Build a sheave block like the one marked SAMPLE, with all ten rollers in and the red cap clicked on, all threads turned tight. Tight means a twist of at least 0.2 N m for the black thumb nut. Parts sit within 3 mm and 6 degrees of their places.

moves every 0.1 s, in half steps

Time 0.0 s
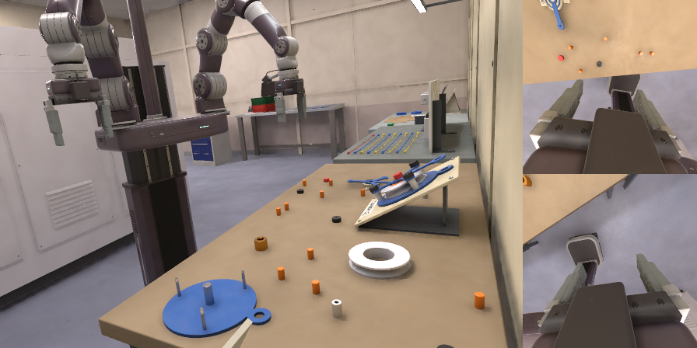C513 R401514446500600499429500430094e391415500 L525525548500600500428500431094e484419578

R500498502 L500498502
R500498502 B503500504
B511501516
B521502532
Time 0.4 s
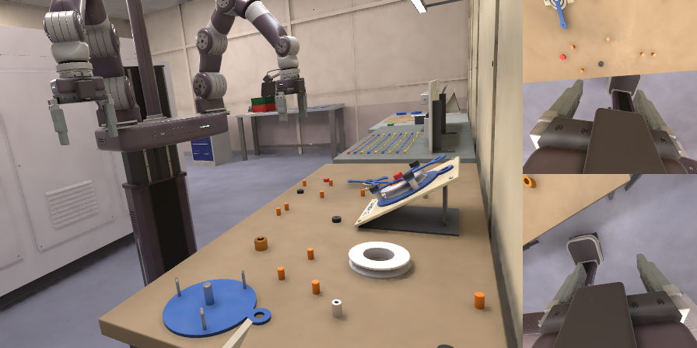C513 R407514445501600499431500428094e394415499 L527524551501600500430500428094e485419578

B531504546
B539505557
B544506566
B546507570
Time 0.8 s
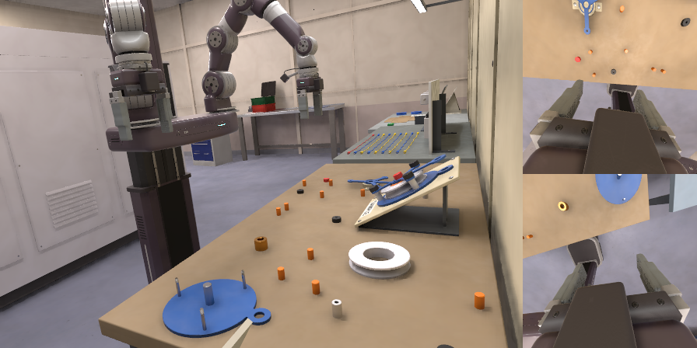C513 R446514436500600500445500417094e420415488 L545525561500600500444500417094e497419582

B547507570
B544507567
B539506559
B532504547
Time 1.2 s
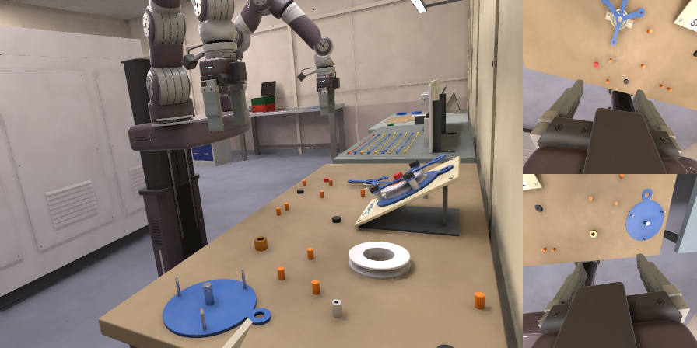C513 R487514435500600500461500408094e453415482 L562525577500600500461500408094e510419588

B522502533
B511501518
hold
hold
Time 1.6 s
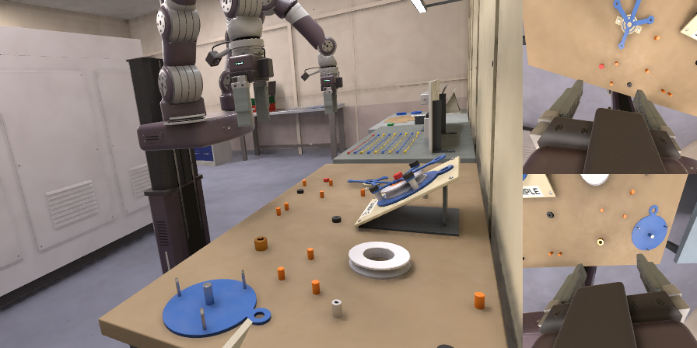C513 R496514436500600499466500406094e464414481 L564525582500600500465500406094e513419591

hold
hold
hold
hold
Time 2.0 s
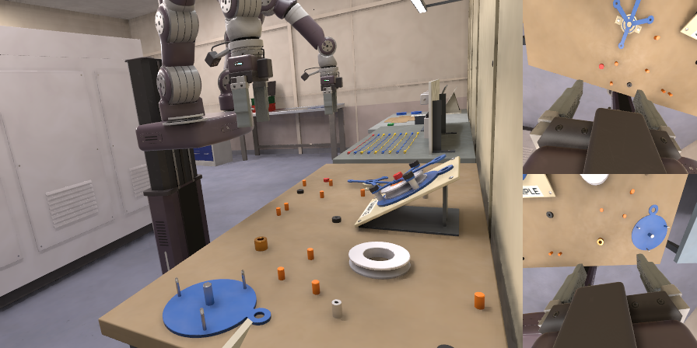C513 R497514436500600500466500406094e464415481 L564525582500600500465500406094e514419591

hold
hold
hold
R502500500500500500460 L498496502
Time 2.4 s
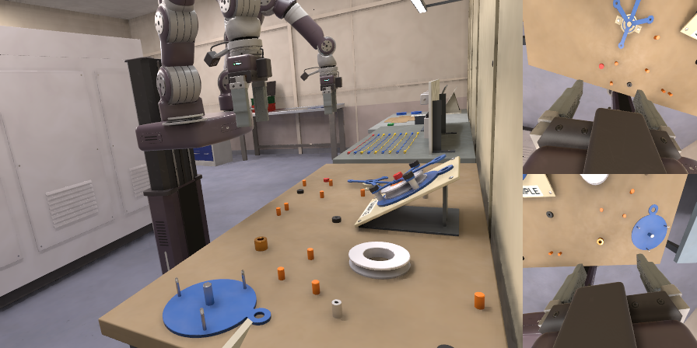C513 R496514436500600500466500406094e464415481 L564525582500600500465500406094e514419591

R518514499500496500460 L494480509500502500500
R537530496500490500464 L488464522500504500500
R558546493500486500500 L474458548500504500500
R577558490500486500500 L460460572
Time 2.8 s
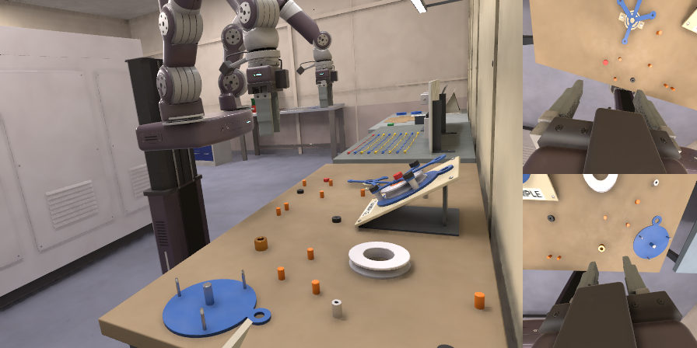C513 R504520435500600500471500404046e470419476 L561519587500600500463500407094e508416594

R585566490500486498500 L451470589500504500500
R587568490498486498500 L448480595500504502500
R589568491498486498500 L447488597500504502500
R589568491498488498500 L447494597502504502500
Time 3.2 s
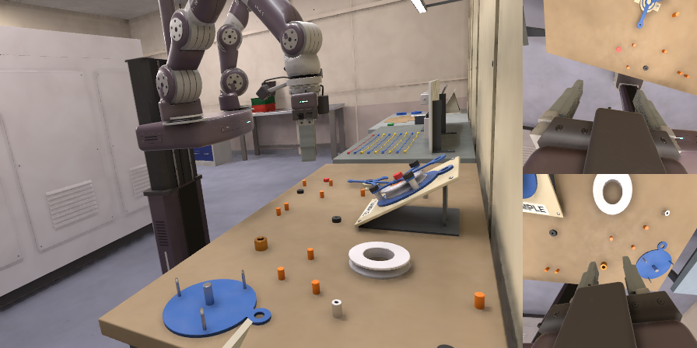C513 R525537432499600500483500402046e485432469 L550514609500600499460499408094e497412601

R585570490498490498500 L445498598
R581574489498492498500 L445500598502502500500
R577580490498494498500 L445502598
R570584491498494498500 L445504596504498503500
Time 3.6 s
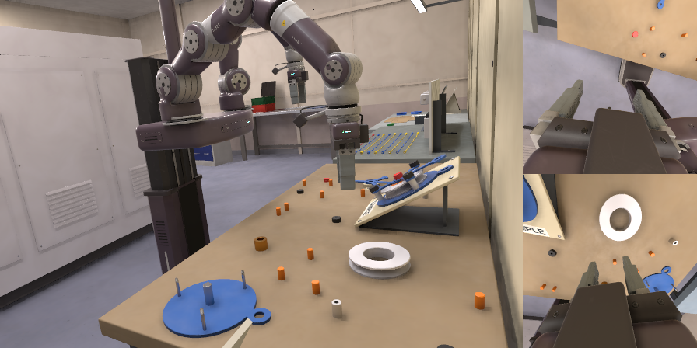C513 R543553430499600500488500401046e499451464 L539514629501600498459499409094e492411605

R562590490 L445510596504496503500
R552598492500496498500 L448518595502494502500
R535598496 L453530585502492500500
R521590497 L462538571504492501500
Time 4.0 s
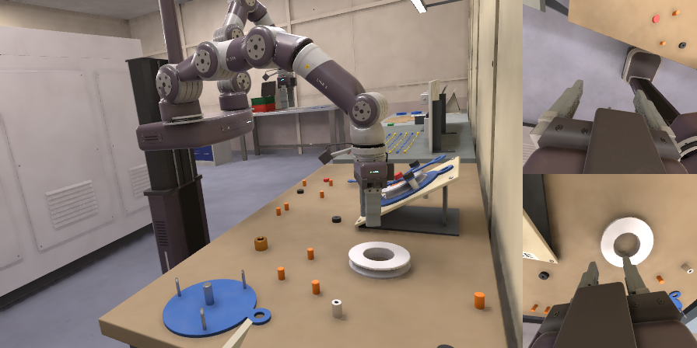C513 R553574429499600501491501400046e507475462 L529519648501600498463499407094e492412613

R511568498 L474538546
R504544499 L486532522502500502500
R500522500 L492518509502502500500
R498506500498500498500
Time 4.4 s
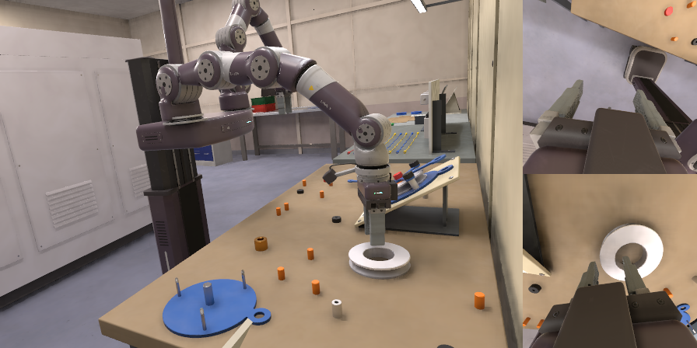C513 R554582429500600500490500400046e508486462 L526525652500600499464499407094e495415619

hold
hold
hold
hold
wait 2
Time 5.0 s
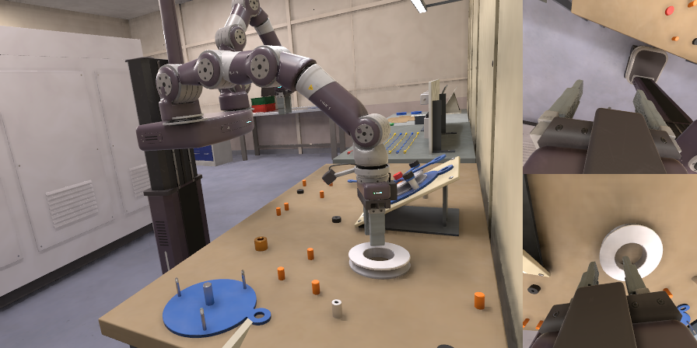C513 R554582428500600500491500400046e508485462 L526525652500600500463500407094e495415619

R496496501
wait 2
L498498502
hold
R500500500
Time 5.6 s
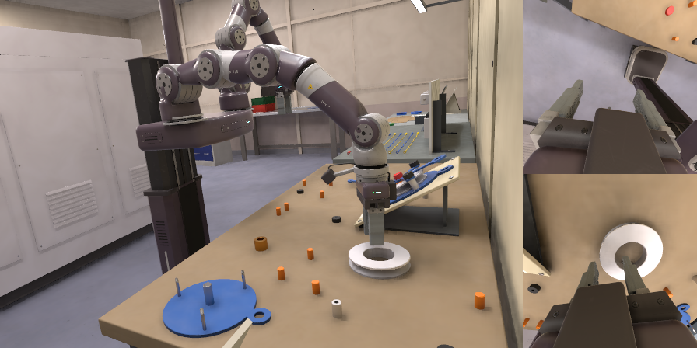C513 R554582429500600500490500400046e508484462 L526525653500600500464500407094e495415619

R500508502
R499518504
R497528504
R498530502
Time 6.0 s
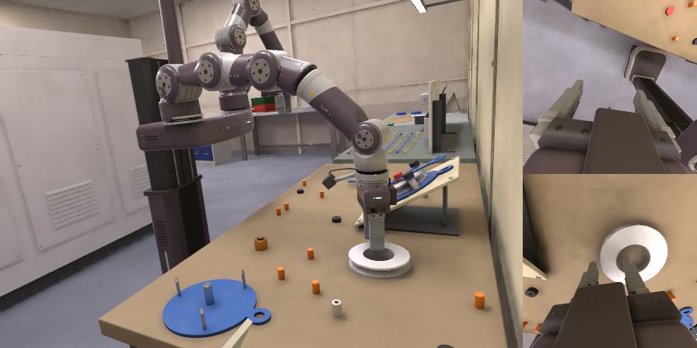C513 R554586429500600500490500400046e508488462 L526525653500600500464500407094e495415619

R498522502
R498510500
R498504500
hold
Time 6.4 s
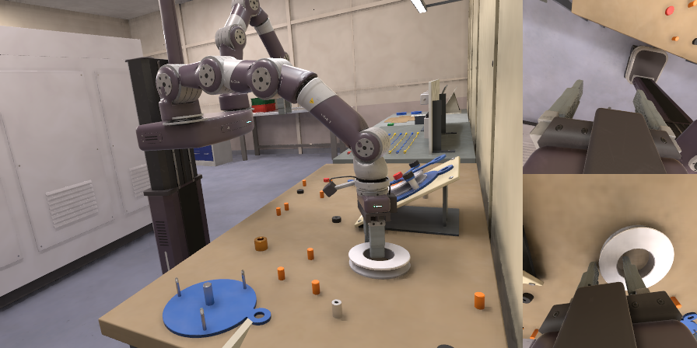C513 R554589429500600500490500400046e508492462 L526525653500600500464500407094e495415619

hold
L498498500
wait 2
R498498502500500500460
R498498502500500500460
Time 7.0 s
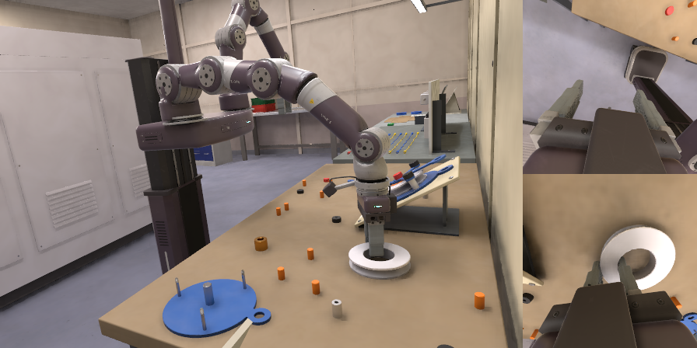C513 R554589429500600500490500400032e508492462 L526524653500600500464500407094e495415619

R498498500500500500468
hold
R494486499
R490468498500498500500
R473450493
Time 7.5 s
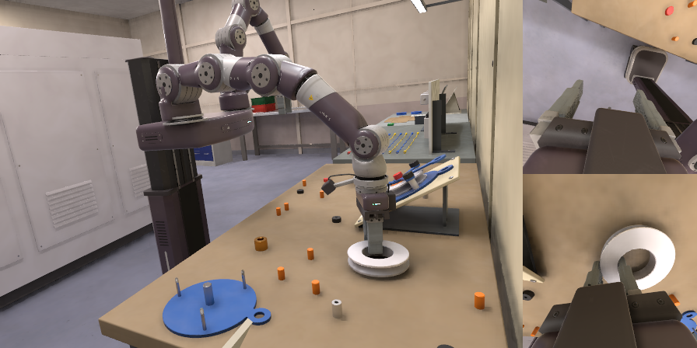C513 R553587429500600500491500400032e508488462 L526524652500600500464500407094e495415619

R443444486498498500500
R416448480500496500500
R403458476
R397468475500496502500
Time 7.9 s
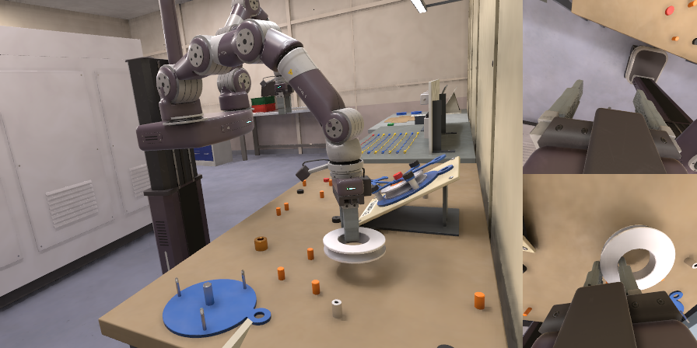C513 R540578426501600500493500400032e501470457 L526525653500600499464500407094e494415619

R393476474500494502500
R393480474500494502500
R393482474500494502500
R391482474500494502500
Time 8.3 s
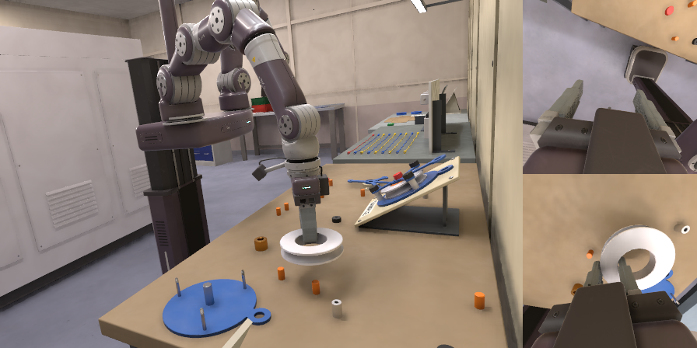C513 R518573420501600500497500400032e489460451 L526524652500600500464500407094e495415619

R391484472
R393486472
R393488474
R393490474500504502500
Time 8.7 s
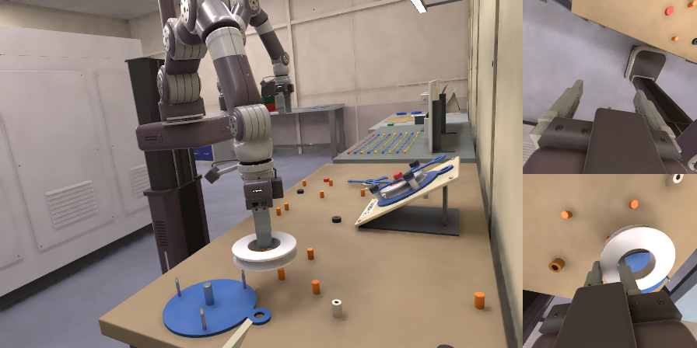C513 R493570413501600500499500400032e475454446 L526524652500600500464500407094e495415619

R391494474500508502500
R401504475500510502500
R416514478498510502500
R441524486498506502500
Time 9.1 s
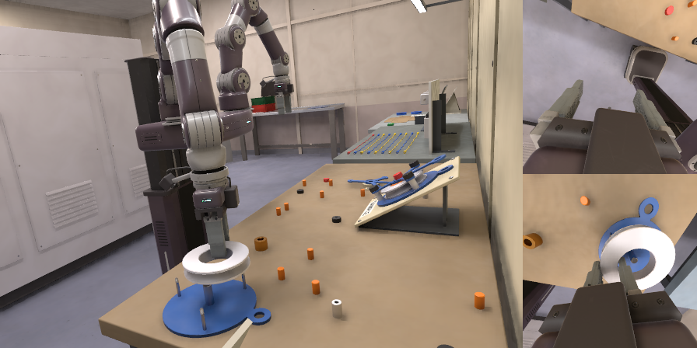C513 R474571408501600500493500400032e462454441 L526524652500600500464500407094e495415619

R471528493
R488522498 L500500502
R498510500498502500500
hold
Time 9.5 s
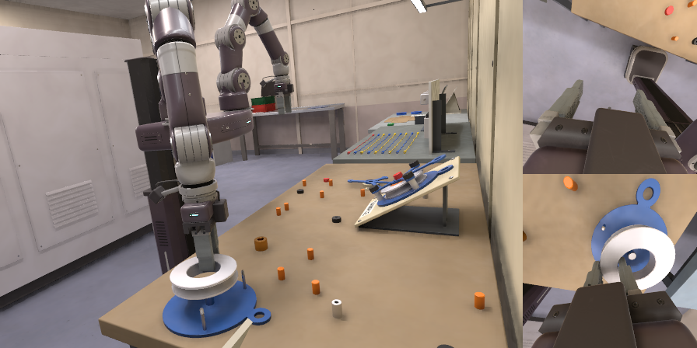C513 R468577407500600500491500400032e460458439 L526524652500600500464500407094e495415619

hold
hold
hold
R500498500
R500502500
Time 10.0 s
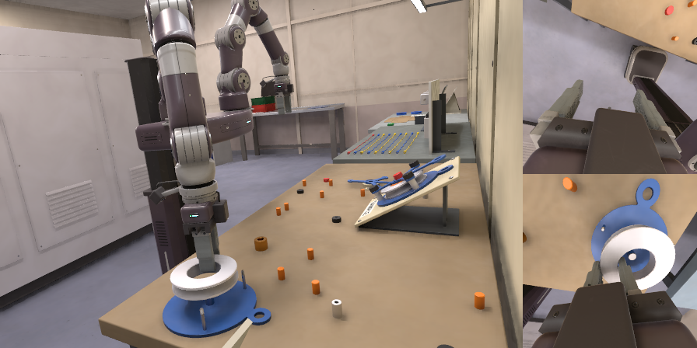C513 R468577407500600500490500400032e460458439 L526524652500600500464500407094e495415619

R500516500
R500530500
R500536502
R500534500
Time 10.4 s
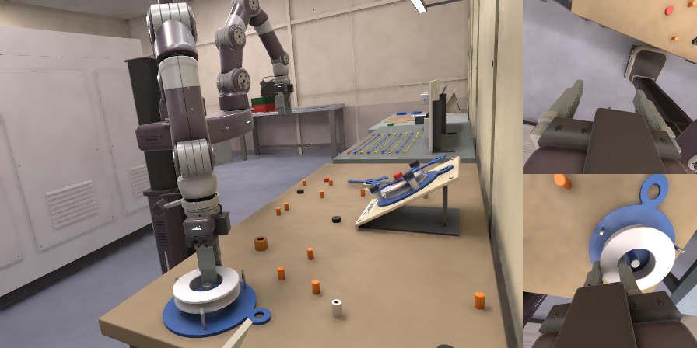C513 R468584406500600500490500400032e461464437 L526524652500600500464500407094e495415619

R500526502
R500516502
R500508502
hold
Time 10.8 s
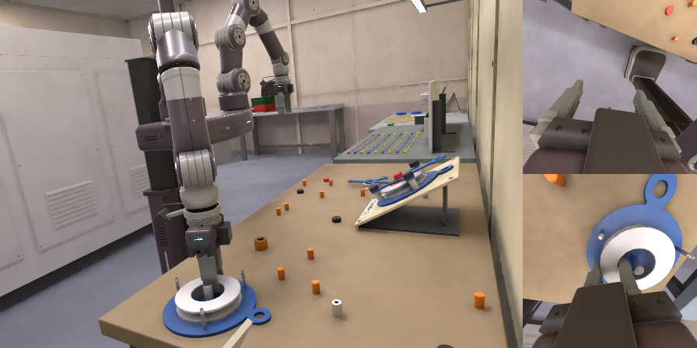C513 R469588406500600500490500400032e461468436 L526524652500600500464500407094e495415619

hold
R500498500
hold
R500498502500498500500
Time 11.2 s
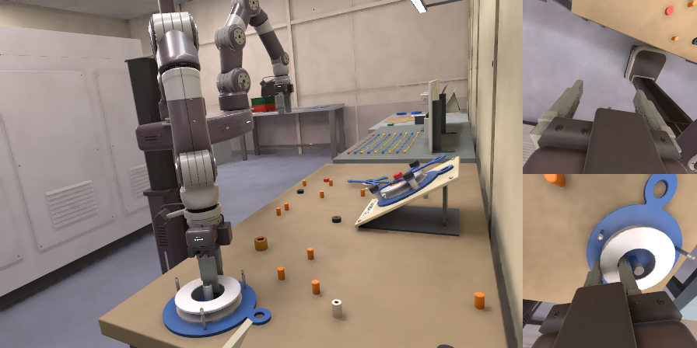C513 R469588406500600500490500400032e461468436 L526524652500600500464500407094e495415619

hold
R500498502500500500513
hold
hold
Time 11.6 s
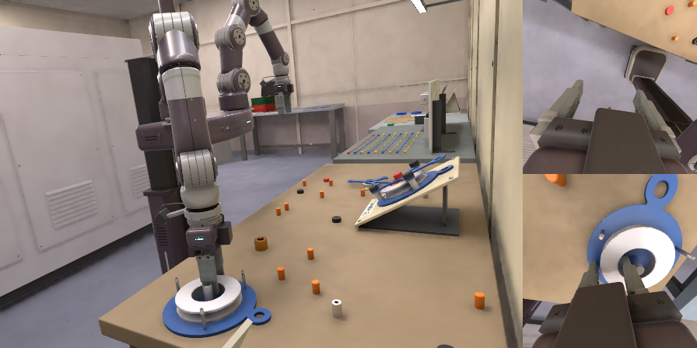C513 R469588407500600500491500400045e461468436 L526524652500600500464500407094e495415619

hold
R498496500
R498478500
R500458502
R503442509500504500500
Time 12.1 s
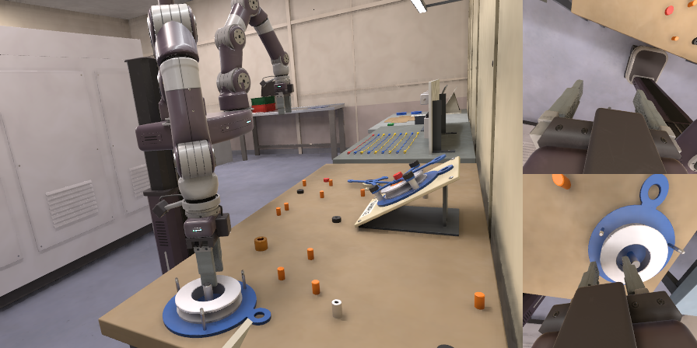C513 R468584406500600499491499400045e461464437 L526524652500600500464500407094e495415619

R507438517500510500500
R519450542502514500500
R534466566502514500500e528452525 Le500502500
R541482584
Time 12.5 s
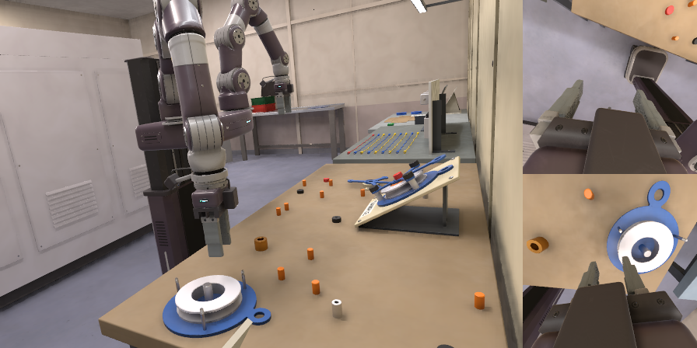C513 R474573417500600499481499402045e464453442 L526524652500600500464500407094e494415619

R546492591
R547500595500498500500
R547504595500496500500
R545510595502492498500
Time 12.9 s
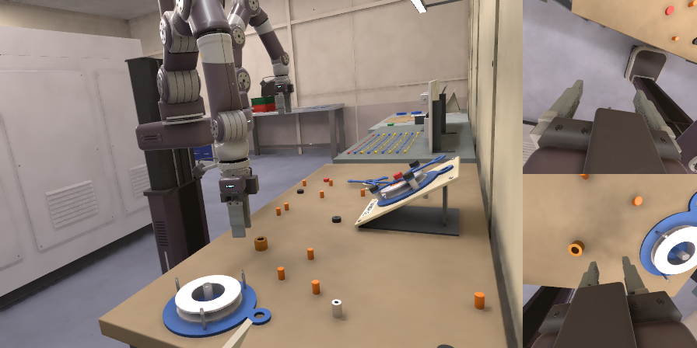C513 R483573434500600499482499402045e475448450 L526524652500600500464500407094e494415618

R543516592502488498500
R536528577502488500500e559520522 Le500502500
R527536557500490500500e555532511 Le500504500
R515538531
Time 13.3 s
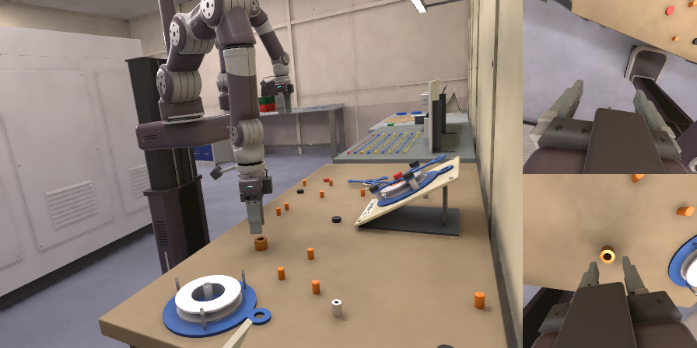C513 R491580452500600499491499400045e487452455 L526524653500600500464500407094e494415618

R506532511
R500518502
hold
hold
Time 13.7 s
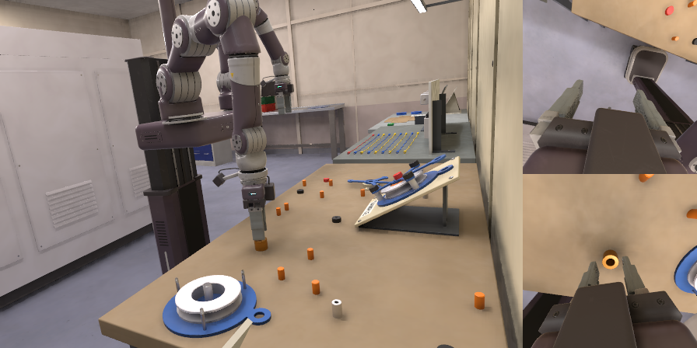C513 R492583452500600500491500400045e489456455 L526524652500600500464500407094e494415618

hold
hold
R498504500
R498510500
R498516500
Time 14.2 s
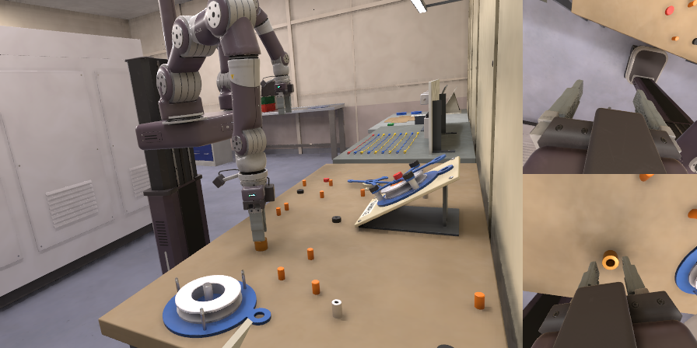C513 R491584452500600500491500400045e489457454 L526524653500600500464500407094e494415618

R498516500
R498512500
R498506500
hold
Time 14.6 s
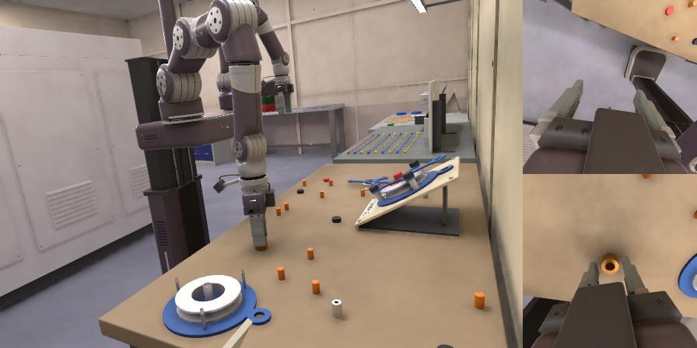C513 R491587452500600500491500400045e490460454 L526524652500600500464500407094e494415618

hold
hold
R500498502500500500460
R500498500500500500460
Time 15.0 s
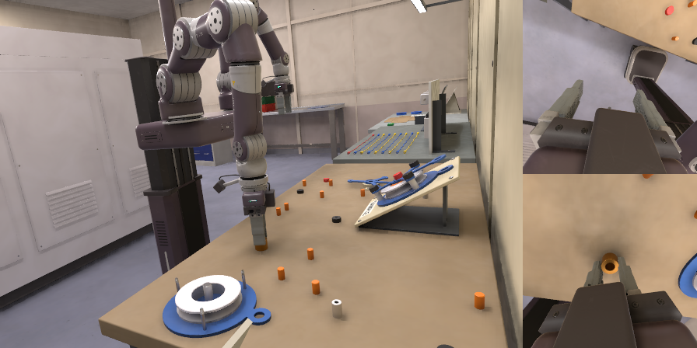C513 R491587452500600500491500400031e490460454 L526524652500600500464500407094e494415618

R498500500500500500469
hold
R496488499
R495470493500502500500
R490456476500506500500
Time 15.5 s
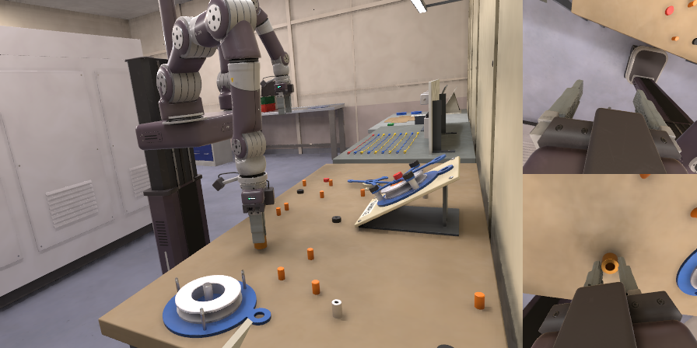C513 R491586452500600500491500400031e489458454 L526524652500600500464500407094e494415618

R478450450500512500500
R467454428500514500500
R462462413500514500500
R459470408500514500500
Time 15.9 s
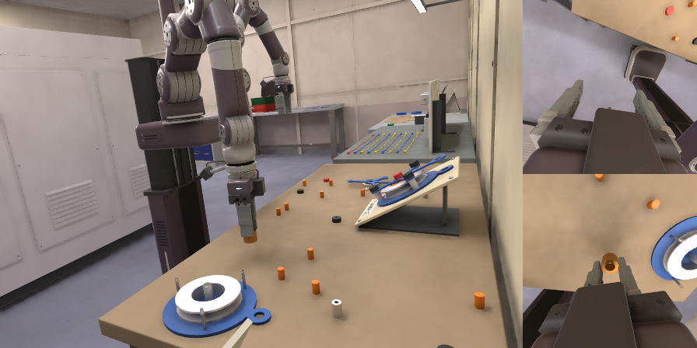C513 R485575437500600500481500402031e478450449 L526524653500600499464499407094e494415618

R459472404500512500500
R459476404500508500500
R459478404
R457482404498494502500
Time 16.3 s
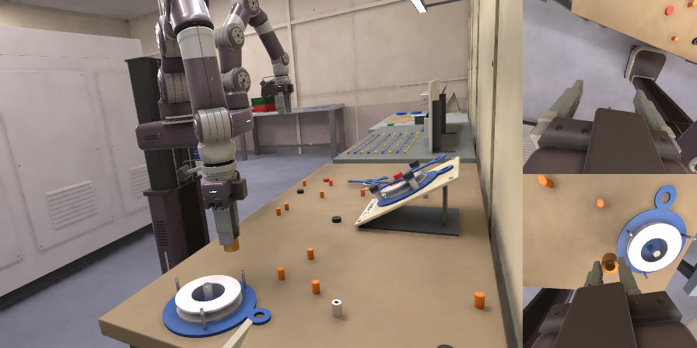C513 R477570417501600501475501403031e466449443 L526524652500600499464500407094e494415618

R457488406498484502500
R464498415498480500500
R471512430498482500500
R480522452498486500500
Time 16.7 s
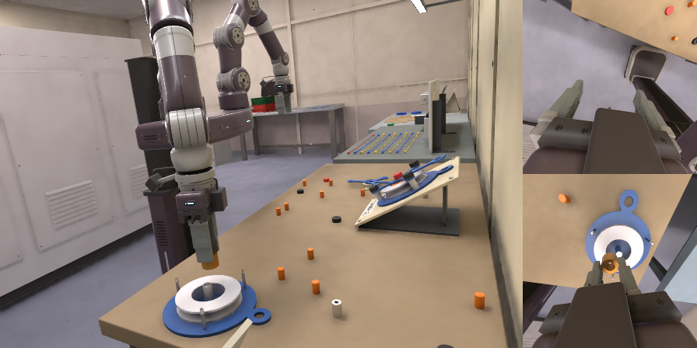C513 R469569400501600501486501401031e459456438 L526524652500600499464500407094e494415618

R489528478
R499522494
R500510502
hold
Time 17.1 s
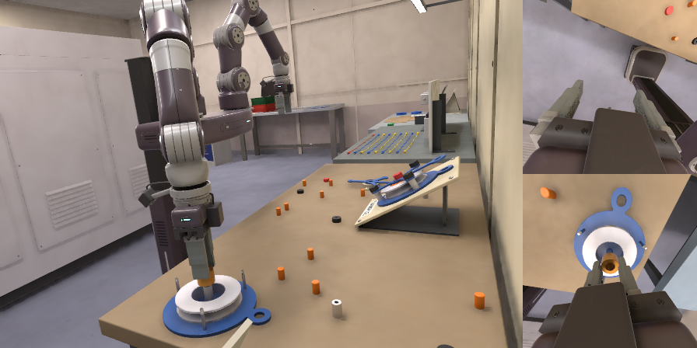C513 R467574395500600500490500400031e459461435 L526524652500600500464500407094e494415618

R500498502
hold
hold
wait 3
R501496504
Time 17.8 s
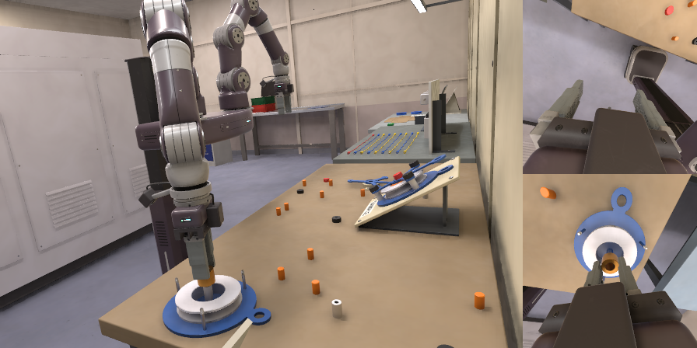C513 R467574396501600500490500400031e459461435 L526524652500600500464500407094e494415618

hold
hold
hold
R500500500
R498502500
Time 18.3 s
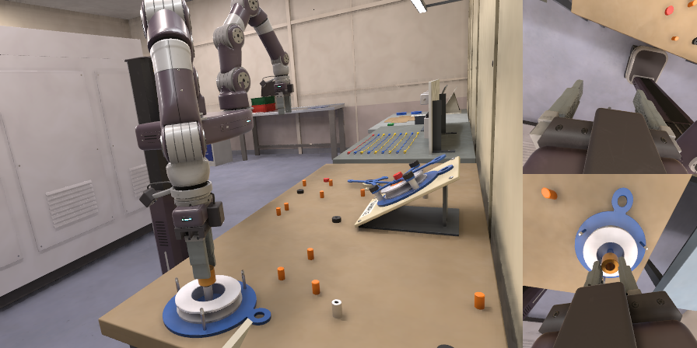C513 R468575396501600500490500400031e459461435 L526524652500600500464500407094e494415618

hold
R498502502
R500502502
R500502502
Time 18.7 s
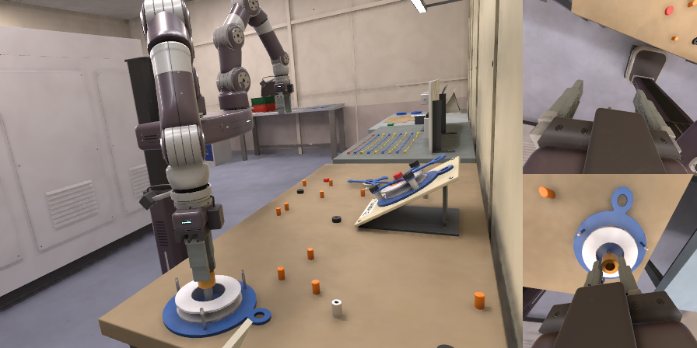C513 R468576396501600500490500400031e459462435 L526524652500600500464500407094e494415618

R500502502
R500502502
R500504502
R500504502
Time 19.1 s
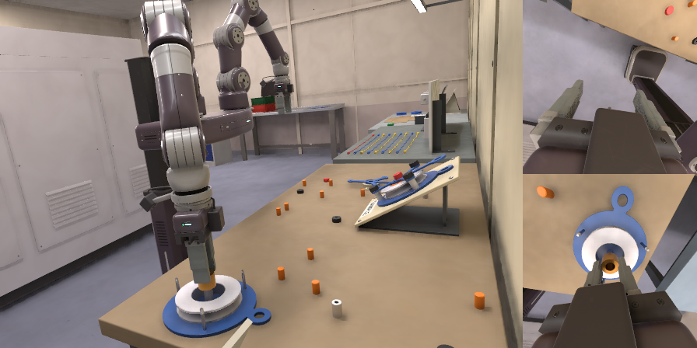C513 R468576396500600500490500400031e459463435 L526524652500600500464500407094e494415618

R500504502
R500506502
R500508502
R500510502
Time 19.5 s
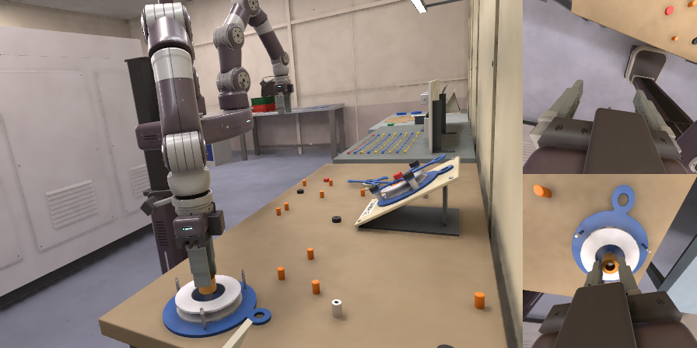C513 R468579396500600500490500400031e459464434 L526524652500600500464500407094e494415618

R500508502
R500508502
R500508502
R500510502
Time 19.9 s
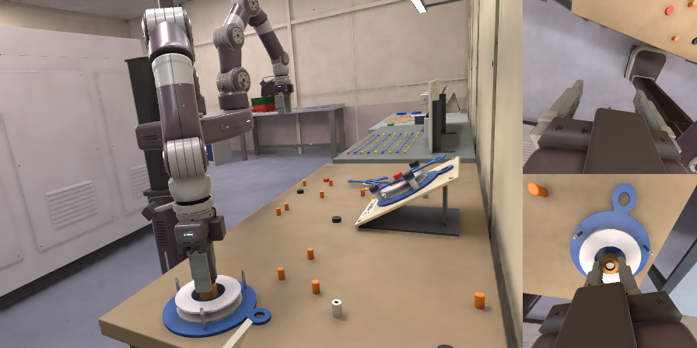C513 R468581396500600500490500400031e459466434 L526524652500600500464500407094e494415618

R500508502
R500508502
R500508502
R500508502
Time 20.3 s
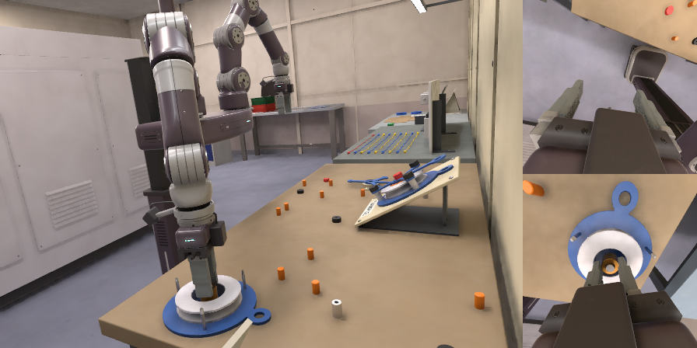C513 R468584396500600500490500400031e459469433 L526524652500600500464500407094e494415618

hold
hold
hold
R500496502500498500510
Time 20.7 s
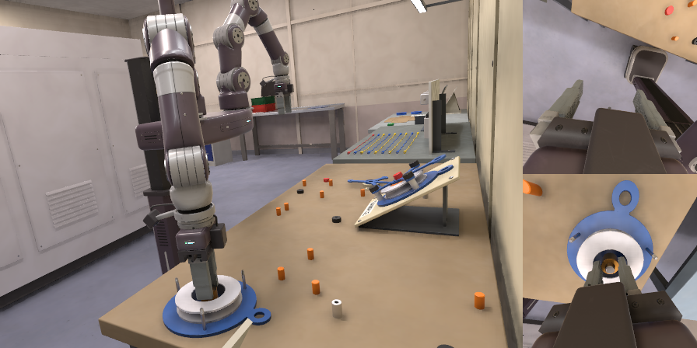C513 R468584396500600500490500400031e459469433 L526524652500600500464500407094e494415618

R500498502500500500507
R500498502500500500500
hold
R500490502500502500500
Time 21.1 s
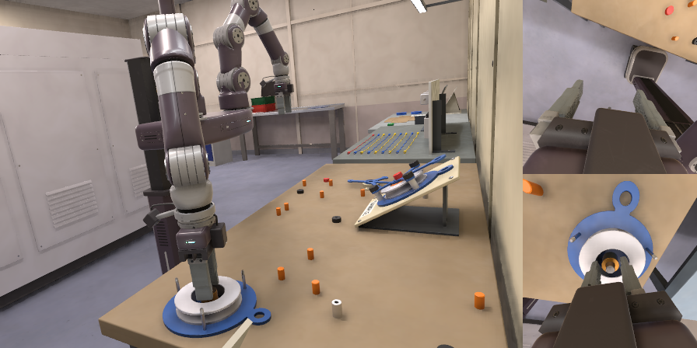C513 R468584396500600500491500400038e459469433 L526524652500600500464500407094e494415618

R501472504500508500500
R508454515500516500500
R518444536500526500500
R527448555500534500500
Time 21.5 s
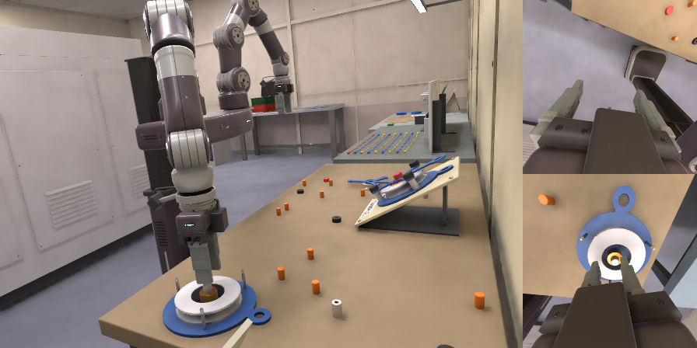C513 R470576399500600500479500402038e460460436 L526524652500600500464500407094e494415618

R537462571500536502500
R543474582502532500500
R547482593502524500500
R549488597502512500500
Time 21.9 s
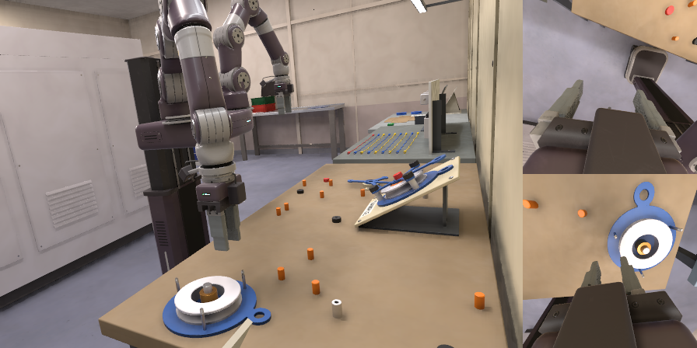C513 R478570416500600499457499410038e468450444 L526524652500600500464500407094e494415618

R551494598
R550496600502496498500
R550498600502494498500
R548500599500492500500
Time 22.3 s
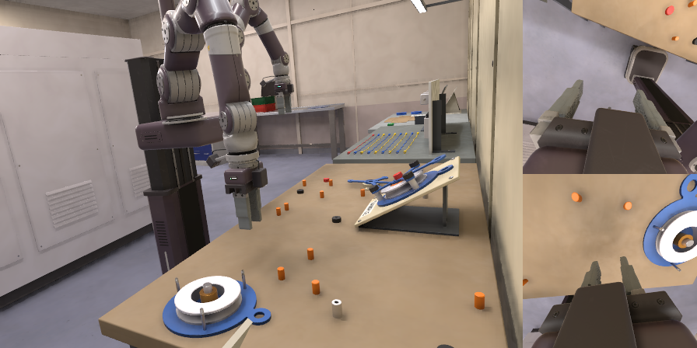C513 R489569437500600499458500409038e479445454 L526524652500600500464500407094e494415618

R549500597500490500500
R551498598502490498500
R550500600502488498500
R551500598502486500500
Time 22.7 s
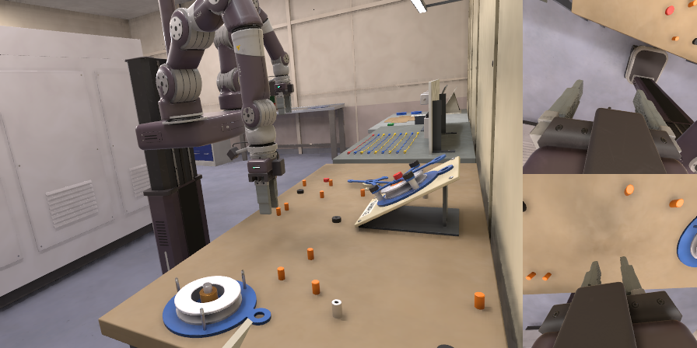C513 R500569458500600499465500406038e491443466 L526524653500600500464500407094e494415618

R551498596500486500500
R551498596500484500500
R553498594500484500500
R553496594500484500500
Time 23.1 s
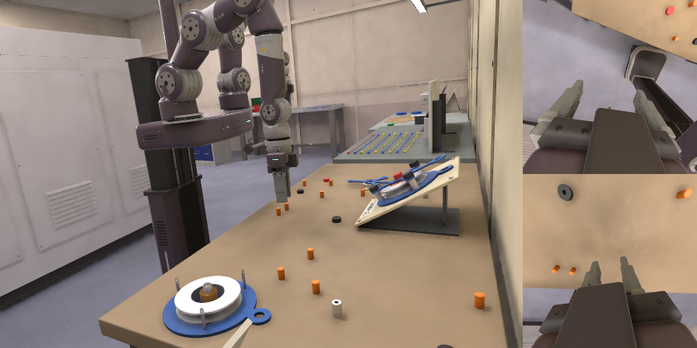C513 R509570477500600500474500403038e502443483 L526525653500600500464500407094e494415618

R555496594500484500500e526502589
R557494595500484500500e513502591 Le501498504
R555494594500484500500e510506587
R551498598500486500500e515508582 L498498500500500500500
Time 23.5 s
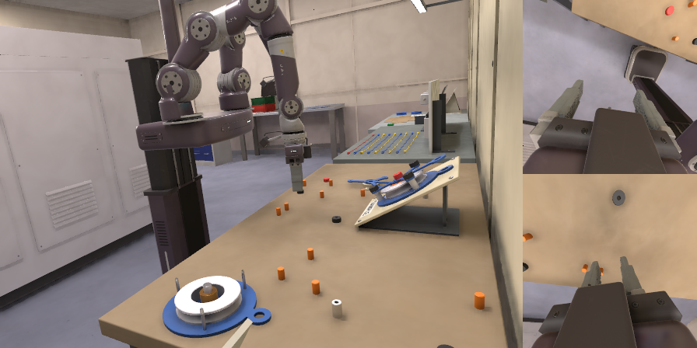C513 R521569497500600499485499401038e507444502 L526524653500600500464500407094e494415618

R551502598502488498500e513512577
R553502598502488498500e512516573
R551506598502488498500e511520569
R549510595502490498500e511526565
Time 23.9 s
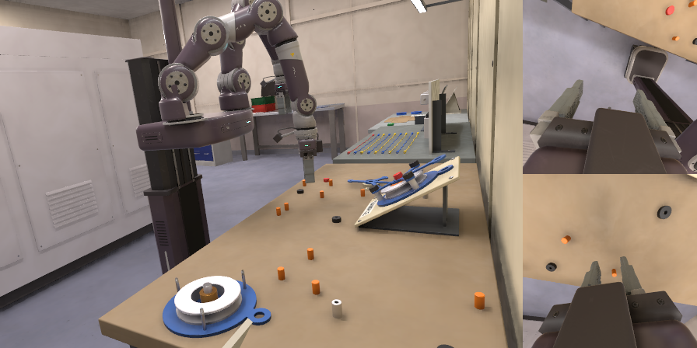C513 R533570521500600499495499400038e510447518 L526525653500600500463500407094e494415618

R549518595
R546530589
R537544571502506498500
R526550549502512498500
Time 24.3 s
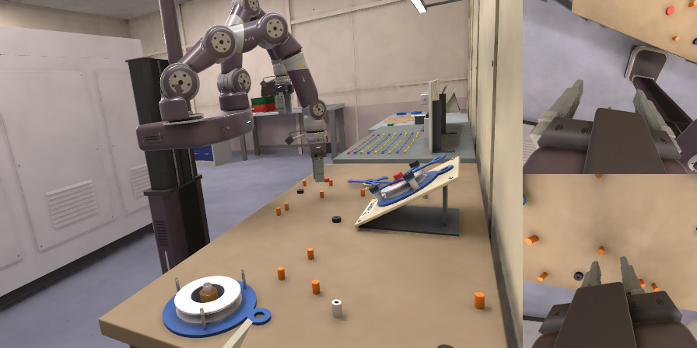C513 R543576539500600499496499400038e513457530 L526525653500600500464500407094e494415618

R512544524502510498500
R503530509
R500514500
R498504500
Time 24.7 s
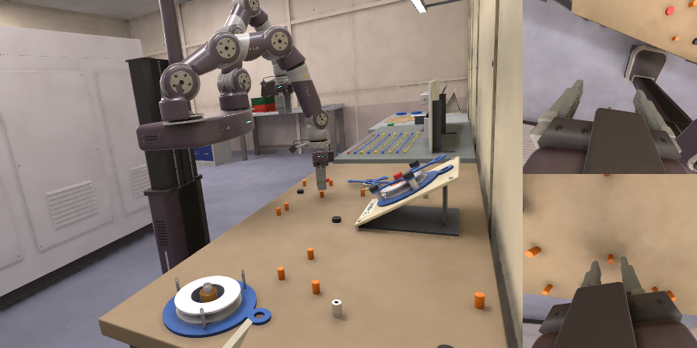C513 R544583543500600500491500400038e515464532 L526525653500600500464500407094e494415618

hold
hold
hold
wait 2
R497498495
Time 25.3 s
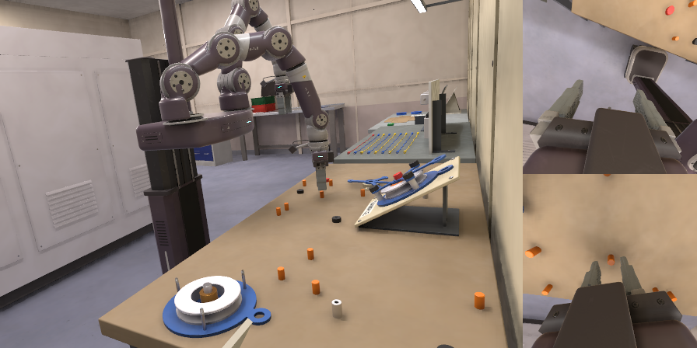C513 R544583543500600500491500400038e515464532 L526525653500600500464499407094e494415618

hold
hold
hold
R496504497500502500500
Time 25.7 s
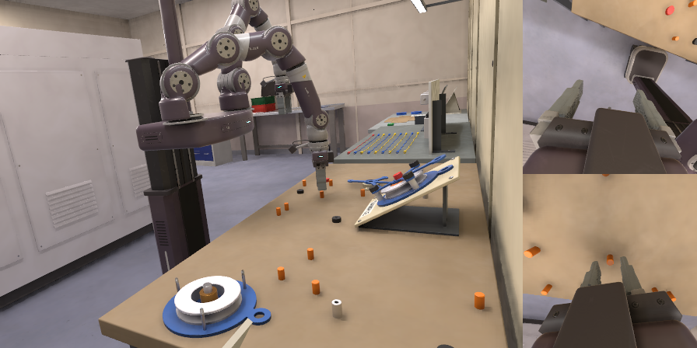C513 R544583542500600500491500400038e515464532 L526525653500600500464499407094e494415618

R496510497
R496516497
R498516500
R498512500
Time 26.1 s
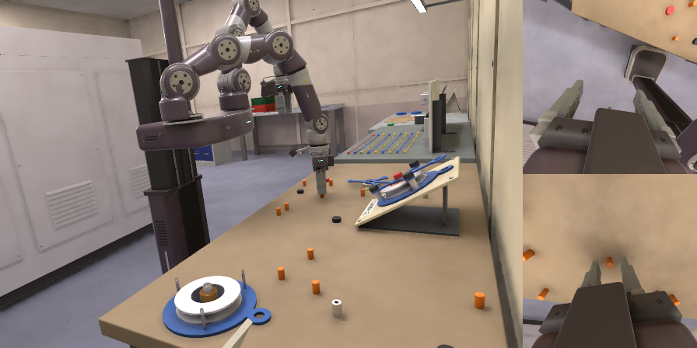C513 R544587542500600500490500400038e515467532 L526525653500600500464499407094e494415618

R498506500
hold
hold
hold
R498498498500500500462
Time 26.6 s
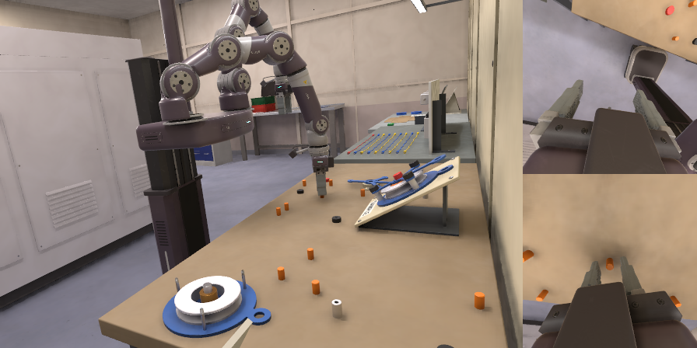C513 R544587542500600500490500400038e516467532 L526525653500600500464499407094e494415618

hold
R498498500
hold
hold
hold
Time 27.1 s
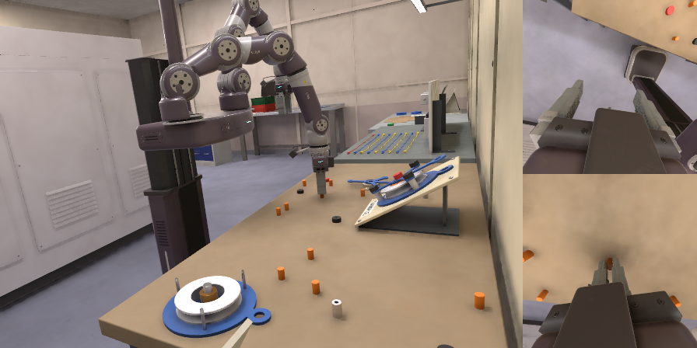C513 R544587542500600500490500400013e516467532 L526525653500600500464499407094e494415618

R496488497500498500500
R495468493500494500500
R488450478500490500500
R477442456500488500500
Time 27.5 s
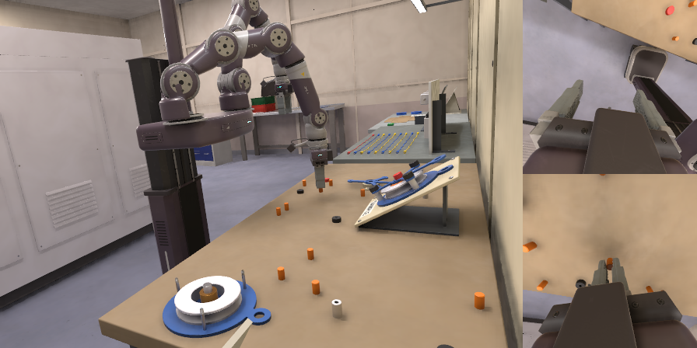C513 R543580539501600500496500400013e514461531 L526525653500600499464499407094e494415618

R466448434
R457460416500502502500
R453472405500506502500
R451482403498510502500
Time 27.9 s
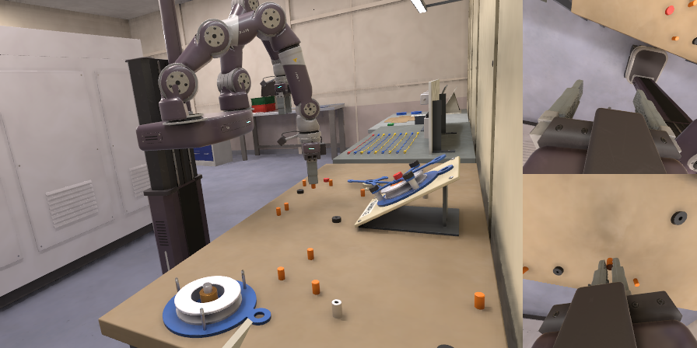C513 R534572521501600501495501400013e511450519 L526525653500600499464499407094e494415618

R451488403498512500500
R449492402500512500500
R449494402500512502500
R452494401498514502500
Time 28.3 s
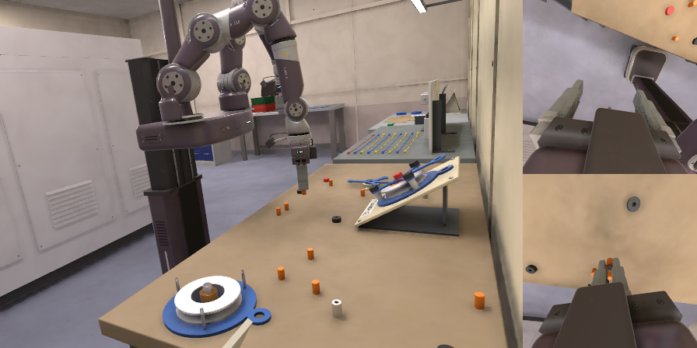C513 R525571503501600501487501401013e508446503 L526525653500600499464499407094e494415618

R450496400498516500500
R450496400498516500500
R449496402500516502500
R451496403500516502500
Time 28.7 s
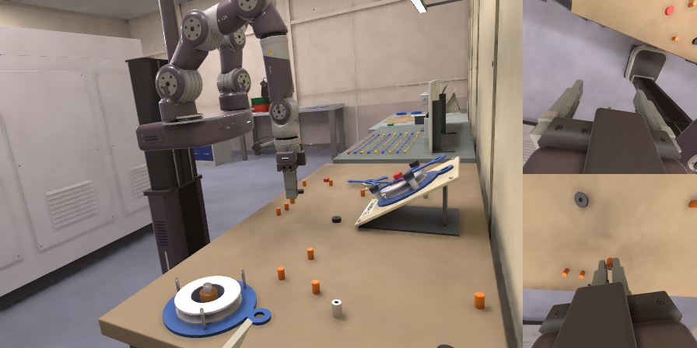C513 R514570479500600500474500403013e503445486 L526525653500600499464499407094e494415618

R452496401500516500500
R450496400500516500500
R452494401498516500500
R452496401498514500500
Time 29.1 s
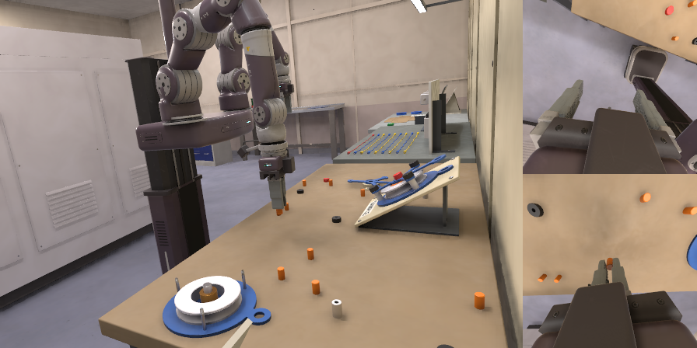C513 R504569458501600500463501407013e493444469 L526525652500600499464499407094e494415618

R449496402500512502500
R450496400498512502500
R450496400498512502500
R452496401498510500500
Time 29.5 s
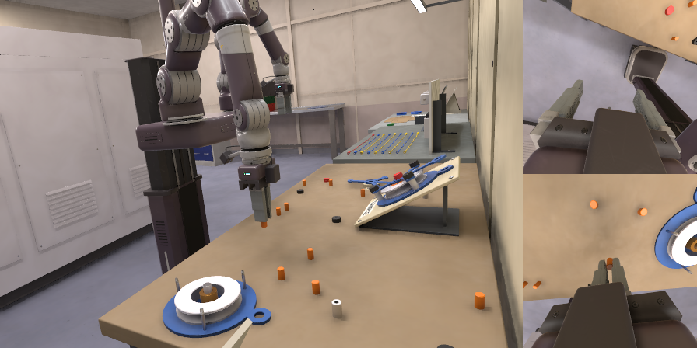C513 R494568437501600500456501410013e482445457 L526524652500600499464499407094e494415618

R451496403498506500500
R452498401498504502500
R449500402498498502500
R451500403498486502500
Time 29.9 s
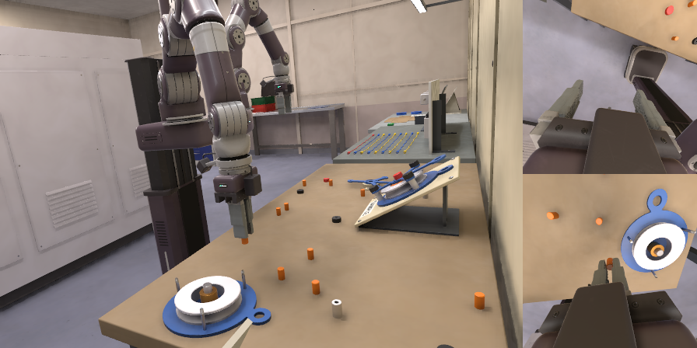C513 R484568416501600500456501410013e471449447 L526524652500600499464499407094e494415618

R453504405498474502500
R455510407498468500500
R459520420498468500500
R468530438498474502500
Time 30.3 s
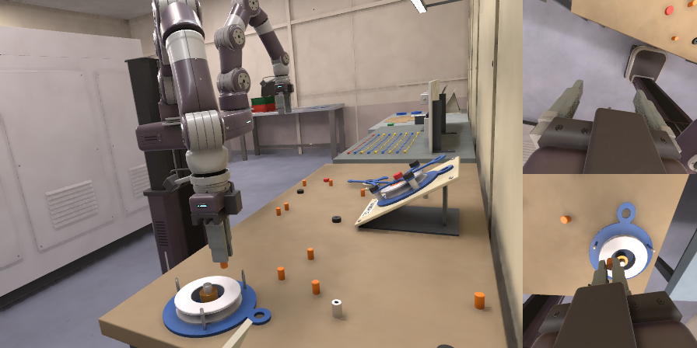C513 R475572398501600500477500403013e464458439 L526524652500600500464500407094e494415618

R480536460498482502500
R491536482
R497526495
hold
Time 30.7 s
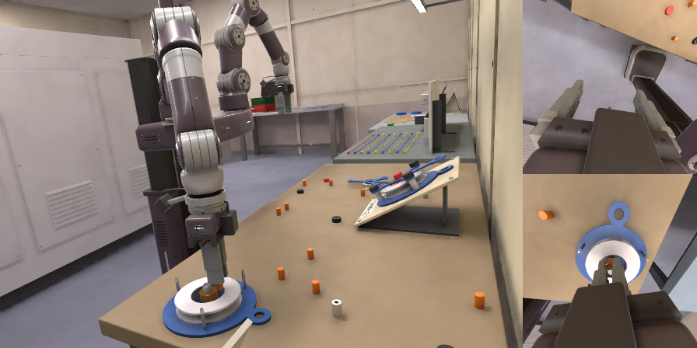C513 R473578394500600500482500402013e462466436 L526524652500600500464500407094e494415618

R500500502
hold
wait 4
R502498502
hold
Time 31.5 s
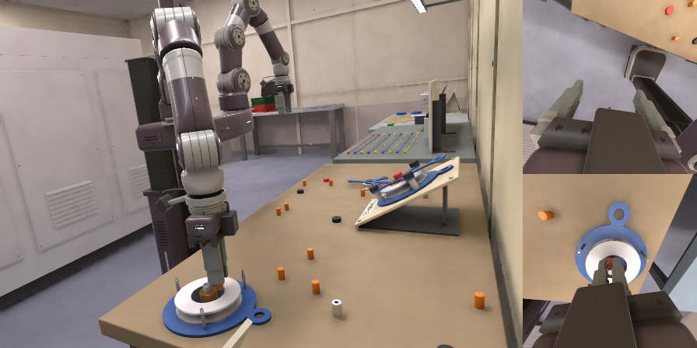C513 R474578394500600499482499402013e463466436 L526524652500600500464500407094e494415618

hold
hold
R498500502
hold
R498502502
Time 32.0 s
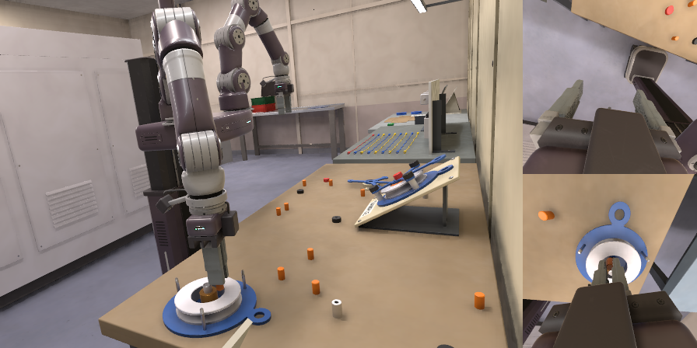C513 R474578394500600499482499402013e463466436 L526524652500600500464500407094e494415618

R498504502
R498504502
R500504502
R500504502
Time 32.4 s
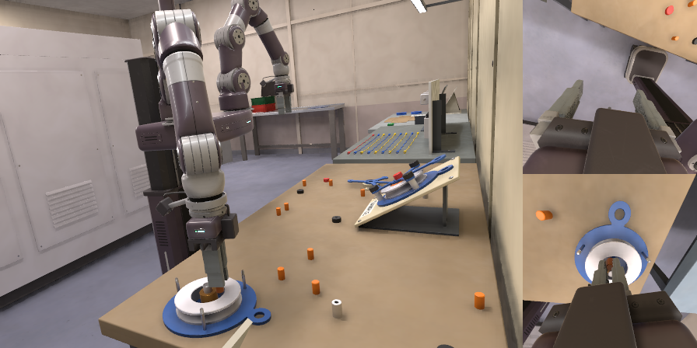C513 R473580394500600500482499402013e462467435 L526524652500600500464500407094e494415618

R500504502
R500504502
R500504502
R500504502
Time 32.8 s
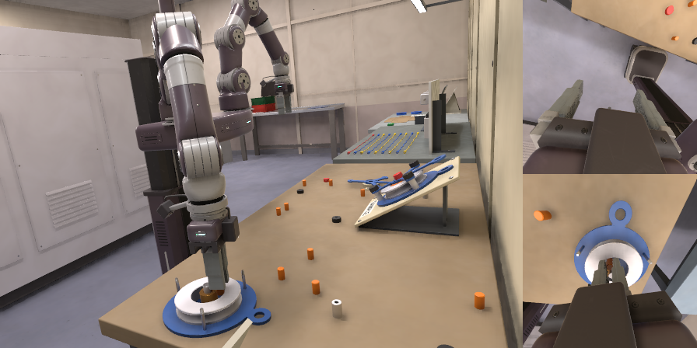C513 R473581395500600500482500402013e463468435 L526524652500600500464500407094e494415618

R500506502
R500508502
R498510500
R498508500
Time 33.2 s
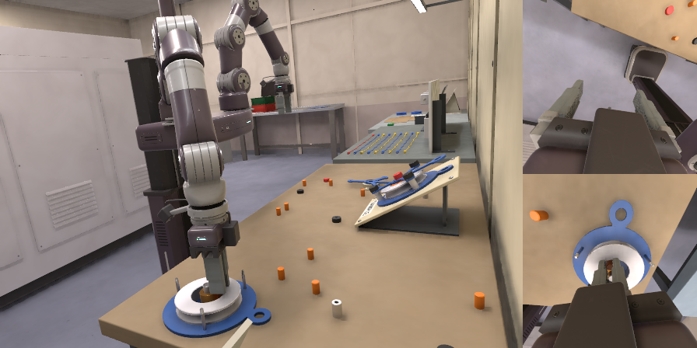C513 R473583395500600500482500402013e463470435 L526524652500600500464500407094e494415618

R500504502
R500500502
hold
hold
R500498502500500500515
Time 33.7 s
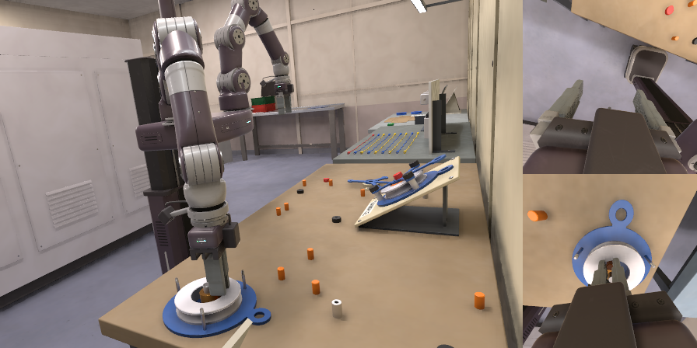C513 R473584395500600500482499402013e463471435 L526524652500600500464500407094e494415618

hold
hold
hold
R500492502
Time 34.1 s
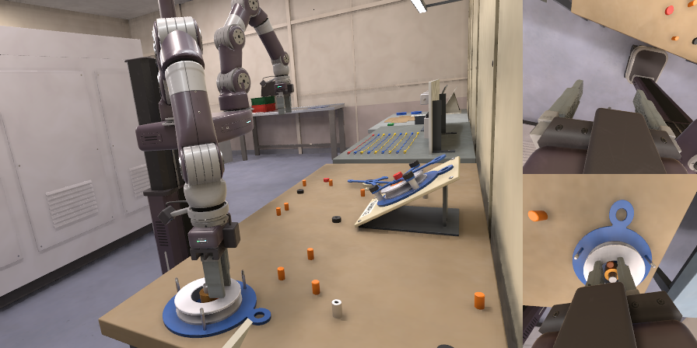C513 R473584395500600500482500402028e463471435 L526524652500600500464500407094e494415618

R501474504500504500500
R508454513500510500500
R526444537500514500500
R543444560500516500500
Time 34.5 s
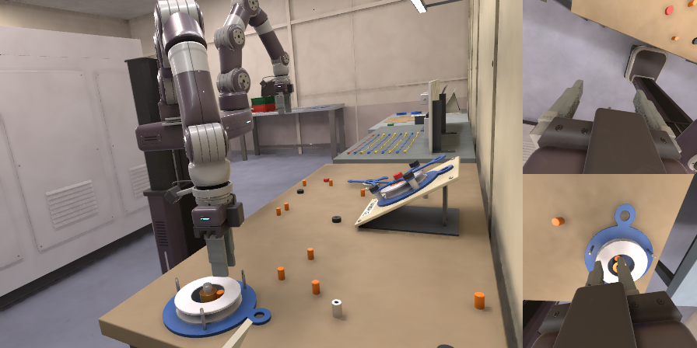C513 R477574400500600499474499403028e464462438 L526524652500600500464500407094e494415618

R556458578500516500500
R562472587502516500500
R566484592502512500500
R566490592502506498500
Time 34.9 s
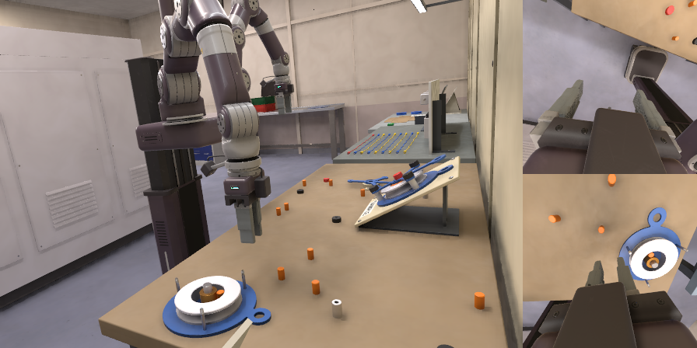C513 R491569418500600499465499406028e474452447 L526524652500600500464500407094e494415618

R566494592502498498500
R566498592502492500500e558482542 Le500502500
R566498592502486500500
R568500592502482498500
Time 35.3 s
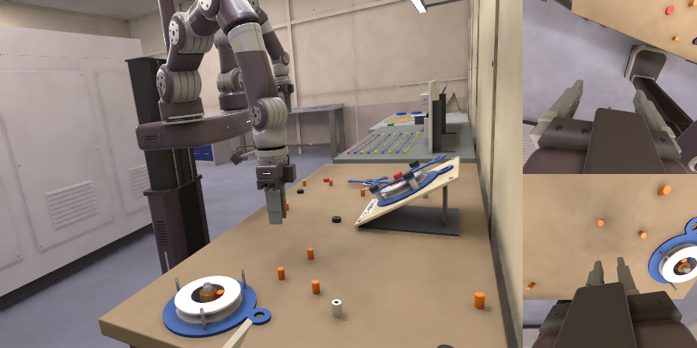C513 R505569438500600499471499404028e486447457 L526524652500600500464500407094e494415618

R568500592502482498500
R566500592502480498500
R566500592502480498500
R566500592502480500500
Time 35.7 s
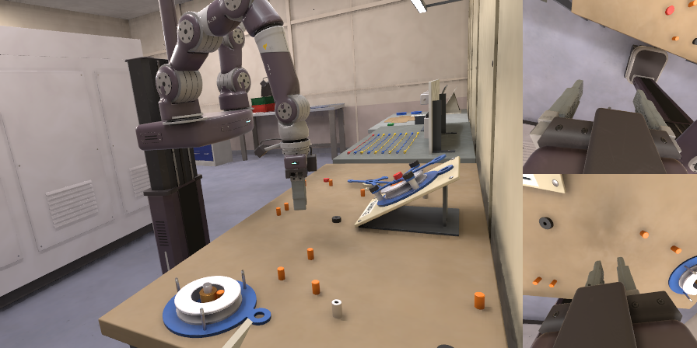C513 R520569457500600499485499401028e497447470 L526525652500600500464500407094e494415618

R566498592502480500500
R566498592502482498500
R566500590500482498500
R566500590500484498500
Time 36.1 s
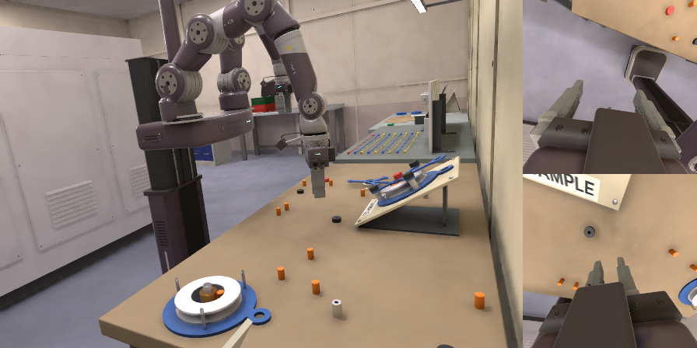C513 R532569474500600499497499400028e506448485 L526525653500600500464500407094e494415618

R568500592502490498500
R566500592
R566500590502506498500
R566500590502516498500
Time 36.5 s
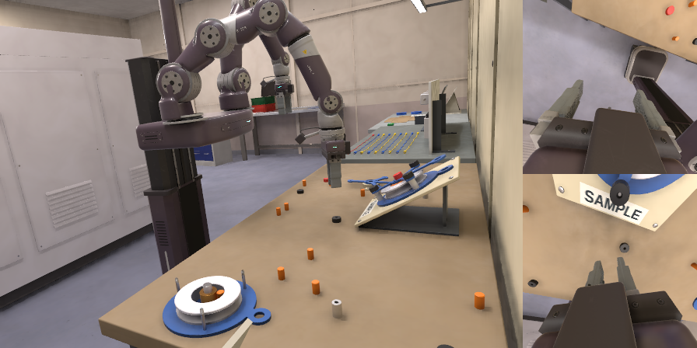C513 R549569496500600499497499400028e513451499 L526525653500600500464500407094e494415618

R566500592502524498500
R566502592500528498500
R568504590500530498500
R566508590502528498500
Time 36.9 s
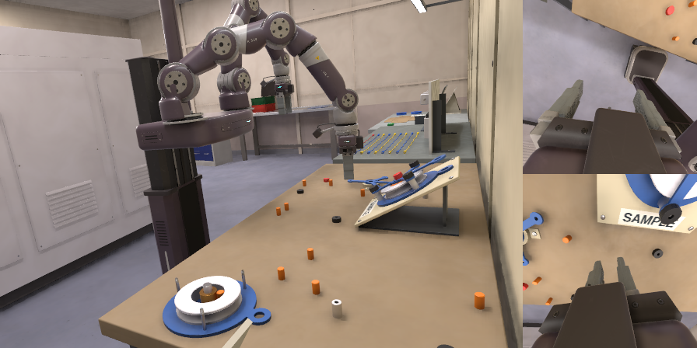C513 R563569516500600499477499403028e517458512 L526525653500600500464500407094e494415618

R564518590502526498500
R561528583502524498500
R551542569500522498500
R538552553500516498500
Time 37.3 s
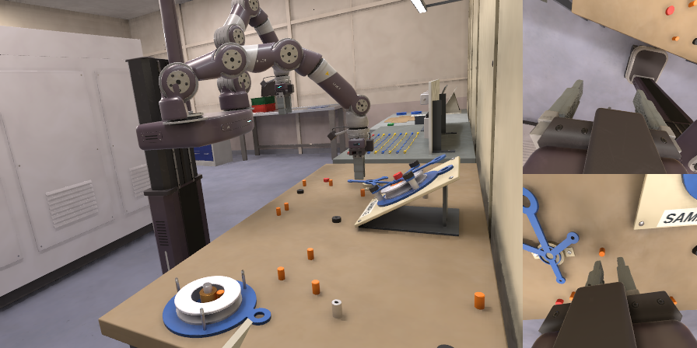C513 R575576533499600499461499408028e521474522 L526525653500600500464500407094e494415618

R519550530502510498500
R507538509503506496500
R500520500
R496506499
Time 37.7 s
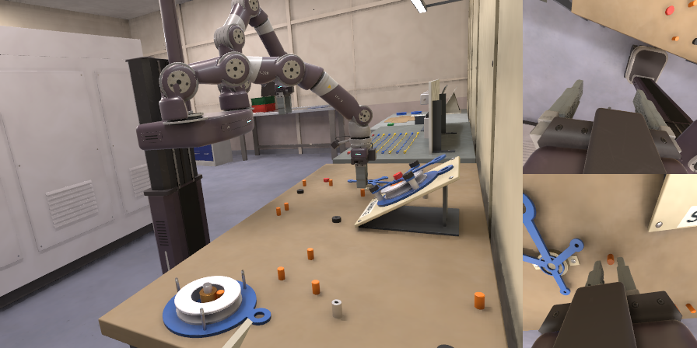C513 R577583535500600500457500410028e522485524 L526525653500600500464500407094e494415618

hold
hold
hold
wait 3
R496498497
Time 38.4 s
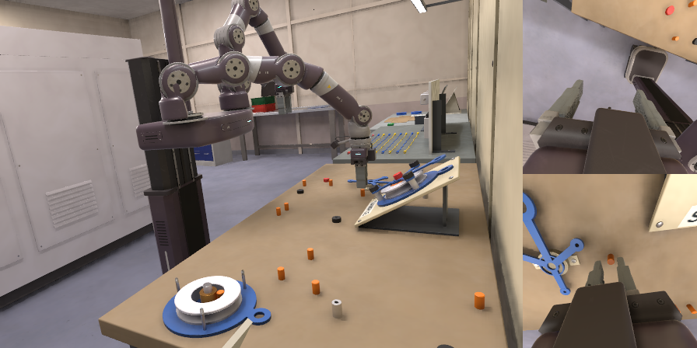C513 R577583535501600500457501410028e522485524 L526525653500600500464499407094e494415618

hold
hold
hold
R496504497
R496510497
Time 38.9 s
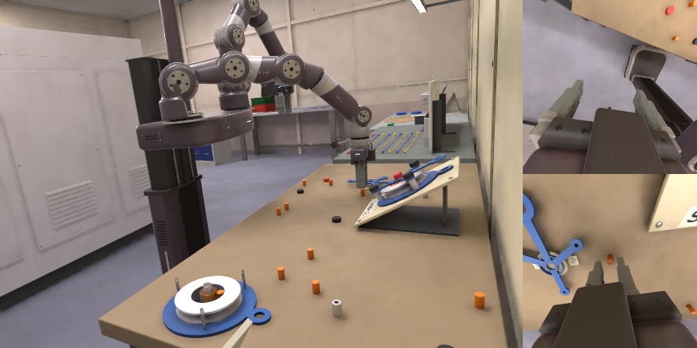C513 R577584535501600500457501410028e522485524 L526525653500600500464499407094e494415618

R498514500500502500500
R498514500
R496512499
R498506498
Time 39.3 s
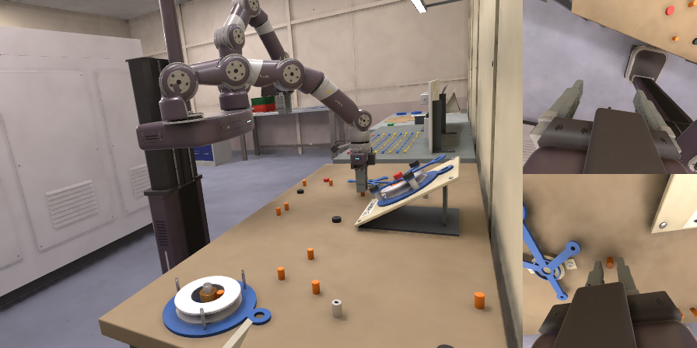C513 R577587535500600500457500410028e522488524 L526525653500600500464499407094e494415618

hold
hold
hold
R498498500500500500472
hold
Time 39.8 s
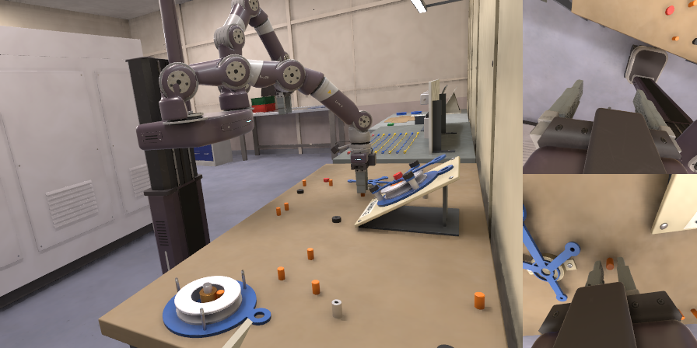C513 R577587535500600500457500410028e522489524 L526525653500600500464499407094e494415618

hold
hold
R496486497500498500500
R493466495500496500500
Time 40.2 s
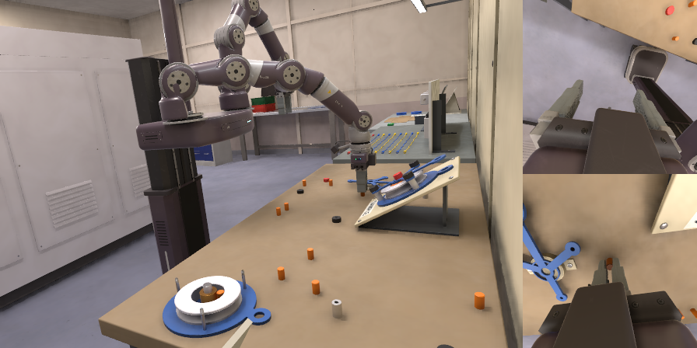C513 R577586535500600500457500410012e522488524 L526525653500600500464499407094e494415618

R483448481500494500500
R466442458500492500500
R452446437500492500500
R442458423500492502500
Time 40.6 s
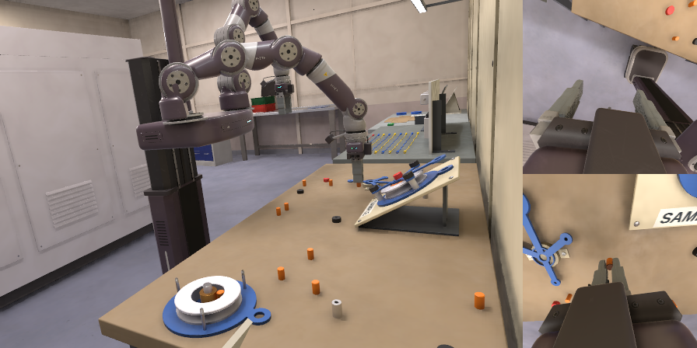C513 R571576527502600500462501407012e520470519 L526525653500600499464499407094e494415618

R435472414500490502500
R432482412500490502500
R432486412500490502500
R432490412498488502500
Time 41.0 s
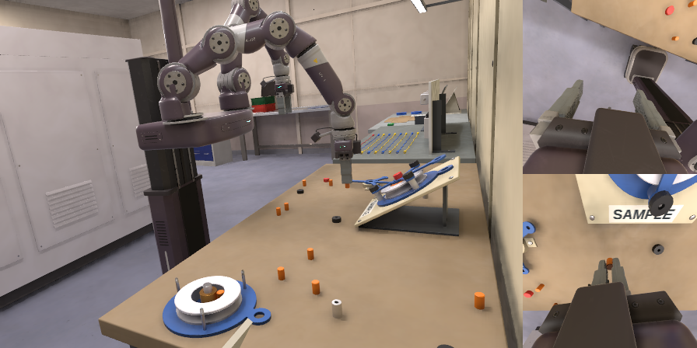C513 R558571508501600501469501405012e516458508 L526525653500600499464499407094e494415618

R432494412498490502500
R432496410
R432496410500502502500
R432496410500506502500
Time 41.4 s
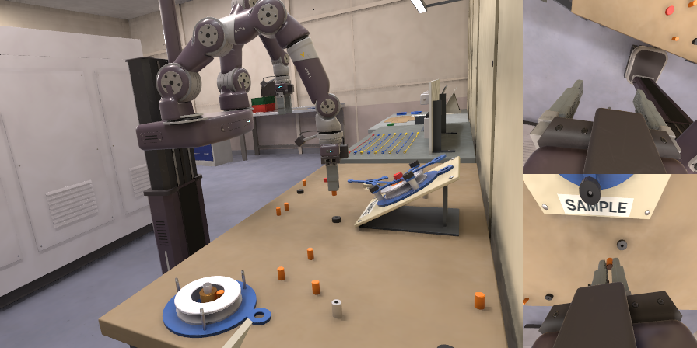C513 R544571490501600501472501404012e511452495 L526525653500600499464499407094e494415618

R432496410498512502500e478482436 Le500502500
R432496412498518502500
R432496412500522502500
R432496412500522500500
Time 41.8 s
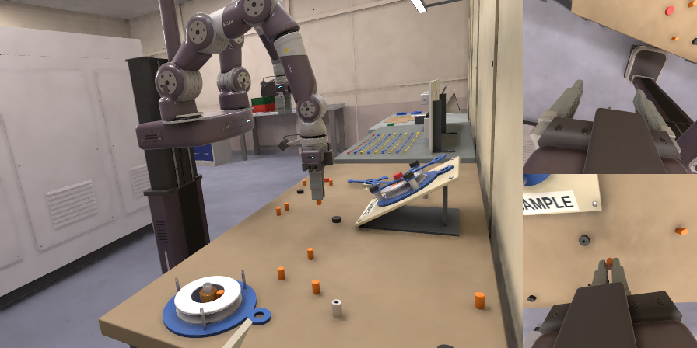C513 R530570471501600501461501408012e505448481 L526525653500600499464499407094e494415618

R432496412498524500500
R434496412498524502500
R432496412500524502500
R432496410498524502500
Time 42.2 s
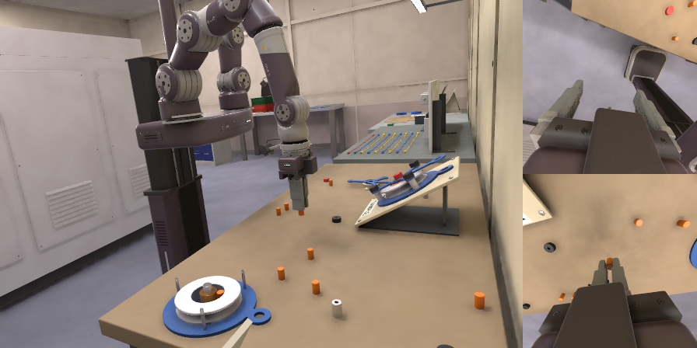C513 R518569454501600500448501415012e496447467 L526525652500600499464499407094e494415618

R432496412498524502500
R434496412498524502500
R434496412500522502500
R432496412500520502500
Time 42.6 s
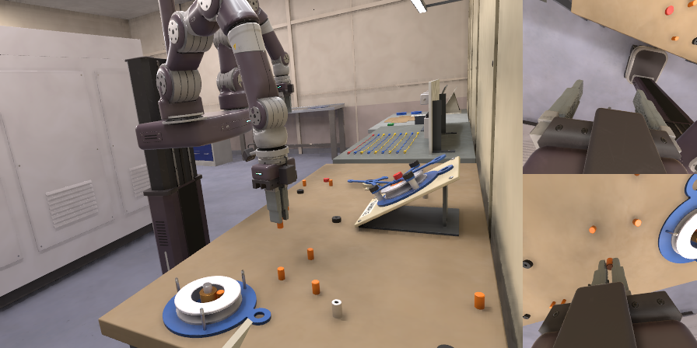C513 R504569435501600500434501425012e484448455 L526525652500600499464499407094e494415618

R432496410498516500500
R434498410498512500500
R434500412
R434500412
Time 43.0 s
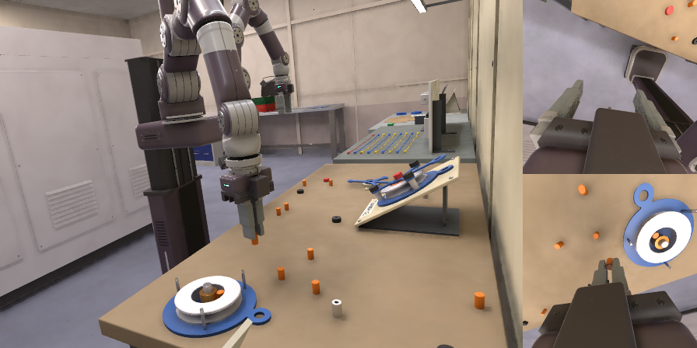C513 R489568414501600501426501432012e473451446 L526524652500600499464499407094e494415618

R434504412498498502500
R434510412
R442520423498498502500
R455530442
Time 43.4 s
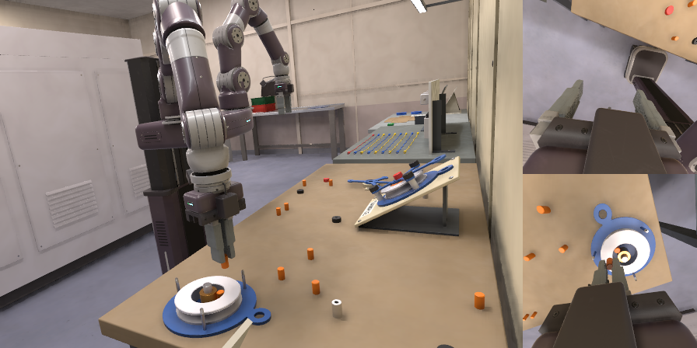C513 R475571396500600501427501431012e463459438 L526524652500600499464499407094e494415618

R472536463
R486536486
R496526497498498500500
hold
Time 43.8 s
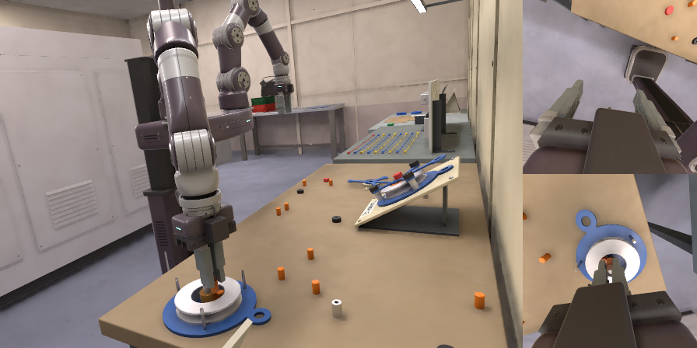C513 R472577391500600500427500431012e461467435 L526524652500600500464500407094e494415618

hold
hold
hold
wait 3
R500500502
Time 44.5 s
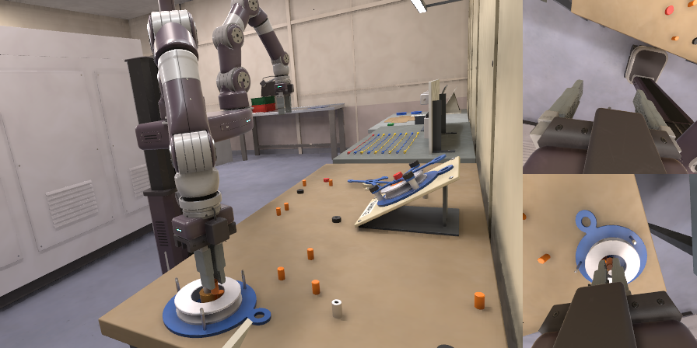C513 R472578391500600500428500431012e461468434 L526524652500600500464500407094e494415618

R501500504
hold
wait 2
R498498500500502500500
R498500500
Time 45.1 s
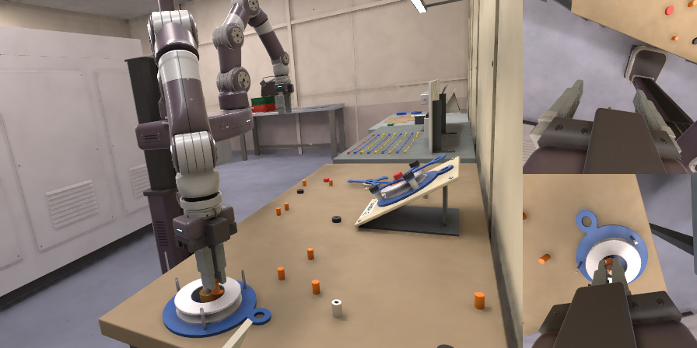C513 R472578391500600500428500431012e461468434 L526524652500600500464500407094e494415618

R498502502
R498504502
R498504502
R500504502
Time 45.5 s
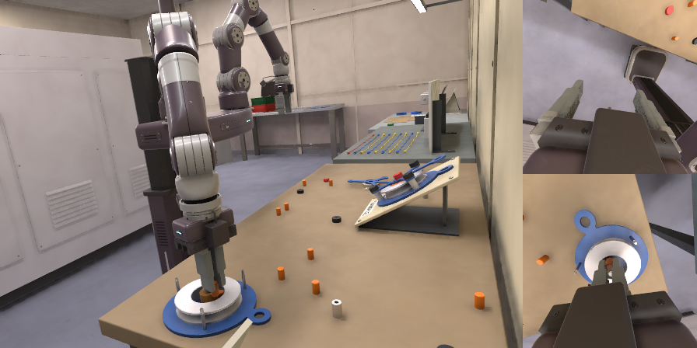C513 R472579391500600500427500431012e461469434 L526524652500600500464500407094e494415618

R500504502
R500504502
R500502502
R500502502
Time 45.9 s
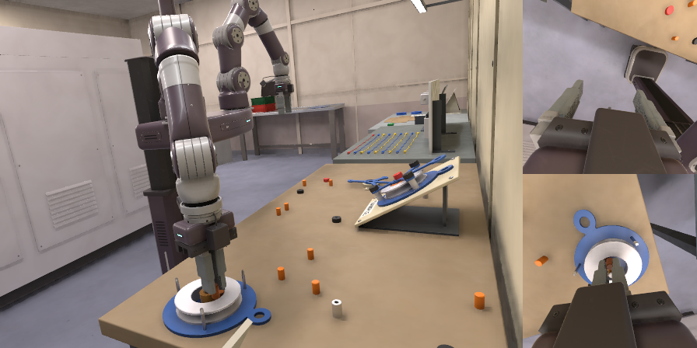C513 R472581391500600500427500431012e461470434 L526524652500600500464500407094e494415618

R500504500
R500508500
R500510502
R498510502
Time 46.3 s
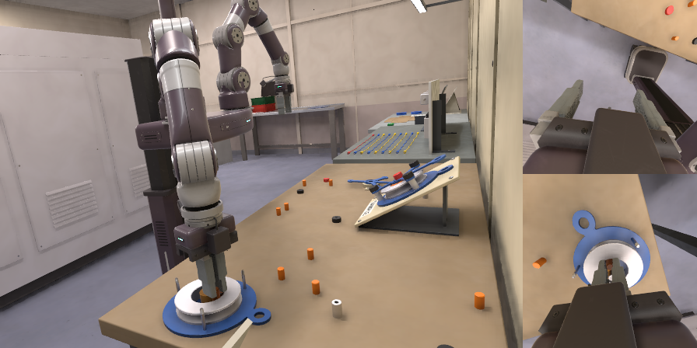C513 R472582391500600500427500431012e461471434 L526524652500600500464500407094e494415618

R498508502
R500504502
hold
hold
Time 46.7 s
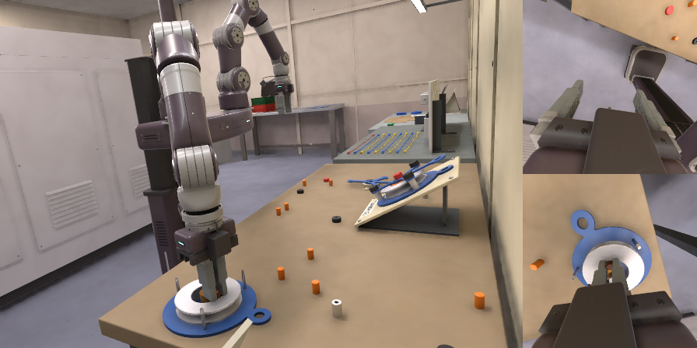C513 R472584391500600500427500431012e461473434 L526524652500600500464500407094e494415618

R500498502500502500516
hold
R498498502500500500500
hold
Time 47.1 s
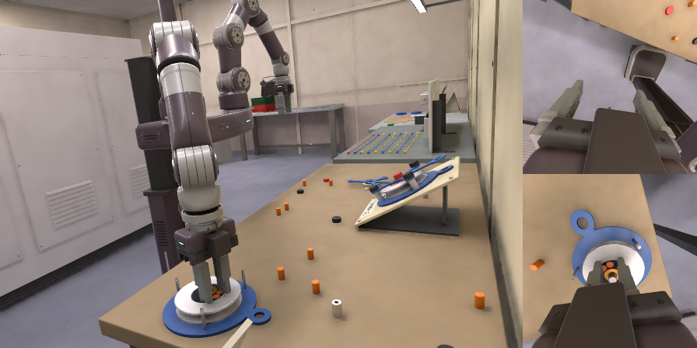C513 R472584391500600500427500432028e461473434 L526524652500600500464500407094e494415618

R500494502
R505480505
R512464512500502500500
R532458530500504500500
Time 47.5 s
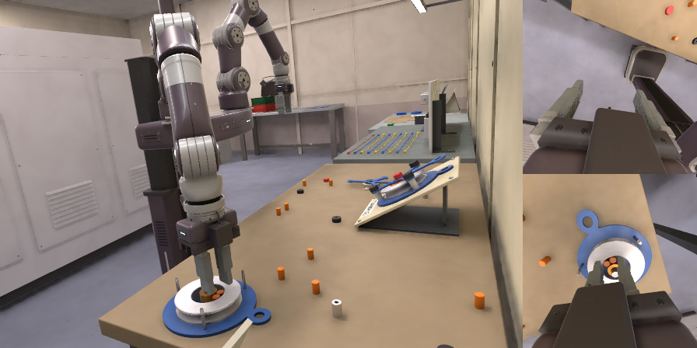C513 R473580392500600500427500432028e462469435 L526524652500600500464500407094e494415618

R553464547500504500500
R569474560500506500500
R578484568500508500500
R582490568500510500500
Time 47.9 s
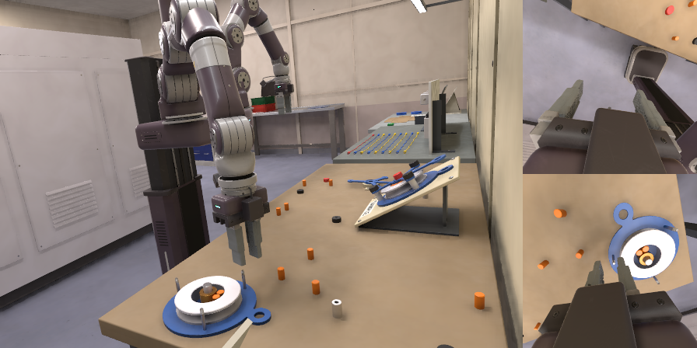C513 R489574406500600499423499436028e471460441 L526524652500600500464500407094e494415618

R582494570502512500500
R580498570502512498500
R580500570500510498500
R580506570
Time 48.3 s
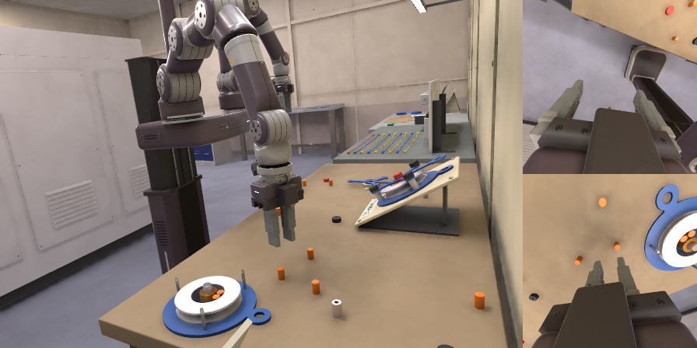C513 R506574421500600499418499443028e484457449 L526524652500600500464500407094e494415618

R578512566500502498500
R565524558
R551532545
R528534525
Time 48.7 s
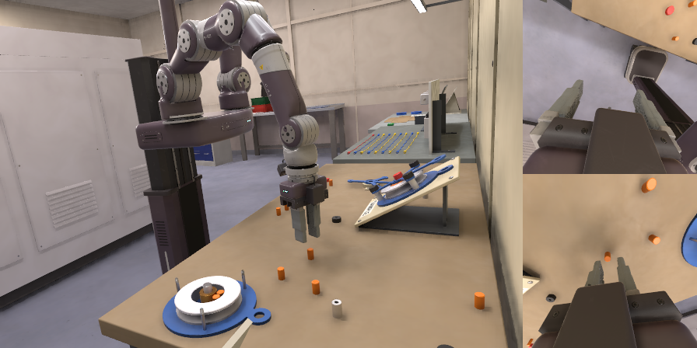C513 R519580432500600499418499443028e494461456 L526525652500600500464500407094e494415618

R511530510
R502518502
hold
hold
hold
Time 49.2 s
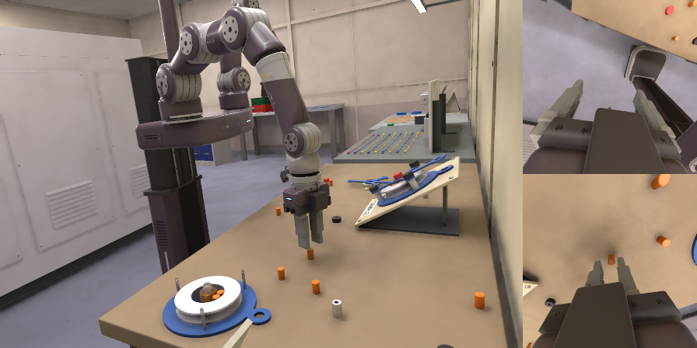C513 R520583432501600499418500443028e496465456 L526525652500600500464500407094e494415618

hold
R496504501
R494510501
R496514499500502500500
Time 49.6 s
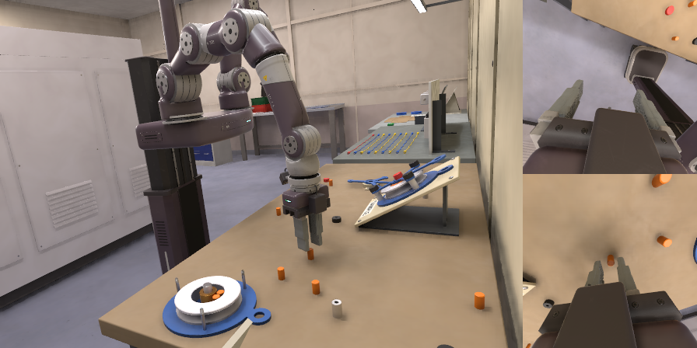C513 R520585432501600499418500443028e496466456 L526525652500600500464500407094e494415618

R498516500
R498512502500500500500
R498506502
hold
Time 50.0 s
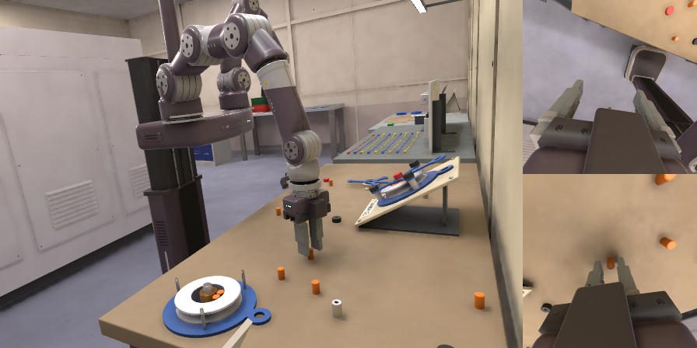C513 R519587432500600500418500443028e496469455 L526525652500600500464500407094e494415618

hold
R498498500
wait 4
R498498500500500500472
hold
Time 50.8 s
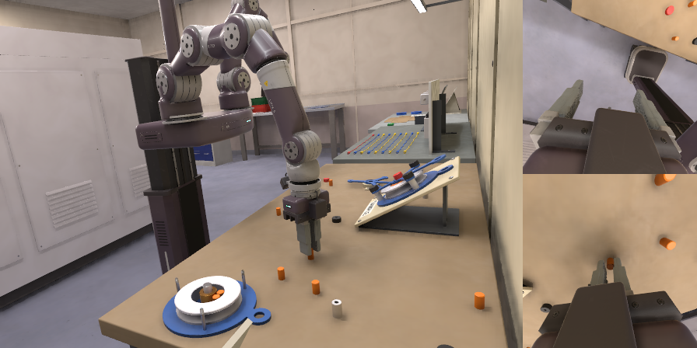C513 R519587432500600499418500443013e496469455 L526525652500600500464500407094e494415618

hold
hold
R496488499
R491468494500502500500
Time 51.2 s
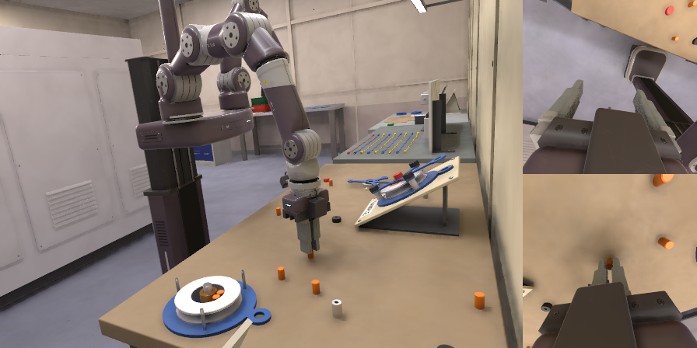C513 R519586432500600499417500444012e496468455 L526525652500600500464500407094e494415618

R475452482500508500500
R448450461500516500500
R426456443500520500500
R418464434502522500500
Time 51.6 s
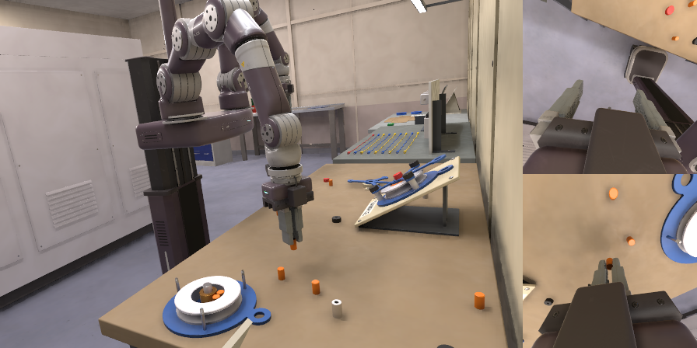C513 R510577424501600499412501452012e488459451 L526525653500600499464499407094e494415618

R415472429502524502500
R413478427500524502500
R411482428498522502500
R411484428498522502500
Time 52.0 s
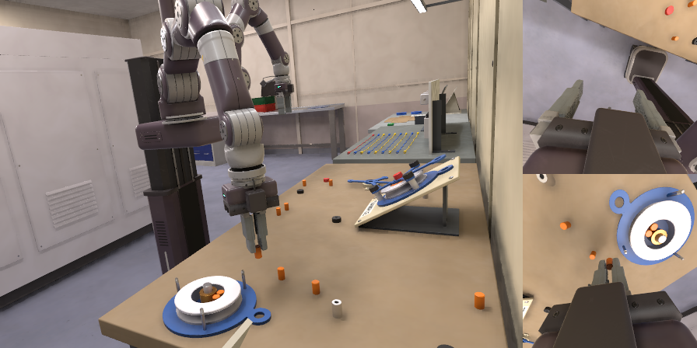C513 R491572409501600500405501468012e474457444 L526524652500600500464500407094e494415618

R411486428500522502500
R413492429500522502500
R421506436500518502500
R439522451498514502500
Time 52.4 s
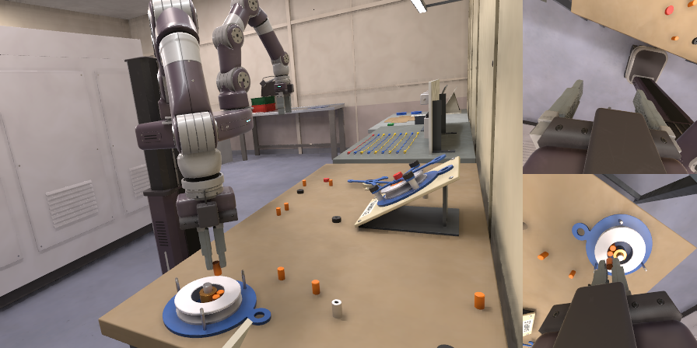C513 R474571394500600500402501483012e462461437 L526524652500600500464500407094e494415618

R461532469498510500500
R482536487
R496528497
R500512502
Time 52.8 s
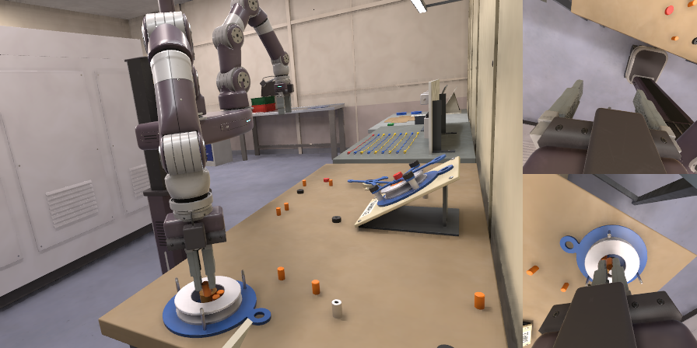C513 R468578389501600500401501487012e459468434 L526524652500600500464500407094e494415618

hold
hold
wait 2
R500500502
R500502502
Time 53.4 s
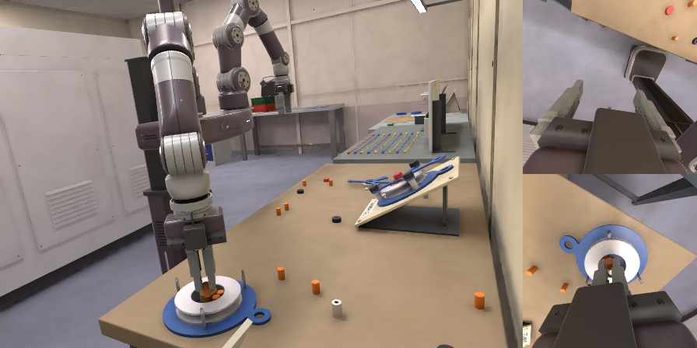C513 R468578390501600500401501487012e459468434 L526524652500600500464500407094e494415618

R500502502
R500504500
R500504500
R500504502
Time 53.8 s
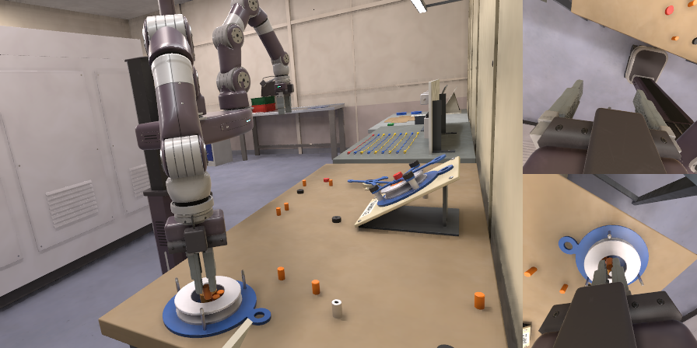C513 R469579389501600500401500487012e459469434 L526524652500600500464500407094e494415618

R498504502
R498504502
R500502502
R500502502
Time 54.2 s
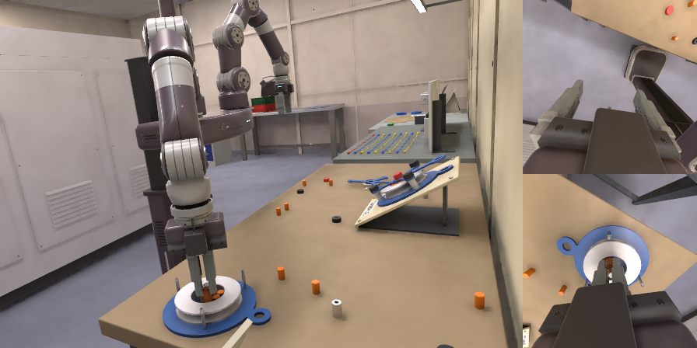C513 R468580390501600500401501487012e459470434 L526524652500600500464500407094e494415618

R500504502
R500508500
R500510500
R500510502
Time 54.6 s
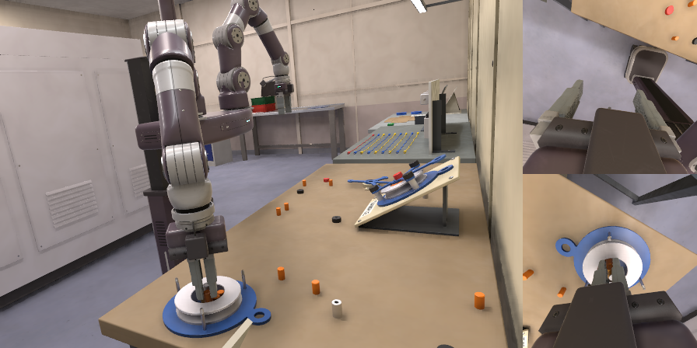C513 R468582389501600500401500487012e459472433 L526524652500600500464500407094e494415618

R500508502
R500504502
hold
hold
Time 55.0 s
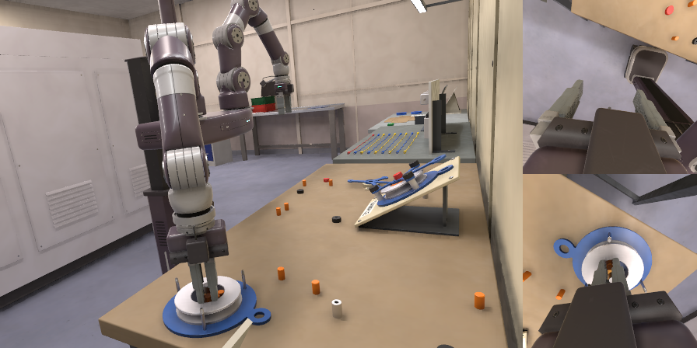C513 R469584390501600500401500487012e459473433 L526524652500600500464500407094e494415618

R498498502500500500516
hold
hold
R500498500
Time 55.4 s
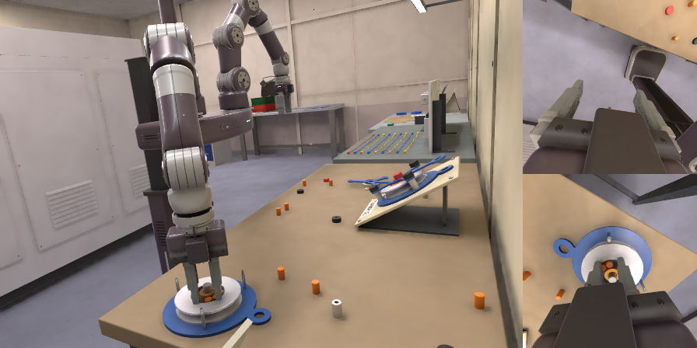C513 R468584390500600500401500487028e459473433 L526524652500600500464500407094e494415618

R502494500
R506480503500502500500
R513464504500506500500
R539460509500510500500
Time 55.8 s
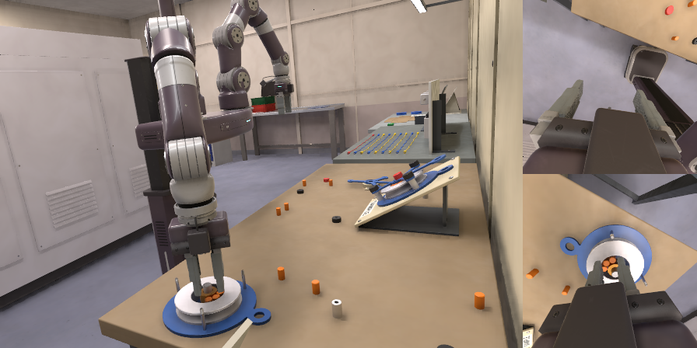C513 R470580390501600500401500489028e460470434 L526524652500600500464500407094e494415618

R567464513500512500500
R586474516500516500500
R597484516500522500500
R601492517500526500500
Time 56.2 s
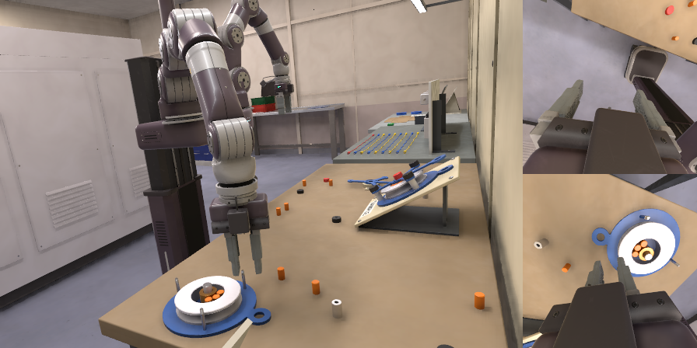C513 R487575393500600499400500501028e470467438 L526524652500600500464500407094e494415618

R601496517500528500500
R601502517500526498500
R596510518500522498500
R581522515500516498500
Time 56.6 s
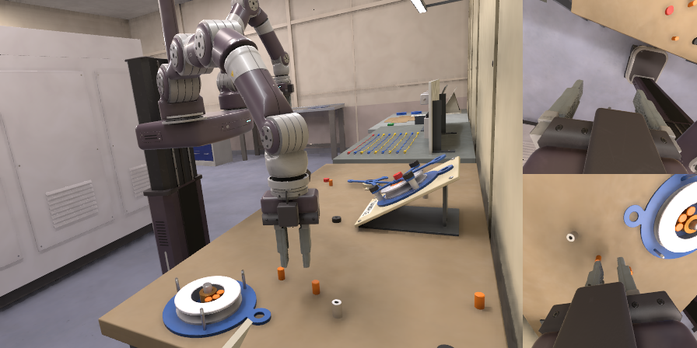C513 R509575396500600500402500520028e482473442 L526524652500600500464500407094e494415618

R559534512500512498500
R532536505
R510530502498502498500
R500516500
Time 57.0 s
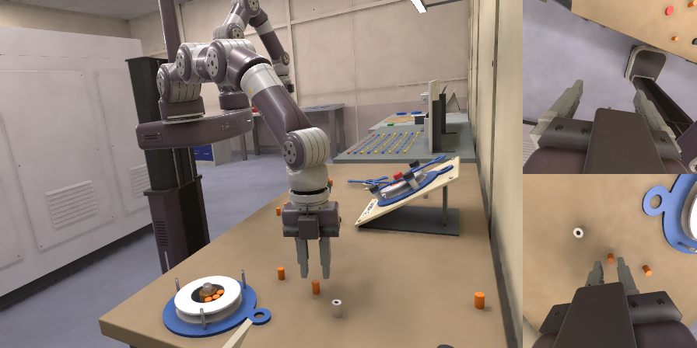C513 R517583398500600500403500526028e487482443 L526524652500600500464500407094e494415618

R498504502
R498500502500500500500
hold
hold
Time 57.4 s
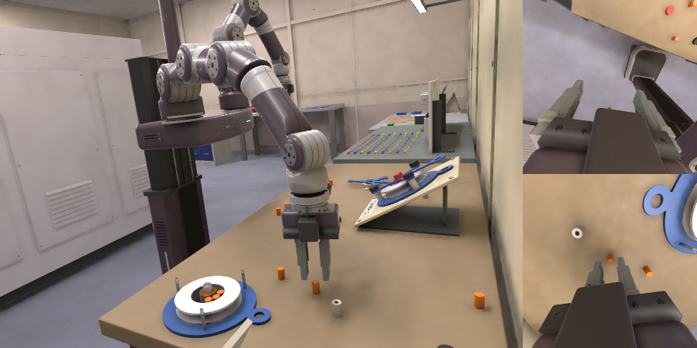C513 R517583398500600500403500526028e487483443 L526524652500600500464500407094e494415618

hold
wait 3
R498496502
hold
hold
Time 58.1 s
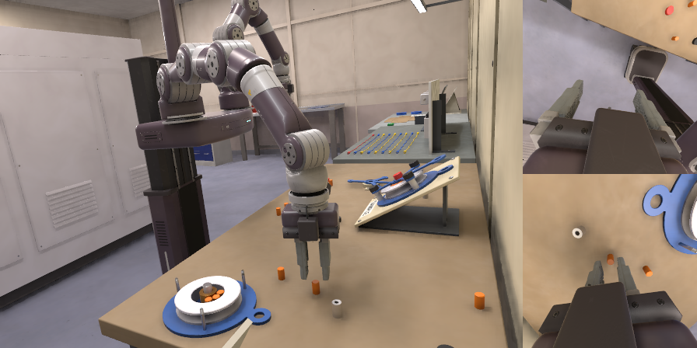C513 R517583398500600500403500526028e487482443 L526524652500600500464500407094e494415618

hold
R498504502
R498510502500502500500
R498514500
R498514500
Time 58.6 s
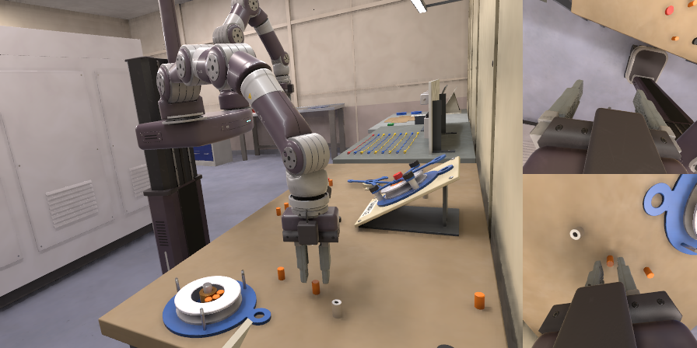C513 R517585398500600500404500527028e487485443 L526524652500600500464500407094e494415618

R498512502
R500506502
hold
hold
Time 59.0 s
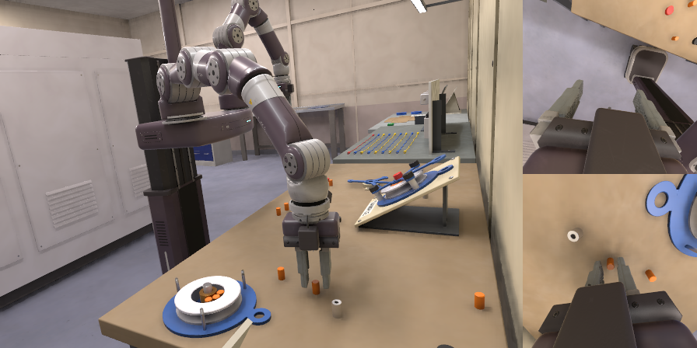C513 R517587398500600500404500527028e487487443 L526524652500600500464500407094e494415618

hold
R498498500500500500472
hold
R498498502
hold
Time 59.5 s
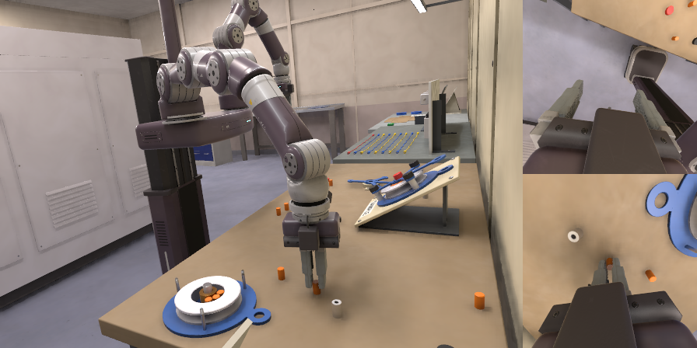C513 R517587398500600500404500527013e487487443 L526524652500600500464500407094e494415618

R496488501
R490466500
R466450496500502500500
R435446491500506500500
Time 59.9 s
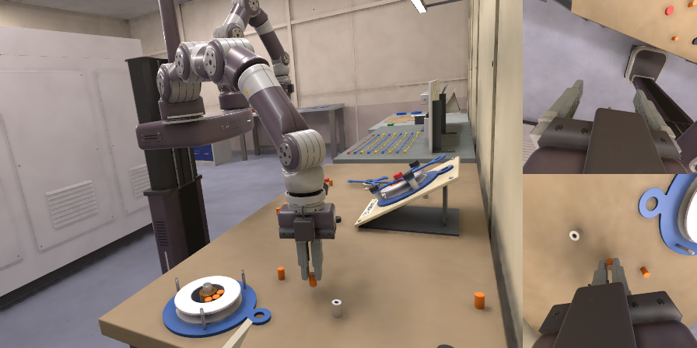C513 R516583398500600499404501527013e485479442 L526524652500600500464500407094e494415618

R409452489500510500500
R394460488502512500500
R391468488502512500500
R389472485500512502500
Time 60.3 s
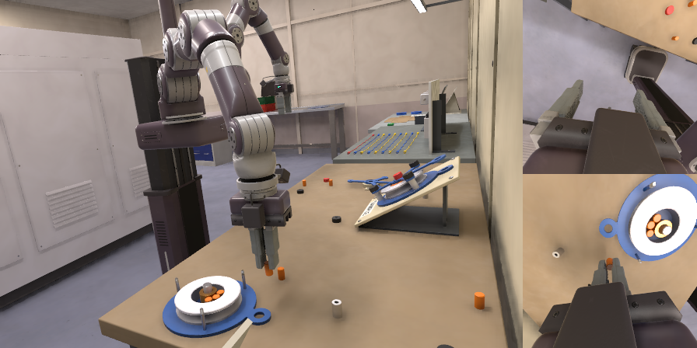C513 R496574395501600500406501534013e473466439 L526524652500600500464500407094e494415618

R387478485500514502500
R389486485502516502500
R400500489502514502500
R422520491500512502500
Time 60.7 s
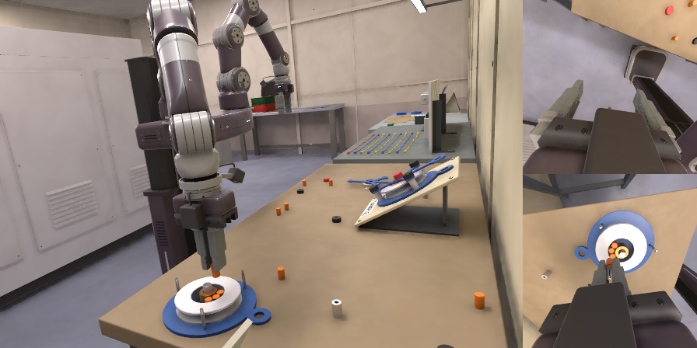C513 R471571391501600500410501544013e460462436 L526524652500600500464500407094e494415618

R452532494
R478536498
R494528501
hold
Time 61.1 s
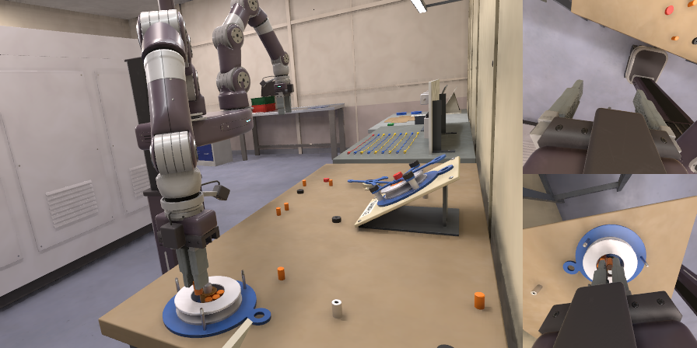C513 R464578390500600500412500547013e456467434 L526524652500600500464500407094e494415618

hold
hold
R500498502
hold
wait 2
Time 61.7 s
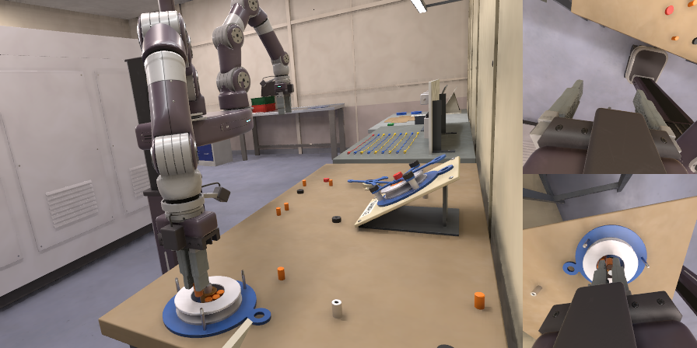C513 R464578390500600499412500547013e456468434 L526524652500600500464500407094e494415618

hold
R502498502
hold
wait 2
R498500500500502500500
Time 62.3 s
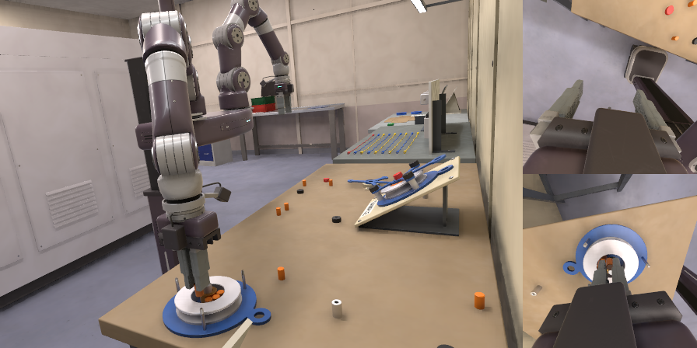C513 R465578390500600499412500547013e457468434 L526524652500600500464500407094e494415618

hold
R500502500500502500500
R500504500
R500504502
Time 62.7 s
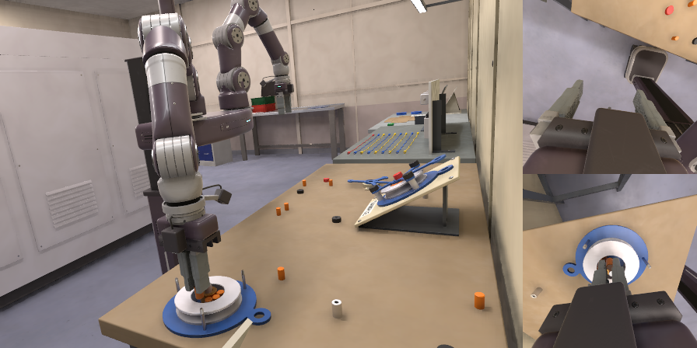C513 R465579390500600500412500548013e457469434 L526524652500600500464500407094e494415618

R500502502
R500502502
R500504502
R500504502
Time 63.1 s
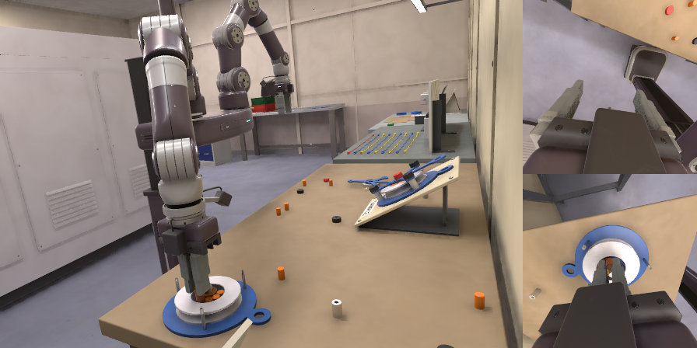C513 R465580390500600500412500548013e457469434 L526524652500600500464500407094e494415618

R500504502
R500504500
R500508500
R498508502
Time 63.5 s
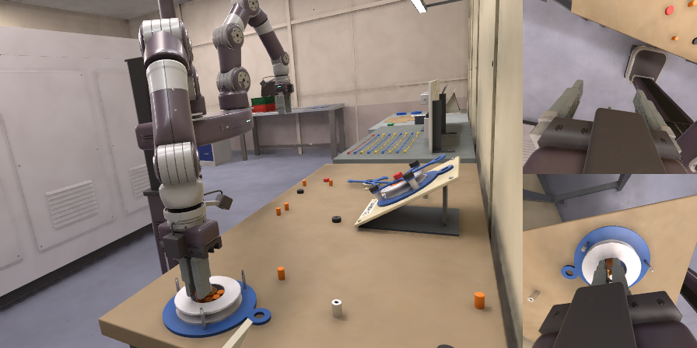C513 R465582390500600500412500548013e457471434 L526524652500600500464500407094e494415618

R498510502
R500510502
hold
R500500502
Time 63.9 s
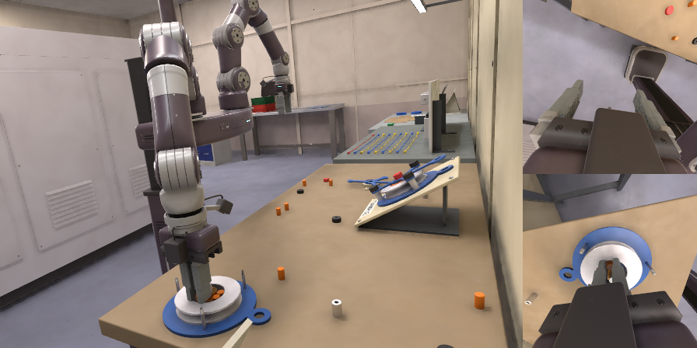C513 R465584390500600500412500548013e457473433 L526524652500600500464500407094e494415618

hold
hold
R500498502500500500516
hold
hold
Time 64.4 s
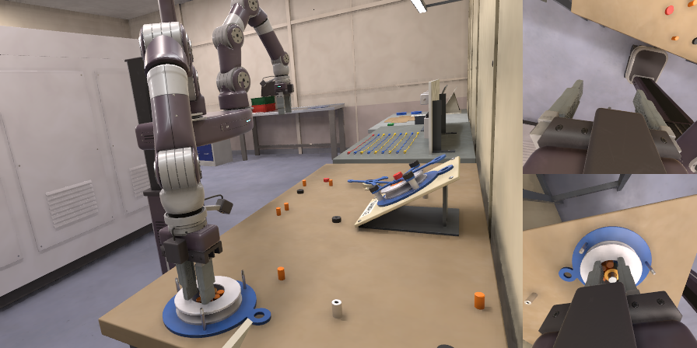C513 R465584390500600500412500548029e457473433 L526524652500600500464500407094e494415618

hold
R500490502500502500500
R501468506500508500500
R507450519500514500500
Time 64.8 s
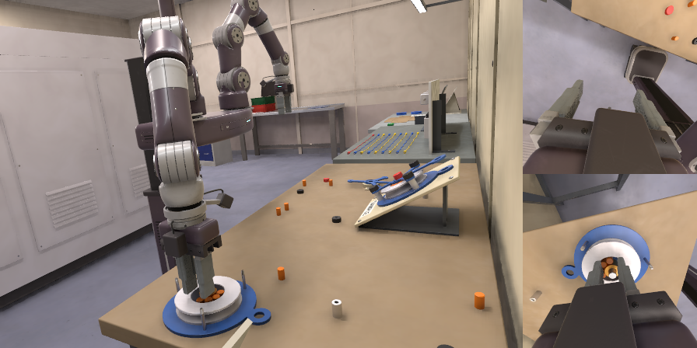C513 R465581391500600500414500551029e457470434 L526524652500600500464500407094e494415618

R516444547500520500500
R524448575500526500500
R531460592500528500500e525426533 Le500502500
R536474601502524500500
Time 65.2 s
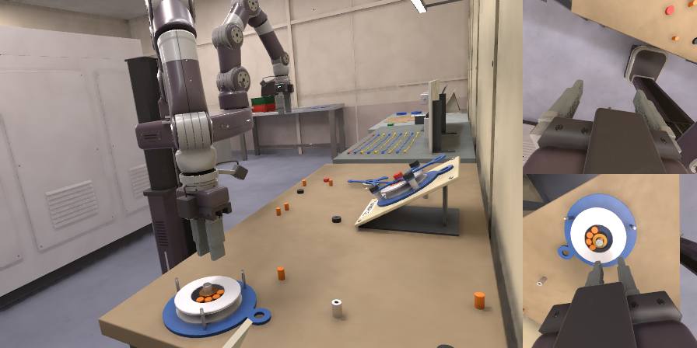C513 R471570407500600499425501567029e461454440 L526524652500600500464500407094e494416618

R537484606502514500500
R537492608
R537496608502496500500
R537498608502492498500
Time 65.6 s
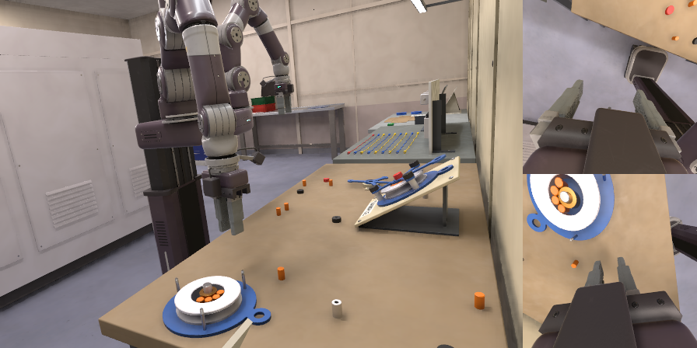C513 R479569430500600499427501568029e469446449 L526524652500600500464500407094e494416618

R535498607502488498500
R535498607502486500500
R537500608502484500500
R537500608502482500500
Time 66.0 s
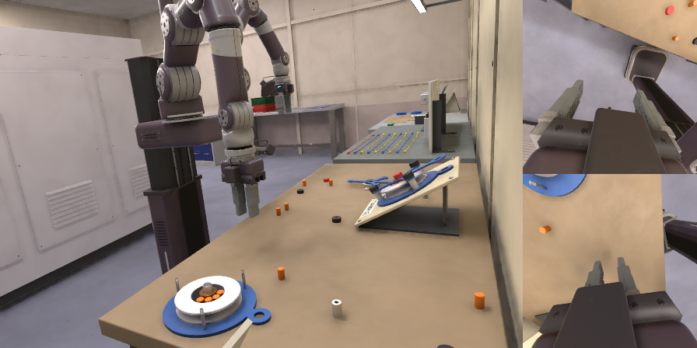C513 R487569452500600499420501560029e479443459 L526524652500600500464500407094e494416618

R535500607502480500500
R535500605500480500500
R535500605500486500500
R535498605502492500500
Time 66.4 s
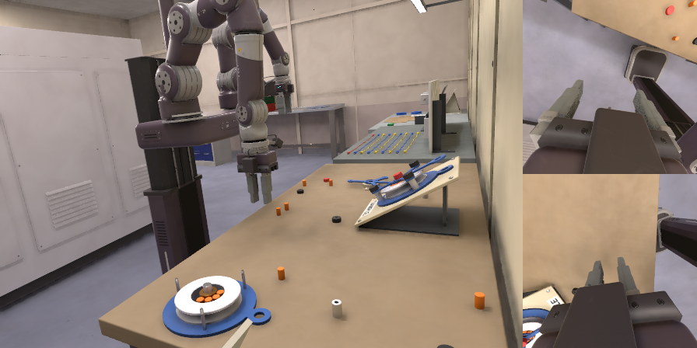C513 R495569475499600499414500551029e492442475 L526525652500600500464500407094e494416618

R533500605502496498500
R535500603
R535500603
R535500603502498498500
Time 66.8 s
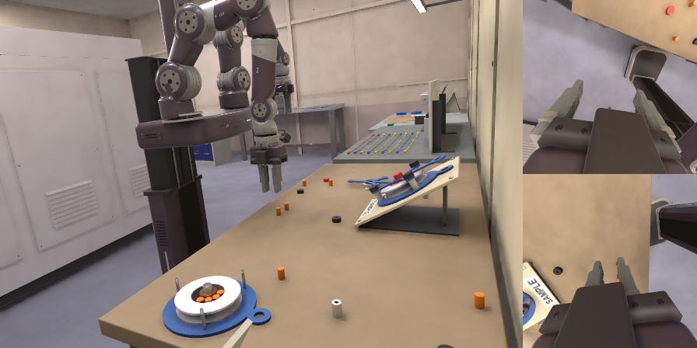C513 R503569498500600499413501550029e501442496 L526525653500600500464500407094e494416618

R536500601502494500500
R536500601502490500500
R538500602502484498500
R538500602502480498500
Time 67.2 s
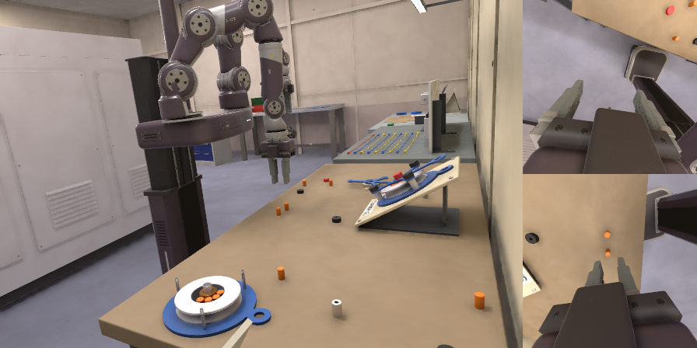C513 R510569521500600500409500542029e503442517 L526525653500600500464500407094e494416618

R540500602502478498500
R539498604500480500500
R541496606500484500500
R539498608502486498500
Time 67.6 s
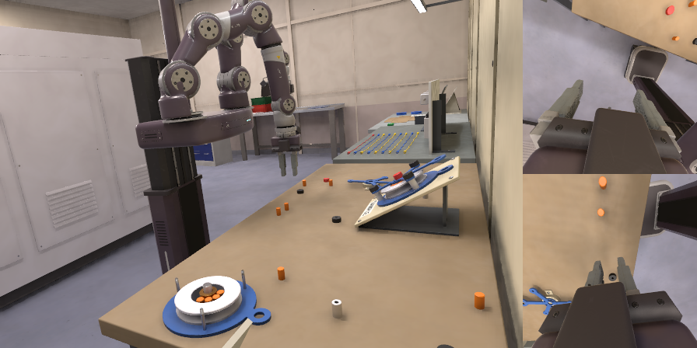C513 R519569543500600499404500530029e502444534 L526525653500600500464500407094e494415618

R537502608502488498500
R537504606502490498500
R537506604
R535510603502502500500
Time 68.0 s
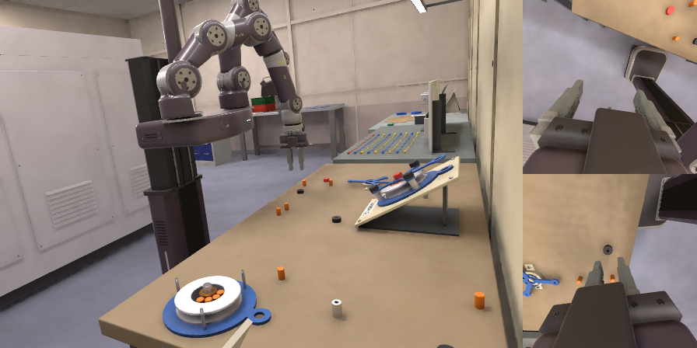C513 R527570566500600499403500525029e500450546 L526525653500600500464500407094e494415618

R535520603502514500500
R535530595502522498500
R528544578502524498500
R517552554502520498500
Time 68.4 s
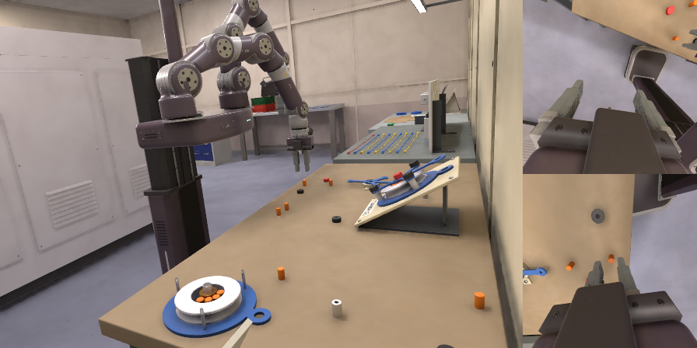C513 R533577584500600499408500539029e501463557 L526525653500600500464500407094e494415618

R508548528502512498500e511550522 Le502504502
R503534509
R500516500
hold
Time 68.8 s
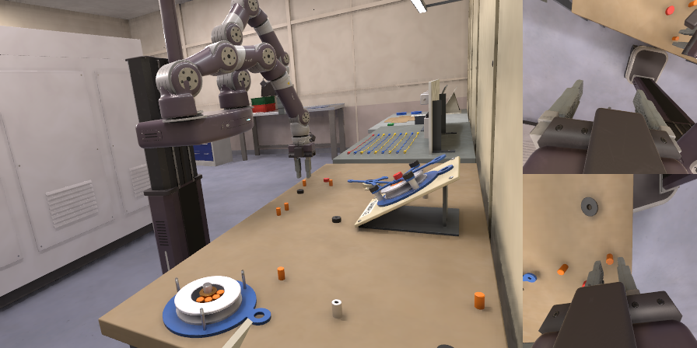C513 R534583587500600500409500542029e503470559 L526525653500600500464500407094e494416618

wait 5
R498500498
hold
hold
R498504498500502500500 Le495510495
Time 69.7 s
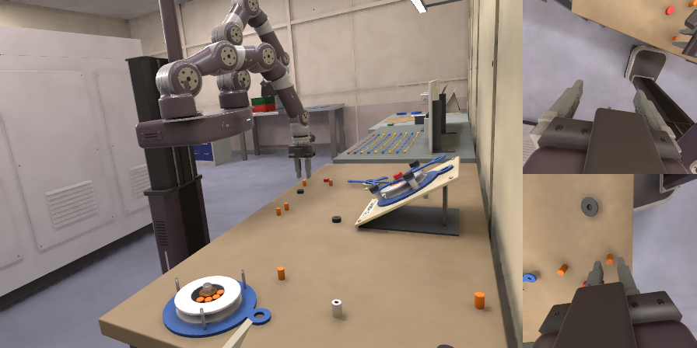C513 R534583587500600500409500542029e503470559 L526525653500600499464499407094e494416618

R498510498
R498514498
R498514498
R498512498
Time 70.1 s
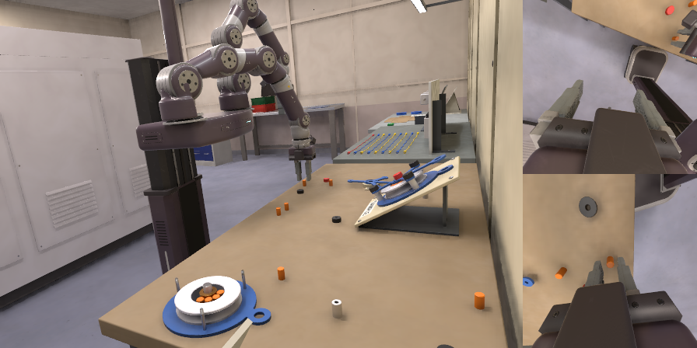C513 R534586586500600500410500543029e503473559 L526525653500600500464500407094e493417617

R498506500
hold
hold
hold
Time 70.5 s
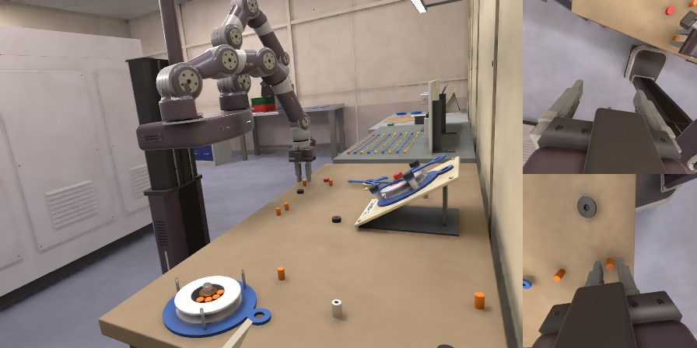C513 R534587586500600500410500543029e503474560 L526525653500600499464499407094e493417617

R498498498502500500472
hold
hold
hold
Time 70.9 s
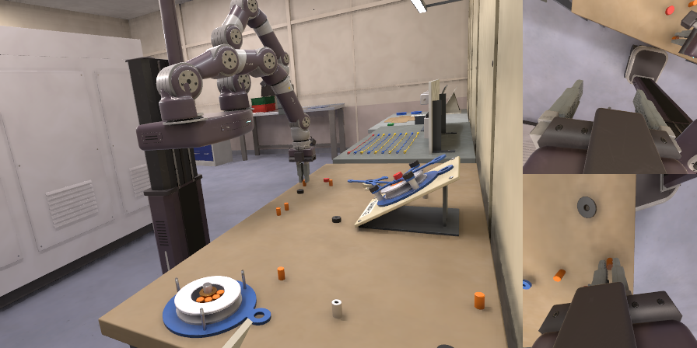C513 R534587586500600501410500543013e503474559 L526525653500600500464499407094e493417617

R498486498
R497466493500496500500
R490450474498490500500
R480442448498486500500
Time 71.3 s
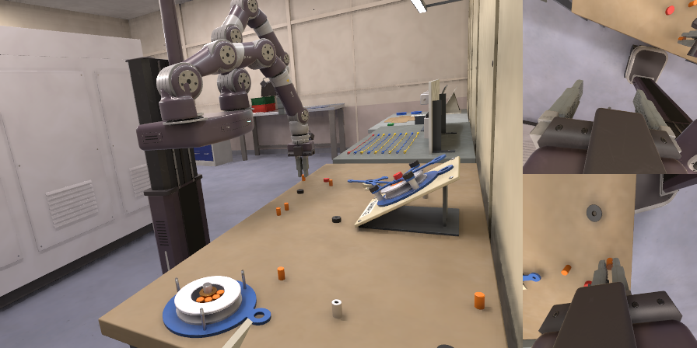C513 R533580583501600500408500538013e502467558 L526525653500600499464499407094e493417617

R470448426500486500500
R463460409500488502500
R460474398
R459484394498504502500
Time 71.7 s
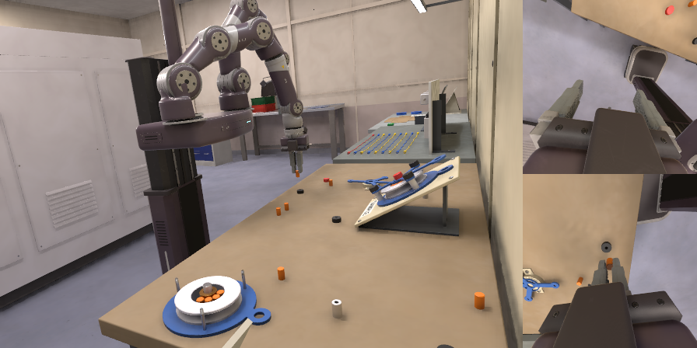C513 R526572563501600501405500533013e502453548 L526525653500600499464499407094e493417617

R459490394498510502500
R459492396498512502500
R457494395498514502500
R457496393498518500500
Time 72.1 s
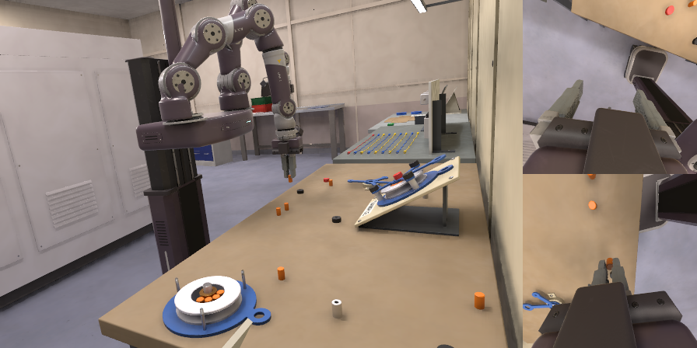C513 R517571541500600500409500542013e503446536 L526525653500600499464499407094e493417617

R457498393500520500500
R459496396500524502500
R461496396500524502500
R461496396500524502500
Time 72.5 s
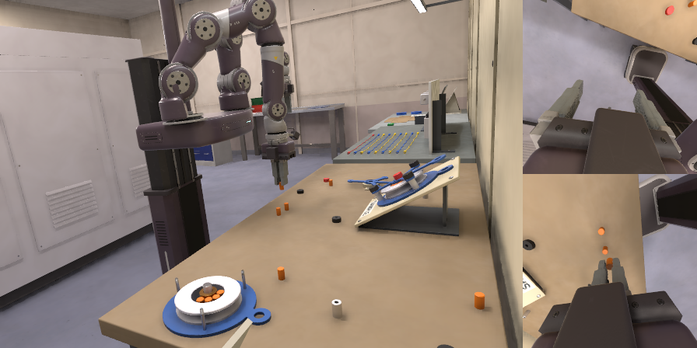C513 R509571518500600501417500556013e505444520 L526525653500600499464499407094e493417617

R461496396498522500500
R459496396498520500500
R459496396498516500500
R457496395498514500500
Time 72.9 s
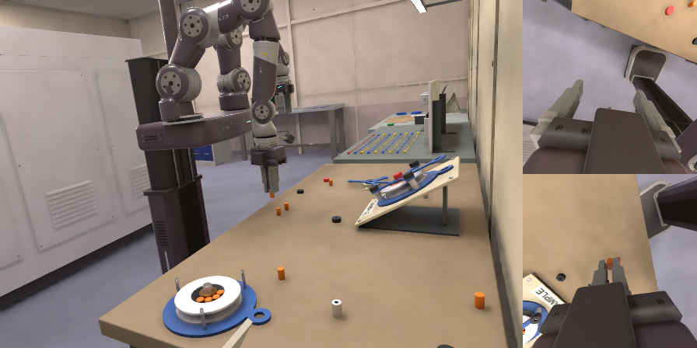C513 R502570499500600501425500566013e503443497 L526525653500600499464499407094e493417617

R459498396498512500500
R459498396498512502500
R461496396498514502500
R461496396498516502500
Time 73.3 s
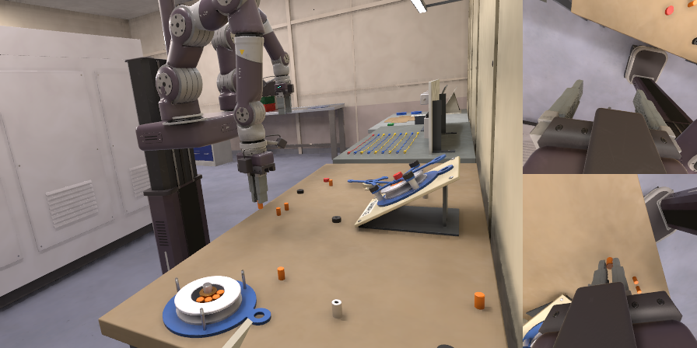C513 R493569476501600501431500573013e493443475 L526525652500600499464499407094e493417617

R461498396498520502500
R463498396498524500500
R463498396498526500500
R463496396498526500500
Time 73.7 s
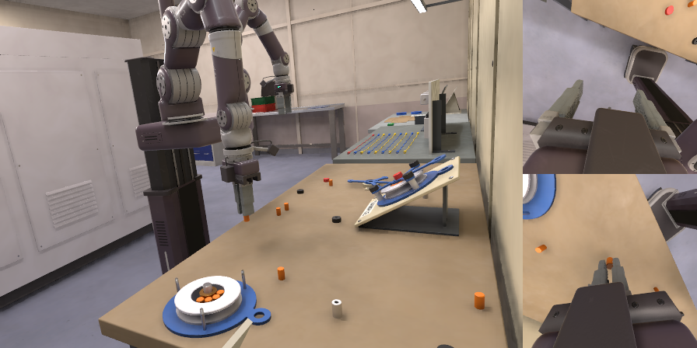C513 R484569454500600500444500583013e480443460 L526525652500600499464499407094e493417617

R463496394498524500500
R461496392500520500500
R459496394500518500500
R459496394498516502500
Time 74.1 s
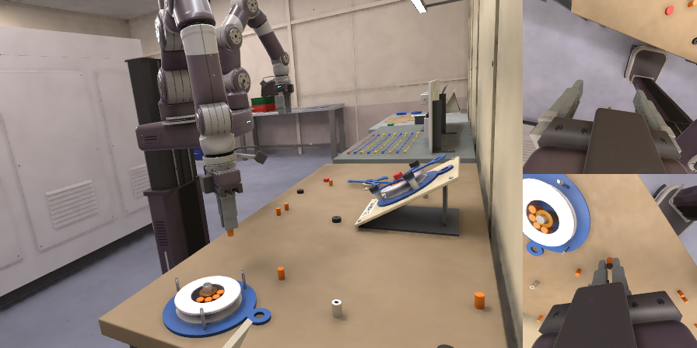C513 R475568429501600501459500591013e468445450 L526524652500600499464499407094e493417617

R459500394498512502500
R459502394498508502500
R461506394
R461510396498496502500
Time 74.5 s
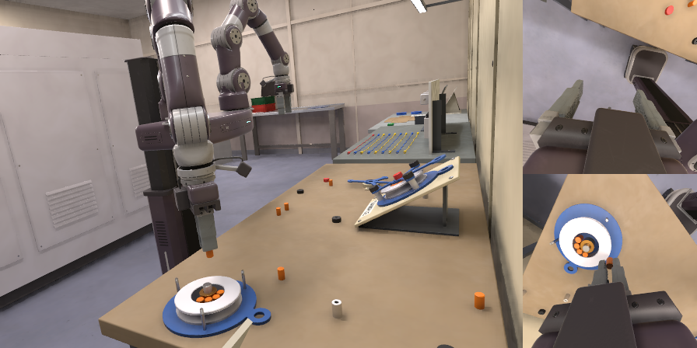C513 R467569406500600501463499593013e460451442 L526524652500600499464499407094e493417617

R465520409498490500500
R471530428498490500500
R483536455496492501500
R493536481
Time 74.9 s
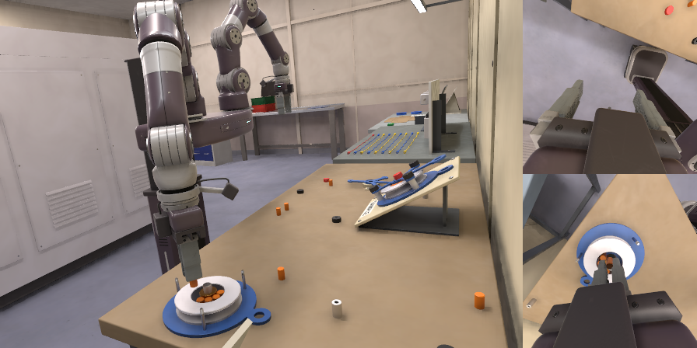C513 R462575393500600500457500590013e455462435 L526524652500600500464500407094e493417617

R499526496
R500512502500500500500
hold
hold
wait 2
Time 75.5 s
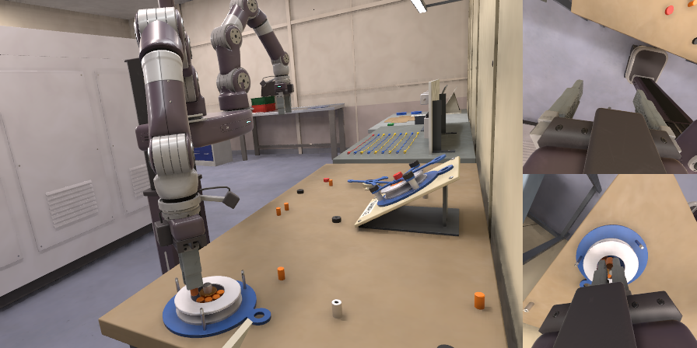C513 R462578393499600499457500590013e455466434 L526524652500600500464500407094e493417617

hold
hold
R499498504
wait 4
R500500502
R500502502
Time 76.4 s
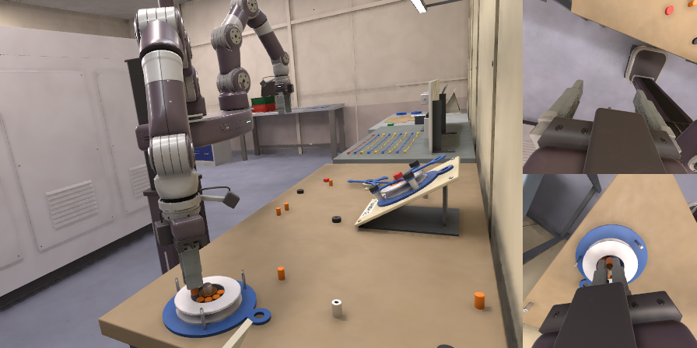C513 R462578393499600499457500590013e456466434 L526524652500600500464500407094e493417617

R498504502
R498504502
R500504502
R500504500
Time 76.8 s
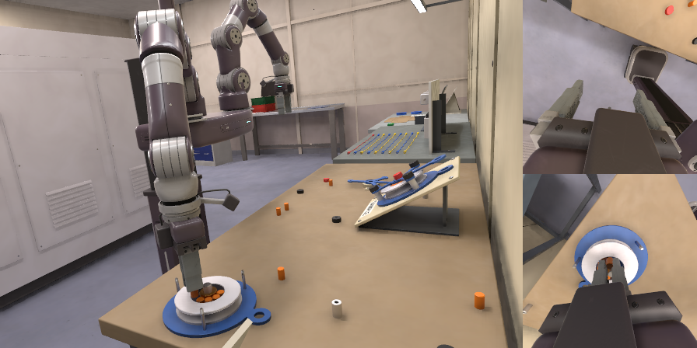C513 R462580393499600499457500590013e455467434 L526524652500600500464500407094e493417617

R500502500
R500502502
R500504502
R500506502
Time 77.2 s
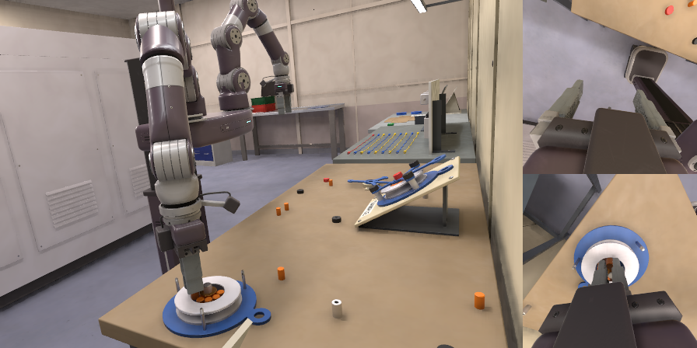C513 R462581393499600499457500590013e456468434 L526524652500600500464500407094e493417617

R500506502
R500508502
R500510502
R500510500
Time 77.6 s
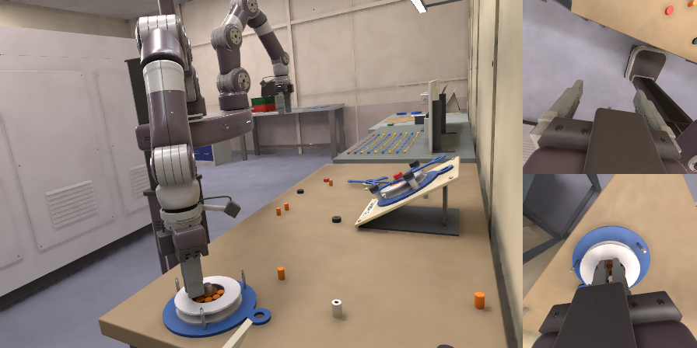C513 R462583393499600500457500590013e456470434 L526524652500600500464500407094e493417617

hold
hold
hold
R499498504500500500516
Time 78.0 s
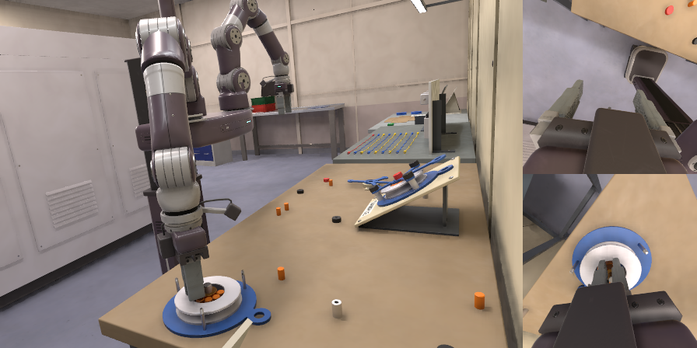C513 R462584393499600499457500590013e456470433 L526524652500600500464500407094e493417617

hold
hold
hold
R500494500
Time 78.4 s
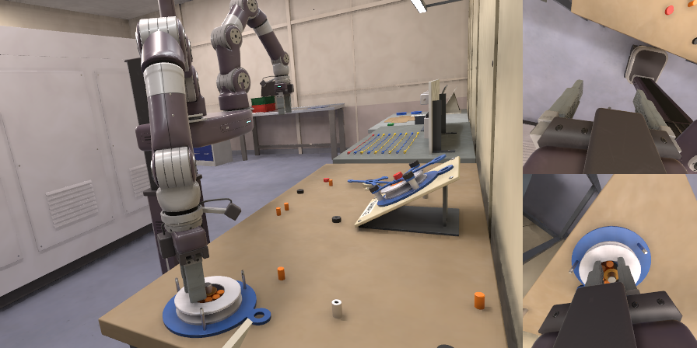C513 R462584393499600499457500590029e456470433 L526524652500600500464500407094e493417617

R504480503500502500500
R511464506
R532460517
R554464529
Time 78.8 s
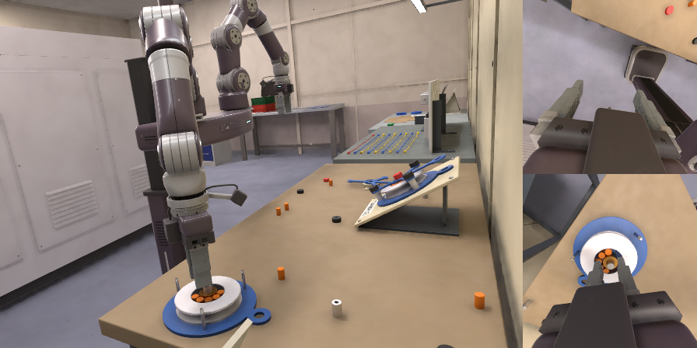C513 R465578395499600499458500591029e458465435 L526524652500600500464500407094e493417617

R573474539
R584484544500502498500
R587492547
R586498545
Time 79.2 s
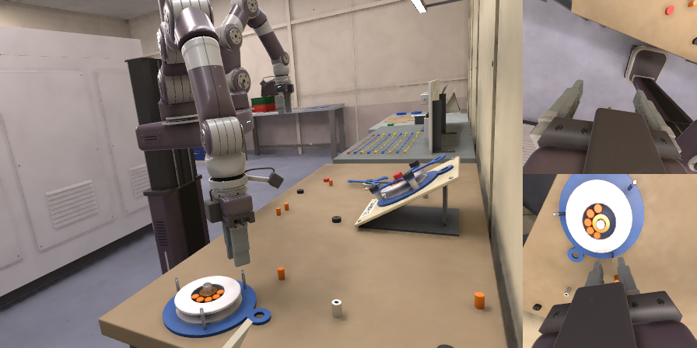C513 R482574404500600499458501591029e469460440 L526524652500600500464500407094e493417617

R586504545
R580512542
R563526535
R543534523
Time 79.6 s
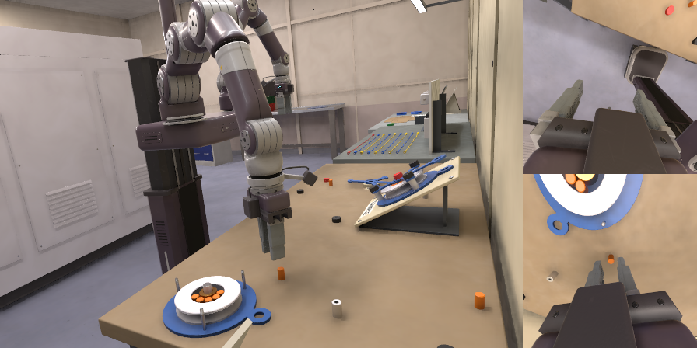C513 R500578413500600499459500591029e480462445 L526525652500600500464500407094e493417617

R522534512
R507528505
R500514502
hold
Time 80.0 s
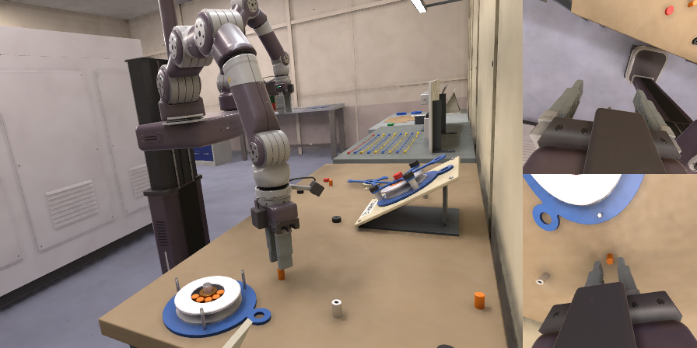C513 R502583414500600499458501591029e483467445 L526524652500600500464500407094e493417617

hold
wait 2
R498504502
R496510501
R496514499
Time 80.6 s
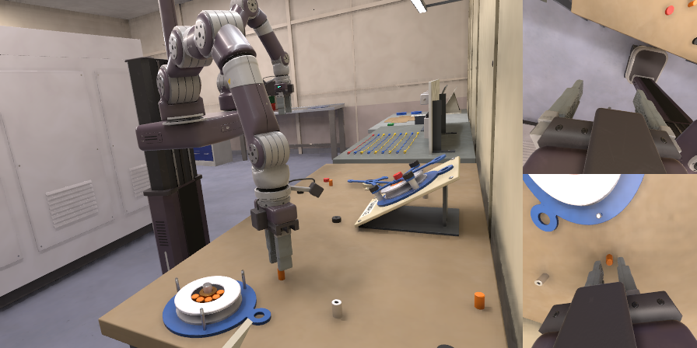C513 R502585414500600499458501591029e483468445 L526524652500600500464500407094e493417617

R498516500
R500512502
R500506502
hold
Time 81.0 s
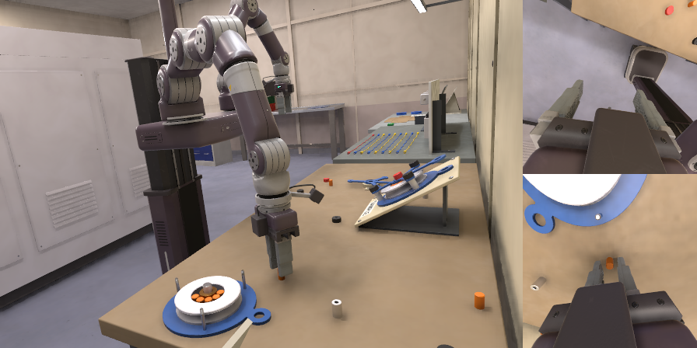C513 R502587414500600499459501591029e483470444 L526524652500600500464500407094e493417617

hold
hold
R498498500500500500471
hold
hold
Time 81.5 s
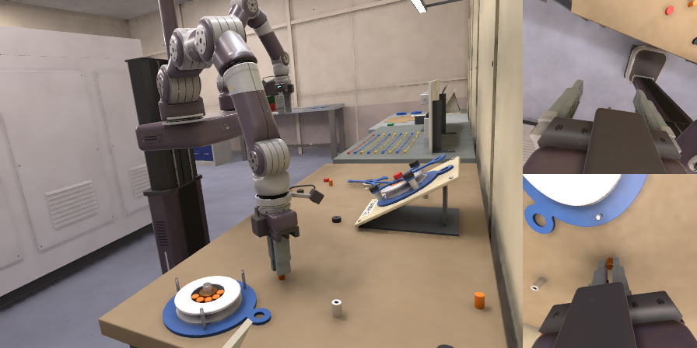C513 R502587414500600499458501591012e483470444 L526524652500600500464500407094e493417617

hold
R498488502
R494468499500498500500
R479450490
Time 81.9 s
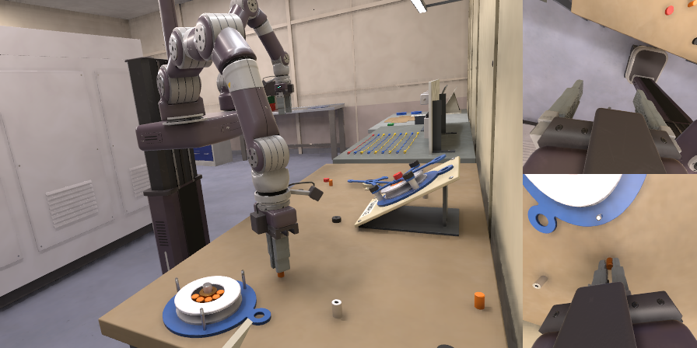C513 R502585413500600499458501591012e482468444 L526524652500600500464500407094e493417617

R455442478500498500500
R433444466
R417452460502498500500
R414466457
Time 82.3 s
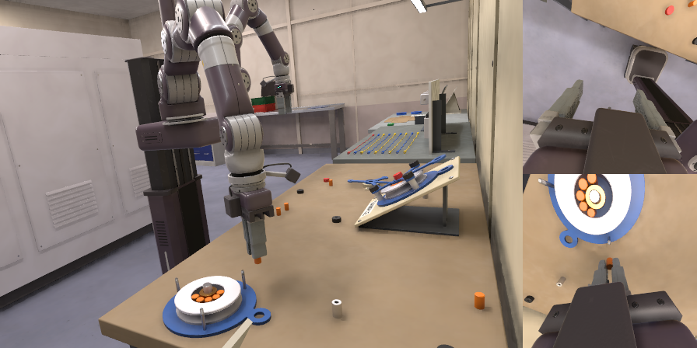C513 R491574408501600499457501590012e472458442 L526525652500600500464500407094e493417617

R416480458500500502500
R431498464
R451520478
R472532487
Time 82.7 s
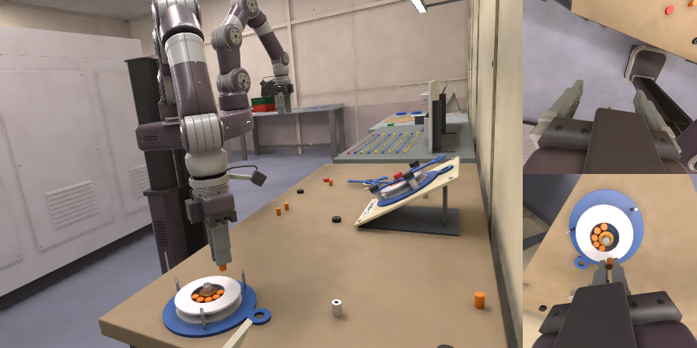C513 R475572400501600500457501590012e463459439 L526524652500600500464500407094e493417617

R488534496
R496524499
hold
R500500502
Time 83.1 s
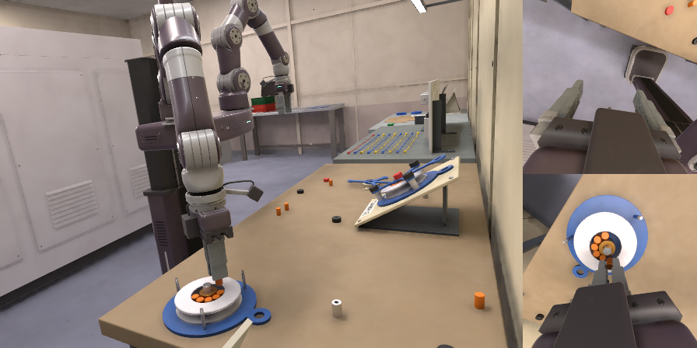C513 R473578398500600499457501590012e462464437 L526524652500600500464500407094e493417617

R500498502
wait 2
R500500500
R500502500500502500500
R498502500
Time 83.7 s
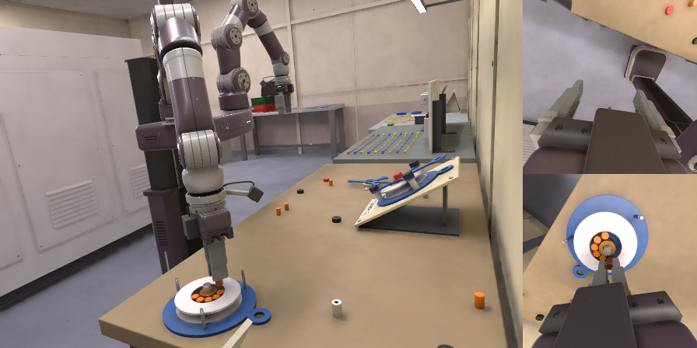C513 R473579398500600499457501590012e462464437 L526524652500600500464500407094e493417617

R498502500
R500504500
R500504502
R500504502
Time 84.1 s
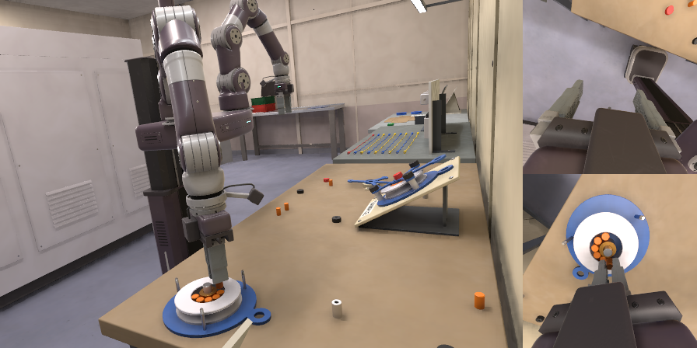C513 R473580398500600499458501591012e462465437 L526524652500600500464500407094e493417617

R500504502
R498506502
R498504502
R500506502
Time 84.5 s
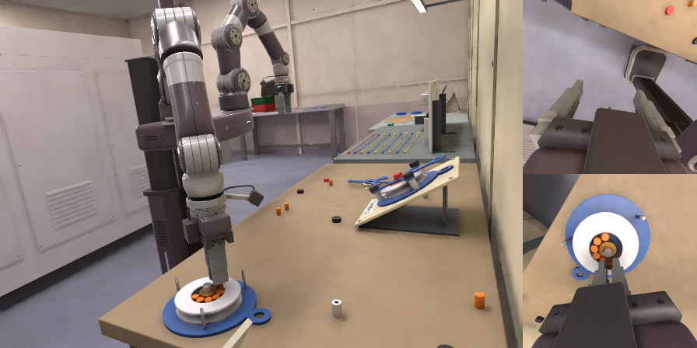C513 R473580398500600499457501591012e462466436 L526524652500600500464500407094e493417617

R500512502
R500498500
R500498502
hold
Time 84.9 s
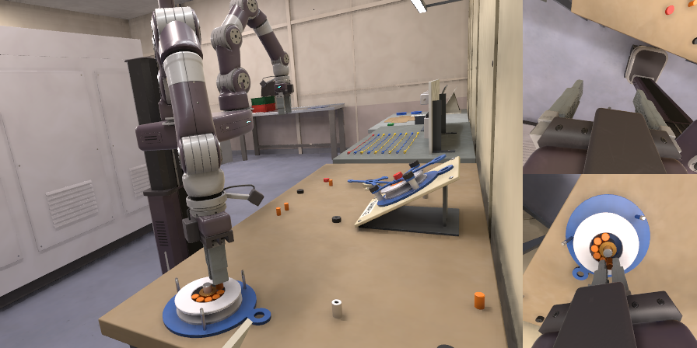C513 R473580398500600499458501591012e462466436 L526525652500600500464500407094e493417617

hold
hold
hold
hold
R500496502
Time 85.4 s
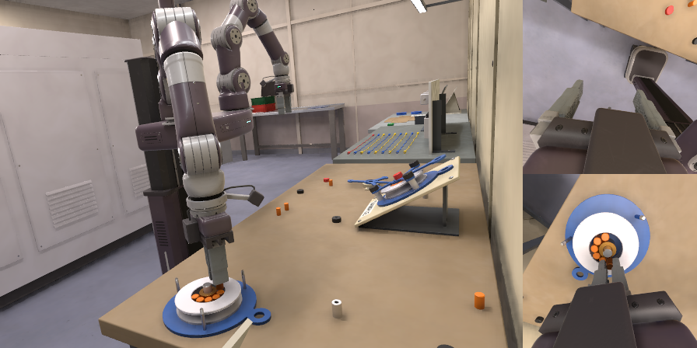C513 R473580398500600499458501591012e463466436 L526524652500600500464500407094e493417617

R500494502
R498494502
R496496501
R496498501
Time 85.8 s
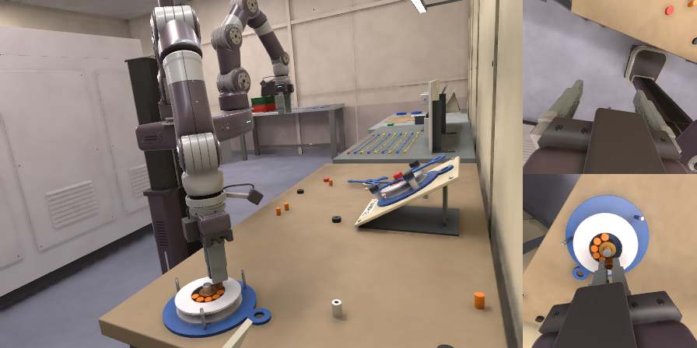C513 R473580398500600499457501591012e462465437 L526524652500600500464500407094e493417617

R498500502
R498504502
R498506502
R498508502
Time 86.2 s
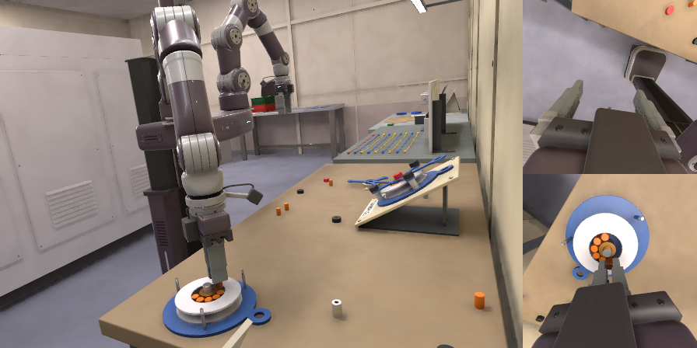C513 R473580398500600499457501591012e462465436 L526525653500600500464500407094e493417617

R498510502
R498500500
hold
hold
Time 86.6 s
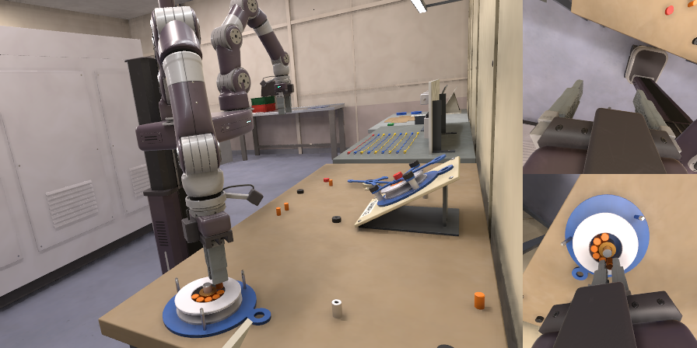C513 R473580398500600500458501591012e462466436 L526524652500600500464500407094e493417617

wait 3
R498496502
R498492502
R498492502
hold
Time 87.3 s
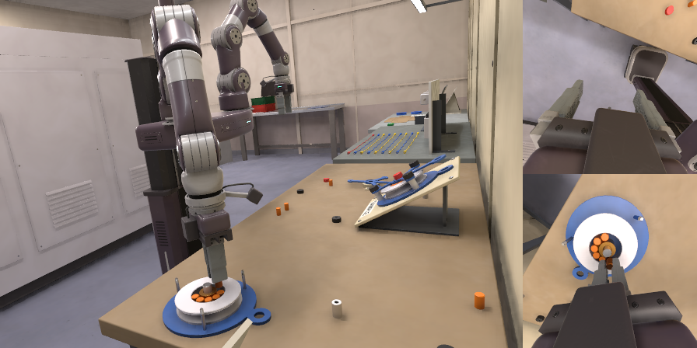C513 R472579398500600499458501591012e462465437 L526524652500600500464500407094e493417617

R500498502500498500500
R500500502
R500504502
R498504502
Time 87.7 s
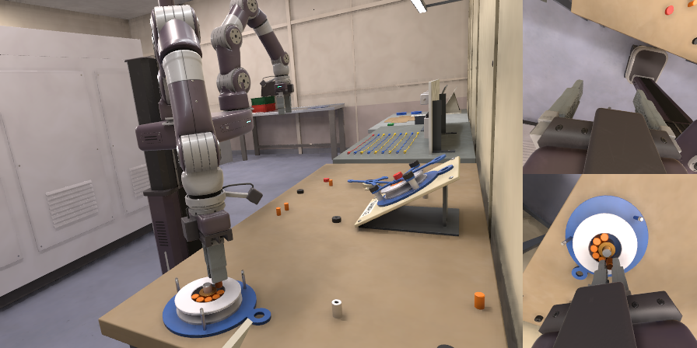C513 R472580398500600499457501590012e462465437 L526524652500600500464500407094e493417617

R498504502
R498506502
R498510502
R498514502
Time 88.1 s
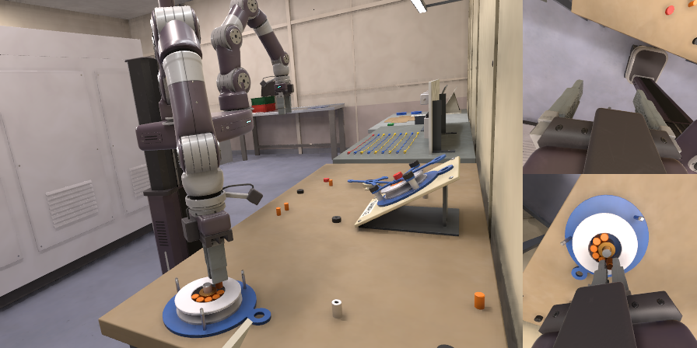C513 R472580398500600499457501590012e462466436 L526525653500600500464500407094e493417617

R500494500
R500494500
hold
hold
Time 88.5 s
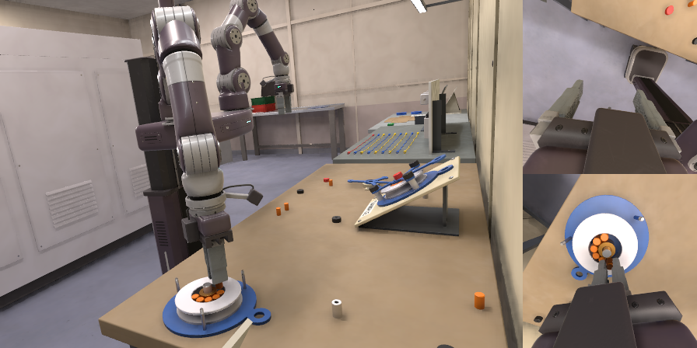C513 R472580398500600499457501590013e462465437 L526524652500600500464500407094e493417617

hold
hold
R498496502
R498494502
R500494502
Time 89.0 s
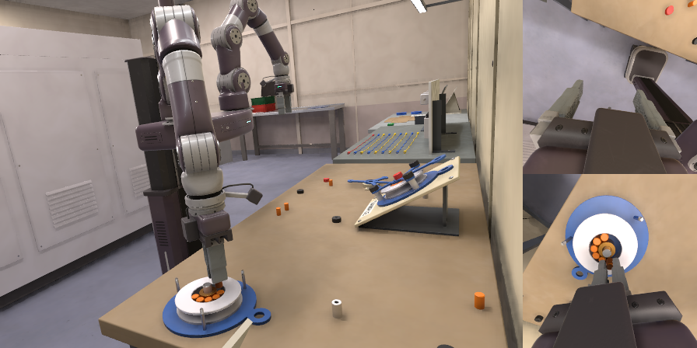C513 R472579398500600499457501590013e462465437 L526524652500600500464500407094e493417617

R504496503500502500500
hold
R502500500
R500504500
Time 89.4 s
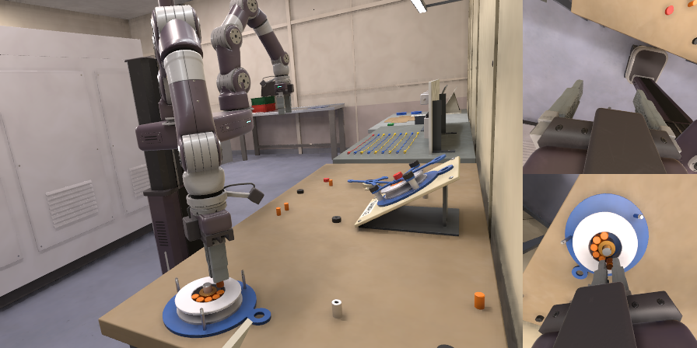C513 R473579399500600499458501591013e463465437 L526524652500600500464500407094e493417617

R500504502
R500504502
R500504502
R500508502
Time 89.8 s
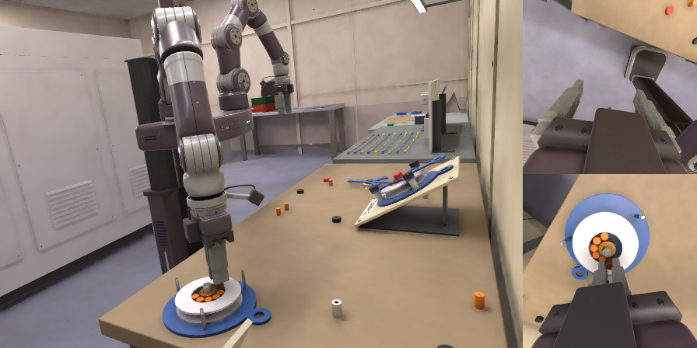C513 R473580398500600499458501591013e463466437 L526524652500600500464500407094e493417617

R500512502
R500498500
R502498502
hold
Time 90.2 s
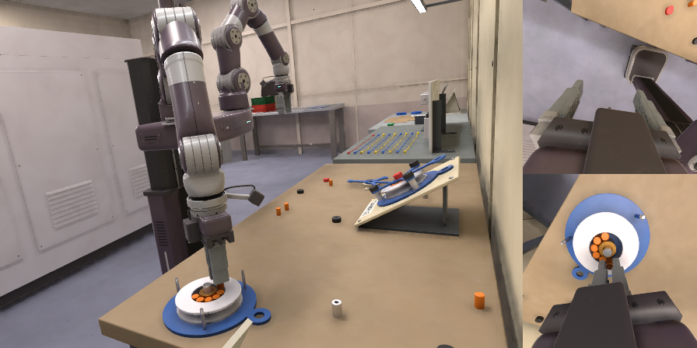C513 R473580398500600499458501591013e463466437 L526524652500600500464500407094e493417617

hold
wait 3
R499496504
R499494504
R496494501
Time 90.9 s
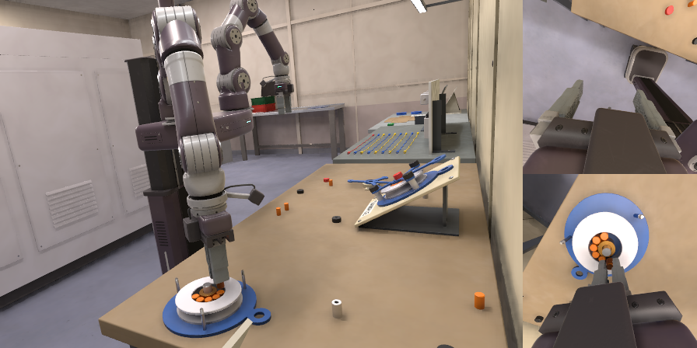C513 R473580399500600499458501591013e463465437 L526524652500600500464500407094e493417617

R492496499
R494500499
R498502500
R498506500
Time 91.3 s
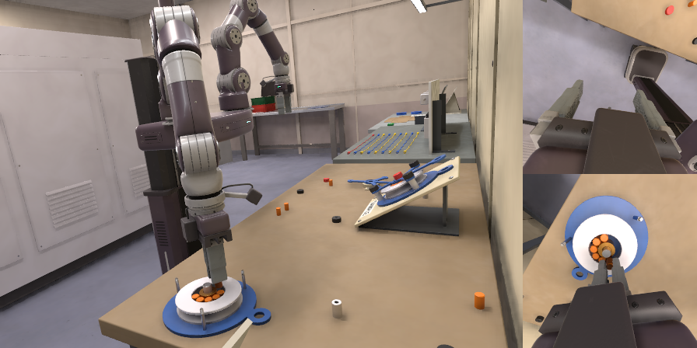C513 R472580398500600500458501591013e462465436 L526524652500600500464500407094e493417617

R498508500
R500500500
R498500500
hold
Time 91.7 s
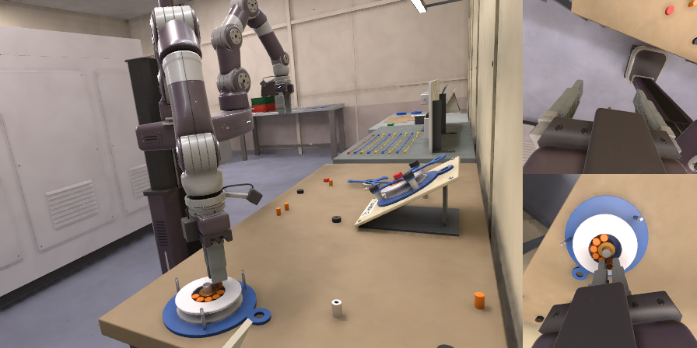C513 R472580398500600499458501591013e462465437 L526525652500600500464500407094e493417617

hold
hold
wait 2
R498498500
R498494500
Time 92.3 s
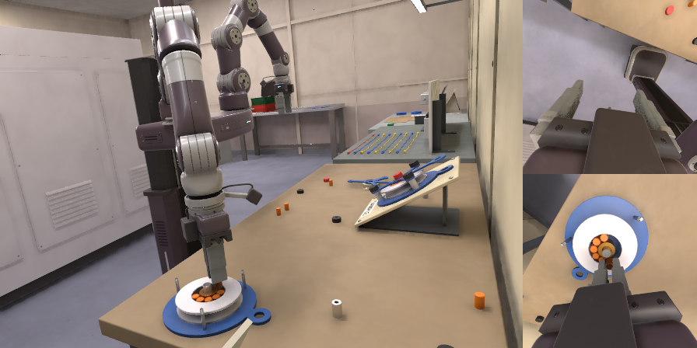C513 R472580398500600500458501591013e462465437 L526524652500600500464500407094e493417617

R498494502
R501496504
R503498505500498500500
R502500502
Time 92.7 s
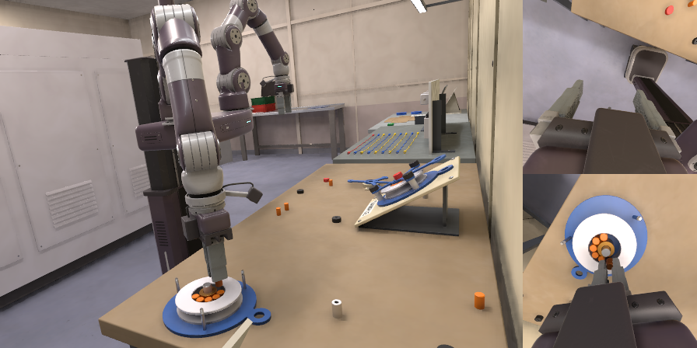C513 R472579399500600500457500590013e462465437 L526524652500600500464500407094e493417617

R500502500
R498502500
R498504502
R500504502
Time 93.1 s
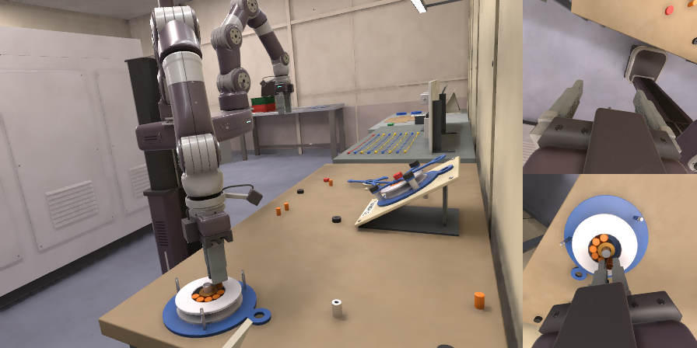C513 R472580399500600500457500590013e462465437 L526524652500600500464500407094e493417617

R500504502
R500504502
R500506502
R500508502
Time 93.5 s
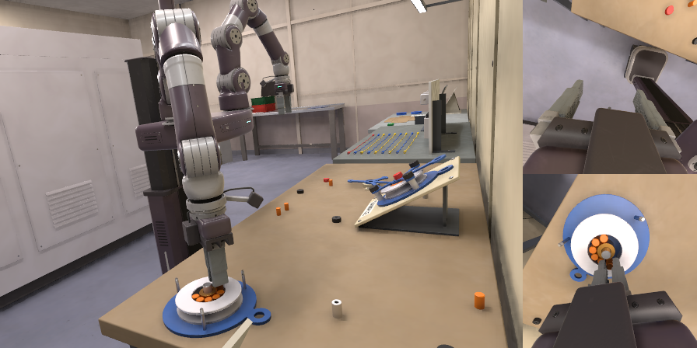C513 R472581399500600500457500590013e462467436 L526524652500600500464500407094e493417617

R500508502
R500510502
R500508502
hold
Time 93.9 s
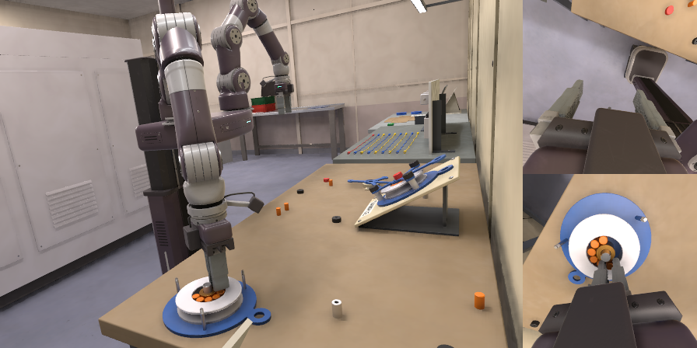C513 R473584399500600500457500590013e462469436 L526524652500600500464500407094e493417617

hold
hold
R498498500500500500516
hold
R500498502
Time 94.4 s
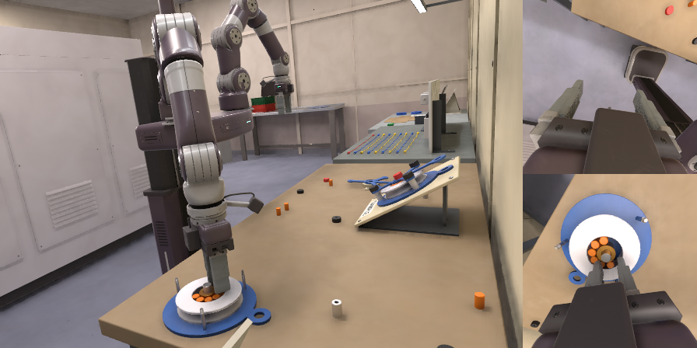C513 R472584399500600500457500590029e462469436 L526524652500600500464500407094e493417617

hold
R499490504
R501470506
R507452521
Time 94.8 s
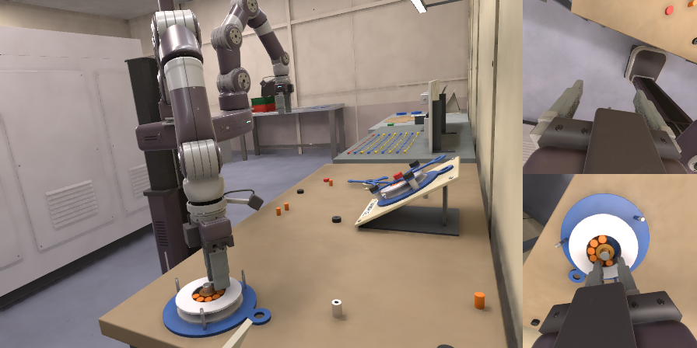C513 R473581399500600499457501590029e462466437 L526524652500600500464500407094e493417617

R516446551
R523450579
R528462598
R531476607
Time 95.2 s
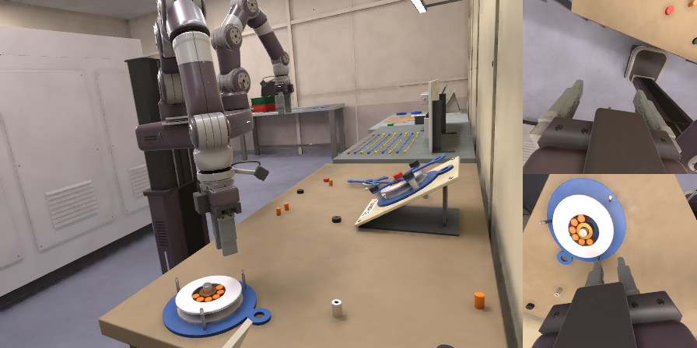C513 R477571414500600499457501590029e466452444 L526524652500600500464500407094e493417617

R532488611
R532494613502502500500
R530496610
R530498610
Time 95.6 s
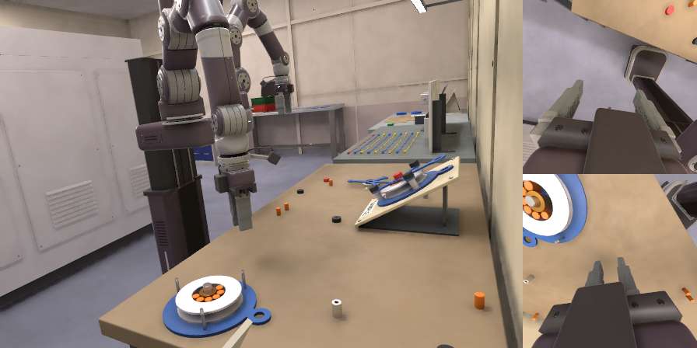C513 R484570437500600499458501591029e475446454 L526524652500600500464500407094e493417617

R530500612
R532500611e546492564 Le500498500
R532500611e539496580 Le500498500
R530500610
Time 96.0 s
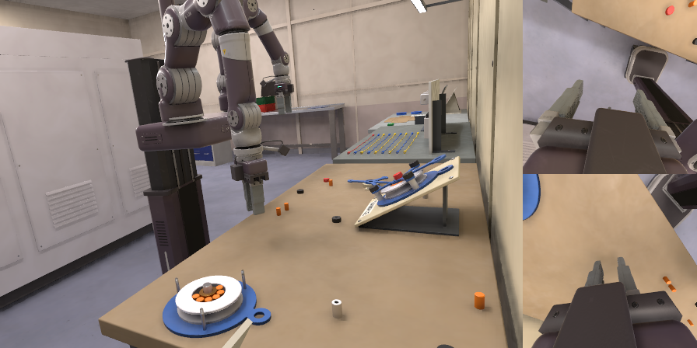C513 R491570461501600499458501591029e484444468 L526524652500600500464500407094e493417617

R531498609
R533498607
R535502607
R535506607
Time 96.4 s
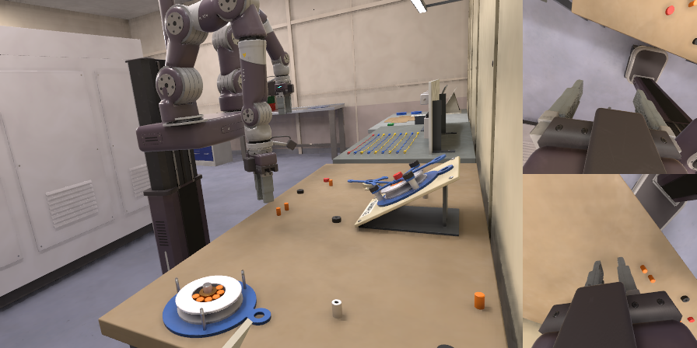C513 R498571485500600499458501591029e492444487 L526525653500600500464500407094e493417617

R535512605502502498500
R534522597
R529536582
R522544561
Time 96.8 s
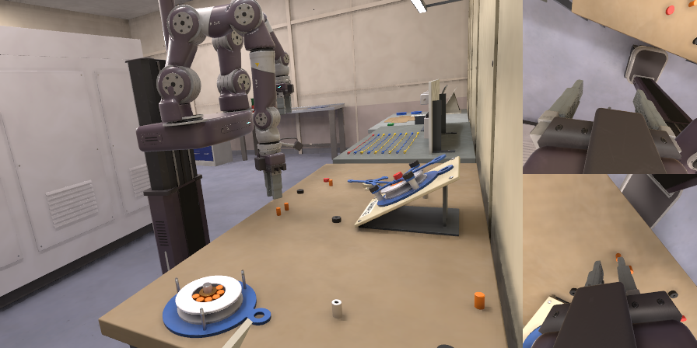C513 R504577505500600499459501591029e497450506 L526525653500600500464500407094e493417617

R513540531
R505530509
R502514500
hold
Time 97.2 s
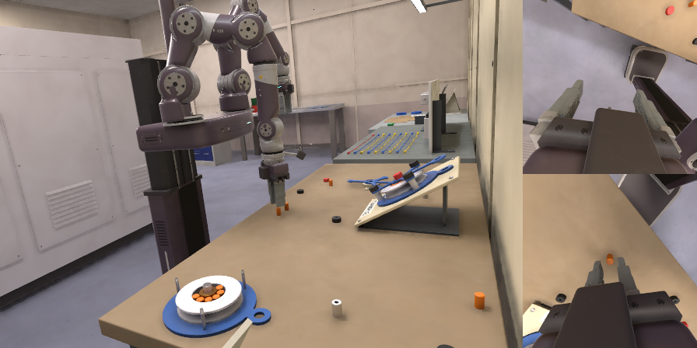C513 R505583510500600500459500591029e496457509 L526525653500600500464500407094e493417617

hold
hold
hold
hold
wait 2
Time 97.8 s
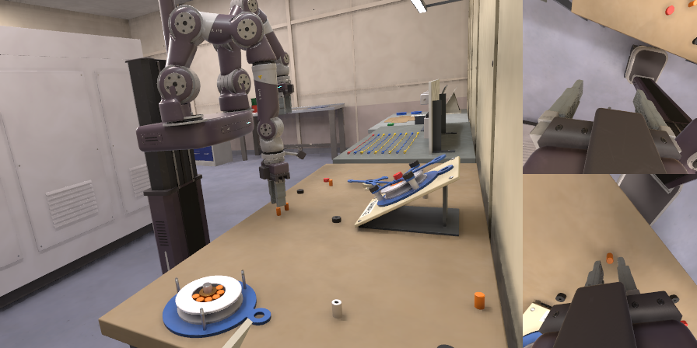C513 R506583510501600500459500591029e496457509 L526525653500600500464499407094e493417617

R498500498
hold
R496500497
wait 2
R498504498
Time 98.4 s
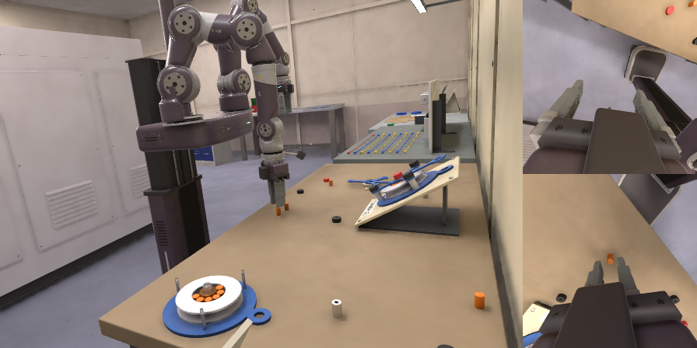C513 R505583509501600500459500591029e496457509 L526525653500600500464499407094e493417617

R498510498
R498516500
R498516500
R498512500
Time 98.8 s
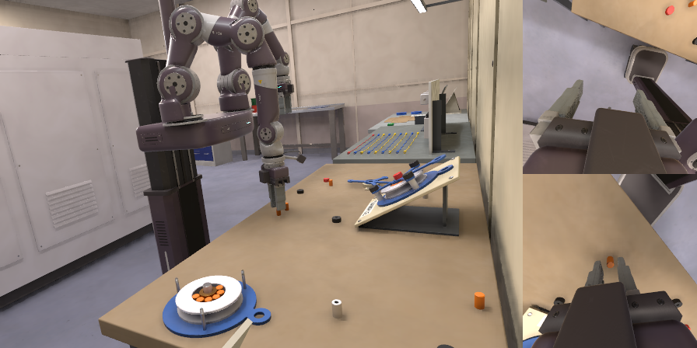C513 R505587509500600500459500591029e496460509 L526525653500600500464499407094e493417617

R500506498
hold
hold
hold
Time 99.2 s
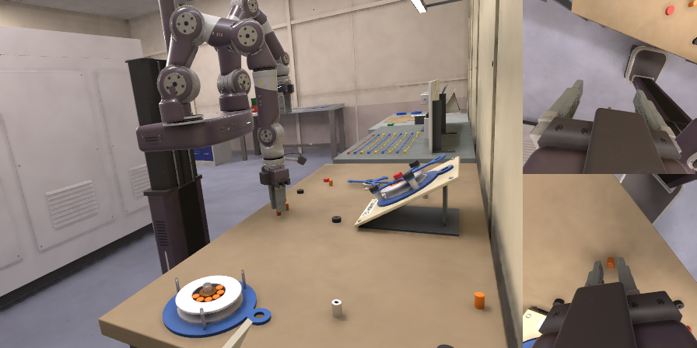C513 R506588509501600500459500591029e496461509 L526525653500600500464499407094e493417617

R498500500500500500471
hold
hold
hold
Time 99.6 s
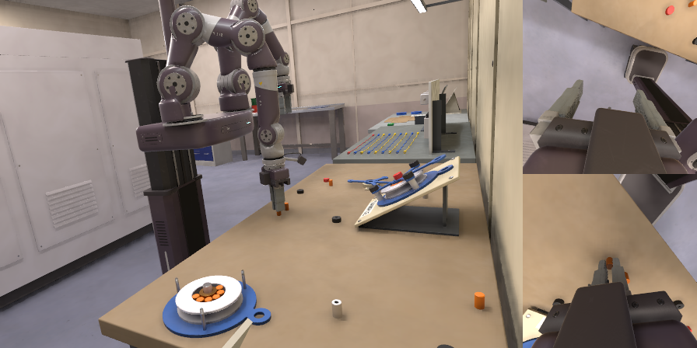C513 R505588509501600500459500591013e496461509 L526525653500600500464499407094e493417617

R496488497
R495466493
R492450476500504500500
R480444450500512500500
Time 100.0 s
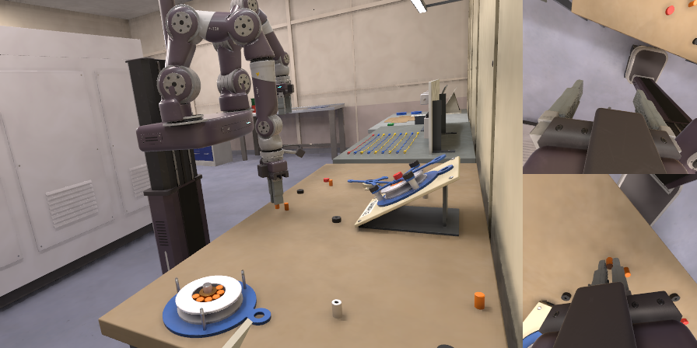C513 R505581507501600500459500591013e495455507 L526525653500600499464499407094e493417617

R470450426500520500500
R462464411500522502500
R458476402498524502500
R458484400498522502500
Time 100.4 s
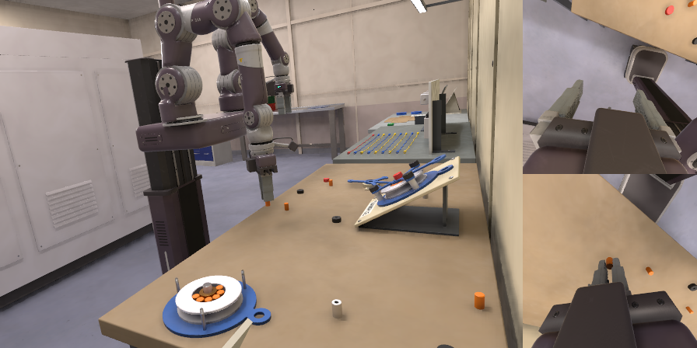C513 R498573489501600501474499597013e487447492 L526525653500600499464499407094e493417617

R456490399498522502500
R456494399498522502500
R456496397498522502500
R456498399498524502500
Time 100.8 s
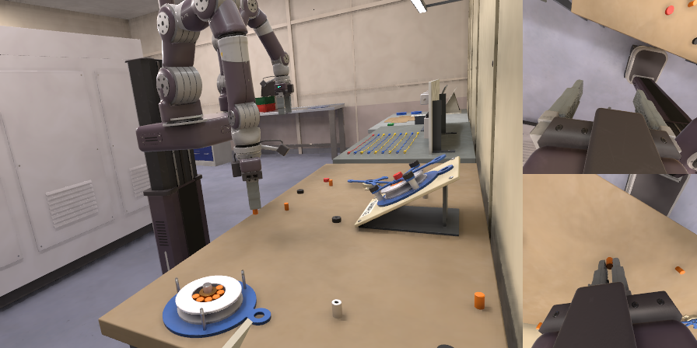C513 R489570464501600501492499600013e481444474 L526525653500600499464499407094e493417617

R456500399498526502500
R456500399498526502500
R456500399498524502500
R456500399498520502500
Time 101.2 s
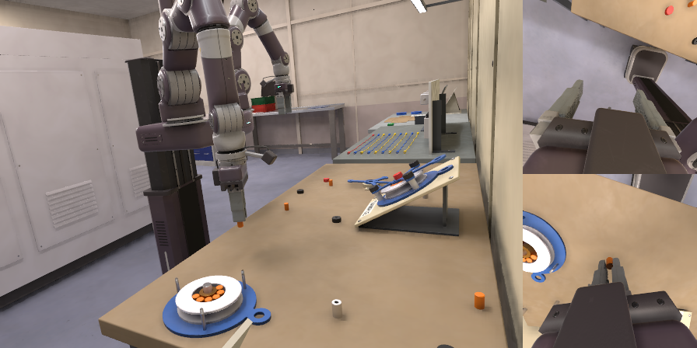C513 R480569442501600501510499599013e474444456 L526524652500600499464499407094e493417617

R456498399498518502500
R456496397498516502500
R456496397498514502500
R459498396498512500500
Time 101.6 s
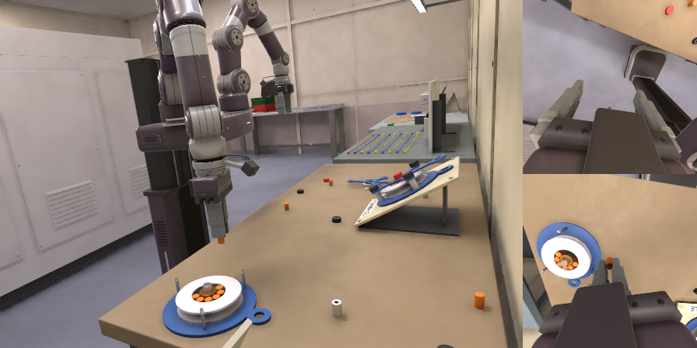C513 R472569423500600500520500598012e464447446 L526524652500600499464499407094e493417617

R459502396
R460508398498500502500
R464518411498496502500
R471530432498494502500
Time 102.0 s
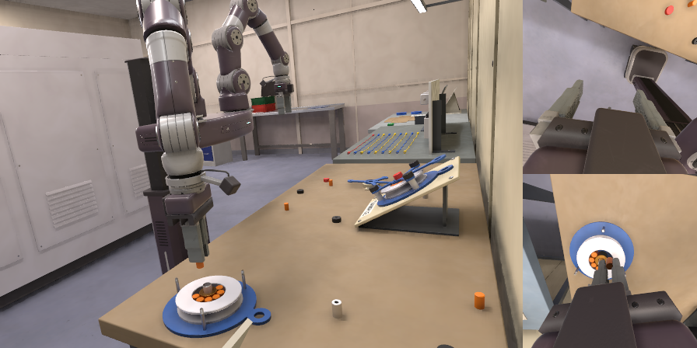C513 R464572400500600500521500598012e457455439 L526524652500600500464500407094e493417617

R481536456498494500500
R493534481
R499524496
R500512502
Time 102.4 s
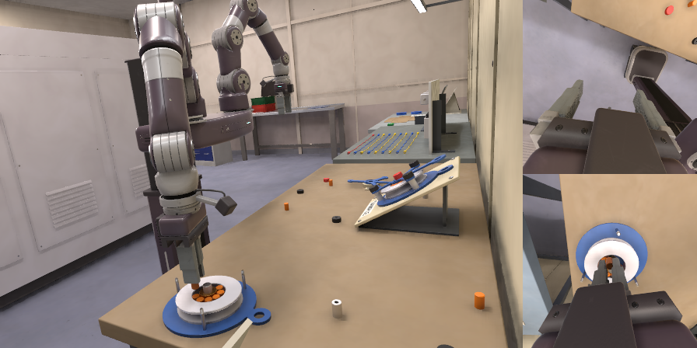C513 R462578396500600500519500598012e455463435 L526524652500600500464500407094e493417617

hold
hold
hold
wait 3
R499496504
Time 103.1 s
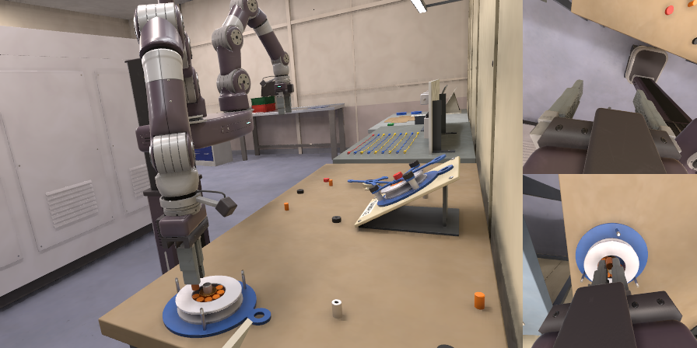C513 R462578396500600500519500598012e455464435 L526524652500600500464500407094e493417617

hold
hold
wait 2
R502500500
R502502500
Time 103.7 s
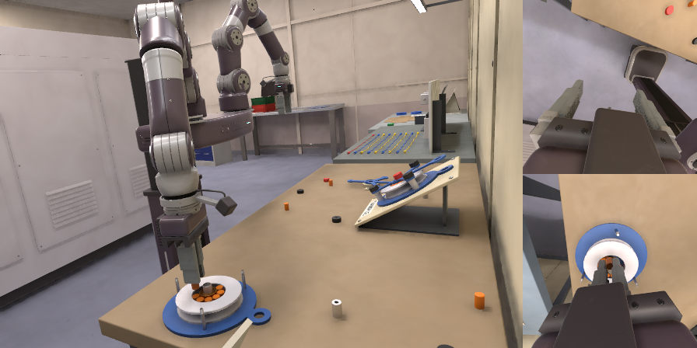C513 R462578397500600500519500598012e456463435 L526524652500600500464500407094e493417617

R500504500
R500504500498498500500
R500504502
R500504502
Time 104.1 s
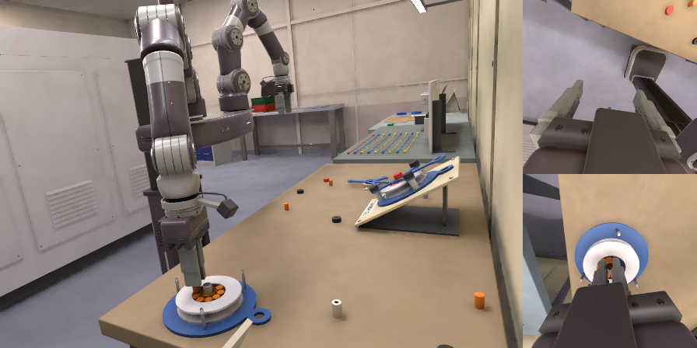C513 R463579396500600499518501598012e456464435 L526524652500600500464500407094e493417617

R498504502
R498506502
R500508502
R500500500500500500500
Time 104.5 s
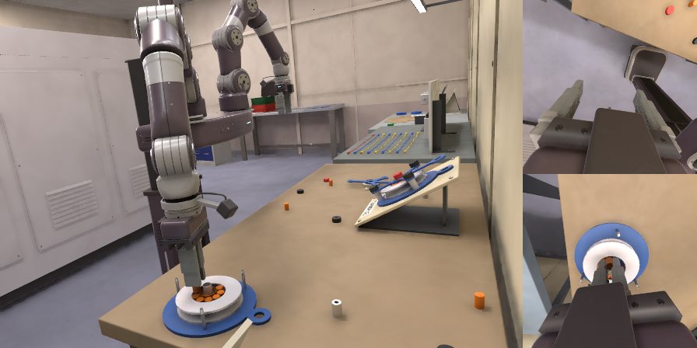C513 R462580396501600499518501598012e456465435 L526525653500600500464500407094e493417617

hold
hold
hold
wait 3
R500498502
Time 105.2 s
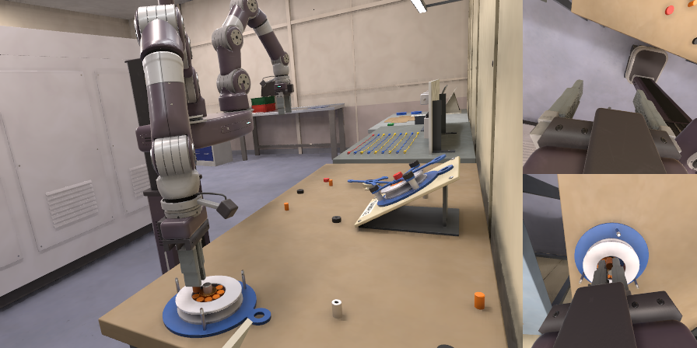C513 R462579396501600499518501598012e456464435 L526524652500600500464500407094e493417617

R500494502
R498494502500502502500
R495496503
R495500503
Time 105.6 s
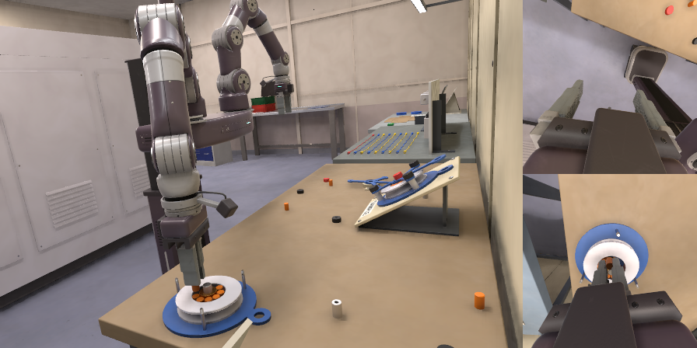C513 R462579397500600499519501598012e456464435 L526524652500600500464500407094e493417617

R498502502
R500504502
R500504502
hold
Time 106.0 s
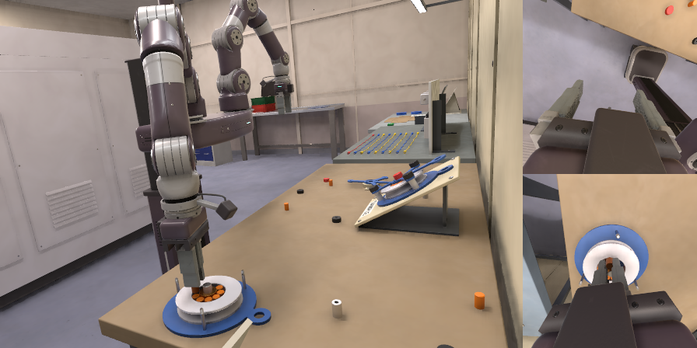C513 R462580397500600499519501598012e456464435 L526524652500600500464500407094e493417617

R500504500
R500506500
R500508500
R500500500
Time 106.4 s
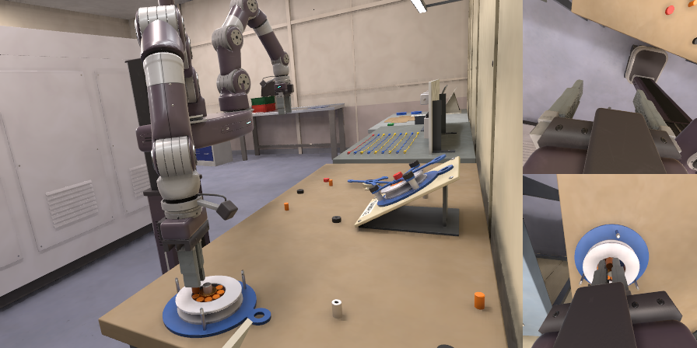C513 R462580397500600498519502598012e456465435 L526525653500600500464500407094e493417617

hold
hold
hold
hold
hold
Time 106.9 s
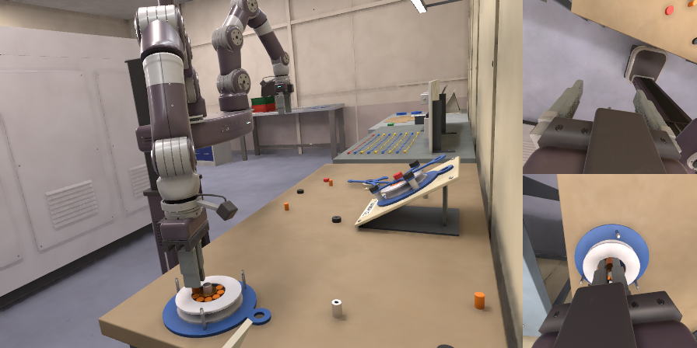C513 R462580397500600499519501598012e456465435 L526524652500600500464500407094e493417617

hold
R498496502
R498494502
R500494502
R504496501
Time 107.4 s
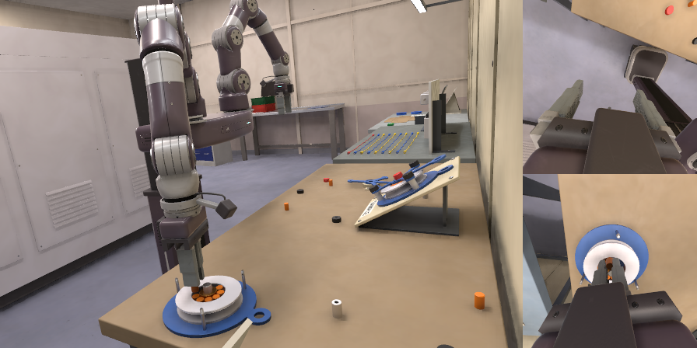C513 R462579397500600499519501598012e455464435 L526524652500600500464500407094e493417617

R504498501
R502502500
R500504502
R500504502
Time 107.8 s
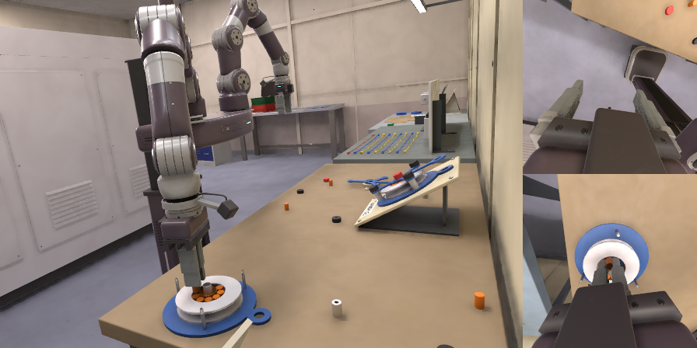C513 R462580397500600499519501598012e456464435 L526524652500600500464500407094e493417617

R500506502
R500508500
R500498500
hold
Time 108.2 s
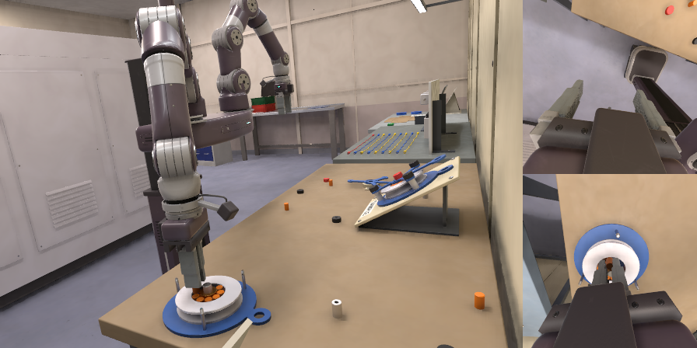C513 R462580397500600499519501598012e456465435 L526524652500600500464500407094e493417617

hold
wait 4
R502500500
R502502500
R504506501500500498500
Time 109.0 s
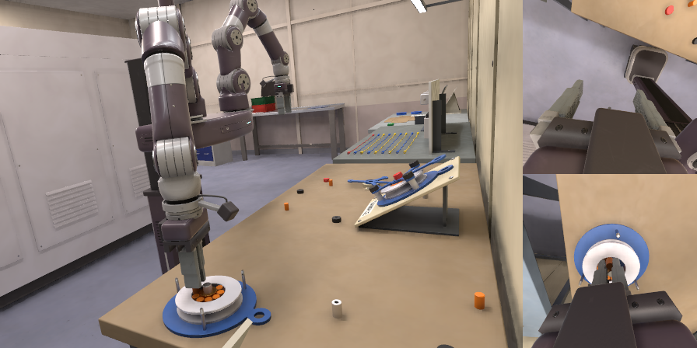C513 R462580397499600499519501598012e456465435 L526524652500600500464500407094e493417617

R504510501
R502512500
R502512500
R502512500
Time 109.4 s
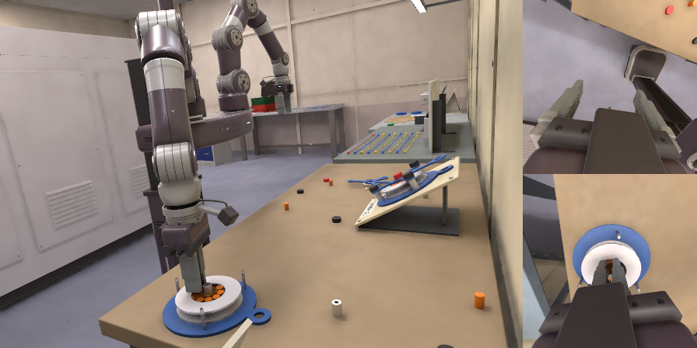C513 R462583397500600499519501598012e456467434 L526524652500600500464500407094e493417617

hold
hold
hold
R504500501500500500516
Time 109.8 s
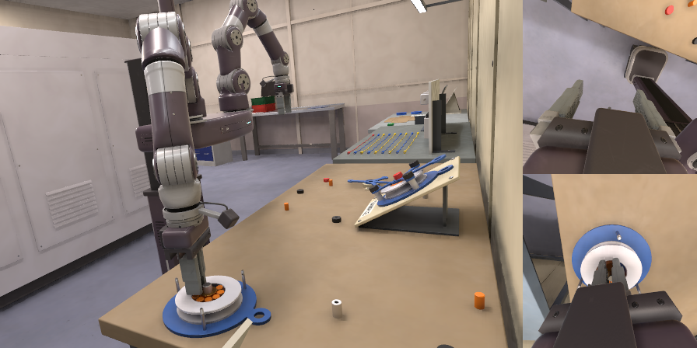C513 R462584397500600499519501598012e456468434 L526524652500600500464500407094e493417617

hold
R502500502
hold
R499490504
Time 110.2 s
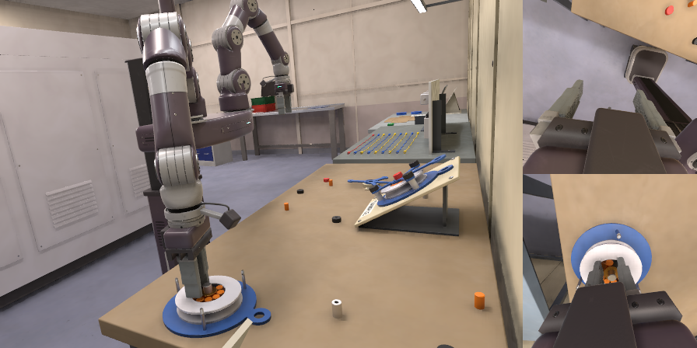C513 R463584397500600499519501598028e456468434 L526524652500600500464500407094e493417617

R501470506500502500500
R509452518500504500500
R521444542500504500500
R535448567
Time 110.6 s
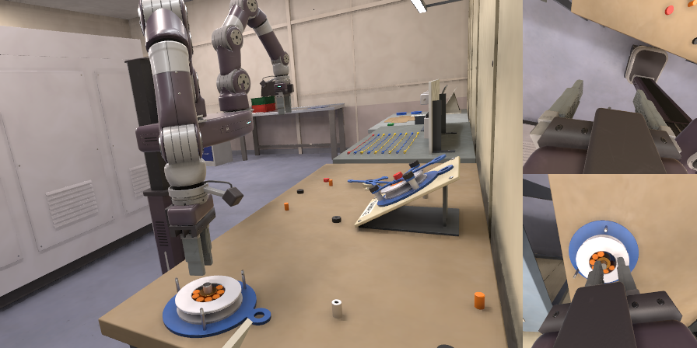C513 R466574402500600499521501598028e458459437 L526524652500600500464500407094e493417617

R545460585502498500500
R549474595502494500500
R551484598502488500500
R551490598502482498500
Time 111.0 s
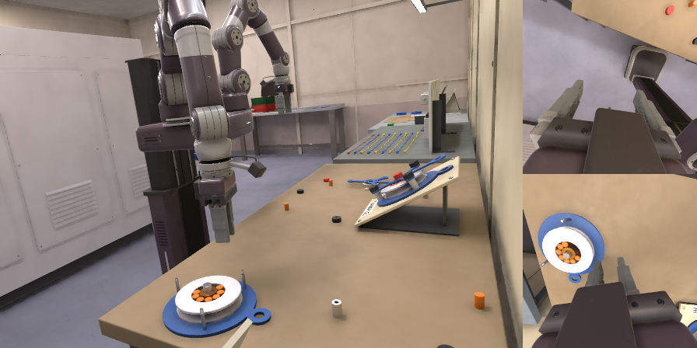C513 R477569422500600499515501599028e466448446 L526524652500600500464500407094e493417617

R550494600502480498500
R550498600502478500500
R550500600502474500500
R550500600502472500500
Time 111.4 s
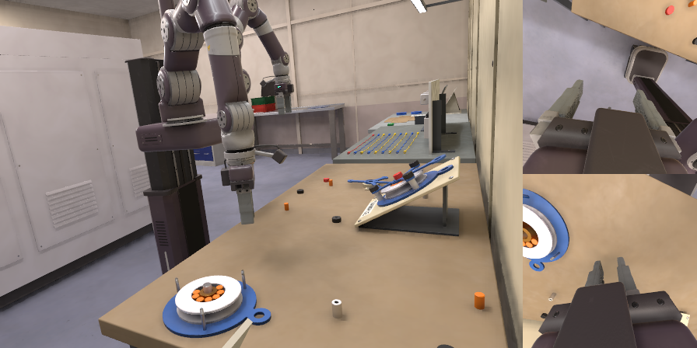C513 R488569443500600499498501600028e477444456 L526524652500600500464500407094e493417617

R553500598502472498500
R553498598502470498500
R548500599502466500500e551498571 Le500498500
R551498598500464500500e540500586 Le500498500
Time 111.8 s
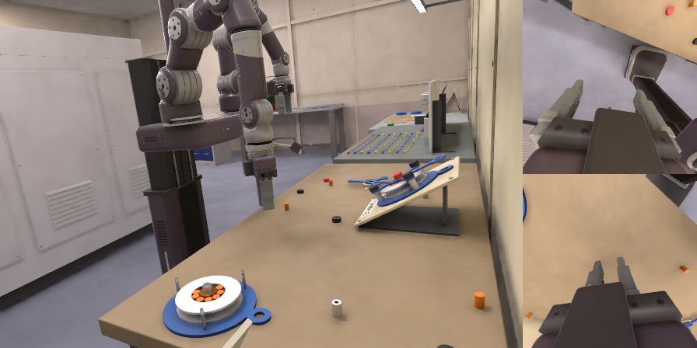C513 R497569462500600500478501598028e489443469 L526524652500600500464500407094e493417617

R553498596500464500500
R551498598500464500500
R551498598500464500500
R551500596500464500500
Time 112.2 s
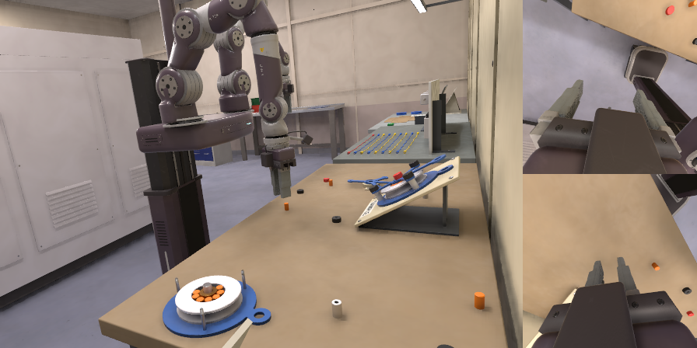C513 R510569485500600499450501587028e498443487 L526525653500600500464500407094e493417617

R553500596500464500500
R551500598502466500500
R551500598502468500500
R551500598502470500500
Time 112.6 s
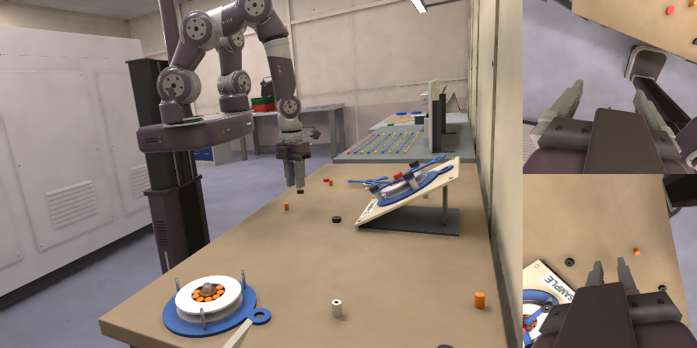C513 R521569506500600499431501572028e503444505 L526525653500600500464500407094e493417617

R553500598502472498500
R551500598502474498500
R551500598502476498500
R553498598502478498500
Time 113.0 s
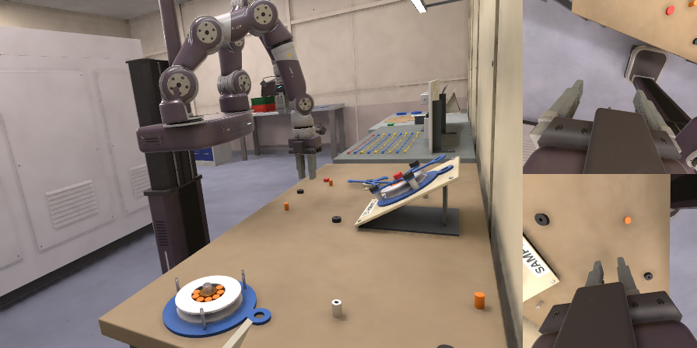C513 R531569524500600499420501560028e506447520 L526525653500600500464500407094e493417617

R551500598502482498500
R551500598502486500500
R551500598502492500500
R551502598
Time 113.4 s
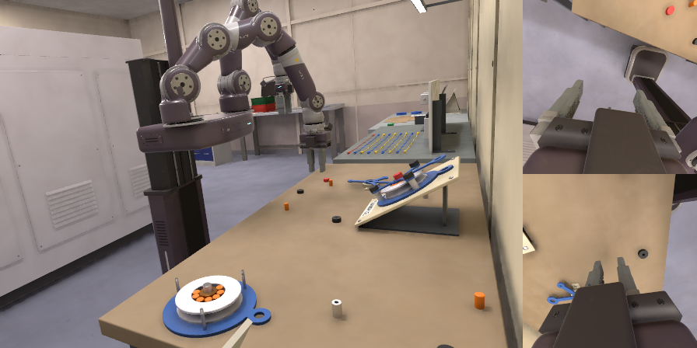C513 R543569548500600499414500551028e508453533 L526525653500600500464500407094e493417617

R551506596502502498500
R553512596502506498500
R551520596502508498500
R546530587502508498500
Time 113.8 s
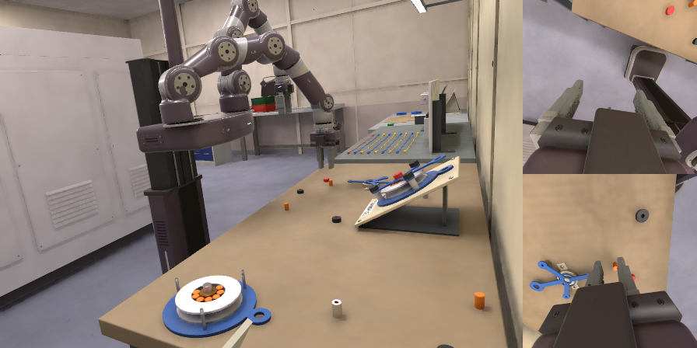C513 R553572566500600499416500554028e510465543 L526525653500600500464500407094e493417617

R535544571502506498500
R524552549503506496500
R512546524
R503532509502502498500
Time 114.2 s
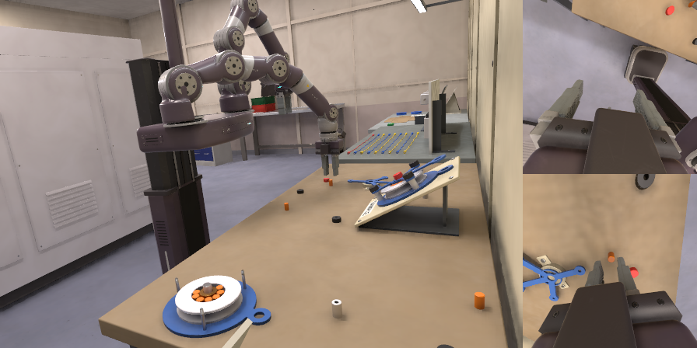C513 R559582577500600500418500558028e512481549 L526525653500600500464500407094e493417617

R498516502
hold
hold
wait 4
R496498497
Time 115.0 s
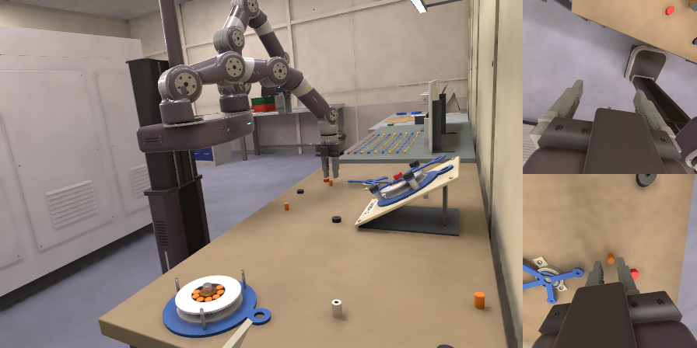C513 R559583577500600500419500558028e512483549 L526525653500600500464499407094e493417617

R497498495
hold
R496498497
hold
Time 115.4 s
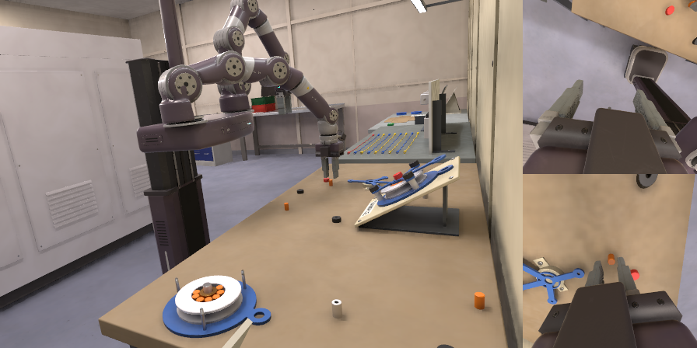C513 R559583577500600500419500558028e512483549 L526525653500600500464499407094e493417617

Le507492507
R498502500
R496508499
R496514499
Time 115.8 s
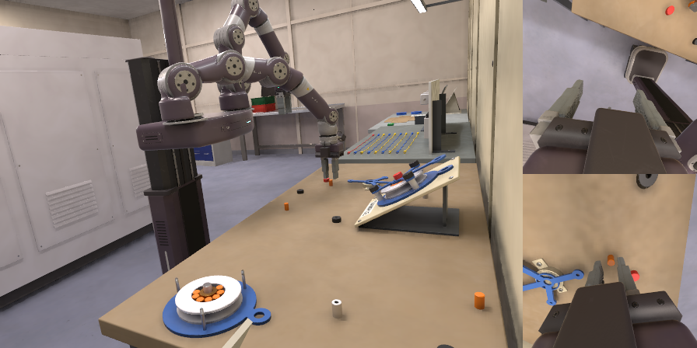C513 R559585577500600500419500558028e512484549 L526525653500600499464499407094e494416618

R498514500
R498512500
hold
R498500498
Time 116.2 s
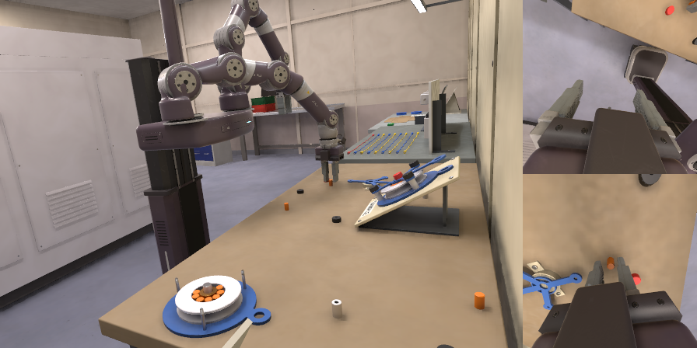C513 R559587577500600500419500558028e512486549 L526525653500600500464499407094e494416618

R498500498
hold
hold
R496498499500500498472
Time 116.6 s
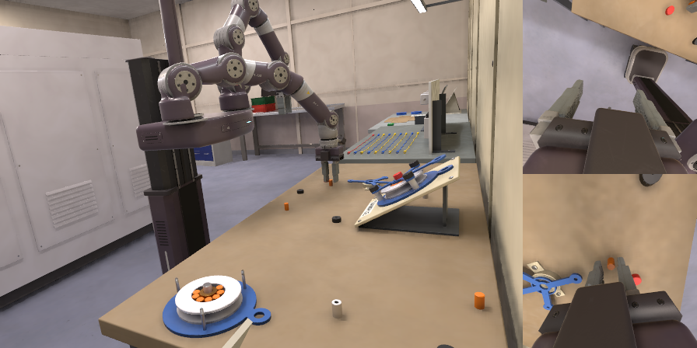C513 R559587577500600500419500558028e512487549 L526525653500600500464499407094e494416618

hold
R498498500500500500500
hold
R498496498
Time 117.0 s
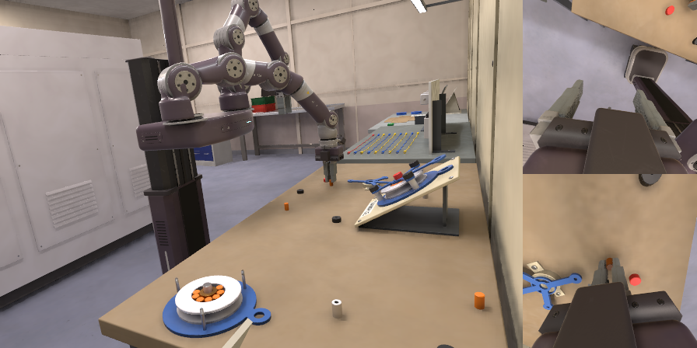C513 R559587577501600500419500558012e512486549 L526525653500600500464499407094e494416618

R497480495500496500500
R493460491500490500500
R485446471500480500500
R470442448500470500500
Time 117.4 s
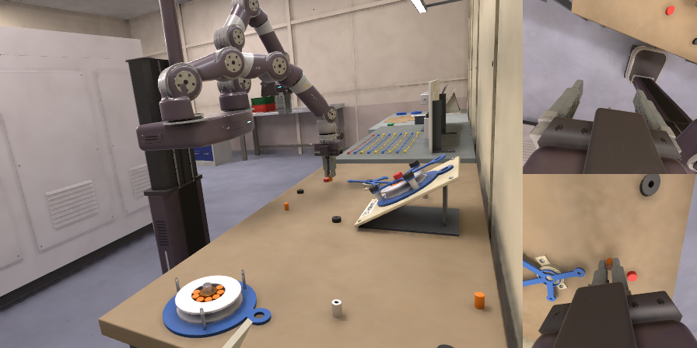C513 R558582575501600501416500554012e512477548 L526525653500600499464499407094e494416618

R461450431500466502500
R459464420498464502500
R459478420498462502500
R458484424498462502500
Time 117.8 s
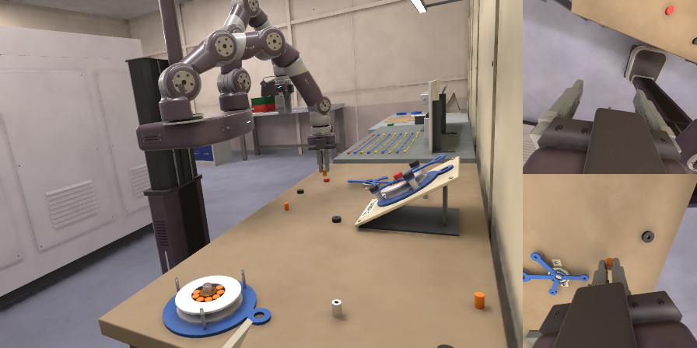C513 R550573561502600501405501530012e510461540 L526525653500600499464499407094e494416618

R456488422498462502500
R455492415500464502500
R452494409500474502500
R449496402498486502500
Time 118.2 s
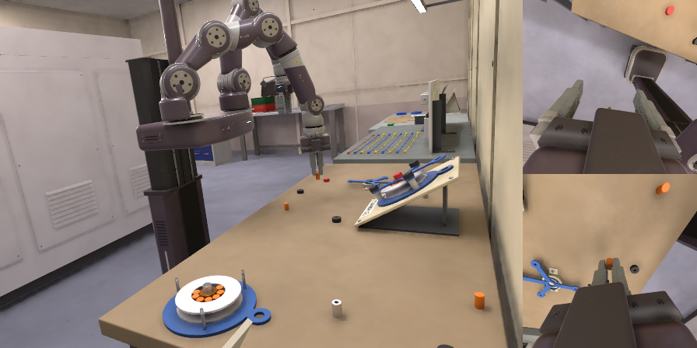C513 R541571541501600501400501502012e508453530 L526525653500600499464499407094e494416618

R446496400498496502500
R446496400500504502500
R448496400500508502500
R448496400498510500500
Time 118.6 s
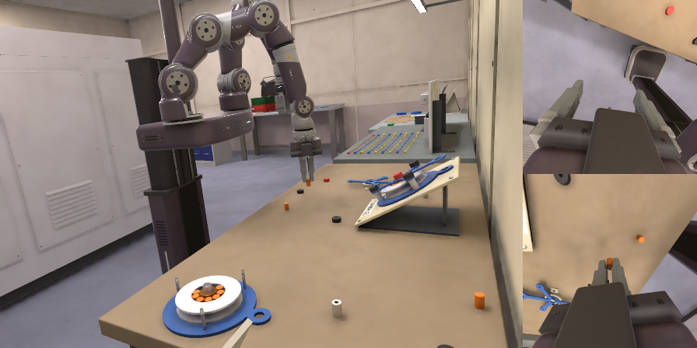C513 R531571522501600501400501502012e507448516 L526525653500600499464499407094e494416618

R448496400498512500500
R445496402498514502500
R446496400498516502500
R448496400498518502500
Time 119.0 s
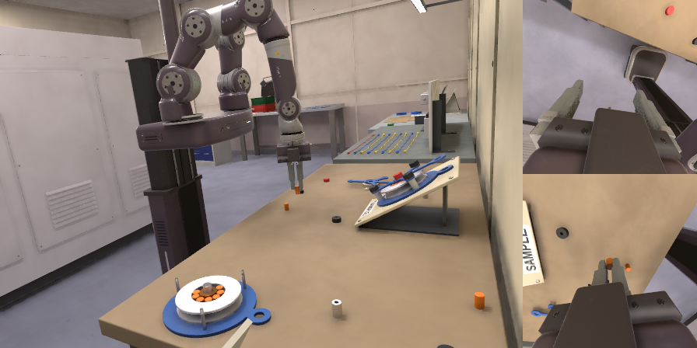C513 R519570499501600500401501513012e503445500 L526525653500600499464499407094e494416618

R448498400500518502500
R448496400500520500500
R448496400500522500500
R447496402500522500500
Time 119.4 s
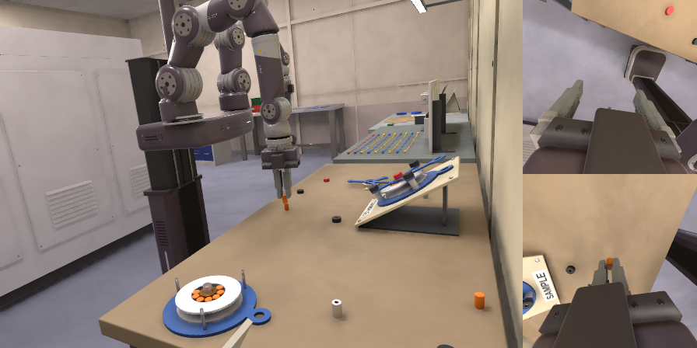C513 R509569478501600500404501527012e496444483 L526525653500600499464499407094e494416618

R447496402498522500500
R446498400498520502500
R446500400498520502500
R448498398498520500500
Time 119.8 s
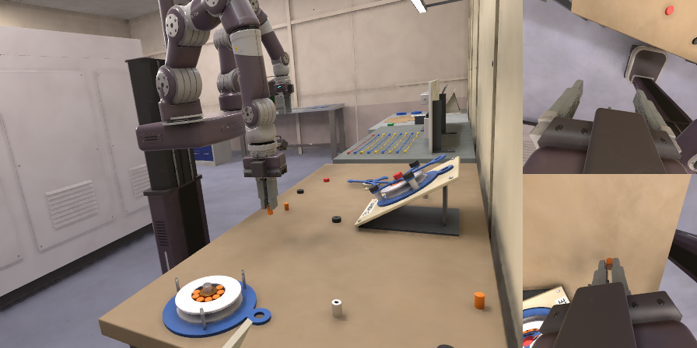C513 R498569457501600500409501542012e486444467 L526525653500600499464499407094e494416618

R448496400500518500500
R448496400498516502500
R448496400498514502500
R448496398498514502500
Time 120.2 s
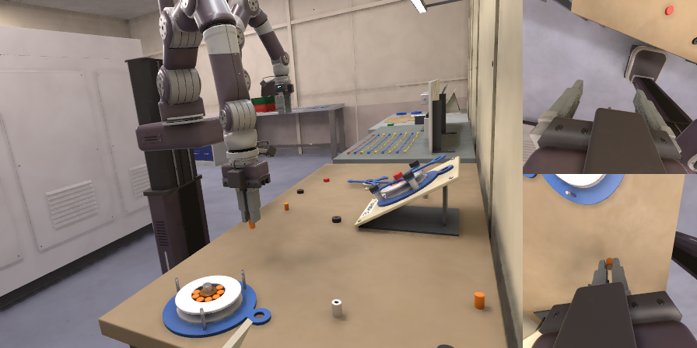C513 R487568435501600500415501552012e474445455 L526524652500600499464499407094e494416618

R448500400498512502500
R447504402498508502500
R449506402498500502500
R449512402498492502500
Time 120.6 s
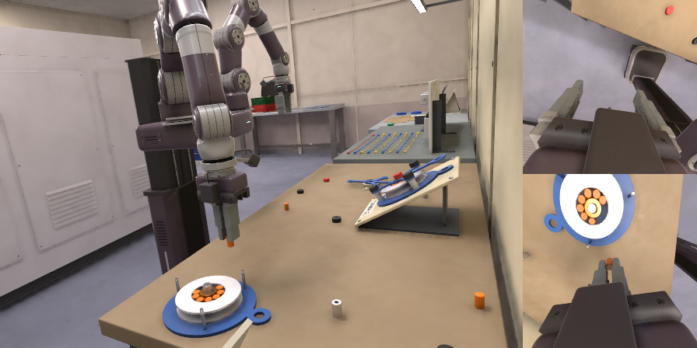C513 R476569414501600500417501556012e465450446 L526524652500600499464499407094e494416618

R457524418498486502500
R467534440498484500500
R481536466498488500500
R494534489
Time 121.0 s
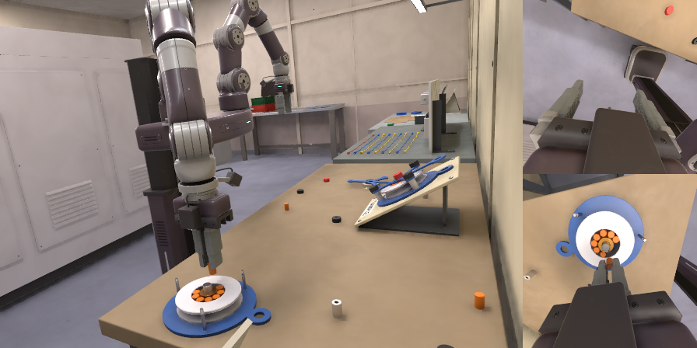C513 R470575401501600500412501548012e460460439 L526524652500600500464500407094e494416618

R498520498
hold
R500500500
hold
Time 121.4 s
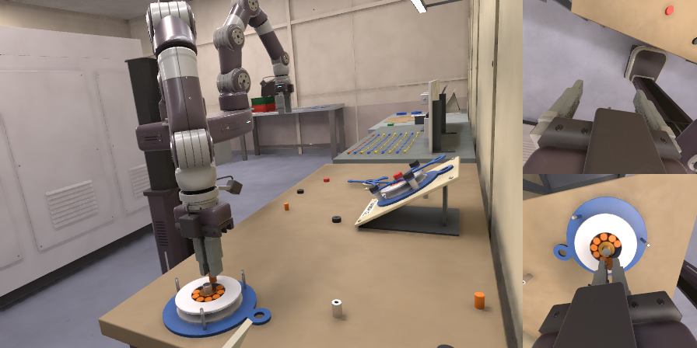C513 R470578401500600499412501548012e460463438 L526524652500600500464500407094e494416618

hold
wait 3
R499498504
hold
hold
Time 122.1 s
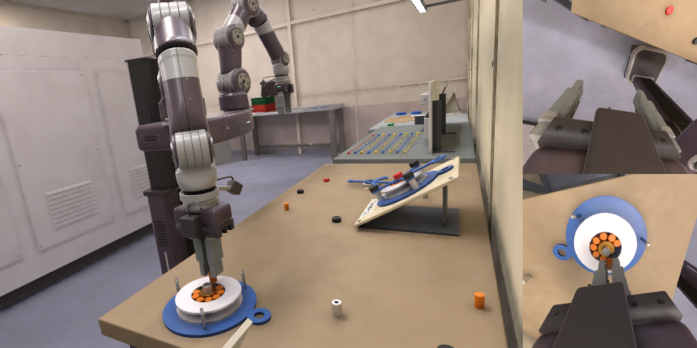C513 R470578401500600499412501548012e460463438 L526524652500600500464500407094e494416618

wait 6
R502498502
R502500500
R502502500
R502504500
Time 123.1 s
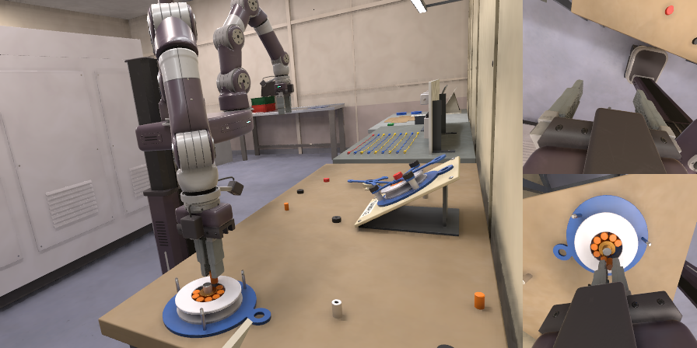C513 R470579401500600499412501548012e461463438 L526524652500600500464500407094e494416618

R500504502
R500504502
R500504502
R500504502
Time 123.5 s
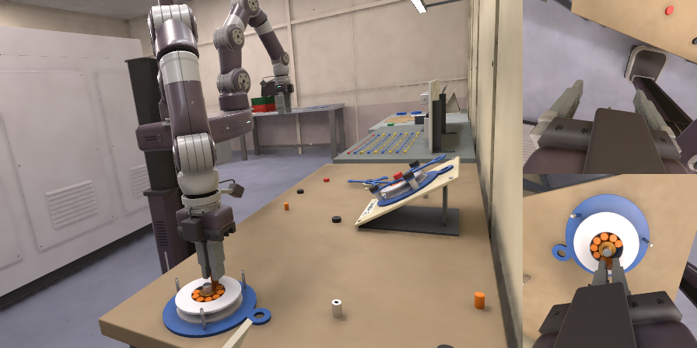C513 R470580401500600499412501548012e461464438 L526524652500600500464500407094e494416618

R500502502
R500504502
R500506500
R500510500
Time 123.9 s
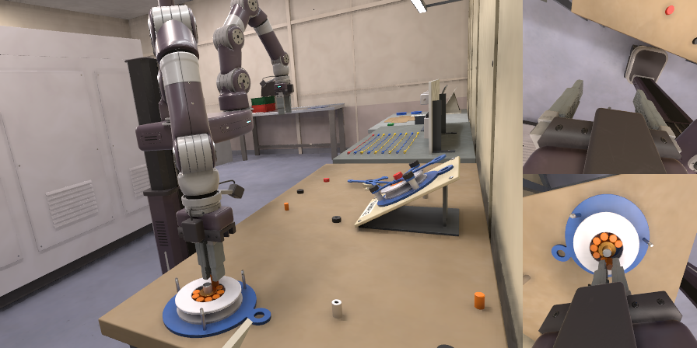C513 R470580401500600499412501548012e461465438 L526525653500600500464500407094e494416618

R500516500
R500500500
hold
hold
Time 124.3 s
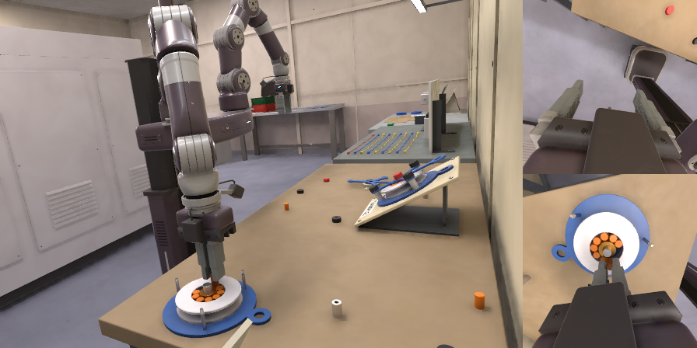C513 R470580401500600499412501548012e461465438 L526524652500600500464500407094e494416618

hold
hold
hold
hold
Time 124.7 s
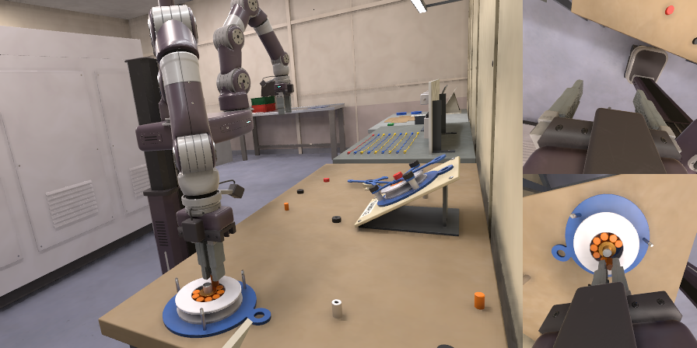C513 R470580401500600499412501548012e461465438 L526524652500600500464500407094e494416618

R500498502
R500496502
R498494500500502500500
R496496499
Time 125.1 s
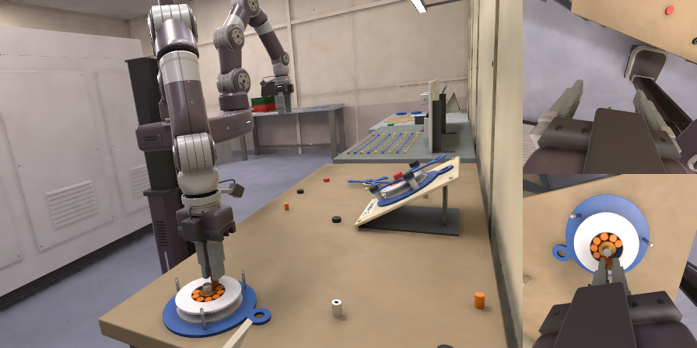C513 R470580401500600499412501548012e461464438 L526524652500600500464500407094e494416618

R496500499
R498502500
R498504500
R498506500
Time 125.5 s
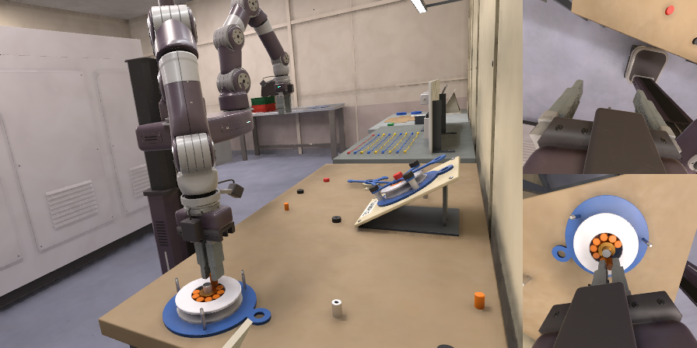C513 R470580401500600499412501548012e460464438 L526524653500600500464500407094e494416618

R498508500
R498510500
R498498498
hold
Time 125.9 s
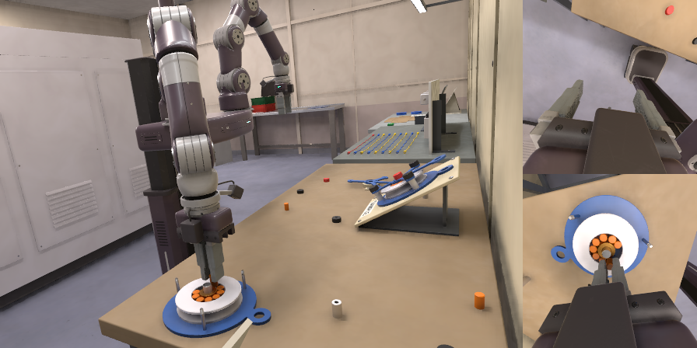C513 R470580401500600499412501548012e460465438 L526524652500600500464500407094e494416618

R500496500
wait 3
R498496500
R498494500
R498494500
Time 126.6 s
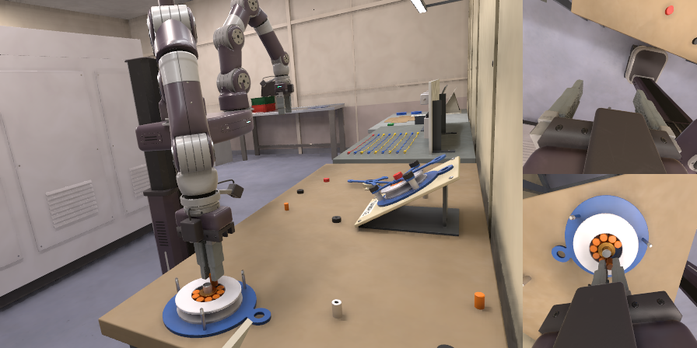C513 R470580401500600499412501548012e460464438 L526524652500600500464500407094e494416618

R500496502
hold
R499500504
R499502504
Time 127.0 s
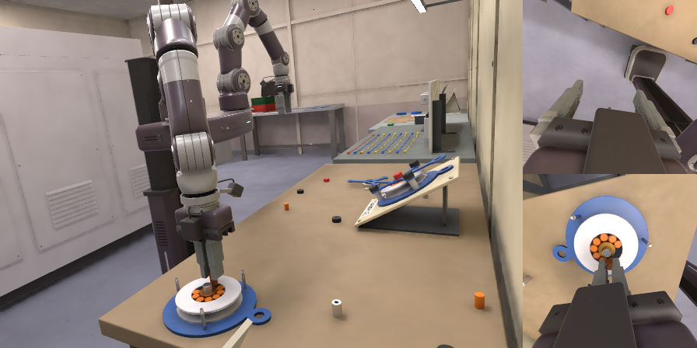C513 R470579401500600499412501548012e460464438 L526524652500600500464500407094e494416618

R500504502
R500504502
R500504502
R500504502
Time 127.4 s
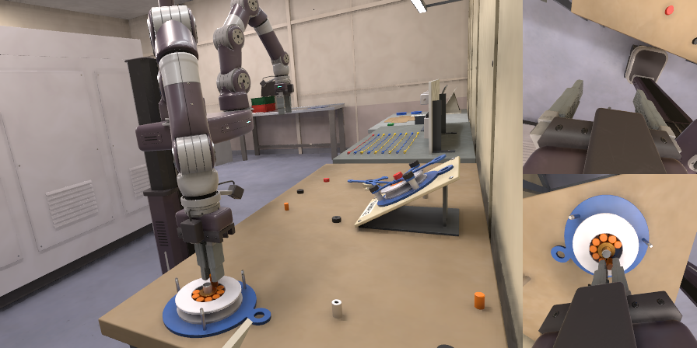C513 R470581401500600499412501548012e461465438 L526524652500600500464500407094e494416618

R500508502
R500512502
R500498500
R500488500
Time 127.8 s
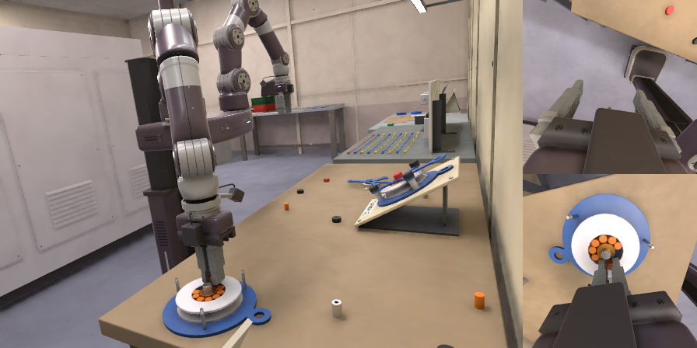C513 R470581401500600499412501548012e461466438 L526524652500600500464500407094e494416618

hold
hold
hold
hold
hold
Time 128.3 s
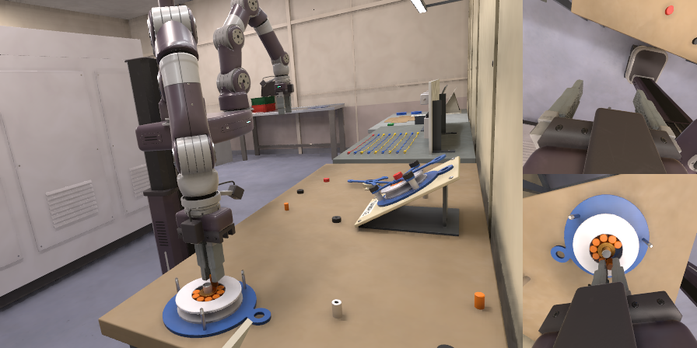C513 R470581401500600499412501548012e461465438 L526524652500600500464500407094e494416618

R500500502500498500500
R500504502
R500506502
R500508500
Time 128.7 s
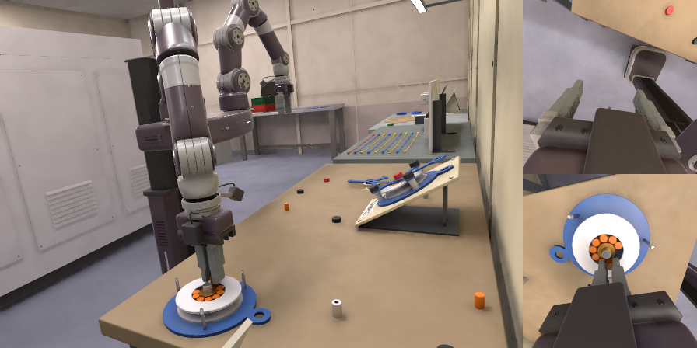C513 R470582401500600499412501548012e461466438 L526524652500600500464500407094e494416618

R498510502
R498510502
hold
hold
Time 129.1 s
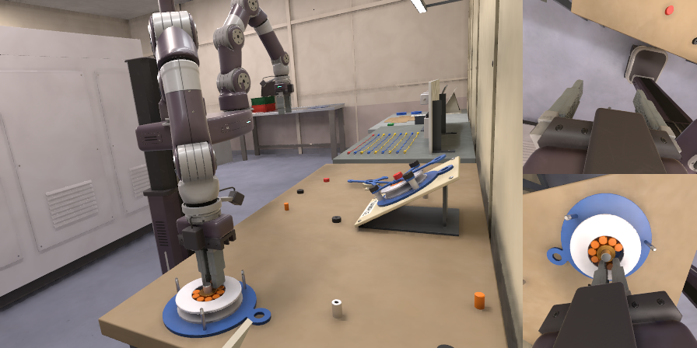C513 R470584401500600499412501548012e461467437 L526524652500600500464500407094e494416618

hold
R500498502500500500516
hold
hold
hold
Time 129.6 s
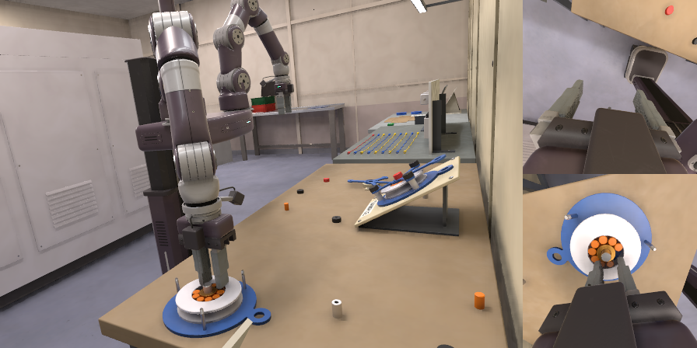C513 R470584401500600499412501548028e461467437 L526524652500600500464500407094e494416618

R500488502500504500500
R503466507500510500500
R510448526500520500500
R517442556500528500500
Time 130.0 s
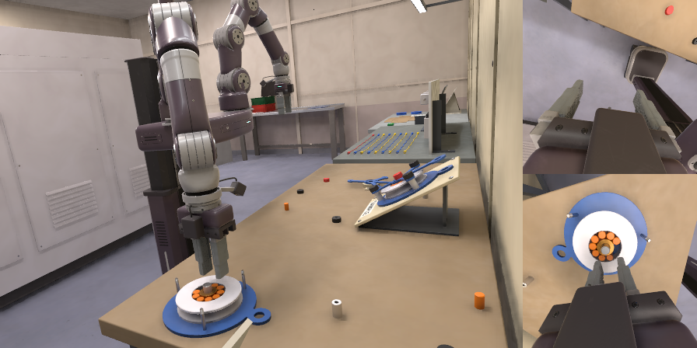C513 R471578403500600499416501554028e461461439 L526524652500600500464500407094e494416618

R527450580500528500500
R533464597502520500500
R535476603
R537486606
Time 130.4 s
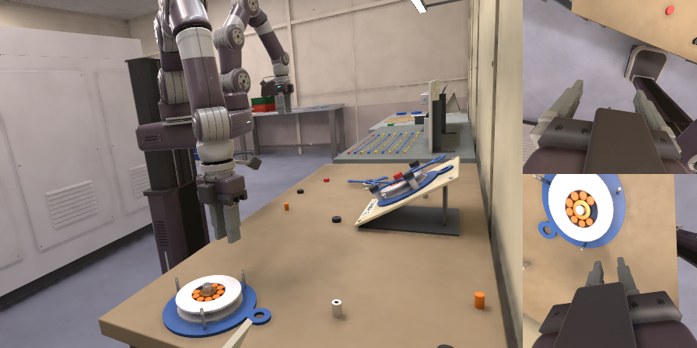C513 R477569422500600499425501566028e467449449 L526524652500600500464500407094e494416618

R537494608502496500500
R537496608502494500500
R539498608500492498500
R537500608500490498500
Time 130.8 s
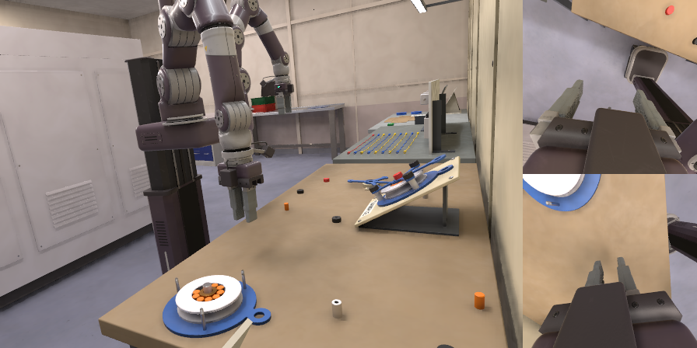C513 R485569442500600499423501564028e476444460 L526524652500600500464500407094e494416618

R536500610502488500500e544494564 Le500498500
R536500610502484500500e537498579 Le500498500
R536500610502486500500e537498583 Le500498500
R537500608502490500500e546498577
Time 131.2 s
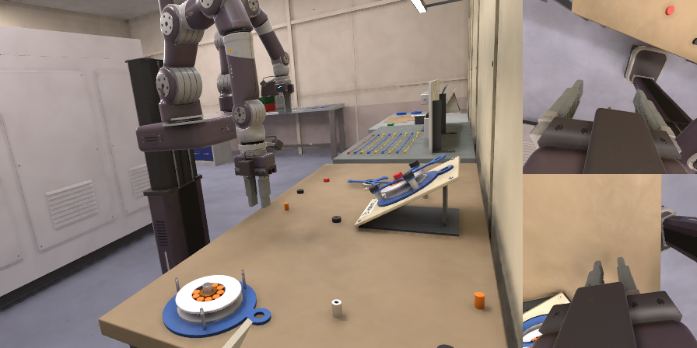C513 R494569468501600499417501556028e485443475 L526524653500600500464500407094e494415618

R537500606e545498581
R539500604500500500500
R542500602
R541500604502498498500
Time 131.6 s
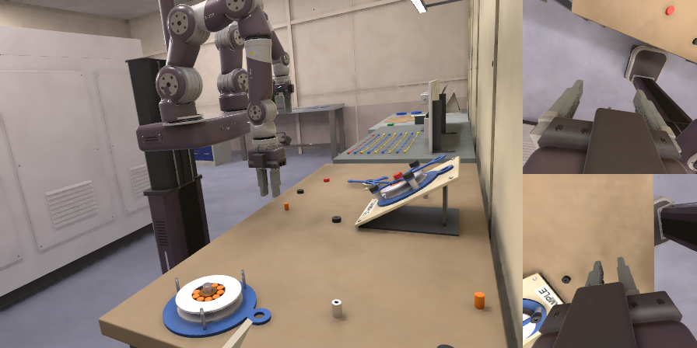C513 R501570491500600499416501554028e496443493 L526525653500600500464500407094e494415618

R541506604502492498500
R542516602502486498500
R539530592502484498500
R532544574504484501500
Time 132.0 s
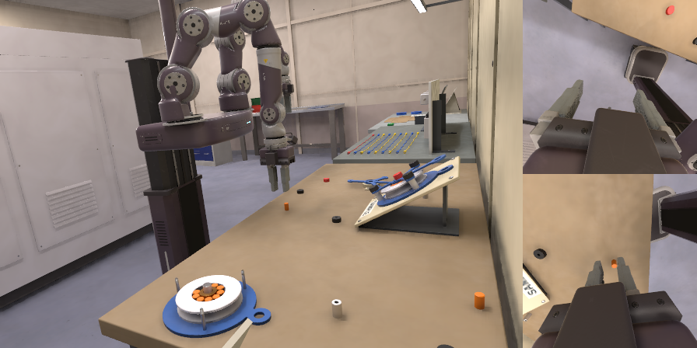C513 R508573511501600499413501549028e502448513 L526525653500600500464500407094e494415618

R522546550504488501500
R512540522502494498500
R505526505
R502512500
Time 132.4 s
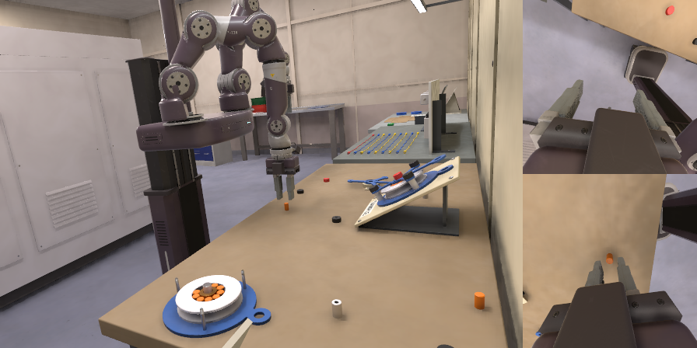C513 R512583520500600499410500543028e504457518 L526525653500600500464500407094e494415618

hold
hold
hold
hold
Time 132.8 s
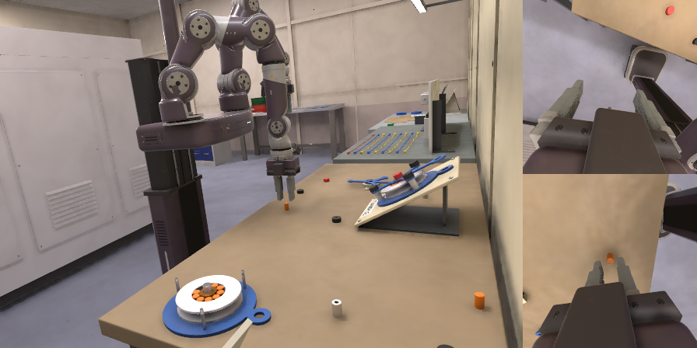C513 R512583520501600500410501543028e503457518 L526525653500600499464499407094e494415618

hold
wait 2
R496500497
hold
hold
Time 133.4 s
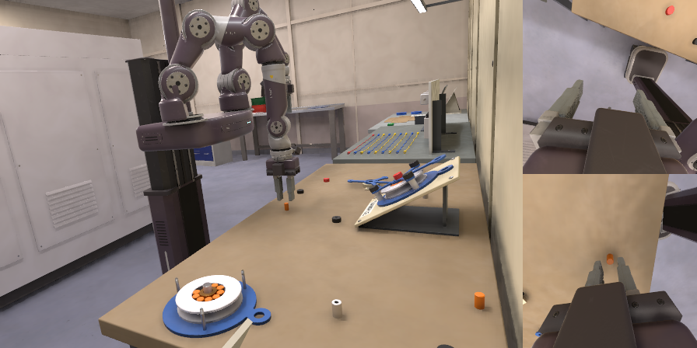C513 R512583520501600500410501543028e503457518 L526525653500600499464499407094e494415618

hold
R498504498
R496510497500502500500
R498516498
R498516498
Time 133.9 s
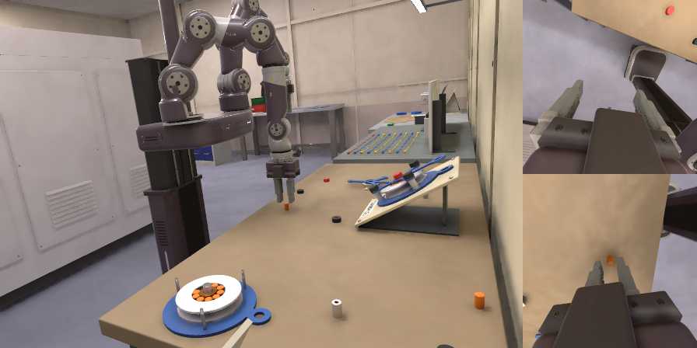C513 R512586519500600500410500543028e503459518 L526525653500600499464499407094e494415618

R498512498
R498506498
hold
hold
hold
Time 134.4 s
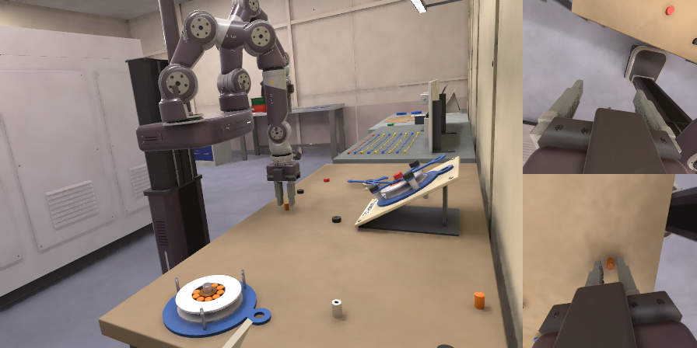C513 R512587519500600500410500543028e503461518 L526525653500600499464499407094e494415618

R498498500500500500472
hold
hold
R498500498
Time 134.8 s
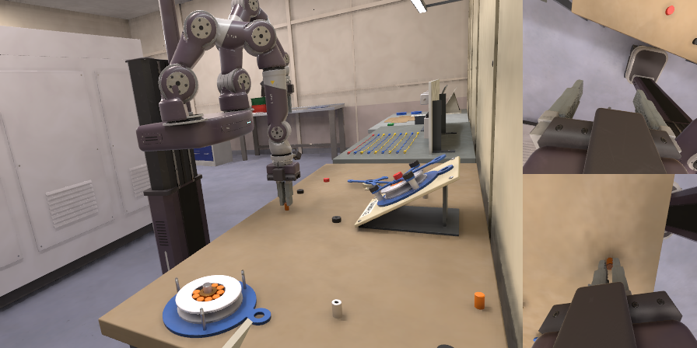C513 R512587519500600500410500543013e503461518 L526525653500600499464499407094e494415618

R497488495
R495468493500498498500
R491452478500500498500
R481444454500504500500
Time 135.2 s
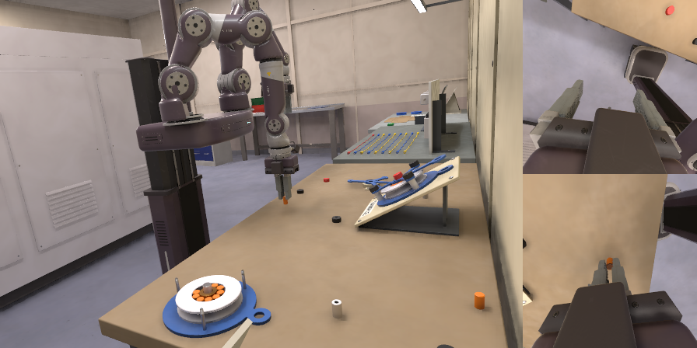C513 R511580516501600500410501543013e501455516 L526525653500600499464499407094e494415618

R471448432500504502500
R464462415
R459476404500494502500
R456484401500484500500
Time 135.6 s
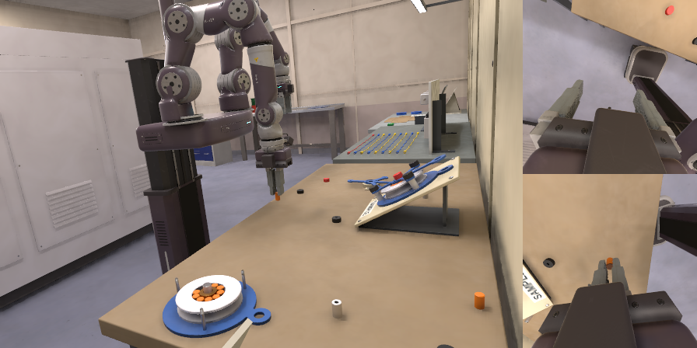C513 R504572498501600501409500541013e494447501 L526525653500600499464499407094e494415618

R456490401498476500500
R454494401498470502500e498490413 Le500500502
R456498401498468502500e501492409
R458500402498472500500e493496406 Le502500500
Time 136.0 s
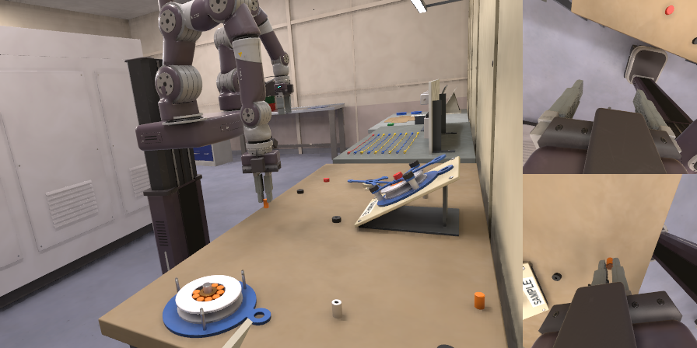C513 R497570479501600500403501523013e487444484 L526525653500600499464499407094e494415618

R460498402500480500500e465498419
R462494398500490500500e439502441
R463490396e433504454 Le497500495
R460490398
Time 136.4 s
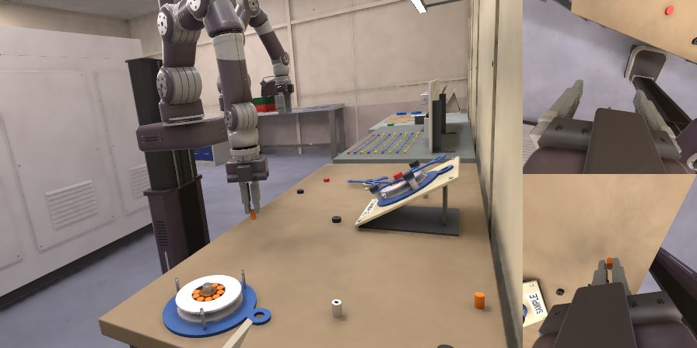C513 R488570458501600500401501514013e478445468 L526524652500600500464499407094e494416618

R458494398498502500500
R460496398
R460496398498498502500
R460496398
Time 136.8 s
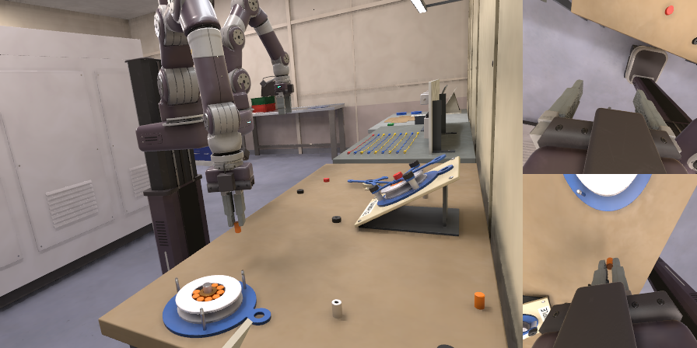C513 R480569436501600500401501514013e468446458 L526525652500600499464499407094e494416618

R458498398498496502500
R458500398498494502500
R460506402498488502500
R463510407498478502500
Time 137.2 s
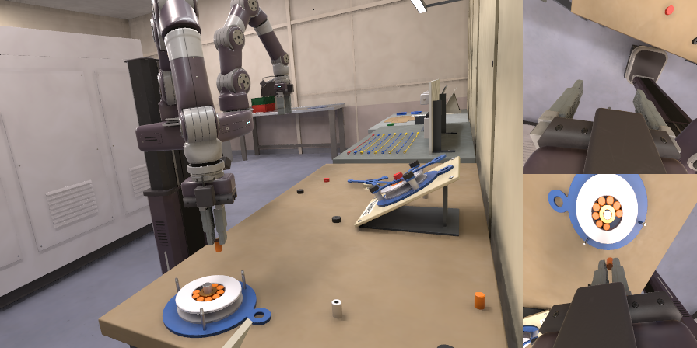C513 R472569415501600500400501509013e461452448 L526524652500600499464499407094e494416618

R469518420498470502500
R476530439498468500500
R484536461498476500500
R493534483498488500500
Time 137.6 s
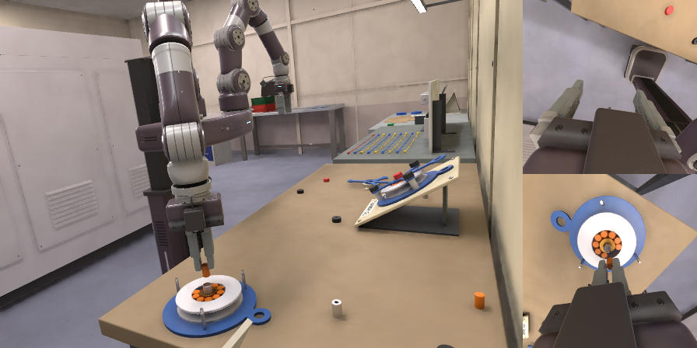C513 R466576401500600500401500488013e458461441 L526524652500600500464500407094e494416618

R498524498
R500510502
hold
hold
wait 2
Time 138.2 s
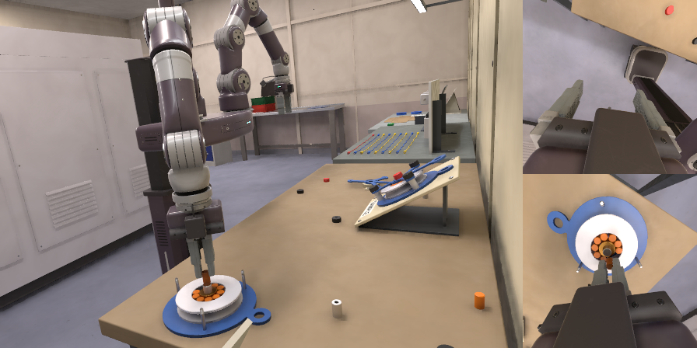C513 R466578401501600499401500487013e458464440 L526524652500600500464500407094e494416618

hold
hold
R502498502
hold
R500498502
hold
hold
R500498502
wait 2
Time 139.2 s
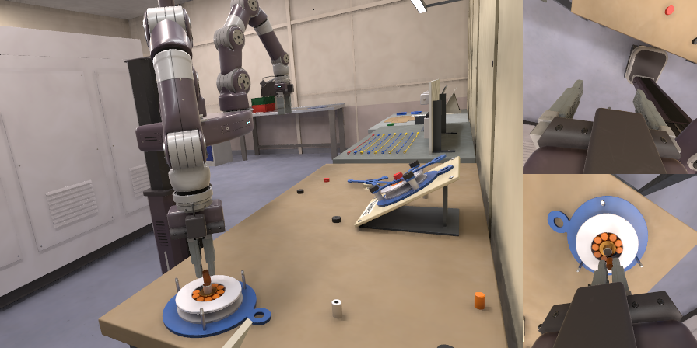C513 R467578401501600499401500487013e458464441 L526524652500600500464500407094e494416618

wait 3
R500502502
R500504502
R500504502
R498502502
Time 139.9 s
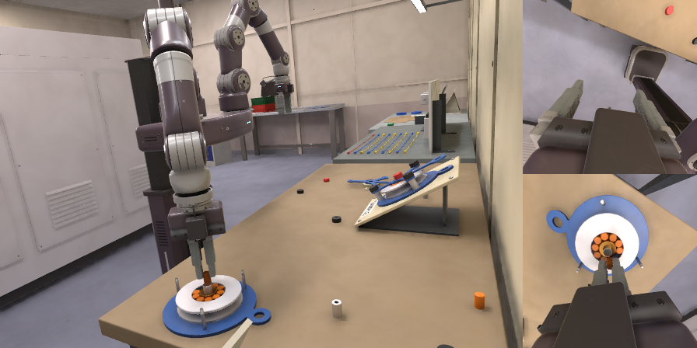C513 R467579401501600499401500487013e458465440 L526524652500600500464500407094e494416618

R498504502
R500504502
R500504500
R500504500
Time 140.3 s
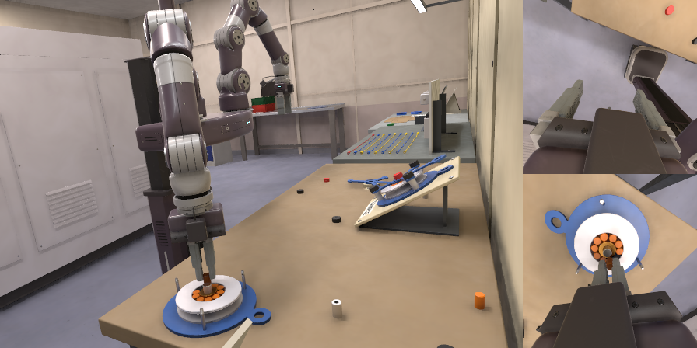C513 R467580401501600499401500487013e458466440 L526524652500600500464500407094e494416618

R500504502
R500504502
R500506502
R500508500
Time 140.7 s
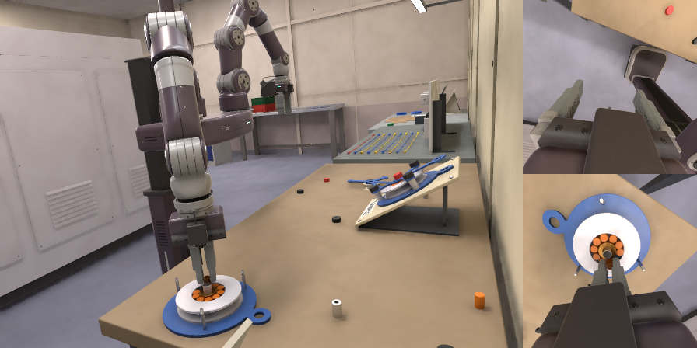C513 R467582401501600499401500487013e458467440 L526524652500600500464500407094e494416618

R500510500
R498510502
R498506502
hold
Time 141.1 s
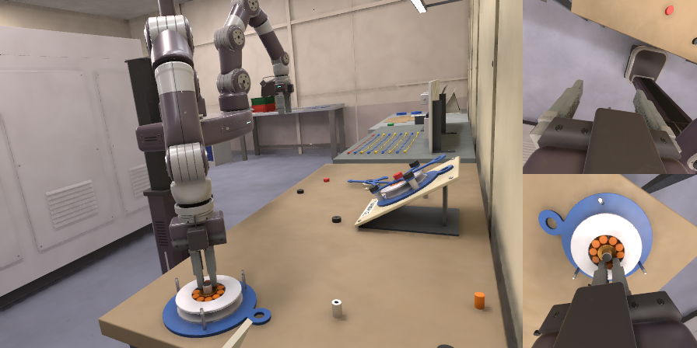C513 R466584401501600499401500487013e458469439 L526524652500600500464500407094e494416618

hold
R500498502500500500516
hold
hold
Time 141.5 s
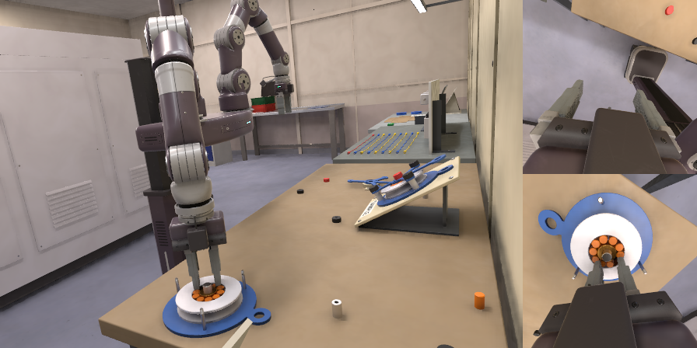C513 R467584401501600499401500487029e458469439 L526524652500600500464500407094e494416618

hold
R500496500
R504480501500502500500
R510462504
R533458512500502500500
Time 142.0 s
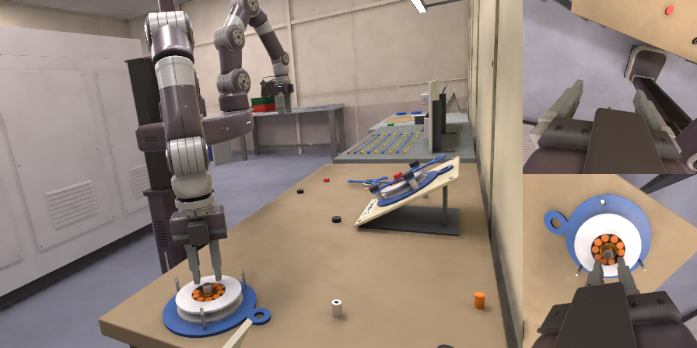C513 R468580401501600499401500488029e458465440 L526524652500600500464500407094e494416618

R558464516
R576476519
R580488519
R564494517500498500500
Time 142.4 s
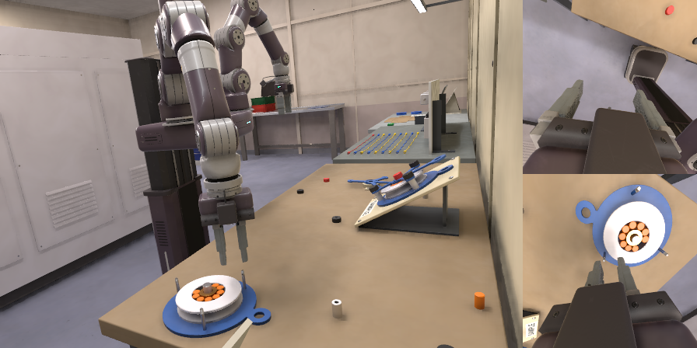C513 R480575405500600499401500489029e468462444 L526524652500600500464500407094e494416618

R543496511500496500500
R521498506
hold
R500498502
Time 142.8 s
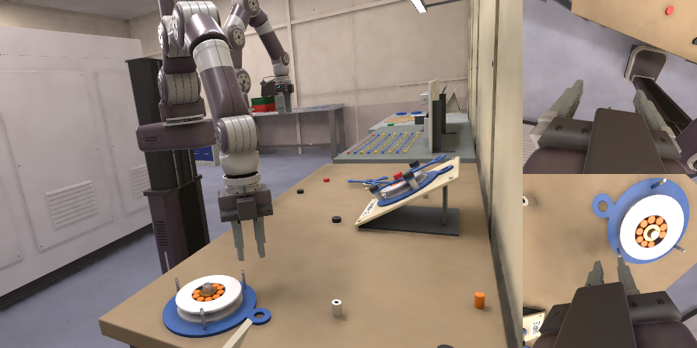C513 R488574407500600499401500487029e471462445 L526524652500600500464500407094e494416618

hold
hold
B505496500
B514488500
B525479500
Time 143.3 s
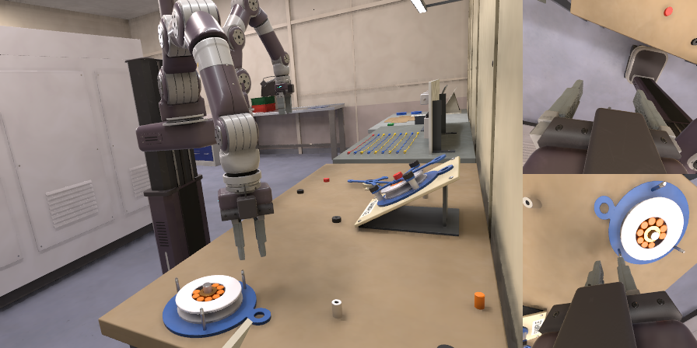C513 R489573405500600499401500487029e473462442 L527525651500600499464499407094e496416615

R504506490 B534472500
B541466500
B546462500
B547461501
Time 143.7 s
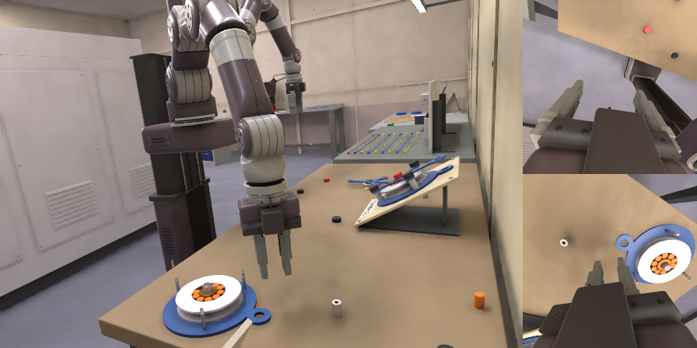C513 R499574388500600499401500487029e484462424 L537524634500600500463500407094e507416596

B545462501
B541466500
B534472500
B525480500
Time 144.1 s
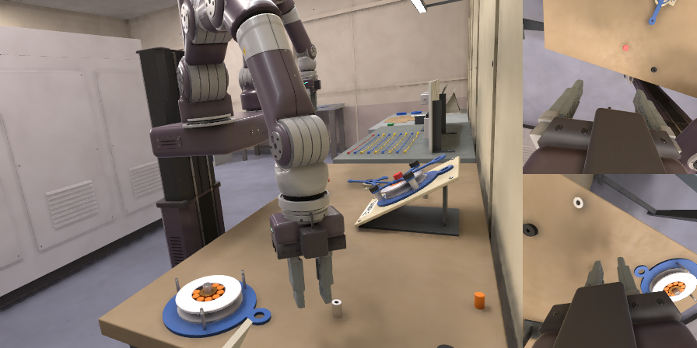C513 R513575365500600500401500487029e496462404 L550524610500600500464500407094e518416577

B514488500
hold
hold
hold
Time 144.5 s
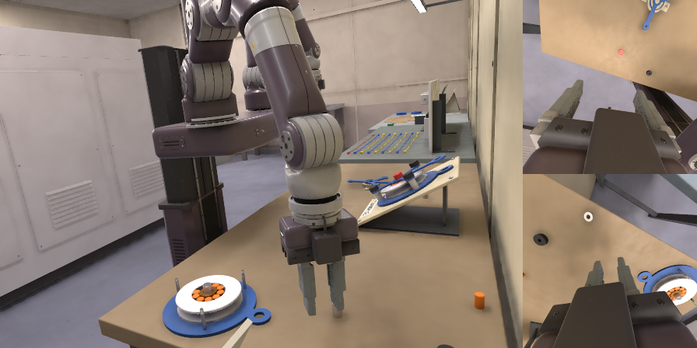C513 R515574361500600499401500487029e498461400 L552524607500600500464500407094e520416573

hold
hold
hold
hold
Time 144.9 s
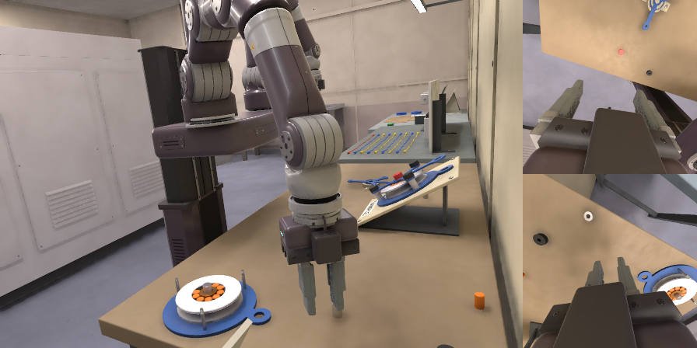C513 R515575361500600499401500487029e498462400 L553524607500600500464500407094e521416573

hold
R517496507498496500500
R541498511498490500500
R566498517496482499500
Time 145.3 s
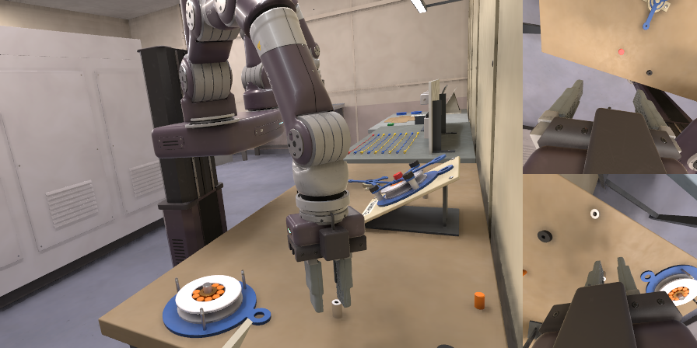C513 R519574362500600498401500483029e501462401 L552524607500600500464500407094e520416573

R584498522494478497500
R593496524494478497500
R597496524492478497500
R597496524492478497500
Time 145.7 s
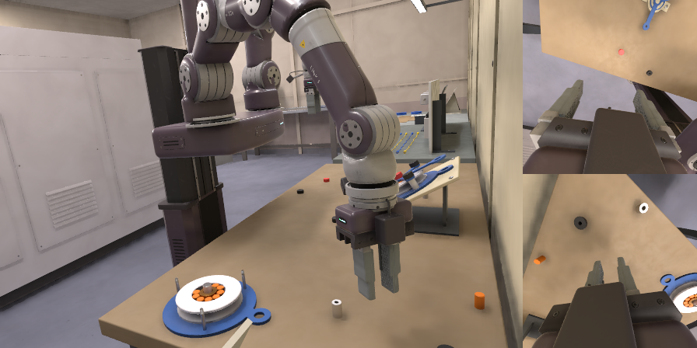C513 R539574367502600494405500467029e511463406 L552524607500600500464500407094e521416573

R597496524493480495500
R597498524491480494500
R597502524491480494500
R597506524493482495500
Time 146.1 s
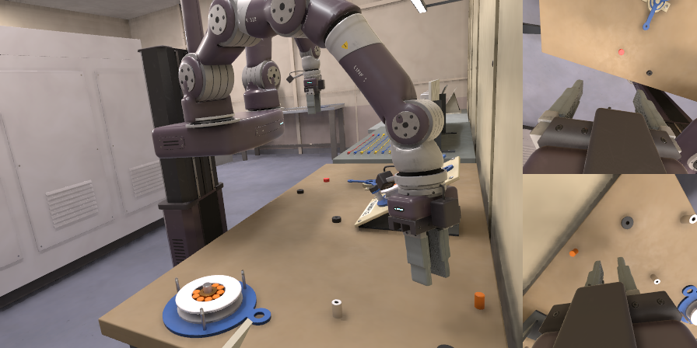C513 R560574372506599488411500454029e522467413 L552524607500600500464500407094e520416573

R593512524495482495500
R578522519495486495500
R557530514497490495500
R531532507
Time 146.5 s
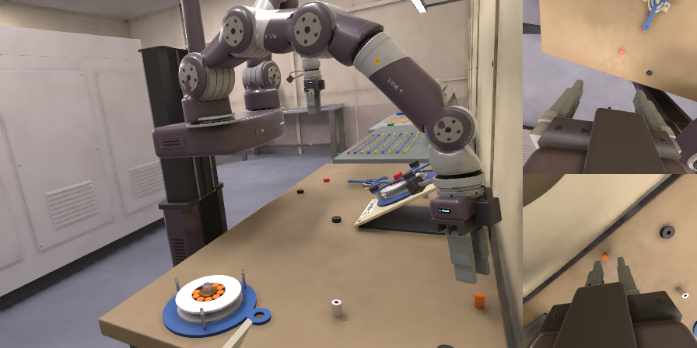C513 R577579377509599486417500445029e530477417 L553525607500600500464500407094e520416573

R510528504498498498500
R500516500
hold
hold
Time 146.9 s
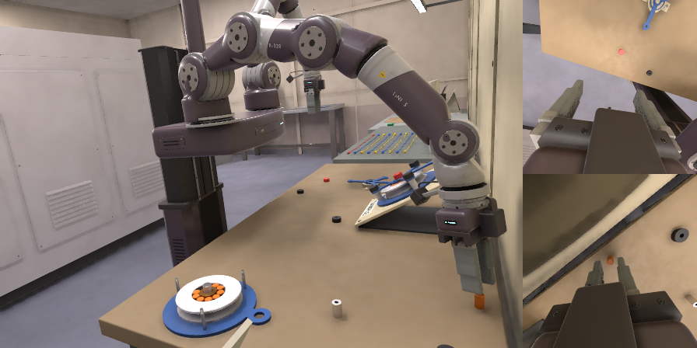C513 R579583377510598485417500444029e531481417 L552524607500600500464500407094e520416573

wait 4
R496498499
hold
R498498500
hold
hold
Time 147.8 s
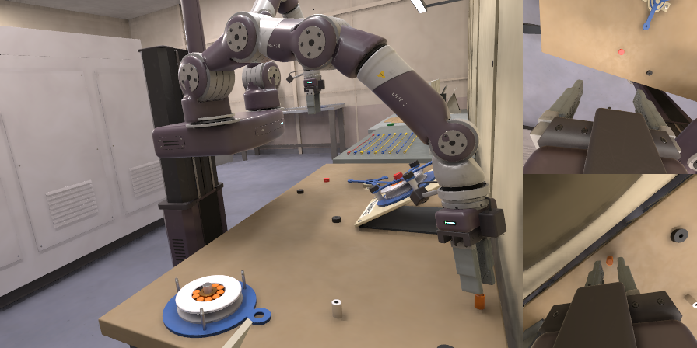C513 R579583377510598485417500444029e531481417 L552525607500600500464500407094e520416573

R498504502
R495512503
R497518504
R498518502
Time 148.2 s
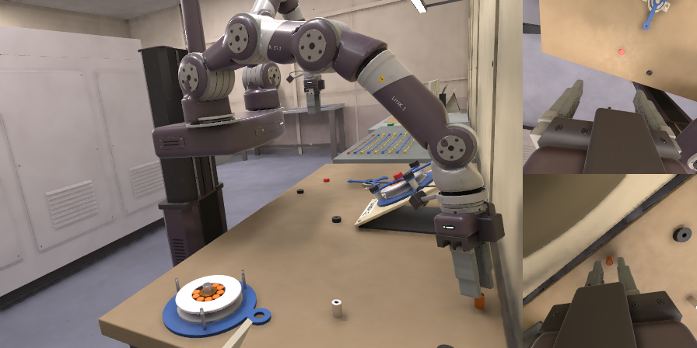C513 R578585377510598485417500444029e531483417 L552525607500600500464500407094e520416573

R498512500
R498506500
hold
hold
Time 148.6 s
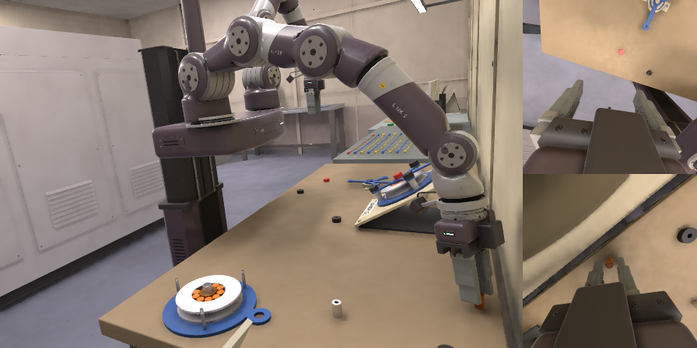C513 R579587377510598485417500444029e531485417 L552525607500600500464500407094e520416573

hold
R498500500500500500471
hold
hold
hold
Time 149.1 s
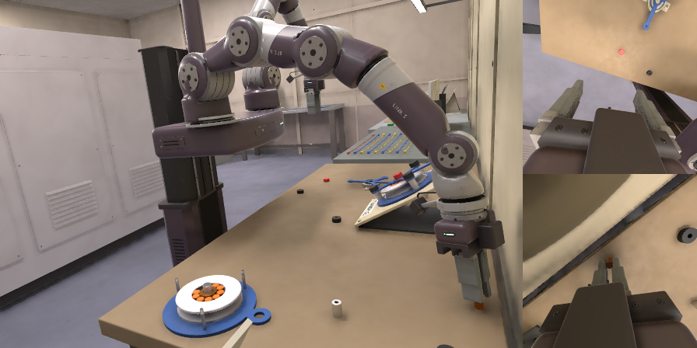C513 R579587377510598485417500444013e531485417 L552525607500600500464500407094e520416573

R496486501500498500500
R491466503500494500500
R475448506500486500500
R447440511500476500500
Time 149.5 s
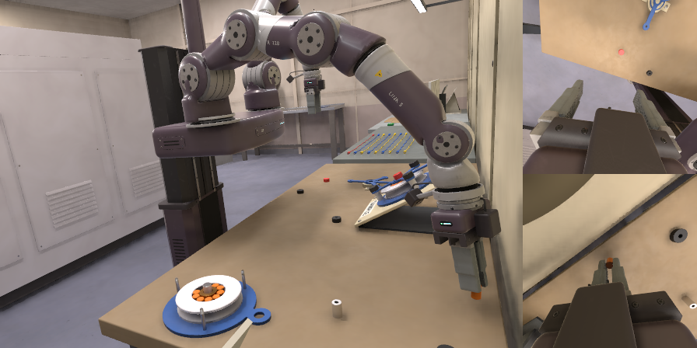C513 R577583377511598485419500441013e529478417 L553525607500600500464500407094e520416573

R422448517502470500500
R407460521502464500500
R405474523502462502500
R407482521502462502500
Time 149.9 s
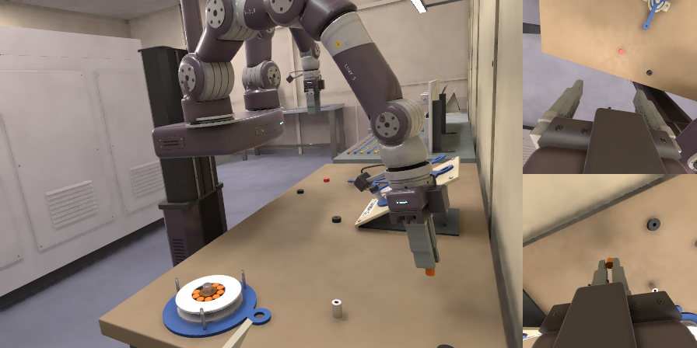C513 R558573382515598488438500422013e520461416 L552525607500600500464500407094e520416573

R409488521502462502500
R407492521502462502500
R401492522500470502500
R392492525500482500500
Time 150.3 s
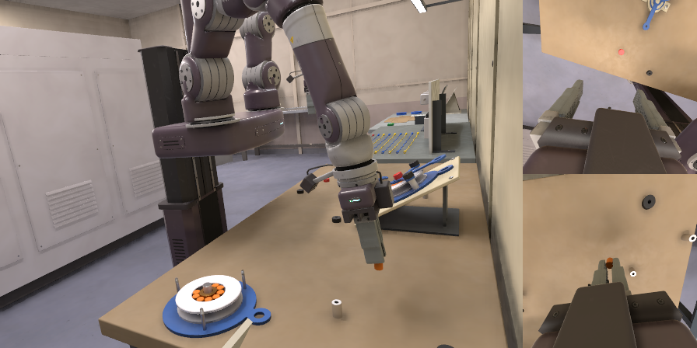C513 R539571386516598492460499408013e508453416 L553525607500600500464500407094e521416573

R388494526
R389494524502502502500
R389494524502508502500
R389494524500512502500
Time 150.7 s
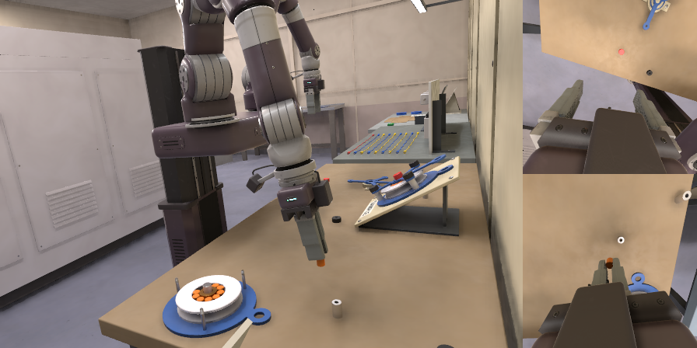C513 R515569391517598493461500408013e492450420 L552524607500600500464500407094e521416573

R389496524500516502500
R389496524502518502500
R389498524502522502500
R389500524500526502500e440492516
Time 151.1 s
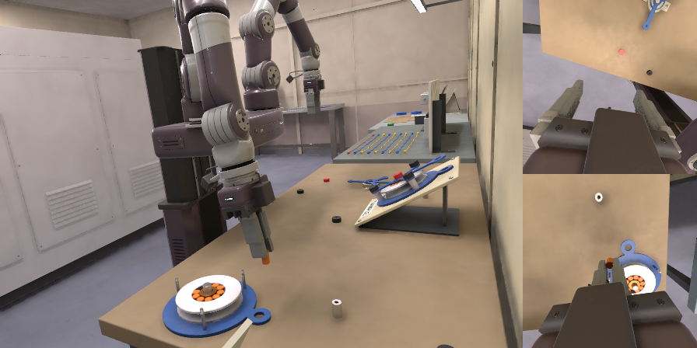C513 R492568395516598491449500414013e477448428 L552524607500600500464500407094e521416573

R389504522499530504500e444492507
R391508522501532504500e445498503
R403518520502528502500e449510500
R424530516502522502500e457518491
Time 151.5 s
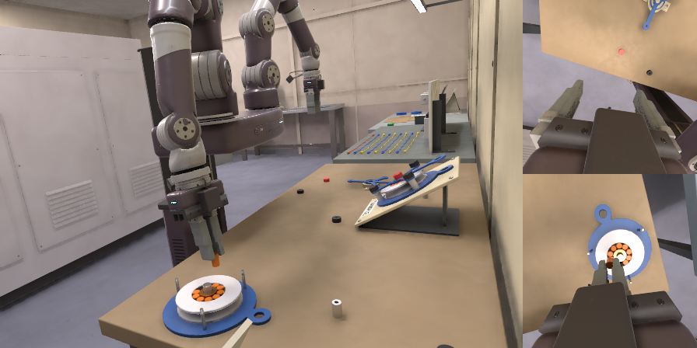C513 R471569399514598488434500425013e465449430 L552525607500600500464499407094e521415573

R452536510499514504500e472528487 Le497502495
R477536502e488530490 Le500498500
R494528501500502502500
R500512500
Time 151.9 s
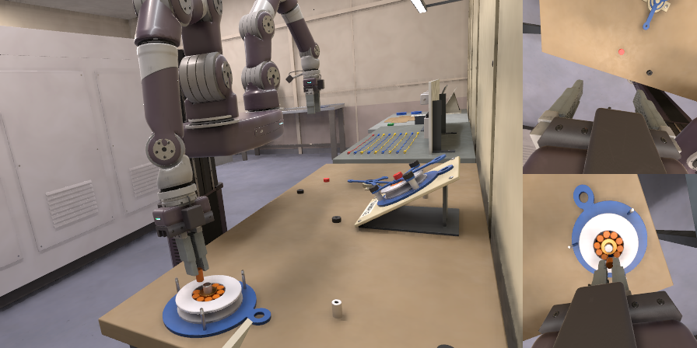C513 R462578401512598487428499431013e461455428 L552524607500600500464500407094e520416573

hold
hold
hold
hold
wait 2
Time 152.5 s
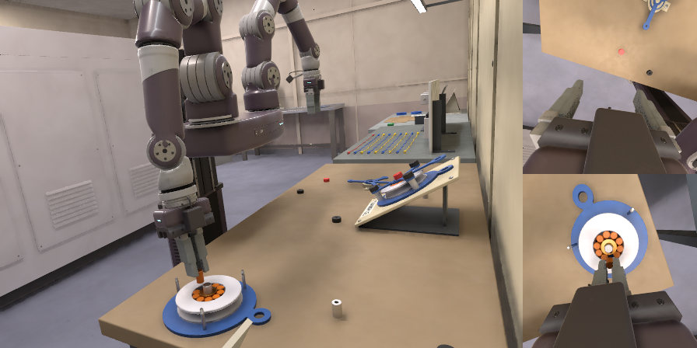C513 R463578401511598487427499431013e461455428 L552524607500600500464500407094e520416573

R502502498
hold
hold
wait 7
R498498498
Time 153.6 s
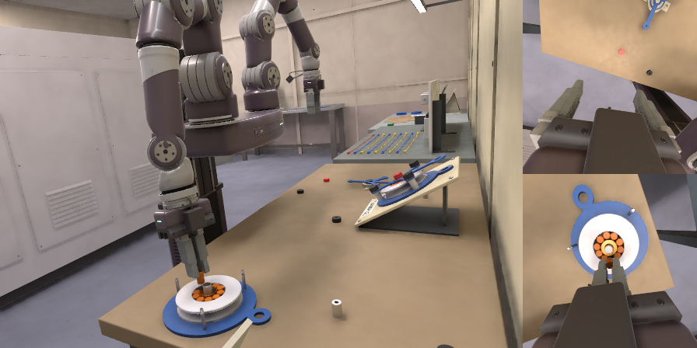C513 R463578401511598487427499431013e461455428 L552524607500600500464500407094e520416573

R497500495502502500500
R498506498
R500510498500500500500
R500508500
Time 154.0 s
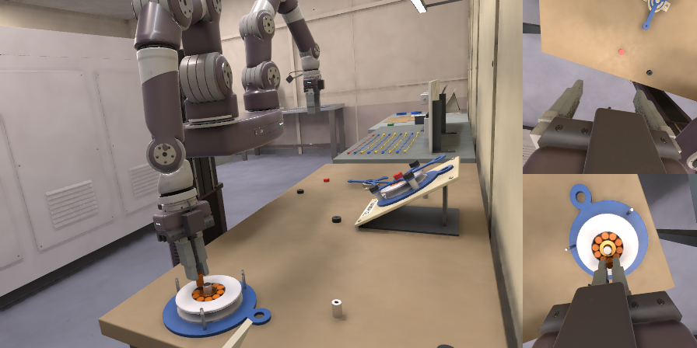C513 R462579400511599487427500432013e460456426 L552524607500600500464500407094e520416573

R500504500e499502494
R500504500e498502489
R500504500
R500504498
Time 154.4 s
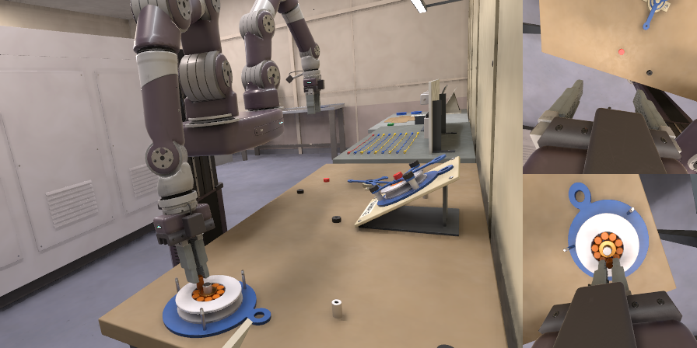C513 R462580400511599487427500432013e460457425 L552524607500600500464500407094e521415573

R500506500
R500510500
R502510502
R502508500
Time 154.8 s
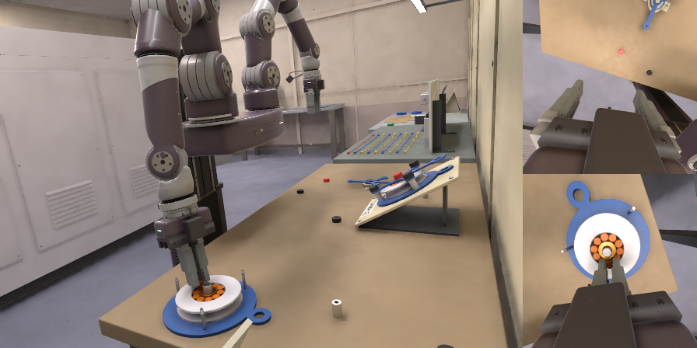C513 R462582400511599487427500432013e460459425 L552524607500600500464500407094e521415573

R500506500
hold
hold
hold
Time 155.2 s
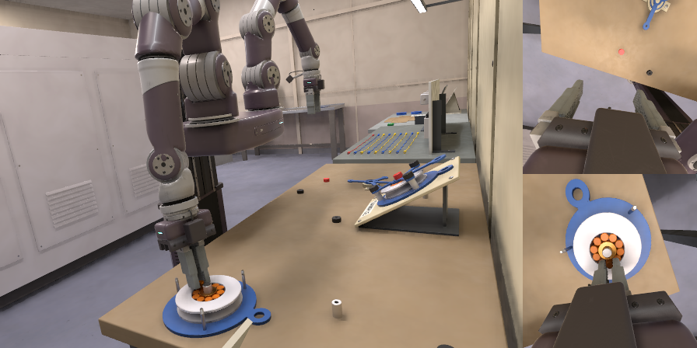C513 R462583400511598487427499432013e460460425 L552524607500600500464500407094e521415573

R500498500500500500518
hold
hold
hold
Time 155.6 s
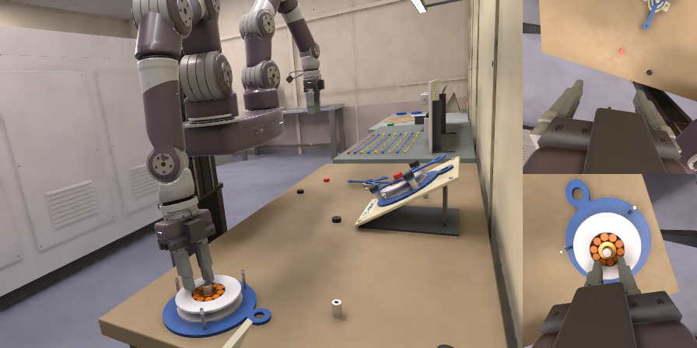C513 R462583400511598487427499432031e460460425 L552524607500600500464500407094e521415573

R502492498504502501500
R507474497512508502500
R515466496517510505500
R523474496520510503500
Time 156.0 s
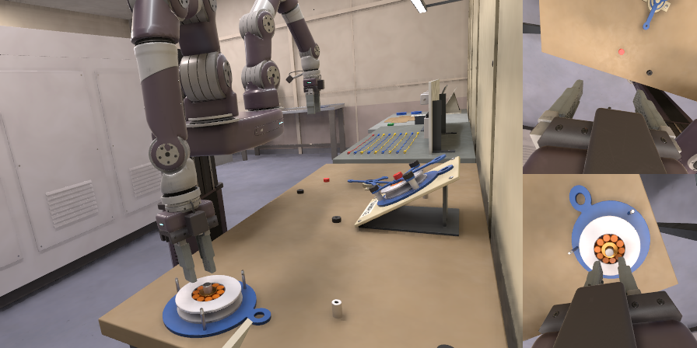C513 R465578400509599495423504436031e461454417 L552524607500600499464499407094e521415573

R530484493520508503500
R532486491520506501500
R534488493520506501500
R536492492516506503500
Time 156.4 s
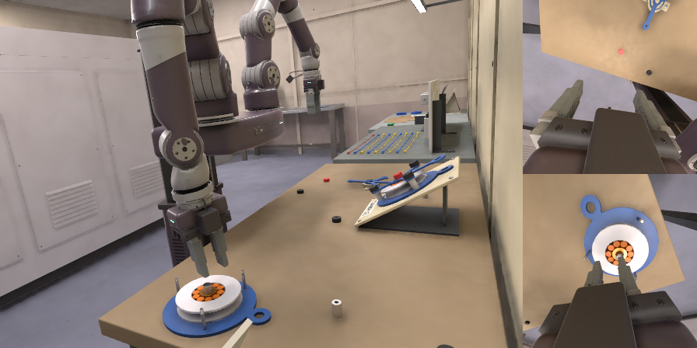C513 R472575398507599509420511441031e466449399 L552524607500600499464499407094e521415573

R538494488512506504500
R540494489510506504500
R540496490507506505500
R546494481494508509500
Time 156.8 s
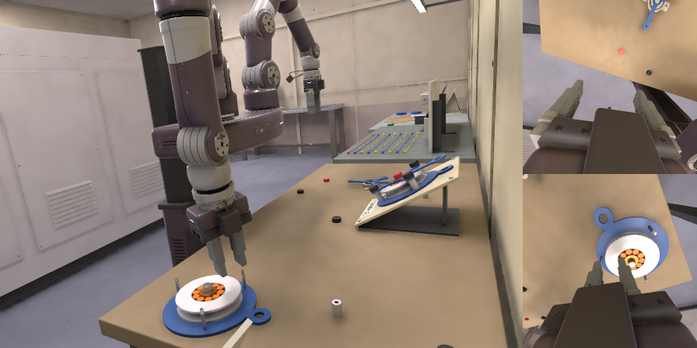C513 R480574395503599514417510445031e476448393 L552524607500600500464500407094e521415573

R555494473480514513500
R564496468478520509500
R568496467484522501500
R560496471490520498500
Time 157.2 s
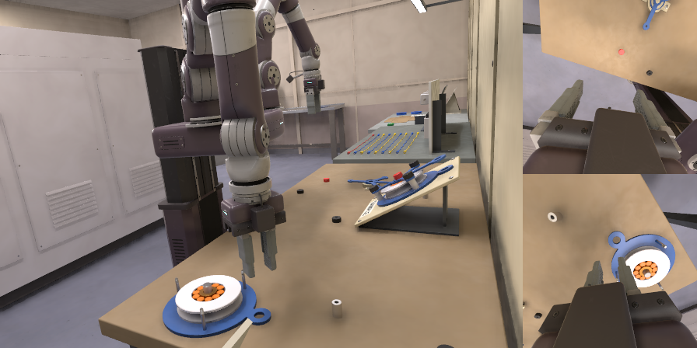C513 R494574390499600500410499457031e491448396 L552525607500600500464500407094e521415573

R544498479496516497500
R536496482500514498500
R533496483500512500500e523500510 Le498504498
R536496480500512502500e522502514
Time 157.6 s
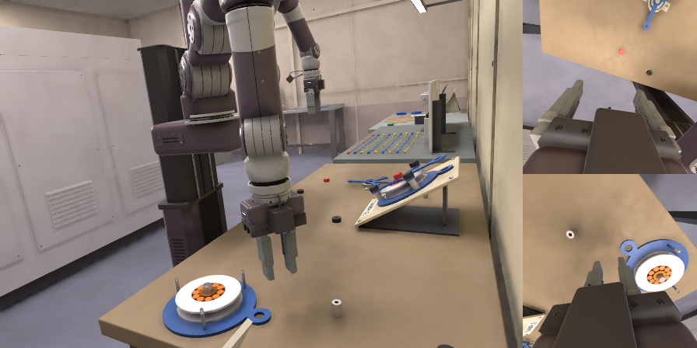C513 R501574387501600499406501465031e496448397 L552524607500600500464500407094e521415573

R544498479500516502500
R568500469500522502500
R584514469500528500500
R578524472498528498500
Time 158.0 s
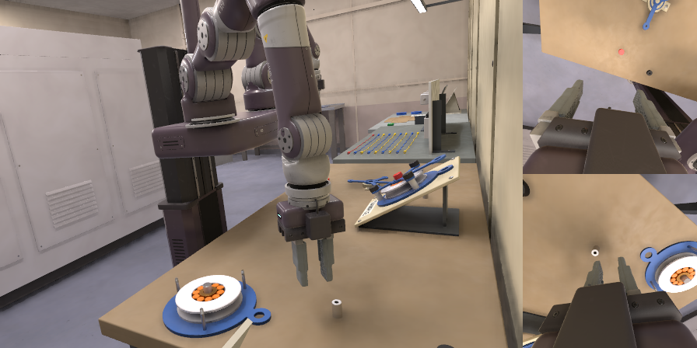C513 R517576380499600499402499482031e505452400 L552524607500600500464500407094e520416572

R558532479498522498500
R530534489500514498500
R511528496500508498500
R500514500
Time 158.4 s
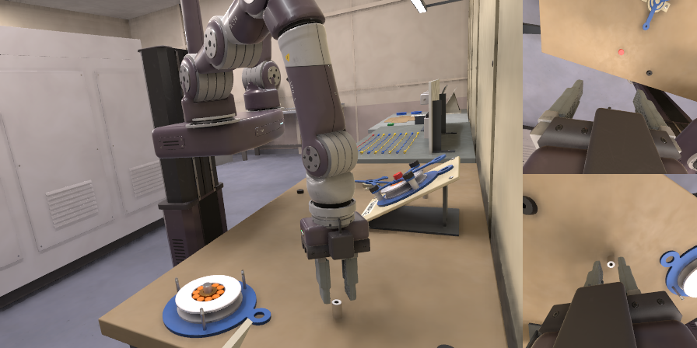C513 R523583378500600500400500492031e510460399 L552524607500600500464500407094e520416572

hold
hold
hold
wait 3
R498498502
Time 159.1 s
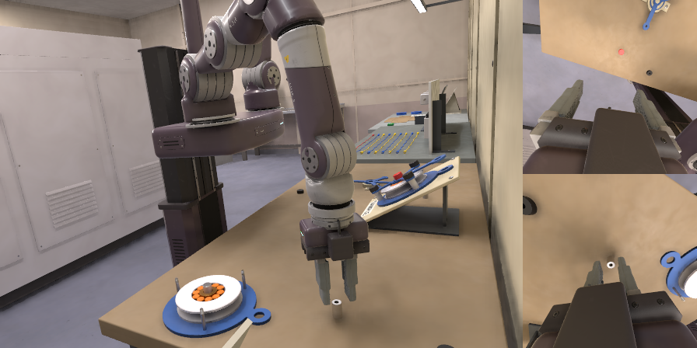C513 R523583378500600500400500492031e510461399 L552524607500600500464500407094e520416572

R497498504
hold
hold
R498506500
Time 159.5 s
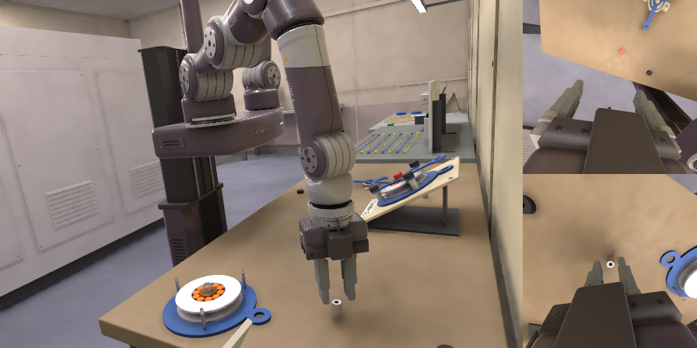C513 R523583378500600500400500492031e510460399 L552524607500600500464500407094e520416572

R498514500
R498520502500502500500
R498520502
R500514502
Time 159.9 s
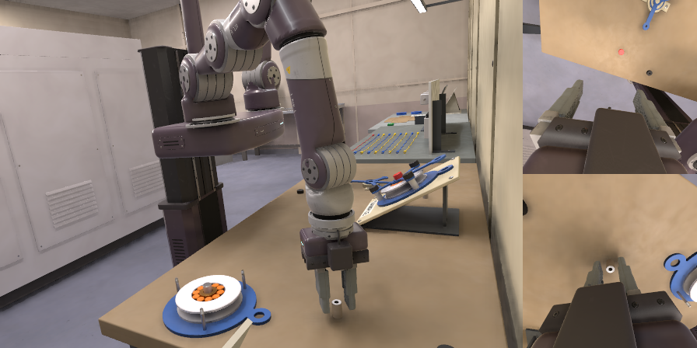C513 R523587378500600500400500493031e510464398 L552524607500600500464500407094e520416572

R500508502
hold
hold
R498498500
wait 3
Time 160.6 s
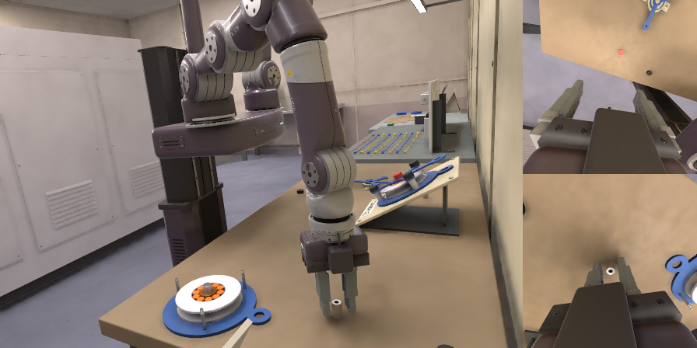C513 R523588378500600500400500493031e511465398 L552524607500600500464500407094e520416572

R500498502500500500470
hold
hold
hold
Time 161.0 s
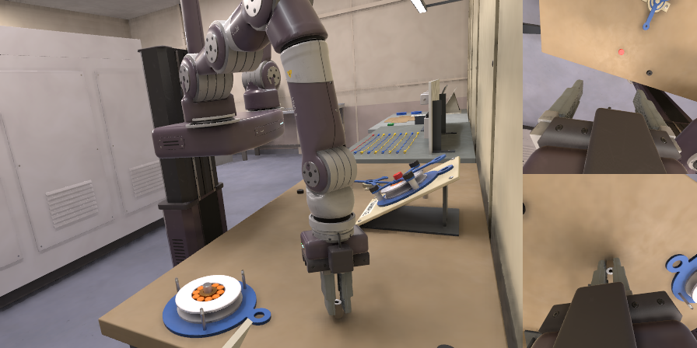C513 R523588378500600500400500493015e511465398 L552524607500600500464500407094e520416572

R494486501498498500500
R488466500500494500500
R468452499500494500500
R436446497500496500500
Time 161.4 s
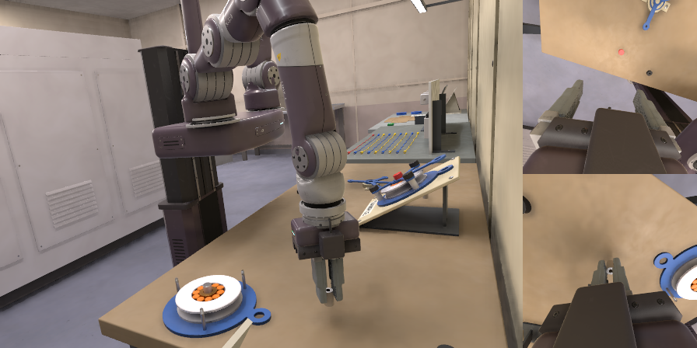C513 R518581378500600499401500489015e508459398 L553525607500600500464500407094e520416572

R411450497
R395458497
R389468498502502502500
R389472498
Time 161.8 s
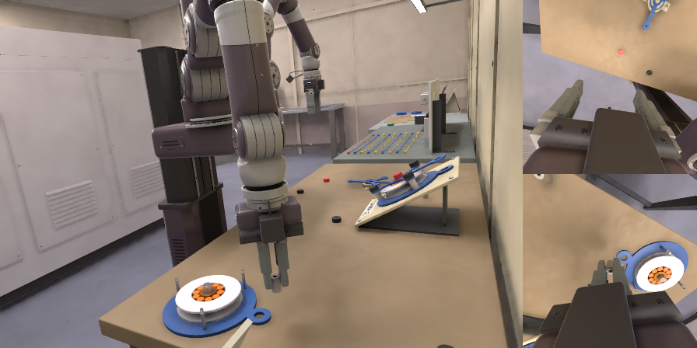C513 R496572377501600499401501489015e492449396 L552524607500600500464500407094e520416572

R389476496502504502500
R387482495502508502500
R395494497500510502500
R413508498500510502500
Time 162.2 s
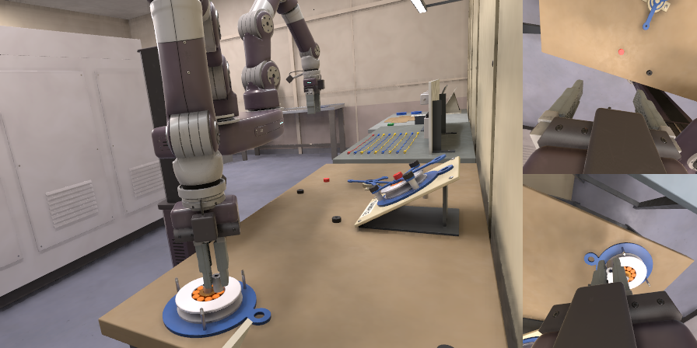C513 R474570376500600499400500495015e474446395 L552524607500600500464500407094e520416572

R440520498500508502500
R470530499
R490526500
R498512500500500500500
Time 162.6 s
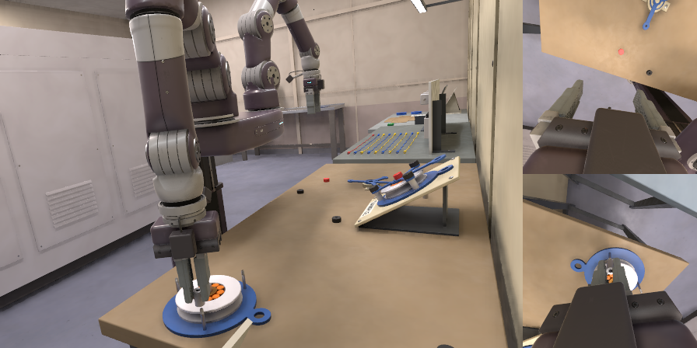C513 R468575376500600500400500497015e468450392 L552524607500600500464500407094e520416572

hold
hold
R500498502
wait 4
R502498502
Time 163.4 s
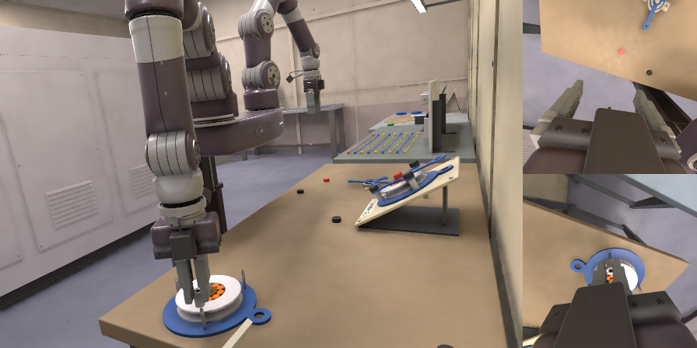C513 R468575376500600500400500497015e468451392 L552524607500600500464500407094e520416572

hold
hold
hold
R500500500
R502502498
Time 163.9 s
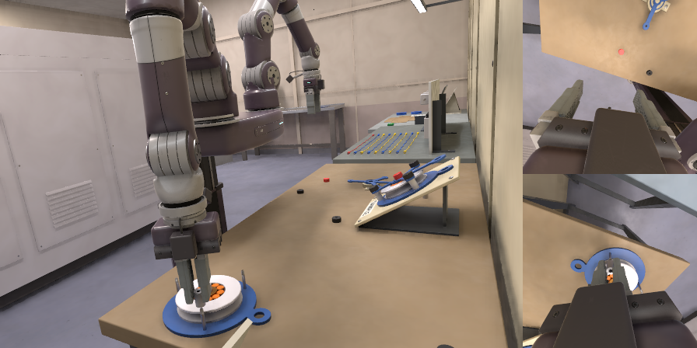C513 R468575376500600500400500497015e468451392 L552524607500600500464500407094e520416572

R502504498
R500504500
R500504502
R500504502
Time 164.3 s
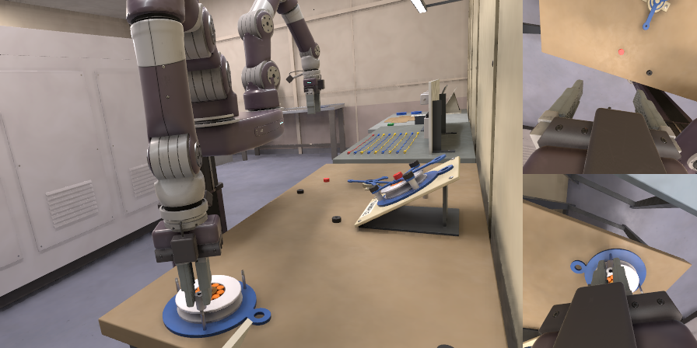C513 R468577376500600500400500497015e468452391 L552524607500600500464500407094e520416572

R500504500
R500504500
R500504500
R500506500
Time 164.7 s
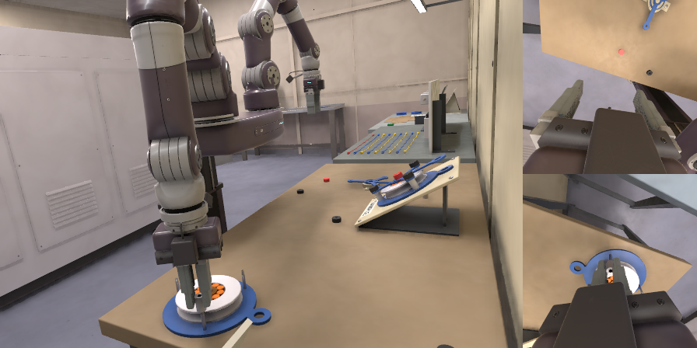C513 R468578376500600500400500497015e468453391 L552524607500600500464500407094e520416572

R500508500
R500508500
R502508500
R502510500
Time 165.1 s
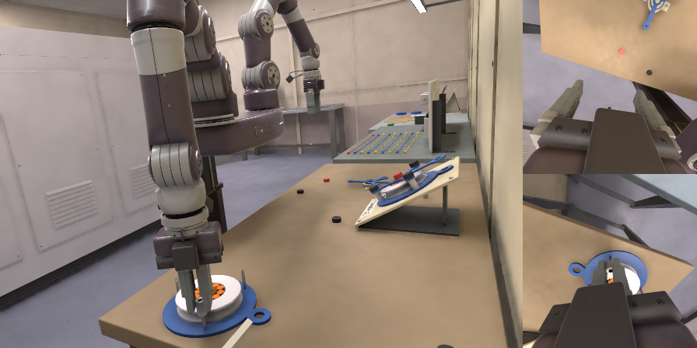C513 R468579376500600500400500497015e468454390 L552524607500600500464500407094e520416572

R502512500
R502516500
R500512500
R500510500
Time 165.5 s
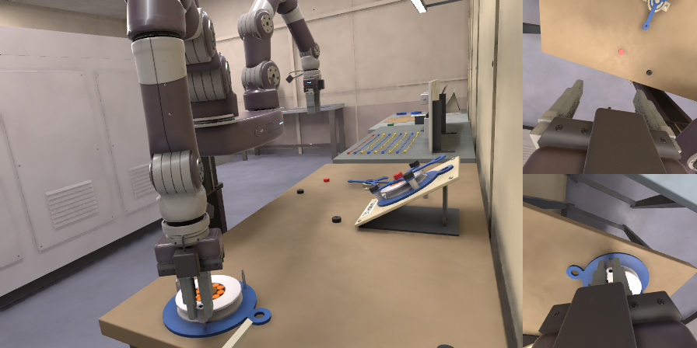C513 R468583376500600500400500497015e468457389 L552524607500600500464500407094e520416572

R502510500
R500510500
R500510500
R500510500
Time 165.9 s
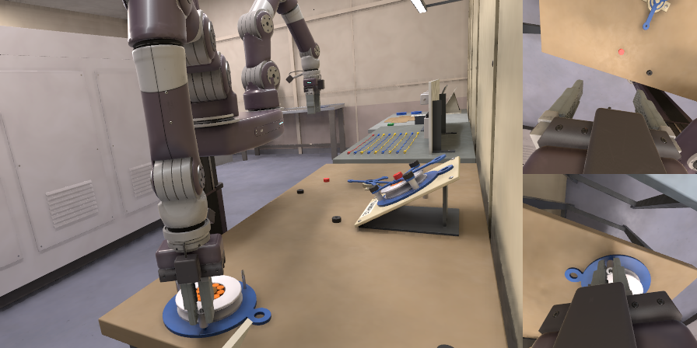C513 R468585376500600500400500497015e468459388 L552524607500600500464500407094e520416572

R502510500
R500510500
hold
hold
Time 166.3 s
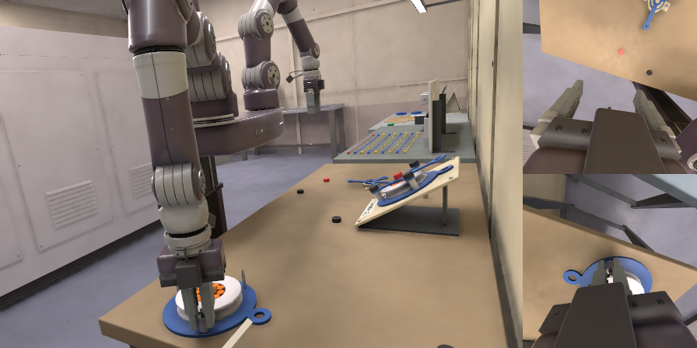C513 R468587376500600500400500497015e468461388 L552524607500600500464500407094e520416572

hold
R502500500500500500516
hold
hold
R500498502
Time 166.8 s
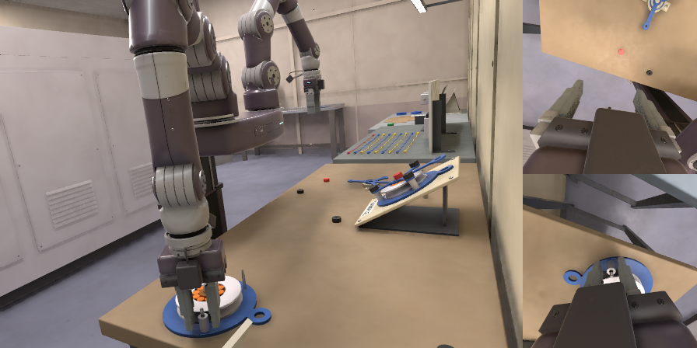C513 R468587375500600500400500497031e468461388 L552524607500600500464500407094e520416572

R500486500
R500466498500502500500
R510452489
R521444473
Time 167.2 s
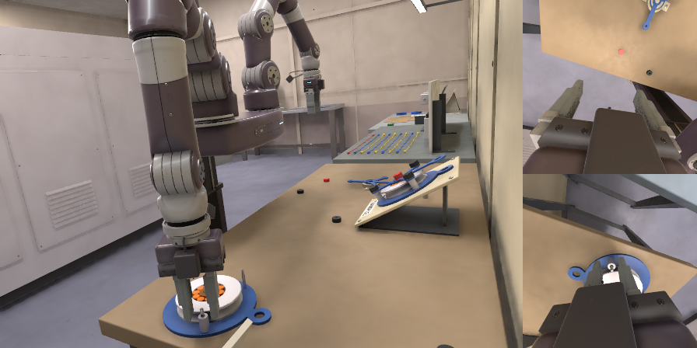C513 R468582375500600500400500498031e469456390 L552524607500600500464500407094e520416572

R536452453500502500500
R550468433500506500500
R562484423500518500500
R568494422500538500500
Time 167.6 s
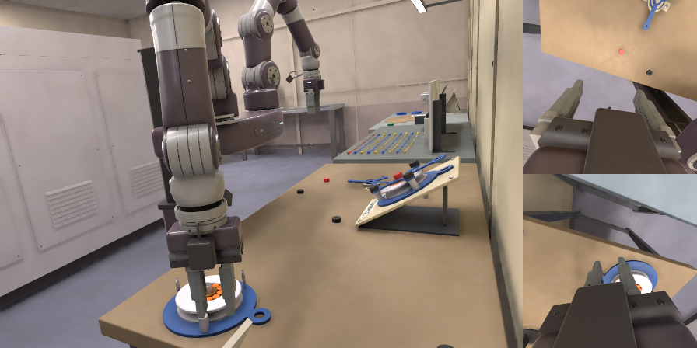C513 R479573361500600500400500505031e476453391 L552524607500600500464500407094e520416572

R575500429500554500500
R583500439498562500500
R589498450498564498500
R594498459498564498500
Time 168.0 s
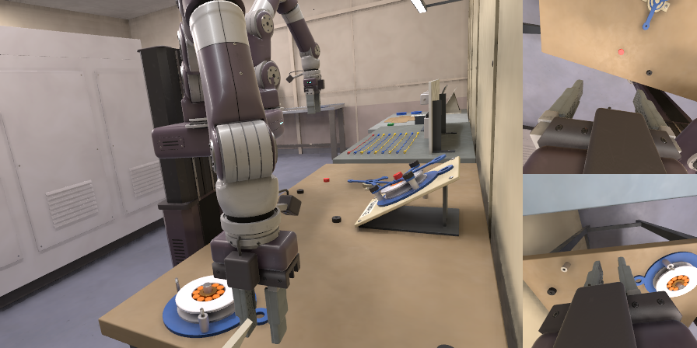C513 R497573348500600500411499546031e487461389 L552524607500600500464500407094e520416572

R599502468498558500500
R599508476498550500500
R588518482498542498500
R569532487498532498500
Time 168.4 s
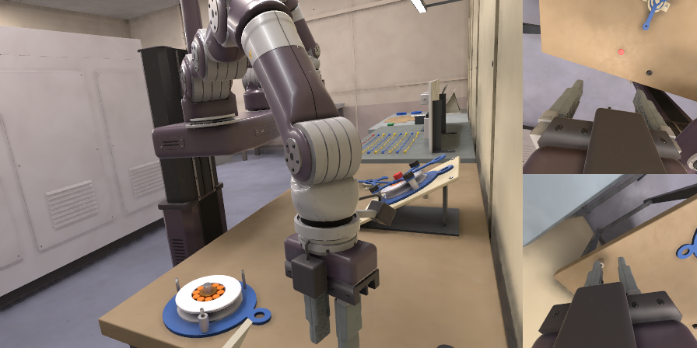C513 R517575342500600500435499576031e498472390 L552524607500600500464500407094e520416572

R542538493498520498500
R519536497498510498500
R504526501498504500500
hold
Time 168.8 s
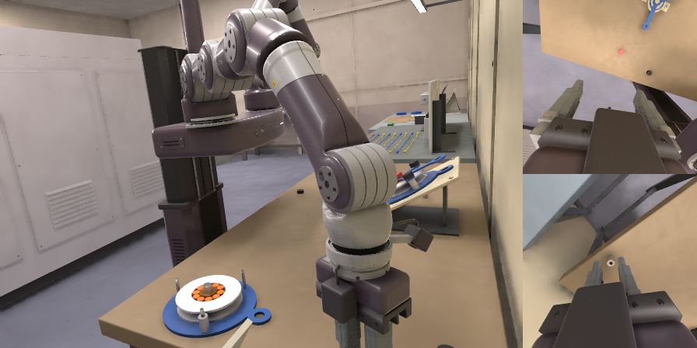C513 R523582341500600500443500582031e502481390 L552524607500600500464500407094e520416572

R498502502
hold
hold
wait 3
R498496502
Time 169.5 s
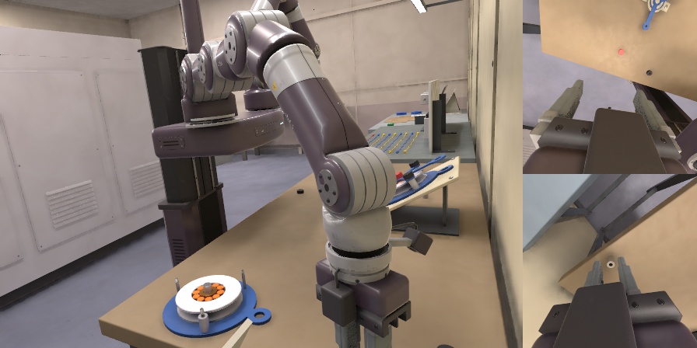C513 R523583341500600500443500582031e502482390 L552524607500600500464500407094e520416572

hold
hold
hold
R498506502
R498512502500502498500
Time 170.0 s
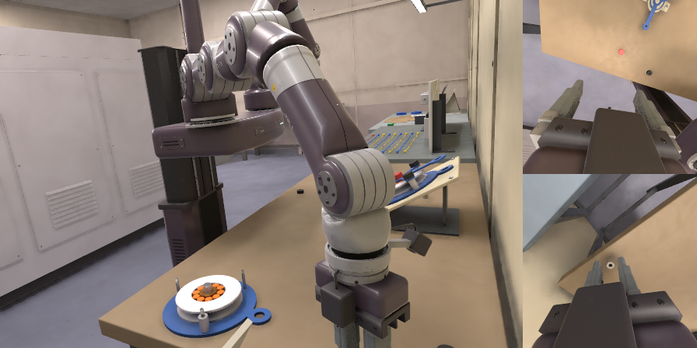C513 R523584341500600500443500582031e502482390 L552524607500600500464500407094e520416572

R500518502
R500520502
R500516502
R498508500
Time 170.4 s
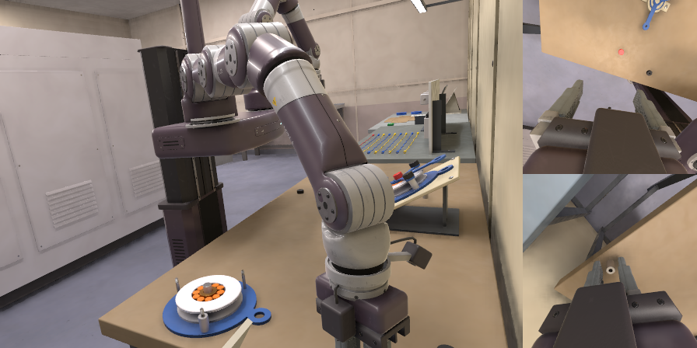C513 R523588341501600500444500583031e501486390 L552524607500600500464500407094e520416572

hold
hold
hold
R500498502500500500470
hold
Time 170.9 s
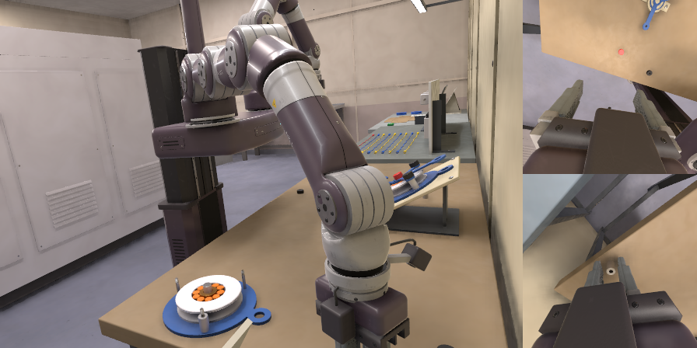C513 R523588341501600500444500583016e501487390 L552524607500600500464500407094e520416572

hold
hold
R497486504
R493466507498504500500
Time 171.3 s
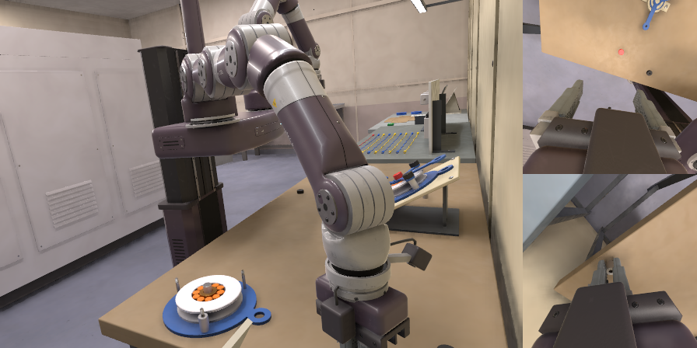C513 R523587341501600500444500583015e501485390 L552524607500600500464500407094e520416572

R479450519500510500500
R457446539500516500500
R438450557502522500500
R424460566502528502500
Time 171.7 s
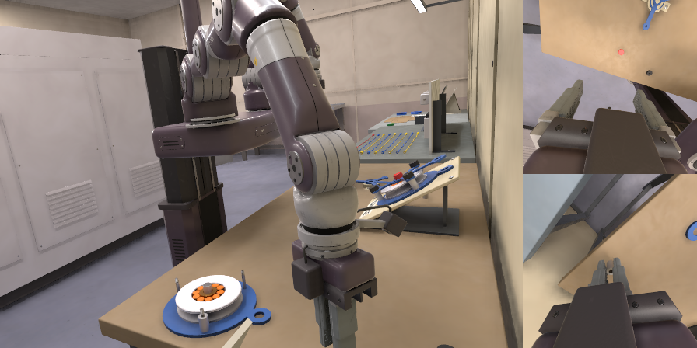C513 R515577348501600498453502588015e498467391 L552524607500600500464500407094e520416572

R419470572502532502500
R418478576502534500500
R416482575502534500500
R417486573502532502500
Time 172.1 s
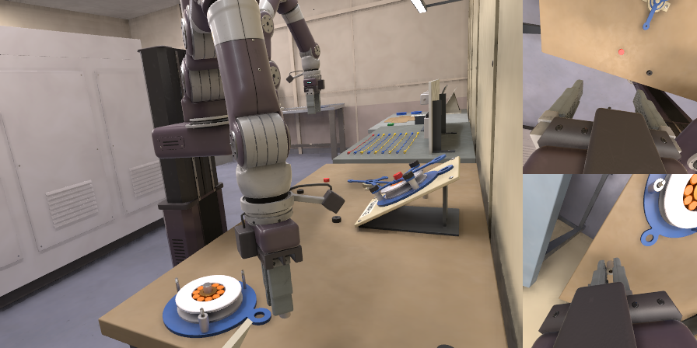C513 R498572363501600498476502597015e489453393 L552524607500600500464500407094e520416572

R417488573502530502500
R418488576502530500500
R418488576502530500500
R417490573502530500500
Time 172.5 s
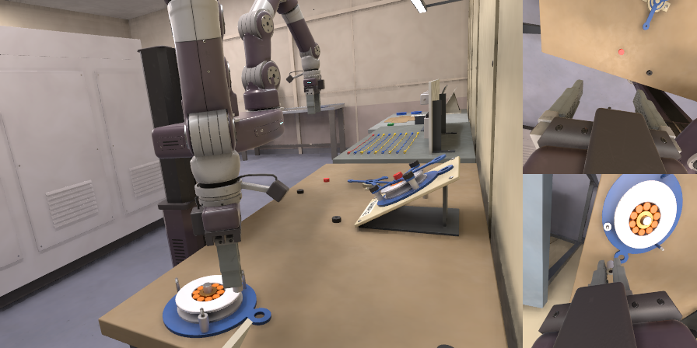C513 R480570378501600498498502600015e478445396 L552524607500600500464500407094e520416572

R419492574502532500500
R419492574502536500500
R421496572502538500500
R425502571500538500500
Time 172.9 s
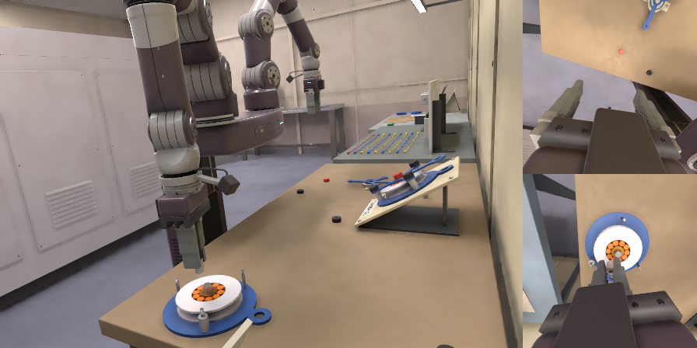C513 R463568393500600499523501597015e463442399 L552524607500600500464500407094e520416572

R433510564500536500500
R442520553502534502500
R459528538502526502500
R481530519502514502500
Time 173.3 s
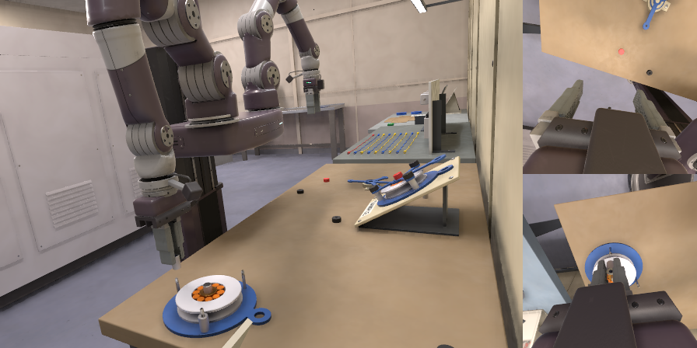C513 R450572404500600499545501589015e448446400 L552524607500600500464500407094e520416572

R495524507
R500512502
hold
hold
hold
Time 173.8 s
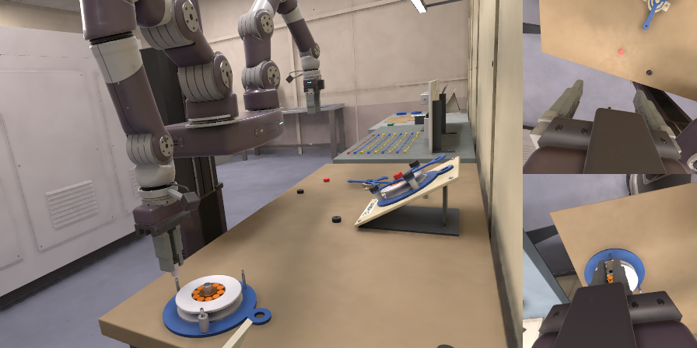C513 R449576405499600500547501588015e447449399 L552524607500600500464500407094e520416572

hold
hold
hold
R502500498
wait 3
R500500500
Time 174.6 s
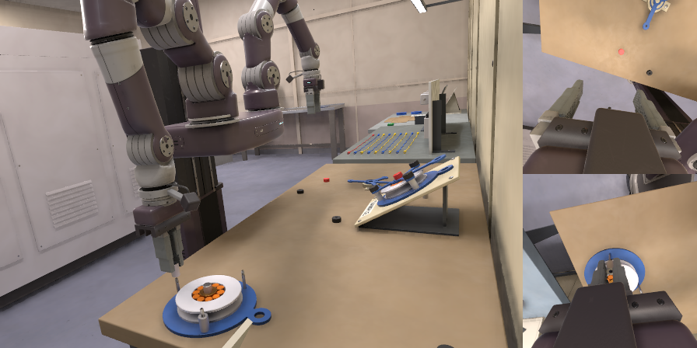C513 R450576405499600500547501588015e447449398 L552524607500600500464500407094e520416572

R500502500498502500500
R500504500
R500504500
R500504502
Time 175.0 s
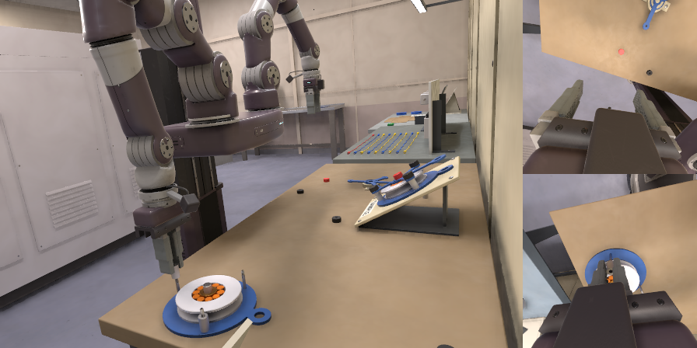C513 R449577405500600499548501588015e447450398 L552524607500600500464500407094e520416572

R502504502
R502504500
R500504500
R500504500
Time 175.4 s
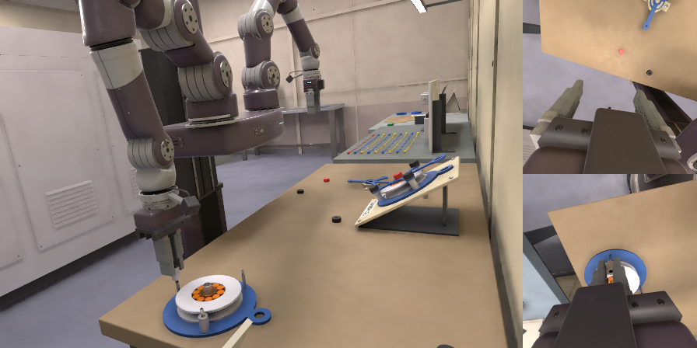C513 R449578405500600499548501588015e447451398 L552524607500600500464500407094e520416572

R500504500
R500506500
R502508500
R502510500
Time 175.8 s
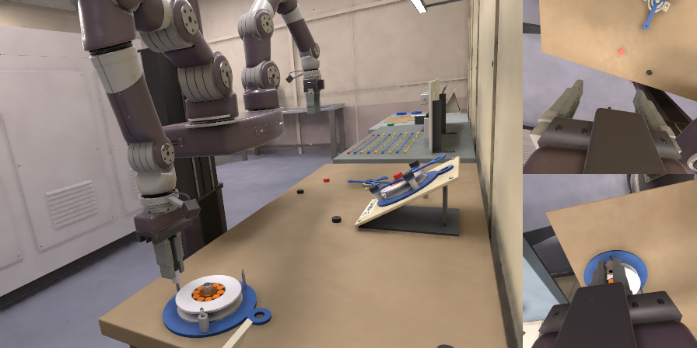C513 R449579405500600499548501588015e447453397 L552524607500600500464500407094e520416572

R500510500
R500512500
R500510500
R502510500
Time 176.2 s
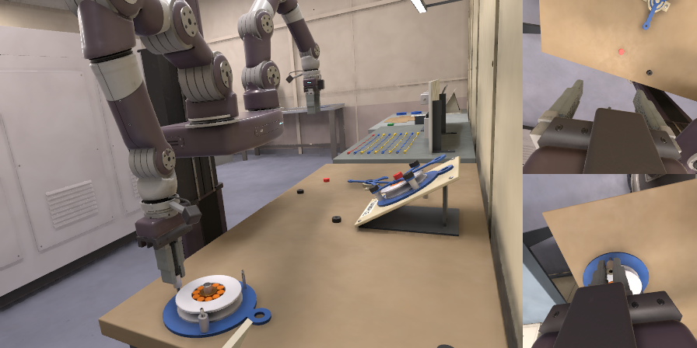C513 R449582405500600499548501588015e446456396 L552524607500600500464500407094e520416572

R502510500
R500510500
R500510500
R502510500
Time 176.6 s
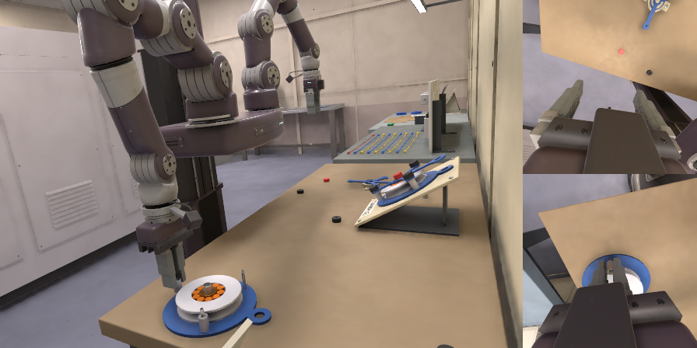C513 R449584405500600499548501588015e446458395 L552524607500600500464500407094e520416572

R502510500
R500510500
R502510500
R502506500
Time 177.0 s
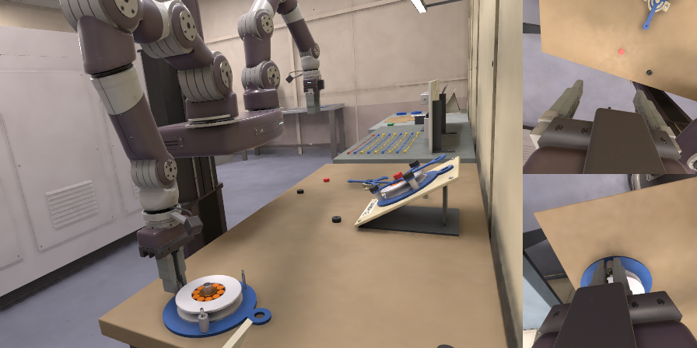C513 R449587405500600499548501588015e446461394 L552524607500600500464500407094e520416572

hold
hold
R502500500500500500515
hold
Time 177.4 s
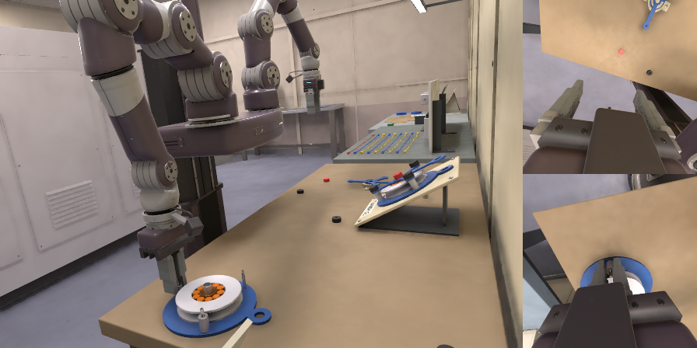C513 R449587405500600499548501588020e446461394 L552524607500600500464500407094e520416572

hold
hold
R500494500
R502478500500502500500
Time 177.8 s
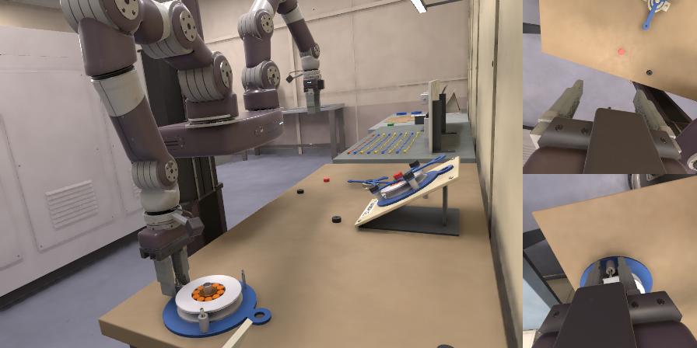C513 R450587405500600499548501588030e446461394 L552524607500600500464500407094e520416572

R506458501500504500500
R524440502500504500500
R546432504
R574442508
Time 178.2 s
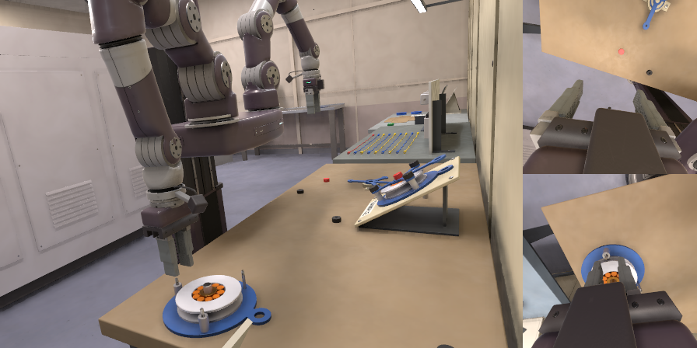C513 R455575405499600499550502587030e453449397 L552524607500600500464500407094e520416572

R592460509
R602476509e611476515 Le500498500
R602488509502498498500
R590502509502496498500
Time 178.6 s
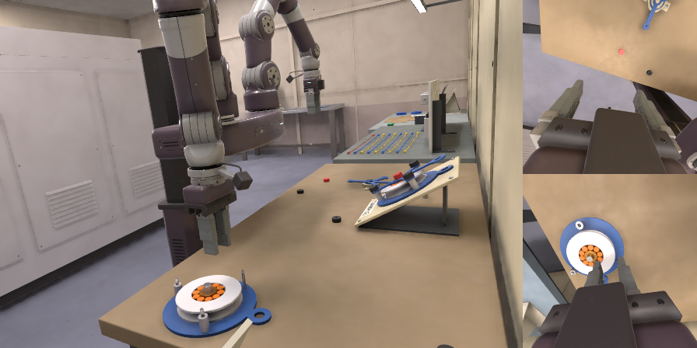C513 R473569407499600499550502587030e476443400 L552524607500600500464500407094e520416572

R574516506500494498500
R548526504
R522526502
R506516501
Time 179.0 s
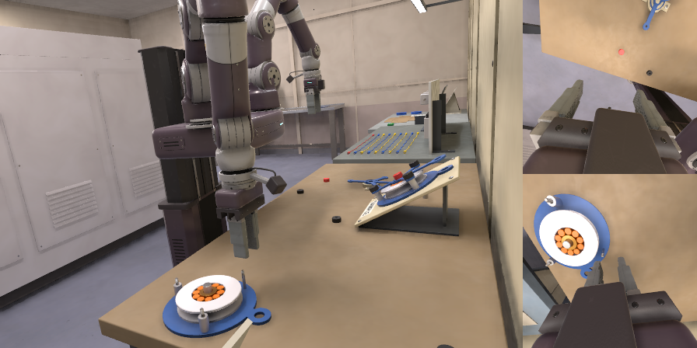C513 R486573408499600499547501588030e489448400 L552525607500600500464500407094e520416572

hold
R500500500
hold
B500500501
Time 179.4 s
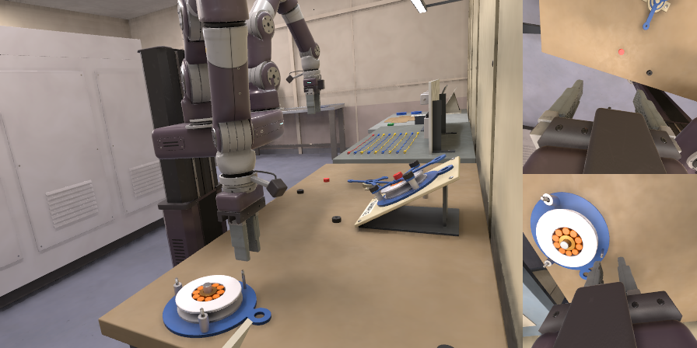C513 R487575408500600499547501588030e489448399 L552524607500600500464500407094e520416572

B499504508
B496511522
B493519538
B490526552
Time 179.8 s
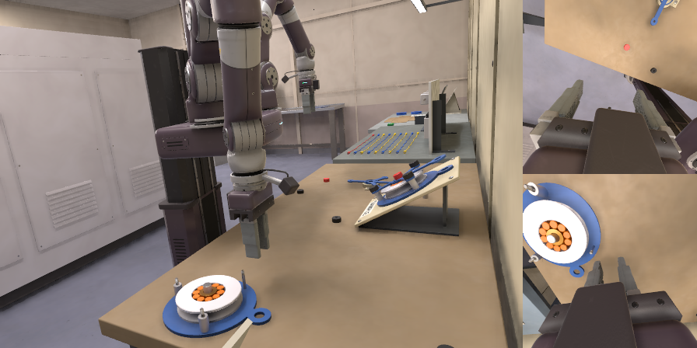C513 R493575413500600500542500591030e496448405 L546524615500600500470500405094e517416580

B488532562
B487535568
B486535571
B486534569
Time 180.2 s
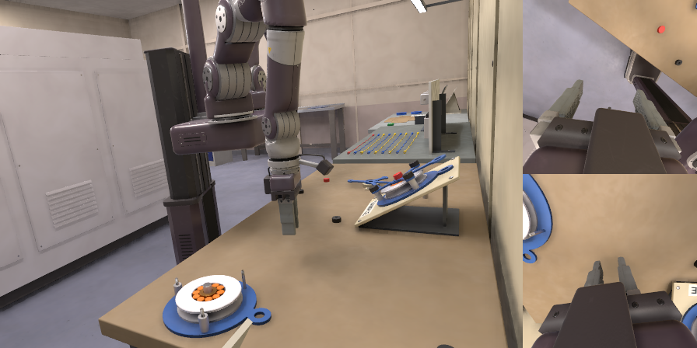C513 R512574435500600499523501597030e516448427 L524525645500600499489499401094e502416603

B488532563
B490527554
B492520542
B495513526
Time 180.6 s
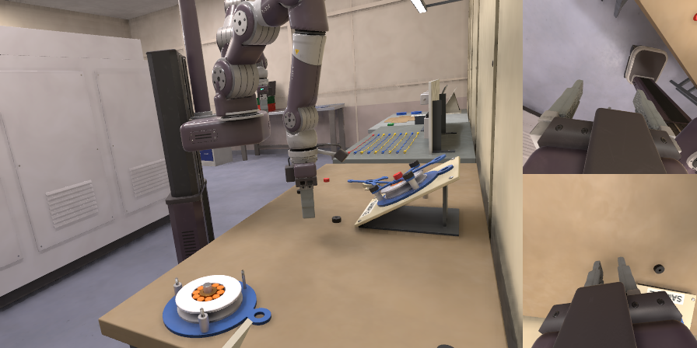C513 R522574454500600499508501600030e529448448 L503525663500600499504499400094e486416619

B498505510
hold
hold
hold
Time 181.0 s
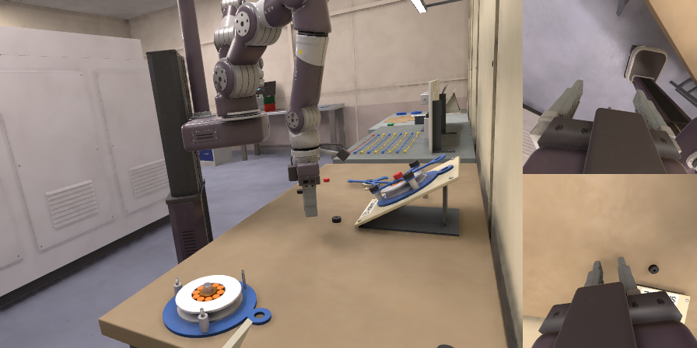C513 R524575457500600499505501600030e530449451 L498524665500600500507500400094e484416620

hold
hold
hold
hold
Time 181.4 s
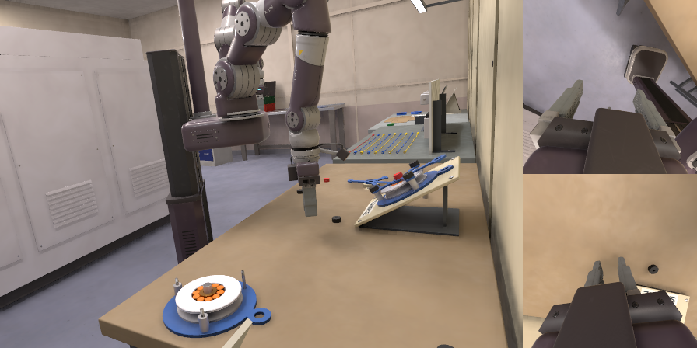C513 R524575457500600499505501600030e530448451 L498525665500600499507499400094e484416620

R500496500
R504478503
R511456506500498500500
R529440519500488500500
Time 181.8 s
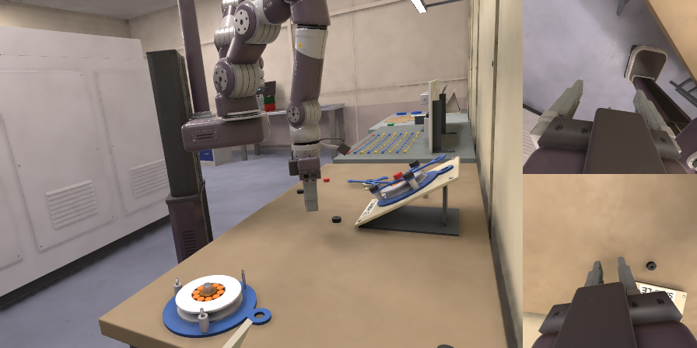C513 R525570458500600499505501600030e529443454 L498524665500600500507500400094e484416620

R552436531500478500500
R572446542502472500500
R585462549502468500500
R591476550502466500500e524486577 Le500498500
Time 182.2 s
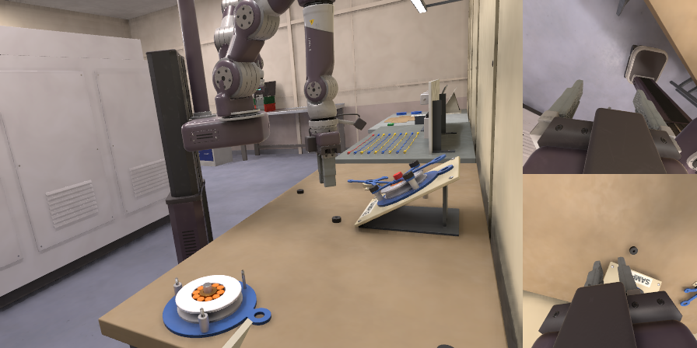C513 R539559466501600500486501599030e532432471 L498525665500600500507500400094e484416620

R593486552500466500500
R594492554500468500500
R594496554502472498500
R594500556502476498500
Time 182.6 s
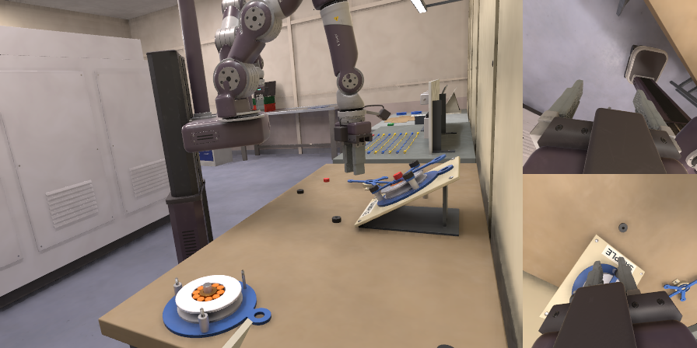C513 R559557478500600499463501593030e539433484 L498524665500600500507500400094e484416620

R596500557502478498500
R594500554502482498500
R594500554502484498500
R594500554500488498500
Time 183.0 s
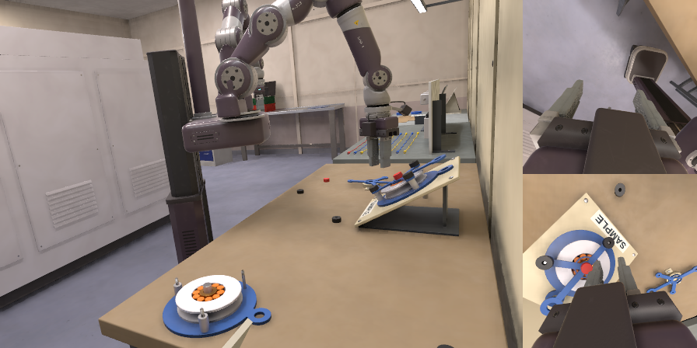C513 R580557490500600500451500587030e547438493 L498525665500600500507500400094e484416620

R594502554
R594506554502500498500
R594510554502504498500
R590522554500506498500
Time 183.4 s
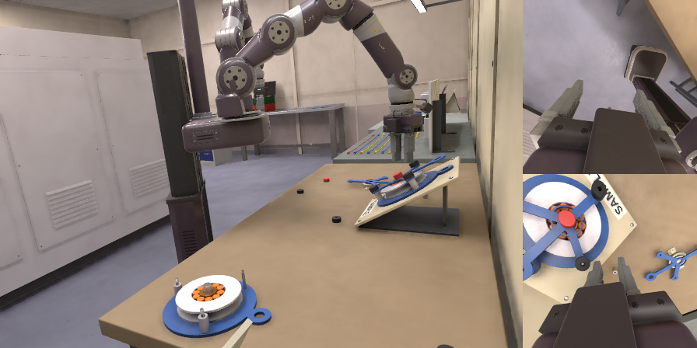C513 R597557500500600500449500586030e554449501 L498525665500600500507500400094e484416620

R587534551500508498500
R580552546501508496500
R567568538501508496500
R546580526502508498500
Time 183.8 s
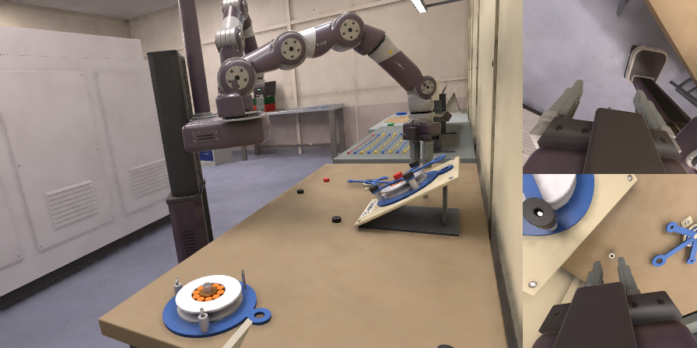C513 R617568512500600499455500589030e563468507 L498525666500600500507500400094e484416620

R526582516502508498500
R511564508
R504542503501502496500
R500522500
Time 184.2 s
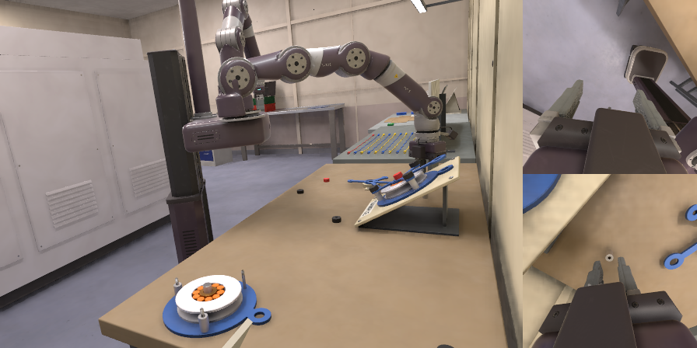C513 R621582514500600500458500591030e565484508 L498525665500600500507500400094e484416620

hold
hold
R498498498
hold
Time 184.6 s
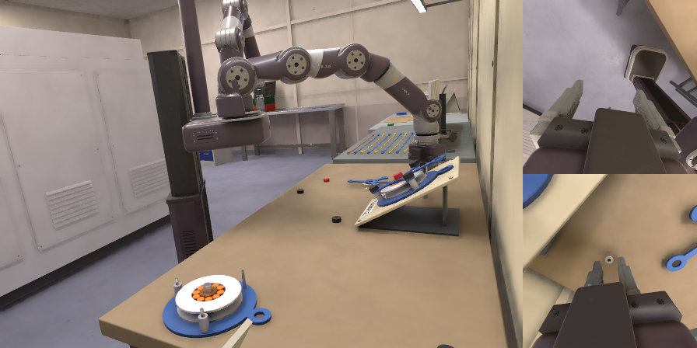C513 R621583514500600500458500591030e565485508 L498525665500600499507499400094e484416620

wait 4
R496498497
hold
hold
hold
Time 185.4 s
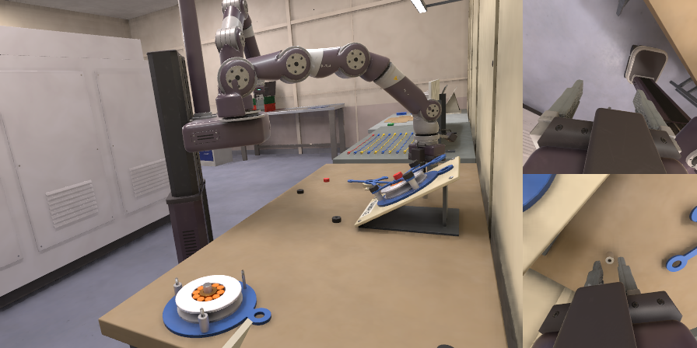C513 R621583514501600500458500591030e565484508 L498525665500600499507499400094e484416620

R498504500 Le505490509
R496512499
R496520497
R496522497
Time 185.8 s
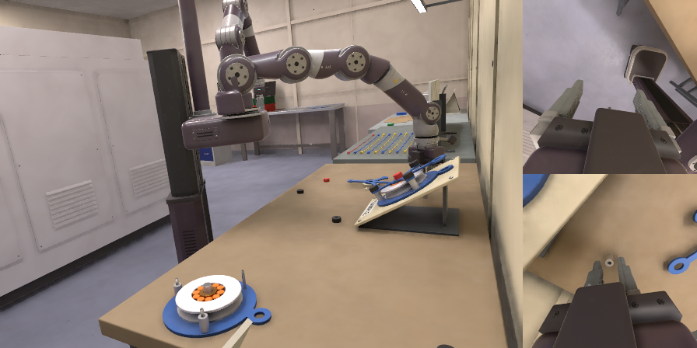C513 R620585514500600500458500591030e565487508 L498525666500600499507499400094e484415622

R500512498
R498508500
hold
hold
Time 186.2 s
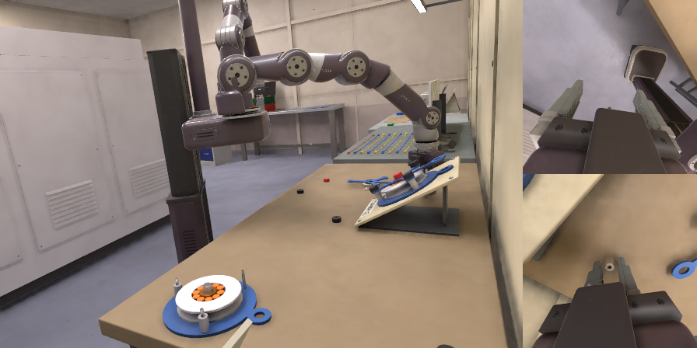C513 R620588514500600500458500591030e565489508 L498525665500600499507499400094e484415621

hold
R500498498500500500470
hold
hold
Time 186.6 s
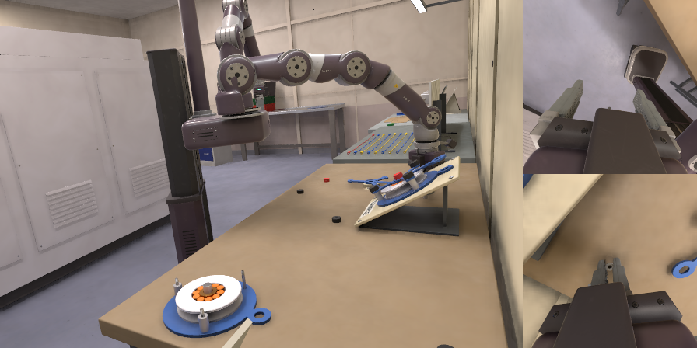C513 R621588514500600500458500591015e565490508 L498525665500600499507499400094e484415621

hold
R496486499500498500500
R496462497500494500500
R491434494500486500500
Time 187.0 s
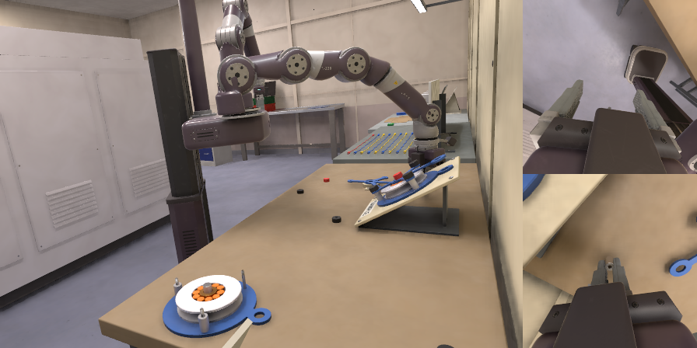C513 R620585514501600500457500590015e565486508 L498525665500600499507500400094e484415621

R481410491500476500500
R466402486500468500500
R449404479500466502500
R430418472499464504500
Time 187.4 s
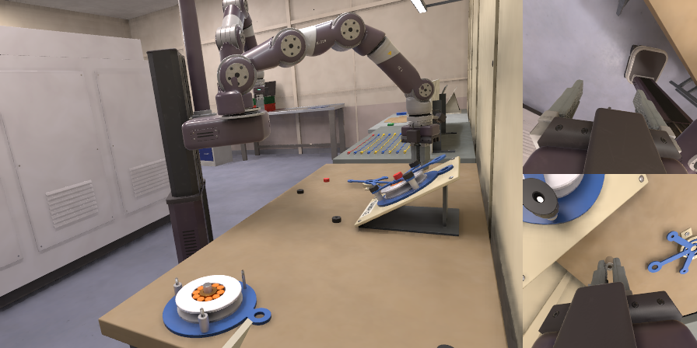C513 R616568512502600500441501581015e561462506 L498525666500600499507499400094e484415621

R417436466499462504500
R409456461500460502500
R405470460500462502500
R401482459499468504500
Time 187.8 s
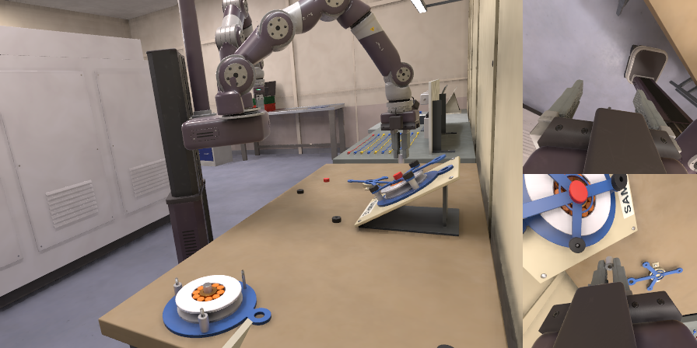C513 R596555503502600500419502558015e552443502 L498525665500600499507499400094e484415622

R397490459499476504500
R394496456500486502500
R394498454
R395498450500502502500
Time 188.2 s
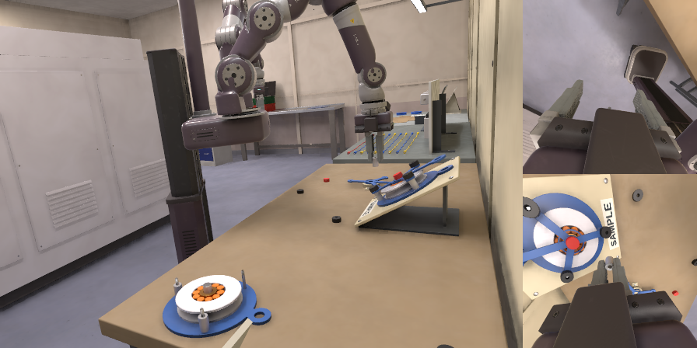C513 R577554496502600500413501548015e543434496 L498525665500600499507499400094e484415622

R397500446500508502500
R400500445500512502500
R400500441500514502500
R403500437500516502500
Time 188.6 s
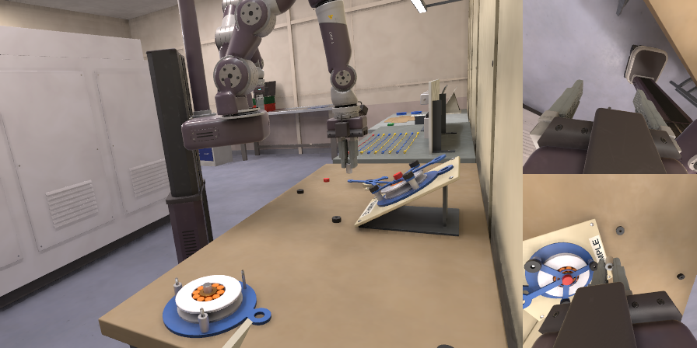C513 R553554482501600500416501555015e536430486 L498525665500600499507499400094e484415622

R406500434500516502500
R408500432500514502500
R411500428500510502500e440498437 Le500498500
R415500425500508500500e431500438
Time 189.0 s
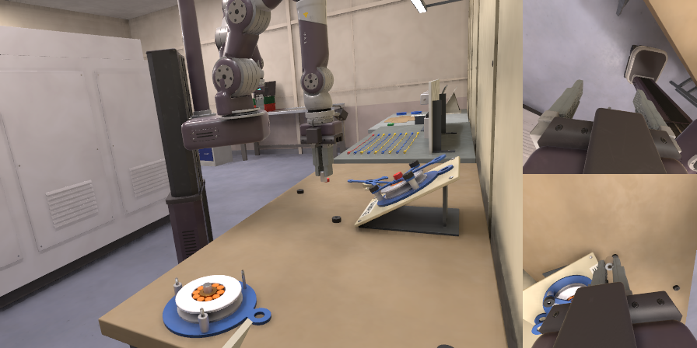C513 R536554470501600499422501562015e526428473 L498524665500600499507499400094e484415622

R420496422502506500500e422500446 Le500498498
R424494418502506500500e417500454 Le500496500
R427494415500508500500e422502455
R425500414498512500500e434504444
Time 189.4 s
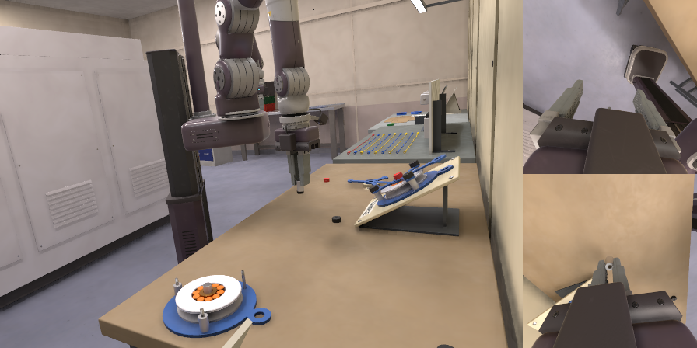C513 R517554451501600500425501567015e510429461 L498524665500600499507499400094e485414622

R428502411500516502500e438508449
R430502407500520502500e441510456
R430504407498522502500e444514456
R432508408498522502500e448522457
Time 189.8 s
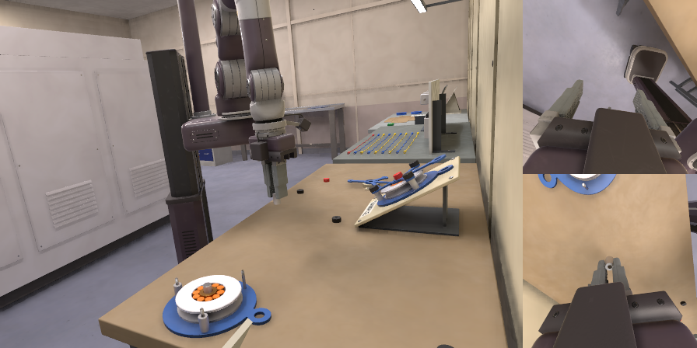C513 R502555432501600500435501576015e497431451 L498524665500600499507499400094e485414622

R432516410498520502500e452532458 Le500498498
R436528412498518502500
R439542417498514502500
R449558429500510502500
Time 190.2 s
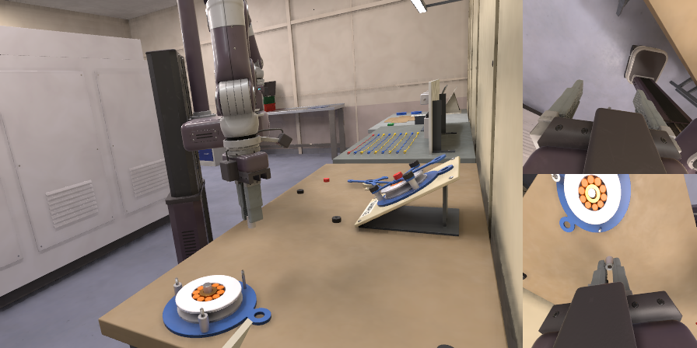C513 R489560413501600500445501584015e487440441 L498524665500600500507500400094e485414622

R464572449
R478568472498502502500
R492552488
R498530498
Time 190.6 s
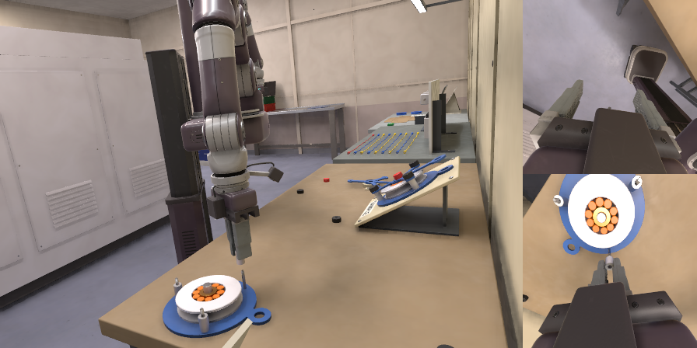C513 R483574405501600500448500585015e484453432 L498524665500600500507500400094e485414622

R500512502
hold
hold
hold
hold
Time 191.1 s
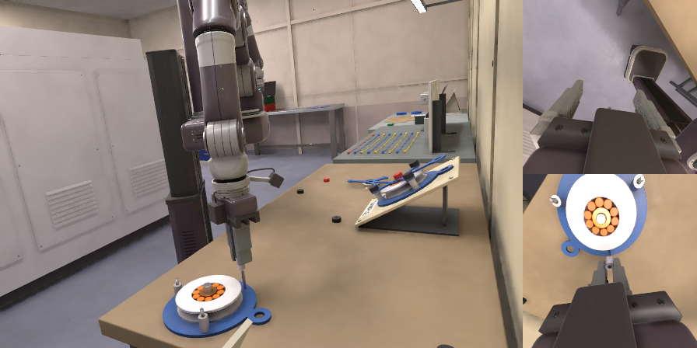C513 R483576405500600500448501585015e484454432 L498524665500600500507500400094e485414622

hold
hold
R504500503
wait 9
R502500500
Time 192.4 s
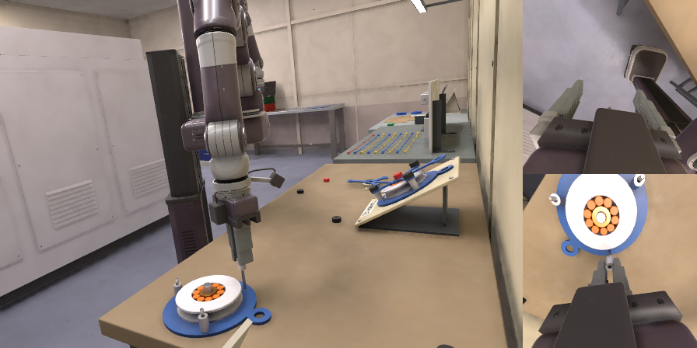C513 R484576406500600500448501585015e484454432 L498524665500600500507500400094e485414622

R502502502
R500504502
R500504502
R500504500
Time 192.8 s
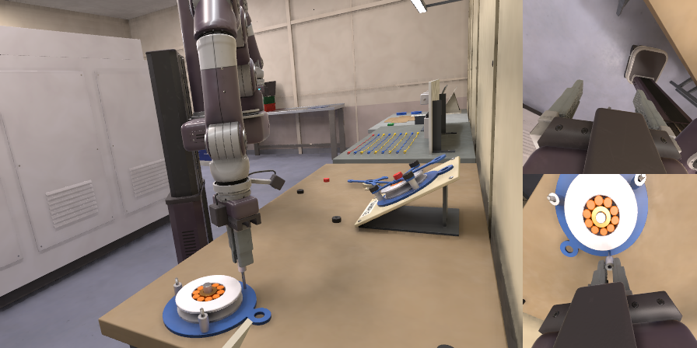C513 R484577406500600500448501585015e484455431 L498524665500600500507500400094e485414622

R502504500
R502504502
R500502502
R500502500
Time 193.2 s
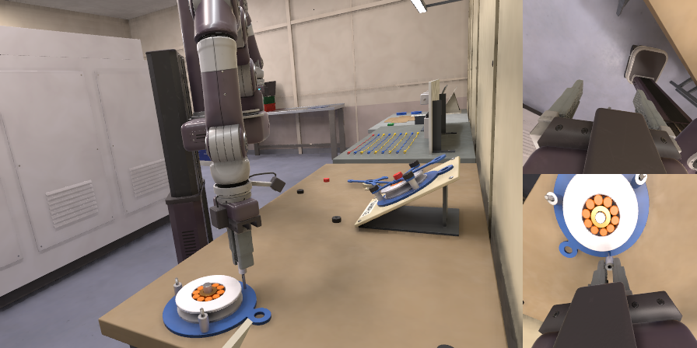C513 R484578406500600500447501585015e484456431 L498524665500600500507500400094e485414622

R500504500
R502508500
R502510502
R500510502
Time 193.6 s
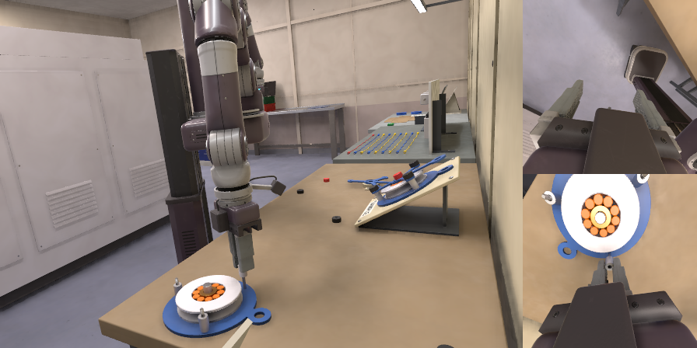C513 R484580406500600500447500585015e484457430 L498524665500600500507500400094e485414622

R500512502
R502510500
R502510500
R500510500
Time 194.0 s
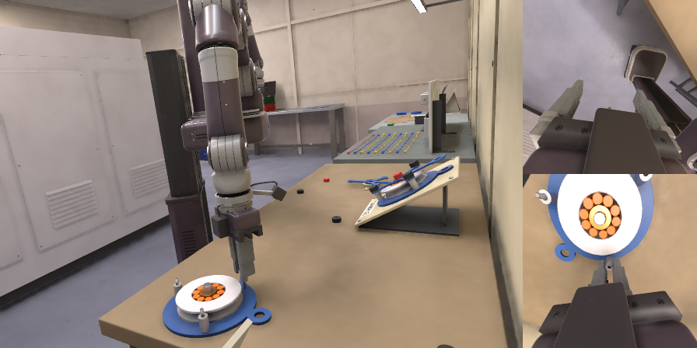C513 R484583406500600500447500585015e484460430 L498524665500600500507500400094e485414622

R500510502
R500510502
R502510500
R502510500
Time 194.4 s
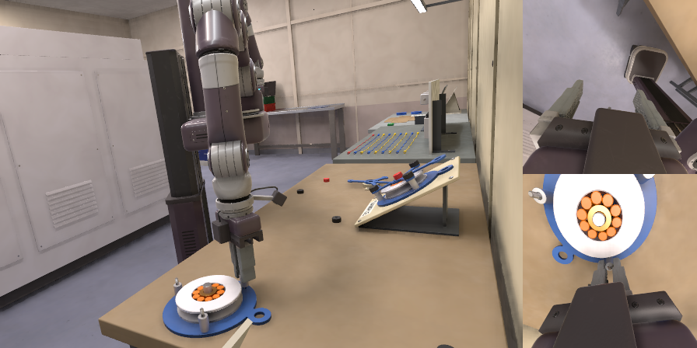C513 R484585406500600500448500585015e484462429 L498524665500600500507500400094e485414622

R500510502
R500508500
R500504500
hold
hold
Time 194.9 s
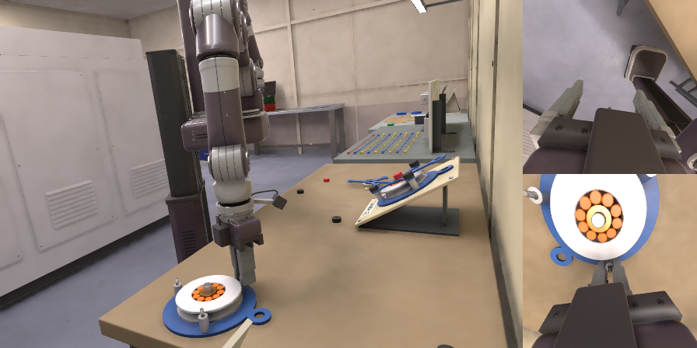C513 R484587406500600499448501585015e484464428 L498524665500600500507500400094e485414622

R502502502500500500514
hold
R500500500
hold
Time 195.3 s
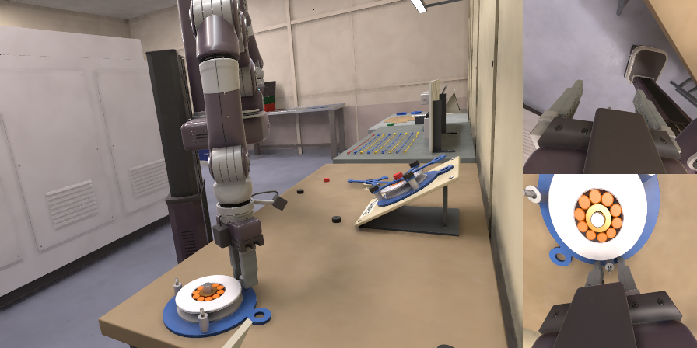C513 R484587406500600499448501585029e484464428 L498524665500600500507500400094e485414622

R500496500
R502478502
R505458505
R517446521500494500500
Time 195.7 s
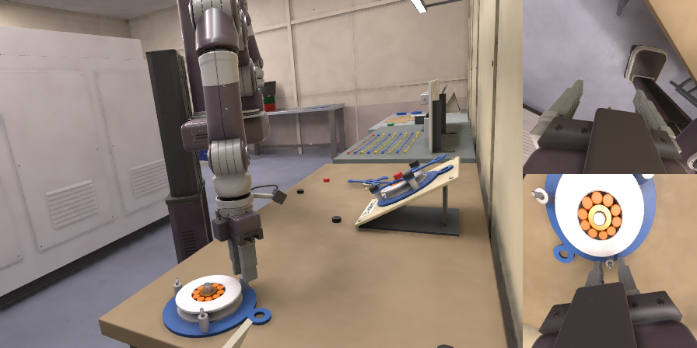C513 R484584406500600499448501585029e484460430 L498524665500600500507500400094e485414622

R534446542500488500500
R550456563500482500500
R562470577502478500500
R569480585502472500500
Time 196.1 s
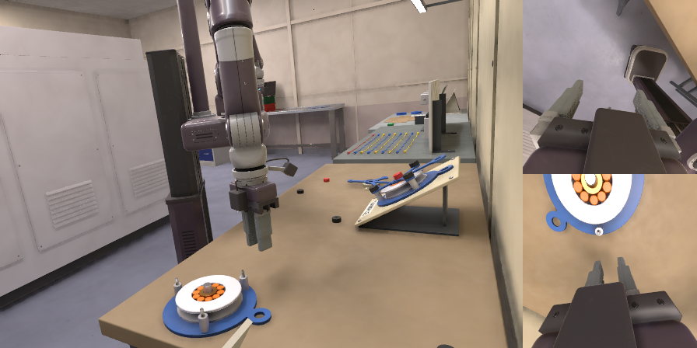C513 R494573418500600499437501578029e492449436 L498524665500600500507500400094e485414622

R571488587502468500500
R569494587502464500500
R569498587502462500500e572492528
R569498587500458500500e581494528 Le498502498
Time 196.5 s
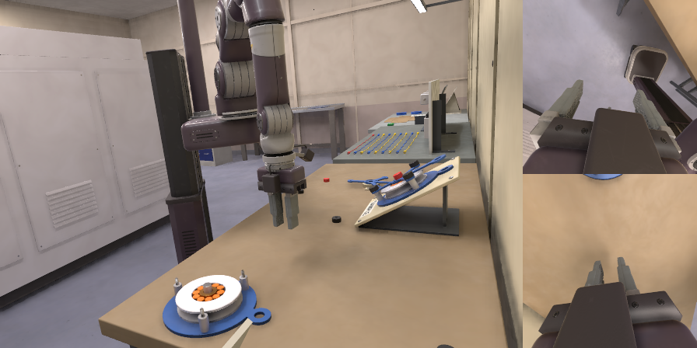C513 R509572436500600499420500559029e506445443 L498524665500600500507500400094e485414622

R569498587500454500500e584498540
R569500587502452498500
R569500585502448498500
R567500586502446498500
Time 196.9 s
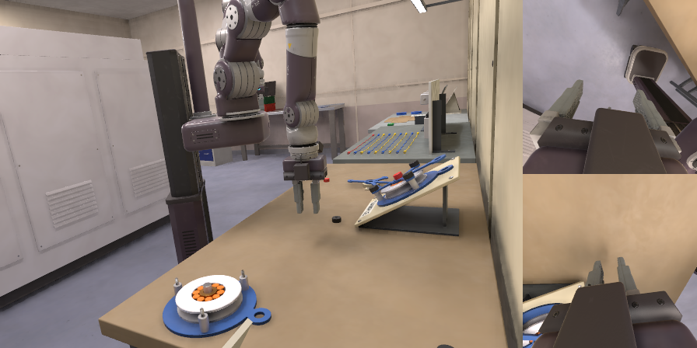C513 R524572455500600499404500527029e525445454 L498524665500600500507500400094e484415621

R567500586502444498500
R567500584502444498500
R567500584502444500500
R567500584502446500500
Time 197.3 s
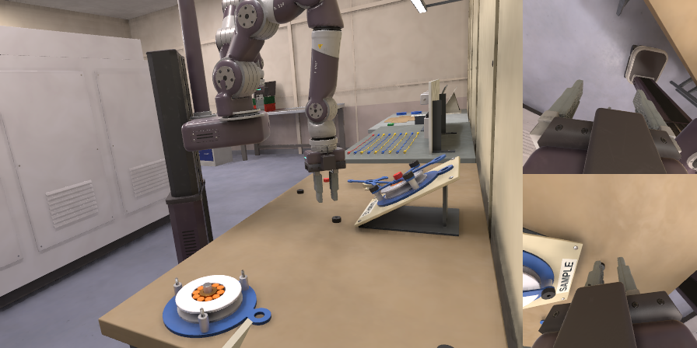C513 R537572471499600499400499492029e540445473 L498524665500600500507500400094e484415621

R569500585502450498500
R569500583502454498500
R569500583502456498500
R570500581502460498500
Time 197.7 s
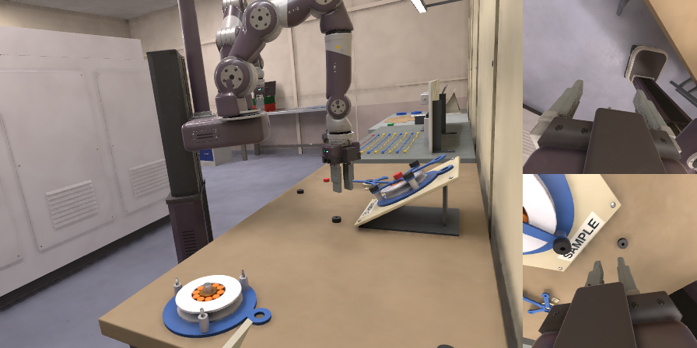C513 R553572492499600500411499453029e547445493 L498525665500600500507500400094e484415621

R570500581500464500500
R569500583500468500500
R571498587502470498500
R569500587502472498500
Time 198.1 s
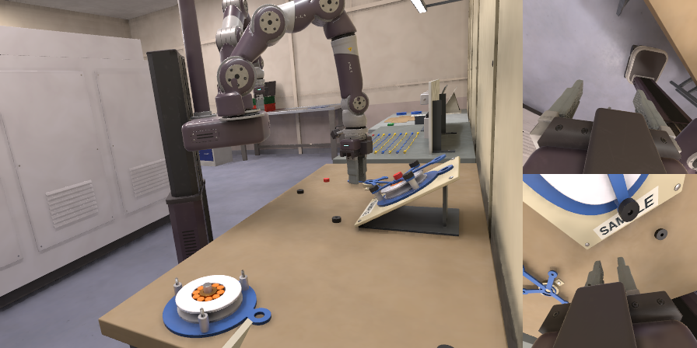C513 R566572507499600499424499435029e550448508 L498525665500600500507500400094e484415621

R569500585502476500500
R569500585502478500500
R571502587502480498500
R571504585502480498500
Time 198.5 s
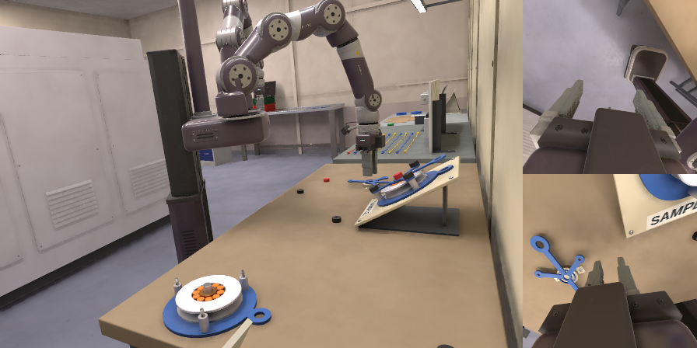C513 R581572526499600499436499423029e552454519 L498525666500600500507500400094e484415621

R569506585504482499500
R567512584504484499500
R566520580504484499500
R558534568504488499500
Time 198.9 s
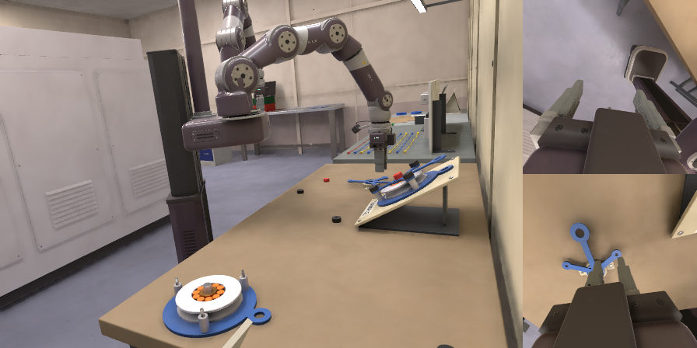C513 R596574544499600500447499415029e556466528 L498525666500600500507500400094e484415621

R544544554502490498500
R525544531
R510536512
R502522502502500498500
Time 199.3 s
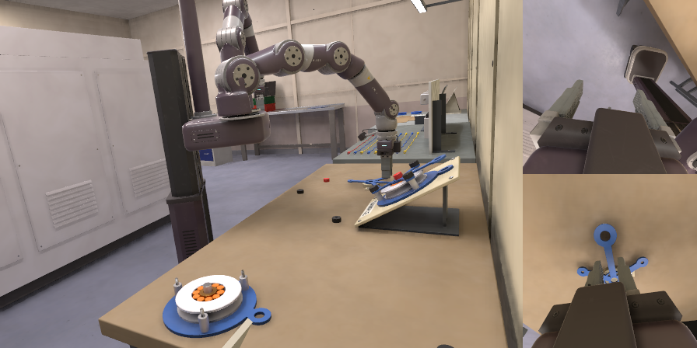C513 R604582554499600501452500412029e557480532 L498525666500600499507499400094e484415621

hold
hold
hold
hold
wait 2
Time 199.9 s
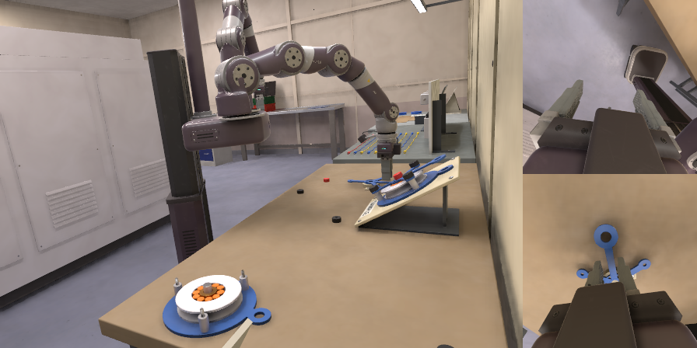C513 R604584554499600501452501412029e558481532 L498525666500600499507499400094e484415621

R497498495
hold
hold
R498498498
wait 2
R498504498
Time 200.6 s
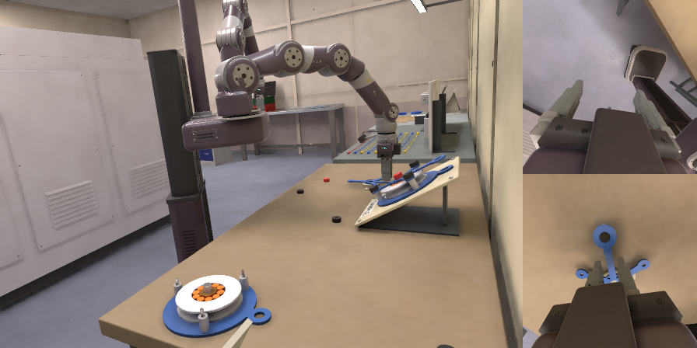C513 R604584554499600501452501412029e558481532 L498525666500600499507499400094e484415621

R498508498500502500500
R498514498
R498516498
R498512498
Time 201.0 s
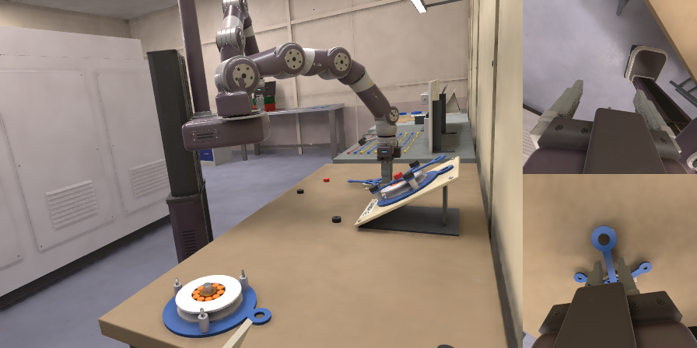C513 R604587554499600501451500413029e558484532 L498525666500600499507499400094e484415621

R498506498
hold
hold
hold
R498498500500500500472
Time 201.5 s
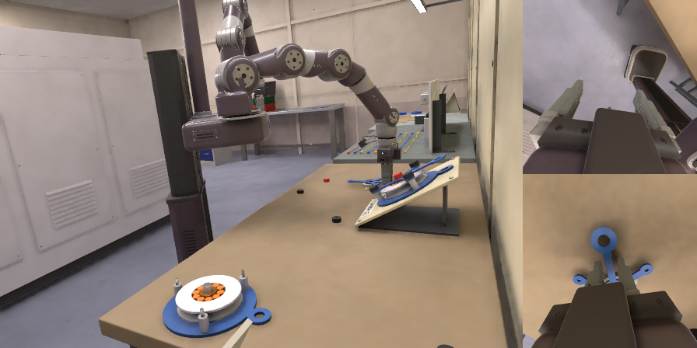C513 R604589554499600501451501413029e558485532 L498525666500600499507499400094e484415621

hold
hold
R498498498
R498488498500498500500
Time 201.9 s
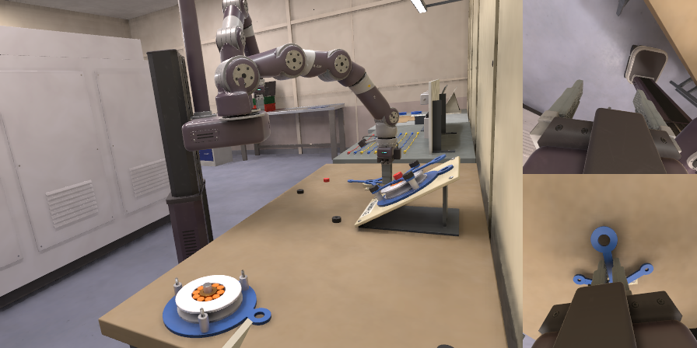C513 R604589554499600501451500413014e558485532 L498525666500600499507499400094e484415621

R497466495500492500500
R494438489500482498500
R486414475500472500500
R476406460500464502500
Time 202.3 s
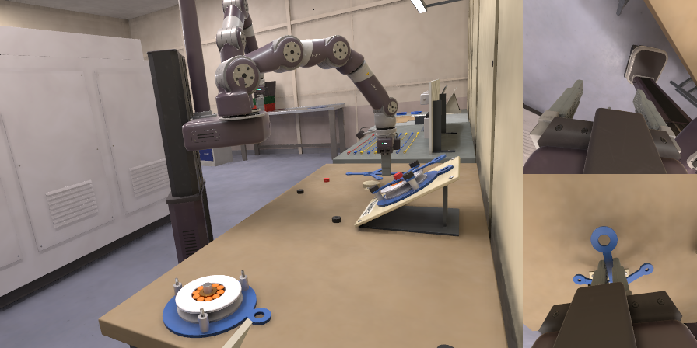C513 R603580552500600501460501408014e557472531 L498525666500600499507499400094e484415621

R465416441500462502500
R457436428500462502500
R452454421500462502500
R451468417498462502500
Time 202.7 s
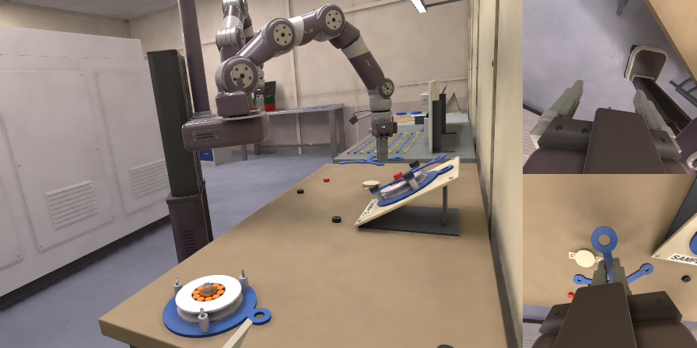C513 R596564540500600501487501401014e552453523 L498525666500600499507499400094e484415621

R449480414498462502500e489450456
R446488410500466502500 Le500498502
R443492405500476502500
R440496401
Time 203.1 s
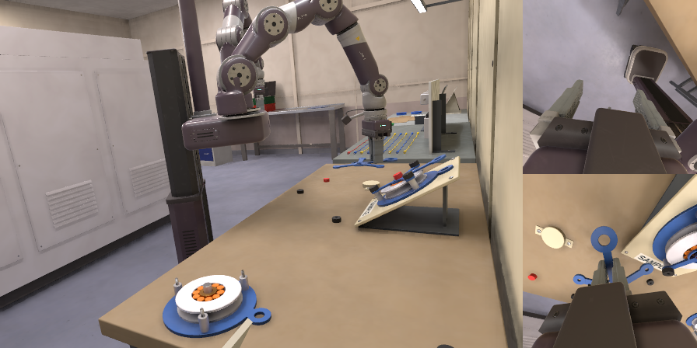C513 R585561521500600501513501401014e549444512 L498525666500600499507499400094e485415622

R442494401500500502500
R439498403500508502500e490478439
R437498402498512502500e490480436 Le500500500
R437498404498512502500
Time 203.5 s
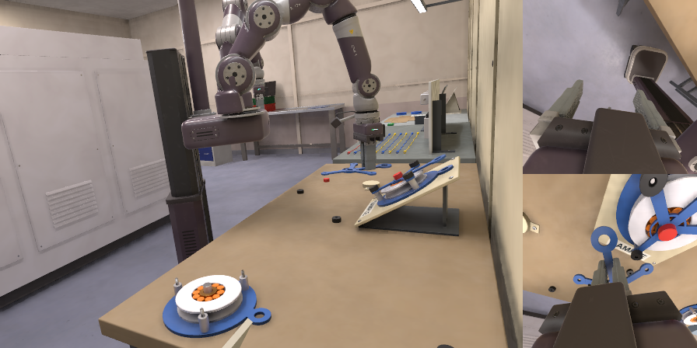C513 R572561498500600500511500401014e546439498 L498525665500600499507499400094e485414622

R435498406500514502500
R435496406500518500500
R433498406498520500500
R432498408498520502500
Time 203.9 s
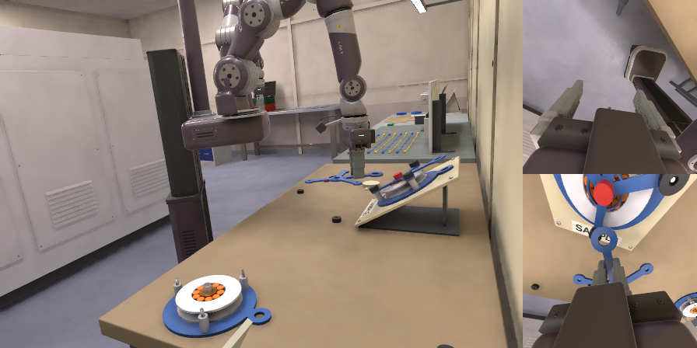C513 R558561478500600501499501400014e540437483 L498524665500600499507499400094e485414622

R432498410500522502500
R430498409500522502500
R430498411498524502500
R427498413498526500500
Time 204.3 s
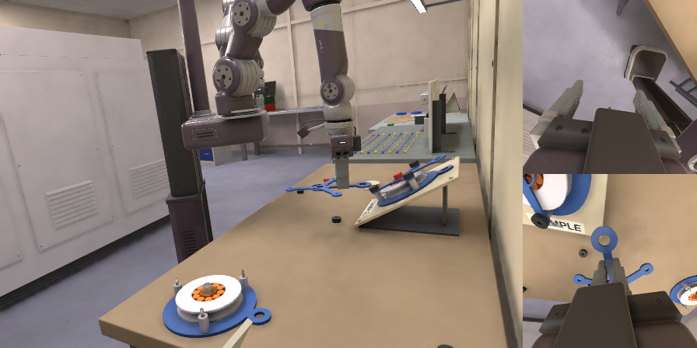C513 R544561459500600501483501401014e531436467 L498524665500600499507499400094e485414622

R427498413500526500500
R427498413500524502500
R425498413498524502500
R423498414498524502500
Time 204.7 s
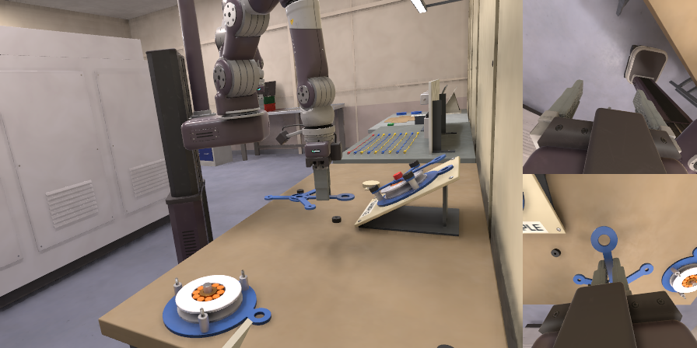C513 R528561440501600500466501406014e518436453 L498524665500600499507499400094e485414622

R423498416500524502500
R423498416498522502500
R420498418498520502500
R420498420498518502500
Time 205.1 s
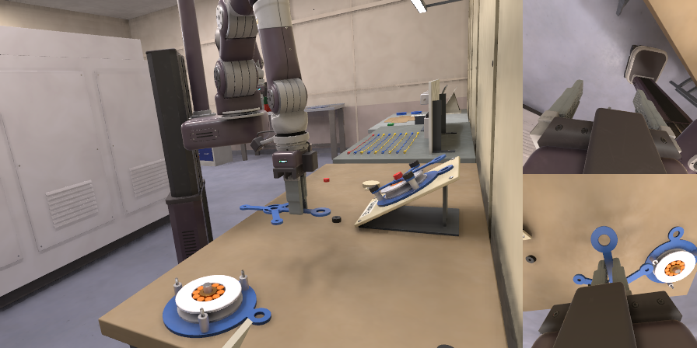C513 R512561422501600500451501413014e504438444 L498524665500600499507499400094e484414622

R420500418500516502500
R420504418500516502500
R422508418498514502500
R424516420
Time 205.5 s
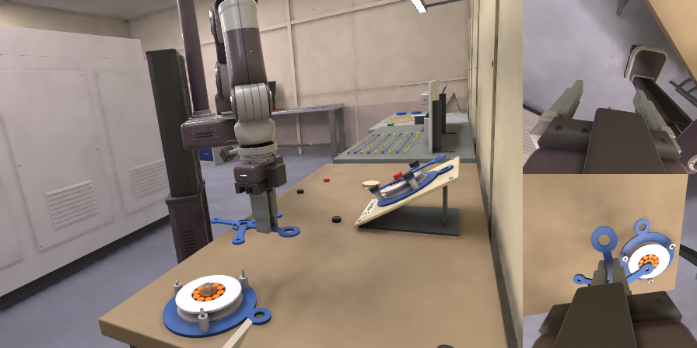C513 R495562405501600500442501419014e491443436 L498524665500600500507500400094e484414622

R424528422498498502500
R434544434498490502500
R450558449498482502500
R469562466498482502500
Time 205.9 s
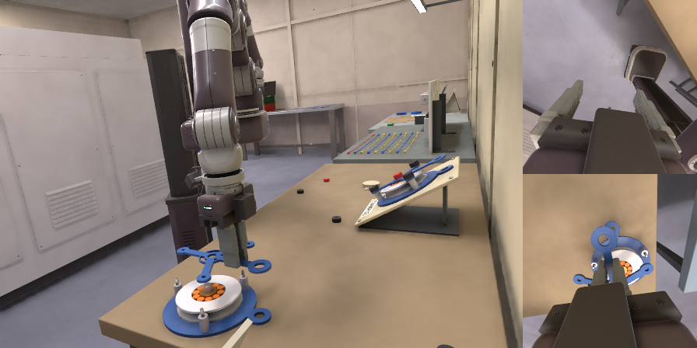C513 R482572390501600500448500415014e482456428 L498524665500600500507500400094e484414622

R486550486498488502500
R496530497
R500510502
R500500502
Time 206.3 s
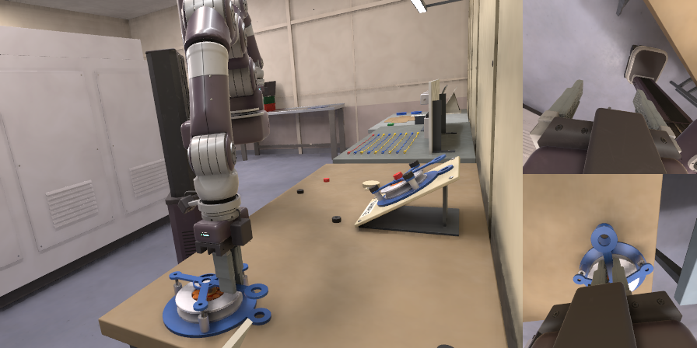C513 R480580388500600499452499412014e481463426 L498524665500600500507500400094e485414622

hold
hold
hold
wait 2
R503496505
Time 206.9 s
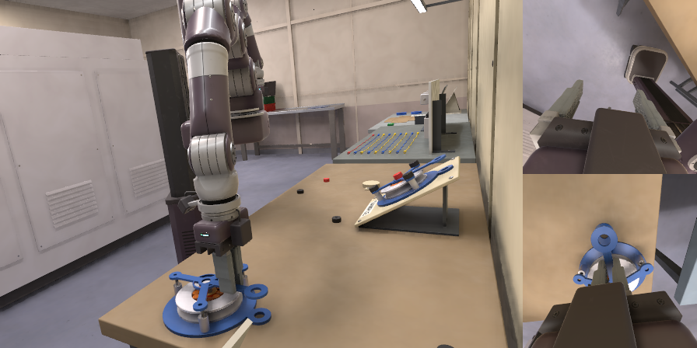C513 R480580388500600499452499412014e481464426 L498524665500600500507500400094e485414622

hold
R501496504
hold
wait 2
R500498502500498500500
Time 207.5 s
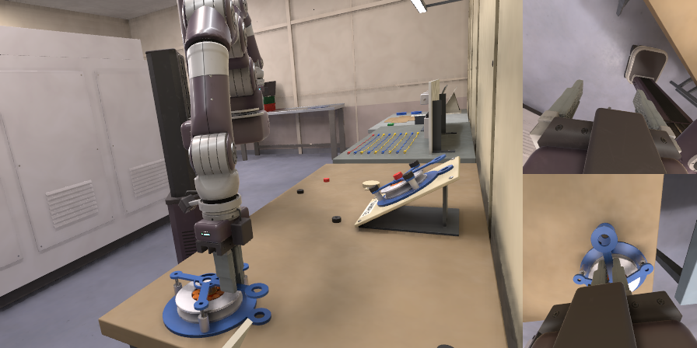C513 R480580389500600499452499412014e481463426 L498524665500600500507500400094e485414622

R497500504
R497504504
R500506502
R502508500
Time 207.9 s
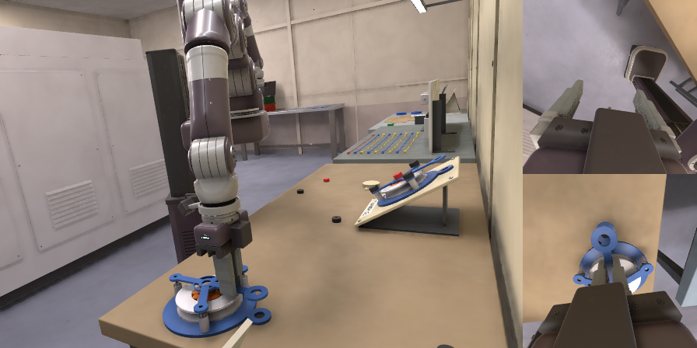C513 R480581389500600499453500412014e481464426 L498524665500600500507500400094e485414622

R502508500
R500510502
R500508502
R500506502
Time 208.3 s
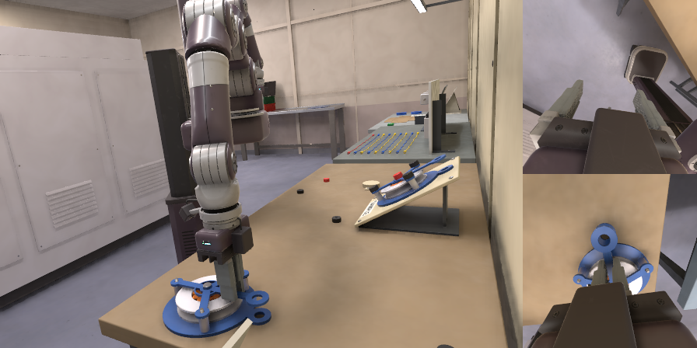C513 R480583389501600499453499412014e481467425 L498524665500600500507500400094e485414622

R500502502
hold
hold
R500500502500500500526
hold
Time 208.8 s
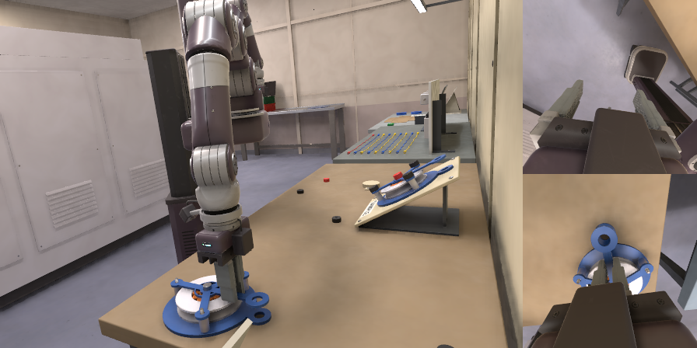C513 R480584389500600499453499412019e481467425 L498524665500600500507500400094e485414622

hold
hold
R502490502
R504470503500504500500
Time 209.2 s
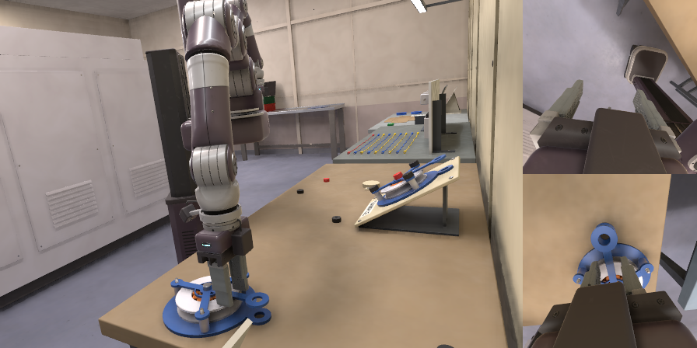C513 R479584389500600499453499412040e481467425 L498524665500600500507500400094e485414622

R509448506500510500500
R522426514500514500500
R538414525500516500500
R559422538502512500500
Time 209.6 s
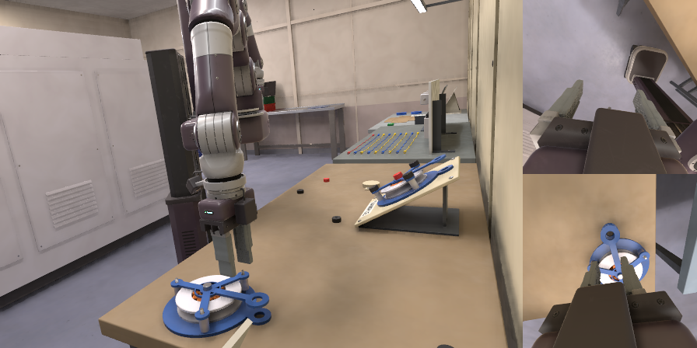C513 R484569391500600498445499417040e484453430 L498524665500600500507500400094e485414622

R575440547502506500500
R584458553502500500500
R590472556502494500500
R594484558502486498500
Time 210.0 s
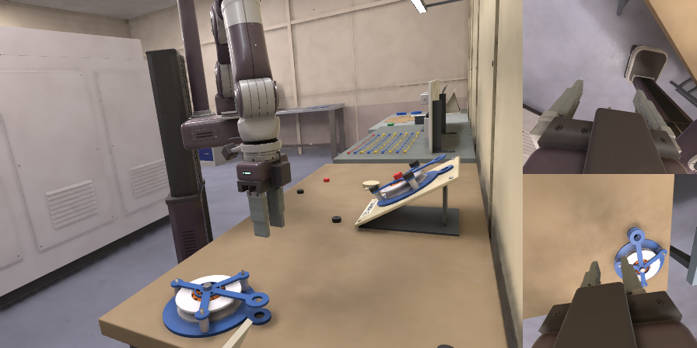C513 R501560402499600498444498417040e496442437 L498524665500600500507500400094e485414622

R596492559502480498500
R594496558502478498500
R593498560502478498500
R593500560500480498500
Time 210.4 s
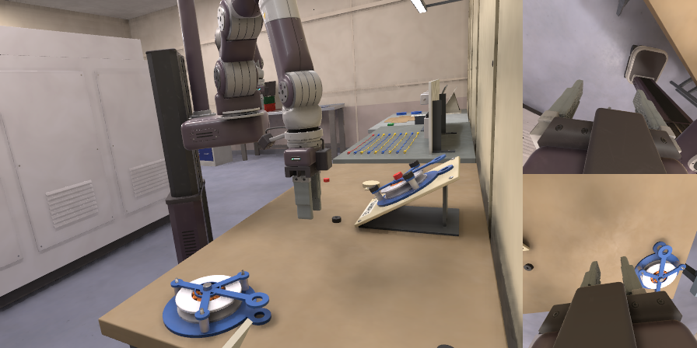C513 R521558414500600499457499410040e509439444 L498524665500600500507500400094e485414622

R593500560500478498500
R591500564502478498500
R588500567502478498500
R583500573502478498500
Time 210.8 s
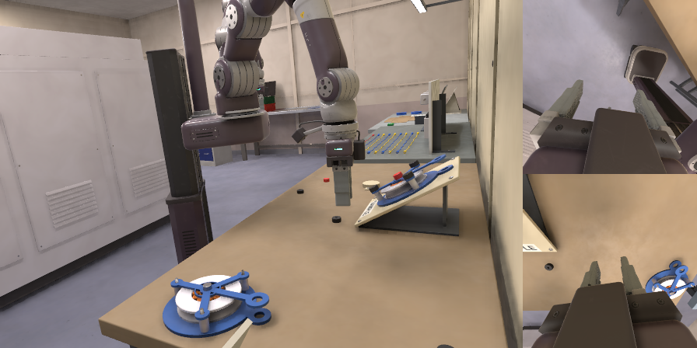C513 R541559428500600499471499404040e522439452 L498524665500600500507500400094e485414622

R578498578502478498500
R571498583500478500500
R564500590500480500500
R555500596502480498500
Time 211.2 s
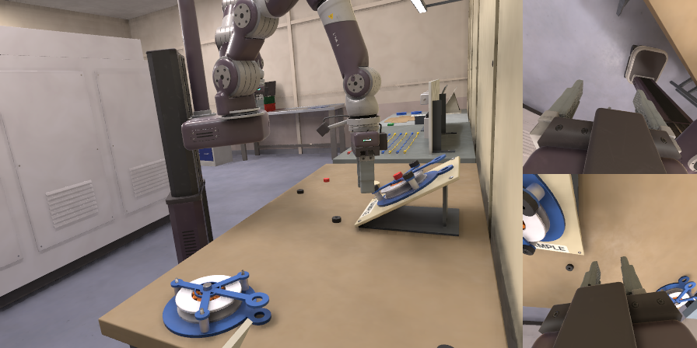C513 R555558443499600499485499401040e533439464 L498524665500600500507500400094e485414622

R546500599502478498500
R535500603502478498500
R523500607502478498500
R510498609502480498500
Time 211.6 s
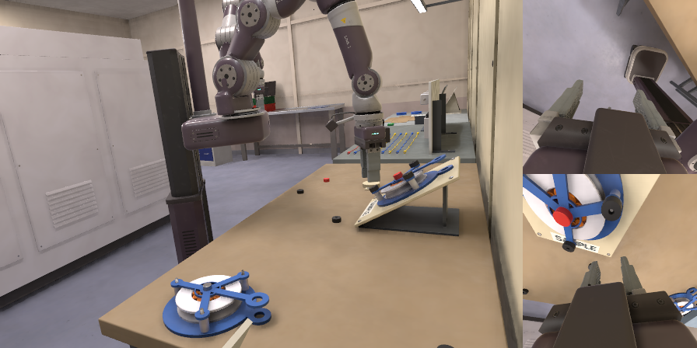C513 R564559464500600499500499400040e539437478 L498524665500600500507500400094e485414622

R500498611502478498500
R490500610502478500500e515488569 Le500502500
R480500608502478500500
R470500607502476500500
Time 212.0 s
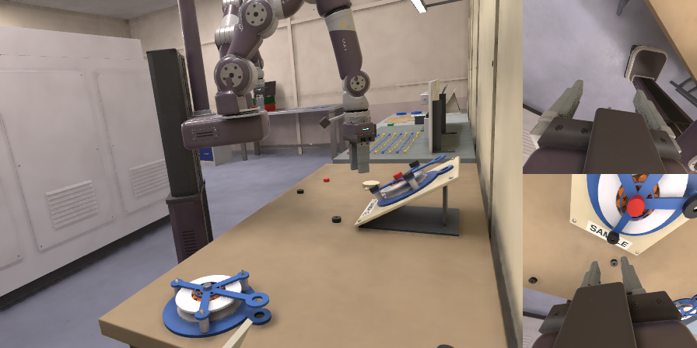C513 R563558491500600499518499402040e542435493 L498525665500600500507500400094e484415622

R462500605502474500500
R459500603502472500500
R453500600504470501500
R449500597504468501500
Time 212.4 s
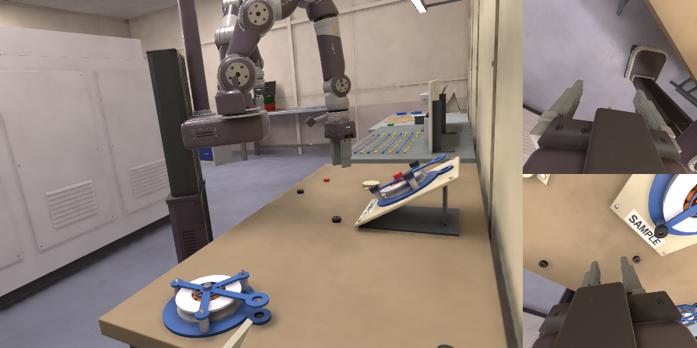C513 R554559513501600499537499407040e539434510 L498525666500600500507500400094e484415621

R447500597502468500500
R447500597502466500500
R447500597502464500500
R448506595500464500500
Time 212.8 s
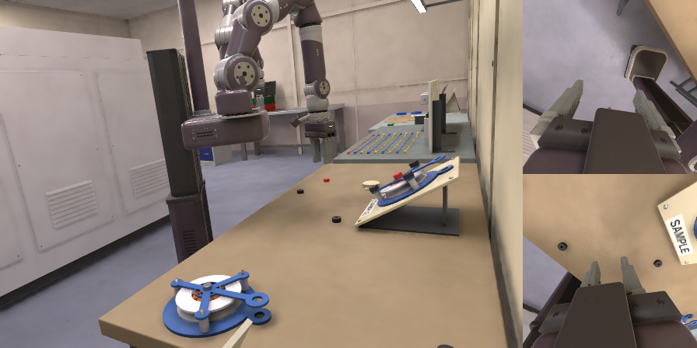C513 R543559534501600500559500419040e532433527 L498525666500600500507500400094e484415621

R450514595500466500500
R452526593502468500500
R451540587502470500500
R457558576502474500500
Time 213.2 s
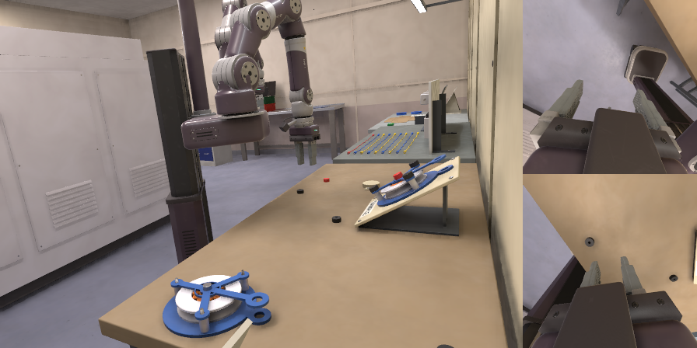C513 R533565553501600500576500435040e525439544 L498525666500600500507500400094e484415621

R465574561502480500500
R477582541
R488576524
R494558509
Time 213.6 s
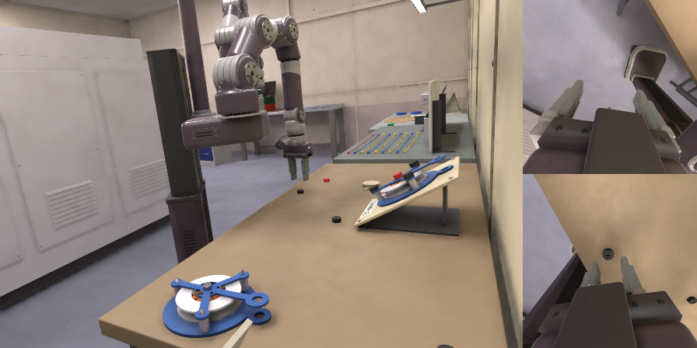C513 R528581563500600500581500442040e523455556 L498525666500600500507500400094e484415621

R498538502
hold
R498504498
hold
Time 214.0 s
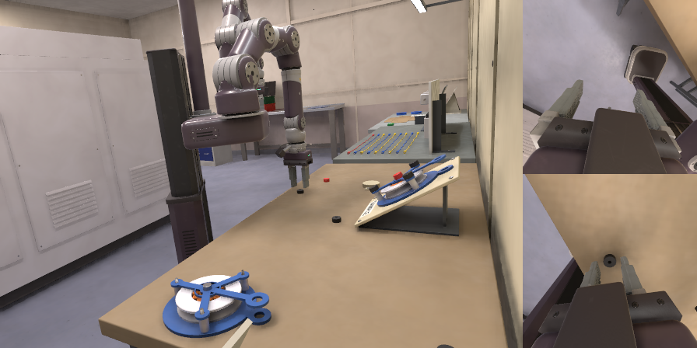C513 R527586564500600501581500442040e524460558 L498525665500600500507500400094e484415621

hold
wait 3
R498500498
R499500496
hold
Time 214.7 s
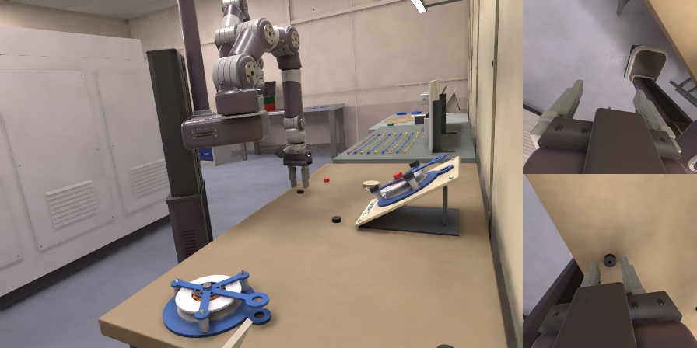C513 R527586564500600501581500442040e524460558 L498525666500600499507499400094e484415621

hold
R498506500
R498514500
R500518498
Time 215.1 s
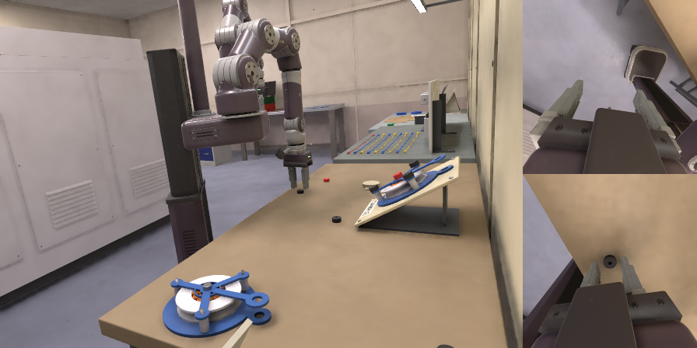C513 R527588564500600501581500442040e524461558 L498525666500600499507499400094e484415621

R499520496
R498514498
R498508498
hold
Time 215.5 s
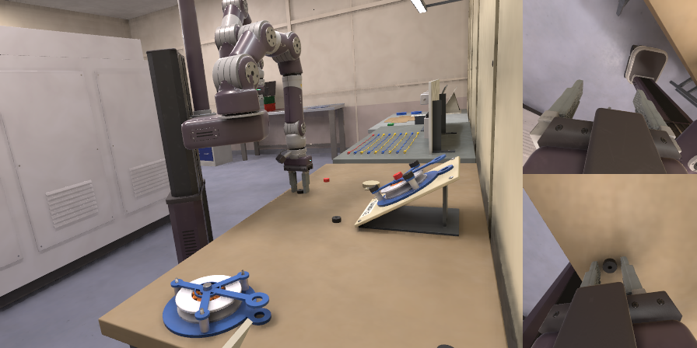C513 R527591563500600501581500442040e525465559 L498525666500600499507499400094e484415621

hold
hold
R500500498500500500461
hold
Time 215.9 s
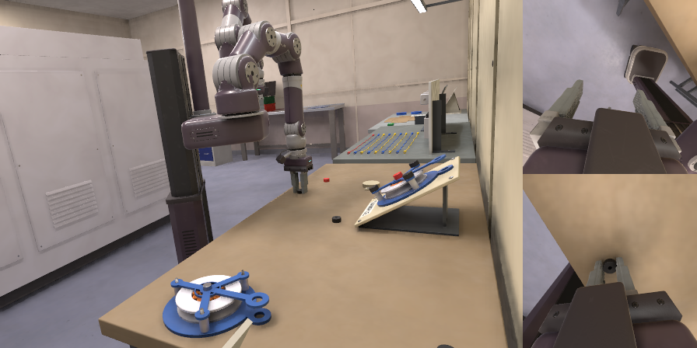C513 R527591563500600501581500442025e525465559 L498525666500600499507499400094e484415621

hold
hold
R498486498
R501462494500496500500
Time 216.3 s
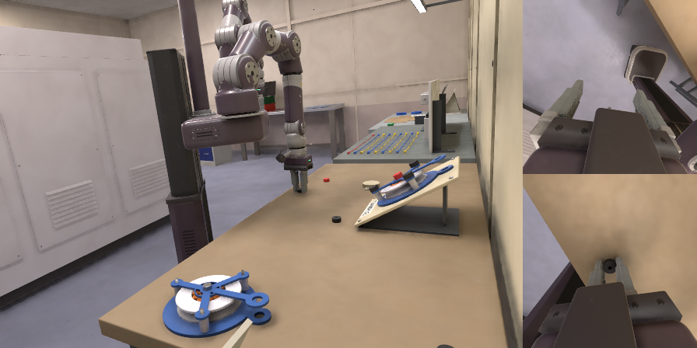C513 R527590563500600501581500442024e525464559 L498525666500600499507499400094e484415621

R506442479
R516432454e514432462 Le500502502
R524436427500502500500e530436444 Le500504500
R534450408498506500500
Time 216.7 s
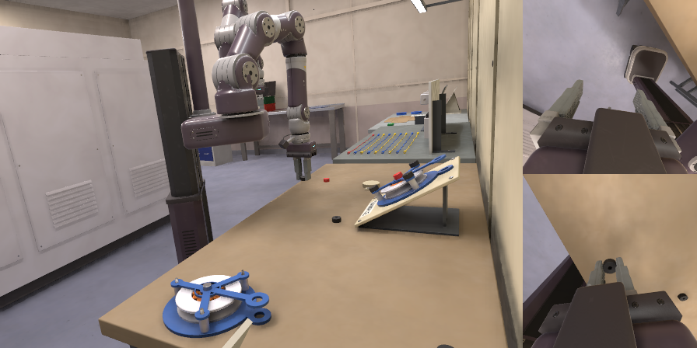C513 R532576552501600502582501442024e528451550 L498525666500600499507499400094e484415621

R537468399498506500500
R536480394
R536488392498494500500
R537494391498484500500
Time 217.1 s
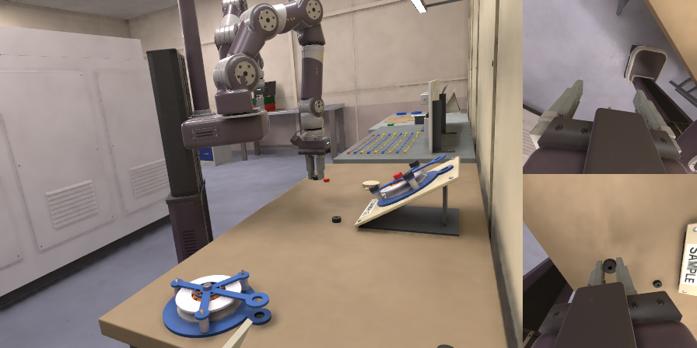C513 R540572530500600502583501444024e539445531 L498525666500600499507499400094e484415621

R537496391498474500500
R535496390498470500500
R531498390498470498500
R525498389496472497500
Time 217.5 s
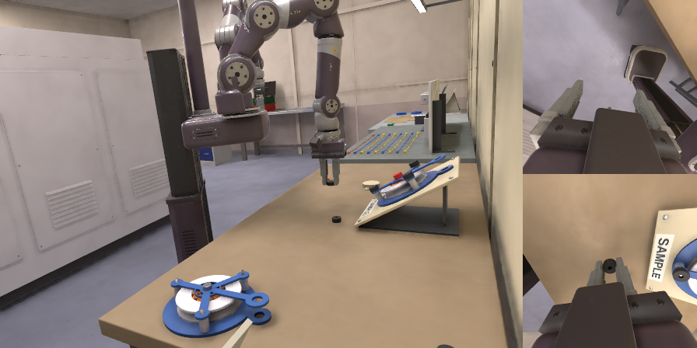C513 R547572506500600502593500463024e546445507 L498525665500600499507499400094e484415621

R517496387496476499500
R509496386498484500500
R499498386498492500500
R489498387
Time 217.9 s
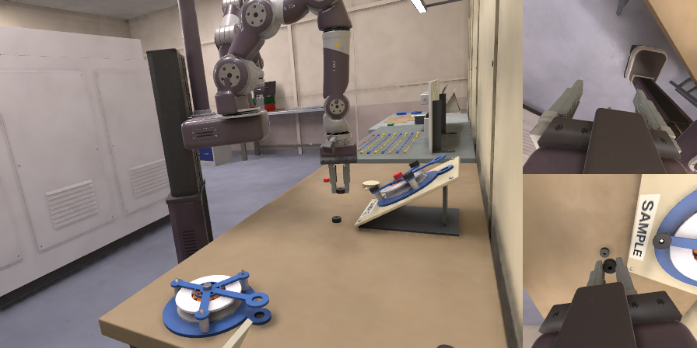C513 R549571484500600501596500472024e544444485 L498525665500600499507499400094e484415621

R478496389
R467498393
R456498397500500500500
R448496398
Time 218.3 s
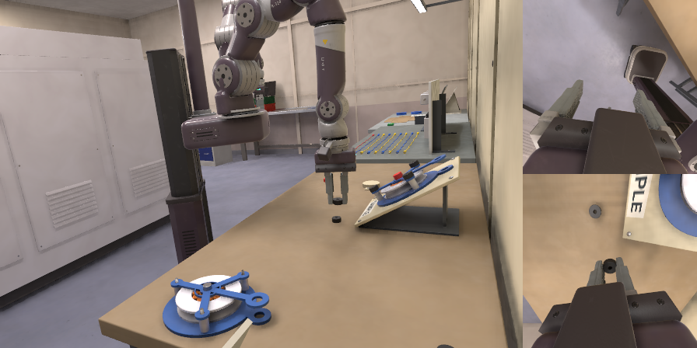C513 R540571459500600500596500472024e536444465 L498524665500600499507499400094e484415621

R440494401
R435494406e424498435
R428494411498502500500e418498446
R423494416e420498444 Le500502498
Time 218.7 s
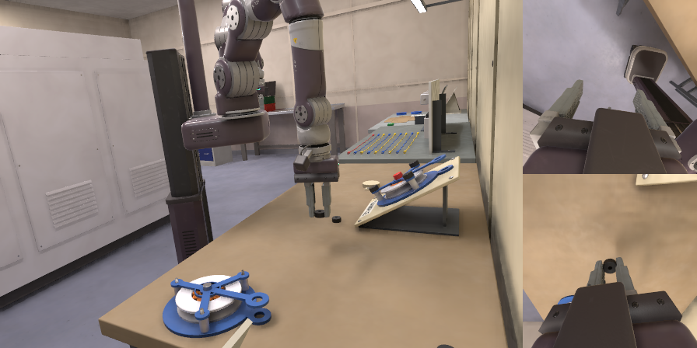C513 R525571440500600500596500472024e522445449 L498524665500600499507499400094e484415621

R418494419500504500500e420498442 Le500502500
R414494421500504500500e417500452 Le500502500
R412496422500504500500
R411498426500504500500
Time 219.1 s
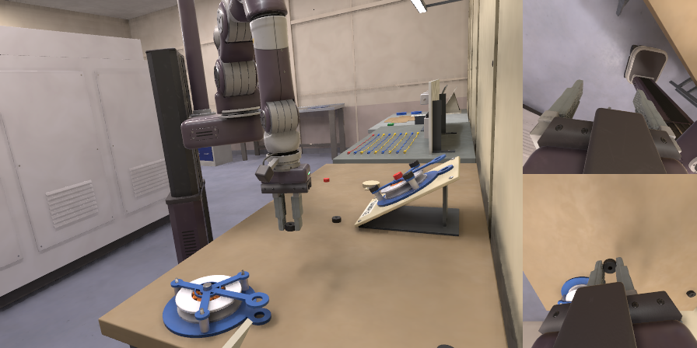C513 R509570426500600500595500469024e505445438 L498524665500600499507499400094e484415621

R409502428498506500500
R408508430
R414516435498504502500
R426524445500504502500
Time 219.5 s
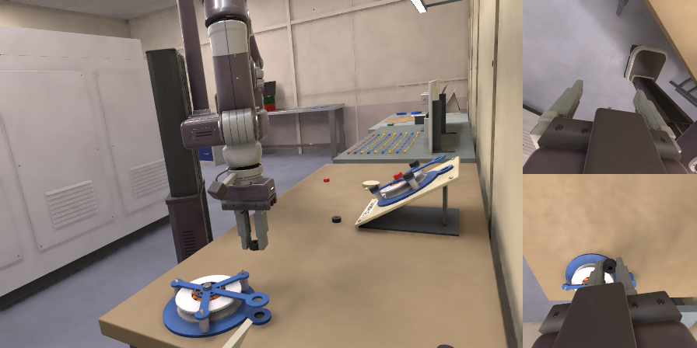C513 R488573409501600500594499466024e488449432 L498524665500600499507499400094e484415621

R448530459
R473534479
R491528494498500502500
R498512500
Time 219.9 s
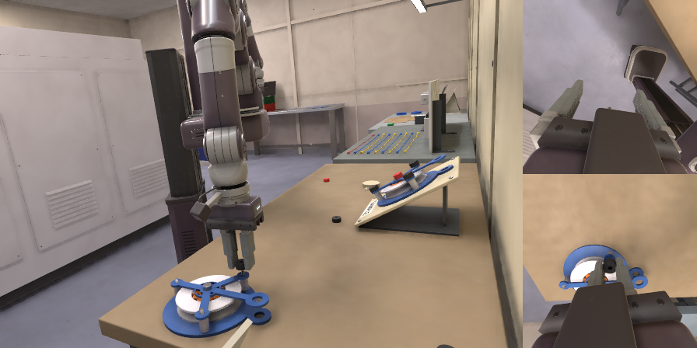C513 R483579405500600500594500465024e483456429 L498524665500600500507500400094e484415621

hold
hold
hold
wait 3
R501500504
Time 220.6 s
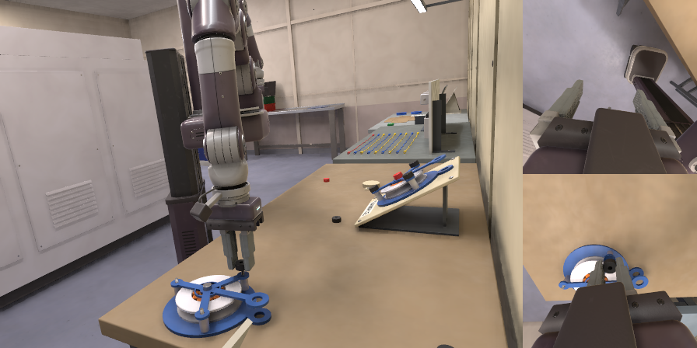C513 R483579405500600500594500465024e483456428 L498524665500600500507500400094e484415621

hold
R502498502
hold
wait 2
R500500500
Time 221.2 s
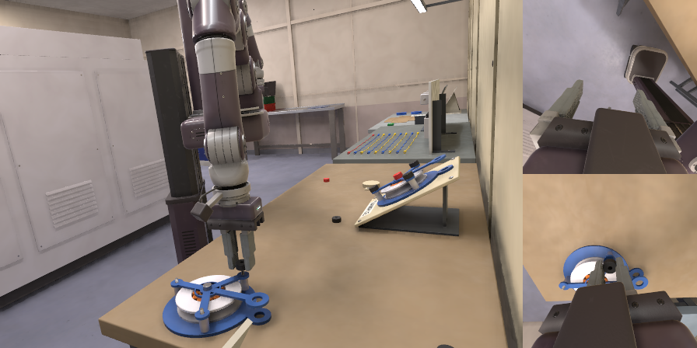C513 R483579405500600500594500465024e483456428 L498524665500600500507500400094e484415621

R500504500500502500500
R500506502
R500508502
R500510500
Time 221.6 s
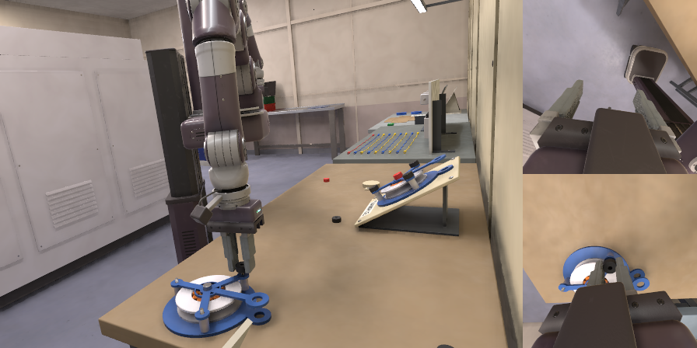C513 R483580405500600500593500464024e483457428 L498524665500600500507500400094e484415621

R502508500
hold
hold
hold
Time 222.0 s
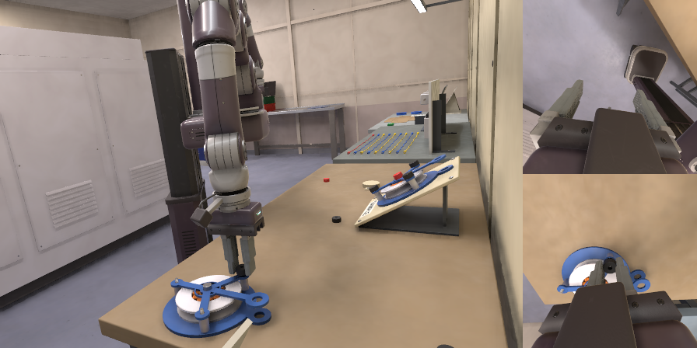C513 R483581405500600500593500464024e483458428 L498524665500600500507500400094e484415621

R502502502500548500500
R500502502500596500500
R500502502500616500500
R500502502500618500500
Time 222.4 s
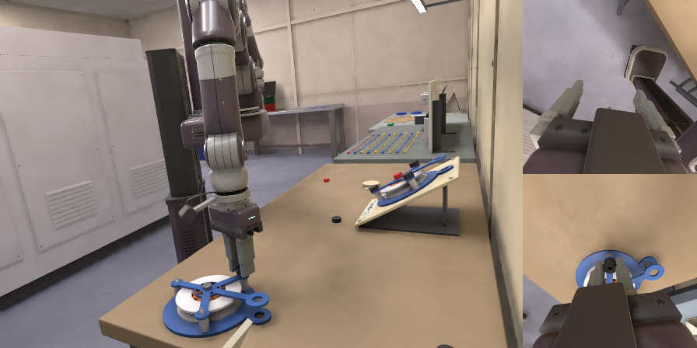C513 R483581405500600499569499427024e483458428 L498524665500600500507500400094e484415621

R502502502500618500500
R502502502500618500500
R502502502500618500500
R502502502500618500500
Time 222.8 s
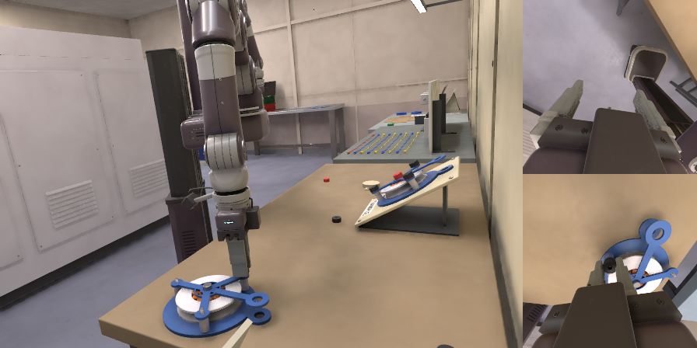C513 R483581405500600499488499401024e483458428 L498524665500600500507500400094e484415621

R502502502500620500500
R502502502500620500500
R502502500502618500500
R502502500502618500500
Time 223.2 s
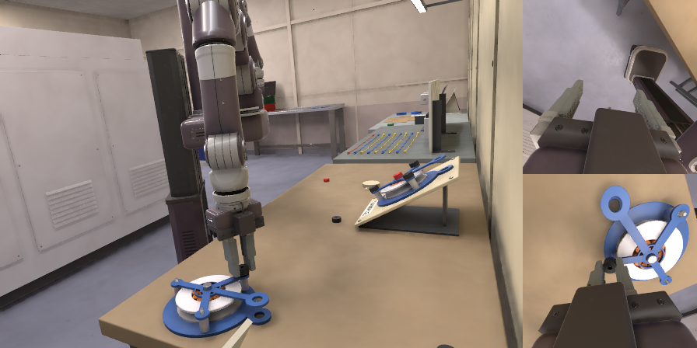C513 R483581405500600499411500455024e483458428 L498524665500600500507500400094e484415621

R502502500500618500500
R502502500500618500500
R502502500500618500500
R502502500500620500500
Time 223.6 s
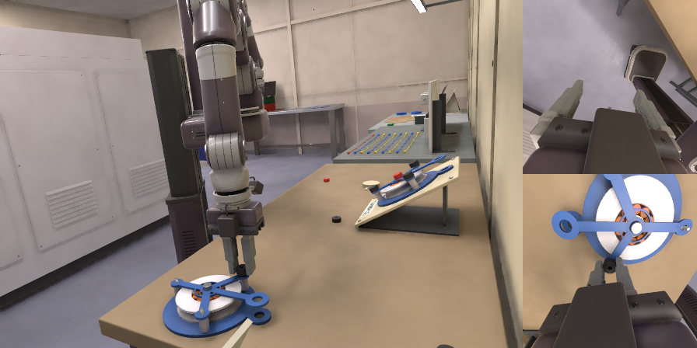C513 R483581405500600499408500540024e483458428 L498524665500600500507500400094e484415621

R502502500500620500500
R502502500500618500500
R502502500500618500500
R500502500500618500500
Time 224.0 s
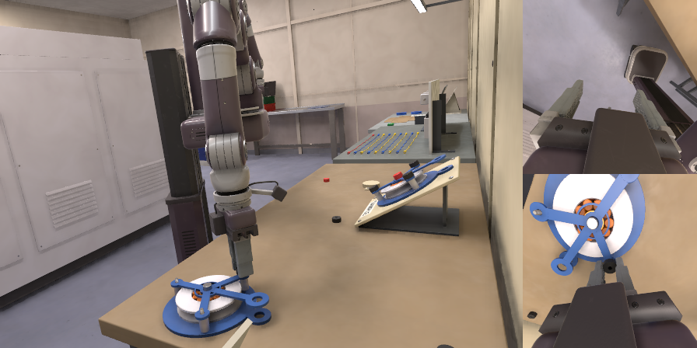C513 R483581405500600499472501596024e484458428 L498524665500600500507500400094e484415621

R500500500500618500500
R500500500500620500500
R500500500500620500500
R500500500500616500500
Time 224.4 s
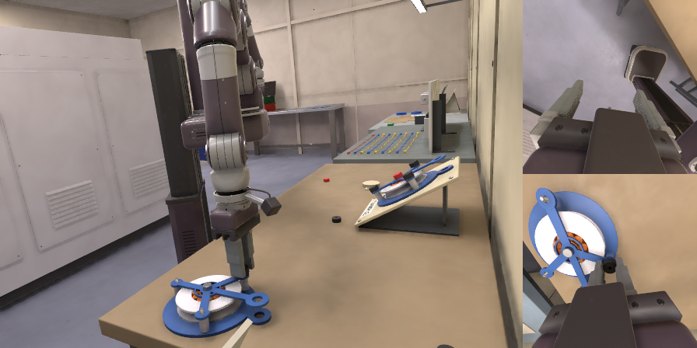C513 R483581405500600499556501583024e484458428 L498524665500600500507500400094e484415621

R500500500500616498500
R500500500500610498500
R500500500500570500500
hold
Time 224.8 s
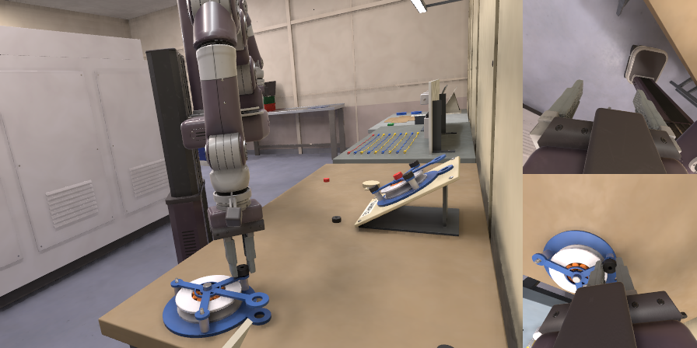C513 R483581405500600499597500524024e483459428 L498524665500600500507500400094e484415621

R500500500500504500500
hold
R500500500500492500510
R500500500500450500508
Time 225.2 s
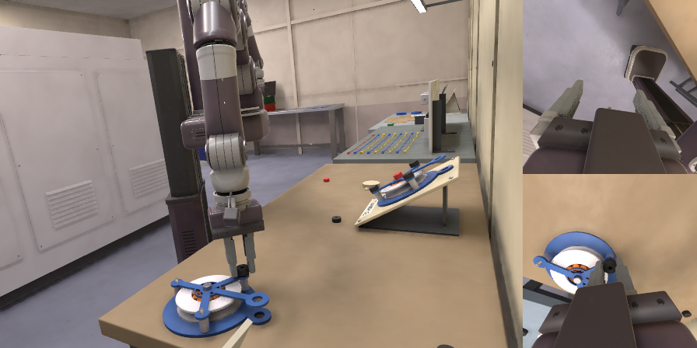C513 R483581405500600499597500525025e483459428 L498524665500600500507500400094e484415621

R500500500500406500500
R502500502500384500500
R502498502500380500500
R502498502500382500500
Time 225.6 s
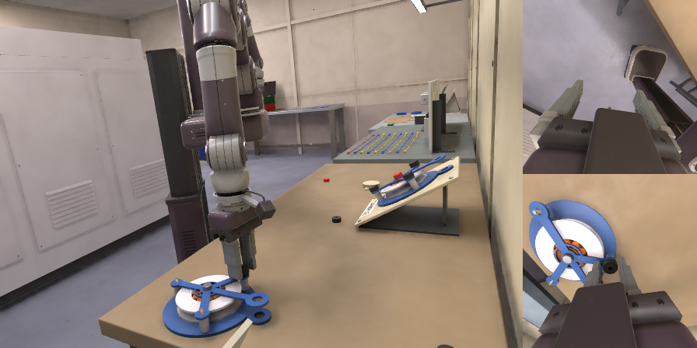C513 R483582405500600499551501586032e484459428 L498524665500600500507500400094e484415621

R500498502500382500500
R500498502500380500500
R500498502500380500500
R500498502500382500500
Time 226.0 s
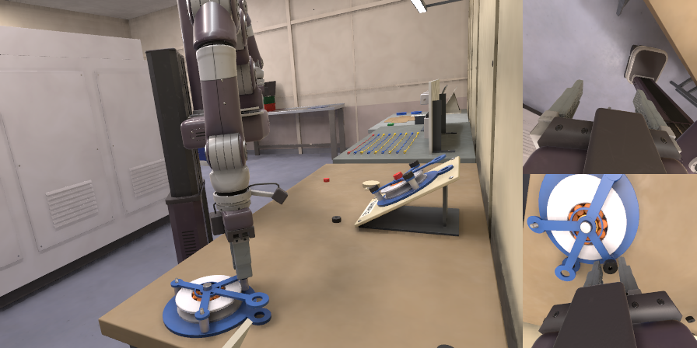C513 R483582405500600499476501597032e483459428 L498524665500600500507500400094e484415621

R500498500500382500500
R502498500502380500500
R502498502502380500500
R500500502500380500500
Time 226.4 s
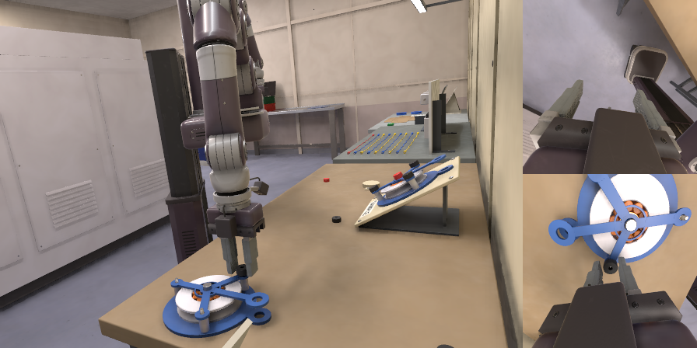C513 R483582405500600500409500542032e483459429 L498524665500600500507500400094e484415621

R500500500500380500500
R500498500500382500500
R502498502500382500500
R500498502500380500500
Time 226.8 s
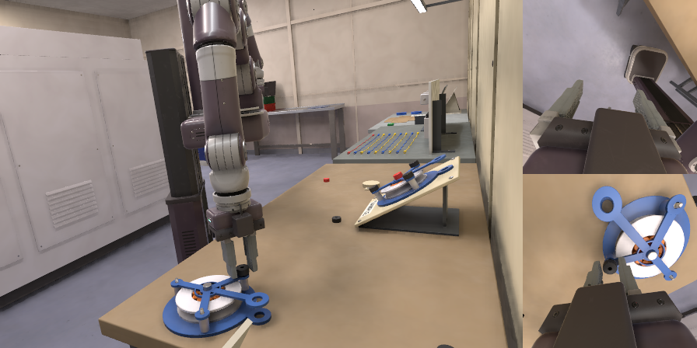C513 R483582405500600500416500446032e483459429 L498524665500600500507500400094e484415621

R500498500500380500500
R500498500500380500500
R502498502500382500500
R502500502500382500500
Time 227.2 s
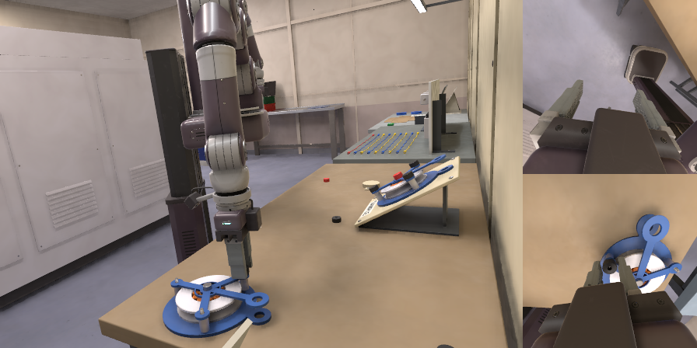C513 R483581405500600500489500401032e483459429 L498524665500600500507500400094e484415621

R500500502500380500500
R500498502500380500500
R500498502498382500500
R502498502498382500500
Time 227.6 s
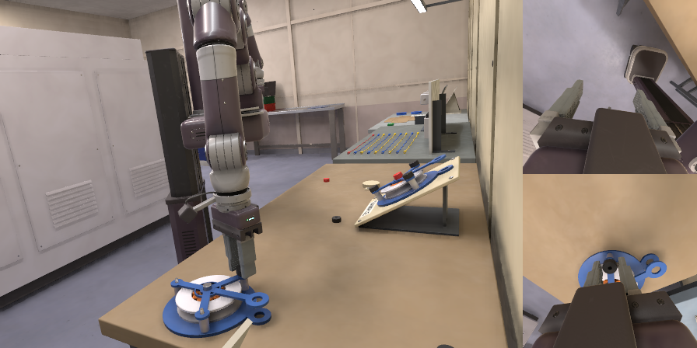C513 R483582405500600499570500429032e483459429 L498524665500600500507500400094e484415621

R502498500500388500500
R500498500500430500500
R500500502500474500500
hold
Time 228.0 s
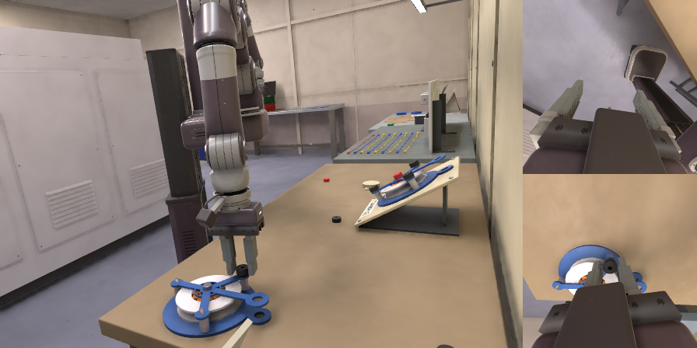C513 R483582405500600499597500475032e483459429 L498524665500600500507500400094e484415621

hold
R500498500500550500484
R500498500500600500500
R500498500500620500500
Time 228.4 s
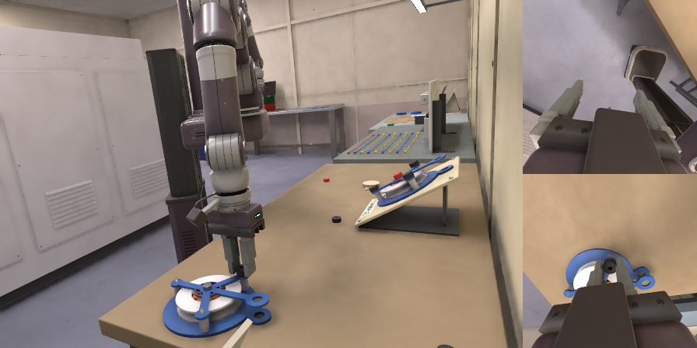C513 R483582405500600499582500443024e483459429 L498524665500600500507500400094e484415621

R502498500500620500500
R502498500500620500500
R502498500500620500500
R502498500500620500500
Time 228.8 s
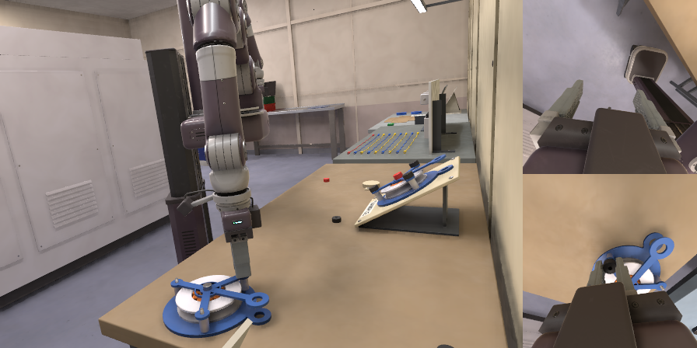C513 R483582405500600499506499400024e483459429 L498524665500600500507500400094e484415621

R502498500500618500500
R502498500500620500500
R502498500500620500500
R502498500500620500500
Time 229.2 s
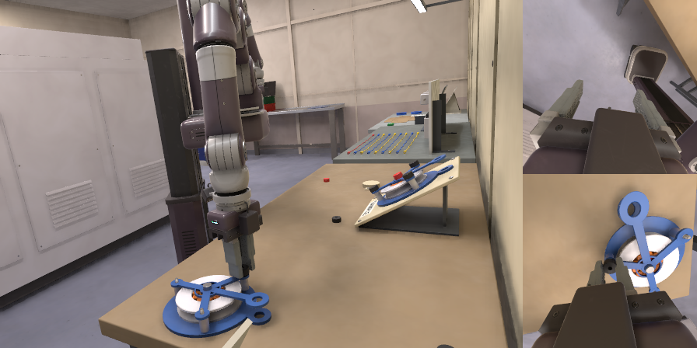C513 R483582405500600499426500432024e483459429 L498524665500600500507500400094e484415621

R500498500500620500500
R500498500500618500500
R500498500500618502500
R500498500500620502500
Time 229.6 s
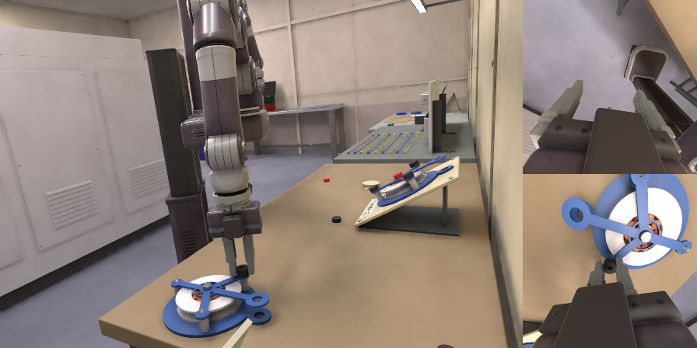C513 R483582405500600499401500514024e483459429 L498524665500600500507500400094e484415621

R500498500500620500500
R500498500500620500500
R500498500500618500500
R500498500500618500500
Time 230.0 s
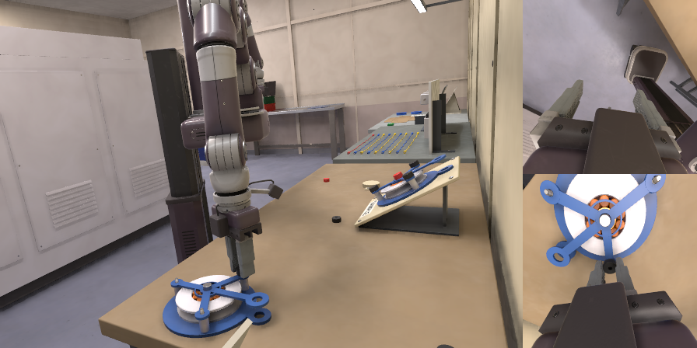C513 R483582405500600499449501586024e483459429 L498524665500600500507500400094e484415621

R500498500500620500500
R500498500500620500500
R500498500500618500500
R500498500502618500500
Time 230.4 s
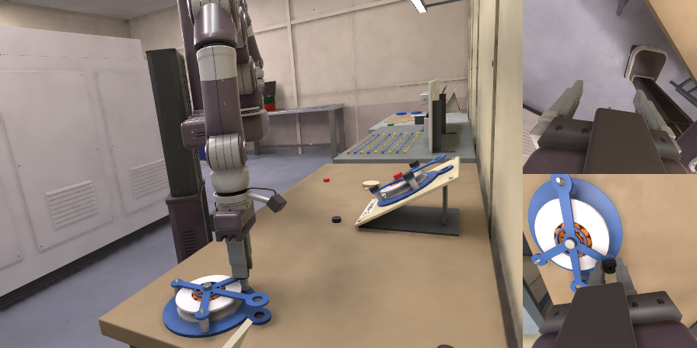C513 R483582405500600499535501594024e483459429 L498524665500600500507500400094e484415621

R500498500502620500500
R500496500500620500500
R500496502500612500500
R500496502500570500500
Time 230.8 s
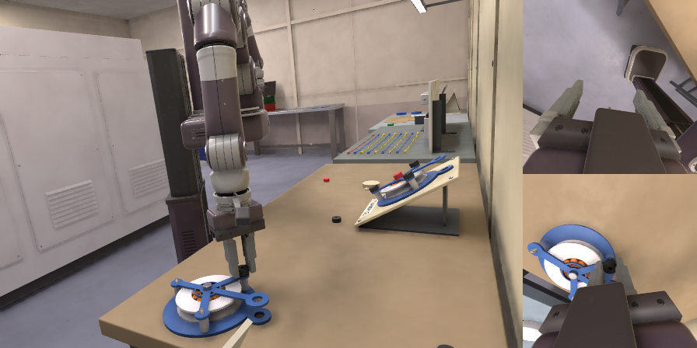C513 R483582405500600499594500533024e483459429 L498524665500600500507500400094e484415621

R500496502500526500500
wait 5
R500494502
hold
hold
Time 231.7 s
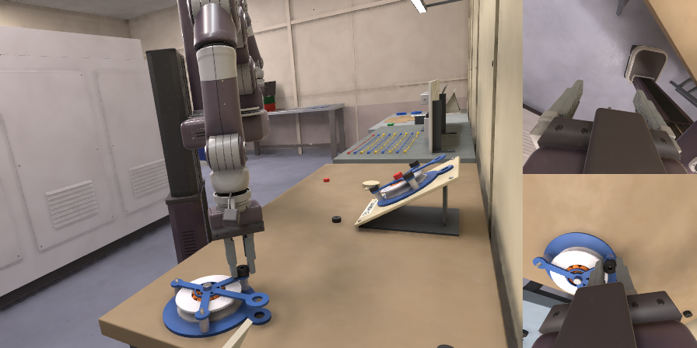C513 R483582405500600499597500522024e483459429 L498524665500600500507500400094e484415621

R500494502500450500510
R500494502500400500507
R500494502500382500500
R499500504500382500500
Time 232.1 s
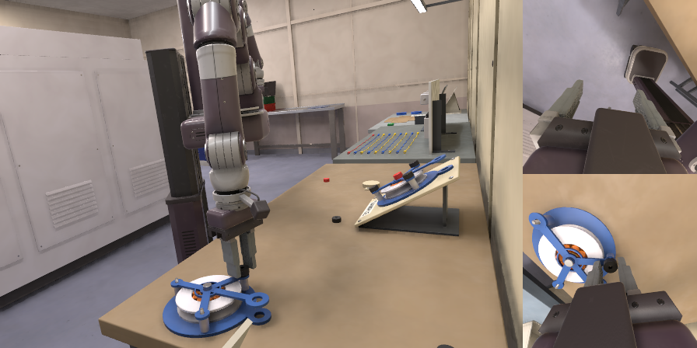C513 R483581405500600499561501579031e483459430 L498524665500600500507500400094e484415621

R500500502500380500500
R502500502500380500500
R502498502500380500500
R500498502500380500500
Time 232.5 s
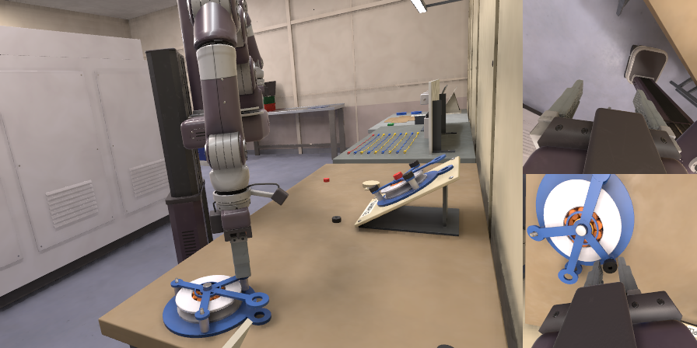C513 R483581405500600499487501599031e483459430 L498524665500600500507500400094e484415621

R500498500502382500500
R500498500502382500500
R502500502500380500500
R502500502500380500500
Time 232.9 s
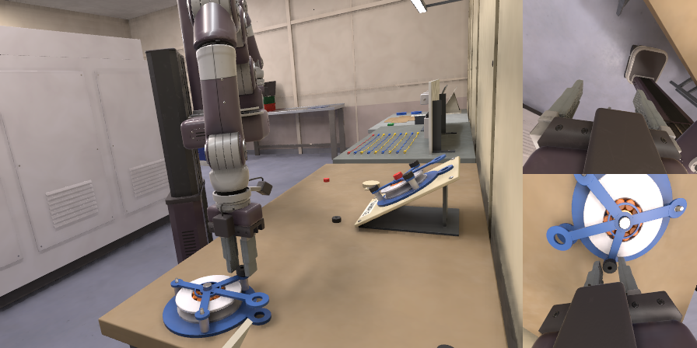C513 R483581405500600499409500542031e483459430 L498524665500600500507500400094e484415621

R500498500500380500500
R500498500500382500500
R500498500500382500500
R500498502500380500500
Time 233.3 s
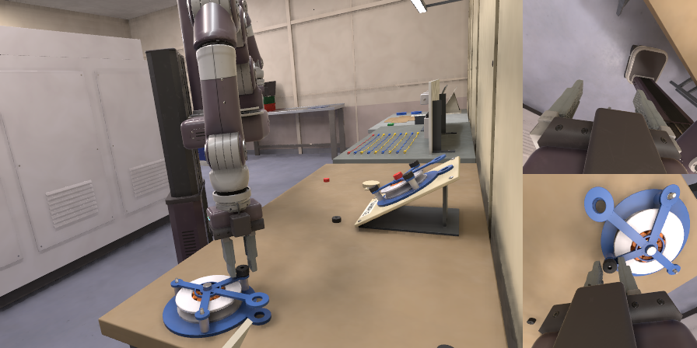C513 R483581405500600499410500456031e483459430 L498524665500600500507500400094e484415621

R500498502500380500500
R502498500500380500500
R502498500500380500500e501498492 Le500502500
R500498500500382500500
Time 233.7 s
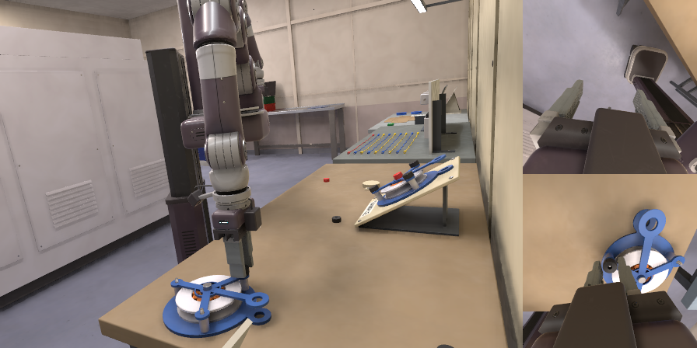C513 R483581405500600500478500402031e483459429 L498524665500600500507500400094e484415621

R500500502500382500500
R500500502500380500500
R502498502500380500500
R502498502500382500500
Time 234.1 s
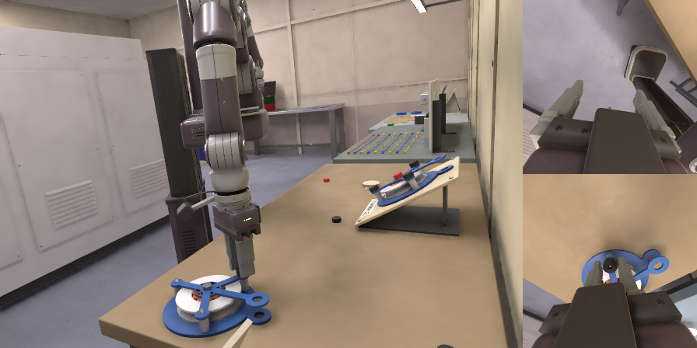C513 R483581405500600500553500415031e483459429 L498524665500600500507500400094e484415621

R500498502498382500500
R500498500498388500500
R500498500500430500500
R500498500500476500500
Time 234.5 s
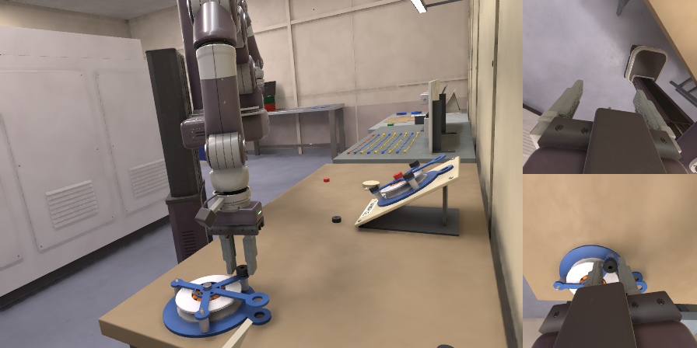C513 R483581405500600499597500475031e483459429 L498524665500600500507500400094e484415621

hold
R502498502500500500500
R502498502500508500485
R500500502500550500500
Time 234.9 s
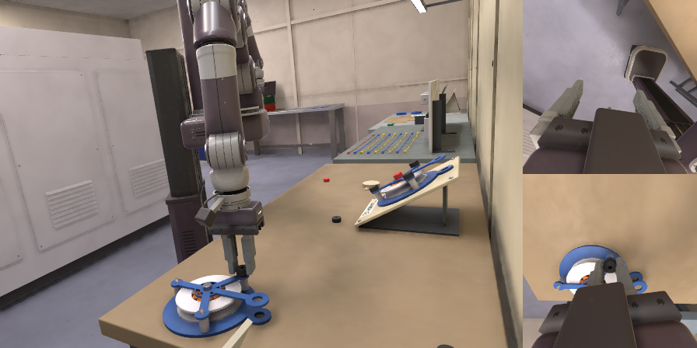C513 R483581405500600499595500469024e483458429 L498524665500600500507500400094e484415621

R500500502500594500500
R500500502500616500500
R500500502500620500500
R500500502500620500500
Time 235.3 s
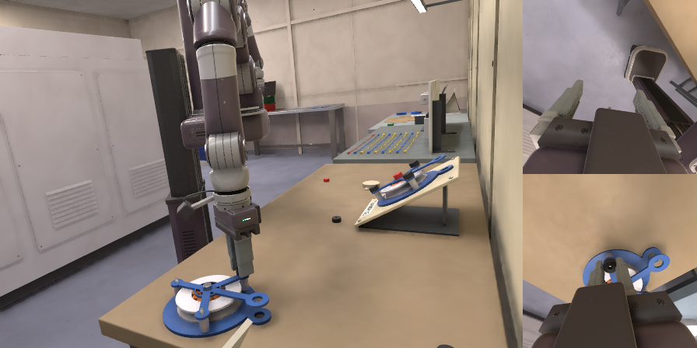C513 R483581405500600499549499413024e483459429 L498524665500600500507500400094e484415621

R500500502500620500500
R500500502500620500500
R500500502500618500500
R500500502500620500500
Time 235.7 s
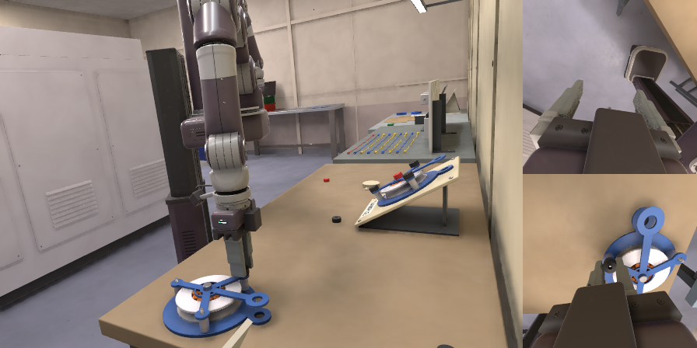C513 R483581405500600499453499412024e483459429 L498524665500600500507500400094e484415621

R500500502500620500500
R500500502500620500500
R500500502500620500500
R500500502500618500500
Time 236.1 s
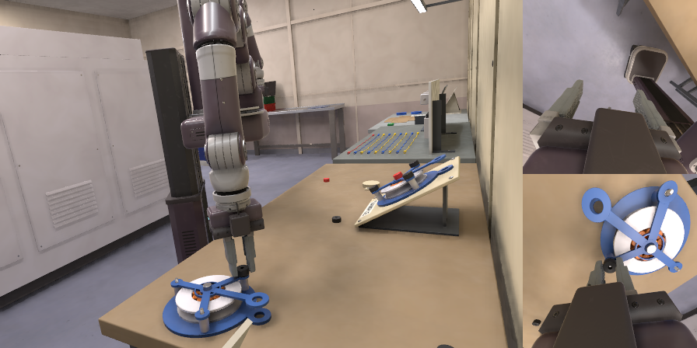C513 R483581405500600499402500482024e483459429 L498524665500600500507500400094e484415621

R500500500500618500500
R500500502500618500500
R500500502500620500500
R500500502500620500500
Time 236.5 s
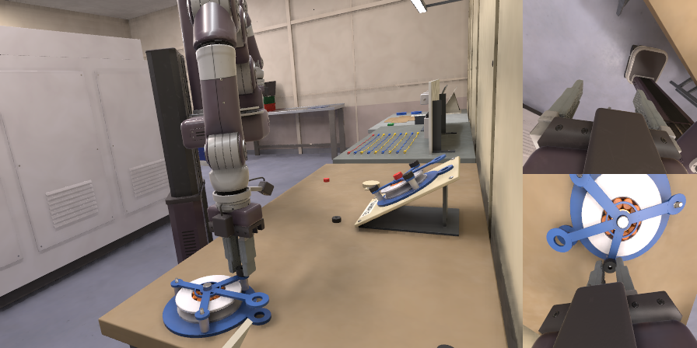C513 R483581405500600499424501565024e483459429 L498524665500600500507500400094e484415621

R500500502500620500500
R500500502500620500500
R500500502502618500500
R500498502502618500500
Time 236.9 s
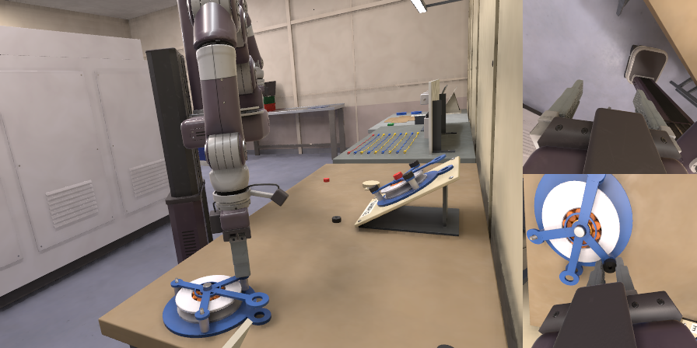C513 R483581405500600499502501600024e483459430 L498524665500600500507500400094e484415621

R500498502500620500500
R500498502500620500500
R500498502500620500500
R500498502500620500500
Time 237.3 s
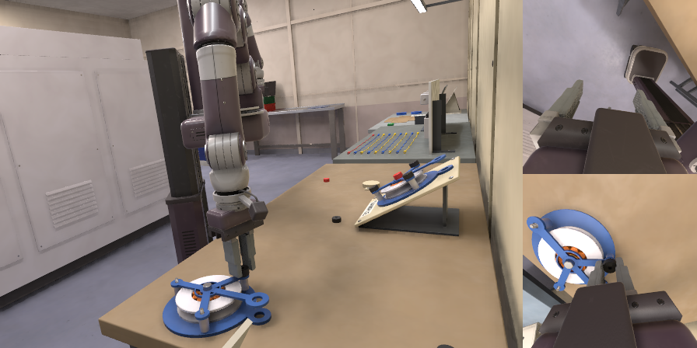C513 R483581405500600499572501569024e483459430 L498524665500600500507500400094e484415621

R500498502500610500500
R500498502500570500500
hold
hold
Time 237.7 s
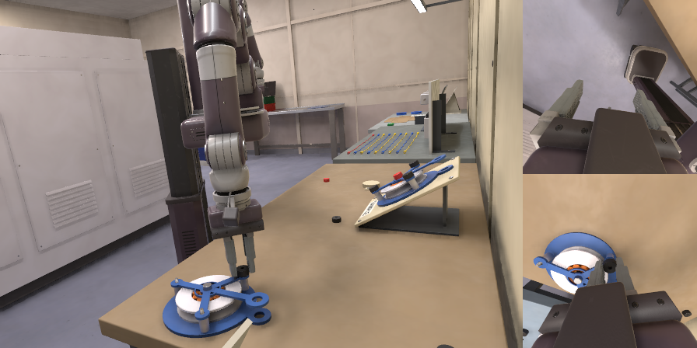C513 R483581405500600499597500523024e483459430 L498524665500600500507500400094e484415621

R500498502500500500500
R500498502500492500510
R500498502500450500507
R500498500500406500500
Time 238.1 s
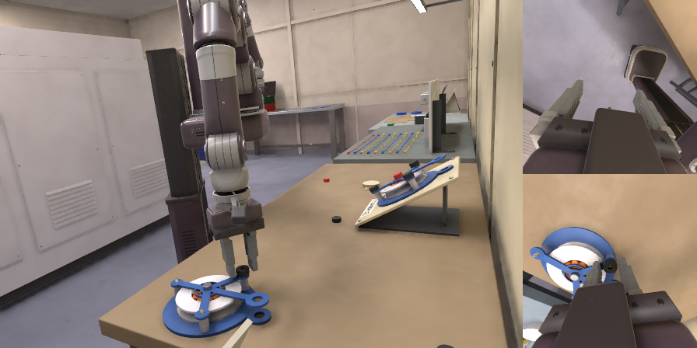C513 R483581405500600499589500546031e483459430 L498524665500600500507500400094e484415621

R500498500500384500500
R500500500500380500500e499498492 Le500502500
R500498500500380500500
R502498500500382500500
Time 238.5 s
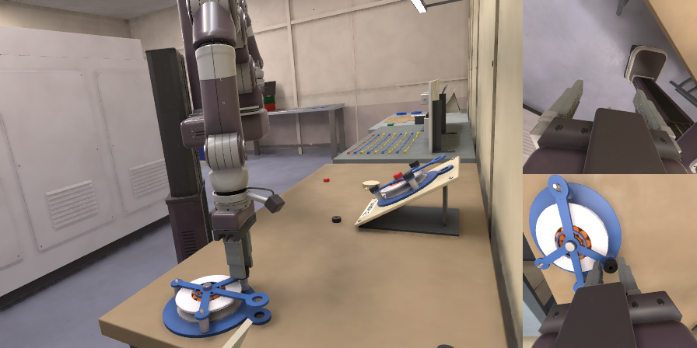C513 R483581405500600499520501598031e483459429 L498524665500600500507500400094e484416621

R502498502500382500500
R500498502500380500500
R500500502500380500500
R500500502500380500500
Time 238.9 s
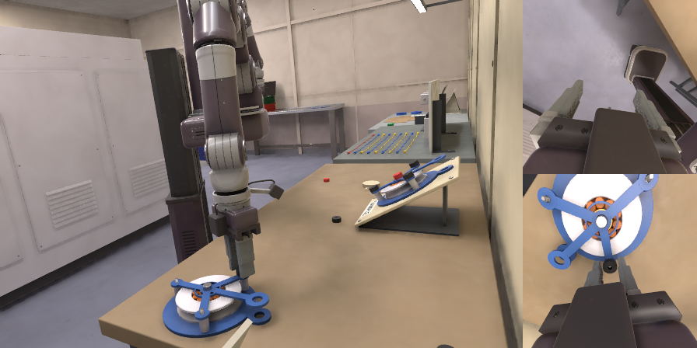C513 R483581405500600499436501577031e483459429 L498524665500600500507500400094e484416621

R502498500500382500500
R502498500500382500500
R500498502500380500500
R500498502500380500500
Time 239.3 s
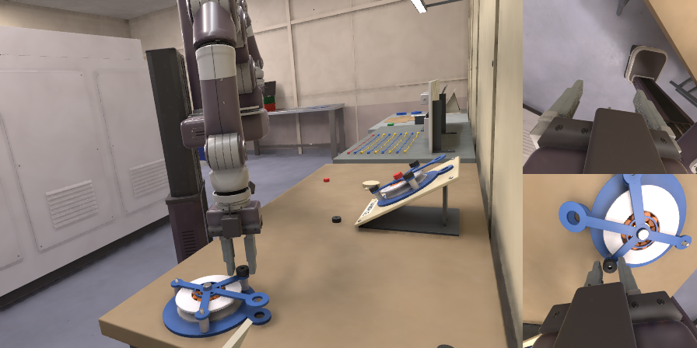C513 R483581405500600499400500499031e483459429 L498524665500600500507500400094e484416621

R500498500500382500500
R502498500500380500500
R500498502500380500500
R500498502500380500500
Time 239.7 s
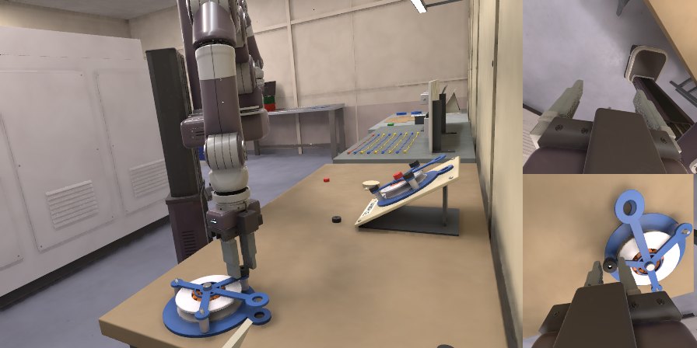C513 R483581405500600499438500422031e483459429 L498524665500600500507500400094e484416621

R500500500500382500500
R502500500500380500500
R502498502498380500500
R500498502498382500500
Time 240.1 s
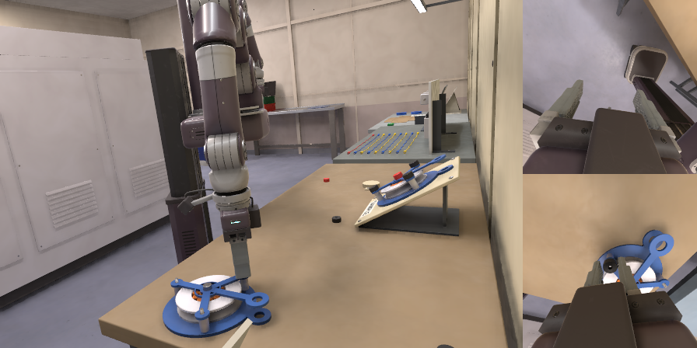C513 R483581405500600500511500401031e483459429 L498524665500600500507500400094e484416621

R500498500500382500500
R500498500500380500500
R500498500498380500500
R500498500498390500500
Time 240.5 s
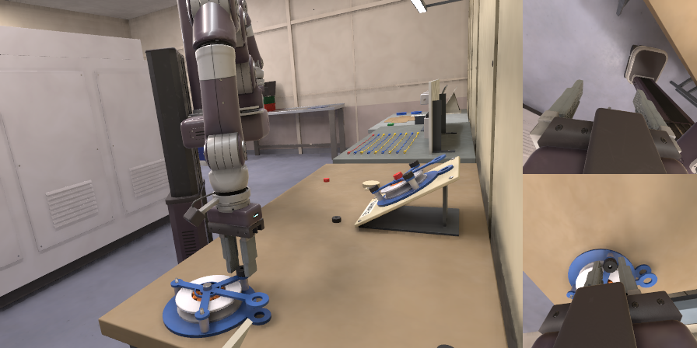C513 R483581405500600499590499455031e483459429 L498524665500600500507500400094e484416621

R502498502500430500500
hold
hold
hold
hold
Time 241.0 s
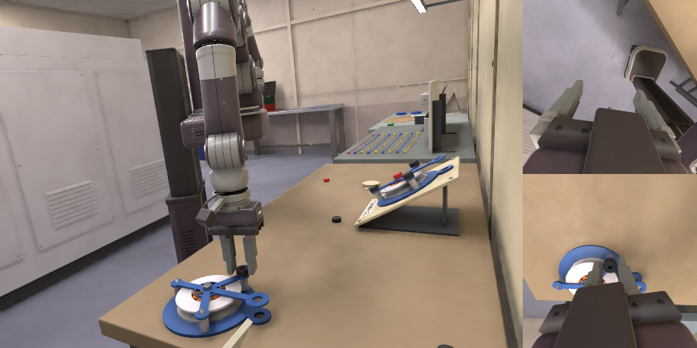C513 R483581405500600500597500475031e483459430 L498524665500600500507500400094e484416621

hold
R500502500
hold
hold
hold
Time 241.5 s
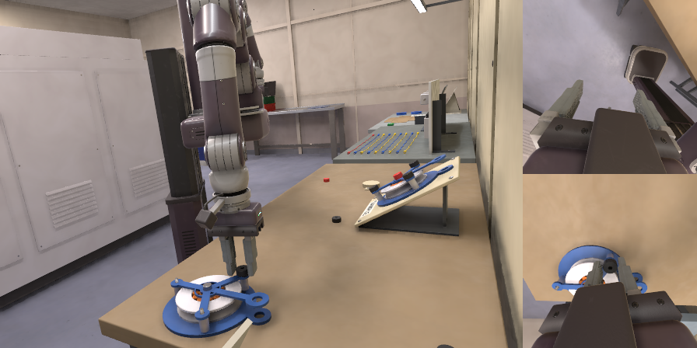C513 R483582405500600500597500474031e483459429 L498524665500600500507500400094e484416621

R502498502500548500485
R502498502500598500500
R500498502500618500500
R502498502500620502500
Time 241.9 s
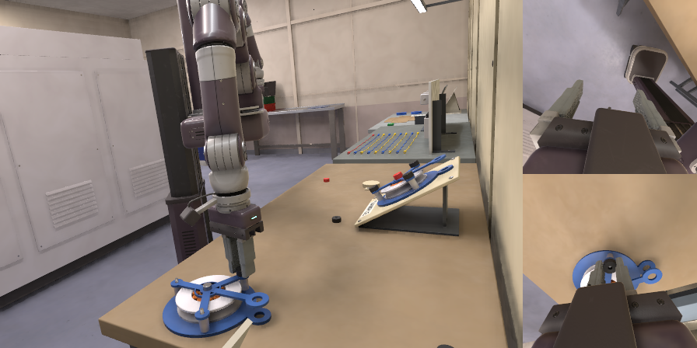C513 R483582405500600499575499434023e483459429 L498524665500600500507500400094e484416621

R502498502500620502500
R502498500500620500490
R502498500500620498500
R502498500500620500500
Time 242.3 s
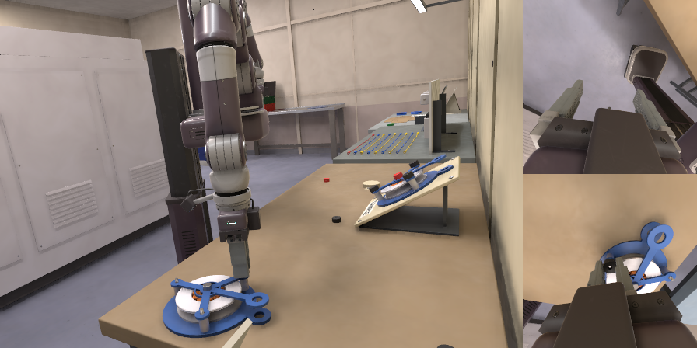C513 R483582405500600499495499400023e483459430 L498524665500600500507500400094e484416621

R502498500500620500500
R502498500500618500500
R502498500500618500500
R502498500500620500500
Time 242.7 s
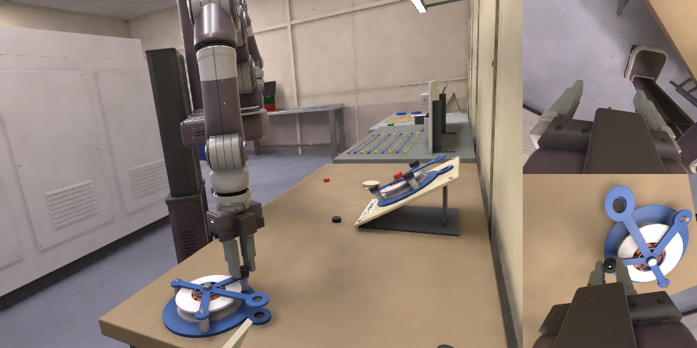C513 R483582405500600500419500441023e484459430 L498524665500600500507500400094e484416621

R500498500500620500500
R500498500500620500500e499496494 Le500502500
R500498500500618500500
R500498500500620500500
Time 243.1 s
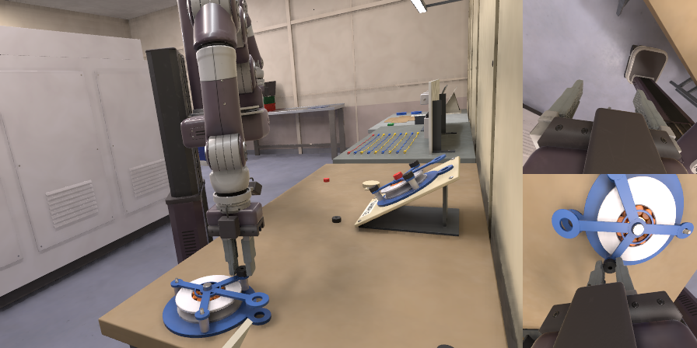C513 R483582405500600500403500526023e483459429 L498524665500600500507500400094e484416620

R500498500500620500500
R500498500500618500500
R500498500500618502500
R500498500500620502500
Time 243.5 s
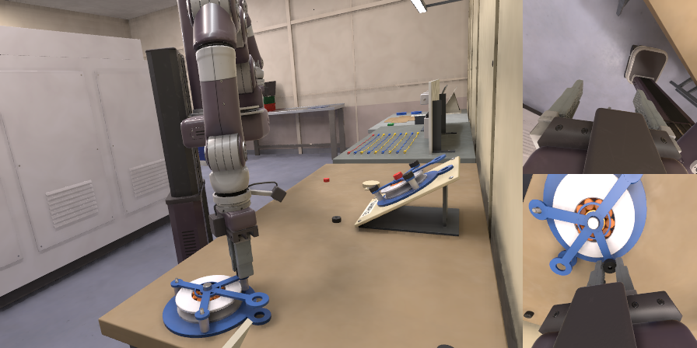C513 R483582405500600500470500595023e483459429 L498524665500600500507500400094e484416620

R500498500500620500500
R500498500500620500500
R500498500500618500500
R500496500500618500500
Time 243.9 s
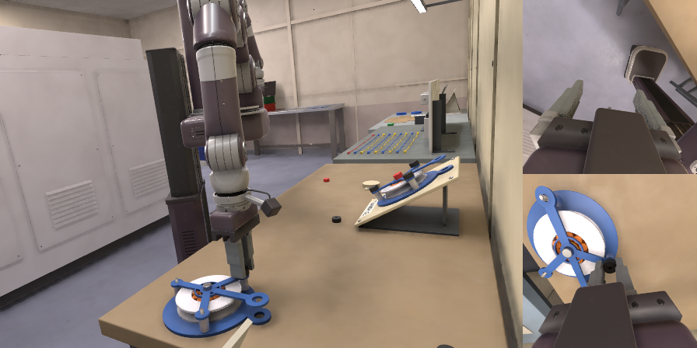C513 R483582405500600499555500584023e483459429 L498524665500600500507500400094e484416620

R500496500500620500500
R500496502500612500500
R500496502500570500500
hold
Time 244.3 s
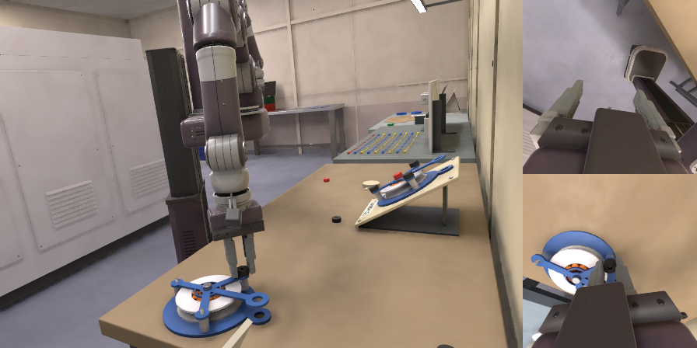C513 R483582405500600499597500524023e483459429 L498524665500600500507500400094e484416620

R500496502500504500500
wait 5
R500494502
hold
hold
R500494502500452500510
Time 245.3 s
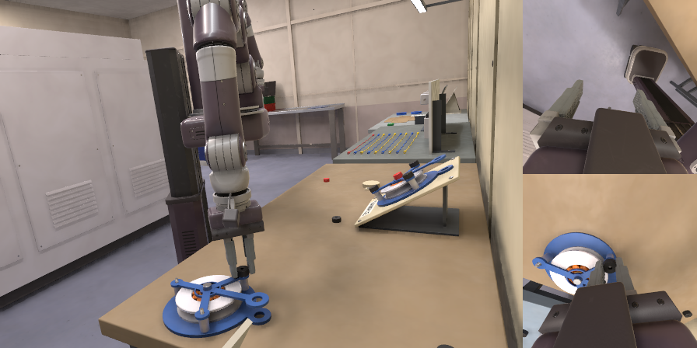C513 R483582405500600499597500523023e483459429 L498524665500600500507500400094e484416620

R500494502500402500508
R500494502500384500500
R500498502500384500500
R500500502500382500500
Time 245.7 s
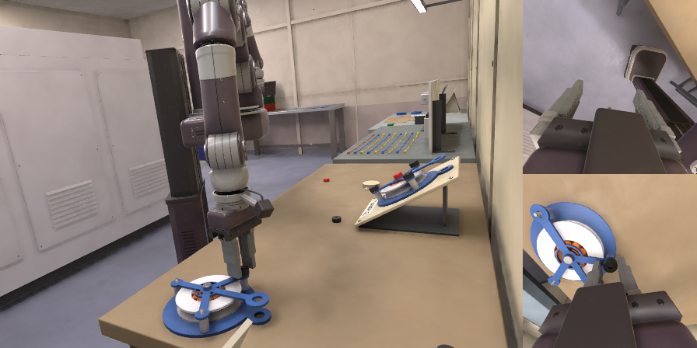C513 R483581405500600499553501585031e483459429 L498524665500600500507500400094e484416620

R502500500500382500500
R502498500500384500500
R500498502500384500500
R500498502500382500500
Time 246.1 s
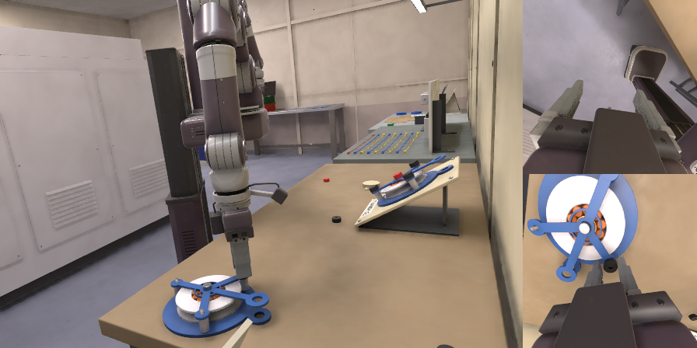C513 R483581405500600499469501595031e483459429 L498524665500600500507500400094e484416620

R500498502500382500500
R502498502500382500500
R502500502500384500500
R500500500500384500500
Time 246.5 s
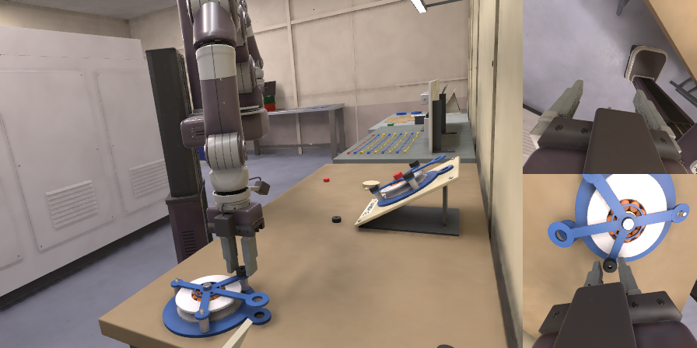C513 R483581405500600499411501546031e483459430 L498524665500600500507500400094e484416620

R500498500500382500500
R500498502500382500500
R502498502500384500500
R500498500500384500500
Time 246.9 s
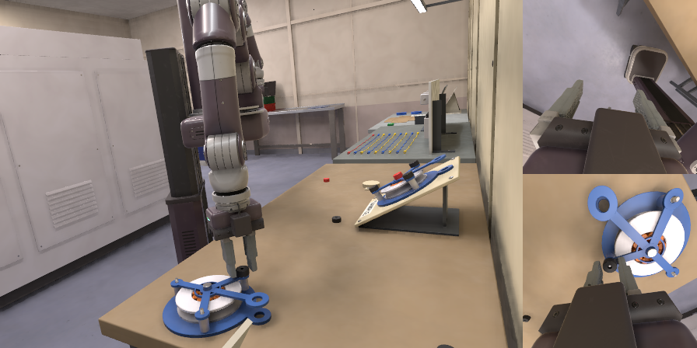C513 R483581405501600500412500452031e483459430 L498524665500600500507500400094e484416620

R500498500500382500500
R500500502500382500500
R502498502498384500500
R502498502498384500500
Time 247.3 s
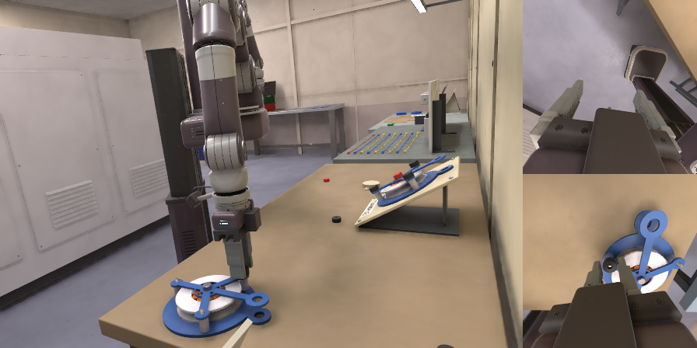C513 R483581405500600500470500404031e483459430 L498524665500600500507500400094e484416620

R500498502500390500500
R500498500500430502500
hold
hold
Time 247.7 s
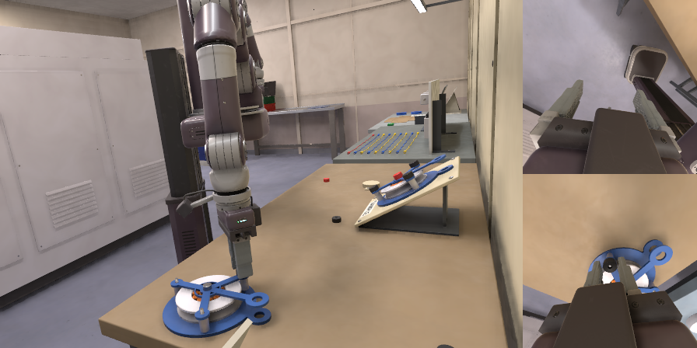C513 R483581405500600499533500406031e483459430 L498524665500600500507500400094e484416620

hold
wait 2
R500500500
R500502500
hold
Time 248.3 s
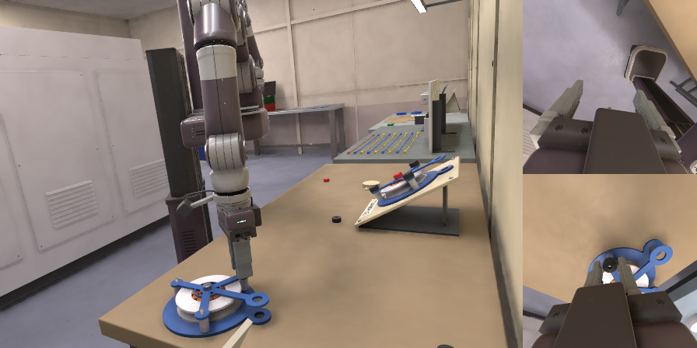C513 R483582405500600499532499405031e483459430 L498524665500600500507500400094e484416620

hold
R502498502
R502498502500508500484
R502498502500546500500
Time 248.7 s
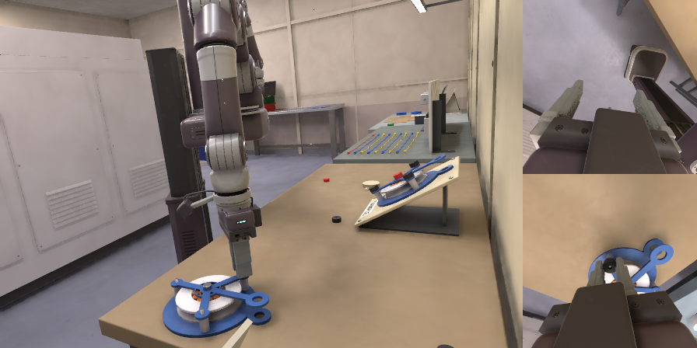C513 R483582405500600499530499405024e484459430 L498524665500600500507500400094e484416620

R500498500500590500500
R500498500500612500500
R500498500500616500500
R500498500500616500500
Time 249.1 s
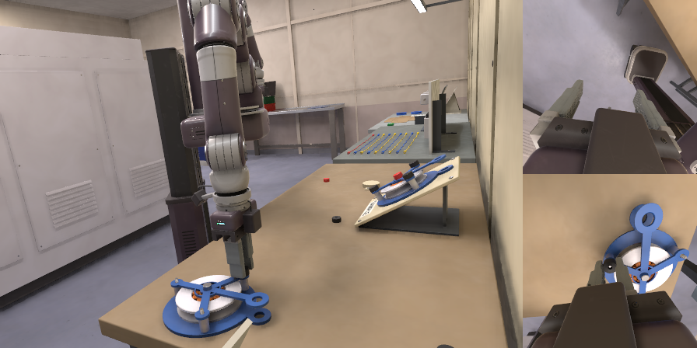C513 R483582405500600500448500415024e483459430 L498524665500600500507500400094e484416620

R500498500500616500500
R500498500500616500500
R500498500500616500500
R500498500500614500500
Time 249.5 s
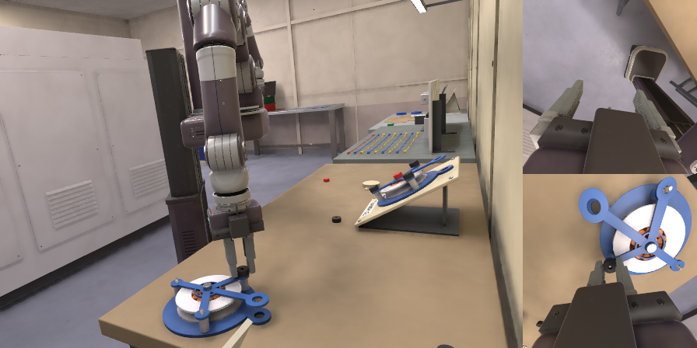C513 R483582405500600500401500485024e483460430 L498524665500600500507500400094e484416620

R500498500500614502500
R500498500500616502500
R500498500500616500500
R500498500500614500500
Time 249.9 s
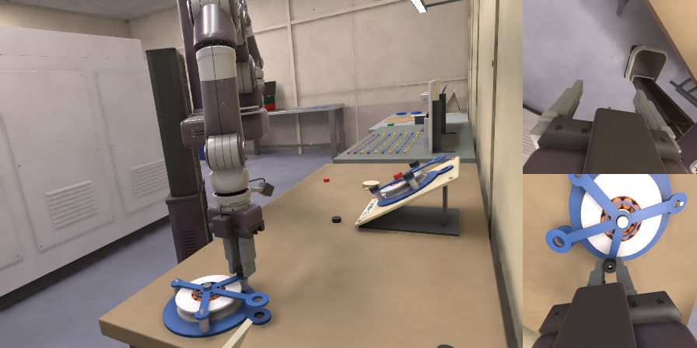C513 R483582405500600499418501557024e483460430 L498524665500600500507500400094e484416620

R500498500500614500500
R500498500500616500500
R500498500500618500500
R500498500500618500500
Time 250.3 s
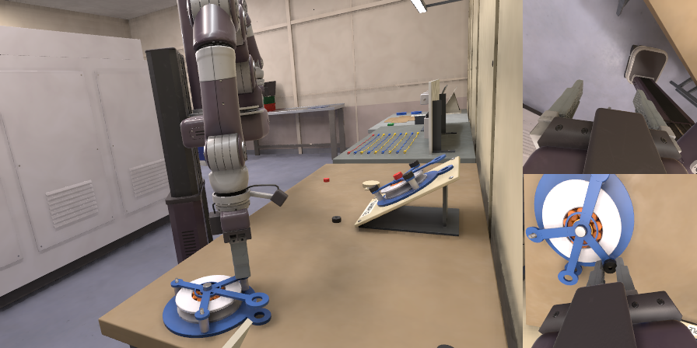C513 R483582405501600499499501600024e483459430 L498524665500600500507500400094e484416620

R500498500500614500500
R502498502500596502500
R502498500500572502500
R500498502500548500500
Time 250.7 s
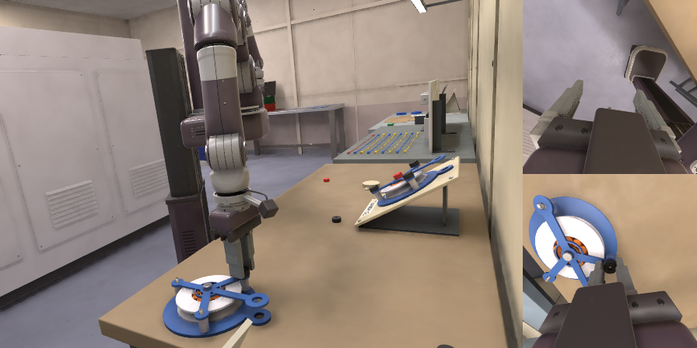C513 R483582405500600499557501582024e484459430 L498524665500600500507500400094e484416620

R500498502500530500500
R500498502500516500500
hold
hold
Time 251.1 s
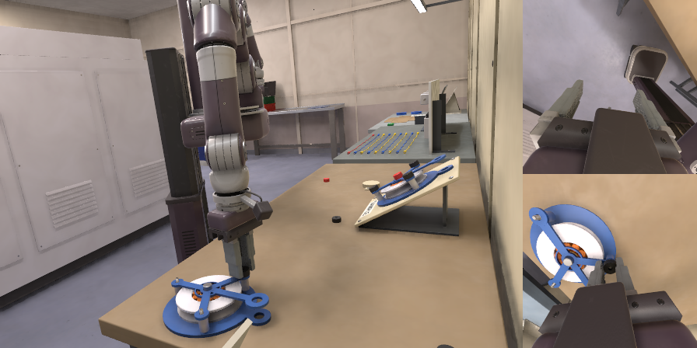C513 R483582405500600499565500576024e483459430 L498524665500600500507500400094e484416620

R500498500500502500514
hold
hold
hold
R502496502
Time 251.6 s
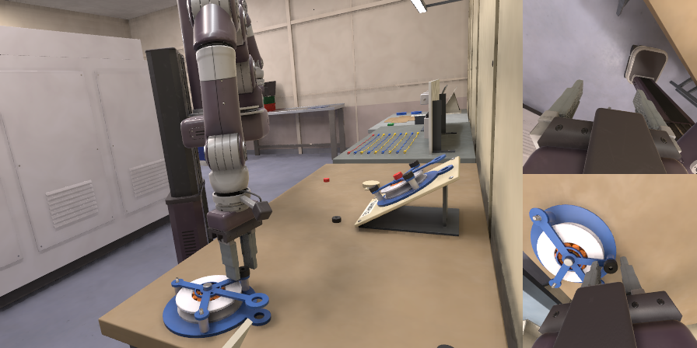C513 R483582405500600499565500576038e483459430 L498524665500600500507500400094e484416620

R507478507500498500500
R513462516500496500500
R534458538500490500500
R557462562500484500500
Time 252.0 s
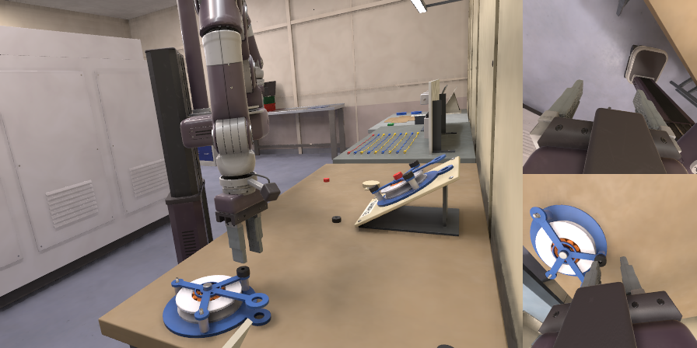C513 R486575409500600499562501578038e486453433 L498524665500600500507500400094e484416620

R570472577500478500500
R575482584502474500500
R579490586502470500500
R579494584502466500500
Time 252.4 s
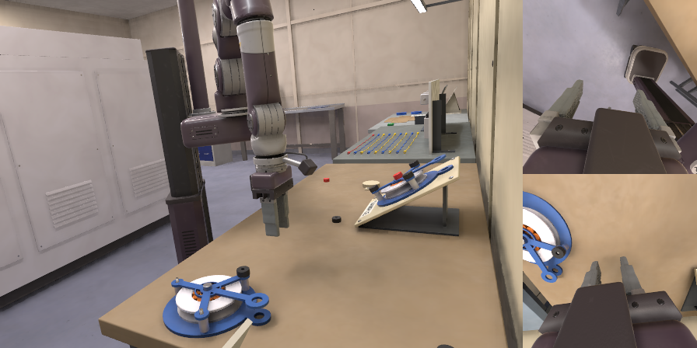C513 R504571428500600499544501590038e499446440 L498524665500600500507500400094e484416620

R577498586502462498500e579490523 Le500502500
R575500586502462498500e586494518 Le500504500
R573500585500462500500e590498529 Le500504500
R569502587500460500500
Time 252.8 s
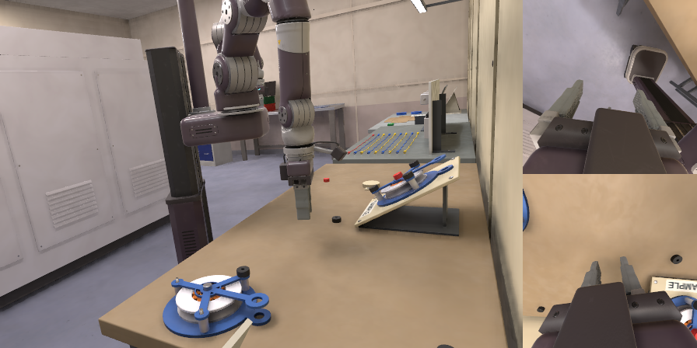C513 R521571446500600499518501598038e517444447 L498524665500600500507500400094e484416620

R565502586502460500500
R564500588502460498500
R562498591502460498500
R557498593502460498500
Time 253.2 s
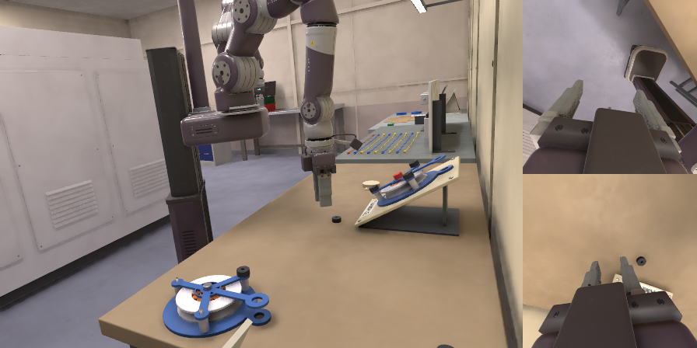C513 R535571465499600499488501599038e534444462 L498524665500600500507500400094e484416620

R555500594502460498500
R553500596502458498500
R546500599502458498500
R542500600502460498500
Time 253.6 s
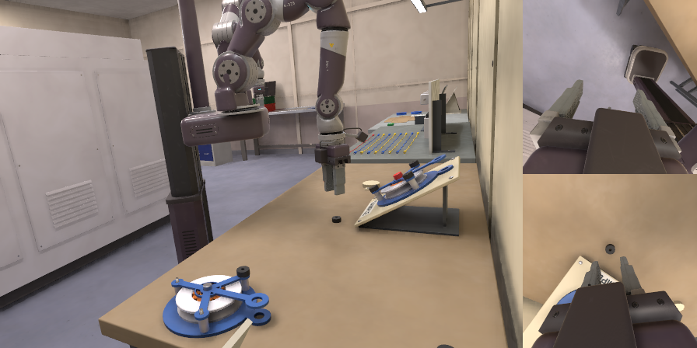C513 R544571484500600499463501593038e545444484 L498525665500600500507500400094e484416620

R538500602502460498500
R536500601502460498500
R531500605502460500500
R527500606502460500500
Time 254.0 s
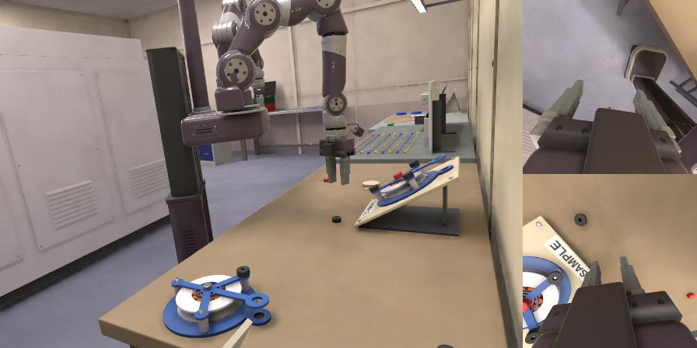C513 R553571509500600499434500576038e547444506 L498525665500600500507500400094e484416620

R523500607502462498500
R518500609502464498500
R516498612500466498500
R511498613500468500500
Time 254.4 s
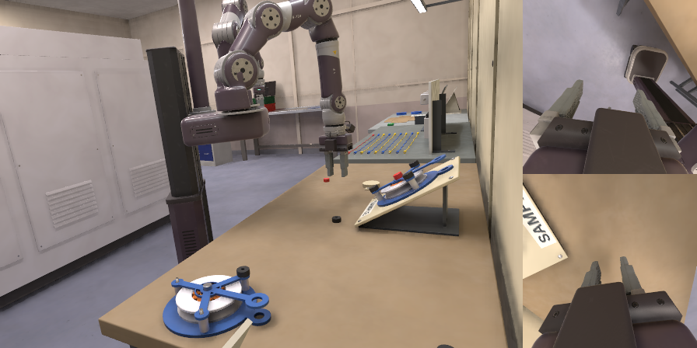C513 R557571533500600499417501556038e545445525 L498525665500600500507500400094e484416620

R507498615502468500500
R501500616502470500500
R501500616502474498500
R499500615502476500500
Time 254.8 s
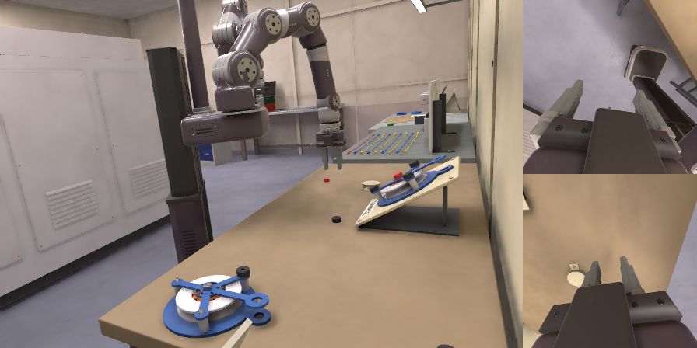C513 R557571558501600499408501538038e539448541 L498525666500600500507500400094e484416620

R497504613502478500500
R499510613504482501500
R500518611504488501500
R498526607502492500500
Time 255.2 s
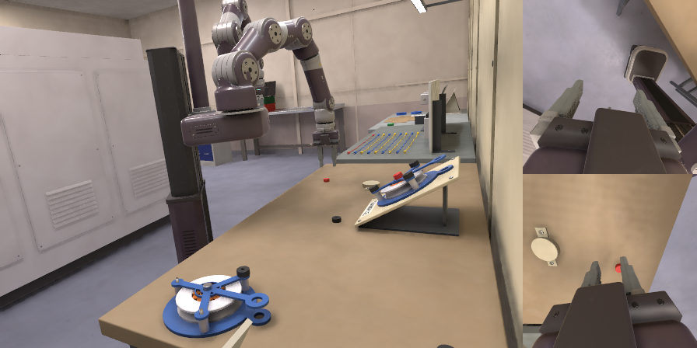C513 R557574582500600500404500527038e534455553 L498525666500600500507500400094e484416620

R499542591
R499554569502498498500
R498552538
R500540514
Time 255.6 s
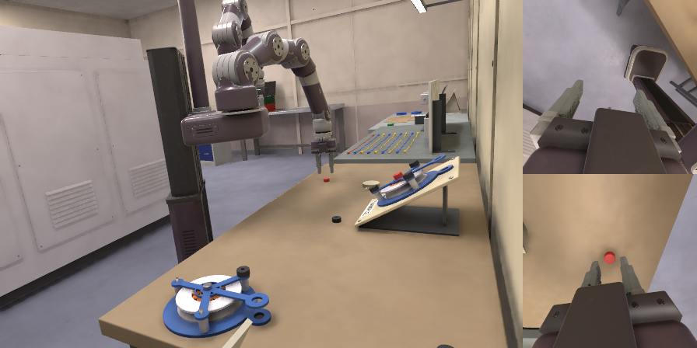C513 R557584595500600499403500526038e532470561 L498525666500600499507499400094e484416620

R500522500
hold
hold
hold
hold
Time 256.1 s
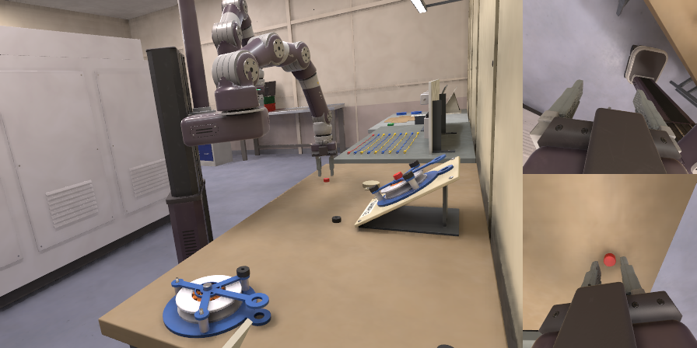C513 R557586595501600500403501526038e532472562 L498525666500600499507499400094e484416620

hold
hold
R497498495
hold
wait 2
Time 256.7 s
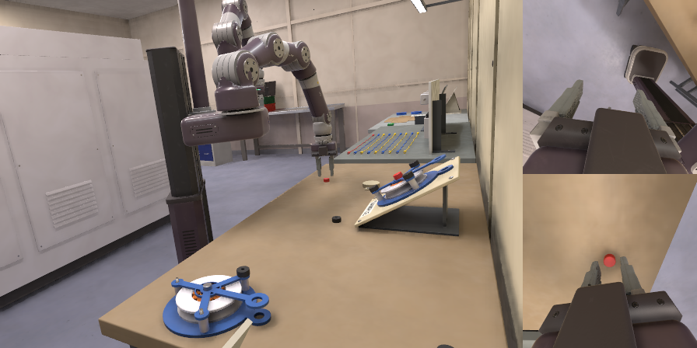C513 R557586594501600500403501526038e532472562 L498525666500600499507499400094e484416620

R499506496 Le497510491
R501514496500502500500
R498518498
R500518500
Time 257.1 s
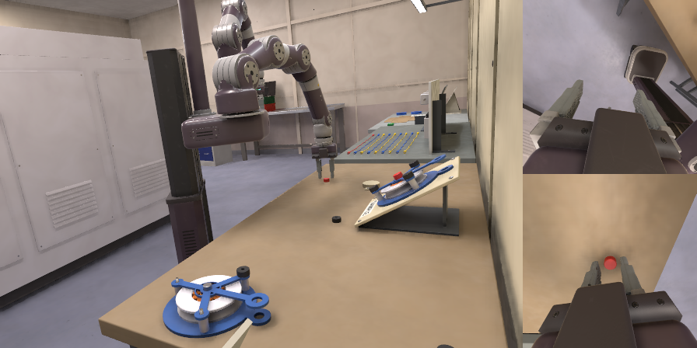C513 R557588594501600500404501527038e532475562 L498525666500600500507500400094e484417618

R498516498
R500506498
R498502498
hold
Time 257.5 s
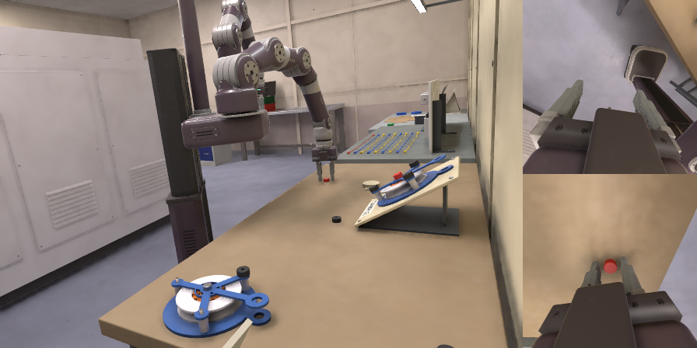C513 R557591594501600500404500527038e532477562 L498525666500600499507499400094e484417619

hold
hold
R498498500502500500462
hold
R500498498500500500500
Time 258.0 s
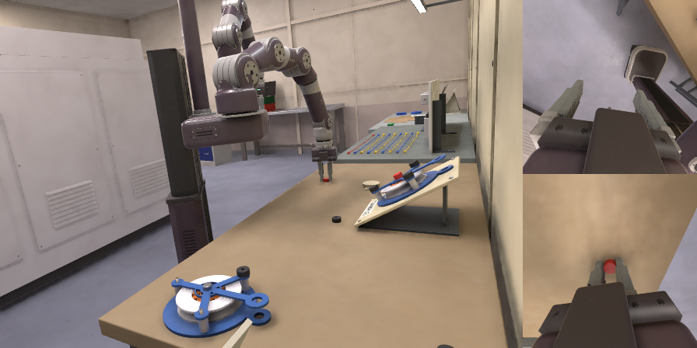C513 R557591594500600501404500527023e532477562 L498525666500600499507499400094e484417619

hold
R499488496
R495470493500498500500
R489456478500496500500
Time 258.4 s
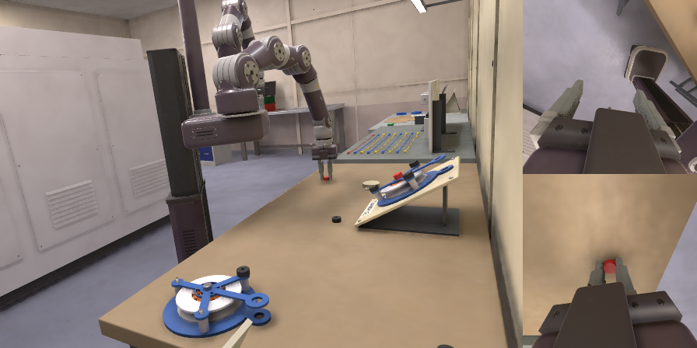C513 R557588594501600501404500526023e532474561 L498525666500600499507499400094e484417619

R481452454500494500500
R473456431500492500500
R466464415
R463474409498496502500
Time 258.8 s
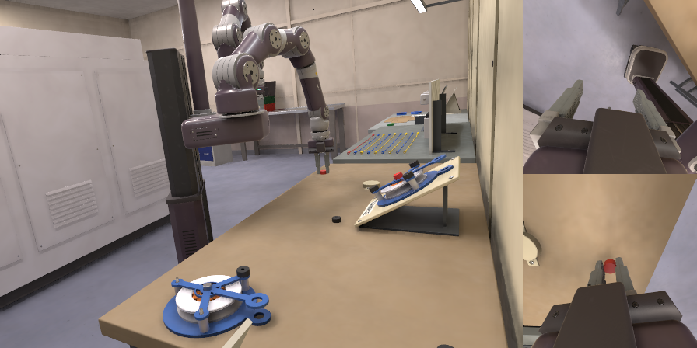C513 R553580583501600502402501522023e531460556 L498525666500600499507499400094e484417619

R461480406498500502500
R463482409498504502500
R465484417498506502500
R472488435498506502500
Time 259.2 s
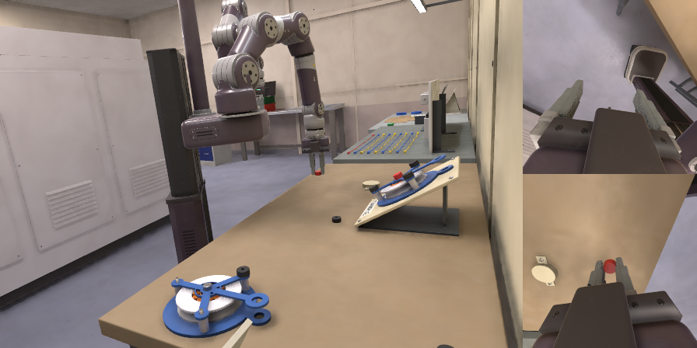C513 R544575562501600501403500524023e531451548 L498525666500600499507499400094e484417619

R481492454498504500500
R489494472500504500500
R494498487
hold
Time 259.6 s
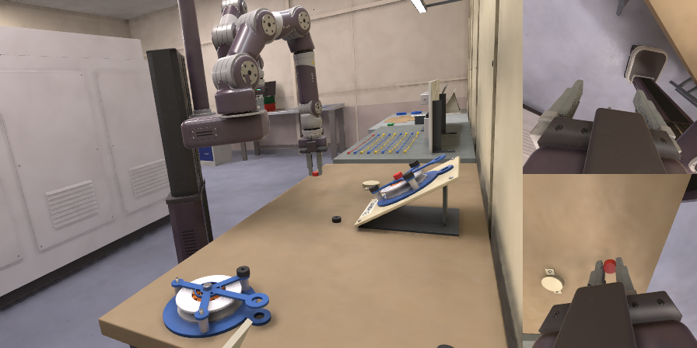C513 R542574556501600501404501527023e532449546 L498525666500600499507499400094e484417619

hold
hold
B500496496
B502486485
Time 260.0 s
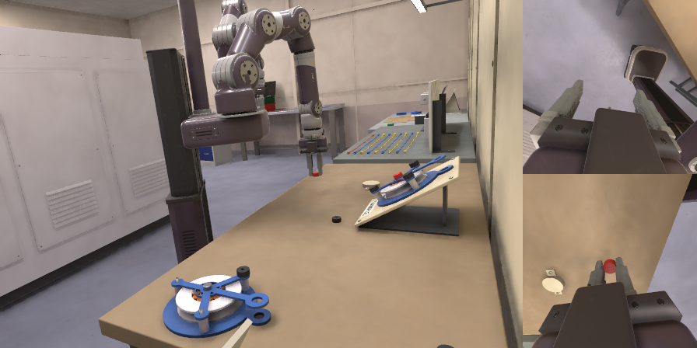C513 R542575555501600501404500527023e532449545 L499525665500600499507499400094e484417618

B503471470
B504457455
B504448445
B505443441
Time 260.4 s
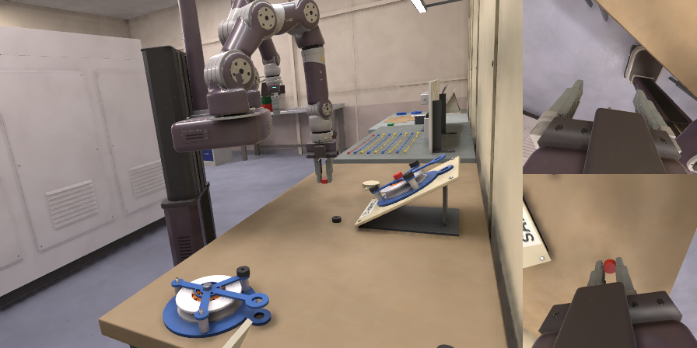C513 R546575524501600501409500541023e534449520 L519524639500600500492500400094e495417598

B505444443
B504451449
B503463460
B502477475
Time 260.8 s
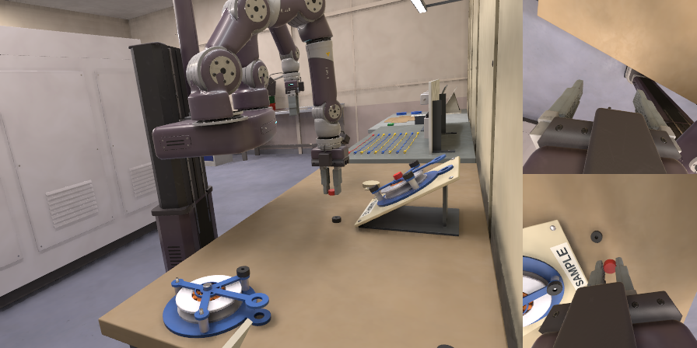C513 R545575496501600501415500552023e532449490 L533524613500600500479500402094e506417573

hold
hold
hold
hold
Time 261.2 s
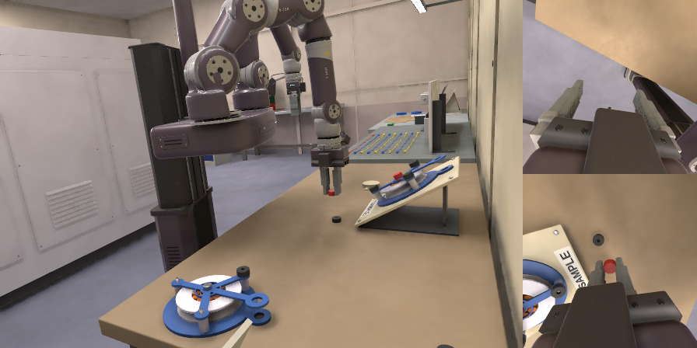C513 R544575494501600500415501553023e532449486 L535525612500600499478499403094e507417570

hold
hold
hold
hold
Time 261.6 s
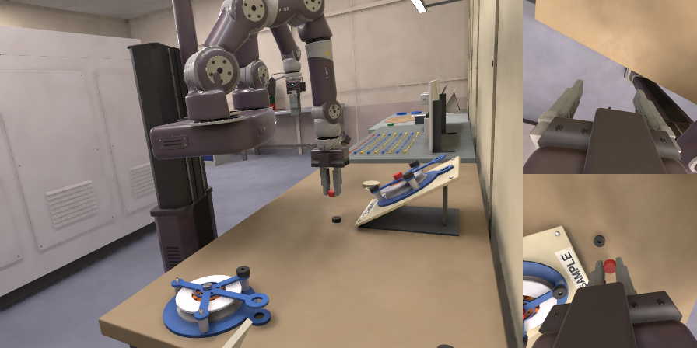C513 R544575493501600501415500553023e532449486 L534524611500600500478500403094e507417570

R497480491
R496460475500502500500
R491454442500510500500
R488460413500516500500
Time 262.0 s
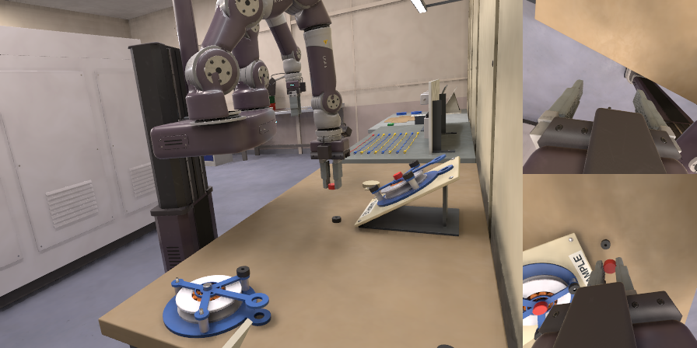C513 R543567485501600501418501557023e530443481 L534525611500600499478499403094e507417570

R487472396500520502500
R488484391500522502500
R486492388498524502500e515488413 Le500502500
R482496388498524500500e521492410 Le500504500
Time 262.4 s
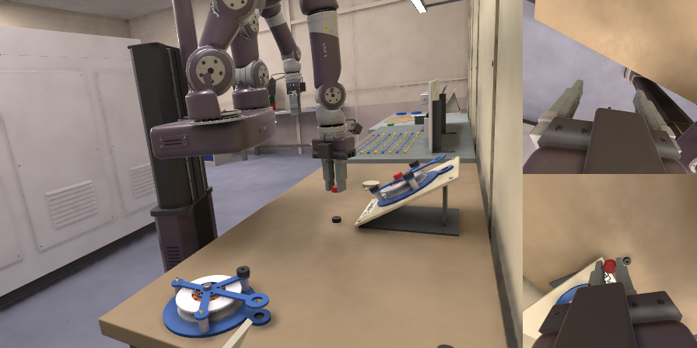C513 R542564465501600500427500568023e530438463 L534525611500600499478499402094e507418570

R478500387500524500500
R472502390500522500500
R465500393500518500500
R456498397500514500500
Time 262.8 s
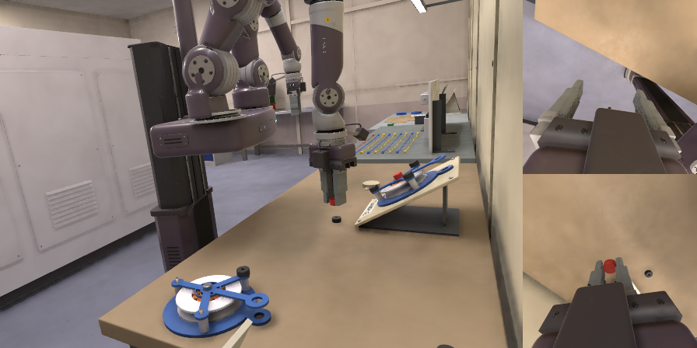C513 R536564441501600500439500579023e530437442 L535525611500600499478499402094e507418570

R445498404
R438498409
R429498415498496502500
R419498424498490502500
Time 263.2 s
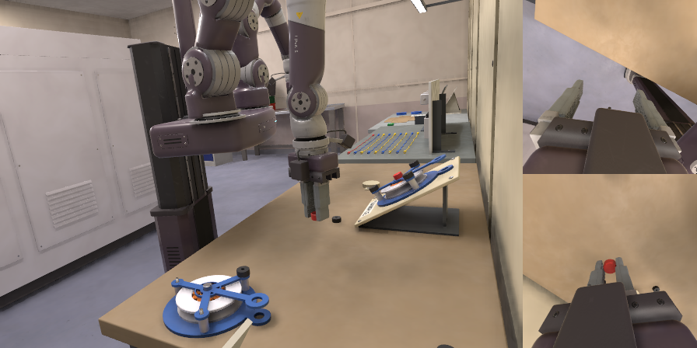C513 R521564419501600501439500580023e519437423 L534525611500600499478499402094e507418570

R412498433498484502500
R404498443498480502500
R400500453498478502500
R397502460500476502500
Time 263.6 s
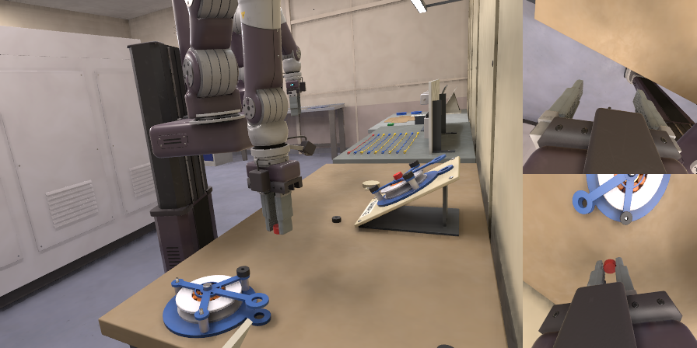C513 R500564407501600500428501570023e501437410 L534525611500600499478499403094e507418570

R394504464500476502500
R396508464498480502500
R398518467498486502500
R402528467
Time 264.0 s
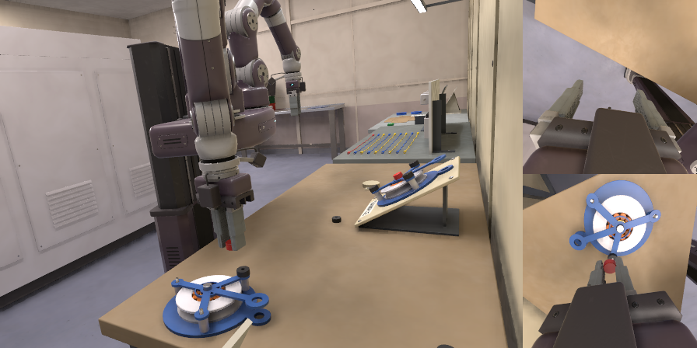C513 R478567399502600499420502560023e479439401 L534524611500600499478499402094e507418570

R419544472499496504500
R440554480
R469550491498498502500
R490538496498498502500
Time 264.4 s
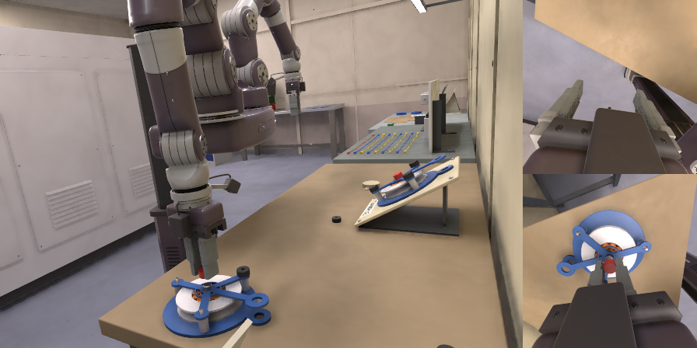C513 R467576396501600499419501559023e467449395 L534524611500600500478500402094e507418570

R500520500
R500506500
R500500500
hold
hold
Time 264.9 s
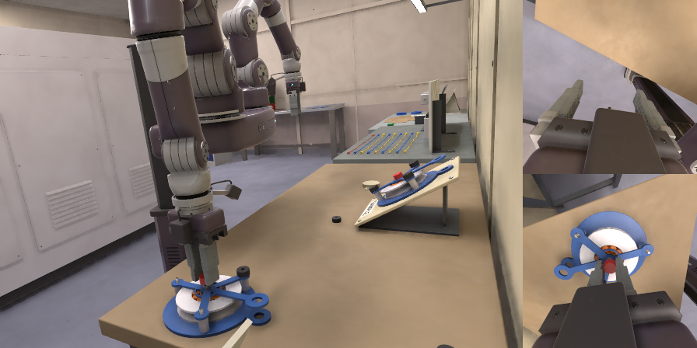C513 R467579395500600499419501558023e467452394 L534524611500600500478500403094e507418570

hold
hold
R502500502
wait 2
R502498500
hold
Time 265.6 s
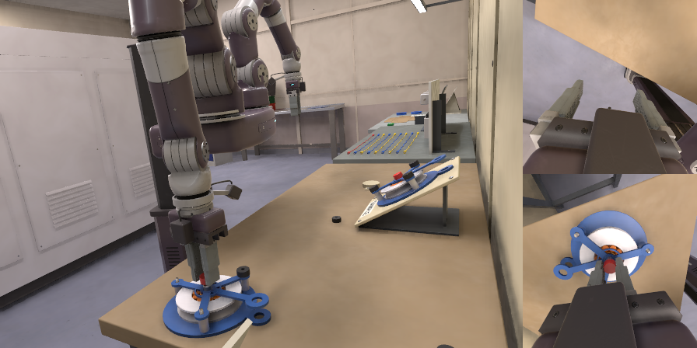C513 R467579396500600499419501558023e467452394 L534524611500600500478500402094e507418570

hold
hold
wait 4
R500502500
R500504498
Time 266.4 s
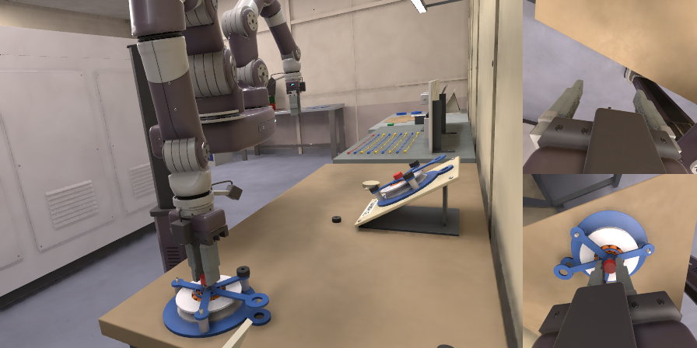C513 R467579396500600499419501558023e467452393 L534524611500600500478500402094e507418570

R500506498
R500508500
R500510500
R500510500
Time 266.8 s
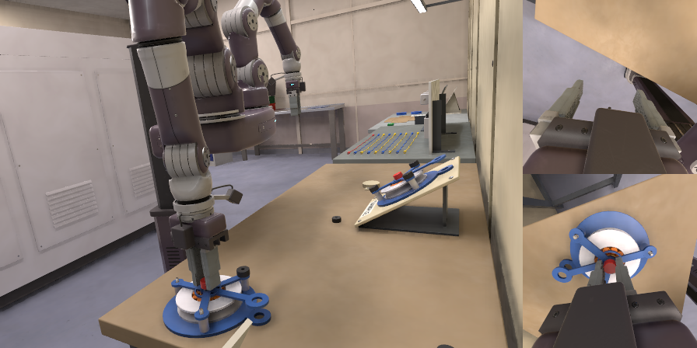C513 R467581395500600499419501558023e467454393 L534524611500600500478500403094e507418570

R500510500
R500510500
R500512500
hold
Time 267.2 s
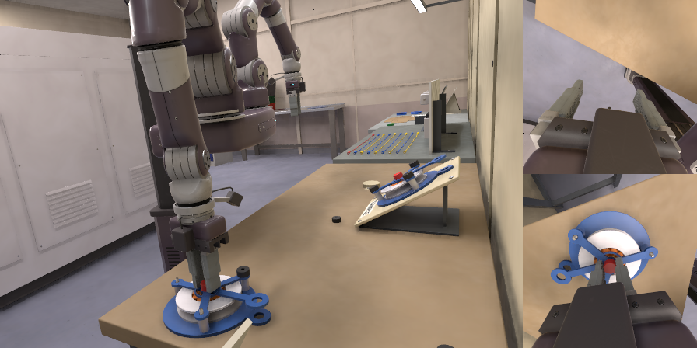C513 R467582395500600499419501558023e467456392 L534525611500600499478499402094e507418570

hold
hold
R500504500
R500498500
R500496500
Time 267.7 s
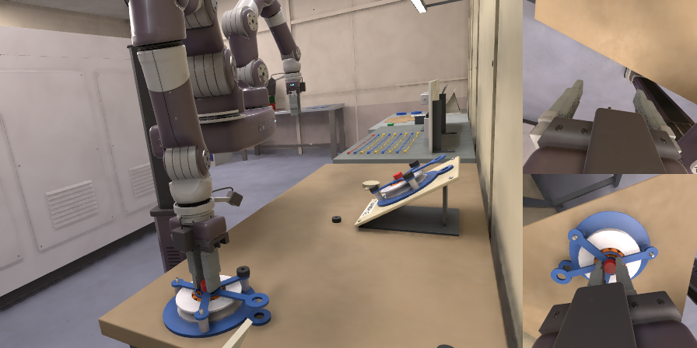C513 R467582395500600499419501558023e467455392 L534525611500600500478500402094e507418570

hold
hold
R500496500500502500516
hold
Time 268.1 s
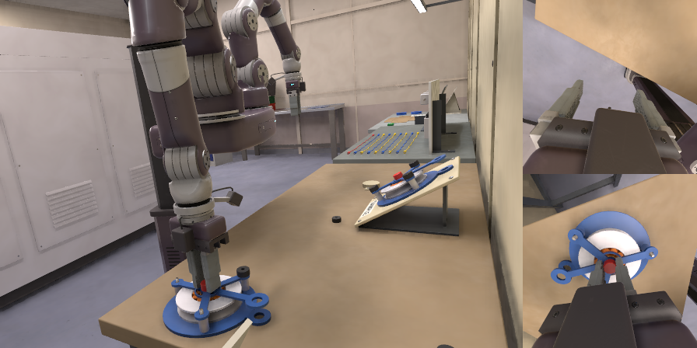C513 R467582395500600499419500558025e467455392 L534524611500600500478500403094e507418570

hold
hold
R502496502
R508480503500496500500
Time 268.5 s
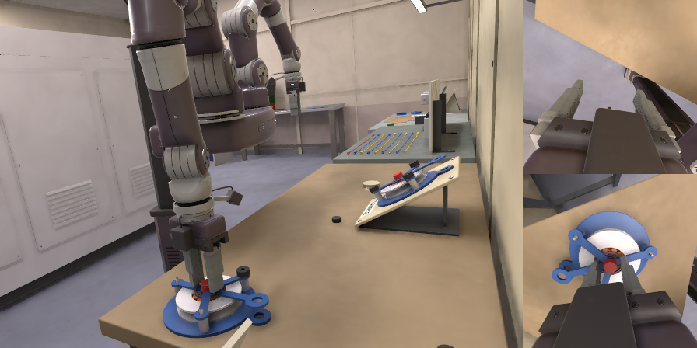C513 R467581395500600499419500559039e467455392 L534524611500600500478500402094e507418570

R519464505500492500500
R549460512500486500500
R578466521500480500500
R597478526500474500500
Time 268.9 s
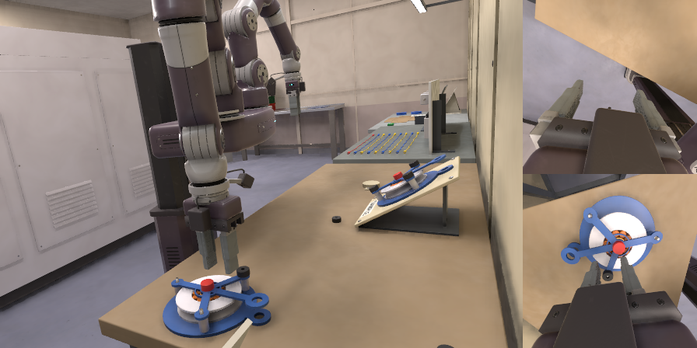C513 R477574398500600499414500550039e477447396 L534524611500600500478500402094e507418570

R607488528500470498500
R608494530502466498500
R606496532502464498500
R604498534500462498500
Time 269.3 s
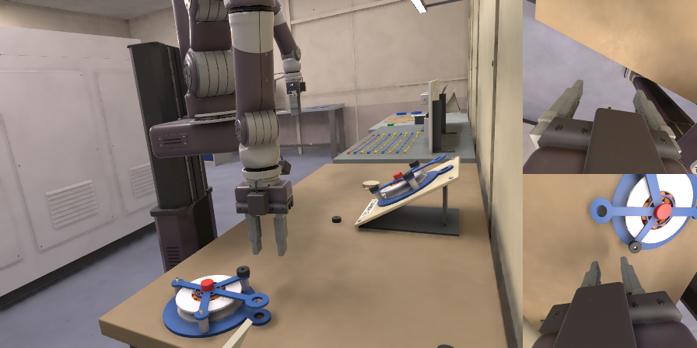C513 R497572403499600499405500531039e501445403 L534524611500600500478500403094e507418570

R597500539500460498500
R590500545502460498500
R584500553502460498500
R577500560500460498500
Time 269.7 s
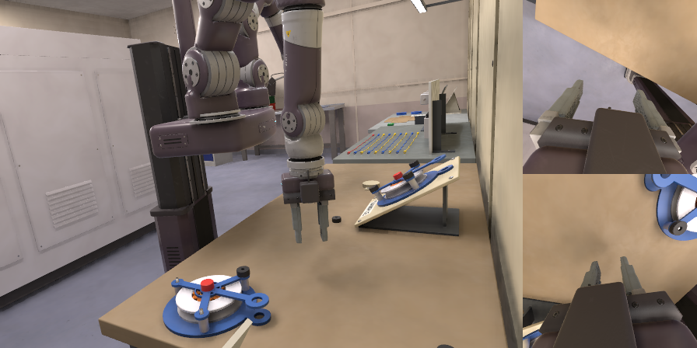C513 R520572414499600499400499499039e519445416 L534525611500600500478500403094e507418570

R568500566500460498500
R561500573502460498500
R554500580502460498500
R544498586500462498500
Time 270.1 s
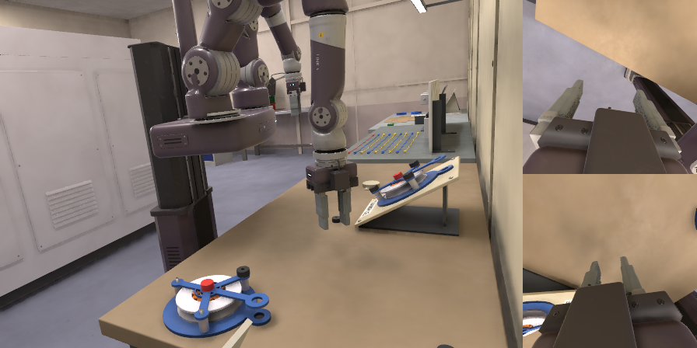C513 R534572430500600499405499470039e530445432 L534525611500600500478500402094e507418570

R535498591500462498500
R529500596502460498500
R523500603502460498500
R517502606500462498500
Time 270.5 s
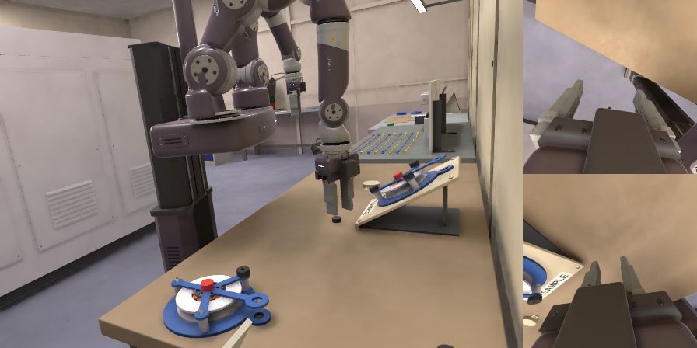C513 R540572449500600499415500447039e535445452 L535525611500600500478500402094e507418570

R512506608500462500500e518508598 Le500502500
R512516608502466500500e514516598
R515526604502470500500e503528592
R512540585502474498500
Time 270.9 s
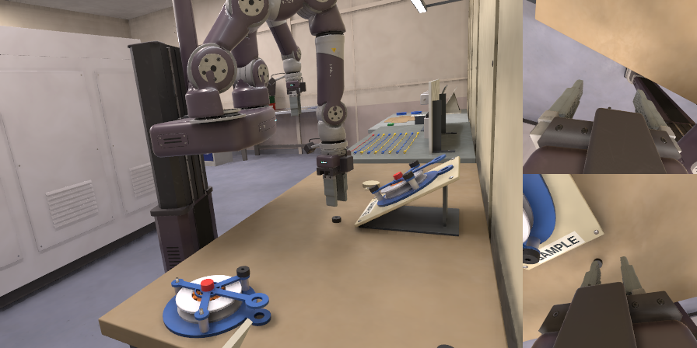C513 R544575475500600500434500425039e537449473 L535525611500600500478500403094e507418570

R508552562502480498500
R507550534502488498500
R502538511500494498500
R500520500
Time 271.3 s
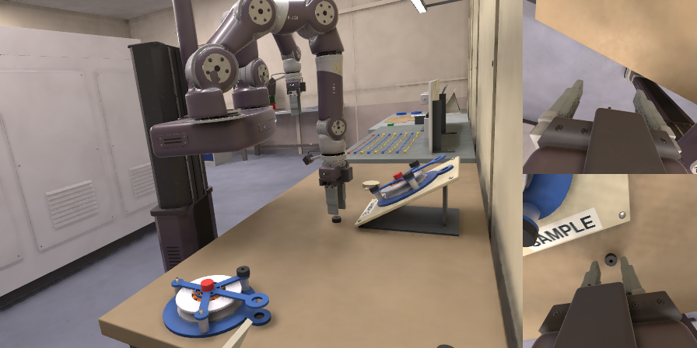C513 R545585484501600500442500419039e539459482 L534525611500600500478500403094e507418570

R498506498500498500500
R498500500
hold
hold
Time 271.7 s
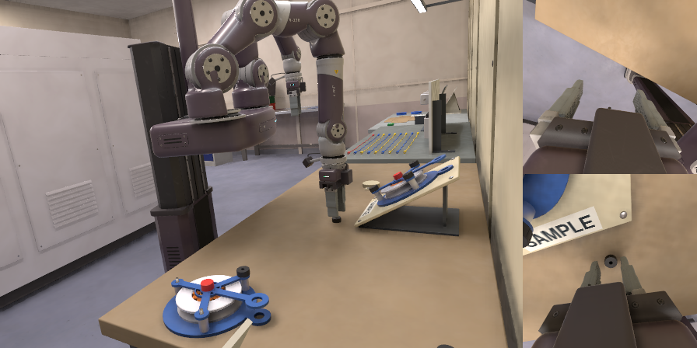C513 R545586484500600500442500418039e539460482 L534525611500600499478499402094e507418570

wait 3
R498498498
hold
hold
R496506497 Le495510493
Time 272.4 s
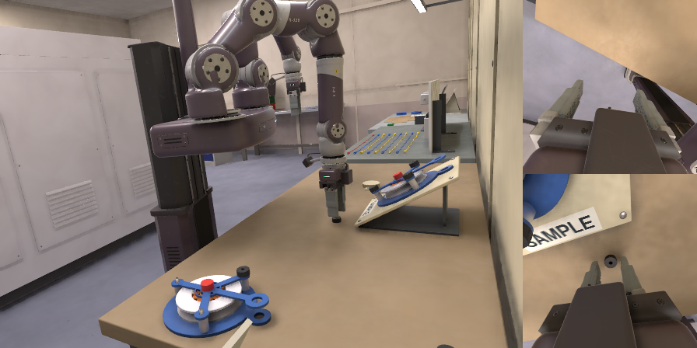C513 R545586484501600500442500418039e539460482 L534525611500600499478499403094e507418570

R496514497500502500500
R496518497
R498518498
R498516500
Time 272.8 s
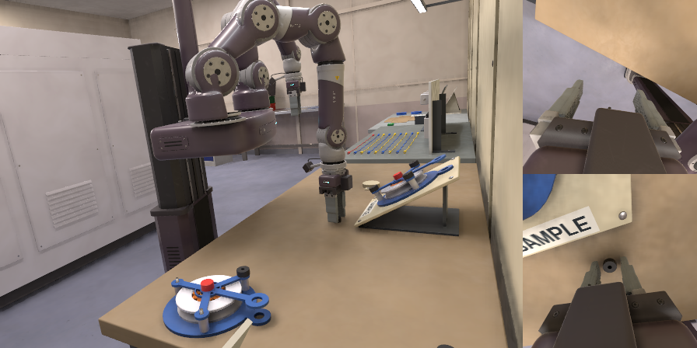C513 R545591484500600500442500419039e540463482 L534525611500600500478499403094e506419569

R500508500
hold
hold
hold
R498500498502500500461
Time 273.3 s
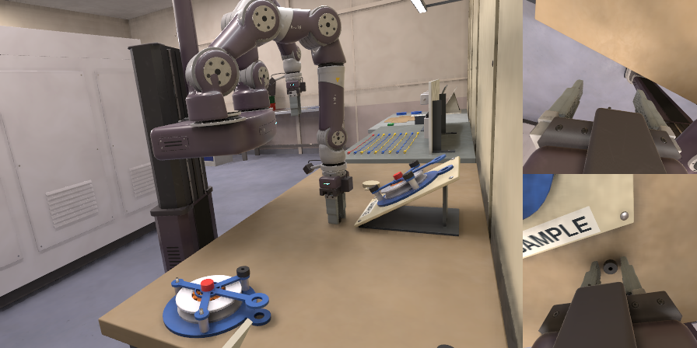C513 R545591484500600500442500419039e540465482 L534525611500600499478499402094e506419569

hold
hold
hold
R496488497500498500500
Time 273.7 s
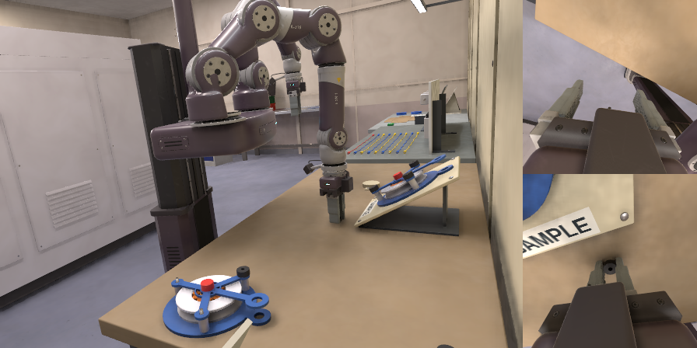C513 R545591484500600500442500419023e540465482 L534525611500600499478499402094e506419569

R495466495500496500500
R493448479500496500500
R486442453500496500500
R480446428
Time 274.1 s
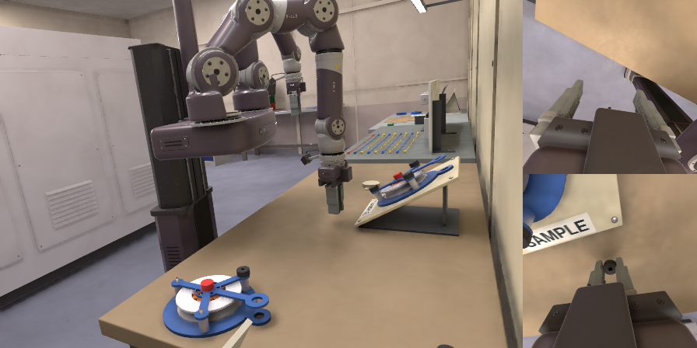C513 R543582479501600501444501417023e538455477 L534525611500600499478499403094e506419569

R474458411
R472472400498496502500
R471482396498488500500
R469488395498472500500
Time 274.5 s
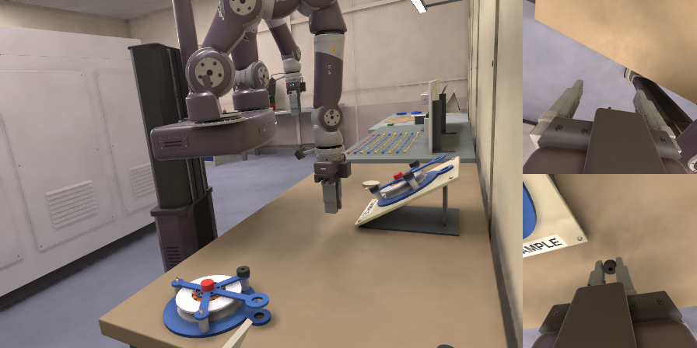C513 R538575459501600501448501415023e536448458 L534525611500600499478499402094e506419569

R465492397498456500500
R462494398498442502500
R461494404498430502500
R458494412498424500500
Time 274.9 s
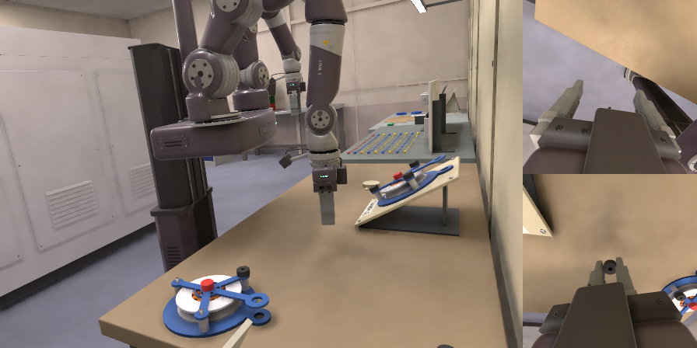C513 R531574437501600501486501401023e531447436 L534525611500600499478499402094e506419569

R457494420498424500500
R454494423498424500500
R453494427498424500500e457496430 Le500502500
R447494428496424499500
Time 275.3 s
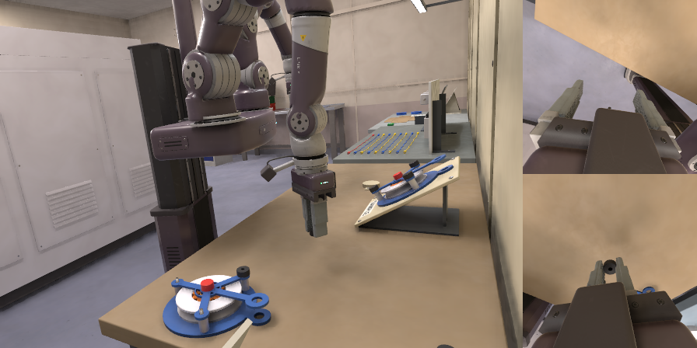C513 R522573422501600501535501406023e521446419 L534525611500600499478499403094e506419569

R441496427496424501500
R433494426498426502500
R425494427498432502500
R418494430498444500500
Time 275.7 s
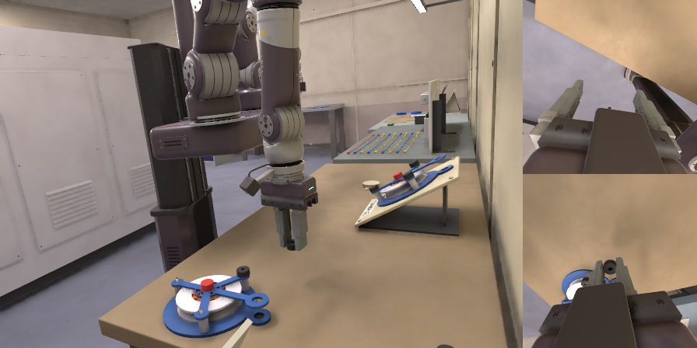C513 R509572407501600500579500439023e505445406 L534525611500600499478499403094e506419569

R416494433498458500500
R413494437500474502500
R411496438
R411498438
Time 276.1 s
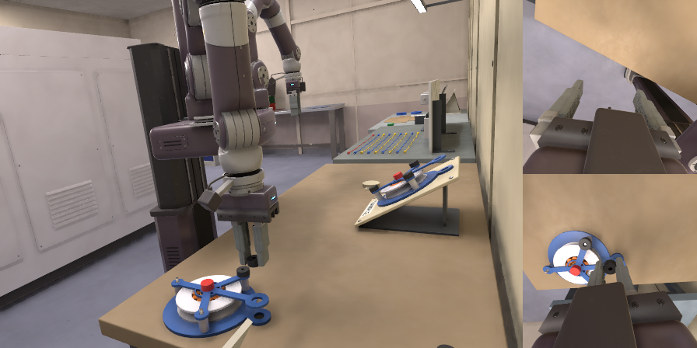C513 R488571391501600500592499462023e486444397 L534524611500600499478499402094e506419569

R411502437498504502500
R417510439
R429520450500502500500
R452526462
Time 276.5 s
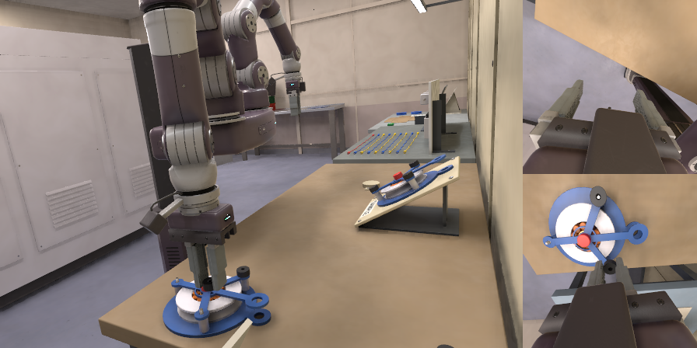C513 R471574380500600500592500460023e471448391 L534524611500600499478499402094e506419569

R475530480
R493524495
R500510500
hold
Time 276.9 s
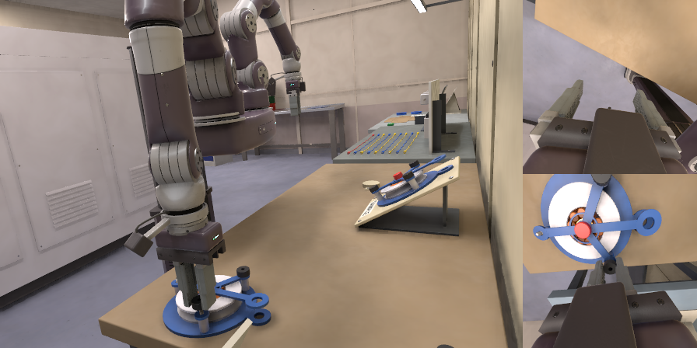C513 R468579377500600500592500460023e469453389 L534524610500600500478500402094e506419569

hold
hold
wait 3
R502500502
hold
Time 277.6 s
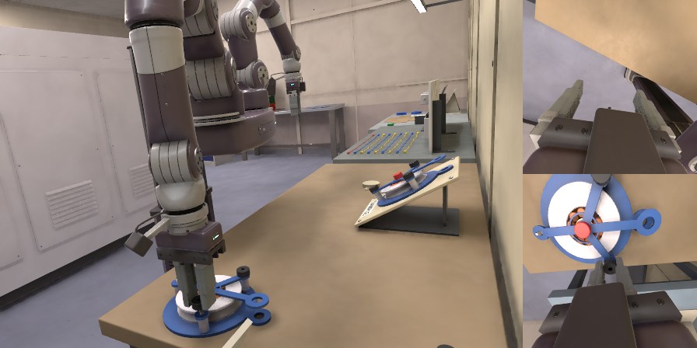C513 R468579377500600500592500460023e469453389 L534524611500600500478500402094e506419569

R502498502
hold
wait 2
R500500502
R498504502500502500500
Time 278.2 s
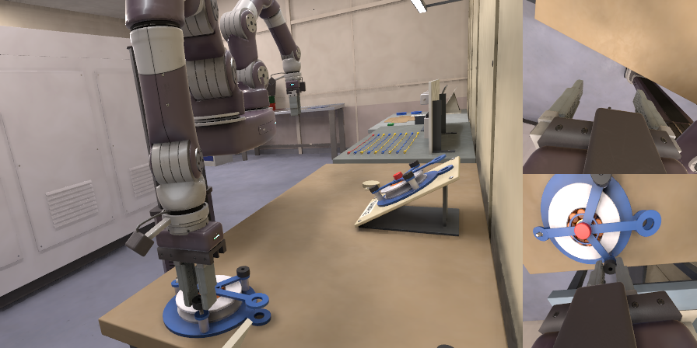C513 R468579377500600500592500460023e469453389 L534524611500600500478500402094e506419569

R498508502
R500508500
R502508500
R502508502
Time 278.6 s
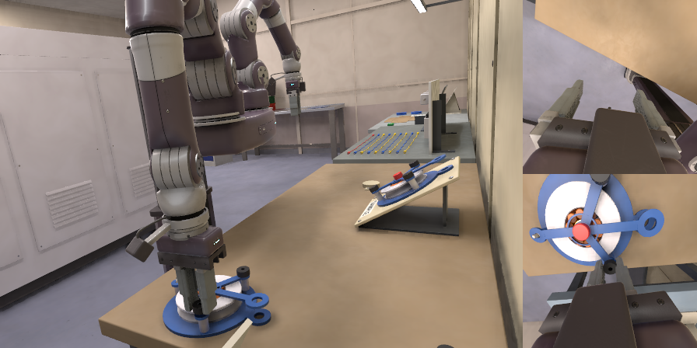C513 R468581377500600500591500459023e468455388 L534524611500600500478500402094e506419569

hold
R500498500
hold
hold
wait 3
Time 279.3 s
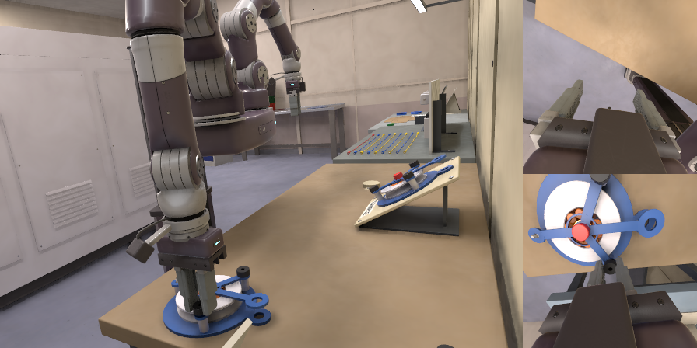C513 R468581377500600500591500459023e468455388 L534524611500600500478500402094e506419569

R500498500500548500500
R502500500500598500500e503502509 Le500498500
R502500500500616500500
R502500498500616502500e500500500
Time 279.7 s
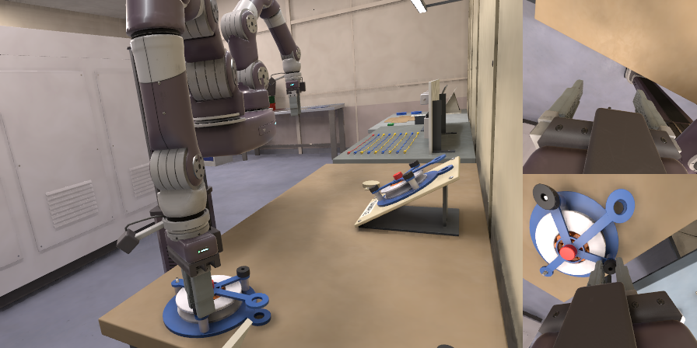C513 R468581377500600499546499411023e468455388 L534524611500600500478500402094e506419569

R500500498500618500500e501502504 Le500498500
R500500498500618500500e500504502
R500502498500618502500e502504498
R500502498502616500500e500502500
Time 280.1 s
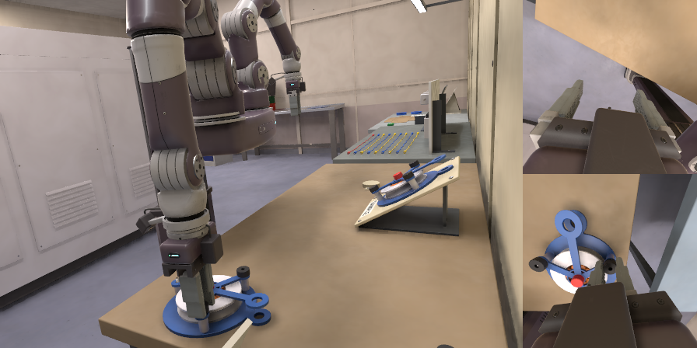C513 R468581377500600499461499408023e469455388 L534524611500600500478500402094e506419569

R500502500502616500500e502504500
R498502500500618500500e500504500
R498502500502618500500e498504500
R498502500502618500500e500504500
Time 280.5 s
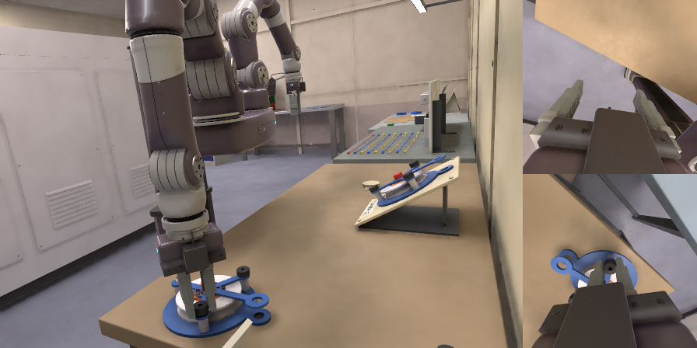C513 R468581376500600499404500471023e468455388 L534524611500600500478500402094e506419569

R498502500502616500500e500504502
R500502500502616500500
R500502502502618500500e500504502 Le500498500
R500502502502618500500 Le496502497
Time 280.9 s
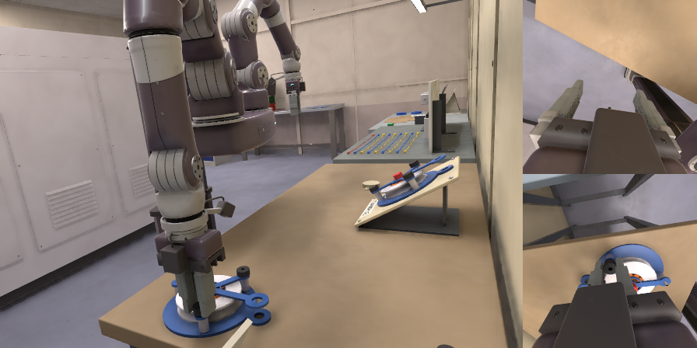C513 R467581376500600499411501546023e468455387 L534524611500600500478500403094e506419569

R500502502500618500500e499504506 Le498502498
R500502502500616500500e501502506
R500502502502616500500e498502500 Le500502498
R502502502502618500500
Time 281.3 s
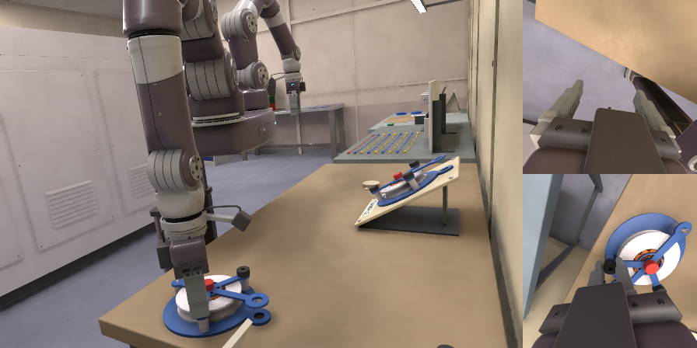C513 R467581377500600499478501598023e468455387 L534524611500600500478500403094e506419569

R502502502500618500500
R502500502500612500500
R502500502502584500500
R502500500502554500500
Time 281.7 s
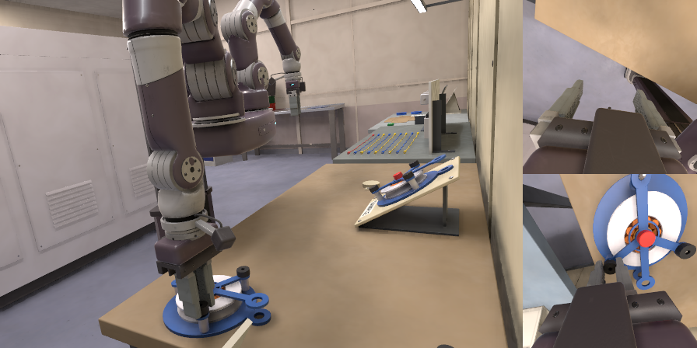C513 R467581377500600499553500585023e468455387 L534524611500600500478500402094e506419569

R502500500500542500500
R502500500500538500500
R502500500500538500500
R502500500500544500500
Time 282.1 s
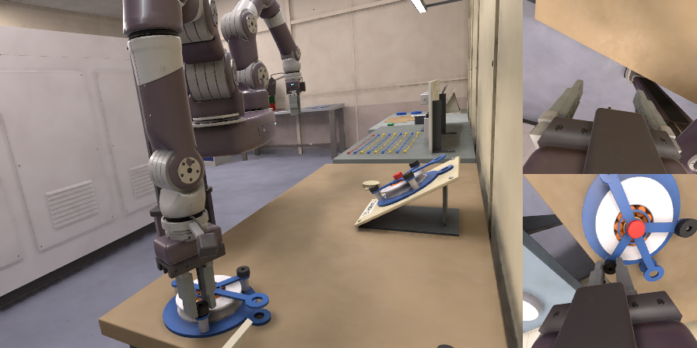C513 R467581377500600499576500565023e468455386 L534524611500600500478500402094e506419569

R502500500500570500500
R502500500500590500500
R502500500500564500500
R502500500500524500500
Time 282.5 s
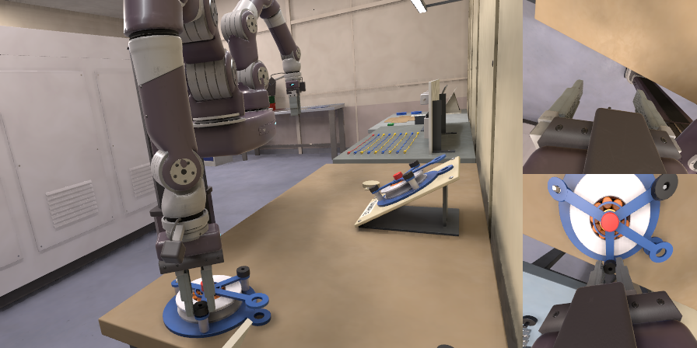C513 R467581377500600500599500517023e468455387 L534524611500600500478500402094e506419569

hold
hold
R502500500500450500510
R500500500500400500508
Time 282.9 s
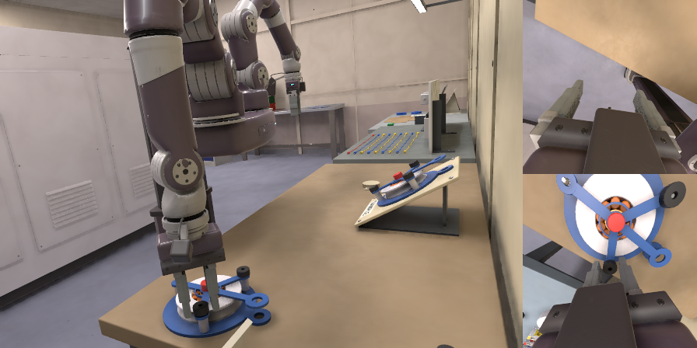C513 R468582377500600500591500540033e468455387 L534524611500600500478500402094e506419569

R500500500500382500500
R500500500500380500500
R500498500500380500500
R500498500500382500500
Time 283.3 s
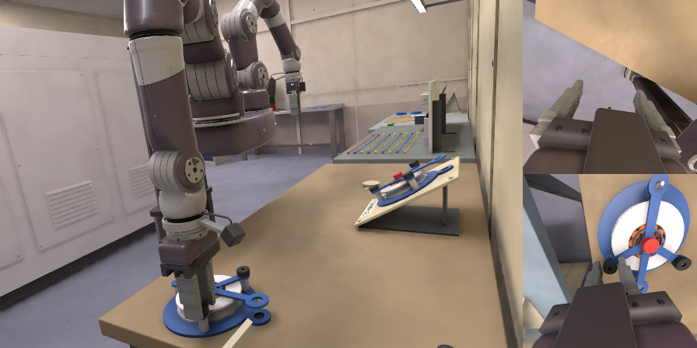C513 R467582377500600499525501597031e468455386 L534524611500600500478500402094e506419569

R500498500500382498500
R500500500500382498500
R500498502500382500500
R500498502500382500500
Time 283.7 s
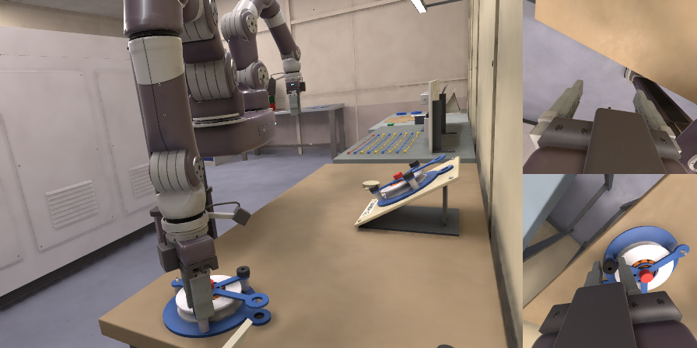C513 R467582377500600499440500580031e468456387 L534524611500600500478500402094e506419569

R500498500500382500500
R500500500500384500500
R500500500500384500500
R500498500500382500500
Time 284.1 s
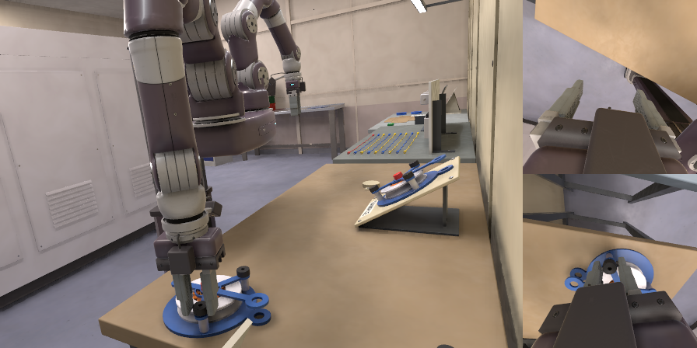C513 R467582377500600499401500516031e468456387 L534524611500600500478500402094e506419569

R500498500500382500500
R500498502500382500500
R500498500500382500500
R500498500500382500500
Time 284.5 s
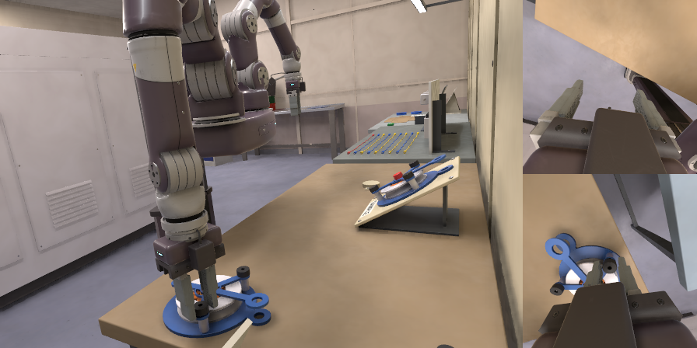C513 R467582377500600499434500425031e468455386 L534524611500600500478500402094e506419569

R500500500500382500500
R500500500500382500500
R500498500500382500500
R500498500500384500500
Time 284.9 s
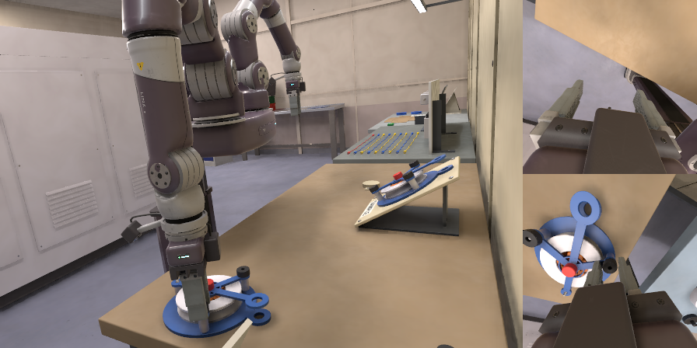C513 R467582377500600500517500402031e468456386 L534524611500600500478500402094e506419569

R502498500500382500500
R502498500500382500500
R500498500500382500500
R500498500498390500500
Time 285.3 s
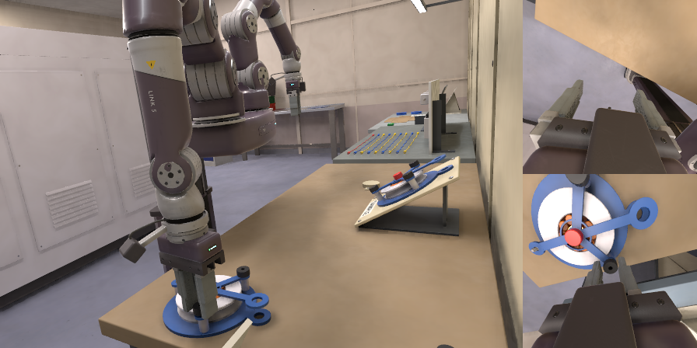C513 R467582377500600500587500451031e468455386 L534524611500600500478500402094e506419569

R500498500498432500500
R500498502500476500500
hold
hold
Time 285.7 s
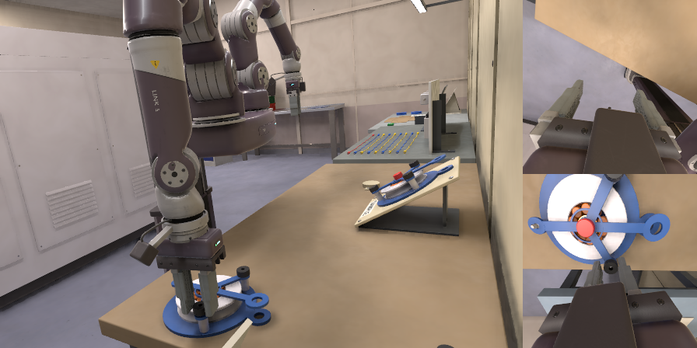C513 R467582377500600500595500470031e468456386 L534524611500600500478500402094e506419569

R502498500500552500469
R502498500500600500500
R502500500500618500500
R502498502500620500500
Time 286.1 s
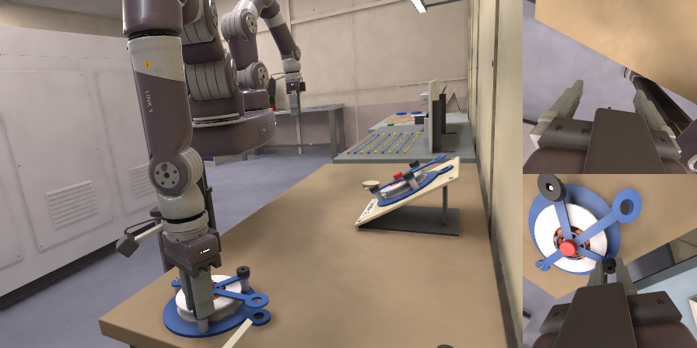C513 R468582377500600500554500416023e468455386 L534524611500600500478500402094e506419569

R502498502500620502500
R502498502500618502500
R502498502500618500500
R502498502500618500500
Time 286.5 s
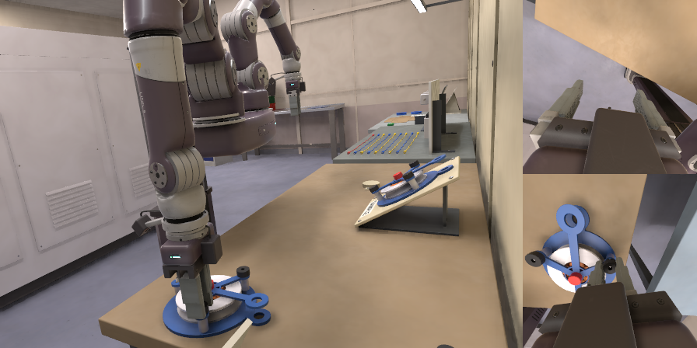C513 R468582377500600500467500405023e468455386 L534524610500600500478500403094e506419569

R502498502500618500500
R502498502500618500500
R502498502500618500500
R504498503500618500500
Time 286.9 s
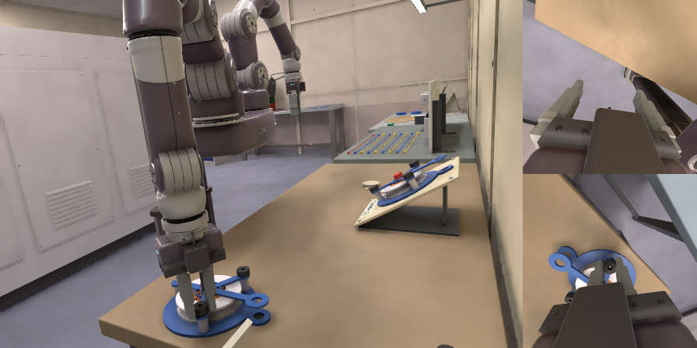C513 R468582377500600500410500456023e468456386 L534524610500600500478500402094e506419569

R504498503500618500500
R502498502500618500500
R502498502500616500500
R502498502502614500500
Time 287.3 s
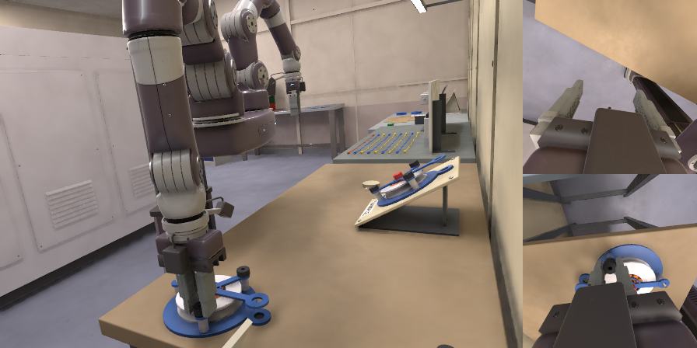C513 R468582377500600499414500551023e468455386 L534524610500600500478500402094e506419569

R502498502502614500500
R502498502500616500500
R502498502500618500500
R502498502500618500500
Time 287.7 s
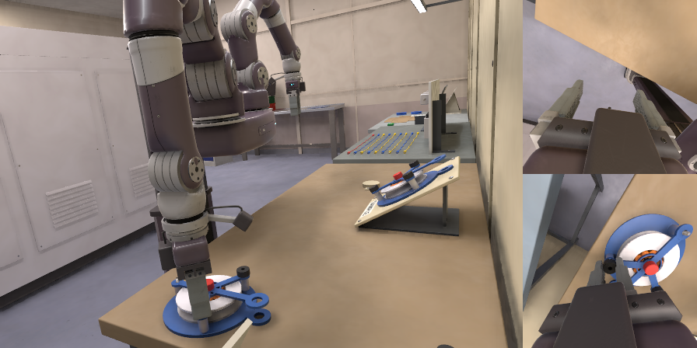C513 R468582377500600500474500597023e468456386 L534524611500600500478500402094e506419569

R502498502500618502500
R502498502500618502500
R502498502500618500500
R502498502500618500500
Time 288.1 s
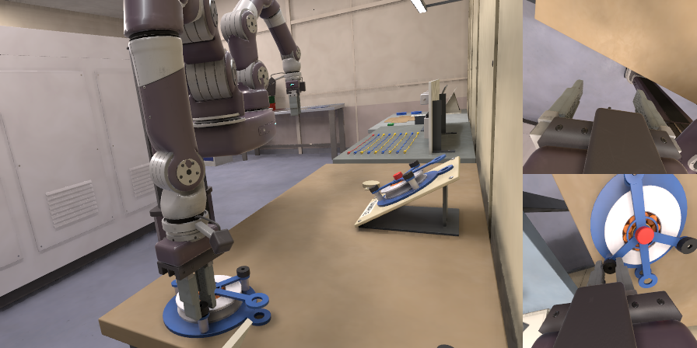C513 R468582377500600500559500581023e468456386 L534524610500600500478500402094e506419569

R502498502500618500500
R502498502500612500500
R502498502500572500500
R502498502500526500500
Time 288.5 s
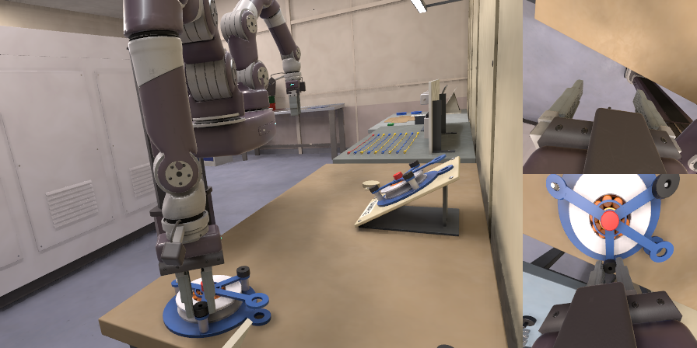C513 R468582377500600499598500519023e468456386 L534524610500600500478500402094e506419569

hold
R502498502500500500500
R502498502500494500510
R502498502500454500508
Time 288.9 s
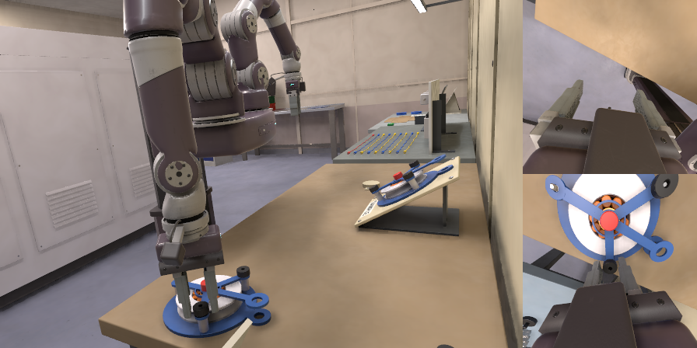C513 R468582377500600500598500522033e468456386 L534524611500600500478500402094e506419569

R502498500500408500500
R500498500500386500500
R500498500500380500500
R500498502500380500500
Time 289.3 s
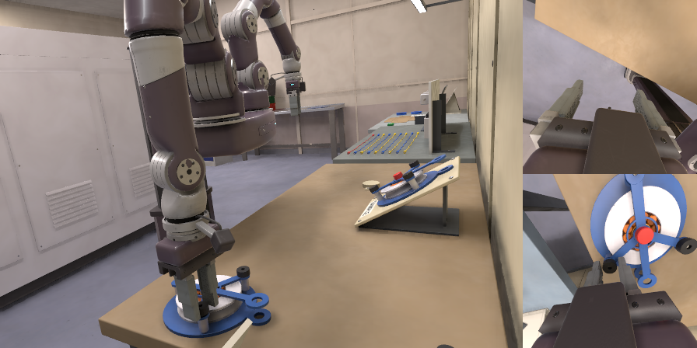C513 R468582377500600500548500588031e468456386 L534524611500600500478500402094e506419569

R500498502500382500500
R500498500500382500500
R500498500500382498500
R500500502500384498500
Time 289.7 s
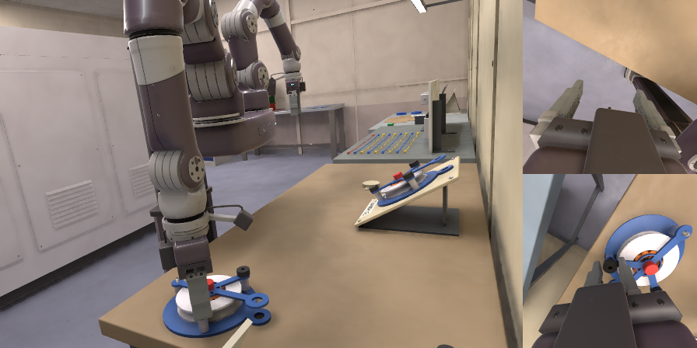C513 R468582377500600500472500596031e468455386 L534524611500600500478500402094e506419569

R498498502500386500500
R500498502500386500500
R500498500500384500500
R500500500500384500500
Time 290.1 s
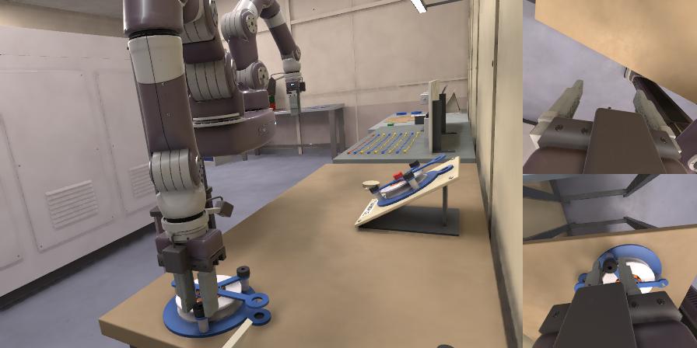C513 R467582377500600500409500541031e468455386 L534524611500600500478500402094e506419569

R500500500500384500500
R500498502500382500500
R500496500500382500500
R500498500500382500500
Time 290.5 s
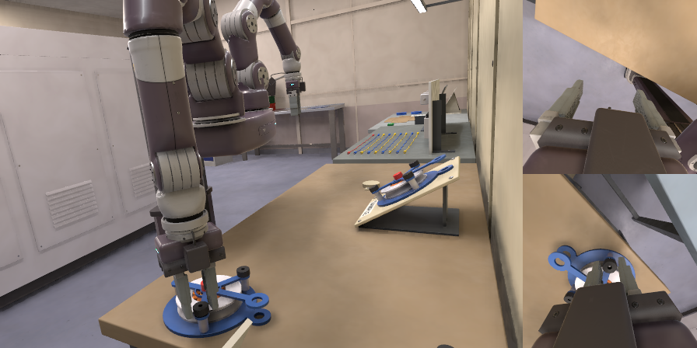C513 R467581377500600499416500445031e468455386 L534524611500600500478500402094e506419569

R500500500500382500500
R500498500500382500500
R500498500500382500500
R502498500500382500500
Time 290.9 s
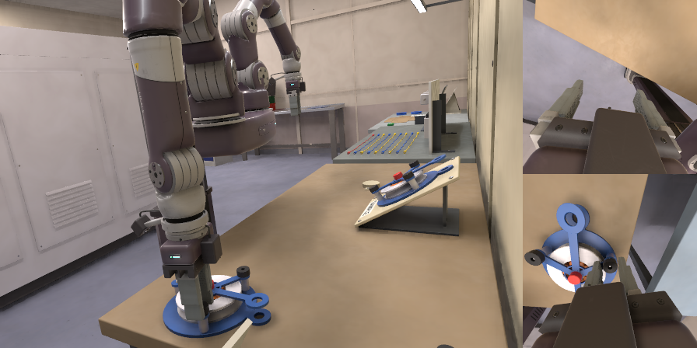C513 R467582377500600500490500400031e468455386 L534524611500600500478500402094e506419569

R500498500500382500500
R500498500500382500500
R500498500500382500500
R500498500500382500500
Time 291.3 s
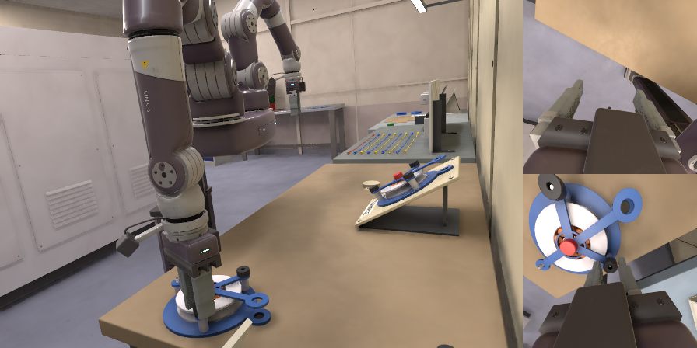C513 R467582377500600500572500430031e468455386 L534524611500600500478500402094e506419569

R500500500500386500500
R502500500500422500500
hold
R500498502500496500500
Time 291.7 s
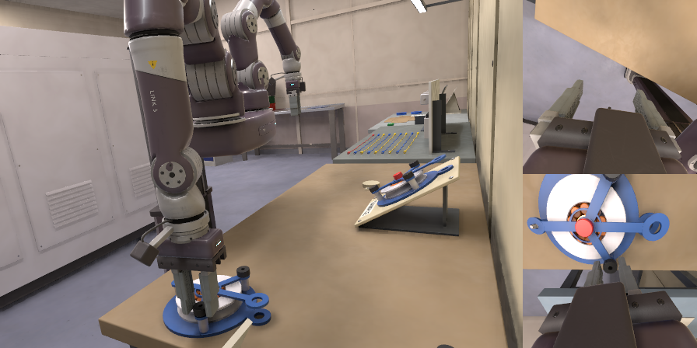C513 R468582377500600500595500469031e468455386 L534524611500600500478500402094e506419569

hold
R500498500498504500469
R502498500498540500500
R502498502500588500500
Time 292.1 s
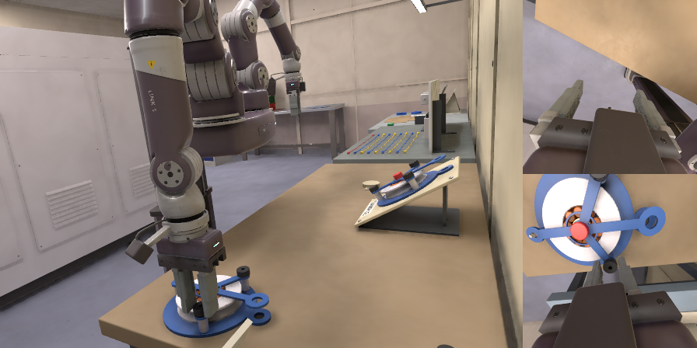C513 R468582377500600499587500450031e468455387 L534524611500600500478500402094e506419569

R502498502500614500500
R500500500500618500500
R500500500500618500500
R500498502500618500500
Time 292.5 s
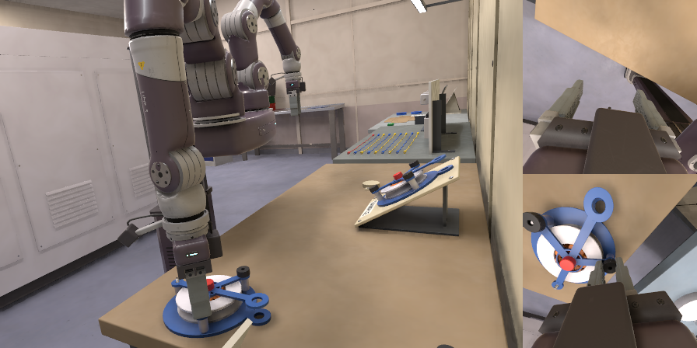C513 R468582377500600499516499401024e468455386 L534524611500600500478500402094e506419569

R502498502500618500500
R502498502500618500500
R502498502500618500500
R502498502500618500500
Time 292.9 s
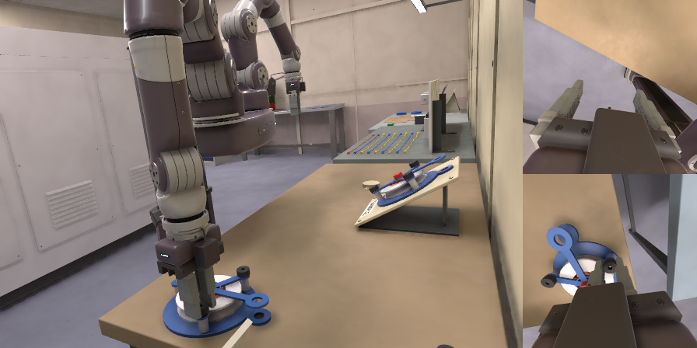C513 R468582377500600499433500426024e468455386 L534524610500600500478500403094e506419569

R502498502500618500500
R502498502500618500500
R502498502500618500500
R502498502500618500500
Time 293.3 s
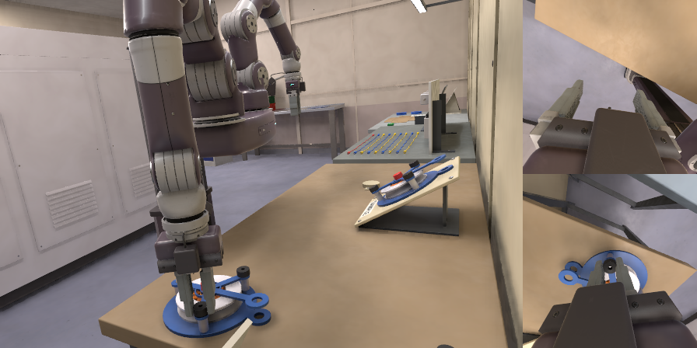C513 R468582377500600499400500506024e468455386 L534524610500600500478500403094e506419569

R502498502502618500500
R504498503502618500500
R504498503500618500500
R504498503500618500500
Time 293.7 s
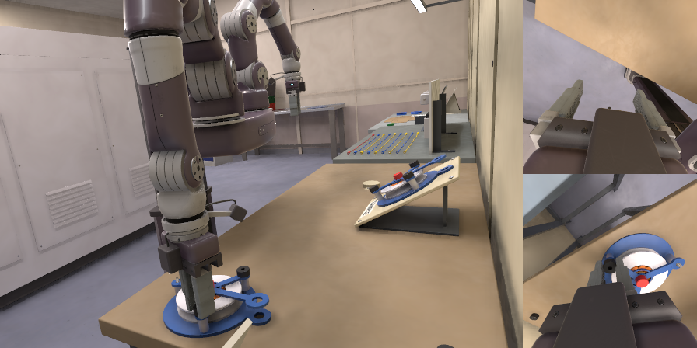C513 R468582377500600500442500581024e468455387 L534524610500600500478500403094e506419569

R502498502500618500500
R502498502500618500500
R502498502500618500500
R502498502502618500500
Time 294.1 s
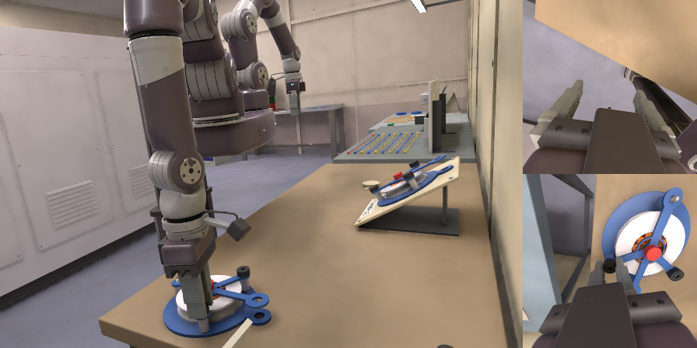C513 R468582377500600499527501596024e468456387 L534524611500600500478500402094e506419569

R502498502502618500500
R502498502500618500500
R502498502500618500500
R502498500500614500500
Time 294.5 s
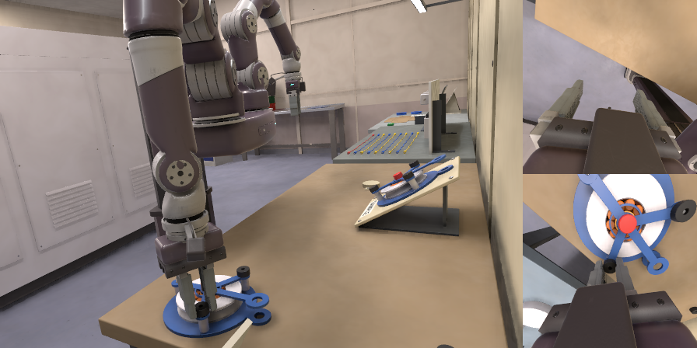C513 R468582377500600500592500540024e468456386 L534524610500600500478500402094e506419569

R502498500500578500500
R502498500500532500500
hold
hold
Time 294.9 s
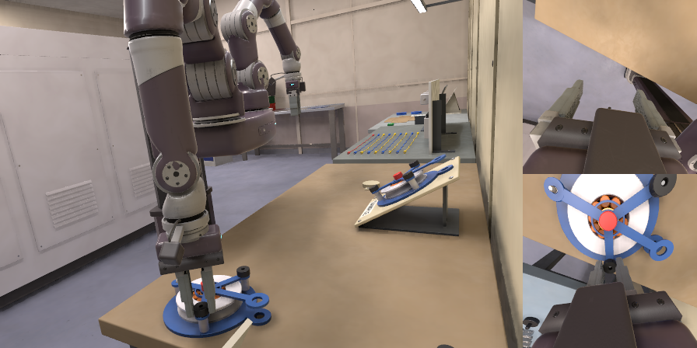C513 R468582377500600499599500516024e468456386 L534524611500600500478500402094e506419569

R502498502500448500510
R502498502500398500508
R502498502500380500500
R500498500500380500500
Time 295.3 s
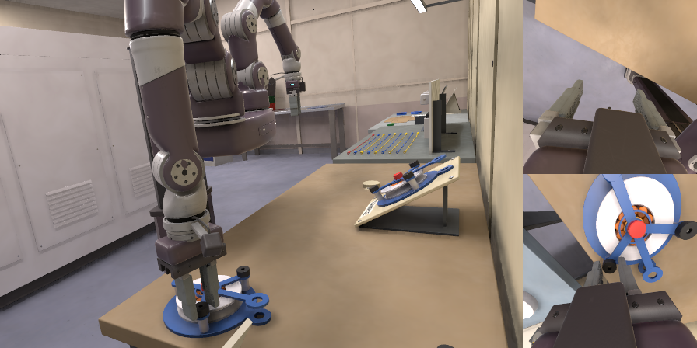C513 R468582377500600499565501576032e468455387 L534524611500600500478500402094e506419569

R500498500500380500500
R500498502500382500500
R500498502500382500500
R500500502500382498500
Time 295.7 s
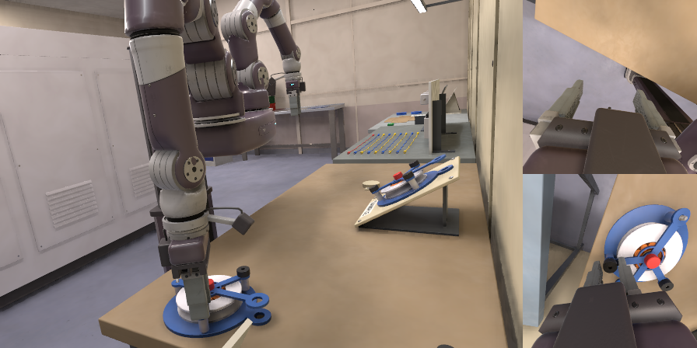C513 R468581377500600499481501598032e468455386 L534524611500600500478500402094e506419569

R500500502500382498500
R498498500500384500500
R498498502500388500500
R500500502500390500500
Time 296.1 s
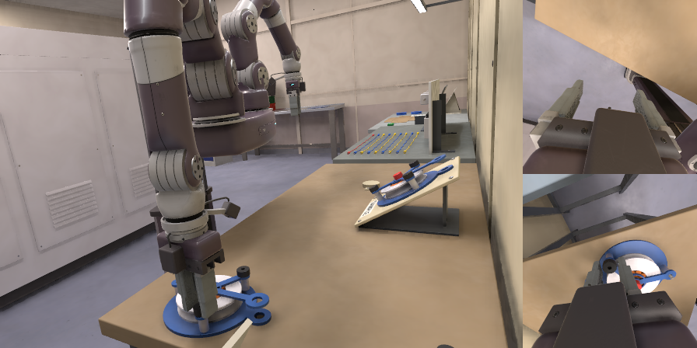C513 R467582377500600500413500549032e468455387 L534524611500600500478500402094e506419569

R502500502500388500500
R502498502500384500500
R500498500500384500500
R500498500500384500500
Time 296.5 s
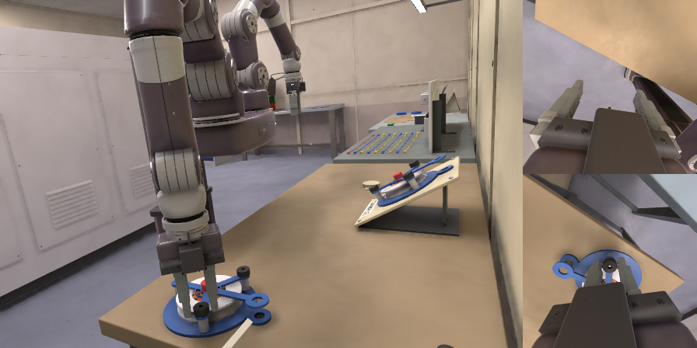C513 R468582377500600500403500476032e468455387 L534524611500600500478500402094e506419569

R500498500500382500500
R500498500500382500500
R500498500500382500500
R500498500500382500500
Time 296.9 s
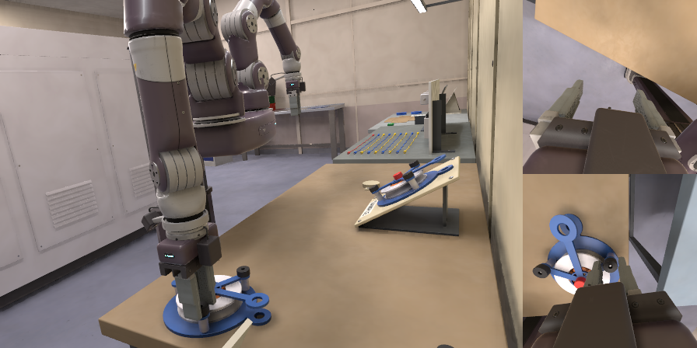C513 R467582377500600500469500405032e468455387 L534524611500600500478500402094e506419569

R500498500500382500500
R500500500500382500500
R500500500500382500500
R500498500500382500500
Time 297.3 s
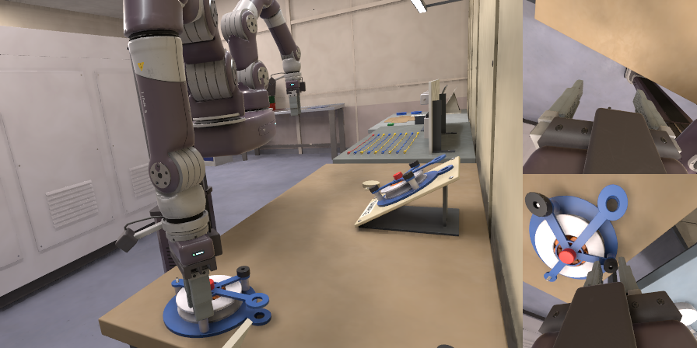C513 R467582377500600500554500416032e468456386 L534524611500600500478500402094e506419569

R500498500500382500500
R500498500500386500500
R500498500500422500500
R502498500500470500500
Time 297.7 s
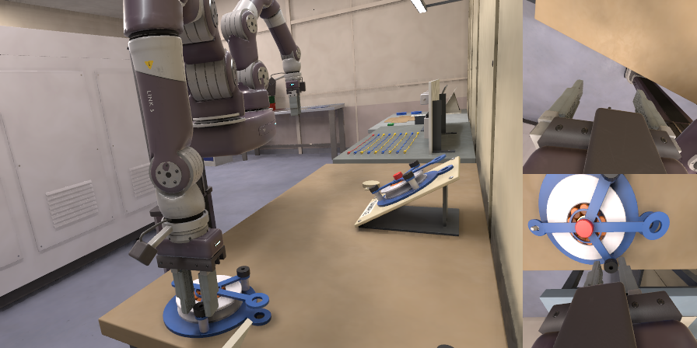C513 R467582377500600500595500469032e468455386 L534524611500600500478500402094e506419569

hold
hold
R500498500500550500469
R500498500500600500500
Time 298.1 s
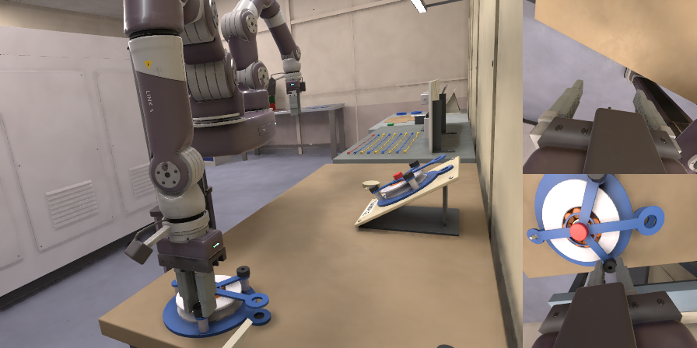C513 R468582377500600500585500447023e468455386 L534524611500600500478500402094e506419569

R500498502500620500500
R502498502500620500500
R502498502500618500500
R502498502500618502500
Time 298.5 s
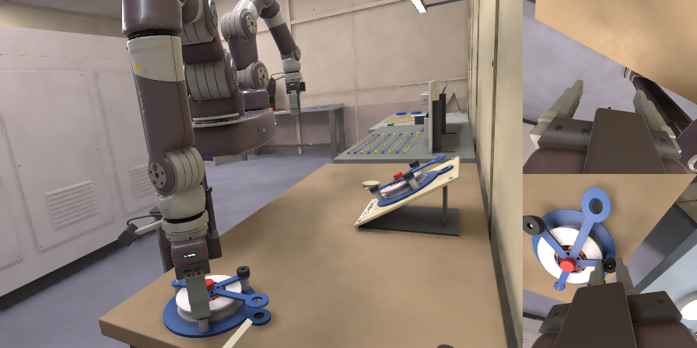C513 R468582377500600500512500401023e468455386 L534524610500600500478500403094e506419569

R502498502500618502500
R502498500500618500500
R502498500500618500500
R502498500500618500500
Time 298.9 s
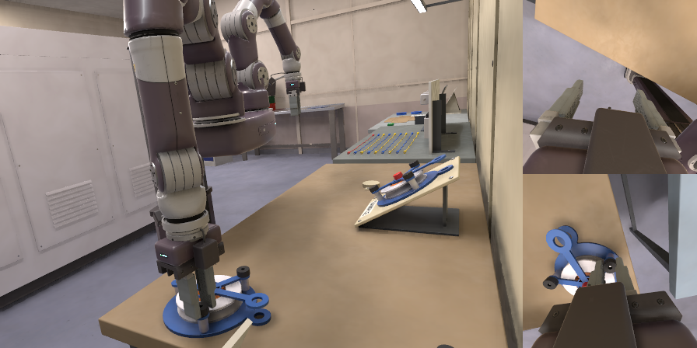C513 R468582377500600500430500429023e468455386 L534524611500600500478500402094e506419569

R502498502500618500500
R502498502500618500500
R502498502500618502500
R502498502500618500500e502500511 Le500498500
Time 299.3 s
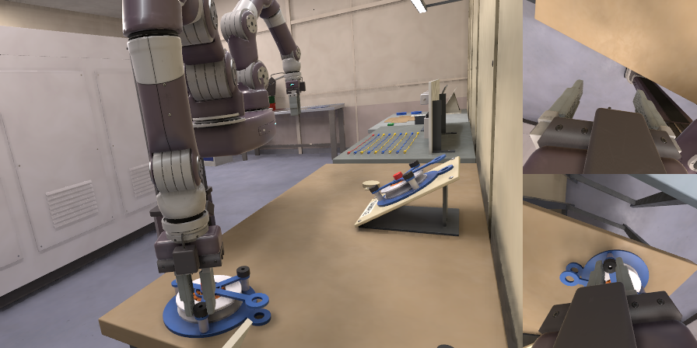C513 R468582377500600500400500499023e468455386 L534524610500600500478500402094e506419569

R502498502500618500500
R502498502500618500500
R502498500500618500500
R502498502500618500500
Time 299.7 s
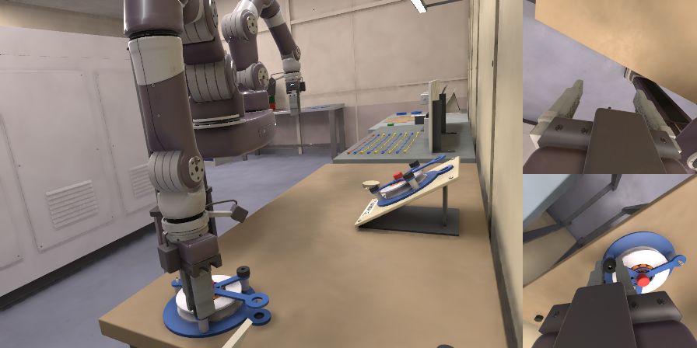C513 R468582377500600500436500577023e468456387 L534524610500600500478500402094e506419569

R502498500500618500500
R502498500500618500500
R502498502500618500500
R502498502502618500500
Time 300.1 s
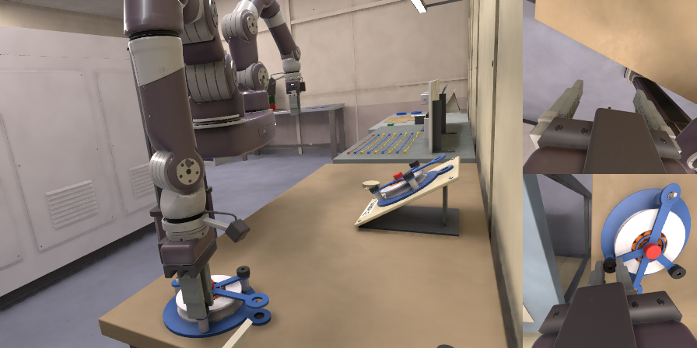C513 R468582377500600499531501595023e468456387 L534524611500600500478500402094e506419569

R502498502502618500500
R504498503500616500500
R504498503500618500500
R502498502500610500500
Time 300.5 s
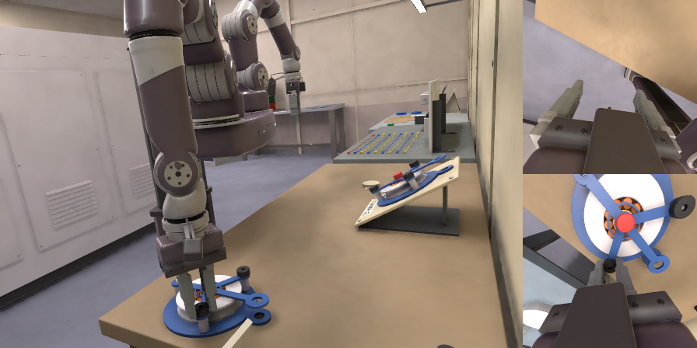C513 R468582377500600499589500546023e468456386 L534524611500600500478500402094e506419569

R502498502500568500500
R502498502500524500500
hold
hold
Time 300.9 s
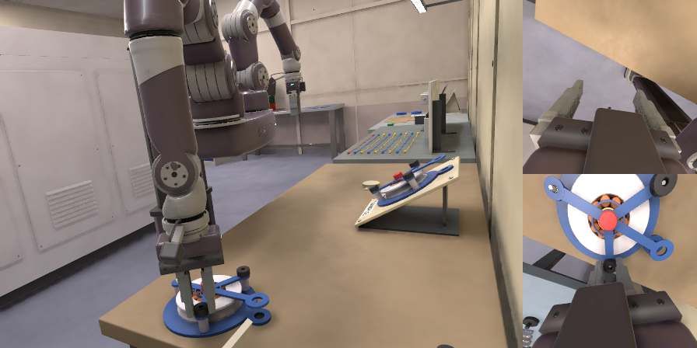C513 R468582377500600499599500516023e468456387 L534524611500600500478500402094e506419569

R502496502500450500510
R502496502500402500508
R502498502500384500500
R500500502500382500500
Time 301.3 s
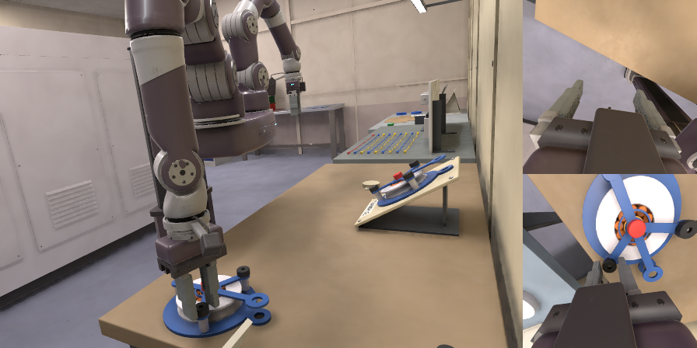C513 R468582377500600499574501567031e469455387 L534524611500600500478500402094e506419569

R500498502500382500500
R500498500500384498500
R500500500500384498500
R498500502500384500500
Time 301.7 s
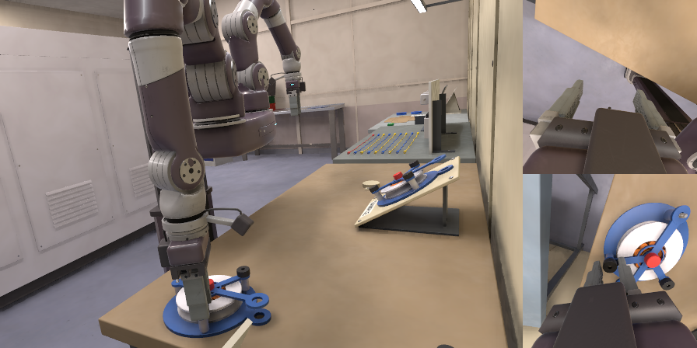C513 R468582377500600500484500599031e468456387 L534524611500600500478500402094e506419569

R498498502500384500500
R500498502500386500500
R502500502500386500500
R500498500500384500500
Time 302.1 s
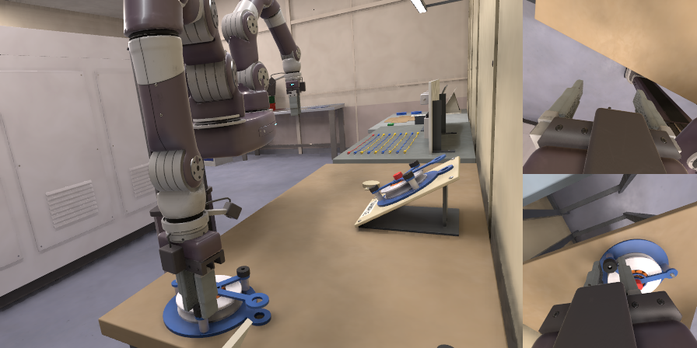C513 R468582377500600500420500560031e468455387 L534524611500600500478500402094e506419569

R500498502500384500500
R500500502500384500500
R502500502500384500500
R500498500500384500500
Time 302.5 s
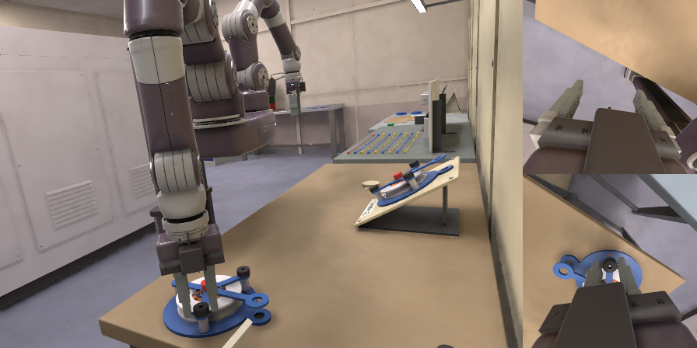C513 R468582377500600500406500466031e468456386 L534524611500600500478500402094e506419569

R500498500500386500500
R500498500500386500500
R500498500500384500500
R500498500500384500500
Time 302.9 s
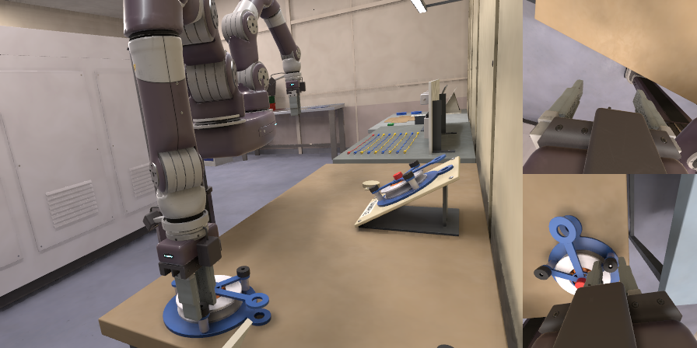C513 R467582377500600500465500406031e468455386 L534524611500600500478500402094e506419569

R500498500500384500500
R500498500500392500500
R500498500500434500500
R500498500500478500500
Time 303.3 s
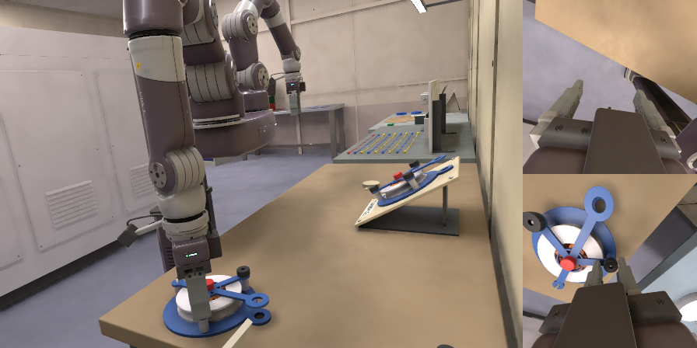C513 R467582377500600500527500404031e468455386 L534524611500600500478500402094e506419569

hold
hold
R502498500500548500469
R502498500498596500500
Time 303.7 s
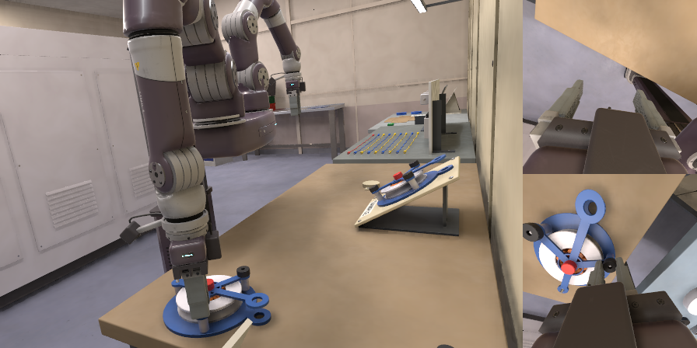C513 R468581377500600500514500401024e468455386 L534524611500600500478500402094e506419569

R502500502500614500500
R502500500500616500500
R502500500500616500500
R502498500500616500500
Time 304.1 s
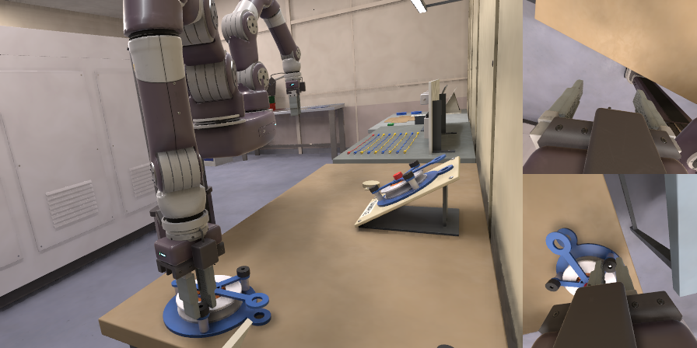C513 R468582377500600499434500425023e468455386 L534524611500600500478500403094e506419569

R502498500500614500500
R502498500500614500500
R502498500500614500500
R502498500500614500500
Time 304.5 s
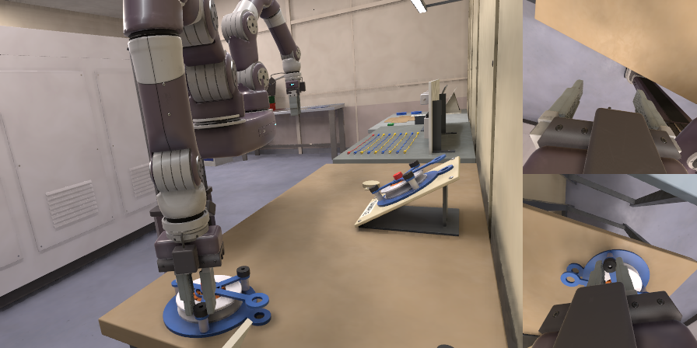C513 R468582377500600500401500512023e468455386 L534524611500600500478500402094e506419569

R502498500500614500500
R502498500500614500500
R502498500498614502500
R502498500500614502500
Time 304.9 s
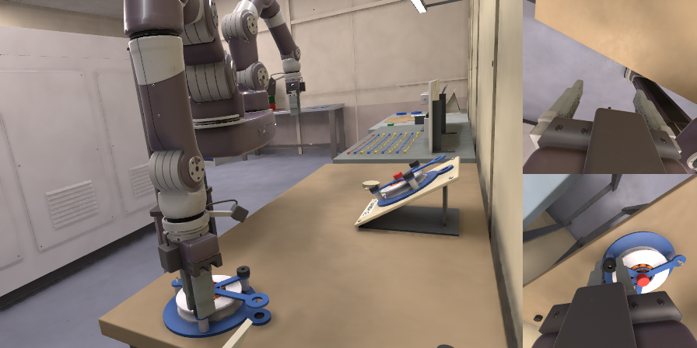C513 R468582377500600499436500577023e468455386 L534524611500600500478500402094e506419569

R502498500500614500500
R502498500500614500500
R502498500500616500500
R502498500500612500500
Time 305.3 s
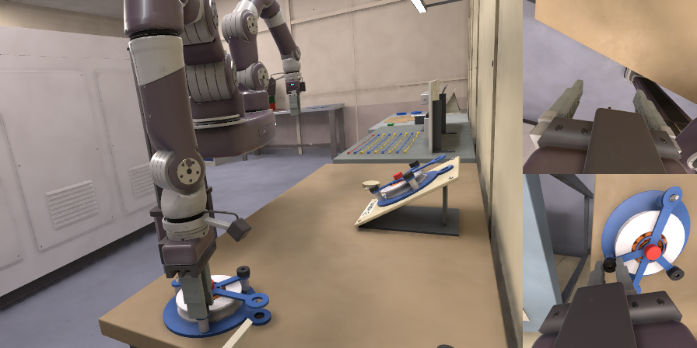C513 R468582377500600499527500596024e468455386 L534524611500600500478500402094e506419569

R502498500500592500500
R500498502500570500500
R500498502500548500500
R502498502500530500500
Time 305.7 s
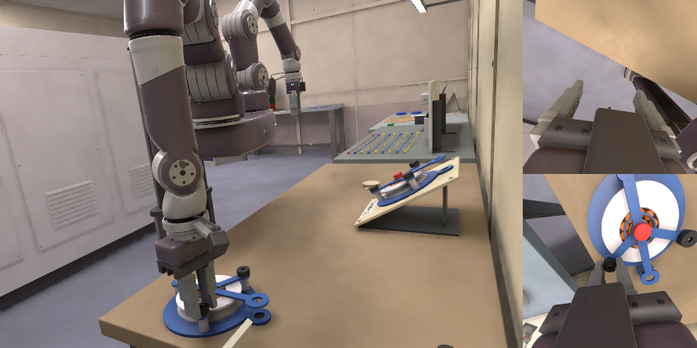C513 R468582377500600499567500575024e468455386 L534524610500600500478500402094e506419569

R502498502500514500500
hold
hold
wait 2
R501498506
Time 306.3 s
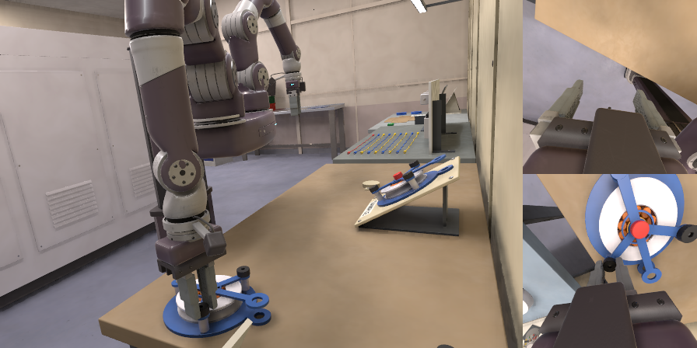C513 R468582377500600499569501572023e468455387 L534524611500600500478500402094e506419569

hold
hold
hold
R501498506500538500500
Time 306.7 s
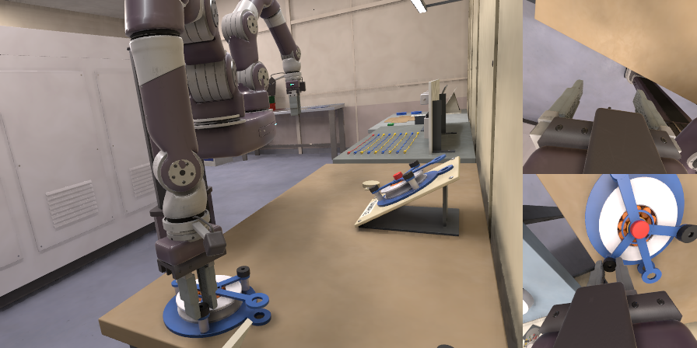C513 R468582377500600499571501570023e468455387 L534524610500600500478500402094e506419569

R499498506502572500500
R501498506502578500500
R502498502500566500500
R502498498498548500500
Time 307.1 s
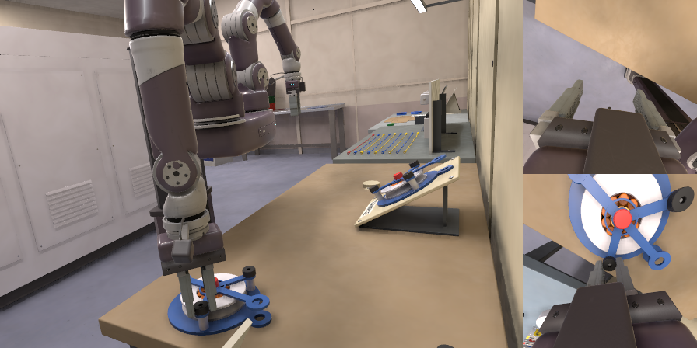C513 R468582377500600499596500527024e468455387 L534524611500600500478500402094e506419569

R502498500500530500500
R502498502500516498500
R502498502
hold
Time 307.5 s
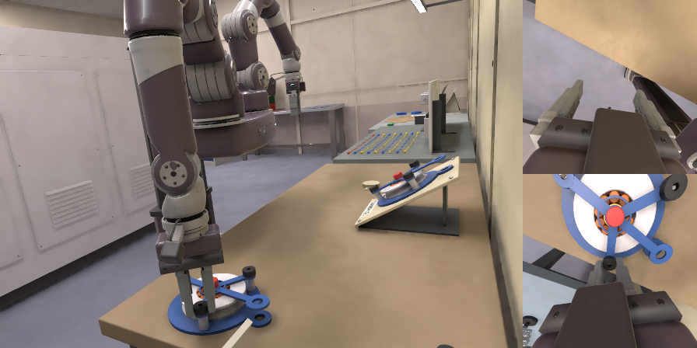C513 R467582377500600499598500518024e468455387 L534524611500600500478500402094e506419569

R502498502500502500500
hold
R502498502500500500500
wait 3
R502498500500500500515
hold
hold
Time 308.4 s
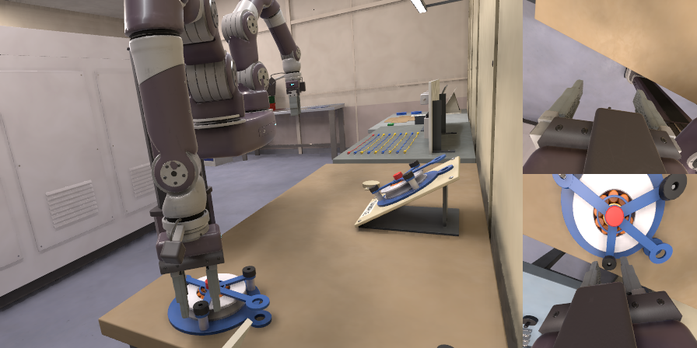C513 R468581377500600499598500518039e468455387 L534524611500600500478500402094e506419569

R500500502
hold
hold
R500498502500502500500
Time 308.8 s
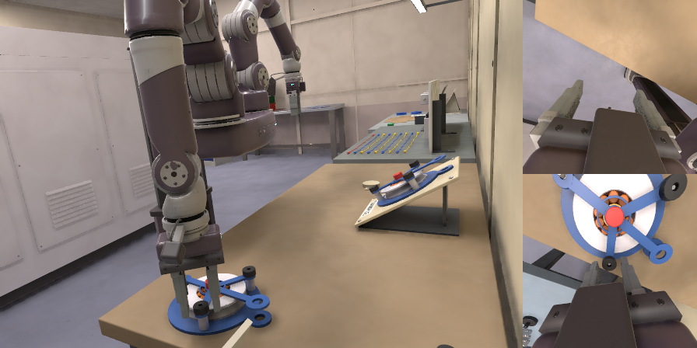C513 R468582377500600499598500518039e468456387 L534524611500600500478500402094e506419569

hold
hold
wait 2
R500498500
R506484499500496500500
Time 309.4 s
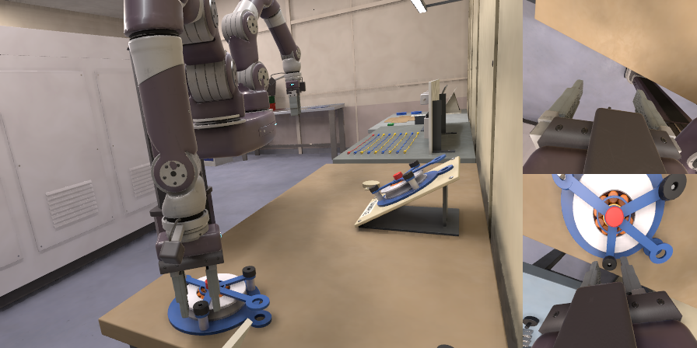C513 R468581377500600499599500517039e468455387 L534524611500600500478500402094e506419569

R514470498500492500500
R523470496500488500500
R532480493500484500500
R538486490500482500500
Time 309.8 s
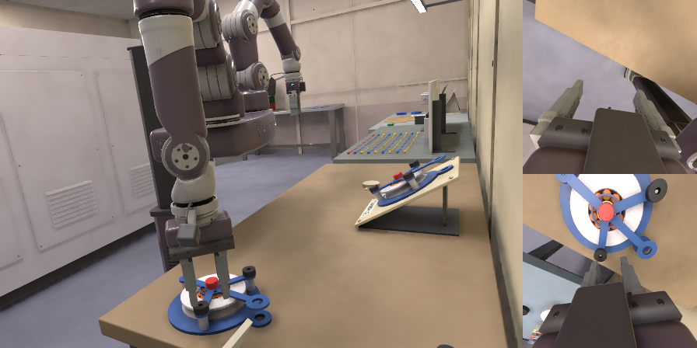C513 R472576376500600499597500525039e472450386 L534524611500600500478500402094e506419569

R540488490502482500500
R551488486502476500500
R573488476502464500500
R592492471502456500500e571504524 Le488522484
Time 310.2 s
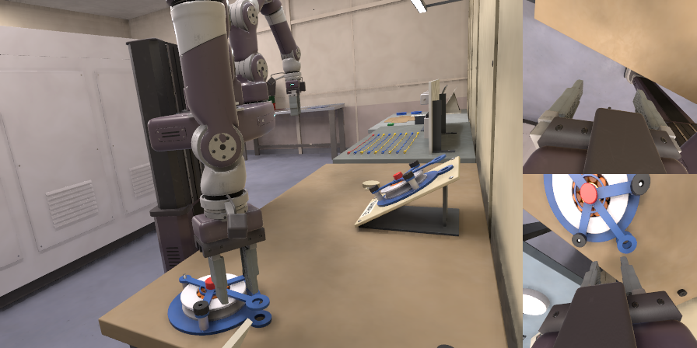C513 R486574373500600498588501547039e483448384 L534524611500600499478499403094e508415573

R603494467502452500500e571512534
R604496463504452501500e566518539 Le488520484
R601496464510452504500e561524537
R601490464513446508500e562528531 Le502494502
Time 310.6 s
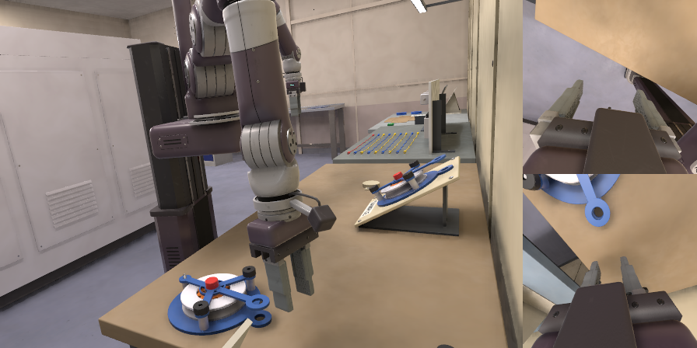C513 R506575368506600495571499570039e496451387 L534525610500600500478500403094e506420568

R598486460508430515500e567524525
R592488459500420512500e564522517 Le505494507
R584500471500424502500
R577504478500426498500
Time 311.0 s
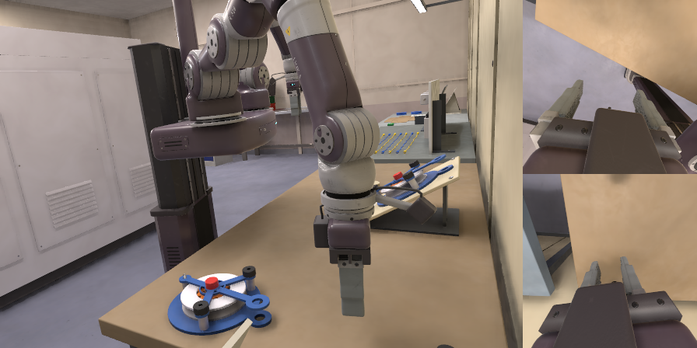C513 R528574360499600500519500598039e509456391 L535524611500600500478500403094e506419569

R575504478498426498500
R579510477498426498500
R585516474500426498500
R583526475500434498500
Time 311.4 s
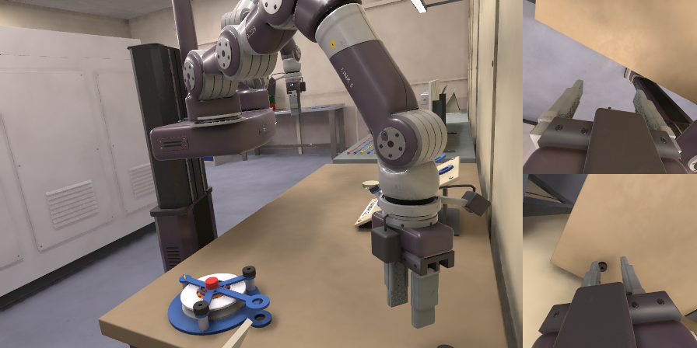C513 R545577355499600500465500593039e518466393 L534524611500600500478500402094e506419569

R570538481498446498500
R549542488498462498500
R523536494499480496500
R505526497499492496500
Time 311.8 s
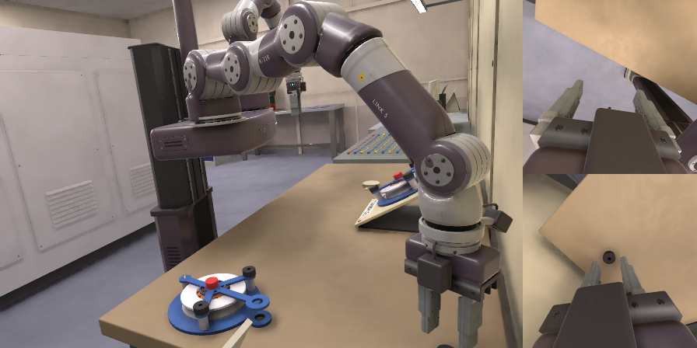C513 R554585353500600500443500582039e523480393 L535524610500600500478500403094e506419569

R498512500
hold
hold
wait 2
R498498500
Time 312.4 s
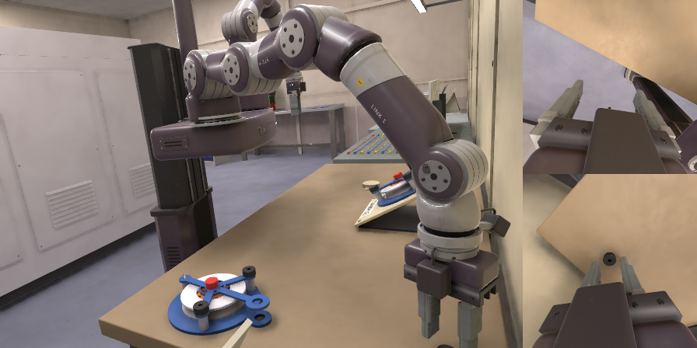C513 R554586353501600499443501582039e523482393 L534524611500600500478500402094e506419569

hold
R498504502
R498512502
R498518500
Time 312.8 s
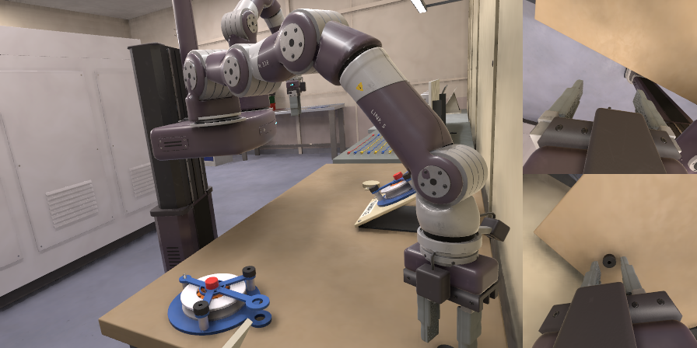C513 R554587353501600499443501582039e522483393 L534524611500600500478500402094e506419569

R498518500500502500500
R498514502
R500508502500500500500
hold
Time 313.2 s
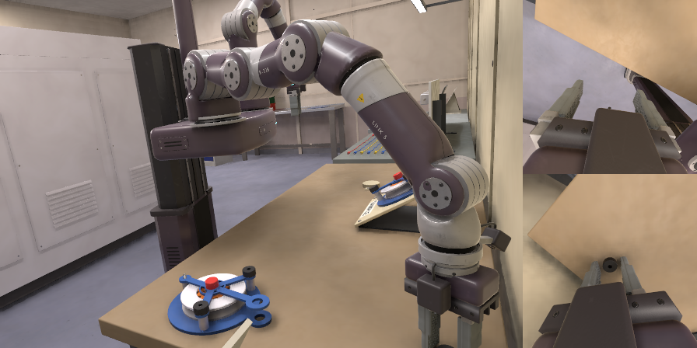C513 R554591352501600500444501583039e523487393 L534524610500600500478500402094e506419569

R498500502
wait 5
R498498500
hold
hold
hold
R498496502500500500461
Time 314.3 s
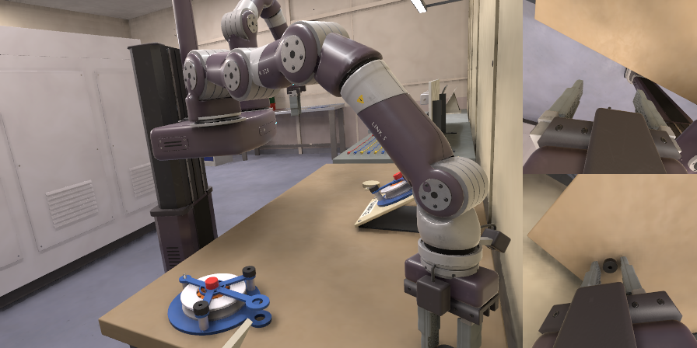C513 R554591352501600500444501583039e522487393 L534524611500600500478500402094e506419569

hold
hold
R498498500
R496488501500494500500
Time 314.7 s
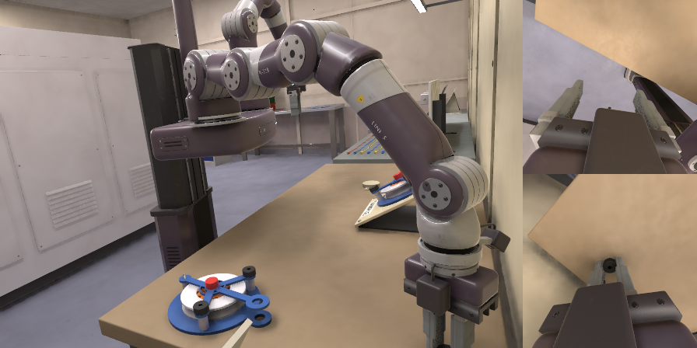C513 R554591352501600500444501583024e522487393 L534524611500600500478500402094e506419569

R493470503500484500500
R484454510500468500500
R464446522500448500500
R446450532500432500500
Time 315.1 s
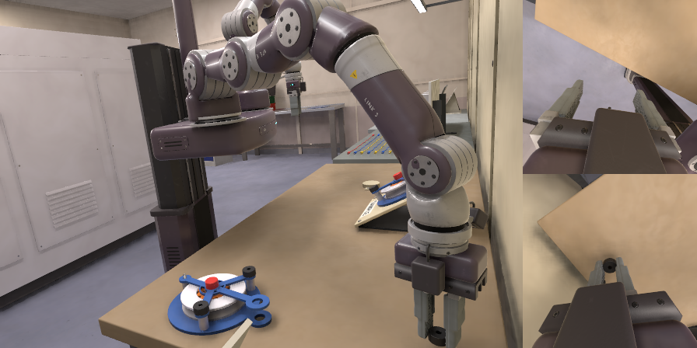C513 R552584353501600499430501571024e521475393 L535524610500600500478500402094e506419569

R439462534502426502500
R440472533502424502500
R442480533502424502500
R444484531502424500500
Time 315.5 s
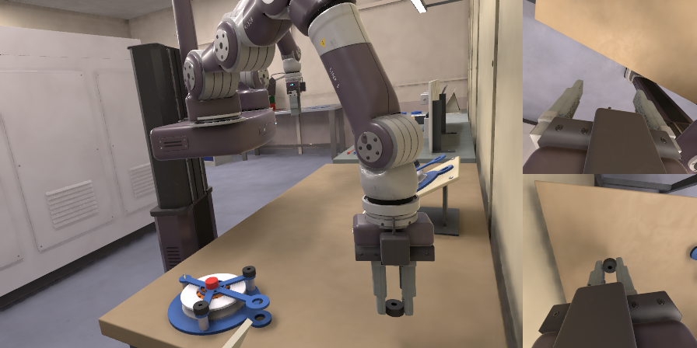C513 R538577361501600499401501517024e516461393 L534524611500600500478500402094e506419569

R446488532502424500500
R441490535500426502500
R430490541500430502500
R419490545502440500500
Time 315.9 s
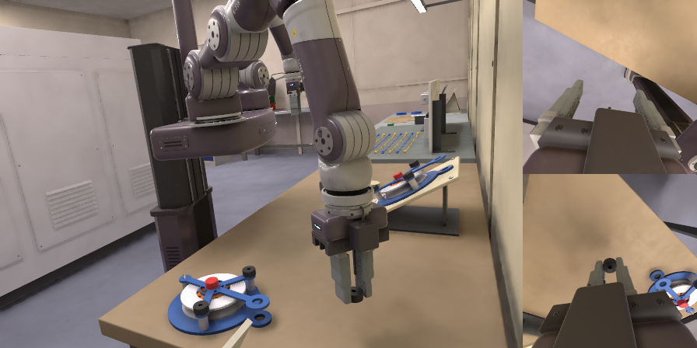C513 R525575368501600499407500463024e511454393 L534524611500600500478500402094e506419569

R410490552502458500500
R406490553500472502500
R406490553500480502500
R406492555502484502500
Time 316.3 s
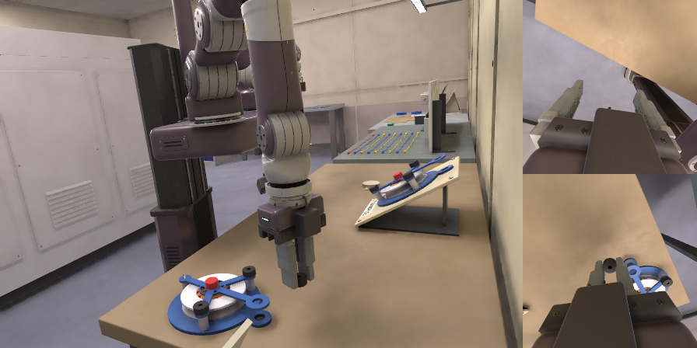C513 R506573379501600499419500441024e500447391 L534524611500600500478500402094e506419569

R406492555502486500500
R408492554502488500500
R406492551500490502500
R406492553500486502500
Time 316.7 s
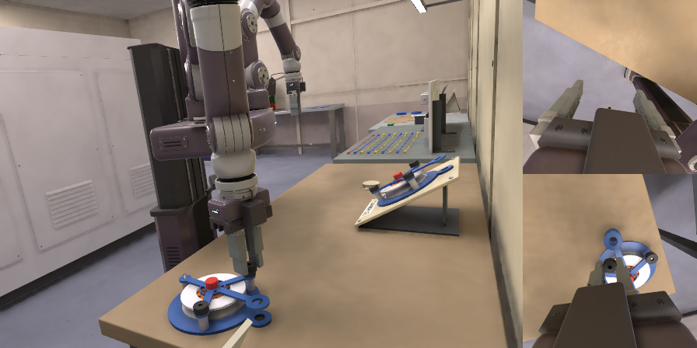C513 R485572390501600499426500433024e485445389 L534524611500600500478500402094e506419569

R406494553502474502500
R408498552500462502500
R408504554500452502500
R414512551500454502500
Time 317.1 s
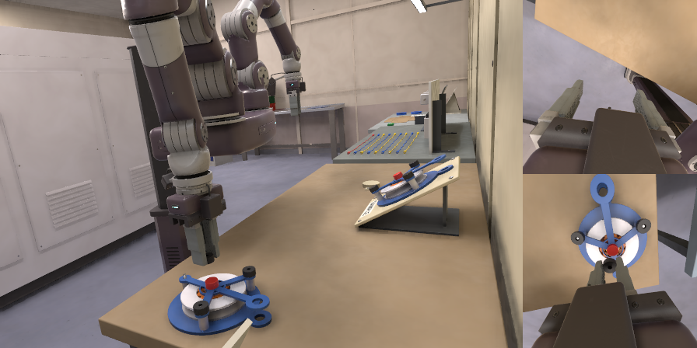C513 R465571402501600499446500416024e462446389 L534524611500600500478500402094e506419569

R428522543502462502500
R448528530501474504500
R473530514499486504500
R491526505500494502500
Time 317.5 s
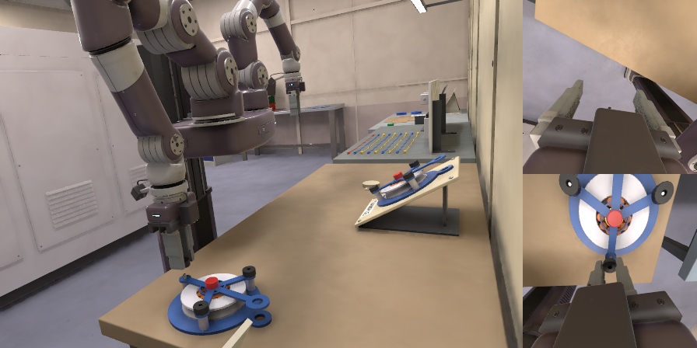C513 R454577408500600499465499406024e446453390 L534524611500600500478500402094e506419569

hold
hold
hold
hold
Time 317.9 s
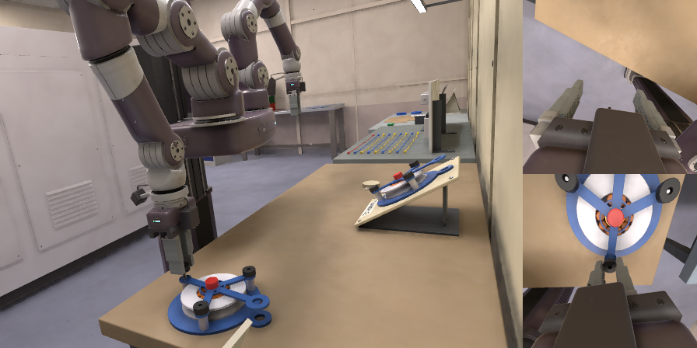C513 R453579408500600500466499406024e445455390 L534524611500600500478500403094e506419569

hold
hold
R502500500
R502502498
hold
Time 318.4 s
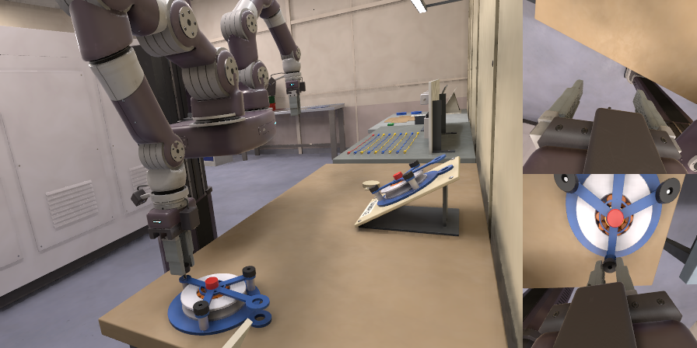C513 R453579408500600500466499406024e446455389 L534524611500600500478500403094e506419569

Re511492518
R502498500
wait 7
R502500500
R502502500
R500506500
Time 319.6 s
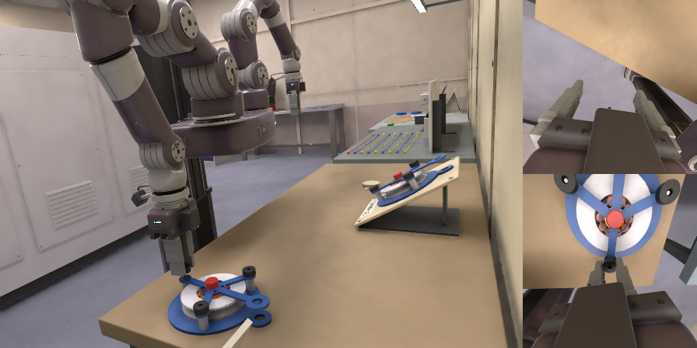C513 R454579408500600500466499406024e446456389 L534524611500600500478500402094e506419569

R500510500
R502510500
R502508500
hold
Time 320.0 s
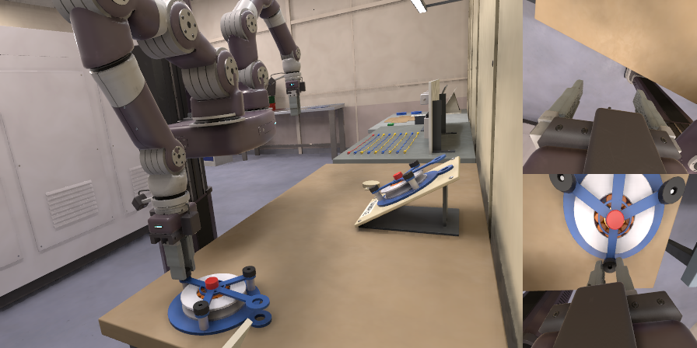C513 R454581408500600500466499406024e446458388 L534524611500600500478500403094e506419569

hold
hold
R502500500500538500500
R502502502500578500500
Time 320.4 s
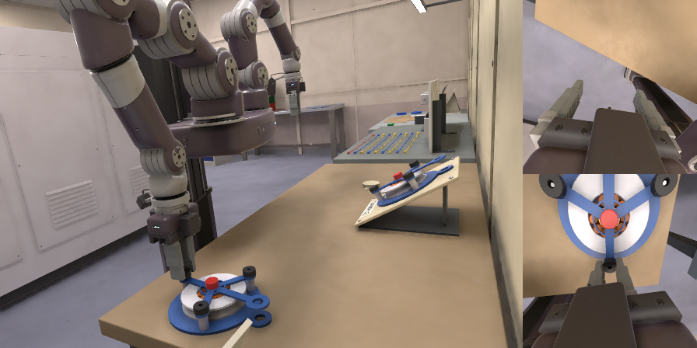C513 R454581408500600499448499414024e446458388 L534524611500600500478500402094e506419569

R502502500500592500500
R502502500500592500500
R502502500500592500500
R502502500500586500500
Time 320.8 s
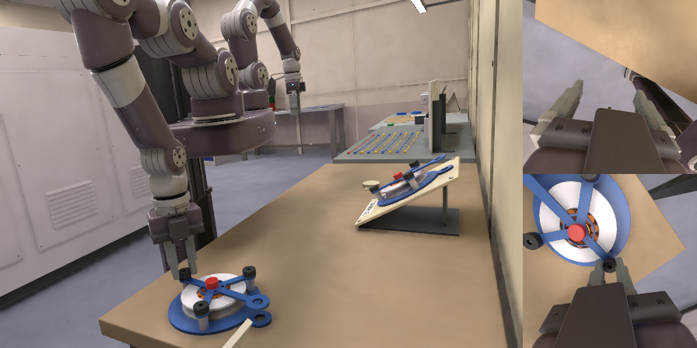C513 R454581408500600499406500466024e446458388 L534524611500600500478500402094e506419569

R502502500500556500500
hold
hold
Re503500507 Le500498500
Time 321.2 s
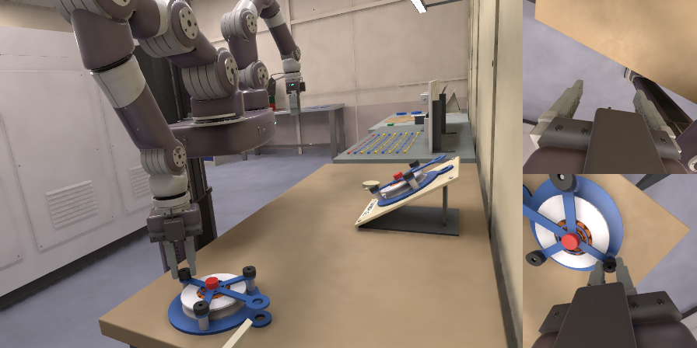C513 R454581408500600499402500482024e446458388 L534524611500600500478500402094e506419569

hold
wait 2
R500500500
hold
hold
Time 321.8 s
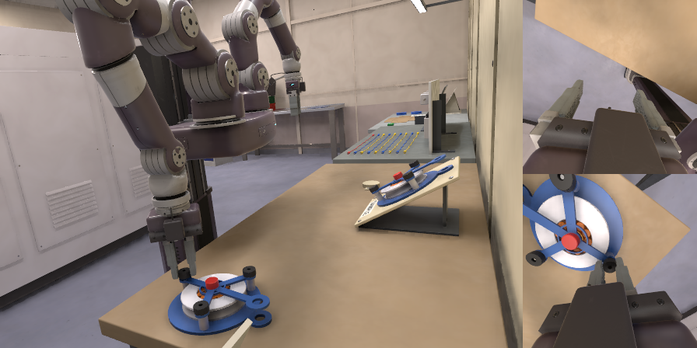C513 R454581408500600499402500482024e446458389 L534524611500600500478500402094e506419569

hold
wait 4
R500500500500494500510
R500500500500458500508
R502500500500418500500
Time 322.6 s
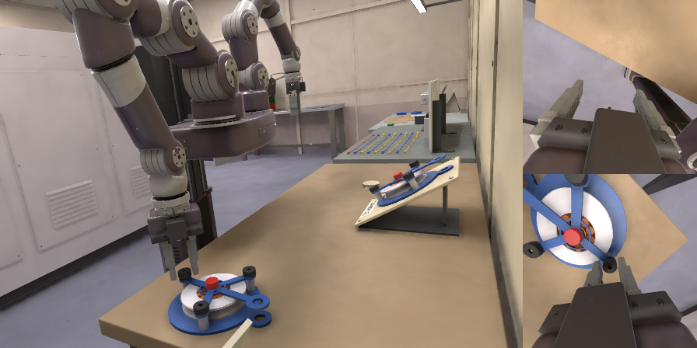C513 R454582408500600500405500470032e446458390 L534524611500600500478500402094e506419569

R502500500500398500500
R502500500500396500500
R500500498500396500500
R500500498498396500500
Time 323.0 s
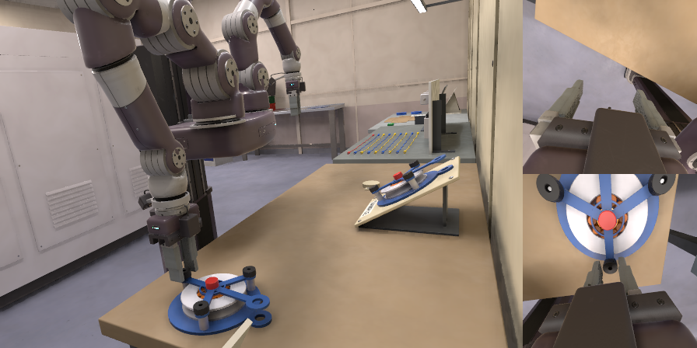C513 R454582408500600500461500408032e446458390 L534524611500600500478500402094e506419569

R502500500498396500500
R502498500500396502500
R500498500500396502500
R500500500500396500500
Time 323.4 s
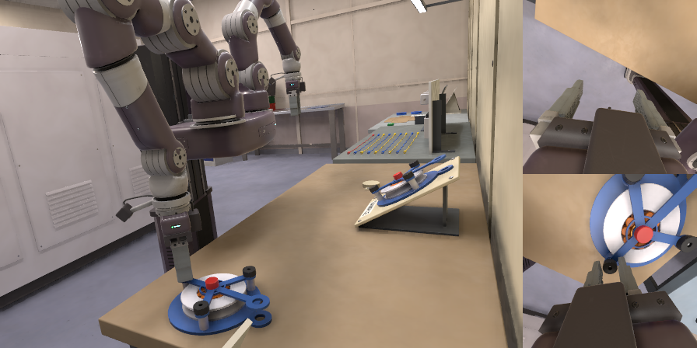C513 R454582408500600499537500407032e447458390 L534524611500600500478500402094e506419569

R500500500500396500500
R500498500500402500500
R502498500500440500500
R502500500500478500500
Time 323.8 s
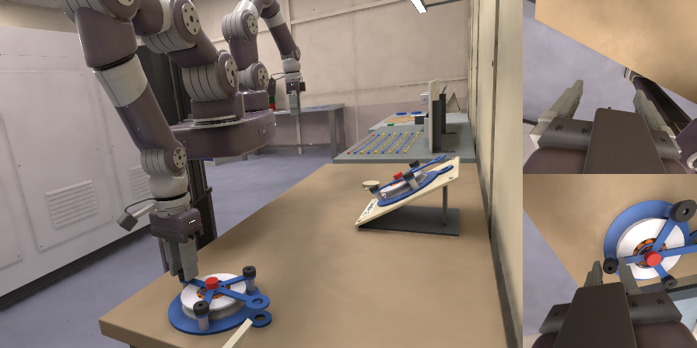C513 R454582408500600500580500440032e447458390 L534524611500600500478500402094e506419569

hold
hold
R500498500500544500484
R500498500500588500500
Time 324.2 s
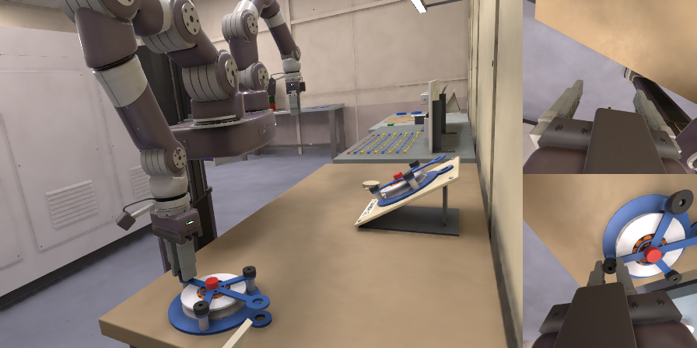C513 R454582407500600500567500426024e447458390 L534524611500600500478500402094e506419569

R502498500500604500500
R502498500500604500500
R502498500500604500500
R502498500500604500500
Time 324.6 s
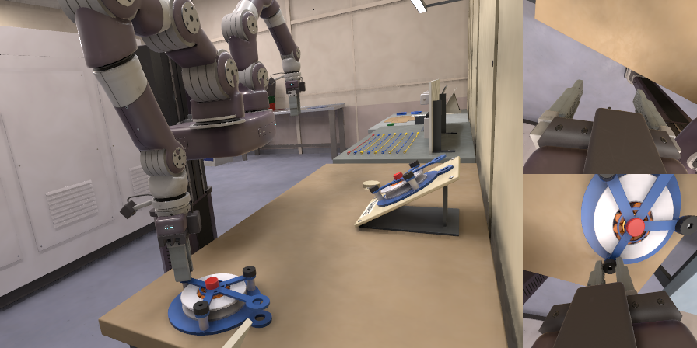C513 R454582408500600499495499400024e447458390 L534524611500600500478500403094e506419569

R502498500500604500500
R502498500500604500500
R502498500500604500500
R500498500500604500500
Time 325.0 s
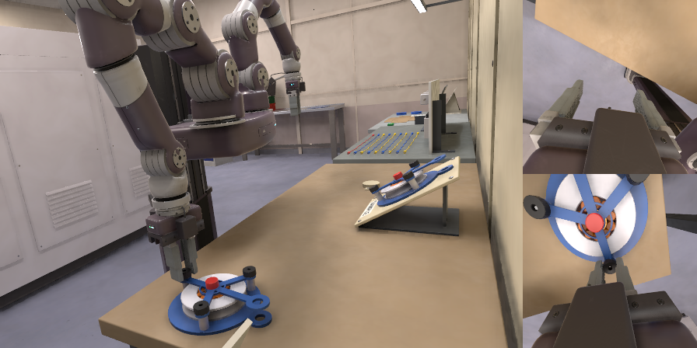C513 R454582408500600499427499432024e447458390 L534524611500600500478500402094e506419569

R500498500500604500500
R500498500500598500500
R500498500500562500500
hold
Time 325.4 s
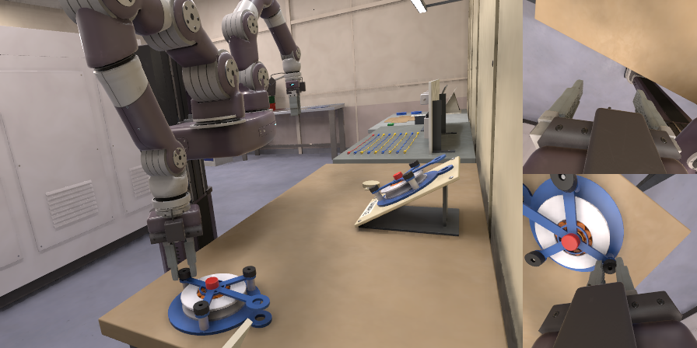C513 R454582408500600499402500482024e447458391 L534524611500600500478500402094e506419569

hold
hold
R500498500500458500510
R500498500500414500507
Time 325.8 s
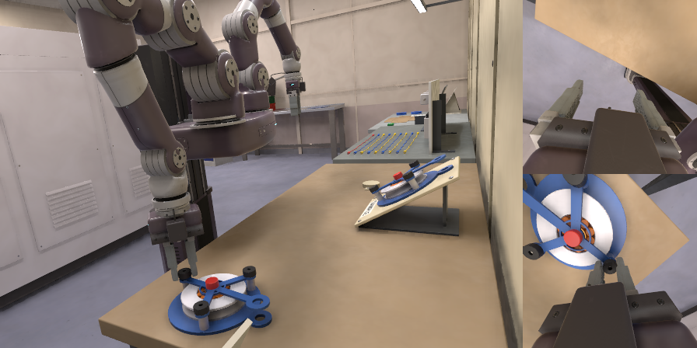C513 R454582407500600499408500462033e447458391 L534524611500600500478500402094e506419569

R500498500500396500500e501500492 Le500502500
R502498500500396500500
R502500500500396502500
R502500502500396502500
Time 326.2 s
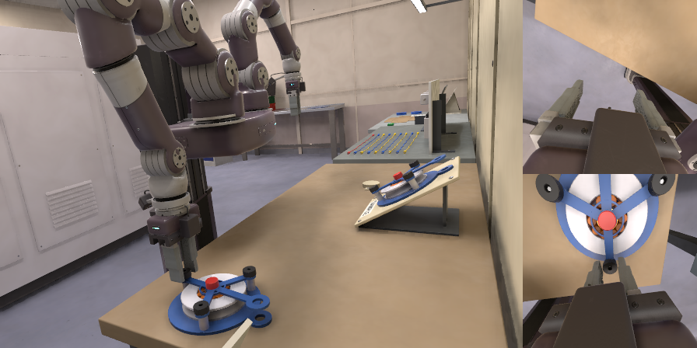C513 R454582408500600499461499408031e447458390 L534524611500600500478500402094e506419569

R500498500500396500500
R500498500500396500500
R502500500500396500500
R502500500500396500500
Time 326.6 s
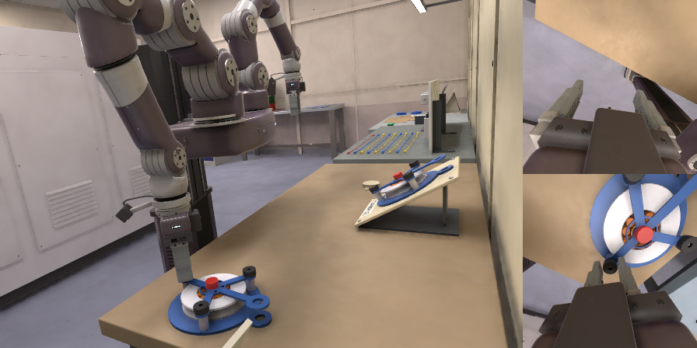C513 R454582408500600499528500404031e447458390 L534524611500600500478500402094e506419569

R500498500500396500500
R500498500500404500500
R500498500500440500500
R502498500500478500500
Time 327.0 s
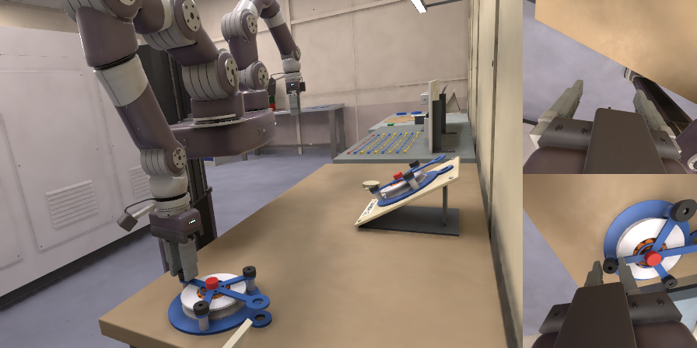C513 R454582407500600500581500441031e447458390 L534524611500600500478500402094e506419569

hold
hold
R500500502500544500485
R500500502500586500500
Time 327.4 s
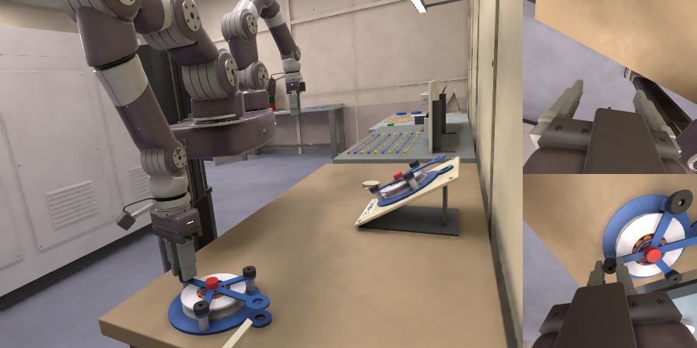C513 R454582408500600500567500426024e447458391 L534524611500600500478500402094e506419569

R500500500500604500500
R500500500500606502500
R500500500500604502500
R500500500500604500490e497502495 Le500502500
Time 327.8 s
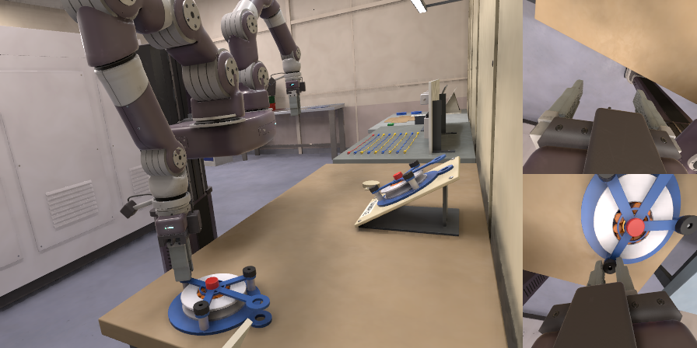C513 R454582408500600500495500400024e447458391 L534524611500600500478500402094e506419569

R500498500500604500500
R500498500500604500500
R500498500500604500500
R500498500500604502500
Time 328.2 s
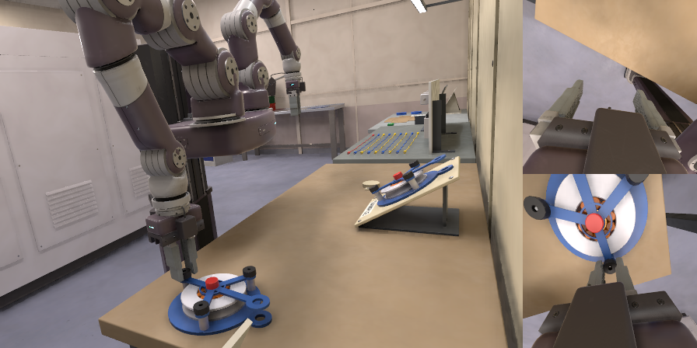C513 R454582408500600499426500433024e447458390 L534524611500600500478500402094e506419569

R500498500500604500500
R500498500500596500500
R500498500500560502500
R500498500500522500500
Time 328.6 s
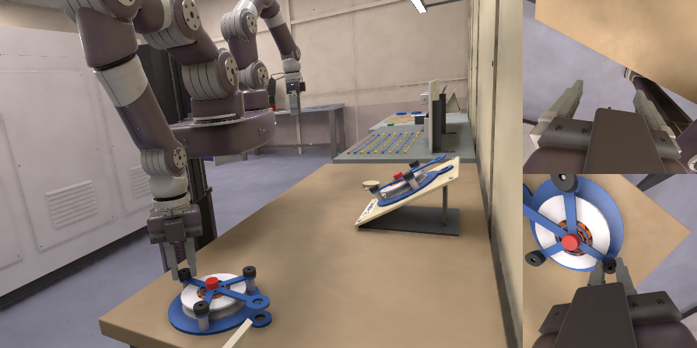C513 R454582408500600499402500481024e447458391 L534524611500600500478500402094e506419569

hold
hold
R500498500500456500510
R500498500500412502508
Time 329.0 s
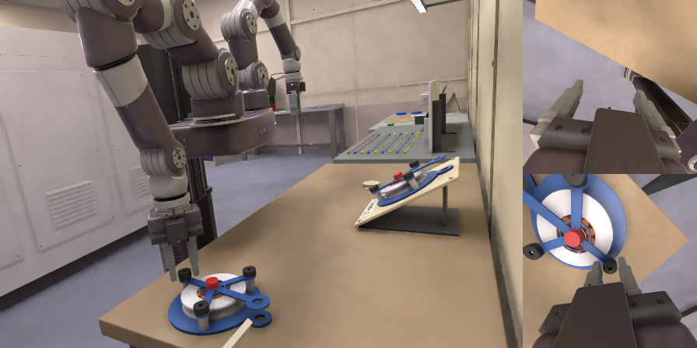C513 R454582407500600499408500462033e447458391 L534524611500600500478500402094e506419569

R500498500500396502500
R502500500500396500500
R502500500500396500500
R502498502500396500500
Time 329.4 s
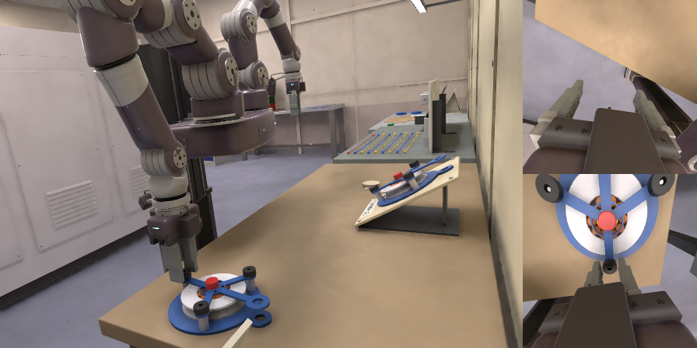C513 R454582407500600499461499408032e447458391 L534524611500600500478500402094e506419569

R500498502500396500500
R500500500500396500500
R500500500500396500500
R502498500500396500500
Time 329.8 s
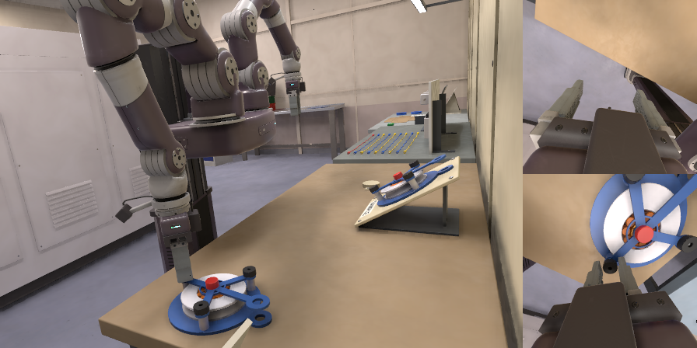C513 R454582408500600500528500404032e447458391 L534524611500600500478500402094e506419569

R502498500500396500500
R502498500500404500500
R500500500500440500500
R500500500498478500500
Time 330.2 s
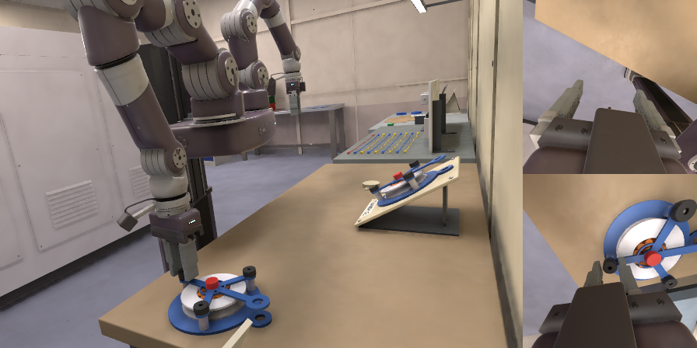C513 R454582407500600500581500441032e447457391 L534524611500600500478500402094e506419569

hold
hold
R502498502500544500484
R502498502500586500500
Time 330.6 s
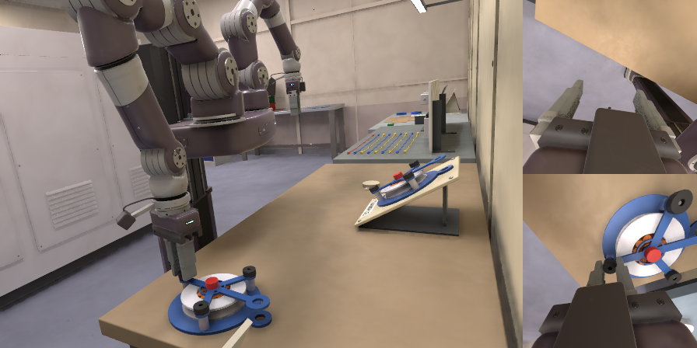C513 R454582408500600499567499425024e447457391 L534524611500600500478500402094e506419569

R500498500502604500500
R500498500502604500500
R500498500500604500500
R500498500500604502490
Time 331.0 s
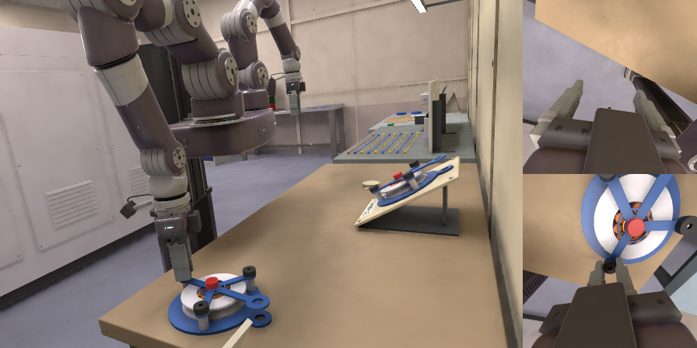C513 R454582408500600499495499400023e447457392 L534524611500600500478500402094e506419569

R500498500500604502500
R500498500500604500500
R500498500500604500500
R500498500500604500500
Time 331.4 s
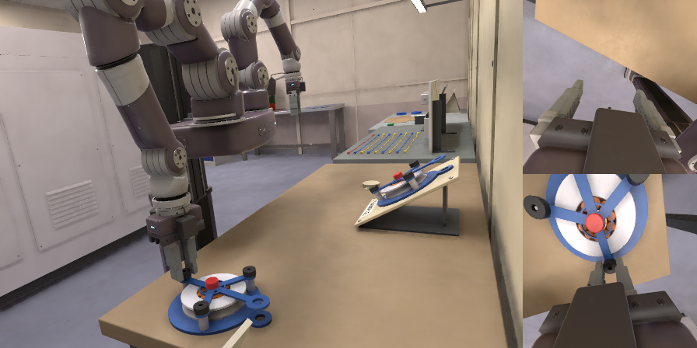C513 R454582408500600499427499432023e447457392 L534524611500600500478500402094e506419569

R500498500500604500500
R500498500500598500500
R500498500500562500500
R500498500500522500500
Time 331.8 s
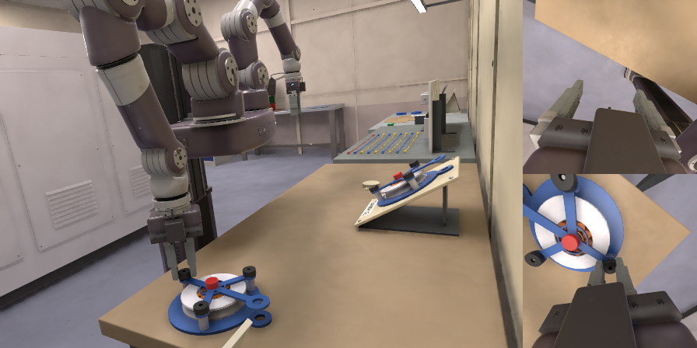C513 R454582408499600499402499481023e448457392 L534524611500600500478500402094e506419569

hold
hold
R500498500500456500510
R500498500500414500508
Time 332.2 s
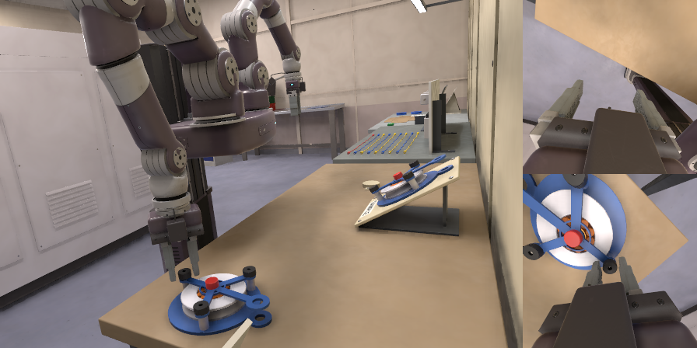C513 R454582407500600499408499461033e448457392 L534524611500600500478500402094e506419569

R502498500500398500500e497502493 Le500502500
R502500500500396500500
R502500500500394500500
R500500502500396500500
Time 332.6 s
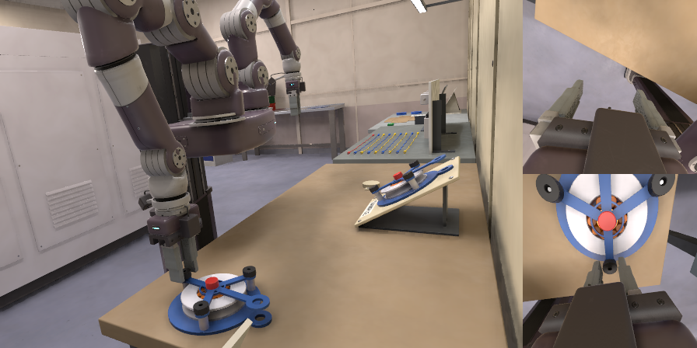C513 R454582407500600499453499412031e447458391 L534524611500600500478500402094e506419569

R500498502500396500500
R502498500500396502500
R502498500500396502500
R502498500500396500500
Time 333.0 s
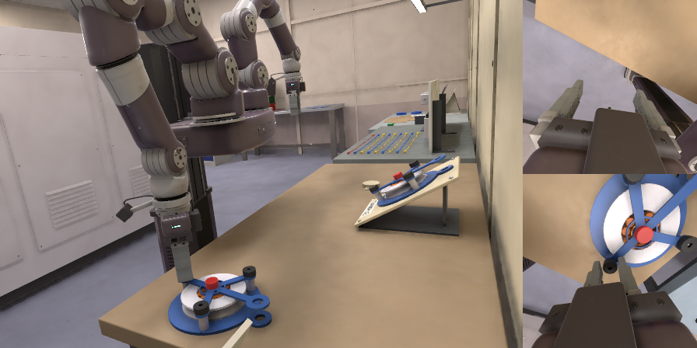C513 R454582408499600499537500407031e448457391 L534524611500600500478500402094e506419569

R500500500500396500500
R500500500500404500500
R500498500500440500500
R500498500500478500500
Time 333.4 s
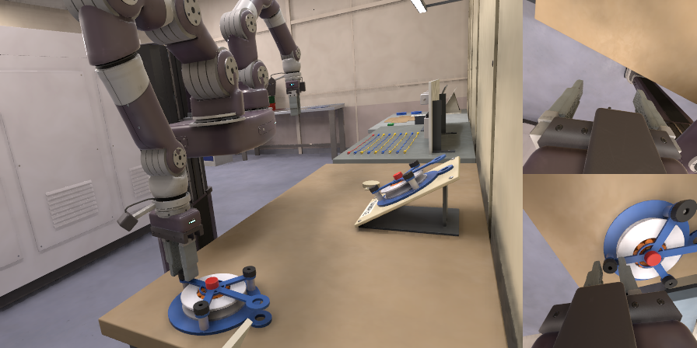C513 R454582407500600500580500440031e448457392 L534524611500600500478500402094e506419569

hold
hold
R502498500500544500484
R502498500500586500500
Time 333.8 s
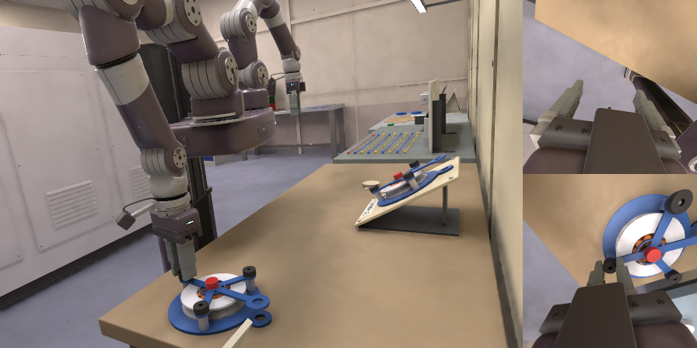C513 R454582407500600500567500425024e448457392 L534524611500600500478500402094e506419569

R500500500500602500500
R500500500500604500500
R500500500500604500500
R502500500500604500500
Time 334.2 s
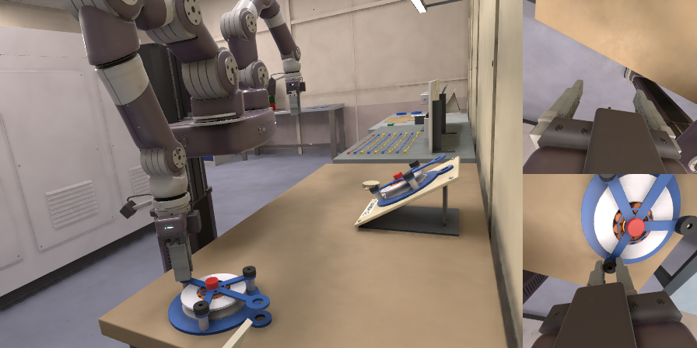C513 R454582408500600499496499400024e447457392 L534524611500600500478500402094e506419569

R502500500500604500500
R500500500500604500500e499502494 Le500502500
R500498500500604500500
R500498500500606500500
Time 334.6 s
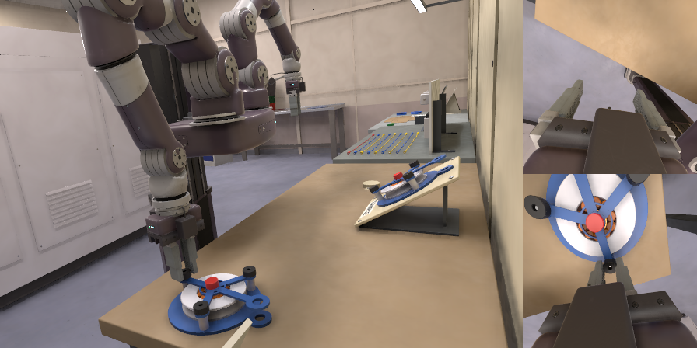C513 R454582408500600499427499432024e447457392 L534524611500600500478500402094e506420569

R500498500500604500500
R500498500500596500500
R500498500500560500500
R500498500500522500500
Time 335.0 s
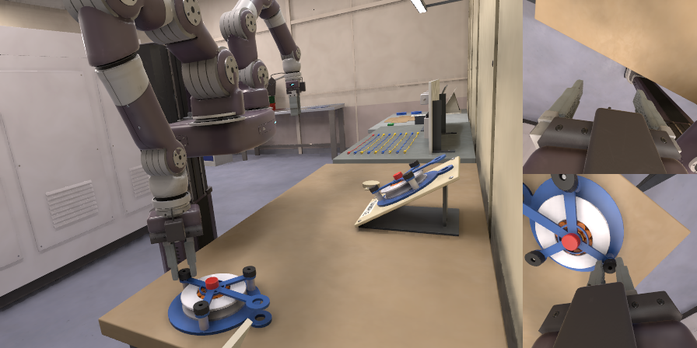C513 R454582408500600499402500481024e447457392 L534524611500600500478500402094e506420569

R500498500500504500500
hold
R500498500500492500510
R500498500500456500508
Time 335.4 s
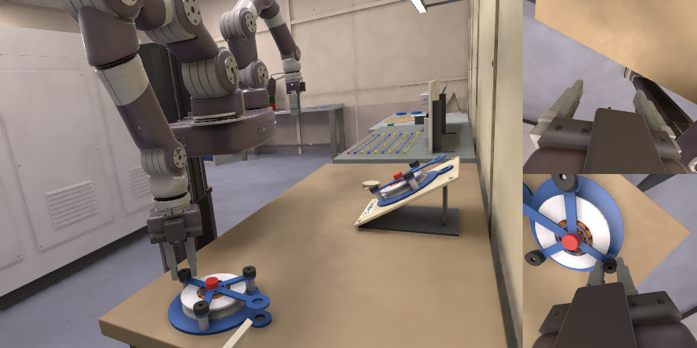C513 R454582408500600499403500476034e447457392 L534524611500600500478500402094e506419569

R500498500500418500500
R502500500500400500500
R502500500500396500500
R502500502500396502500
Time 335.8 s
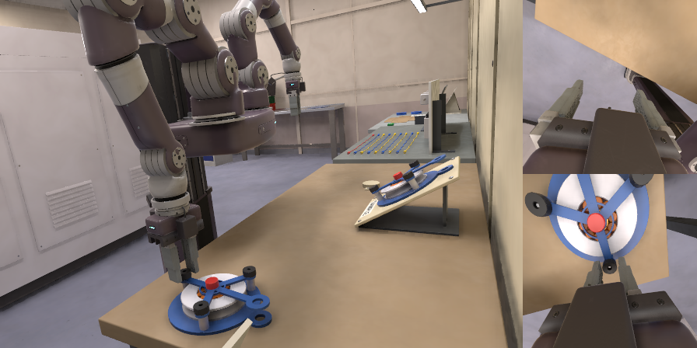C513 R454582407500600499444499417032e447457392 L534524611500600500478500402094e506419569

R502498502500396502500
R502498500500396500500
R500498500500396500500
R500500500500396500500
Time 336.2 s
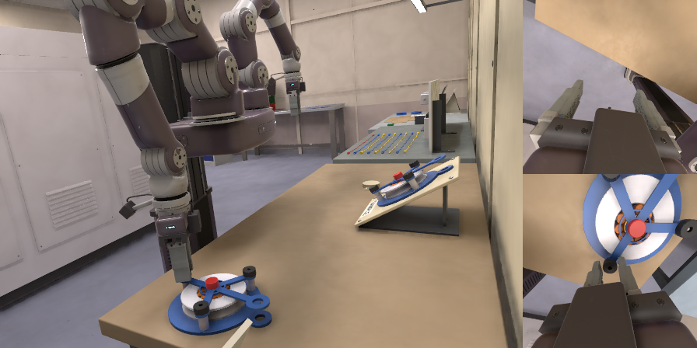C513 R454582407500600499519499402032e447457392 L534524611500600500478500402094e506420569

R500500500500396500500
R502498500500396500500
R502498500500404500500
R500500502500440500500
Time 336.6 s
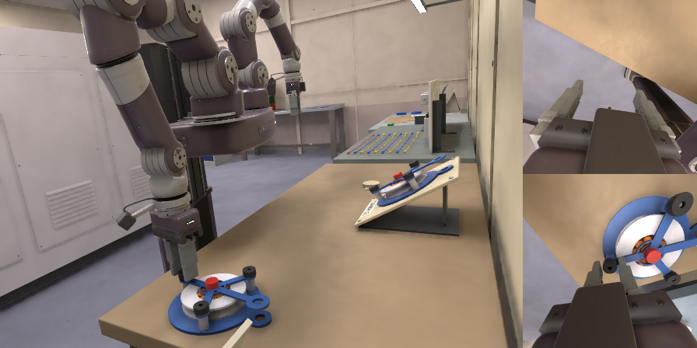C513 R454582407500600500579500438032e448457392 L534524611500600500478500402094e506419569

R500500502500478500500
hold
Re500500490
hold
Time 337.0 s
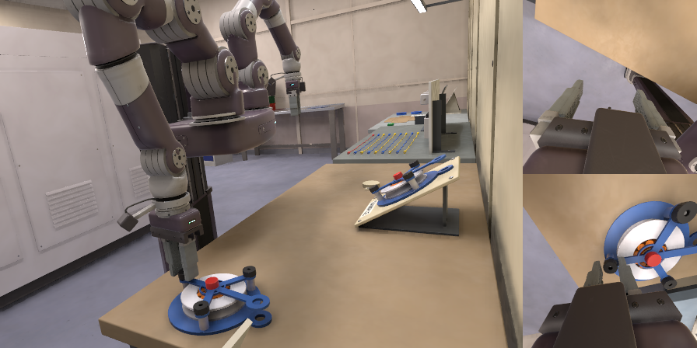C513 R454582408500600500581500442032e447457392 L534524611500600500478500402094e506419569

hold
R502498500500544500484
R502498500500586500500
R500498500500602500500
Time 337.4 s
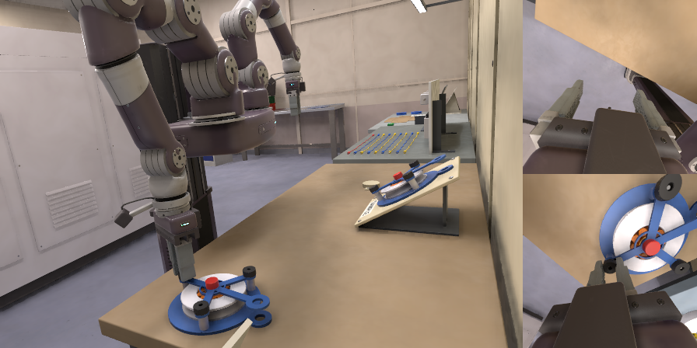C513 R454582408500600499551500414024e447457392 L534524611500600500478500402094e506420569

R500498500500604502500
R500498500500604502500
R500498500500604500500
R500498500500606500500
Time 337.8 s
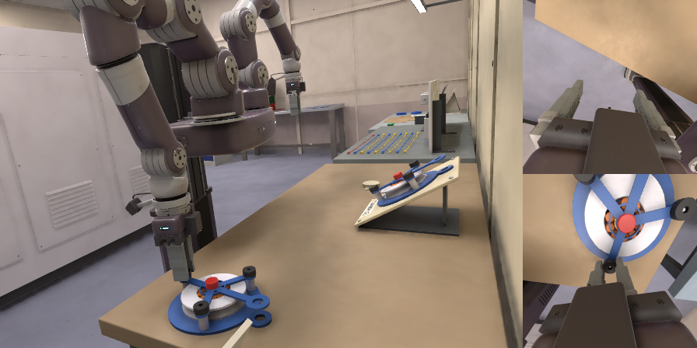C513 R454582408500600499486499401024e448457392 L534524611500600500478500402094e506419569

R500498500500606500500
R500498500500604500500
R500498500500604500500
R500498500500604500500
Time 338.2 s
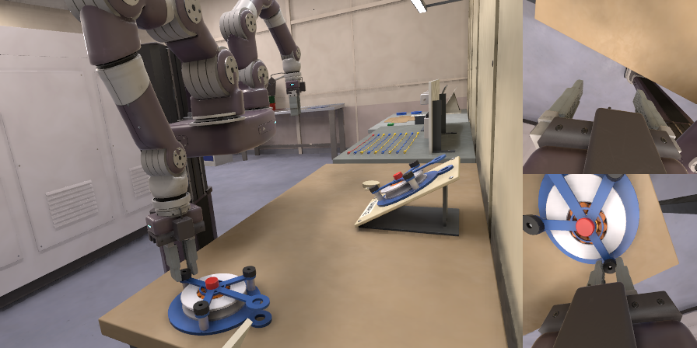C513 R454582408500600499420499440024e448457393 L534524611500600500478500402094e506419569

R500498500500596500500
R500498500500560500500
R500498500500522500500
Re498500488
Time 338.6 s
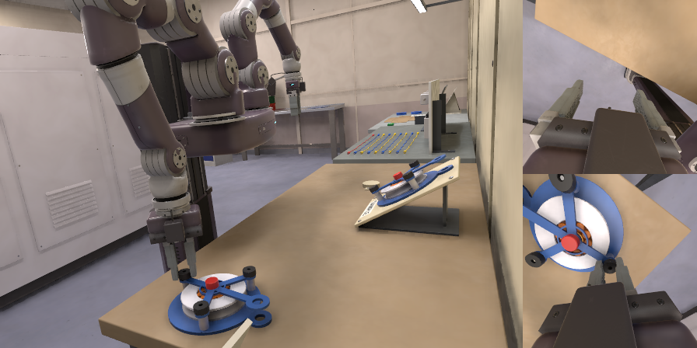C513 R454582408500600499402500482024e448457393 L534524611500600500478500402094e506419569

hold
hold
R500498500500456500510
R500498500500414500507
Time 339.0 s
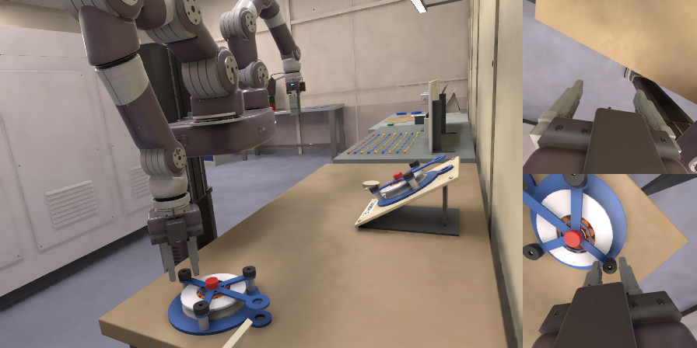C513 R454582407500600499408500461034e447457392 L534524611500600500478500402094e506419569

R502498502500398500500
R502500502500396500500e499502494 Le500502500
R502500500500394500500
R502500500500396500500
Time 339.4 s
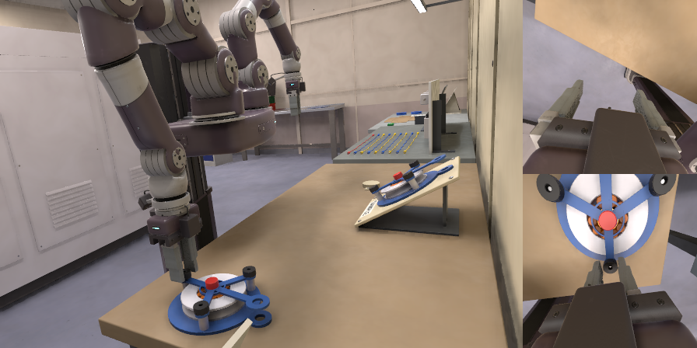C513 R454582408500600500461500408031e447457391 L534524611500600500478500402094e506420569

R500498500500396500500
R500498500500396500500
R500498500498396500500
R502498500498396500500
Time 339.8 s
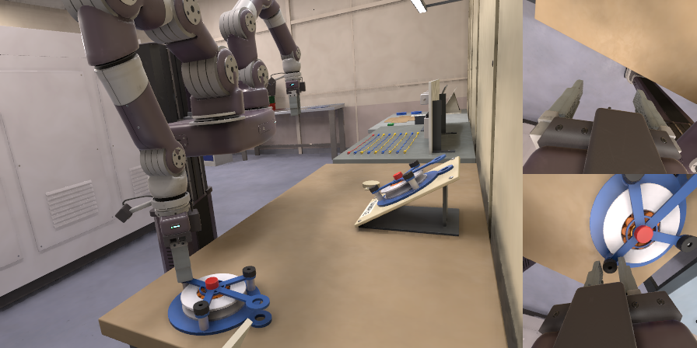C513 R454582407500600499537499407031e447457392 L534524611500600500478500402094e506420569

R502498500500396500500
R502500500500404502500
R500500502500440500500
R500500502500478500500
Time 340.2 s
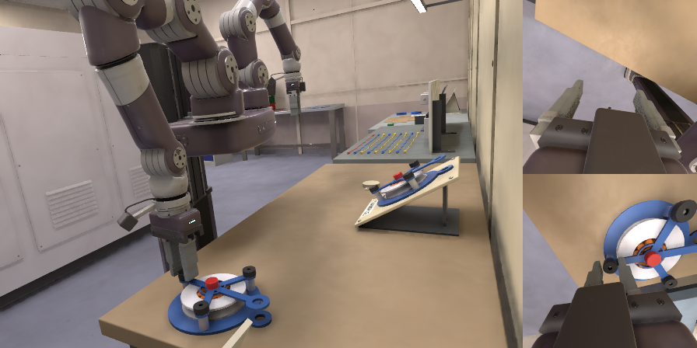C513 R454582408500600499580500440031e447457392 L534524611500600500478500402094e506420569

hold
R502498500
R502498500500508500485
R502498500500544500500
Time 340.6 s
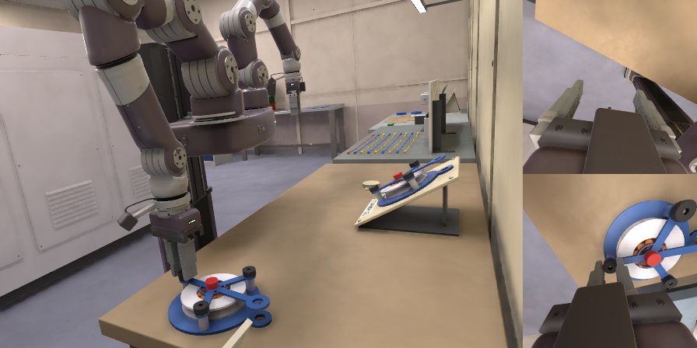C513 R454582408500600499580500440024e448457392 L534524611500600500478500402094e506420569

R500500500500582500500
R500500500500600500500
R500500500500604500500
R500498500500604500490
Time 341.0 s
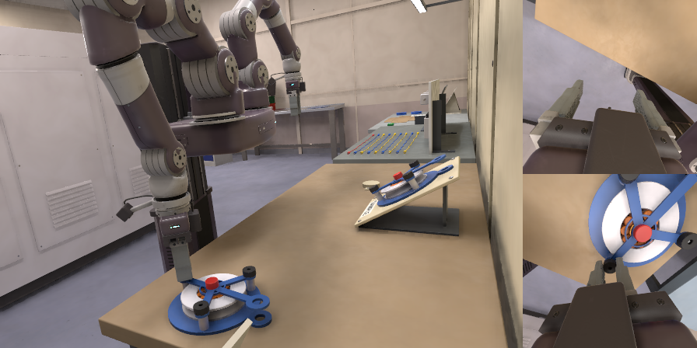C513 R454582408500600499524500403024e448457392 L534524611500600500478500402094e506420569

R500498500500604500500
R500498500500604500500
R500498500500604500500
R500498500500604500500
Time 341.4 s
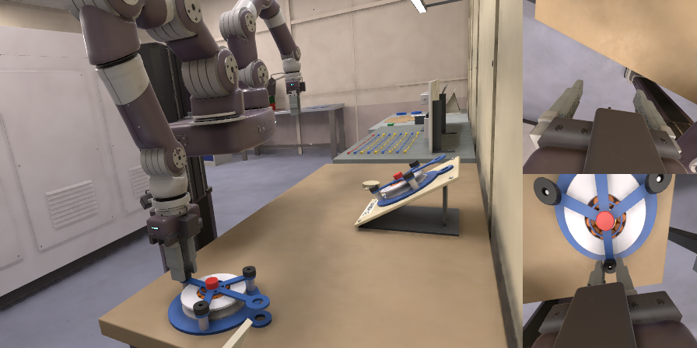C513 R454582408500600500449500414023e448457392 L534524611500600500478500402094e506420569

R500498500500604502500
R500498500500604502500
R500498500500598500500
R500498500500562500500
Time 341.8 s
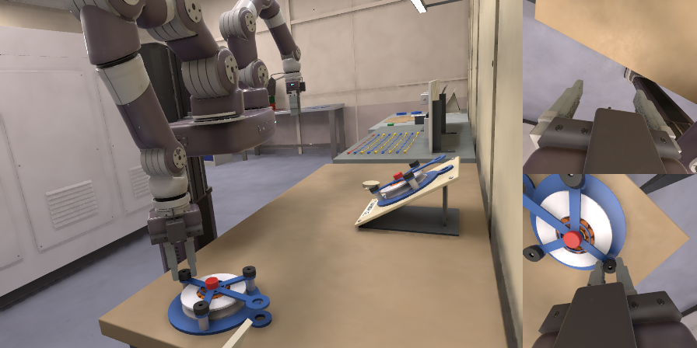C513 R454582407500600500402500479023e448457393 L534524611500600500478500402094e506420569

hold
hold
hold
R500498500500456500510
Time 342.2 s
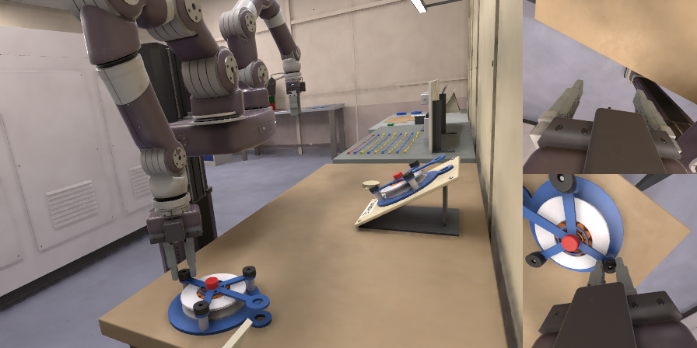C513 R454582407500600500402500478024e448457393 L534524611500600500478500402094e506420569

R500498500500414500508
R502498502500398500500
R502500502500396500500
R502500500500396500500
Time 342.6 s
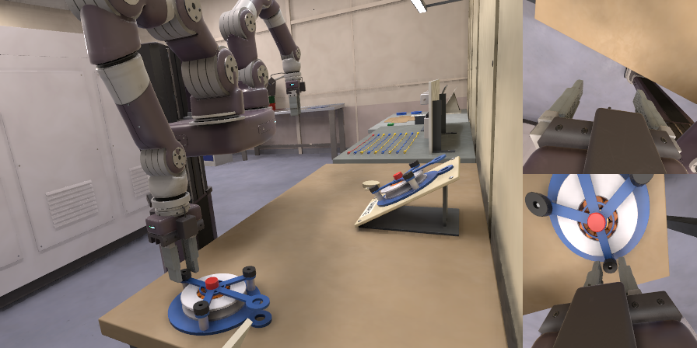C513 R454582408500600500444500417031e448457393 L534524611500600500478500402094e506420569

R502500500500396500500
R500498500500396500500
R500498500498396500500
R500498500498396500500
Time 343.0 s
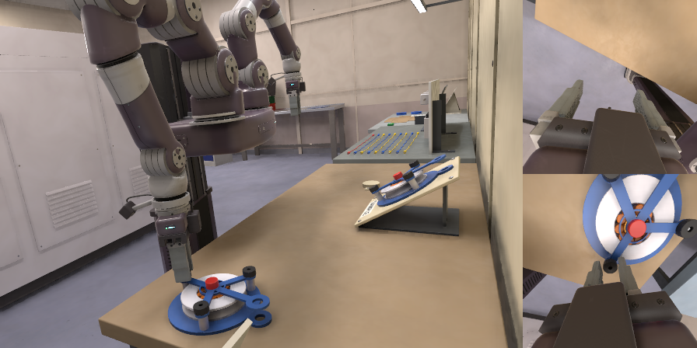C513 R454582408500600499518499402031e448457393 L534524611500600500478500402094e506420569

R500500500500396502500
R502500500500396502500
R502498500500402500500
R500498500500438500500
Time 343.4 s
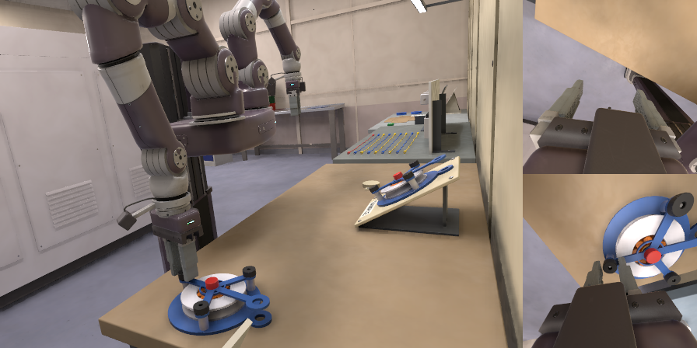C513 R454582407499600499575500434031e448457393 L534524611500600500478500402094e506420569

hold
hold
hold
R502498500500544500484
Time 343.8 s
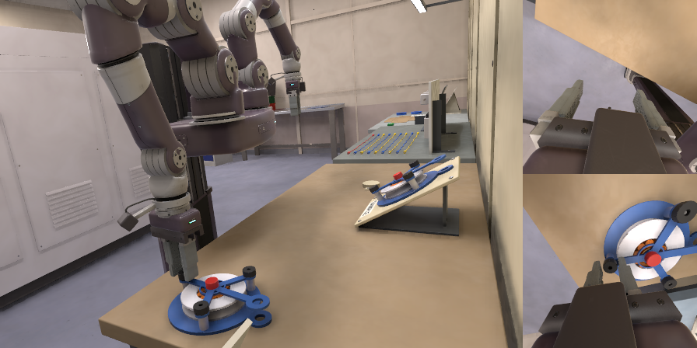C513 R454582407499600499579500439031e448457393 L534524611500600500478500402094e506420569

R502498500500586500500
R502500500500604500500
R502500500500604500500
R502500500500604500500
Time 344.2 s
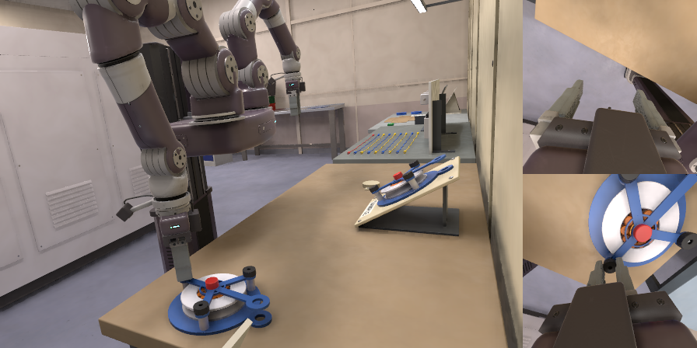C513 R454582407500600499515500401024e448457394 L534524611500600500478500403094e506420569

R502500500500604500500
R502500500500604500500
R502500500500604500500
R500500500500604500500
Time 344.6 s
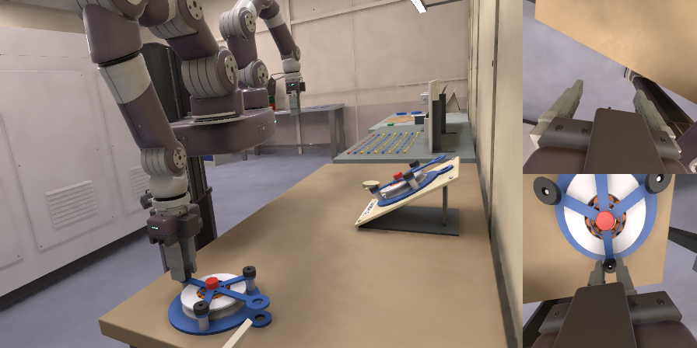C513 R454582408500600500441499419024e448457394 L534524611500600500478500402094e506420569

R500500500500604500500
R500500500500604500500
R500500500500598500500
R500498500500562500500
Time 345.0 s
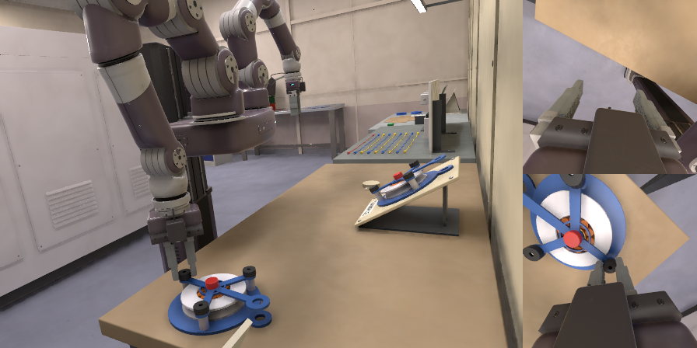C513 R454582408500600499402500478024e448457394 L534524611500600500478500402094e506420569

hold
hold
hold
R500498500500458500510
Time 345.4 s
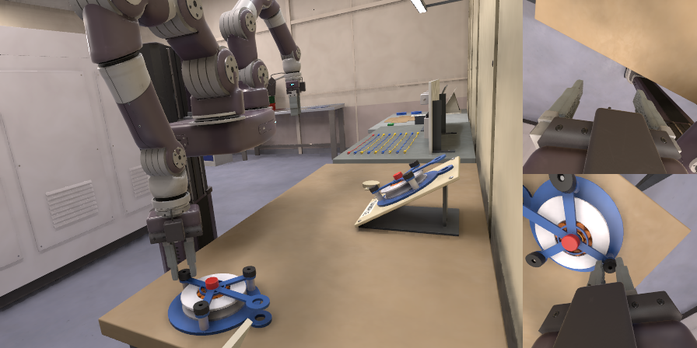C513 R454582408500600499402500479024e448457394 L534524611500600500478500402094e506420569

R500498500500414500508
R500498500500396500500
R502500500500396500500e499502492 Le500502500
R502500500500396500500
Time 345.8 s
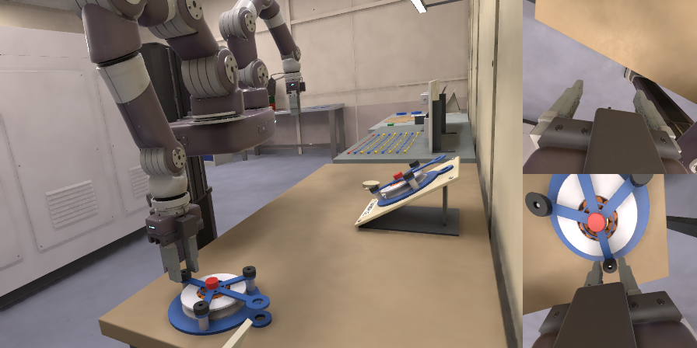C513 R454582407500600500444500417032e448457394 L534524611500600500478500402094e506420569

R502500500500396500500
R502500502500396500500
R500498502498396500500
R500498500498396500500
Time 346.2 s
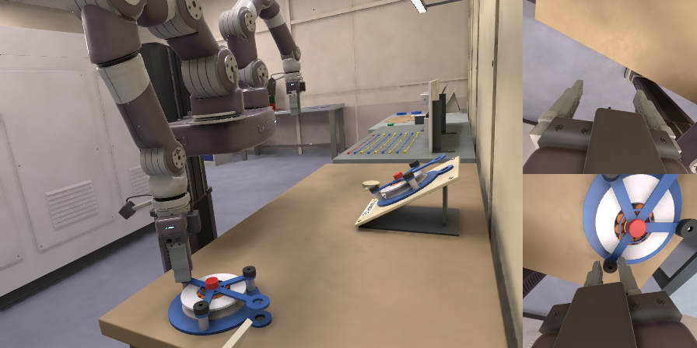C513 R454582407500600499509499400032e448457394 L534524611500600500478500402094e506420569

R502498500500396502500
R502500500500396502500
R500500500500402500500
R500500500500440500500
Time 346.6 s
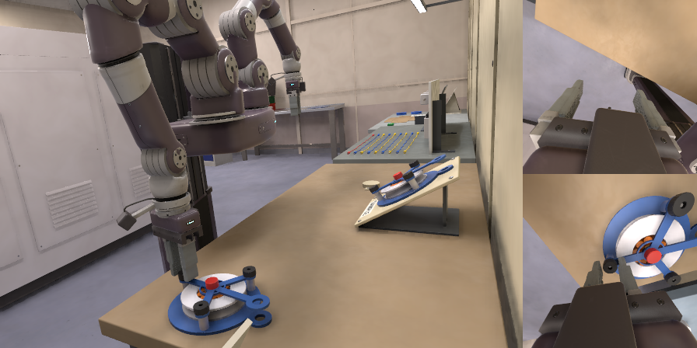C513 R454582407500600499575500434032e448457394 L534524611500600500478500402094e506420569

R500498500500478500500
hold
hold
R502500502500544500484
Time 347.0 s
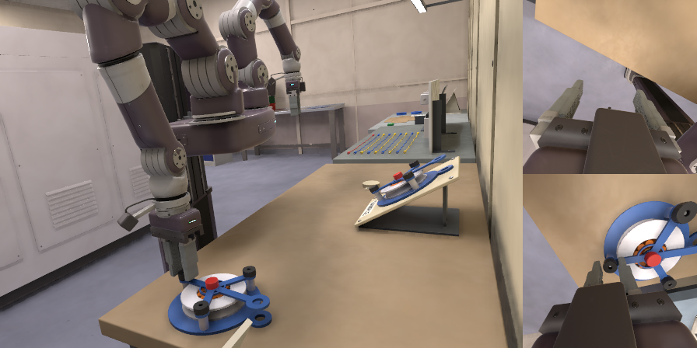C513 R454582407500600499579500439031e448457394 L534524611500600500478500402094e506420569

R502500500500588500500
R500498500500604500500
R500498500500604500500
R500498500500604500500
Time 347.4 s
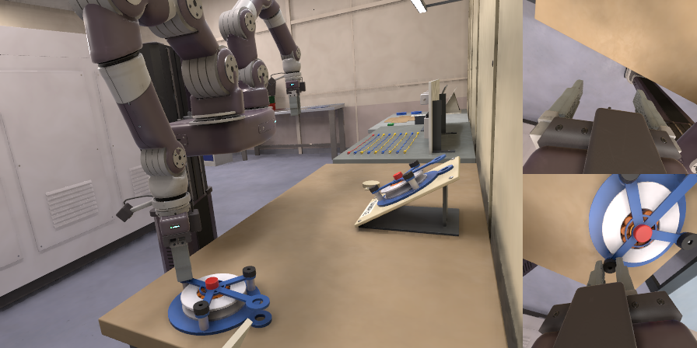C513 R454582408500600500525500403024e448457394 L534524611500600500478500402094e506420569

R500498500500604500500
R500498500500604500500
R500498500500606500500
R500498500500604500500
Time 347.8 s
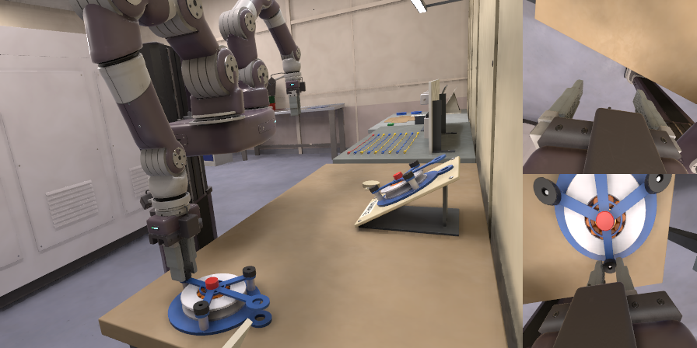C513 R454582408500600499449500414024e448457394 L534524611500600500478500402094e506420569

R500498500500604500500
R500498500500604502500e499502494 Le500502500
R500498500500598500500
R500498500500562500500
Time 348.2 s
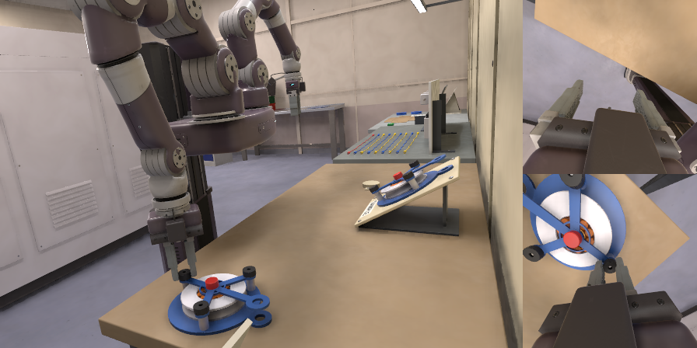C513 R454582407500600499404500473024e448457394 L534524611500600499478499402094e506420568

hold
hold
R500498500500500500500
R500498500500492500510
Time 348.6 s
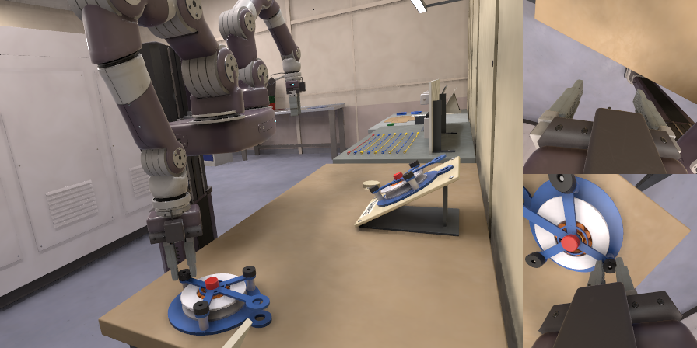C513 R454582407500600499402500482024e448457394 L534524611500600500478500402094e506420568

R500498500500456500508
R502498502500418500500
R502500502500400500500
R502500500500396500500
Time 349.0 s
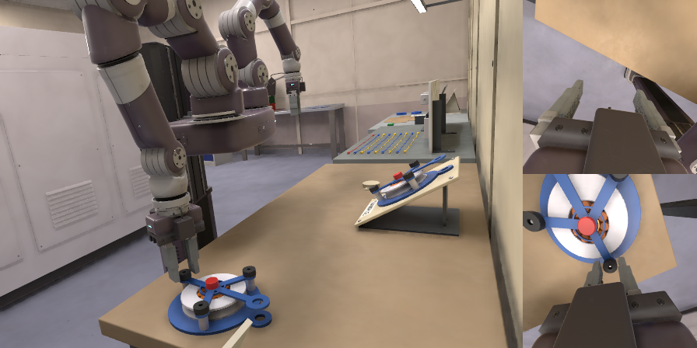C513 R454582408500600499429499430032e448457394 L534524611500600500478500402094e506420568

R502498500500396500500
R500498500500396500500
R500500500500396500500
R500500500500396500500
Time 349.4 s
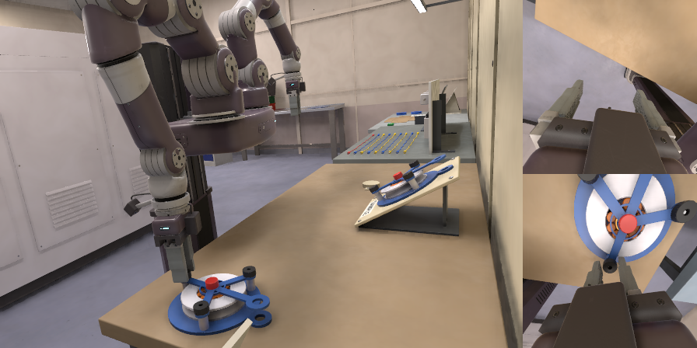C513 R454582407500600499489499401032e448457394 L534524611500600500478500402094e506420568

R502498500500396502500
R502498500500396502500
R502498502500396500500
R500498502500402500500
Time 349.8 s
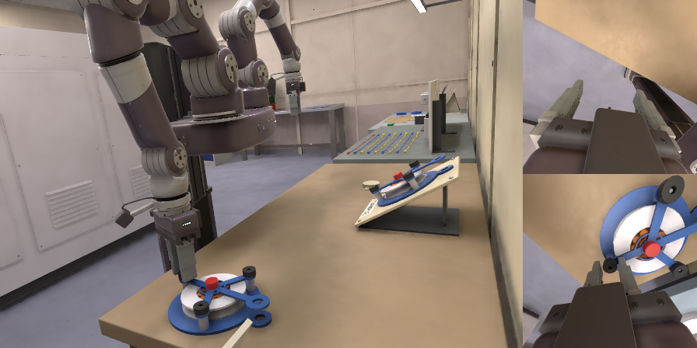C513 R454582408499600499569500428032e449457394 L534524611500600500478500402094e506420568

R500500500500438500500
R502500500
hold
hold
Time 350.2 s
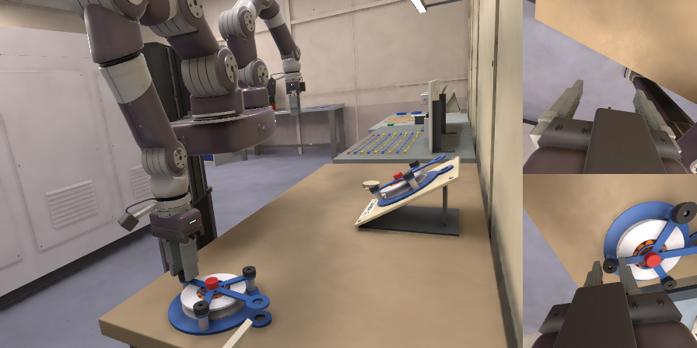C513 R454582407499600499581500442032e449457394 L534524611500600500478500402094e506420568

R500498500500544500484
R500498500500586500500
R500500500500604500500e495502495 Le500502500
R502500500500604500500
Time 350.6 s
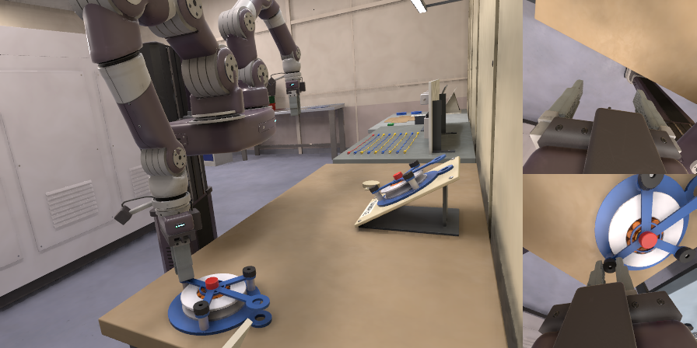C513 R454582407500600500533500406023e448457394 L534524611500600500478500402094e506420568

R502500500500604500500
R500500500500604500500
R500500500500604500490
R500500500500604500500
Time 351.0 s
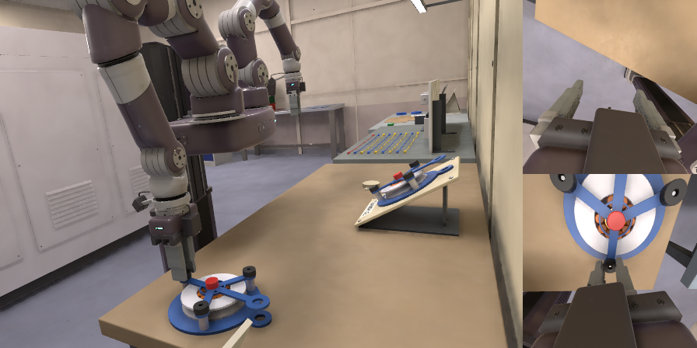C513 R454582408500600499458499409023e448457394 L534524611500600500478500402094e506420568

R500500500500604500500
R500498500500604500500
R500498500500604500500
R500498500500598500500
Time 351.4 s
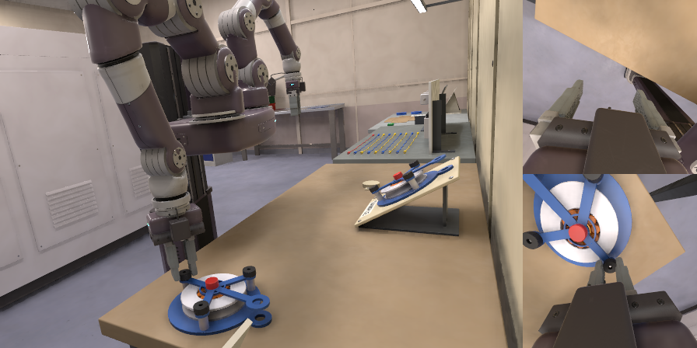C513 R454582408500600499406500465023e448457394 L534524611500600500478500402094e506420568

R500498500500562500500
hold
hold
R500498500500500500500
hold
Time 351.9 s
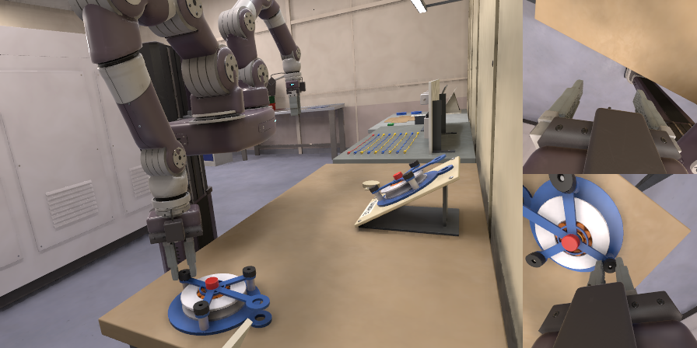C513 R454582408500600499402500482023e448457394 L534524611500600500478500402094e506420568

R500498500500494500510
R500498500500456500508
R500498500500418500500
R502500502500400500500
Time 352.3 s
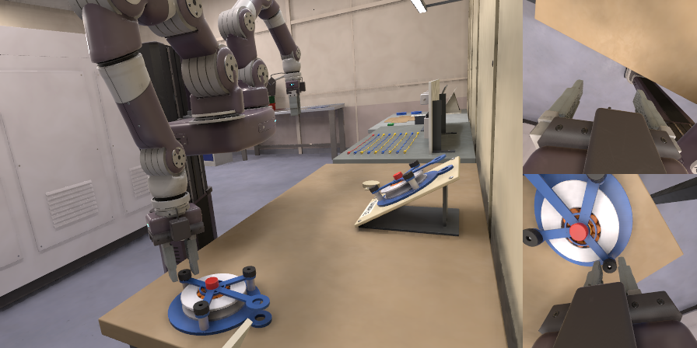C513 R454582407500600499417500445031e448457394 L534524611500600500478500402094e506420568

R502500502500396500500
R502500500500396500500
R502498500500396502500e501502494 Le500502500
R500498500500396502500
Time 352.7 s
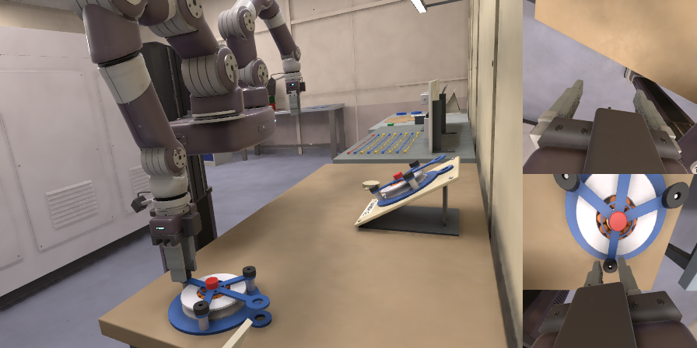C513 R454582408500600499480499402031e448457394 L534524611500600500478500402094e506420568

R500500500500396500500
R500500500500396500500
R502498502500396500500
R502498500500396500500
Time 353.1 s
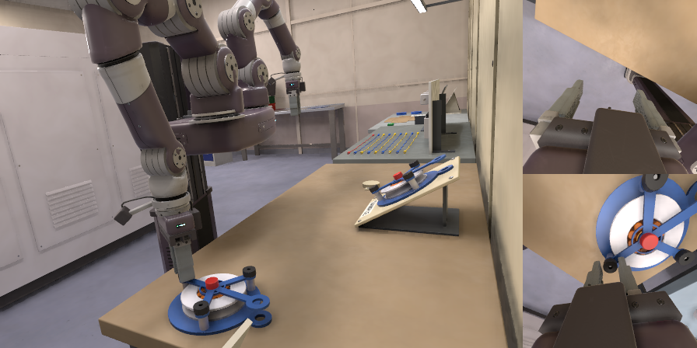C513 R454582408500600500554500416031e448457394 L534524611500600500478500402094e505420568

R502500500500402500500
R500500500500438500500
hold
hold
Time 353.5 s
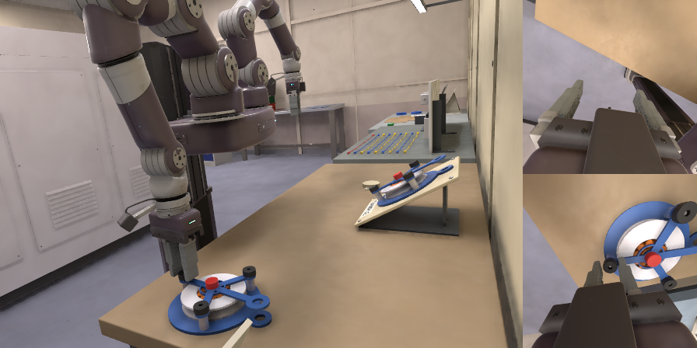C513 R454582407500600500581500442031e448457394 L534524611500600500478500402094e506420568

hold
R502498500500544500484
R502498500500586500500
R502498500500604500500
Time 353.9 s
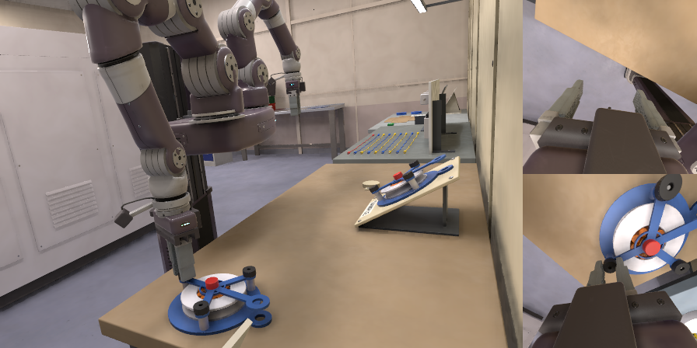C513 R454582407500600500551500414024e448457394 L534524611500600500478500402094e506420568

R502498500500604500500
R502498500500604500500
R502498500500604500500
R502498500500604500500
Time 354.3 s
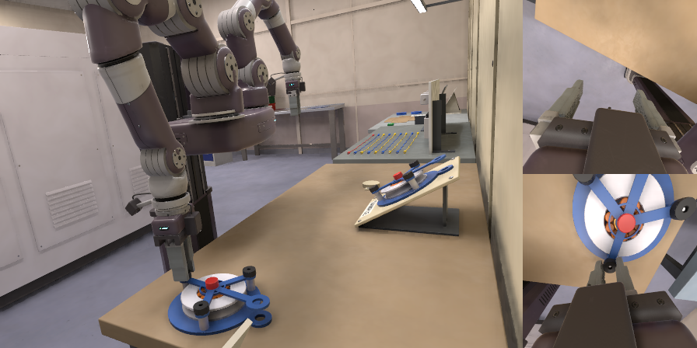C513 R454582407500600499476500403024e448457394 L534524611500600500478500402094e505420568

R500498500500604500500
R500498500500604500500
R500498500500604502500
R502498500500604500500
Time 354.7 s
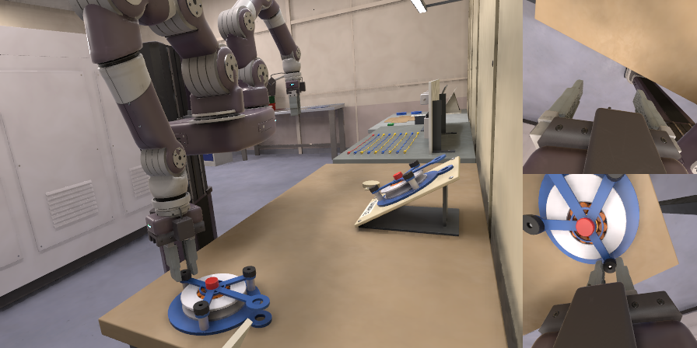C513 R454582408500600499415500448024e448457394 L534524611500600500478500402094e506420568

R502498500500598500500
R500498500500562500500
hold
hold
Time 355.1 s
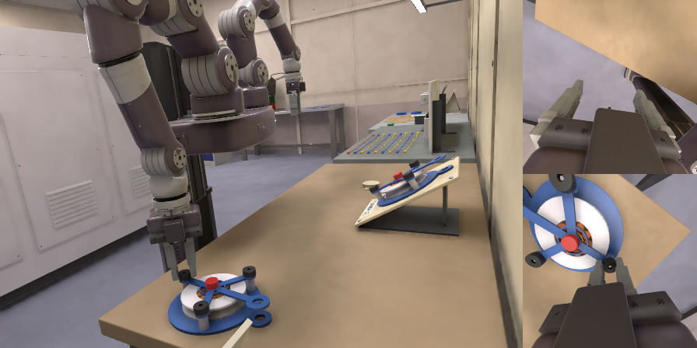C513 R454582408500600499402500482024e448457394 L534524611500600500478500402094e506420568

R500498500500500500500
hold
R500498500500492500510
R500498500500456500507
R502498500500418500500
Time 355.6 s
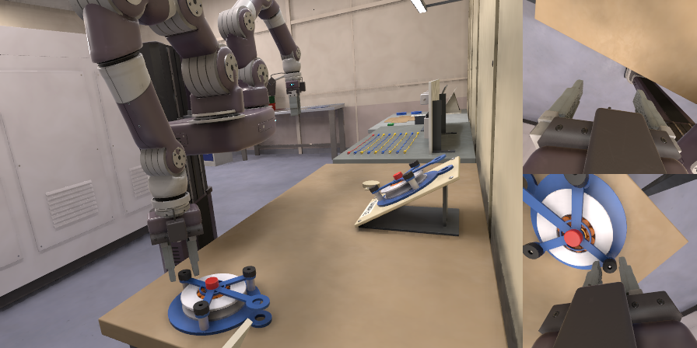C513 R454582407500600499408500461031e448457395 L534524611500600500478500402094e506420568

R502498502500400500500
R502498502500396500500
R502500500500396500500
R500500500500396502500
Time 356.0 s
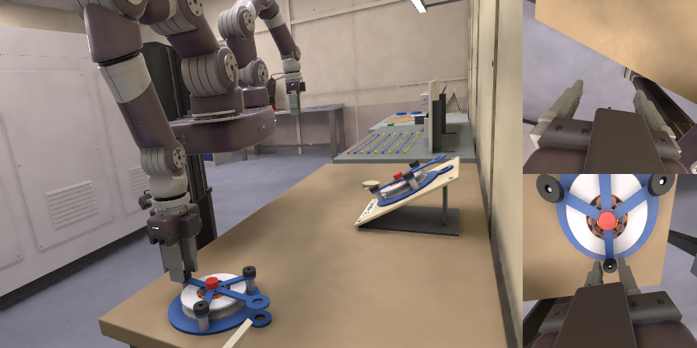C513 R454582407500600499452500412031e448457395 L534524611500600500478500402094e506420568

R500500500500396502500
R502498500500396500500
R502498500500396500500
R500498502500396500500
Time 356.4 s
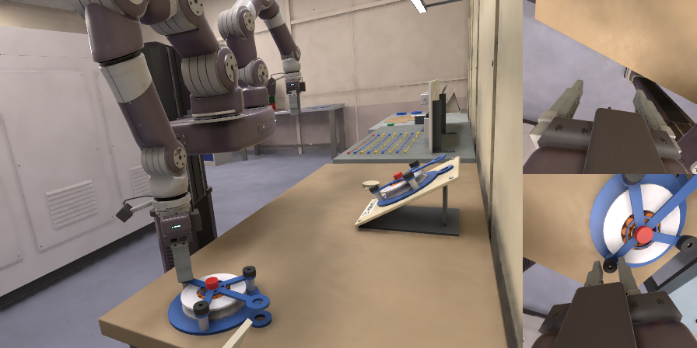C513 R454582407500600499537500407031e449456395 L534524611500600500478500402094e506420568

R500500500500396500500
R500500500500402500500
R502498500500440500500
R500498500500478500500
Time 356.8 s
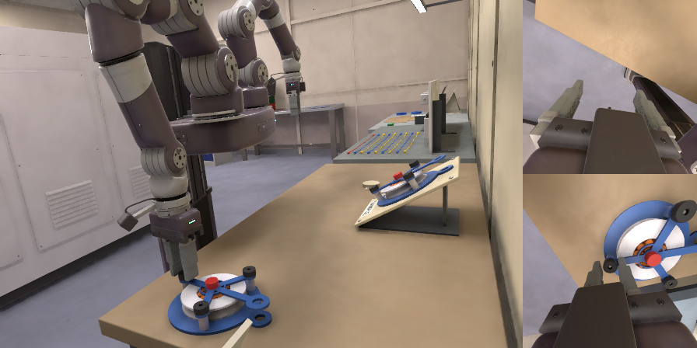C513 R454582408500600500581500441031e449456395 L534524611500600500478500402094e506420568

hold
hold
R502498500498544500485
R502498500500588500500
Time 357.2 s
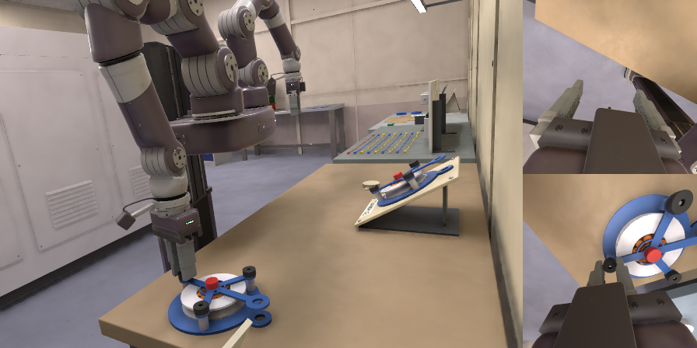C513 R454582407500600499567499426024e449456395 L534524611500600500478500402094e506420568

R502500500500604500500
R502498500500604500500
R502498500500604500500
R502498500500604500500
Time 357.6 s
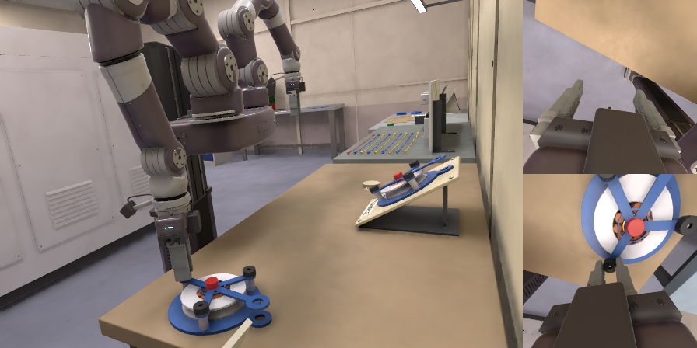C513 R454582407500600499495499400024e449456395 L534524611500600500478500402094e506420568

R502498500500604500500
R502498500500604500500
R502498500500604500500
R502498500500604500500
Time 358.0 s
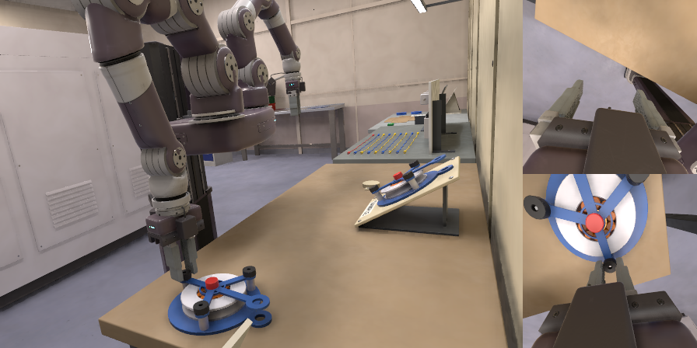C513 R454582408500600499427499432024e449456395 L534524611500600500478500402094e505420568

R500498500500604500500
R500498500500598500500
R500498500500562500500
R500498500500524500500
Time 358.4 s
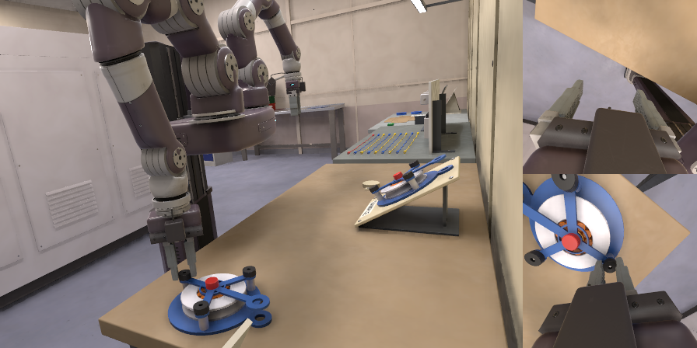C513 R454582408500600499402499481024e449456395 L534524611500600500478500402094e506420568

hold
hold
R502498500500454500510
R502498500500408500507
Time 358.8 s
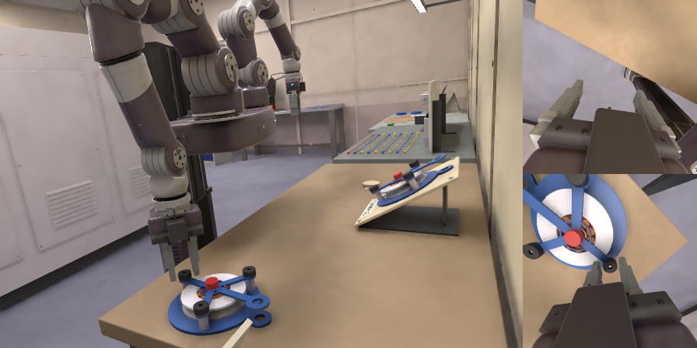C513 R454582407500600499408499460031e449456395 L534524611500600500478500402094e506420568

R500498500500388500500
R500500500500386500500
R502500500500386500500
R502498502500394500500
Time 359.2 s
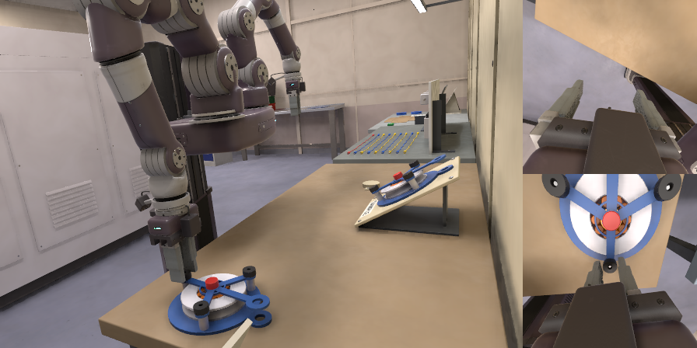C513 R454582407500600499469499405031e449456396 L534524611500600500478500402094e506420568

R500498502500434500500
hold
R502500500
R502500500500500502500
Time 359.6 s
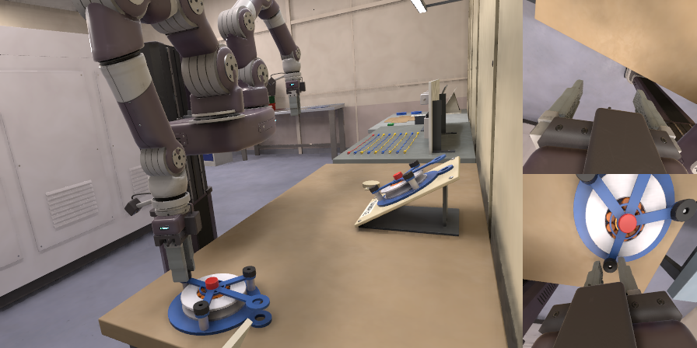C513 R454582408500600499488499401031e449456396 L534524611500600500478500402094e506420568

hold
R502498500500500500500
hold
hold
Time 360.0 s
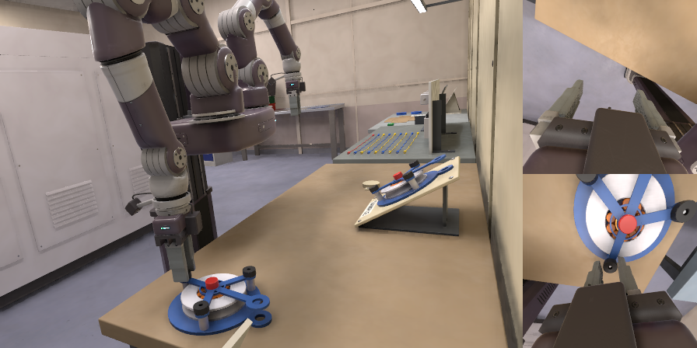C513 R454582408500600499488499401031e449456396 L534524611500600500478500402094e506420568

R500500500500536500485
R500500500500572500500
R500498500500586500500
R500498500500580500500
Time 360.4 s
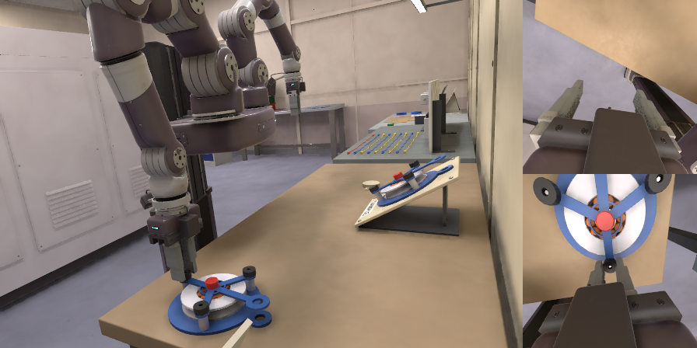C513 R454582407500600499449499414024e449456396 L534524611500600500478500402094e506420568

R500498500500550500500
R500498500500520500500
R500498500500506500490
hold
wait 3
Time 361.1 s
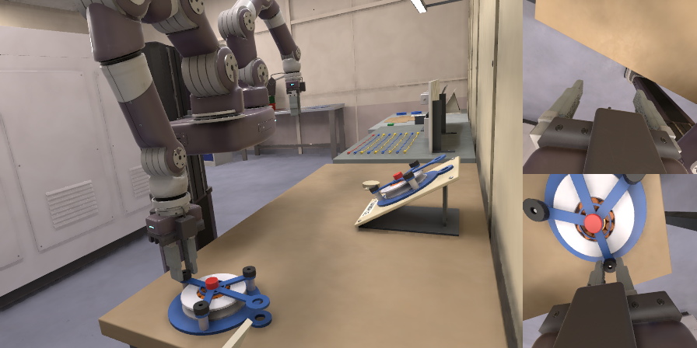C513 R454582408500600499431499427023e449456396 L534524611500600500478500402094e506420568

R500498500500502500527
hold
R502500500500500500500
hold
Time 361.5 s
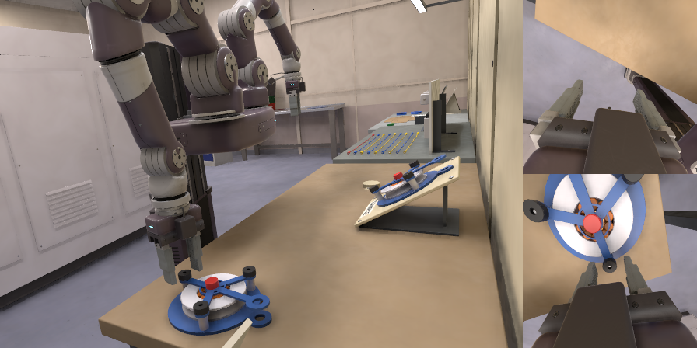C513 R454582407500600499431499428050e449456396 L534524611500600500478500402094e506420568

R502488502
R502468502
R502444502
R500420500
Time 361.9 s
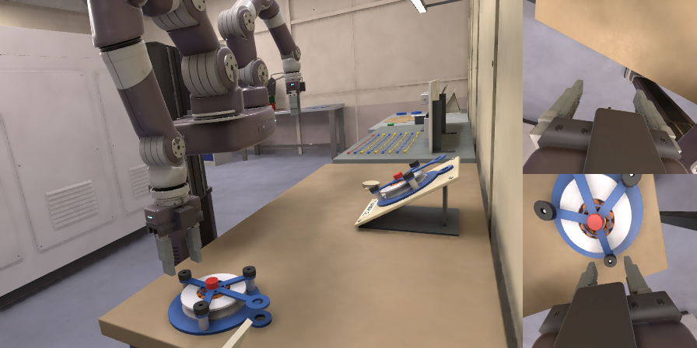C513 R454577408500600499431499428050e450449399 L534524611500600500478500402094e505420568

R500410500
R502414502
R502432502
R502452500
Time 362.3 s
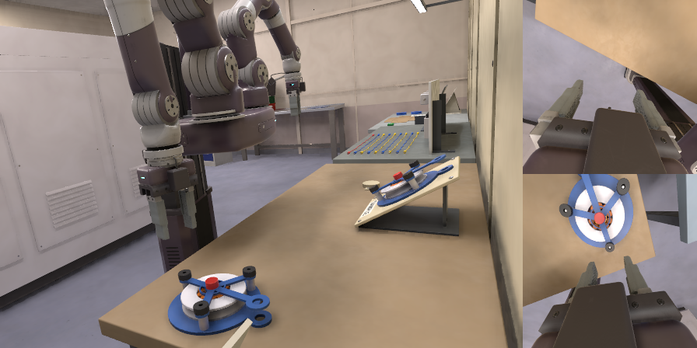C513 R454558408499600498431498428050e455431410 L534525611500600500478500402094e505420568

R502472498
R500490498
R500498500
hold
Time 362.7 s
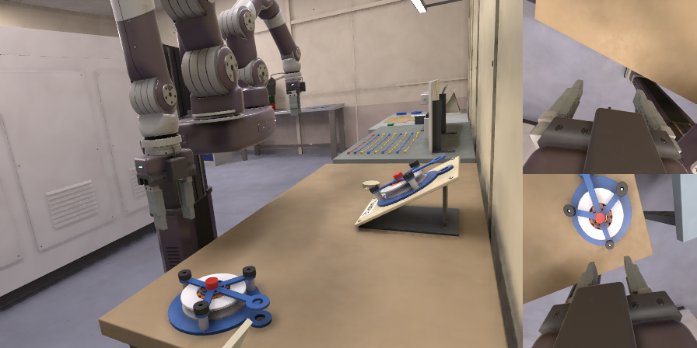C513 R454554408500600499431499428050e456428412 L534524611500600500478500402094e505420568

hold
hold
hold
hold
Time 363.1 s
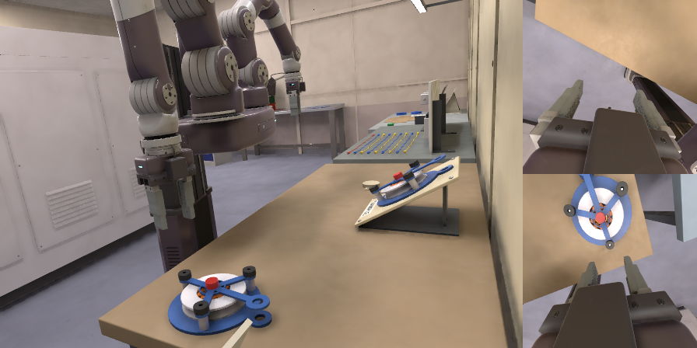C513 R454554408500600499431499428050e456428412 L534524611500600500478500402094e506420568

hold
hold
hold
hold
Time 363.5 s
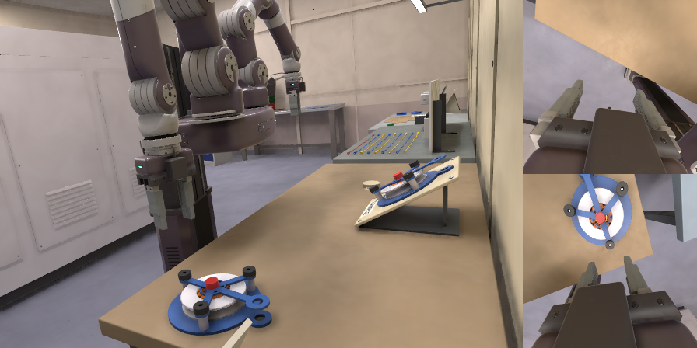C513 R454554408500600499431499428050e456428412 L534524611500600500478500402094e506420568

done
